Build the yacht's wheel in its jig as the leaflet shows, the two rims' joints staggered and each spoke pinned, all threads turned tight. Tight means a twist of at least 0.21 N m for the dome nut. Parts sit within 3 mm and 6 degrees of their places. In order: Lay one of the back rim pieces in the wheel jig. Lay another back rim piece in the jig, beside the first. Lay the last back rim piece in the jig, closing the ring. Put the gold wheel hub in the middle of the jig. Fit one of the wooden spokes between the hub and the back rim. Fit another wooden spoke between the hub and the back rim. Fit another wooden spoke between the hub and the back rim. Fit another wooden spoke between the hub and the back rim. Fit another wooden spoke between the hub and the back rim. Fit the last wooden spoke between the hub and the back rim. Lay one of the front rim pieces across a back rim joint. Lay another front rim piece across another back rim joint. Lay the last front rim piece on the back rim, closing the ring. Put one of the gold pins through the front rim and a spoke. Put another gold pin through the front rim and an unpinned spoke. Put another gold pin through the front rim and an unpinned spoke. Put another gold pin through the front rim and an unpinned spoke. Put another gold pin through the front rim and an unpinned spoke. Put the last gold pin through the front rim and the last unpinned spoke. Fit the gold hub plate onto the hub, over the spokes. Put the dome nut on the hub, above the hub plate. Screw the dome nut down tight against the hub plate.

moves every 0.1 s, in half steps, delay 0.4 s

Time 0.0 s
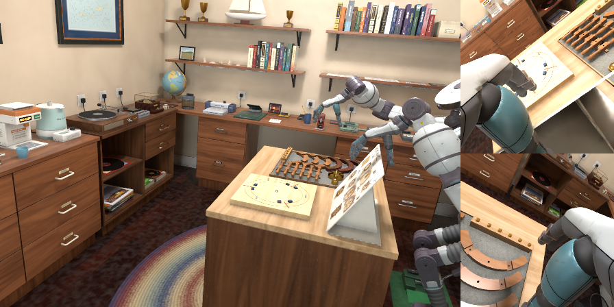C518 R649602751500600500410501543119t521486652i530630654m506630655e754588812 L653602594500600500590501456119t521513652i530370654m506370654e718626511

hold
R500494500e493508495 L500494500
R500480500e485524490 L500482500e497488501
R503464499e479526483 L503466499e497474503
R503454499e476516478 L503454499e497460501
R501446498502500501500e479504477 L500446500e496450500
R501450498e481496478 L500448500e498450499
R500454500e485490479 L500452500e500454500
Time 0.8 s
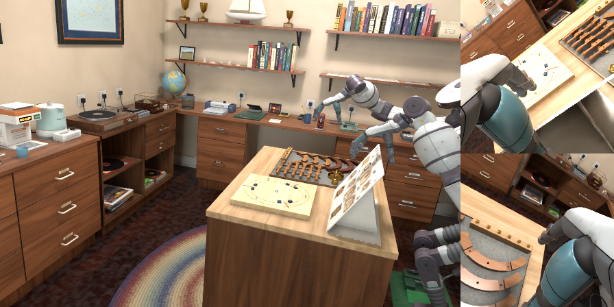C518 R649598751500600500410500543119t521486652i530630654m506630655e751592810 L653598594499600500590501456119t521513652i530370654m506370654e717623511

R497458501e488488480 L500456500e502458501
R497456501e486486480 L497456501e500456500
R500458500e485490477 L497456501e500456500
R500466500e487494478 L500462500e502464501
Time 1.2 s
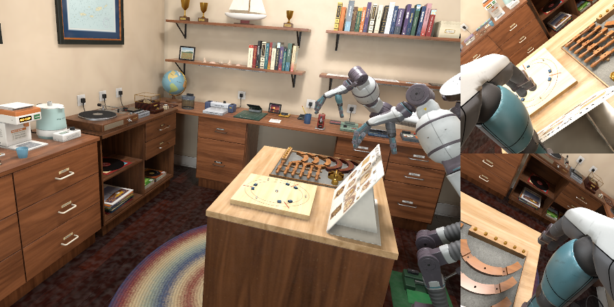C518 R650586751500600500410500543119t521486652i530630654m506630655e748591805 L653586593500600500590501456119t521513652i530370654m506370654e717612511

R498480499501500498500e490504477 L500476500e504476501
Re487518478 Le501492503
hold
R500504500
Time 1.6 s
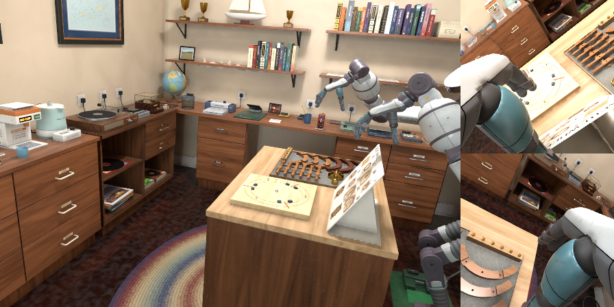C518 R649577751500600500410500543119t521486652i530630654m506630655e745589800 L653577594500600500590501457119t521513652i530370654m506370654e717603511

R500496500500500500500
hold
hold
B500501500
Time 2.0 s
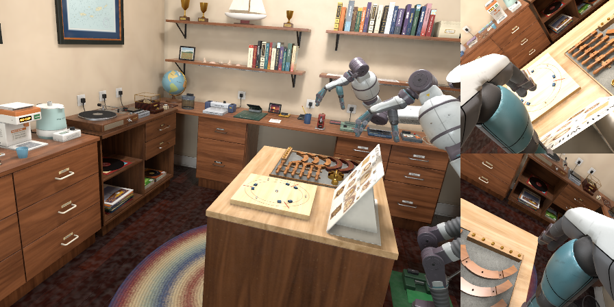C518 R649577751500600500410500543119t521486652i530630654m506630655e743592798 L652576594500600500590500457119t521513652i530370654m506370654e717602511

B500504500
B500507501
B499510501
R499498497 B499513502
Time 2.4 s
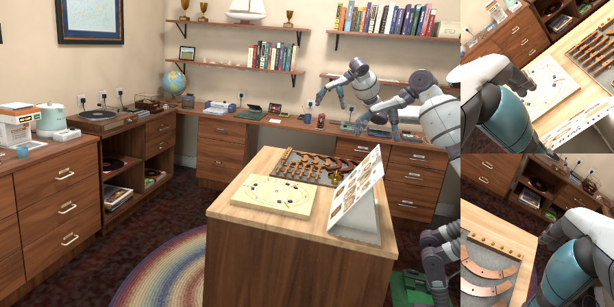C518 R649577751500600500410501543119t521486652i530630654m506630655e743592798 L653576594500600500590501457119t521513652i530370654m506370654e717602511

B499516502
B499518502
B499520502
B499523503
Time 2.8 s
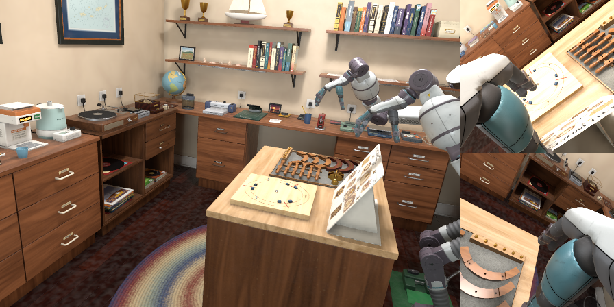C518 R647577747500600500410501543119t521486652i530630654m506630655e741592794 L651576589500600500590501457119t521513652i530370654m506370654e716602507

B499526503
B498528503
B498530503
B498531504
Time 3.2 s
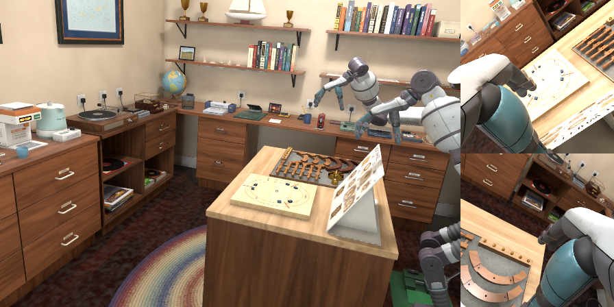C518 R643577738500600500409501542119t521486652i530630654m506630655e737592785 L648576580499600500591501457119t521513652i530370654m506370654e713602499

B498533504
B498535504
B498537504
B498538505
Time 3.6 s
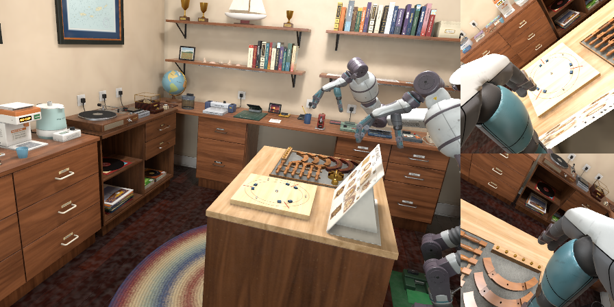C518 R638576724500600500409501541119t521486652i530630654m506630655e731592773 L644576567499600500591501458119t521513652i530370654m506370654e710602486

B498538505
L500500500 B498539504
B498540504
B498541505
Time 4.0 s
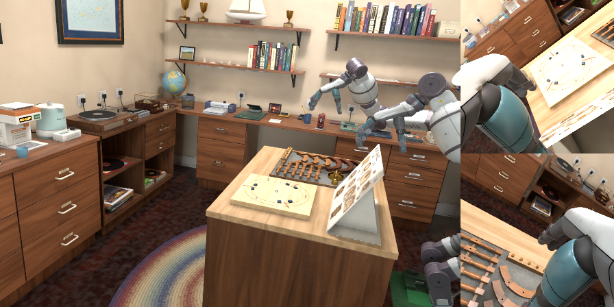C518 R632577710500600500408501540119t521486652i530630654m506630655e725592761 L640576553499600500591501459119t521513652i530370654m506370654e707602475

B498541505
B498541505
B498540504
B497539504
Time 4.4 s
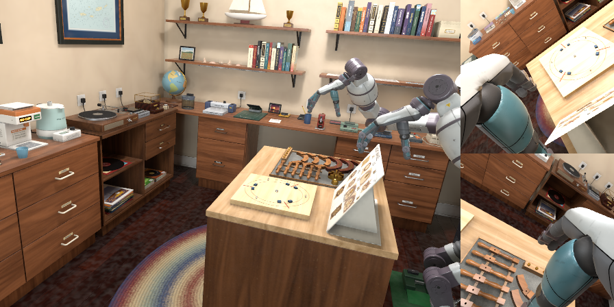C518 R623577689500600500408501539119t521486652i530630654m506630655e715592740 L634576532499600500592501461119t521513652i530370654m506370654e702602453

B497539505
B498539505
B498538504
B498536504
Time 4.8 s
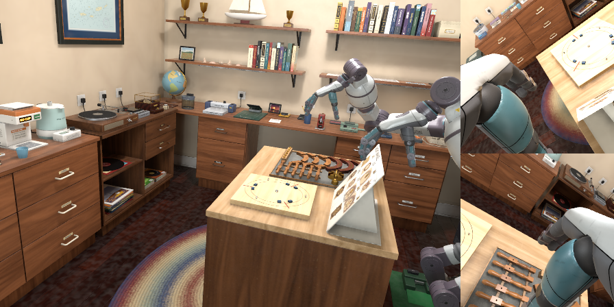C518 R616577671501600500407501537119t521486652i530630654m506630655e708592723 L629576514500600500592501462119t521513652i530370654m506370654e698602436

B498534504
B498533504
B498532504
B499530504
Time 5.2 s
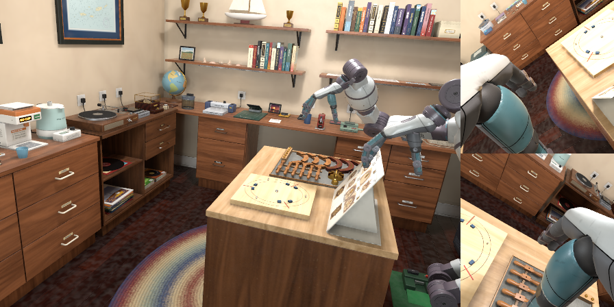C518 R610577653501600500407501536119t521486652i530630654m506630655e700592707 L625576496500600500593501463119t521513652i530370654m506370654e695602419

B499527503
B499525503
B499523502
B499520502
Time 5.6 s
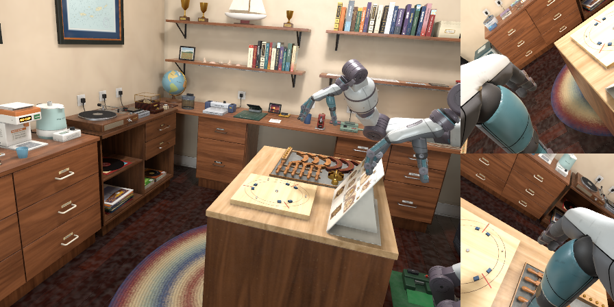C518 R605576640500600500406500535119t521486652i530630654m506630655e696592696 L622576483499600500593501464119t521513652i530370654m506370654e693602408

B499517502
B499515502
B499512501
B499509501
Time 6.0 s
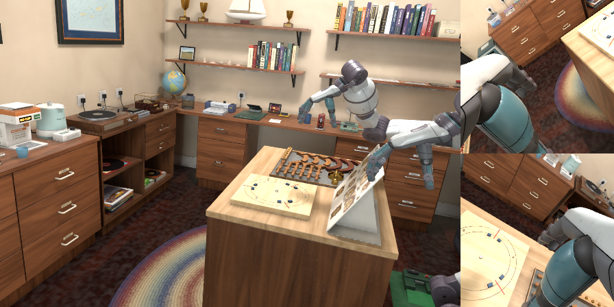C518 R601576627501600500406501534119t521486652i530630654m506630655e690592683 L619576471500600500594501465119t521513652i530370654m506370654e690602395

B500507501
hold
hold
B500501500
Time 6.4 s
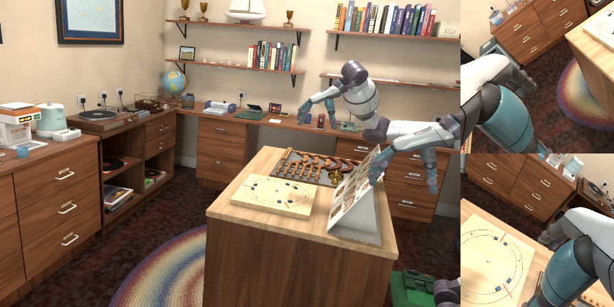C518 R599576621501600500406501534119t521486652i530630654m506630655e688592677 L618576465500600500594501465119t521513652i530370654m506370654e689602390

B499502500
B499503500
B500504501
B500505501
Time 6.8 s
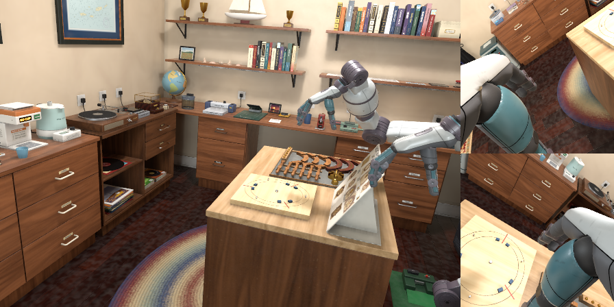C518 R598577620501600500406501534119t521486652i530630654m506630655e688592676 L617576464500600500594501466119t521513652i530370654m506370654e689602389

B500506501
B500507501
B500508501
B499509501
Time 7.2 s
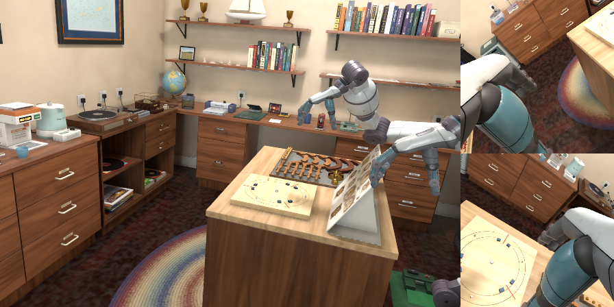C518 R598576618500600500406500534119t521486652i530630654m506630655e687592674 L617576462499600500594501466119t521513652i530370654m506370654e689602387

B499509501
B499509501
B500510501
B500510501
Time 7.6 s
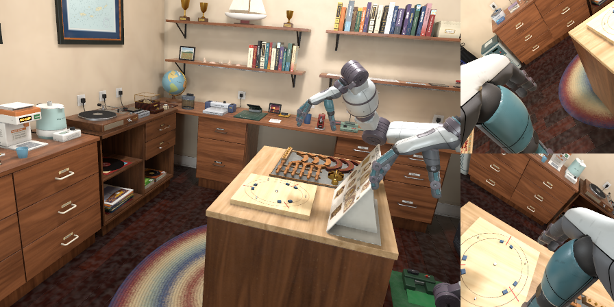C518 R597576615501600500406501533119t521486652i530630654m506630655e686592671 L616576459499600500594501466119t521513652i530370654m506370654e688602383

B499511501
B499511501
B499511501
B500511502
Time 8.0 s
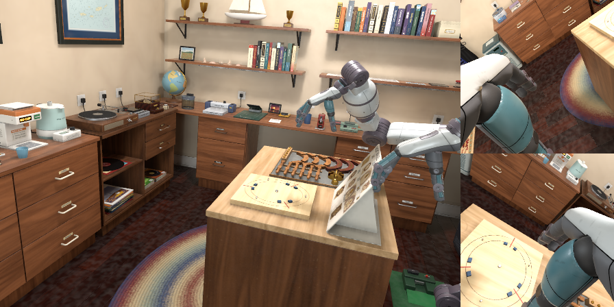C518 R596576611500600500406500533119t521486652i530630654m506630655e684592668 L615576455499600500594501466119t521513652i530370654m506370654e688602380

B500511502
B500510501
B499510501
B499510501
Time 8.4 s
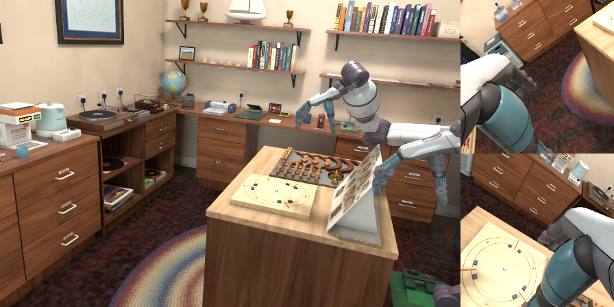C518 R594576605500600500406500533119t521486652i530630654m506630655e682592662 L614576449499600500594501467119t521513652i530370654m506370654e687602374

B499509501
B500508501
B500508501
R499502502 B500507501
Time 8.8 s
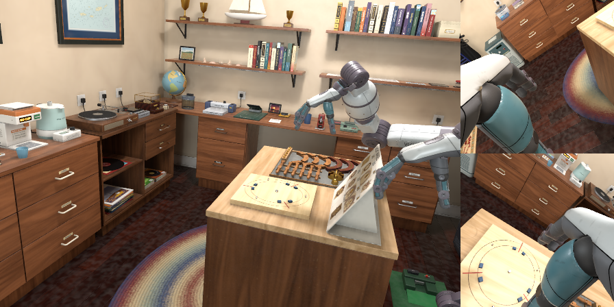C518 R592577600501600500405501532119t521486652i530630654m506630655e680592657 L613576444500600500594501467119t521513652i530370654m506370654e686602370

B499506500
B499505500
B500504501
B500503501
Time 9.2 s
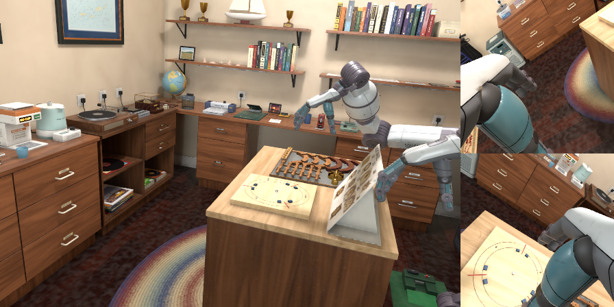C518 R591577597501600500405501532119t521486652i530630654m506630655e679592655 L612576441499600500594501467119t521513652i530370654m506370654e686602367

B500502500
hold
hold
B500501500
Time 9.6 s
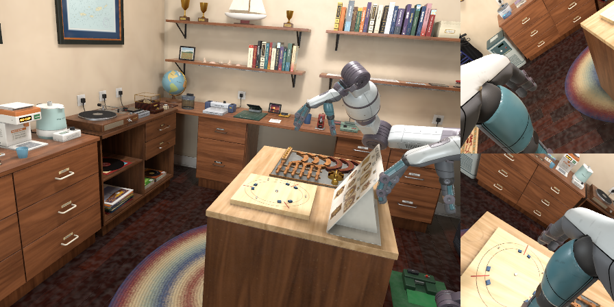C518 R590576594500600500405500532119t521486652i530630654m506630655e678592652 L612576439499600500595501467119t521513652i530370654m506370654e686602365

hold
hold
B500502501
hold
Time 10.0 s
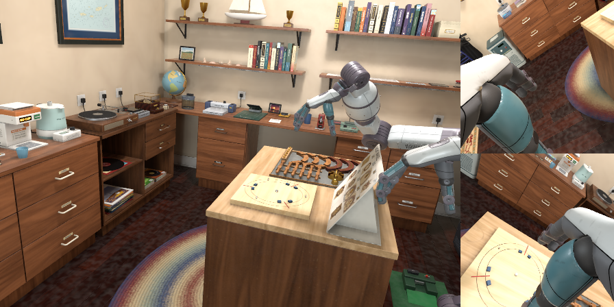C518 R590577595500600500405500532119t521486652i530630654m506630655e678592652 L612576439499600500594501467119t521513652i530370654m506370654e685602364

B500502500
B500503500
B500503500
B500503501
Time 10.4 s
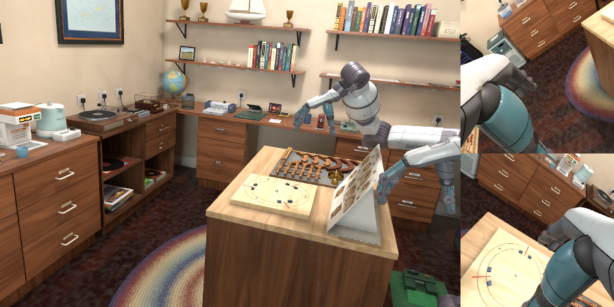C518 R590577594501600500405501532119t521486652i530630654m506630655e678592651 L612576438499600500595501467119t521513652i530370654m506370654e685602364

B500503501
B499504500
B499504500
B500505500
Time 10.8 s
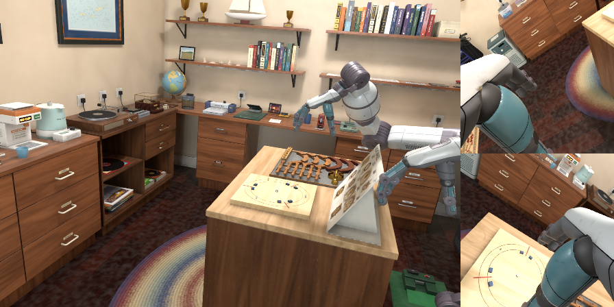C518 R589577592501600500405501532119t521486652i530630654m506630655e678592650 L611576436500600500595501467119t521513652i530370654m506370654e685602362

B500505501
B500505501
B500505501
B500505500
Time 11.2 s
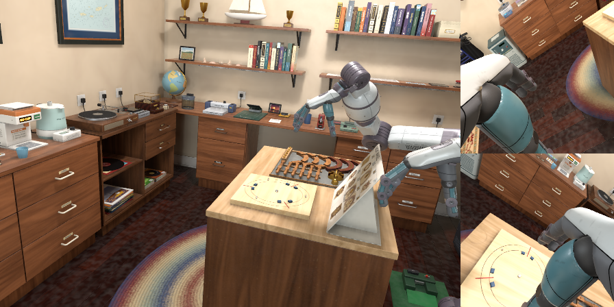C518 R589576590500600500405500532119t521486652i530630654m506630655e677592648 L611576435499600500595501468119t521513652i530370654m506370654e685602361

B499505500
B499505501
B500505501
B500505501
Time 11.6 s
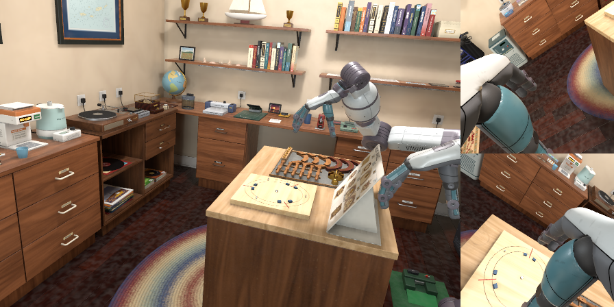C518 R588577588501600500405501532119t521486652i530630654m506630655e676592646 L611576432499600500595501468119t521513652i530370654m506370654e684602358

B500506500
B500499500
B500491499
B500486499
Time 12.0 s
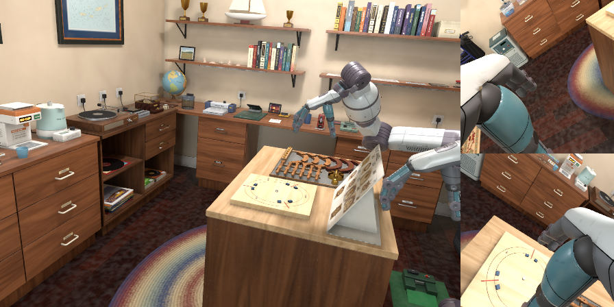C518 R588576586500600500405500531119t521486652i530630654m506630655e676592644 L611576430499600500595501468119t521513652i530370654m506370654e684602357

hold
hold
hold
hold
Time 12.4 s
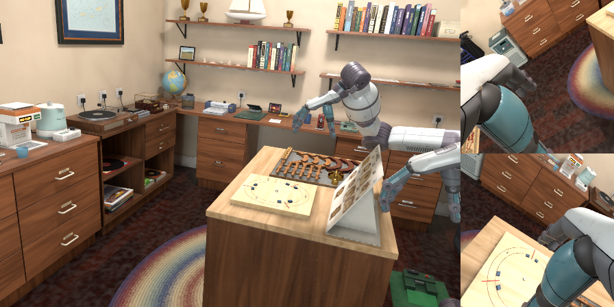C518 R588577587501600500405501532119t521486652i530630654m506630655e676592646 L611576432500600501595501468119t521513652i530370654m506370654e685602359

hold
hold
hold
hold
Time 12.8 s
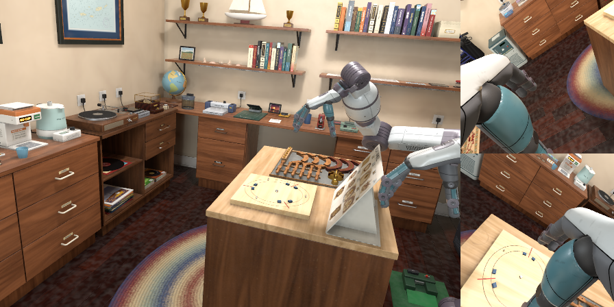C518 R588577588501600500405501531119t521486652i530630654m506630655e677592647 L611576432500600500595501468119t521513652i530370654m506370654e685602359

hold
hold
hold
hold
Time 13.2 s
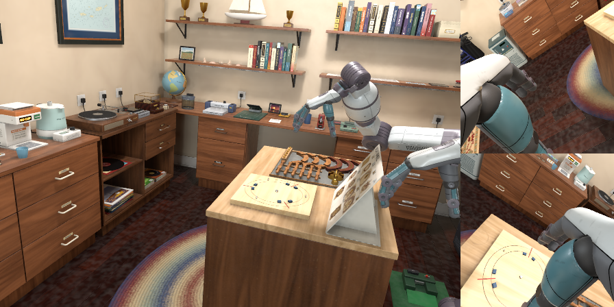C518 R589577589500600500405501532119t521486652i530630654m506630655e677592647 L611576433499600500595501468119t521513652i530370654m506370654e685602359

hold
hold
hold
Re506484511
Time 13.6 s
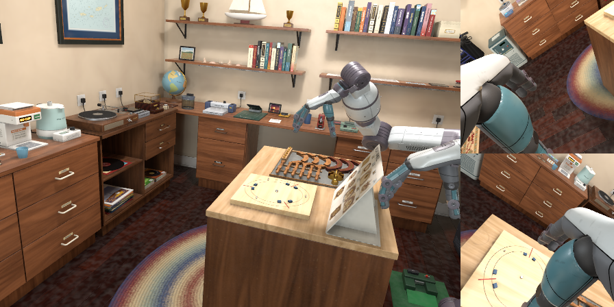C518 R589577589501600500405501532119t521486652i530630654m506630655e677592647 L611576433499600500595501468119t521514652i530370654m506370654e685602359

Re516458525
Re525446535
Re529440537
R500498500e526438532
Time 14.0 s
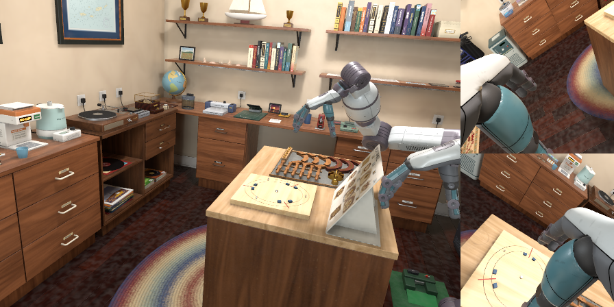C518 R589577589501600500405500532119t521486652i530630654m506630655e677591647 L611576433500600500595501468119t521513652i530370654m506370654e685602359

Re527438530
Re527438525
Re529436524
Re527434519
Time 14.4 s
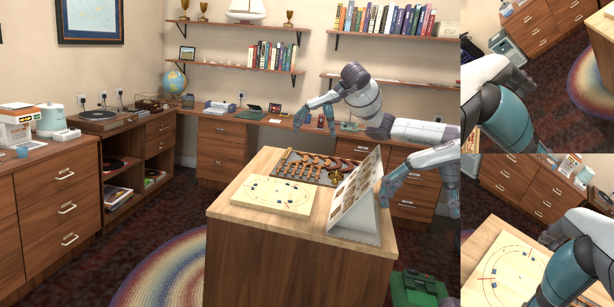C518 R589577589501600501405501532119t521486652i530630654m506630655e682578654 L611576433499600500595501468119t521513652i530370654m506370654e685602359

Re526440516
R500498500e525436514
Re526436510
Re527436508
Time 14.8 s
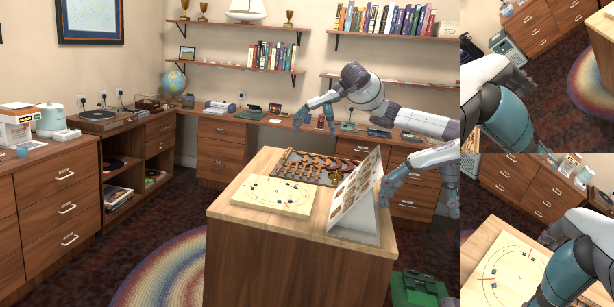C518 R589577589501600501405501532119t521486652i530630654m506630655e687564659 L611576433500600500595501468119t521513652i530370654m506370654e685602359

Re522446504
hold
hold
Re504494501
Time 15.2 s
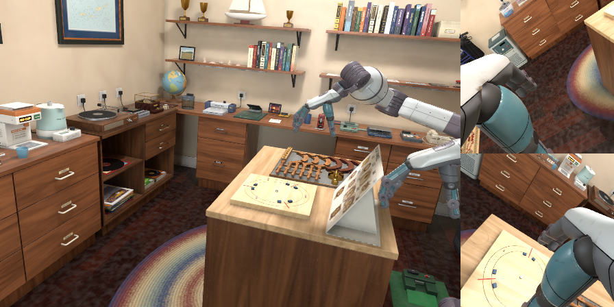C518 R589577589501600500405501532119t521486652i530630654m506630655e692550661 L611576433499600500595501468119t521513652i530370654m506370654e685602359

hold
hold
hold
B500502501
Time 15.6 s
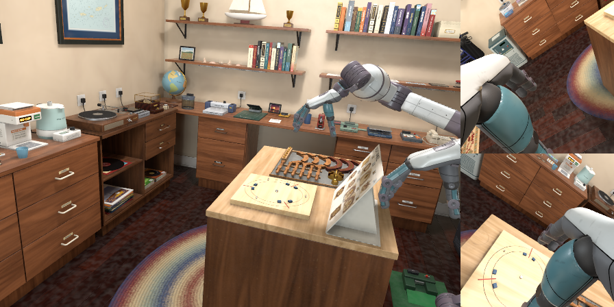C518 R589577589501600500405501532119t521486652i530630654m506630655e694546661 L611576433499600500595501468119t521513652i530370654m506370654e685602359

B501505504
B502509508
B502513511
B502517514
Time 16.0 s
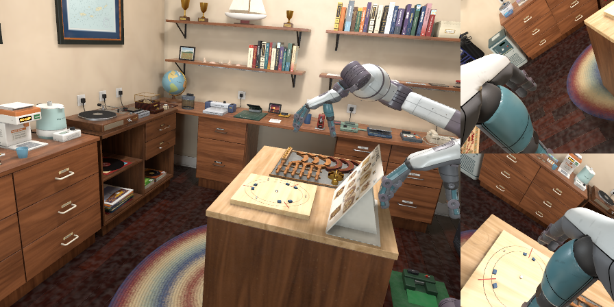C518 R589577589501600500405501532119t521486652i530630654m506630655e694546661 L611576433499600500595501468119t521513652i530370654m506370654e685602359

B503521516
B503524519
B503527521
B504529524
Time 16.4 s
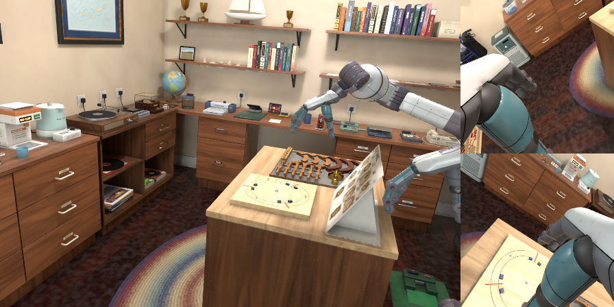C518 R584577579501600500404501529119t521486652i530630654m506630655e687546654 L611576424499600500596501471119t521513652i530370654m506370654e687602352

B504532526
B504534528
B504536529
B505537530
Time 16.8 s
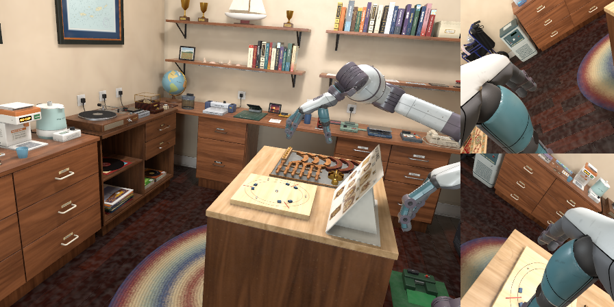C518 R575577557501600500403501523119t521486652i530630654m506630655e673546638 L612576404499600500597501477119t521513652i530370654m506370654e692602337

B505538531
B505539532
B505540532
B505540532
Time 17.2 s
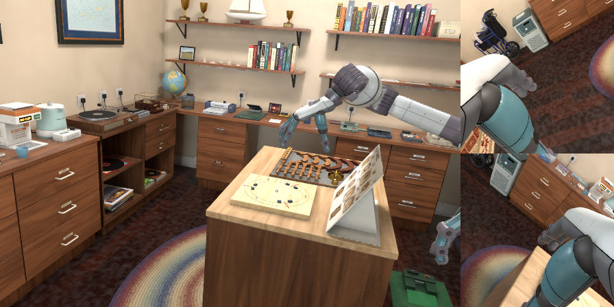C518 R565577526501600500401501514119t521486652i530630654m506630655e656546616 L615576377499600500599501485119t521513652i530370654m506370654e701602318

B505539531
B505538531
B504537530
B504535528
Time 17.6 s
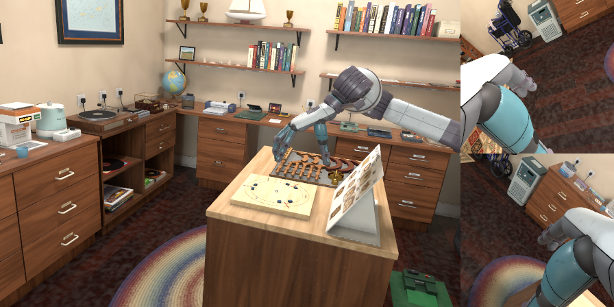C518 R557577492501600500400501505119t521486652i530630654m506630655e639546590 L621576348499600500600501495119t521513652i530370654m506370654e712602297

B504533527
B504531525
B504529523
B504526520
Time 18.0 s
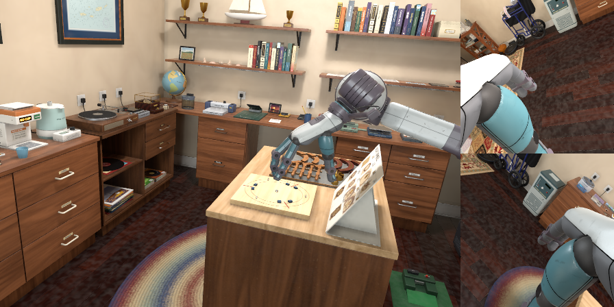C518 R553577459501600500400501496119t521486652i530630654m506630655e626546564 L629576321499600500600501503119t521513652i530370654m506370654e725602278

B503522518
B502519516
B502515513
B502512510
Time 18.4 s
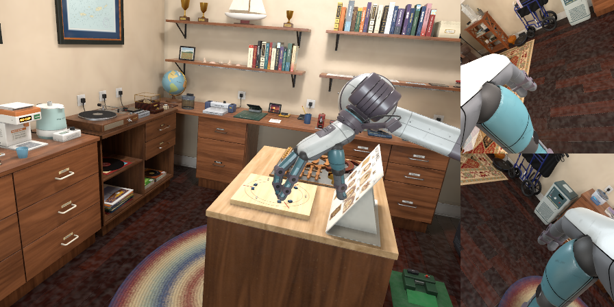C518 R552577432501600501401501489119t521486652i530630654m506630655e617546542 L638576300499600500599501510119t521513652i530370654m506370654e735602265

R499500504 B501508506
B501504503
hold
B504501498
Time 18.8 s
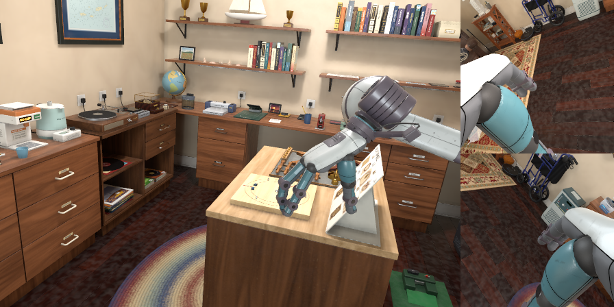C518 R552576418501600501401501485119t521486652i530630654m506630655e613546530 L643576289499600500599501514119t521513652i530370654m506370654e742602257

B507502495
B512504493
R495504496500500500500 B516506491
R497502497 B519507489
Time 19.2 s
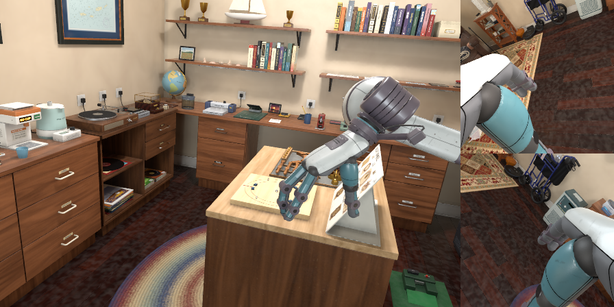C518 R552576416501600500401501485119t521486652i530630654m506630655e612546529 L643576288499600500599501515119t521514652i530370654m506370654e742602256

B523508487
B526509485
B530510482
B534511480
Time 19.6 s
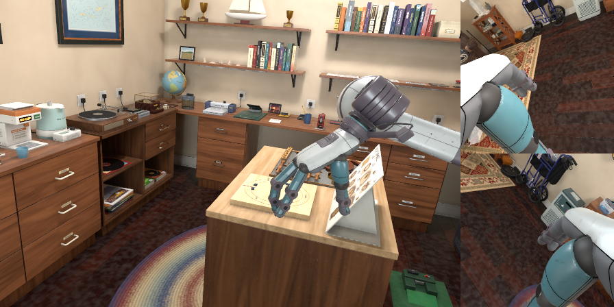C518 R545577418500600500401500487119t521486652i530630654m506630655e609546529 L633576288499600500599501512119t521513652i530370654m506370654e732602253

B537512479
B540513477
B543514475
B547515473
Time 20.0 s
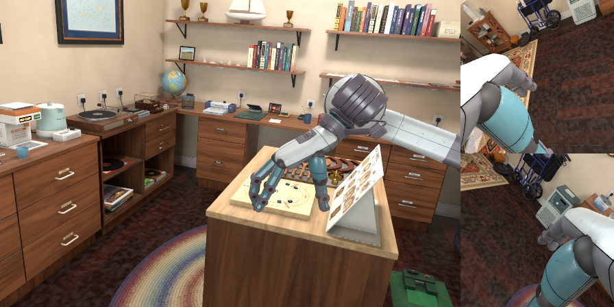C518 R534576423500600500400500492119t521486652i530630654m506630655e603546530 L615576288499600500600501507119t521514652i530370654m506370654e711602248

B550515471
B552516469
B555517468
B558518466
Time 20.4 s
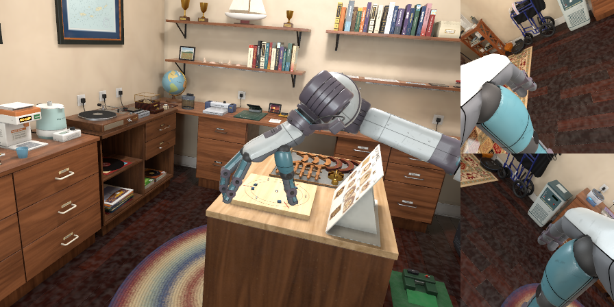C518 R517576430500600500400500500119t521486652i530630654m506630655e593546532 L588576289499600500600501500119t521514652i530370654m506370654e681602243

B560519465
B562520464
B564520463
B566520462
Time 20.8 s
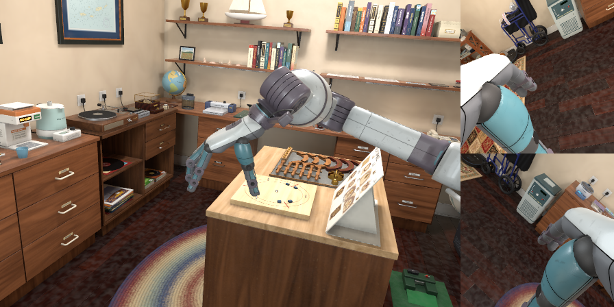C518 R496576442500600500400500509119t521486652i530630654m506630655e582546536 L553576295499600500600501490119t521514652i530370654m506370654e641602240

B568520461
B569521460
B571522459
B572522458
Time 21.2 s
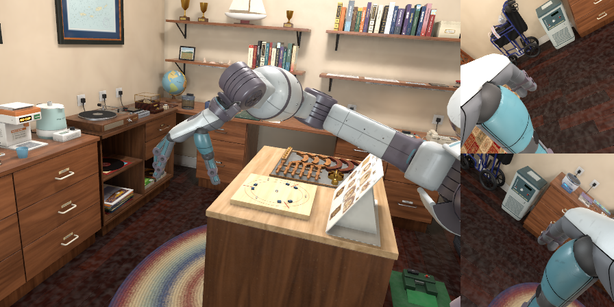C518 R472576457500600500402500520119t521486652i530630654m506630655e569546541 L513576305499600500598501479119t521513652i530370654m506370654e595602241

B573522457
B573522457
B574522457
B574522457
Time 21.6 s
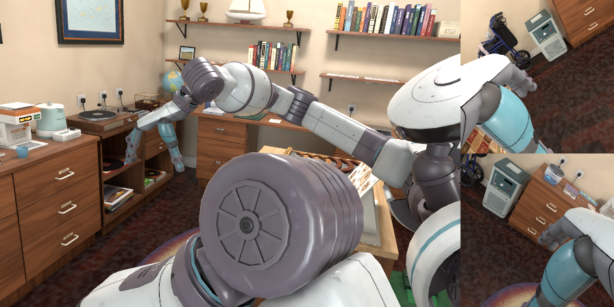C518 R452576474500600500405500530119t521486652i530630654m506630655e558546547 L477576319499600500595501469119t521514652i530370654m506370654e558602245

B574523457
B574523457
B574523458
B573522458
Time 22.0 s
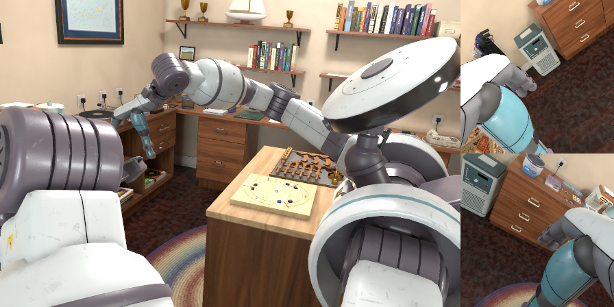C518 R428576502500600500410500544119t521486652i530630654m506630655e542546559 L430576344500600500590500456119t521514652i530370654m506370654e493602262

B572522458
B572521458
B571521459
B569521460
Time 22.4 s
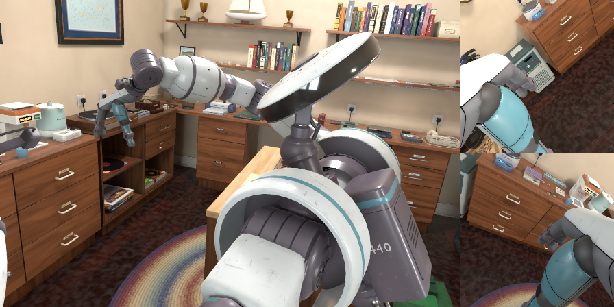C518 R409577528501600500416500555119t521486652i530630654m506630655e530546571 L391576371500600500583500445119t521513652i530370654m506370654e444602281

B567521461
B566521462
B564520463
B562519464
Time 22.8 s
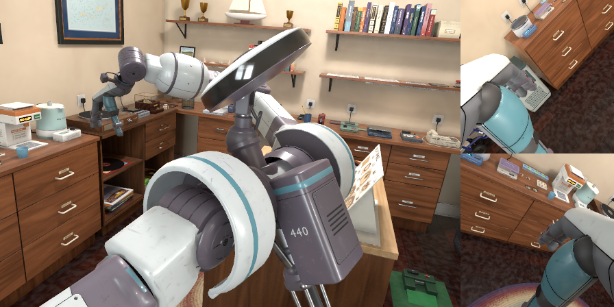C518 R396577556501600500424501565119t521486652i530630654m506630655e521546583 L359576403500600500576500435119t521513652i530370654m506370654e400602307

B559518465
B557518466
B555517468
B552517470
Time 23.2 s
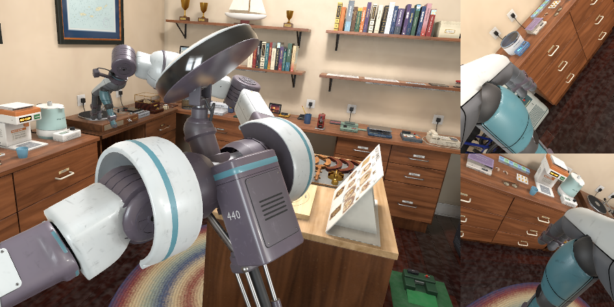C518 R386577582501600500431501573119t521486652i530630654m506630655e513546595 L332576434500600500568500427119t521513652i530370654m506370654e362602334

B549516472
B546515473
B543513475
B540512477
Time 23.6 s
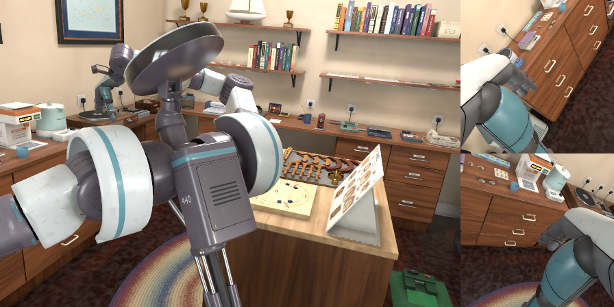C518 R380577605500600500439501579119t521486652i530630654m506630655e508546606 L312576463500600500561500421119t521513652i530370654m506370654e332602361

B536512479
B533511480
B529510482
B526509485
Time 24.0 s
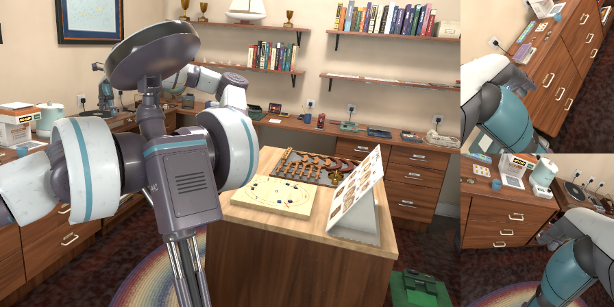C518 R377577624500600500445501583119t521486652i530630654m506630655e504546616 L298576488500600500555500416119t521513652i530370654m506370654e311602384

B522508488
B519506489
B515505491
B511503494
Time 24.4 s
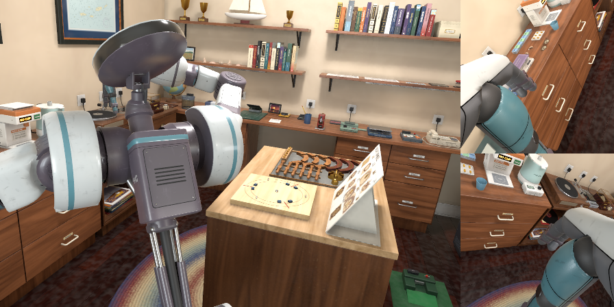C518 R375577637500600499449501586119t521486652i530630654m506630655e502546622 L290576505500600500550500413119t521513652i530370654m506370654e297602401

B507502496
hold
B501502496
B502504491
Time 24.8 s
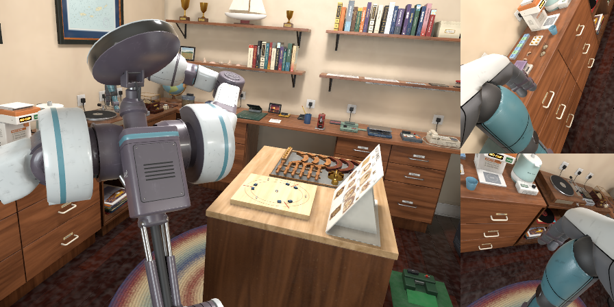C518 R375577644500600499452501588119t521486652i530630654m506630655e501546626 L286576514500600500548500412119t521513652i530370654m506370654e290602410

B504508483
B507512475
B509516467
B511519460
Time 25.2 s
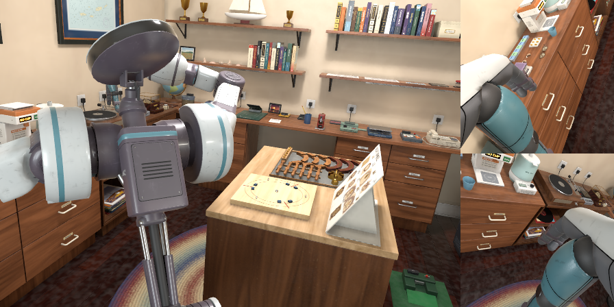C518 R377576645500600500453500588119t521486652i530630654m506630655e503546625 L286576517500600501546501411119t521514652i530370654m506370654e288602413

B512522453
B514525447
B516527441
B518529436
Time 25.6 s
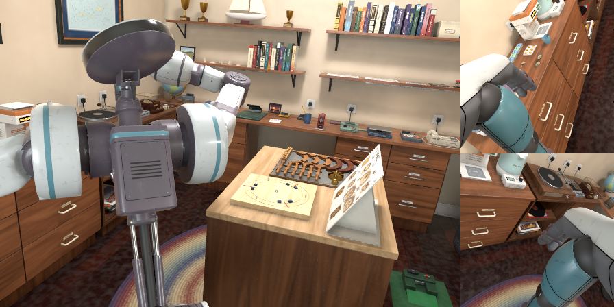C518 R386577652500600500461501592119t521486652i530630654m506630655e510546620 L284576532500600501538501408119t521514652i530370654m506370654e277602428

B519531431
B520534426
B521535422
B522536420
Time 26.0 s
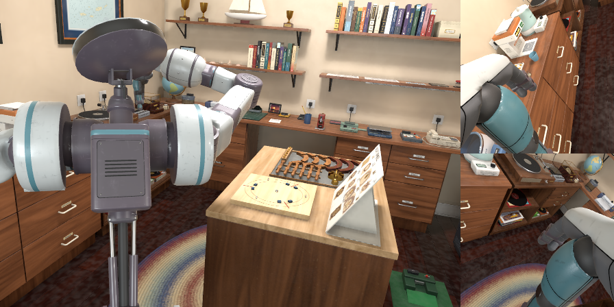C518 R406576661500600500478500597119t521486652i530630654m506630655e522546609 L284576561500600501522501402119t521514652i530370654m506370654e260602460

B523537418
B523538417
B523538416
B523538416
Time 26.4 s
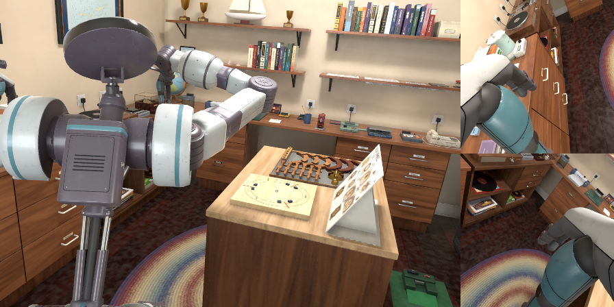C518 R434576668500600500500500600119t521486652i530630654m506630655e536546591 L293576598500600500499500400119t521514652i530370654m506370654e246602505

B523537417
B523537419
B522536421
B521534424
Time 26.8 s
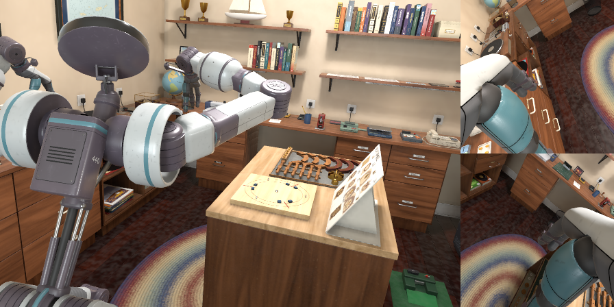C518 R465576668500600499525500597119t521486652i530630654m506630655e545546568 L311576635500600500474500403119t521514652i530370654m506370654e243602557

B520532428
B518531433
B517529438
B515526444
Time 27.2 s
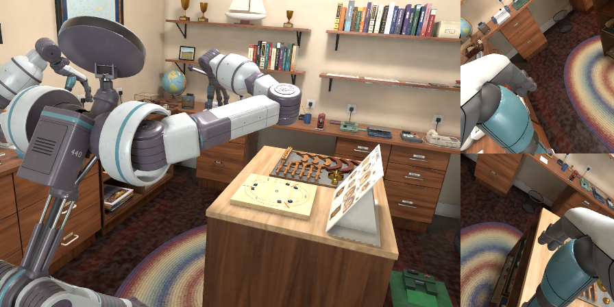C518 R494577661500600499547501588119t521486652i530630654m506630655e548546545 L337576665500600500452500412119t521514652i530370654m506370654e252601605

B513523450
B511520456
B510517463
B508513471
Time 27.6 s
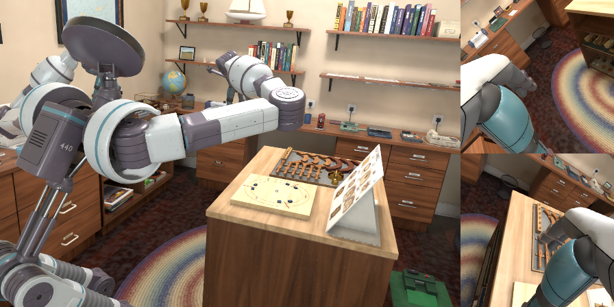C518 R516577651500600500563501578119t521486652i530630654m506630655e547546527 L362576684500600500437500423119t521514652i530370654m506370654e267601641

B505510478
B503506486
hold
B501501499
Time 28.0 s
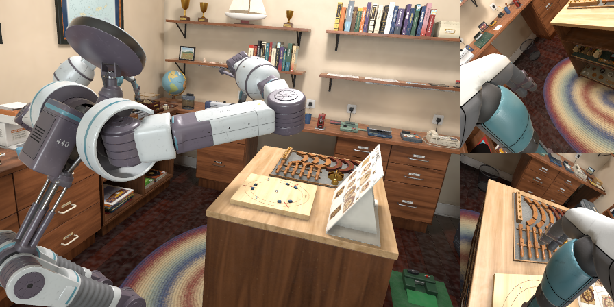C518 R528577643500600500571501570119t521486652i530630654m506630655e545546516 L379576693500600500428500430119t521514652i530370654m506370654e280602661

B501502499
B502504498
B503506498
B504507497
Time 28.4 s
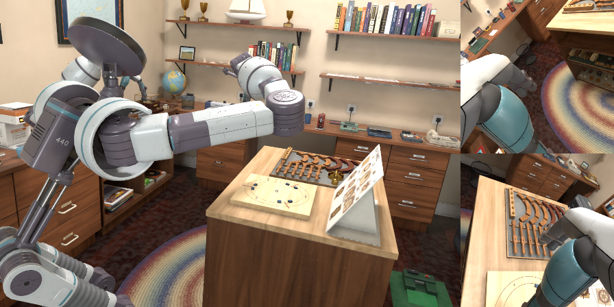C518 R530577640500600500573501568119t521486652i530630654m506630655e544546513 L383576695500600500427500432119t521514652i530370654m506370654e283602665

B505508496
B506510495
B507512494
B508513494
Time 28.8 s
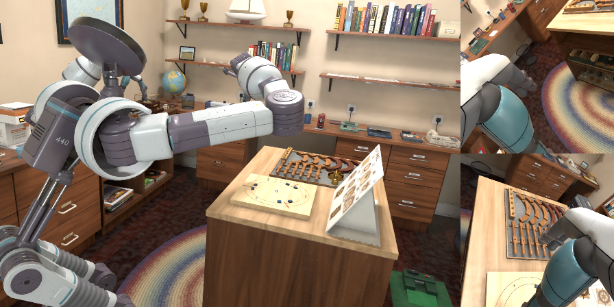C518 R531577642500600500573501568119t521486652i530630654m506630655e543546515 L383576697500600500426501432119t521514652i530370654m506370654e283602668

B509514494
B510515493
B511517491
B512519491
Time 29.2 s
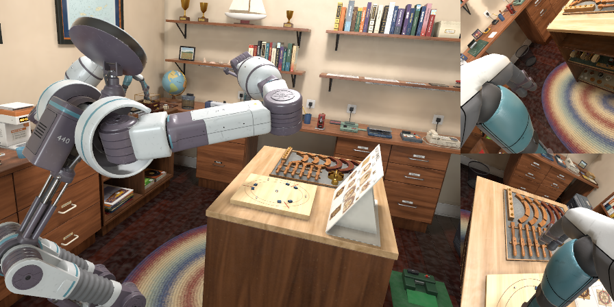C518 R532576644500600500574501567119t521486652i530630654m506630655e542546516 L385576701500600500425501434119t521514652i530370654m506370654e284602673

B513520491
B513521490
B514522489
B515524489
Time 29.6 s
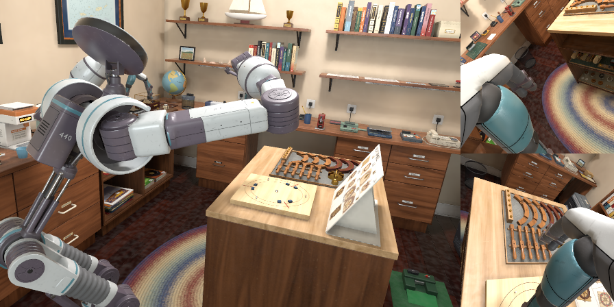C518 R533576649500600500576501565119t521486652i530630654m506630655e540546522 L388576710500600500424501436119t521514652i530370654m506370654e287602685

B516525488
B517526487
B517528487
B518529487
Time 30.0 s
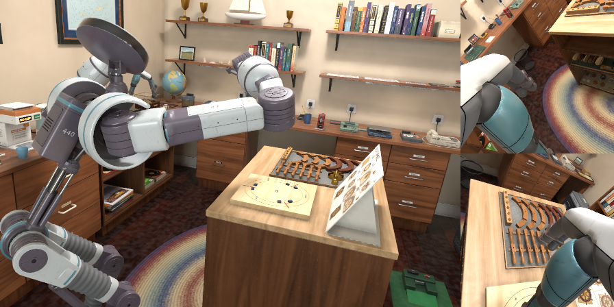C518 R535576655500600500578500563119t521486652i530630654m506630655e538546528 L392576721500600500422501438119t521514652i530370654m506370654e290602699

B519530486
B520531485
B520532485
B521532485
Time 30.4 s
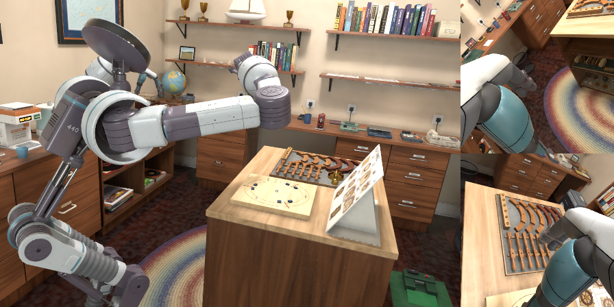C518 R538577663500600500580501559119t521486652i530630654m506630655e536546535 L397576734500600500419501441119t521514652i530370654m506370654e294602716

B521533484
B522535483
B522536483
B523536483
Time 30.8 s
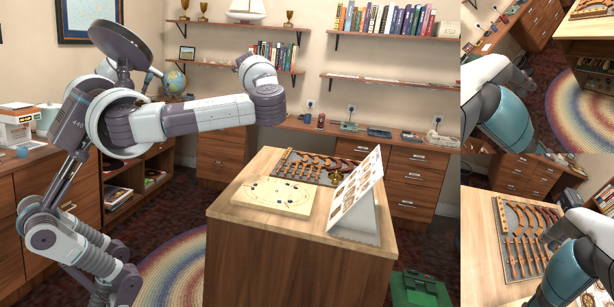C518 R541577672500600500583501556119t521486652i530630654m506630655e534546544 L404576749500600500417501445119t521514652i530370654m506370654e300602735

B524537483
B524538482
B524538481
B525539481
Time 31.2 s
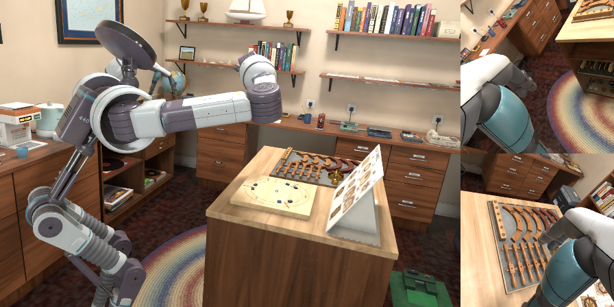C518 R544576679500600500585500552119t521486652i530630654m506630655e532546551 L411576763500600500414501448119t521514652i530370654m506370654e306602751

B526539482
B526540481
B526540481
B526541480
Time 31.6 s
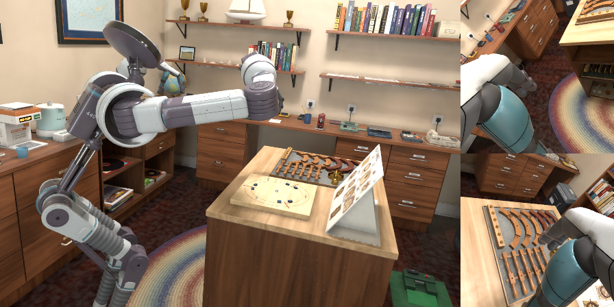C518 R550576690500600500588500547119t521486652i530630654m506630655e530546564 L422576781501600500411501454119t521514652i530370654m506370654e318602779

B526541481
B526541480
B526541480
B526542480
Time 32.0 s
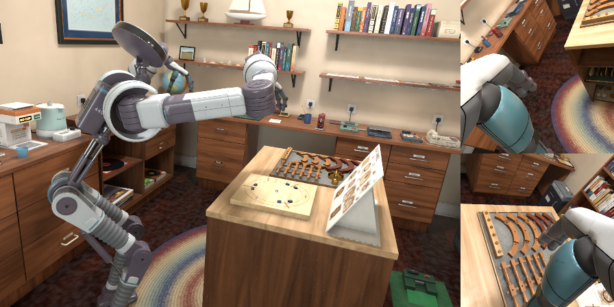C518 R556577699500600500591501542119t521486652i530630654m506630655e529546573 L432576797500600500409501458119t521514652i530370654m506370654e326602796

B527542481
B527542481
B527541480
B527541480
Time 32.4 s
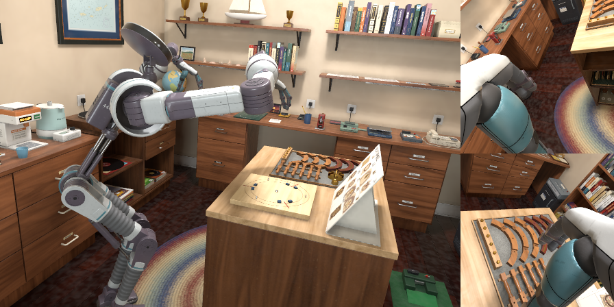C518 R563577710500600500593501536119t521486652i530630654m506630655e528546587 L446576815501600500407501464119t521514652i530370654m506370654e342602825

B526541480
B526541480
B526541480
B526541481
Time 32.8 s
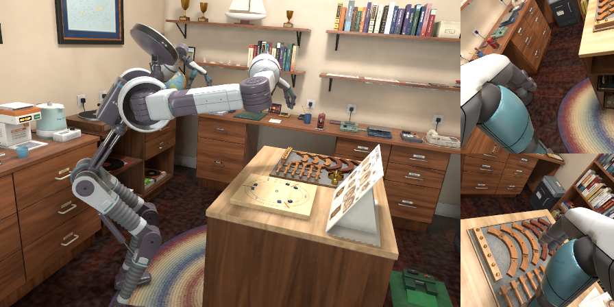C518 R570577720500600500595501531119t521486652i530630654m506630655e528546599 L460576832501600500405501470119t521514652i530370654m506370654e357602848

B526541481
B526540481
B525539481
B524538482
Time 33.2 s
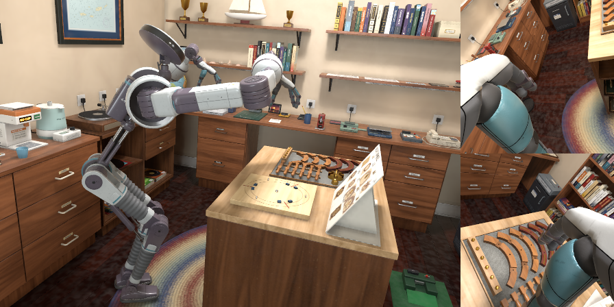C518 R578576729500600500597500525119t521486652i530630654m506630655e529546611 L474576847501600500403501475119t521514652i530370654m506370654e372602869

B524538482
B524538482
B524537482
B523536483
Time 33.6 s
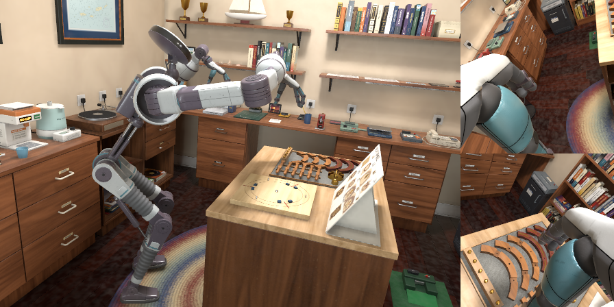C518 R586577737499600500598501520119t521486652i530630654m506630655e530546622 L489576861500600500402500481119t521514652i530370654m506370654e388602888

B523535484
B522535484
B521534484
B520533484
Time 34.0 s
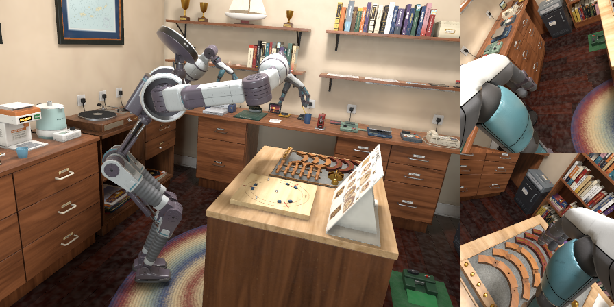C518 R594577744499600500599501514119t521486652i530630654m506630655e532546632 L504576873501600500401500486119t521514652i530370654m506370654e405602906

B520531485
B520530485
B519530486
B518529487
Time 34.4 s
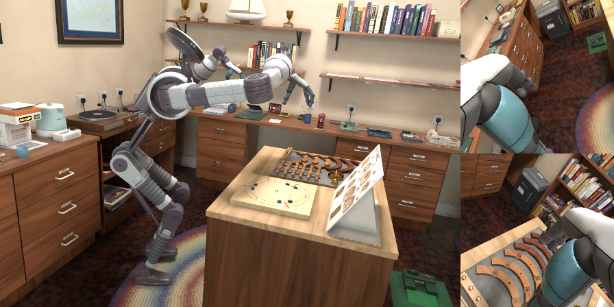C518 R601577750499600500600501510119t521486652i530630654m506630655e534546641 L517576884501600500400501491119t521514652i530370654m506370654e420602921

B517527487
B517526487
B516525488
B515524489
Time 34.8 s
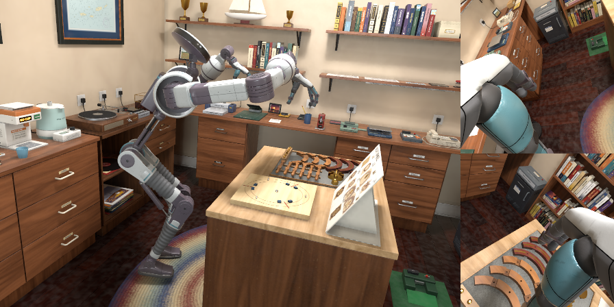C518 R608577755499600500600501506119t521486652i530630654m506630655e536546647 L529576891500600500400500495119t521514652i530370654m506370654e431602930

B514522490
B513521490
B512520491
B511518491
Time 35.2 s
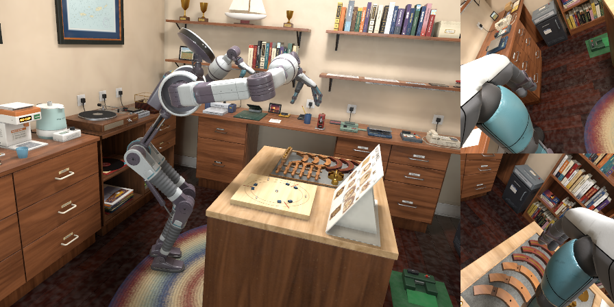C518 R614577760499600500600501502119t521486652i530630654m506630655e539546656 L541576899500600500400500499119t521514652i530370654m506370654e447602944

B511517492
B510515493
B509514493
B508513494
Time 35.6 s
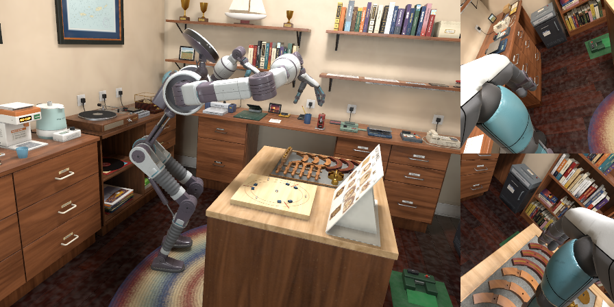C518 R619577763499600500600501499119t521486652i530630654m506630655e541546661 L550576904501600500400501501119t521514652i530370654m506370654e457602951

B507511495
B505509496
B504508496
B504507497
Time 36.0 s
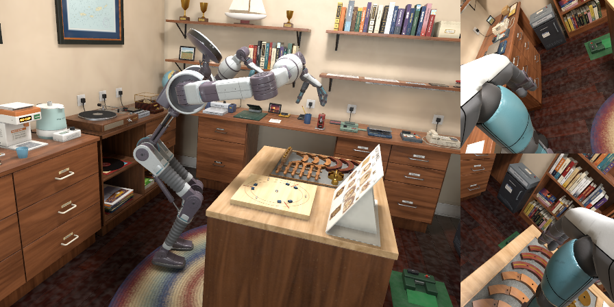C518 R623577765499600500600501497119t521486652i530630654m506630655e542546665 L556576907500600500400500504119t521514652i530370654m506370654e464602957

B503505498
B502503498
hold
hold
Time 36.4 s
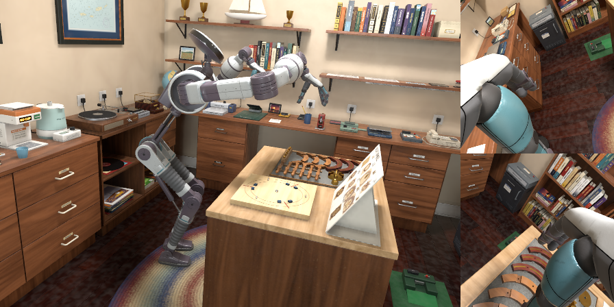C518 R624576766499600500600501496119t521486652i530630654m506630655e543546667 L559576909501600500400501505119t521514652i530370654m506370654e468602960

hold
hold
hold
R513512488500504500500t500501501i500499501m500498500 L494506515
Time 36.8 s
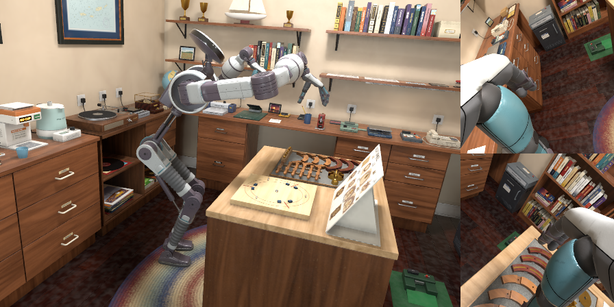C518 R625577766499600500600501496119t521486652i530630654m506630655e543546668 L561576910501600500400501505119t521514652i530370654m506370654e469602960

R526524471501508498500t500505501i500495501m500495500 L485510533e483528494
R543542450499512497500t500508501i500492501m500492500 L477518553e459532495
R556556434499516497500t500510501i500491500m500490500 L469520569e449534493
R564570424499518497500t500511501i500495499m500489500 L461526586e440540490
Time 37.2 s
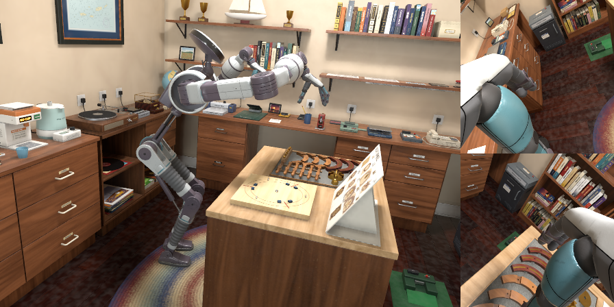C518 R626577765500600500600500495119t521487652i530629654m506630654e543546668 L560576911501600500400501505119t521514652i530370654m506370654e469603960

R569576422500518496500i500497498m500489500 L458528593e429530490
R567586425498518495500i500496499m500489500 L460528587501500503500e426516493
R562596429498518495500t500502498i500493499m500490500 L467522575e447512492
R553606441498516493500t500505499i500491500m500490500 L477516555e469514492
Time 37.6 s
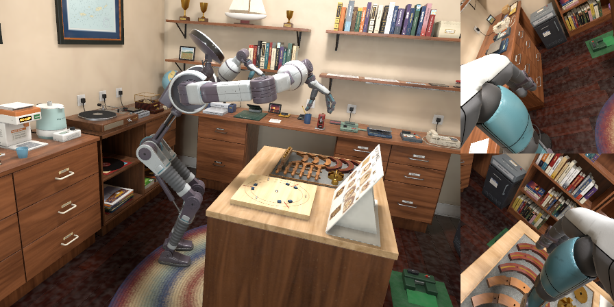C518 R637588752501600500599499484099t521498655i530616656m506618654e542552664 L554581925501600499400501505119t521514652i530370654m506370654e459612958

R543618450500512496500t500509500i500490500m500489500 L484512535e474506496
R531616465500508496500t500510500i500490500m500489500 L494504517
R519608477499506497500t500511500i500489500m500489500e501548498
R510582491t500510500i500489500m500495500e500534500
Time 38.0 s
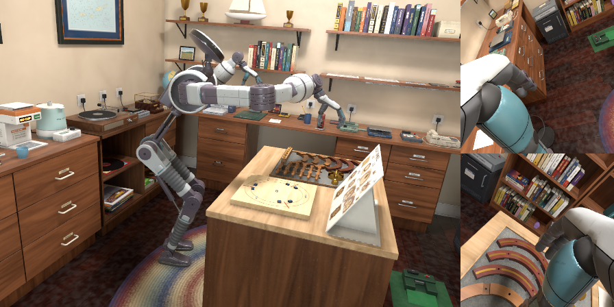C518 R650608738503600499596496471082t521504653i530609655m506605654e542562662 L547586941500600499400500505119t521514652i530370654m506370654e447616956

R503554499t500510500i500495500m500496500e500522500
R499524502t500509500i500495500
Rt500503499i500496499m500497499 L498502499
R500498500t500499500i500499500m499500500
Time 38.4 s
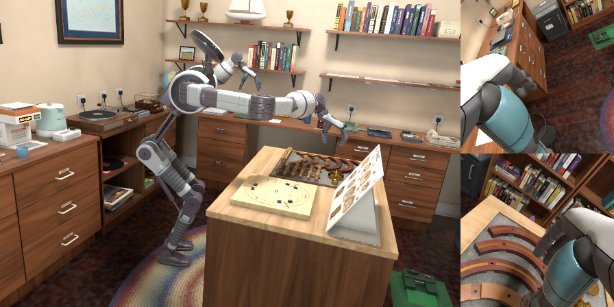C518 R655630732504600498594495467056t521517653i530595655m506592655e543572662 L546586943500600500400500505119t521514652i530370654m506370654e445616956

Rt500501500i501500500m500501500
R500504500t500506500i500497500m500499500
R497516501t500501500i500499500m501500500
R494530504t500501500
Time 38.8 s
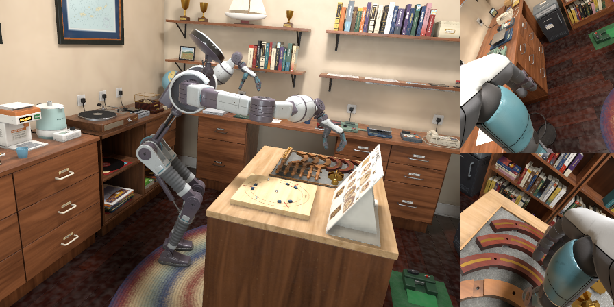C518 R655633732505600498594495467045t521524653i530590654m506589654e543573662 L546586943500600500400500505119t521514652i530370654m506370654e445616956

R492548505500498500500t500499500i500502500m500501500
R490556505i500501500
R490550503e498516499
R493534502
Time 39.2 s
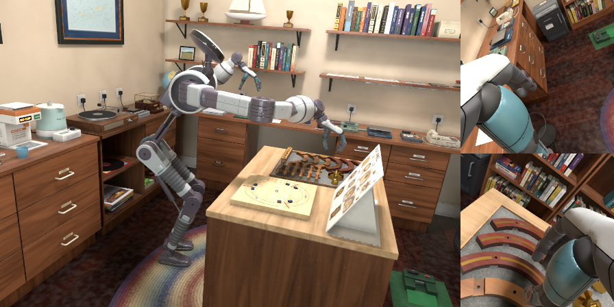C518 R655637733505600498594495467043t521526653i530589654m506590654e542575662 L546586943500600500400500505119t521514652i530370654m506370654e445616956

R497516501
hold
hold
hold
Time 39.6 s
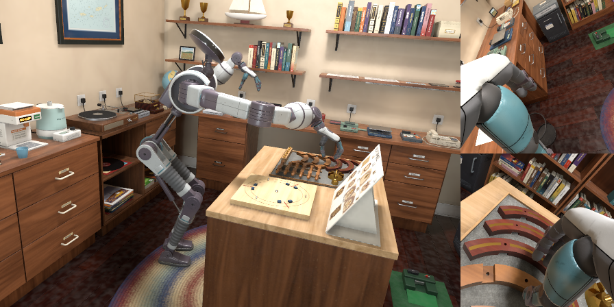C518 R653646733505600498595495468044t521526653i530590654m506590654e542578662 L546586943500600500400500505119t521514652i530370654m506370654e445616956

R499512502
R501524503502498501500
R501530503
R500526500500500500500
R500524500
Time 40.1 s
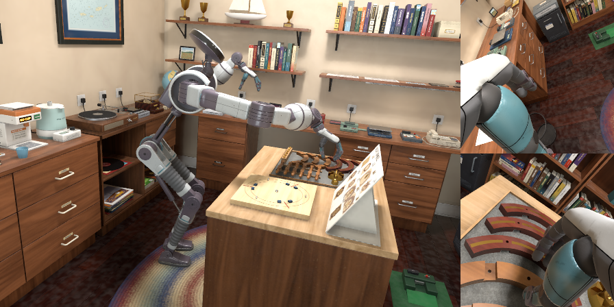C518 R653648734505600498595495468044t521526653i530590654m506590654e542579662 L546586943500600500400500505119t521514652i530370654m506370654e445616956

R500522500
R500514500
hold
R501508498m500501501
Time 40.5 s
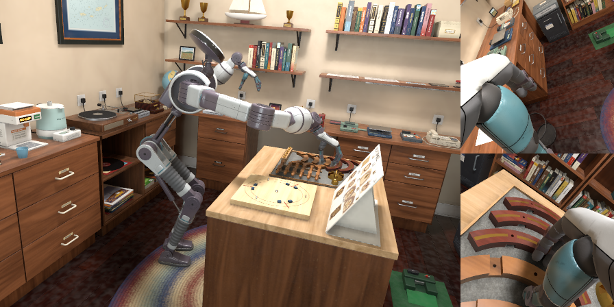C518 R653654734505600499595495468044t521526653i530590654m506590654e542583663 L546586943500600500400500505119t521514652i530370654m506370654e445616956

hold
hold
R500502500
R500498500
R500498500m500501500
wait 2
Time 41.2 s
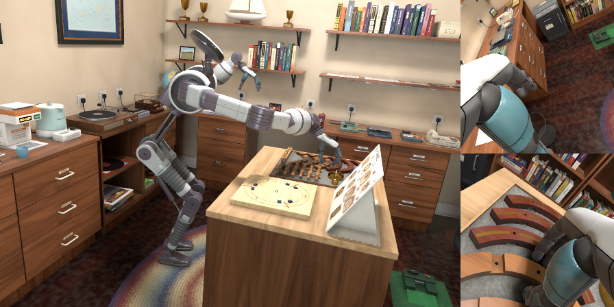C518 R653655734505600498595495468043t521526653i530590654m506590655e542583663 L545586943500600500400500505119t521514652i530370654m506370654e445616956

Rt500503500i500497500m500496500
Rt500505500i500495500m500495500
Rm500495500
Rt500504500i500496500m500495500
Rt500503500i500496500m500495500
Rt500504500i500496500m500495500
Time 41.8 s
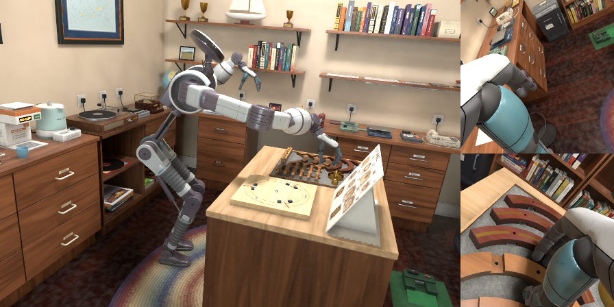C518 R653654734505600499595495468041t521527653i530588654m506588655e542583663 L546586943500600500400500505119t521514652i530370654m506370654e445616956

Rt500504500i500495500m500495500
Rt500504500i500495500m500495500
Rt500504500i500495500m500500499
Rt500504499i500498499m500499499
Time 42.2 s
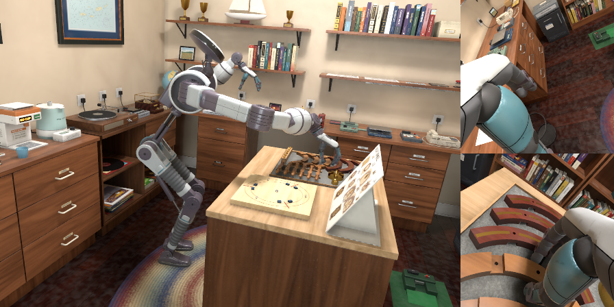C518 R653654734505600499595495468030t522532653i530583654m506582655e542583663 L546586943500600500400500505119t521514652i530370654m506370654e445616956

Rt501512497i500494498m500496498
Rt502519494i500489496m500493498
R500494500t502520494i500487496m500493498
R500484500i499486496m500492498e499486497
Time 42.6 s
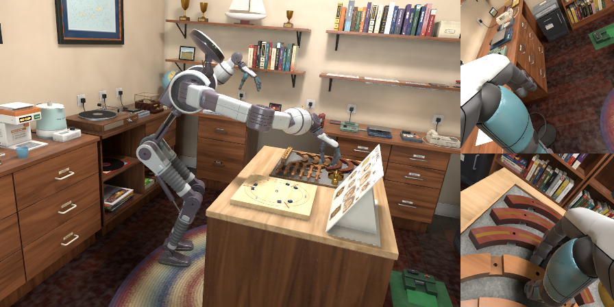C518 R653654734505600499595495468024t522535653i530579655m506579654e542583663 L546586943500600500400500505119t521514652i530370654m506370654e445616956

R500464500e501476498
R500442500e500468496
R491424484i500487496
R479418455
R466432422
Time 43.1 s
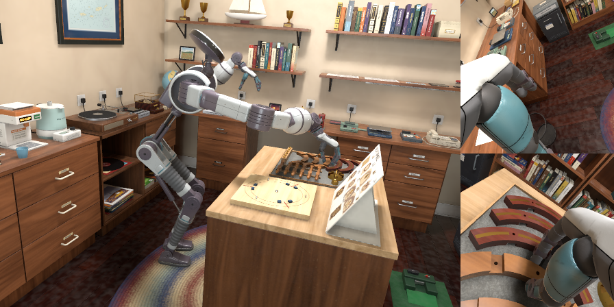C518 R653652734505600499595495468021t522537653i530579654m505578654e542581662 L546586943500600500400500505119t521514652i530370654m506370654e445616956

R453464398e429480430
R448488385e416488424
R446498385e413494430
R446500385e411498436
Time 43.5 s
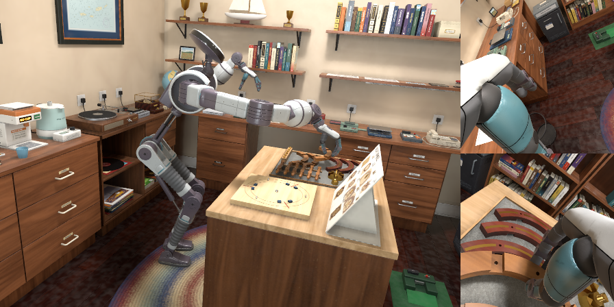C518 R650637728505600498595495469021t522537653i530578654m505577655e536574655 L546587943500600500400500505119t521514652i530370654m506370654e445616956

R446500385e409500441
R444500384e404500444
R444500384e405498451
R447500383e409502458
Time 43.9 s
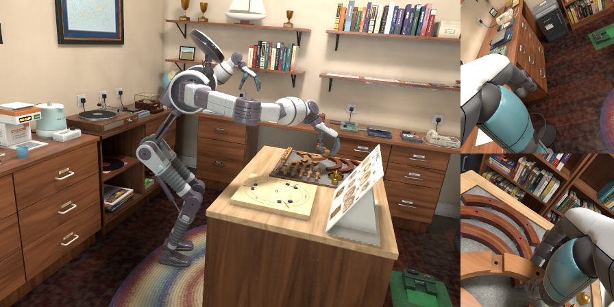C518 R639634704505600498595495469021t522537653i530578654m505577655e517573639 L546586943500600500400500505119t521514652i530370654m506370654e445616956

R448496384e406496461
R446502385e410496467
R444500384t500520494e412498472
R446496385
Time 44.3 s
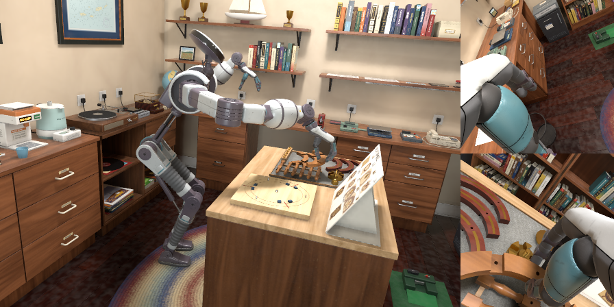C518 R627634679505600498595495469021t522537653i530578654m505578655e497573629 L546586943500600500400500505119t521514652i530370654m506370654e445616956

R446500385
R446500385
R446500385
R446500385
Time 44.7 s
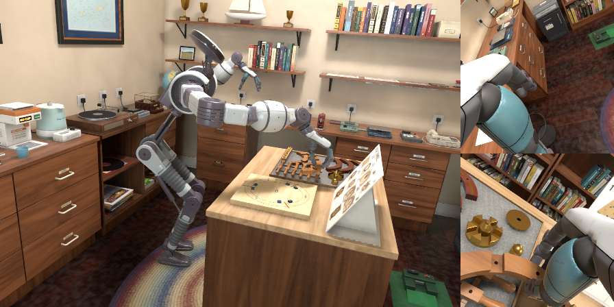C518 R617634658505600499595495469021t522537653i530578654m505578655e482572624 L546586943500600500400500505119t521514652i530370654m506370654e446616956

R446502385
R448510390
R454524403
R467534431
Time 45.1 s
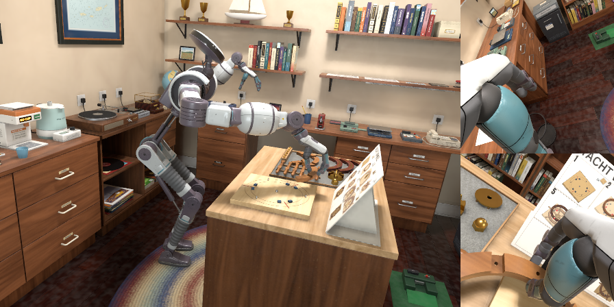C518 R605634630505600499595495469021t521537653i530578654m505578655e461573620 L546586943500600500400500505119t521514652i530370654m506370654e446616956

R484538464
R494530487
hold
hold
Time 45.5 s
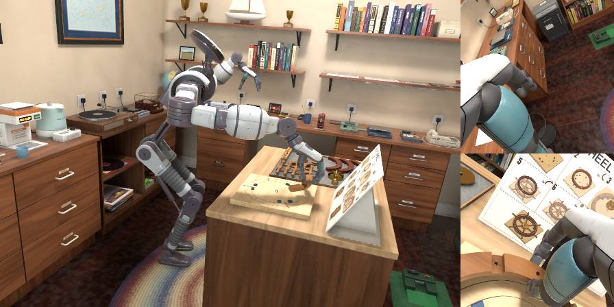C518 R594637608505600499595495469021t521537653i530578654m505578655e452573619 L546586943500600500400500505119t521514652i530370654m506370654e446616956

hold
hold
R504514506497498503500
R506526511495496502500
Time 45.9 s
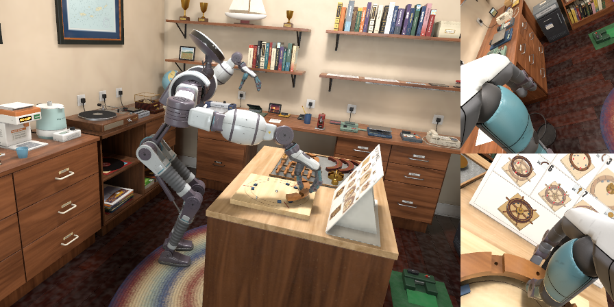C518 R593642605505600499595495469021t521537653i530578654m505578655e452573619 L546586943500600500400500505119t521514652i530370654m506370654e446616956

R505522508495496502500
hold
hold
hold
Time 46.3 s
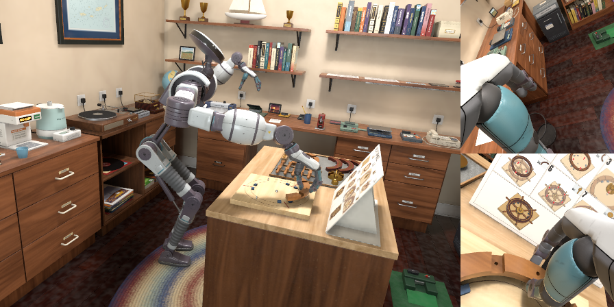C518 R593644606504600498595495470021t521537653i530578654m505578655e453574619 L545586943500600500400500505119t521514652i530370654m506370654e445616956

hold
R502502501
R502504501
R502504501
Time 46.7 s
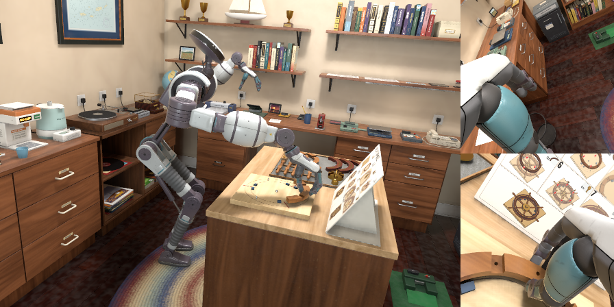C518 R594646607503600496596495471021t521537653i530578654m505578655e453574619 L546586943500600500400500505119t521514652i530370654m506370654e446616956

R500504500
R500504500
R500504500
hold
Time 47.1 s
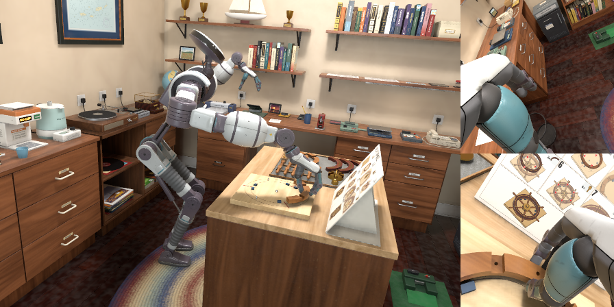C518 R594647607503600496596496471021t521537653i530578654m505578655e454574619 L546586943500600500400500505119t521514652i530370654m506370654e446616956

R500502500
R500500500
hold
hold
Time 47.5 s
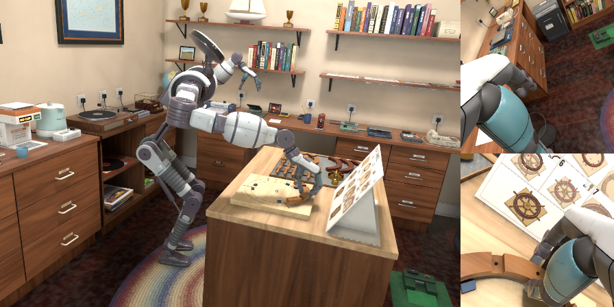C518 R594648607503600496596496471021t521537653i530578654m505578655e454574619 L546586943500600500400500505119t521514652i530370654m506370654e446616956

R500504500
R500506500
R500508500
R500508500501500498500
R500508500
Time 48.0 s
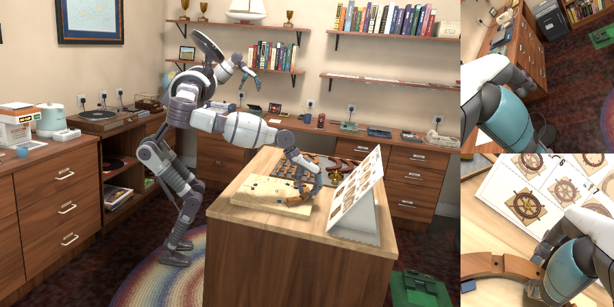C518 R594648607504600496596495471021t521537653i530578654m505578655e454574619 L546586943500600500400500505119t521514652i530370654m506370654e446616956

R500506500
hold
hold
Rt501515496i500490497m501494498
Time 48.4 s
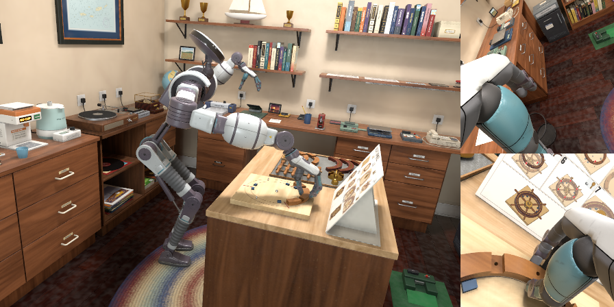C518 R594650607504600496595495471021t521537653i530578654m505578655e454574620 L546586943500600500400500505119t521514652i530370654m506370654e446616956

Rt500505499i500497499m500498499
Rt500499500i500501500m500501500
hold
Ri500501500m500501500
Rt500499500i500501500m500501500
Rt500497500i500503500m500503500
Rt500493500i500506500m500508500
Rt500493500i500507500m500508500
Rt500496500
hold
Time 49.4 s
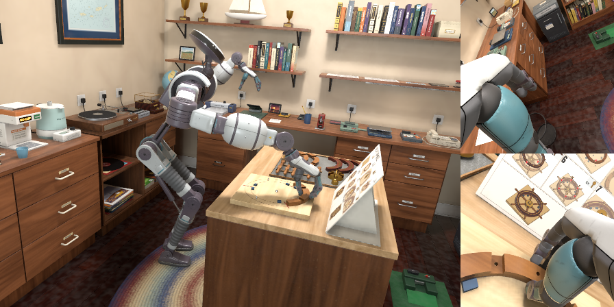C518 R594650607504600496595495471027t521533653i530581655m505580655e454574620 L546586943500600500400500505119t521514652i530370654m506370654e446616956

hold
hold
hold
R500480500t501499500i500502500m500502500
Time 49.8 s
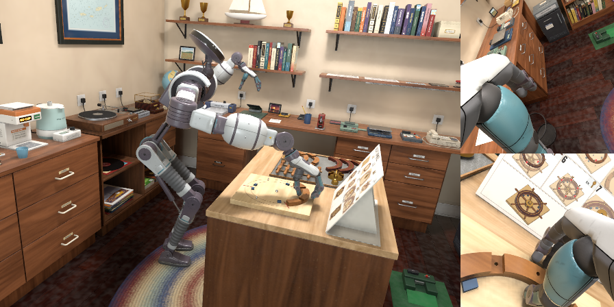C518 R594650607504600496595495471041t521527653i530588655m505588655e454574620 L546586943500600500400500505119t521514652i530370654m506370654e446616956

R500456504
R508434524
R517428551t500499500
R530444584
R537472609500500500500e537494499
R541492621e549496502
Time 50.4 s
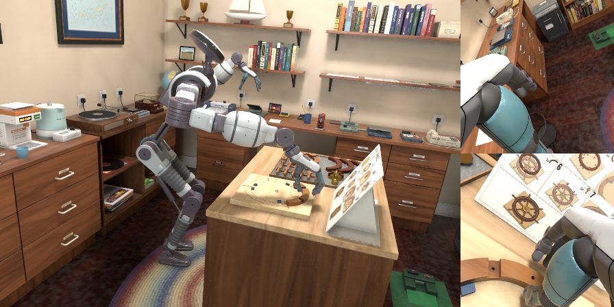C518 R594642608504600496595495471043t522526653i530590655m505590655e453574619 L546586943500600500400500505119t521514652i530370654m506370654e446616956

R540498623502502501500e557496503
R540502623e562500507
R542498624e567500509
R542500625e577498512
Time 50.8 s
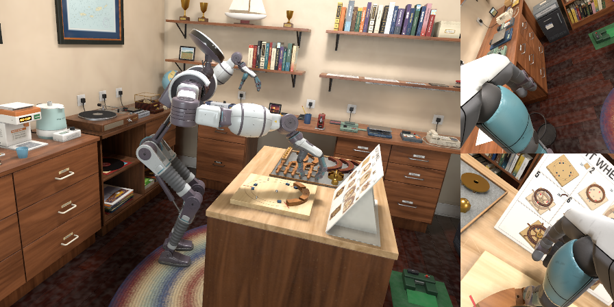C518 R602634630505600496595494471044t521526653i530590655m505590655e460573620 L546586943500600500400500505119t521514652i530370654m506370654e445615956

R542500624
R540500623500500500500
R540500625
R540500623503500499500
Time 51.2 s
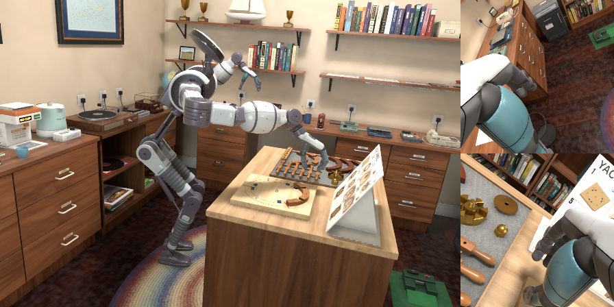C518 R610634656505600497595495470044t521526653i530590655m505590655e475572622 L546586943500600500400500505119t521514652i530370654m506370654e445616956

R540500623e596496539
R540500623
R542498624500500500500
R540504625e597504555
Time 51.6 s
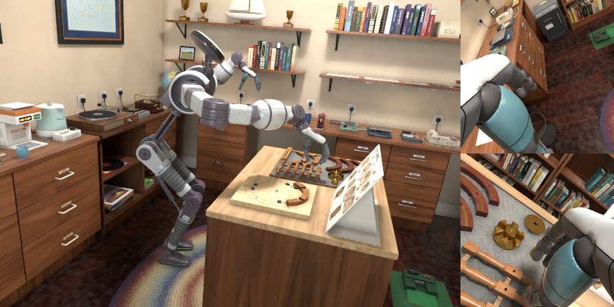C518 R618634682505600497595495469044t521526653i530590655m505590655e494573627 L546586943500600500400500505119t521514652i530370654m506370654e445616956

R540500625e600500564
R540502623500502500500e593502566
R538512618e588506571
R534534601e574516565
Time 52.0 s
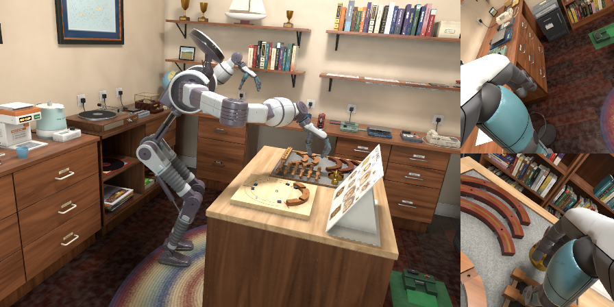C518 R626634705504600498595495469044t521526653i530590655m505590655e509573635 L546587943500600500400500505119t521514652i530370654m506370654e445616956

R524556576e553526551
R514556542503500499500e529526530
R505544515
R500522500
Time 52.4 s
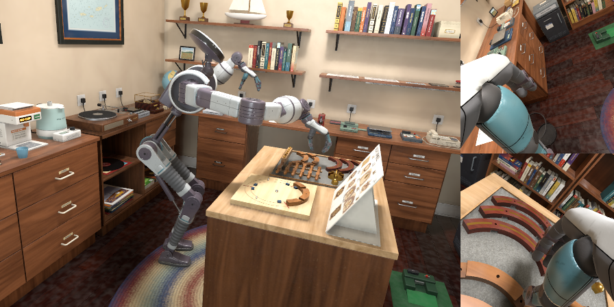C518 R635637733504600498595495468044t521526653i530590655m505590655e534575653 L546587943500600500400500505119t521514652i530370654m506370654e445616956

hold
hold
hold
R499516502
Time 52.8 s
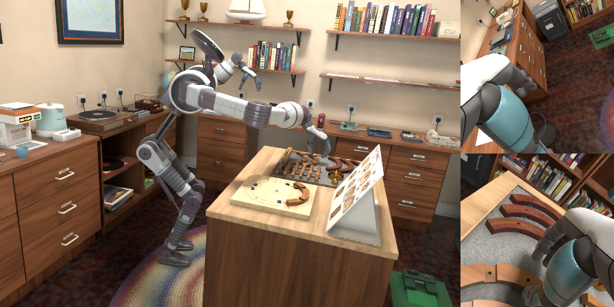C518 R637647739504600499595496468044t521526653i530590655m505590655e537579657 L546586943500600500400500505119t521514652i530370654m506370654e445616956

R500532500498500499500
R500538500
R500532500
hold
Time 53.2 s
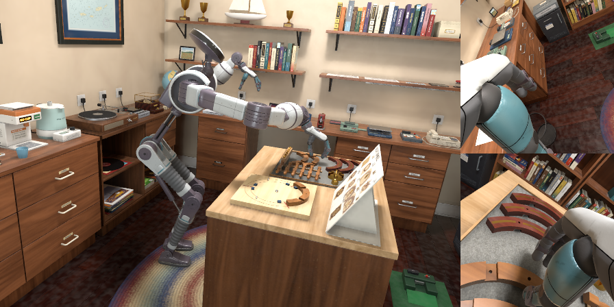C518 R637648739505600499595495468044t521526653i530590655m505590655e537580657 L546586943500600500400500505119t521514652i530370654m506370654e445616956

R500506500
hold
hold
Rt500501500i500498500m501497499
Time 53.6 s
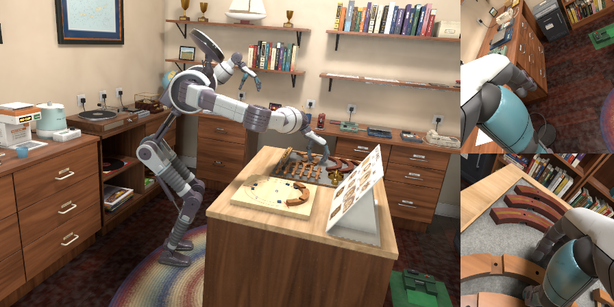C518 R637654739505600498595495468044t521526653i530590655m505590655e538583658 L546586943500600500400500505119t521514652i530370654m506370654e445616956

Rt500505500i500495500m501494499
Ri500495500
Rt500504500i500495500m500496500
Rt500503500i500495500m500496500
Rt500503500i500495500m500496500
Rt500504500i500495500m500496500
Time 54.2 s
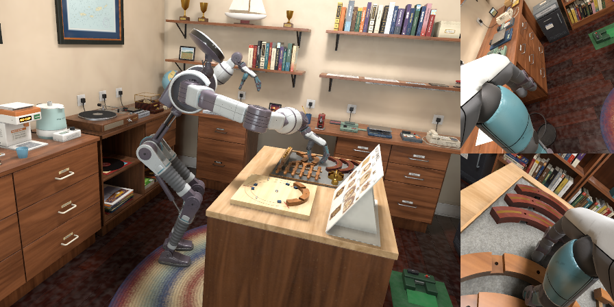C518 R637654739505600498595495468037t522529653i530587655m506586654e538583658 L546586943500600500400500505119t521514652i530370654m506370654e445616956

Rt500504500i500501500m500496500
Rt500504500i500502500m500496500
Rt499500500i500498500m500501500
Rt500507498i500492498m500498499
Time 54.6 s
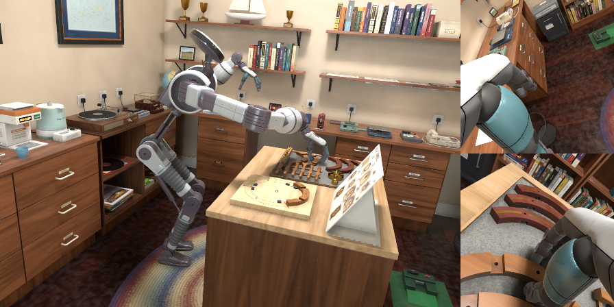C518 R637654739505600498595495468028t522533653i530581655m506581654e538583658 L546586943500600500400500505119t521514652i530370654m506370654e445616956

Rt501515496i500488497m500496498
R500498500t502520494i500486496m500493498
R500490500m500494498e499490497
R500476500t502520494i499486496m500493498e501482498
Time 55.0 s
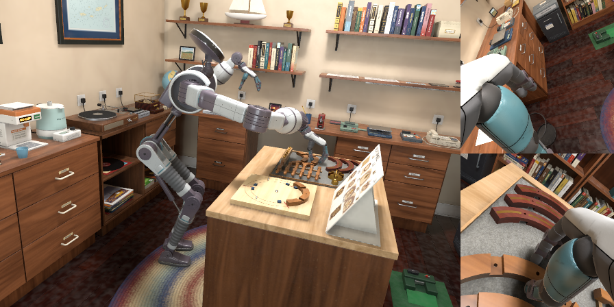C518 R637654739505600498595495468025t521534653i530580655m506580654e538583658 L546586943500600500400500505119t521514652i530370654m506370654e445616956

R500452500e500472496
R495434496499498502500
R481420478499486502500
R461422457501470503500
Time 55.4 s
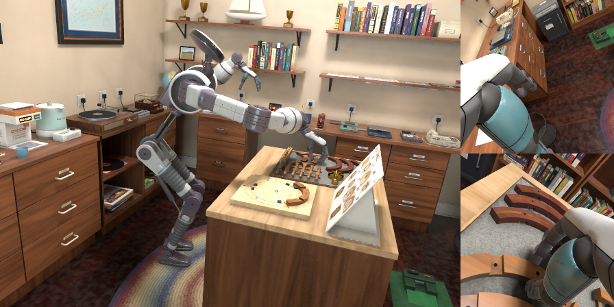C518 R637654739505600498595495468021t521536653i530578654m506578654e538583658 L546586943500600500400500505119t521514652i530370654m506370654e445616956

R439446429501454503500e402472415
R422478412501444503500e374482404
R417496404501438503500e360492407
R417500404500438504500e361496421
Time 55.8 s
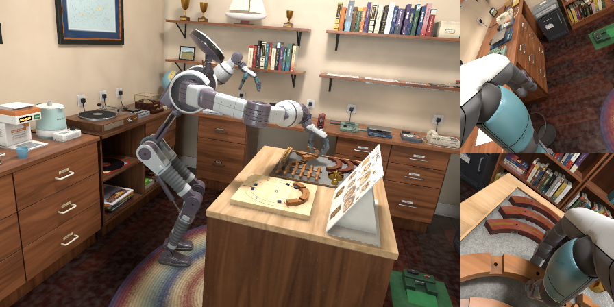C518 R634639736504600498597495475021t521536653i529578655m506578654e531575650 L546587943500600500400500505119t521514652i530370654m506370654e445616956

R421502410502440505500e374500438
R425502415503442503500e382496450
R427502416503446503500
R429500417503448503500
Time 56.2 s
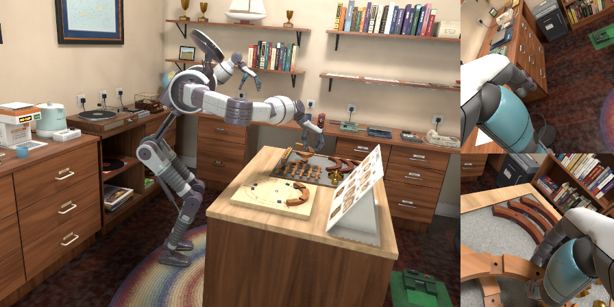C518 R618634718504600499599496516021t521536653i529578655m506578654e504572632 L546586943500600500400500505119t521514652i530370654m506370654e445616956

R429500417503446503500
R427502416501444503500
R424502413501444503500
R421502410503440503500
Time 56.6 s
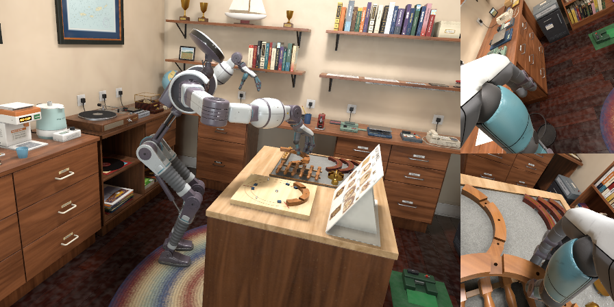C518 R602634701503600501584497554021t521536653i529578655m506578654e481572624 L546586943500600500400500505119t521514652i530370654m506370654e445616956

R418502406502438505500
R416502406502438505500
R416504406501438503500
R419504409501438503500
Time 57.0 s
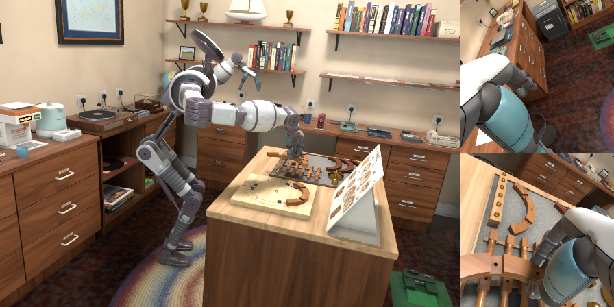C518 R587634683502600502555497583021t521536653i529578655m506578654e467573621 L546586943500600500400500505119t521514652i530370654m506370654e445616956

R424510415501442503500
R439528429500452504500
R454544448500464504500
R475546471499480504500
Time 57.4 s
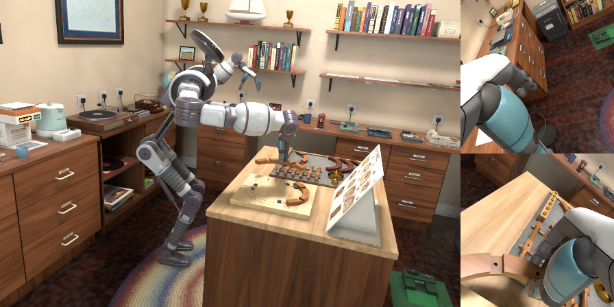C518 R569634663501600505513495599021t521536653i529578655m506578654e459573620 L546586943500600500400500505119t521514652i530370654m506370654e445616956

R490538487499492504500
R499522497
hold
hold
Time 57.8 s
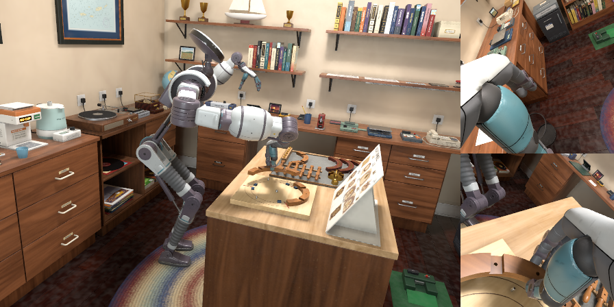C518 R557640650500600507481493598021t521536653i529578655m506578654e458574620 L546586943500600500400500505119t521514652i530370654m506370654e445616956

R498500499
R497506497498498499500
R498512493498496499500
R500510496497496501500
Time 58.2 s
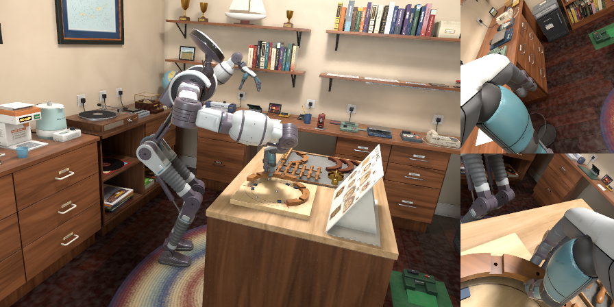C518 R557644649498600506480494598021t521536653i529578655m506578654e459574620 L546586943500600500400500505119t521514652i530370654m506370654e445616956

hold
hold
R498498499
hold
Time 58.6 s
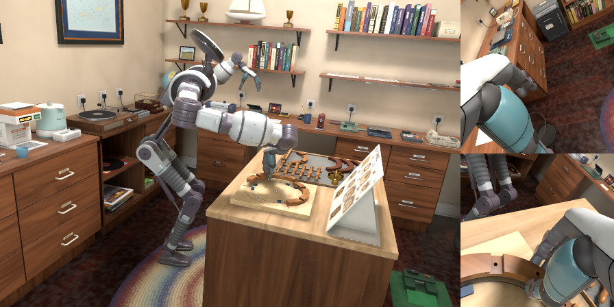C518 R556646648498600505478495597021t521536653i529578655m506578654e460574620 L546586943500600500400500505119t521514652i530370654m506370654e445616956

hold
R500502500501500498500
R500504500
R500504500
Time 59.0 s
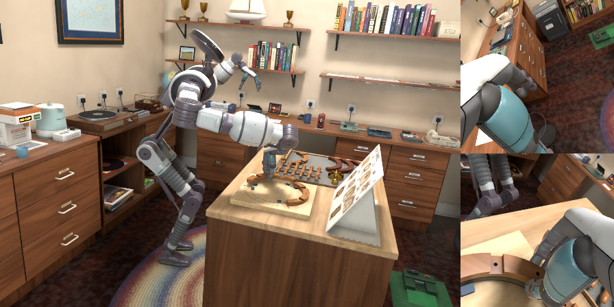C518 R556646648498600505478495597021t521536653i529578655m506578654e460574620 L546586943500600500400500505119t521514652i530370654m506370654e445616956

R500504500
R500504500
R500504500
hold
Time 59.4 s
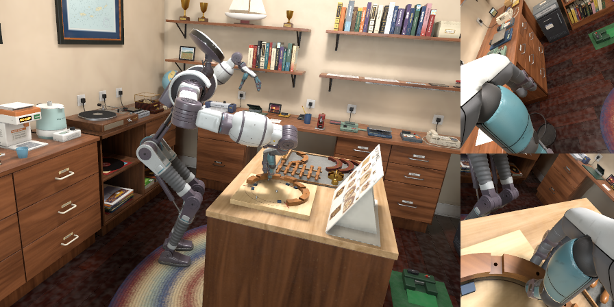C518 R556647648499600505478495597021t521536653i529578655m506578654e459574620 L546586943500600500400500505119t521514652i530370654m506370654e445616956

hold
R500500500
hold
hold
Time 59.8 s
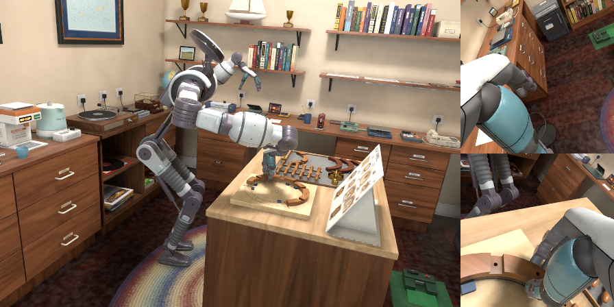C518 R556647648499600505478495597021t521536653i529578655m506578654e459574620 L546586943500600500400500505119t521514652i530370654m506370654e445616956

R500502500
R500506500
R500508500
R500506500503500499500
R500506500
R500506500
hold
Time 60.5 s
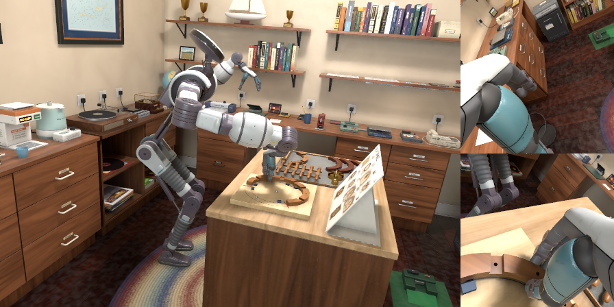C518 R556649648499600505478495597021t521536653i529578655m506578654e460575620 L546586943500600500400500505119t521514652i530370654m506370654e445616956

hold
R500500500
hold
Rt502515496i500490497m500495498
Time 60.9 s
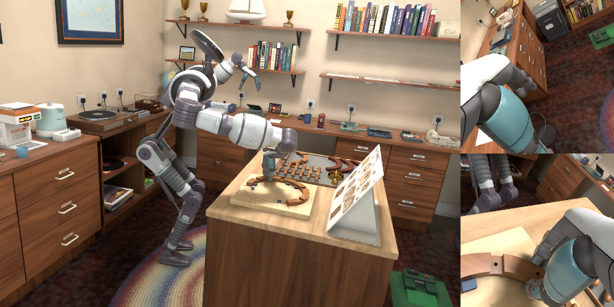C518 R556650648499600506478494597022t522536653i530578655m506578654e460575620 L546586943500600500400500505119t521514652i530370654m506370654e445616956

Rt501505499i500497499m500498499
Rt500499500i500501500m500501500
hold
Ri500501500m500501500
Rt500499500m500501500
Rt500497500i500503500m500503500
Rt500493500i500508500m500507500
Rt500493500i500508500m500508500
Rt500497500i500505500
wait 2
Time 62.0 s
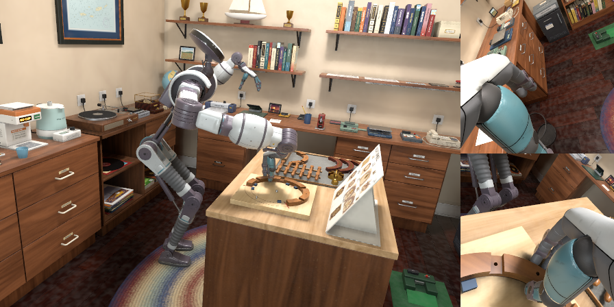C518 R556650648499600506478494597029t521532653i530582655m506581654e460575620 L546586943500600500400500505119t521514652i530370654m506370654e445616956

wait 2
R500478500t500498500i500502500m500502500
R503454503
R517434524500494500500
R533430549500486500500e544492502
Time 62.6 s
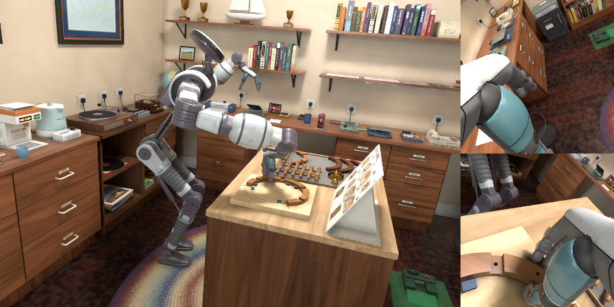C518 R556650648499600506478494597040t521528653i530588655m506588654e460575620 L546586943500600500400500505119t521514652i530370654m506370654e445616956

R557448580500476500500e583492508
R573474599499468502500
R580494610499466502500
R579500612500466500500
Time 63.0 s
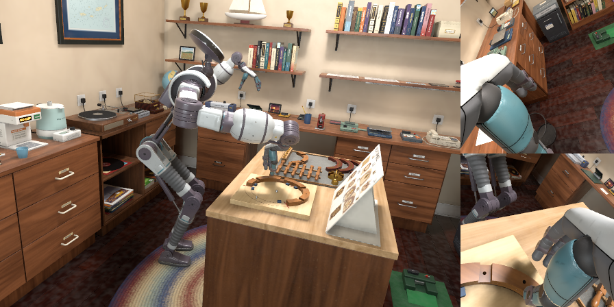C518 R560637653499600506473494596043t521526653i530590655m506590654e463574620 L545586943500600500400500505119t521514652i530370654m506370654e445616956

R577502611500466500500e629504543
R578500609498466499500e630500552
R577500611498466499500e626502562
R577500611500466500500e622504568
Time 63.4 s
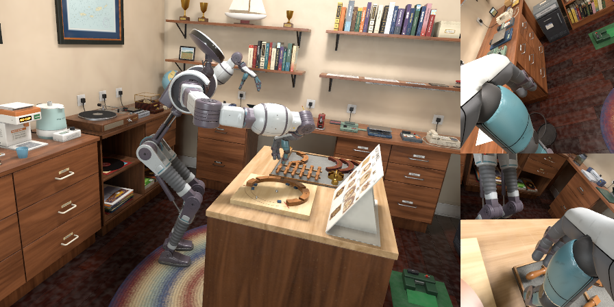C518 R576634675497600505451494587044t521526653i530590655m506590654e488574625 L546586943500600500400500505119t521514652i530370654m506370654e445616956

R577500611501466498500e624502580
R578502609498468499500e618502588
R578496609498468499500e616498600
R575504611500466500500e610502609
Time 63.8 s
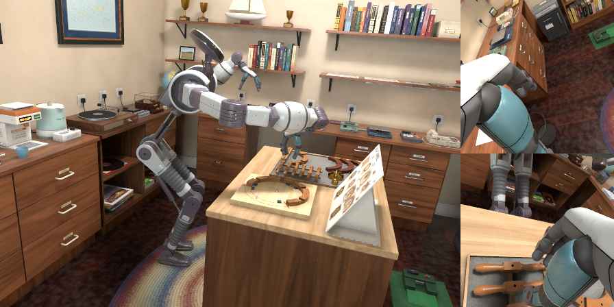C518 R592634699496600504430494572044t521526653i530590655m506590654e515574638 L546586943500600500400500505119t521514652i530370654m506370654e445615956

R577504611501466498500e603500617
R574512608498468499500e595504625
R563530591498472499500e576512615
R547554567499478497500e555524592
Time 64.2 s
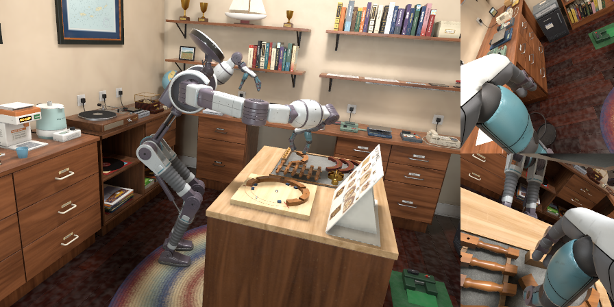C518 R608634722494600503415494552044t521526653i530590655m506590654e540575659 L546586943500600500400500505119t521514652i530370654m506370654e445615956

R528558534499488497500e527524553
R511548511e509520521
R501526498
R497510497501500498500
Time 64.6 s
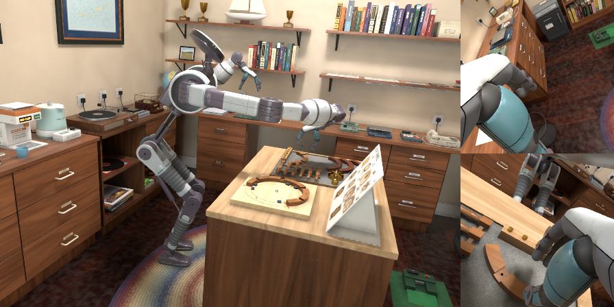C518 R622640742493600502406493533044t521526653i530590655m506590654e557578684 L546587943500600500400500505119t521514652i530370654m506370654e445616956

hold
R500500500
R502502501
R502516501
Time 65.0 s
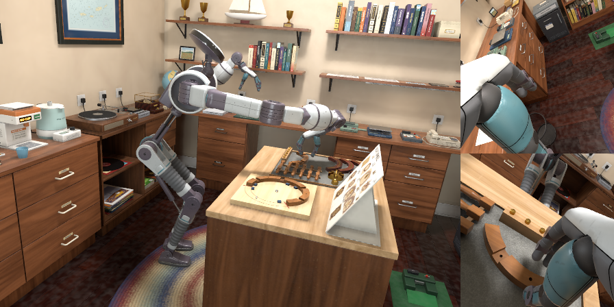C518 R623647743494600502405494532044t521526653i530590655m506590654e558581686 L546586943500600500400500505119t521514652i530370654m506370654e445616956

R501530503502500501500
R501534503
R501530503
R499518502
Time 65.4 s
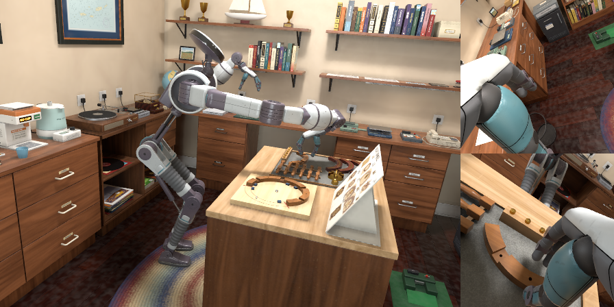C518 R623648743494600502405494532044t521526653i530590655m506590654e558581687 L546586943500600500400500505119t521514652i530370654m506370654e445616956

hold
hold
hold
Rt500502500i500497500m500498500
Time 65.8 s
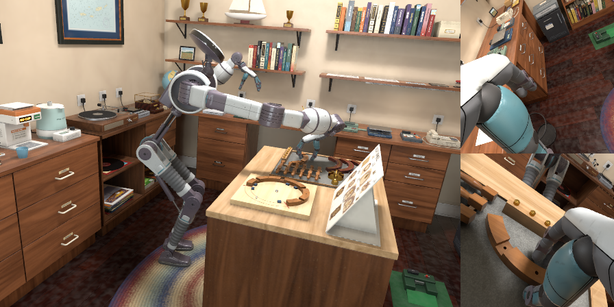C518 R623654744494600503405493532044t521526653i530590655m506590654e558585688 L546586943500600500400500505119t521514652i530370654m506370654e445616956

Rt500505500i500494500m500495500
hold
Rt500504500i500494500m500495500
Rt500503500i500494500m500495500
Rt500503500i500494500m500495500
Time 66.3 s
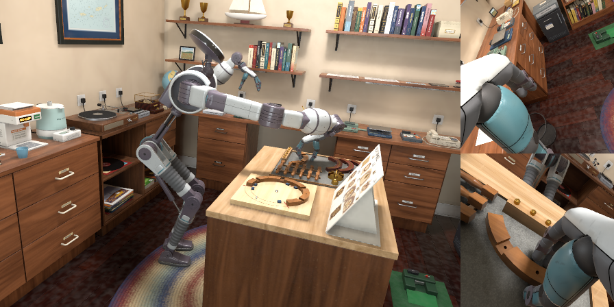C518 R623654744494600502405493532041t521527653i530589655m506589654e558585688 L546586943500600500400500505119t521514652i530370654m506370654e445616956

Rt500504500i500497500m500495500
Rt500504500i500500499m500495500
Ri500496499m500499500
Rt501511497i500490497m500497498
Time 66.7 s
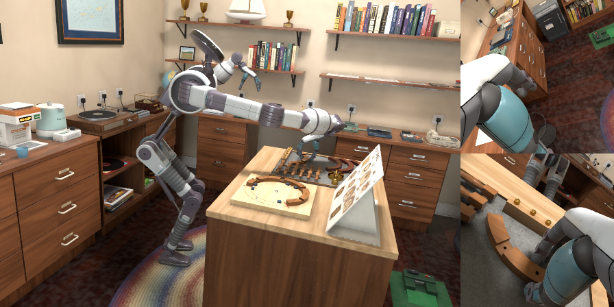C518 R623654744494600502405493532029t521532653i530581655m506582654e558585688 L546586943500600500400500505119t521514652i530370654m506370654e445616956

Rt502518495i500486496m501494497
Rt502520494i500486496
Rt502521494i500485496m500493497
R500490500
R500476500e501482498
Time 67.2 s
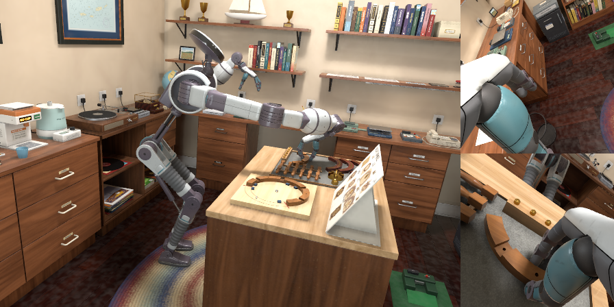C518 R623654744494600502405494531025t521534653i530579654m506580655e558585688 L546586943500600500400500505119t521514652i530370654m506370654e445616956

R500450500e498470493
R496430494500502500500e497464486
R480422469500512500500e476464450
R465426435500526500500e452468413
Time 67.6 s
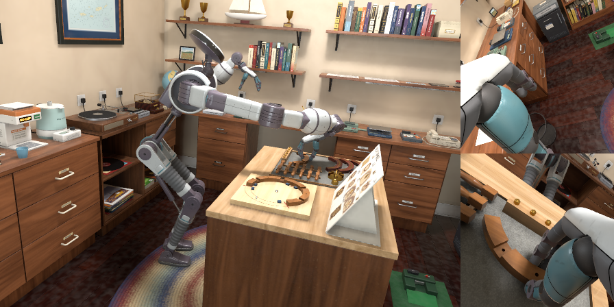C518 R623653744494600502405493532024t522534653i530578655m506580654e558583687 L546586943500600500400500505119t521514652i530370654m506370654e445616956

R449454405500536500500e425482383
R437482390500542500500e411494376
R433498384500546500500e395500373
R433498384500548500500e388500384
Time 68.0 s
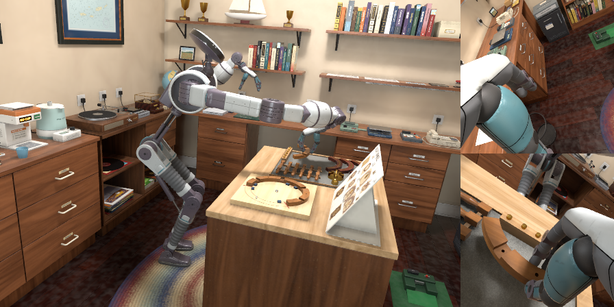C518 R621638740495600502407494537024t522534653i530577655m506580654e553576677 L546587944500600500400500505119t521514652i530370654m506370654e445616956

R433500384500548500500e384502395
R433498384500546500500e380498406
R431504383502546501500e374502415
R433500384502546501500e371498424
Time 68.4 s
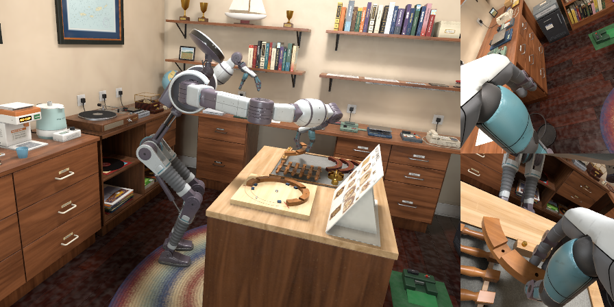C518 R608634717497600502423496564024t522534653i530577655m506580654e532575651 L546586943500600500400500505119t521514652i530370654m506370654e445616956

R434500387500546500500e371498435
R434500387500546500500e369498445
R434500387502546501500e372494455
R434500387503544499500e373494464
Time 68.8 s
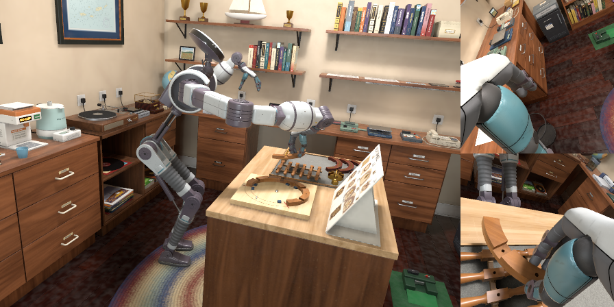C518 R594634692498600503449497586024t522534653i530577655m506580654e505574633 L546586943500600500400500505119t521514652i530370654m506370654e445616956

R434500387501544498500e376494471
R434498387500546500500
R432498388500546500500
R432500388500546500500
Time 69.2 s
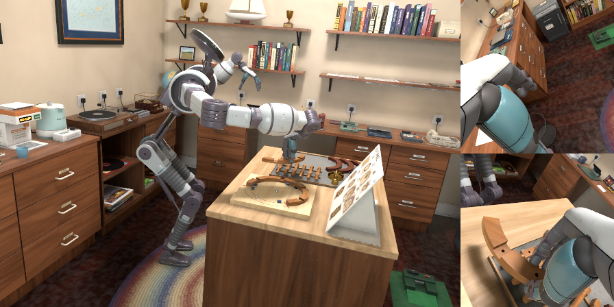C518 R580634668499600503481496598024t522534653i530577655m506580654e478574623 L546587943500600500400500505119t521514652i530370654m506370654e445616956

R434500387501546498500
R434500387501544498500
R434498387500544500500
R434500389502546501500e415500508
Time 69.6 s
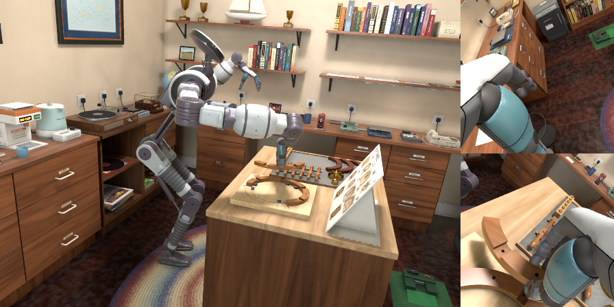C518 R566634644501600504515496599024t522534653i530577655m506580654e453572619 L546586943500600500400500505119t521514652i530370654m506370654e445616956

R434502389503546499500
R437506392501544498500
R445524408500536500500
R458540430500528500500
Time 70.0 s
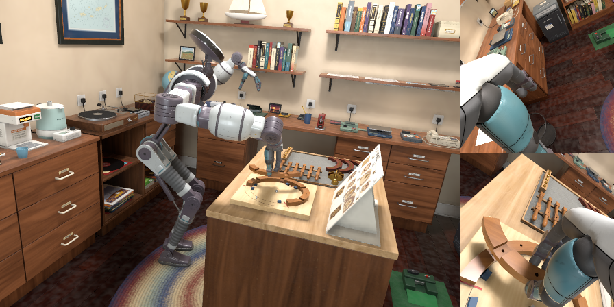C518 R552634620502600504547496588024t522534653i530577655m506580654e434571621 L546586943500600500400500505119t521514652i530370654m506370654e445616956

R475546458500516500500
R492538482498508499500
R500522496
hold
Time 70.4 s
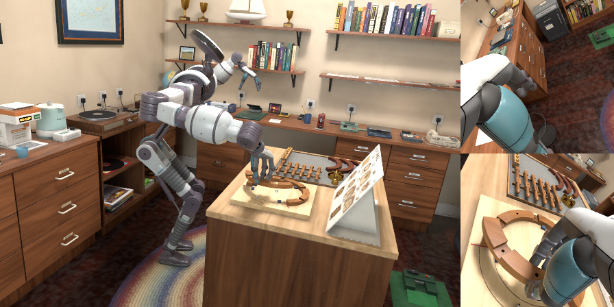C518 R540638599504600505571494570024t522534653i530577655m506580654e423570623 L545586943500600500400500505119t521514652i530370654m506370654e445616956

R499500502
hold
hold
R505506504503504503500
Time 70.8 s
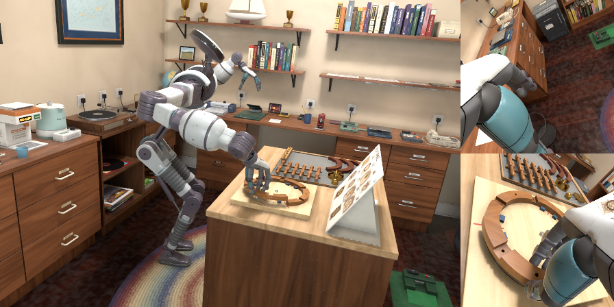C518 R538644595505600504575494566024t522534653i530577655m506580654e422570623 L546586943500600500400500505119t521514652i530370654m506370654e445616956

R510508506507506505500
R509506504505504504500
R504502501502502501500
hold
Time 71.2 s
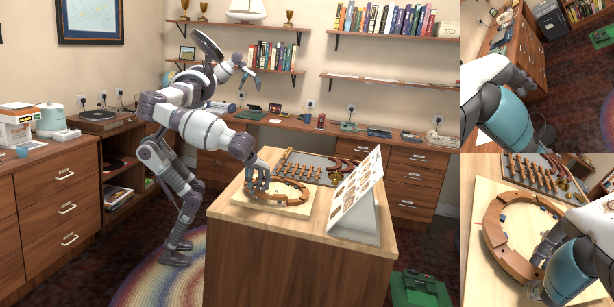C518 R538644595505600504575494566024t522534653i530577655m506580654e422570623 L546586943500600500400500505119t521514652i530370654m506370654e445616956

hold
hold
hold
R503502499
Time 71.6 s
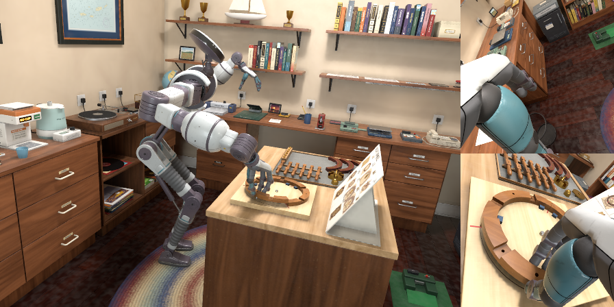C518 R539646596502600507577494563024t522534653i530577655m506580654e424570622 L546586943500600500400500505119t521514652i530370654m506370654e445616956

R503504499
R500504500
R498504499
R500504500
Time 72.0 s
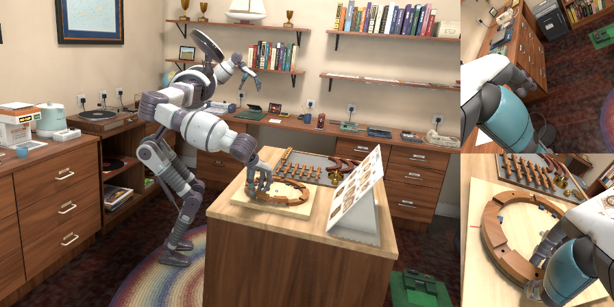C518 R539646596503600507577494563024t522534653i530577655m506580654e424570622 L546586943500600500400500505119t521514652i530370654m506370654e445616956

R500504500
R500504500
hold
hold
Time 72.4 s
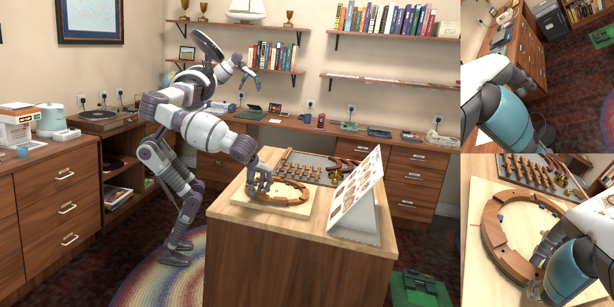C518 R539647596503600507577494563024t522534653i530577655m506580654e424570622 L546586943500600500400500505119t521514652i530370654m506370654e445616956

hold
R500502500
R500504500
R500506500499500502500
R500506500
R500506500
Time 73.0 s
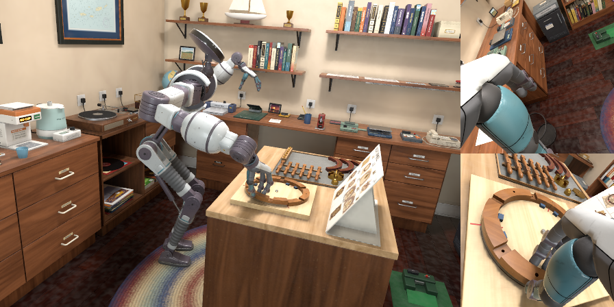C518 R539647596503600507577494563024t522534653i530577655m506580654e424570622 L546586943500600500400500505119t521514652i530370654m506370654e445616956

R500506500499500502500
hold
hold
hold
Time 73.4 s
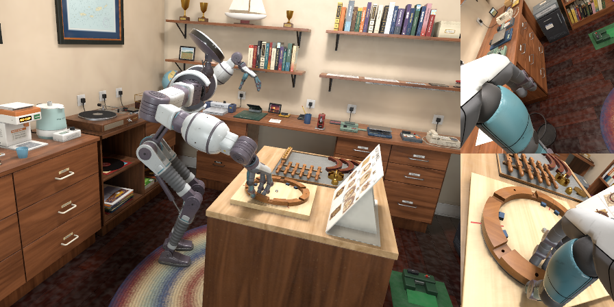C518 R540649596502600507577494563024t522534653i530577655m506580654e425570622 L546586943500600500400500505119t521514652i530370654m506370654e445616956

Rt501511497i499493498m500497499
Rt501500500i500499500m500499500
Rt500499500i500501500m500501500
hold
Rt500500499i500501500m500501500
Ri500501500m500501500
Rt500496500i500505500m500505500
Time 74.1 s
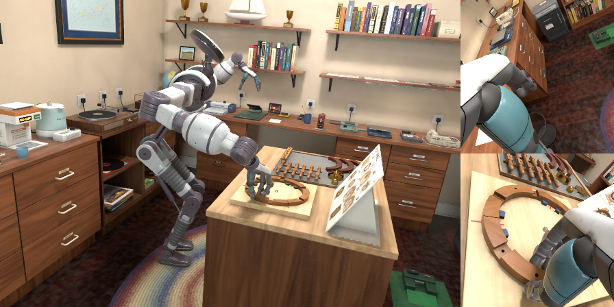C518 R540649596501600506577495563027t521532653i530579655m505581654e425570622 L546586943500600500400500505119t521514652i530370654m506370654e445616956

Rt500493500i500511499m500508500
Rt500495500i500508499m500506500
Rt500499500i500504500m500502500
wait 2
R500480500t500496500i499504500m500504500
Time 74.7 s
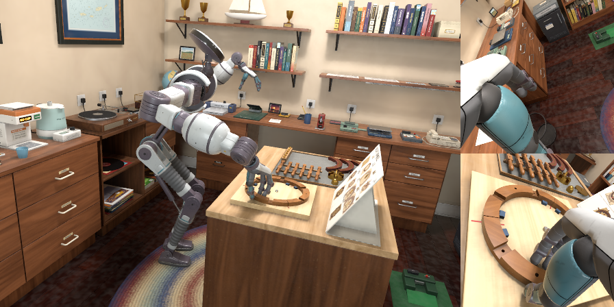C518 R539649596501600506577495563040t521527653i530587654m505587654e425570622 L546586943500600500400500505119t521514652i530370654m506370654e445616956

R503458503t500492500i499507500m500508500
R520436516t500490500i500510500m500511500e497500501
R541430533t500489500i500511500m500511500e510506497
R571448555498498499500t500489500i500511500m500511500
R593472570t500489500i500511500m500511500
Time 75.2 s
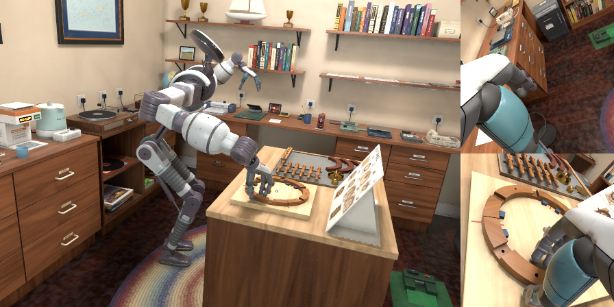C518 R540647596501600506577495563045t521525653i530591655m505590654e425570622 L546586943500600500400500505119t521514652i530370654m506370654e445616956

R600494579t500489500i500511500m500511500
R602498580500498500500t500489500i500511500m500511500
R600500579
R600500579498498499500
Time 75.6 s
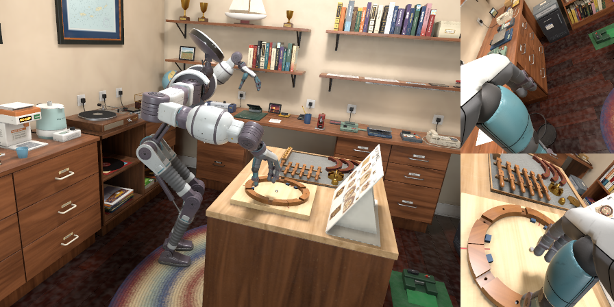C518 R548635602502600505577495564069t521513653i530603655m505603654e427570622 L545586943500600500400500505119t521514652i530370654m506370654e445615956

R600498579
R599500581499498497500
R600500579499496497500
R600500579
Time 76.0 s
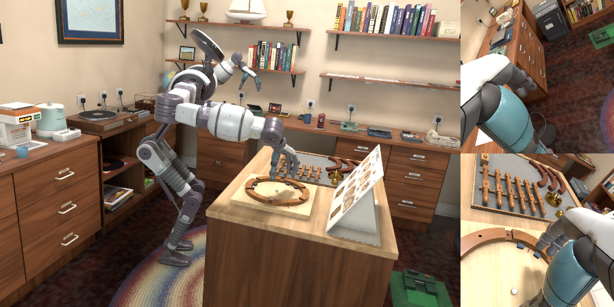C518 R572634621500600505576497565097t521500653i530617655m505617654e447571620 L546586943500600500400500505119t521514652i530370654m506370654e445615956

R600500579
R600500579498498499500
R600498579e598500523
R600500579
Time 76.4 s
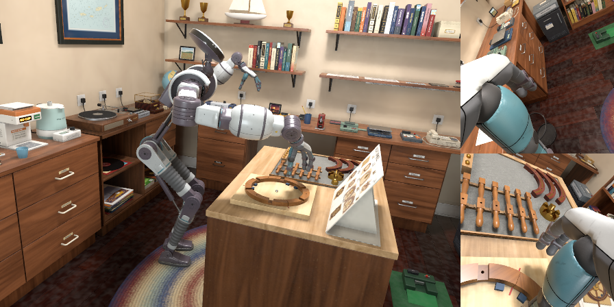C518 R593634638500600504575497566098t521499653i530617655m505617654e467573621 L546586943500600500400500505119t521514652i530370654m506370654e445615956

R600498579499498497500
R600500579
R598502579498498499500e602498546
R596508578498498499500e600496552
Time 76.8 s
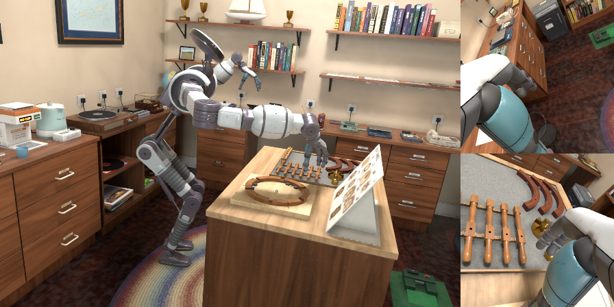C518 R614634655500600503574498567098t521499653i530617655m505617654e488574626 L546587943500600500400500505119t521514652i530370654m506370654e445616956

R587522568
R569538555
R540546530499500497500
R517538511
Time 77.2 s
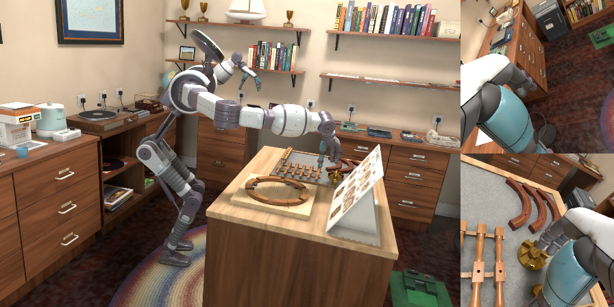C518 R635634672499600503573498568098t521499653i530617655m505617654e511575636 L546586943500600500400500505119t521514652i530370654m506370654e445616956

R503524499
hold
hold
hold
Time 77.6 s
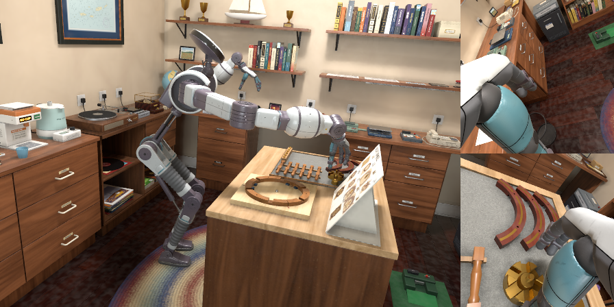C518 R648642683500600503573498569098t521499653i530617655m505617654e521578643 L546587943500600500400500505119t521514652i530370654m506370654e445616956

R501512503498498499500
R501524503
R501534503
R502538501
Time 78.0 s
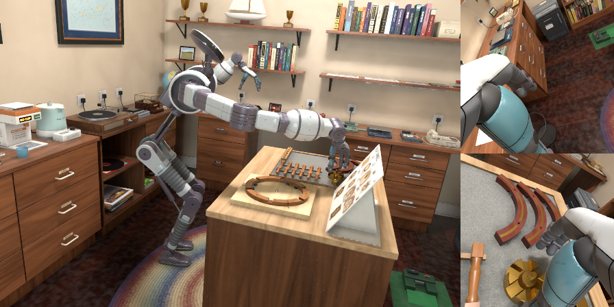C518 R648644682501600502573498569098t521499653i530617655m505617654e521579642 L546586943500600500400500505119t521514652i530370654m506370654e445616956

R502534501e503506503
R500524500e499502502
R498512499
hold
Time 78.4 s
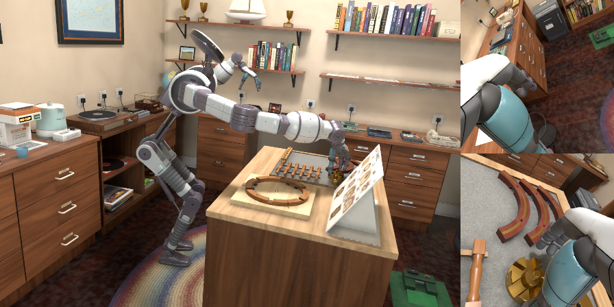C518 R648649683501600502572498569098t521499653i530617655m505617654e522582643 L546586943500600500400500505119t521514652i530370654m506370654e445616956

hold
hold
Rt500503500i500499500m500498500
Rt500507500i500496500m500495500
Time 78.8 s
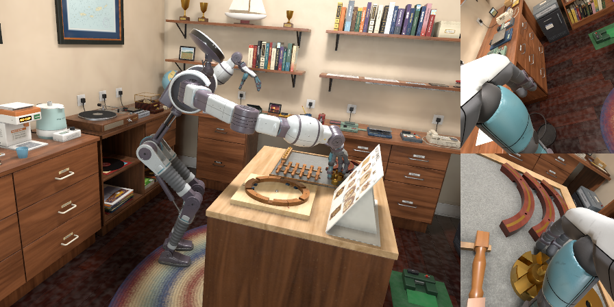C518 R648653683501600502572498569098t521499653i530617655m505617654e522582644 L546586943500600500400500505119t521514652i530370654m506370654e445616956

hold
Rt500506500i500496500m500495500
Rt500506500i500496500m500495500
Rt500506500i500496500m500495500
Rt500505500i500496500m500495500
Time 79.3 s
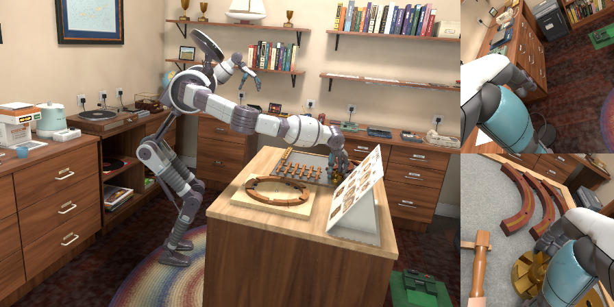C518 R648653683501600502572498569089t521504653i530614655m505613654e522582644 L546586943500600500400500505119t521514652i530370654m506370654e445616956

Rt500505500i500496500m500495500
Rt500500501i500496500m501500500
Rt500501500i500501500
Rt500510500i500495500m500497500
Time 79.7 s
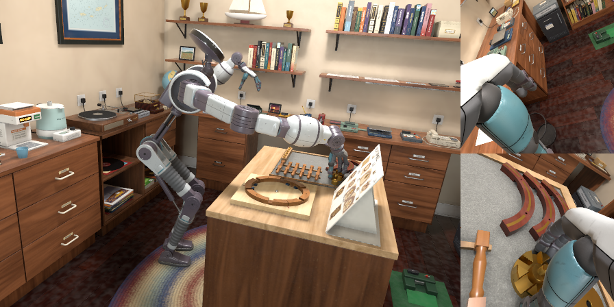C518 R648653683501600502572498569077t521511653i530609655m505608654e522582644 L546586943500600500400500505119t521514652i530370654m506370654e445616956

Rt501520498i500489500m500493499
Rt502526497i500484499m500490499
hold
R501498503t501526497i500483499m500489499
R501490503
R500478500
R500454500
R496434499
R480416486
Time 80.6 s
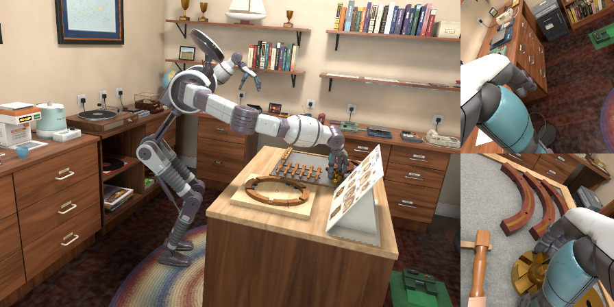C518 R648653683501600502572498569072t521513653i530606655m506606654e522582644 L546586943500600500400500505119t521514652i530370654m506370654e445616956

R457416468e453464467
R428438447e426470452
R407468430e409484446
R396490419e399496446
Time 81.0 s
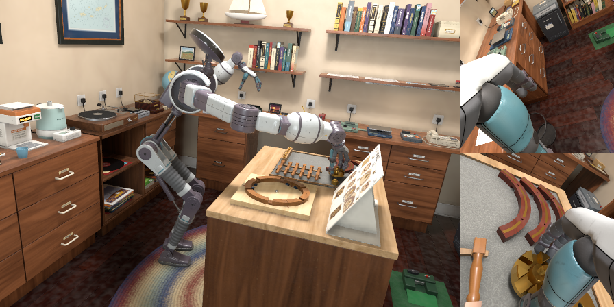C518 R648646683501600502572498569072t521513653i530606655m506606655e521580643 L546586943500600500400500505119t521514652i530370654m506370654e445616956

R396492419e397496451
R395496421e392498458
R395496423e393500465
R395496423e396494470
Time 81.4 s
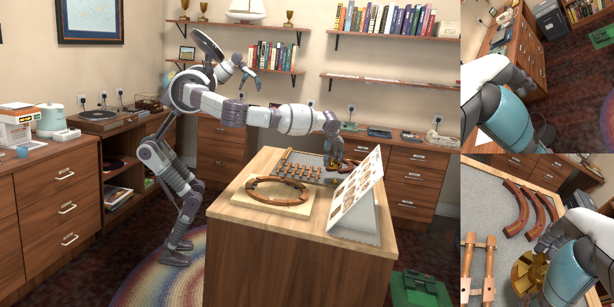C518 R632634671501600501572498569072t521513653i530606655m506606655e501574631 L546587943500600500400500505119t521514652i530370654m506370654e445616956

R394498420e400494476
R395496421e402496481
R395494421
R394496420
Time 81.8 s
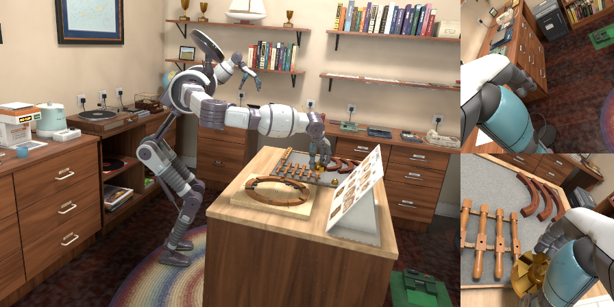C518 R610634654502600501572498569072t521513653i530606655m506606655e479574623 L546586943500600500400500505119t521514652i530370654m506370654e445616956

R395496421
R398500424
R405510429
R424524441
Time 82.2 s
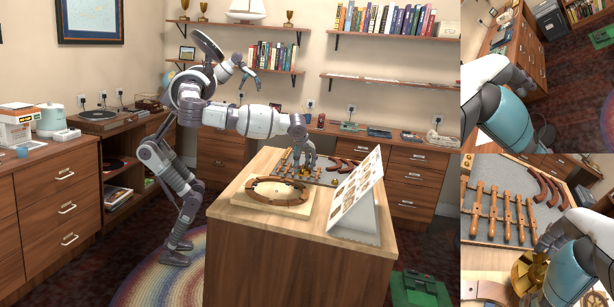C518 R588634637502600501572498569072t521513653i530606655m506606655e457573620 L546586943500600500400500505119t521514652i530370654m506370654e445616956

R446538458t502526496i499484499
R470538478
R488530491
R498514499
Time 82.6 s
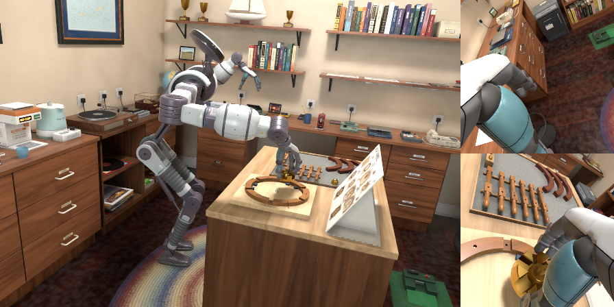C518 R568636621502600502572497569072t521513653i530606655m506606655e440571620 L546586943500600500400500505119t521514652i530370654m506370654e445616956

hold
R499494502
hold
hold
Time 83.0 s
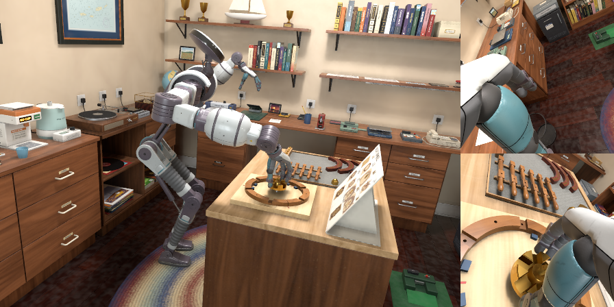C518 R562644617501600502572498569072t522513653i530606655m506606655e439571620 L546586943500600500400500505119t521514652i530370654m506370654e445616956

hold
R500500500498498499500
R500504500496498499500
R500504500
R499502502498500499500
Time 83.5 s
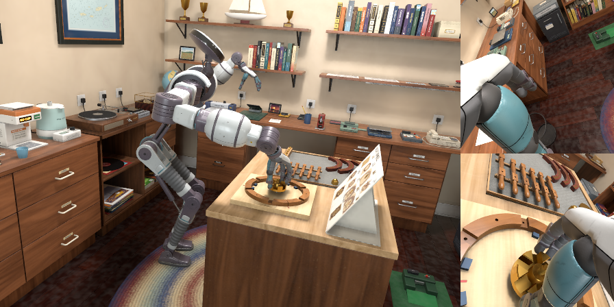C518 R562644617501600502572498569072t522513653i530606655m506606655e439571620 L546586943500600500400500505119t521514652i530370654m506370654e445616956

hold
hold
hold
hold
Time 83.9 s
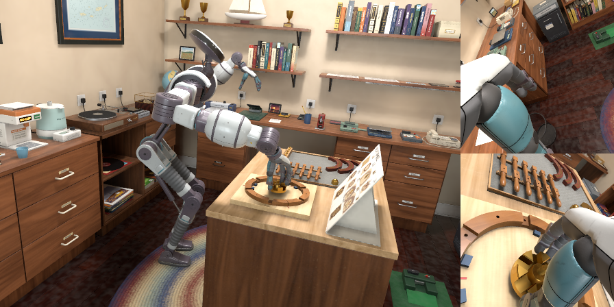C518 R562646617502600500571499570072t522513653i530606655m506606655e439571620 L546586943500600500400500505119t521514652i530370654m506370654e445616956

hold
R497494501
Re496506499
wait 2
R500494500
hold
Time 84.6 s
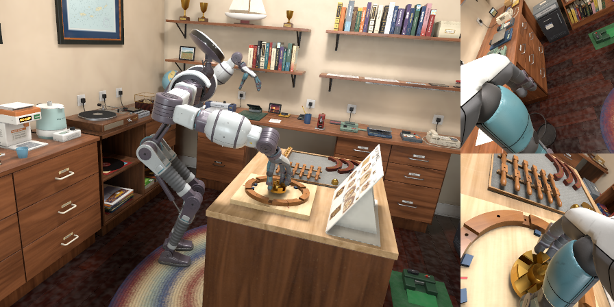C518 R562646617502600500571499570072t522513653i530606655m506606655e438571620 L546586943500600500400500505119t521514652i530370654m506370654e445616956

R500496500
R499500502
R499502502
R499502502
R500500500
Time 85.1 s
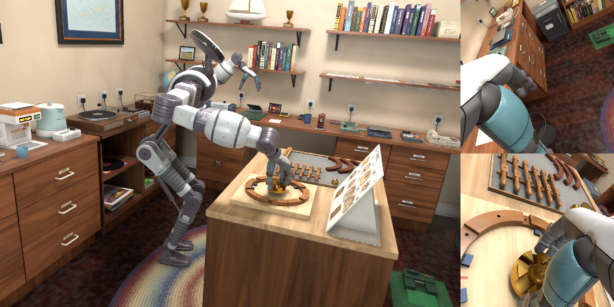C518 R562646617502600500571499570072t522514653i530606655m506606655e438571620 L546586943500600500400500505119t521514652i530370654m506370654e445616956

R500502500
R499502502
R499502502
hold
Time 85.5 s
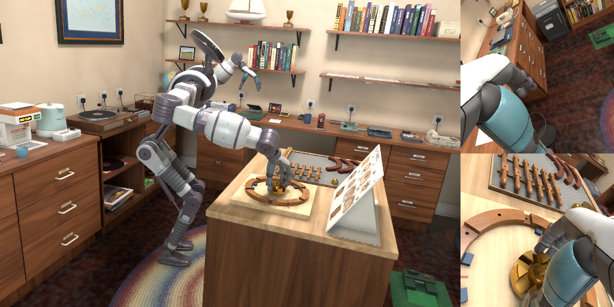C518 R562647617502600500571499570072t522514653i530606655m506606655e439571620 L546586943500600500400500505119t521514652i530370654m506370654e445616956

hold
R498500499t500520498i499488500m501492499
Rt500507500i500496500m500497500
Rt500499500i500501500m500501500
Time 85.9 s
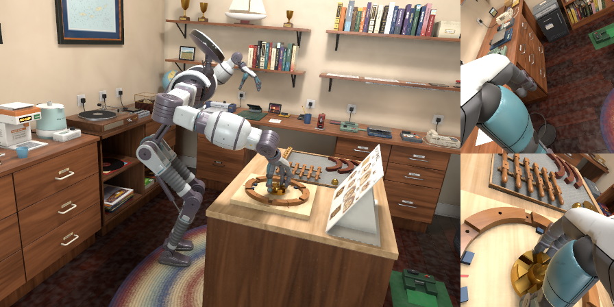C518 R562649617502600500571499570072t522513653i530606655m506606655e439571620 L546586943500600500400500505119t521514652i530370654m506370654e445616956

hold
Ri500501500m500501500
Rt500499500m500501500
Rt500497500i500502500m500503500
Rt500491500i500506500m500507500
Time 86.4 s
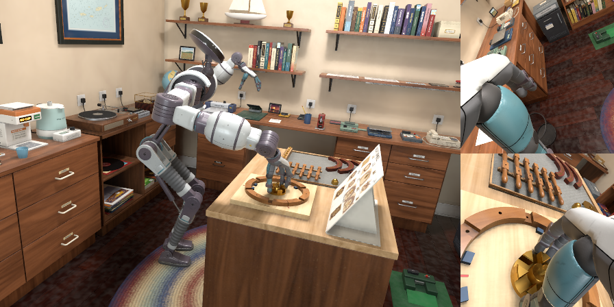C518 R562649617502600500571499570077t522511653i530609655m505608655e439571620 L546586943500600500400500505119t521514652i530370654m506370654e445616956

Ri500507500
Rt499495500i500504500m500502500
R499496502i500499500m500499500
R499482502m500498500
R500464500t500501500i500497500
R500458500
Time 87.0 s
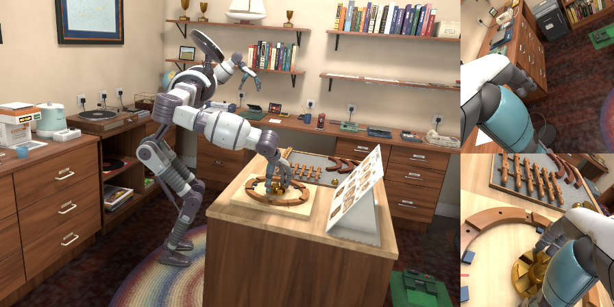C518 R562649617502600500571499570091t522504653i530615655m505615655e439571620 L546586943500600500400500505119t521514652i530370654m506370654e445616956

R502462501i500499500
R500478500
hold
hold
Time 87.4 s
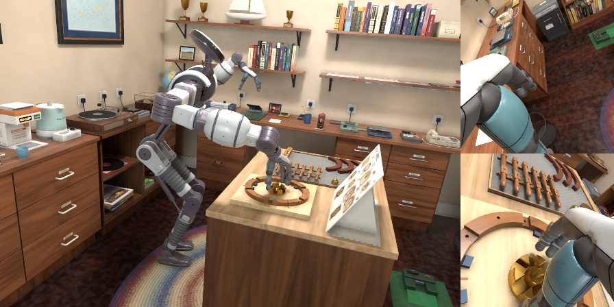C518 R562643617502600500571499570089t521503653i530612655m505613655e438571620 L546586943500600500400500505119t521514652i530370654m506370654e445616956

hold
hold
R502480501t500502500i500499500m500498500
R506462507500502500500t500505500i500495500m500495500
R527468530500512500500t500508500i500492500m500492500
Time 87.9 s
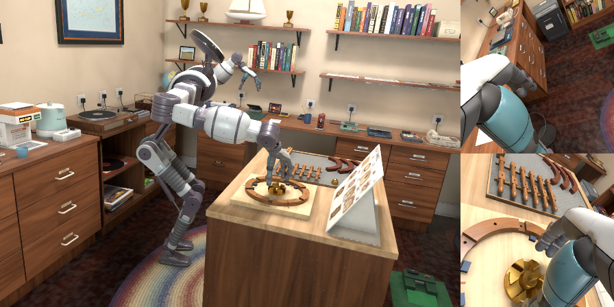C518 R562640617502600500571499570088t521504653i530612655m505613655e437571620 L546586943500600500400500505119t521514652i530370654m506370654e445616956

R554486560500526500500t500510500i500490500m500490500
R575496585502534501500t500511500i500489500m500489500
R584498594500538500500t500511500i500489500m500489500
R587500598501540498500t500510500i500489500m500489500
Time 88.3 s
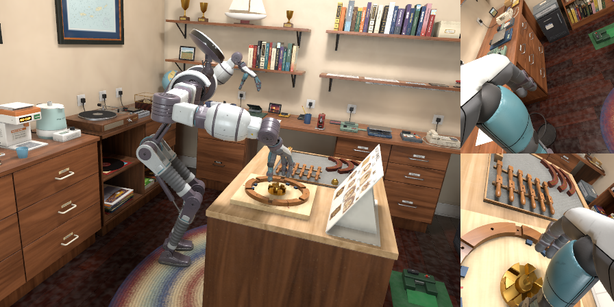C518 R564634619502600500574499567079t522508653i530607655m505608655e438570620 L546586943500600500400500505119t521514652i530370654m506370654e445616956

R588498599501540496500t500509500i500489500m500490500
R588500600501542496500t500509500i500489500m500490500
R588500600499542497500t500509500i500490500m500489500e583510502
R588500600499540497500t500510500i500494500m500494500e594506506
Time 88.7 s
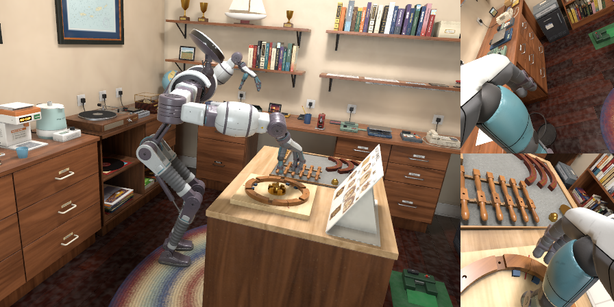C518 R581634638500600500589500545052t522521653i530593655m505594655e447571620 L546586943500600500400500505119t521514652i530370654m506370654e445616956

R588498599499540497500t500509500i500495500m500494500e605506513
R588500600499540497500t500504499i500495499m500497499e612510520
R588500600499542497500t500499500i500498500e622510528
R588506600499542497500t500501500m500499500e626508536
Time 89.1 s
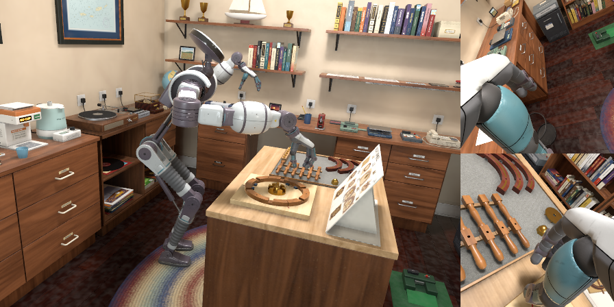C518 R599634659500600500599500516028t522532653i530581655m505581655e464573620 L546586943500600500400500505119t521514652i530370654m506370654e445615956

R584516594499538497500t500506499i500497499m500498500
R569534576499530497500t500501500i499500500m500499500
R547558555498524499500t499500500i500501500
R525560529m500501500
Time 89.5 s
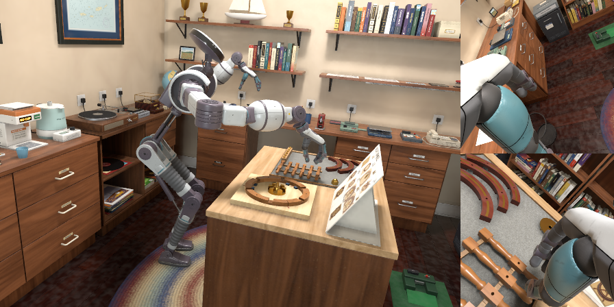C518 R617635680501600500599499486021t522536653i530578655m505578654e490575626 L546587943500600500400500505119t521514652i530370654m506370654e445616956

R511548511
R502526501499502497500
hold
R498500499500500500500
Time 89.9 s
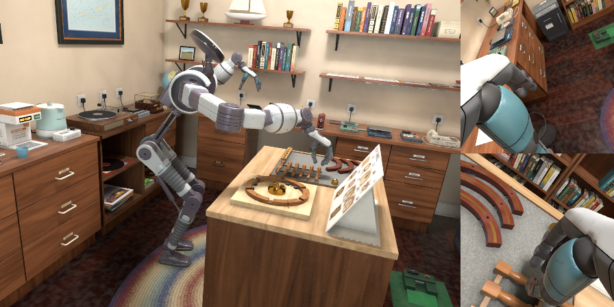C518 R628644692501600500595499469019t521538653i530578654m505577654e507580634 L546587943500600500400500505119t521514652i530370654m506370654e445616956

hold
hold
hold
hold
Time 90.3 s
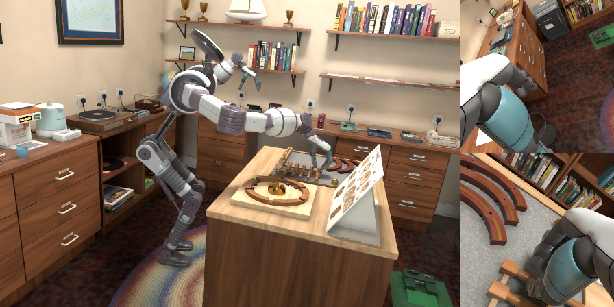C518 R628647692502600500595498468019t521538653i530578654m505578654e507581634 L546586943500600500400500505119t521514652i530370654m506370654e445616956

R500502500
hold
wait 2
R500514500
R500528500e507504505
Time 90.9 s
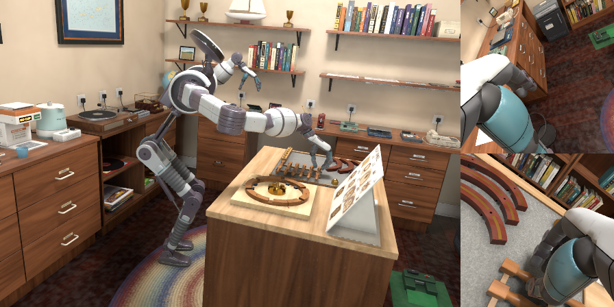C518 R628648692501600500595499468019t521538653i530578654m505578654e507582634 L546586943500600500400500505119t521514652i530370654m506370654e445616956

R500534500e507506505
R502526501e505508504
R499516502e500504500
R500504500
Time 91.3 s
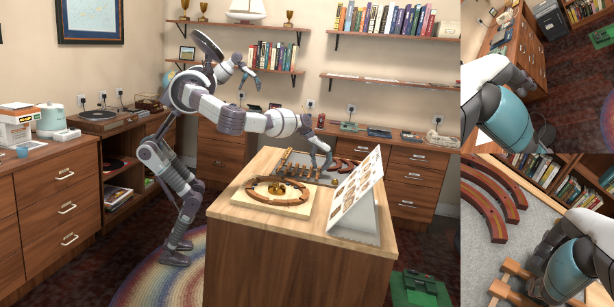C518 R628651692501600500595499468019t521538653i530578654m505578654e508582634 L546586943500600500400500505119t521514652i530370654m506370654e445616956

hold
hold
Rt500501500i500499500m500498500
Rt500504500i500496500m500495500
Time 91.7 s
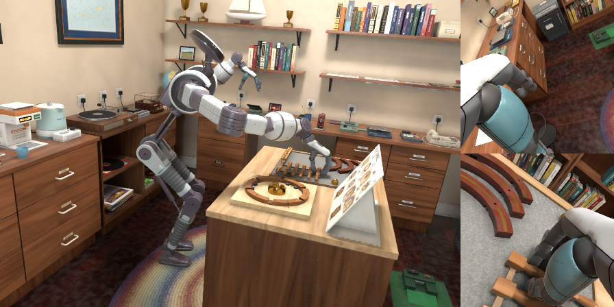C518 R629654692501600500595499468019t521538653i530578654m505578654e508583635 L546586943500600500400500505119t521514652i530370654m506370654e445616956

hold
Rt500504500i500495500m500495500
Rt500502500i500498500m500499500
Rt501509497i500495498m501498498
Rt502515495i500491497m501496498
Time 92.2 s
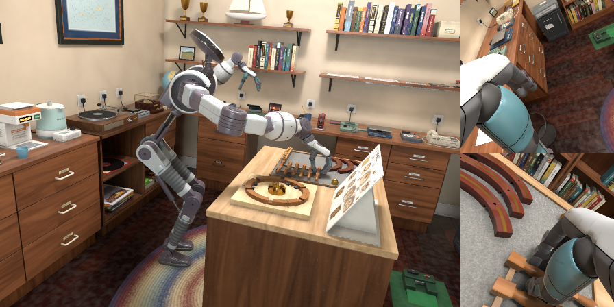C518 R629654692501600500595499468014t521540653i530575655m505574655e508583635 L546586943500600500400500505119t521514652i530370654m506370654e445616956

Rt502517494i499490496m500495497
R500498500i499489496m500494498
R500490500
R500476500
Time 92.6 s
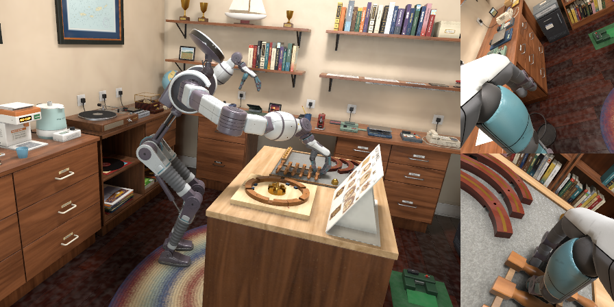C518 R629654692501600500595499468011t521542653i530574654m506574654e508583635 L546586943500600500400500505119t521514652i530370654m506370654e445616956

R500452500
R495430496
R477420472501500503500
R456426442e439466468
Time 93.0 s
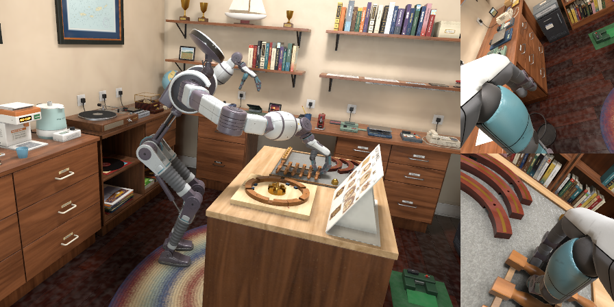C518 R629652692502600500595498468010t521543652i530574654m506573654e508582634 L546586943500600500400500505119t521514652i530370654m506370654e445616956

R436452415503500503500e413470460
R425480400504500506500
R423496395506500507500
R422502397504500506500
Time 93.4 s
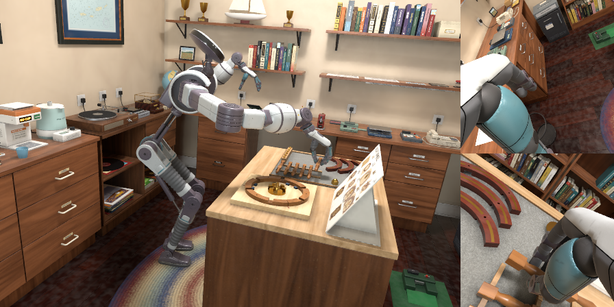C518 R624637686501600500595499468010t521543652i530574654m506573654e501577631 L546587943500600500400500505119t521514652i530370654m506370654e445616956

R422500397504500506500
R422500397504500506500
R421498394505500504500
R420500396505500504500
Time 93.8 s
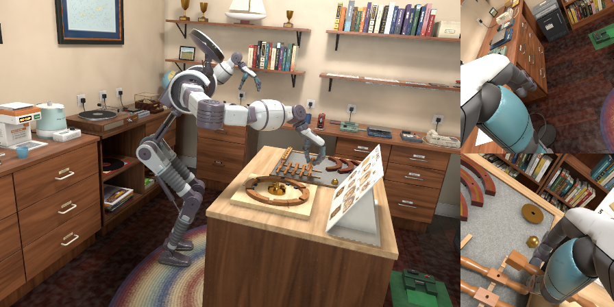C518 R608634665497600503595503468010t521543652i530574654m506573654e478574623 L546586943500600500400500505119t521514652i530370654m506370654e445616956

R422502397504500506500
R422500397504500506500
R422498397504500506500
R422500397504500506500e426496503
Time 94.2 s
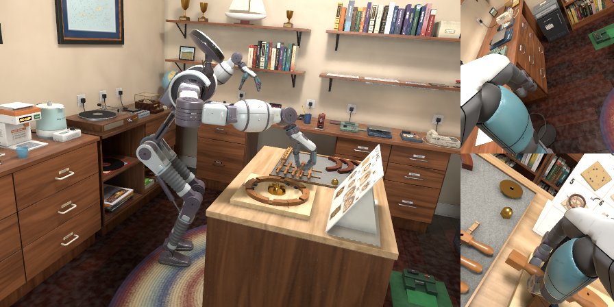C518 R591634643494600506595507469010t521543652i530574654m506573654e456572620 L546586943500600500400500505119t521514652i530370654m506370654e445616956

R422502397504500506500e431500506
R423508400505500504500e441500507
R432522409503500503500
R445540427502500505500
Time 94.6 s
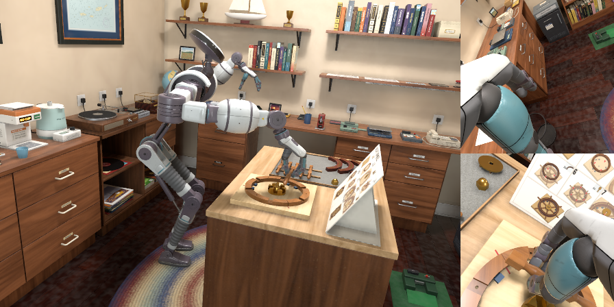C518 R574634621491599509594512469010t521543652i530574654m506573654e439570620 L546586943500600500400500505119t521514652i530370654m506370654e445616956

R467544457
R486538482
R498522495
hold
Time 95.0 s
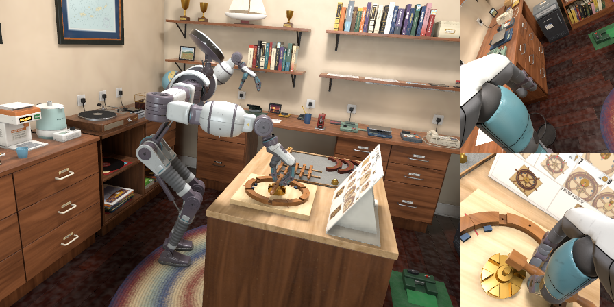C518 R559639602488599512594515470010t521543652i530574654m506573654e429570621 L545586943500600500400500505119t521514652i530370654m506370654e445616956

hold
hold
R498504499497498497500
R498508499494494493500
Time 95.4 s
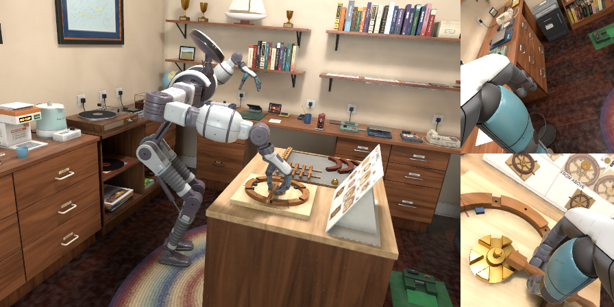C518 R558644600487598512594516470010t521543652i530574654m506573654e429570621 L546586943500600500400500505119t521514652i530370654m506370654e445616956

R498508499496494494500
R500506500t501515496
R502506501
R502508501
R502506501
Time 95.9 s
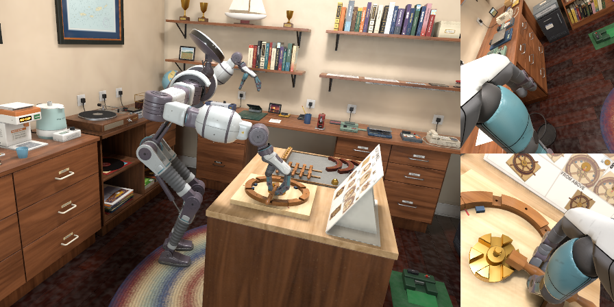C518 R558645599490599509595512472010t521543652i530574654m506573654e427569622 L546586943500600500400500505119t521514652i530370654m506370654e445616956

R503502499
R503500499499500497500
R502500501500500496500
R500502500497502490500
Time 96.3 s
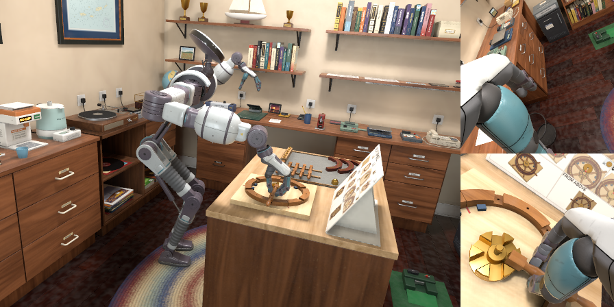C518 R558647600490599509595512473010t521542653i530574654m506573654e428569622 L546586943500600500400500505119t521514652i530370654m506370654e445616956

R497504501492502486500
R495504502491500486500
R495506502491500486500e469502507
R497506501494500489500
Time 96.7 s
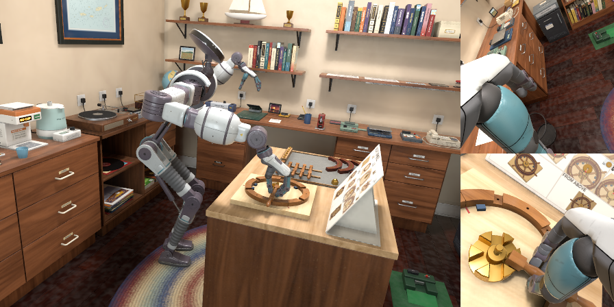C518 R558647600493599509596510472010t521542653i530574654m506572654e426569622 L546586943500600500400500505119t521514652i530370654m506370654e445616956

hold
R500500500
hold
R500500500499500502500
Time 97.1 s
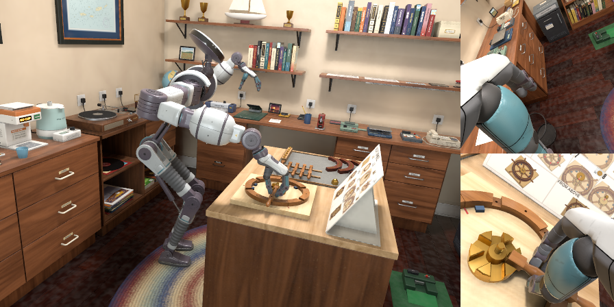C518 R558648600503600502596498471010t521542653i529573654m506572654e420569623 L546587943500600500400500505119t521514652i530370654m506370654e445616956

R502504501498500506500
R502508501495500507500
R502510501496500505500
R502508501497500503500
hold
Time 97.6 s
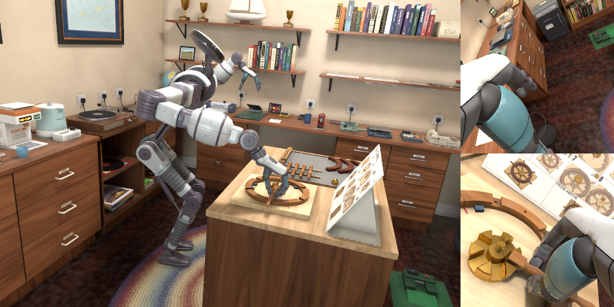C518 R558648600503600501596497472010t521542653i529573654m506572654e421569623 L546586943500600500400500505119t521514652i530370654m506370654e445616956

R500502500
hold
hold
Rt500508498i500495499m500498499
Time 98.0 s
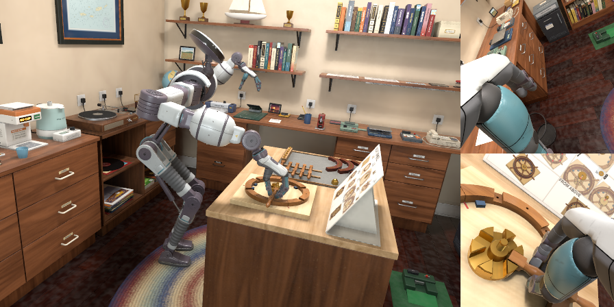C518 R558650600500600499596500472010t521542653i529573654m506572654e422569623 L546586943500600500400500505119t521514652i530370654m506370654e445616956

Rt500499500i500499500m500499500
Ri500501500m500501500
hold
Rt500500499i500501500m500501500
Rt500499500i500501500m500502500
Rt500495500i500505500m500505500
Rt500494500i500506500m500507500
Rt500496500
Ri500502500
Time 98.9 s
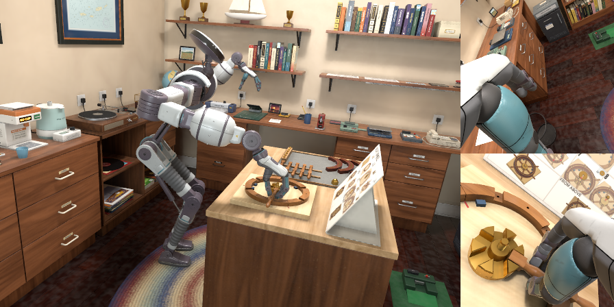C518 R558650600500600499596500472015t521539653i530576655m506574654e422569623 L546586943500600500400500505119t521514652i530370654m506370654e445616956

hold
hold
R500478500t500502500i500499500m500498500
R502456505t500501500i501500500m501500500
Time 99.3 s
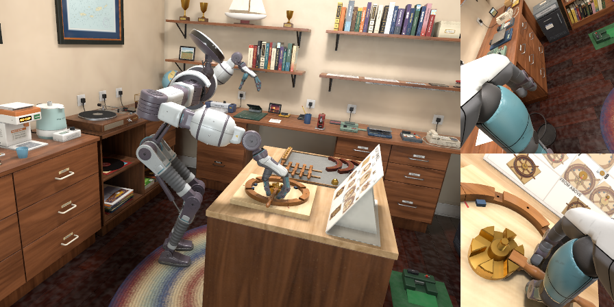C518 R558650600500600499596500472026t521534653i530581654m506581654e422569623 L546586943500600500400500505119t521514652i530370654m506370654e445616956

R514434525t501507499i500496499m500498499
R531428548t500501500i500499500m500499500e512508496
R553448578t500501500m499500500
R569474599500502500500t501507498i500496499m500498499
R573496610t500499500i500500501m500499500
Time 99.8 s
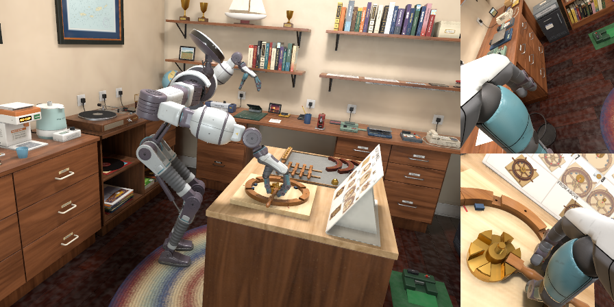C518 R558644600500600499596500472024t521536653i530581654m506580654e422568623 L546586943500600500400500505119t521514652i530370654m506370654e445616956

R573498612t500501500i500499500
R571500611t500505499i500496499m500498500
R573500612501502498500t500498501i500499500m500501501
R573500612t500503500i500497500m500499500
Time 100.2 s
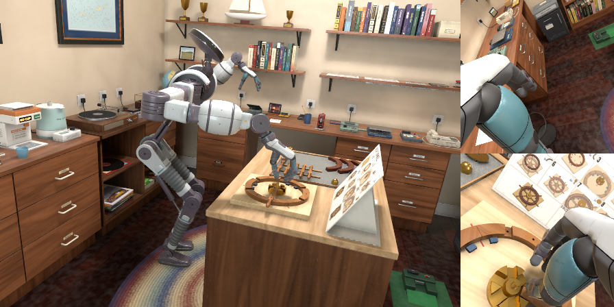C518 R570634618500600499596500471016t522541652i530577654m506578653e432570621 L545587943500600500400500505119t521514652i530370654m506370654e445615956

R573502612t499496501i500502501m500500501
R573500612
R573500612
R571500611501502498500e613512518
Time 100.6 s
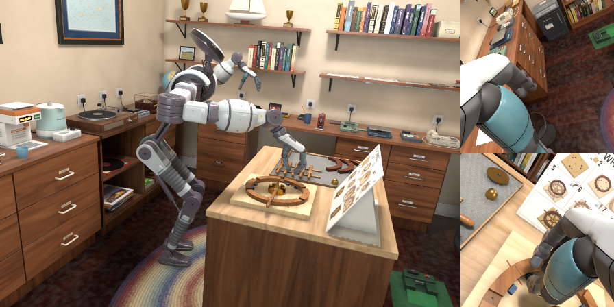C518 R583634639500600499595500470014t522542652i530575654m506578654e445571620 L546586943500600500400500505119t521514652i530370654m506370654e445615956

R571500611e612504522
R571502611
R568512608
R559536591
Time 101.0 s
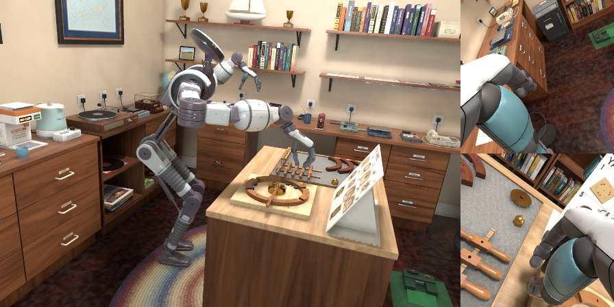C518 R600634666500600499595499469018t521539653i530577655m506578655e474575622 L546586943500600500400500505119t521514652i530370654m506370654e445615956

R544558569
R522560537501502498500
R508546512
R500524500
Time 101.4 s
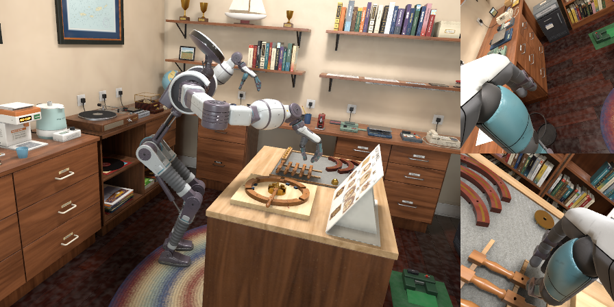C518 R615636689501600499595499469018t521539653i530577655m506578655e497577629 L546586943500600500400500505119t521514652i530370654m506370654e446616956

R498508499
hold
hold
R498512499500496500500
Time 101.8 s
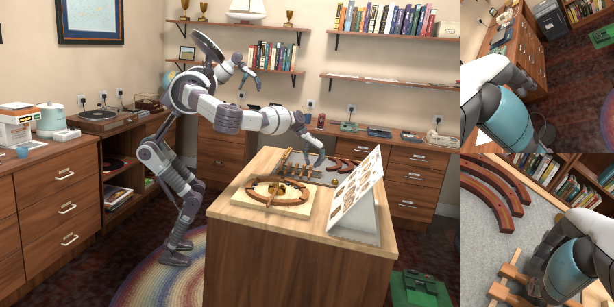C518 R619647696501600499595499468018t521539653i530577655m506578655e503581632 L546586943500600500400500505119t521514652i530370654m506370654e446616956

R496526500500492500500
R496532500
R498530499500498500500
R500520500
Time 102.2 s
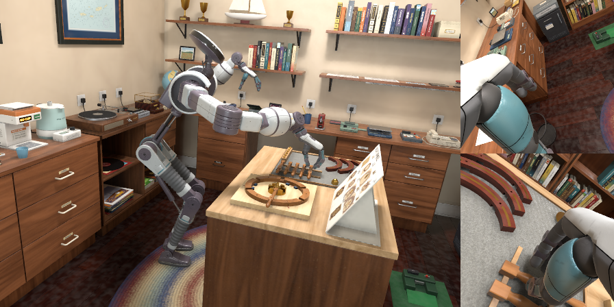C518 R619648696501600499595498468018t521539653i530577655m506578655e503581632 L546586943500600500400500505119t521514652i530370654m506370654e446616956

hold
hold
hold
Rt500503500i500496500m500495499
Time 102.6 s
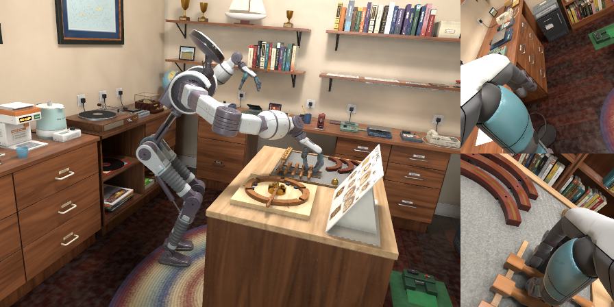C518 R618654696501600499596499471018t521539653i530577655m506578655e502583632 L546586943500600500400500505119t521514652i530370654m506370654e446616956

Rt500504500i500495500m500494499
Rt500504500i500494500m500494500
Rt500501500i500499500m501500500
Rt501507498i500496498m500499499
Rt502514496i500492497m500497498
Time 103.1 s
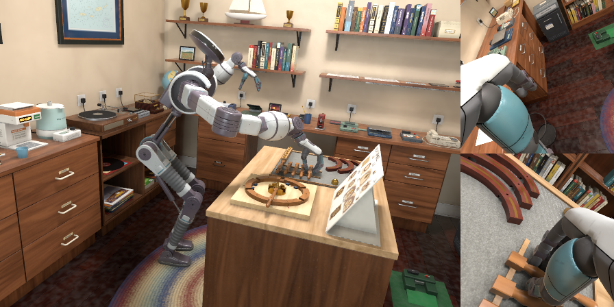C518 R618654696501600499596499471015t521540653i530575655m506575654e502583632 L546586943500600500400500505119t521514652i530370654m506370654e446616956

Rt502517494i499489495m500495497
Ri499489496
R500494500t502516495i499488496m500494498
R498484499
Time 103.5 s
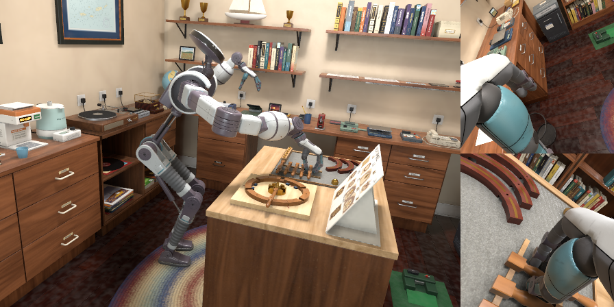C518 R618654696501600499596499471012t521542653i530574655m506574654e502583632 L546586943500600500400500505119t521514652i530370654m506370654e446616956

R498466499i500488496
R500444500
R490426487500504500500e488474493
R470422467502512501500e464464482
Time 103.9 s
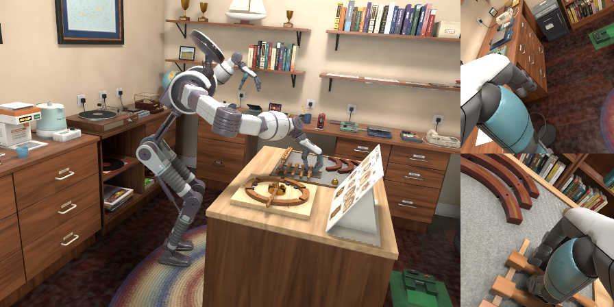C518 R618653696501600499596499471010t521542652i529573654m505573654e502583631 L546586943500600500400500505119t521514652i530370654m506370654e446616956

R448434441504522500500
R428464419506530500500
R418488406506534500500
R417498404506536502500
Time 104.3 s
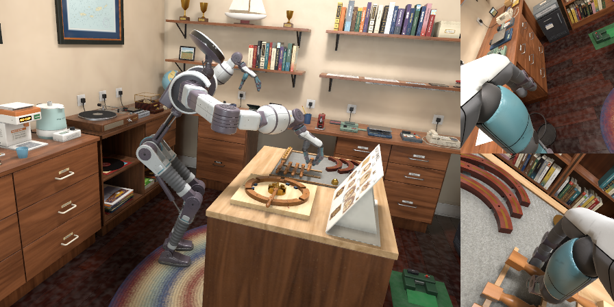C518 R616639693502600500595498468010t521542653i530573654m505573654e498578629 L546587943500600500400500505119t521514652i530370654m506370654e446616956

R417502404507536503500
R419502404507536503500
R417500404506536502500
R417500404505536504500
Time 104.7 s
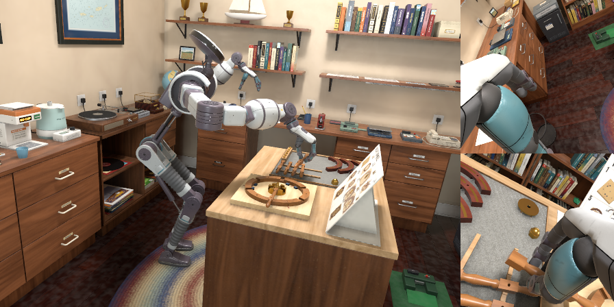C518 R602634677503600503586499449010t521542653i530573654m505573654e483576624 L546586943500600500400500505119t521514652i530370654m506370654e446616956

R416500406505534504500
R416500406507534505500
R417502404507536505500e414492501
R417502404507536505500e419494505
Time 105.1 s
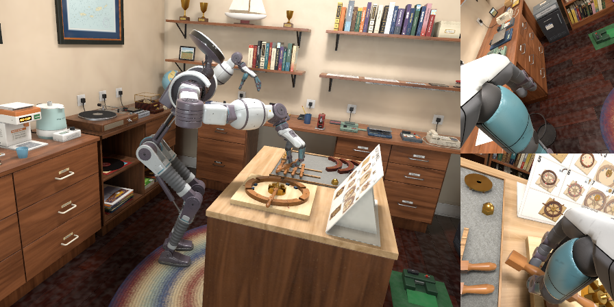C518 R582634654503600508567504426010t521542653i530573654m505573654e457574620 L546586943500600500400500505119t521514652i530370654m506370654e446616956

R418502406505534504500e422496508
R418502406505534504500
R424516415506532507500
R439532431504526506500t501516495
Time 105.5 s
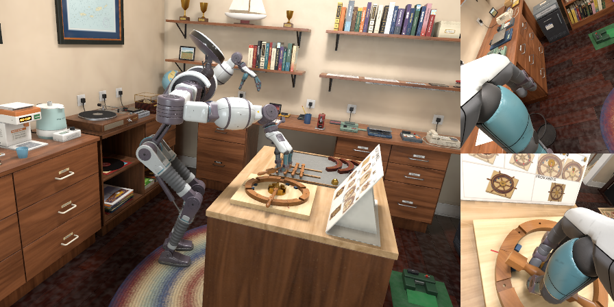C518 R564634634503599513545510411010t521542653i530573654m505573654e438571620 L546587943500600500400500505119t521514652i530370654m506370654e446616956

R460542453503518503500
R482542476
R495530492499502502500
R498514499
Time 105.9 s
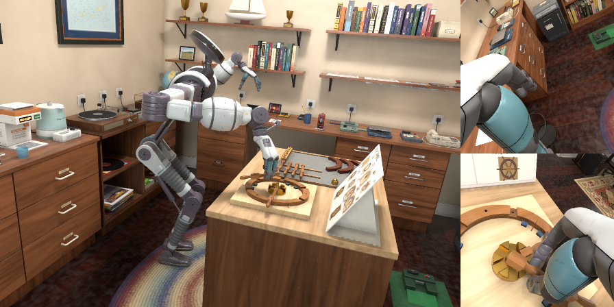C518 R549638616504599517524515404010t521542653i530573654m505573654e425570622 L545586943500600500400500505119t521514652i530370654m506370654e446616956

hold
hold
hold
R500504500497498501500
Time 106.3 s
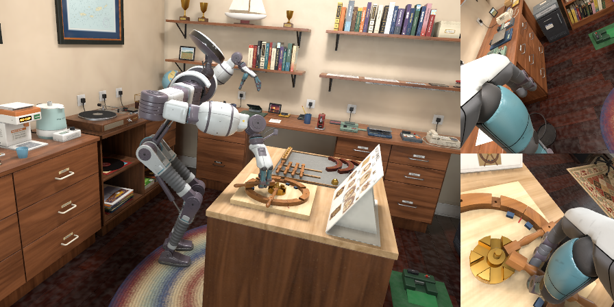C518 R546644613503598517520516403010t521542653i530573654m505573654e424569623 L546586943500600500400500505119t521514652i530370654m506370654e446616956

R500508500494498504500
R500508500
R500506500
R499506497
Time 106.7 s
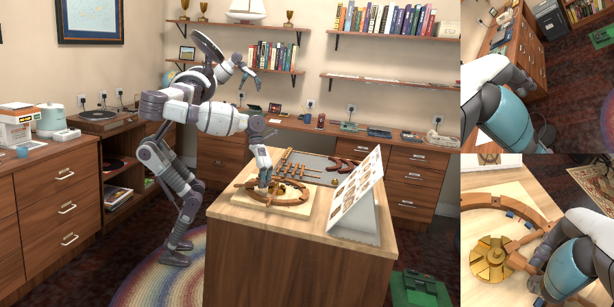C518 R546644613503599516521515403010t521542653i530573654m505573654e424569623 L546586943500600500400500505119t521514652i530370654m506370654e446616956

R500508500
R501506498
hold
R501500498498500499500e500508500
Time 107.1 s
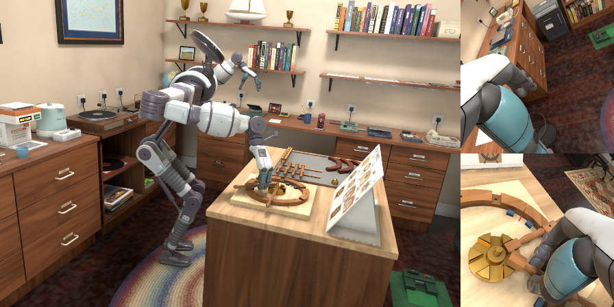C518 R546646613501599514521514403010t521542653i530573654m505573654e425569622 L546586943500600500400500505119t521514652i530370654m506370654e446616956

R501500498494500498500
R500502500490500498500
R499504502485500501500
R500506504482500502500
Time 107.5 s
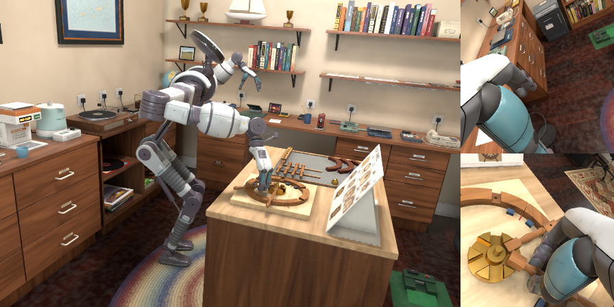C518 R546647612501599514521514403010t521542652i530573654m505573654e425569622 L546586943500600500400500505119t521514652i530370654m506370654e446616956

R500506504482500502500
hold
R499502502496500500500
R500502500
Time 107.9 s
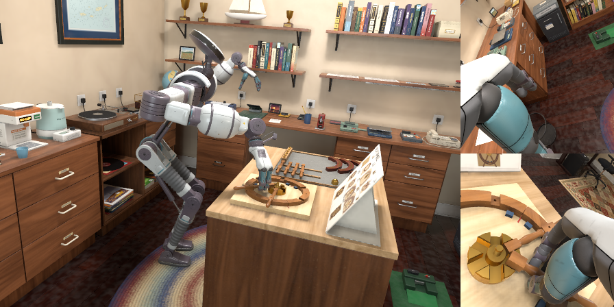C518 R546647613502600504521504402010t521542653i530573654m505572654e426570622 L546586943500600500400500505119t521514652i530370654m506370654e446616956

hold
hold
hold
R500506500499500502500
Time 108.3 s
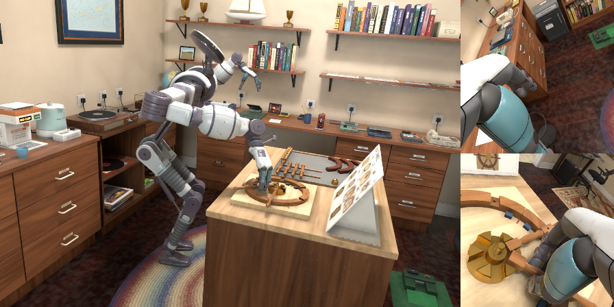C518 R546648613501600499521499402010t521542653i530573654m505572654e427570622 L546586943500600500400500505119t521514652i530370654m506370654e446616956

R500510500497500503500
R502510501497500503500
R502508501499502504500
hold
R500502500
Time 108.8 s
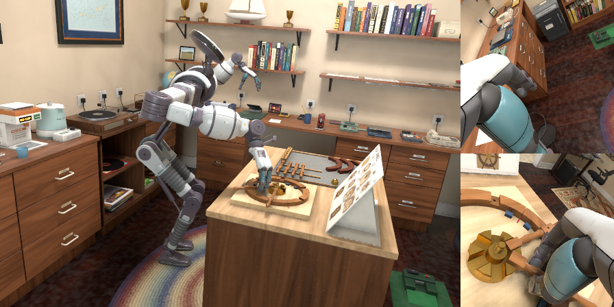C518 R546649613500600498521498402010t521542653i530573654m505572654e428570622 L546586943500600500400500505119t521514652i530370654m506370654e446616956

hold
hold
Rt500508498i500494499m500497499
Rt500499500i500499500m500499500
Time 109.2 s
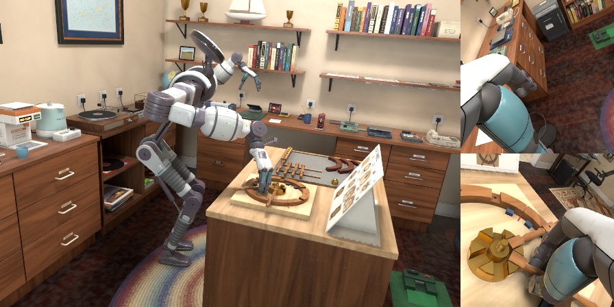C518 R546650613499600497520497402011t521541653i530573655m505573654e430570621 L546586943500600500400500505119t521514652i530370654m506370654e446616956

Ri500501500m500501500
hold
Rt500500499i500501500m500502500
Rt500499500i500501500
Rt500495500i500506500m500505500
Rt500494501i500506500m500507500
Rt501496500
Rt501499500
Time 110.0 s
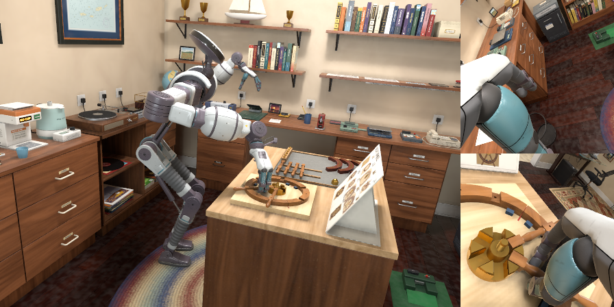C518 R546650613499600497520498402015t521539652i530575655m505575654e430570621 L546586943500600500400500505119t521514652i530370654m506370654e446616956

hold
hold
R500480500t500501500i500498500m501498500
R501458503500498500500t500500501i500499500m501500500
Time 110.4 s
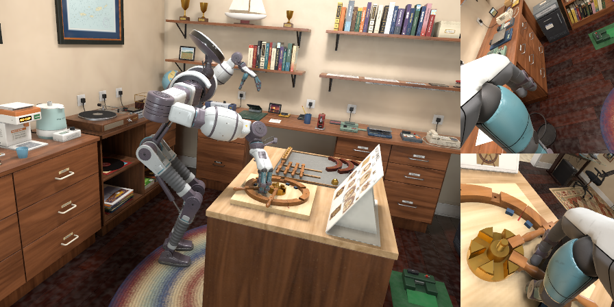C518 R546650613499600497520498402026t521535653i530581655m505581655e430570621 L546586943500600500400500505119t521514652i530370654m506370654e446616956

R512436518500494500500t500506499i500495499m500498499
R528428539500486500500t500501500i500498500m500498500
R551446567502476501500t500501500i500499500m500499500
R569474589502470501500t501506499i500496499m500498500
R578492599502466501500t500500501i500501500m500499500
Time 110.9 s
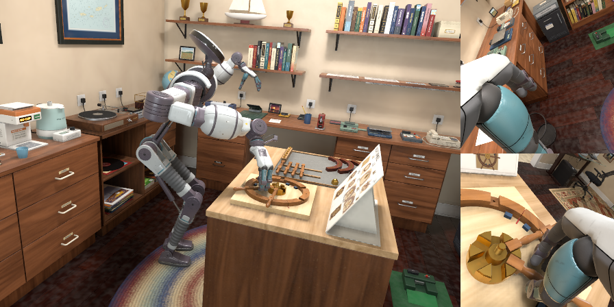C518 R546646613499600497521498402024t521535653i530580655m506580655e429570622 L546586943500600500400500505119t521514652i530370654m506370654e446616956

R576500602502464501500t500501500i500499500
R576500602500464500500t499498501i500502501
R576500602500464500500
R576500602503464499500t500499500i500501500
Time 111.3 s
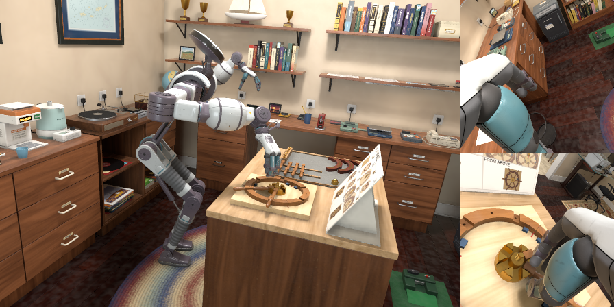C518 R558635629499600498539498408016t522540653i530575654m506578654e439571620 L545586943500600500400500505119t521514652i530370654m506370654e446616956

R577500600503466499500
R575500600503466499500e587508508
R576500602503464499500e589506513
R576498602501464498500e587506514
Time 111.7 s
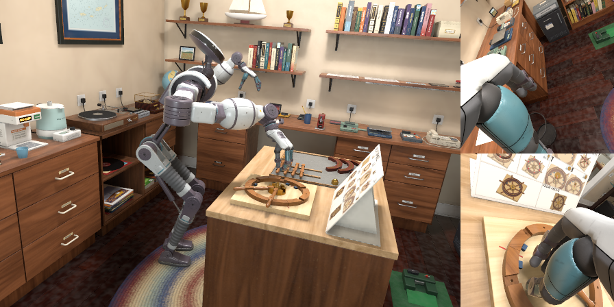C518 R574635651499600497562499421019t521538654i530577655m506578654e457574620 L546586943500600500400500505119t521514652i530370654m506370654e446616956

R574502602501464498500e587506519
R575506600501464498500
R573514595503466499500
R558540578503474499500
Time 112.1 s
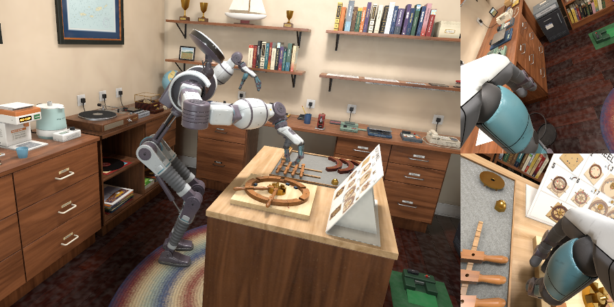C518 R588634670500600498578499437019t521538653i530577655m506578654e471575621 L546586943500600500400500505119t521514652i530370654m506370654e445616956

R541558554501482498500
R521558528501490498500
R507544509e506510502
R498524499
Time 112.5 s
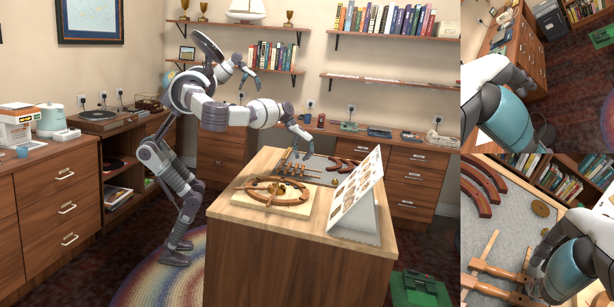C518 R606637693500600499592500462019t521538653i530577655m506578654e495579628 L546586943500600500400500505119t521514652i530370654m506370654e446616956

R499508497501500498500
hold
hold
R496510500500492500500
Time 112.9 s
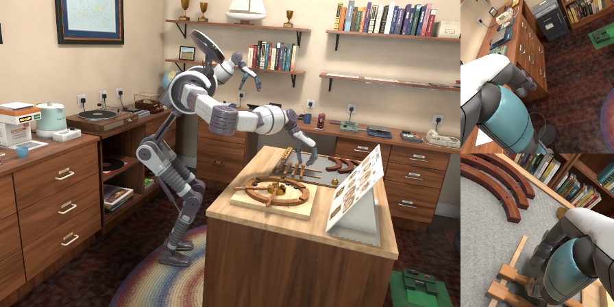C518 R610647699500600499595499468019t521538653i530578655m506578654e498581630 L546586943500600500400500505119t521514652i530370654m506370654e446616956

R491522501500486500500
R493530502
R497530501
R500522500
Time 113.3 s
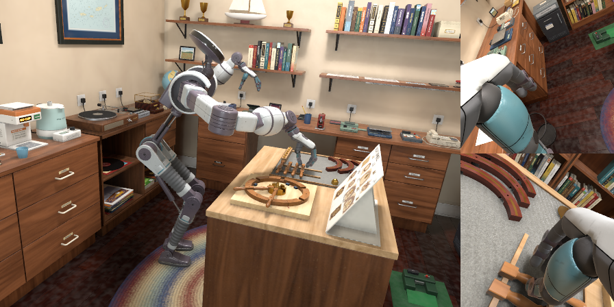C518 R610648699501600499595499468019t521538653i530578655m506578654e497582629 L546586943500600500400500505119t521514652i530370654m506370654e446616956

hold
hold
hold
hold
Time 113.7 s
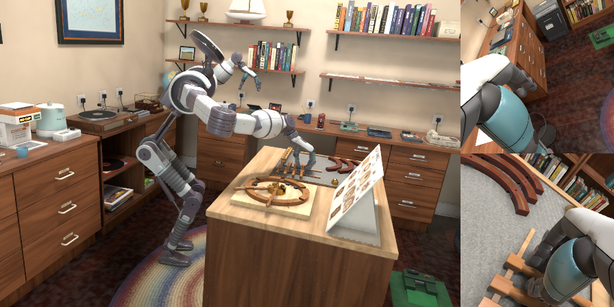C518 R608654699501600499596499474019t521538653i530578655m506578654e496584629 L546586943500600500400500505119t521514652i530370654m506370654e446616956

Rt500502500i500498500m500499500
Rt500505500i500495500m500495500
hold
Rt500505500m500495500
Rt500501500m500500499
Rt501508498i500494498m500498499
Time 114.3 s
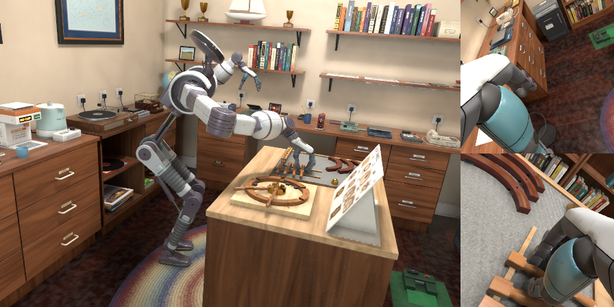C518 R608654699501600499596499474017t522539653i530577655m506578654e496584629 L546586943500600500400500505119t521514652i530370654m506370654e446616956

Rt501514495i499490497m500496498
Rt502518494i499488496m500494498
R500498500
R500490500i500487496
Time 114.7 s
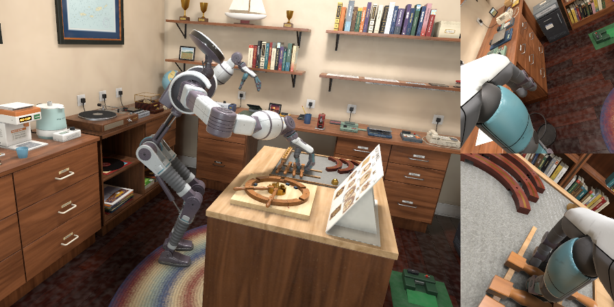C518 R608654699501600499596499474013t521541654i530575655m506574655e496584629 L546586943500600500400500505119t521514652i530370654m506370654e446616956

R500476500
R500452500
R498430495500498500500e491472495
R487422467501490503500
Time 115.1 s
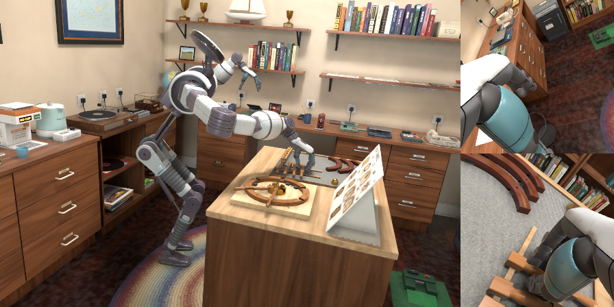C518 R608654699501600499596499474011t521543653i530574655m505574654e496583629 L546586943500600500400500505119t521514652i530370654m506370654e446616956

R475428430500480504500
R466454399500470506500
R460480382500466506500
R458498375501464509500
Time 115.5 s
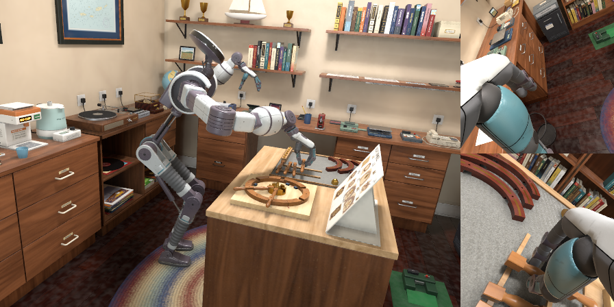C518 R608645699501600499597499474010t521543653i530573655m505574654e495580628 L546586943500600500400500505119t521514652i530370654m506370654e446616956

R458502375501464509500
R458500376502464507500
R458500376502464507500
R457502374501464509500
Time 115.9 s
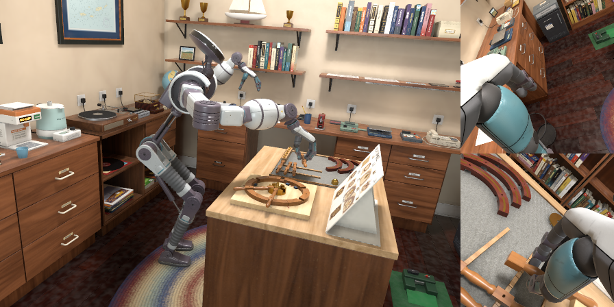C518 R602634680498600498600502494010t521543653i530573655m505574654e477576623 L545586943500600500400500505119t521514652i530370654m506370654e446616956

R458502375501466509500
R458502376503466510500
R459502379503464510500
R459502379503464510500
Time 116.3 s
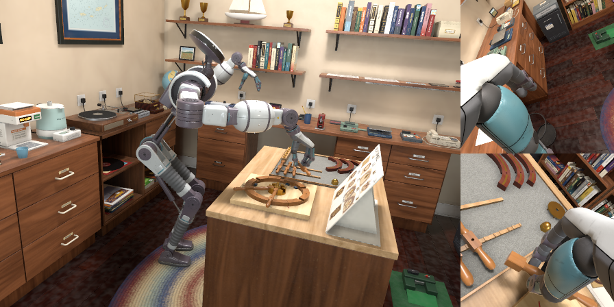C518 R591634651492600497597508524010t521543653i530573655m505574654e459574620 L546586943500600500400500505119t521514652i530370654m506370654e446616956

R460508382503466510500
R465524396501470509500
R473540421502476507500e532504501
R484548453500486506500e524502499
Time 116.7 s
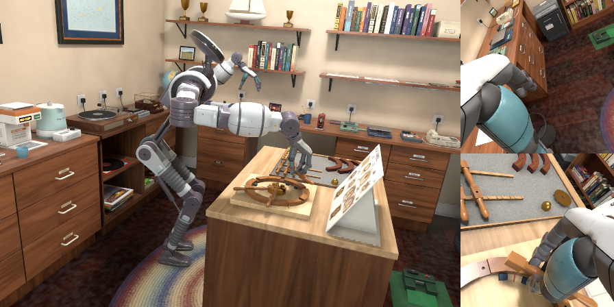C518 R583634624488599497587512548010t521543653i530573655m505574654e457574620 L546586943500600500400500505119t521514652i530370654m506370654e446616956

R495540481499494504500
R499524497
R498508499
hold
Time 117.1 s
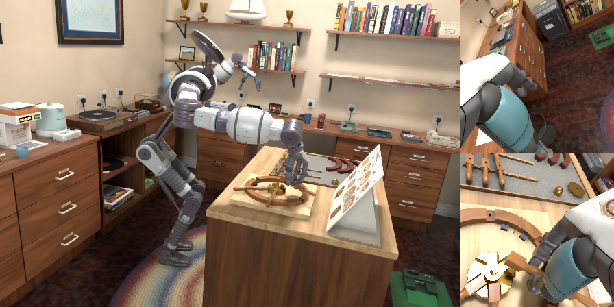C518 R576640604484599497575514565010t521543653i530573655m505574654e462574620 L546586943500600500400500505119t521514652i530370654m506370654e445616956

hold
R500500500501500496500
R500500500504502495500
R498502499
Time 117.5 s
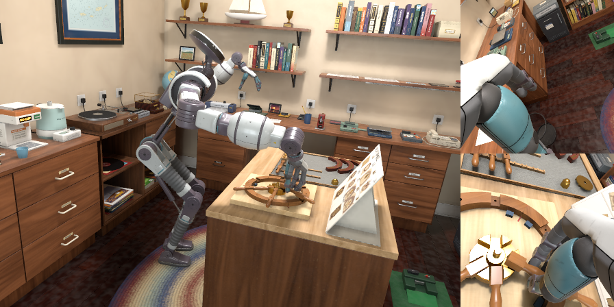C518 R575644603483599496574515566010t521543653i530573655m505574654e463575620 L546586943500600500400500505119t521514652i530370654m506370654e446616956

R500504500
R502508501
R502508501
R502506501
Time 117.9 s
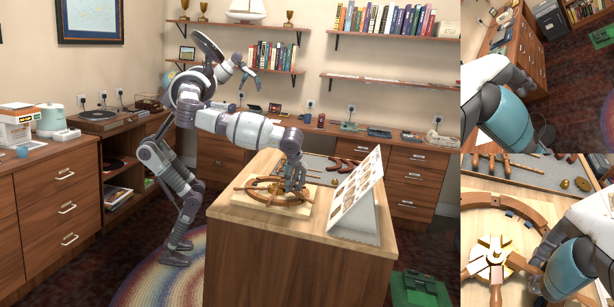C518 R575645603485599497574513566010t521543653i530573655m505574654e462575620 L546586943500600500400500505119t521514652i530370654m506370654e446616956

R502502501501500498500
hold
R499502502503500497500
R497502501507500492500
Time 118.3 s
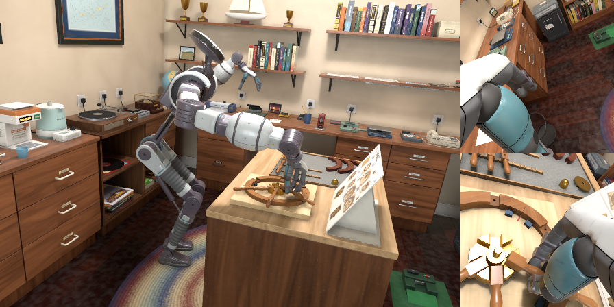C518 R575646603485599498574513566010t521543653i530573655m505574654e462575620 L546586943500600500400500505119t521514652i530370654m506370654e446616956

R497504497509500488500
R495506496508500484500
R495506496506500483500
R496502499504502489500
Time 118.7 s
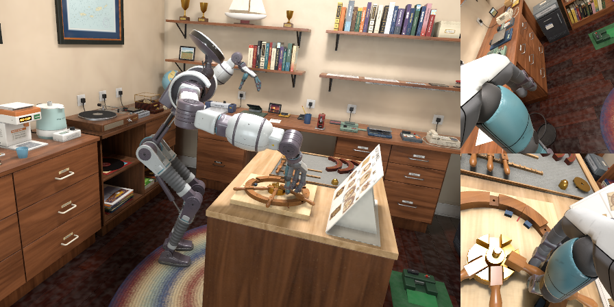C518 R576646604487599499575511566010t521543653i530573655m505573654e462575620 L546586943500600500400500505119t521514652i530370654m506370654e446616956

hold
R500500500
hold
hold
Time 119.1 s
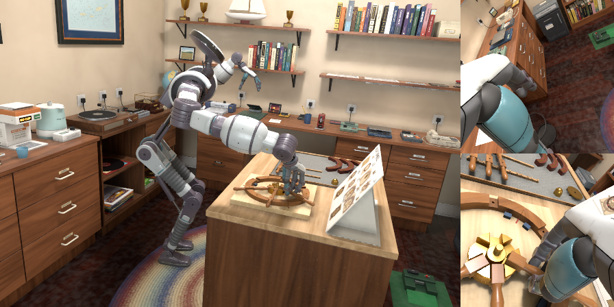C518 R575647603498600505575498566010t522542653i530573655m505573654e457575620 L546586943500600500400500505119t521514652i530370654m506370654e446616956

R498504499500498494500
R497508501499498491500
R496510500498500493500
R497508501498500495500
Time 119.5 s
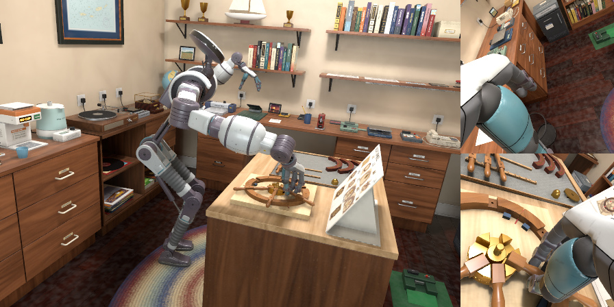C518 R575647603499600505576497565010t522542653i530573655m505573654e457575620 L546586943500600500400500505119t521514652i530370654m506370654e446616956

R500504500
hold
hold
hold
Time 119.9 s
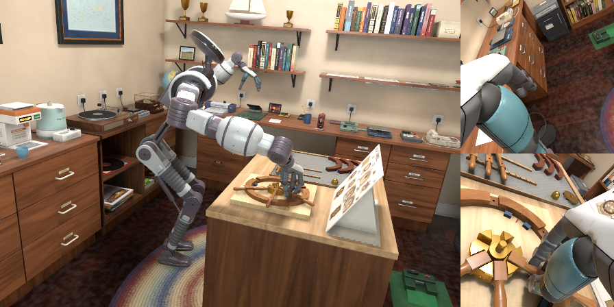C518 R575649603504600505575494566010t522542653i530573655m505573654e454575620 L546586943500600500400500505119t521514652i530370654m506370654e446616956

Rt501509498i499493498m500497499
Rt500499500i500499500m500499500
Ri500501500m500501500
hold
Rt500500499i500501500m500501500
Rt500499500i500501500m500502500
Rt500495500i500505500m500505500
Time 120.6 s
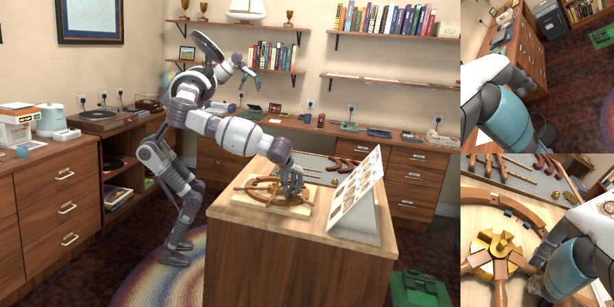C518 R575649603504600504575494566013t521540653i530574655m505574655e454575620 L546586943500600500400500505119t521514652i530370654m506370654e446616956

Rt500493500i500507499m500506500
Rt500496500i500505499
hold
hold
hold
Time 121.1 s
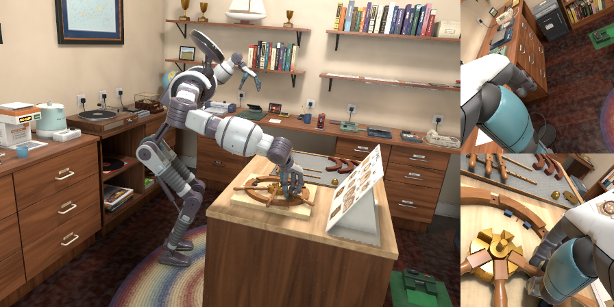C518 R575649603504600504575494566020t521537653i530578655m505578654e454575620 L546586943500600500400500505119t521514652i530370654m506370654e446616956

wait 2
R500478500t500504500i500497500m500497500
R500454504500502500500t500503500i500499500m501499500
R506434528500508500500t501510498i500495499m501497499
R516430560501518503500t500501500i500498500m500498500
R526448594501528503500t500503500
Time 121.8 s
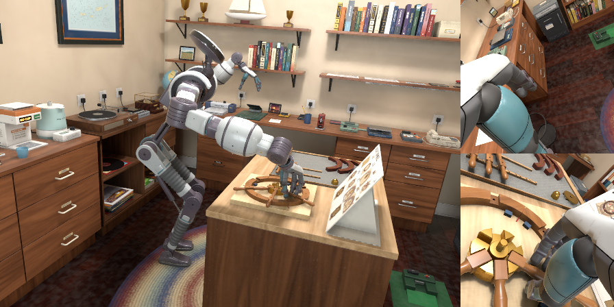C518 R575649603504600504575494566026t521535653i530582654m505581655e454574620 L546586943500600500400500505119t521514652i530370654m506370654e446616956

R531476619499536502500t501508498i500495499m500497499
R533494631499538502500t500499500i500501500m500499500
R535498631500538500500t499495501i500501501m500501501
R535502631500538500500m500502501
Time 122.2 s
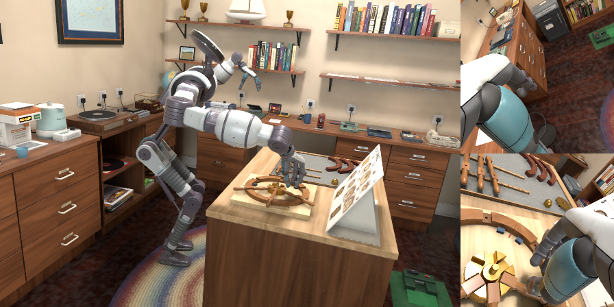C518 R577636611503600504581495559017t522541653i530578654m506578654e448572619 L546586943500600500400500505119t521514652i530370654m506370654e446616956

R535500631500538500500t500497501m500501500
R534500629500538500500
R535500627500538500500
R536500630500538500500e576514504 Le500500500
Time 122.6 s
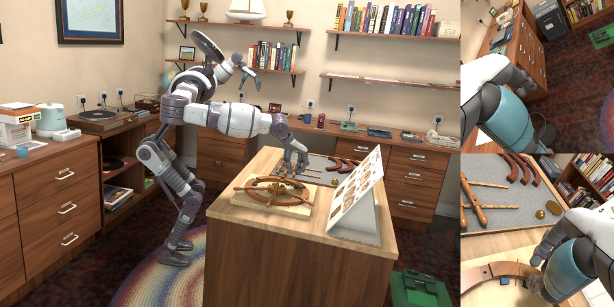C518 R584634639502600502594497534017t521540653i530578655m506577655e448572620 L546586943500600500400500505119t521514652i530370654m506370654e446616956

R535502631500538500500
R538502639498542499500
R537510638498542499500
R529532614499534502500
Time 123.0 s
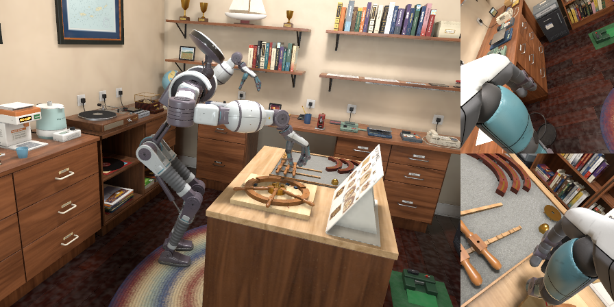C518 R591634666501600501600498506019t521538653i530578655m506578654e459574620 L546586943500600500400500505119t521514652i530370654m506370654e446616956

R522556588499526502500e598526529
R512564552499514502500
R505552521498506499500
R499532504
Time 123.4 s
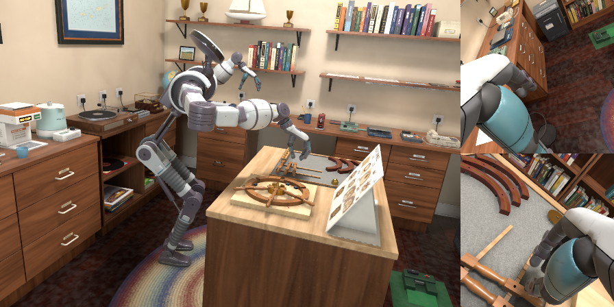C518 R598635693502600500597498477019t521538653i530578655m506578654e485579625 L546586943500600500400500505119t521514652i530370654m506370654e446616956

hold
R500502500
hold
hold
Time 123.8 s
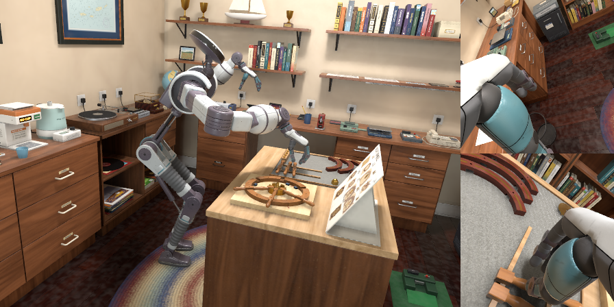C518 R600647702501600499595499468019t522538653i530578655m506578654e493583628 L546586943500600500400500505119t521514652i530370654m506370654e446616956

hold
R496502500500494500500
R490508503500486500500
R490518503500484500500
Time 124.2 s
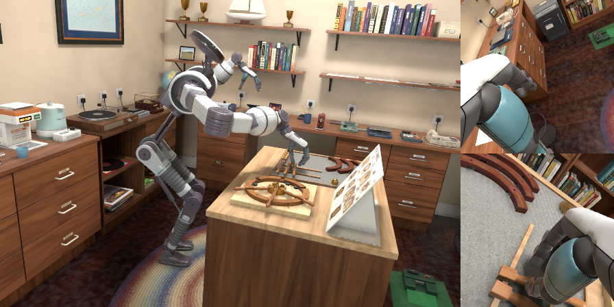C518 R600648702501600499595499468019t521538653i530578655m506578654e493583628 L546586943500600500400500505119t521514652i530370654m506370654e446616956

R491524501500486500500
R496526500502492501500
R498524499
R500516500
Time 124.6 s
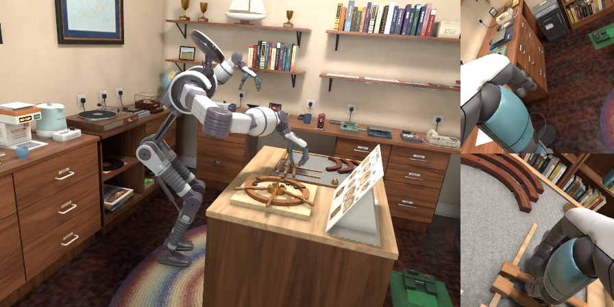C518 R599650703501600499597499476019t521538653i530578655m506578654e491584627 L546586943500600500400500505119t521514652i530370654m506370654e446616956

hold
hold
hold
Rt500504500i500495500m500497500
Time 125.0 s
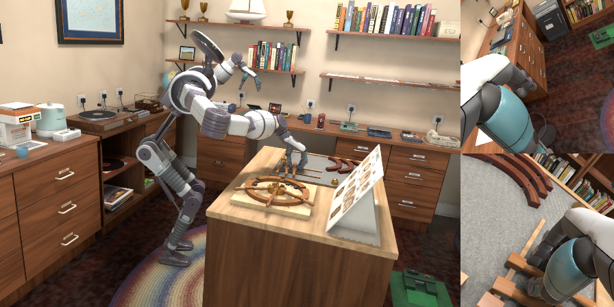C518 R598654703501600500598499479019t522538653i530578655m506578654e490585627 L546586943500600500400500505119t521514652i530370654m506370654e446616956

Rt500506500i500494500m500495500
Rt500506500i500493500m500495500
Rt500500499i500498499m500495500
Rt500506498i500495498m500499499
Rt501513496i499491497m500498498
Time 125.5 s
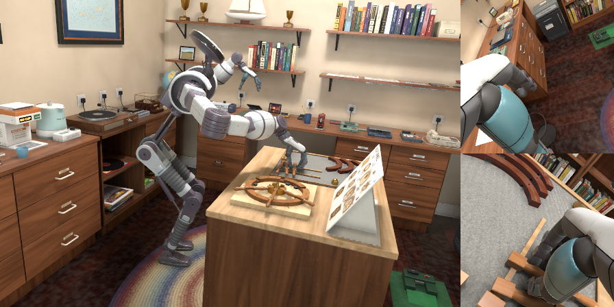C518 R598654703501600500598499479014t522541654i530575655m506575655e490585627 L546586943500600500400500505119t521514652i530370654m506370654e446616956

Rt502520494i499488496m500496497
Ri499487496
R500494500
R500484500m501495498
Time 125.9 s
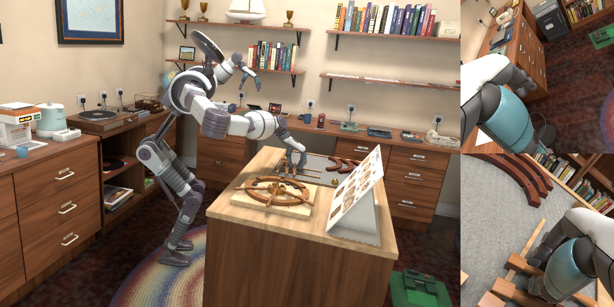C518 R598654703501600500598499479012t521541653i530573655m506574654e490585627 L546586943500600500400500505119t521514652i530370654m506370654e446616956

R500464500i500487495
R500440500e499474497
R497424486498490499500
R492420460497472501500
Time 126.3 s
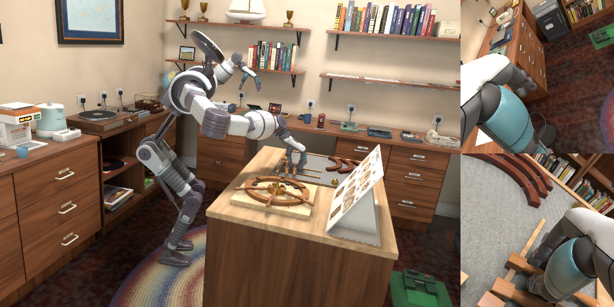C518 R598653703501600500598499479010t521542653i530573655m506574654e490585627 L546586943500600500400500505119t521514652i530370654m506370654e446616956

R486438437497456503500
R482466418496446505500
R481490411496442505500
R483500412497442503500
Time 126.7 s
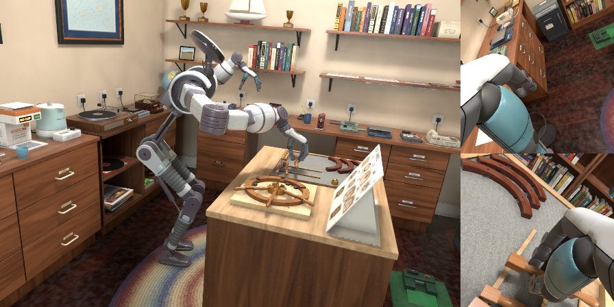C518 R598639700501600499599499488010t521542653i530572655m506574654e485579625 L546587943500600500400500505119t521514652i530370654m506370654e446616956

R483502416497444503500
R483500416496444505500
R483500416495444507500
R483502412497442507500
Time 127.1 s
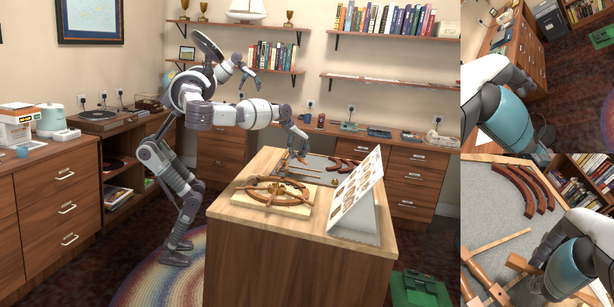C518 R594634682500600495596502529010t521542653i530572655m506574654e469575621 L546586943500600500400500505119t521514652i530370654m506370654e445616956

R481504409496440509500
R480502407496438509500
R480502407496436511500
R480502407496436511500e549500506
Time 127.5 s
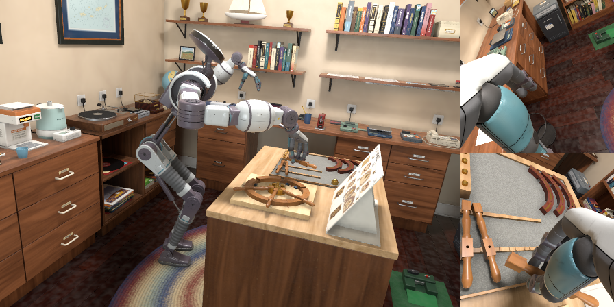C518 R590634664499600492576506565010t521542653i530572655m506574654e464575620 L546586943500600500400500505119t521514652i530370654m506370654e446616956

R480504407495436513500e557498509
R480502407495436513500t503518494
R480506408494438515500
R482522420495446513500
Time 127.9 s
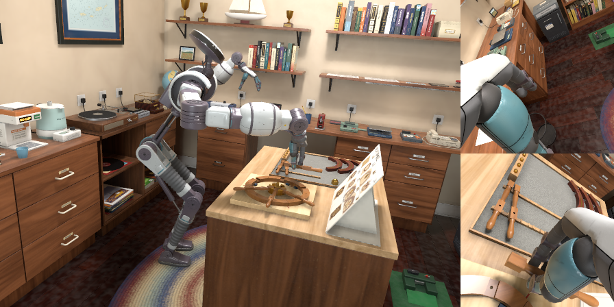C518 R586634644499599489538511592010t521542653i530572655m506574654e470575621 L546586943500600500400500505119t521514652i530370654m506370654e446616956

R486540437495456513500
R491546458495472509500
R496542481496486505500
R498528495
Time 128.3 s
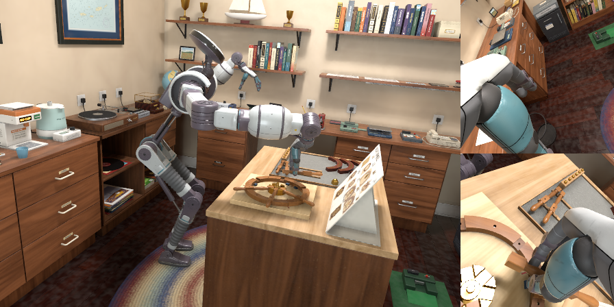C518 R582635626498599486494514599010t521543653i530573655m506574654e481576623 L546586943500600500400500505119t521514652i530370654m506370654e446616956

hold
R500502500497500501500
hold
hold
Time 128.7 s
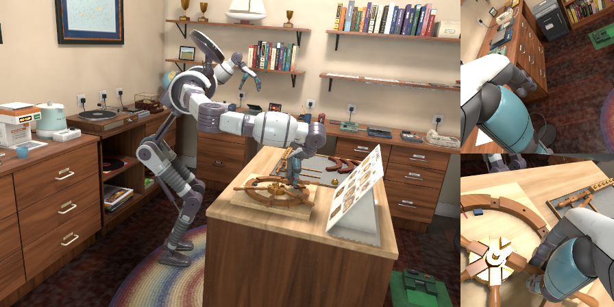C518 R581644620496599484480515597010t521543653i530573655m506574654e485579625 L546586943500600500400500505119t521514652i530370654m506370654e446616956

R501502498502504501500
R499504497504508501500
R498506499
R500506500
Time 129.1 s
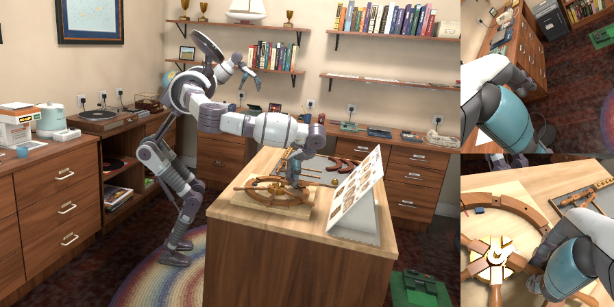C518 R581644620496598483480516597010t521543653i530573655m506574654e486579625 L546586943500600500400500505119t521514652i530370654m506370654e446616956

R500506500
R500508500
R499506502
R499504504t504518494
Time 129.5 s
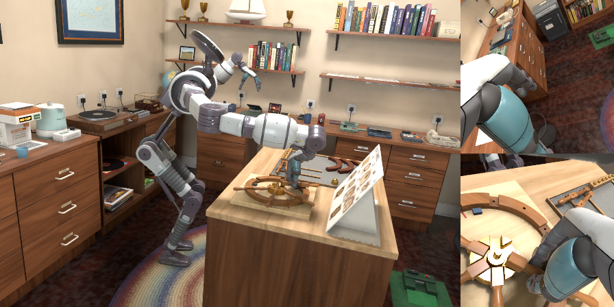C518 R581645620495599485483514598010t521543653i530573655m506574654e486579625 L546586943500600500400500505119t521514652i530370654m506370654e446616956

R499502504503500499500
R499500502504500500500
R501502498508500501500
R501504496515500501500
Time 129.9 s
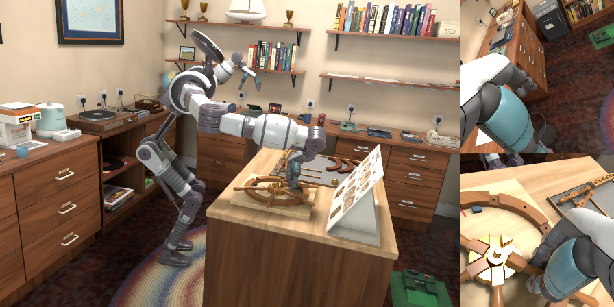C518 R580646620494599485483514598010t522543653i530573655m506574654e486580625 L546586943500600500400500505119t521514652i530370654m506370654e446616956

R500506494517500500500
R500506494518502498500e509502504
R500504496513502499500
hold
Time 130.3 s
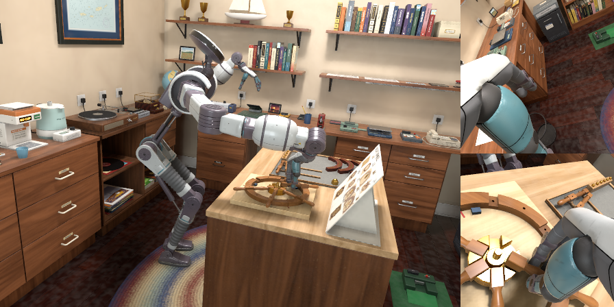C518 R580647620494599491483508598010t522543653i530573655m506574654e487581625 L546586943500600500400500505119t521514652i530370654m506370654e446616956

hold
hold
R500506500503498497500
R501512498507498494500
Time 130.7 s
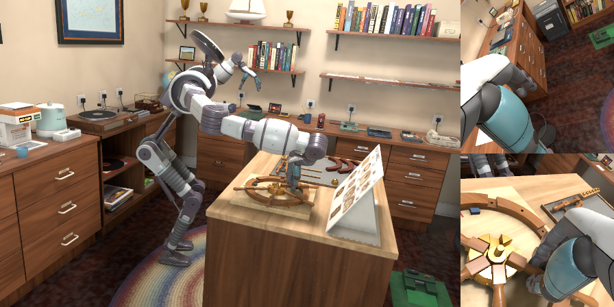C518 R580648620495600501484498599010t522543653i531573655m506574654e489581626 L546586943500600500400500505119t521514652i530370654m506370654e445616956

R501512498507500494500
R500508500504500495500
hold
hold
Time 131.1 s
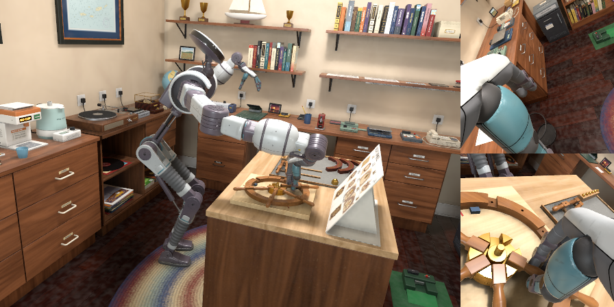C518 R581649620497600503483496598010t522543653i531573655m506574654e488582626 L546586943500600500400500505119t521514652i530370654m506370654e445616956

Rt502514496i499490497m500496499
Rt501505499i500497499m500499500
Rt500499500i500501500m500501500
hold
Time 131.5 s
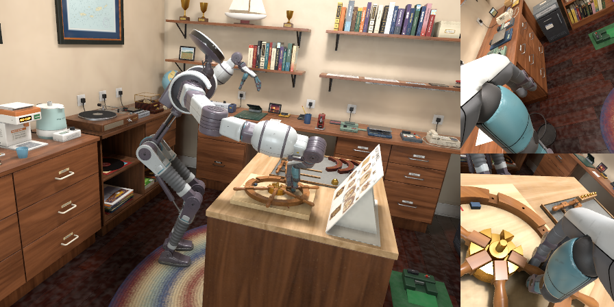C518 R581650620499600505483495598010t522543653i531573655m506574654e488582626 L546586943500600500400500505119t521514652i530370654m506370654e445616956

Ri500501500m500501500
Rt501500500m500501500
Rt500497500i500503500m500503500
Rt500493500i500507500m500506500
hold
Rt500497500i499503500
hold
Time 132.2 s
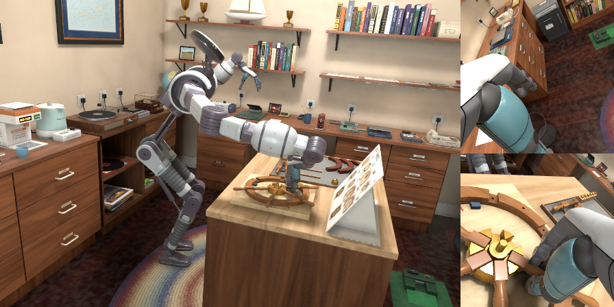C518 R581650620499600505483495598015t522540653i531576655m506576654e488582626 L546586943500600500400500505119t521514652i530370654m506370654e445616956

hold
hold
hold
R498478499t500504500i500497500m500497500
R499454504500498500500t500505499i500496499m500499500
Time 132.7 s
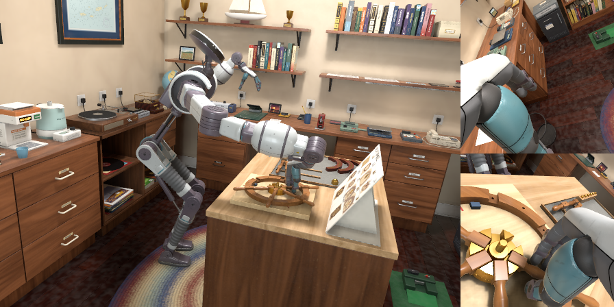C518 R581650620499600505483495598026t522534653i530581655m506581654e488582626 L546586943500600500400500505119t521514652i530370654m506370654e445616956

R501432526498490499500t500502500i500497499
R502428556498480499500t500502500i500498500m500499500
R501448592500468500500t500506499i500496499m500498499e504482500
R503476621500458500500t499500500i501500500m499500500
R504494634500452500500i500502500m500499500
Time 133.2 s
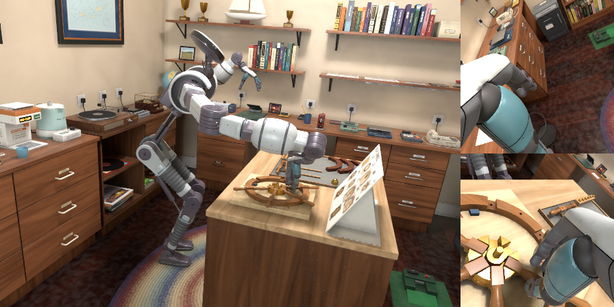C518 R581641622499600504480496598020t522538653i530577654m506580654e486580625 L546586943500600500400500505119t521514652i530370654m506370654e445616956

R503498636500450500500t500497501
R501500636502452501500e543506517
R501500636501452503500e556500522
R501502636499452502500
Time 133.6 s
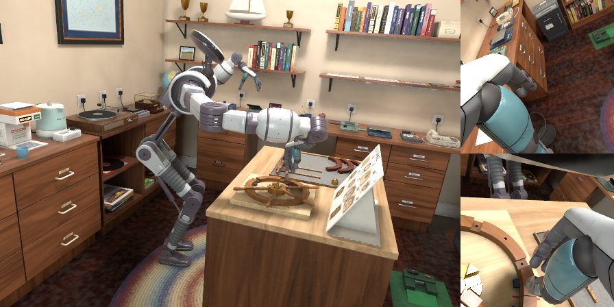C518 R581634645499600502453498588018t521539653i530577654m506579654e489578626 L546586943500600500400500505119t521514652i530370654m506370654e446616957

R502504638500450500500
R503504636502452501500e574510537
R502514629501454503500e576510542
R500536605501462503500e568518541
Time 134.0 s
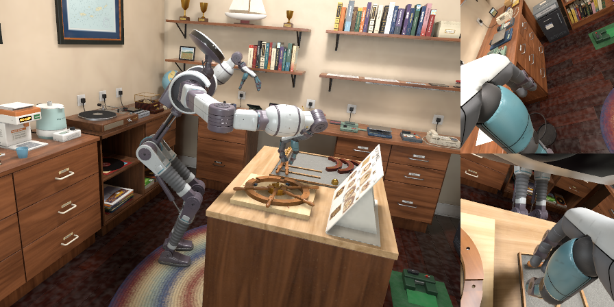C518 R580634673498600501425498566019t521538654i530578654m506578654e499579630 L545587943500600500400500505119t521514652i530370654m506370654e446616956

R500560577502474501500e546524531
R499562540502486501500e525524518
R499548513
R499526502
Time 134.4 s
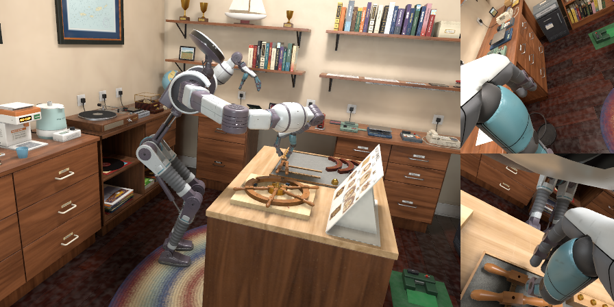C518 R581637700498600500407498538019t521538654i530578654m506578654e514582638 L546586943500600500400500505119t521514652i530370654m506370654e445616956

R500508500501500498500
hold
hold
R501512498
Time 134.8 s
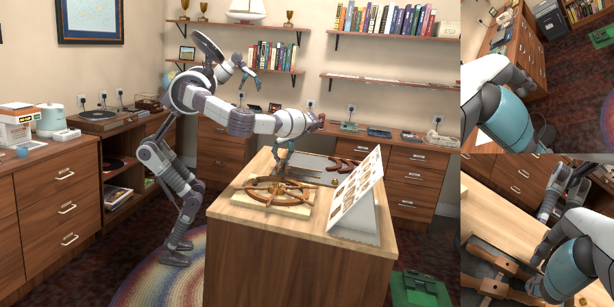C518 R580648705497600501405497532019t521538654i530578654m506578654e518586641 L546586943500600500400500505119t521514652i530370654m506370654e446616956

R501524498502500501500
R501530498
R500526500
R500514500
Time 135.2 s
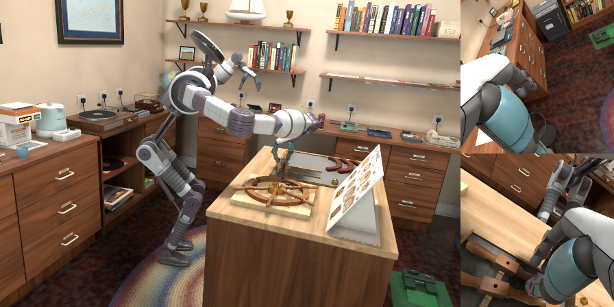C518 R581649705498600501405498532019t521538654i530578654m506578654e518586641 L546586943500600500400500505119t521514652i530370654m506370654e446616957

R500504500
hold
hold
Rt500505500i500497500m500497500
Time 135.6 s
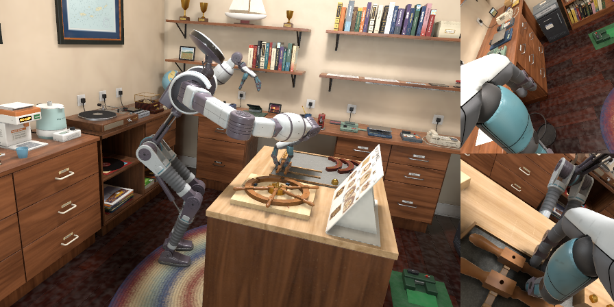C518 R581654705497600501405497531019t521538653i530578654m506578654e518589641 L546586943500600500400500505119t521514652i530370654m506370654e446616956

Rt500506500i500496500m500496500
Rt500506499i500496500m500496500
Rt500501499i500495500m499500500
Rt500502499i501500500
Rt500508498i500497499m500498499
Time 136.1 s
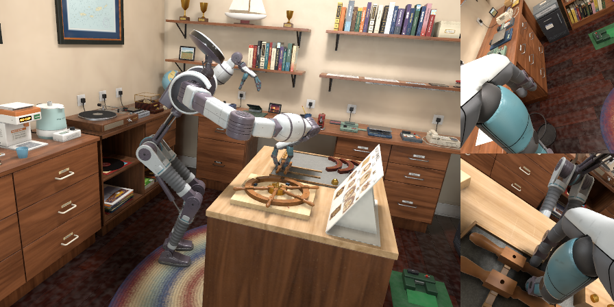C518 R581654705498600501405497532014t522542654i530576654m506576654e518589641 L546586943500600500400500505119t521514652i530370654m506370654e446616957

Rt501515496i500493497m501495498
Rt502519494i499489496m501493497
R500494500
R500484500t502517495
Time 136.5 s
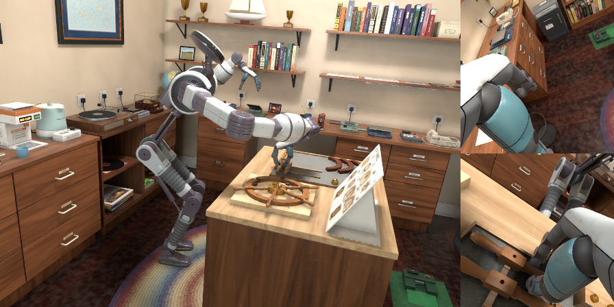C518 R581654705498600501405497532012t522543653i530574655m505576655e518589641 L546586943500600500400500505119t521514652i530370654m506370654e446616957

R500462500
R500434500e503474499
R499420491499512502500e491466490
R495426474499534504500e472470478
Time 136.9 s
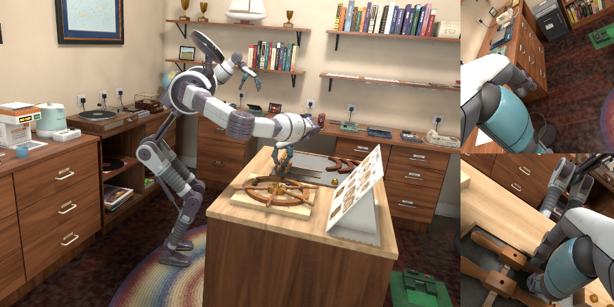C518 R581652705498600501405497531009t522545653i529574654m506575654e518588641 L546586943500600500400500505119t521514652i530370654m506370654e446616957

R492448458499552504500e452480469
R494474448499562504500e439488464
R493492446499566504500e433494463
R492500448497568503500e426494463
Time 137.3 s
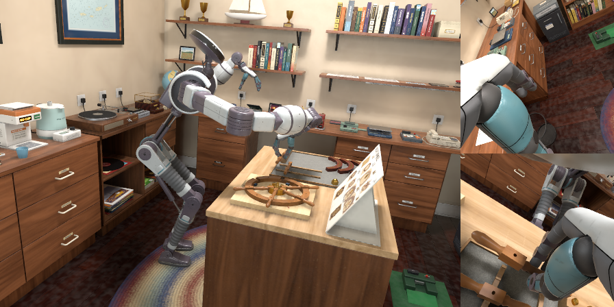C518 R580638703497600501409497542009t522545653i529574654m506575654e515582639 L546587943500600500400500505119t521514652i530370654m506370654e446616956

R492500450497568503500e424488464
R490502449497566503500
R492502448495566502500
R492500448496566500500
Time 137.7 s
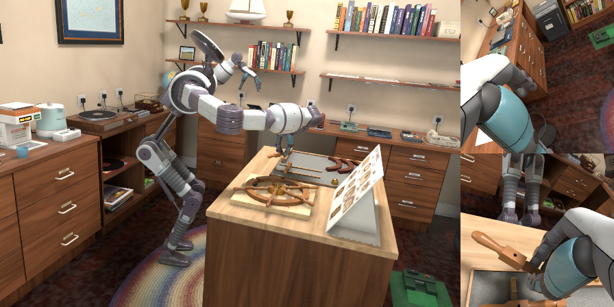C518 R579634692494600500439497579009t522545653i529574654m506575654e501580631 L546586943500600500400500505119t521514652i530370654m506370654e445616956

R492502448496566500500
R490500447496566500500
R492500450495568502500
R492500450493568502500
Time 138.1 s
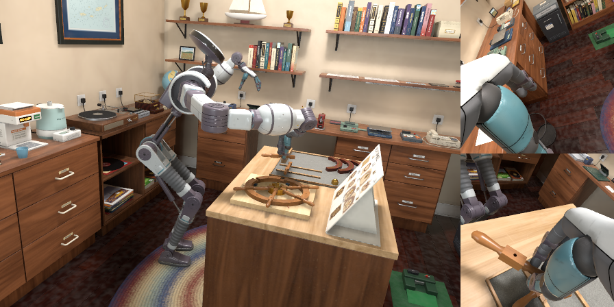C518 R577634681492600500483499599009t522545653i529574654m506575654e485578624 L546586943500600500400500505119t521514652i530370654m506370654e446616956

R492500450494566500500
R492500448494566500500
R492502448493566502500
R492502450491566501500
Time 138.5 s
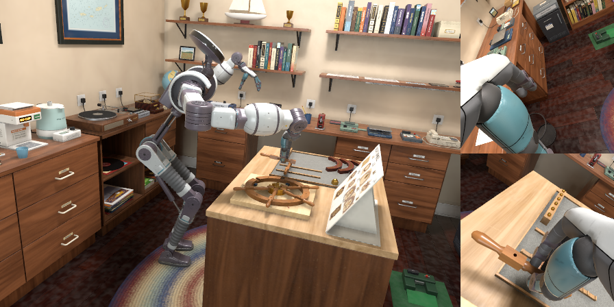C518 R575634670489599499532504595009t522545653i529574654m506575654e468576621 L546586943500600500400500505119t521514652i530370654m506370654e446616956

R492500450489566500500
R492500450489566500500
R492500450489566500500
R492500450489566500500
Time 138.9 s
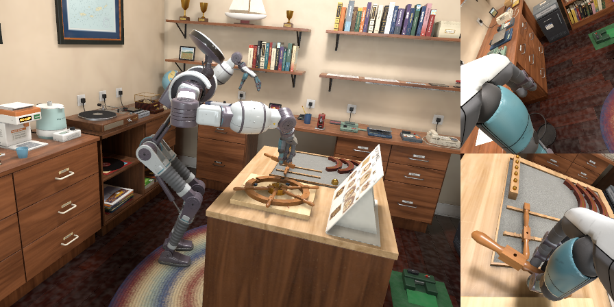C518 R574634660487599500573510568009t522545653i529574654m506575654e454573619 L546586943500600500400500505119t521514652i530370654m506370654e446616956

R492502450489564500500e470500501 Le500498500
R492502450489564502500
R495512453489564502500
R495532457489558502500
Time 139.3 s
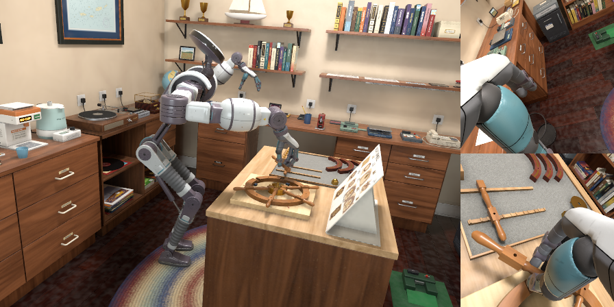C518 R572634649485599500596514524009t522545653i529574654m506575654e444570620 L546586943500600500400500505119t521514652i530370654m506370654e446616956

R495542468489542500500
R498544482492522499500
R500534496
R500518500
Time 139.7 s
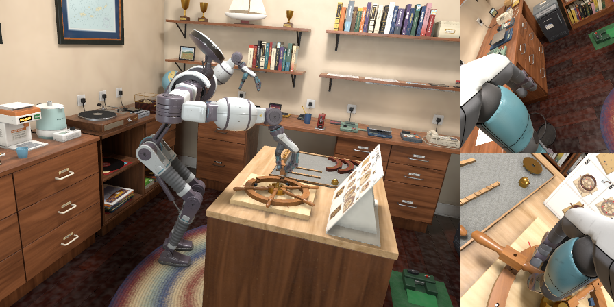C518 R571637639483599500596516479009t522545653i529574654m506575654e442571620 L546586943500600500400500505119t521514652i530370654m506370654e445616956

hold
hold
hold
R497506501500496496500
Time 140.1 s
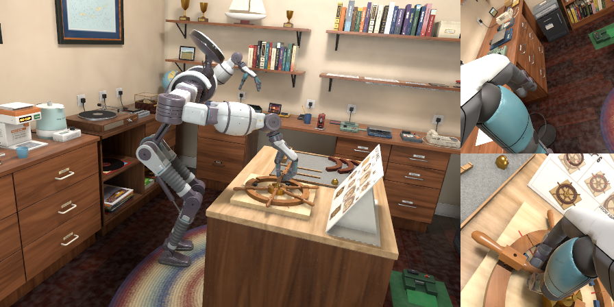C518 R570644636484599499594515469009t522545653i529574654m506575654e442571620 L546586943500600500400500505119t521514652i530370654m506370654e445616956

R496510500500492489500
R494510500499492491500
R496506499
R500506500
R503508499
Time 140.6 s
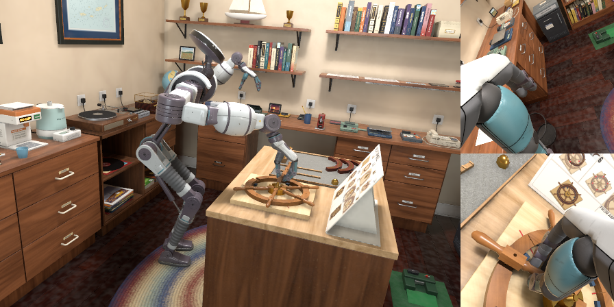C518 R570645636486599498595513471009t522545653i529574654m506575654e440570620 L546586943500600500400500505119t521514652i530370654m506370654e446616956

R503506499
R503504499
R502502501499500497500
R502502501500500496500
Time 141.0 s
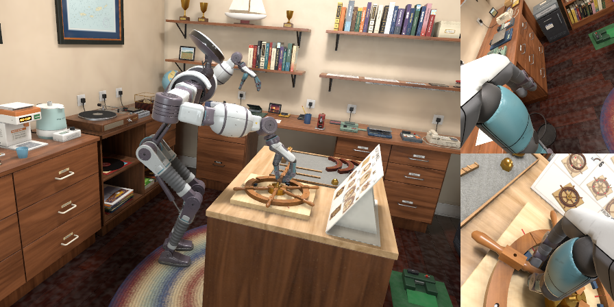C518 R570646636489599497596510473009t522545653i529574654m506575654e439570620 L546586943500600500400500505119t521514652i530370654m506370654e445616956

R500502500499500491500
R498504499497500486500
R496506500498500482500
R496506500499500480500
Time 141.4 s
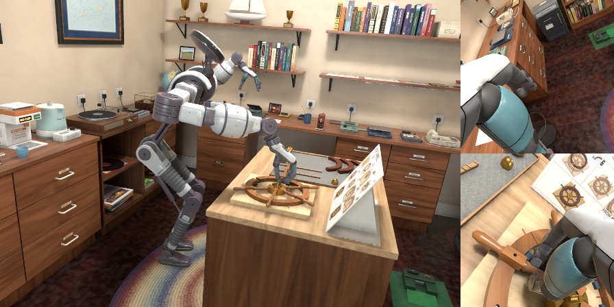C518 R570647636490599497596509473009t522544653i529574654m506575654e439570620 L546586943500600500400500505119t521514652i530370654m506370654e446616956

R497504501
hold
hold
hold
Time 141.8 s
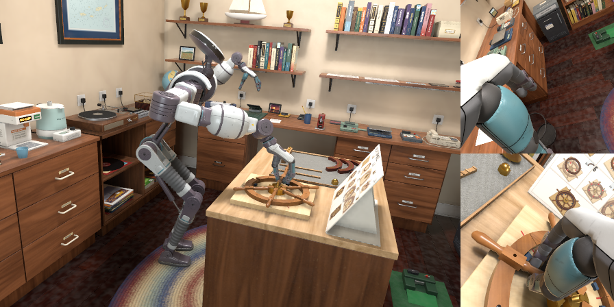C518 R570648636500600496596499473009t522544653i529573654m506575654e433569621 L546586943500600500400500505119t521514652i530370654m506370654e445616956

R499504497503498499500
R499508497507498498500
R499510497
R500508500504500500500
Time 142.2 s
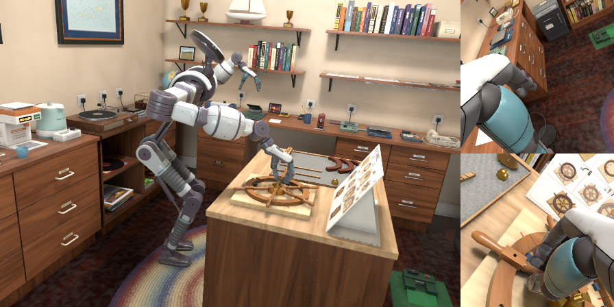C518 R570648636504600496596495473009t522544653i529573654m506575654e432569621 L546586943500600500400500505119t521514652i530370654m506370654e446616956

hold
hold
Rt501512496i500492497m500496499
Rt500504499i500497499m500499500
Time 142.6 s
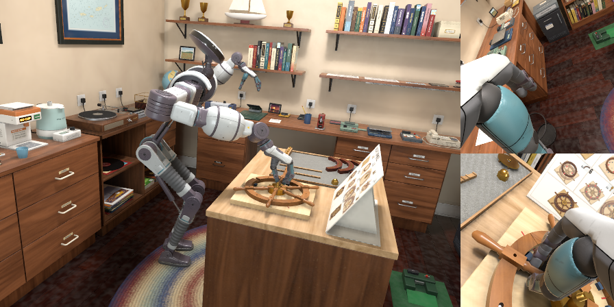C518 R570650636504600499596496474009t522544653i529573654m506575654e432568621 L546586943500600500400500505119t521514652i530370654m506370654e445616956

Rt500499500i500501500m500501500
hold
Rt500499500i500501500
Ri500501500m500501500
Rt500497500i500503500m500503500
Rt500491500i500506500m500507500
Rt500492500
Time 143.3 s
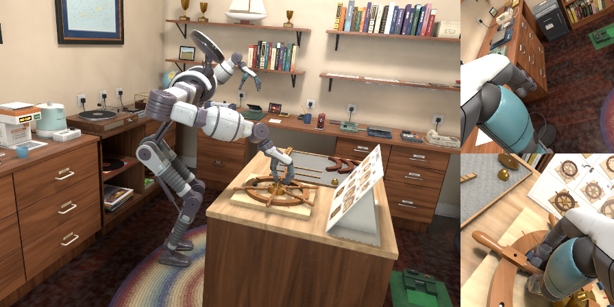C518 R570650636504600500596496474013t522542654i529575654m506576654e432568621 L546586943500600500400500505119t521514652i530370654m506370654e445616956

Rt500496500i500503500m500503500
Rm500499500
hold
hold
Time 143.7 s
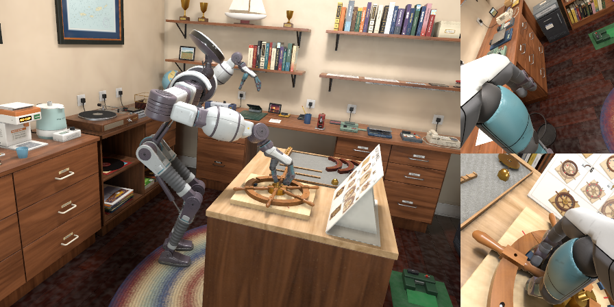C518 R570650636504600500596496474023t522537654i529580654m506581654e432568621 L546586943500600500400500505119t521514652i530370654m506370654e445616956

R500480500t500504499i500498500m500498500e491506501
R501458503500498500500i501500500m499500500
R503436510500488500500t501509498i500496499m500498499
R505428519500474500500t501515496i500492497m500496498
R511446532497456501500t500499501i500499501m500498501
R514474542497442503500t499498501i500501501m500500501
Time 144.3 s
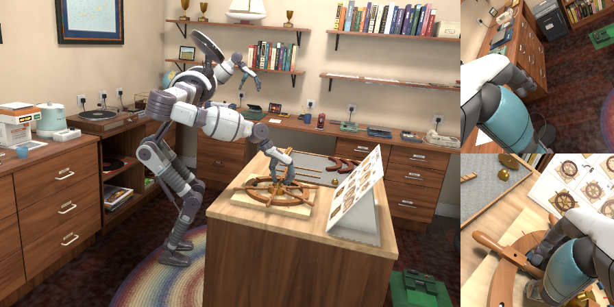C518 R570647636504600500596496474023t522536653i529580654m506580654e431569621 L546587943500600500400500505119t521514652i530370654m506370654e446616957

R517492545499438504500t500503499i500497500m500498500
R517500545501438503500t500497501i500501500m501500500
R518502548501436503500t500495501m500500501
R516502547499436502500i500503501m500501501
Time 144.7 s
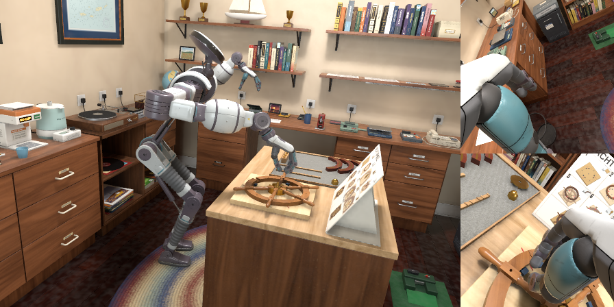C518 R571635642504600499600496498013t522544652i530576654m506578654e431568621 L545586943500600500400500505119t521514652i530370654m506370654e446616957

R516502547499436502500
R516502547499436502500
R518502548500436504500
R518502548500436504500
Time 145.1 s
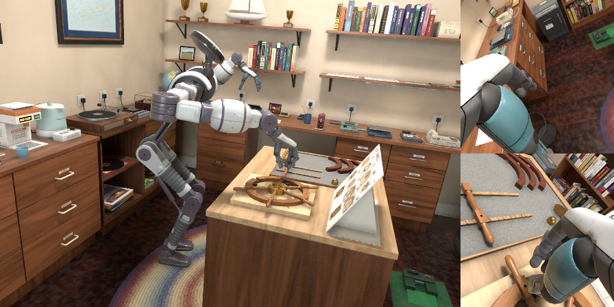C518 R574634652503600500590497543017t522540653i530577654m506578655e441570620 L546586943500600500400500505119t521514652i530370654m506370654e446616957

R516504547500436504500e585512503
R516504547499436504500e586506505
R517502550499436502500
R515502549499436504500
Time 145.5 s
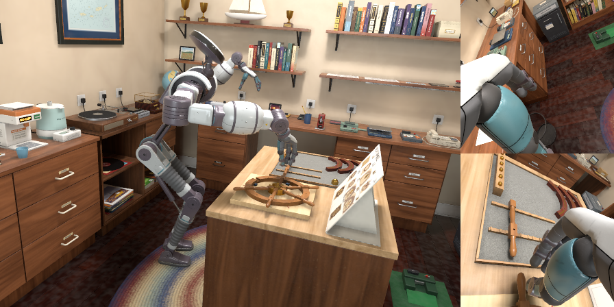C518 R578634662502600500561499579019t522539653i530578655m506578655e455574620 L546586943500600500400500505119t521514652i530370654m506370654e446616957

R515502549499436504500
R518502548499436504500
R518502548500436504500
R515502549500436504500
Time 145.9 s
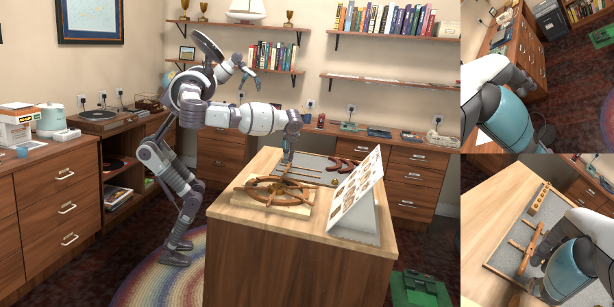C518 R581634672502600501518499598019t522539653i530578655m506578655e473576622 L546587943500600500400500505119t521514652i530370654m506370654e445616956

R515504549499436504500e588508534
R515502549499436502500e588504538
R515502549499438502500e587500540
R515504549499438504500
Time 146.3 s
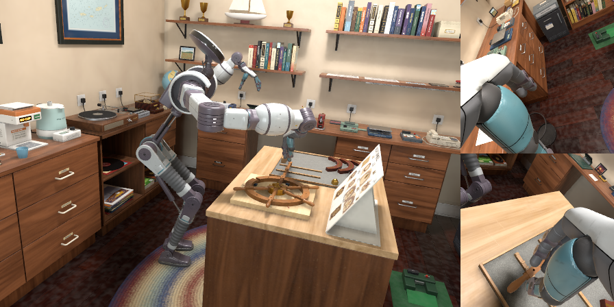C518 R584634682500600502471499596019t522539653i530578655m506578655e492579627 L546586943500600500400500505119t521514652i530370654m506370654e446616956

R515508549497436503500
R518512548499438502500
R513538539499448502500
R510558530499460502500e543502532
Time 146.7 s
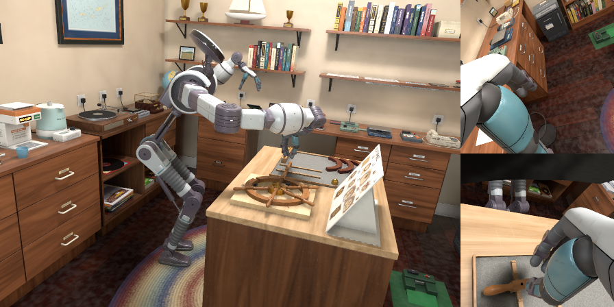C518 R587634692499600502432498573019t522539653i530578655m506578655e509580635 L546587943500600500400500505119t521514652i530370654m506370654e446616957

R504558517498476499500e530494522
R502542505498490499500e512494509
R500524500
R500508500
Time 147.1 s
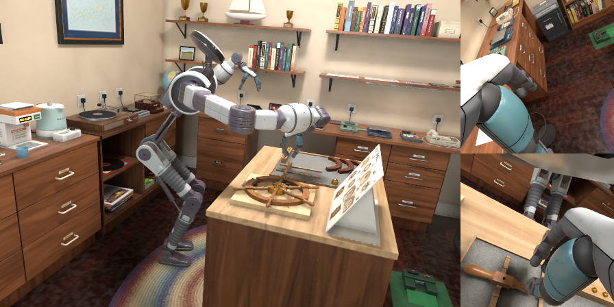C518 R590640701497600502408497539019t522539653i530578655m506578655e522582643 L546587943500600500400500505119t521514652i530370654m506370654e446616957

hold
hold
R500514500500498500500
R500528500
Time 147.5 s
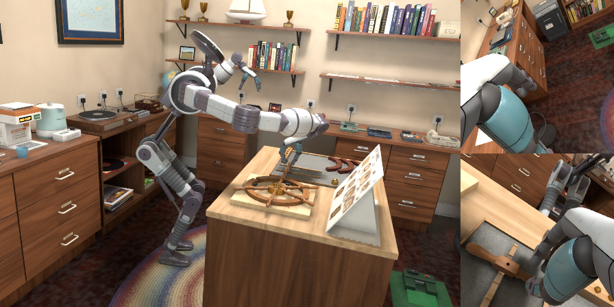C518 R590647702497600501405497532019t522539653i530578655m506578655e524582645 L546587943500600500400500505119t521514652i530370654m506370654e446616956

R500532500
R501526498
R501516498
hold
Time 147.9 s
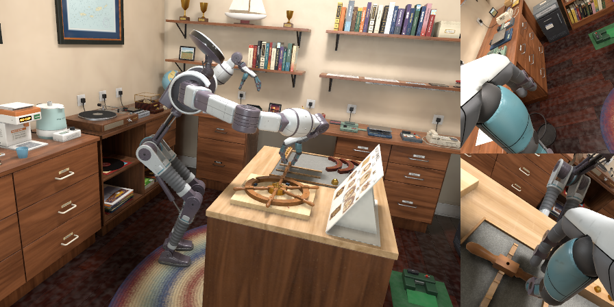C518 R590649702497600501405497531019t522539653i530578655m506578655e524583645 L546586943500600500400500505119t521514652i530370654m506370654e446616957

hold
hold
Rt500503500i500497500m500496500
Rt500504500i500495500m500494500
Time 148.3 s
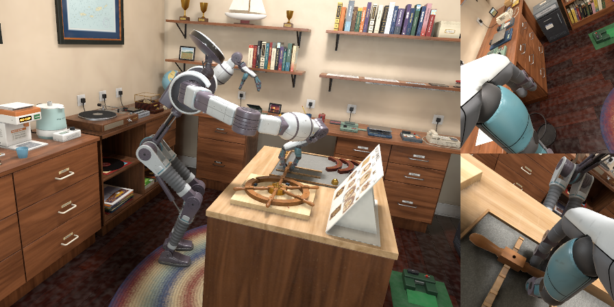C518 R590654702497600501405497531019t522539653i530578655m506578655e524585645 L546586943500600500400500505119t521514652i530370654m506370654e446616957

Rt500504500i500495500m500494500
Rt500499500i500495500m500499499
Rt499500500i500499500m500498499
Rt500507498i500496498m500497498
Rt501515496i500493497m500495498
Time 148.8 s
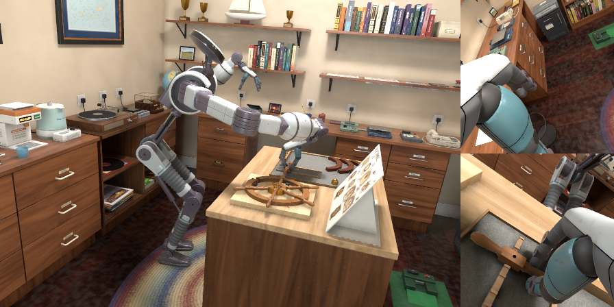C518 R590654702497600501405497531012t522541653i530574655m506574655e524584645 L546586943500600500400500505119t521514652i530370654m506370654e446616957

Rt502519494i500490496m500494498
R500494500
R500484500
R500462500t501516495m501494498
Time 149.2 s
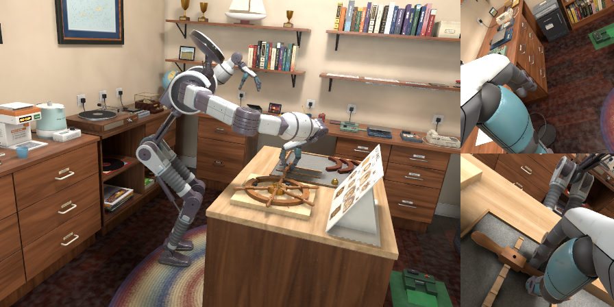C518 R590654702497600501405497531010t522541653i530572654m506573654e524584645 L546586943500600500400500505119t521514652i530370654m506370654e446616957

R498436499e496470494
R490422487500512500500e484466485
R478424463497532501500e454468465
R465446439495550502500e429480451
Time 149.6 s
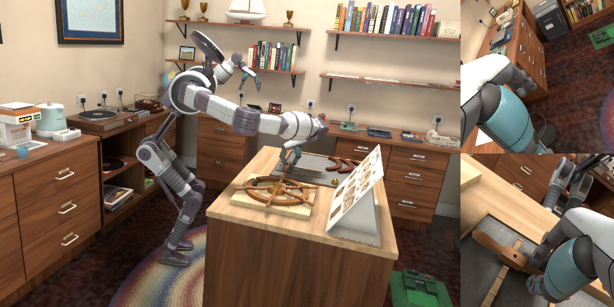C518 R590650702497600501405497531009t522542653i530572654m506573655e524583645 L546586943500600500400500505119t521514652i530370654m506370654e446616957

R457476428493562502500e412488445
R455494423493566502500e398492443
R455500423494566500500e390498447
R455498423494566498500e386494452
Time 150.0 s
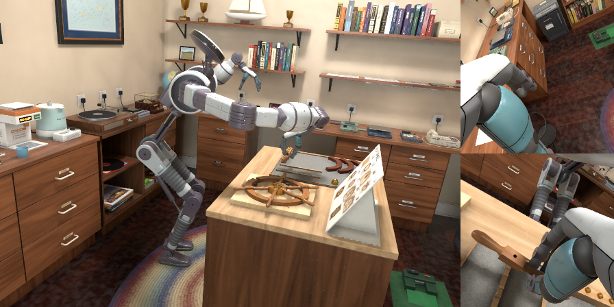C518 R586635695497600499414498550009t522542653i530572654m506573655e515577638 L546587943500600500400500505119t521514652i530370654m506370654e445616956

R454500424494566498500e387492459
R454502424494566498500e385490464
R455500423493566497500
R455500423493566497500
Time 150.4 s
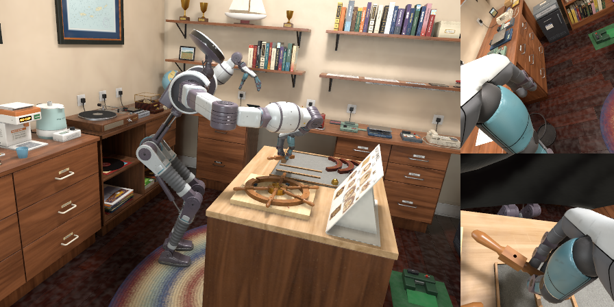C518 R577634679496600495447502585009t522542653i530572654m506573655e493575627 L546586943500600500400500505119t521514652i530370654m506370654e445616956

R454498424491566495500
R454500424491566495500
R454498424492566493500
R454500424492564493500
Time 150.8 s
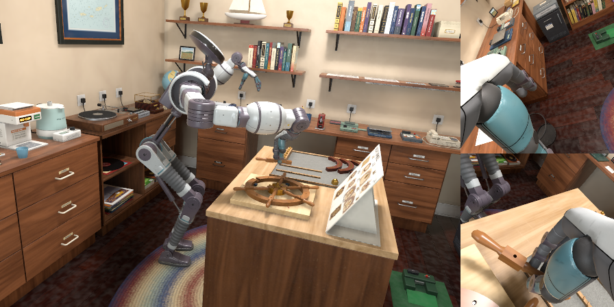C518 R567634662494599492494508599009t522542653i530572654m506573655e468574621 L546586943500600500400500505119t521514652i530370654m506370654e446616957

R454502424490564492500
R456512430490560492500
R463528441492552493500
R474542458493536495500
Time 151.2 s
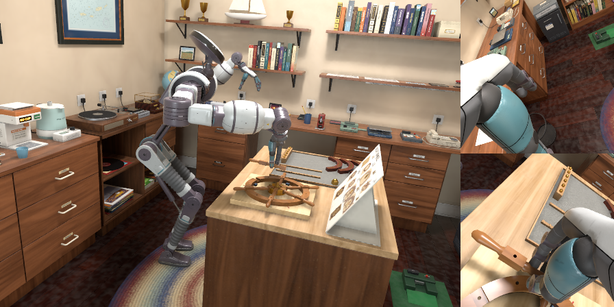C518 R558634646493599488542514590009t522542653i530572654m506573655e443573620 L546586943500600500400500505119t521514652i530370654m506370654e446616957

R488546476495518496500t502517495
R497536492
hold
R500502500500500500500
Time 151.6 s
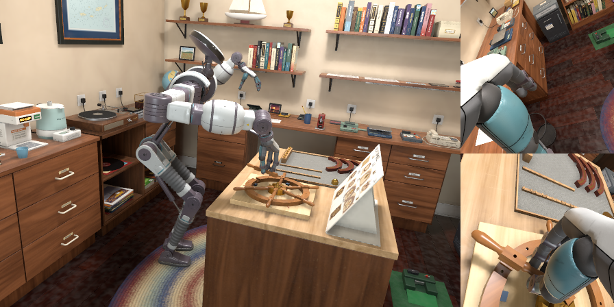C518 R550640633492599486573516566009t522542653i530572654m506573655e426571622 L545586943500600500400500505119t521514652i530370654m506370654e446616957

hold
hold
R501502503497496501500
R502502505496492500500
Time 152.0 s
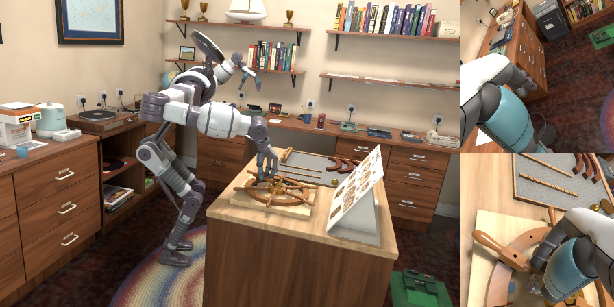C518 R549644632492599485575516565009t522543653i530572654m506573655e425570622 L546586943500600500400500505119t521514652i530370654m506370654e446616957

R502502505495490502500
R501502503497492503500
hold
R502500501500498500500
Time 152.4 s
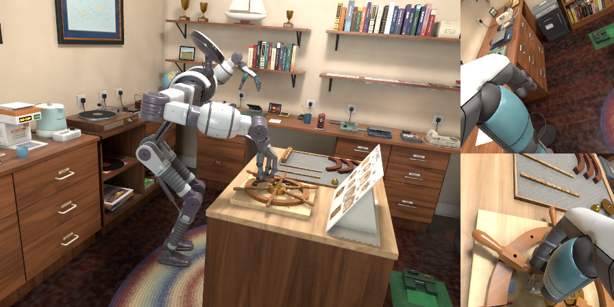C518 R549644632492598484573517566009t522543653i530572654m506573655e426570622 L546586943500600500400500505119t521514652i530370654m506370654e446616957

hold
hold
R500502500
R500504500499498502500
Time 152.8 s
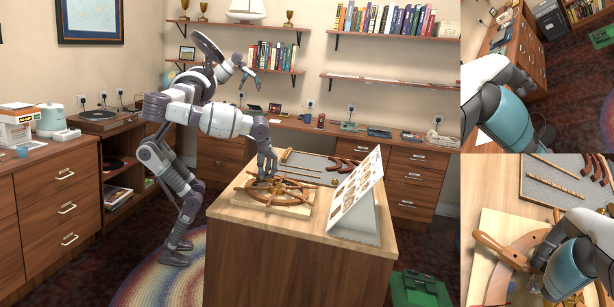C518 R550645633492598481570519569009t522543653i530572654m506573655e427571622 L546586943500600500400500505119t521514652i530370654m506370654e446616957

R500506500
R502506501
R500506500
R500506500
R500504500
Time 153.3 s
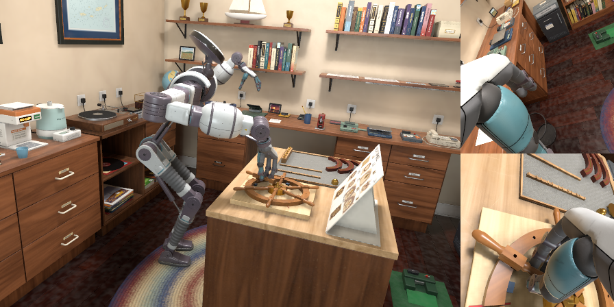C518 R550645633492598481569519569009t522543653i530572654m506573655e428571622 L546586943500600500400500505119t521514652i530370654m506370654e446616957

R501504503
R501502503503500499500
R502500501503500497500
R500500500507500492500
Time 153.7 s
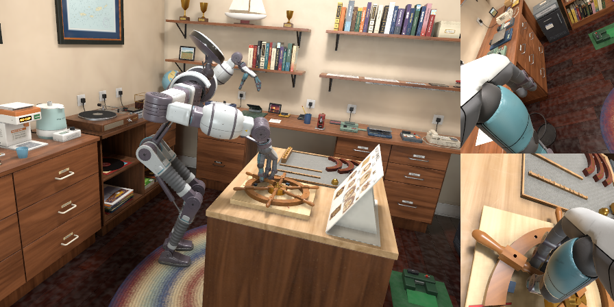C518 R550646633492598481569519569009t522543653i530572654m506573655e428571622 L546586943500600500400500505119t521514652i530370654m506370654e446616957

R498502499513500490500
R497504497515500489500
R498506495514500491500
R499504497508500495500
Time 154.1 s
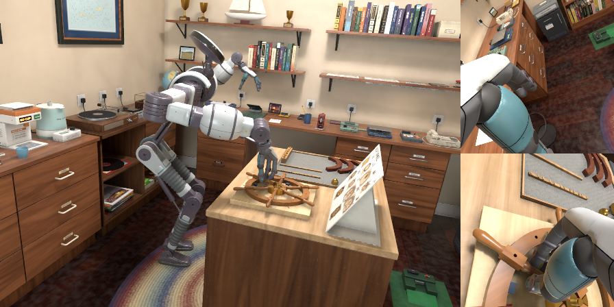C518 R550647633492598482569518570009t522542653i530572654m506573655e428571622 L546586943500600500400500505119t521514652i530370654m506370654e446616957

hold
R500500500
hold
R500502500
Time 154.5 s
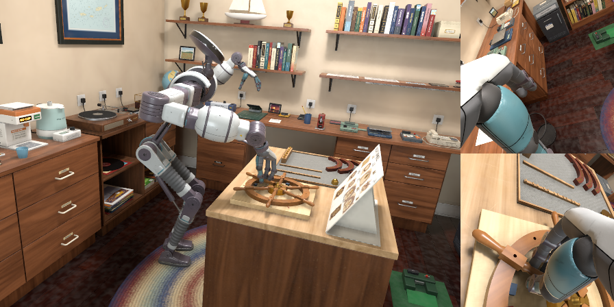C518 R550647633500600492570506571009t522542653i530572654m506572655e425571622 L545586943500600500400500505119t521514652i530370654m506370654e446616957

R498504499504500500500
R498508499506498500500
R499508497506498502500
R501506498
R500504500502500501500
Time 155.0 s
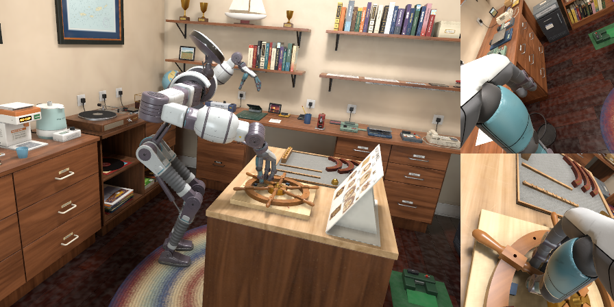C518 R550648633501600494570504571009t522542653i530572654m506572655e424571622 L546586943500600500400500505119t521514652i530370654m506370654e446616957

hold
hold
hold
Rt502513496i499493498m500496498
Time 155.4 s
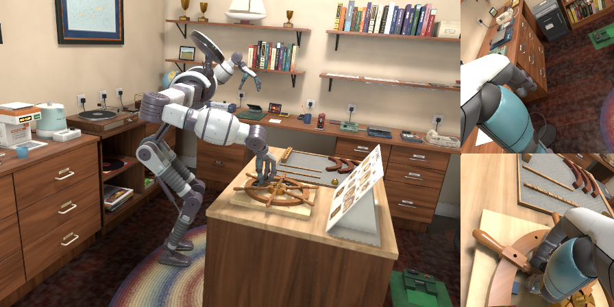C518 R550649633500600497570502572009t522542653i530572654m506572655e425571622 L546586943500600500400500505119t521514652i530370654m506370654e446616957

Rt500504499i500498500m500498500
Rt500499500i500501500m500501500
hold
Rt500499500
Ri500501500m500501500
Rt500497500i500503500m500503500
Rt500493500i500508500m500508500
Rt500494500i500506500
Rt500497500m500504500
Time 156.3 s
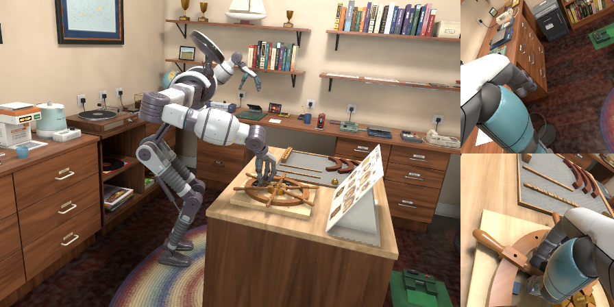C518 R550649633500600497570502572013t522540653i530574654m506574655e425571622 L546586943500600500400500505119t521514652i530370654m506370654e446616957

R500498500
R500486500i500501500e496504500
R500470500e496508500
R500452500t499500500
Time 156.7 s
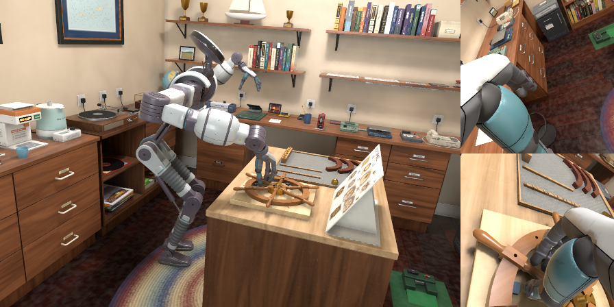C518 R550649633500600497570502572026t522534653i530580654m506581655e425571622 L546586943500600500400500505119t521514652i530370654m506370654e446616957

R500444500
R500452500
R502464501
R502482501
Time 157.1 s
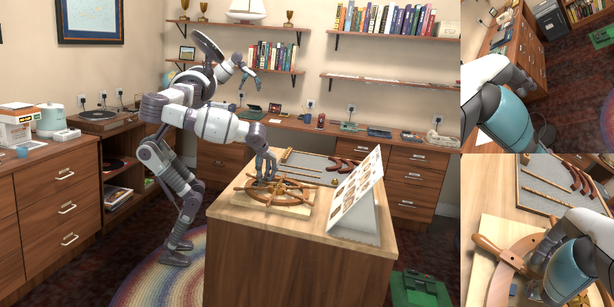C518 R550643633500600497570502572027t522534653i530581654m506582655e424572622 L546586943500600500400500505119t521514652i530370654m506370654e445616956

hold
hold
hold
B500497500
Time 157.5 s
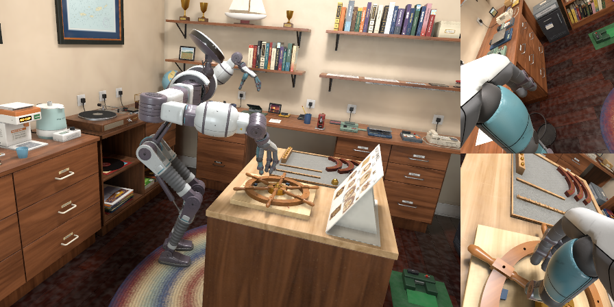C518 R550636633500600497570502572027t521534653i530581654m506582655e423571623 L546586943500600500400500505119t521514652i530370654m506370654e445616956

B501493500
B502488501
B503484501
B503479501
B504475501
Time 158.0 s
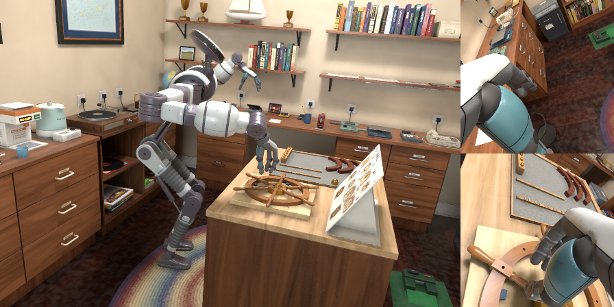C518 R550635632500600497570503572027t521534653i530581654m506582655e424571621 L546587942500600500400500505119t521514652i530370654m506370654e445616955

B504471501
B505468501
B505466501
B506464502
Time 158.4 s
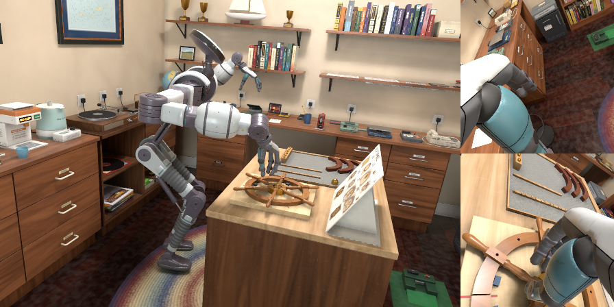C518 R551636624500600497569502572027t521534653i530581654m506582655e425571613 L546587934500600500400500505119t521514652i530370654m506370654e446616947

B506463502
B506462502
B506462501
B506463501
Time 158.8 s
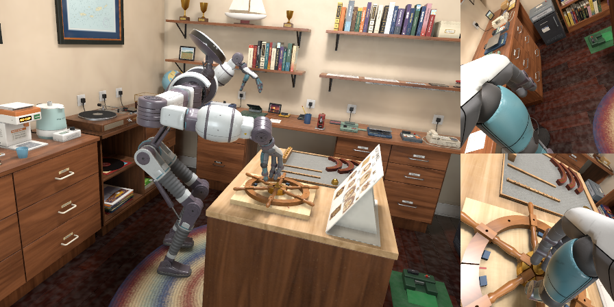C518 R553636609500600497569502572027t521534653i530581654m506582655e427571598 L547586920500600500400500505119t521514652i530370654m506370654e447616932

B506464501
B505466502
B505469502
B504472501
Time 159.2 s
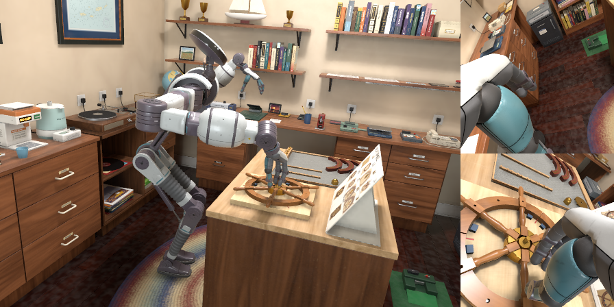C518 R556636593500600497569502573027t521534653i530581654m506582655e430571582 L548586904500600500400500504119t521514652i530370654m506370654e448616916

B504475500
B503479501
B503484501
B502489501
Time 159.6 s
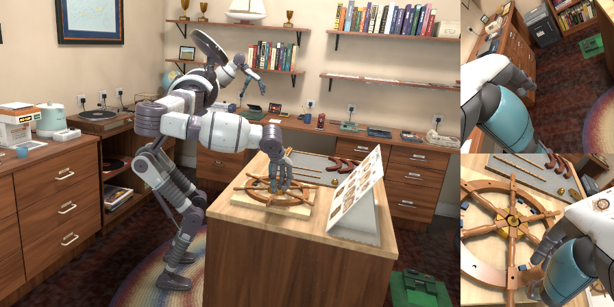C518 R558636580500600497568502573027t521534653i530581654m506582655e432571568 L549586890500600500400500504119t521514652i530370654m506370654e449616902

B501494500
hold
hold
hold
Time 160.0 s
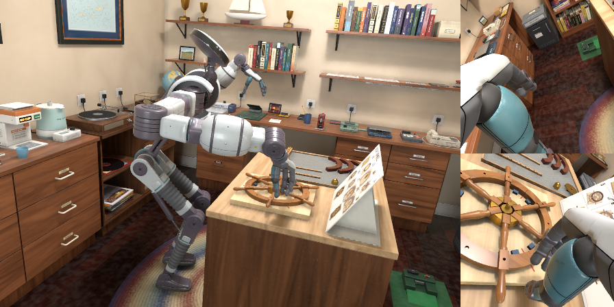C518 R560636573500600497568502573027t521534653i530581654m506582655e434571561 L550586883500600500400500503119t521514652i530370654m506370654e449616895

hold
hold
R511496511500502500500t500499500i500501501m500501500
R524490526500506500500t500496500i500505501m500505500
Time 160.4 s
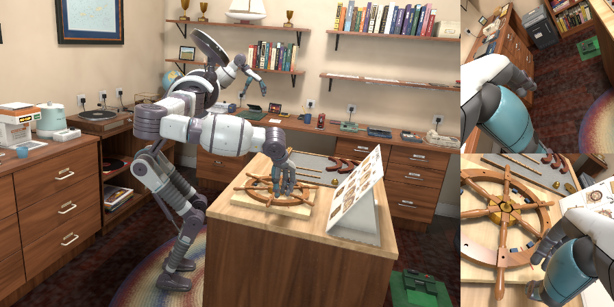C518 R559636573500600497568502573027t521534653i530581654m506582655e434571561 L550587883500600500400500503119t521514652i530370654m506370654e449616895

R547490550501510498500t500492500i500508500m500508500
R566494568501516498500m500507500
R580500582501518498500
R586500589501520498500
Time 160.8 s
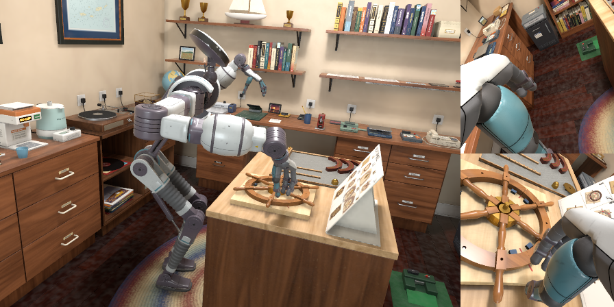C518 R561635574500600497569502572028t521534653i530582655m506582655e434571560 L550586883500600500400500503119t521514652i530370654m506370654e449616895

R588500594499520497500
R590500595500520496500
R590500595501522496500
R590498595501522496500
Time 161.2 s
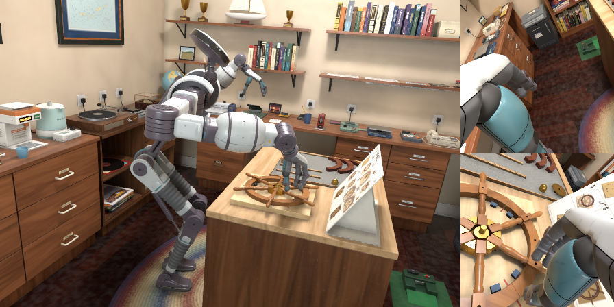C518 R577634592499600498578502562043t521526653i530590655m506590655e448571558 L550586883500600500400500503119t521514652i530370654m506370654e449616895

R587498596500520496500
R588500594500520496500e608502514
R590500595501522496500e614500522
R592496595501522496500
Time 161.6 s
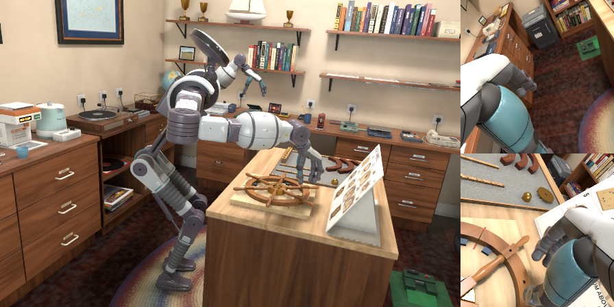C518 R596634612500600498587501549043t521526653i530590655m506590655e469573558 L550586883500600500400500503119t521514652i530370654m506370654e449616895

R589500597499520497500
R590500595499520497500
R590500595500522496500
R590500595500522496500e616504560
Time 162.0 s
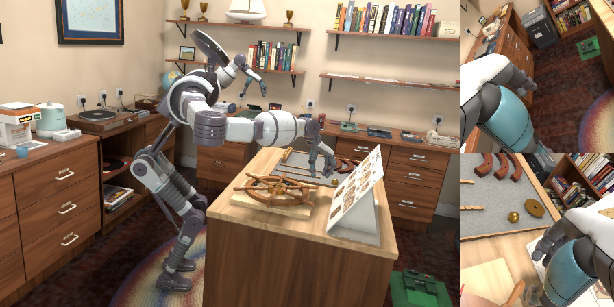C518 R615634632501600499594500535043t521526653i530590655m506590655e493574563 L550586883500600500400500503119t521514652i530370654m506370654e450616895

R588500594500520496500e610500564
R589500592500520496500e609500572
R589502592501522498500e606504580
R591498593501522498500e605506590
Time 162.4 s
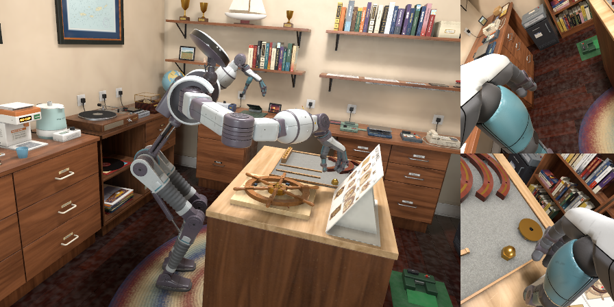C518 R634634652501600498598499520043t521526653i530590655m506590655e518576574 L550586883500600500400500503119t521514652i530370654m506370654e449616895

R590498595500522496500e600502597
R588500594500520496500e595500603
R588500594500520496500
R589500592500522496500
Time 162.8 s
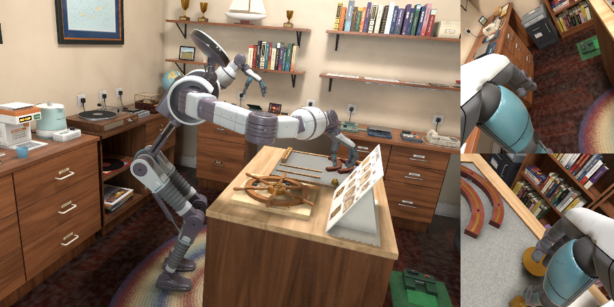C518 R653634671501600499600499505043t521526653i530590655m506590655e541577591 L550586883500600500400500503119t521514652i530370654m506370654e450616895

R589500592499522497500e576502624
R591500593499522497500e569498632
R590502595500522496500e563500642
R585512591500520496500e553506645
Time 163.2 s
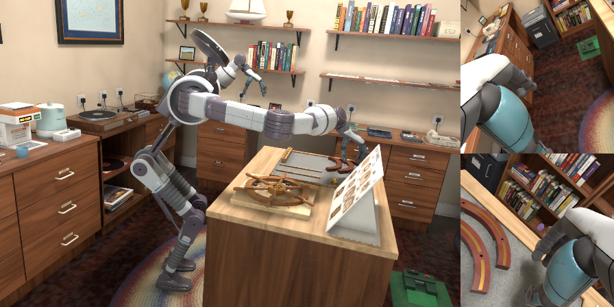C518 R669634689502600499600497492043t521526653i530590655m506590655e556577607 L550586883500600500400500503119t521514652i530370654m506370654e450616895

R572530575500516496500e539516631
R556552556499514497500e522526609
R533552530
R513542511
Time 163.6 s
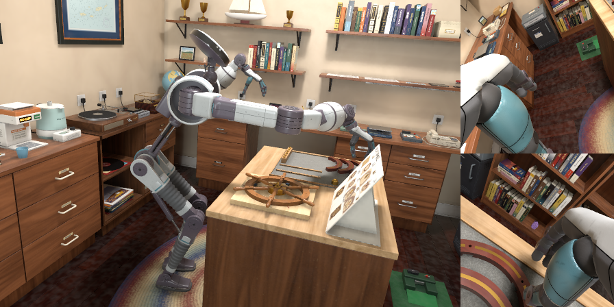C518 R690635711503600500597497474043t521526653i530590655m506590655e573578643 L550586883500600500400500503119t521514652i530370654m506370654e449616895

R503524497500502496500
hold
hold
R499500502
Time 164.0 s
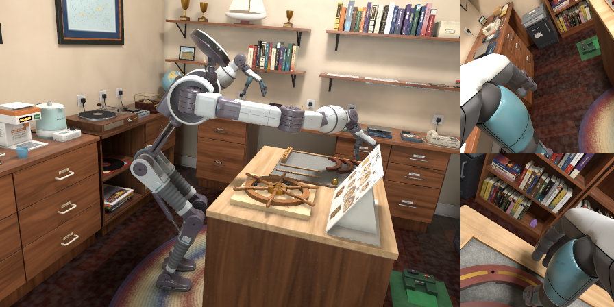C518 R698645720503600499595497468043t521526653i530590655m506590655e577583660 L550587883500600500400500503119t521514652i530370654m506370654e449616895

hold
hold
R500518496498500499500
R498534493
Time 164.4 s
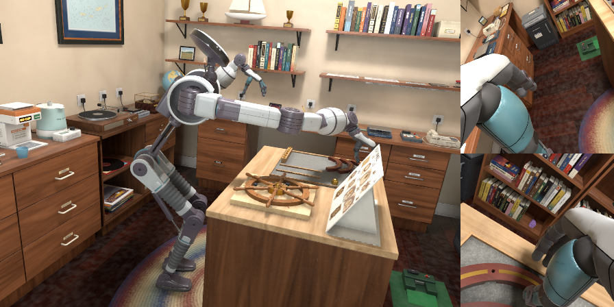C518 R698646720504600499595496468043t521526653i530590655m506590655e577584659 L550586883500600500400500503119t521514652i530370654m506370654e449616895

R498542493
R501536496500498500500
R500522500
hold
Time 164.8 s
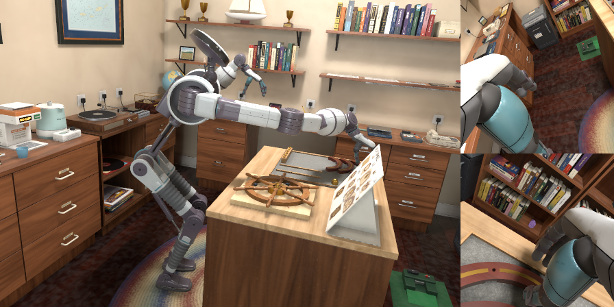C518 R698649719505600499595495468043t521526653i530590655m506590655e576585659 L550586883500600500400500503119t521514652i530370654m506370654e449616895

Ri500501500
hold
Rt500503500i500498500m500497500
Rt500506500i500495500m500494500
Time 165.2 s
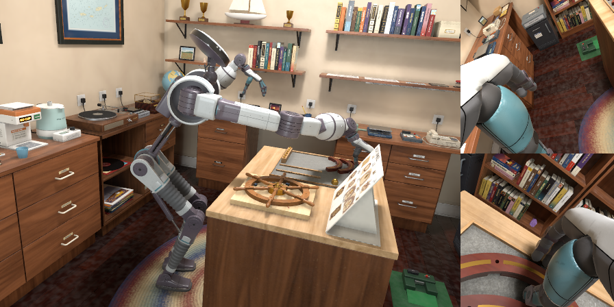C518 R698654718505600499595495469043t521526653i530590655m506590655e576588659 L550586883500600500400500503119t521514652i530370654m506370654e449616895

hold
R500504500499500502500t500505500i500495500m500494500
Rt500504500i500494500m500494500
Rt500504500i500494500m500494500
Rt500504500i500493499m500494499
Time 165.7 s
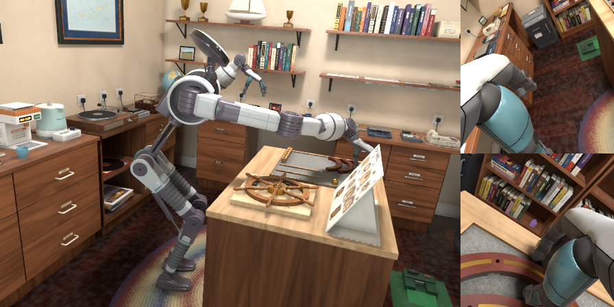C518 R698654718505600499595495469037t521530653i530589655m506586655e576588659 L550586883500600500400500503119t521514652i530370654m506370654e449616895

Rt500504500i500493499m500500499
Rt500499500i500494500
hold
Rt501508498i500497499m500496499
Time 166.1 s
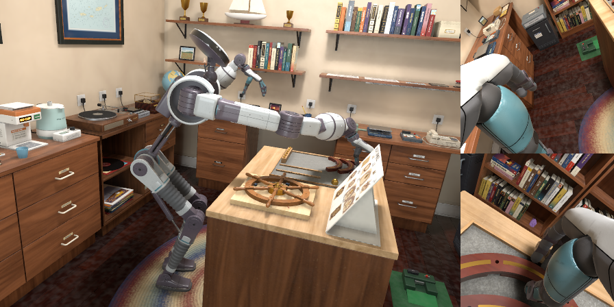C518 R698655718505600498595495469026t521535653i530584655m506580655e576588660 L550586883500600500400500503119t521514652i530370654m506370654e449616895

Rt502518495i499493497m500494498
R500498500t502524493i499489496m500492498
R500488500
R500474500t502520494i500488496e501480496
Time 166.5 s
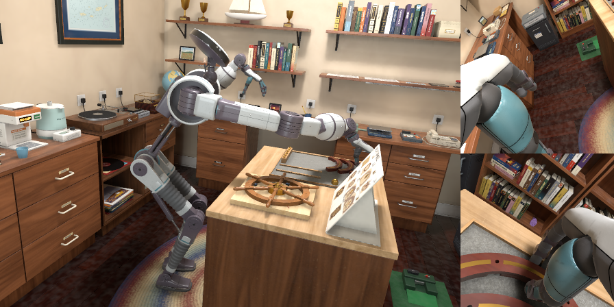C518 R698654718504600498595495469025t521534654i530579655m506580654e576588660 L550586883500600500400500503119t521514652i530370654m506370654e449616895

R500448500e501468492
R495426496e499460480
R470418478499492502500e491458439
R440426455499484502500e476462390
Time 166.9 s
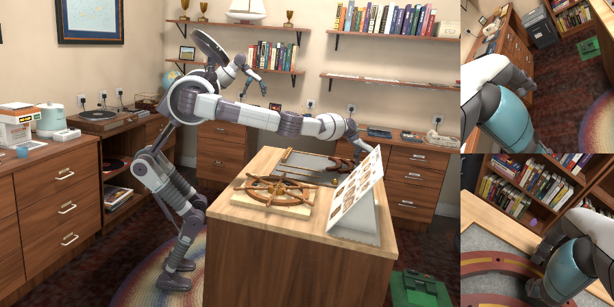C518 R698653719504600498595495469021t522537653i529579654m506578654e576587659 L550586883500600500400500503119t521514652i530370654m506370654e449616895

R414452435499476504500e459476357
R399480422498472506500e447492353
R394498420500470506500e438498356
R393500422500470506500e432496366
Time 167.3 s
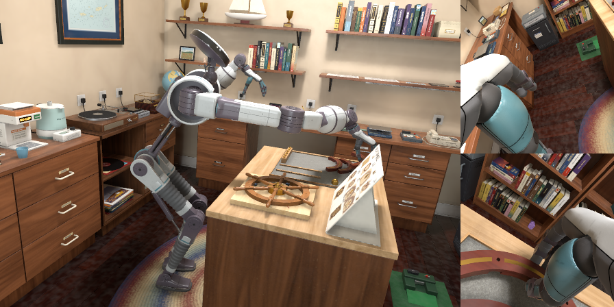C518 R694638716504600498596495472021t522537653i530579654m506578654e574578647 L550587883500600500400500503119t521514652i530370654m506370654e449616895

R393502422499470508500e425498377
R393500422499470508500e418498385
R393502422501470509500e411498391
R394502420501470509500e407494397
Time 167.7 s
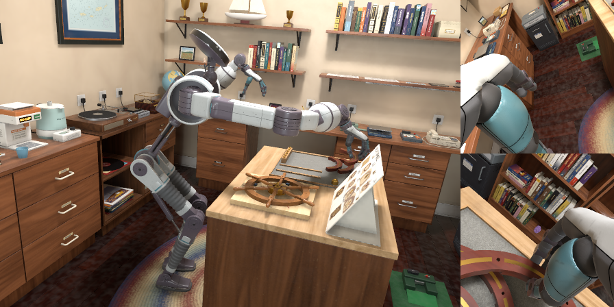C518 R672634700504600497600496492021t522537653i530579654m506578654e561577616 L550586883500600500400500503119t521514652i530370654m506370654e449616894

R394502420499470508500e400498403
R393500422500470506500e398496414
R393500422502470507500e391492417
R392502420501470509500t501520494m500492497
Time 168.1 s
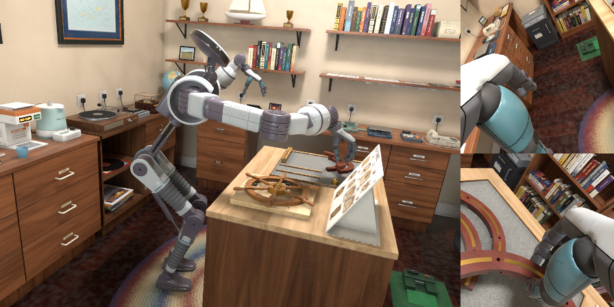C518 R650634684501600496599499514021t522537653i530579654m506578654e543576592 L550586883500600500400500503119t521514652i530370654m506370654e449616895

R394500420501472509500
R393500422502472507500
R393500422502470507500
R395502421499470508500
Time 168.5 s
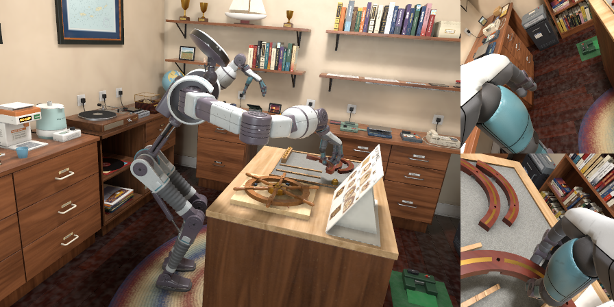C518 R627634667499600496594502535021t522537653i530579654m506578654e520575575 L550587883500600500400500503119t521514652i530370654m506370654e449616895

R403506428500474506500
R419514439502478507500
R444522457502484507500
R469524475500490504500
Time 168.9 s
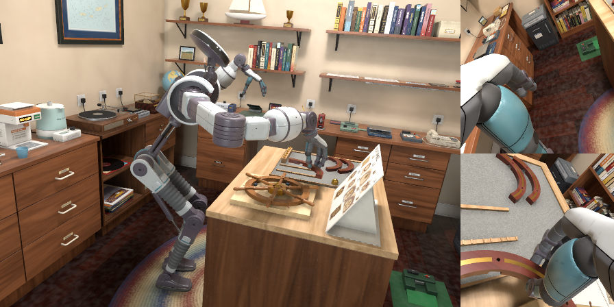C518 R604634650497600495584506554021t522537653i530579654m506578654e494575563 L550586883500600500400500503119t521514652i530370654m506370654e450616895

R488518491
hold
R500500500
hold
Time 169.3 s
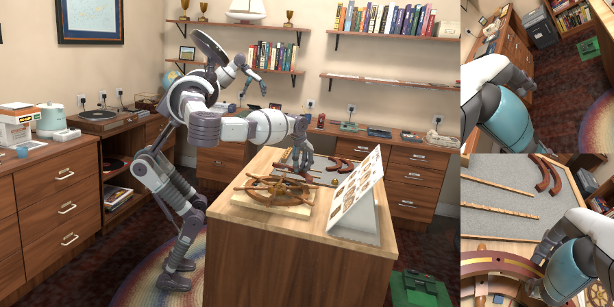C518 R589637639495600495575507566021t522537653i530579654m506578654e479575560 L550586883500600500400500503119t521514652i530370654m506370654e449616895

R498502499
R498514499496496500500
R496524500492494499500
R497520501494496498500t500520494
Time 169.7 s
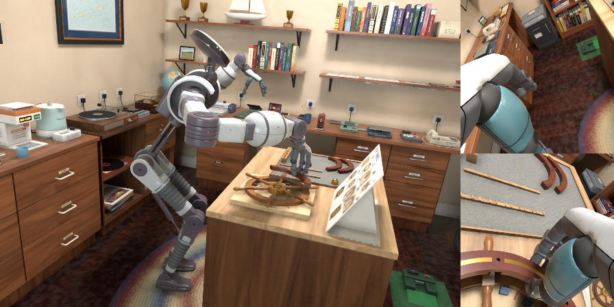C518 R588639638494600495574508567021t522537653i530579654m506578654e479575560 L550586883500600500400500503119t521514652i530370654m506370654e450616895

R498510499
hold
hold
hold
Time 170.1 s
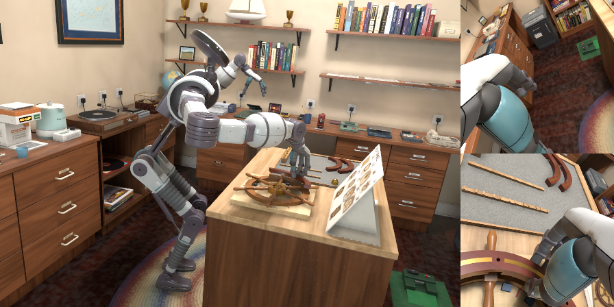C518 R587642638495599491572510568021t521537653i530579654m506578654e480576560 L550586883500600500400500503119t521514652i530370654m506370654e450616895

hold
hold
hold
R501498503
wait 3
R498502499
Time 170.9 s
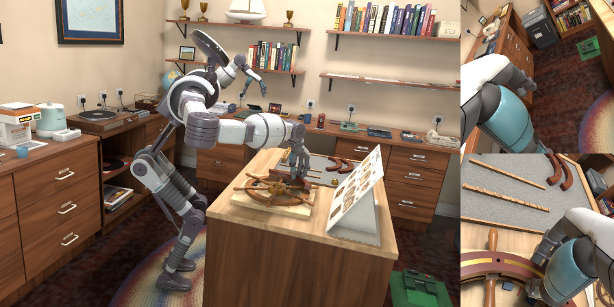C518 R587642638495599491572510568021t521537653i530579654m505578654e480576560 L550586883500600500400500503119t521514652i530370654m506370654e450616895

R498504499499502497500
R500506500
R500506500
hold
R499502497m501491496
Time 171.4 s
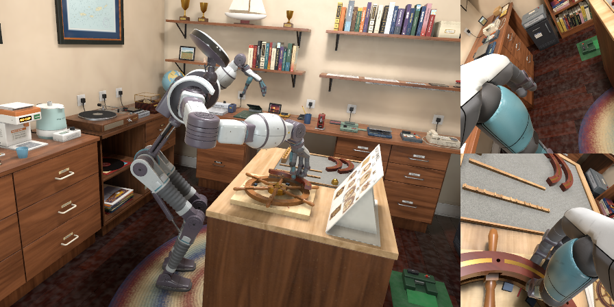C518 R587643638496599491573509568021t521537653i530579654m505578654e479576560 L550586883500600500400500503119t521514652i530370654m506370654e450616895

hold
R497502497
hold
R498504499
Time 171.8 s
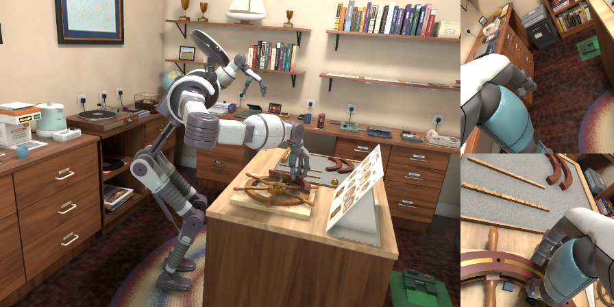C518 R587644638496599491573509568021t521537653i530579654m506578654e479576560 L550586883500600500400500503119t521514652i530370654m506370654e450616895

hold
hold
hold
R500500500503500499500
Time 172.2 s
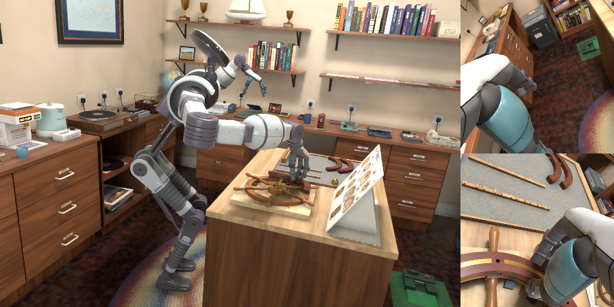C518 R587644638496599491573509568021t521537653i530579654m506578654e479576560 L550586883500600500400500503119t521514652i530370654m506370654e450616895

R499502497508500497500
R497502497508500495500
R497502497507500492500
R497502497508500490500
R499504497507500492500
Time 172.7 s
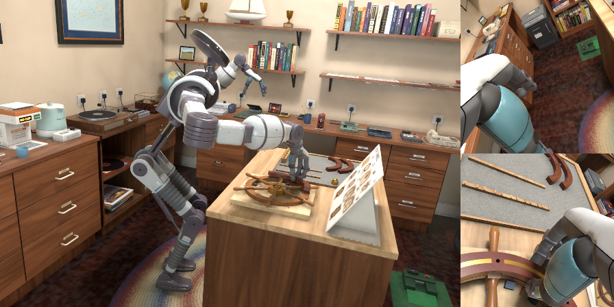C518 R587644638497600493573507568021t521537653i530579654m506578654e477576559 L550586883500600500400500503119t521514652i530370654m506370654e450616895

R498504499507500494500
hold
hold
hold
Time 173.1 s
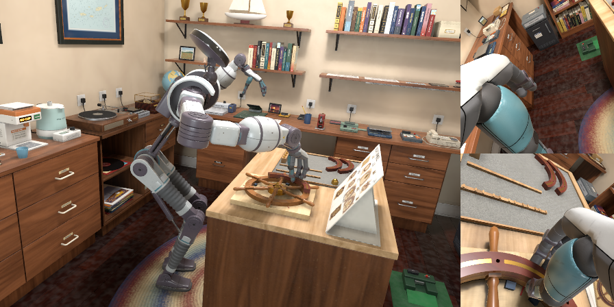C518 R587645638503600499573499568021t521537653i530579654m506578654e473576559 L550586883500600500400500503119t521514652i530370654m506370654e450616895

Rt500510497i500495498m500496498
Rt501500500i500499500m500499500
R500500500t500499500i500501500m500501500
hold
Rt499500500i500501500m500501500
Ri500501500m500501500
Rt500495500i500505500m500505500
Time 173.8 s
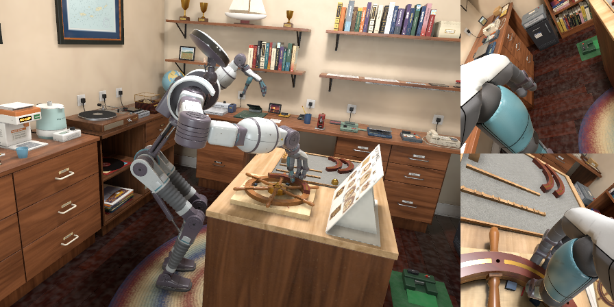C518 R587645638505600500573496568025t521535653i530580654m506579654e472575559 L550586883500600500400500503119t521514652i530370654m506370654e450616895

Rt500492500i500508500m500508500
hold
Rt501497500i500503500
hold
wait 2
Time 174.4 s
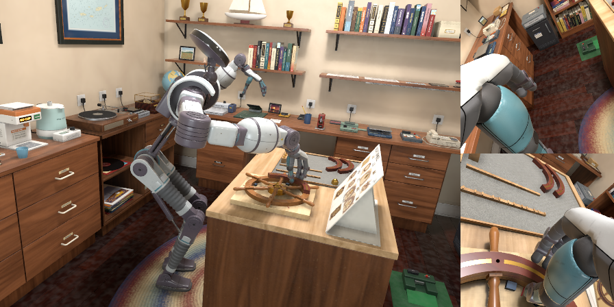C518 R587645638505600500573497568039t521528653i530588654m506587654e472576559 L550586883500600500400500503119t521514652i530370654m506370654e450616895

hold
R500480500t500498500i500502500m500502500
R505458504500502500500
R527446525500508500500t500499500m500502500
R552452548500516500500e567494509
R578468569500524500500e599498517
R594486584500530500500e624504529
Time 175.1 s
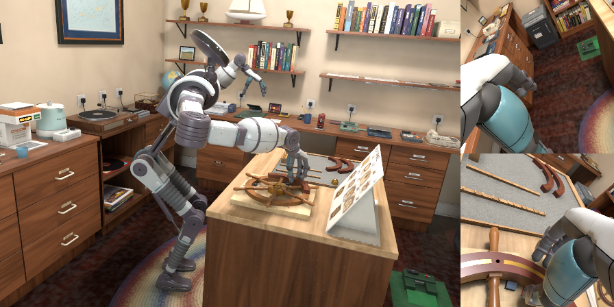C518 R587643638505600500573496568042t521526653i530589654m506589654e471575558 L550586883500600500400500503119t521514652i530370654m506370654e450616895

R598500589500532500500e635508539
R598500589501532498500e630508546
R596500589501530498500e630506557
R596500589501530498500
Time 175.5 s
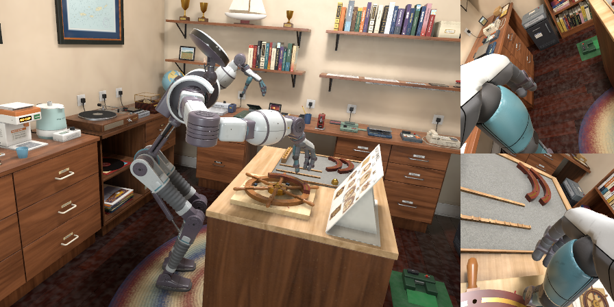C518 R599634649504600500582497557044t521526653i530590654m506590654e491575562 L550586883500600500400500503119t521514652i530370654m506370654e449616895

R598500589501532496500
R598502589501532496500
R598502589499530497500e617506592
R598502589499530497500e611502601
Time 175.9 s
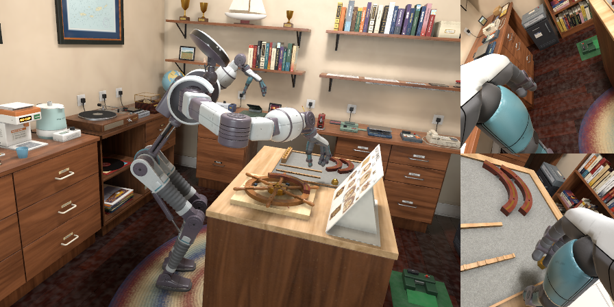C518 R617634665503600500592497539044t521526653i530590654m506590654e512576571 L550586883500600500400500503119t521514652i530370654m506370654e450616895

R598500589499532497500e603504606
R596502589501532498500e594506611
R596504589501532498500e590506623
R599502588500532496500e581502628
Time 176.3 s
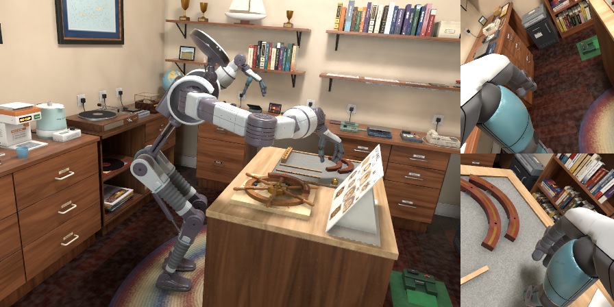C518 R638634684503600500598497518044t521526653i530590654m506590654e538578588 L550586883500600500400500503119t521514652i530370654m506370654e450616895

R596506589500530496500e574506636
R593514585499530497500e564508640
R580536571499526497500e549514628
R559556553499520497500
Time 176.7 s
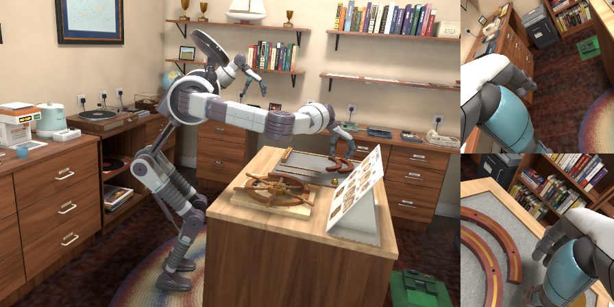C518 R661634705503600500600497491044t521526653i530590654m506590654e563578619 L550586883500600500400500503119t521514652i530370654m506370654e449616895

R532560527
R512548509499504497500
R503528497
hold
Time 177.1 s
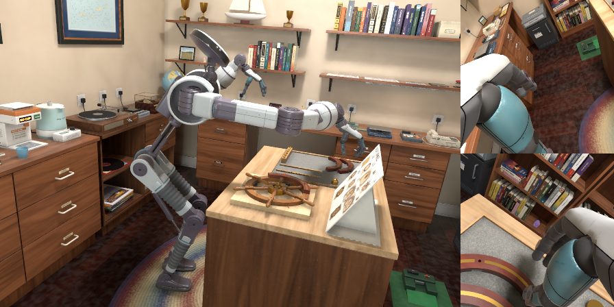C518 R680639722503600499596497472044t521526653i530590654m506590654e574581646 L550587883500600500400500503119t521514652i530370654m506370654e449616895

R500502500501500498500
hold
R500504500
R498518499
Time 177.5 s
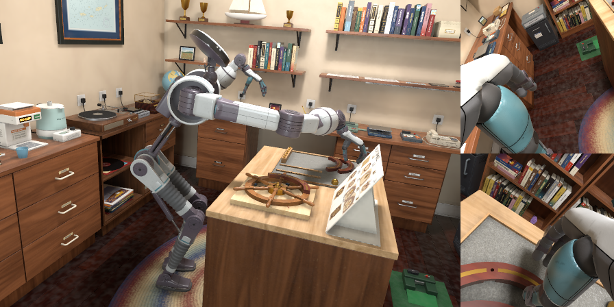C518 R683647724504600498595496468044t521526653i530590654m506590654e575585649 L550586883500600500400500503119t521514652i530370654m506370654e449616895

R498532499
R501536498
R501532498
R498520499
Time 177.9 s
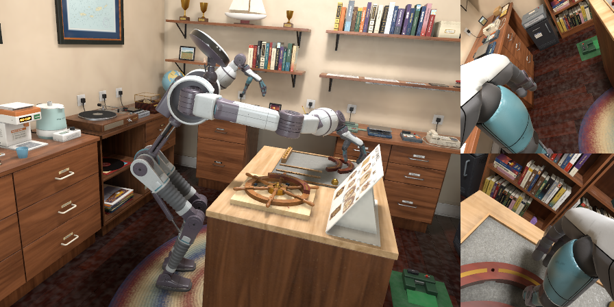C518 R683647724504600499595495468044t521526653i530590654m506590654e574586649 L550586883500600500400500503119t521514652i530370654m506370654e449616895

hold
R500498500
hold
Rt500502500m500498500
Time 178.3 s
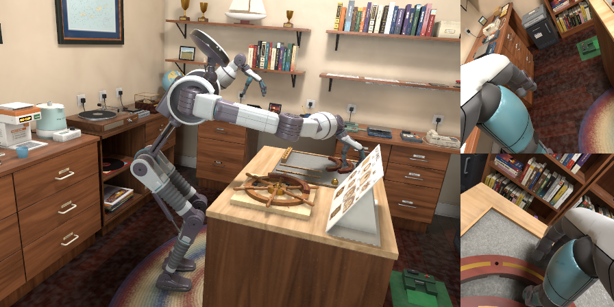C518 R682654724504600498595496468044t521526653i530590654m506590654e574590649 L550586883500600500400500503119t521514652i530370654m506370654e449616895

Rt500506500i500496500m500495500
hold
Rt500505500m500495500
Rt500504500i500497500m500495500
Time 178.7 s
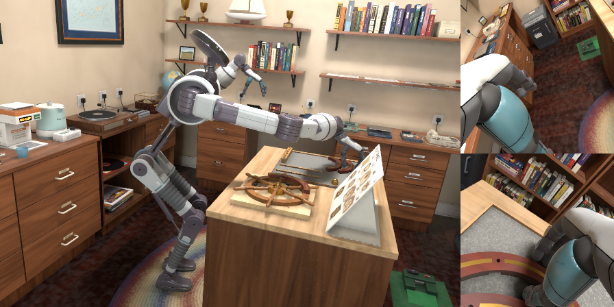C518 R682654724504600499595495468043t521526653i530590654m506590654e574590649 L550586883500600500400500503119t521514652i530370654m506370654e449616895

Rt500504500i500497500m500495500
Rt500504500i500497500m500495500
Rt500504500i500497501m500501500
Rt500504500i500497501m500502500
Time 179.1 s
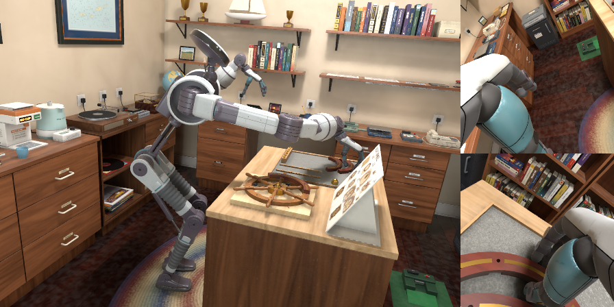C518 R682654724504600499595495468031t522533653i530586654m506583654e574590649 L550586883500600500400500503119t521514652i530370654m506370654e449616895

Rt500499500i500495500
Rt500501500i500498500m500499500
Rt500508498i500494498m500497499
Rt501518495i500490497m500494498
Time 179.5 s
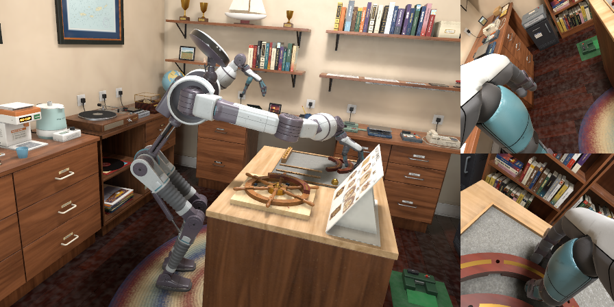C518 R682654724504600499595495468025t522536654i530583655m506582655e574590649 L550586883500600500400500503119t521514652i530370654m506370654e449616895

Rt502523493i499486496m500493498
R500498500t502521493m500494498
R500488500m500494498e504486501
R500474500
R500448500
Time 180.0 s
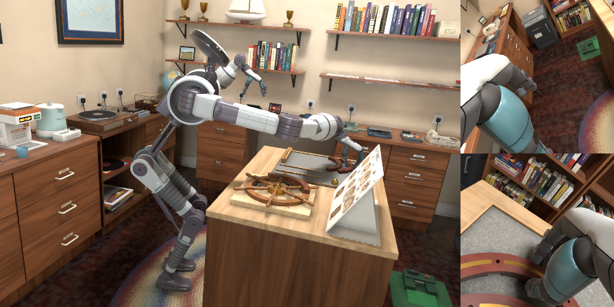C518 R682654724504600499595495468022t521538653i530580655m506581654e574590649 L550586883500600500400500503119t521514652i530370654m506370654e449616895

R495428496500502500500
R475416469500506500500e491456456
R449428437502512501500e479460421
R429454411504518501500e469476402
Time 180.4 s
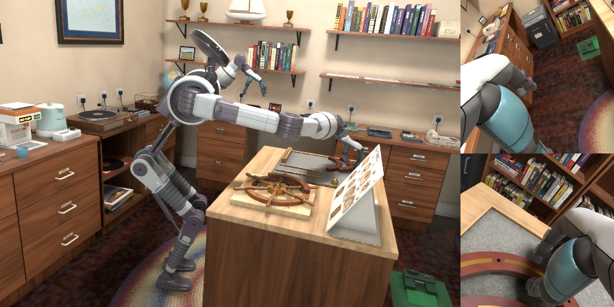C518 R682651724504600498595495468021t521539653i529581655m505580654e574586649 L550586883500600500400500503119t521514652i530370654m506370654e449616895

R419482400503522503500e459492396
R416500395502522505500e453500398
R416502395502522505500e448500401
R414502396502524505500e444502406
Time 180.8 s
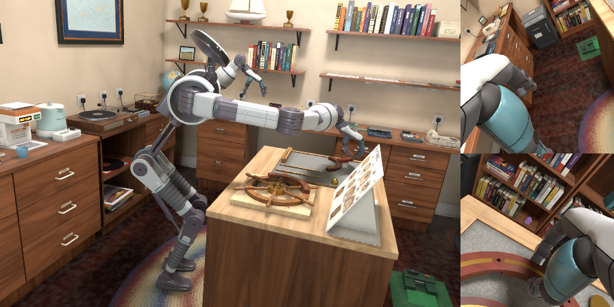C518 R675635715505600499593495462021t521539653i529581655m505580654e570579634 L550587883500600500400500503119t521514652i530370654m506370654e449616895

R414502396502524505500e439502408
R414502394502522505500e434500410
R414502394502522505500e429500412
R414502394502522505500e425500417
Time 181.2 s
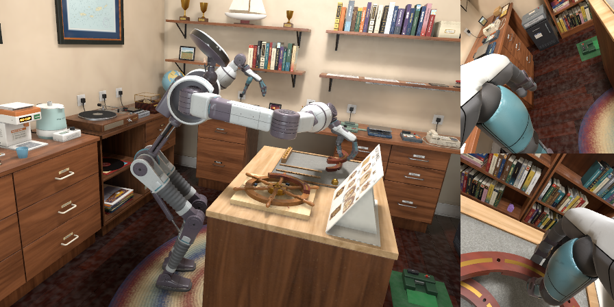C518 R658634693505600501585496448021t521539653i529581655m505580654e559579612 L550587883500600500400500503119t521514652i530370654m506370654e449616894

R414502394502522505500e420498420
R414502394502524505500e417496425
R414502396502524505500e415496431
R416500397502522505500e408494432
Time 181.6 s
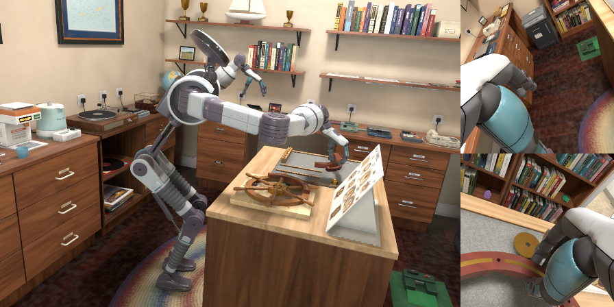C518 R640634671503600502576499435021t521539653i529581655m505580654e544579594 L550586883500600500400500503119t521514652i530370654m506370654e449616894

R414502394502522505500e404494437
R414502394502524505500e397494439
R414502394502524505500e395492444
R414500394502522505500e394490453
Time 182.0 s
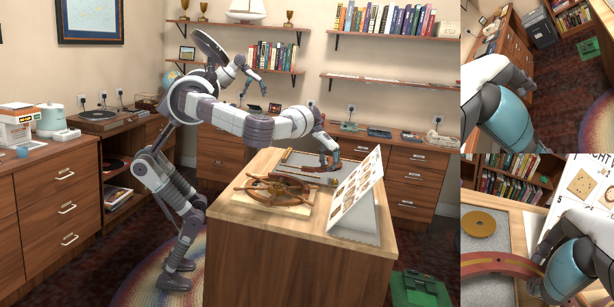C518 R622634649502600504564502423021t521539653i529581655m505580654e525579578 L550586883500600500400500503119t521514652i530370654m506370654e449616894

R414502394502522505500e390490457
R414500396502522505500
R414500396502522505500
R414500396500522504500
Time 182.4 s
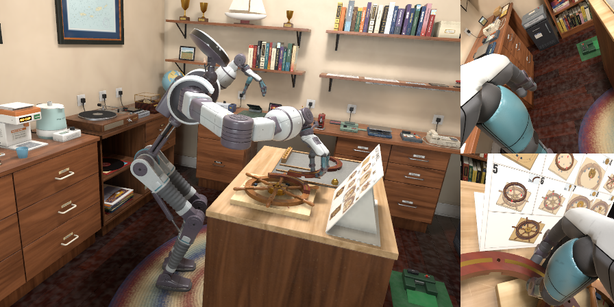C518 R604634627501600506550504414021t521539653i529581655m505580654e503577566 L550587883500600500400500503119t521514652i530370654m506370654e449616895

R416502397500522504500
R425512407500520504500
R436520422501518503500
R458530447501512503500t502519494i500485495m501493497
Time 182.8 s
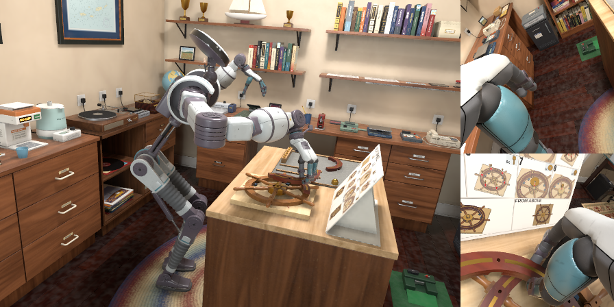C518 R585634605500600508536507407021t521539653i529581655m505580654e478575559 L550586883500600500400500503119t521514652i530370654m506370654e449616894

R479532472
R493522491499502502500
hold
hold
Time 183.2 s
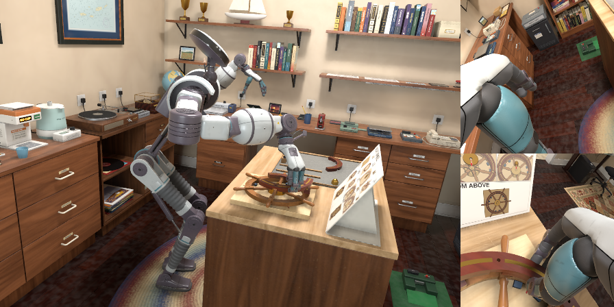C518 R570637586499600509522509403021t521539653i529581655m505580654e460572558 L550586883500600500400500503119t521514652i530370654m506370654e449616895

hold
R504502500
R507506498501500498500
R505508498
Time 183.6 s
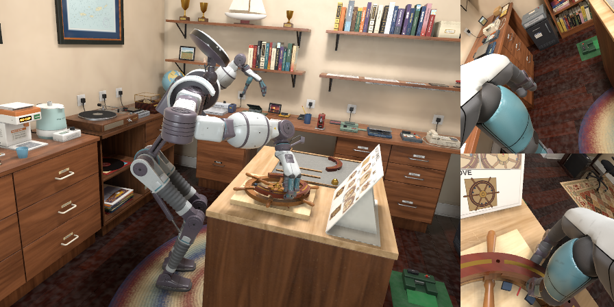C518 R569641584498600509520509403021t521539653i530580654m506580654e459572558 L550586883500600500400500503119t521514652i530370654m506370654e449616895

R501506498
hold
hold
hold
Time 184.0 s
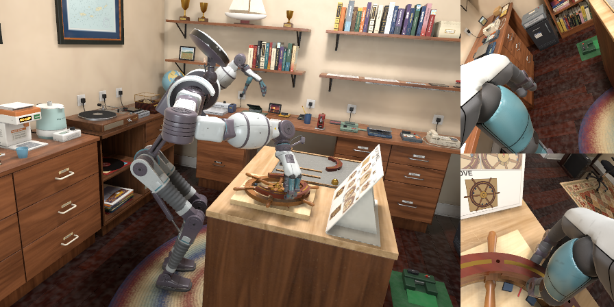C518 R569642584499600509520509403021t521539653i530580654m506580654e460572558 L550586883500600500400500503119t521514652i530370654m506370654e449616895

R500502500
R500504500
R500504500
R499504502
R499504502
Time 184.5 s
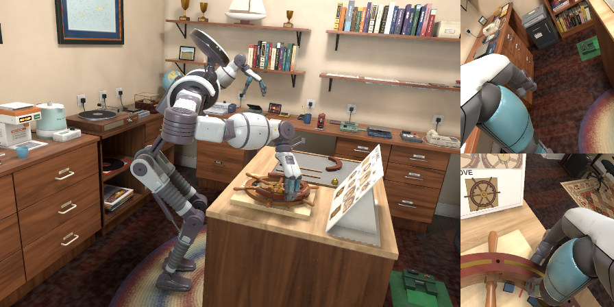C518 R569642584499600509520509403021t521539653i530580654m506580654e460572558 L550586883500600500400500503119t521514652i530370654m506370654e449616895

R501502503
R501500503
R499500504
R499502502
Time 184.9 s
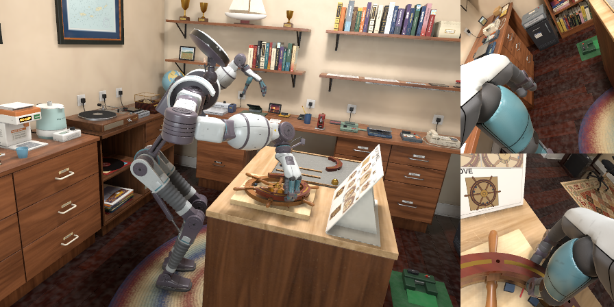C518 R569643584499600509520509403021t521539653i530580654m506580654e460573558 L550586883500600500400500503119t521514652i530370654m506370654e449616895

hold
R500502500
hold
hold
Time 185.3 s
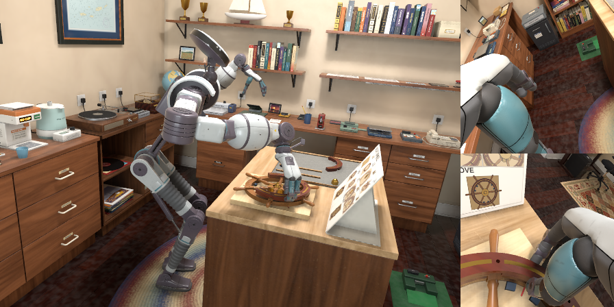C518 R569644585499600509520509403021t521539653i530580654m506580654e460573558 L550586883500600500400500503119t521514652i530370654m506370654e449616895

hold
R499500502496500500500
R499500504492498499500
R500502504490498498500
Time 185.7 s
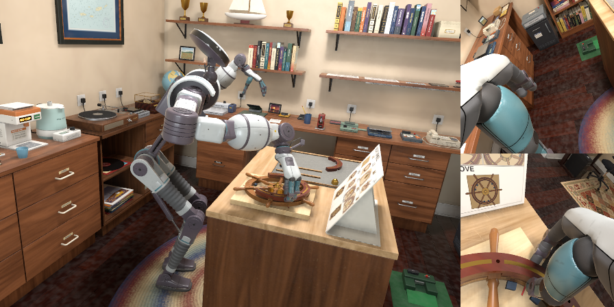C518 R569644585499600509520509403021t521538653i530580654m506580654e460573558 L550586883500600500400500503119t521514652i530370654m506370654e449616895

R499502504488500498500
R499504502488500498500
R501504503490500498500
R499504502492500499500
R499502502
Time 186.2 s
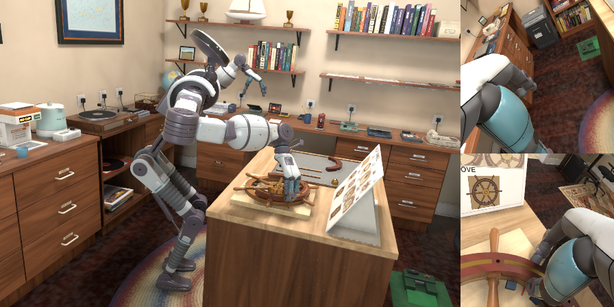C518 R569644585500600503521503402021t521538653i530580654m506580654e462573558 L550586883500600500400500503119t521514652i530370654m506370654e449616895

hold
hold
R500500500
hold
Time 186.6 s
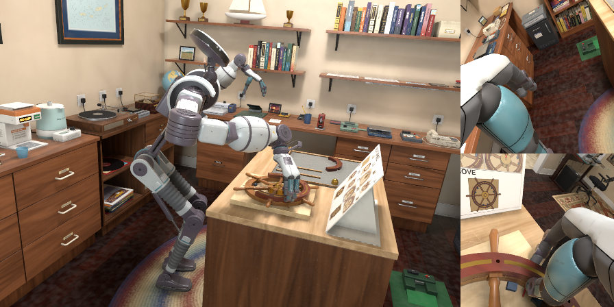C518 R569645585501600496521496402021t521538653i530580654m506580654e463574558 L550586883500600500400500503119t521514652i530370654m506370654e449616895

Rt502515496i500490497m500496499
Rt501505499i500497499m500499500
Rt500499500i500501500m500501500
hold
Rt500499500
Ri500501500m500501500
Rt500498500i500503500m500503500
Rt500492500i500507500m500507500
Rt500491500
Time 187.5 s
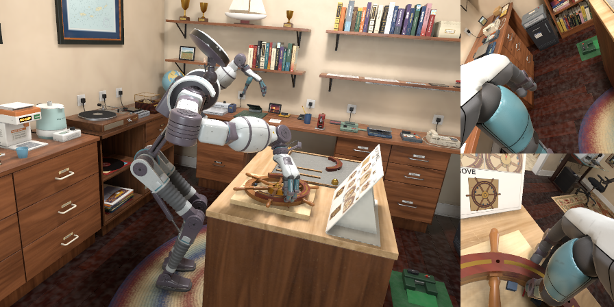C518 R569645585501600496521496402025t521536653i530582655m506582654e463574558 L550586883500600500400500503119t521514652i530370654m506370654e449616895

Rt500494500i500503500
hold
hold
hold
hold
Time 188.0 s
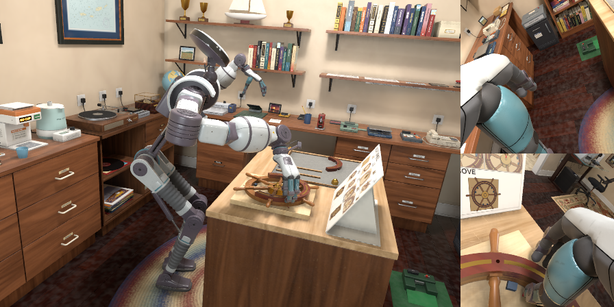C518 R569645585501600496521496402040t521528653i530588655m506589654e463574558 L550586883500600500400500503119t521514652i530370654m506370654e449616895

R500480500t500498500i500502500m500502500
R504458506
R522448532500494500500
R542452563500488500500
R562470588499482502500e591508507
R574488604499478502500
R578496609500478500500
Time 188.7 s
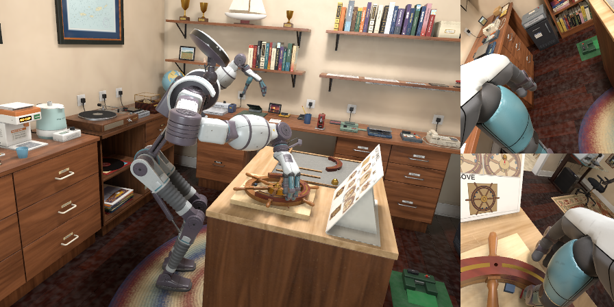C518 R570640586501600496522496402043t521526653i530590655m506590654e465574558 L550586883500600500400500503119t521514652i530370654m506370654e449616895

R575502611500478500500
R573500610500478500500e610510532
R573500610500476500500e609508540
R575500611501476498500e605508545
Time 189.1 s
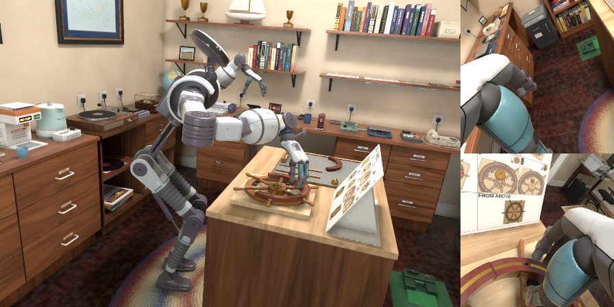C518 R583634606501600496535496407044t521526653i530590655m506590654e487576561 L550586883500600500400500503119t521514652i530370654m506370654e449616895

R576502609503478499500e601512550
R576500609503478499500e599508555
R576498609501476498500e598506563
R573498610501476498500e590504562
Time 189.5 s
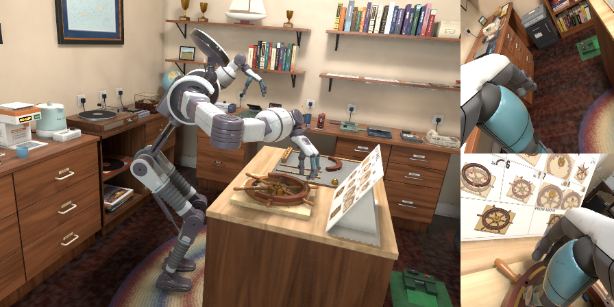C518 R599634629502600496550496414044t521526653i530590655m506590654e511578570 L550586883500600500400500503119t521514652i530370654m506370654e449616895

R573500610501478498500e587502568
R574502608501478498500e583504573
R574500608501476498500e575504572
R574500608501476498500e570504574
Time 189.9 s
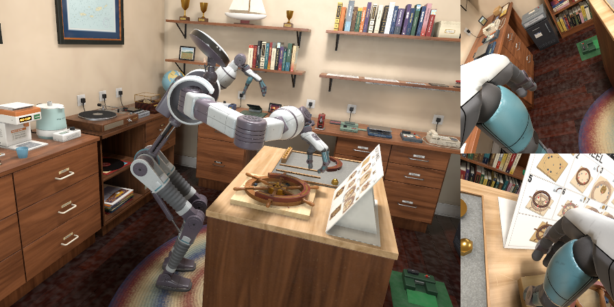C518 R615634652502600497564496423044t521526653i530590655m506590654e532580583 L550586883500600500400500503119t521514652i530370654m506370654e449616895

R574500608501478498500e571502583
R576500609501478498500e564500583
R576500609501476498500e558502583
R575498606501476496500e556500588
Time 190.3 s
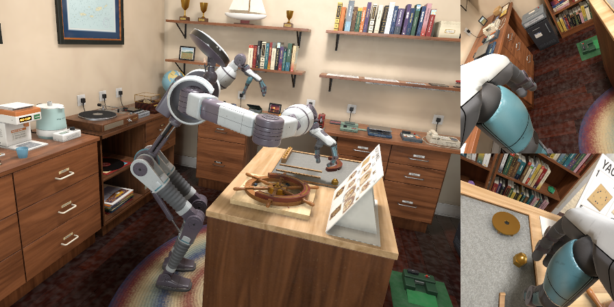C518 R631634676502600497576496435044t521526653i530590655m506590654e549580599 L550586883500600500400500503119t521514652i530370654m506370654e449616895

R575500606501478496500e550500588
R575502606501478496500e548500593
R571512605499478497500e541506593
R560534588500480496500e531518581
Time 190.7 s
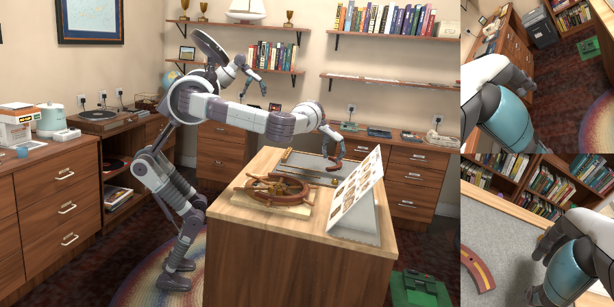C518 R647634699502600497586497449044t521526653i530590655m506590654e562580618 L550586883500600500400500503119t521514652i530370654m506370654e449616895

R548554566501486496500e519528561
R528558534501492496500
R513548511
R503526499
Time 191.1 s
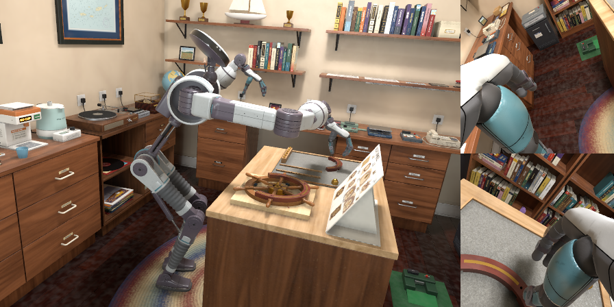C518 R662636722503600497593496463044t521526653i530590655m506590654e572581638 L550586883500600500400500503119t521514652i530370654m506370654e449616895

R500508496503500499500
hold
R501500498
hold
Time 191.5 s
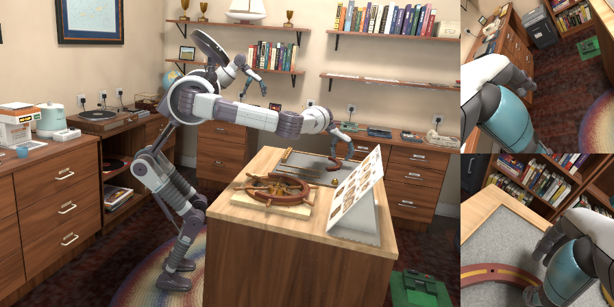C518 R667646729504600498595495468044t521526653i530590655m506590654e573586644 L550586883500600500400500503119t521514652i530370654m506370654e450616895

hold
R501516498
R499532497
R499540497
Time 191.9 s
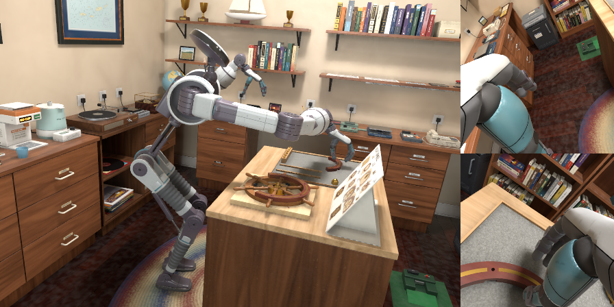C518 R667647729504600499595495468044t521526653i530590655m506590654e573587643 L550586883500600500400500503119t521514652i530370654m506370654e449616895

R500534500e500510504
R500520500498500499500
R500504500
R500500500500500500500
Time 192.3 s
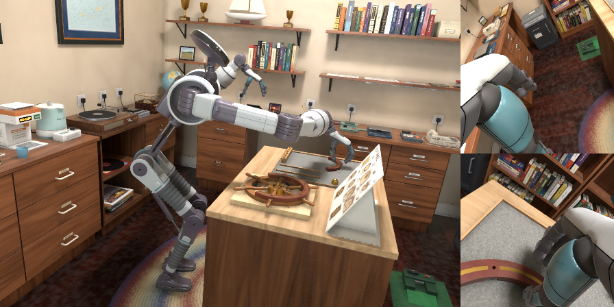C518 R667651729504600499595495468044t521526653i530590655m506590654e572590643 L550586883500600500400500503119t521514652i530370654m506370654e449616895

hold
R500500500t500502500i500498500m500499500
Rt500506500i500495500m500496500
Ri500495500
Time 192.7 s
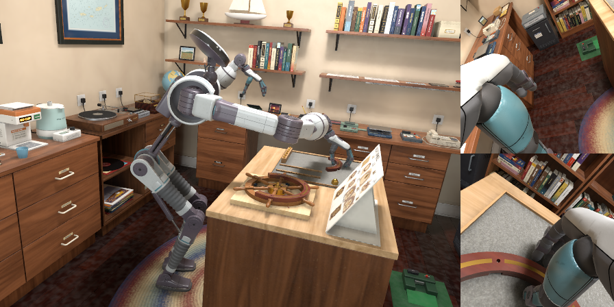C518 R667655729505600498595495468044t521526653i530590655m506590654e572590644 L550586883500600500400500503119t521514652i530370654m506370654e449616895

Rt500505500i500495500m500496500
Rt500504500i500495500m500496500
Rt500504500i500495500m500496500
Rt500504500i500495500m500496500
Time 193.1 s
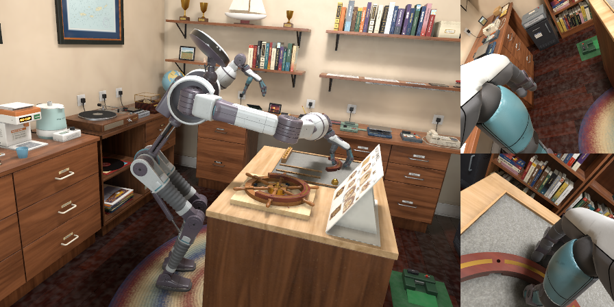C518 R667654729504600498595495468036t521531653i530586655m506587654e572590644 L550586883500600500400500503119t521514652i530370654m506370654e449616895

Rt500504500i500500499m500496500
Rt500501500i500501500m500496501
Rt500499500m500496500
Rt500504499i500498500m500500499
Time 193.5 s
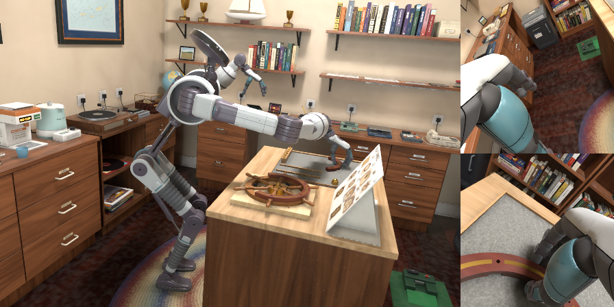C518 R667654729505600498595495468026t521535653i530581655m506583654e572590644 L550586883500600500400500503119t521514652i530370654m506370654e449616895

Rt501513497i500492498m500498498
Rt502521494i499488496m500496498
Rt502521494i499487496m500493498
R500498500
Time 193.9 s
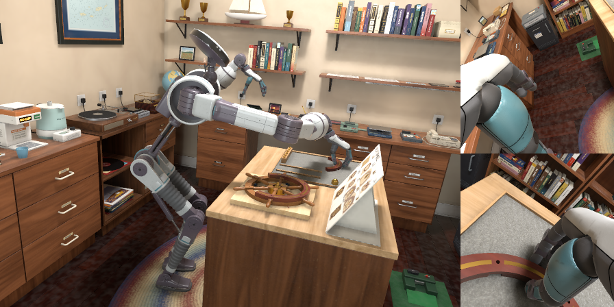C518 R667654729505600498595495468025t521535653i530581655m506580655e572590644 L550586883500600500400500503119t521514652i530370654m506370654e449616895

R500490500i500487496
R500476500
R500450500
R495430496500498500500
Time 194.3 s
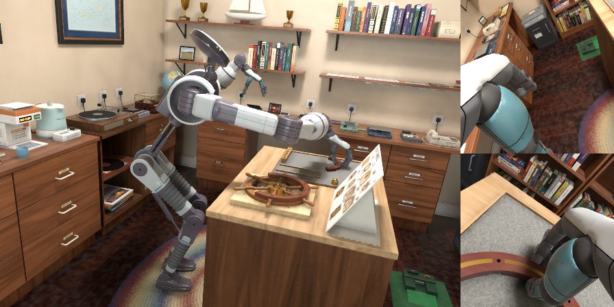C518 R667654729504600498595495468021t521538653i529580654m506580654e572590644 L550586883500600500400500503119t521514652i530370654m506370654e449616895

R475420482499484502500e488458453
R452424464497468501500e473454415
R427448444497452501500e451470378
R411480431499440502500e432488360
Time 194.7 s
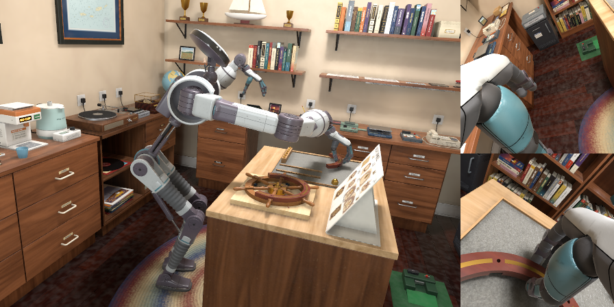C518 R667645729505600498595495469021t521538653i530580654m506580654e572586642 L550586883500600500400500503119t521514652i530370654m506370654e449616895

R405498425499436504500e419498359
R402502426499436504500e413498370
R403502428499436504500e409494381
R403502428496436505500
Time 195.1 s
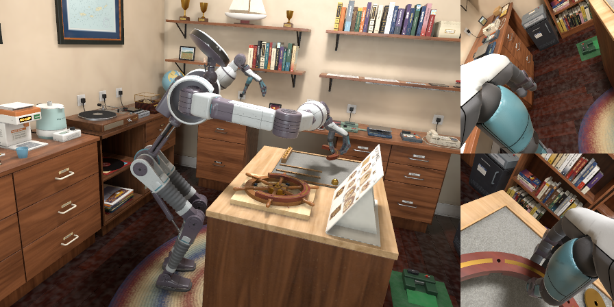C518 R653634718506600497600494501021t521538653i530580654m506580654e563579619 L550586883500600500400500503119t521514652i530370654m506370654e449616894

R402500426496436505500
R402502426499436504500
R404502426499436504500
R404502426498436506500
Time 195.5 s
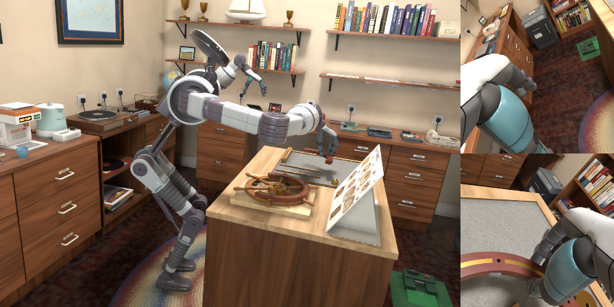C518 R633634703506600497589496546021t521538653i530580654m506580654e545578594 L550586883500600500400500503119t521514652i530370654m506370654e449616894

R403500428498436506500e416496446
R403502428498436506500e423494455
R403502428496434505500
R404502426496436505500
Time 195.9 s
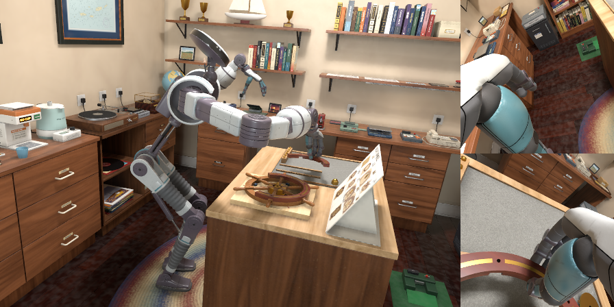C518 R612634687507600497558498581021t521538653i530580654m506580654e524578577 L550586883500600500400500503119t521514652i530370654m506370654e449616894

R404500426496436505500
R404502426495436507500
R403502428493436506500e448490480
R403502428493436506500
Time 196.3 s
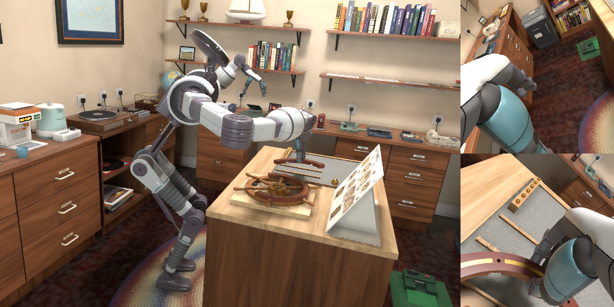C518 R592634672508600498515501599021t521538653i530580654m506580654e507578568 L550586883500600500400500503119t521514652i530370654m506370654e449616895

R405500429493436506500
R403502428493436506500
R404502426494434504500
R403500428494434504500
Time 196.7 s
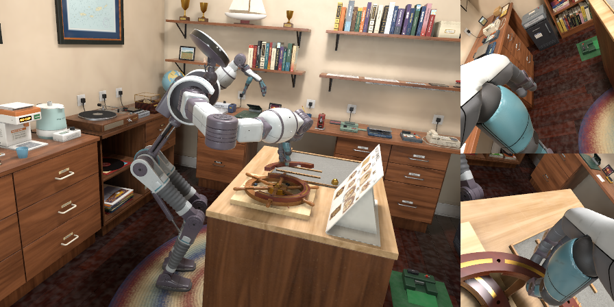C518 R571634657508600498468504595021t521538653i530580654m506580654e494576563 L550586883500600500400500503119t521514652i530370654m506370654e450616895

R405500429493436506500
R408504432492440505500
R422512442492448503500
R436522454494458504500
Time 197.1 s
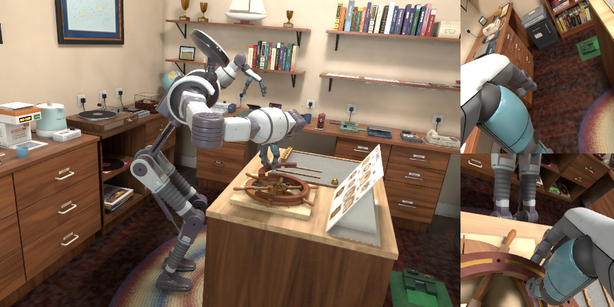C518 R551634641508600499428507569021t521538653i530580654m506580654e481575560 L550586883500600500400500503119t521514652i530370654m506370654e450616895

R460530470496474505500
R480532484497486503500
R493520495
R498506499
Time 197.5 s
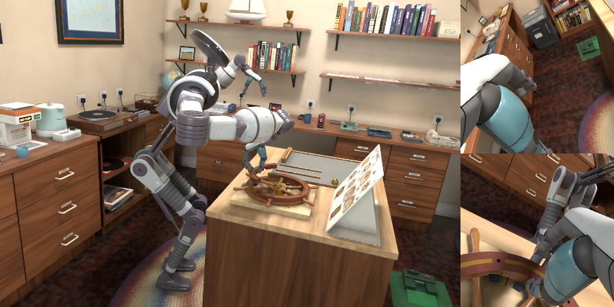C518 R536636630508600499409508540021t521538653i530580654m506580654e471574558 L550586883500600500400500503119t521514652i530370654m506370654e450616895

hold
hold
R499504497501498498500m501493497
R498508495500498496500
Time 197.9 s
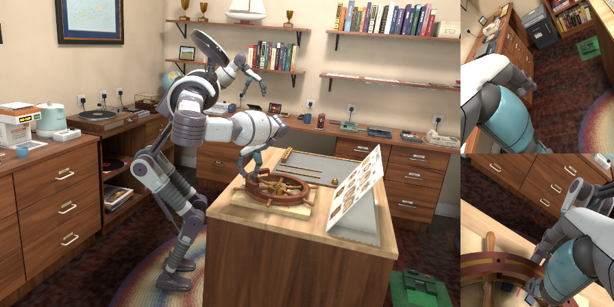C518 R532641627507600498405507531021t521538653i530580654m506580654e468574558 L550586883500600500400500503119t521514652i530370654m506370654e450616895

R497508497500498496500
R498506499
hold
hold
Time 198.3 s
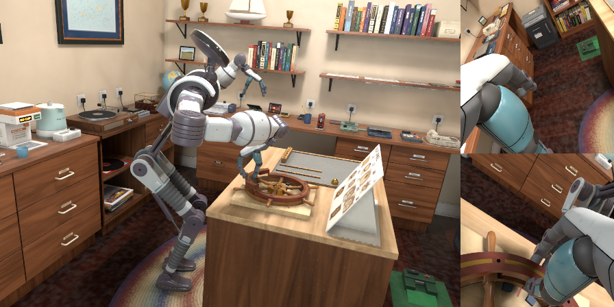C518 R531641626508600498405508530021t521538653i530580654m506580654e468574558 L550586883500600500400500503119t521514652i530370654m506370654e450616895

hold
R502502501
R501504503499500497500
R499504502
R500504500
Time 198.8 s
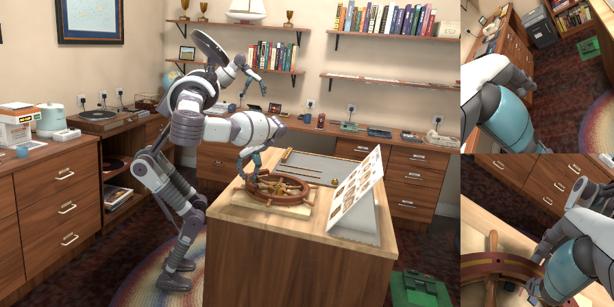C518 R531642626509600498405509530021t521538653i530580654m506580654e466574558 L550586883500600500400500503119t521514652i530370654m506370654e450616895

hold
hold
R503500499
hold
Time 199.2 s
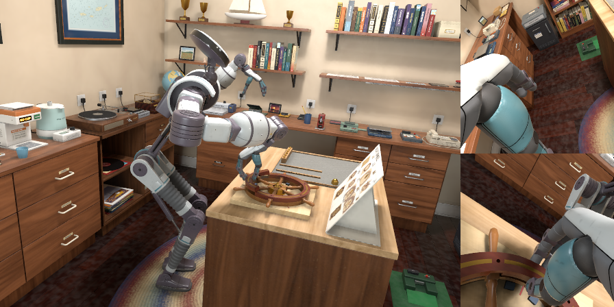C518 R531643626510599498405510530021t521538653i530580654m506580654e466574558 L550586883500600500400500503119t521514652i530370654m506370654e450616895

R502502501
R500502500
R500502500
hold
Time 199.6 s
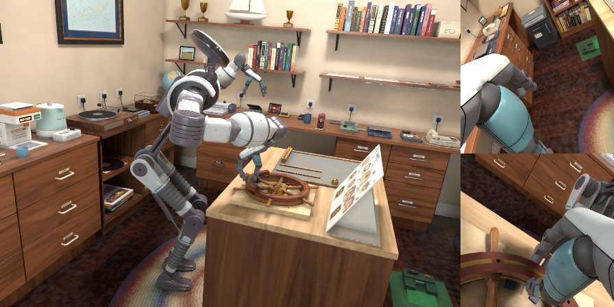C518 R532644626510599498405510530021t521538653i530580654m506580654e467574558 L550586883500600500400500503119t521514652i530370654m506370654e450616895

hold
hold
R502500501500500504500
R503502499501500509500
R503504499502500511500
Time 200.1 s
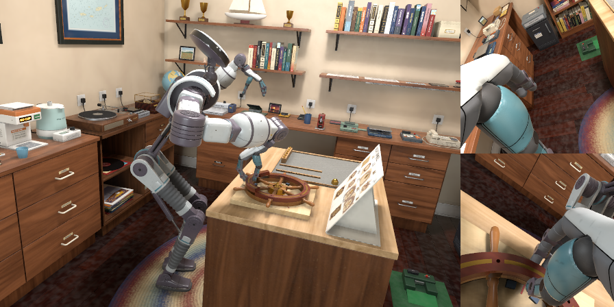C518 R532644626510599498405510530021t521538653i530580654m506580654e467575558 L550586883500600500400500503119t521514652i530370654m506370654e450616895

R503504499505500510500
R503502499505500510500
R503502499503500510500
R502504501502500507500
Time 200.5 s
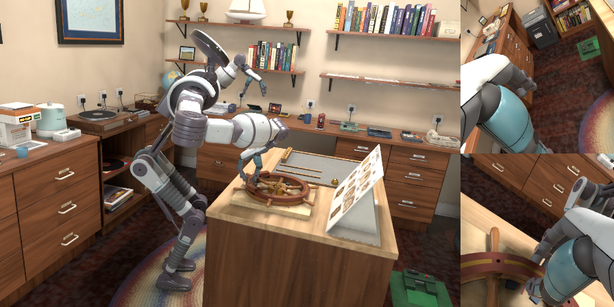C518 R532644626505600499405505530021t521538653i530580654m506580654e470575558 L550586883500600500400500503119t521514652i530370654m506370654e450616895

R502504501500502504500
hold
R500500500500500500500
hold
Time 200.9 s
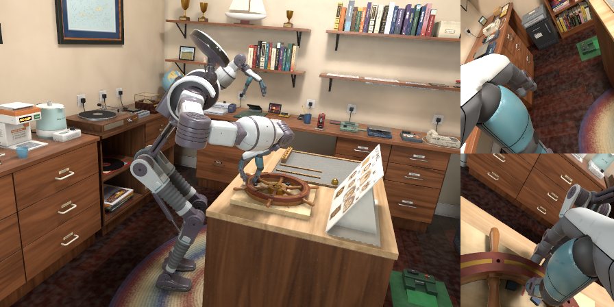C518 R532645626498600501405498530021t521538653i530580654m506580654e473576559 L550586883500600500400500503119t521514652i530370654m506370654e450616895

hold
Rt501510498i500494499m500497499
Rt500499500i500499500m500499500
Ri500501500m500501500
R500502500
Rt500500499i500501500m500501500
Ri500501500m500501500
Rt500495500i500505500m500505500
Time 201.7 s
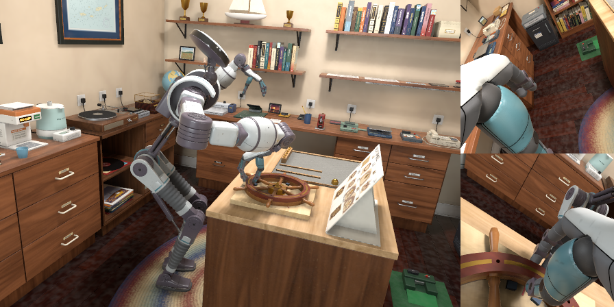C518 R532645626497600501405497530024t521536653i530581654m506581654e473577559 L550586883500600500400500503119t521514652i530370654m506370654e450616895

Rt500490500i500508500m500508500
Rt500492500i500506500m500506500
Rt500496500
Ri500499500
Ri500499500
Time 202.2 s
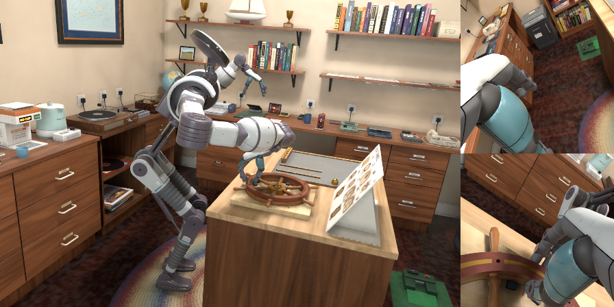C518 R532645626497600501405497530031t521533653i530585654m506584654e473577559 L550586883500600500400500503119t521514652i530370654m506370654e450616895

R500492500
R500478500
R500460500
R500446500
R500446500
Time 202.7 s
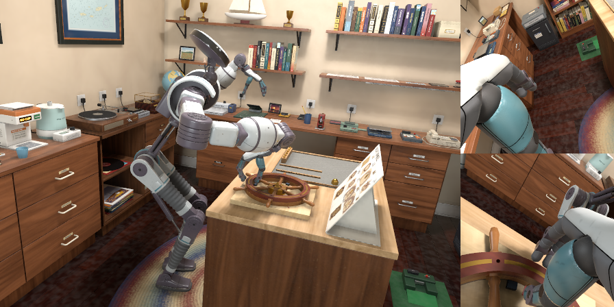C518 R532645626497600501405497530041t521527653i530588654m506588654e473577559 L550586883500600500400500503119t521514652i530370654m506370654e450616895

R500460500e501488498
R500476500
hold
hold
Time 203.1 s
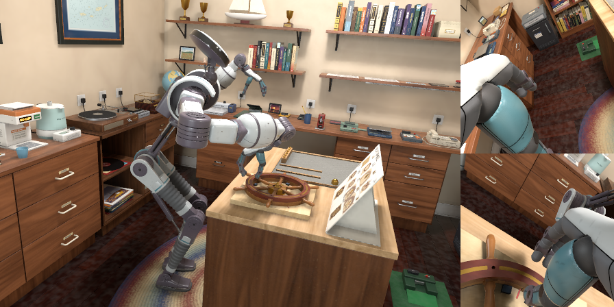C518 R532636626498600501405497530041t521527653i530588654m506589654e472575559 L550586883500600500400500503119t521514652i530370654m506370654e450616895

hold
hold
Rt500499501i499502501m500499500
Rt500491502i498512503m500490495
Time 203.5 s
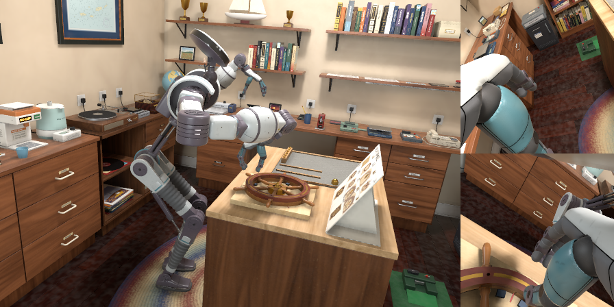C518 R532632626497600501405497530041t521527653i530588654m506589654e472574559 L550587883500600500400500503119t521514652i530370654m506370654e449616895

Rt500477502i495527502m501474475
Rt501470500i494530499m502468451
Rt501471497i494526495m501479453
Rt501481496i497515496
Ri498508498m501498490
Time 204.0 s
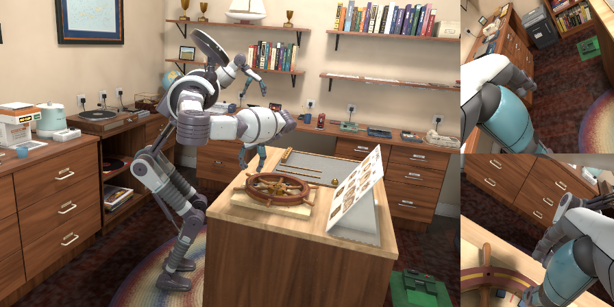C518 R532632626497600501405497530051t521517655i528603658m507575645e472574559 L550586883500600500400500503119t521514652i530370654m506370654e449616895

Rt500496499m501500494
Rm500501495
hold
hold
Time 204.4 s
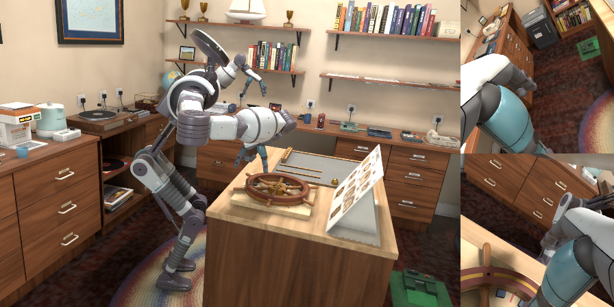C518 R532632626497600501405497530083t522488652i522630653m508553598e472574559 L550586883500600500400500503119t521514652i530370654m506370654e449616895

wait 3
R507494516500502500500t500508502i500497501
R515490534501506498500t500511501i500494501
R528492560501512496500t500513501i500491501
R541498582503516493500t500512500i500490500
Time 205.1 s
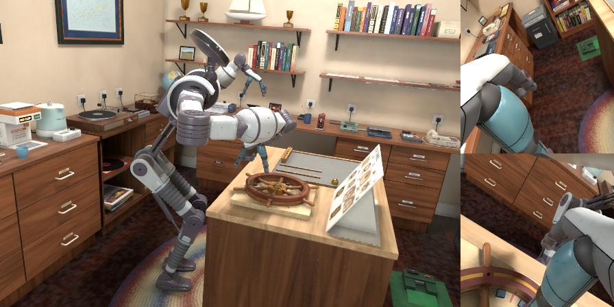C518 R532632626497600501405497530084t522486652i522628653m508555593e472574559 L550586883500600500400500503119t521514652i530370654m506370654e449616895

R549500600504520491500t500511500i500490500e579504518
R554500611504522491500t500511500i500490500e585506520
R554498615504522491500t500509497i500490500e588506523
R554500615506522490500t501510490i500490493e587508529
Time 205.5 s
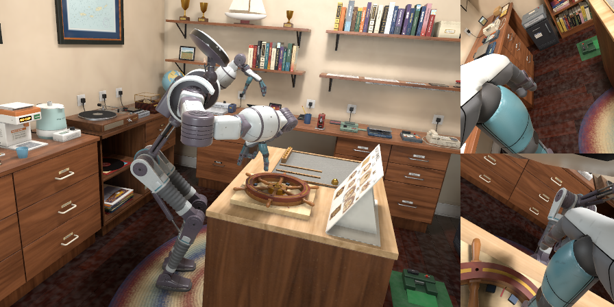C518 R537630635499600502407499536067t522499653i522619655m508555593e481575560 L550586883500600500400500503119t521514652i530370654m506370654e449616895

R554500615506524490500t502511484i501490488e586506533
R554500615506524490500t502508484i502491484e586506538
R554500615509522488500t501506489i502492487e584510543
R556500616509522488500t500507496i502491493e581506544
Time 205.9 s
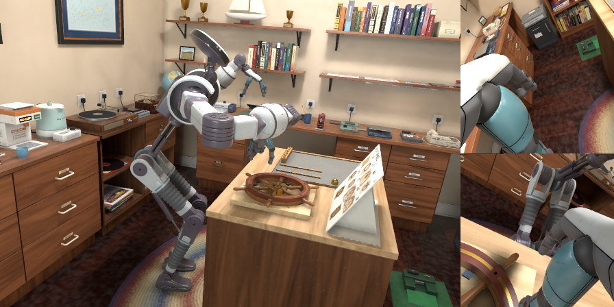C518 R546630656505600502413503548049t522511653i522607655m508555593e496576564 L550586883500600500400500503119t521514652i530370654m506370654e449616895

R554500615509522488500t500509499i502491498e581506551
R554500615509522488500t500509500i501490500e581506557
R556500616509522488500i501495500e578504558
R554500615511522489500t500504500i500494500e573508560
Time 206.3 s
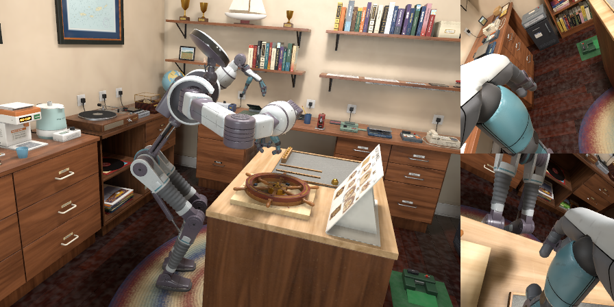C518 R560630683513599503424508564028t524524634i524591636m508555593e520578575 L550586883500600500400500503119t521514652i530370654m506370654e450616895

R554498615511522489500t500505500e569506561
R554498615511522489500t500497499i500497499m500500499e568504567
R554500615511522489500t500502498i501492497m500500497e565506570
R554500615511522489500t500499500i500499500m501500500e563506576
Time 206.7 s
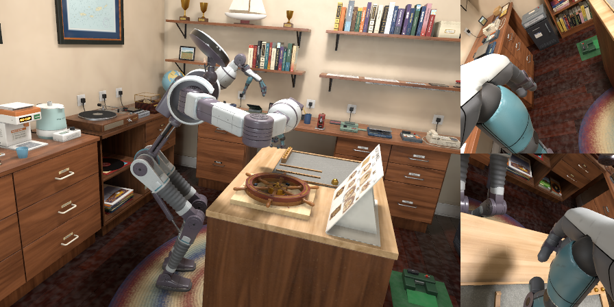C518 R572631708520598504436510576013t524534634i526582636m508554593e538579588 L550586883500600500400500503119t521514652i530370654m506370654e449616895

R554500615511522489500t500503501m500500501e560498577
R554502615511522489500t501500500i500501501e557500580
R554500615511520487500t501505498i501495498m500500498e552504582
R554502615513520488500t500502500i500501500m500500501e548508587
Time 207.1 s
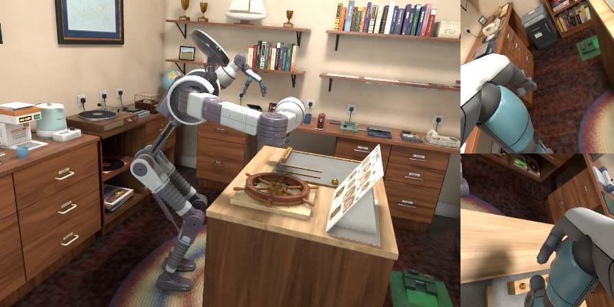C518 R583630732527596506450509586008t524536633i527575634m508554591e553579604 L550586883500600500400500503119t521514652i530370654m506370654e449616895

R553514613513520490500m500500501e542514585
R550532605513520490500e535524580
R540556580510516491500
R525574551507510494500
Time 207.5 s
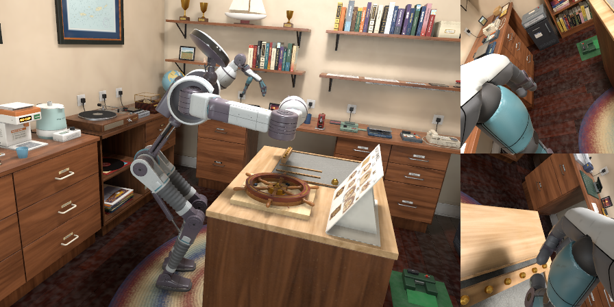C518 R595630757534594508464506593005t525539632i527574634m508554591e565579623 L550586883500600500400500503119t521514652i530370654m506370654e449616895

R513568522504504495500
R504550506
R501526498
hold
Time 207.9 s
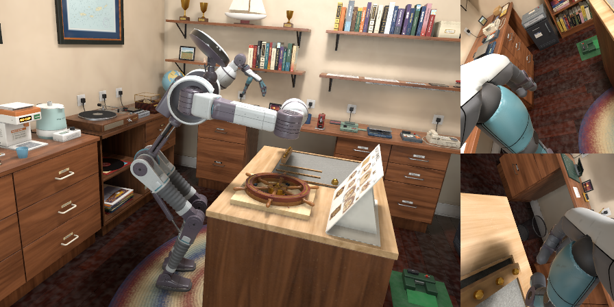C518 R604639777539591509477501597006t524539633i526577635m508554593e571586637 L550587883500600500400500503119t521514652i530370654m506370654e449616895

R500502500
hold
hold
hold
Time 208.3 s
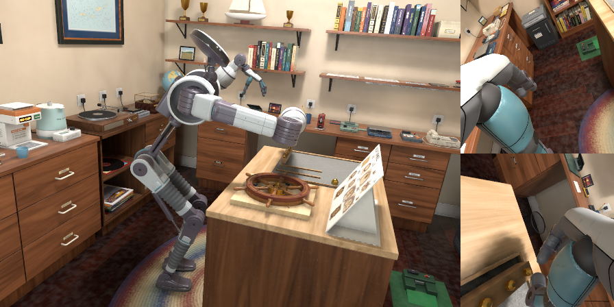C518 R605647779541591510478500597006t524539633i526577635m508554593e570591638 L550586883500600500400500503119t521514652i530370654m506370654e449616895

R497510497
R495520496
R497524497
R499522497e498504499
hold
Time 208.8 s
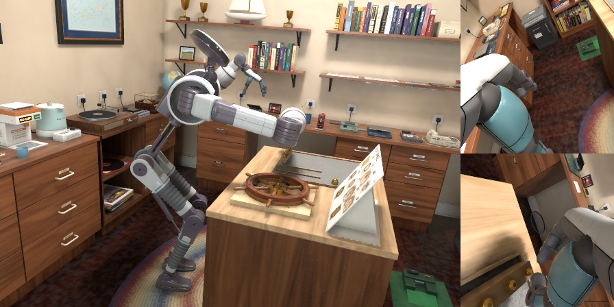C518 R605648779541591510477500597006t524539633i526577635m508554593e570592638 L550586883500600500400500503119t521514652i530370654m506370654e449616895

R500506500
hold
Ri500500501
Rt500502500i500499501
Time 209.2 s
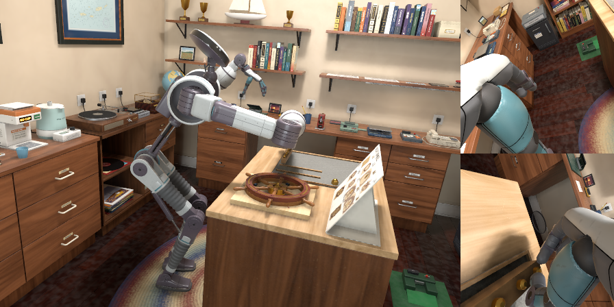C518 R605652778541591510477500597006t524539633i526577635m508554593e570593637 L550586883500600500400500503119t521514652i530370654m506370654e449616894

R501504498t500505500i500496501
R499502497
Rt500504500i501495501
Rt500503500i501495500
Rt500503500i501494500
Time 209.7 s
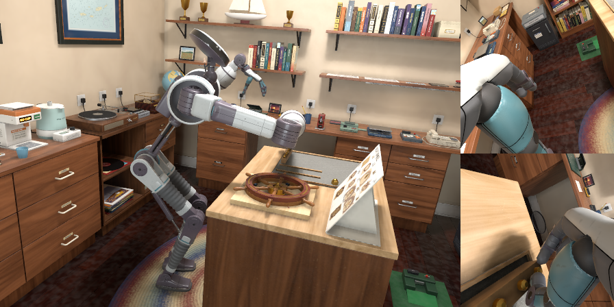C518 R605652779541591510478499597004t524541633i526576635m508554593e570593638 L550586883500600500400500503119t521514652i530370654m506370654e449616894

Rt500498500i501494500
Rt500499499i500499499
Rt500502498i500497498m500500499
Rt501506498i501495497m500499496
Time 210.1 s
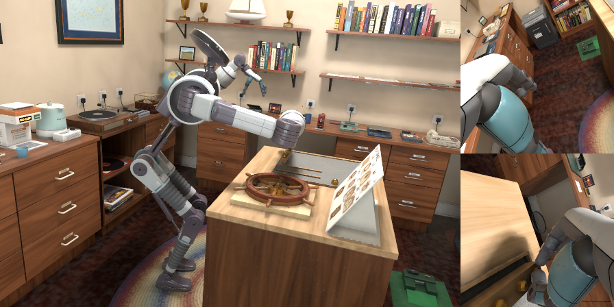C518 R604652778541591510478499597000t524545634i527572636m508554593e570593637 L550586883500600500400500503119t521514652i530370654m506370654e449616894

Rt501507497i501493497
Rm500500496
R503502499m500500496
R503494499m500500496
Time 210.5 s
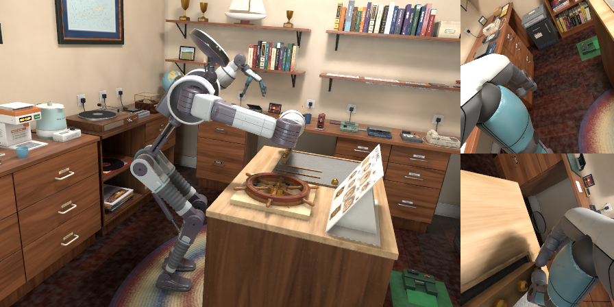C518 R604652778541591510478500597000t524544633i527572635m508554591e570593637 L550586883500600500400500503119t521514652i530370654m506370654e449616894

R501486498m500500496
R501478498t500506497i501494497m500500496
R500476500t500504498i501496498m500500496
R500476500t500503499m500501497
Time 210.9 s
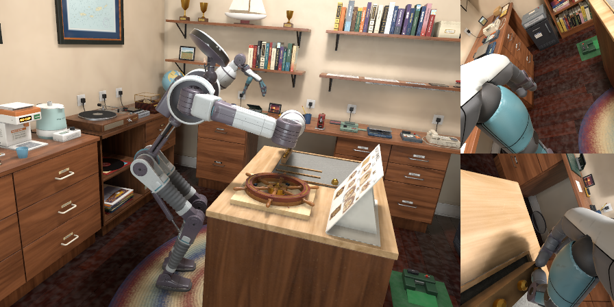C518 R604651778541591510478500597000t524544633i527571635m508554586e570593637 L550586883500600500400500503119t521514652i530370654m506370654e449616894

R500476500
R500464500m500501500
R500452500i500497498
R501440498e504464500
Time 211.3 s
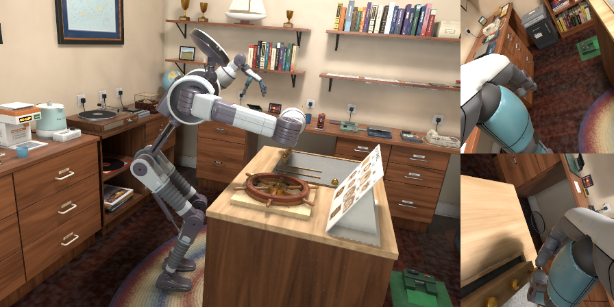C518 R605647778541591510477500597000t524544633i527571636m509554581e570590637 L550586883500600500400500503119t521514652i530370654m506370654e449616894

R499436491e502456490
R497438469e493460469
R493450441
R489466412t500504498
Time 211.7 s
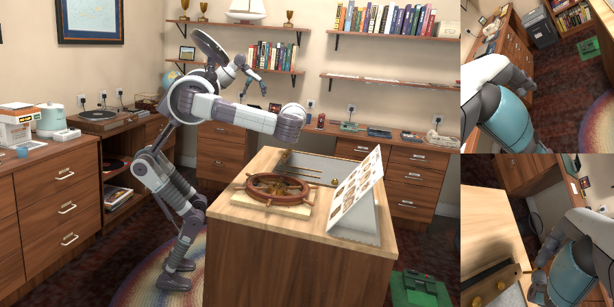C518 R605637778541591510477500597000t524544634i527571635m509555581e571585637 L550586883500600500400500503119t521514652i530370654m506370654e449616895

R489482389i501496499
R487496377t501505497i501496498m500500499e439496391
R486500375t501506497i501495498e430498392
R486502375i501494497m500501498e424500396
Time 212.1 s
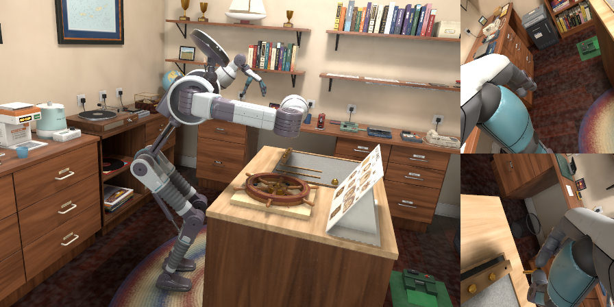C518 R603626767542590510477500597000t524544634i527571635m509555581e567579626 L550587883500600500400500503119t521514652i530370654m506370654e449616895

R486502375t501507497e419500400
R486504375e416500407
R488500375t501508496i501493497e410500412
R489502373e407500419
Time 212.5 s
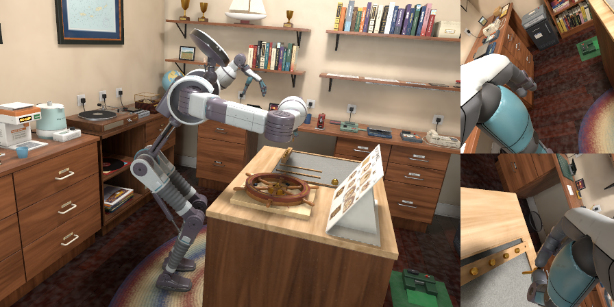C518 R601625744542590510477500597000t524544633i527571636m509555580e556579608 L550586883500600500400500503119t521514652i530370654m506370654e449616894

R487500373e401500423
R487504373e400502431
R486502375e400496438
R486502375e399492444
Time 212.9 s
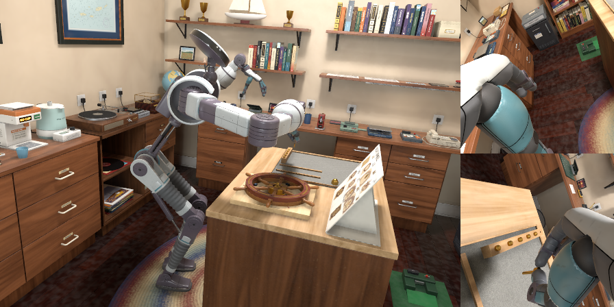C518 R598625714542590510477499597000t524544633i527571636m509556579e533579584 L550586883500600500400500503119t521514652i530370654m506370654e449616894

R486502375e399494450
R487502373e401494457
R487504373e408494467
R487502373e412492472
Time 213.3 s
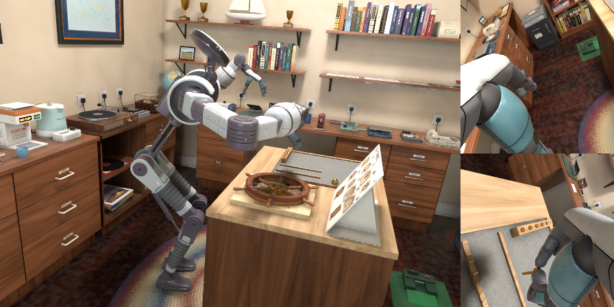C518 R595625687542590510477499597000t524545633i527571636m509556579e511578570 L550587883500600500400500503119t521514652i530370654m506370654e449616895

R487502373e413486475
R487502373
R487502373
R487502373
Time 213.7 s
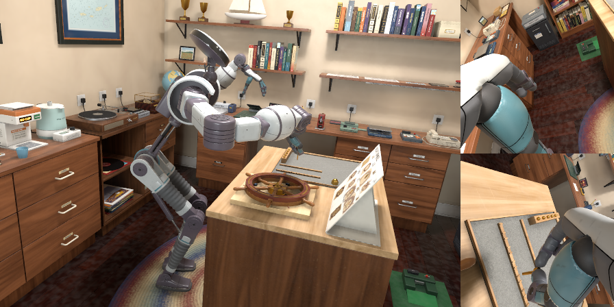C518 R592625661542590511477499597000t524545633i527571636m509556579e490577562 L550586883500600500400500503119t521514652i530370654m506370654e449616894

R487502373
R486502375
R486502375498500499500
R488508375
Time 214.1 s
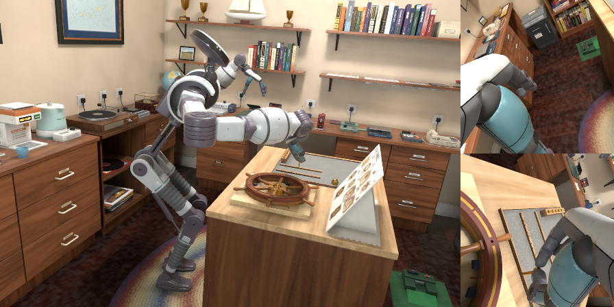C518 R589625634542590511477499597000t524545633i527571636m509556579e474575559 L550586883500600500400500503119t521514652i530370654m506370654e449616895

R489518380
R491534402
R493548429
R496550460
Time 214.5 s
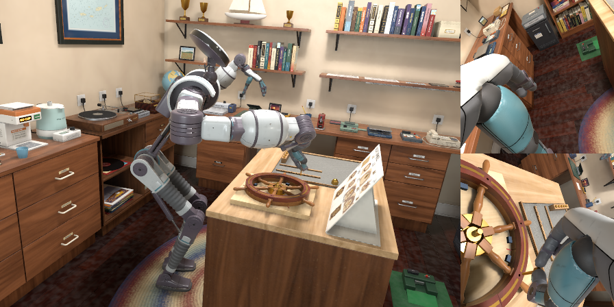C518 R586626608542590511477499597000t524545633i527571636m509556579e464572558 L550586883500600500400500503119t521514652i530370654m506370654e449616895

R499540485t500506497
R499522497t500507497
Rt500505498i501495497
Rt500503499i501496498
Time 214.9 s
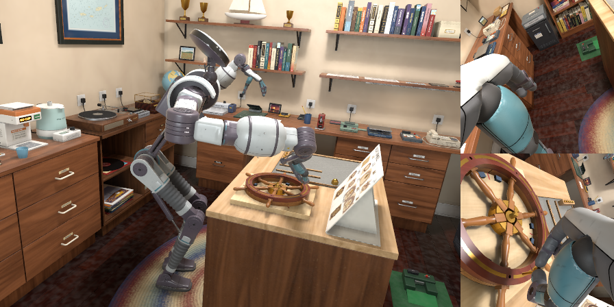C518 R584634592542590511477499597000t524545633i527571636m509556579e462572558 L550586883500600500400500503119t521514652i530370654m506370654e449616895

Rm500499501
Rm500499502
R500500504
R499500508
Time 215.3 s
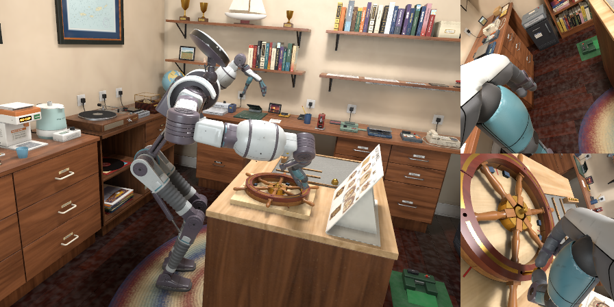C518 R584637592542590510477499597000t524544634i527571636m509556579e462573558 L550586883500600500400500503119t521514652i530370654m506370654e449616895

hold
hold
hold
R501504498
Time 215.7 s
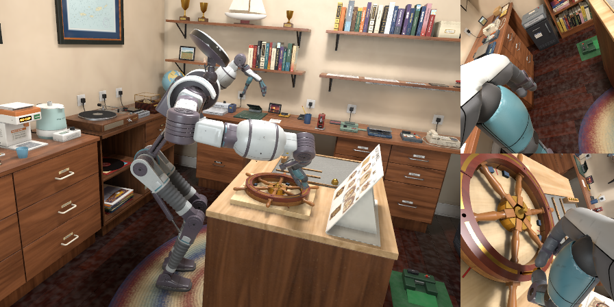C518 R584637592542590510477500597000t524544634i527571636m509555581e462573558 L550586883500600500400500503119t521514652i530370654m506370654e449616895

R501506498
R500506500
R499504502
R501504503
R502504501
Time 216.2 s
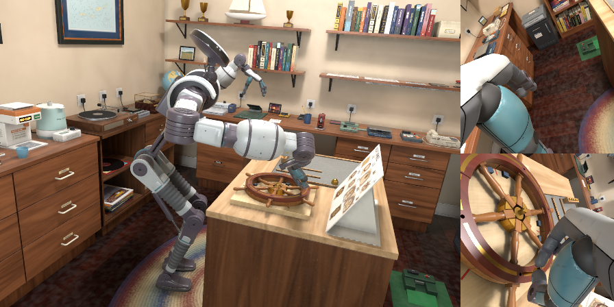C518 R584637592542590510477500597000t524544634i527571636m509555581e462573558 L550586883500600500400500503119t521514652i530370654m506370654e449616895

R502504501
hold
R500504500
hold
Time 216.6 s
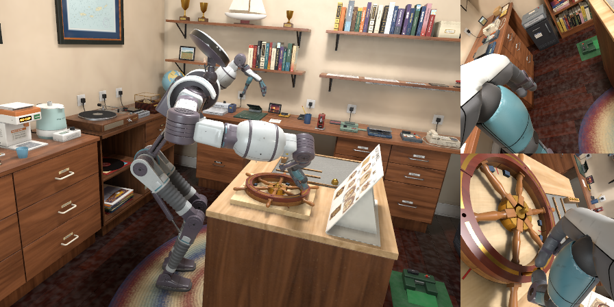C518 R584638593542590510477500597000t524544634i527571636m509555581e462573558 L550586883500600500400500503119t521514652i530370654m506370654e449616895

R500504500
R500504500
hold
hold
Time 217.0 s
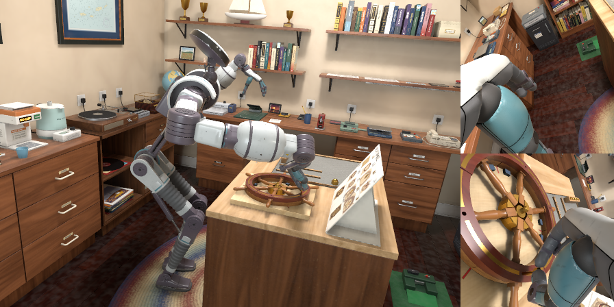C518 R584639593542590510477500597000t524544634i527571636m509555581e462573558 L550586883500600500400500503119t521514652i530370654m506370654e449616895

hold
R499502502
hold
R499504502
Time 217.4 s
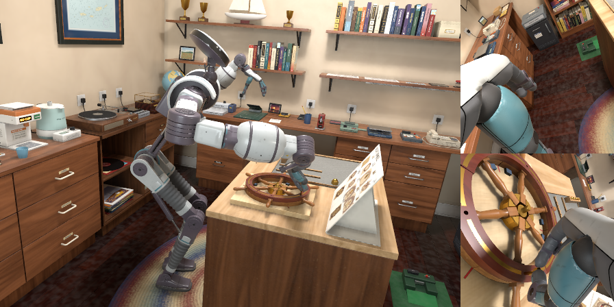C518 R584640593542590510477500597000t524544634i527571636m509555581e462573558 L550586883500600500400500503119t521514652i530370654m506370654e449616895

R499504502
R499506502
R500506500
R501504498
R503502499
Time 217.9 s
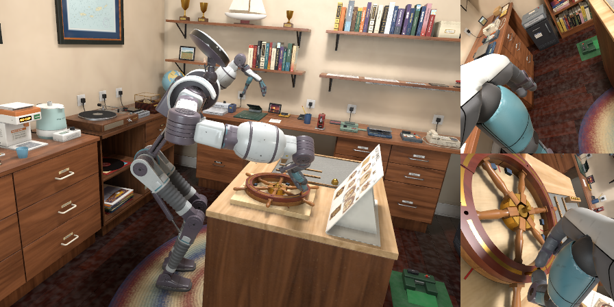C518 R584640593542590510477500597000t524544634i527571636m509555581e462573558 L550586883500600500400500503119t521514652i530370654m506370654e449616895

R503502499t501504498i500497498m500500501
R501504498
hold
hold
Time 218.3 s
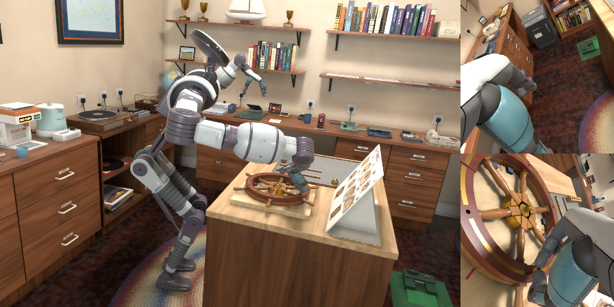C518 R584641593542590510477500597000t524544634i527571636m509555581e463573558 L550586883500600500400500503119t521514652i530370654m506370654e449616895

hold
R500504500
R500508500
R500510500
R499510502
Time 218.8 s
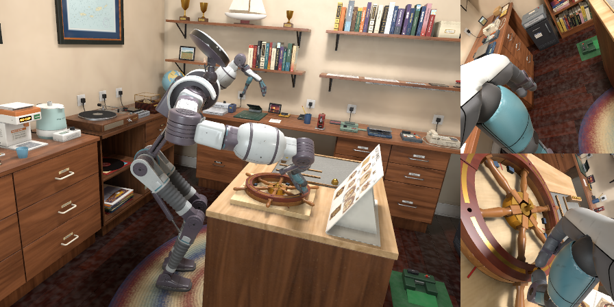C518 R585642593542590510477500597000t524544634i527571636m509555582e463573558 L550586883500600500400500503119t521514652i530370654m506370654e449616895

R499510502
R500510500
R500508500
R500506500
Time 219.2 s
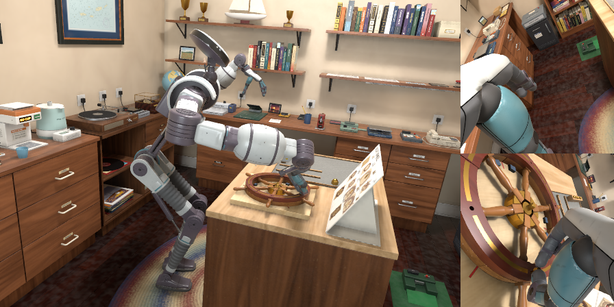C518 R585644593542590510477500597000t524544634i527571636m509555582e463574558 L550586883500600500400500503119t521514652i530370654m506370654e449616895

R500504500
hold
hold
Rt500502499i500498499
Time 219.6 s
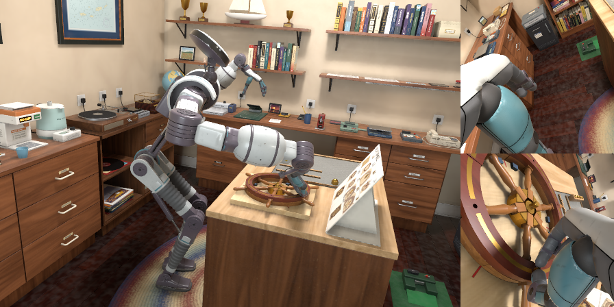C518 R585645593542590510477500597000t524544634i527571636m509555582e463574558 L550586883500600500400500503119t521514652i530370654m506370654e449616895

Rt500500501i500499500
Rt500499500i500501500
hold
Rt500498500i500502500
Rt500498500i499503500
Rt500495500i499507500
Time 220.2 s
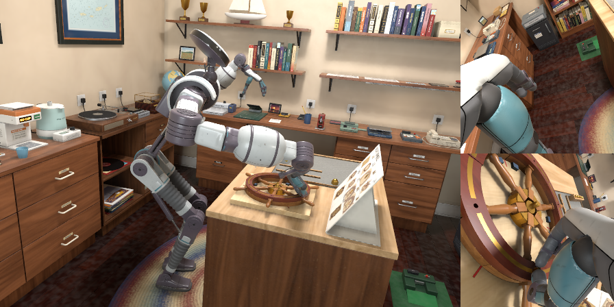C518 R585645593542590510477500597000t524544634i527571636m509555582e463574558 L550586883500600500400500503119t521514652i530370654m506370654e449616895

Rt500497499i499507500m500499505
Ri499506500m500500507
Ri500501500m500500507
Ri500499500m500500506
Ri500498500
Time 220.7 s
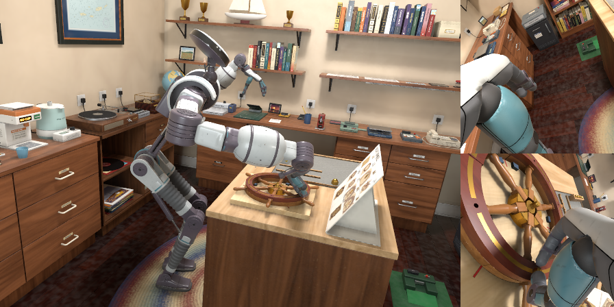C518 R585646593542590510477499597003t524541634i527574635m508555582e463574558 L550586883500600500400500503119t521514652i530370654m506370654e449616895

hold
Ri500499500m500500501
Rm500500501
R500488500
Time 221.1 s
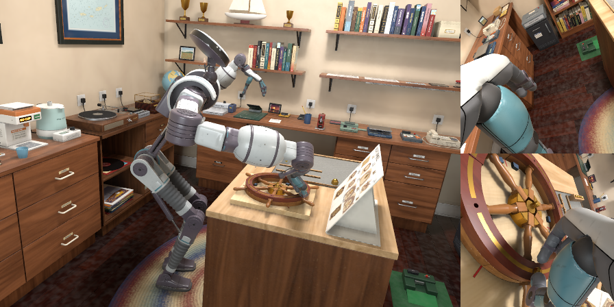C518 R585646593542590510477500597007t524539633i526579635m509555590e463574558 L550586883500600500400500503119t521514652i530370654m506370654e449616895

R500470500
R501448515
R504432540
R508438574
R513462606
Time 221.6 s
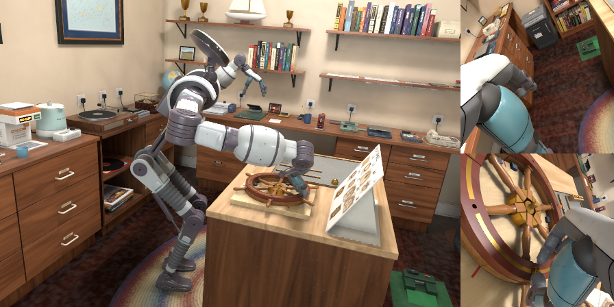C518 R585643593542590510477499597006t524539633i526578635m509554593e463573558 L550586883500600500400500503119t521514652i530370654m506370654e449616895

R514486624
R515496628
R513498627e546508503
R512500629e556502505
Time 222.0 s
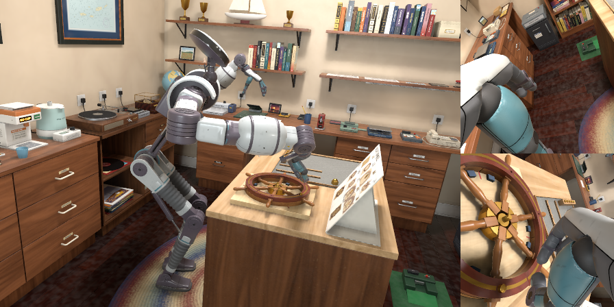C518 R586631607542590510477500597006t524539633i526578635m509554593e464573558 L550586883500600500400500503119t521514652i530370654m506370654e449616895

R514500630e563508509
R515500634e574516514
R515500634e581516518
R514500630e584514522
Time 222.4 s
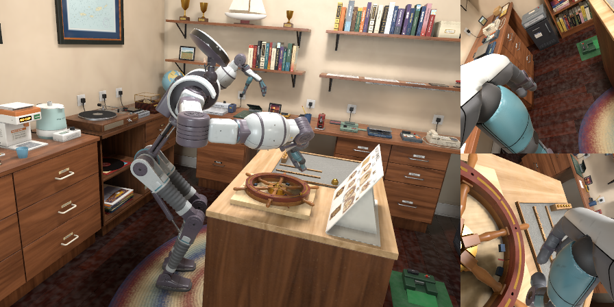C518 R589631634542590509477500597006t524539633i526578635m509554593e474575559 L550586883500600500400500503119t521514652i530370654m506370654e449615894

R513500627e587508525
R513500627
R514500630
R514500630
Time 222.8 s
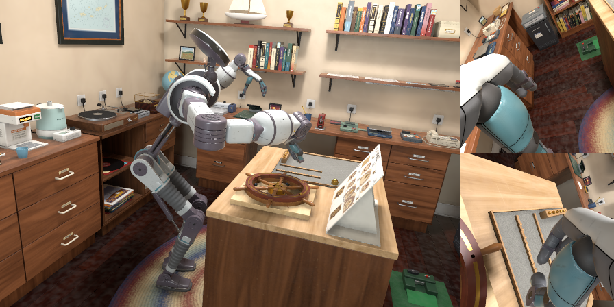C518 R591631662541591509477500597006t524539633i526578635m509554593e492578563 L550586883500600500400500503119t521514652i530370654m506370654e449616895

R514500630e603508555
R514500630e602502559
R512500629e604500570
R512502629e603504578
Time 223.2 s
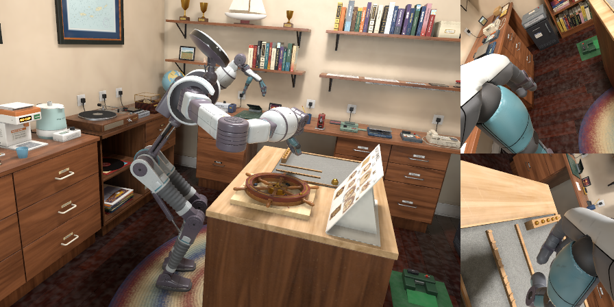C518 R594631689541591509477500597006t524539633i526578635m509554593e513581571 L550586883500600500400500503119t521514652i530370654m506370654e450616895

R514498630e599502583
R514500630502500501500e594504590
R515500628e589502597
R515502628e583502601
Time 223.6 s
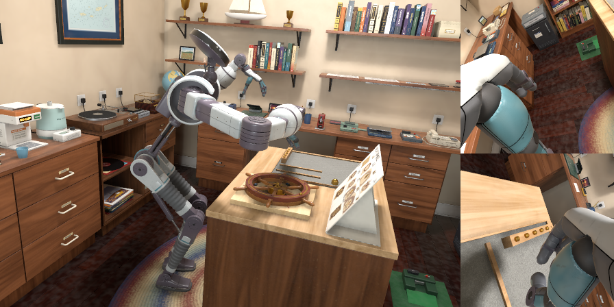C518 R597631717541591509477500597006t524539633i526578635m509554593e535581586 L550586883500600500400500503119t521514652i530370654m506370654e449616895

R513508627e577508607
R514520625e568510606
R513544606
R510568575
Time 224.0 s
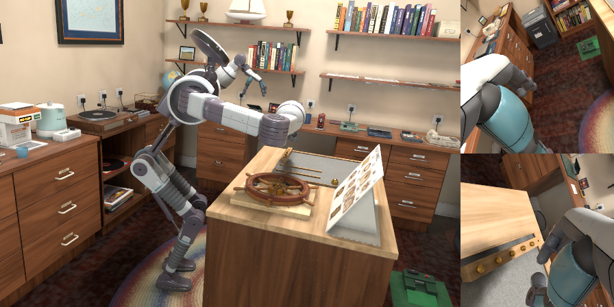C518 R599631744540591510477500597006t524539633i526578635m509554593e554581606 L550586883500600500400500503119t521514652i530370654m506370654e449616895

R505576543
R502562516
R504538501
R503516499
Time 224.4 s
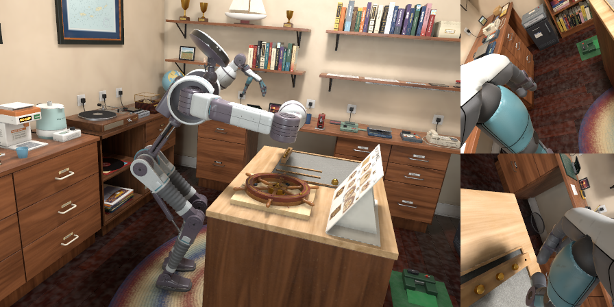C518 R601639767540591509477500597006t524539633i526578635m509554593e566586626 L550587883500600500400500503119t521514652i530370654m506370654e450616895

hold
hold
hold
R498510499
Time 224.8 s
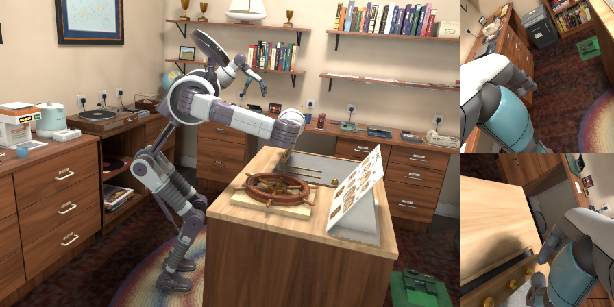C518 R602648769541591510477500597006t524539633i526578635m509554593e566592628 L550586883500600500400500503119t521514652i530370654m506370654e450616895

R496520499
R498524499
R500520500e499504502
R500512500
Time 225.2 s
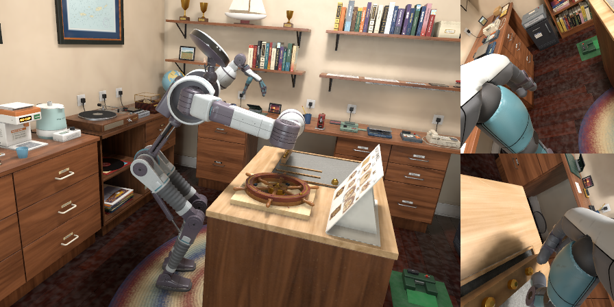C518 R602648769541591510477500597006t524539633i526578635m509554593e566592628 L550586883500600500400500503119t521514652i530370654m506370654e449616895

R498506499
hold
hold
R498504499t500503501i500497501
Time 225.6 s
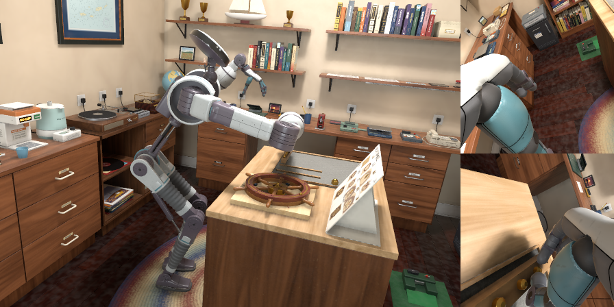C518 R602652769541591510477499597006t524539633i526577635m509554593e566594628 L550586883500600500400500503119t521514652i530370654m506370654e449616895

R499502497t500504501i500496501
R499502497t500504500i500495500
Rt500504500i501494500
Ri501495500
Rt500503500i501495500
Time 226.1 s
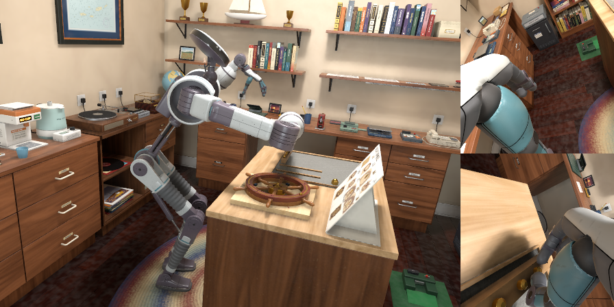C518 R601652769541591510477499597003t524542634i526576636m509554593e566594628 L550586883500600500400500503119t521514652i530370654m506370654e449616895

Rt500499500i500499500
Rt500501498i500497498m500500499
Rt501504497i501495497m500500496
Rt501506497i501493497
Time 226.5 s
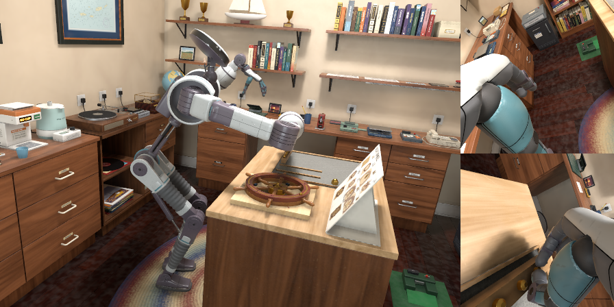C518 R601651769541591510477499597000t524545634i527572636m509554593e566594628 L550586883500600500400500503119t521514652i530370654m506370654e449616895

Rm500500496
R501502498m500500496
R501494498t501507497m500500496
R501486498m500500496
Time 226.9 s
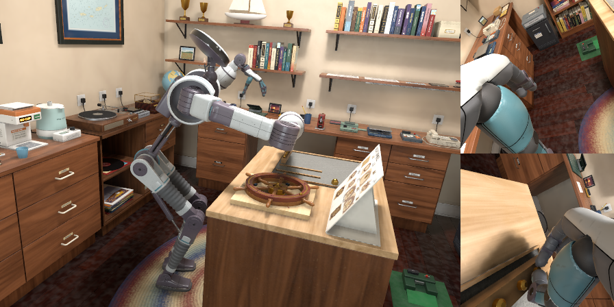C518 R601652769541591510477499597000t524544633i527571635m509554590e566594628 L550586883500600500400500503119t521514652i530370654m506370654e449616895

R500478500t500506497m500500496
R498476499t500503498i501495497m500500496
R500476500i501496498m500501497
R500474500
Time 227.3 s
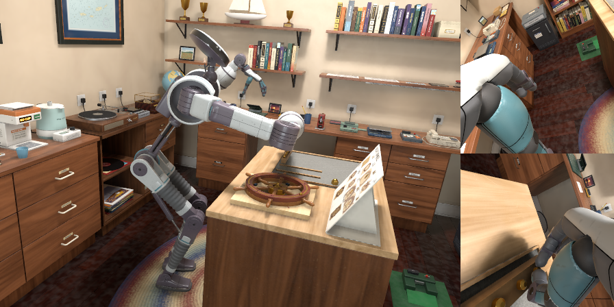C518 R601650769541591510477500597000t524545633i527571636m509554585e566593628 L550586883500600500400500503119t521514652i530370654m506370654e449616895

R500464500
R500450500m500500501
R500440496e503460497
R497436490
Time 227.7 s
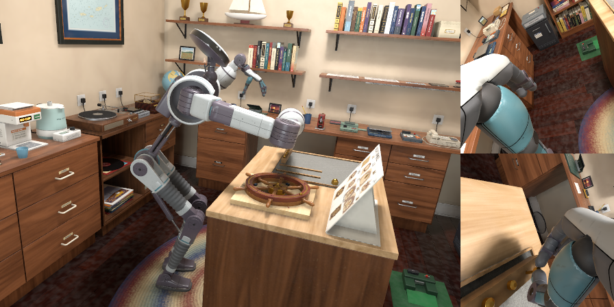C518 R601645769541591510477500597000t524544633i527571635m509555580e566590628 L550586883500600500400500503119t521514652i530370654m506370654e449616895

R491440467
R483452438
R478470408e454482414
R472486389t501504498i501496498m500500499e439488402
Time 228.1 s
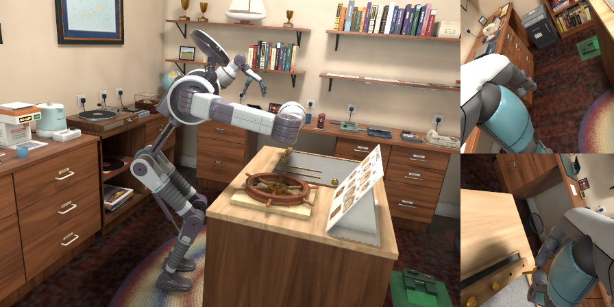C518 R601635768541591510477500597000t524544633i527571636m509555581e567585627 L550586883500600500400500503119t521514652i530370654m506370654e449616895

R470494379t501505498i501495498e425494394
R468498378t501506497i501494497m500500498e416498395
R466502377e409498398
R466504377t501507497i501493496e401500402
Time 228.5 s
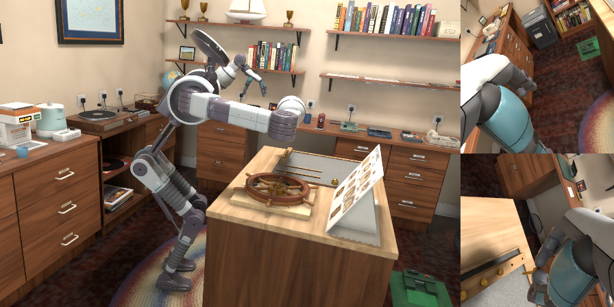C518 R596626750542590510477500597000t524544633i527571636m509555581e557579610 L550587883500600500400500503119t521514652i530370654m506370654e449616895

R468502376e394496408
R468502376e391494417
R468502376e383496420
R468502376e379494430
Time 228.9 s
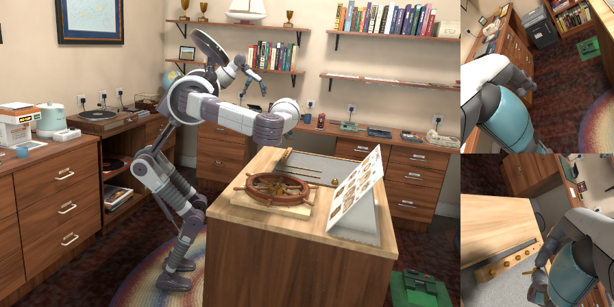C518 R589626724542590510477499597000t524544633i527571636m509555579e538579588 L550586883500600500400500503119t521514652i530370654m506370654e449616894

R468502376e377494440
R466502377e372490444
R467502376e374488455
R468502376497500501500e375484462
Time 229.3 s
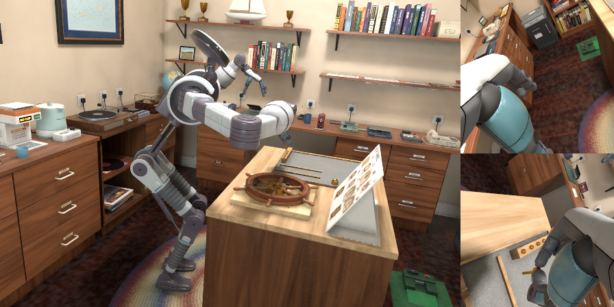C518 R583626698542590511477499597000t524544633i527571636m509555579e513578571 L550586883500600500400500503119t521514652i530370654m506370654e449616895

R468502376
R468502376
R467502374
R467502376
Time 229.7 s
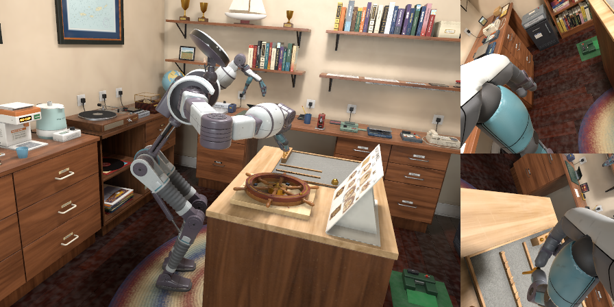C518 R576626673542590511477499597000t524544633i527571636m509555579e486575561 L550586883500600500400500503119t521514652i530370654m506370654e449616894

R467502376
R468502376
R469502374
R467502374e424490507
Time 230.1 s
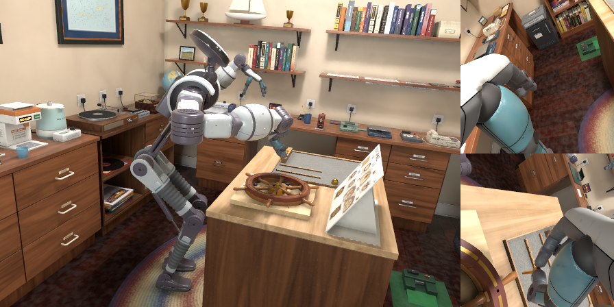C518 R569626647542590511477499597000t524544633i527571635m509555579e461572558 L550586883500600500400500503119t521514652i530370654m506370654e449616895

R467502376e432496508
R467502376e445496509
R468508376e454496508
R468518383
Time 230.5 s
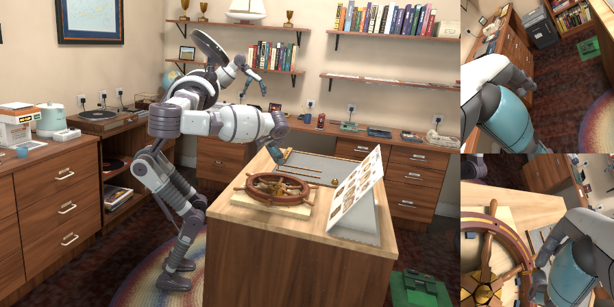C518 R562626621542590511477499597000t524544633i527571635m509555579e443568559 L550586883500600500400500503119t521514652i530370654m506370654e449616895

R475534403
R482550429
R492548460
R496538483
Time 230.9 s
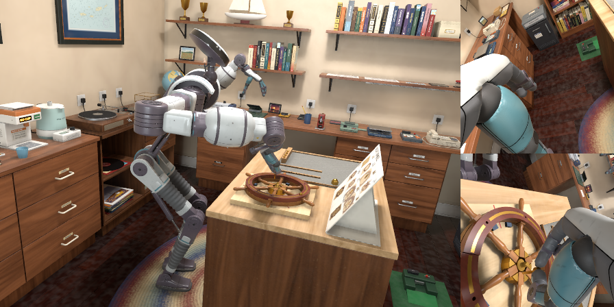C518 R555627595542590511477499597000t524544633i527571635m509555579e432568561 L550586883500600500400500503119t521514652i530370654m506370654e449616894

R499522497
Rt501505498i501495498m500501499
Rt500504499i500497499
Rm500500501
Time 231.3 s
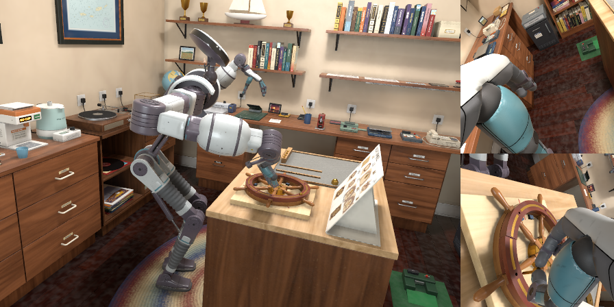C518 R553636585542590511477499597000t524544633i527571635m509555579e432567561 L550586883500600500400500503119t521514652i530370654m506370654e449616894

Rm500499502
R502502501m500499503
R503504503
R503506503
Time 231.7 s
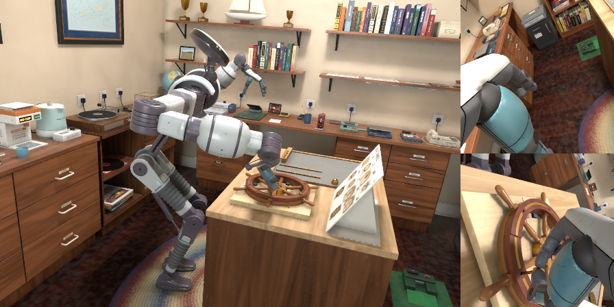C518 R553637585542590510477500597000t524544634i527571636m509556579e432567561 L550586883500600500400500503119t521514652i530370654m506370654e449616894

R503506503
hold
R500504500
R500504500
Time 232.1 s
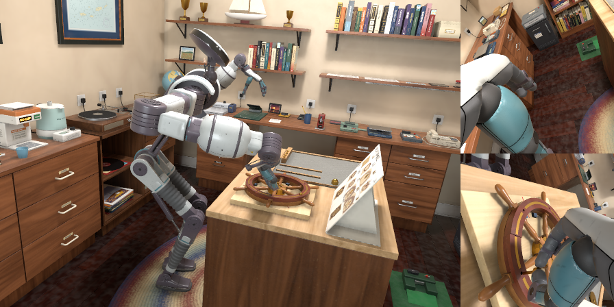C518 R553638586542590510477500597000t524544634i527571636m509555581e432567561 L550586883500600500400500503119t521514652i530370654m506370654e449616894

Rt501504498i501496498
R502506501m500500499
Rt501505497i501495497m500500498
R500508500t502506497i501494497m500501498
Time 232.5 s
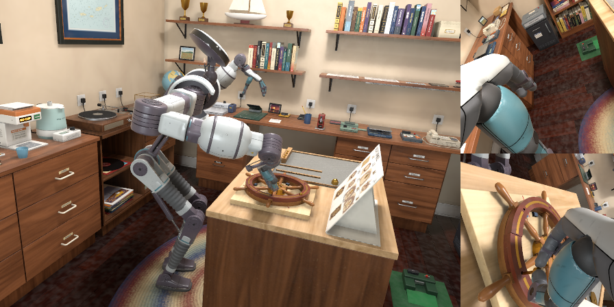C518 R553638586542590510477500597000t524544634i527571636m509555582e432567561 L550586883500600500400500503119t521514652i530370654m506370654e449616894

R500508500t502507497
R500508500i501493497
Rm500500499
hold
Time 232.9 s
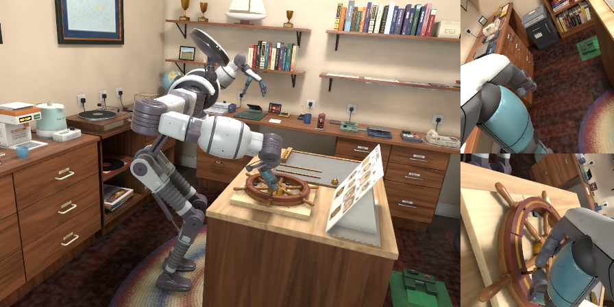C518 R553639586542590510477500597000t524544633i527571635m509555580e433567561 L550586883500600500400500503119t521514652i530370654m506370654e449616894

hold
R501500498
R501494498
R503488499t501506497i501494497
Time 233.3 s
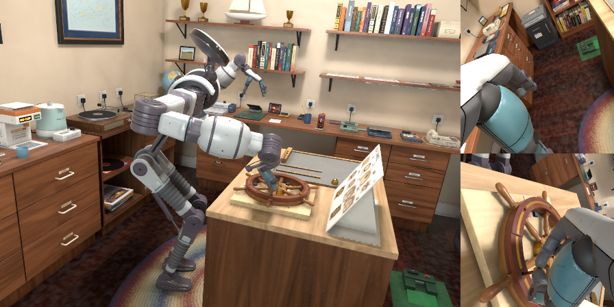C518 R553639586542590510477500597000t524544633i527571636m509556579e433567561 L550586883500600500400500503119t521514652i530370654m506370654e449616894

R500486500t501504498i501496498
Ri501497498m500500501
Rm500500502
Rm500499502
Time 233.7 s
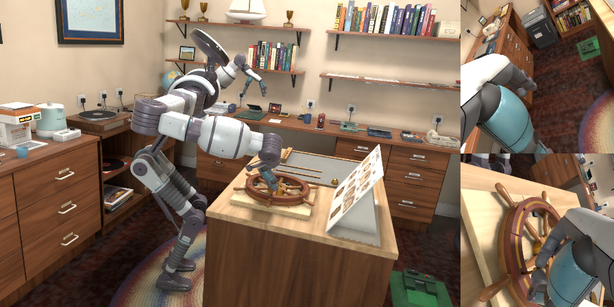C518 R553638586542590510477500597000t524544634i527570636m509556579e432567561 L550586883500600500400500503119t521514652i530370654m506370654e449616894

R502500501m500499502
hold
hold
R498504499
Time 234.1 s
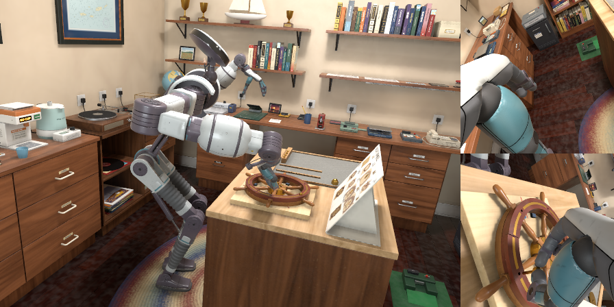C518 R553637586542590510477500597000t525544633i527571636m509556580e432567561 L550586883500600500400500503119t521514652i530370654m506370654e449616894

R499508497
R499508497
R500506500
R501504503
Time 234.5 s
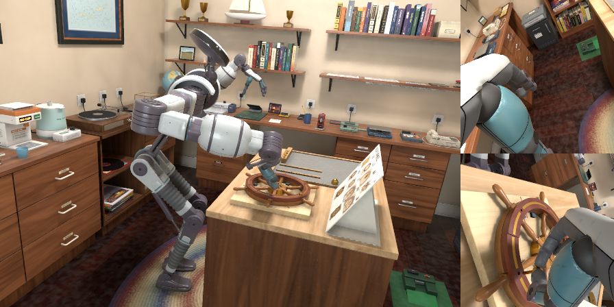C518 R553637586542590510477500597000t525544633i527571636m509555581e432567561 L550586883500600500400500503119t521514652i530370654m506370654e449616894

R501504503
hold
R500504500
R500504500
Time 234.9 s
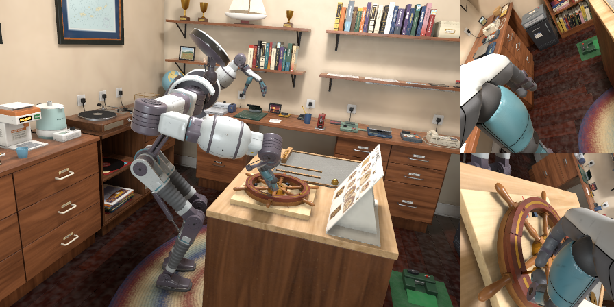C518 R553638586542590510477500597000t525544633i527571636m509555581e433567561 L550586883500600500400500503119t521514652i530370654m506370654e449616894

R500506500
Ri500496498m500500499
R502508501t500505498i500495498m500501498
Rt501506498i501494498
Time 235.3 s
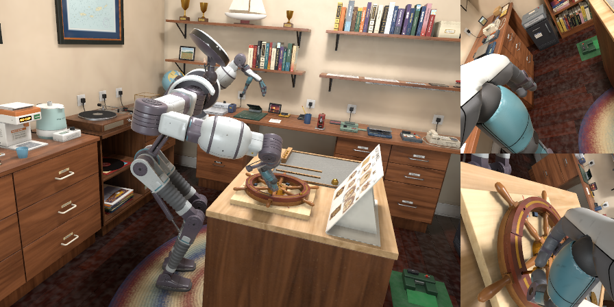C518 R553639586542590510477500597000t525544633i527571635m509555581e433567561 L550586883500600500400500503119t521514652i530370654m506370654e449616894

Rt501507497
R501506498i501493497m500500499
hold
hold
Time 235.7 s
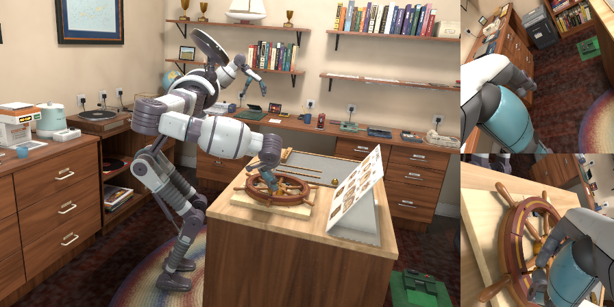C518 R553639587542590510477500597000t524544633i527571635m509556580e433567561 L550586883500600500400500503119t521514652i530370654m506370654e449616894

R500498500
R500492500
R503488499i501494497
R500486500t501504498i501496498
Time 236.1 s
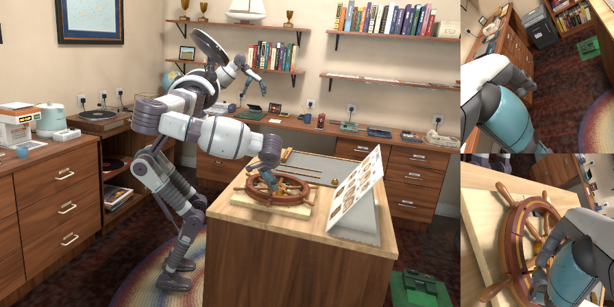C518 R553639586542590510477500597000t524544633i527571636m509556579e433567561 L550586883500600500400500503119t521514652i530370654m506370654e449616894

R500490500t501503499m500500501
Rm500500502
hold
Ri500497498
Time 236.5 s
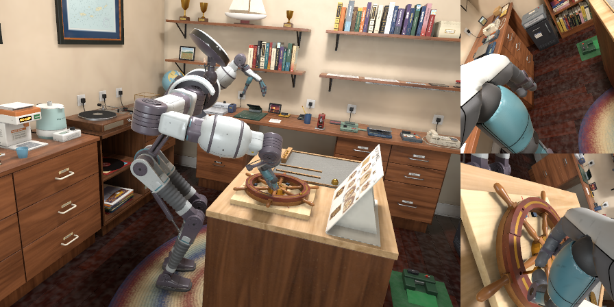C518 R553637586542590510477500597000t524544633i527571636m509556579e432567561 L550586883500600500400500503119t521514652i530370654m506370654e449616894

hold
R500506500
R501510498
R501510498
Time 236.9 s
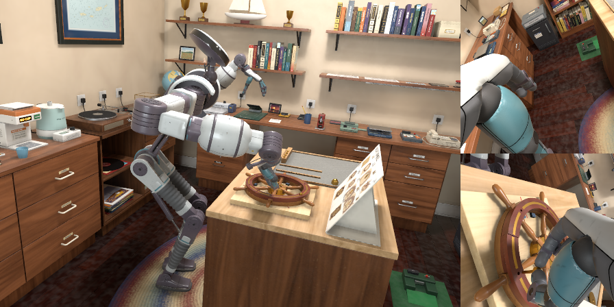C518 R553637586542590510477500597000t524544634i527570635m509556581e432567561 L550586883500600500400500503119t521514652i530370654m506370654e449616894

R502506501
R501504503
R501504503
hold
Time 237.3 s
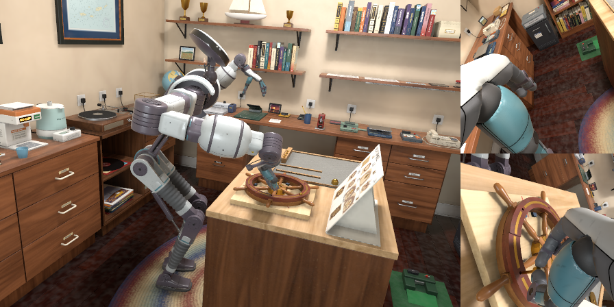C518 R554638586542590510477500597000t525544634i527570635m509556581e433567561 L550586883500600500400500503119t521514652i530370654m506370654e449616894

R500504500
hold
R500504500
R500504500
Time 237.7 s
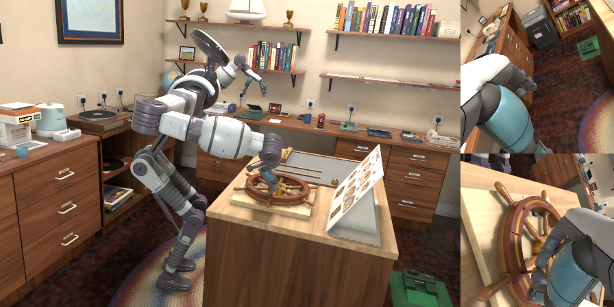C518 R554639587542590510477500597000t525544634i527570635m509556581e433567561 L550586883500600500400500503119t521514652i530370654m506370654e449616894

R499504497
hold
hold
hold
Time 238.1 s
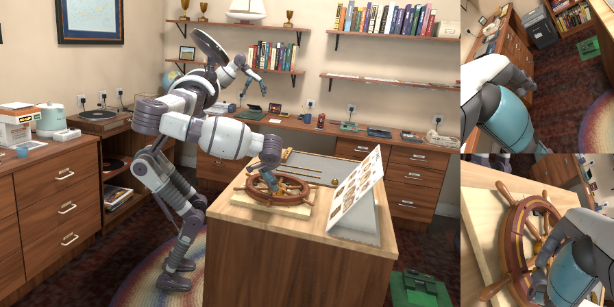C518 R554640587542590510477500597000t525544634i527570635m509556581e433567561 L550586883500600500400500503119t521514652i530370654m506370654e449616894

R501502503
R501504503
R499504502
R500504500
R500504500
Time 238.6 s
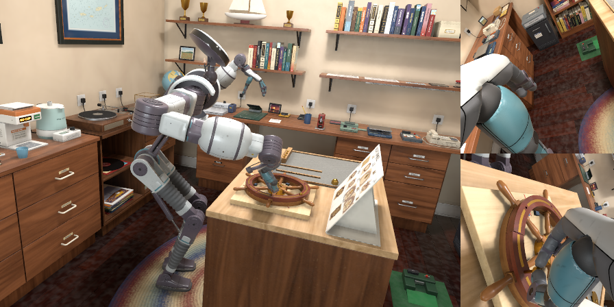C518 R554640586542590510477500597000t525544634i527570635m509556581e433567561 L550586883500600500400500503119t521514652i530370654m506370654e449616894

R500506500
hold
R500504500
hold
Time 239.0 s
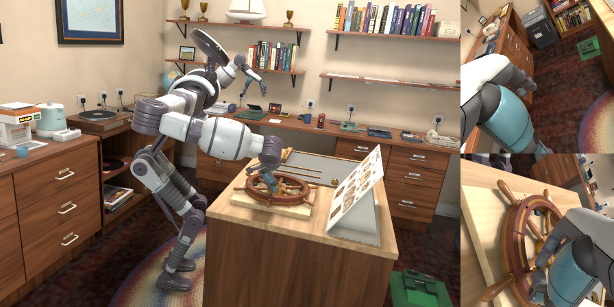C518 R554641587542590510477500597000t525544634i527570635m509556581e434567561 L550586883500600500400500503119t521514652i530370654m506370654e449616894

R500502500
R500502500
hold
hold
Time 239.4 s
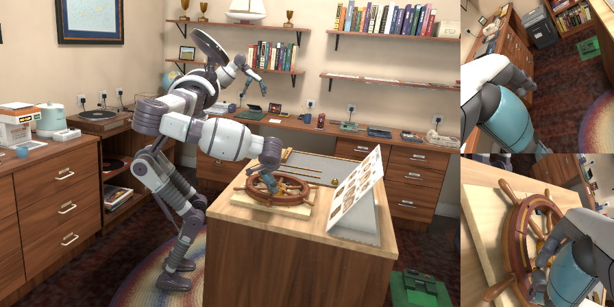C518 R554642587542590510477500597000t525544634i527570635m509556581e434567561 L550586883500600500400500503119t521514652i530370654m506370654e449616894

hold
R500504500
R500508500
R500510500
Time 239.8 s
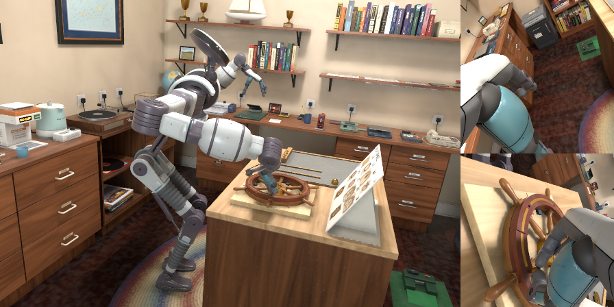C518 R554642587542590510477500597000t525544634i527570635m509556581e434567561 L550586883500600500400500503119t521514652i530370654m506370654e449616894

R500510500e500506500
R499510502e500508500
R499510502
R500508500
hold
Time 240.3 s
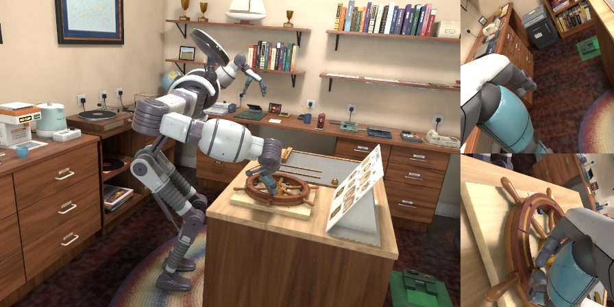C518 R554644587542590510477500597000t525544634i527570635m509556581e434567560 L550586883500600500400500503119t521514652i530370654m506370654e449616894

R500504500t500505498i500497500m500499501
Ri500497499m500499500
Rt501506497i501496499m500500499
Rt501507496i501495498m500501498
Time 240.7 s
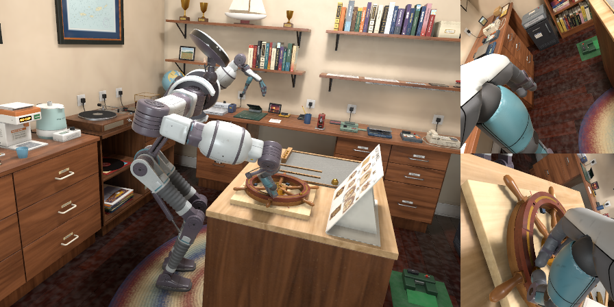C518 R554646587542590510477500597000t525544634i527570635m509556581e434568560 L550586883500600500400500503119t521514652i530370654m506370654e449616895

Rt501506498i501496499
Rt500502499i500499499m500500501
Rt500499500i500501500
Rm500499501
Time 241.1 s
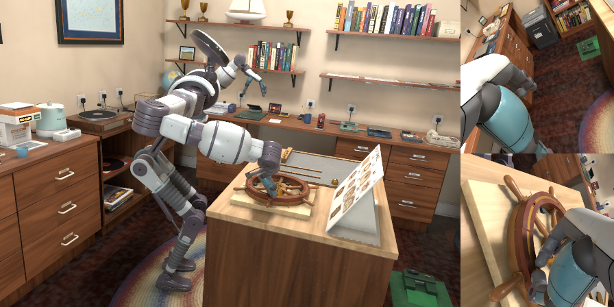C518 R554646587542590510477500597000t524544634i527570635m509555580e434568560 L550586883500600500400500503119t521514652i530370654m506370654e449616895

Rt500498500i500501500
Rt500498500i500502500
Rt500496500i499504501
Rt500495500i499508501m500499504
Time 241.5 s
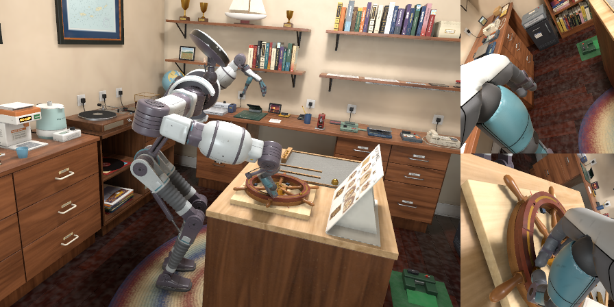C518 R554646587542590510477500597000t524544633i527571635m509555581e434568560 L550586883500600500400500503119t521514652i530370654m506370654e449616895

Ri498508501m500500507
Ri499508502m500500508
Rt500499500i499505502m500500507
Rt500501500m500500505
R500502500t500502500
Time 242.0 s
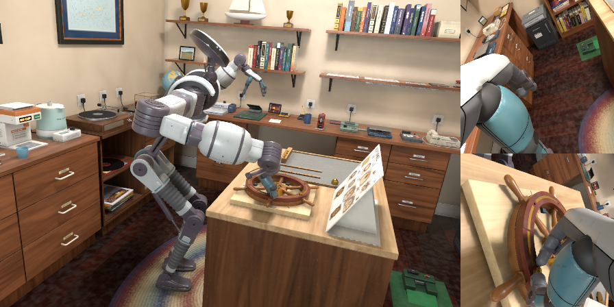C518 R554646587542590510477500597006t524538633i527576634m509554585e434568560 L550586883500600500400500503119t521514652i530370654m506370654e449616895

hold
Ri499502502m500500501
R500498500
R500482500i499501502
R502460505
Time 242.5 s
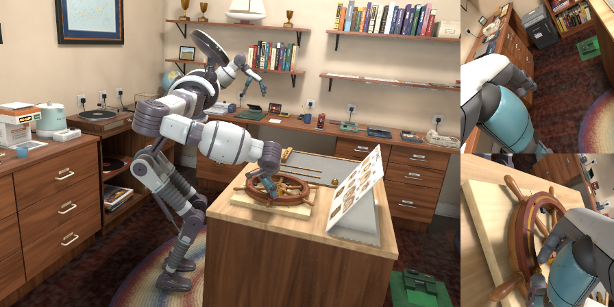C518 R554646587542590510477499597007t524539633i526579635m509554592e434568560 L550586883500600500400500503119t521514652i530370654m506370654e449616895

R509438527i500498499
R515428555i501497499
R524448588
R530474612
R533492624
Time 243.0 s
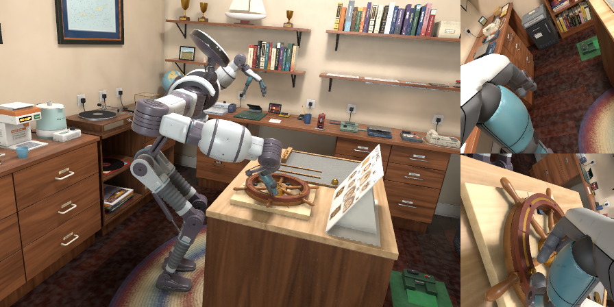C518 R554640587542590510477500597007t524539633i526580637m509554593e433567561 L550586883500600500400500503119t521514652i530370654m506370654e449616895

R535498627
R535500627
R535500627
R535500627
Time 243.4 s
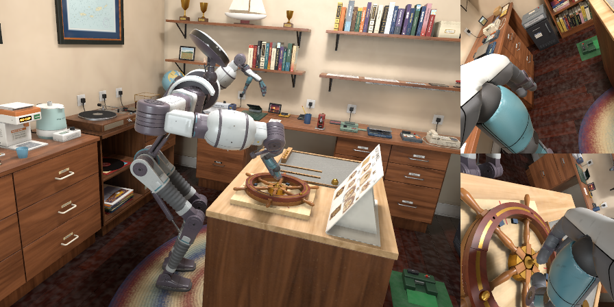C518 R559631607541591509477500597006t524539633i527577636m509554593e439568559 L550586883500600500400500503119t521514652i530370654m506370654e449616895

R534500629
R534500629
R534500629e607522507
R535500627e615518514
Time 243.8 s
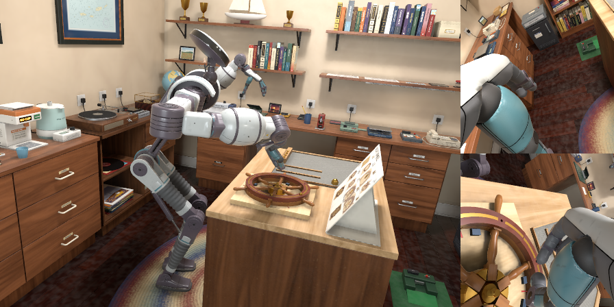C518 R566630634541591509477500597006t524539633i527577636m509554593e456571558 L550586883500600500400500503119t521514652i530370654m506370654e449616895

R535500627e619514520
R532502628e622516528
R534500629e627518538
R534500629e629514548
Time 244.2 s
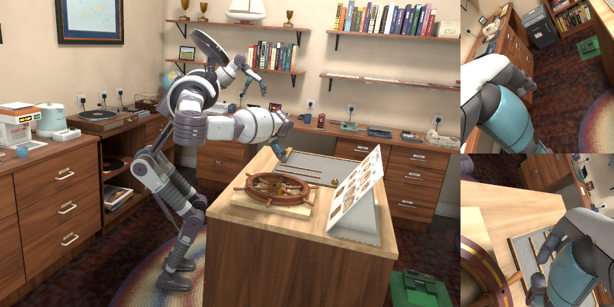C518 R573630661541591509477500597006t524539633i527577636m509554593e479575560 L550586883500600500400500503119t521514652i530370654m506370654e449615894

R534500629e628512556
R535500627e628510569
R535500627e623510575
R534500629e619504585
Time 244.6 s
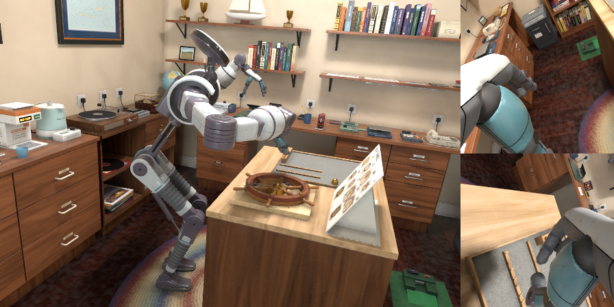C518 R580631688541591509477500597006t524539633i527577636m509554593e506579568 L550586883500600500400500503119t521514652i530370654m506370654e449616895

R534500629e613504591
R535500627e604504596
R533504626e596508601
R533514624e586514604
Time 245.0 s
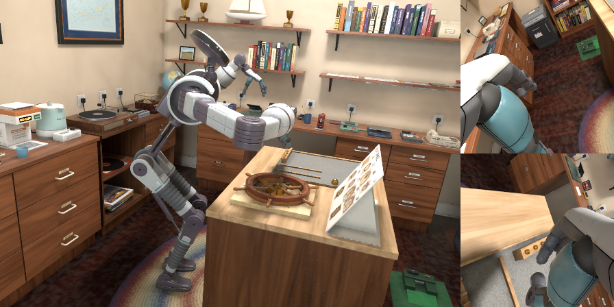C518 R587630715541591509477500597006t524539633i527577636m509554593e533580584 L550586883500600500400500503119t521514652i530370654m506370654e450616895

R531530619e574522602
R524556593e552534582
R516576560e528542554
R509570527
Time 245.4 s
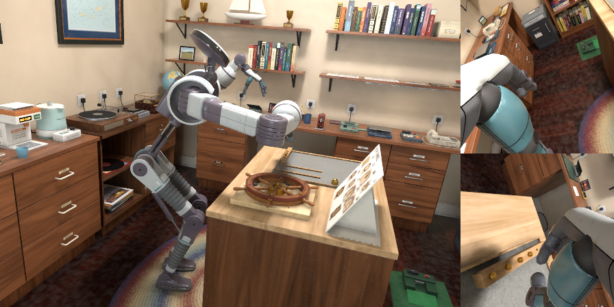C518 R594631742541591509477500597006t524539633i527577636m509554593e554582606 L550586883500600500400500503119t521514652i530370654m506370654e450616895

R503552508
R502528501
hold
hold
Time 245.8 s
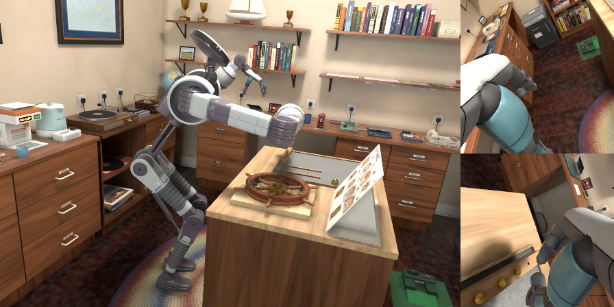C518 R598643759541591509477501597006t524539633i527577636m509554593e562589619 L550587883500600500400500503119t521514652i530370654m506370654e449616895

hold
R499510497
R497518497
R497522497
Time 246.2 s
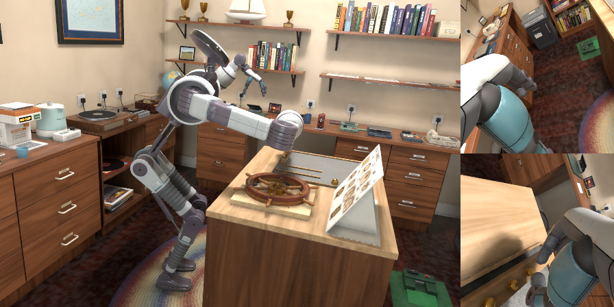C518 R598648760541591510477500597006t524539633i527577636m509554593e562591619 L550586883500600500400500503119t521514652i530370654m506370654e449616895

R501520498
R500514500
hold
hold
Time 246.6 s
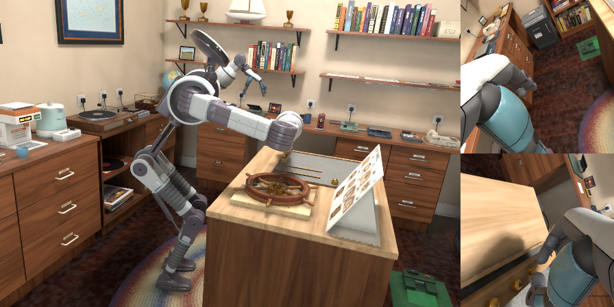C518 R598650759541591510477500597006t524539633i527577636m509554593e561593619 L550586883500600500400500503119t521514652i530370654m506370654e449616895

R498504499t500501500i500499500
R499502497t500504500i500495500
hold
Rt500504500
R500502500t500503500i501495500
Rt500503500
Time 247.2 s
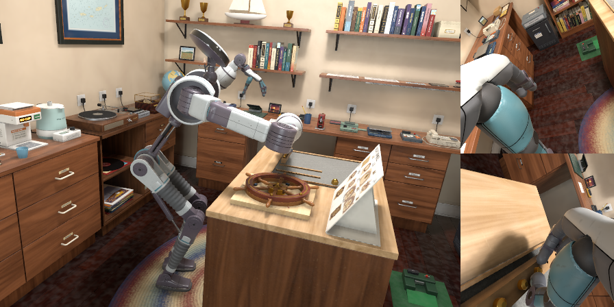C518 R598652759541590510477500597005t524540633i527577635m509554593e561594619 L550586883500600500400500503119t521514652i530370654m506370654e449616895

Rt500504500i501495501
Rt500501498i500498499m500500499
Rt501504497i501496497m500500496
Rt501506496i501494496
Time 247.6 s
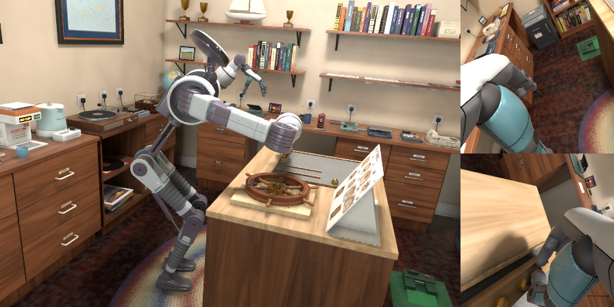C518 R598652759541591510477500597000t524544634i527572635m509554593e561594619 L550586883500600500400500503119t521514652i530370654m506370654e449616895

Rm500500496
R501500498t501507497i501493497m500500496
R501494498m500500496
R501484498m500500496
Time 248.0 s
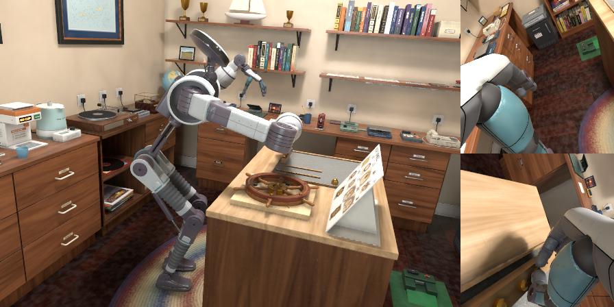C518 R598652759541591510477500597000t524544633i527571635m509554590e561594619 L550586883500600500400500503119t521514652i530370654m506370654e449616895

R500478500m500500496
R500476500t501505497i501495497m500500496
R500476500t500503498i500496498m500500497
R500474500m500501498
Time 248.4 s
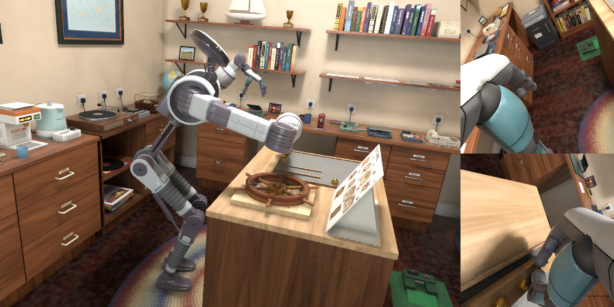C518 R598651759541591510477500597000t524545633i527571636m509554585e561593619 L550586883500600500400500503119t521514652i530370654m506370654e449616895

R500462500m500501500e504476501
R500450500e504466500
R498440499e503462497
R495436492e499464491
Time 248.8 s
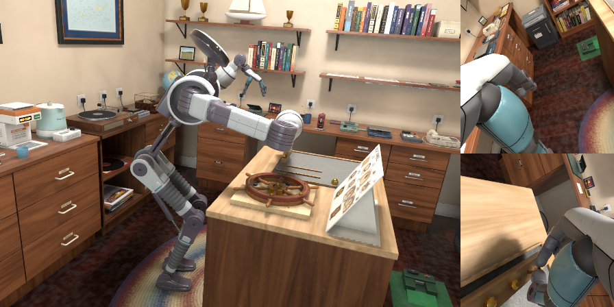C518 R598646759541591510477500597000t524544633i527571635m509554581e561591618 L550586883500600500400500503119t521514652i530370654m506370654e449616895

R484440468e486468471
R476452441500502500500e468472445
R463470413e446480417
R453484394t501504498i501496498e428492404
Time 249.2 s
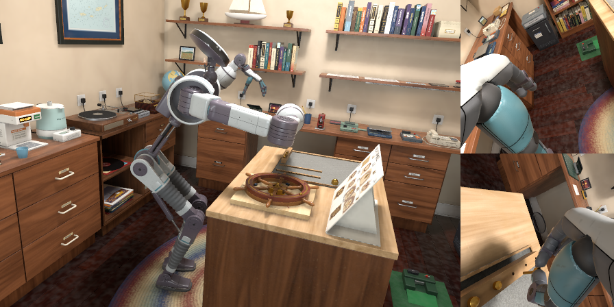C518 R598635759542590510477500597000t524544633i527571635m509555581e562583618 L550586883500600500400500503119t521514652i530370654m506370654e449616894

R448496385t501505498i501495498m500500499e412500395
R450500384i501494497m500500498e404494399
R450502384t500506497e394494401
R448502384t500507497i501493497e384498406
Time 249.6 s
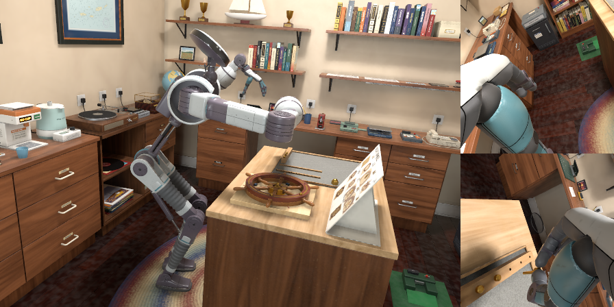C518 R593626748542590509478500598000t524544633i527571635m509555581e555579607 L550587883500600500400500503119t521514652i530370654m506370654e449616895

R448502384e376496411
R448504384499500502500t501508497i501493496e368492419
R448502384e362490430
R448500384e355488437
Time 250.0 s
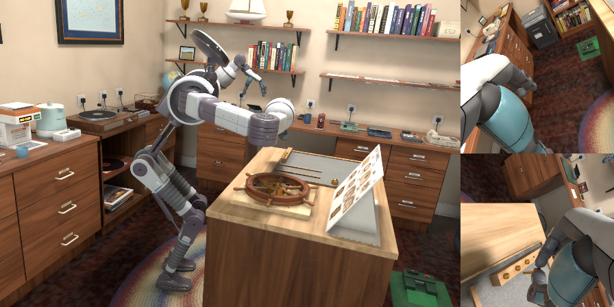C518 R582626723542590510478500598000t524544633i527571636m509555579e535578585 L550587883500600500400500503119t521514652i530370654m506370654e449616894

R448502384e352484449
R448502384
R448502384
R449502382
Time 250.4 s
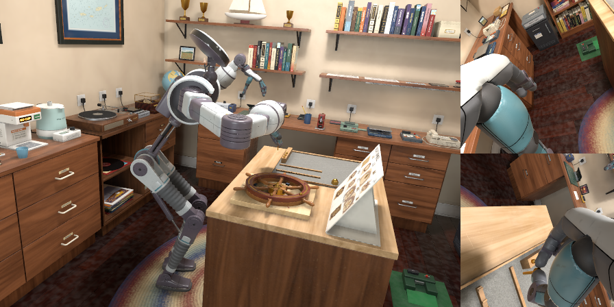C518 R570626695542590510478499598000t524544634i527571636m509555579e499576565 L550586883500600500400500503119t521514652i530370654m506370654e449616894

R449502382
R449502382
R449500382
R447502381e371484519
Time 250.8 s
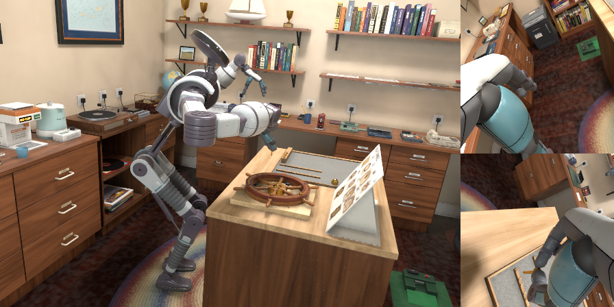C518 R559626671542590510478499597000t524544634i527570635m509555579e465573558 L550586883500600500400500503119t521514652i530370654m506370654e450616895

R447502381e386490524
R448504384e397492527
R450508384e407494529
R452516387e418496528
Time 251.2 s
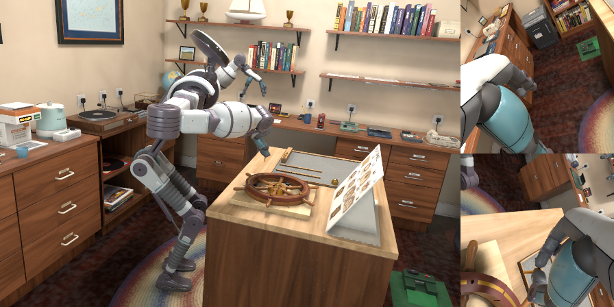C518 R548626646542590511478499597000t524544634i527570635m509555579e435568560 L550586883500600500400500503119t521514652i530370654m506370654e449616895

R461532408
R472548433
R485550462
R493538484
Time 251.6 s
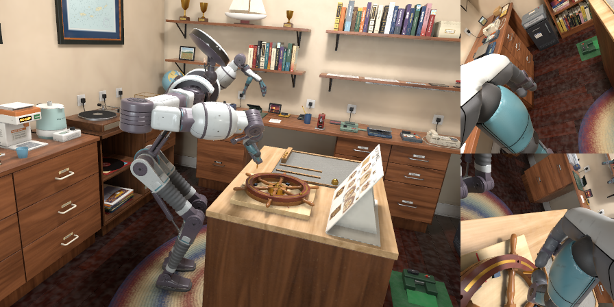C518 R537627622543590511478499597000t524544634i527570635m509555579e414567566 L550587883500600500400500503119t521514652i530370654m506370654e449616895

R499522497
Rt501506497i501496498
Rt501504498i501497499
Rm500500501
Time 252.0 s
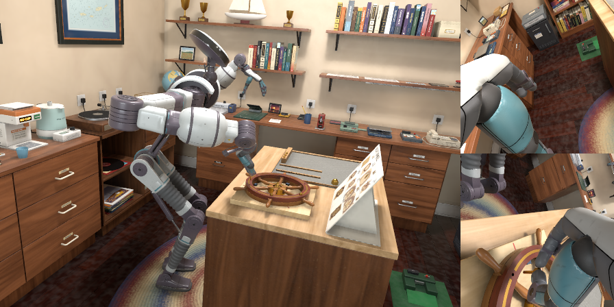C518 R532635610542590511478499597000t524544634i527570635m509555579e410566568 L550586883500600500400500503119t521514652i530370654m506370654e449616895

R499500497498500499500m500500502
R500500500494500500500
R500500504489500500500
R502498505487500501500
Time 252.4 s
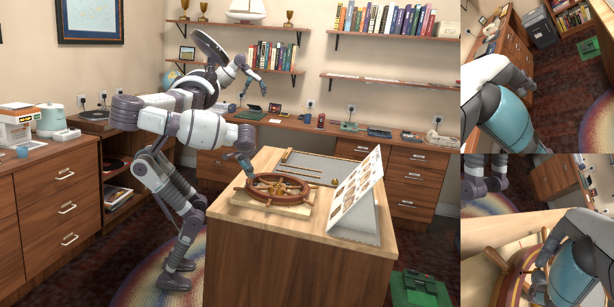C518 R532637610542590510478499598000t524544634i527571636m509555579e411566568 L550586883500600500400500503119t521514652i530370654m506370654e449616895

R500498504489500502500
R499500502494500500500
hold
hold
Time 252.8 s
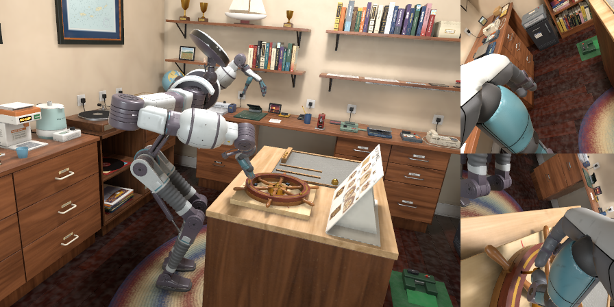C518 R532637610542590506478503597000t524544634i528571636m509555581e411566568 L550586883500600500400500503119t521514652i530370654m506370654e449616895

hold
R501504503
R500506504
R500506504
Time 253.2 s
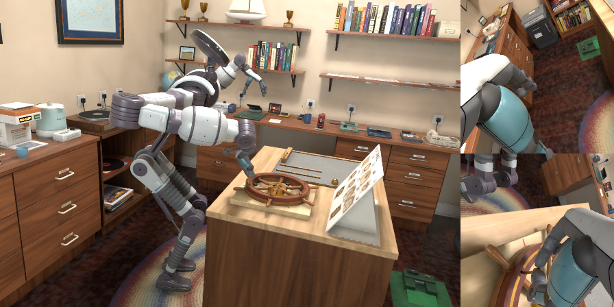C518 R532637610542591502478509597000t524544634i528571636m509555581e411565568 L550586883500600500400500503119t521514652i530370654m506370654e449616895

R501506503
hold
R502504501
hold
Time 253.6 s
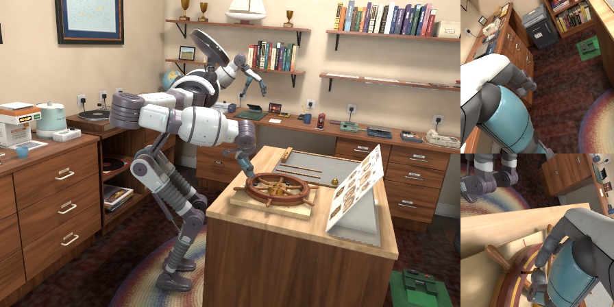C518 R532638611542591502478509597000t524544634i528571636m509555581e411565568 L550586883500600500400500503119t521514652i530370654m506370654e449616895

R499504502
hold
R500504500
hold
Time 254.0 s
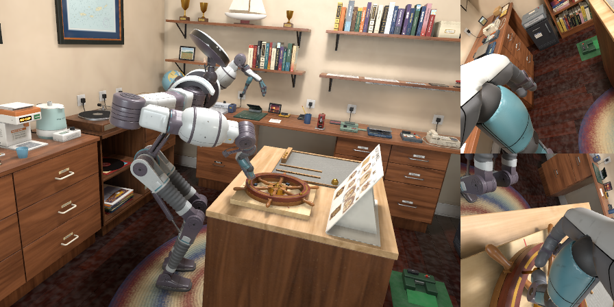C518 R532639611542591502478509597000t524544634i528571636m509555581e412565568 L550586883500600500400500503119t521514652i530370654m506370654e449616895

R500504500
hold
hold
hold
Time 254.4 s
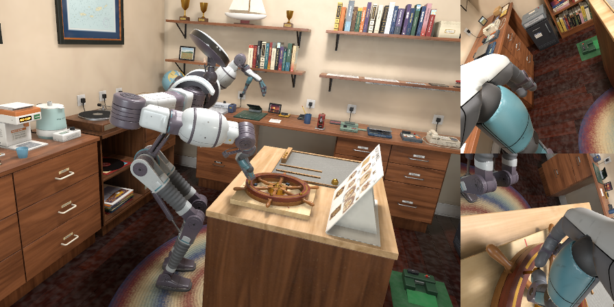C518 R532640611542591502478509597000t524544634i528571636m509555581e412565568 L550586883500600500400500503119t521514652i530370654m506370654e449616895

R502502501
R504504501
R502504501
R502504501
R500506500
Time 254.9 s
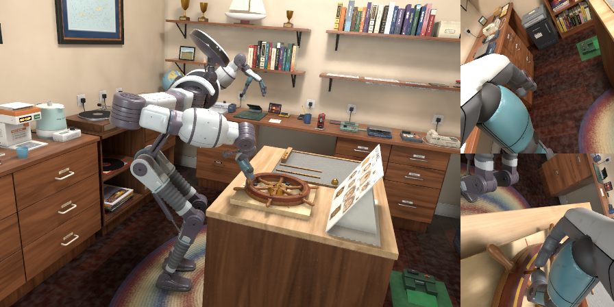C518 R532640611542591502478509597000t524544634i528571636m509555581e412565567 L550586883500600500400500503119t521514652i530370654m506370654e449616895

R500506500t501504498m500500501
R499506497t501505498i500496498m500500499
R497506497i500495497
R498506499i500496498m500500498
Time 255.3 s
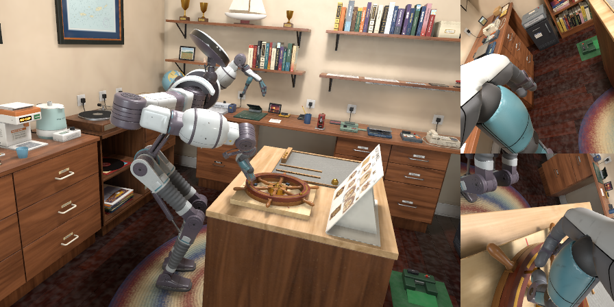C518 R532641612542591502478509597000t524544634i528571636m509555581e413565567 L550586883500600500400500503119t521514652i530370654m506370654e449616895

R498504499t501504498i501497498
Rm500500501
hold
Rm500500502
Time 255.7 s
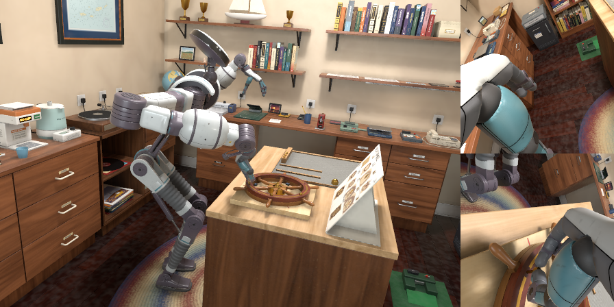C518 R532642611542591502478508597000t525544634i527571636m509555580e412564567 L550586883500600500400500503119t521514652i530370654m506370654e449616895

hold
hold
R500504500
R500508500e498508499
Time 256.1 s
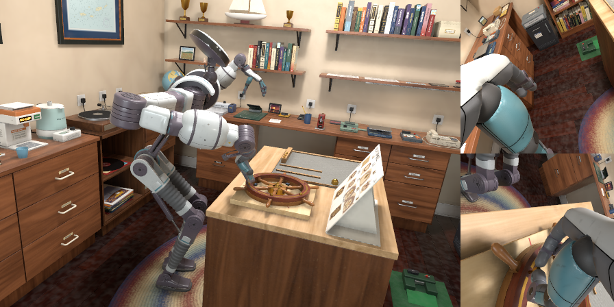C518 R532642611542591502478509597000t525544634i527571636m509555581e412564567 L550586883500600500400500503119t521514652i530370654m506370654e449616895

R500510500
R500510500
R498510499
R500510500
R500508500
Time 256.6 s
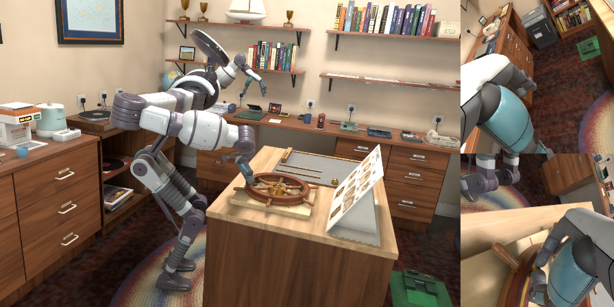C518 R532644611542591502478509597000t525544634i527571636m509555581e412565567 L550586883500600500400500503119t521514652i530370654m506370654e449616895

R500506500
Ri500496498
Rt501505498m500500499
Rt501506498i501495498m500500498
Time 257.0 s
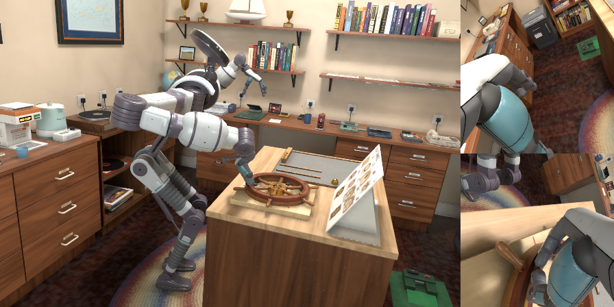C518 R532645611542591502478509597000t525544634i527571635m509555581e413565567 L550586883500600500400500503119t521514652i530370654m506370654e449616895

Rt501507497
Rt501505498
Rt500502499i500498499m500500501
Rt500499500i500501500
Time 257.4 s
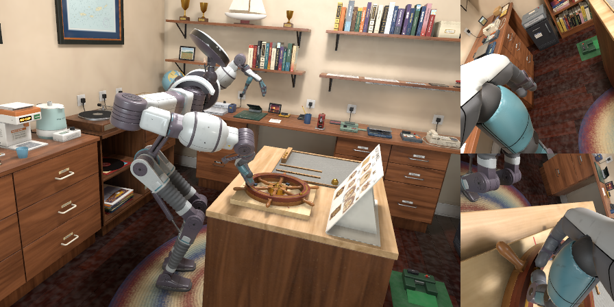C518 R532645611542591502478508597000t525544634i527570635m509555580e413565567 L550586883500600500400500503119t521514652i530370654m506370654e449616895

hold
R500504500t500499500i500502500
Rt500498500
Rt500496500i499505501
Rt500495500i499507501
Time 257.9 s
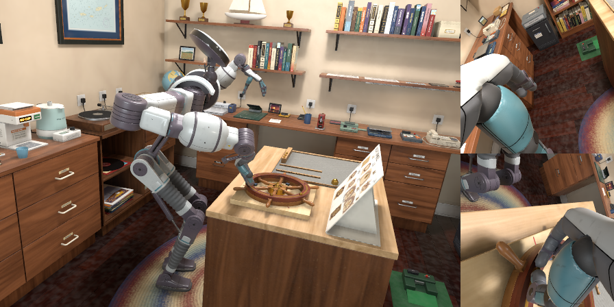C518 R532646611542591502478508597000t525543634i527571635m509555581e413565567 L550586883500600500400500503119t521514652i530370654m506370654e449616895

Rt500497500i499507501
Rt500499500i499506502
Ri499505502
hold
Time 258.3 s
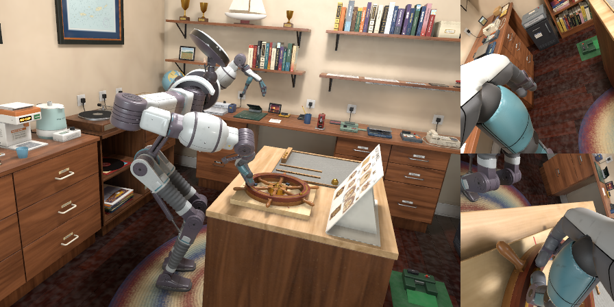C518 R532646611542591502478508597003t525540634i527572634m509555581e413565567 L550586883500600500400500503119t521514652i530370654m506370654e449616895

hold
Ri499503502
hold
R500500500
R500482500i499502503
R502460505
R513438527i500499500m500499504
R525430552t500501500i501498499m500500507
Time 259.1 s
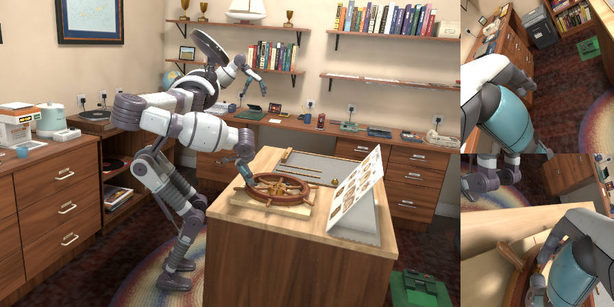C518 R532646611542591502478508597007t524538634i526577634m509555581e413565567 L550586883500600500400500503119t521514652i530370654m506370654e449616895

R540448584502500501500m500499509e554510478
R551474607i500499499m500500507e584516470
R557492619503500499500m500500505e602514469
R557498619504500500500e614516471
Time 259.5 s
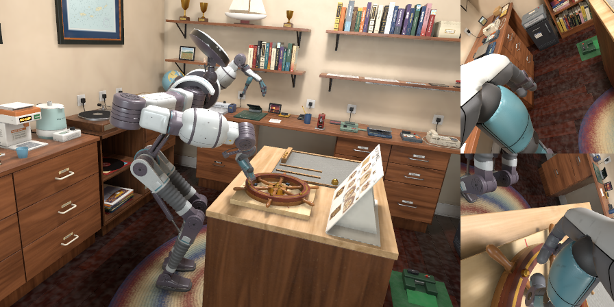C518 R533636615542591501478509597008t524538634i526579637m509555583e414565567 L550586883500600500400500503119t521514652i530370654m506370654e449616895

R556500620
R556498622
R556500622505500498500
R556500622
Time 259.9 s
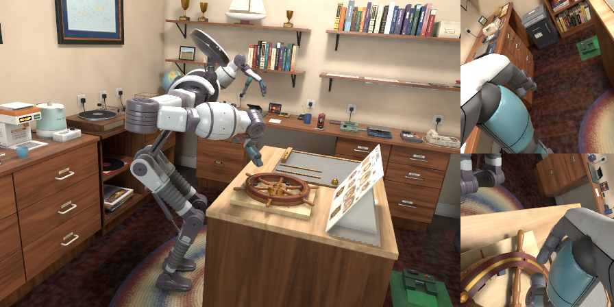C518 R544631637541591502478508597006t525539634i526577635m509554592e435568560 L550587883500600500400500503119t521514652i530370654m506370654e450616895

R556500622e655526510
R556500622505498498500e656518524
R556500620
R556502620
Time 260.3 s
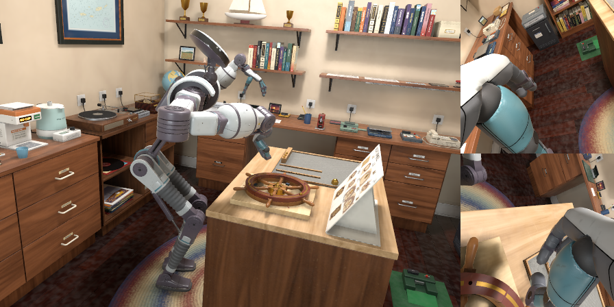C518 R555631662541591504478506597006t525539634i526577635m509555593e467574558 L550586883500600500400500503119t521514652i530370654m506370654e450616895

R556500622503500499500
R556500622504500500500e643518568
R554500622e634514575
R554500622505500498500e625510582
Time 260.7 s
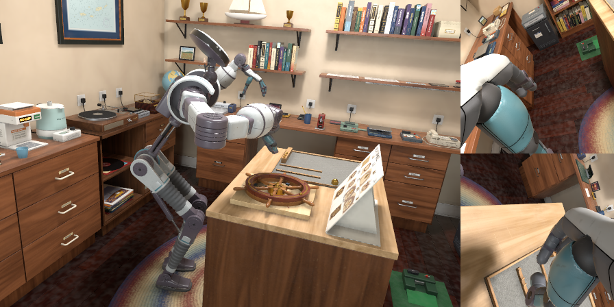C518 R565631685541591505478505597006t525539634i526577635m509555593e492577563 L550586883500600500400500503119t521514652i530370654m506370654e449616895

R554500622
R556502620
R555512618503500499500
R551528612e583524596
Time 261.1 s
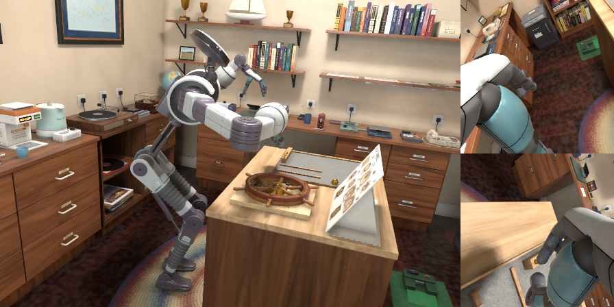C518 R577631710541591506478503597006t525539634i526577635m509555593e523581577 L550586883500600500400500503119t521514652i530370654m506370654e449616895

R540554586503500497500e557532575
R527576558503500497500e531540548
R515572527
R507550509
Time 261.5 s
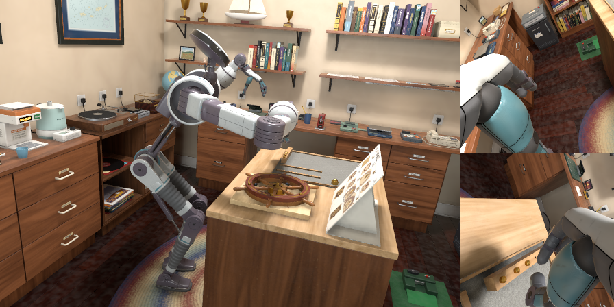C518 R588631736541591508478502597006t525539634i526577635m509555593e547584598 L550586883500600500400500503119t521514652i530370654m506370654e450616895

R500528500
hold
hold
hold
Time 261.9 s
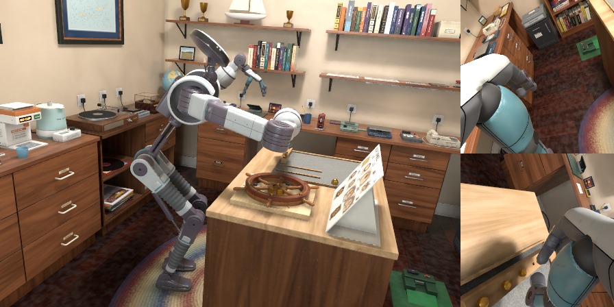C518 R595644750541591509478501598006t525539634i526577635m509555593e556591610 L550586883500600500400500503119t521514652i530370654m506370654e449616895

R500510500
R500518500
R500522500
R501520498
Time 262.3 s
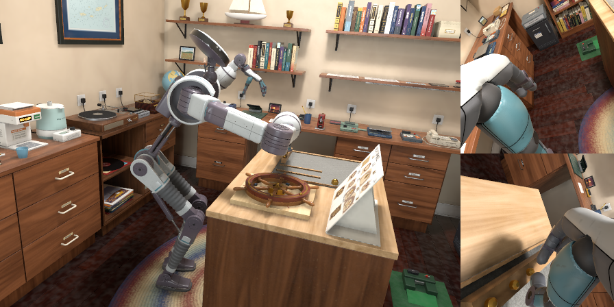C518 R595648750541591509478500598006t525539634i526577635m509555593e555593610 L550586883500600500400500503119t521514652i530370654m506370654e449616895

R500514500
hold
hold
hold
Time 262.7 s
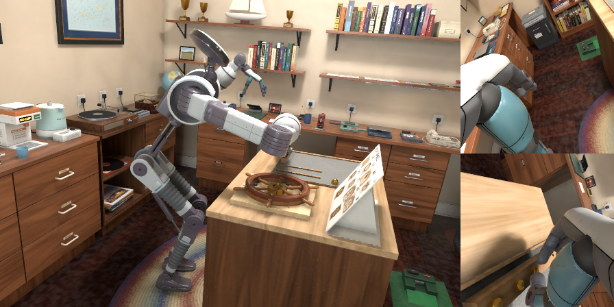C518 R595651750541591509478500598006t525539634i526577635m509555593e555595610 L550586883500600500400500503119t521514652i530370654m506370654e449616895

Rt499503500i500497501
R501502498t500505500i501496501
R501502498i501495500
Rt500504500i501495500
Rt500503500i501495500
Rt500503500i499500500
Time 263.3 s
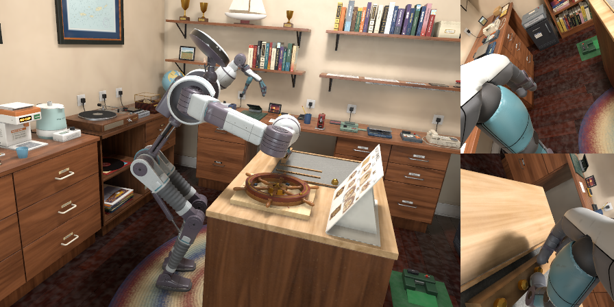C518 R595652750541591509478500598004t524541634i526576635m509555593e555596610 L550586883500600500400500503119t521514652i530370654m506370654e449616895

Rt500499499i500499499
Rt500501498i500497498m500500499
Rt500503498i501494498m500500496
Rt501506497i501493497
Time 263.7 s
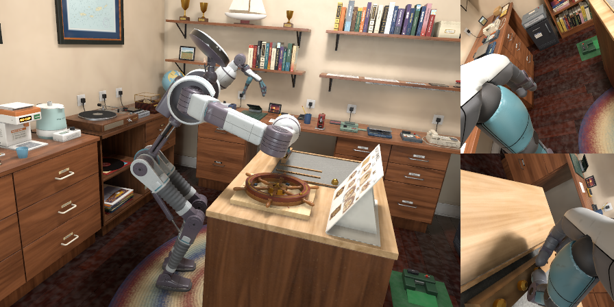C518 R595651750541591509478500598000t524545634i527573636m509555593e555596610 L550586883500600500400500503119t521514652i530370654m506370654e449616895

Rm500500496
R501500498t501507497m500500496
R501494498m500500496
R500484500m500500496
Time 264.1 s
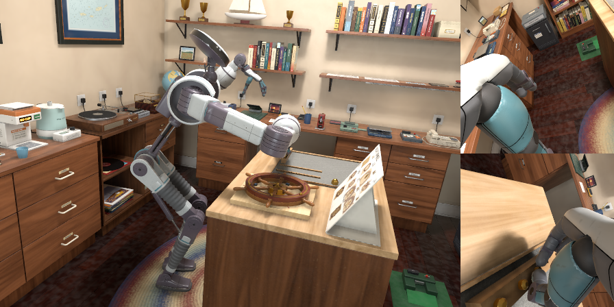C518 R595652750541591509478500598000t524545633i527572635m509555590e555596610 L550586883500600500400500503119t521514652i530370654m506370654e449616895

R500478500t501505497i501494497m500500496
R500476500t501503498i501496498m500500496
R500476500i500497499
R500474500t500503498
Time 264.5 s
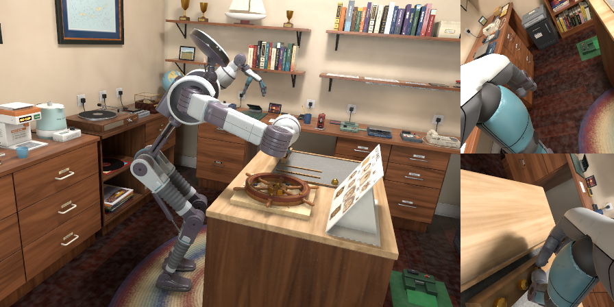C518 R595651750541591509478500598000t524545633i527572635m509555585e555595610 L550586883500600500400500503119t521514652i530370654m506370654e449616895

R500464500
R500452500m500500501e505468498
R498440499e505462498
R495436492e499462491
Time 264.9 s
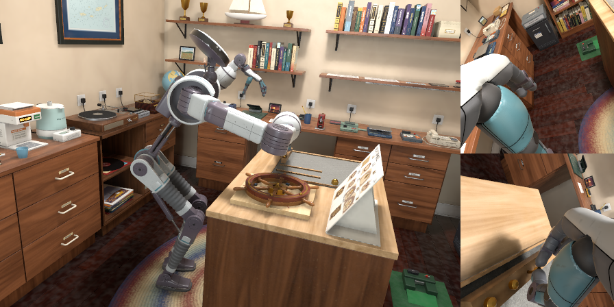C518 R595646750541591509478500598000t525545633i527572635m509555581e555593610 L550586883500600500400500503119t521514652i530370654m506370654e449616895

R486442471e484466470
R476450446
R461468418t500503499i501496498
R451482400m500501499
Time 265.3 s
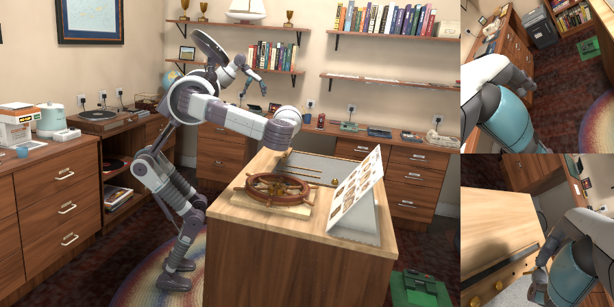C518 R594635749542591509478500597000t524545633i527572636m509555581e556585609 L550586883500600500400500503119t521514652i530370654m506370654e449616895

R446496389t500504498i501495497m500501498e405490403
R445500387t501505497i501494497e392492402
R445500387t501506497e383492408
R445502387t501507497i501493497m500500499e376488416
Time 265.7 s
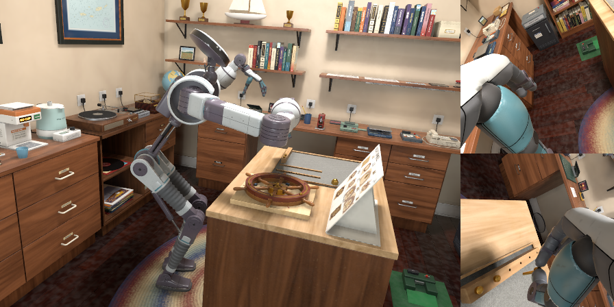C518 R588626736542590509478500598000t524545633i527572636m509555581e544582594 L550587883500600500400500503119t521514652i530370654m506370654e449616894

R446502385e367488423
R446502385e358486430
R445502387
R445502387
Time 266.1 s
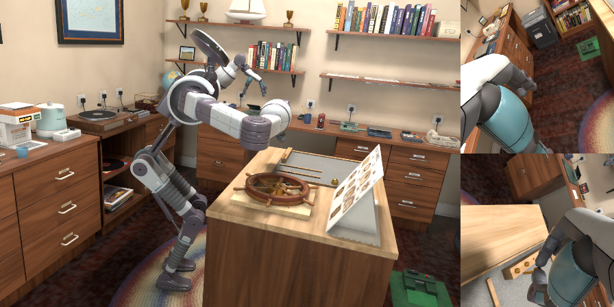C518 R576626712542590510478500597000t524545633i527572635m509556580e520580575 L550587883500600500400500503119t521514652i530370654m506370654e449616895

R445502387499498502500
R446502385
R446502385
R446502385
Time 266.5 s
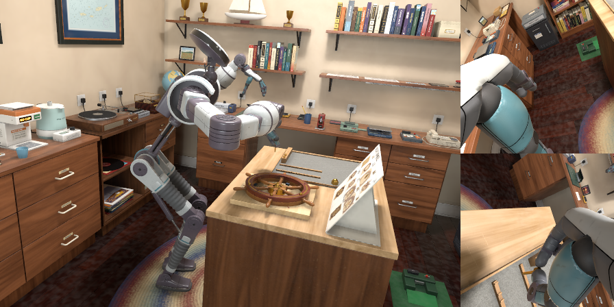C518 R565626688542590510478500597000t524545633i527571636m509556579e488576561 L550586883500600500400500503119t521514652i530370654m506370654e449616894

R447508387e356474507
R449516393e368482513
R457532411e398488514
R471544435e438490510
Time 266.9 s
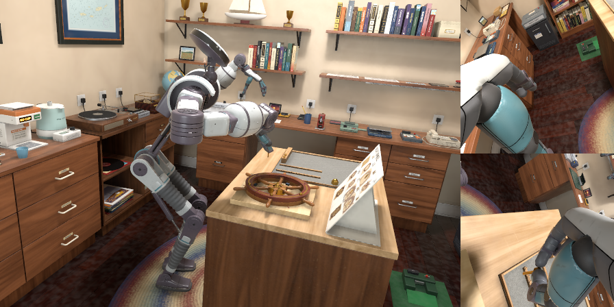C518 R553626664542590511477499597000t524545633i527571636m509556579e454570558 L550586883500600500400500503119t521514652i530370654m506370654e449616894

R485550462
R496540483
R499522497
Rt500506497i501494497
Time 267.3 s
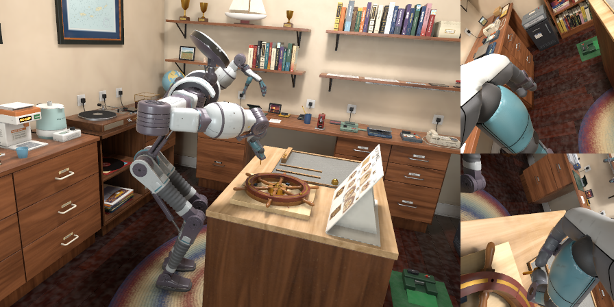C518 R543630644542590511477499597000t524545633i527571636m509556579e432567561 L550586883500600500400500503119t521514652i530370654m506370654e449616895

Rt500504498i501496498
Rt500503498i501497498m500500501
Rt500503499
R499504497m500499502
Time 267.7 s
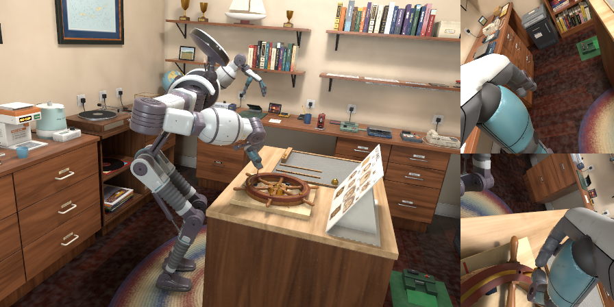C518 R542637641542590511477499597000t524545633i527571636m509556579e432566561 L550587883500600500400500503119t521514652i530370654m506370654e449616894

R498508499
R498508499
R500506500
R500504500
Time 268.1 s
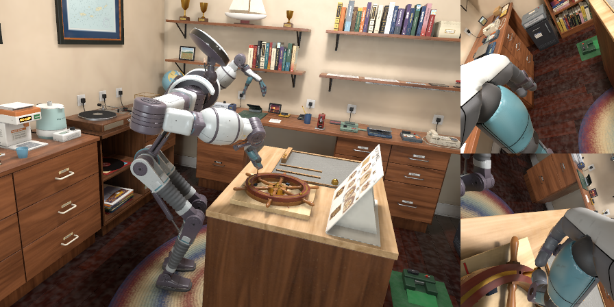C518 R542637641541590510477500597000t524544633i527571635m509556580e432566561 L550586883500600500400500503119t521514652i530370654m506370654e449615894

R502504501
hold
R502502501
R500504500
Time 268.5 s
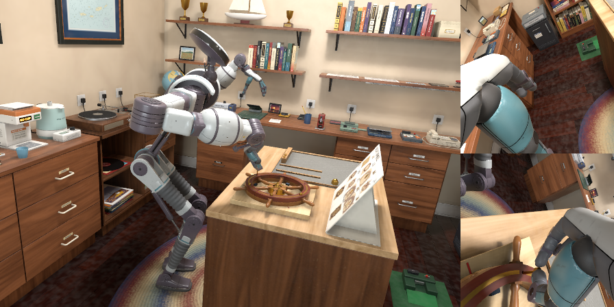C518 R542638640541590510477499597000t524544634i527571635m509555581e432566561 L550586883500600500400500503119t521514652i530370654m506370654e449616894

hold
R500504500
R500504500
hold
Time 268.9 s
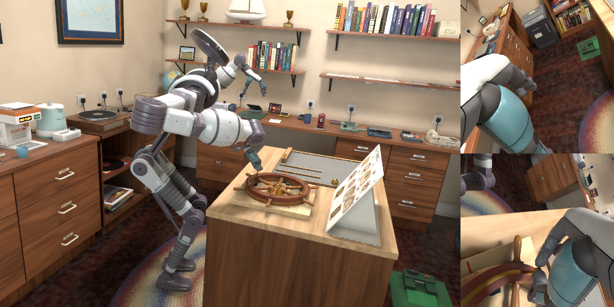C518 R542639641541590510477500597000t524544634i528571635m509555581e432566561 L550586883500600500400500503119t521514652i530370654m506370654e449616894

hold
hold
R500502500
R501504503
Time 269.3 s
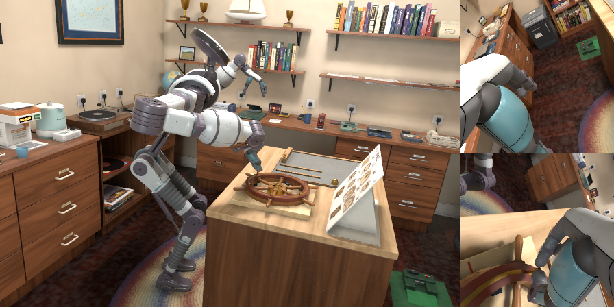C518 R542640641541590510477500597000t524544634i528571635m509555581e432566561 L550586883500600500400500503119t521514652i530370654m506370654e449616894

R502504501
R502504501
R500506500
R500506500
R497504501t501504498i500498499m500500501
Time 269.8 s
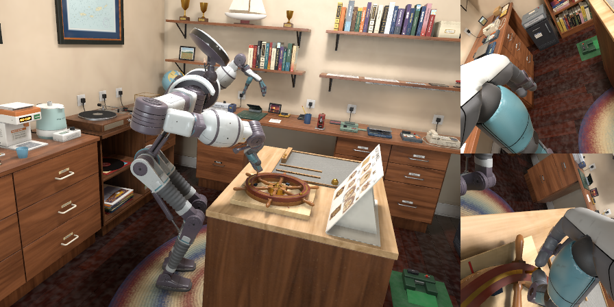C518 R542640641541590510477500597000t524544634i528571635m509555581e433566561 L550586883500600500400500503119t521514652i530370654m506370654e449616894

R497504503
hold
R499502502
hold
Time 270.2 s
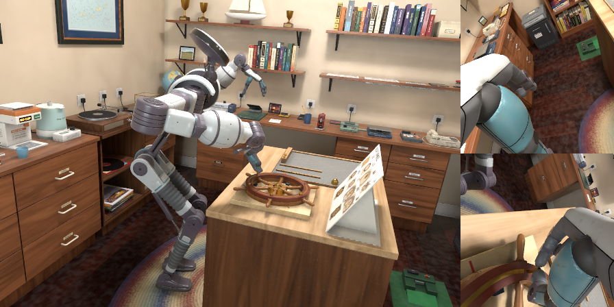C518 R542641641541590510477500597000t524544634i528571635m509555581e433566561 L550586883500600500400500503119t521514652i530370654m506370654e449616894

hold
hold
R500504500
R500508500
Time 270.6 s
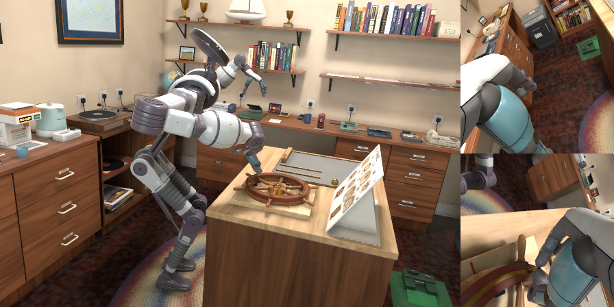C518 R542642641541590510477500597000t524545633i527572635m509555582e433566561 L550586883500600500400500503119t521514652i530370654m506370654e449616894

R500512500
R500512500
R500510500
R502508501
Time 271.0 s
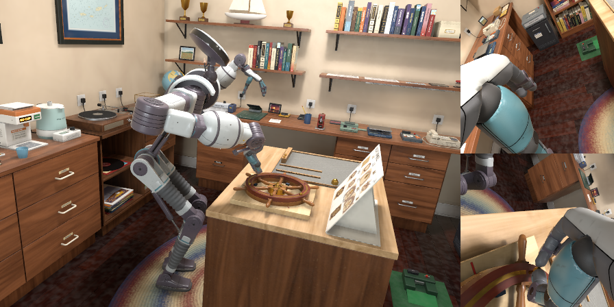C518 R542643641541590510477500597000t524545633i527572635m509555582e433566561 L550586883500600500400500503119t521514652i530370654m506370654e449616894

R502508501
R500506500
hold
Rt501504498i501497499m500500499
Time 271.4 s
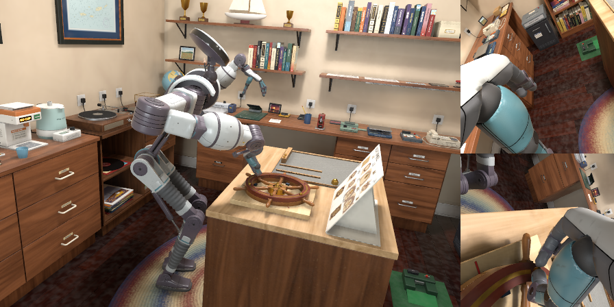C518 R542645641541590510477499597000t524545633i527571635m509555582e434566560 L550586883500600500400500503119t521514652i530370654m506370654e449616894

Rt501505498i501496499m500501498
Ri501495498
Ri500496498
Rt500502499i500499499m500499501
Rt500499500i500501500
hold
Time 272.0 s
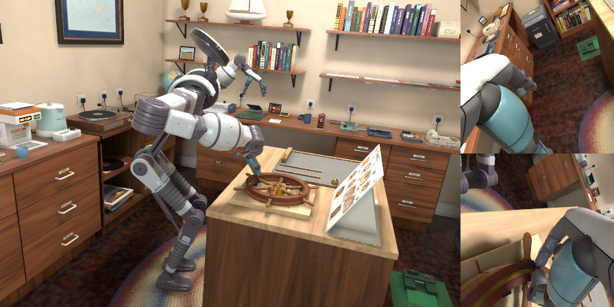C518 R542645641541590510477499597000t525545633i527571635m509556580e434566560 L550586883500600500400500503119t521514652i530370654m506370654e449616894

Rt500498500i500501500
Rt500498500i500502500
Rt500496500i499505501
R500502500i499506501
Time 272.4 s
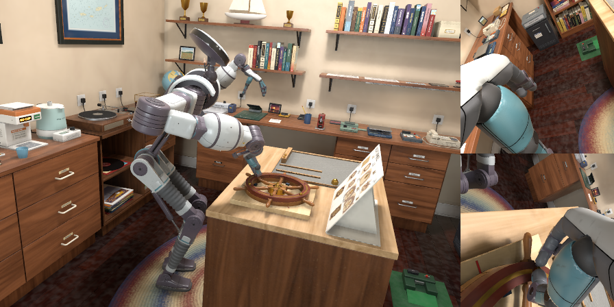C518 R542646641541590510477499597000t524544633i527572635m509555581e434566560 L550586883500600500400500503119t521514652i530370654m506370654e449616894

Ri499506501
hold
Ri500503501m500500501
Ri500499500
Rm500500501
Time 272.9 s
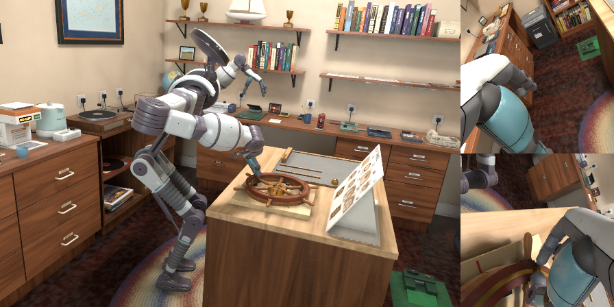C518 R542646641541590510477499597005t524540633i527577635m509555581e434566560 L550586883500600500400500503119t521514652i530370654m506370654e449616894

Ri500498500
Rt500499500
R500498500
R500480500
R503458503m500500503
R514436525m500500507
R527430553m500500507e544516491
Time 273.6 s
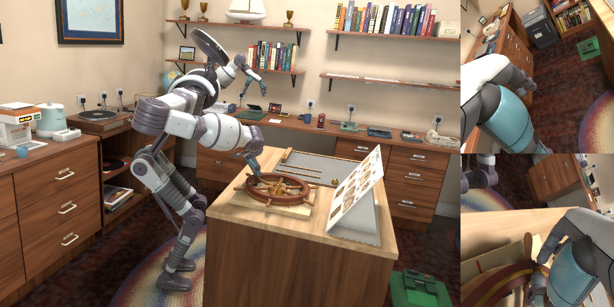C518 R542646641541590510477500597006t524539633i526577635m509555582e434566560 L550586883500600500400500503119t521514652i530370654m506370654e449616894

R544450586m500500506
R557476608m500500504
R562492618
R561498620
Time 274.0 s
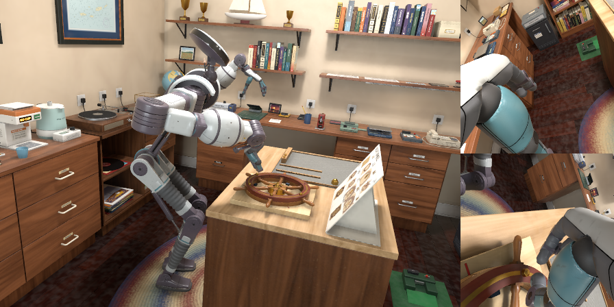C518 R544636644542590510477500597006t524539633i526577635m509554587e437567560 L550586883500600500400500503119t521514652i530370654m506370654e449616894

R559500619m500500501
R558500621
R558500621e662522541
R558500621
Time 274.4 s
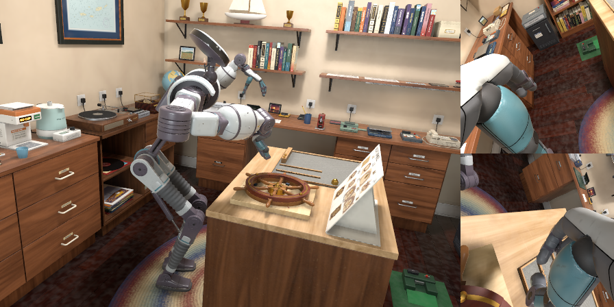C518 R555631667541591509477500597006t524539633i526577635m509554592e468574558 L550586883500600500400500503119t521514652i530370654m506370654e449616895

R561498620
R559500619
R559502619e634514580
R559504619e625510587
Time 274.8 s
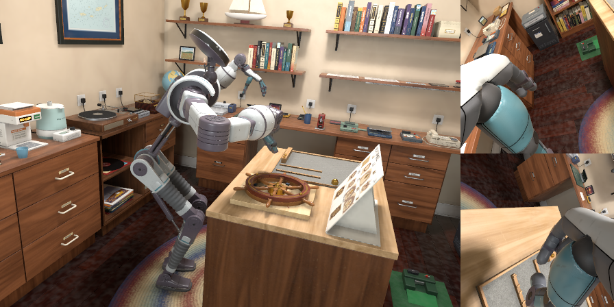C518 R567631692541591509477500597006t524539633i526577635m509554593e503579566 L550586883500600500400500503119t521514652i530370654m506370654e449616895

R558512617501502498500e616512594
R556526612e600522592
R543552588e570534574
R529574558e540544552
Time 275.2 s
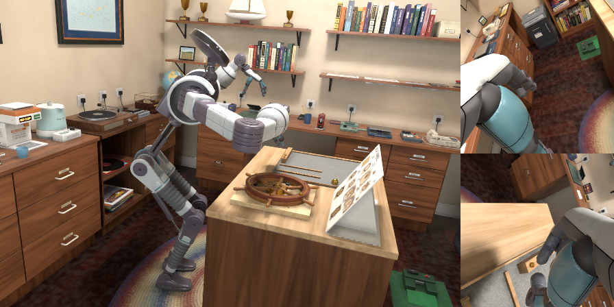C518 R580631717541591509477500597006t524539633i526577635m509554593e532583584 L550586883500600500400500503119t521514652i530370654m506370654e449616895

R515572527
R505552508
R500528500
hold
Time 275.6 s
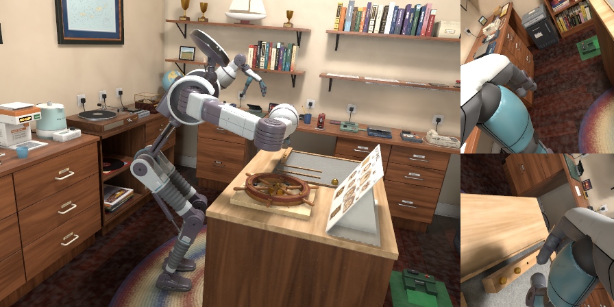C518 R590639738540591508478501598006t524539633i526577635m509554593e549589600 L550587883500600500400500503119t521514652i530370654m506370654e450616895

R500502500
hold
hold
hold
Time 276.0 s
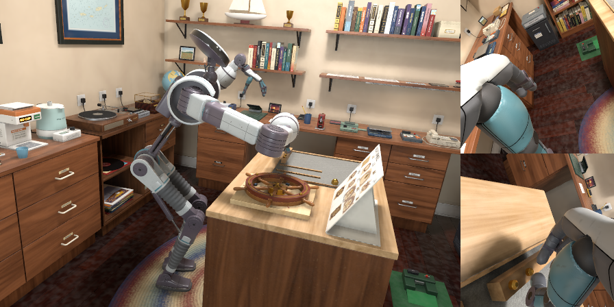C518 R592647740541591509478500598006t524539633i526577635m509554593e549593602 L550586883500600500400500503119t521514652i530370654m506370654e449616895

R499510497
R499518497
R500522500
R500520500
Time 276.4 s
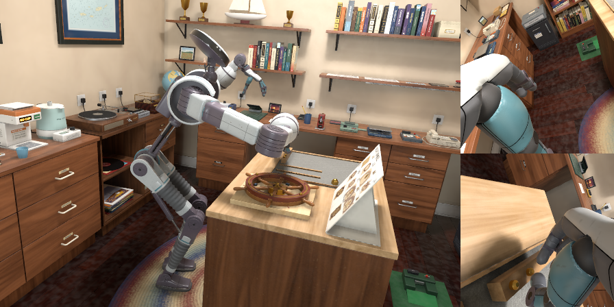C518 R592648740541591509478500598006t524539633i526577635m509554593e549593601 L550586883500600500400500503119t521514652i530370654m506370654e449616895

R500512500
hold
hold
Rt500503500i500497500
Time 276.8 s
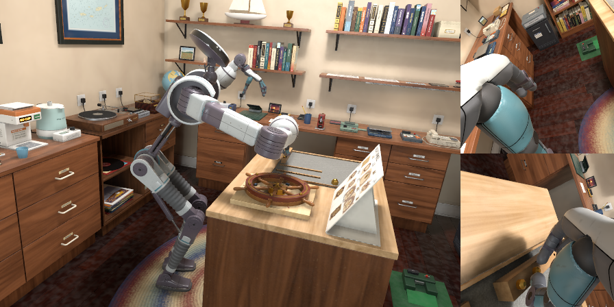C518 R591652740541591509478500598006t524539633i526577635m509554593e548595601 L550586883500600500400500503119t521514652i530370654m506370654e449616895

R500502500t500505500i500496500
hold
Rt500504500i501495500
hold
Rt500503500i500500501
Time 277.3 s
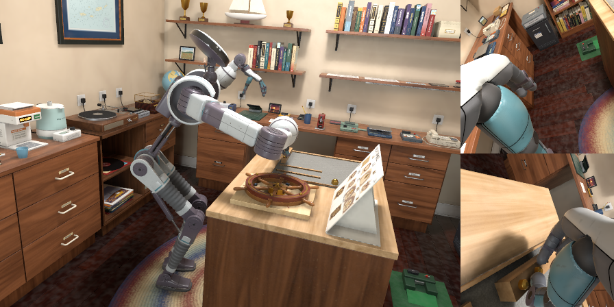C518 R591652740541591509478500598003t524541633i527575635m509554593e548596601 L550586883500600500400500503119t521514652i530370654m506370654e449616895

Rt500503500i500501500
Rt500499500i500499500
Rt500500499i500497499m500500499
Rt501502498i501494498m500500496
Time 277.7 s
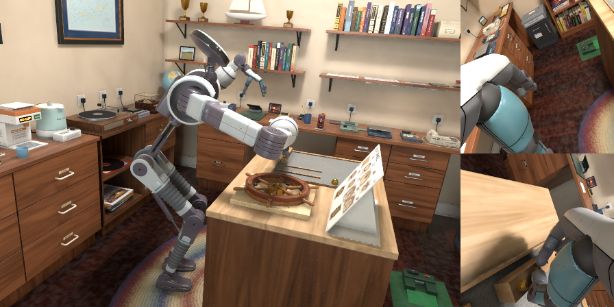C518 R591652740541591509478500598000t524545633i527573635m509554593e548596602 L550586883500600500400500503119t521514652i530370654m506370654e449616895

Rt501505497i501492497
R501500498t501506497m500500496
R501494498m500500496
R501484498m500500496
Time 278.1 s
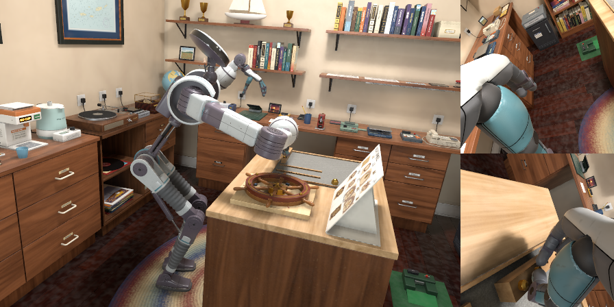C518 R591652740541591509478500598000t524545633i527573635m509554591e548596602 L550586883500600500400500503119t521514652i530370654m506370654e449616895

R500478500t500505497i501494497m500500496
R500476500t500503498i501496498m500500496
R500476500t500502499i501497499m500500496
R500474500m500501497e503478497
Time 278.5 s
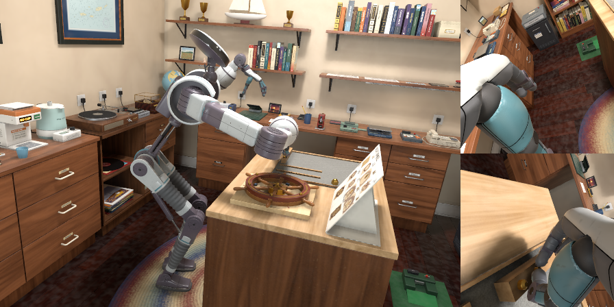C518 R591650740541591509478500598000t524545633i527572635m509554586e548595601 L550586883500600500400500503119t521514652i530370654m506370654e449616895

R500464500t500503499m500501499
R500452500
R499440497
R498436489
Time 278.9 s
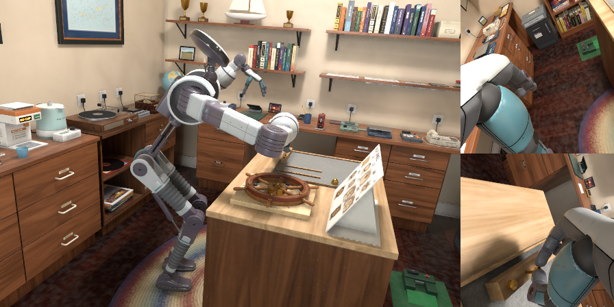C518 R591645740541591509478500598000t524545633i527572635m509555581e549592601 L550586883500600500400500503119t521514652i530370654m506370654e449616895

R494440466
R488454437t500504498i500496498m500500501e457470449
R482470407e431474428
R479486389t501505498m500500499e410484416
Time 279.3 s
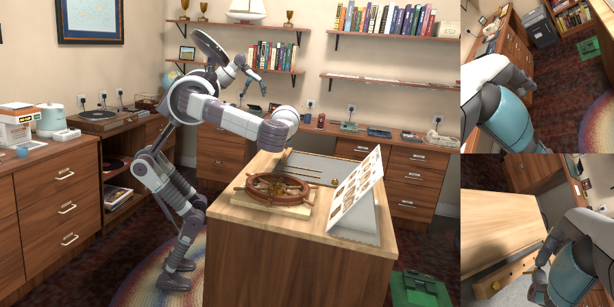C518 R591633739542590509478500598000t524545633i527572636m509555581e549586600 L550586883500600500400500503119t521514652i530370654m506370654e449616895

R477496377i501495498e393494411
R476500375t501506497i501494497m500500498e386496417
R477502375t501507497e384496427
R477504375i501493497m500500499e381494435
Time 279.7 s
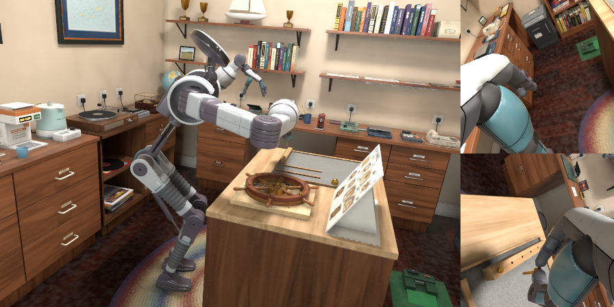C518 R588626721542590509478500598000t524545633i527572636m509555581e535581586 L550586883500600500400500503119t521514652i530370654m506370654e449616895

R476502375e379486442
R476502375i501493496e376484448
R476502375500498500500e380484460
R477504375
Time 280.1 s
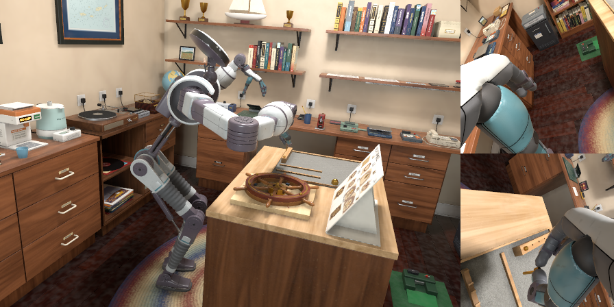C518 R583626695542590510478500597000t524545633i527572636m509555579e510580570 L550586883500600500400500503119t521514652i530370654m506370654e449616894

R477508375
R478516380
R482532403
R487548428
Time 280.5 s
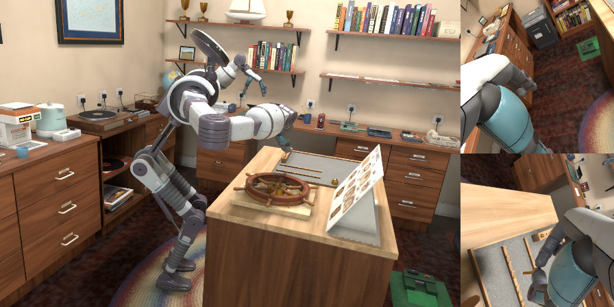C518 R578626669542590511477499597000t524545633i527571636m509555579e484576561 L550586883500600500400500503119t521514652i530370654m506370654e449616894

R494550459
R499540485t501505497i501495497m500500499
R501522498t501505498i501496498
R500506500t501504498i501497498m500500501
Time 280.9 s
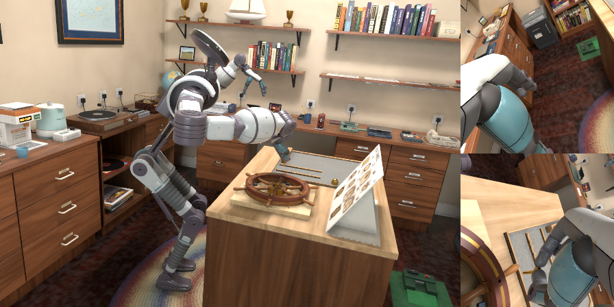C518 R574632648542590511477499597000t524545634i527571636m509555579e467574558 L550586883500600500400500503119t521514652i530370654m506370654e449616894

Rt500504498m500500502
hold
R500500500497500501500i500497499m500500502
R499500502493500502500
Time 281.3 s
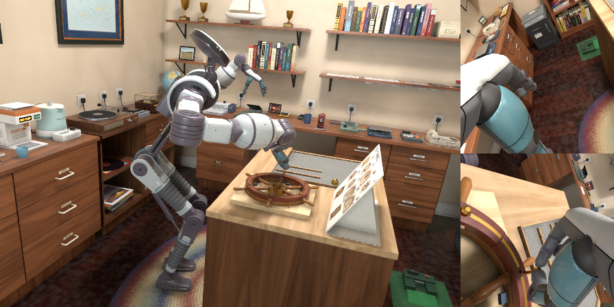C518 R574637646542590511477499597000t524545633i527571636m509555579e466574558 L550586883500600500400500503119t521514652i530370654m506370654e449616895

R498500506489500502500
R499498504491500501500
R499498502496500500500
hold
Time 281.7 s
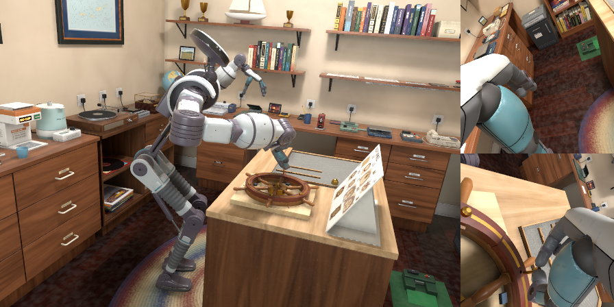C518 R574637646541591509477501597000t524545633i527572636m509555581e467574558 L550586883500600500400500503119t521514652i530370654m506370654e449616895

hold
R500504500
R499508502
R499508504
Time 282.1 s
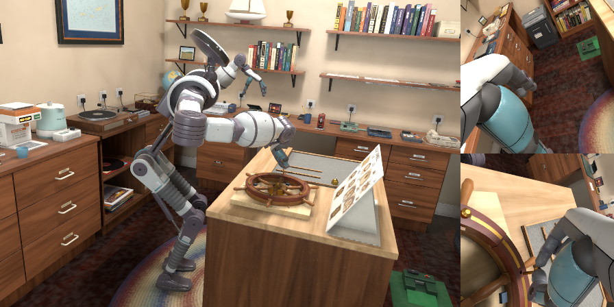C518 R573637647541591505477506597000t524545633i527572636m509555582e468575558 L550586883500600500400500503119t521514652i530370654m506370654e449616895

R501506503
R501504503
R502504501
R500504500
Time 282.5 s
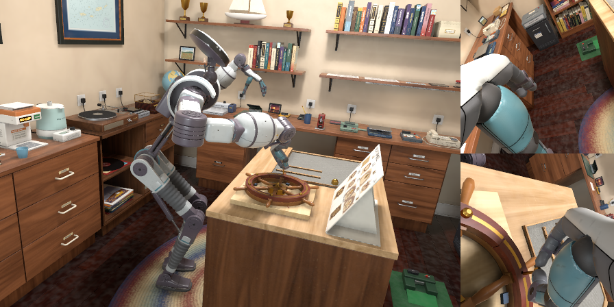C518 R573638647541591505477506597000t524545633i527572636m509555582e469575558 L550586883500600500400500503119t521514652i530370654m506370654e449616895

hold
R500502500
R500504500
hold
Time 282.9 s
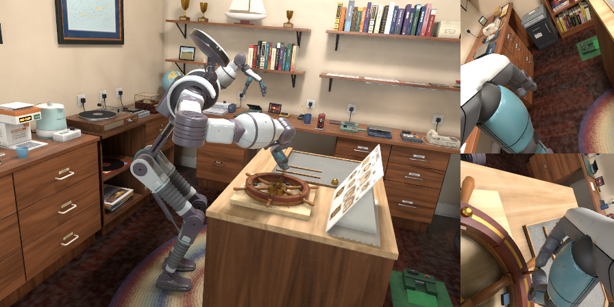C518 R573639647541591505477505597000t524545633i527572636m509555582e469575558 L550586883500600500400500503119t521514652i530370654m506370654e449616895

R500504500
hold
hold
hold
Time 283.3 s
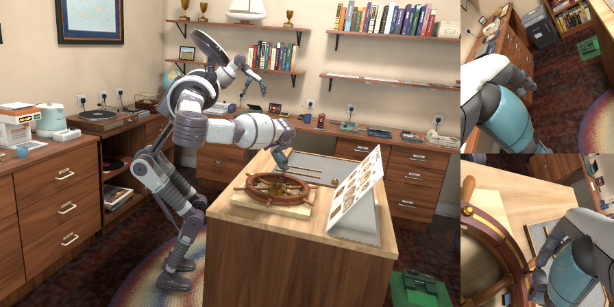C518 R573640647541591505477505597000t524545633i527572636m509555582e469575558 L550586883500600500400500503119t521514652i530370654m506370654e449616895

R500502500
R501504498
R501504498
R500504500
R500506500
R500506500
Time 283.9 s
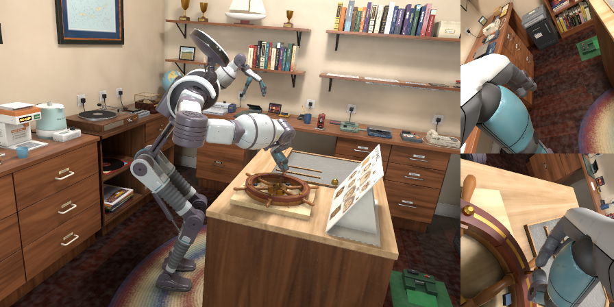C518 R573640647541591505477505597000t524545633i527572636m509555582e469575558 L550586883500600500400500503119t521514652i530370654m506370654e449616895

hold
R500502500
R500504500
hold
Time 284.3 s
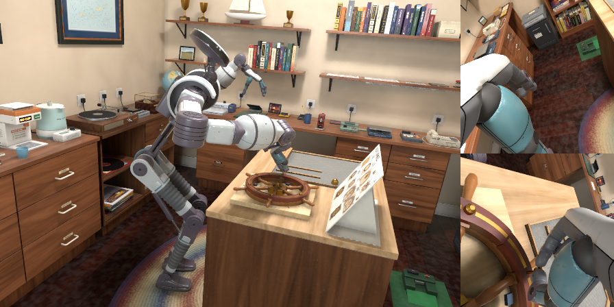C518 R573642647541591505477505597000t524545633i527572636m509555582e469575558 L550586883500600500400500503119t521514652i530370654m506370654e449616895

hold
hold
R500504500
R500508500
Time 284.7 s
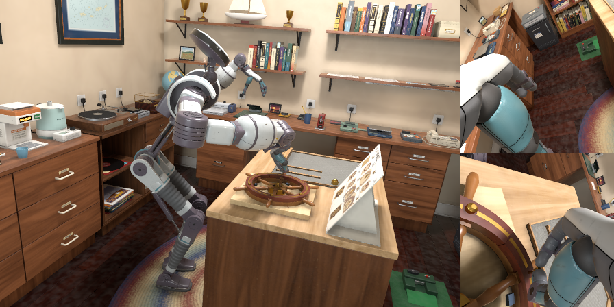C518 R573642647541591505477505597000t524545633i527572636m509555582e469575558 L550586883500600500400500503119t521514652i530370654m506370654e449616895

R502512501
R502512501
R500510500
R500510500
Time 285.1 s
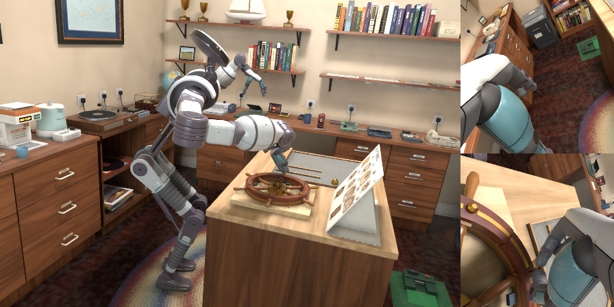C518 R573643647541591505477505597000t524545633i527572636m509555582e469576558 L550586883500600500400500503119t521514652i530370654m506370654e449616895

R500510500
R500508500
Ri501496498
Rt501504498m500500499
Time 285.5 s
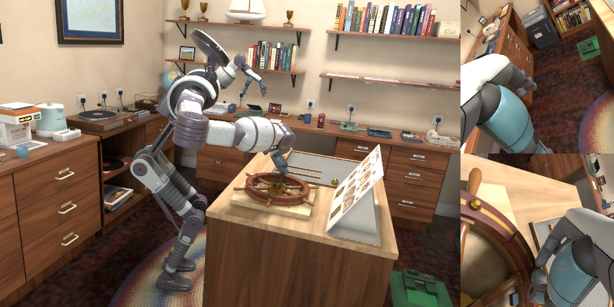C518 R574645647541591505477505597000t524545633i527572636m509555582e470576558 L550586883500600500400500503119t521514652i530370654m506370654e449616895

Rt501505498i501495498m500500498
Rt502506498
Rt501505498i501496498
Rt500502499i500499499m500500501
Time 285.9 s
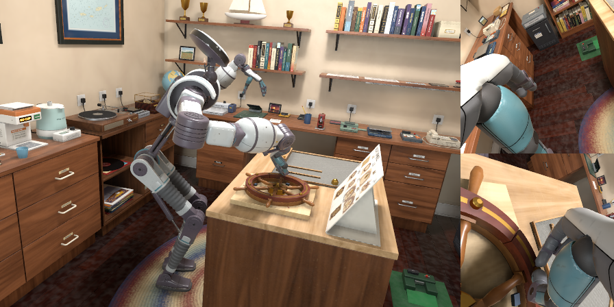C518 R574646647541591505477505597000t524545633i527571635m509555581e470576558 L550586883500600500400500503119t521514652i530370654m506370654e449616895

Rt500499500i500501500
hold
Rt500498500i500502501
hold
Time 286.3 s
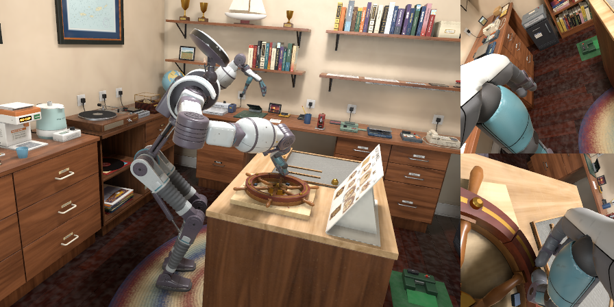C518 R574646647541591505477505597000t524544633i527571635m509555580e470576558 L550586883500600500400500503119t521514652i530370654m506370654e449616895

Rt500496500i499505501
Ri499506501
Ri499507501
Ri499506501
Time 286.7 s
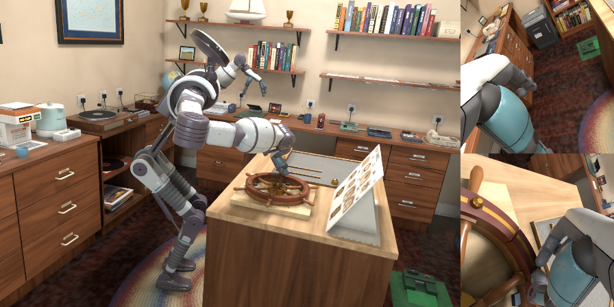C518 R574646647541591505477505597000t524543633i527572634m509555581e470576558 L550586883500600500400500503119t521514652i530370654m506370654e449616895

hold
hold
Ri500503502
hold
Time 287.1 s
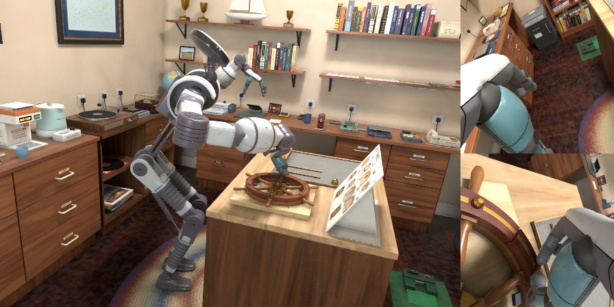C518 R574646647541591505477505597006t524540633i527577634m509555581e470576558 L550586883500600500400500503119t521514652i530370654m506370654e449616895

hold
R499482502
R500458506i499502503
R506434530i500499501m500499504
R511428560i500498499m500499507
R518448597502500501500i500498499m500500508e577504511
R524476621m500500507
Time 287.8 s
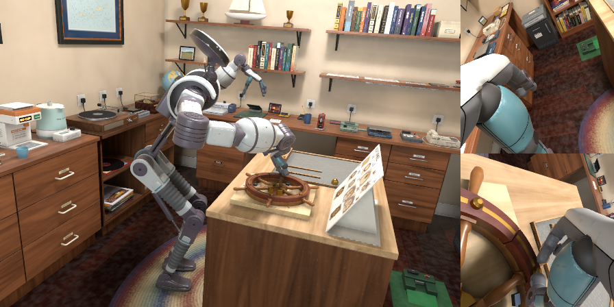C518 R574643647541591505477505597008t524539633i526580636m509555581e470576558 L550586883500600500400500503119t521514652i530370654m506370654e449616895

R526492632503500499500
R525500634504500500500m500500503
R523502633505500498500e620518544
R521500635505500498500e621514553
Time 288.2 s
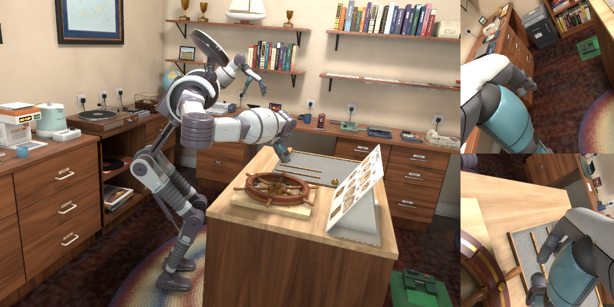C518 R576631662541591505477505597006t524539633i526578636m509555589e485577561 L550586883500600500400500503119t521514652i530370654m506370654e449616895

R521500635e622516562
R523502633504500500500e620518572
R524512632e615518579
R523524625505500498500e602522580
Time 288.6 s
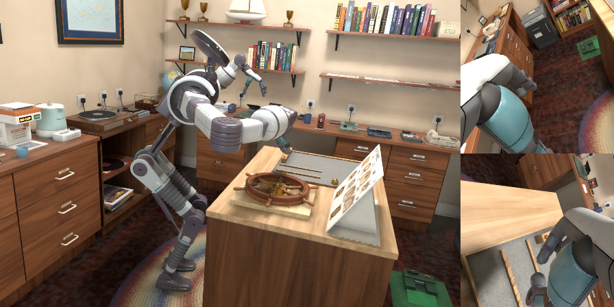C518 R581631691541591506477503597006t524539633i526578636m509554592e511581570 L550586883500600500400500503119t521514652i530370654m506370654e450616895

R517552601
R510574568
R504572534503500499500
R501554509
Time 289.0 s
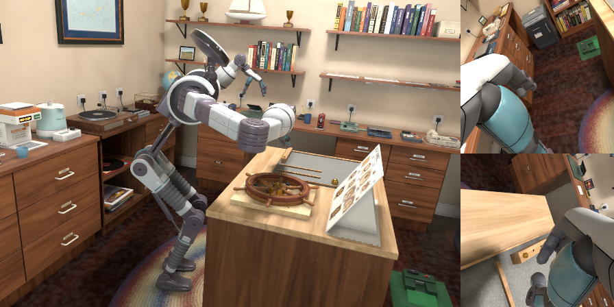C518 R586632719541591508478502597006t524539633i526578636m509555592e536584587 L550586883500600500400500503119t521514652i530370654m506370654e449616895

R500530500
hold
hold
hold
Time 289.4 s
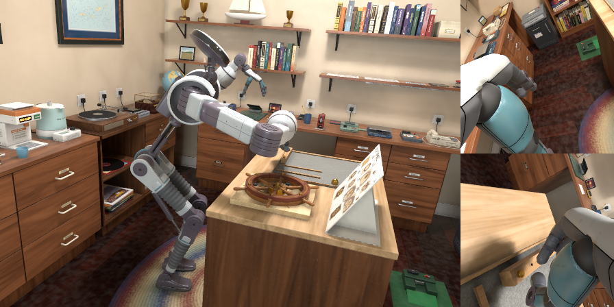C518 R588645732541591509478501598006t524539633i526578636m509555592e542593594 L550587883500600500400500503119t521514652i530370654m506370654e450616895

R500510496
R500518494
R500522496
R499520497
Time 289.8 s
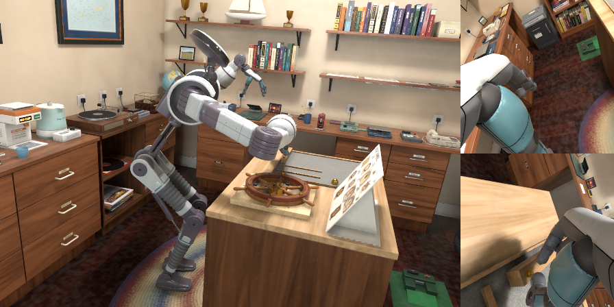C518 R588648732541591509478500597006t524539633i526578636m509555592e542594594 L550586883500600500400500503119t521514652i530370654m506370654e449616895

R500514500
hold
hold
hold
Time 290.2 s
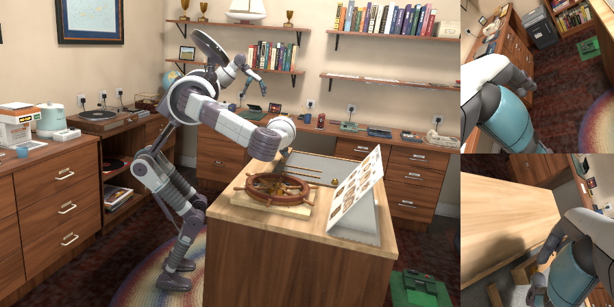C518 R588651731541591509478500597006t524539633i526578636m509555592e541596594 L550586883500600500400500503119t521514652i530370654m506370654e450616895

Rt500503500i500497500
R501502498t500504500i500495501
Rt500504500
Rt500504500i501495500
R501504498t500503500i501494500
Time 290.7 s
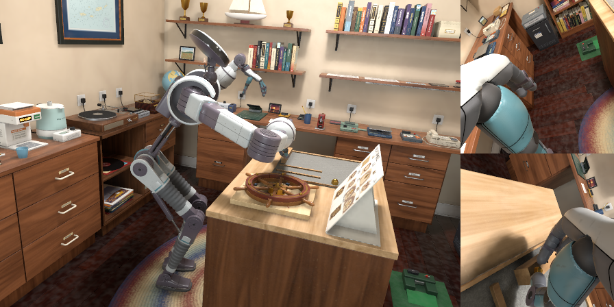C518 R588652731541591510478500597005t524540633i526577635m509555592e541596594 L550586883500600500400500503119t521514652i530370654m506370654e449616895

Rt500503500
Rt500503500i500499500
Rt500501498i500498498
Rt501503497i501495497m500500497
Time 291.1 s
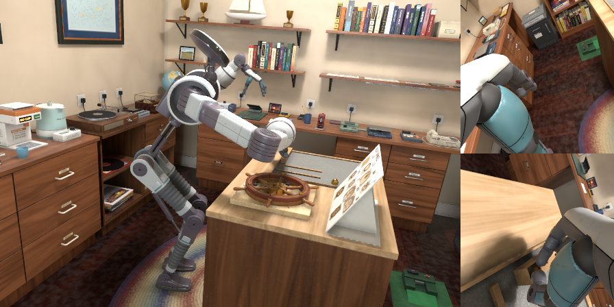C518 R588651731541591510478500597000t524544634i527573636m509555592e541596594 L550586883500600500400500503119t521514652i530370654m506370654e449616895

Rt501505496i501492496m500499496
hold
R501502498m500500496
R501494498t501506497m500500496
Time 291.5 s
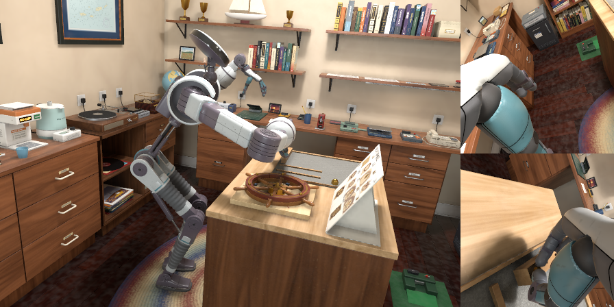C518 R588651731541591510478500597000t524545633i527572636m509555592e541596594 L550586883500600500400500503119t521514652i530370654m506370654e449616895

R501486498m500500496
R498478499m500500496e503482499
R498476499t500504498i501495498m500500496
R500476500t500502499i501497499m500500496
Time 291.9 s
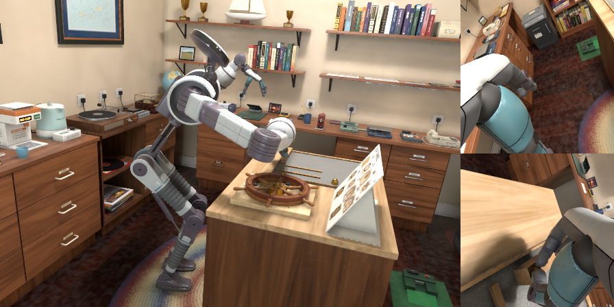C518 R588651731541591509478500597000t524545633i527572635m509554586e541596594 L550586883500600500400500503119t521514652i530370654m506370654e450616895

R500476500m500501498
R500462500
R501450498t500503499i500496499m500501501
R501440496
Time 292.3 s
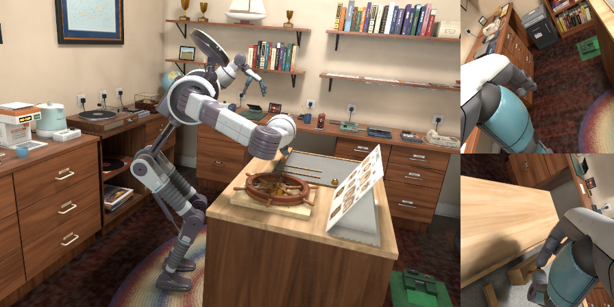C518 R588647731541591509478500597000t524545633i527571636m509554581e541593593 L550586883500600500400500503119t521514652i530370654m506370654e449616895

R502436490e499462491
R502440467
R503452437
R504472405t501504498
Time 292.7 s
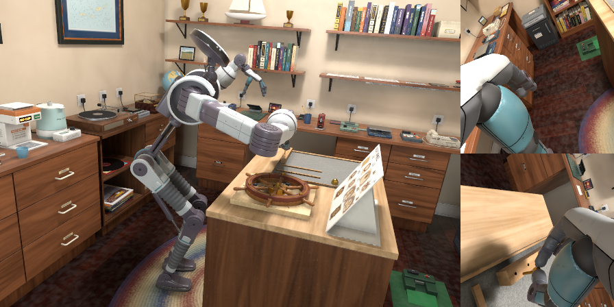C518 R588637730541591509478500597000t524544633i527571636m509555581e542589593 L550586883500600500400500503119t521514652i530370654m506370654e449616895

R508486385t501505498i501496497m500500499e412488429
R507496376i501495497e403488430
R508498374t501506497m500500498e400490436
R508502374t501507497i501494497e403494445
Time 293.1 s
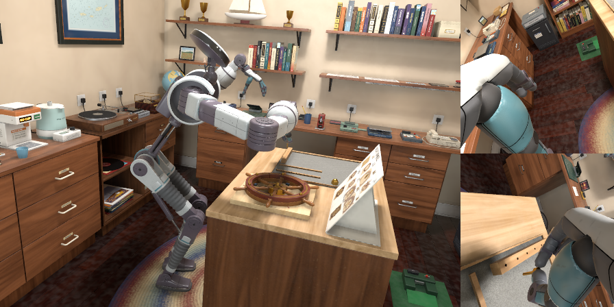C518 R589627721542590509478500597000t524544633i527571636m509555581e537583588 L550587883500600500400500503119t521514652i530370654m506370654e450616895

R508502374i501493496e407494453
R509502373e414490462
R509502373e415490465
R509502373t501508496e421490472
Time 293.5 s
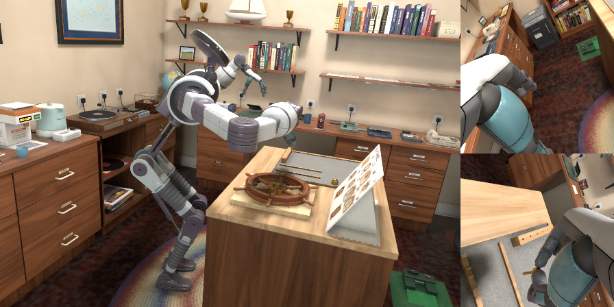C518 R590626695542590510477500597000t524544634i527571636m509555580e517581573 L550586883500600500400500503119t521514652i530370654m506370654e449616894

R508502374e428488476
R509502373e434486481
R509504373
R508508374
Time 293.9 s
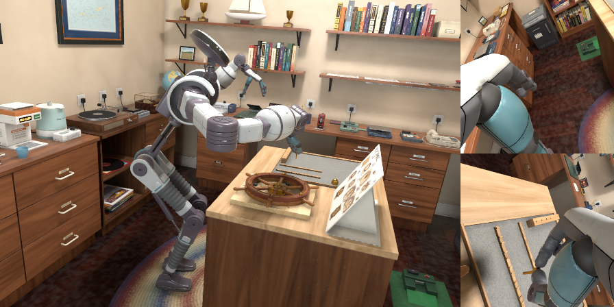C518 R592626665542590510477499597000t524544634i527571636m509555579e494579563 L550586883500600500400500503119t521514652i530370654m506370654e449616895

R508516381
R506534402
R504548429
R504550463
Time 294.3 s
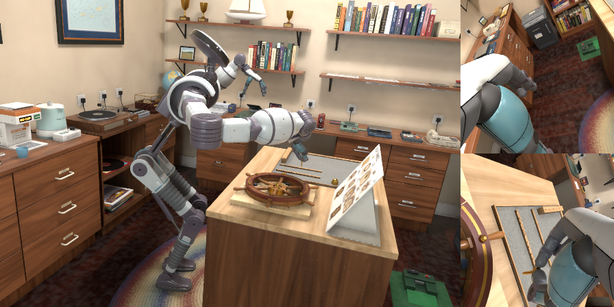C518 R594626638542590511477499597000t524544634i527571636m509555579e481576560 L550586883500600500400500503119t521514652i530370654m506370654e450616895

R501538485t501507497i501494497m500501499
R501522498498500499500
Rt501505498i501496498
Rt501504498i501497498m500500501
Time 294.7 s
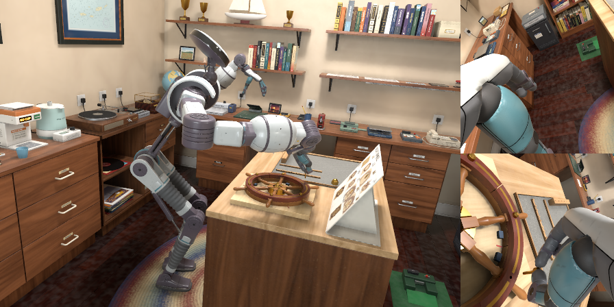C518 R595633623541590511477499597000t524544634i527571636m509555579e477577559 L550586883500600500400500503119t521514652i530370654m506370654e450616895

Rm500499502
hold
R499502502m500499502
R499504504
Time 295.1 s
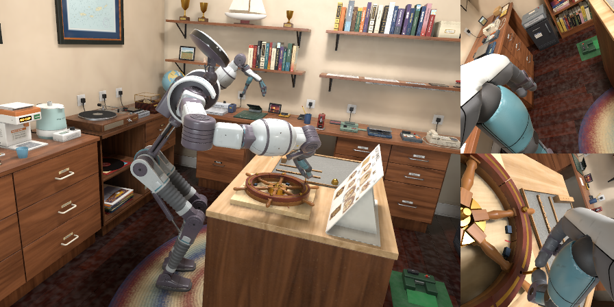C518 R595637622542590510477500597000t524544634i527571636m509556579e477577559 L550586883500600500400500503119t521514652i530370654m506370654e450616895

R499506504
R501506503
R502504501
R502504501
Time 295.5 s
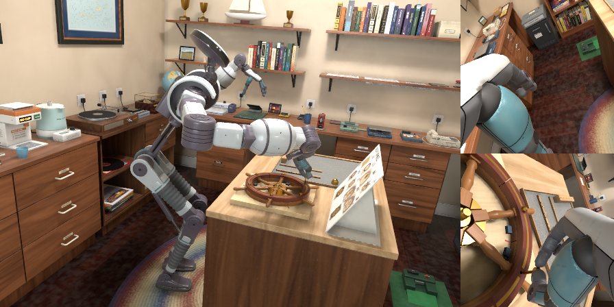C518 R595638623542590510477500597000t524544634i527571636m509555581e477578559 L550586883500600500400500503119t521514652i530370654m506370654e450616895

hold
R500502500
R500502500
R500504500
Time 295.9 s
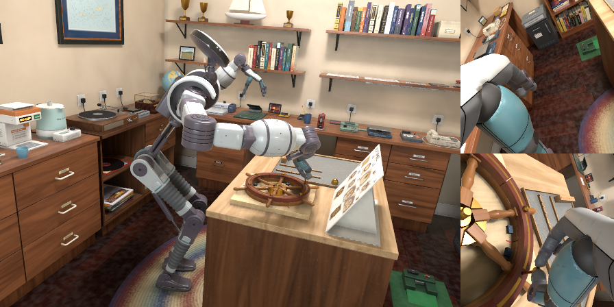C518 R595639623542590510477500597000t524544634i527571636m509555581e477578559 L550586883500600500400500503119t521514652i530370654m506370654e450616895

R500504500
R500504500
hold
hold
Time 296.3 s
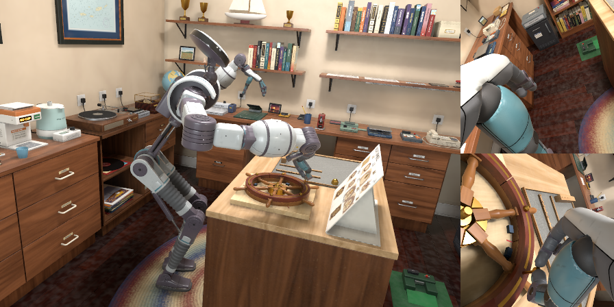C518 R595639623542590510477500597000t524544634i527571636m509555581e477578559 L550586883500600500400500503119t521514652i530370654m506370654e450616895

hold
R499502502
R499504502
R499504502
R499504502
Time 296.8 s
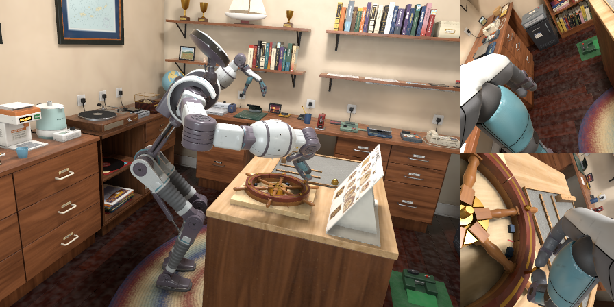C518 R595640623542590510477500597000t524544634i527571636m509555581e477578559 L550586883500600500400500503119t521514652i530370654m506370654e450616895

R499506502
R500506500
R501504498
R503504499
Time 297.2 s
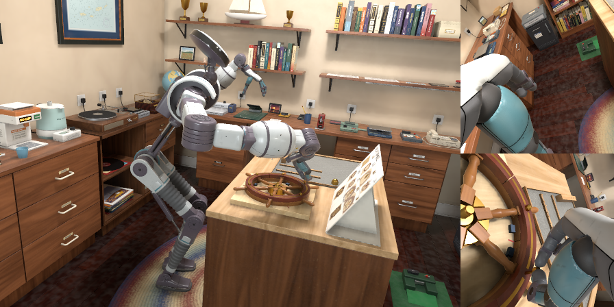C518 R595640623542590510477500597000t524544633i527571636m509555581e477578559 L550586883500600500400500503119t521514652i530370654m506370654e450616895

hold
R503502499
R503502499
hold
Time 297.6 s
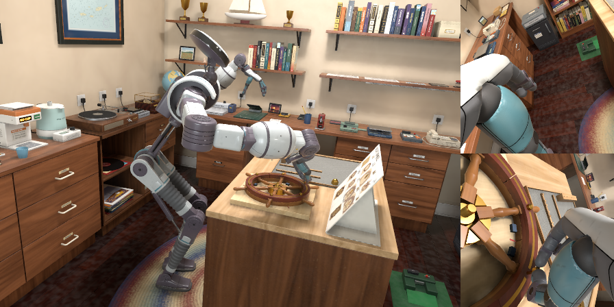C518 R595642623542590510477500597000t525544633i527571636m509555581e477578559 L550586883500600500400500503119t521514652i530370654m506370654e450616895

hold
hold
R500504500
R498508499
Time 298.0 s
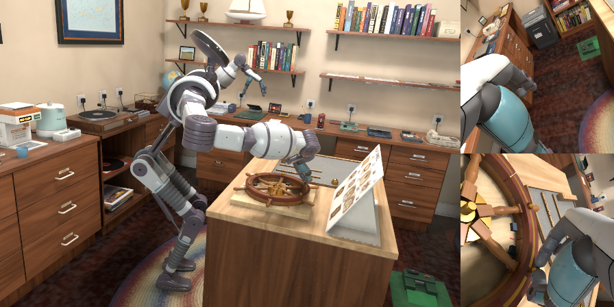C518 R595642623542590510477500597000t525544633i527571635m509555581e478579559 L550586883500600500400500503119t521514652i530370654m506370654e450616895

R498510499
R498510499
R500510500
R500510500
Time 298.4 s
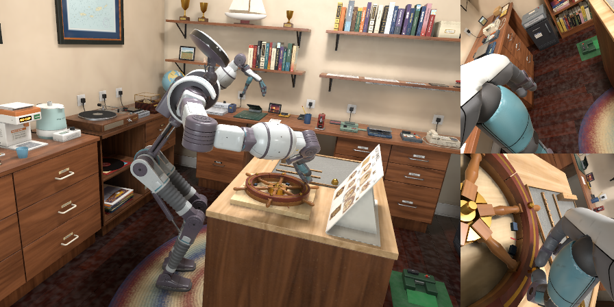C518 R595643623542590510477500597000t525544633i527571635m509555581e478579559 L550586883500600500400500503119t521514652i530370654m506370654e450616895

R500508500
R500506500
R500504500i500497499
Rt500505498i500496499m500500499
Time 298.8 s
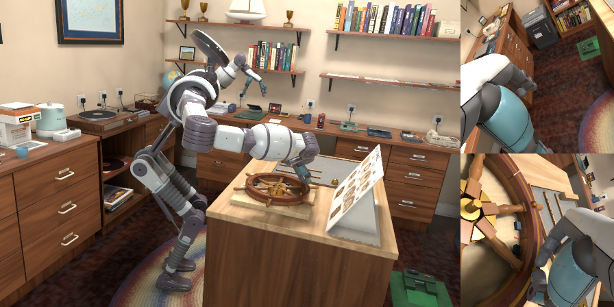C518 R595645623542590510477500597000t525544633i527571635m509555581e478579559 L550586883500600500400500503119t521514652i530370654m506370654e450616895

Rt501506497
Ri501495498m500501498
Rt501505498i501496498
Rt500502499i500499499m500500501
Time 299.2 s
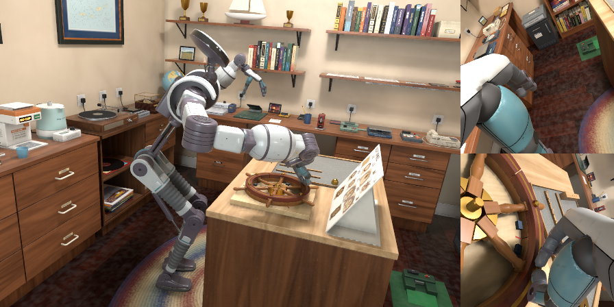C518 R595645623542590510477500597000t524545633i527571636m509555581e478579559 L550586883500600500400500503119t521514652i530370654m506370654e450616895

Rt500499500i500501500
hold
Rt500498500i500501500
Rt500498500i500502500
Rt500496500i499504501
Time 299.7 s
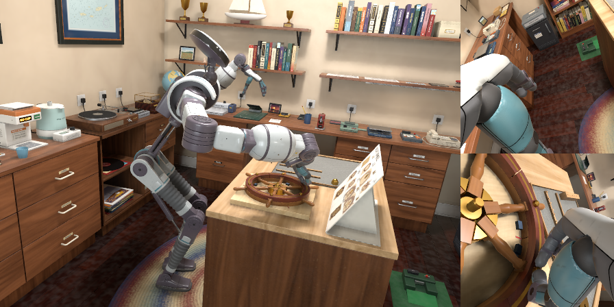C518 R595646623542590510477500597000t524544633i527571635m509555581e478579559 L550586883500600500400500503119t521514652i530370654m506370654e450616895

Rt500496500i499508501m500499503
Ri499508501m500499507
Rm500500508
R502498501m500500507
R500486500m499500505
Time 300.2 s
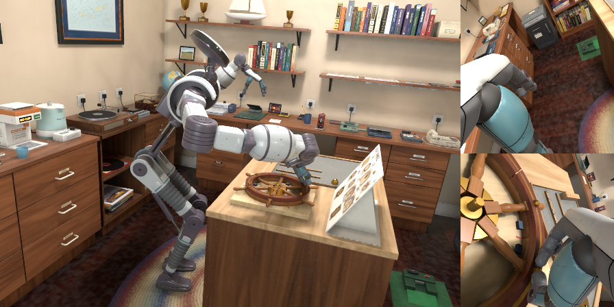C518 R595646623542590510477500597003t524541633i527573635m509555581e478579559 L550586883500600500400500503119t521514652i530370654m506370654e450616895

R500470500i499500500
R500452500i500498500
R500444500i500497500m500500501
R500452500e496488499
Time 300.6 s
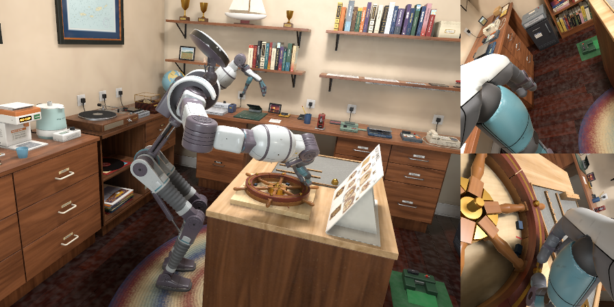C518 R595645623542590510477500597008t523539633i526580636m509554590e478579559 L550586883500600500400500503119t521514652i530370654m506370654e450616895

R500468500e498488499
R500484500
hold
hold
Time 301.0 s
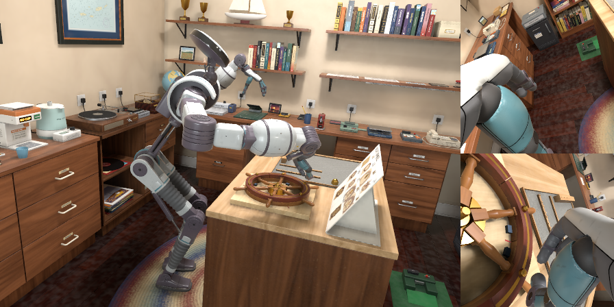C518 R595635623542590510477500597007t523539633i526578636m508554593e477577559 L550586883500600500400500503119t521514652i530370654m506370654e450616895

hold
hold
Rt501497505i499505507
Rt501483516i497521517
Rt502468520i496540517
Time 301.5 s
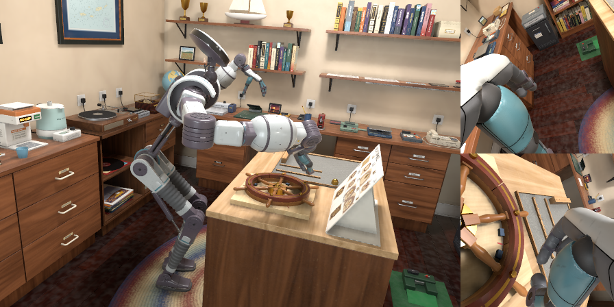C518 R595632623542590510477500597006t523539633i526577636m508554593e477576559 L550586883500600500400500503119t521514652i530370654m506370654e449616894

Rt499457512i497539508
Rt498467503i499528499
Rt497480498
hold
hold
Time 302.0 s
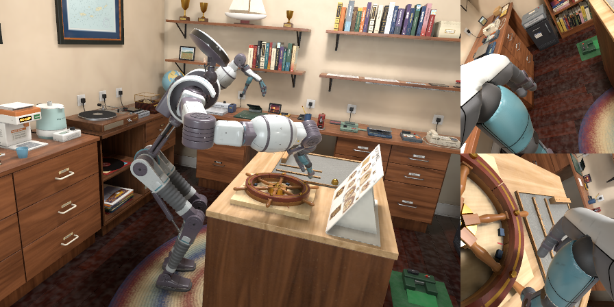C518 R595632623542590510477500597059t525506654i522617655m508554593e477576559 L550586883500600500400500503119t521514652i530370654m506370654e449616894

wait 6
R514500508503506503500t500505501i500492502
R532498517504514506500t500509501i500488502
R554500527505522508500t500511501i500487501
R572500536508530512500t500511500i500494500
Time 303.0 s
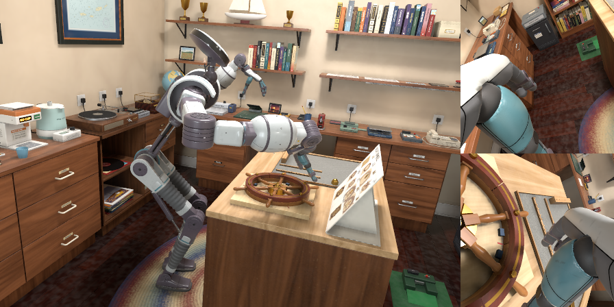C518 R595632623542590510477500597085t522486652i522629653m508554593e477576559 L550586883500600500400500503119t521514652i530370654m506370654e449616894

R591500548509540514500t499505500i499495500e582510521
R605498556509546516500t499505500i500497500
R614496561509550516500i500495500
R615498562507552516500t500508501i501492501m500500497
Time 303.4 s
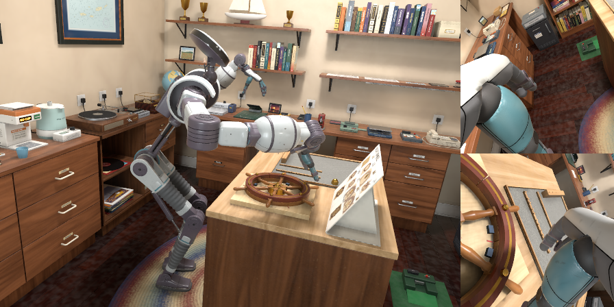C518 R603632627538592508489496599067t522497653i522616654m508554593e486579561 L550586883500600500400500503119t521514652i530370654m506370654e449616895

R615498562506552513500t500501500i500499500m500501500e599496545
R614496561504552512500i500503500m500500501e600490552
R614496561502554511500e600484558
R614500561500554511500i500502500e600480564
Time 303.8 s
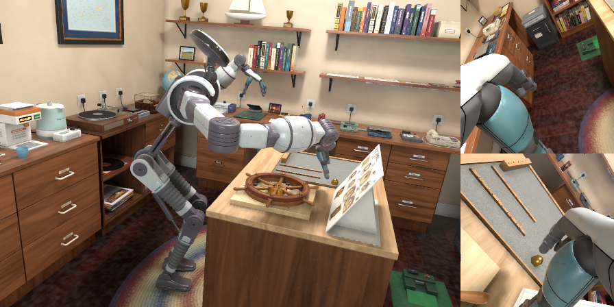C518 R625632639527596503524490597059t521503653i521611654m508554593e508581569 L550586883500600500400500503119t521514652i530370654m506370654e449616895

R611514558498552510500e599486572
R600532552497546507500e588494573
R573556539499534504500e565510559
R543574523497520501500e535520537
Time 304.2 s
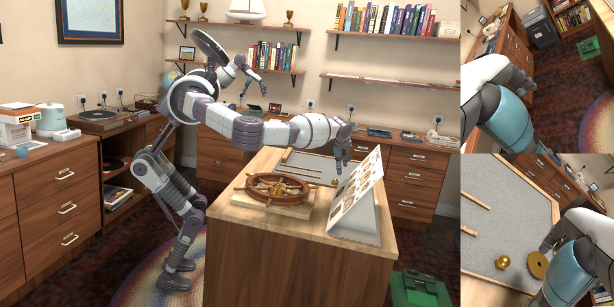C518 R649632651515599497560493580058t521504653i522612655m508554593e530578581 L550586883500600500400500503119t521514652i530370654m506370654e449616895

R519568507498510499500
R504548500
R499524497
R498508499499500497500
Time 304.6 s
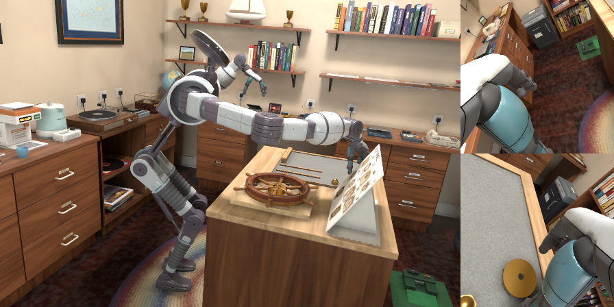C518 R667641661506600494580499559059t521504653i522612655m508554593e545580594 L550587883500600500400500503119t521514652i530370654m506370654e449616895

R500502500
hold
hold
hold
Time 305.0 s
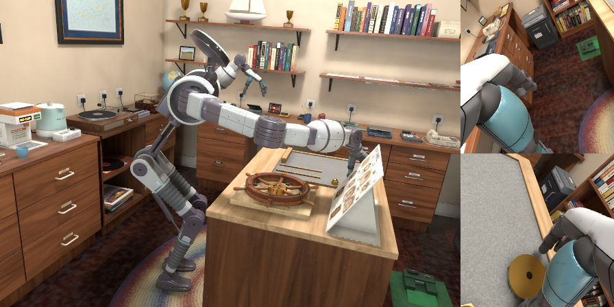C518 R668650661506600493582499557059t521504653i522612655m508554593e545582595 L550586883500600500400500503119t521514652i530370654m506370654e449616895

R504508501
R506516502
R506520502
R504520501
R499520502
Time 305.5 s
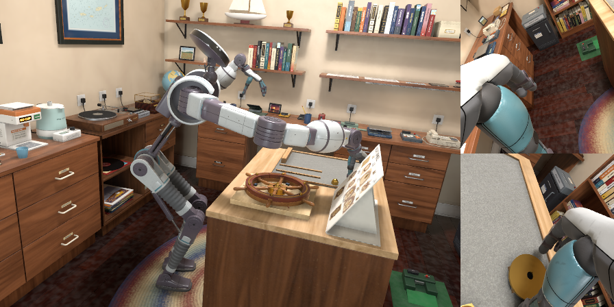C518 R668650661507599492582499557059t521504653i522612655m508554593e545583595 L550586883500600500400500503119t521514652i530370654m506370654e449616895

R498520499
R500512500
hold
Rt500501500
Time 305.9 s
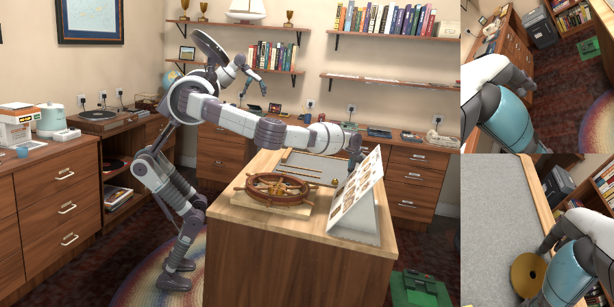C518 R669654662507599492582499557059t521504653i522612655m508554593e546585596 L550586883500600500400500503119t521514652i530370654m506370654e449616895

hold
Rt501502500i500499500
R501504498t501506500i500496500
R501500498i500495500
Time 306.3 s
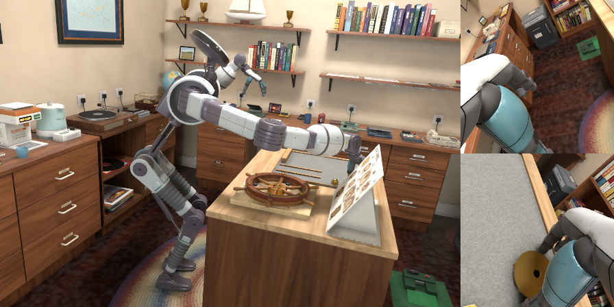C518 R669655662506599492582499557059t521503653i522612655m508554593e546585597 L550586883500600500400500503119t521514652i530370654m506370654e449616895

Rt500506500i500495500
Rt500506500i500501500
Rt500505500i500501500
Rt500506500
Rt500505500
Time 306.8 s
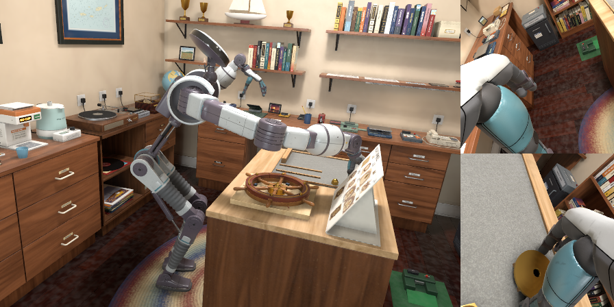C518 R669655662506599492582499557053t522508653i522607655m508554593e546585597 L550586883500600500400500503119t521514652i530370654m506370654e449616895

Rt500501500
Rt500505500i500496500m500500499
Rt500509500i500491500m500500496
Rt501513500i501488500
Rm500500496
Rt501514500i501488500m500500496
Rt501514499m500500496
R499492502m501500496
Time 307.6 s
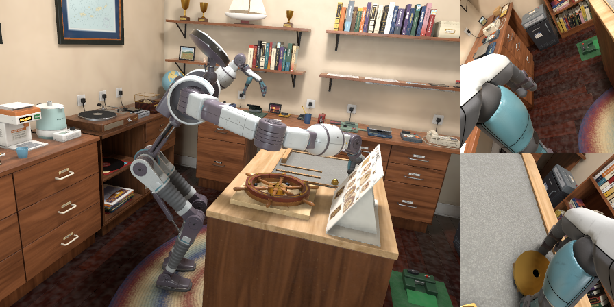C518 R669655662506599492582499557048t521512653i521606655m508554591e546585597 L550586883500600500400500503119t521514652i530370654m506370654e449616895

R500480500m501500496
R502466501e501482498
R500456500m500500496e498476495
R499450502e498474495
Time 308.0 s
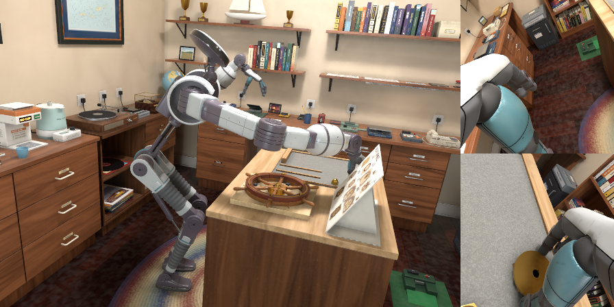C518 R669655662506599492582499557047t521513653i521606655m508554586e546585597 L550586883500600500400500503119t521514652i530370654m506370654e449616895

R498452499
R495452496m500502498
R486454492
R467458485
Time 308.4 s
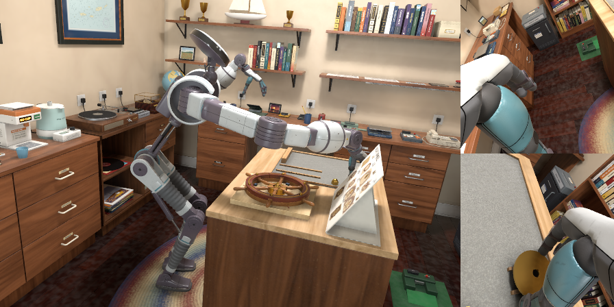C518 R669648662507599492582499557047t522513653i521606655m509554581e546581596 L550587883500600500400500503119t521514652i530370654m506370654e450616895

R448462480500498500500
R421472467500496500500e433484440
R399484457502496501500e417486432
R383492448e401496428
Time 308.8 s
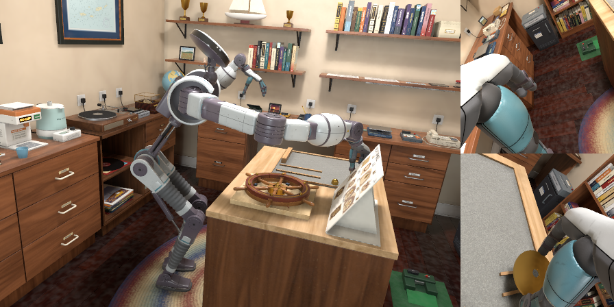C518 R667638661507599492582499557048t522513653i521606655m509556578e543577592 L550587883500600500400500503119t521514652i530370654m506370654e450616895

R376496448502496501500e389496427
R374504449501496503500e388500435
R376502448501496503500e385500443
R376498448501496503500e382496450
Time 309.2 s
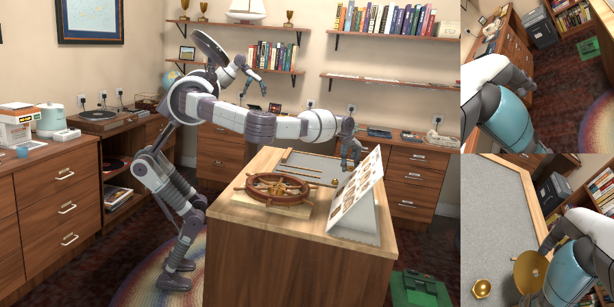C518 R649633653508599493581498559048t522513653i521606655m509556578e526575578 L550586883500600500400500503119t521514652i530370654m506370654e449616894

R375502447501496503500e374492454
R375500447501496503500e371494463
R375500447501496503500e368496470
R376498448501496503500
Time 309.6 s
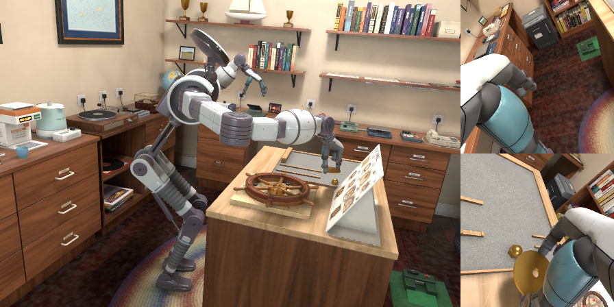C518 R623633642509599493579497561048t522513653i521606655m509556578e500575565 L550586883500600500400500503119t521514652i530370654m506370654e449616894

R375502447501496503500
R376502448501496503500
R382504450501496503500
R400512459501496503500e383494508
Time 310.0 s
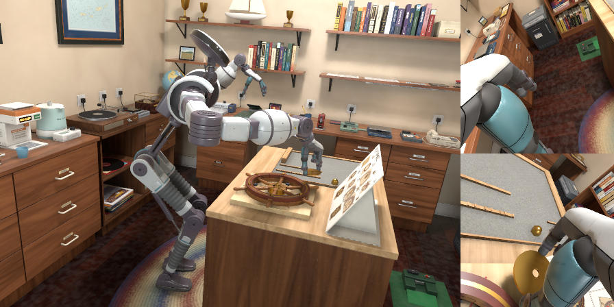C518 R596633631509599493578497563048t522513653i521606655m509556578e471573558 L550586883500600500400500503119t521514652i530370654m506370654e449616894

R421520467e410500512
R450526479
R475528488
R493518495
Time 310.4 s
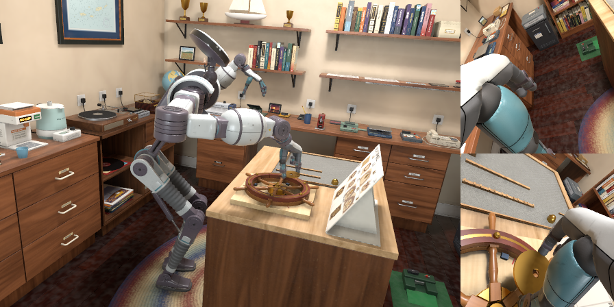C518 R571634620509599494576497565048t522513653i521606655m509556578e443571559 L550586883500600500400500503119t521514652i530370654m506370654e449616894

Rt499513499
R500500500
hold
hold
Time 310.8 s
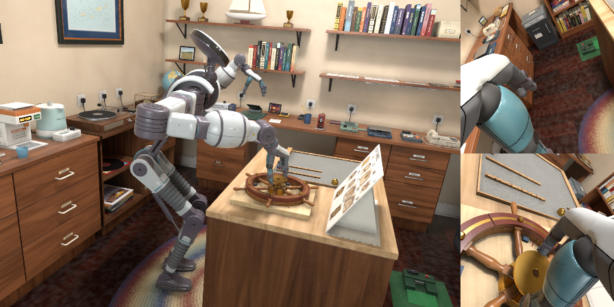C518 R562639617509599494575497566048t522513653i521606655m509556578e435571560 L550586883500600500400500503119t521514652i530370654m506370654e449616895

hold
R500502500
R501504498499500502500
R501506498
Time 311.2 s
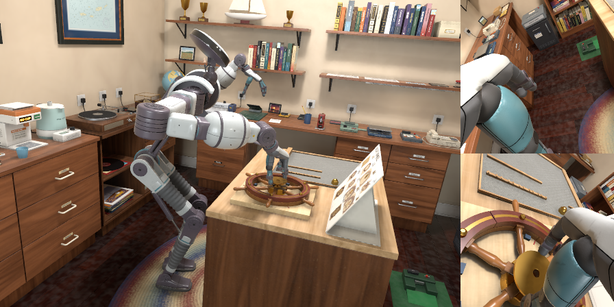C518 R562639617508600494575497566048t520513653i521606655m509556578e435571560 L550586883500600500400500503119t521514652i530370654m506370654e449616895

R500506500t502512500
R500506500
R502504501
R502504501
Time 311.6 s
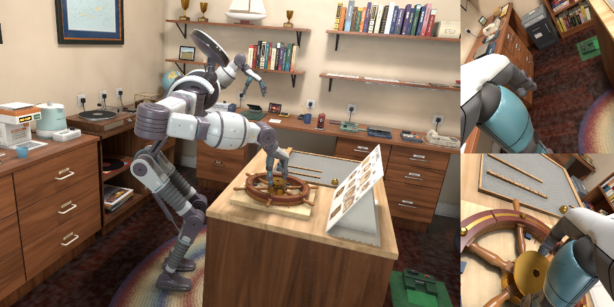C518 R562640616507600494575498566048t520513653i521606655m509556578e436571560 L550586883500600500400500503119t521514652i530370654m506370654e449616895

R502506501
R500510500
R500510500
R500512500
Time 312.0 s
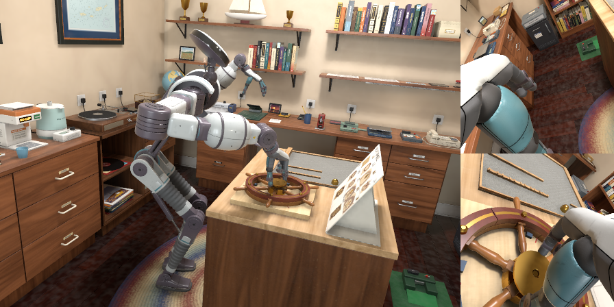C518 R562642616507600494575498566048t521513654i521606655m509556578e436571560 L550586883500600500400500503119t521514652i530370654m506370654e449616895

R500512500
R500512500
R498510499
hold
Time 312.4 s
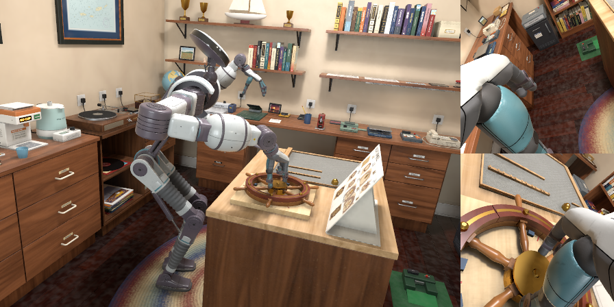C518 R562644616507600494575498566048t521513654i521606655m509556578e437571560 L550586883500600500400500503119t521514652i530370654m506370654e449616895

hold
hold
R500504500t500506500i500494500
Rt501500500i500499500
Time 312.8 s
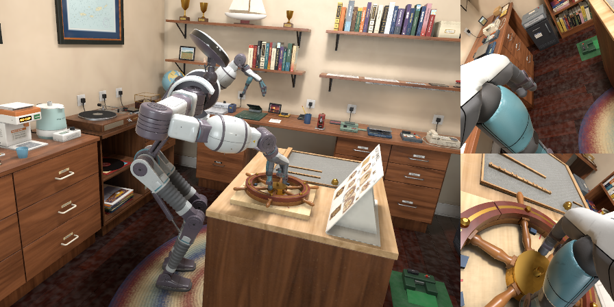C518 R562646616507600494575498566048t521513654i521606655m509556578e437571560 L550586883500600500400500503119t521514652i530370654m506370654e449616895

Rt500499500i500501500
hold
Rt500499500i500501500
Rt500499500
Rt500495500i500505500m500500501
Rt500492500i500507500m500499506
Ri500505500m500498509
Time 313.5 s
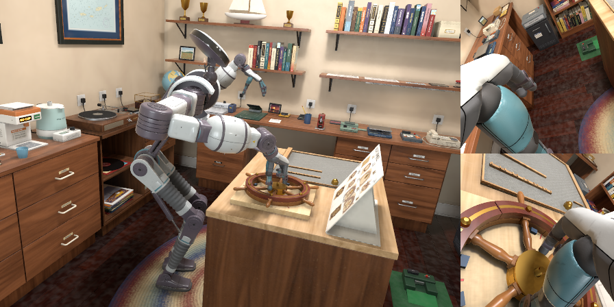C518 R562646616507600494575498566051t521511654i521608655m509556578e437571560 L550586883500600500400500503119t521514652i530370654m506370654e449616895

Ri500501500m500498509
R500490500i500498500m499500507
R500472500m499500505
R499460502i500499500
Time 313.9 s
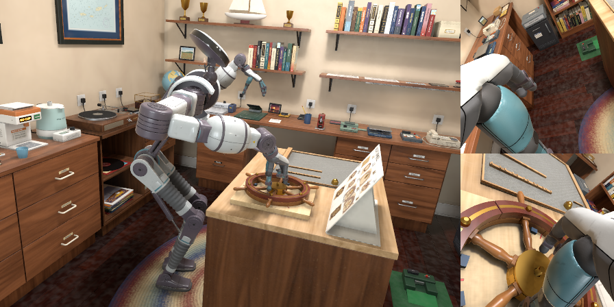C518 R562646616507600494575498566060t521504654i521615655m509555584e437571560 L550586883500600500400500503119t521514652i530370654m506370654e449616895

R499458502m500500502
R500470500e496506500
hold
R501498498
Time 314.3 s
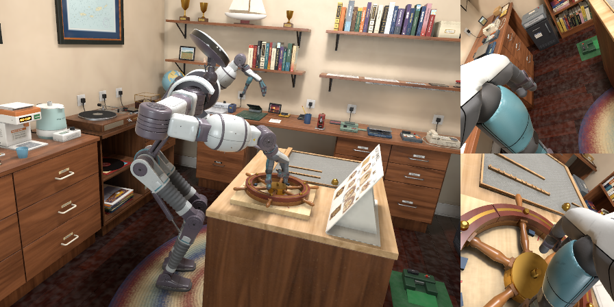C518 R562641616508600494575498566060t521503654i521613655m508554592e436570560 L550586883500600500400500503119t521514652i530370654m506370654e450616895

hold
hold
Rt500499500i501501500m500500501
Rt500496500i503505500m499501514
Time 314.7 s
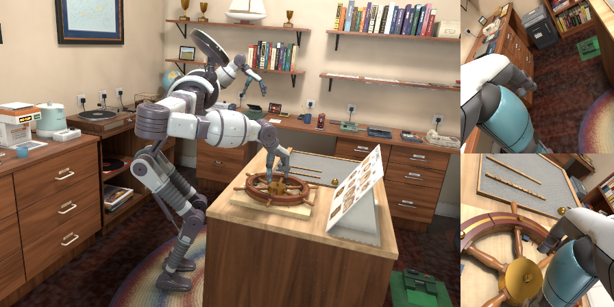C518 R562638616507600494575498566060t521503654i521613655m508554593e436571560 L550586883500600500400500503119t521514652i530370654m506370654e449616895

Rt500490500i507507501m499515539
Rt501487499i507513500m499550556
Rt501488498i507508500m501565544
Ri506506499m502551519
Rt500497499i504503499m502527501
Rm501514499
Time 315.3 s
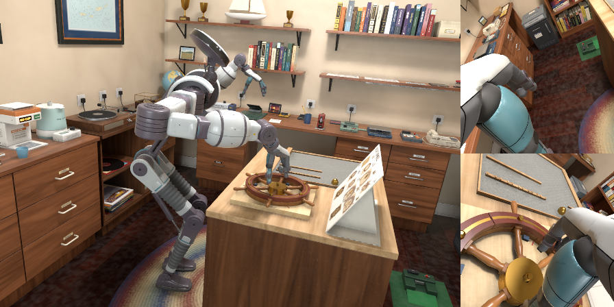C518 R562638616507600494575498566075t521495654i526620655m507561623e436571560 L550586883500600500400500503119t521514652i530370654m506370654e449616895

Ri501504499m500509500
hold
hold
hold
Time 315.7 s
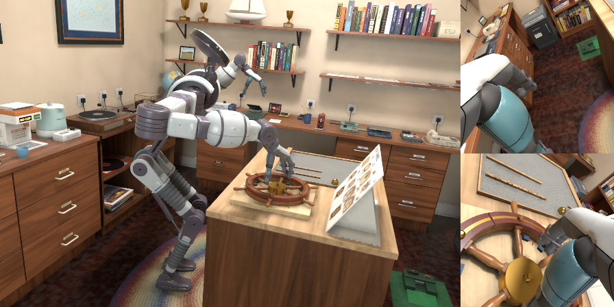C518 R562638616507600494575498566118t522486652i533625655m509624654e436571560 L550586883500600500400500503119t521514652i530370654m506370654e449616895

hold
hold
R502498501t500503501i500499500
R506484502t500509502i500496501m500496500
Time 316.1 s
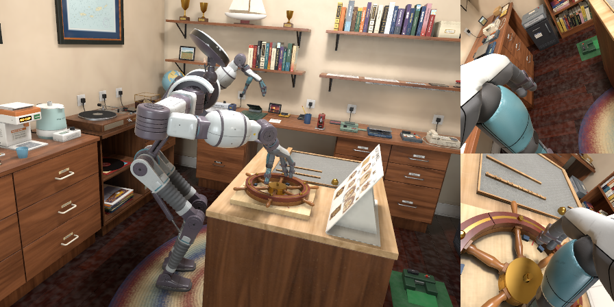C518 R562638616507600494575498566119t522486652i534628654m509630655e436571560 L550586883500600500400500503119t521514652i530370654m506370654e449616895

R514470508500502500500t500512501i500493500m500493500
R546474526502508501500t500513501i500494499m500490500
R579490546504514501500t499511500i500494499m500489500
R604500557504520501500t499510500i500494499m500489500
R613500563504522501500t500510500i500492500m500489500
R614500566504522501500t500511500i500490500m500490500
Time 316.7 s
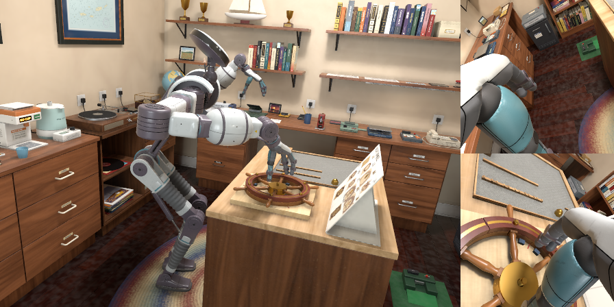C518 R566633619507600495577498564102t522499653i533619656m509623654e440571559 L550586883500600500400500503119t521514652i530370654m506370654e450616895

R611498567502520501500t500510500i500490500m500490500
R611498567503520499500t500509500i500490500m500489500e636504520
R614498566503522499500t500508500i500490500m500489500
R617498564502522501500t500508500i500489500m500489500
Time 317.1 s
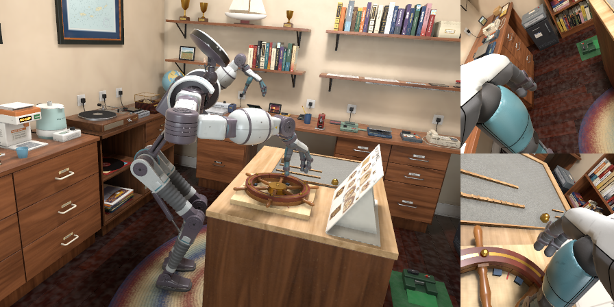C518 R589633631504600497586498551077t521511654i533609655m509609654e469573558 L550586883500600500400500503119t521514652i530370654m506370654e449616895

R614502566502522501500t500508500i500489500m500489500
R614504566502522501500t500498500i500499500m500499500
R609512561501520498500t501505499i500496499m500497499e618506561
R593534553501518498500t500500499i500497500m500498500
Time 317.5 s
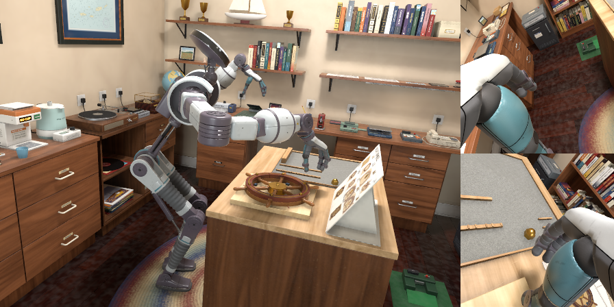C518 R613633645501600499593499537053t521522654i533596655m509595655e498574564 L550586883500600500400500503119t521514652i530370654m506370654e450616895

R568554539501514498500t500504500i500495500m500495500
R539558521t500502500i500499500m500499500
R515544506t501513498i500495499m500495499
R503524499499502497500t500501500i500499500m500499500
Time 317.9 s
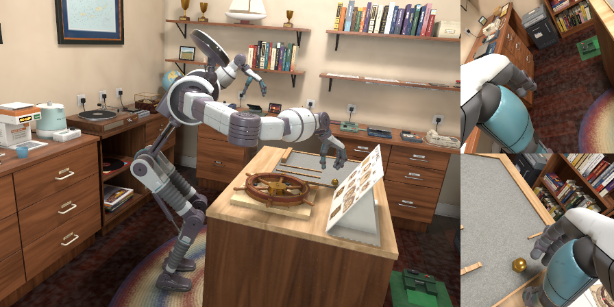C518 R635636658499600500597501523042t522527653i533589654m509590654e523576576 L550586883500600500400500503119t521514652i530370654m506370654e449616895

Rt500502500i500498500m500498500
Rt499496501i500501500m500501500
Rm500501500
R500502500
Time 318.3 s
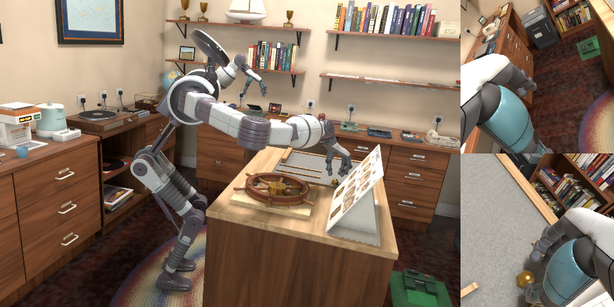C518 R640646661500600500598500519031t522534652i533585654m509585654e528581580 L550586883500600500400500503119t521514652i530370654m506370654e449616895

R500512500500498500500
R502522501500496500500
R502526501
R502524501500498500500e500502500
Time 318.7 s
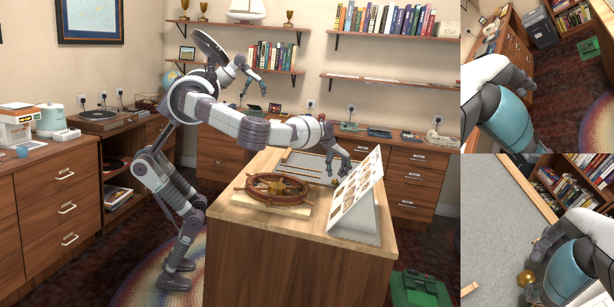C518 R641646661500600500598500519035t521530653i533586654m509586654e528581580 L550586883500600500400500503119t521514652i530370654m506370654e449616895

R500522500
R500520500
R500520500
R500518500
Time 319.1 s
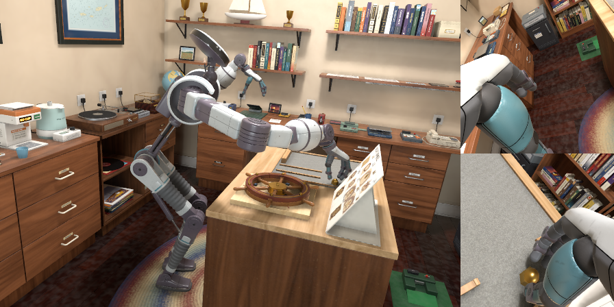C518 R641650661500600500598500521035t521530653i533586654m509586654e528582581 L550586883500600500400500503119t521514652i530370654m506370654e449616895

R500510500
R499504502
hold
hold
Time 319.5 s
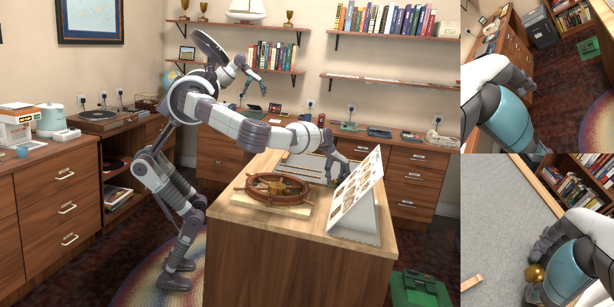C518 R641655661500600500598500521035t521530653i533586654m509586654e528584581 L550586883500600500400500503119t521514652i530370654m506370654e449616895

R500502500
R500504500
Rt500499500
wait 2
R503500499t500503500i500498500m500497500
R503498499t500504500i500496500m500496500
R503498499m500496500
Rt500504500i500496500m500496500
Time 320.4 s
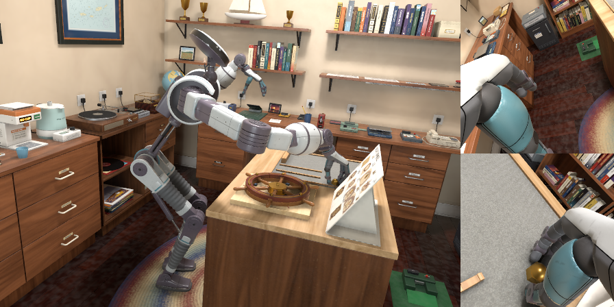C518 R641655662500600500598500521035t521530653i533586654m509586654e529584581 L550586883500600500400500503119t521514652i530370654m506370654e449616895

Ri500496500m500496500
Rt500499500i500496500m500501500
Rt500502500i500500499m500499500
Rt501508498i500498499m500497499
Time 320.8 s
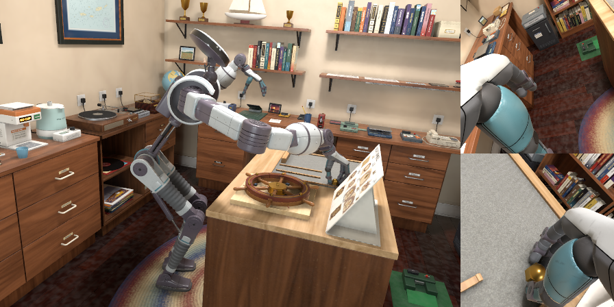C518 R641655661500600500598500521027t521534653i533582654m509582654e529584581 L550586883500600500400500503119t521514652i530370654m506370654e449616895

Rt501510497m500496498
Rt501507498m500497499
Rt501507498i499497499
R500498500i499496499m500496499
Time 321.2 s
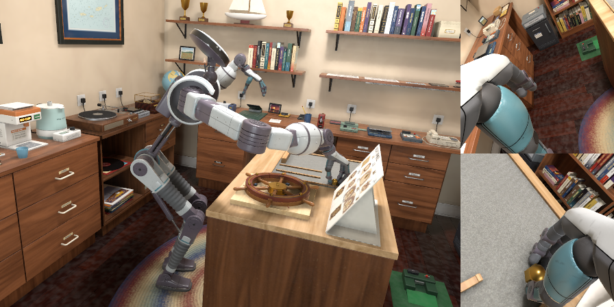C518 R641655661500600500598500521026t521535653i534581654m509581654e529584581 L550586883500600500400500503119t521514652i530370654m506370654e449616895

R500488500t500508498m500495498
R500474500
R500446500
R496422499500498500500e496468494
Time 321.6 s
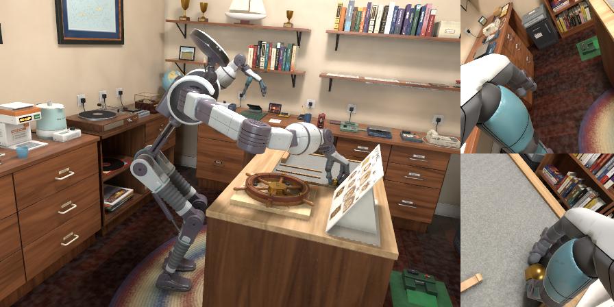C518 R641655661500600500598500521024t522536652i533581654m509581654e529584581 L550586883500600500400500503119t521514652i530370654m506370654e449616895

R481406488500484500500t500509498i499495499e476458480
R462406477500466500500t500510498m500494498e460462472
R441436464501450503500t500511497i499494499e442478462
R429472457501440503500t500512497e430492458
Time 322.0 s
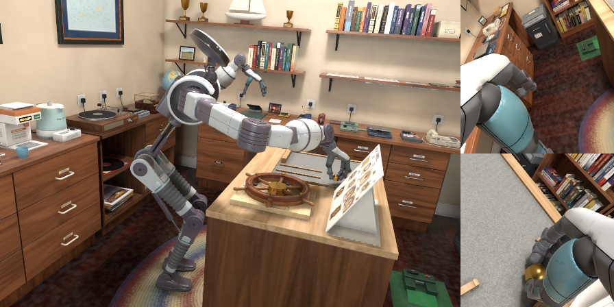C518 R641647661500600500598500521024t522536652i533581654m509581654e528582581 L550586883500600500400500503119t521514652i530370654m506370654e449616895

R422496453501434503500e433502463
R422500453501432503500
R423502455501432503500
R421504454501434503500
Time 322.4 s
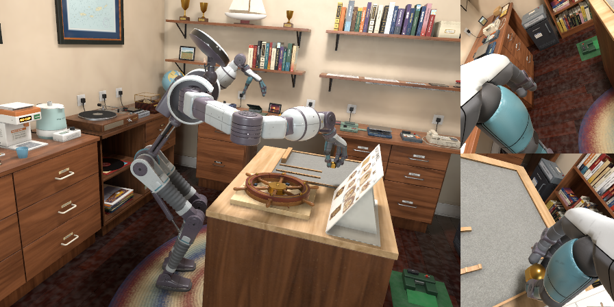C518 R630631655500600499585500552024t522537652i533580654m509581654e516575573 L550587883500600500400500503119t521514652i530370654m506370654e449616895

R421502454500434504500
R422502453500432504500
R423502455500432504500e479496492
R423502455500432504500
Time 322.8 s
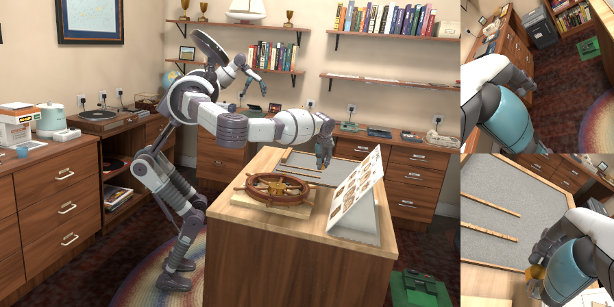C518 R613631645501600500550500587023t521537652i533580654m509581654e504577567 L550586883500600500400500503119t521514652i530370654m506370654e449616895

R421500454500432504500
R421502454500434504500
R421502454499434504500
R421502454499432504500
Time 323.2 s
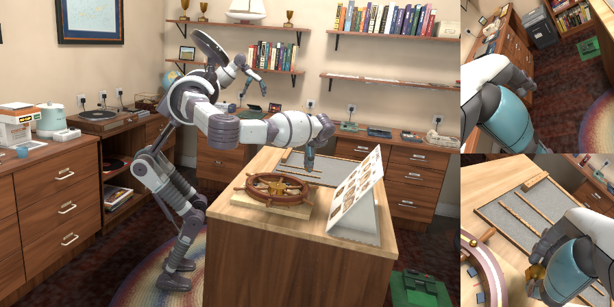C518 R597631635501600500503500600023t521537652i533580654m509581654e498577564 L550586883500600500400500503119t521514652i530370654m506370654e449616895

R421500454498432506500
R424502458498434506500e482496495
R430512460499440504500e481496495
R440520466499448504500e481498495
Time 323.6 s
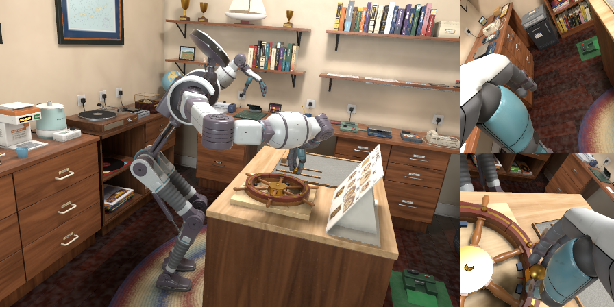C518 R582631627501600501461500592023t521537652i533580654m509581654e494577563 L550586883500600500400500503119t521514652i530370654m506370654e449616895

R459530478499464504500e491502496
R481530488499482504500
R493522495
R498506499497498501500
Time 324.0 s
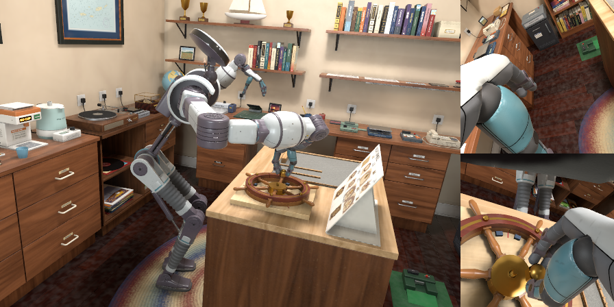C518 R565633617500600501422499562023t521537652i533580654m509581654e488577562 L550587883500600500400500503119t521514652i530370654m506370654e449616894

hold
hold
hold
hold
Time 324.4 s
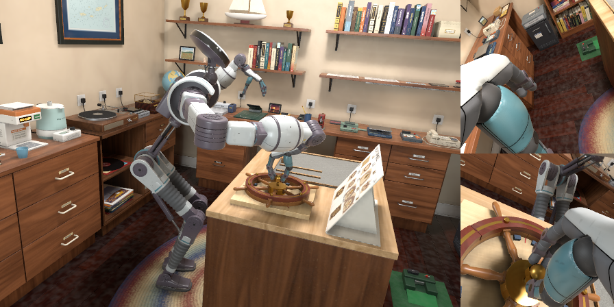C518 R562637616499600501417499556023t521537652i533580654m509581654e488577561 L550586883500600500400500503119t521514652i530370654m506370654e450616895

R503502499
R504502500502500501500
R504502500
R502504501
R500504500
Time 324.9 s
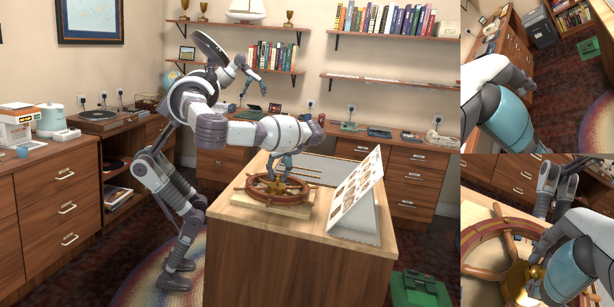C518 R562637616499600500417499555023t521537652i533580654m509581654e488577561 L550586883500600500400500503119t521514652i530370654m506370654e450616895

R498502499
R500502500
R500504500
R500506500
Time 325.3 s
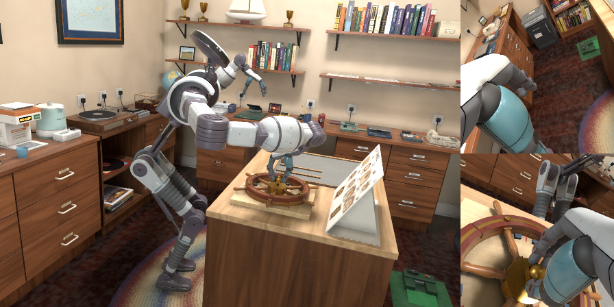C518 R563638616498600501417498555023t521537652i533580654m509581654e488577562 L550586883500600500400500503119t521514652i530370654m506370654e450616895

R500508500
R500508500
R500506500
hold
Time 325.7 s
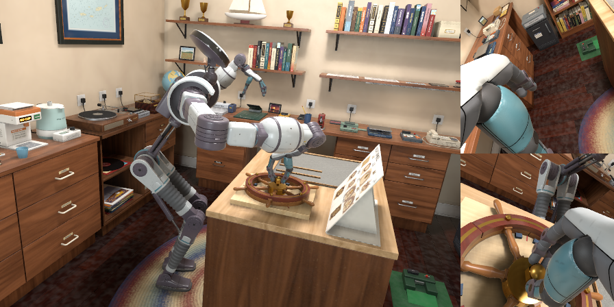C518 R563639616498600501417498555023t521537652i533580654m509581654e488577562 L550586883500600500400500503119t521514652i530370654m506370654e450616895

R500500500
hold
hold
R498498499499520497500
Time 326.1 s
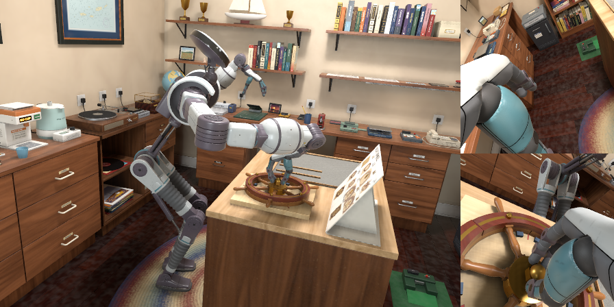C518 R563641616498600501417498555023t521537652i533580654m509581654e488578562 L550586883500600500400500503119t521514652i530370654m506370654e450616895

R498498499497546497500
R497498501499574497500
R498500499501596498500
R498500499501606498500
R498498499501608496500
R498500499501610496500
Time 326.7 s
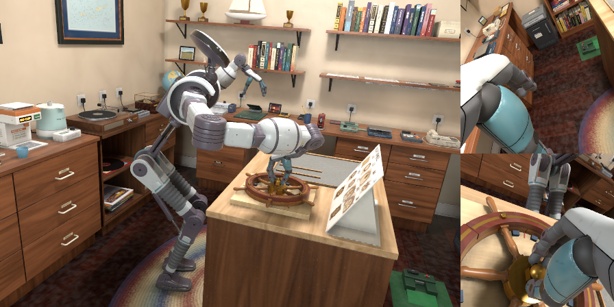C518 R563641616499600499431500572024t521536653i533580654m509581654e481577560 L550586883500600500400500503119t521514652i530370654m506370654e450616895

R497500501501608496500
R497498501501598496500
R498498499502586494500t502512497m499494498
R499498502502578494500e434482509
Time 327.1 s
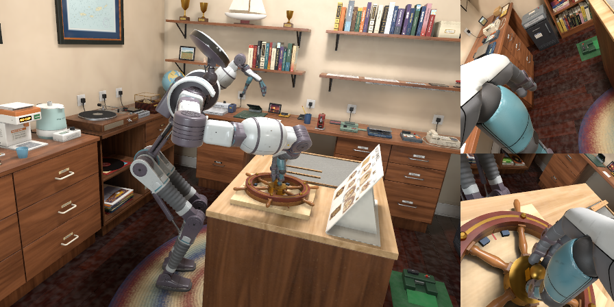C518 R563641616499600499501501600023t521537653i533580654m509581654e459573558 L550586883500600500400500503119t521514652i530370654m506370654e450616895

R499498502501570496500
R500498500501566496500
R499498502501564498500
R501498503499562497500
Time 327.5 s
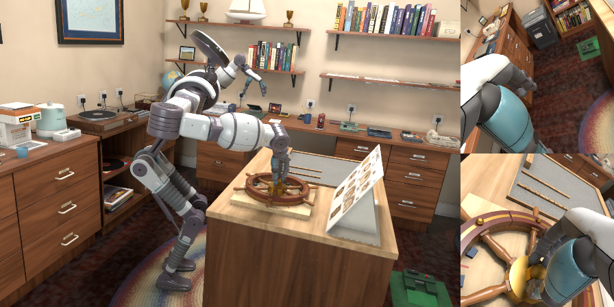C518 R562641616499600499565501576023t521537653i533580654m509581654e442568559 L550586883500600500400500503119t521514652i530370654m506370654e450616895

R501498503499560497500e495504502
R501498503501562498500e500516500
R501498503500564500500
R501498503498570499500
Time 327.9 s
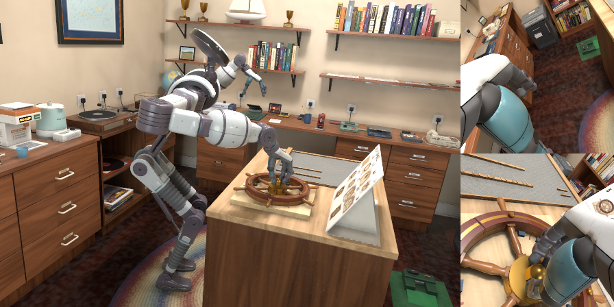C518 R562641617499600500593501537023t521537653i533580654m508581654e437565560 L550587883500600500400500503119t521514652i530370654m506370654e449616894

R503498503498576499500
R504498501498572499500
R504498501498558499500
R504498501498538499500
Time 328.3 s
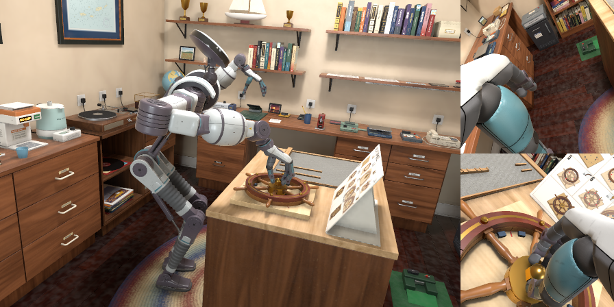C518 R563641617499600501600501492023t521537653i533580654m508581654e439568559 L550586883500600500400500503119t521514652i530370654m506370654e450616895

hold
R502498501497504501500
hold
Rt502511497
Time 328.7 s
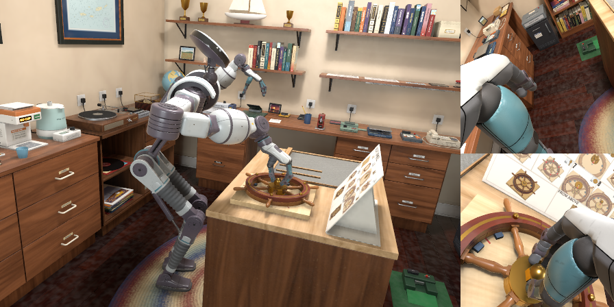C518 R563641617500600501585500447023t521536653i533580654m508581654e450570558 L550586883500600500400500503119t521514652i530370654m506370654e450616895

Rt501505499i500498499m500497499
R502496501500498500500t501500500i500501500m500501500
R502496501500496500500t500499500
R502496501500492500500i500501500m500501500
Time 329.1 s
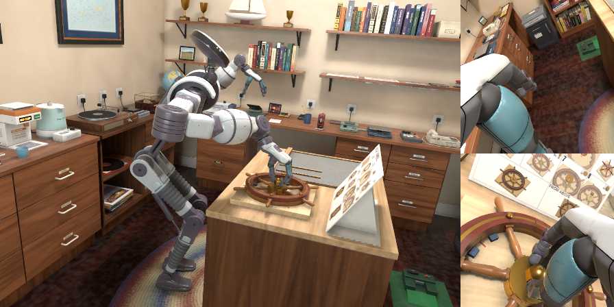C518 R563641617500600500583500444023t521536653i533579654m508581654e451571558 L550586883500600500400500503119t521514652i530370654m506370654e450616895

R498498499500482500500i500501500m500501500
R496500499500470500500t500499500i500502500m500502500
R496500499500454500500t500498500i500503500e447492503
R497500497500438500500
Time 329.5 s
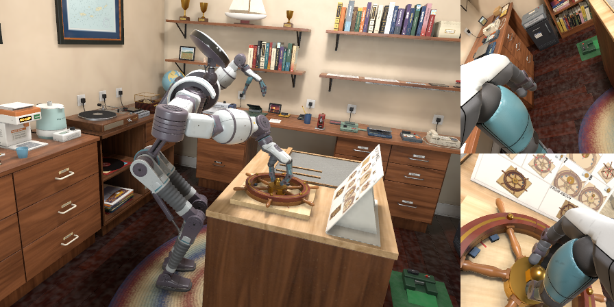C518 R563641617500600500584500446026t521534653i533580654m508582654e451571558 L550586883500600500400500503119t521514652i530370654m506370654e450616895

R498502499500426500500t500498500i500502500m500501500
R496506499502428501500
R500498500503434499500i500501500
R501498498503438499500t501499500e488480504
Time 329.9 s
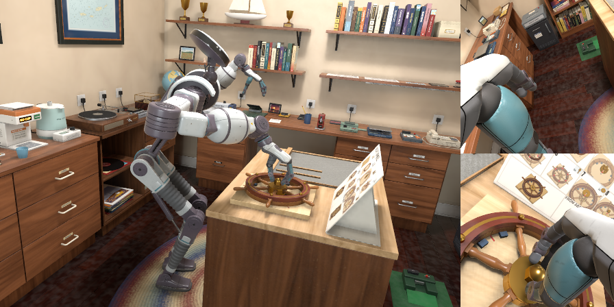C518 R563640617500600499597500476030t521533653i533583654m508584654e442568559 L550586883500600500400500503119t521514652i530370654m506370654e449615894

R501500498502438501500m501501500
R501500498502438501500i500501500
R503496499503438499500
R500502500502438501500
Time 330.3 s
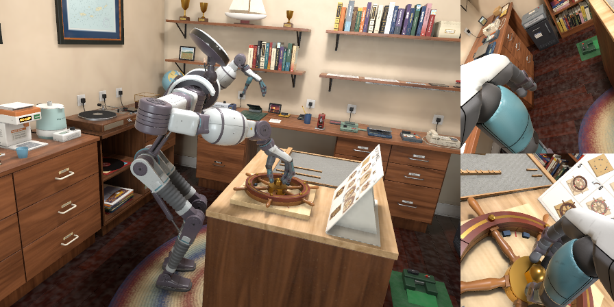C518 R562640617500600499597500526032t521532653i533584654m508584654e436565560 L550586883500600500400500503119t521514652i530370654m506370654e449616895

R500502500502432501500
R500502500499424502500
R501502498499418502500
R502502501501408503500
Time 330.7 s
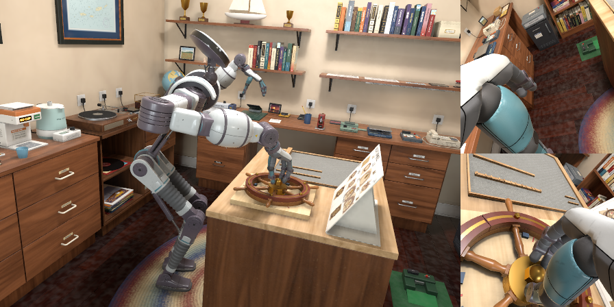C518 R562640616500600500575500566034t521531653i533585654m509585654e440565560 L550586883500600500400500503119t521514652i530370654m506370654e450616895

R502500501500398504500
R502500501499392504500
R504500500499390504500e620528506
R502502501499392504500
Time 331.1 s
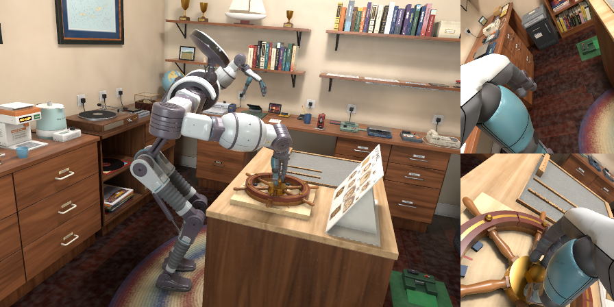C518 R562640616502600500525500597034t521531653i533585654m509585654e453570558 L550586883500600500400500503119t521514652i530370654m506370654e450616895

R504500501497398503500
R501504503496420505500e578516515
R502502501497446503500
R500502500497472503500
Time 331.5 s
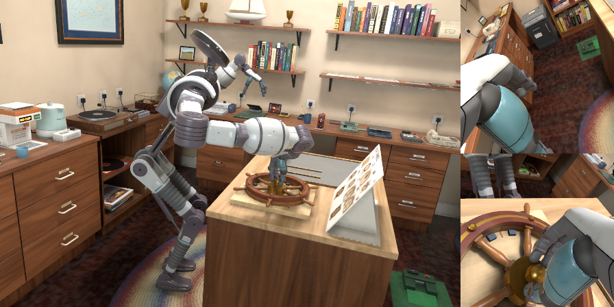C518 R563640616502600501449500586034t521531653i533585654m509585654e476576559 L550586883500600500400500503119t521514652i530370654m506370654e449616895

hold
hold
hold
Rt500501500i500499500m500498500
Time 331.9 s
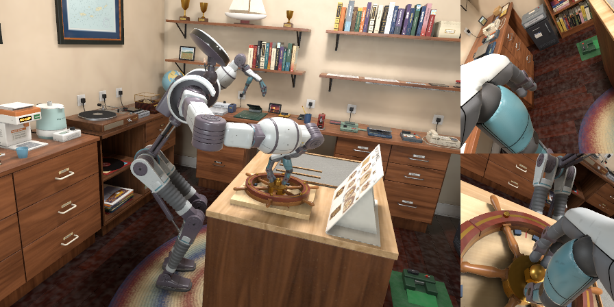C518 R563641616501600501418500557034t521531653i533585654m509585654e487578561 L550587883500600500400500503119t521514652i530370654m506370654e449616894

Rt500504500i500497500m500495500
Ri500497500
Rt500504500i500497500m500495500
R500500500500502500500t500503500i500496500m500501500
R500500500500504500500t500498501
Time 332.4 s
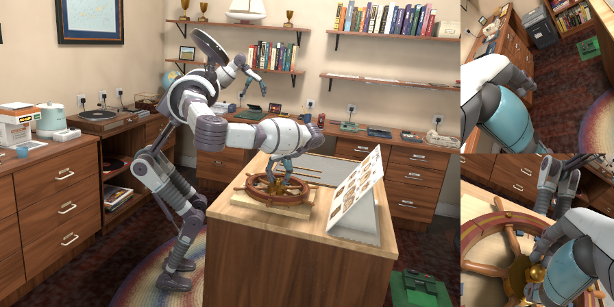C518 R563641616500600500417500556031t522532653i533584654m509583654e487579562 L550586883500600500400500503119t521514652i530370654m506370654e449616894

R500500500500520500500t500499500i500501500m500499499
R498500499500542500500t500505499i500499500m499495499
R498502499501572498500t501510497i500497499m499493498
R498500499501594498500t501511497i500496499
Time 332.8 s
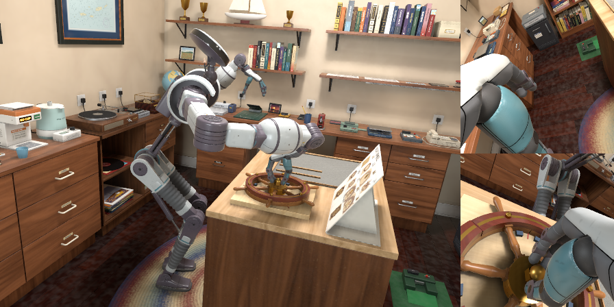C518 R563641616500600500418500557027t522534653i533581654m509583655e487578561 L550586883500600500400500503119t521514652i530370654m506370654e449616894

R496500499503604499500t502512497i499496499m500495499
R496500500503608497500t503512497
R496498500501610496500e382472495 Le499500502
R497498501501608496500t503513497i500495499m500495498
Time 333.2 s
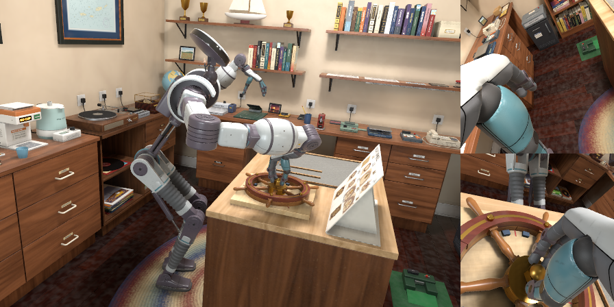C518 R563641616499600499454501589023t520536653i534580654m508579654e476576559 L550587883500600500400500503119t521514652i530370654m506370654e449616894

R497498501503598497500m500494498
R497498503501586496500
R499498504501578496500
R499498504502570494500e445484509
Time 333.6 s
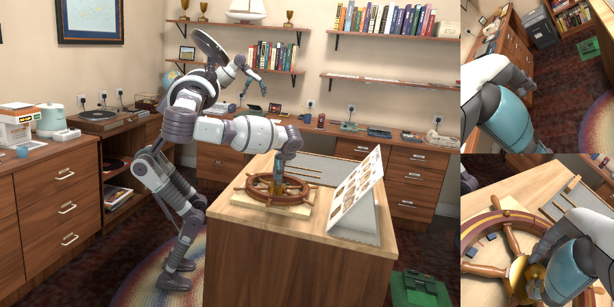C518 R563641616499600499531502595022t521536652i533580654m509579654e454571558 L550587883500600500400500503119t521514652i530370654m506370654e449616895

R499498504501564496500
R499498504499562497500
R499500504499562497500t503512497i498494498
R499500504499562497500e489506502
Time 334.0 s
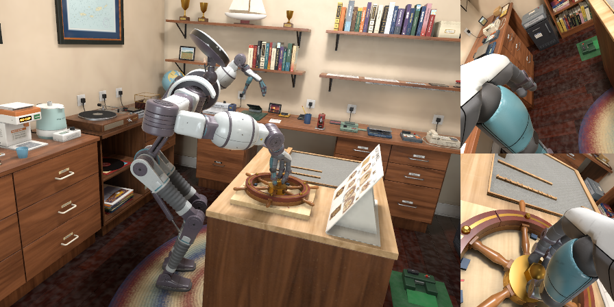C518 R562641616499600500578501562022t520537653i534580654m509579654e440566559 L550586883500600500400500503119t521514652i530370654m506370654e449616895

R500498504501562498500
R500498504501564498500
R501498503499570497500
R501498503498576499500
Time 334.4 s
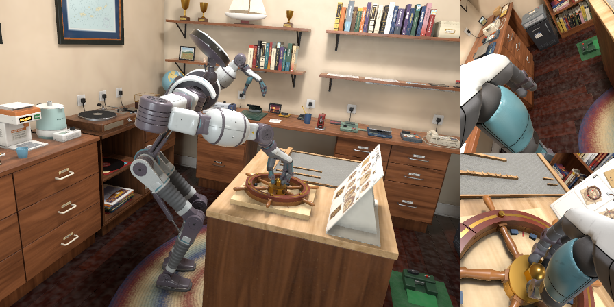C518 R562641616499600500598501521022t520537652i533580654m509579654e436565560 L550586883500600500400500503119t521514652i530370654m506370654e449616895

R503498503498570499500
R504498501498558499500
R504498501498536499500
R504498501497516501500
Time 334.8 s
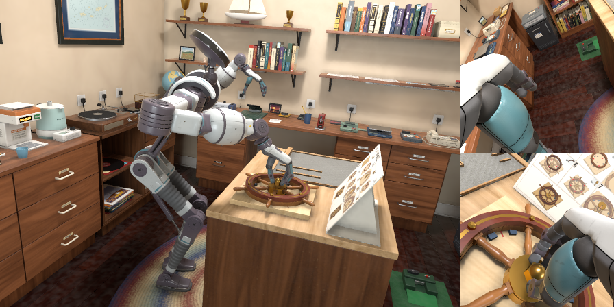C518 R562641616500600501595501470022t521537653i533580654m509579654e442568559 L550586883500600500400500503119t521514652i530370654m506370654e449616895

R502498501
hold
hold
R502498501t501506499i500497499m500497499
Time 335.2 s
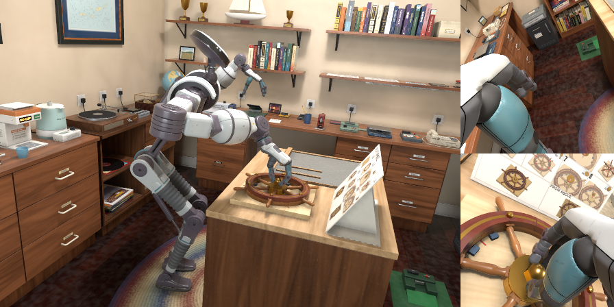C518 R562641616500600501583500444022t521537653i533580654m509578654e451570558 L550586883500600500400500503119t521514652i530370654m506370654e450616895

R502498501500498500500t500499500i500501500m500501500
R502496501500494500500
R502496501498492499500m500501500
R502496501498486499500t500500499i500501500m500501500
R499498502500476500500t500499500i500502500m500502500
R497500501502458501500t500498500i500503500m500503500e455492506
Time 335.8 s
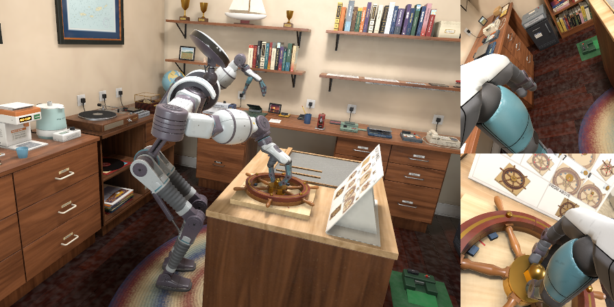C518 R562641616500600500583501445025t521535653i533581654m509579654e451570558 L550586883500600500400500503119t521514652i530370654m506370654e450616895

R497500501502436501500i500501500m500503499
R498498499501426498500
R499498497501428498500e452488507
R501500498503432499500t501499500i500501500m500501500
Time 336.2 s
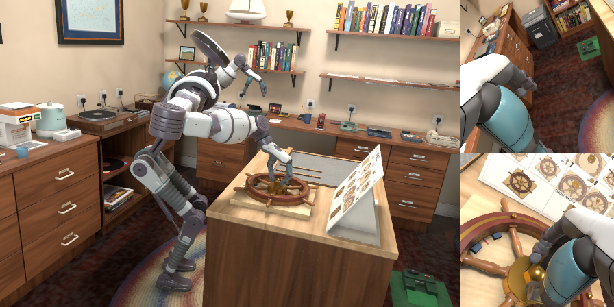C518 R563641617499600499591500457028t520534653i533582654m509582655e445569559 L550586883500600500400500503119t521514652i530370654m506370654e449616895

R503500499503434499500e490482503
R501500498502438501500m500501501
R501500498502440501500
R500500500502438501500i500501500
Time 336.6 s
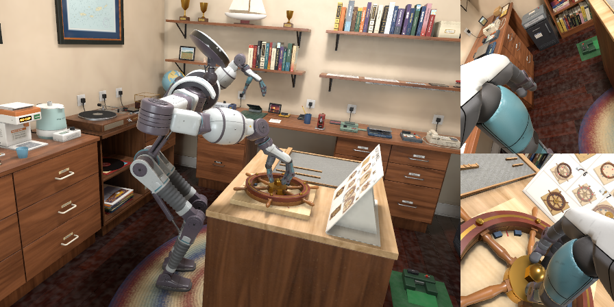C518 R562641617500600499600500508031t520532653i533583654m509584654e436566560 L550586883500600500400500503119t521514652i530370654m506370654e449616895

R501500498502434501500t500499501
R501500498501432503500
R500502500501426503500
R500502500501416503500
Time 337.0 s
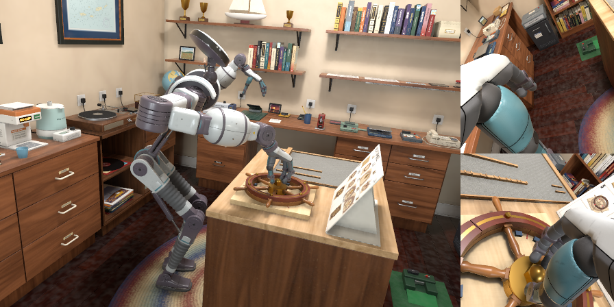C518 R562641617500600499586500552033t521532653i533584654m509585655e439565560 L550587883500600500400500503119t521514652i530370654m506370654e449616895

R500502500499408502500
R502502501499404502500
R502502501499414504500
R502502501499436504500
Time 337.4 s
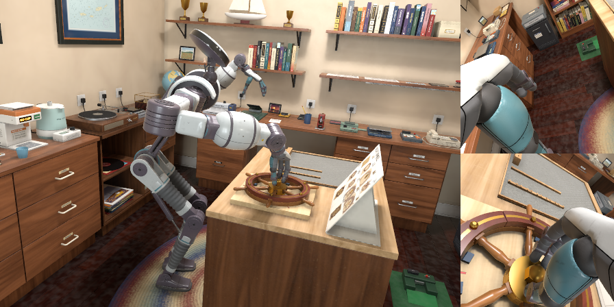C518 R562641616501600500555500584034t521531654i533585654m509585655e445567559 L550586883500600500400500503119t521514652i530370654m506370654e449616895

R500500500499458504500
R498500499499480504500
hold
hold
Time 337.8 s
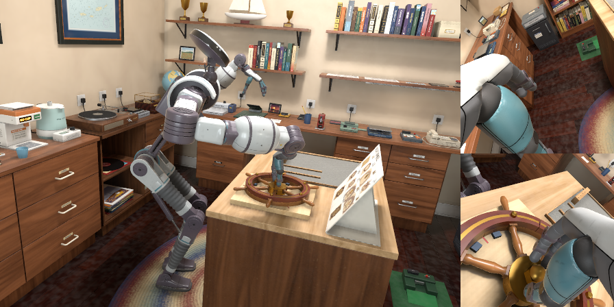C518 R563641616502600500486500599034t521531654i533585654m509585655e466574558 L550586883500600500400500503119t521514652i530370654m506370654e449616895

hold
Rt500504500i501499501m500497500
Rt500506500i501497501m500495500
Rt500506500i500496500m500495500
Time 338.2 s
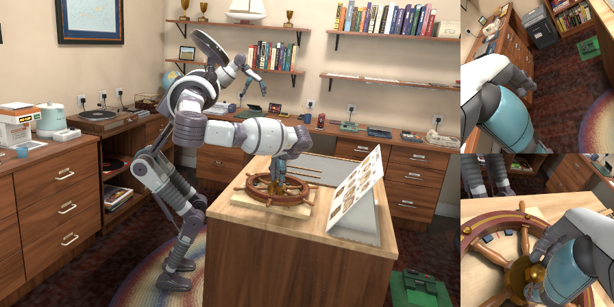C518 R562641616501600500473500596034t521531654i533585654m509585655e469575558 L550586883500600500400500503119t521514652i530370654m506370654e449616895

R500500500500502500500t500506500i500493500m500495500
Rt500500499i500494500m500500499
R500500500500504500500t500500499i500497500
R500502500500516500500t501508498i499498499m500496498
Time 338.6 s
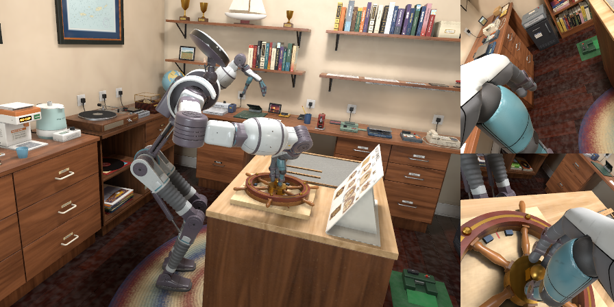C518 R562641616500600500473500596027t521535654i534583655m509582655e469575558 L550586883500600500400500503119t521514652i530370654m506370654e449616895

R500500500500534500500t501513497i499497498m500493498
R500500500500562500500t501513497i499496498
R499500502501584498500
R499500502501594498500t501513497i499495499m500493498e405472502 Le500498500
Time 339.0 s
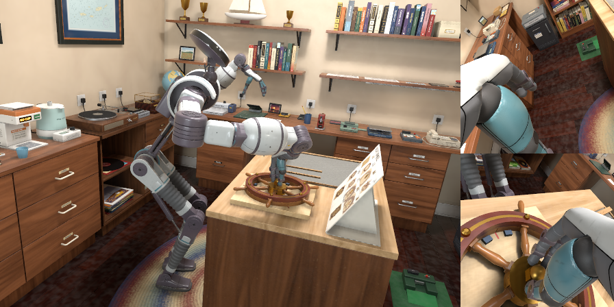C518 R562641616500600500479500598024t521535653i534579655m509582654e468575558 L550586883500600500400500503119t521514652i530370654m506370654e449616895

R499500502501594496500t501514497
R500498500501584496500t501515496i499494499m500492498
R499498502501574496500
R499500502501568496500i499494498
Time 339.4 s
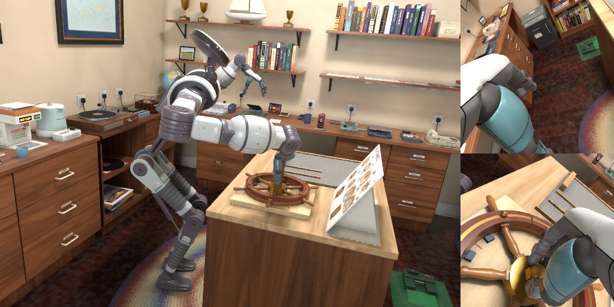C518 R562641616499600499534501594022t522537653i534579654m509581654e453570558 L550586883500600500400500503119t521514652i530370654m506370654e449616895

R499500502501564496500t500515496e465486508
R500500500501562498500
R500500500499562497500
R500500500498562499500
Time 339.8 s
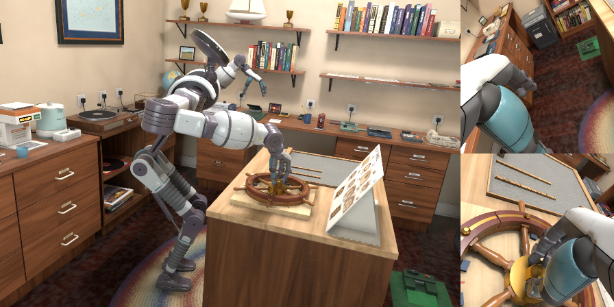C518 R562641617499600500579501561022t522537653i534578655m509581655e440564560 L550586883500600500400500503119t521514652i530370654m506370654e449616895

R500500500498564499500
R502500501499566497500e517516496
R502500501499572497500
R503500499500578500500
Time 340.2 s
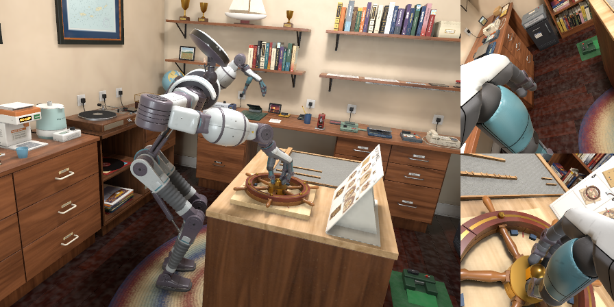C518 R562641617499600500598501519022t522538653i534579654m509581655e437563560 L550586883500600500400500503119t521514652i530370654m506370654e449615895

R503500499498570499500
R503500499497554501500
R501500498497532501500
hold
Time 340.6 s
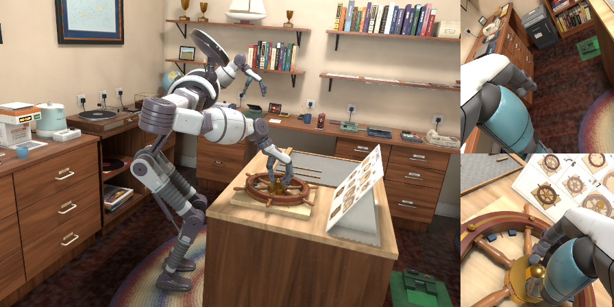C518 R562641617500600501594500467022t522538653i534579654m509581655e443566559 L550586883500600500400500503119t521514652i530370654m506370654e449615895

hold
R501498498t500513497i499495499
R501498498500498500500t500506499i500498500m500496499
R501498498500494500500t500499500i500500499m500501500
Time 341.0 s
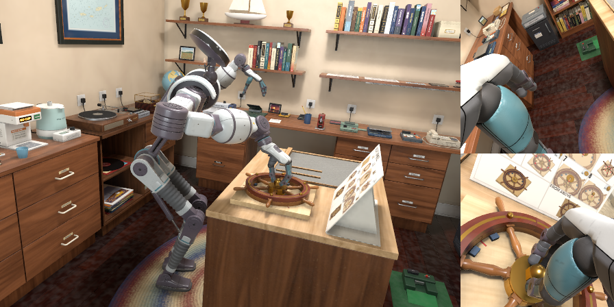C518 R563641617500600500583500444022t522538653i534578654m509581655e451569558 L550586883500600500400500503119t521514652i530370654m506370654e449615895

R499496497500488500500i500501500
R498498499500478500500i500501500m500501500
R500498500500464500500t500500499i500501500m500501500
R500500500500446500500t500499500i500502500m500502500e448486506
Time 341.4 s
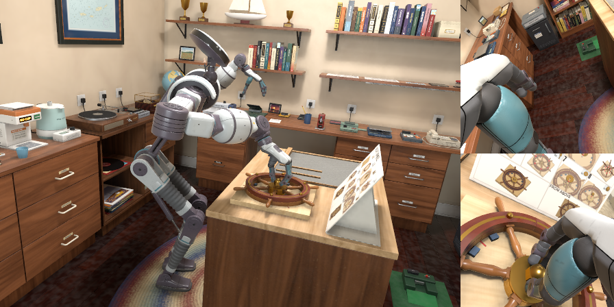C518 R563641617500600500584500446023t522536654i534579654m509581655e451569558 L550586883500600500400500503119t521514652i530370654m506370654e449615895

R498500499500432500500t499495500i500505500m500504500
R498500499500428500500t499495500
R498500499500432500500t498495499m500501499
R501498498503436499500t499499499
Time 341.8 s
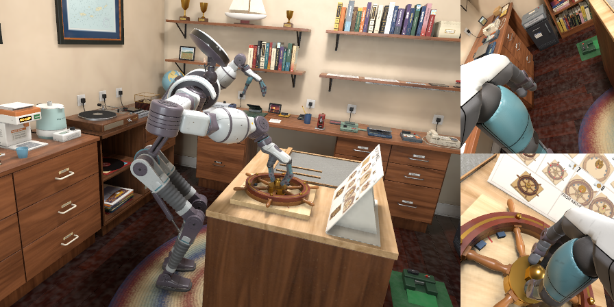C518 R563641617500600500595500469027t523534653i534580654m509583655e444566559 L550586883500600500400500503119t521514652i530370654m506370654e449615895

R501500498503438499500t500501500
R501500498502440501500
R501500498502440501500
R503500499502440501500
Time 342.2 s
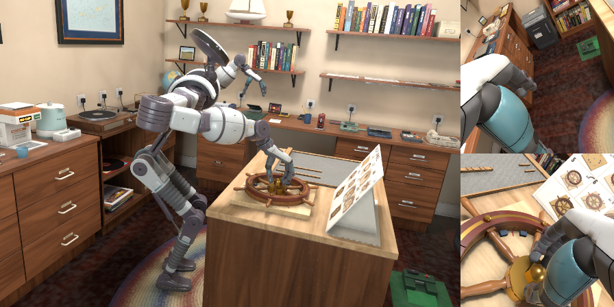C518 R562641617499600499599501513035t521529653i534585654m509585654e438563560 L550586883500600500400500503119t521514652i530370654m506370654e449615894

R500500500502438501500
R499500502502432501500
R502500501501424503500
R503500499499416502500
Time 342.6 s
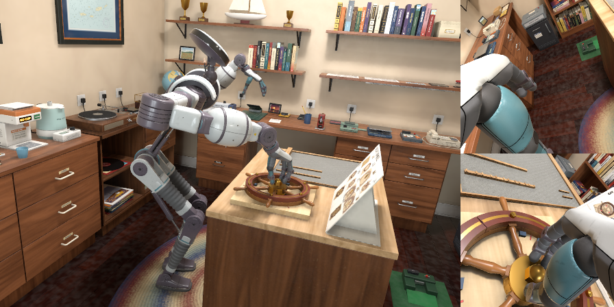C518 R562641616500600499581500559034t522531653i534585654m509585654e439563560 L550586883500600500400500503119t521514652i530370654m506370654e449615894

R503502499499404502500
R502502501501394503500
R504500501500390504500
R504500501499392504500
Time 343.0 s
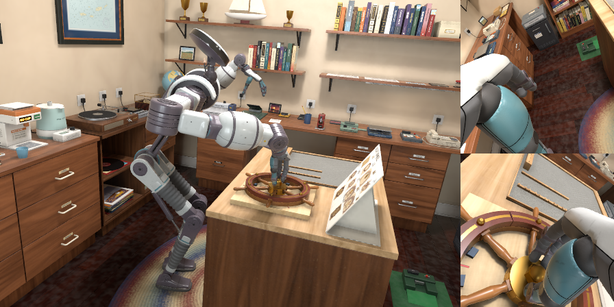C518 R562641616501600499539500592034t522531653i534585654m509585654e450567558 L550586883500600500400500503119t521514652i530370654m506370654e449615894

R503502503497392503500
R501502503497402503500
R502500501497424503500e571518515
R502500501497450503500
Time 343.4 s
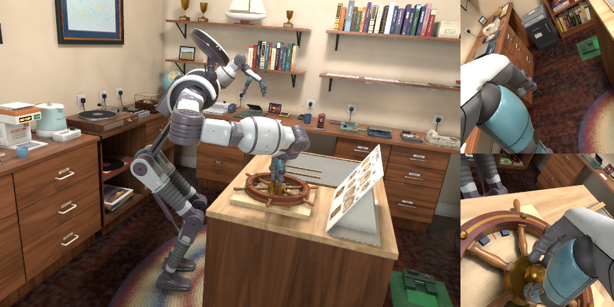C518 R562641616502600501472500596034t522531653i534585654m509585654e466574558 L550586883500600500400500503119t521514652i530370654m506370654e449615894

R502500501497476503500
hold
hold
Rt500501500
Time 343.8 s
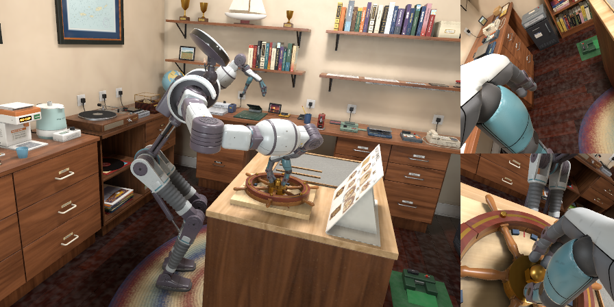C518 R563641616501600501419500558034t522531653i534585654m509585654e486580561 L550586883500600500400500503119t521514652i530370654m506370654e449615894

Rt500504500i500496500m500496500
R500500500500502500500t500505500
Ri500496500m500496500
Rt500504500i500495500m500499500
R500500500500504500500t500499500m500501500
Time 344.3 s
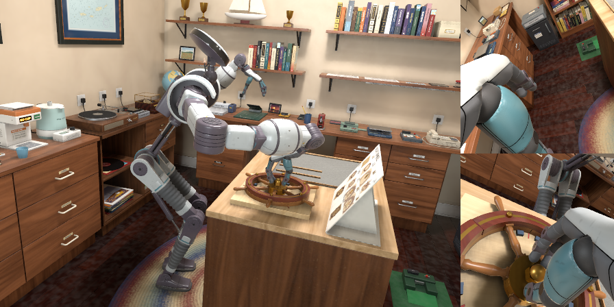C518 R563641616500600500417500556034t522531653i534585654m509585654e487581562 L550586883500600500400500503119t521514652i530370654m506370654e449615894

R500500500500520500500t500502500i499500500m500499500
R498500499500542500500t500507498i499499499m500496499
R498500499501570498500t501508498i499498499
R497500501501594498500t501509498i499497499m500496499
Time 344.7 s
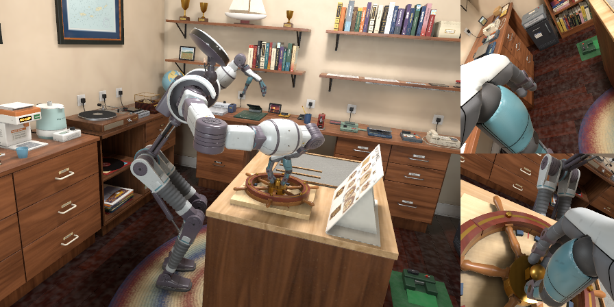C518 R563641616500600500418500557025t522535653i534579655m509582654e487581562 L550586883500600500400500503119t521514652i530370654m506370654e449615894

R497500501503606499500t501509498i499496499m499495499
R498500499503608497500t500510497i499495499m499495498
R498500499501608496500t501512497m500495498e384462494 Le499500502
R499500502501606496500t501512497i499495499m500494498
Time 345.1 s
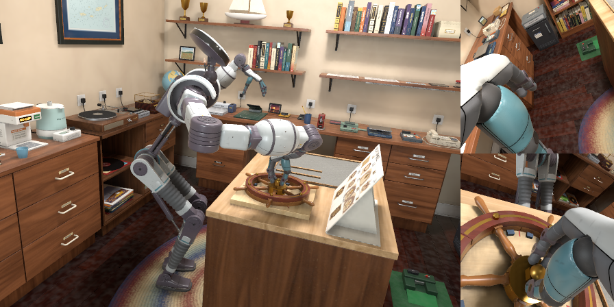C518 R563641616500600499445501584024t522536653i534580654m509581654e476577559 L550586883500600500400500503119t521514652i530370654m506370654e449615894

R499498502503602497500
R499498502504588495500t500512497
R499500502501578496500
R499498502500570496500
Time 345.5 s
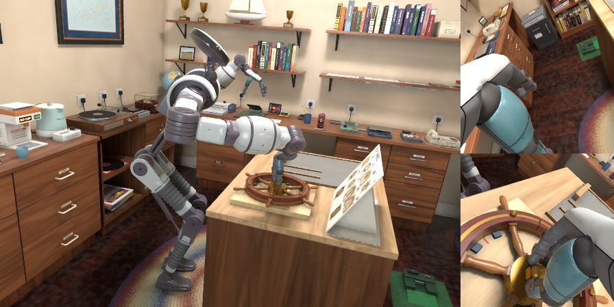C518 R562642616499600498518502598022t522537653i533579654m509581654e454570558 L550586883500600500400500503119t521514652i530370654m506370654e449615895

R500500500500562496500
R500500500501560498500
R500498500501560498500
R500500500499560497500e489506502
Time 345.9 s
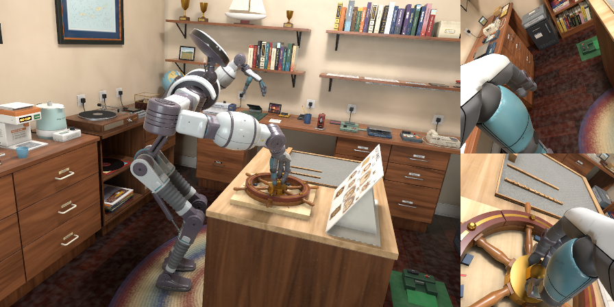C518 R562642617499600500569501572022t522537653i533579654m509581654e443565559 L550586883500600500400500503119t521514652i530370654m506370654e449615895

R500500500499560497500
R502500501501560498500t499511497
R502500501500566500500
R502500501498574499500
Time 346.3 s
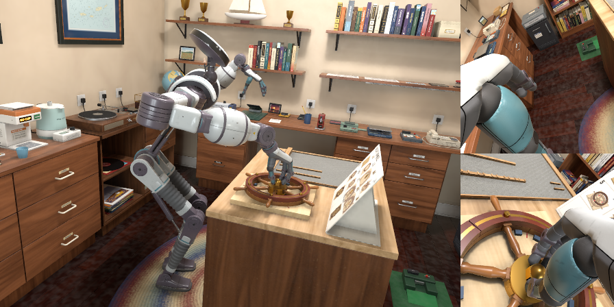C518 R562642617499600500596501529022t522538653i533579655m509581654e437562560 L550586883500600500400500503119t521514652i530370654m506370654e449615895

R503500499498574499500
R503500499498562499500
R501500498498544499500
R501500498499522502500
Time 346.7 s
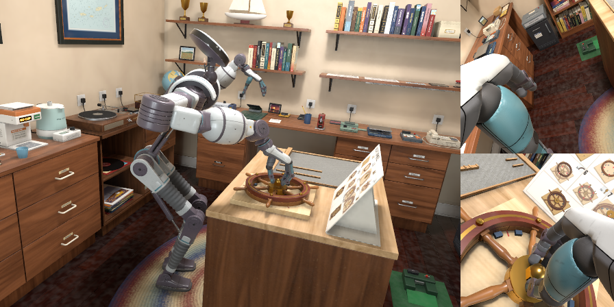C518 R562642617500600501598501482022t522538653i533579655m509581654e442565559 L550586883500600500400500503119t521514652i530370654m506370654e449615895

R500500500499506502500
hold
hold
R501498498t499507498i500497499m500496499
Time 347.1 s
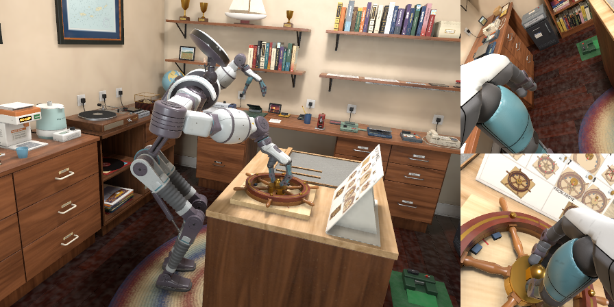C518 R563642617501600500583499445022t522537653i533579654m509581654e451568558 L550586883500600500400500503119t521514652i530370654m506370654e449615895

R501498498499498502500t500501500i500499500m500499500
R501496498500494500500t500499500i500501500m500501500
R498496499500488500500
R498498499500478500500i500502500m500502500e473496503
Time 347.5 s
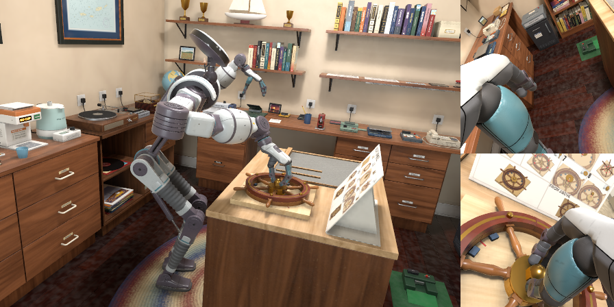C518 R563642617500600500583500444022t522537653i533579654m509581654e452569558 L550586883500600500400500503119t521514652i530370654m506370654e449615895

R498500499500466500500t500500499
R498500499500448500500t500497500i500504500m500504500
R498500499502432501500t499497500m500502500
R498500499502426501500t499497500i500502500e448482508
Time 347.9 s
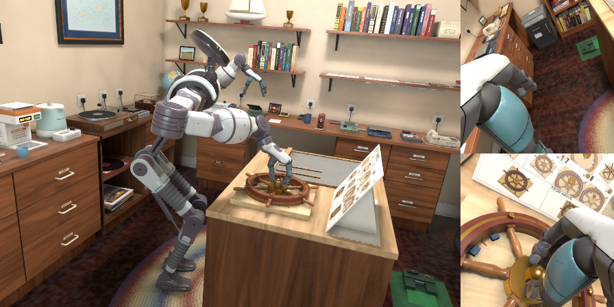C518 R563641617500600500586500450026t522535653i534580655m509582655e449568558 L550586883500600500400500503119t521514652i530370654m506370654e449615895

R498498499503430499500i500501500
R500498500503436499500i500501500e485474505
R501500498502440501500
R501500498502440501500
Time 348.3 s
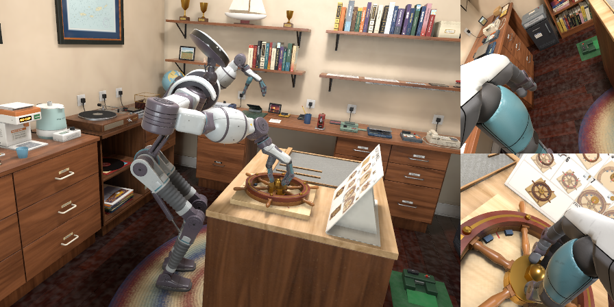C518 R562641617499600499599501488032t522532653i534584655m509585655e439564560 L550586883500600500400500503119t521514652i530370654m506370654e449615895

R502500501503440499500
R500500500502440501500
R500502500502438501500
R502502501502432501500
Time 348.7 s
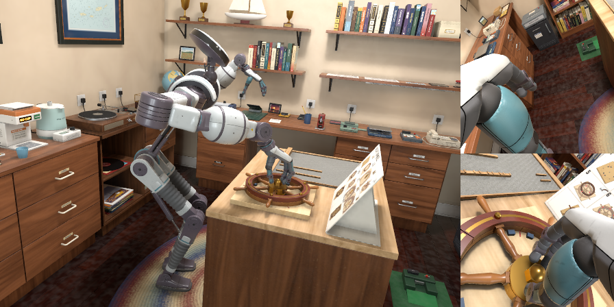C518 R562641617499600499596501529033t521531653i534585655m509585655e437561560 L550586883500600500400500503119t521514652i530370654m506370654e449615895

R502502501501424503500
R503500499501416503500
R503500499501404503500
R502500501499396502500
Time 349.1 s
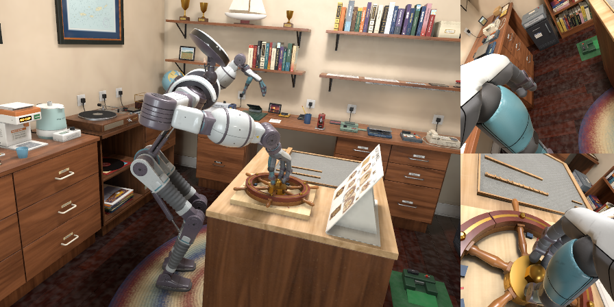C518 R562641616501600499569500572033t521531653i534585655m509585655e443563559 L550586883500600500400500503119t521514652i530370654m506370654e449615895

R502500501499392504500
R502500501499392504500
R503502503499392504500e615540514
R503502503497402503500
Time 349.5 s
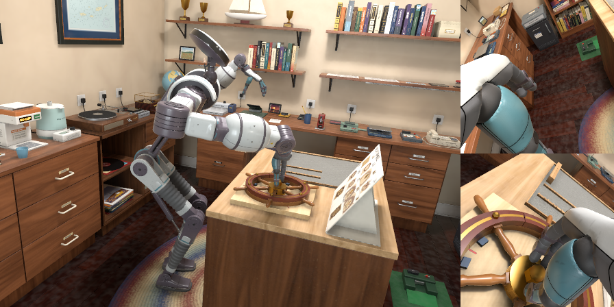C518 R562641616501600500511500599033t521531653i534585655m509585655e460571558 L550586883500600500400500503119t521514652i530370654m506370654e449615895

R504500501497420503500
R502500501496448505500
R500502500497476503500
R499500502
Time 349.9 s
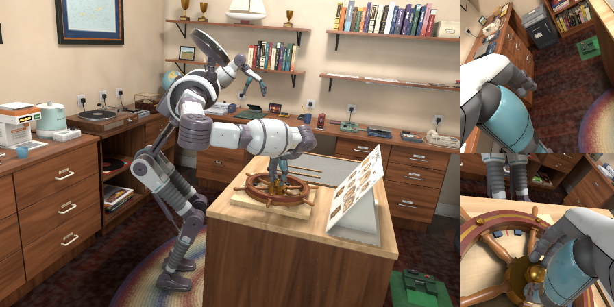C518 R562642616502600501440500580033t521531653i534585655m509585655e481579560 L550587883500600500400500503119t521514652i530370654m506370654e449615895

hold
hold
Rt500502501i500497500m500497500
Rt500504501i500495500m500495500
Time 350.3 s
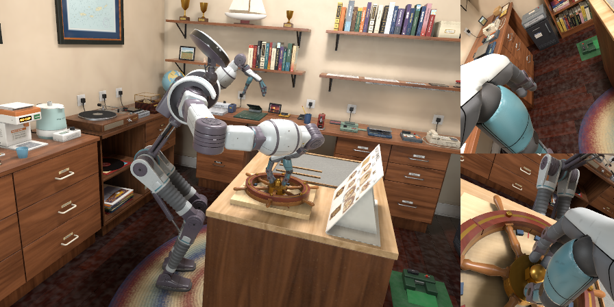C518 R563641616501600500417500556033t521531653i534585655m509585655e487581561 L550586883500600500400500503119t521514652i530370654m506370654e449615895

R500500500500502500500t500505500i500495500m500495500
Rt500506500i500495500m500495500
Rt500502500i500499500m500499500
R500500500500504500500t500505498i500498499m500497498
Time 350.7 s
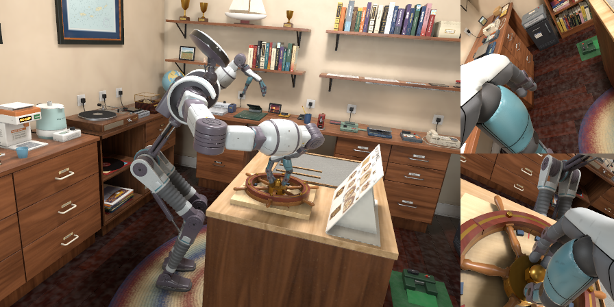C518 R563641616500600500417500556031t521532653i534583655m509583655e487581562 L550586883500600500400500503119t521514652i530370654m506370654e449615895

R500502500500520500500t501511497i499496498m500495497
R500502500500542500500t501515496i499493498m500492497
R498500499500570500500
R498500499501594498500
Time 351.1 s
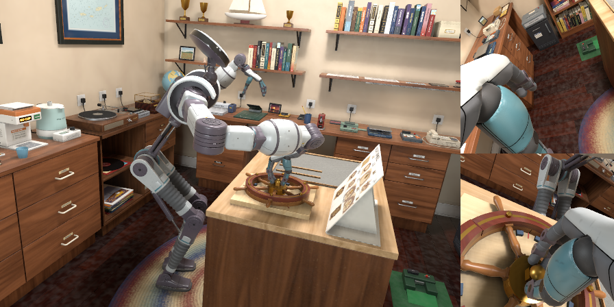C518 R563641616500600500418500557025t521535654i534580655m509581655e487581561 L550586883500600500400500503119t521514652i530370654m506370654e449615895

R498500499503606499500
R498500499503608497500
R498500499501608496500
R497500501501606496500
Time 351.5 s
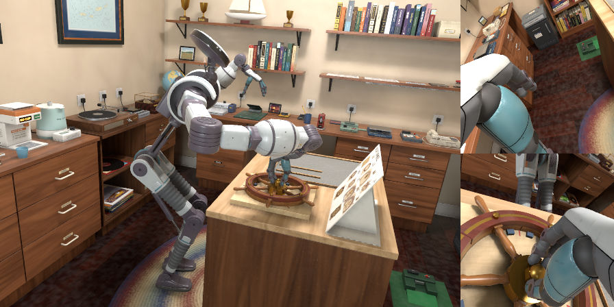C518 R563642616499600499445501584022t521536653i534578654m509580654e476578559 L550586883500600500400500503119t521514652i530370654m506370654e449615895

R497500501501596496500e402458505
R498498499501584496500
R499498502501576496500
R499500502501568496500e452476507
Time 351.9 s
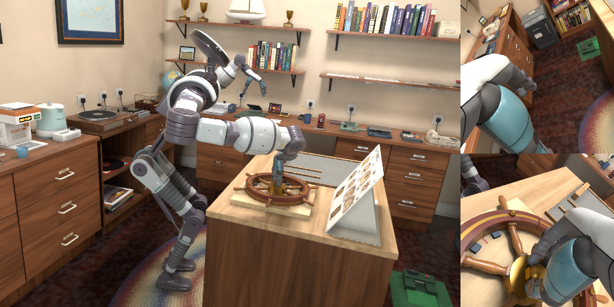C518 R562642616499600499521502598022t521536653i534578654m509580654e454569558 L550586883500600500400500503119t521514652i530370654m506370654e449615895

R499500502501562496500 Le505502498
R498500499501560496500
R499500502499560497500
R499500502498560499500
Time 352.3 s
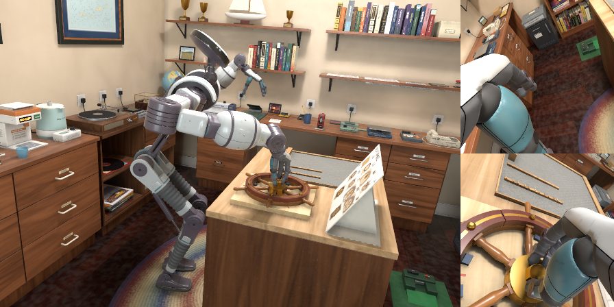C518 R562642616498600499574501567022t521537653i534578654m509580655e441563559 L550586883500600500400500503119t521514652i530370654m506370654e449615895

R499500502498560499500e501510498
R500500500499560497500
R500500500499568497500
R500500500500574500500
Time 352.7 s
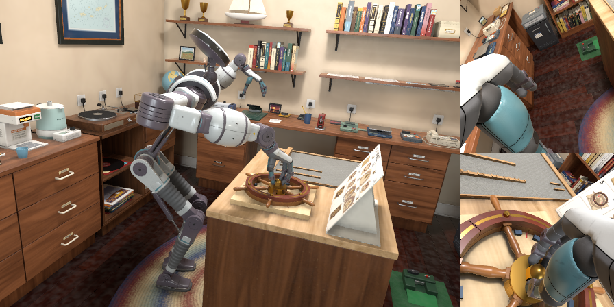C518 R562642617499600500596501529022t521537653i534578654m509580655e438561560 L550586883500600500400500503119t521514652i530370654m506370654e450616895

R502498501498572499500
R500498500498562499500
R500498500498544499500
R500498500497522501500
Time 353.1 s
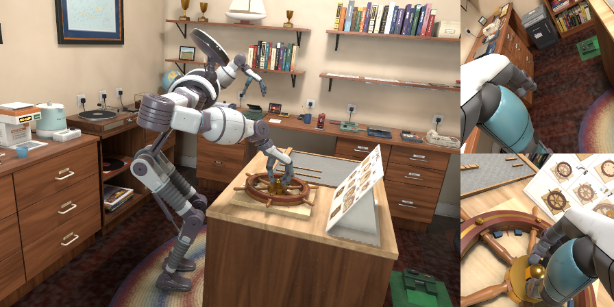C518 R562642617500600501598500481022t522537653i534578654m509581655e442564559 L550586883500600500400500503119t521514652i530370654m506370654e449616894

hold
hold
hold
hold
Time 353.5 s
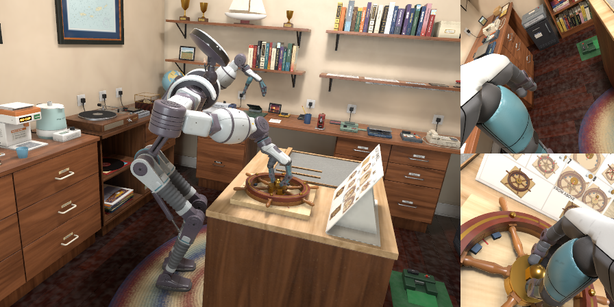C518 R563642617501600501583500445022t522537653i534578654m509580655e451568558 L550586883500600500400500503119t521514652i530370654m506370654e449616894

Rt501507498i499497499m499495498
R500498500500498500500t500501500i500499500m500499500
R500496500500494500500t500499500i500501500m500501500
R498496499500488500500
R498498499500478500500i500501500m500501500
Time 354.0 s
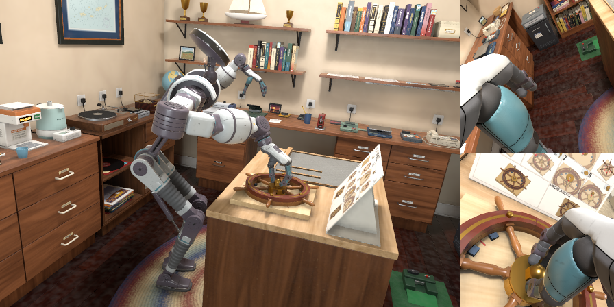C518 R563642617500600500583500444022t522537653i534578654m509580655e452568558 L550586883500600500400500503119t521514652i530370654m506370654e449616894

R500500500500466500500t500499500i500501500m500501500e461492502
R500500500500448500500t500496500i500504500m500504500
R498498499500432500500t499496500
R498500499500426500500t499496500
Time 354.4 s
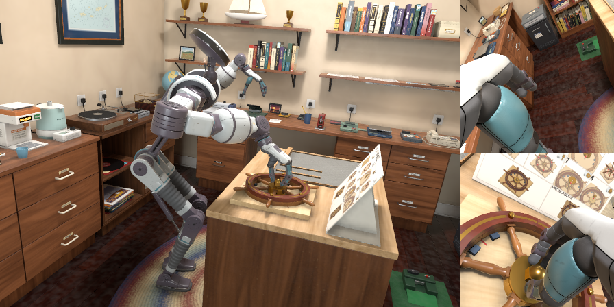C518 R563641617500600500587500450025t522535653i534580655m509582655e449567558 L550586883500600500400500503119t521514652i530370654m506370654e449616894

R498500499503432499500t500499500i500502500
R501500498503438499500
R501498498503442499500t500501500e494478504
R501500498502442501500
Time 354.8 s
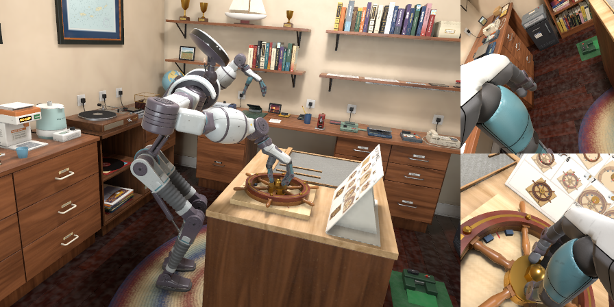C518 R562641617499600499599501489033t522531653i534583655m509585655e439563560 L550586883500600500400500503119t521514652i530370654m506370654e449616894

R500500500502442501500
R502498501502442501500
R502500501502440501500
R502500501502434501500
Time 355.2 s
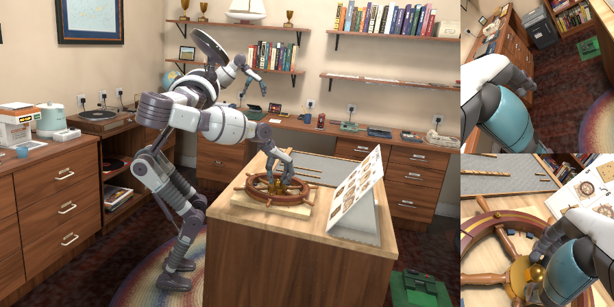C518 R562641617500600499594500533034t522531653i534585655m509586655e438560560 L550587883500600500400500503119t521514652i530370654m506370654e450616895

R502500501502426501500
R502500501501418503500
R503502499499406502500
R503502499499396502500
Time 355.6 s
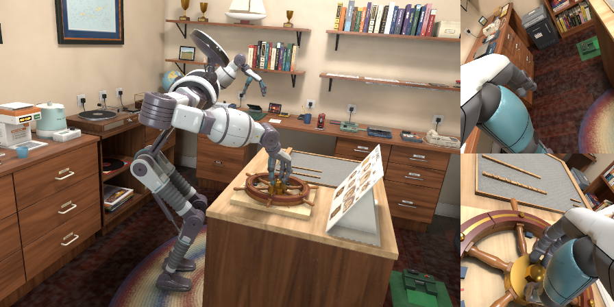C518 R562641616500600499571500570034t522531653i534585655m509586655e443563559 L550586883500600500400500503119t521514652i530370654m506370654e450616895

R502502501499392504500
R504500501499392504500e617548507
R503500503499392504500
R504500501497398503500
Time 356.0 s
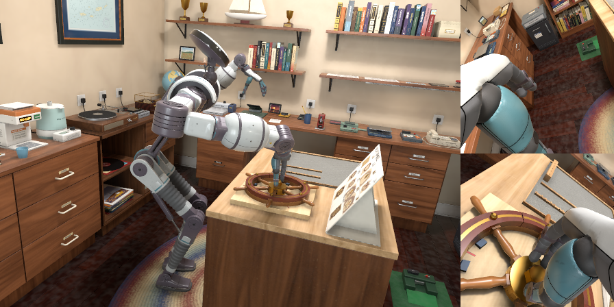C518 R562641616502600500515500599034t522531653i534585655m509586655e459571558 L550586883500600500400500503119t521514652i530370654m506370654e450616895

R501504503496420505500
R502502501496446505500
R500500500497472503500e531504508
R499500502497490501500
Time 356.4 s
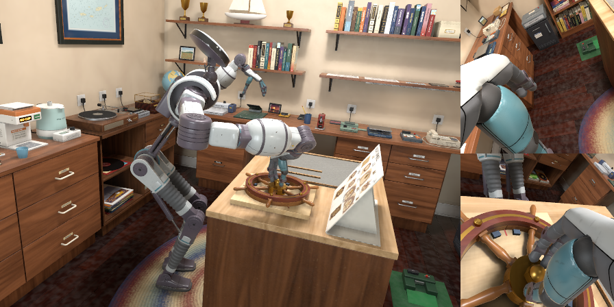C518 R563641616502600502441500580034t522531653i534585655m509586655e480580560 L550586883500600500400500503119t521514652i530370654m506370654e450616895

hold
hold
Rt500502500i499498500m500497500
Rt500505500i499495500m500494500
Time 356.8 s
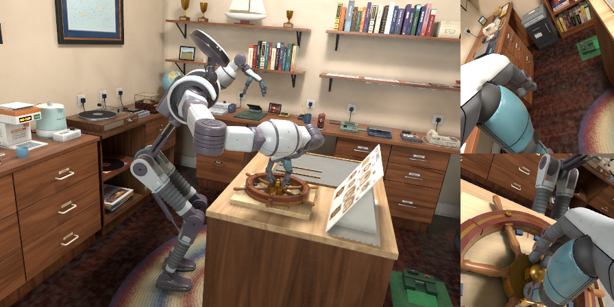C518 R563641616500600501417500556034t522531653i534585655m509586655e487581562 L550586883500600500400500503119t521514652i530370654m506370654e450616895

R501500498500502500500i500495500m500494500
Rt499505500i500495500m500494500
Rt500499500i500498500m500499499
R500500500500504500500t500505498m500496498
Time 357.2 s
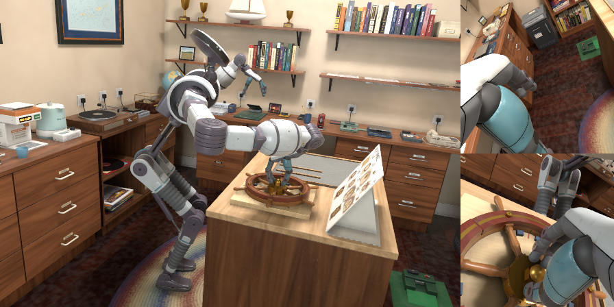C518 R563642616500600500417500556031t522532653i534584655m509584655e487582562 L550586883500600500400500503119t521514652i530370654m506370654e450616895

R500502500500520500500t501511497i499496498m499494497
R500500500500542500500t501515496i499494498m499492497
R498500499500570500500
R497500501501594498500t501513497
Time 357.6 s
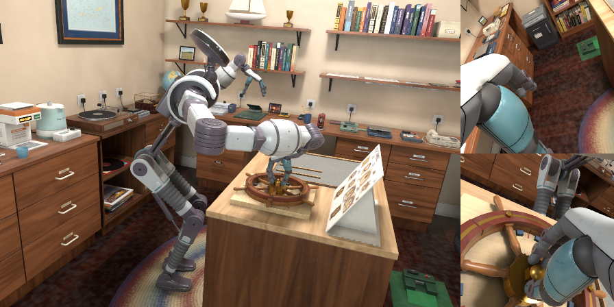C518 R563641616500600500418500557026t521534654i534580655m509581655e487581562 L550586883500600500400500503119t521514652i530370654m506370654e450616895

R497500501501606496500
R497500501503608497500
R498500499503608497500
R498500499501606496500e390454501
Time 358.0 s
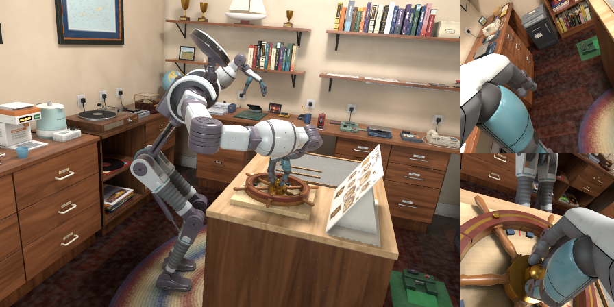C518 R563642616499600499446500584022t522536653i533578654m509580654e476578559 L550586883500600500400500503119t521514652i530370654m506370654e450616894

R497500501501596496500
R497498501502584494500
R499500502501576496500
R499500502501568496500
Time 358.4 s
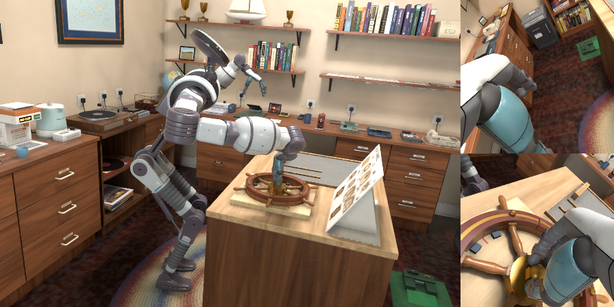C518 R562642616499600499522501598022t522537653i533578654m509580654e454569558 L550586883500600500400500503119t521514652i530370654m506370654e450616895

R499500502501560496500e461480506
R499500502501558498500
R499500502501558498500
R499500502499558497500e489500502
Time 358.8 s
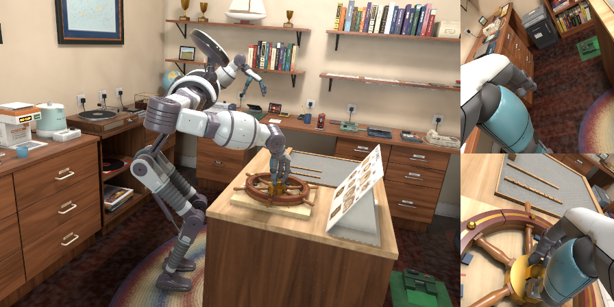C518 R562642616499600499574501567022t522537653i533578654m509580654e441562560 L550586883500600500400500503119t521514652i530370654m506370654e450616895

R499500502499558497500
R500500500498558499500
R500500500500564500500
R500500500498572499500
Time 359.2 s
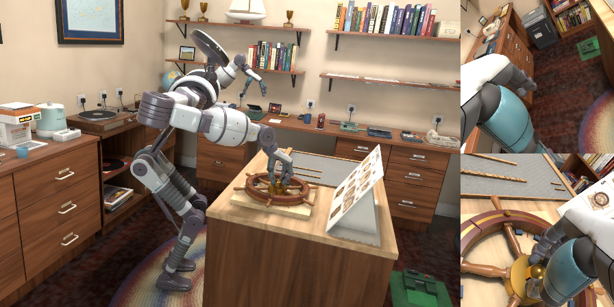C518 R562642617499600500595501530022t522537653i533579654m509580655e438560560 L550586883500600500400500503119t521514652i530370654m506370654e450616895

R500500500498574499500
R502500501498566499500
R502500501498550499500
R500500500497526501500
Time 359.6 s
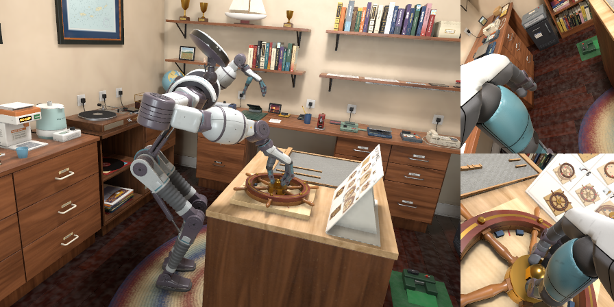C518 R562642617499600501600501491022t522537653i534579654m509580655e440562560 L550586883500600500400500503119t521514652i530370654m506370654e450616895

R500500500497508501500
hold
Rt499512497
Rt499508498i499497499m500494498
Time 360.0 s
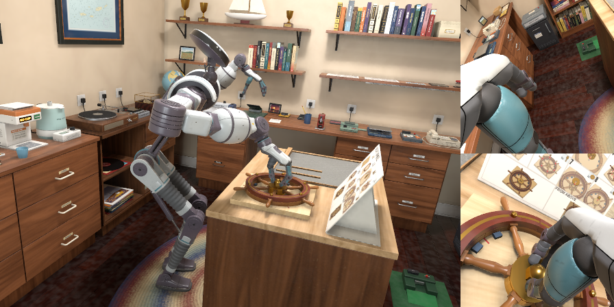C518 R563642617501600501584500445022t522537653i534579654m509580655e451568558 L550586883500600500400500503119t521514652i530370654m506370654e450616895

R500498500t500502500i500499500m500498500
R500498500500498500500t500499500i500501500m500501500
R500498500500494500500
R498496499500488500500i500501500m500501500
R498496499500476500500t500499500i500501500m500501500e473494504
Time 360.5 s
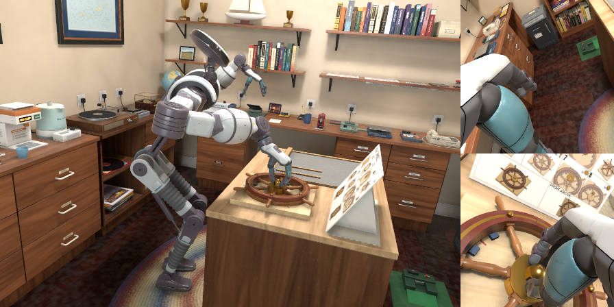C518 R563642617500600500583500444022t522537653i533579654m509580655e452568558 L550586883500600500400500503119t521514652i530370654m506370654e450616895

R500498500500464500500t500497500i500504500m500504500
R501500498500446500500t500496500
R498500499500430500500
R496500499500428500500t500499500e452474507
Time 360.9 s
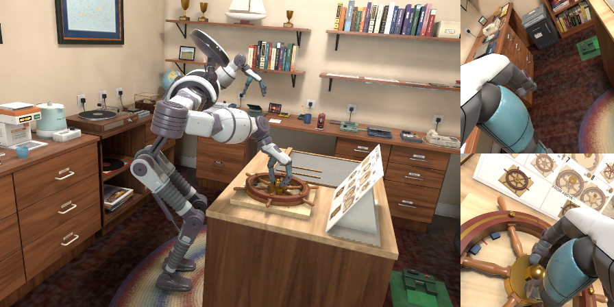C518 R562642617500600500587500450026t522535653i534580654m509582655e449567558 L550586883500600500400500503119t521514652i530370654m506370654e450616895

R498498499503434499500
R501498498503438499500i500501500
R501502498503440499500e499478504
R503500499503442499500t499500500
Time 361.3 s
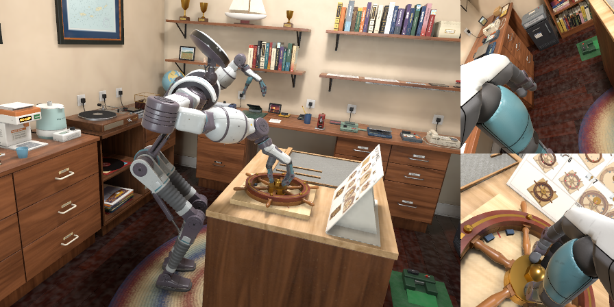C518 R562642617499600499599501483033t522531653i534584654m509585655e441563559 L550586883500600500400500503119t521514652i530370654m506370654e450616895

R503500499502442501500
R500500500502442501500
R500500500502442501500
R500500500502434501500
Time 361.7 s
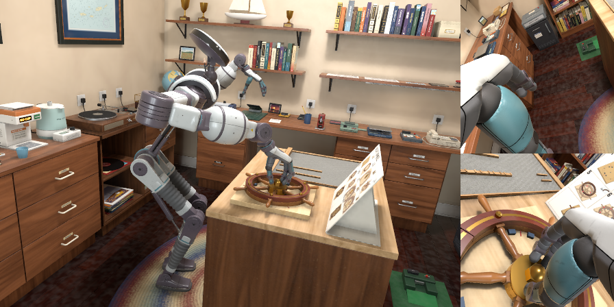C518 R562642617500600499594500535033t522531653i534585654m509586655e438558560 L550586883500600500400500503119t521514652i530370654m506370654e449616894

R502500501501426503500
R503500499499420502500
R503500499499410502500
R502500501500398504500
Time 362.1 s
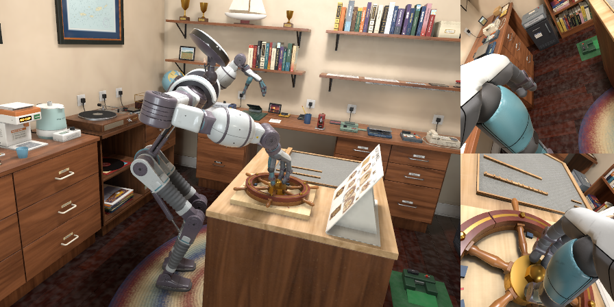C518 R562641616501600500570500571034t521531653i534585654m509586655e443562559 L550586883500600500400500503119t521514652i530370654m506370654e449616894

R502500501499392504500
R504502501499390504500
R503502503499392504500
R501502503496398505500e600540517
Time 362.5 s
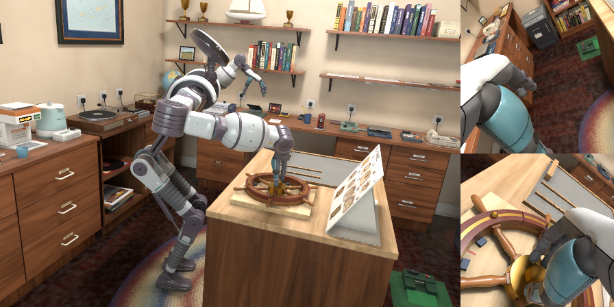C518 R562641616502600500515500599034t521531653i534585654m509586655e459571558 L550586883500600500400500503119t521514652i530370654m506370654e449616894

R502502501497420503500
R502500501497446503500e553512512
R500502500497472503500
hold
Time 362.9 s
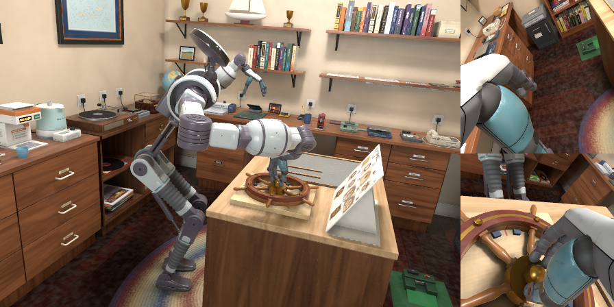C518 R563642616502600502441500580034t521531653i534585654m509586655e480581560 L550586883500600500400500503119t521514652i530370654m506370654e449616894

hold
hold
Rt500502500i500499500m500497499
Rt500505500i500496500m500494499
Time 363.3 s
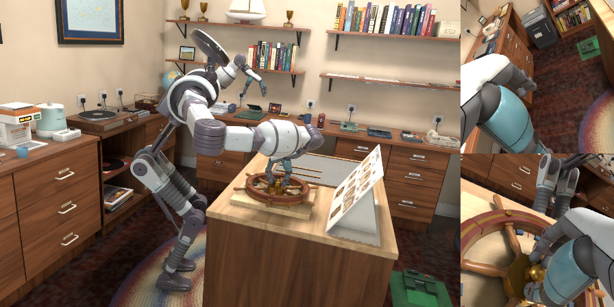C518 R563642616501600501417500556034t521531653i534585654m509586655e487582562 L550586883500600500400500503119t521514652i530370654m506370654e450616894

R499500502500502500500t500505500i500496500
Rt500504500i500496500m500495500
R500500500t500499500i500496500m500499500
R500500500500504500500i500496500m500501500
R500500500500520500500i500495500
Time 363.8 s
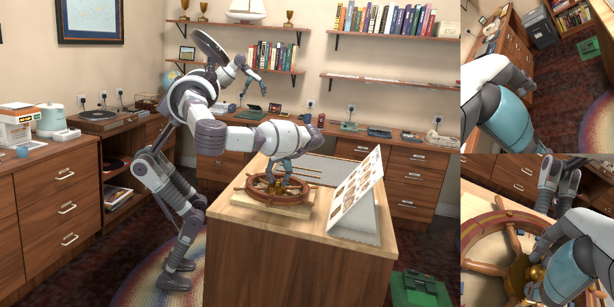C518 R563642616500600500417500556027t521534653i534583654m509582654e487582562 L550586883500600500400500503119t521514652i530370654m506370654e450616894

R501500498500542500500t501507498i500499499m500497499
R499500497500570500500t501511498i499497499m500495499
R498502499501594498500t501513497i499496498m500493498
R498500499501606498500i499494498
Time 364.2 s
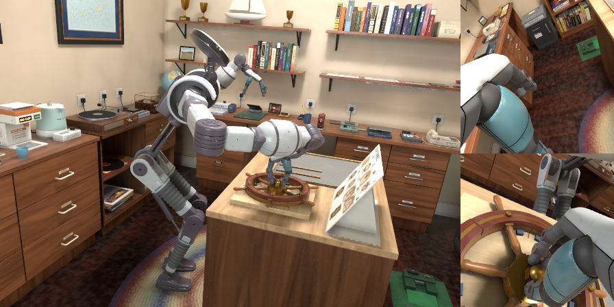C518 R563642616500600500419500559026t521533653i534579655m509581654e486582561 L550586883500600500400500503119t521514652i530370654m506370654e449616894

R498500499503608497500t501513497m500493497
R498500499503608497500
R498500499501608496500e390452501
R497500501501596496500m500492498
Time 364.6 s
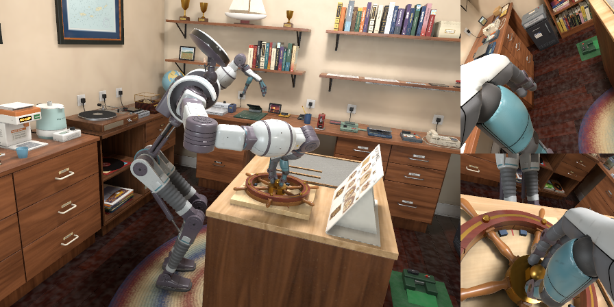C518 R563642616499600499463501593023t522536653i534578654m509580654e470576558 L550586883500600500400500503119t521514652i530370654m506370654e450616894

R499498502502584494500
R500500500502576494500
R500500500501568496500
R498500499501562498500
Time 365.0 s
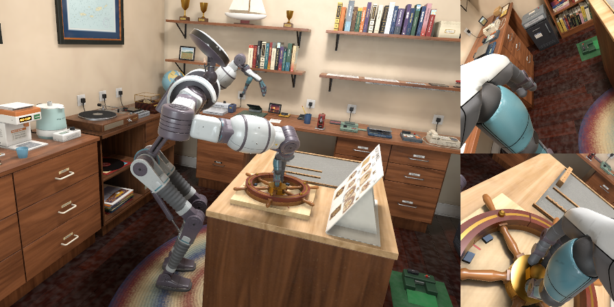C518 R562642616498600499539502592022t522537653i534578654m509581654e450567558 L550587883500600500400500503119t521514652i530370654m506370654e450616895

R500500500501560498500e474484505
R499500502501558498500
R497500501501558498500e484504502
R499500502499558497500
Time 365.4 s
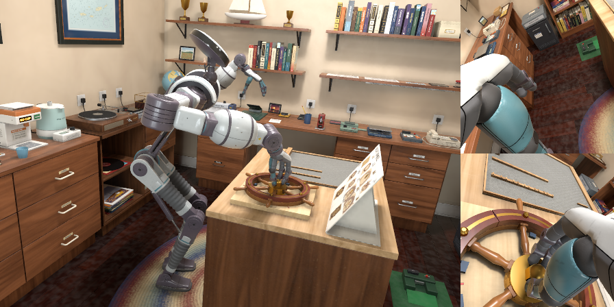C518 R562642616499600500581501559022t522537653i534578654m509580655e440560560 L550586883500600500400500503119t521514652i530370654m506370654e450616895

R500500500499558497500
R500500500498564499500t499512497m499492497
R500500500498574499500
R500500500498576499500
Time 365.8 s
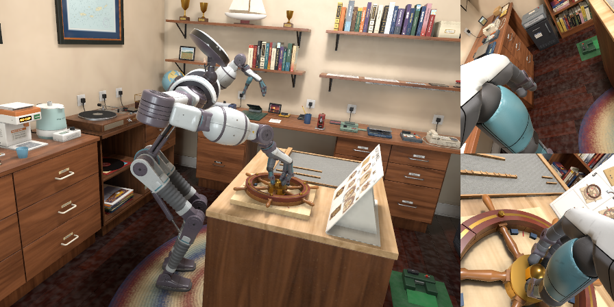C518 R562642617499600501598501520022t522537653i534578654m509580655e438561560 L550587883500600500400500503119t521514652i530370654m506370654e450616895

R500500500498564499500
R501500498498548499500
R501500498498526499500
hold
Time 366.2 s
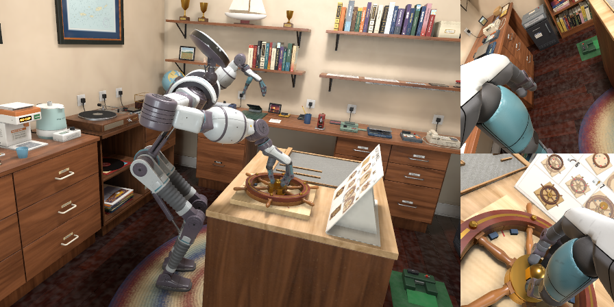C518 R562642617500600501596500470022t522537653i534578654m509581655e445565559 L550586883500600500400500503119t521514652i530370654m506370654e450616895

R500500500497502501500
hold
hold
R499498497500498500500t499509498i499497500m500494498
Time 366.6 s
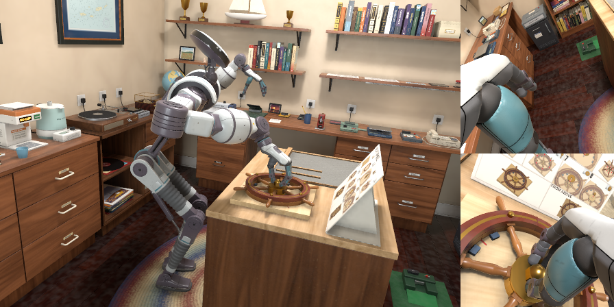C518 R563642617501600501583500444022t522537653i534578654m509580655e451568558 L550587883500600500400500503119t521514652i530370654m506370654e450616895

R499498497500496500500t500503500i500499500m500498500
R501496498500494500500t500499500i500500499m500501500
R501496498500490500500i500501500
R498498499500478500500i500501500m500501500
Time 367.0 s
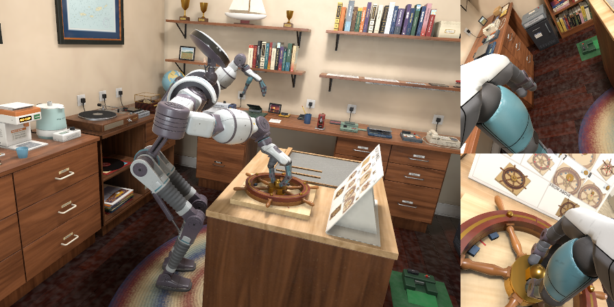C518 R563642617500600500583500444022t522537653i534578654m509580655e452568558 L550586883500600500400500503119t521514652i530370654m506370654e450616895

R497500501500466500500t500500499i500502500m500501500
R498500499500448500500t499497500i500503500m500504500e448480506
R498500499502432501500t499496500i500504500
R498500499502426501500i500502500
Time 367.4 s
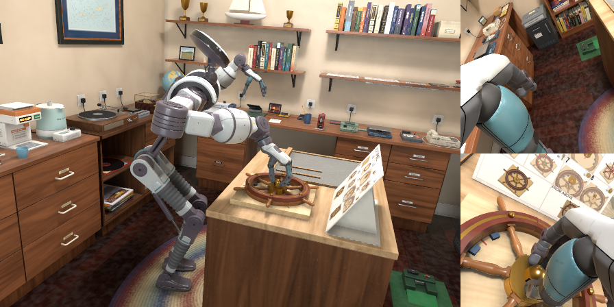C518 R563642617500600500586500450025t522534654i534579654m509581655e449566558 L550586883500600500400500503119t521514652i530370654m506370654e450616895

R498502499502432501500i500501500
R501498498503438499500i500501500
R501498498503440499500e494478504
R500500500503442499500i499502500
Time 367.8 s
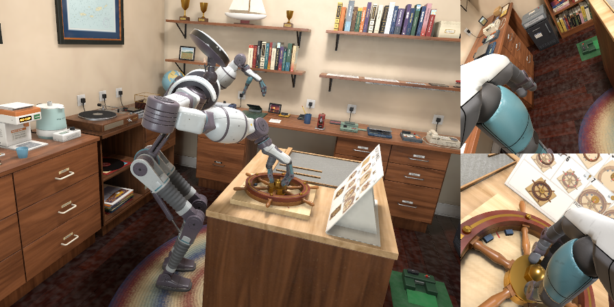C518 R562642617499600499599501488032t522532653i534583654m509585655e440562560 L550586883500600500400500503119t521514652i530370654m506370654e450616894

R500500500502442501500
R503500499500442500500
R503500499502442501500
R502500501502438501500
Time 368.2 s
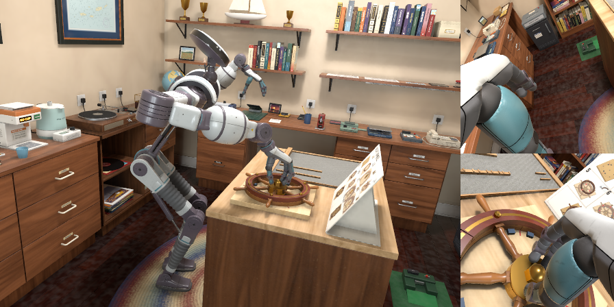C518 R562642617499600499594501534033t522531653i534584654m509585655e438558560 L550587883500600500400500503119t521514652i530370654m506370654e450616895

R502500501502430501500
R502502501501422503500
R502502501501410503500
R502502501499398502500
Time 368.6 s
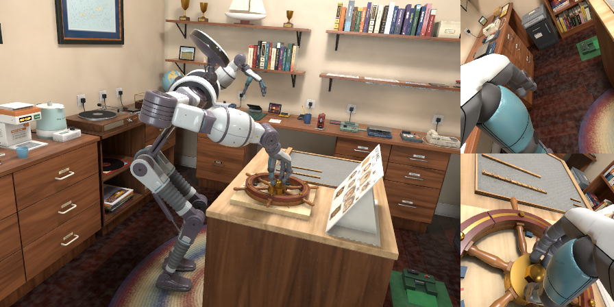C518 R562642616500600499572500570034t522531653i533585654m509585655e443561559 L550586883500600500400500503119t521514652i530370654m506370654e450616895

R502500501499392502500
R502500501499392504500e614554505
R502502501499392504500
R504500501497396503500
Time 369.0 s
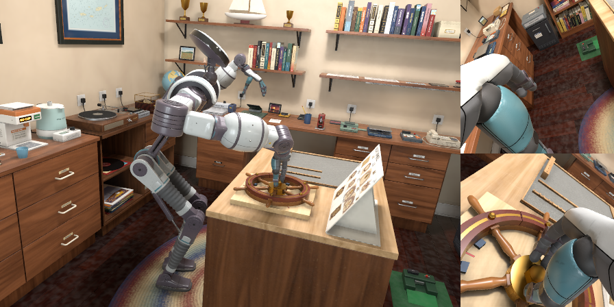C518 R562642616501600500519500598034t522531653i533585654m509585655e458570558 L550586883500600500400500503119t521514652i530370654m506370654e450616895

R504504501496416505500
R504502501497440503500e557520513
R500502500497466503500
hold
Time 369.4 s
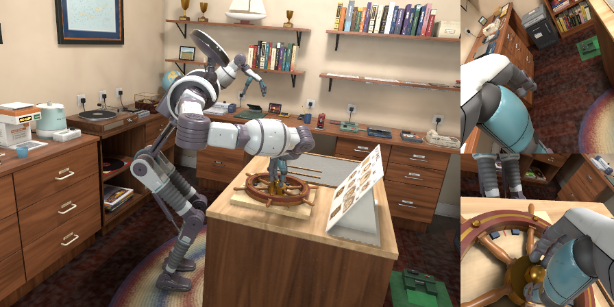C518 R562642616502600501444500583034t521531653i533585654m509585655e479580560 L550586883500600500400500503119t521514652i530370654m506370654e450616895

hold
hold
Rt500502500m500498499
Rt500505500i500497500m500494499
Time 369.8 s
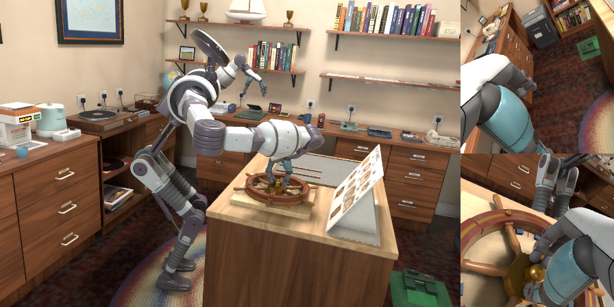C518 R563642616500600501417500556034t521531653i533585654m509585655e487583562 L550586883500600500400500503119t521514652i530370654m506370654e449616894

R500500500500502500500t500505500
Rt500505500i500497500m500496500
Rt500499500i500497500m500501500
R500500500500504500500i500497501
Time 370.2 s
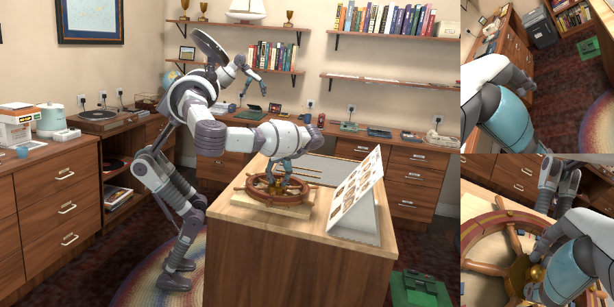C518 R563642616500600500417500556031t522533653i533585654m509583654e487583562 L550586883500600500400500503119t521514652i530370654m506370654e449616894

R500500500500520500500i500497501
R500500500500542500500i500495500
R498500499501570498500t500504499i500498499m500498500
R497500501501594498500t500508498i500497498m500496499
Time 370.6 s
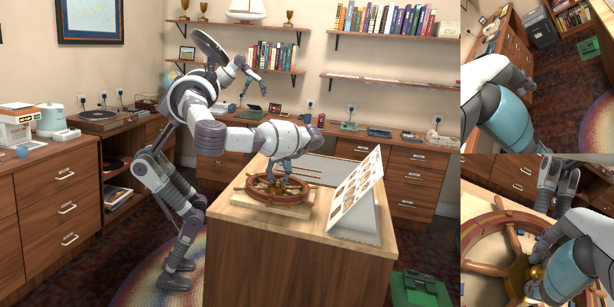C518 R563642616500600500418500558027t521534653i533581655m509582654e487583562 L550586883500600500400500503119t521514652i530370654m506370654e449616894

R500500500501606498500t501512497i499496498m500495498
R500500500503608497500t502513497i499494498m500494498
R498498499503608497500t502513497e387444493
R498498499501606496500t501513497
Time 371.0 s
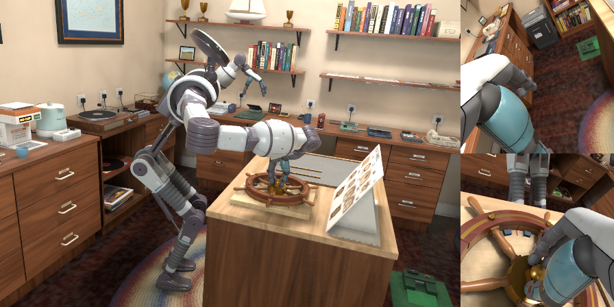C518 R562642616499600499454501589025t521535653i534579654m509582654e475579559 L550586883500600500400500503119t521514652i530370654m506370654e449616894

R499498502502596494500t501512497m500494498e403454506
R499498502502586494500
R500498500501576496500
R500498500501566496500
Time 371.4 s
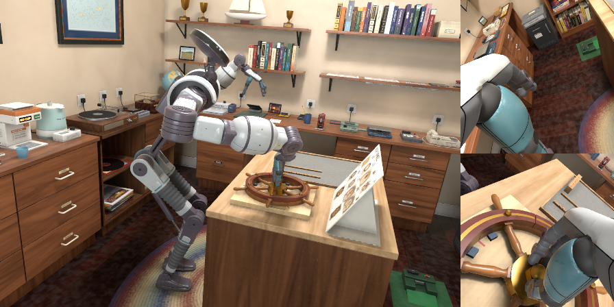C518 R562642616498600499530502595023t522536653i534579654m509582654e454568558 L550587883500600500400500503119t521514652i530370654m506370654e450616895

R500498500501560496500
R500498500499558497500e476482506
R500498500499556497500
R498498499499558497500e486502503
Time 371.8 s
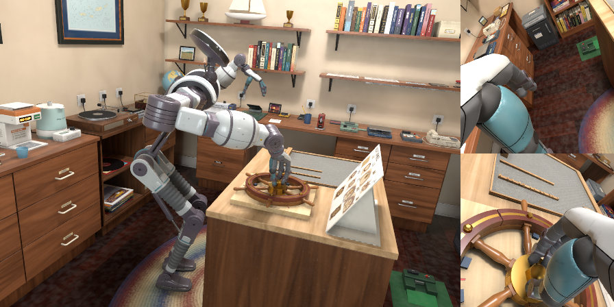C518 R562643617499600500574501568023t522537653i534579654m509582654e444563559 L550586883500600500400500503119t521514652i530370654m506370654e450616895

R500498500501558498500
R500498500501558498500
R500498500498564499500
R500498500498572499500
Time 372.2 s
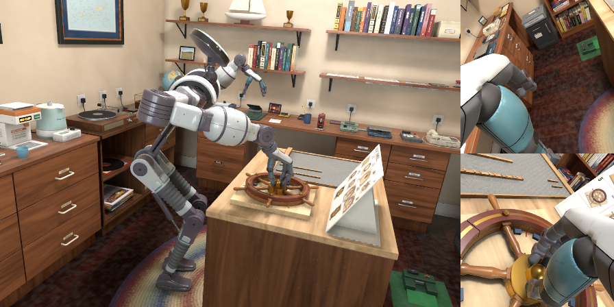C518 R562643617499600500597501526023t522537653i534580654m509582654e438559560 L550587883500600500400500503119t521514652i530370654m506370654e450616895

R500498500498574499500
R500498500498564499500
R500498500498550499500
R500498500497530501500
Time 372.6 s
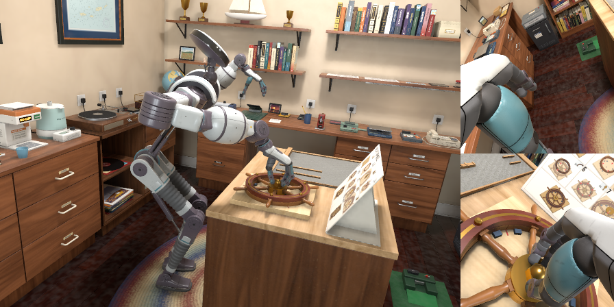C518 R562643617500600501598501478023t522537653i534580654m509582654e442562559 L550586883500600500400500503119t521514652i530370654m506370654e450616895

hold
Rt500509498i499494499
Rt500507498i499495499m500495498
Rt500505499i499496499m500496499
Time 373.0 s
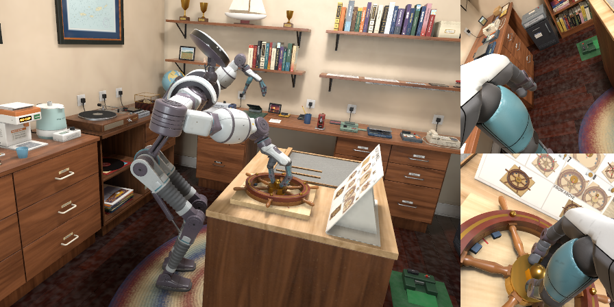C518 R562643617500600501583500444023t522537653i534580654m509582654e451567558 L550586883500600500400500503119t521514652i530370654m506370654e450616895

Rt500502500i500499500m500499500
R500496500500496500500t500501500i500501500m500501500
R498496499500494500500t500500499
R498496499500490500500i500501500m500501500
R500498500500478500500t500499500i500501500m500501500
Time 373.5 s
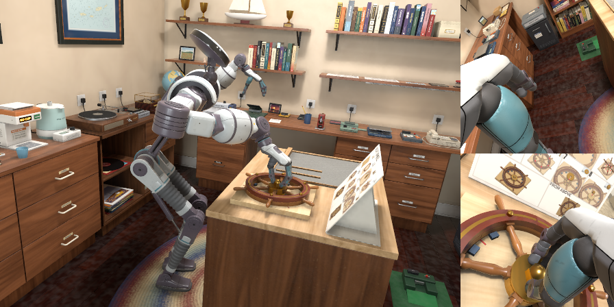C518 R563643617500600500583500444025t522536653i534580655m509582655e452568558 L550586883500600500400500503119t521514652i530370654m506370654e450616895

R500498500500464500500t500497500i500502499m500503499e464488505
R498500499500448500500
R497500501500432500500i500502500m500501500
R496500499500426500500i500502500
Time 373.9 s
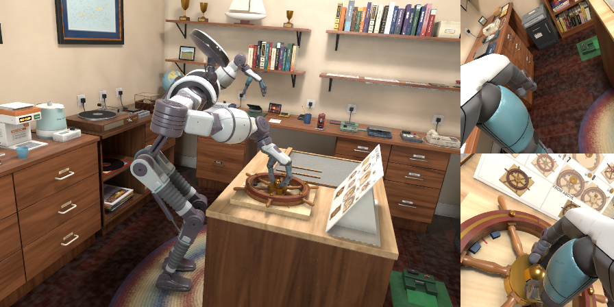C518 R563642617500600500588500452027t522535652i534582655m509584655e449566558 L550586883500600500400500503119t521514652i530370654m506370654e450616895

R499500497503432499500t500499501
R501500498503440499500i499501500
R500500500503444499500
R500500500502444501500t500499500
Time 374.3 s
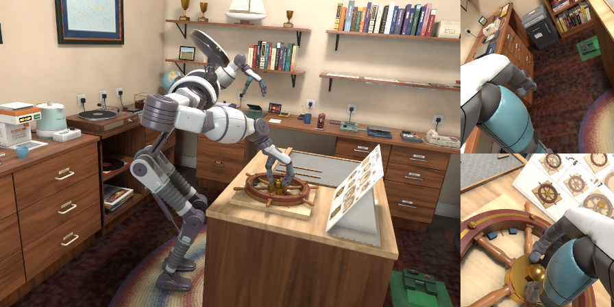C518 R562642617499600498600501496032t522532652i534584654m509586654e440561560 L550586883500600500400500503119t521514652i530370654m506370654e450616895

R501500498502444501500
R503500499502444501500
R502502501502442501500
R500502500502438501500
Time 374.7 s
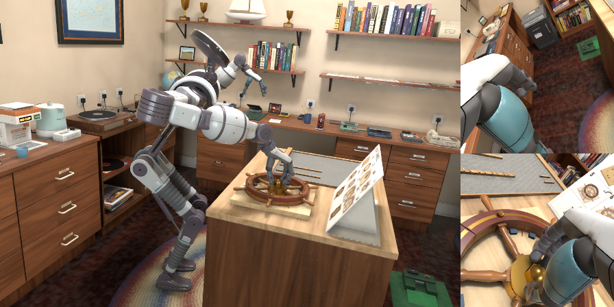C518 R562642617500600499593501538033t522531653i534585654m509585654e438558561 L550586883500600500400500503119t521514652i530370654m506370654e450616895

R500500500501430503500
R500500500501424503500
R502502501501412503500
R503502499499400504500
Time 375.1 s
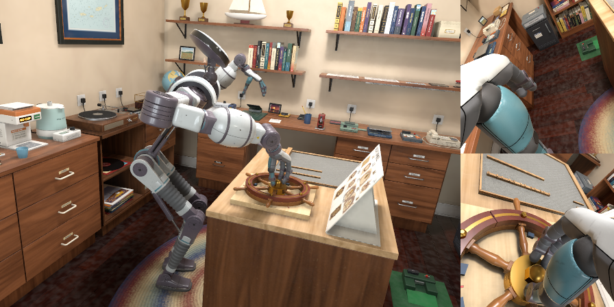C518 R562642616501600499568500573034t521530653i533585654m509585654e443561559 L550586883500600500400500503119t521514652i530370654m506370654e450616895

R502502501499392504500
R502502501499390504500
R502502501499392504500e615552512
R504500501498396506500
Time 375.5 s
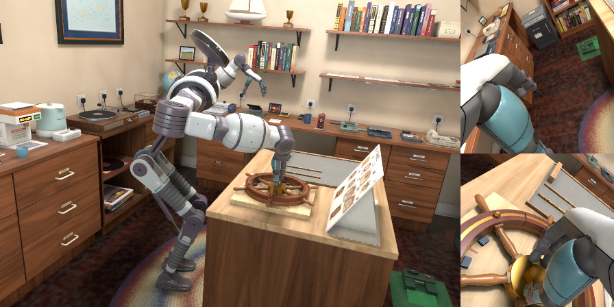C518 R562642616502600500511500599034t521530653i533585654m509585654e457570558 L550586883500600500400500503119t521514652i530370654m506370654e450616895

R504500501496414505500
R502504501497436503500
R500502500497464503500
hold
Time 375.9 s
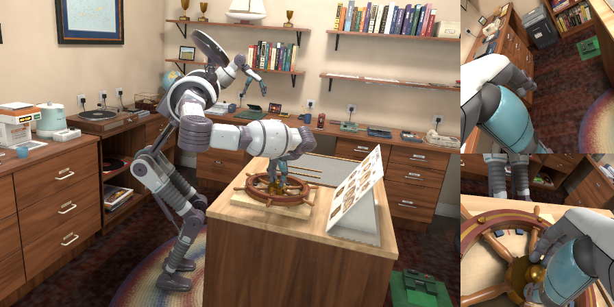C518 R562642616502600501438500578034t522530653i533585654m509585654e479581560 L550586883500600500400500503119t521514652i530370654m506370654e450616895

R500500500497498501500
hold
Rt500501500m500499500
Rt500505500i500497500m500496500
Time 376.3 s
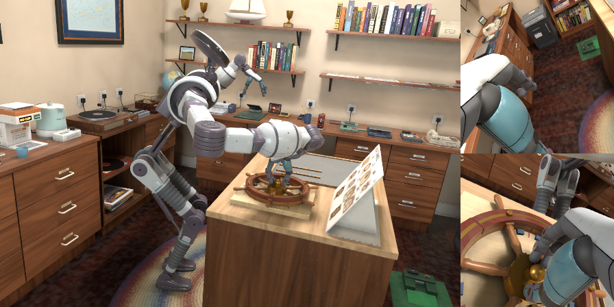C518 R563642616500600501417500556034t522530653i533585654m509585654e487584562 L550586883500600500400500503119t521514652i530370654m506370654e450616895

Ri500496500m500495500
Rt500505500i500496500m500495500
R500500500500502500500t500504500i500496500m500501500
Rt500499500i500496500m500501500
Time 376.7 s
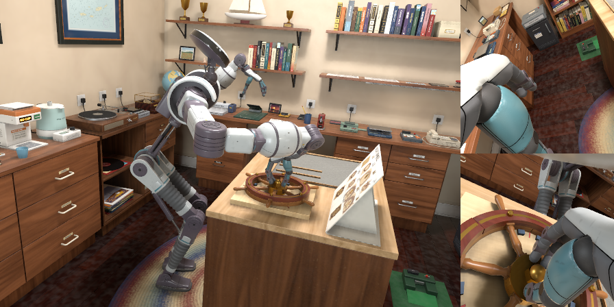C518 R563642616500600500417500556032t522532653i533584654m509584654e487584562 L550586883500600500400500503119t521514652i530370654m506370654e450616895

R500500500500502500500t500504499i500499500m500497499
R500500500500514500500t500509498i499498499m499494498
R498502499500532500500
R498502499500554500500t501510498i499496499
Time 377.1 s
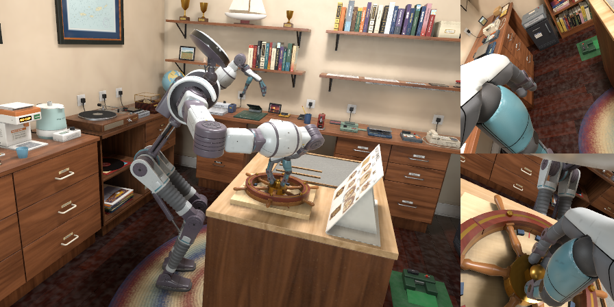C518 R563642616500600500418500557027t522535654i534581655m509583655e487584562 L550586883500600500400500503119t521514652i530370654m506370654e450616895

R498500499501570498500m500496499
R496500499503568499500t503511497i500495499m500496499
R496500500503556499500t503512497
R497500501503546499500t504513496i499494498m500495498
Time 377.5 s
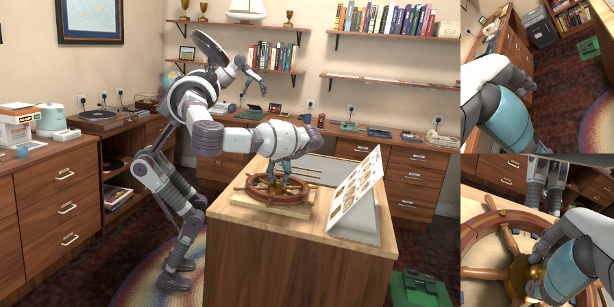C518 R563642616500600499432500574023t520536653i533580654m508580654e482583560 L550587883500600500400500503119t521514652i530370654m506370654e450616895

R497500501501542498500m500496499
R496500500501536498500
R496500500501526498500
R497500501503514499500
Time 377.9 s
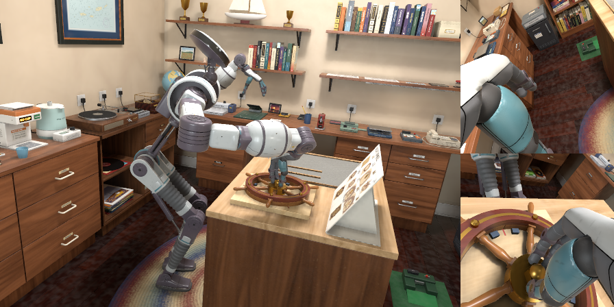C518 R563642616500600500469500595022t520537653i534580654m508579654e471578559 L550586883500600500400500503119t521514652i530370654m506370654e450616895

hold
R497500501500500500500
hold
Rt504511498i499495499
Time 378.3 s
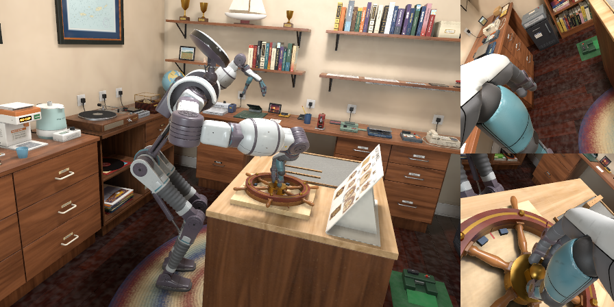C518 R563642616500600500489500599022t520537653i533580654m508579654e465575558 L550586883500600500400500503119t521514652i530370654m506370654e450616895

R497498501t501505499i500498499m500499499
R497498501500498500500t499500500i500501500m500501500
R497498501500494500500t500499500
R497496501500490500500i500501500m500501500
R498496499500482500500t501500500i500501500m500501500
R500498500500474500500t501499500i500503500m500502500
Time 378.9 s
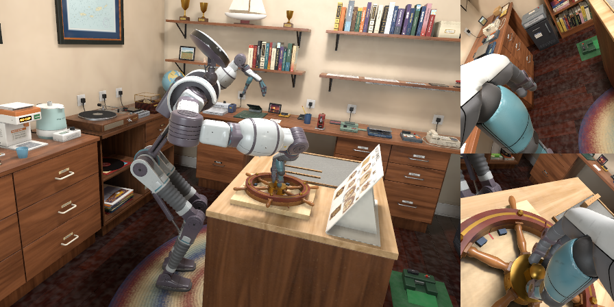C518 R563642616500600500489500599023t520536653i533580654m508579654e465575558 L550586883500600500400500503119t521514652i530370654m506370654e450616895

R500500500499452502500t500498499m500503500e552518505
R500502500499424502500
R504500500497408501500i500499500
R504502501497404501500t501499500i500499500
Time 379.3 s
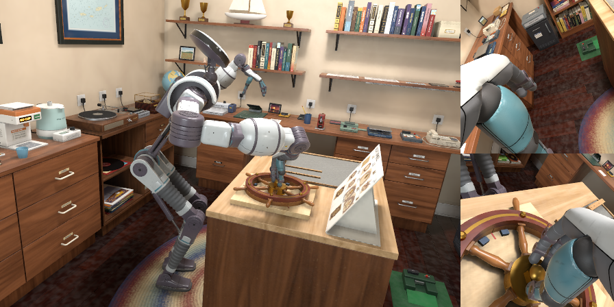C518 R562642616501600500479500598027t520534653i533582654m508582654e468576558 L550586883500600500400500503119t521514652i530370654m506370654e450616895

R504500501497404501500t501499501i500501500e580528520
R502502501497408503500i500501500
R502502501497426503500e551500513
R502502501497448501500m501501500e537482510
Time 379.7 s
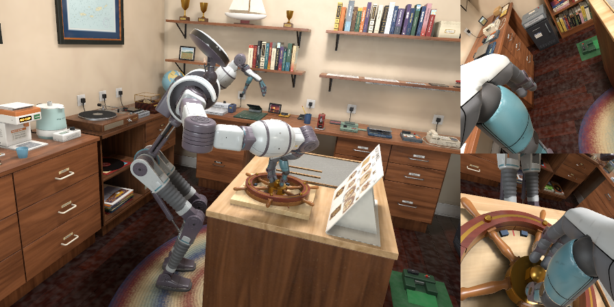C518 R562642616501600501430500572031t520532652i533583654m508584654e483583561 L550586883500600500400500503119t521514652i530370654m506370654e450616895

R502500501497472501500t500499500i500501500e518476503
R499500502497490501500
Rt501499500
hold
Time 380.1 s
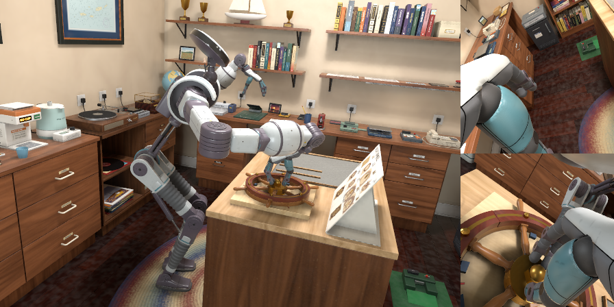C518 R563642616500600501402500520032t521531653i533584654m508584654e494583564 L550587883500600500400500503119t521514652i530370654m506370654e450616895

Rt501501500m500499500
Rt500505500i500497500m500496500
Rm500495500
Rt500504500i500497500m500495500
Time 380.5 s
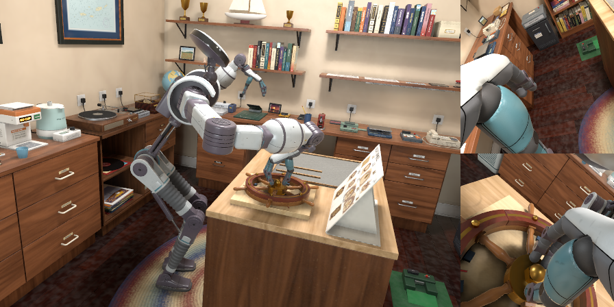C518 R563642616500600500401500512034t521531653i533585654m509585654e495581564 L550586883500600500400500503119t521514652i530370654m506370654e450616895

Rt500504500i500497500m499500500
Rt500499500i500497501m500501500
Rt500501499i500501500m500498499
Rt501510497i500497499m500493498
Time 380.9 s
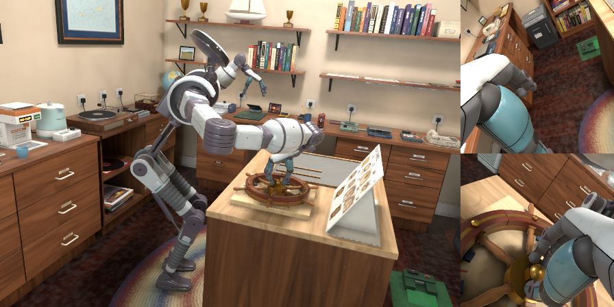C518 R563642616500600500401500512027t522535653i533582654m509581655e495581564 L550586883500600500400500503119t521514652i530370654m506370654e450616895

Rt501517496i499493498m499490497
R501500498500506500500i499493498
R499500497500514500500t501516496
R498500499500526500500i499493498m500491497
R498500499500536500500t501517495m500490496
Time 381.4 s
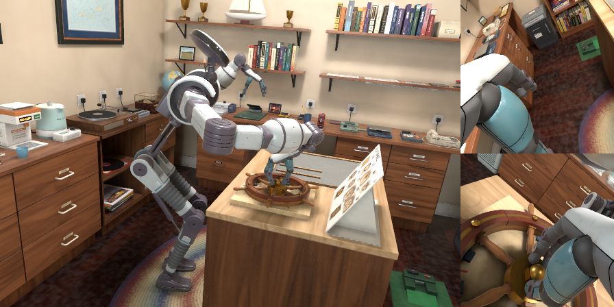C518 R563642616500600500401500512024t522536653i534581654m509581654e495581564 L550586883500600500400500503119t521514652i530370654m506370654e450616895

R498500499501542498500
R498500499501542498500
R498500499500542500500t501519494i499493498m500489496
R498500499502544501500t502522493i499492498m500488496
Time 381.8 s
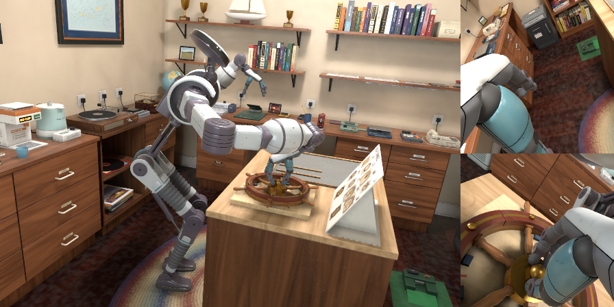C518 R563642616500600500403500526022t522537653i533580654m508581654e493581563 L550586883500600500400500503119t521514652i530370654m506370654e450616895

R500500500503544499500t502523493
R498500499501544498500
R498500499501544498500m499487495
R500500500501542498500
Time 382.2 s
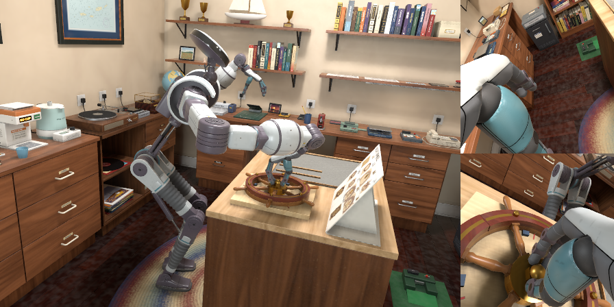C518 R563642616500600499416500554022t521537653i534579654m509580654e487580561 L550586883500600500400500503119t521514652i530370654m506370654e450616895

R499500502500542500500
R500500500500542500500
R500500500503534499500
R500500500503524499500t507523493
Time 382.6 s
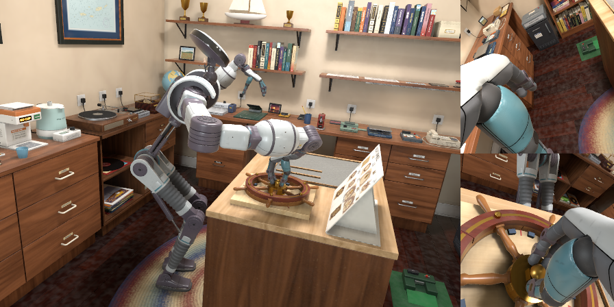C518 R562642616500600500434500575022t520537653i534578654m509581655e481579560 L550586883500600500400500503119t521514652i530370654m506370654e450616895

R502500501501514498500
hold
hold
R501500503500510500500
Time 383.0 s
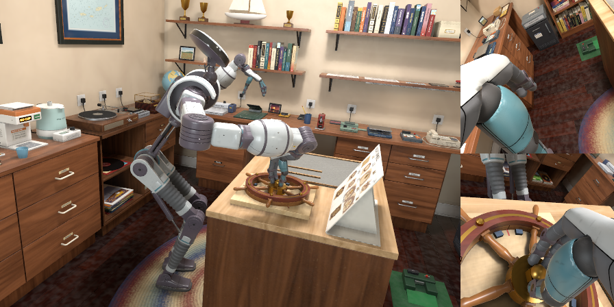C518 R562642616499600500460500591022t517538652i534578654m508582655e473577559 L550586883500600500400500503119t521514652i530370654m506370654e450616895

R501500503500520500500t509523493m500486494
R499500502500522500500
R498500499500520500500t510523493i497491497m500489496
hold
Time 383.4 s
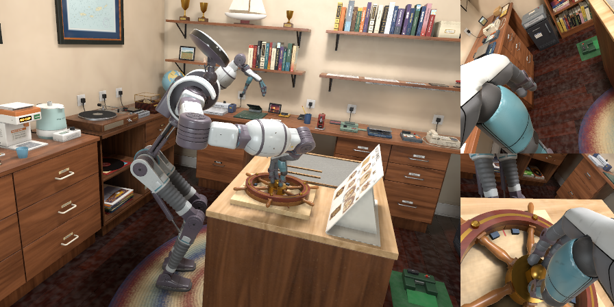C518 R562642616500600500464500593021t517538652i535578654m508581655e472576559 L550586883500600500400500503119t521514652i530370654m506370654e450616895

R496500500501506498500
hold
hold
R496500500500506500500
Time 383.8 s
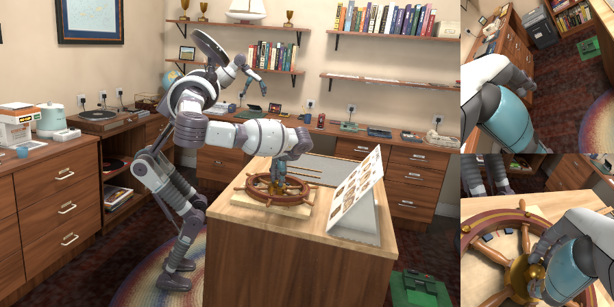C518 R563642616500600500477500597020t518538652i534580654m509578653e469575558 L550586883500600500400500503119t521514652i530370654m506370654e450616895

R496500500500514500500
R496500500500524500500t511523492
R496500500500534500500
R496500500500538500500
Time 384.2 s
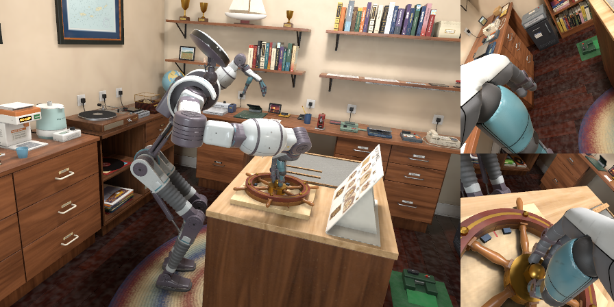C518 R563642616500600500479500598020t518538652i533579654m509577653e467575558 L550586883500600500400500503119t521514652i530370654m506370654e450616895

R493500502500540500500
R493500502500540500500t514523493i498490497
R495498502501536498500
R495498502501528498500
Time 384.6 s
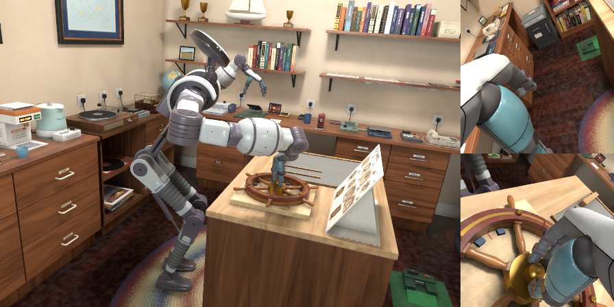C518 R563642616500600500498500600019t517539652i533580654m509577653e462573558 L550586883500600500400500503119t521514652i530370654m506370654e450616895

R493500502500520500500t517523492
R493500502500512500500
hold
hold
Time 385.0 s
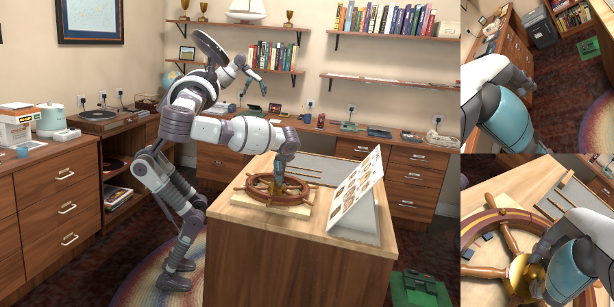C518 R563642616500600500524500597019t515539652i533579654m509577653e455570558 L550586883500600500400500503119t521514652i530370654m506370654e450616895

R495500502500510500500t519523493
R495500502500518500500e478498500
R492500503500528500500
R492500503500534500500
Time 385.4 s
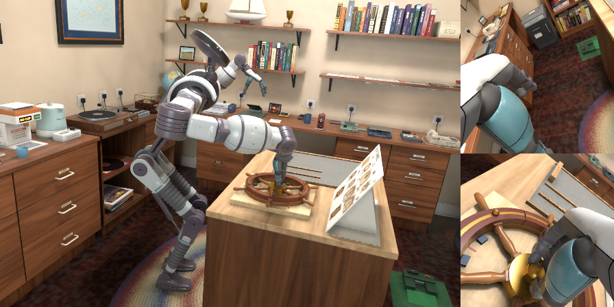C518 R563643616500600500529500596019t515539652i533579654m509577654e453569558 L550586883500600500400500503119t521514652i530370654m506370654e450616895

R492500503500530500500
R493498502500522500500
R495498502500514500500
hold
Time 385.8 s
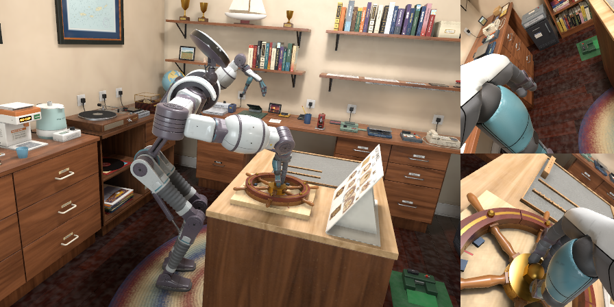C518 R563643616500600500542500591019t514539652i534579654m509578654e449568558 L550586883500600500400500503119t521514652i530370654m506370654e450616895

hold
R494500504500492500500t513518495i498492498m499492497
R494498504500478500500t506506499i499497499m500497499
R495498502499470502500t500499500i500501500m500501500
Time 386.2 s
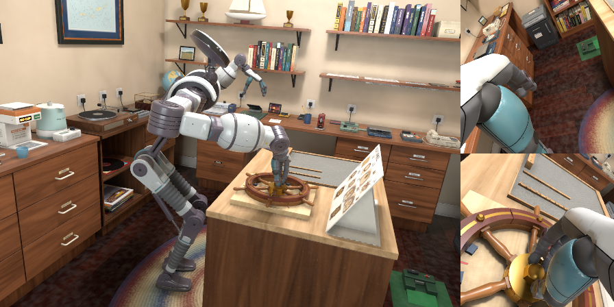C518 R563643616500600500552500585019t513539652i534579654m509578654e447567558 L550586883500600500400500503119t521514652i530370654m506370654e450616895

R495496502499470502500
R495482502499482502500t500499500i500501500m500501500
R497464501m500501500
R497446501t501498500i500503500m500503500
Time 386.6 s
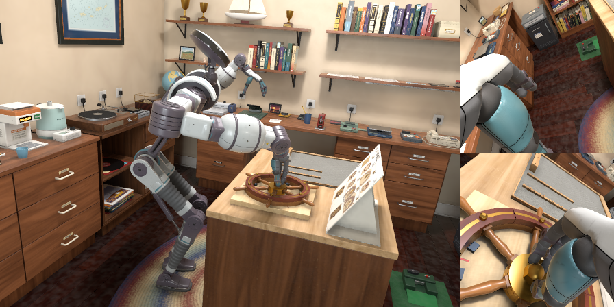C518 R563642616501600500542500591020t513538652i534580654m509578654e450568558 L550586883500600500400500503119t521514652i530370654m506370654e450616895

R495436502t504493500i500507500m500507500
R478424513500508500500t506489501i500511500m500510500e471494502
R458418526500518500500t506491501i500508500
R425428544500530500500i500503501
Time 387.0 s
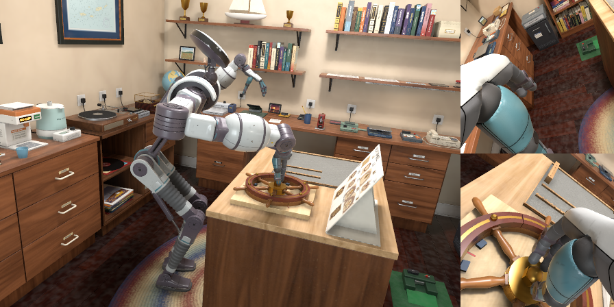C518 R562637616500600500532500595023t513537652i534581654m509580654e451569558 L550586883500600500400500503119t521514652i530370654m506370654e450616895

R403450557502538501500
R403466557503536499500t501499500i500499500
R417474549503532499500
R439482536502524501500e423486526
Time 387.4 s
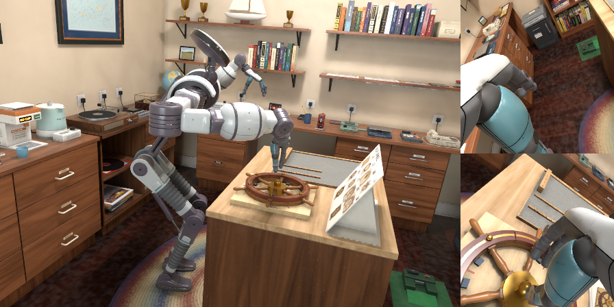C518 R556621620500600499540501591044t519526653i534591654m509590654e440566559 L550586883500600500400500503119t521514652i530370654m506370654e449616894

R461488523502516501500
R483494511
R495500502502502501500
hold
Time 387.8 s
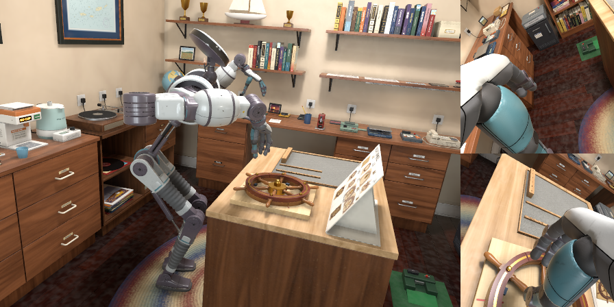C518 R537614631501600499562500578045t521525653i534591654m509590654e418560566 L550586883500600500400500503119t521514652i530370654m506370654e449616894

hold
hold
hold
hold
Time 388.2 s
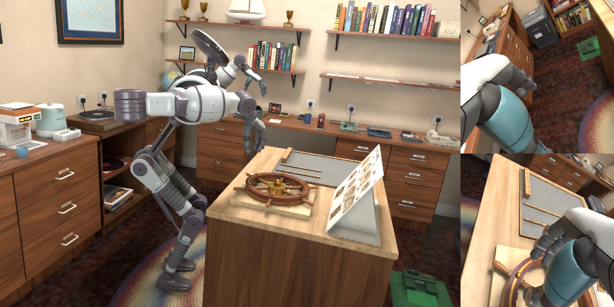C518 R533613633500600500566500575045t521525653i534591654m509590654e415559567 L550586883500600500400500503119t521514652i530370654m506370654e450616894

hold
hold
hold
hold
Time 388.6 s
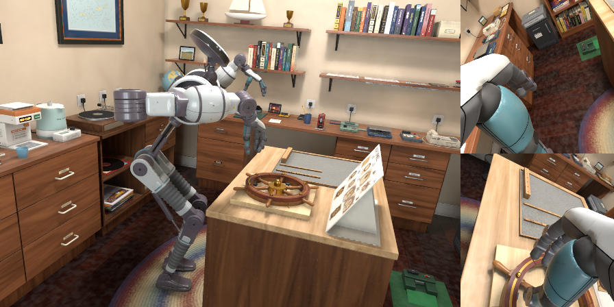C518 R533613633500600500566500575045t521525653i534591654m509590654e415559567 L550586883500600500400500503119t521514652i530370654m506370654e450616894

hold
hold
hold
hold
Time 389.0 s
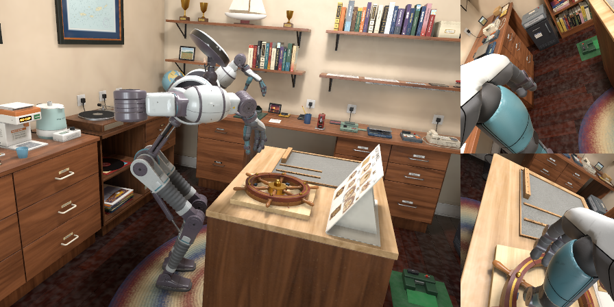C518 R533613633500600500566500575045t521525653i534591654m509590654e415559567 L550586883500600500400500503119t521514652i530370654m506370654e450616894

done
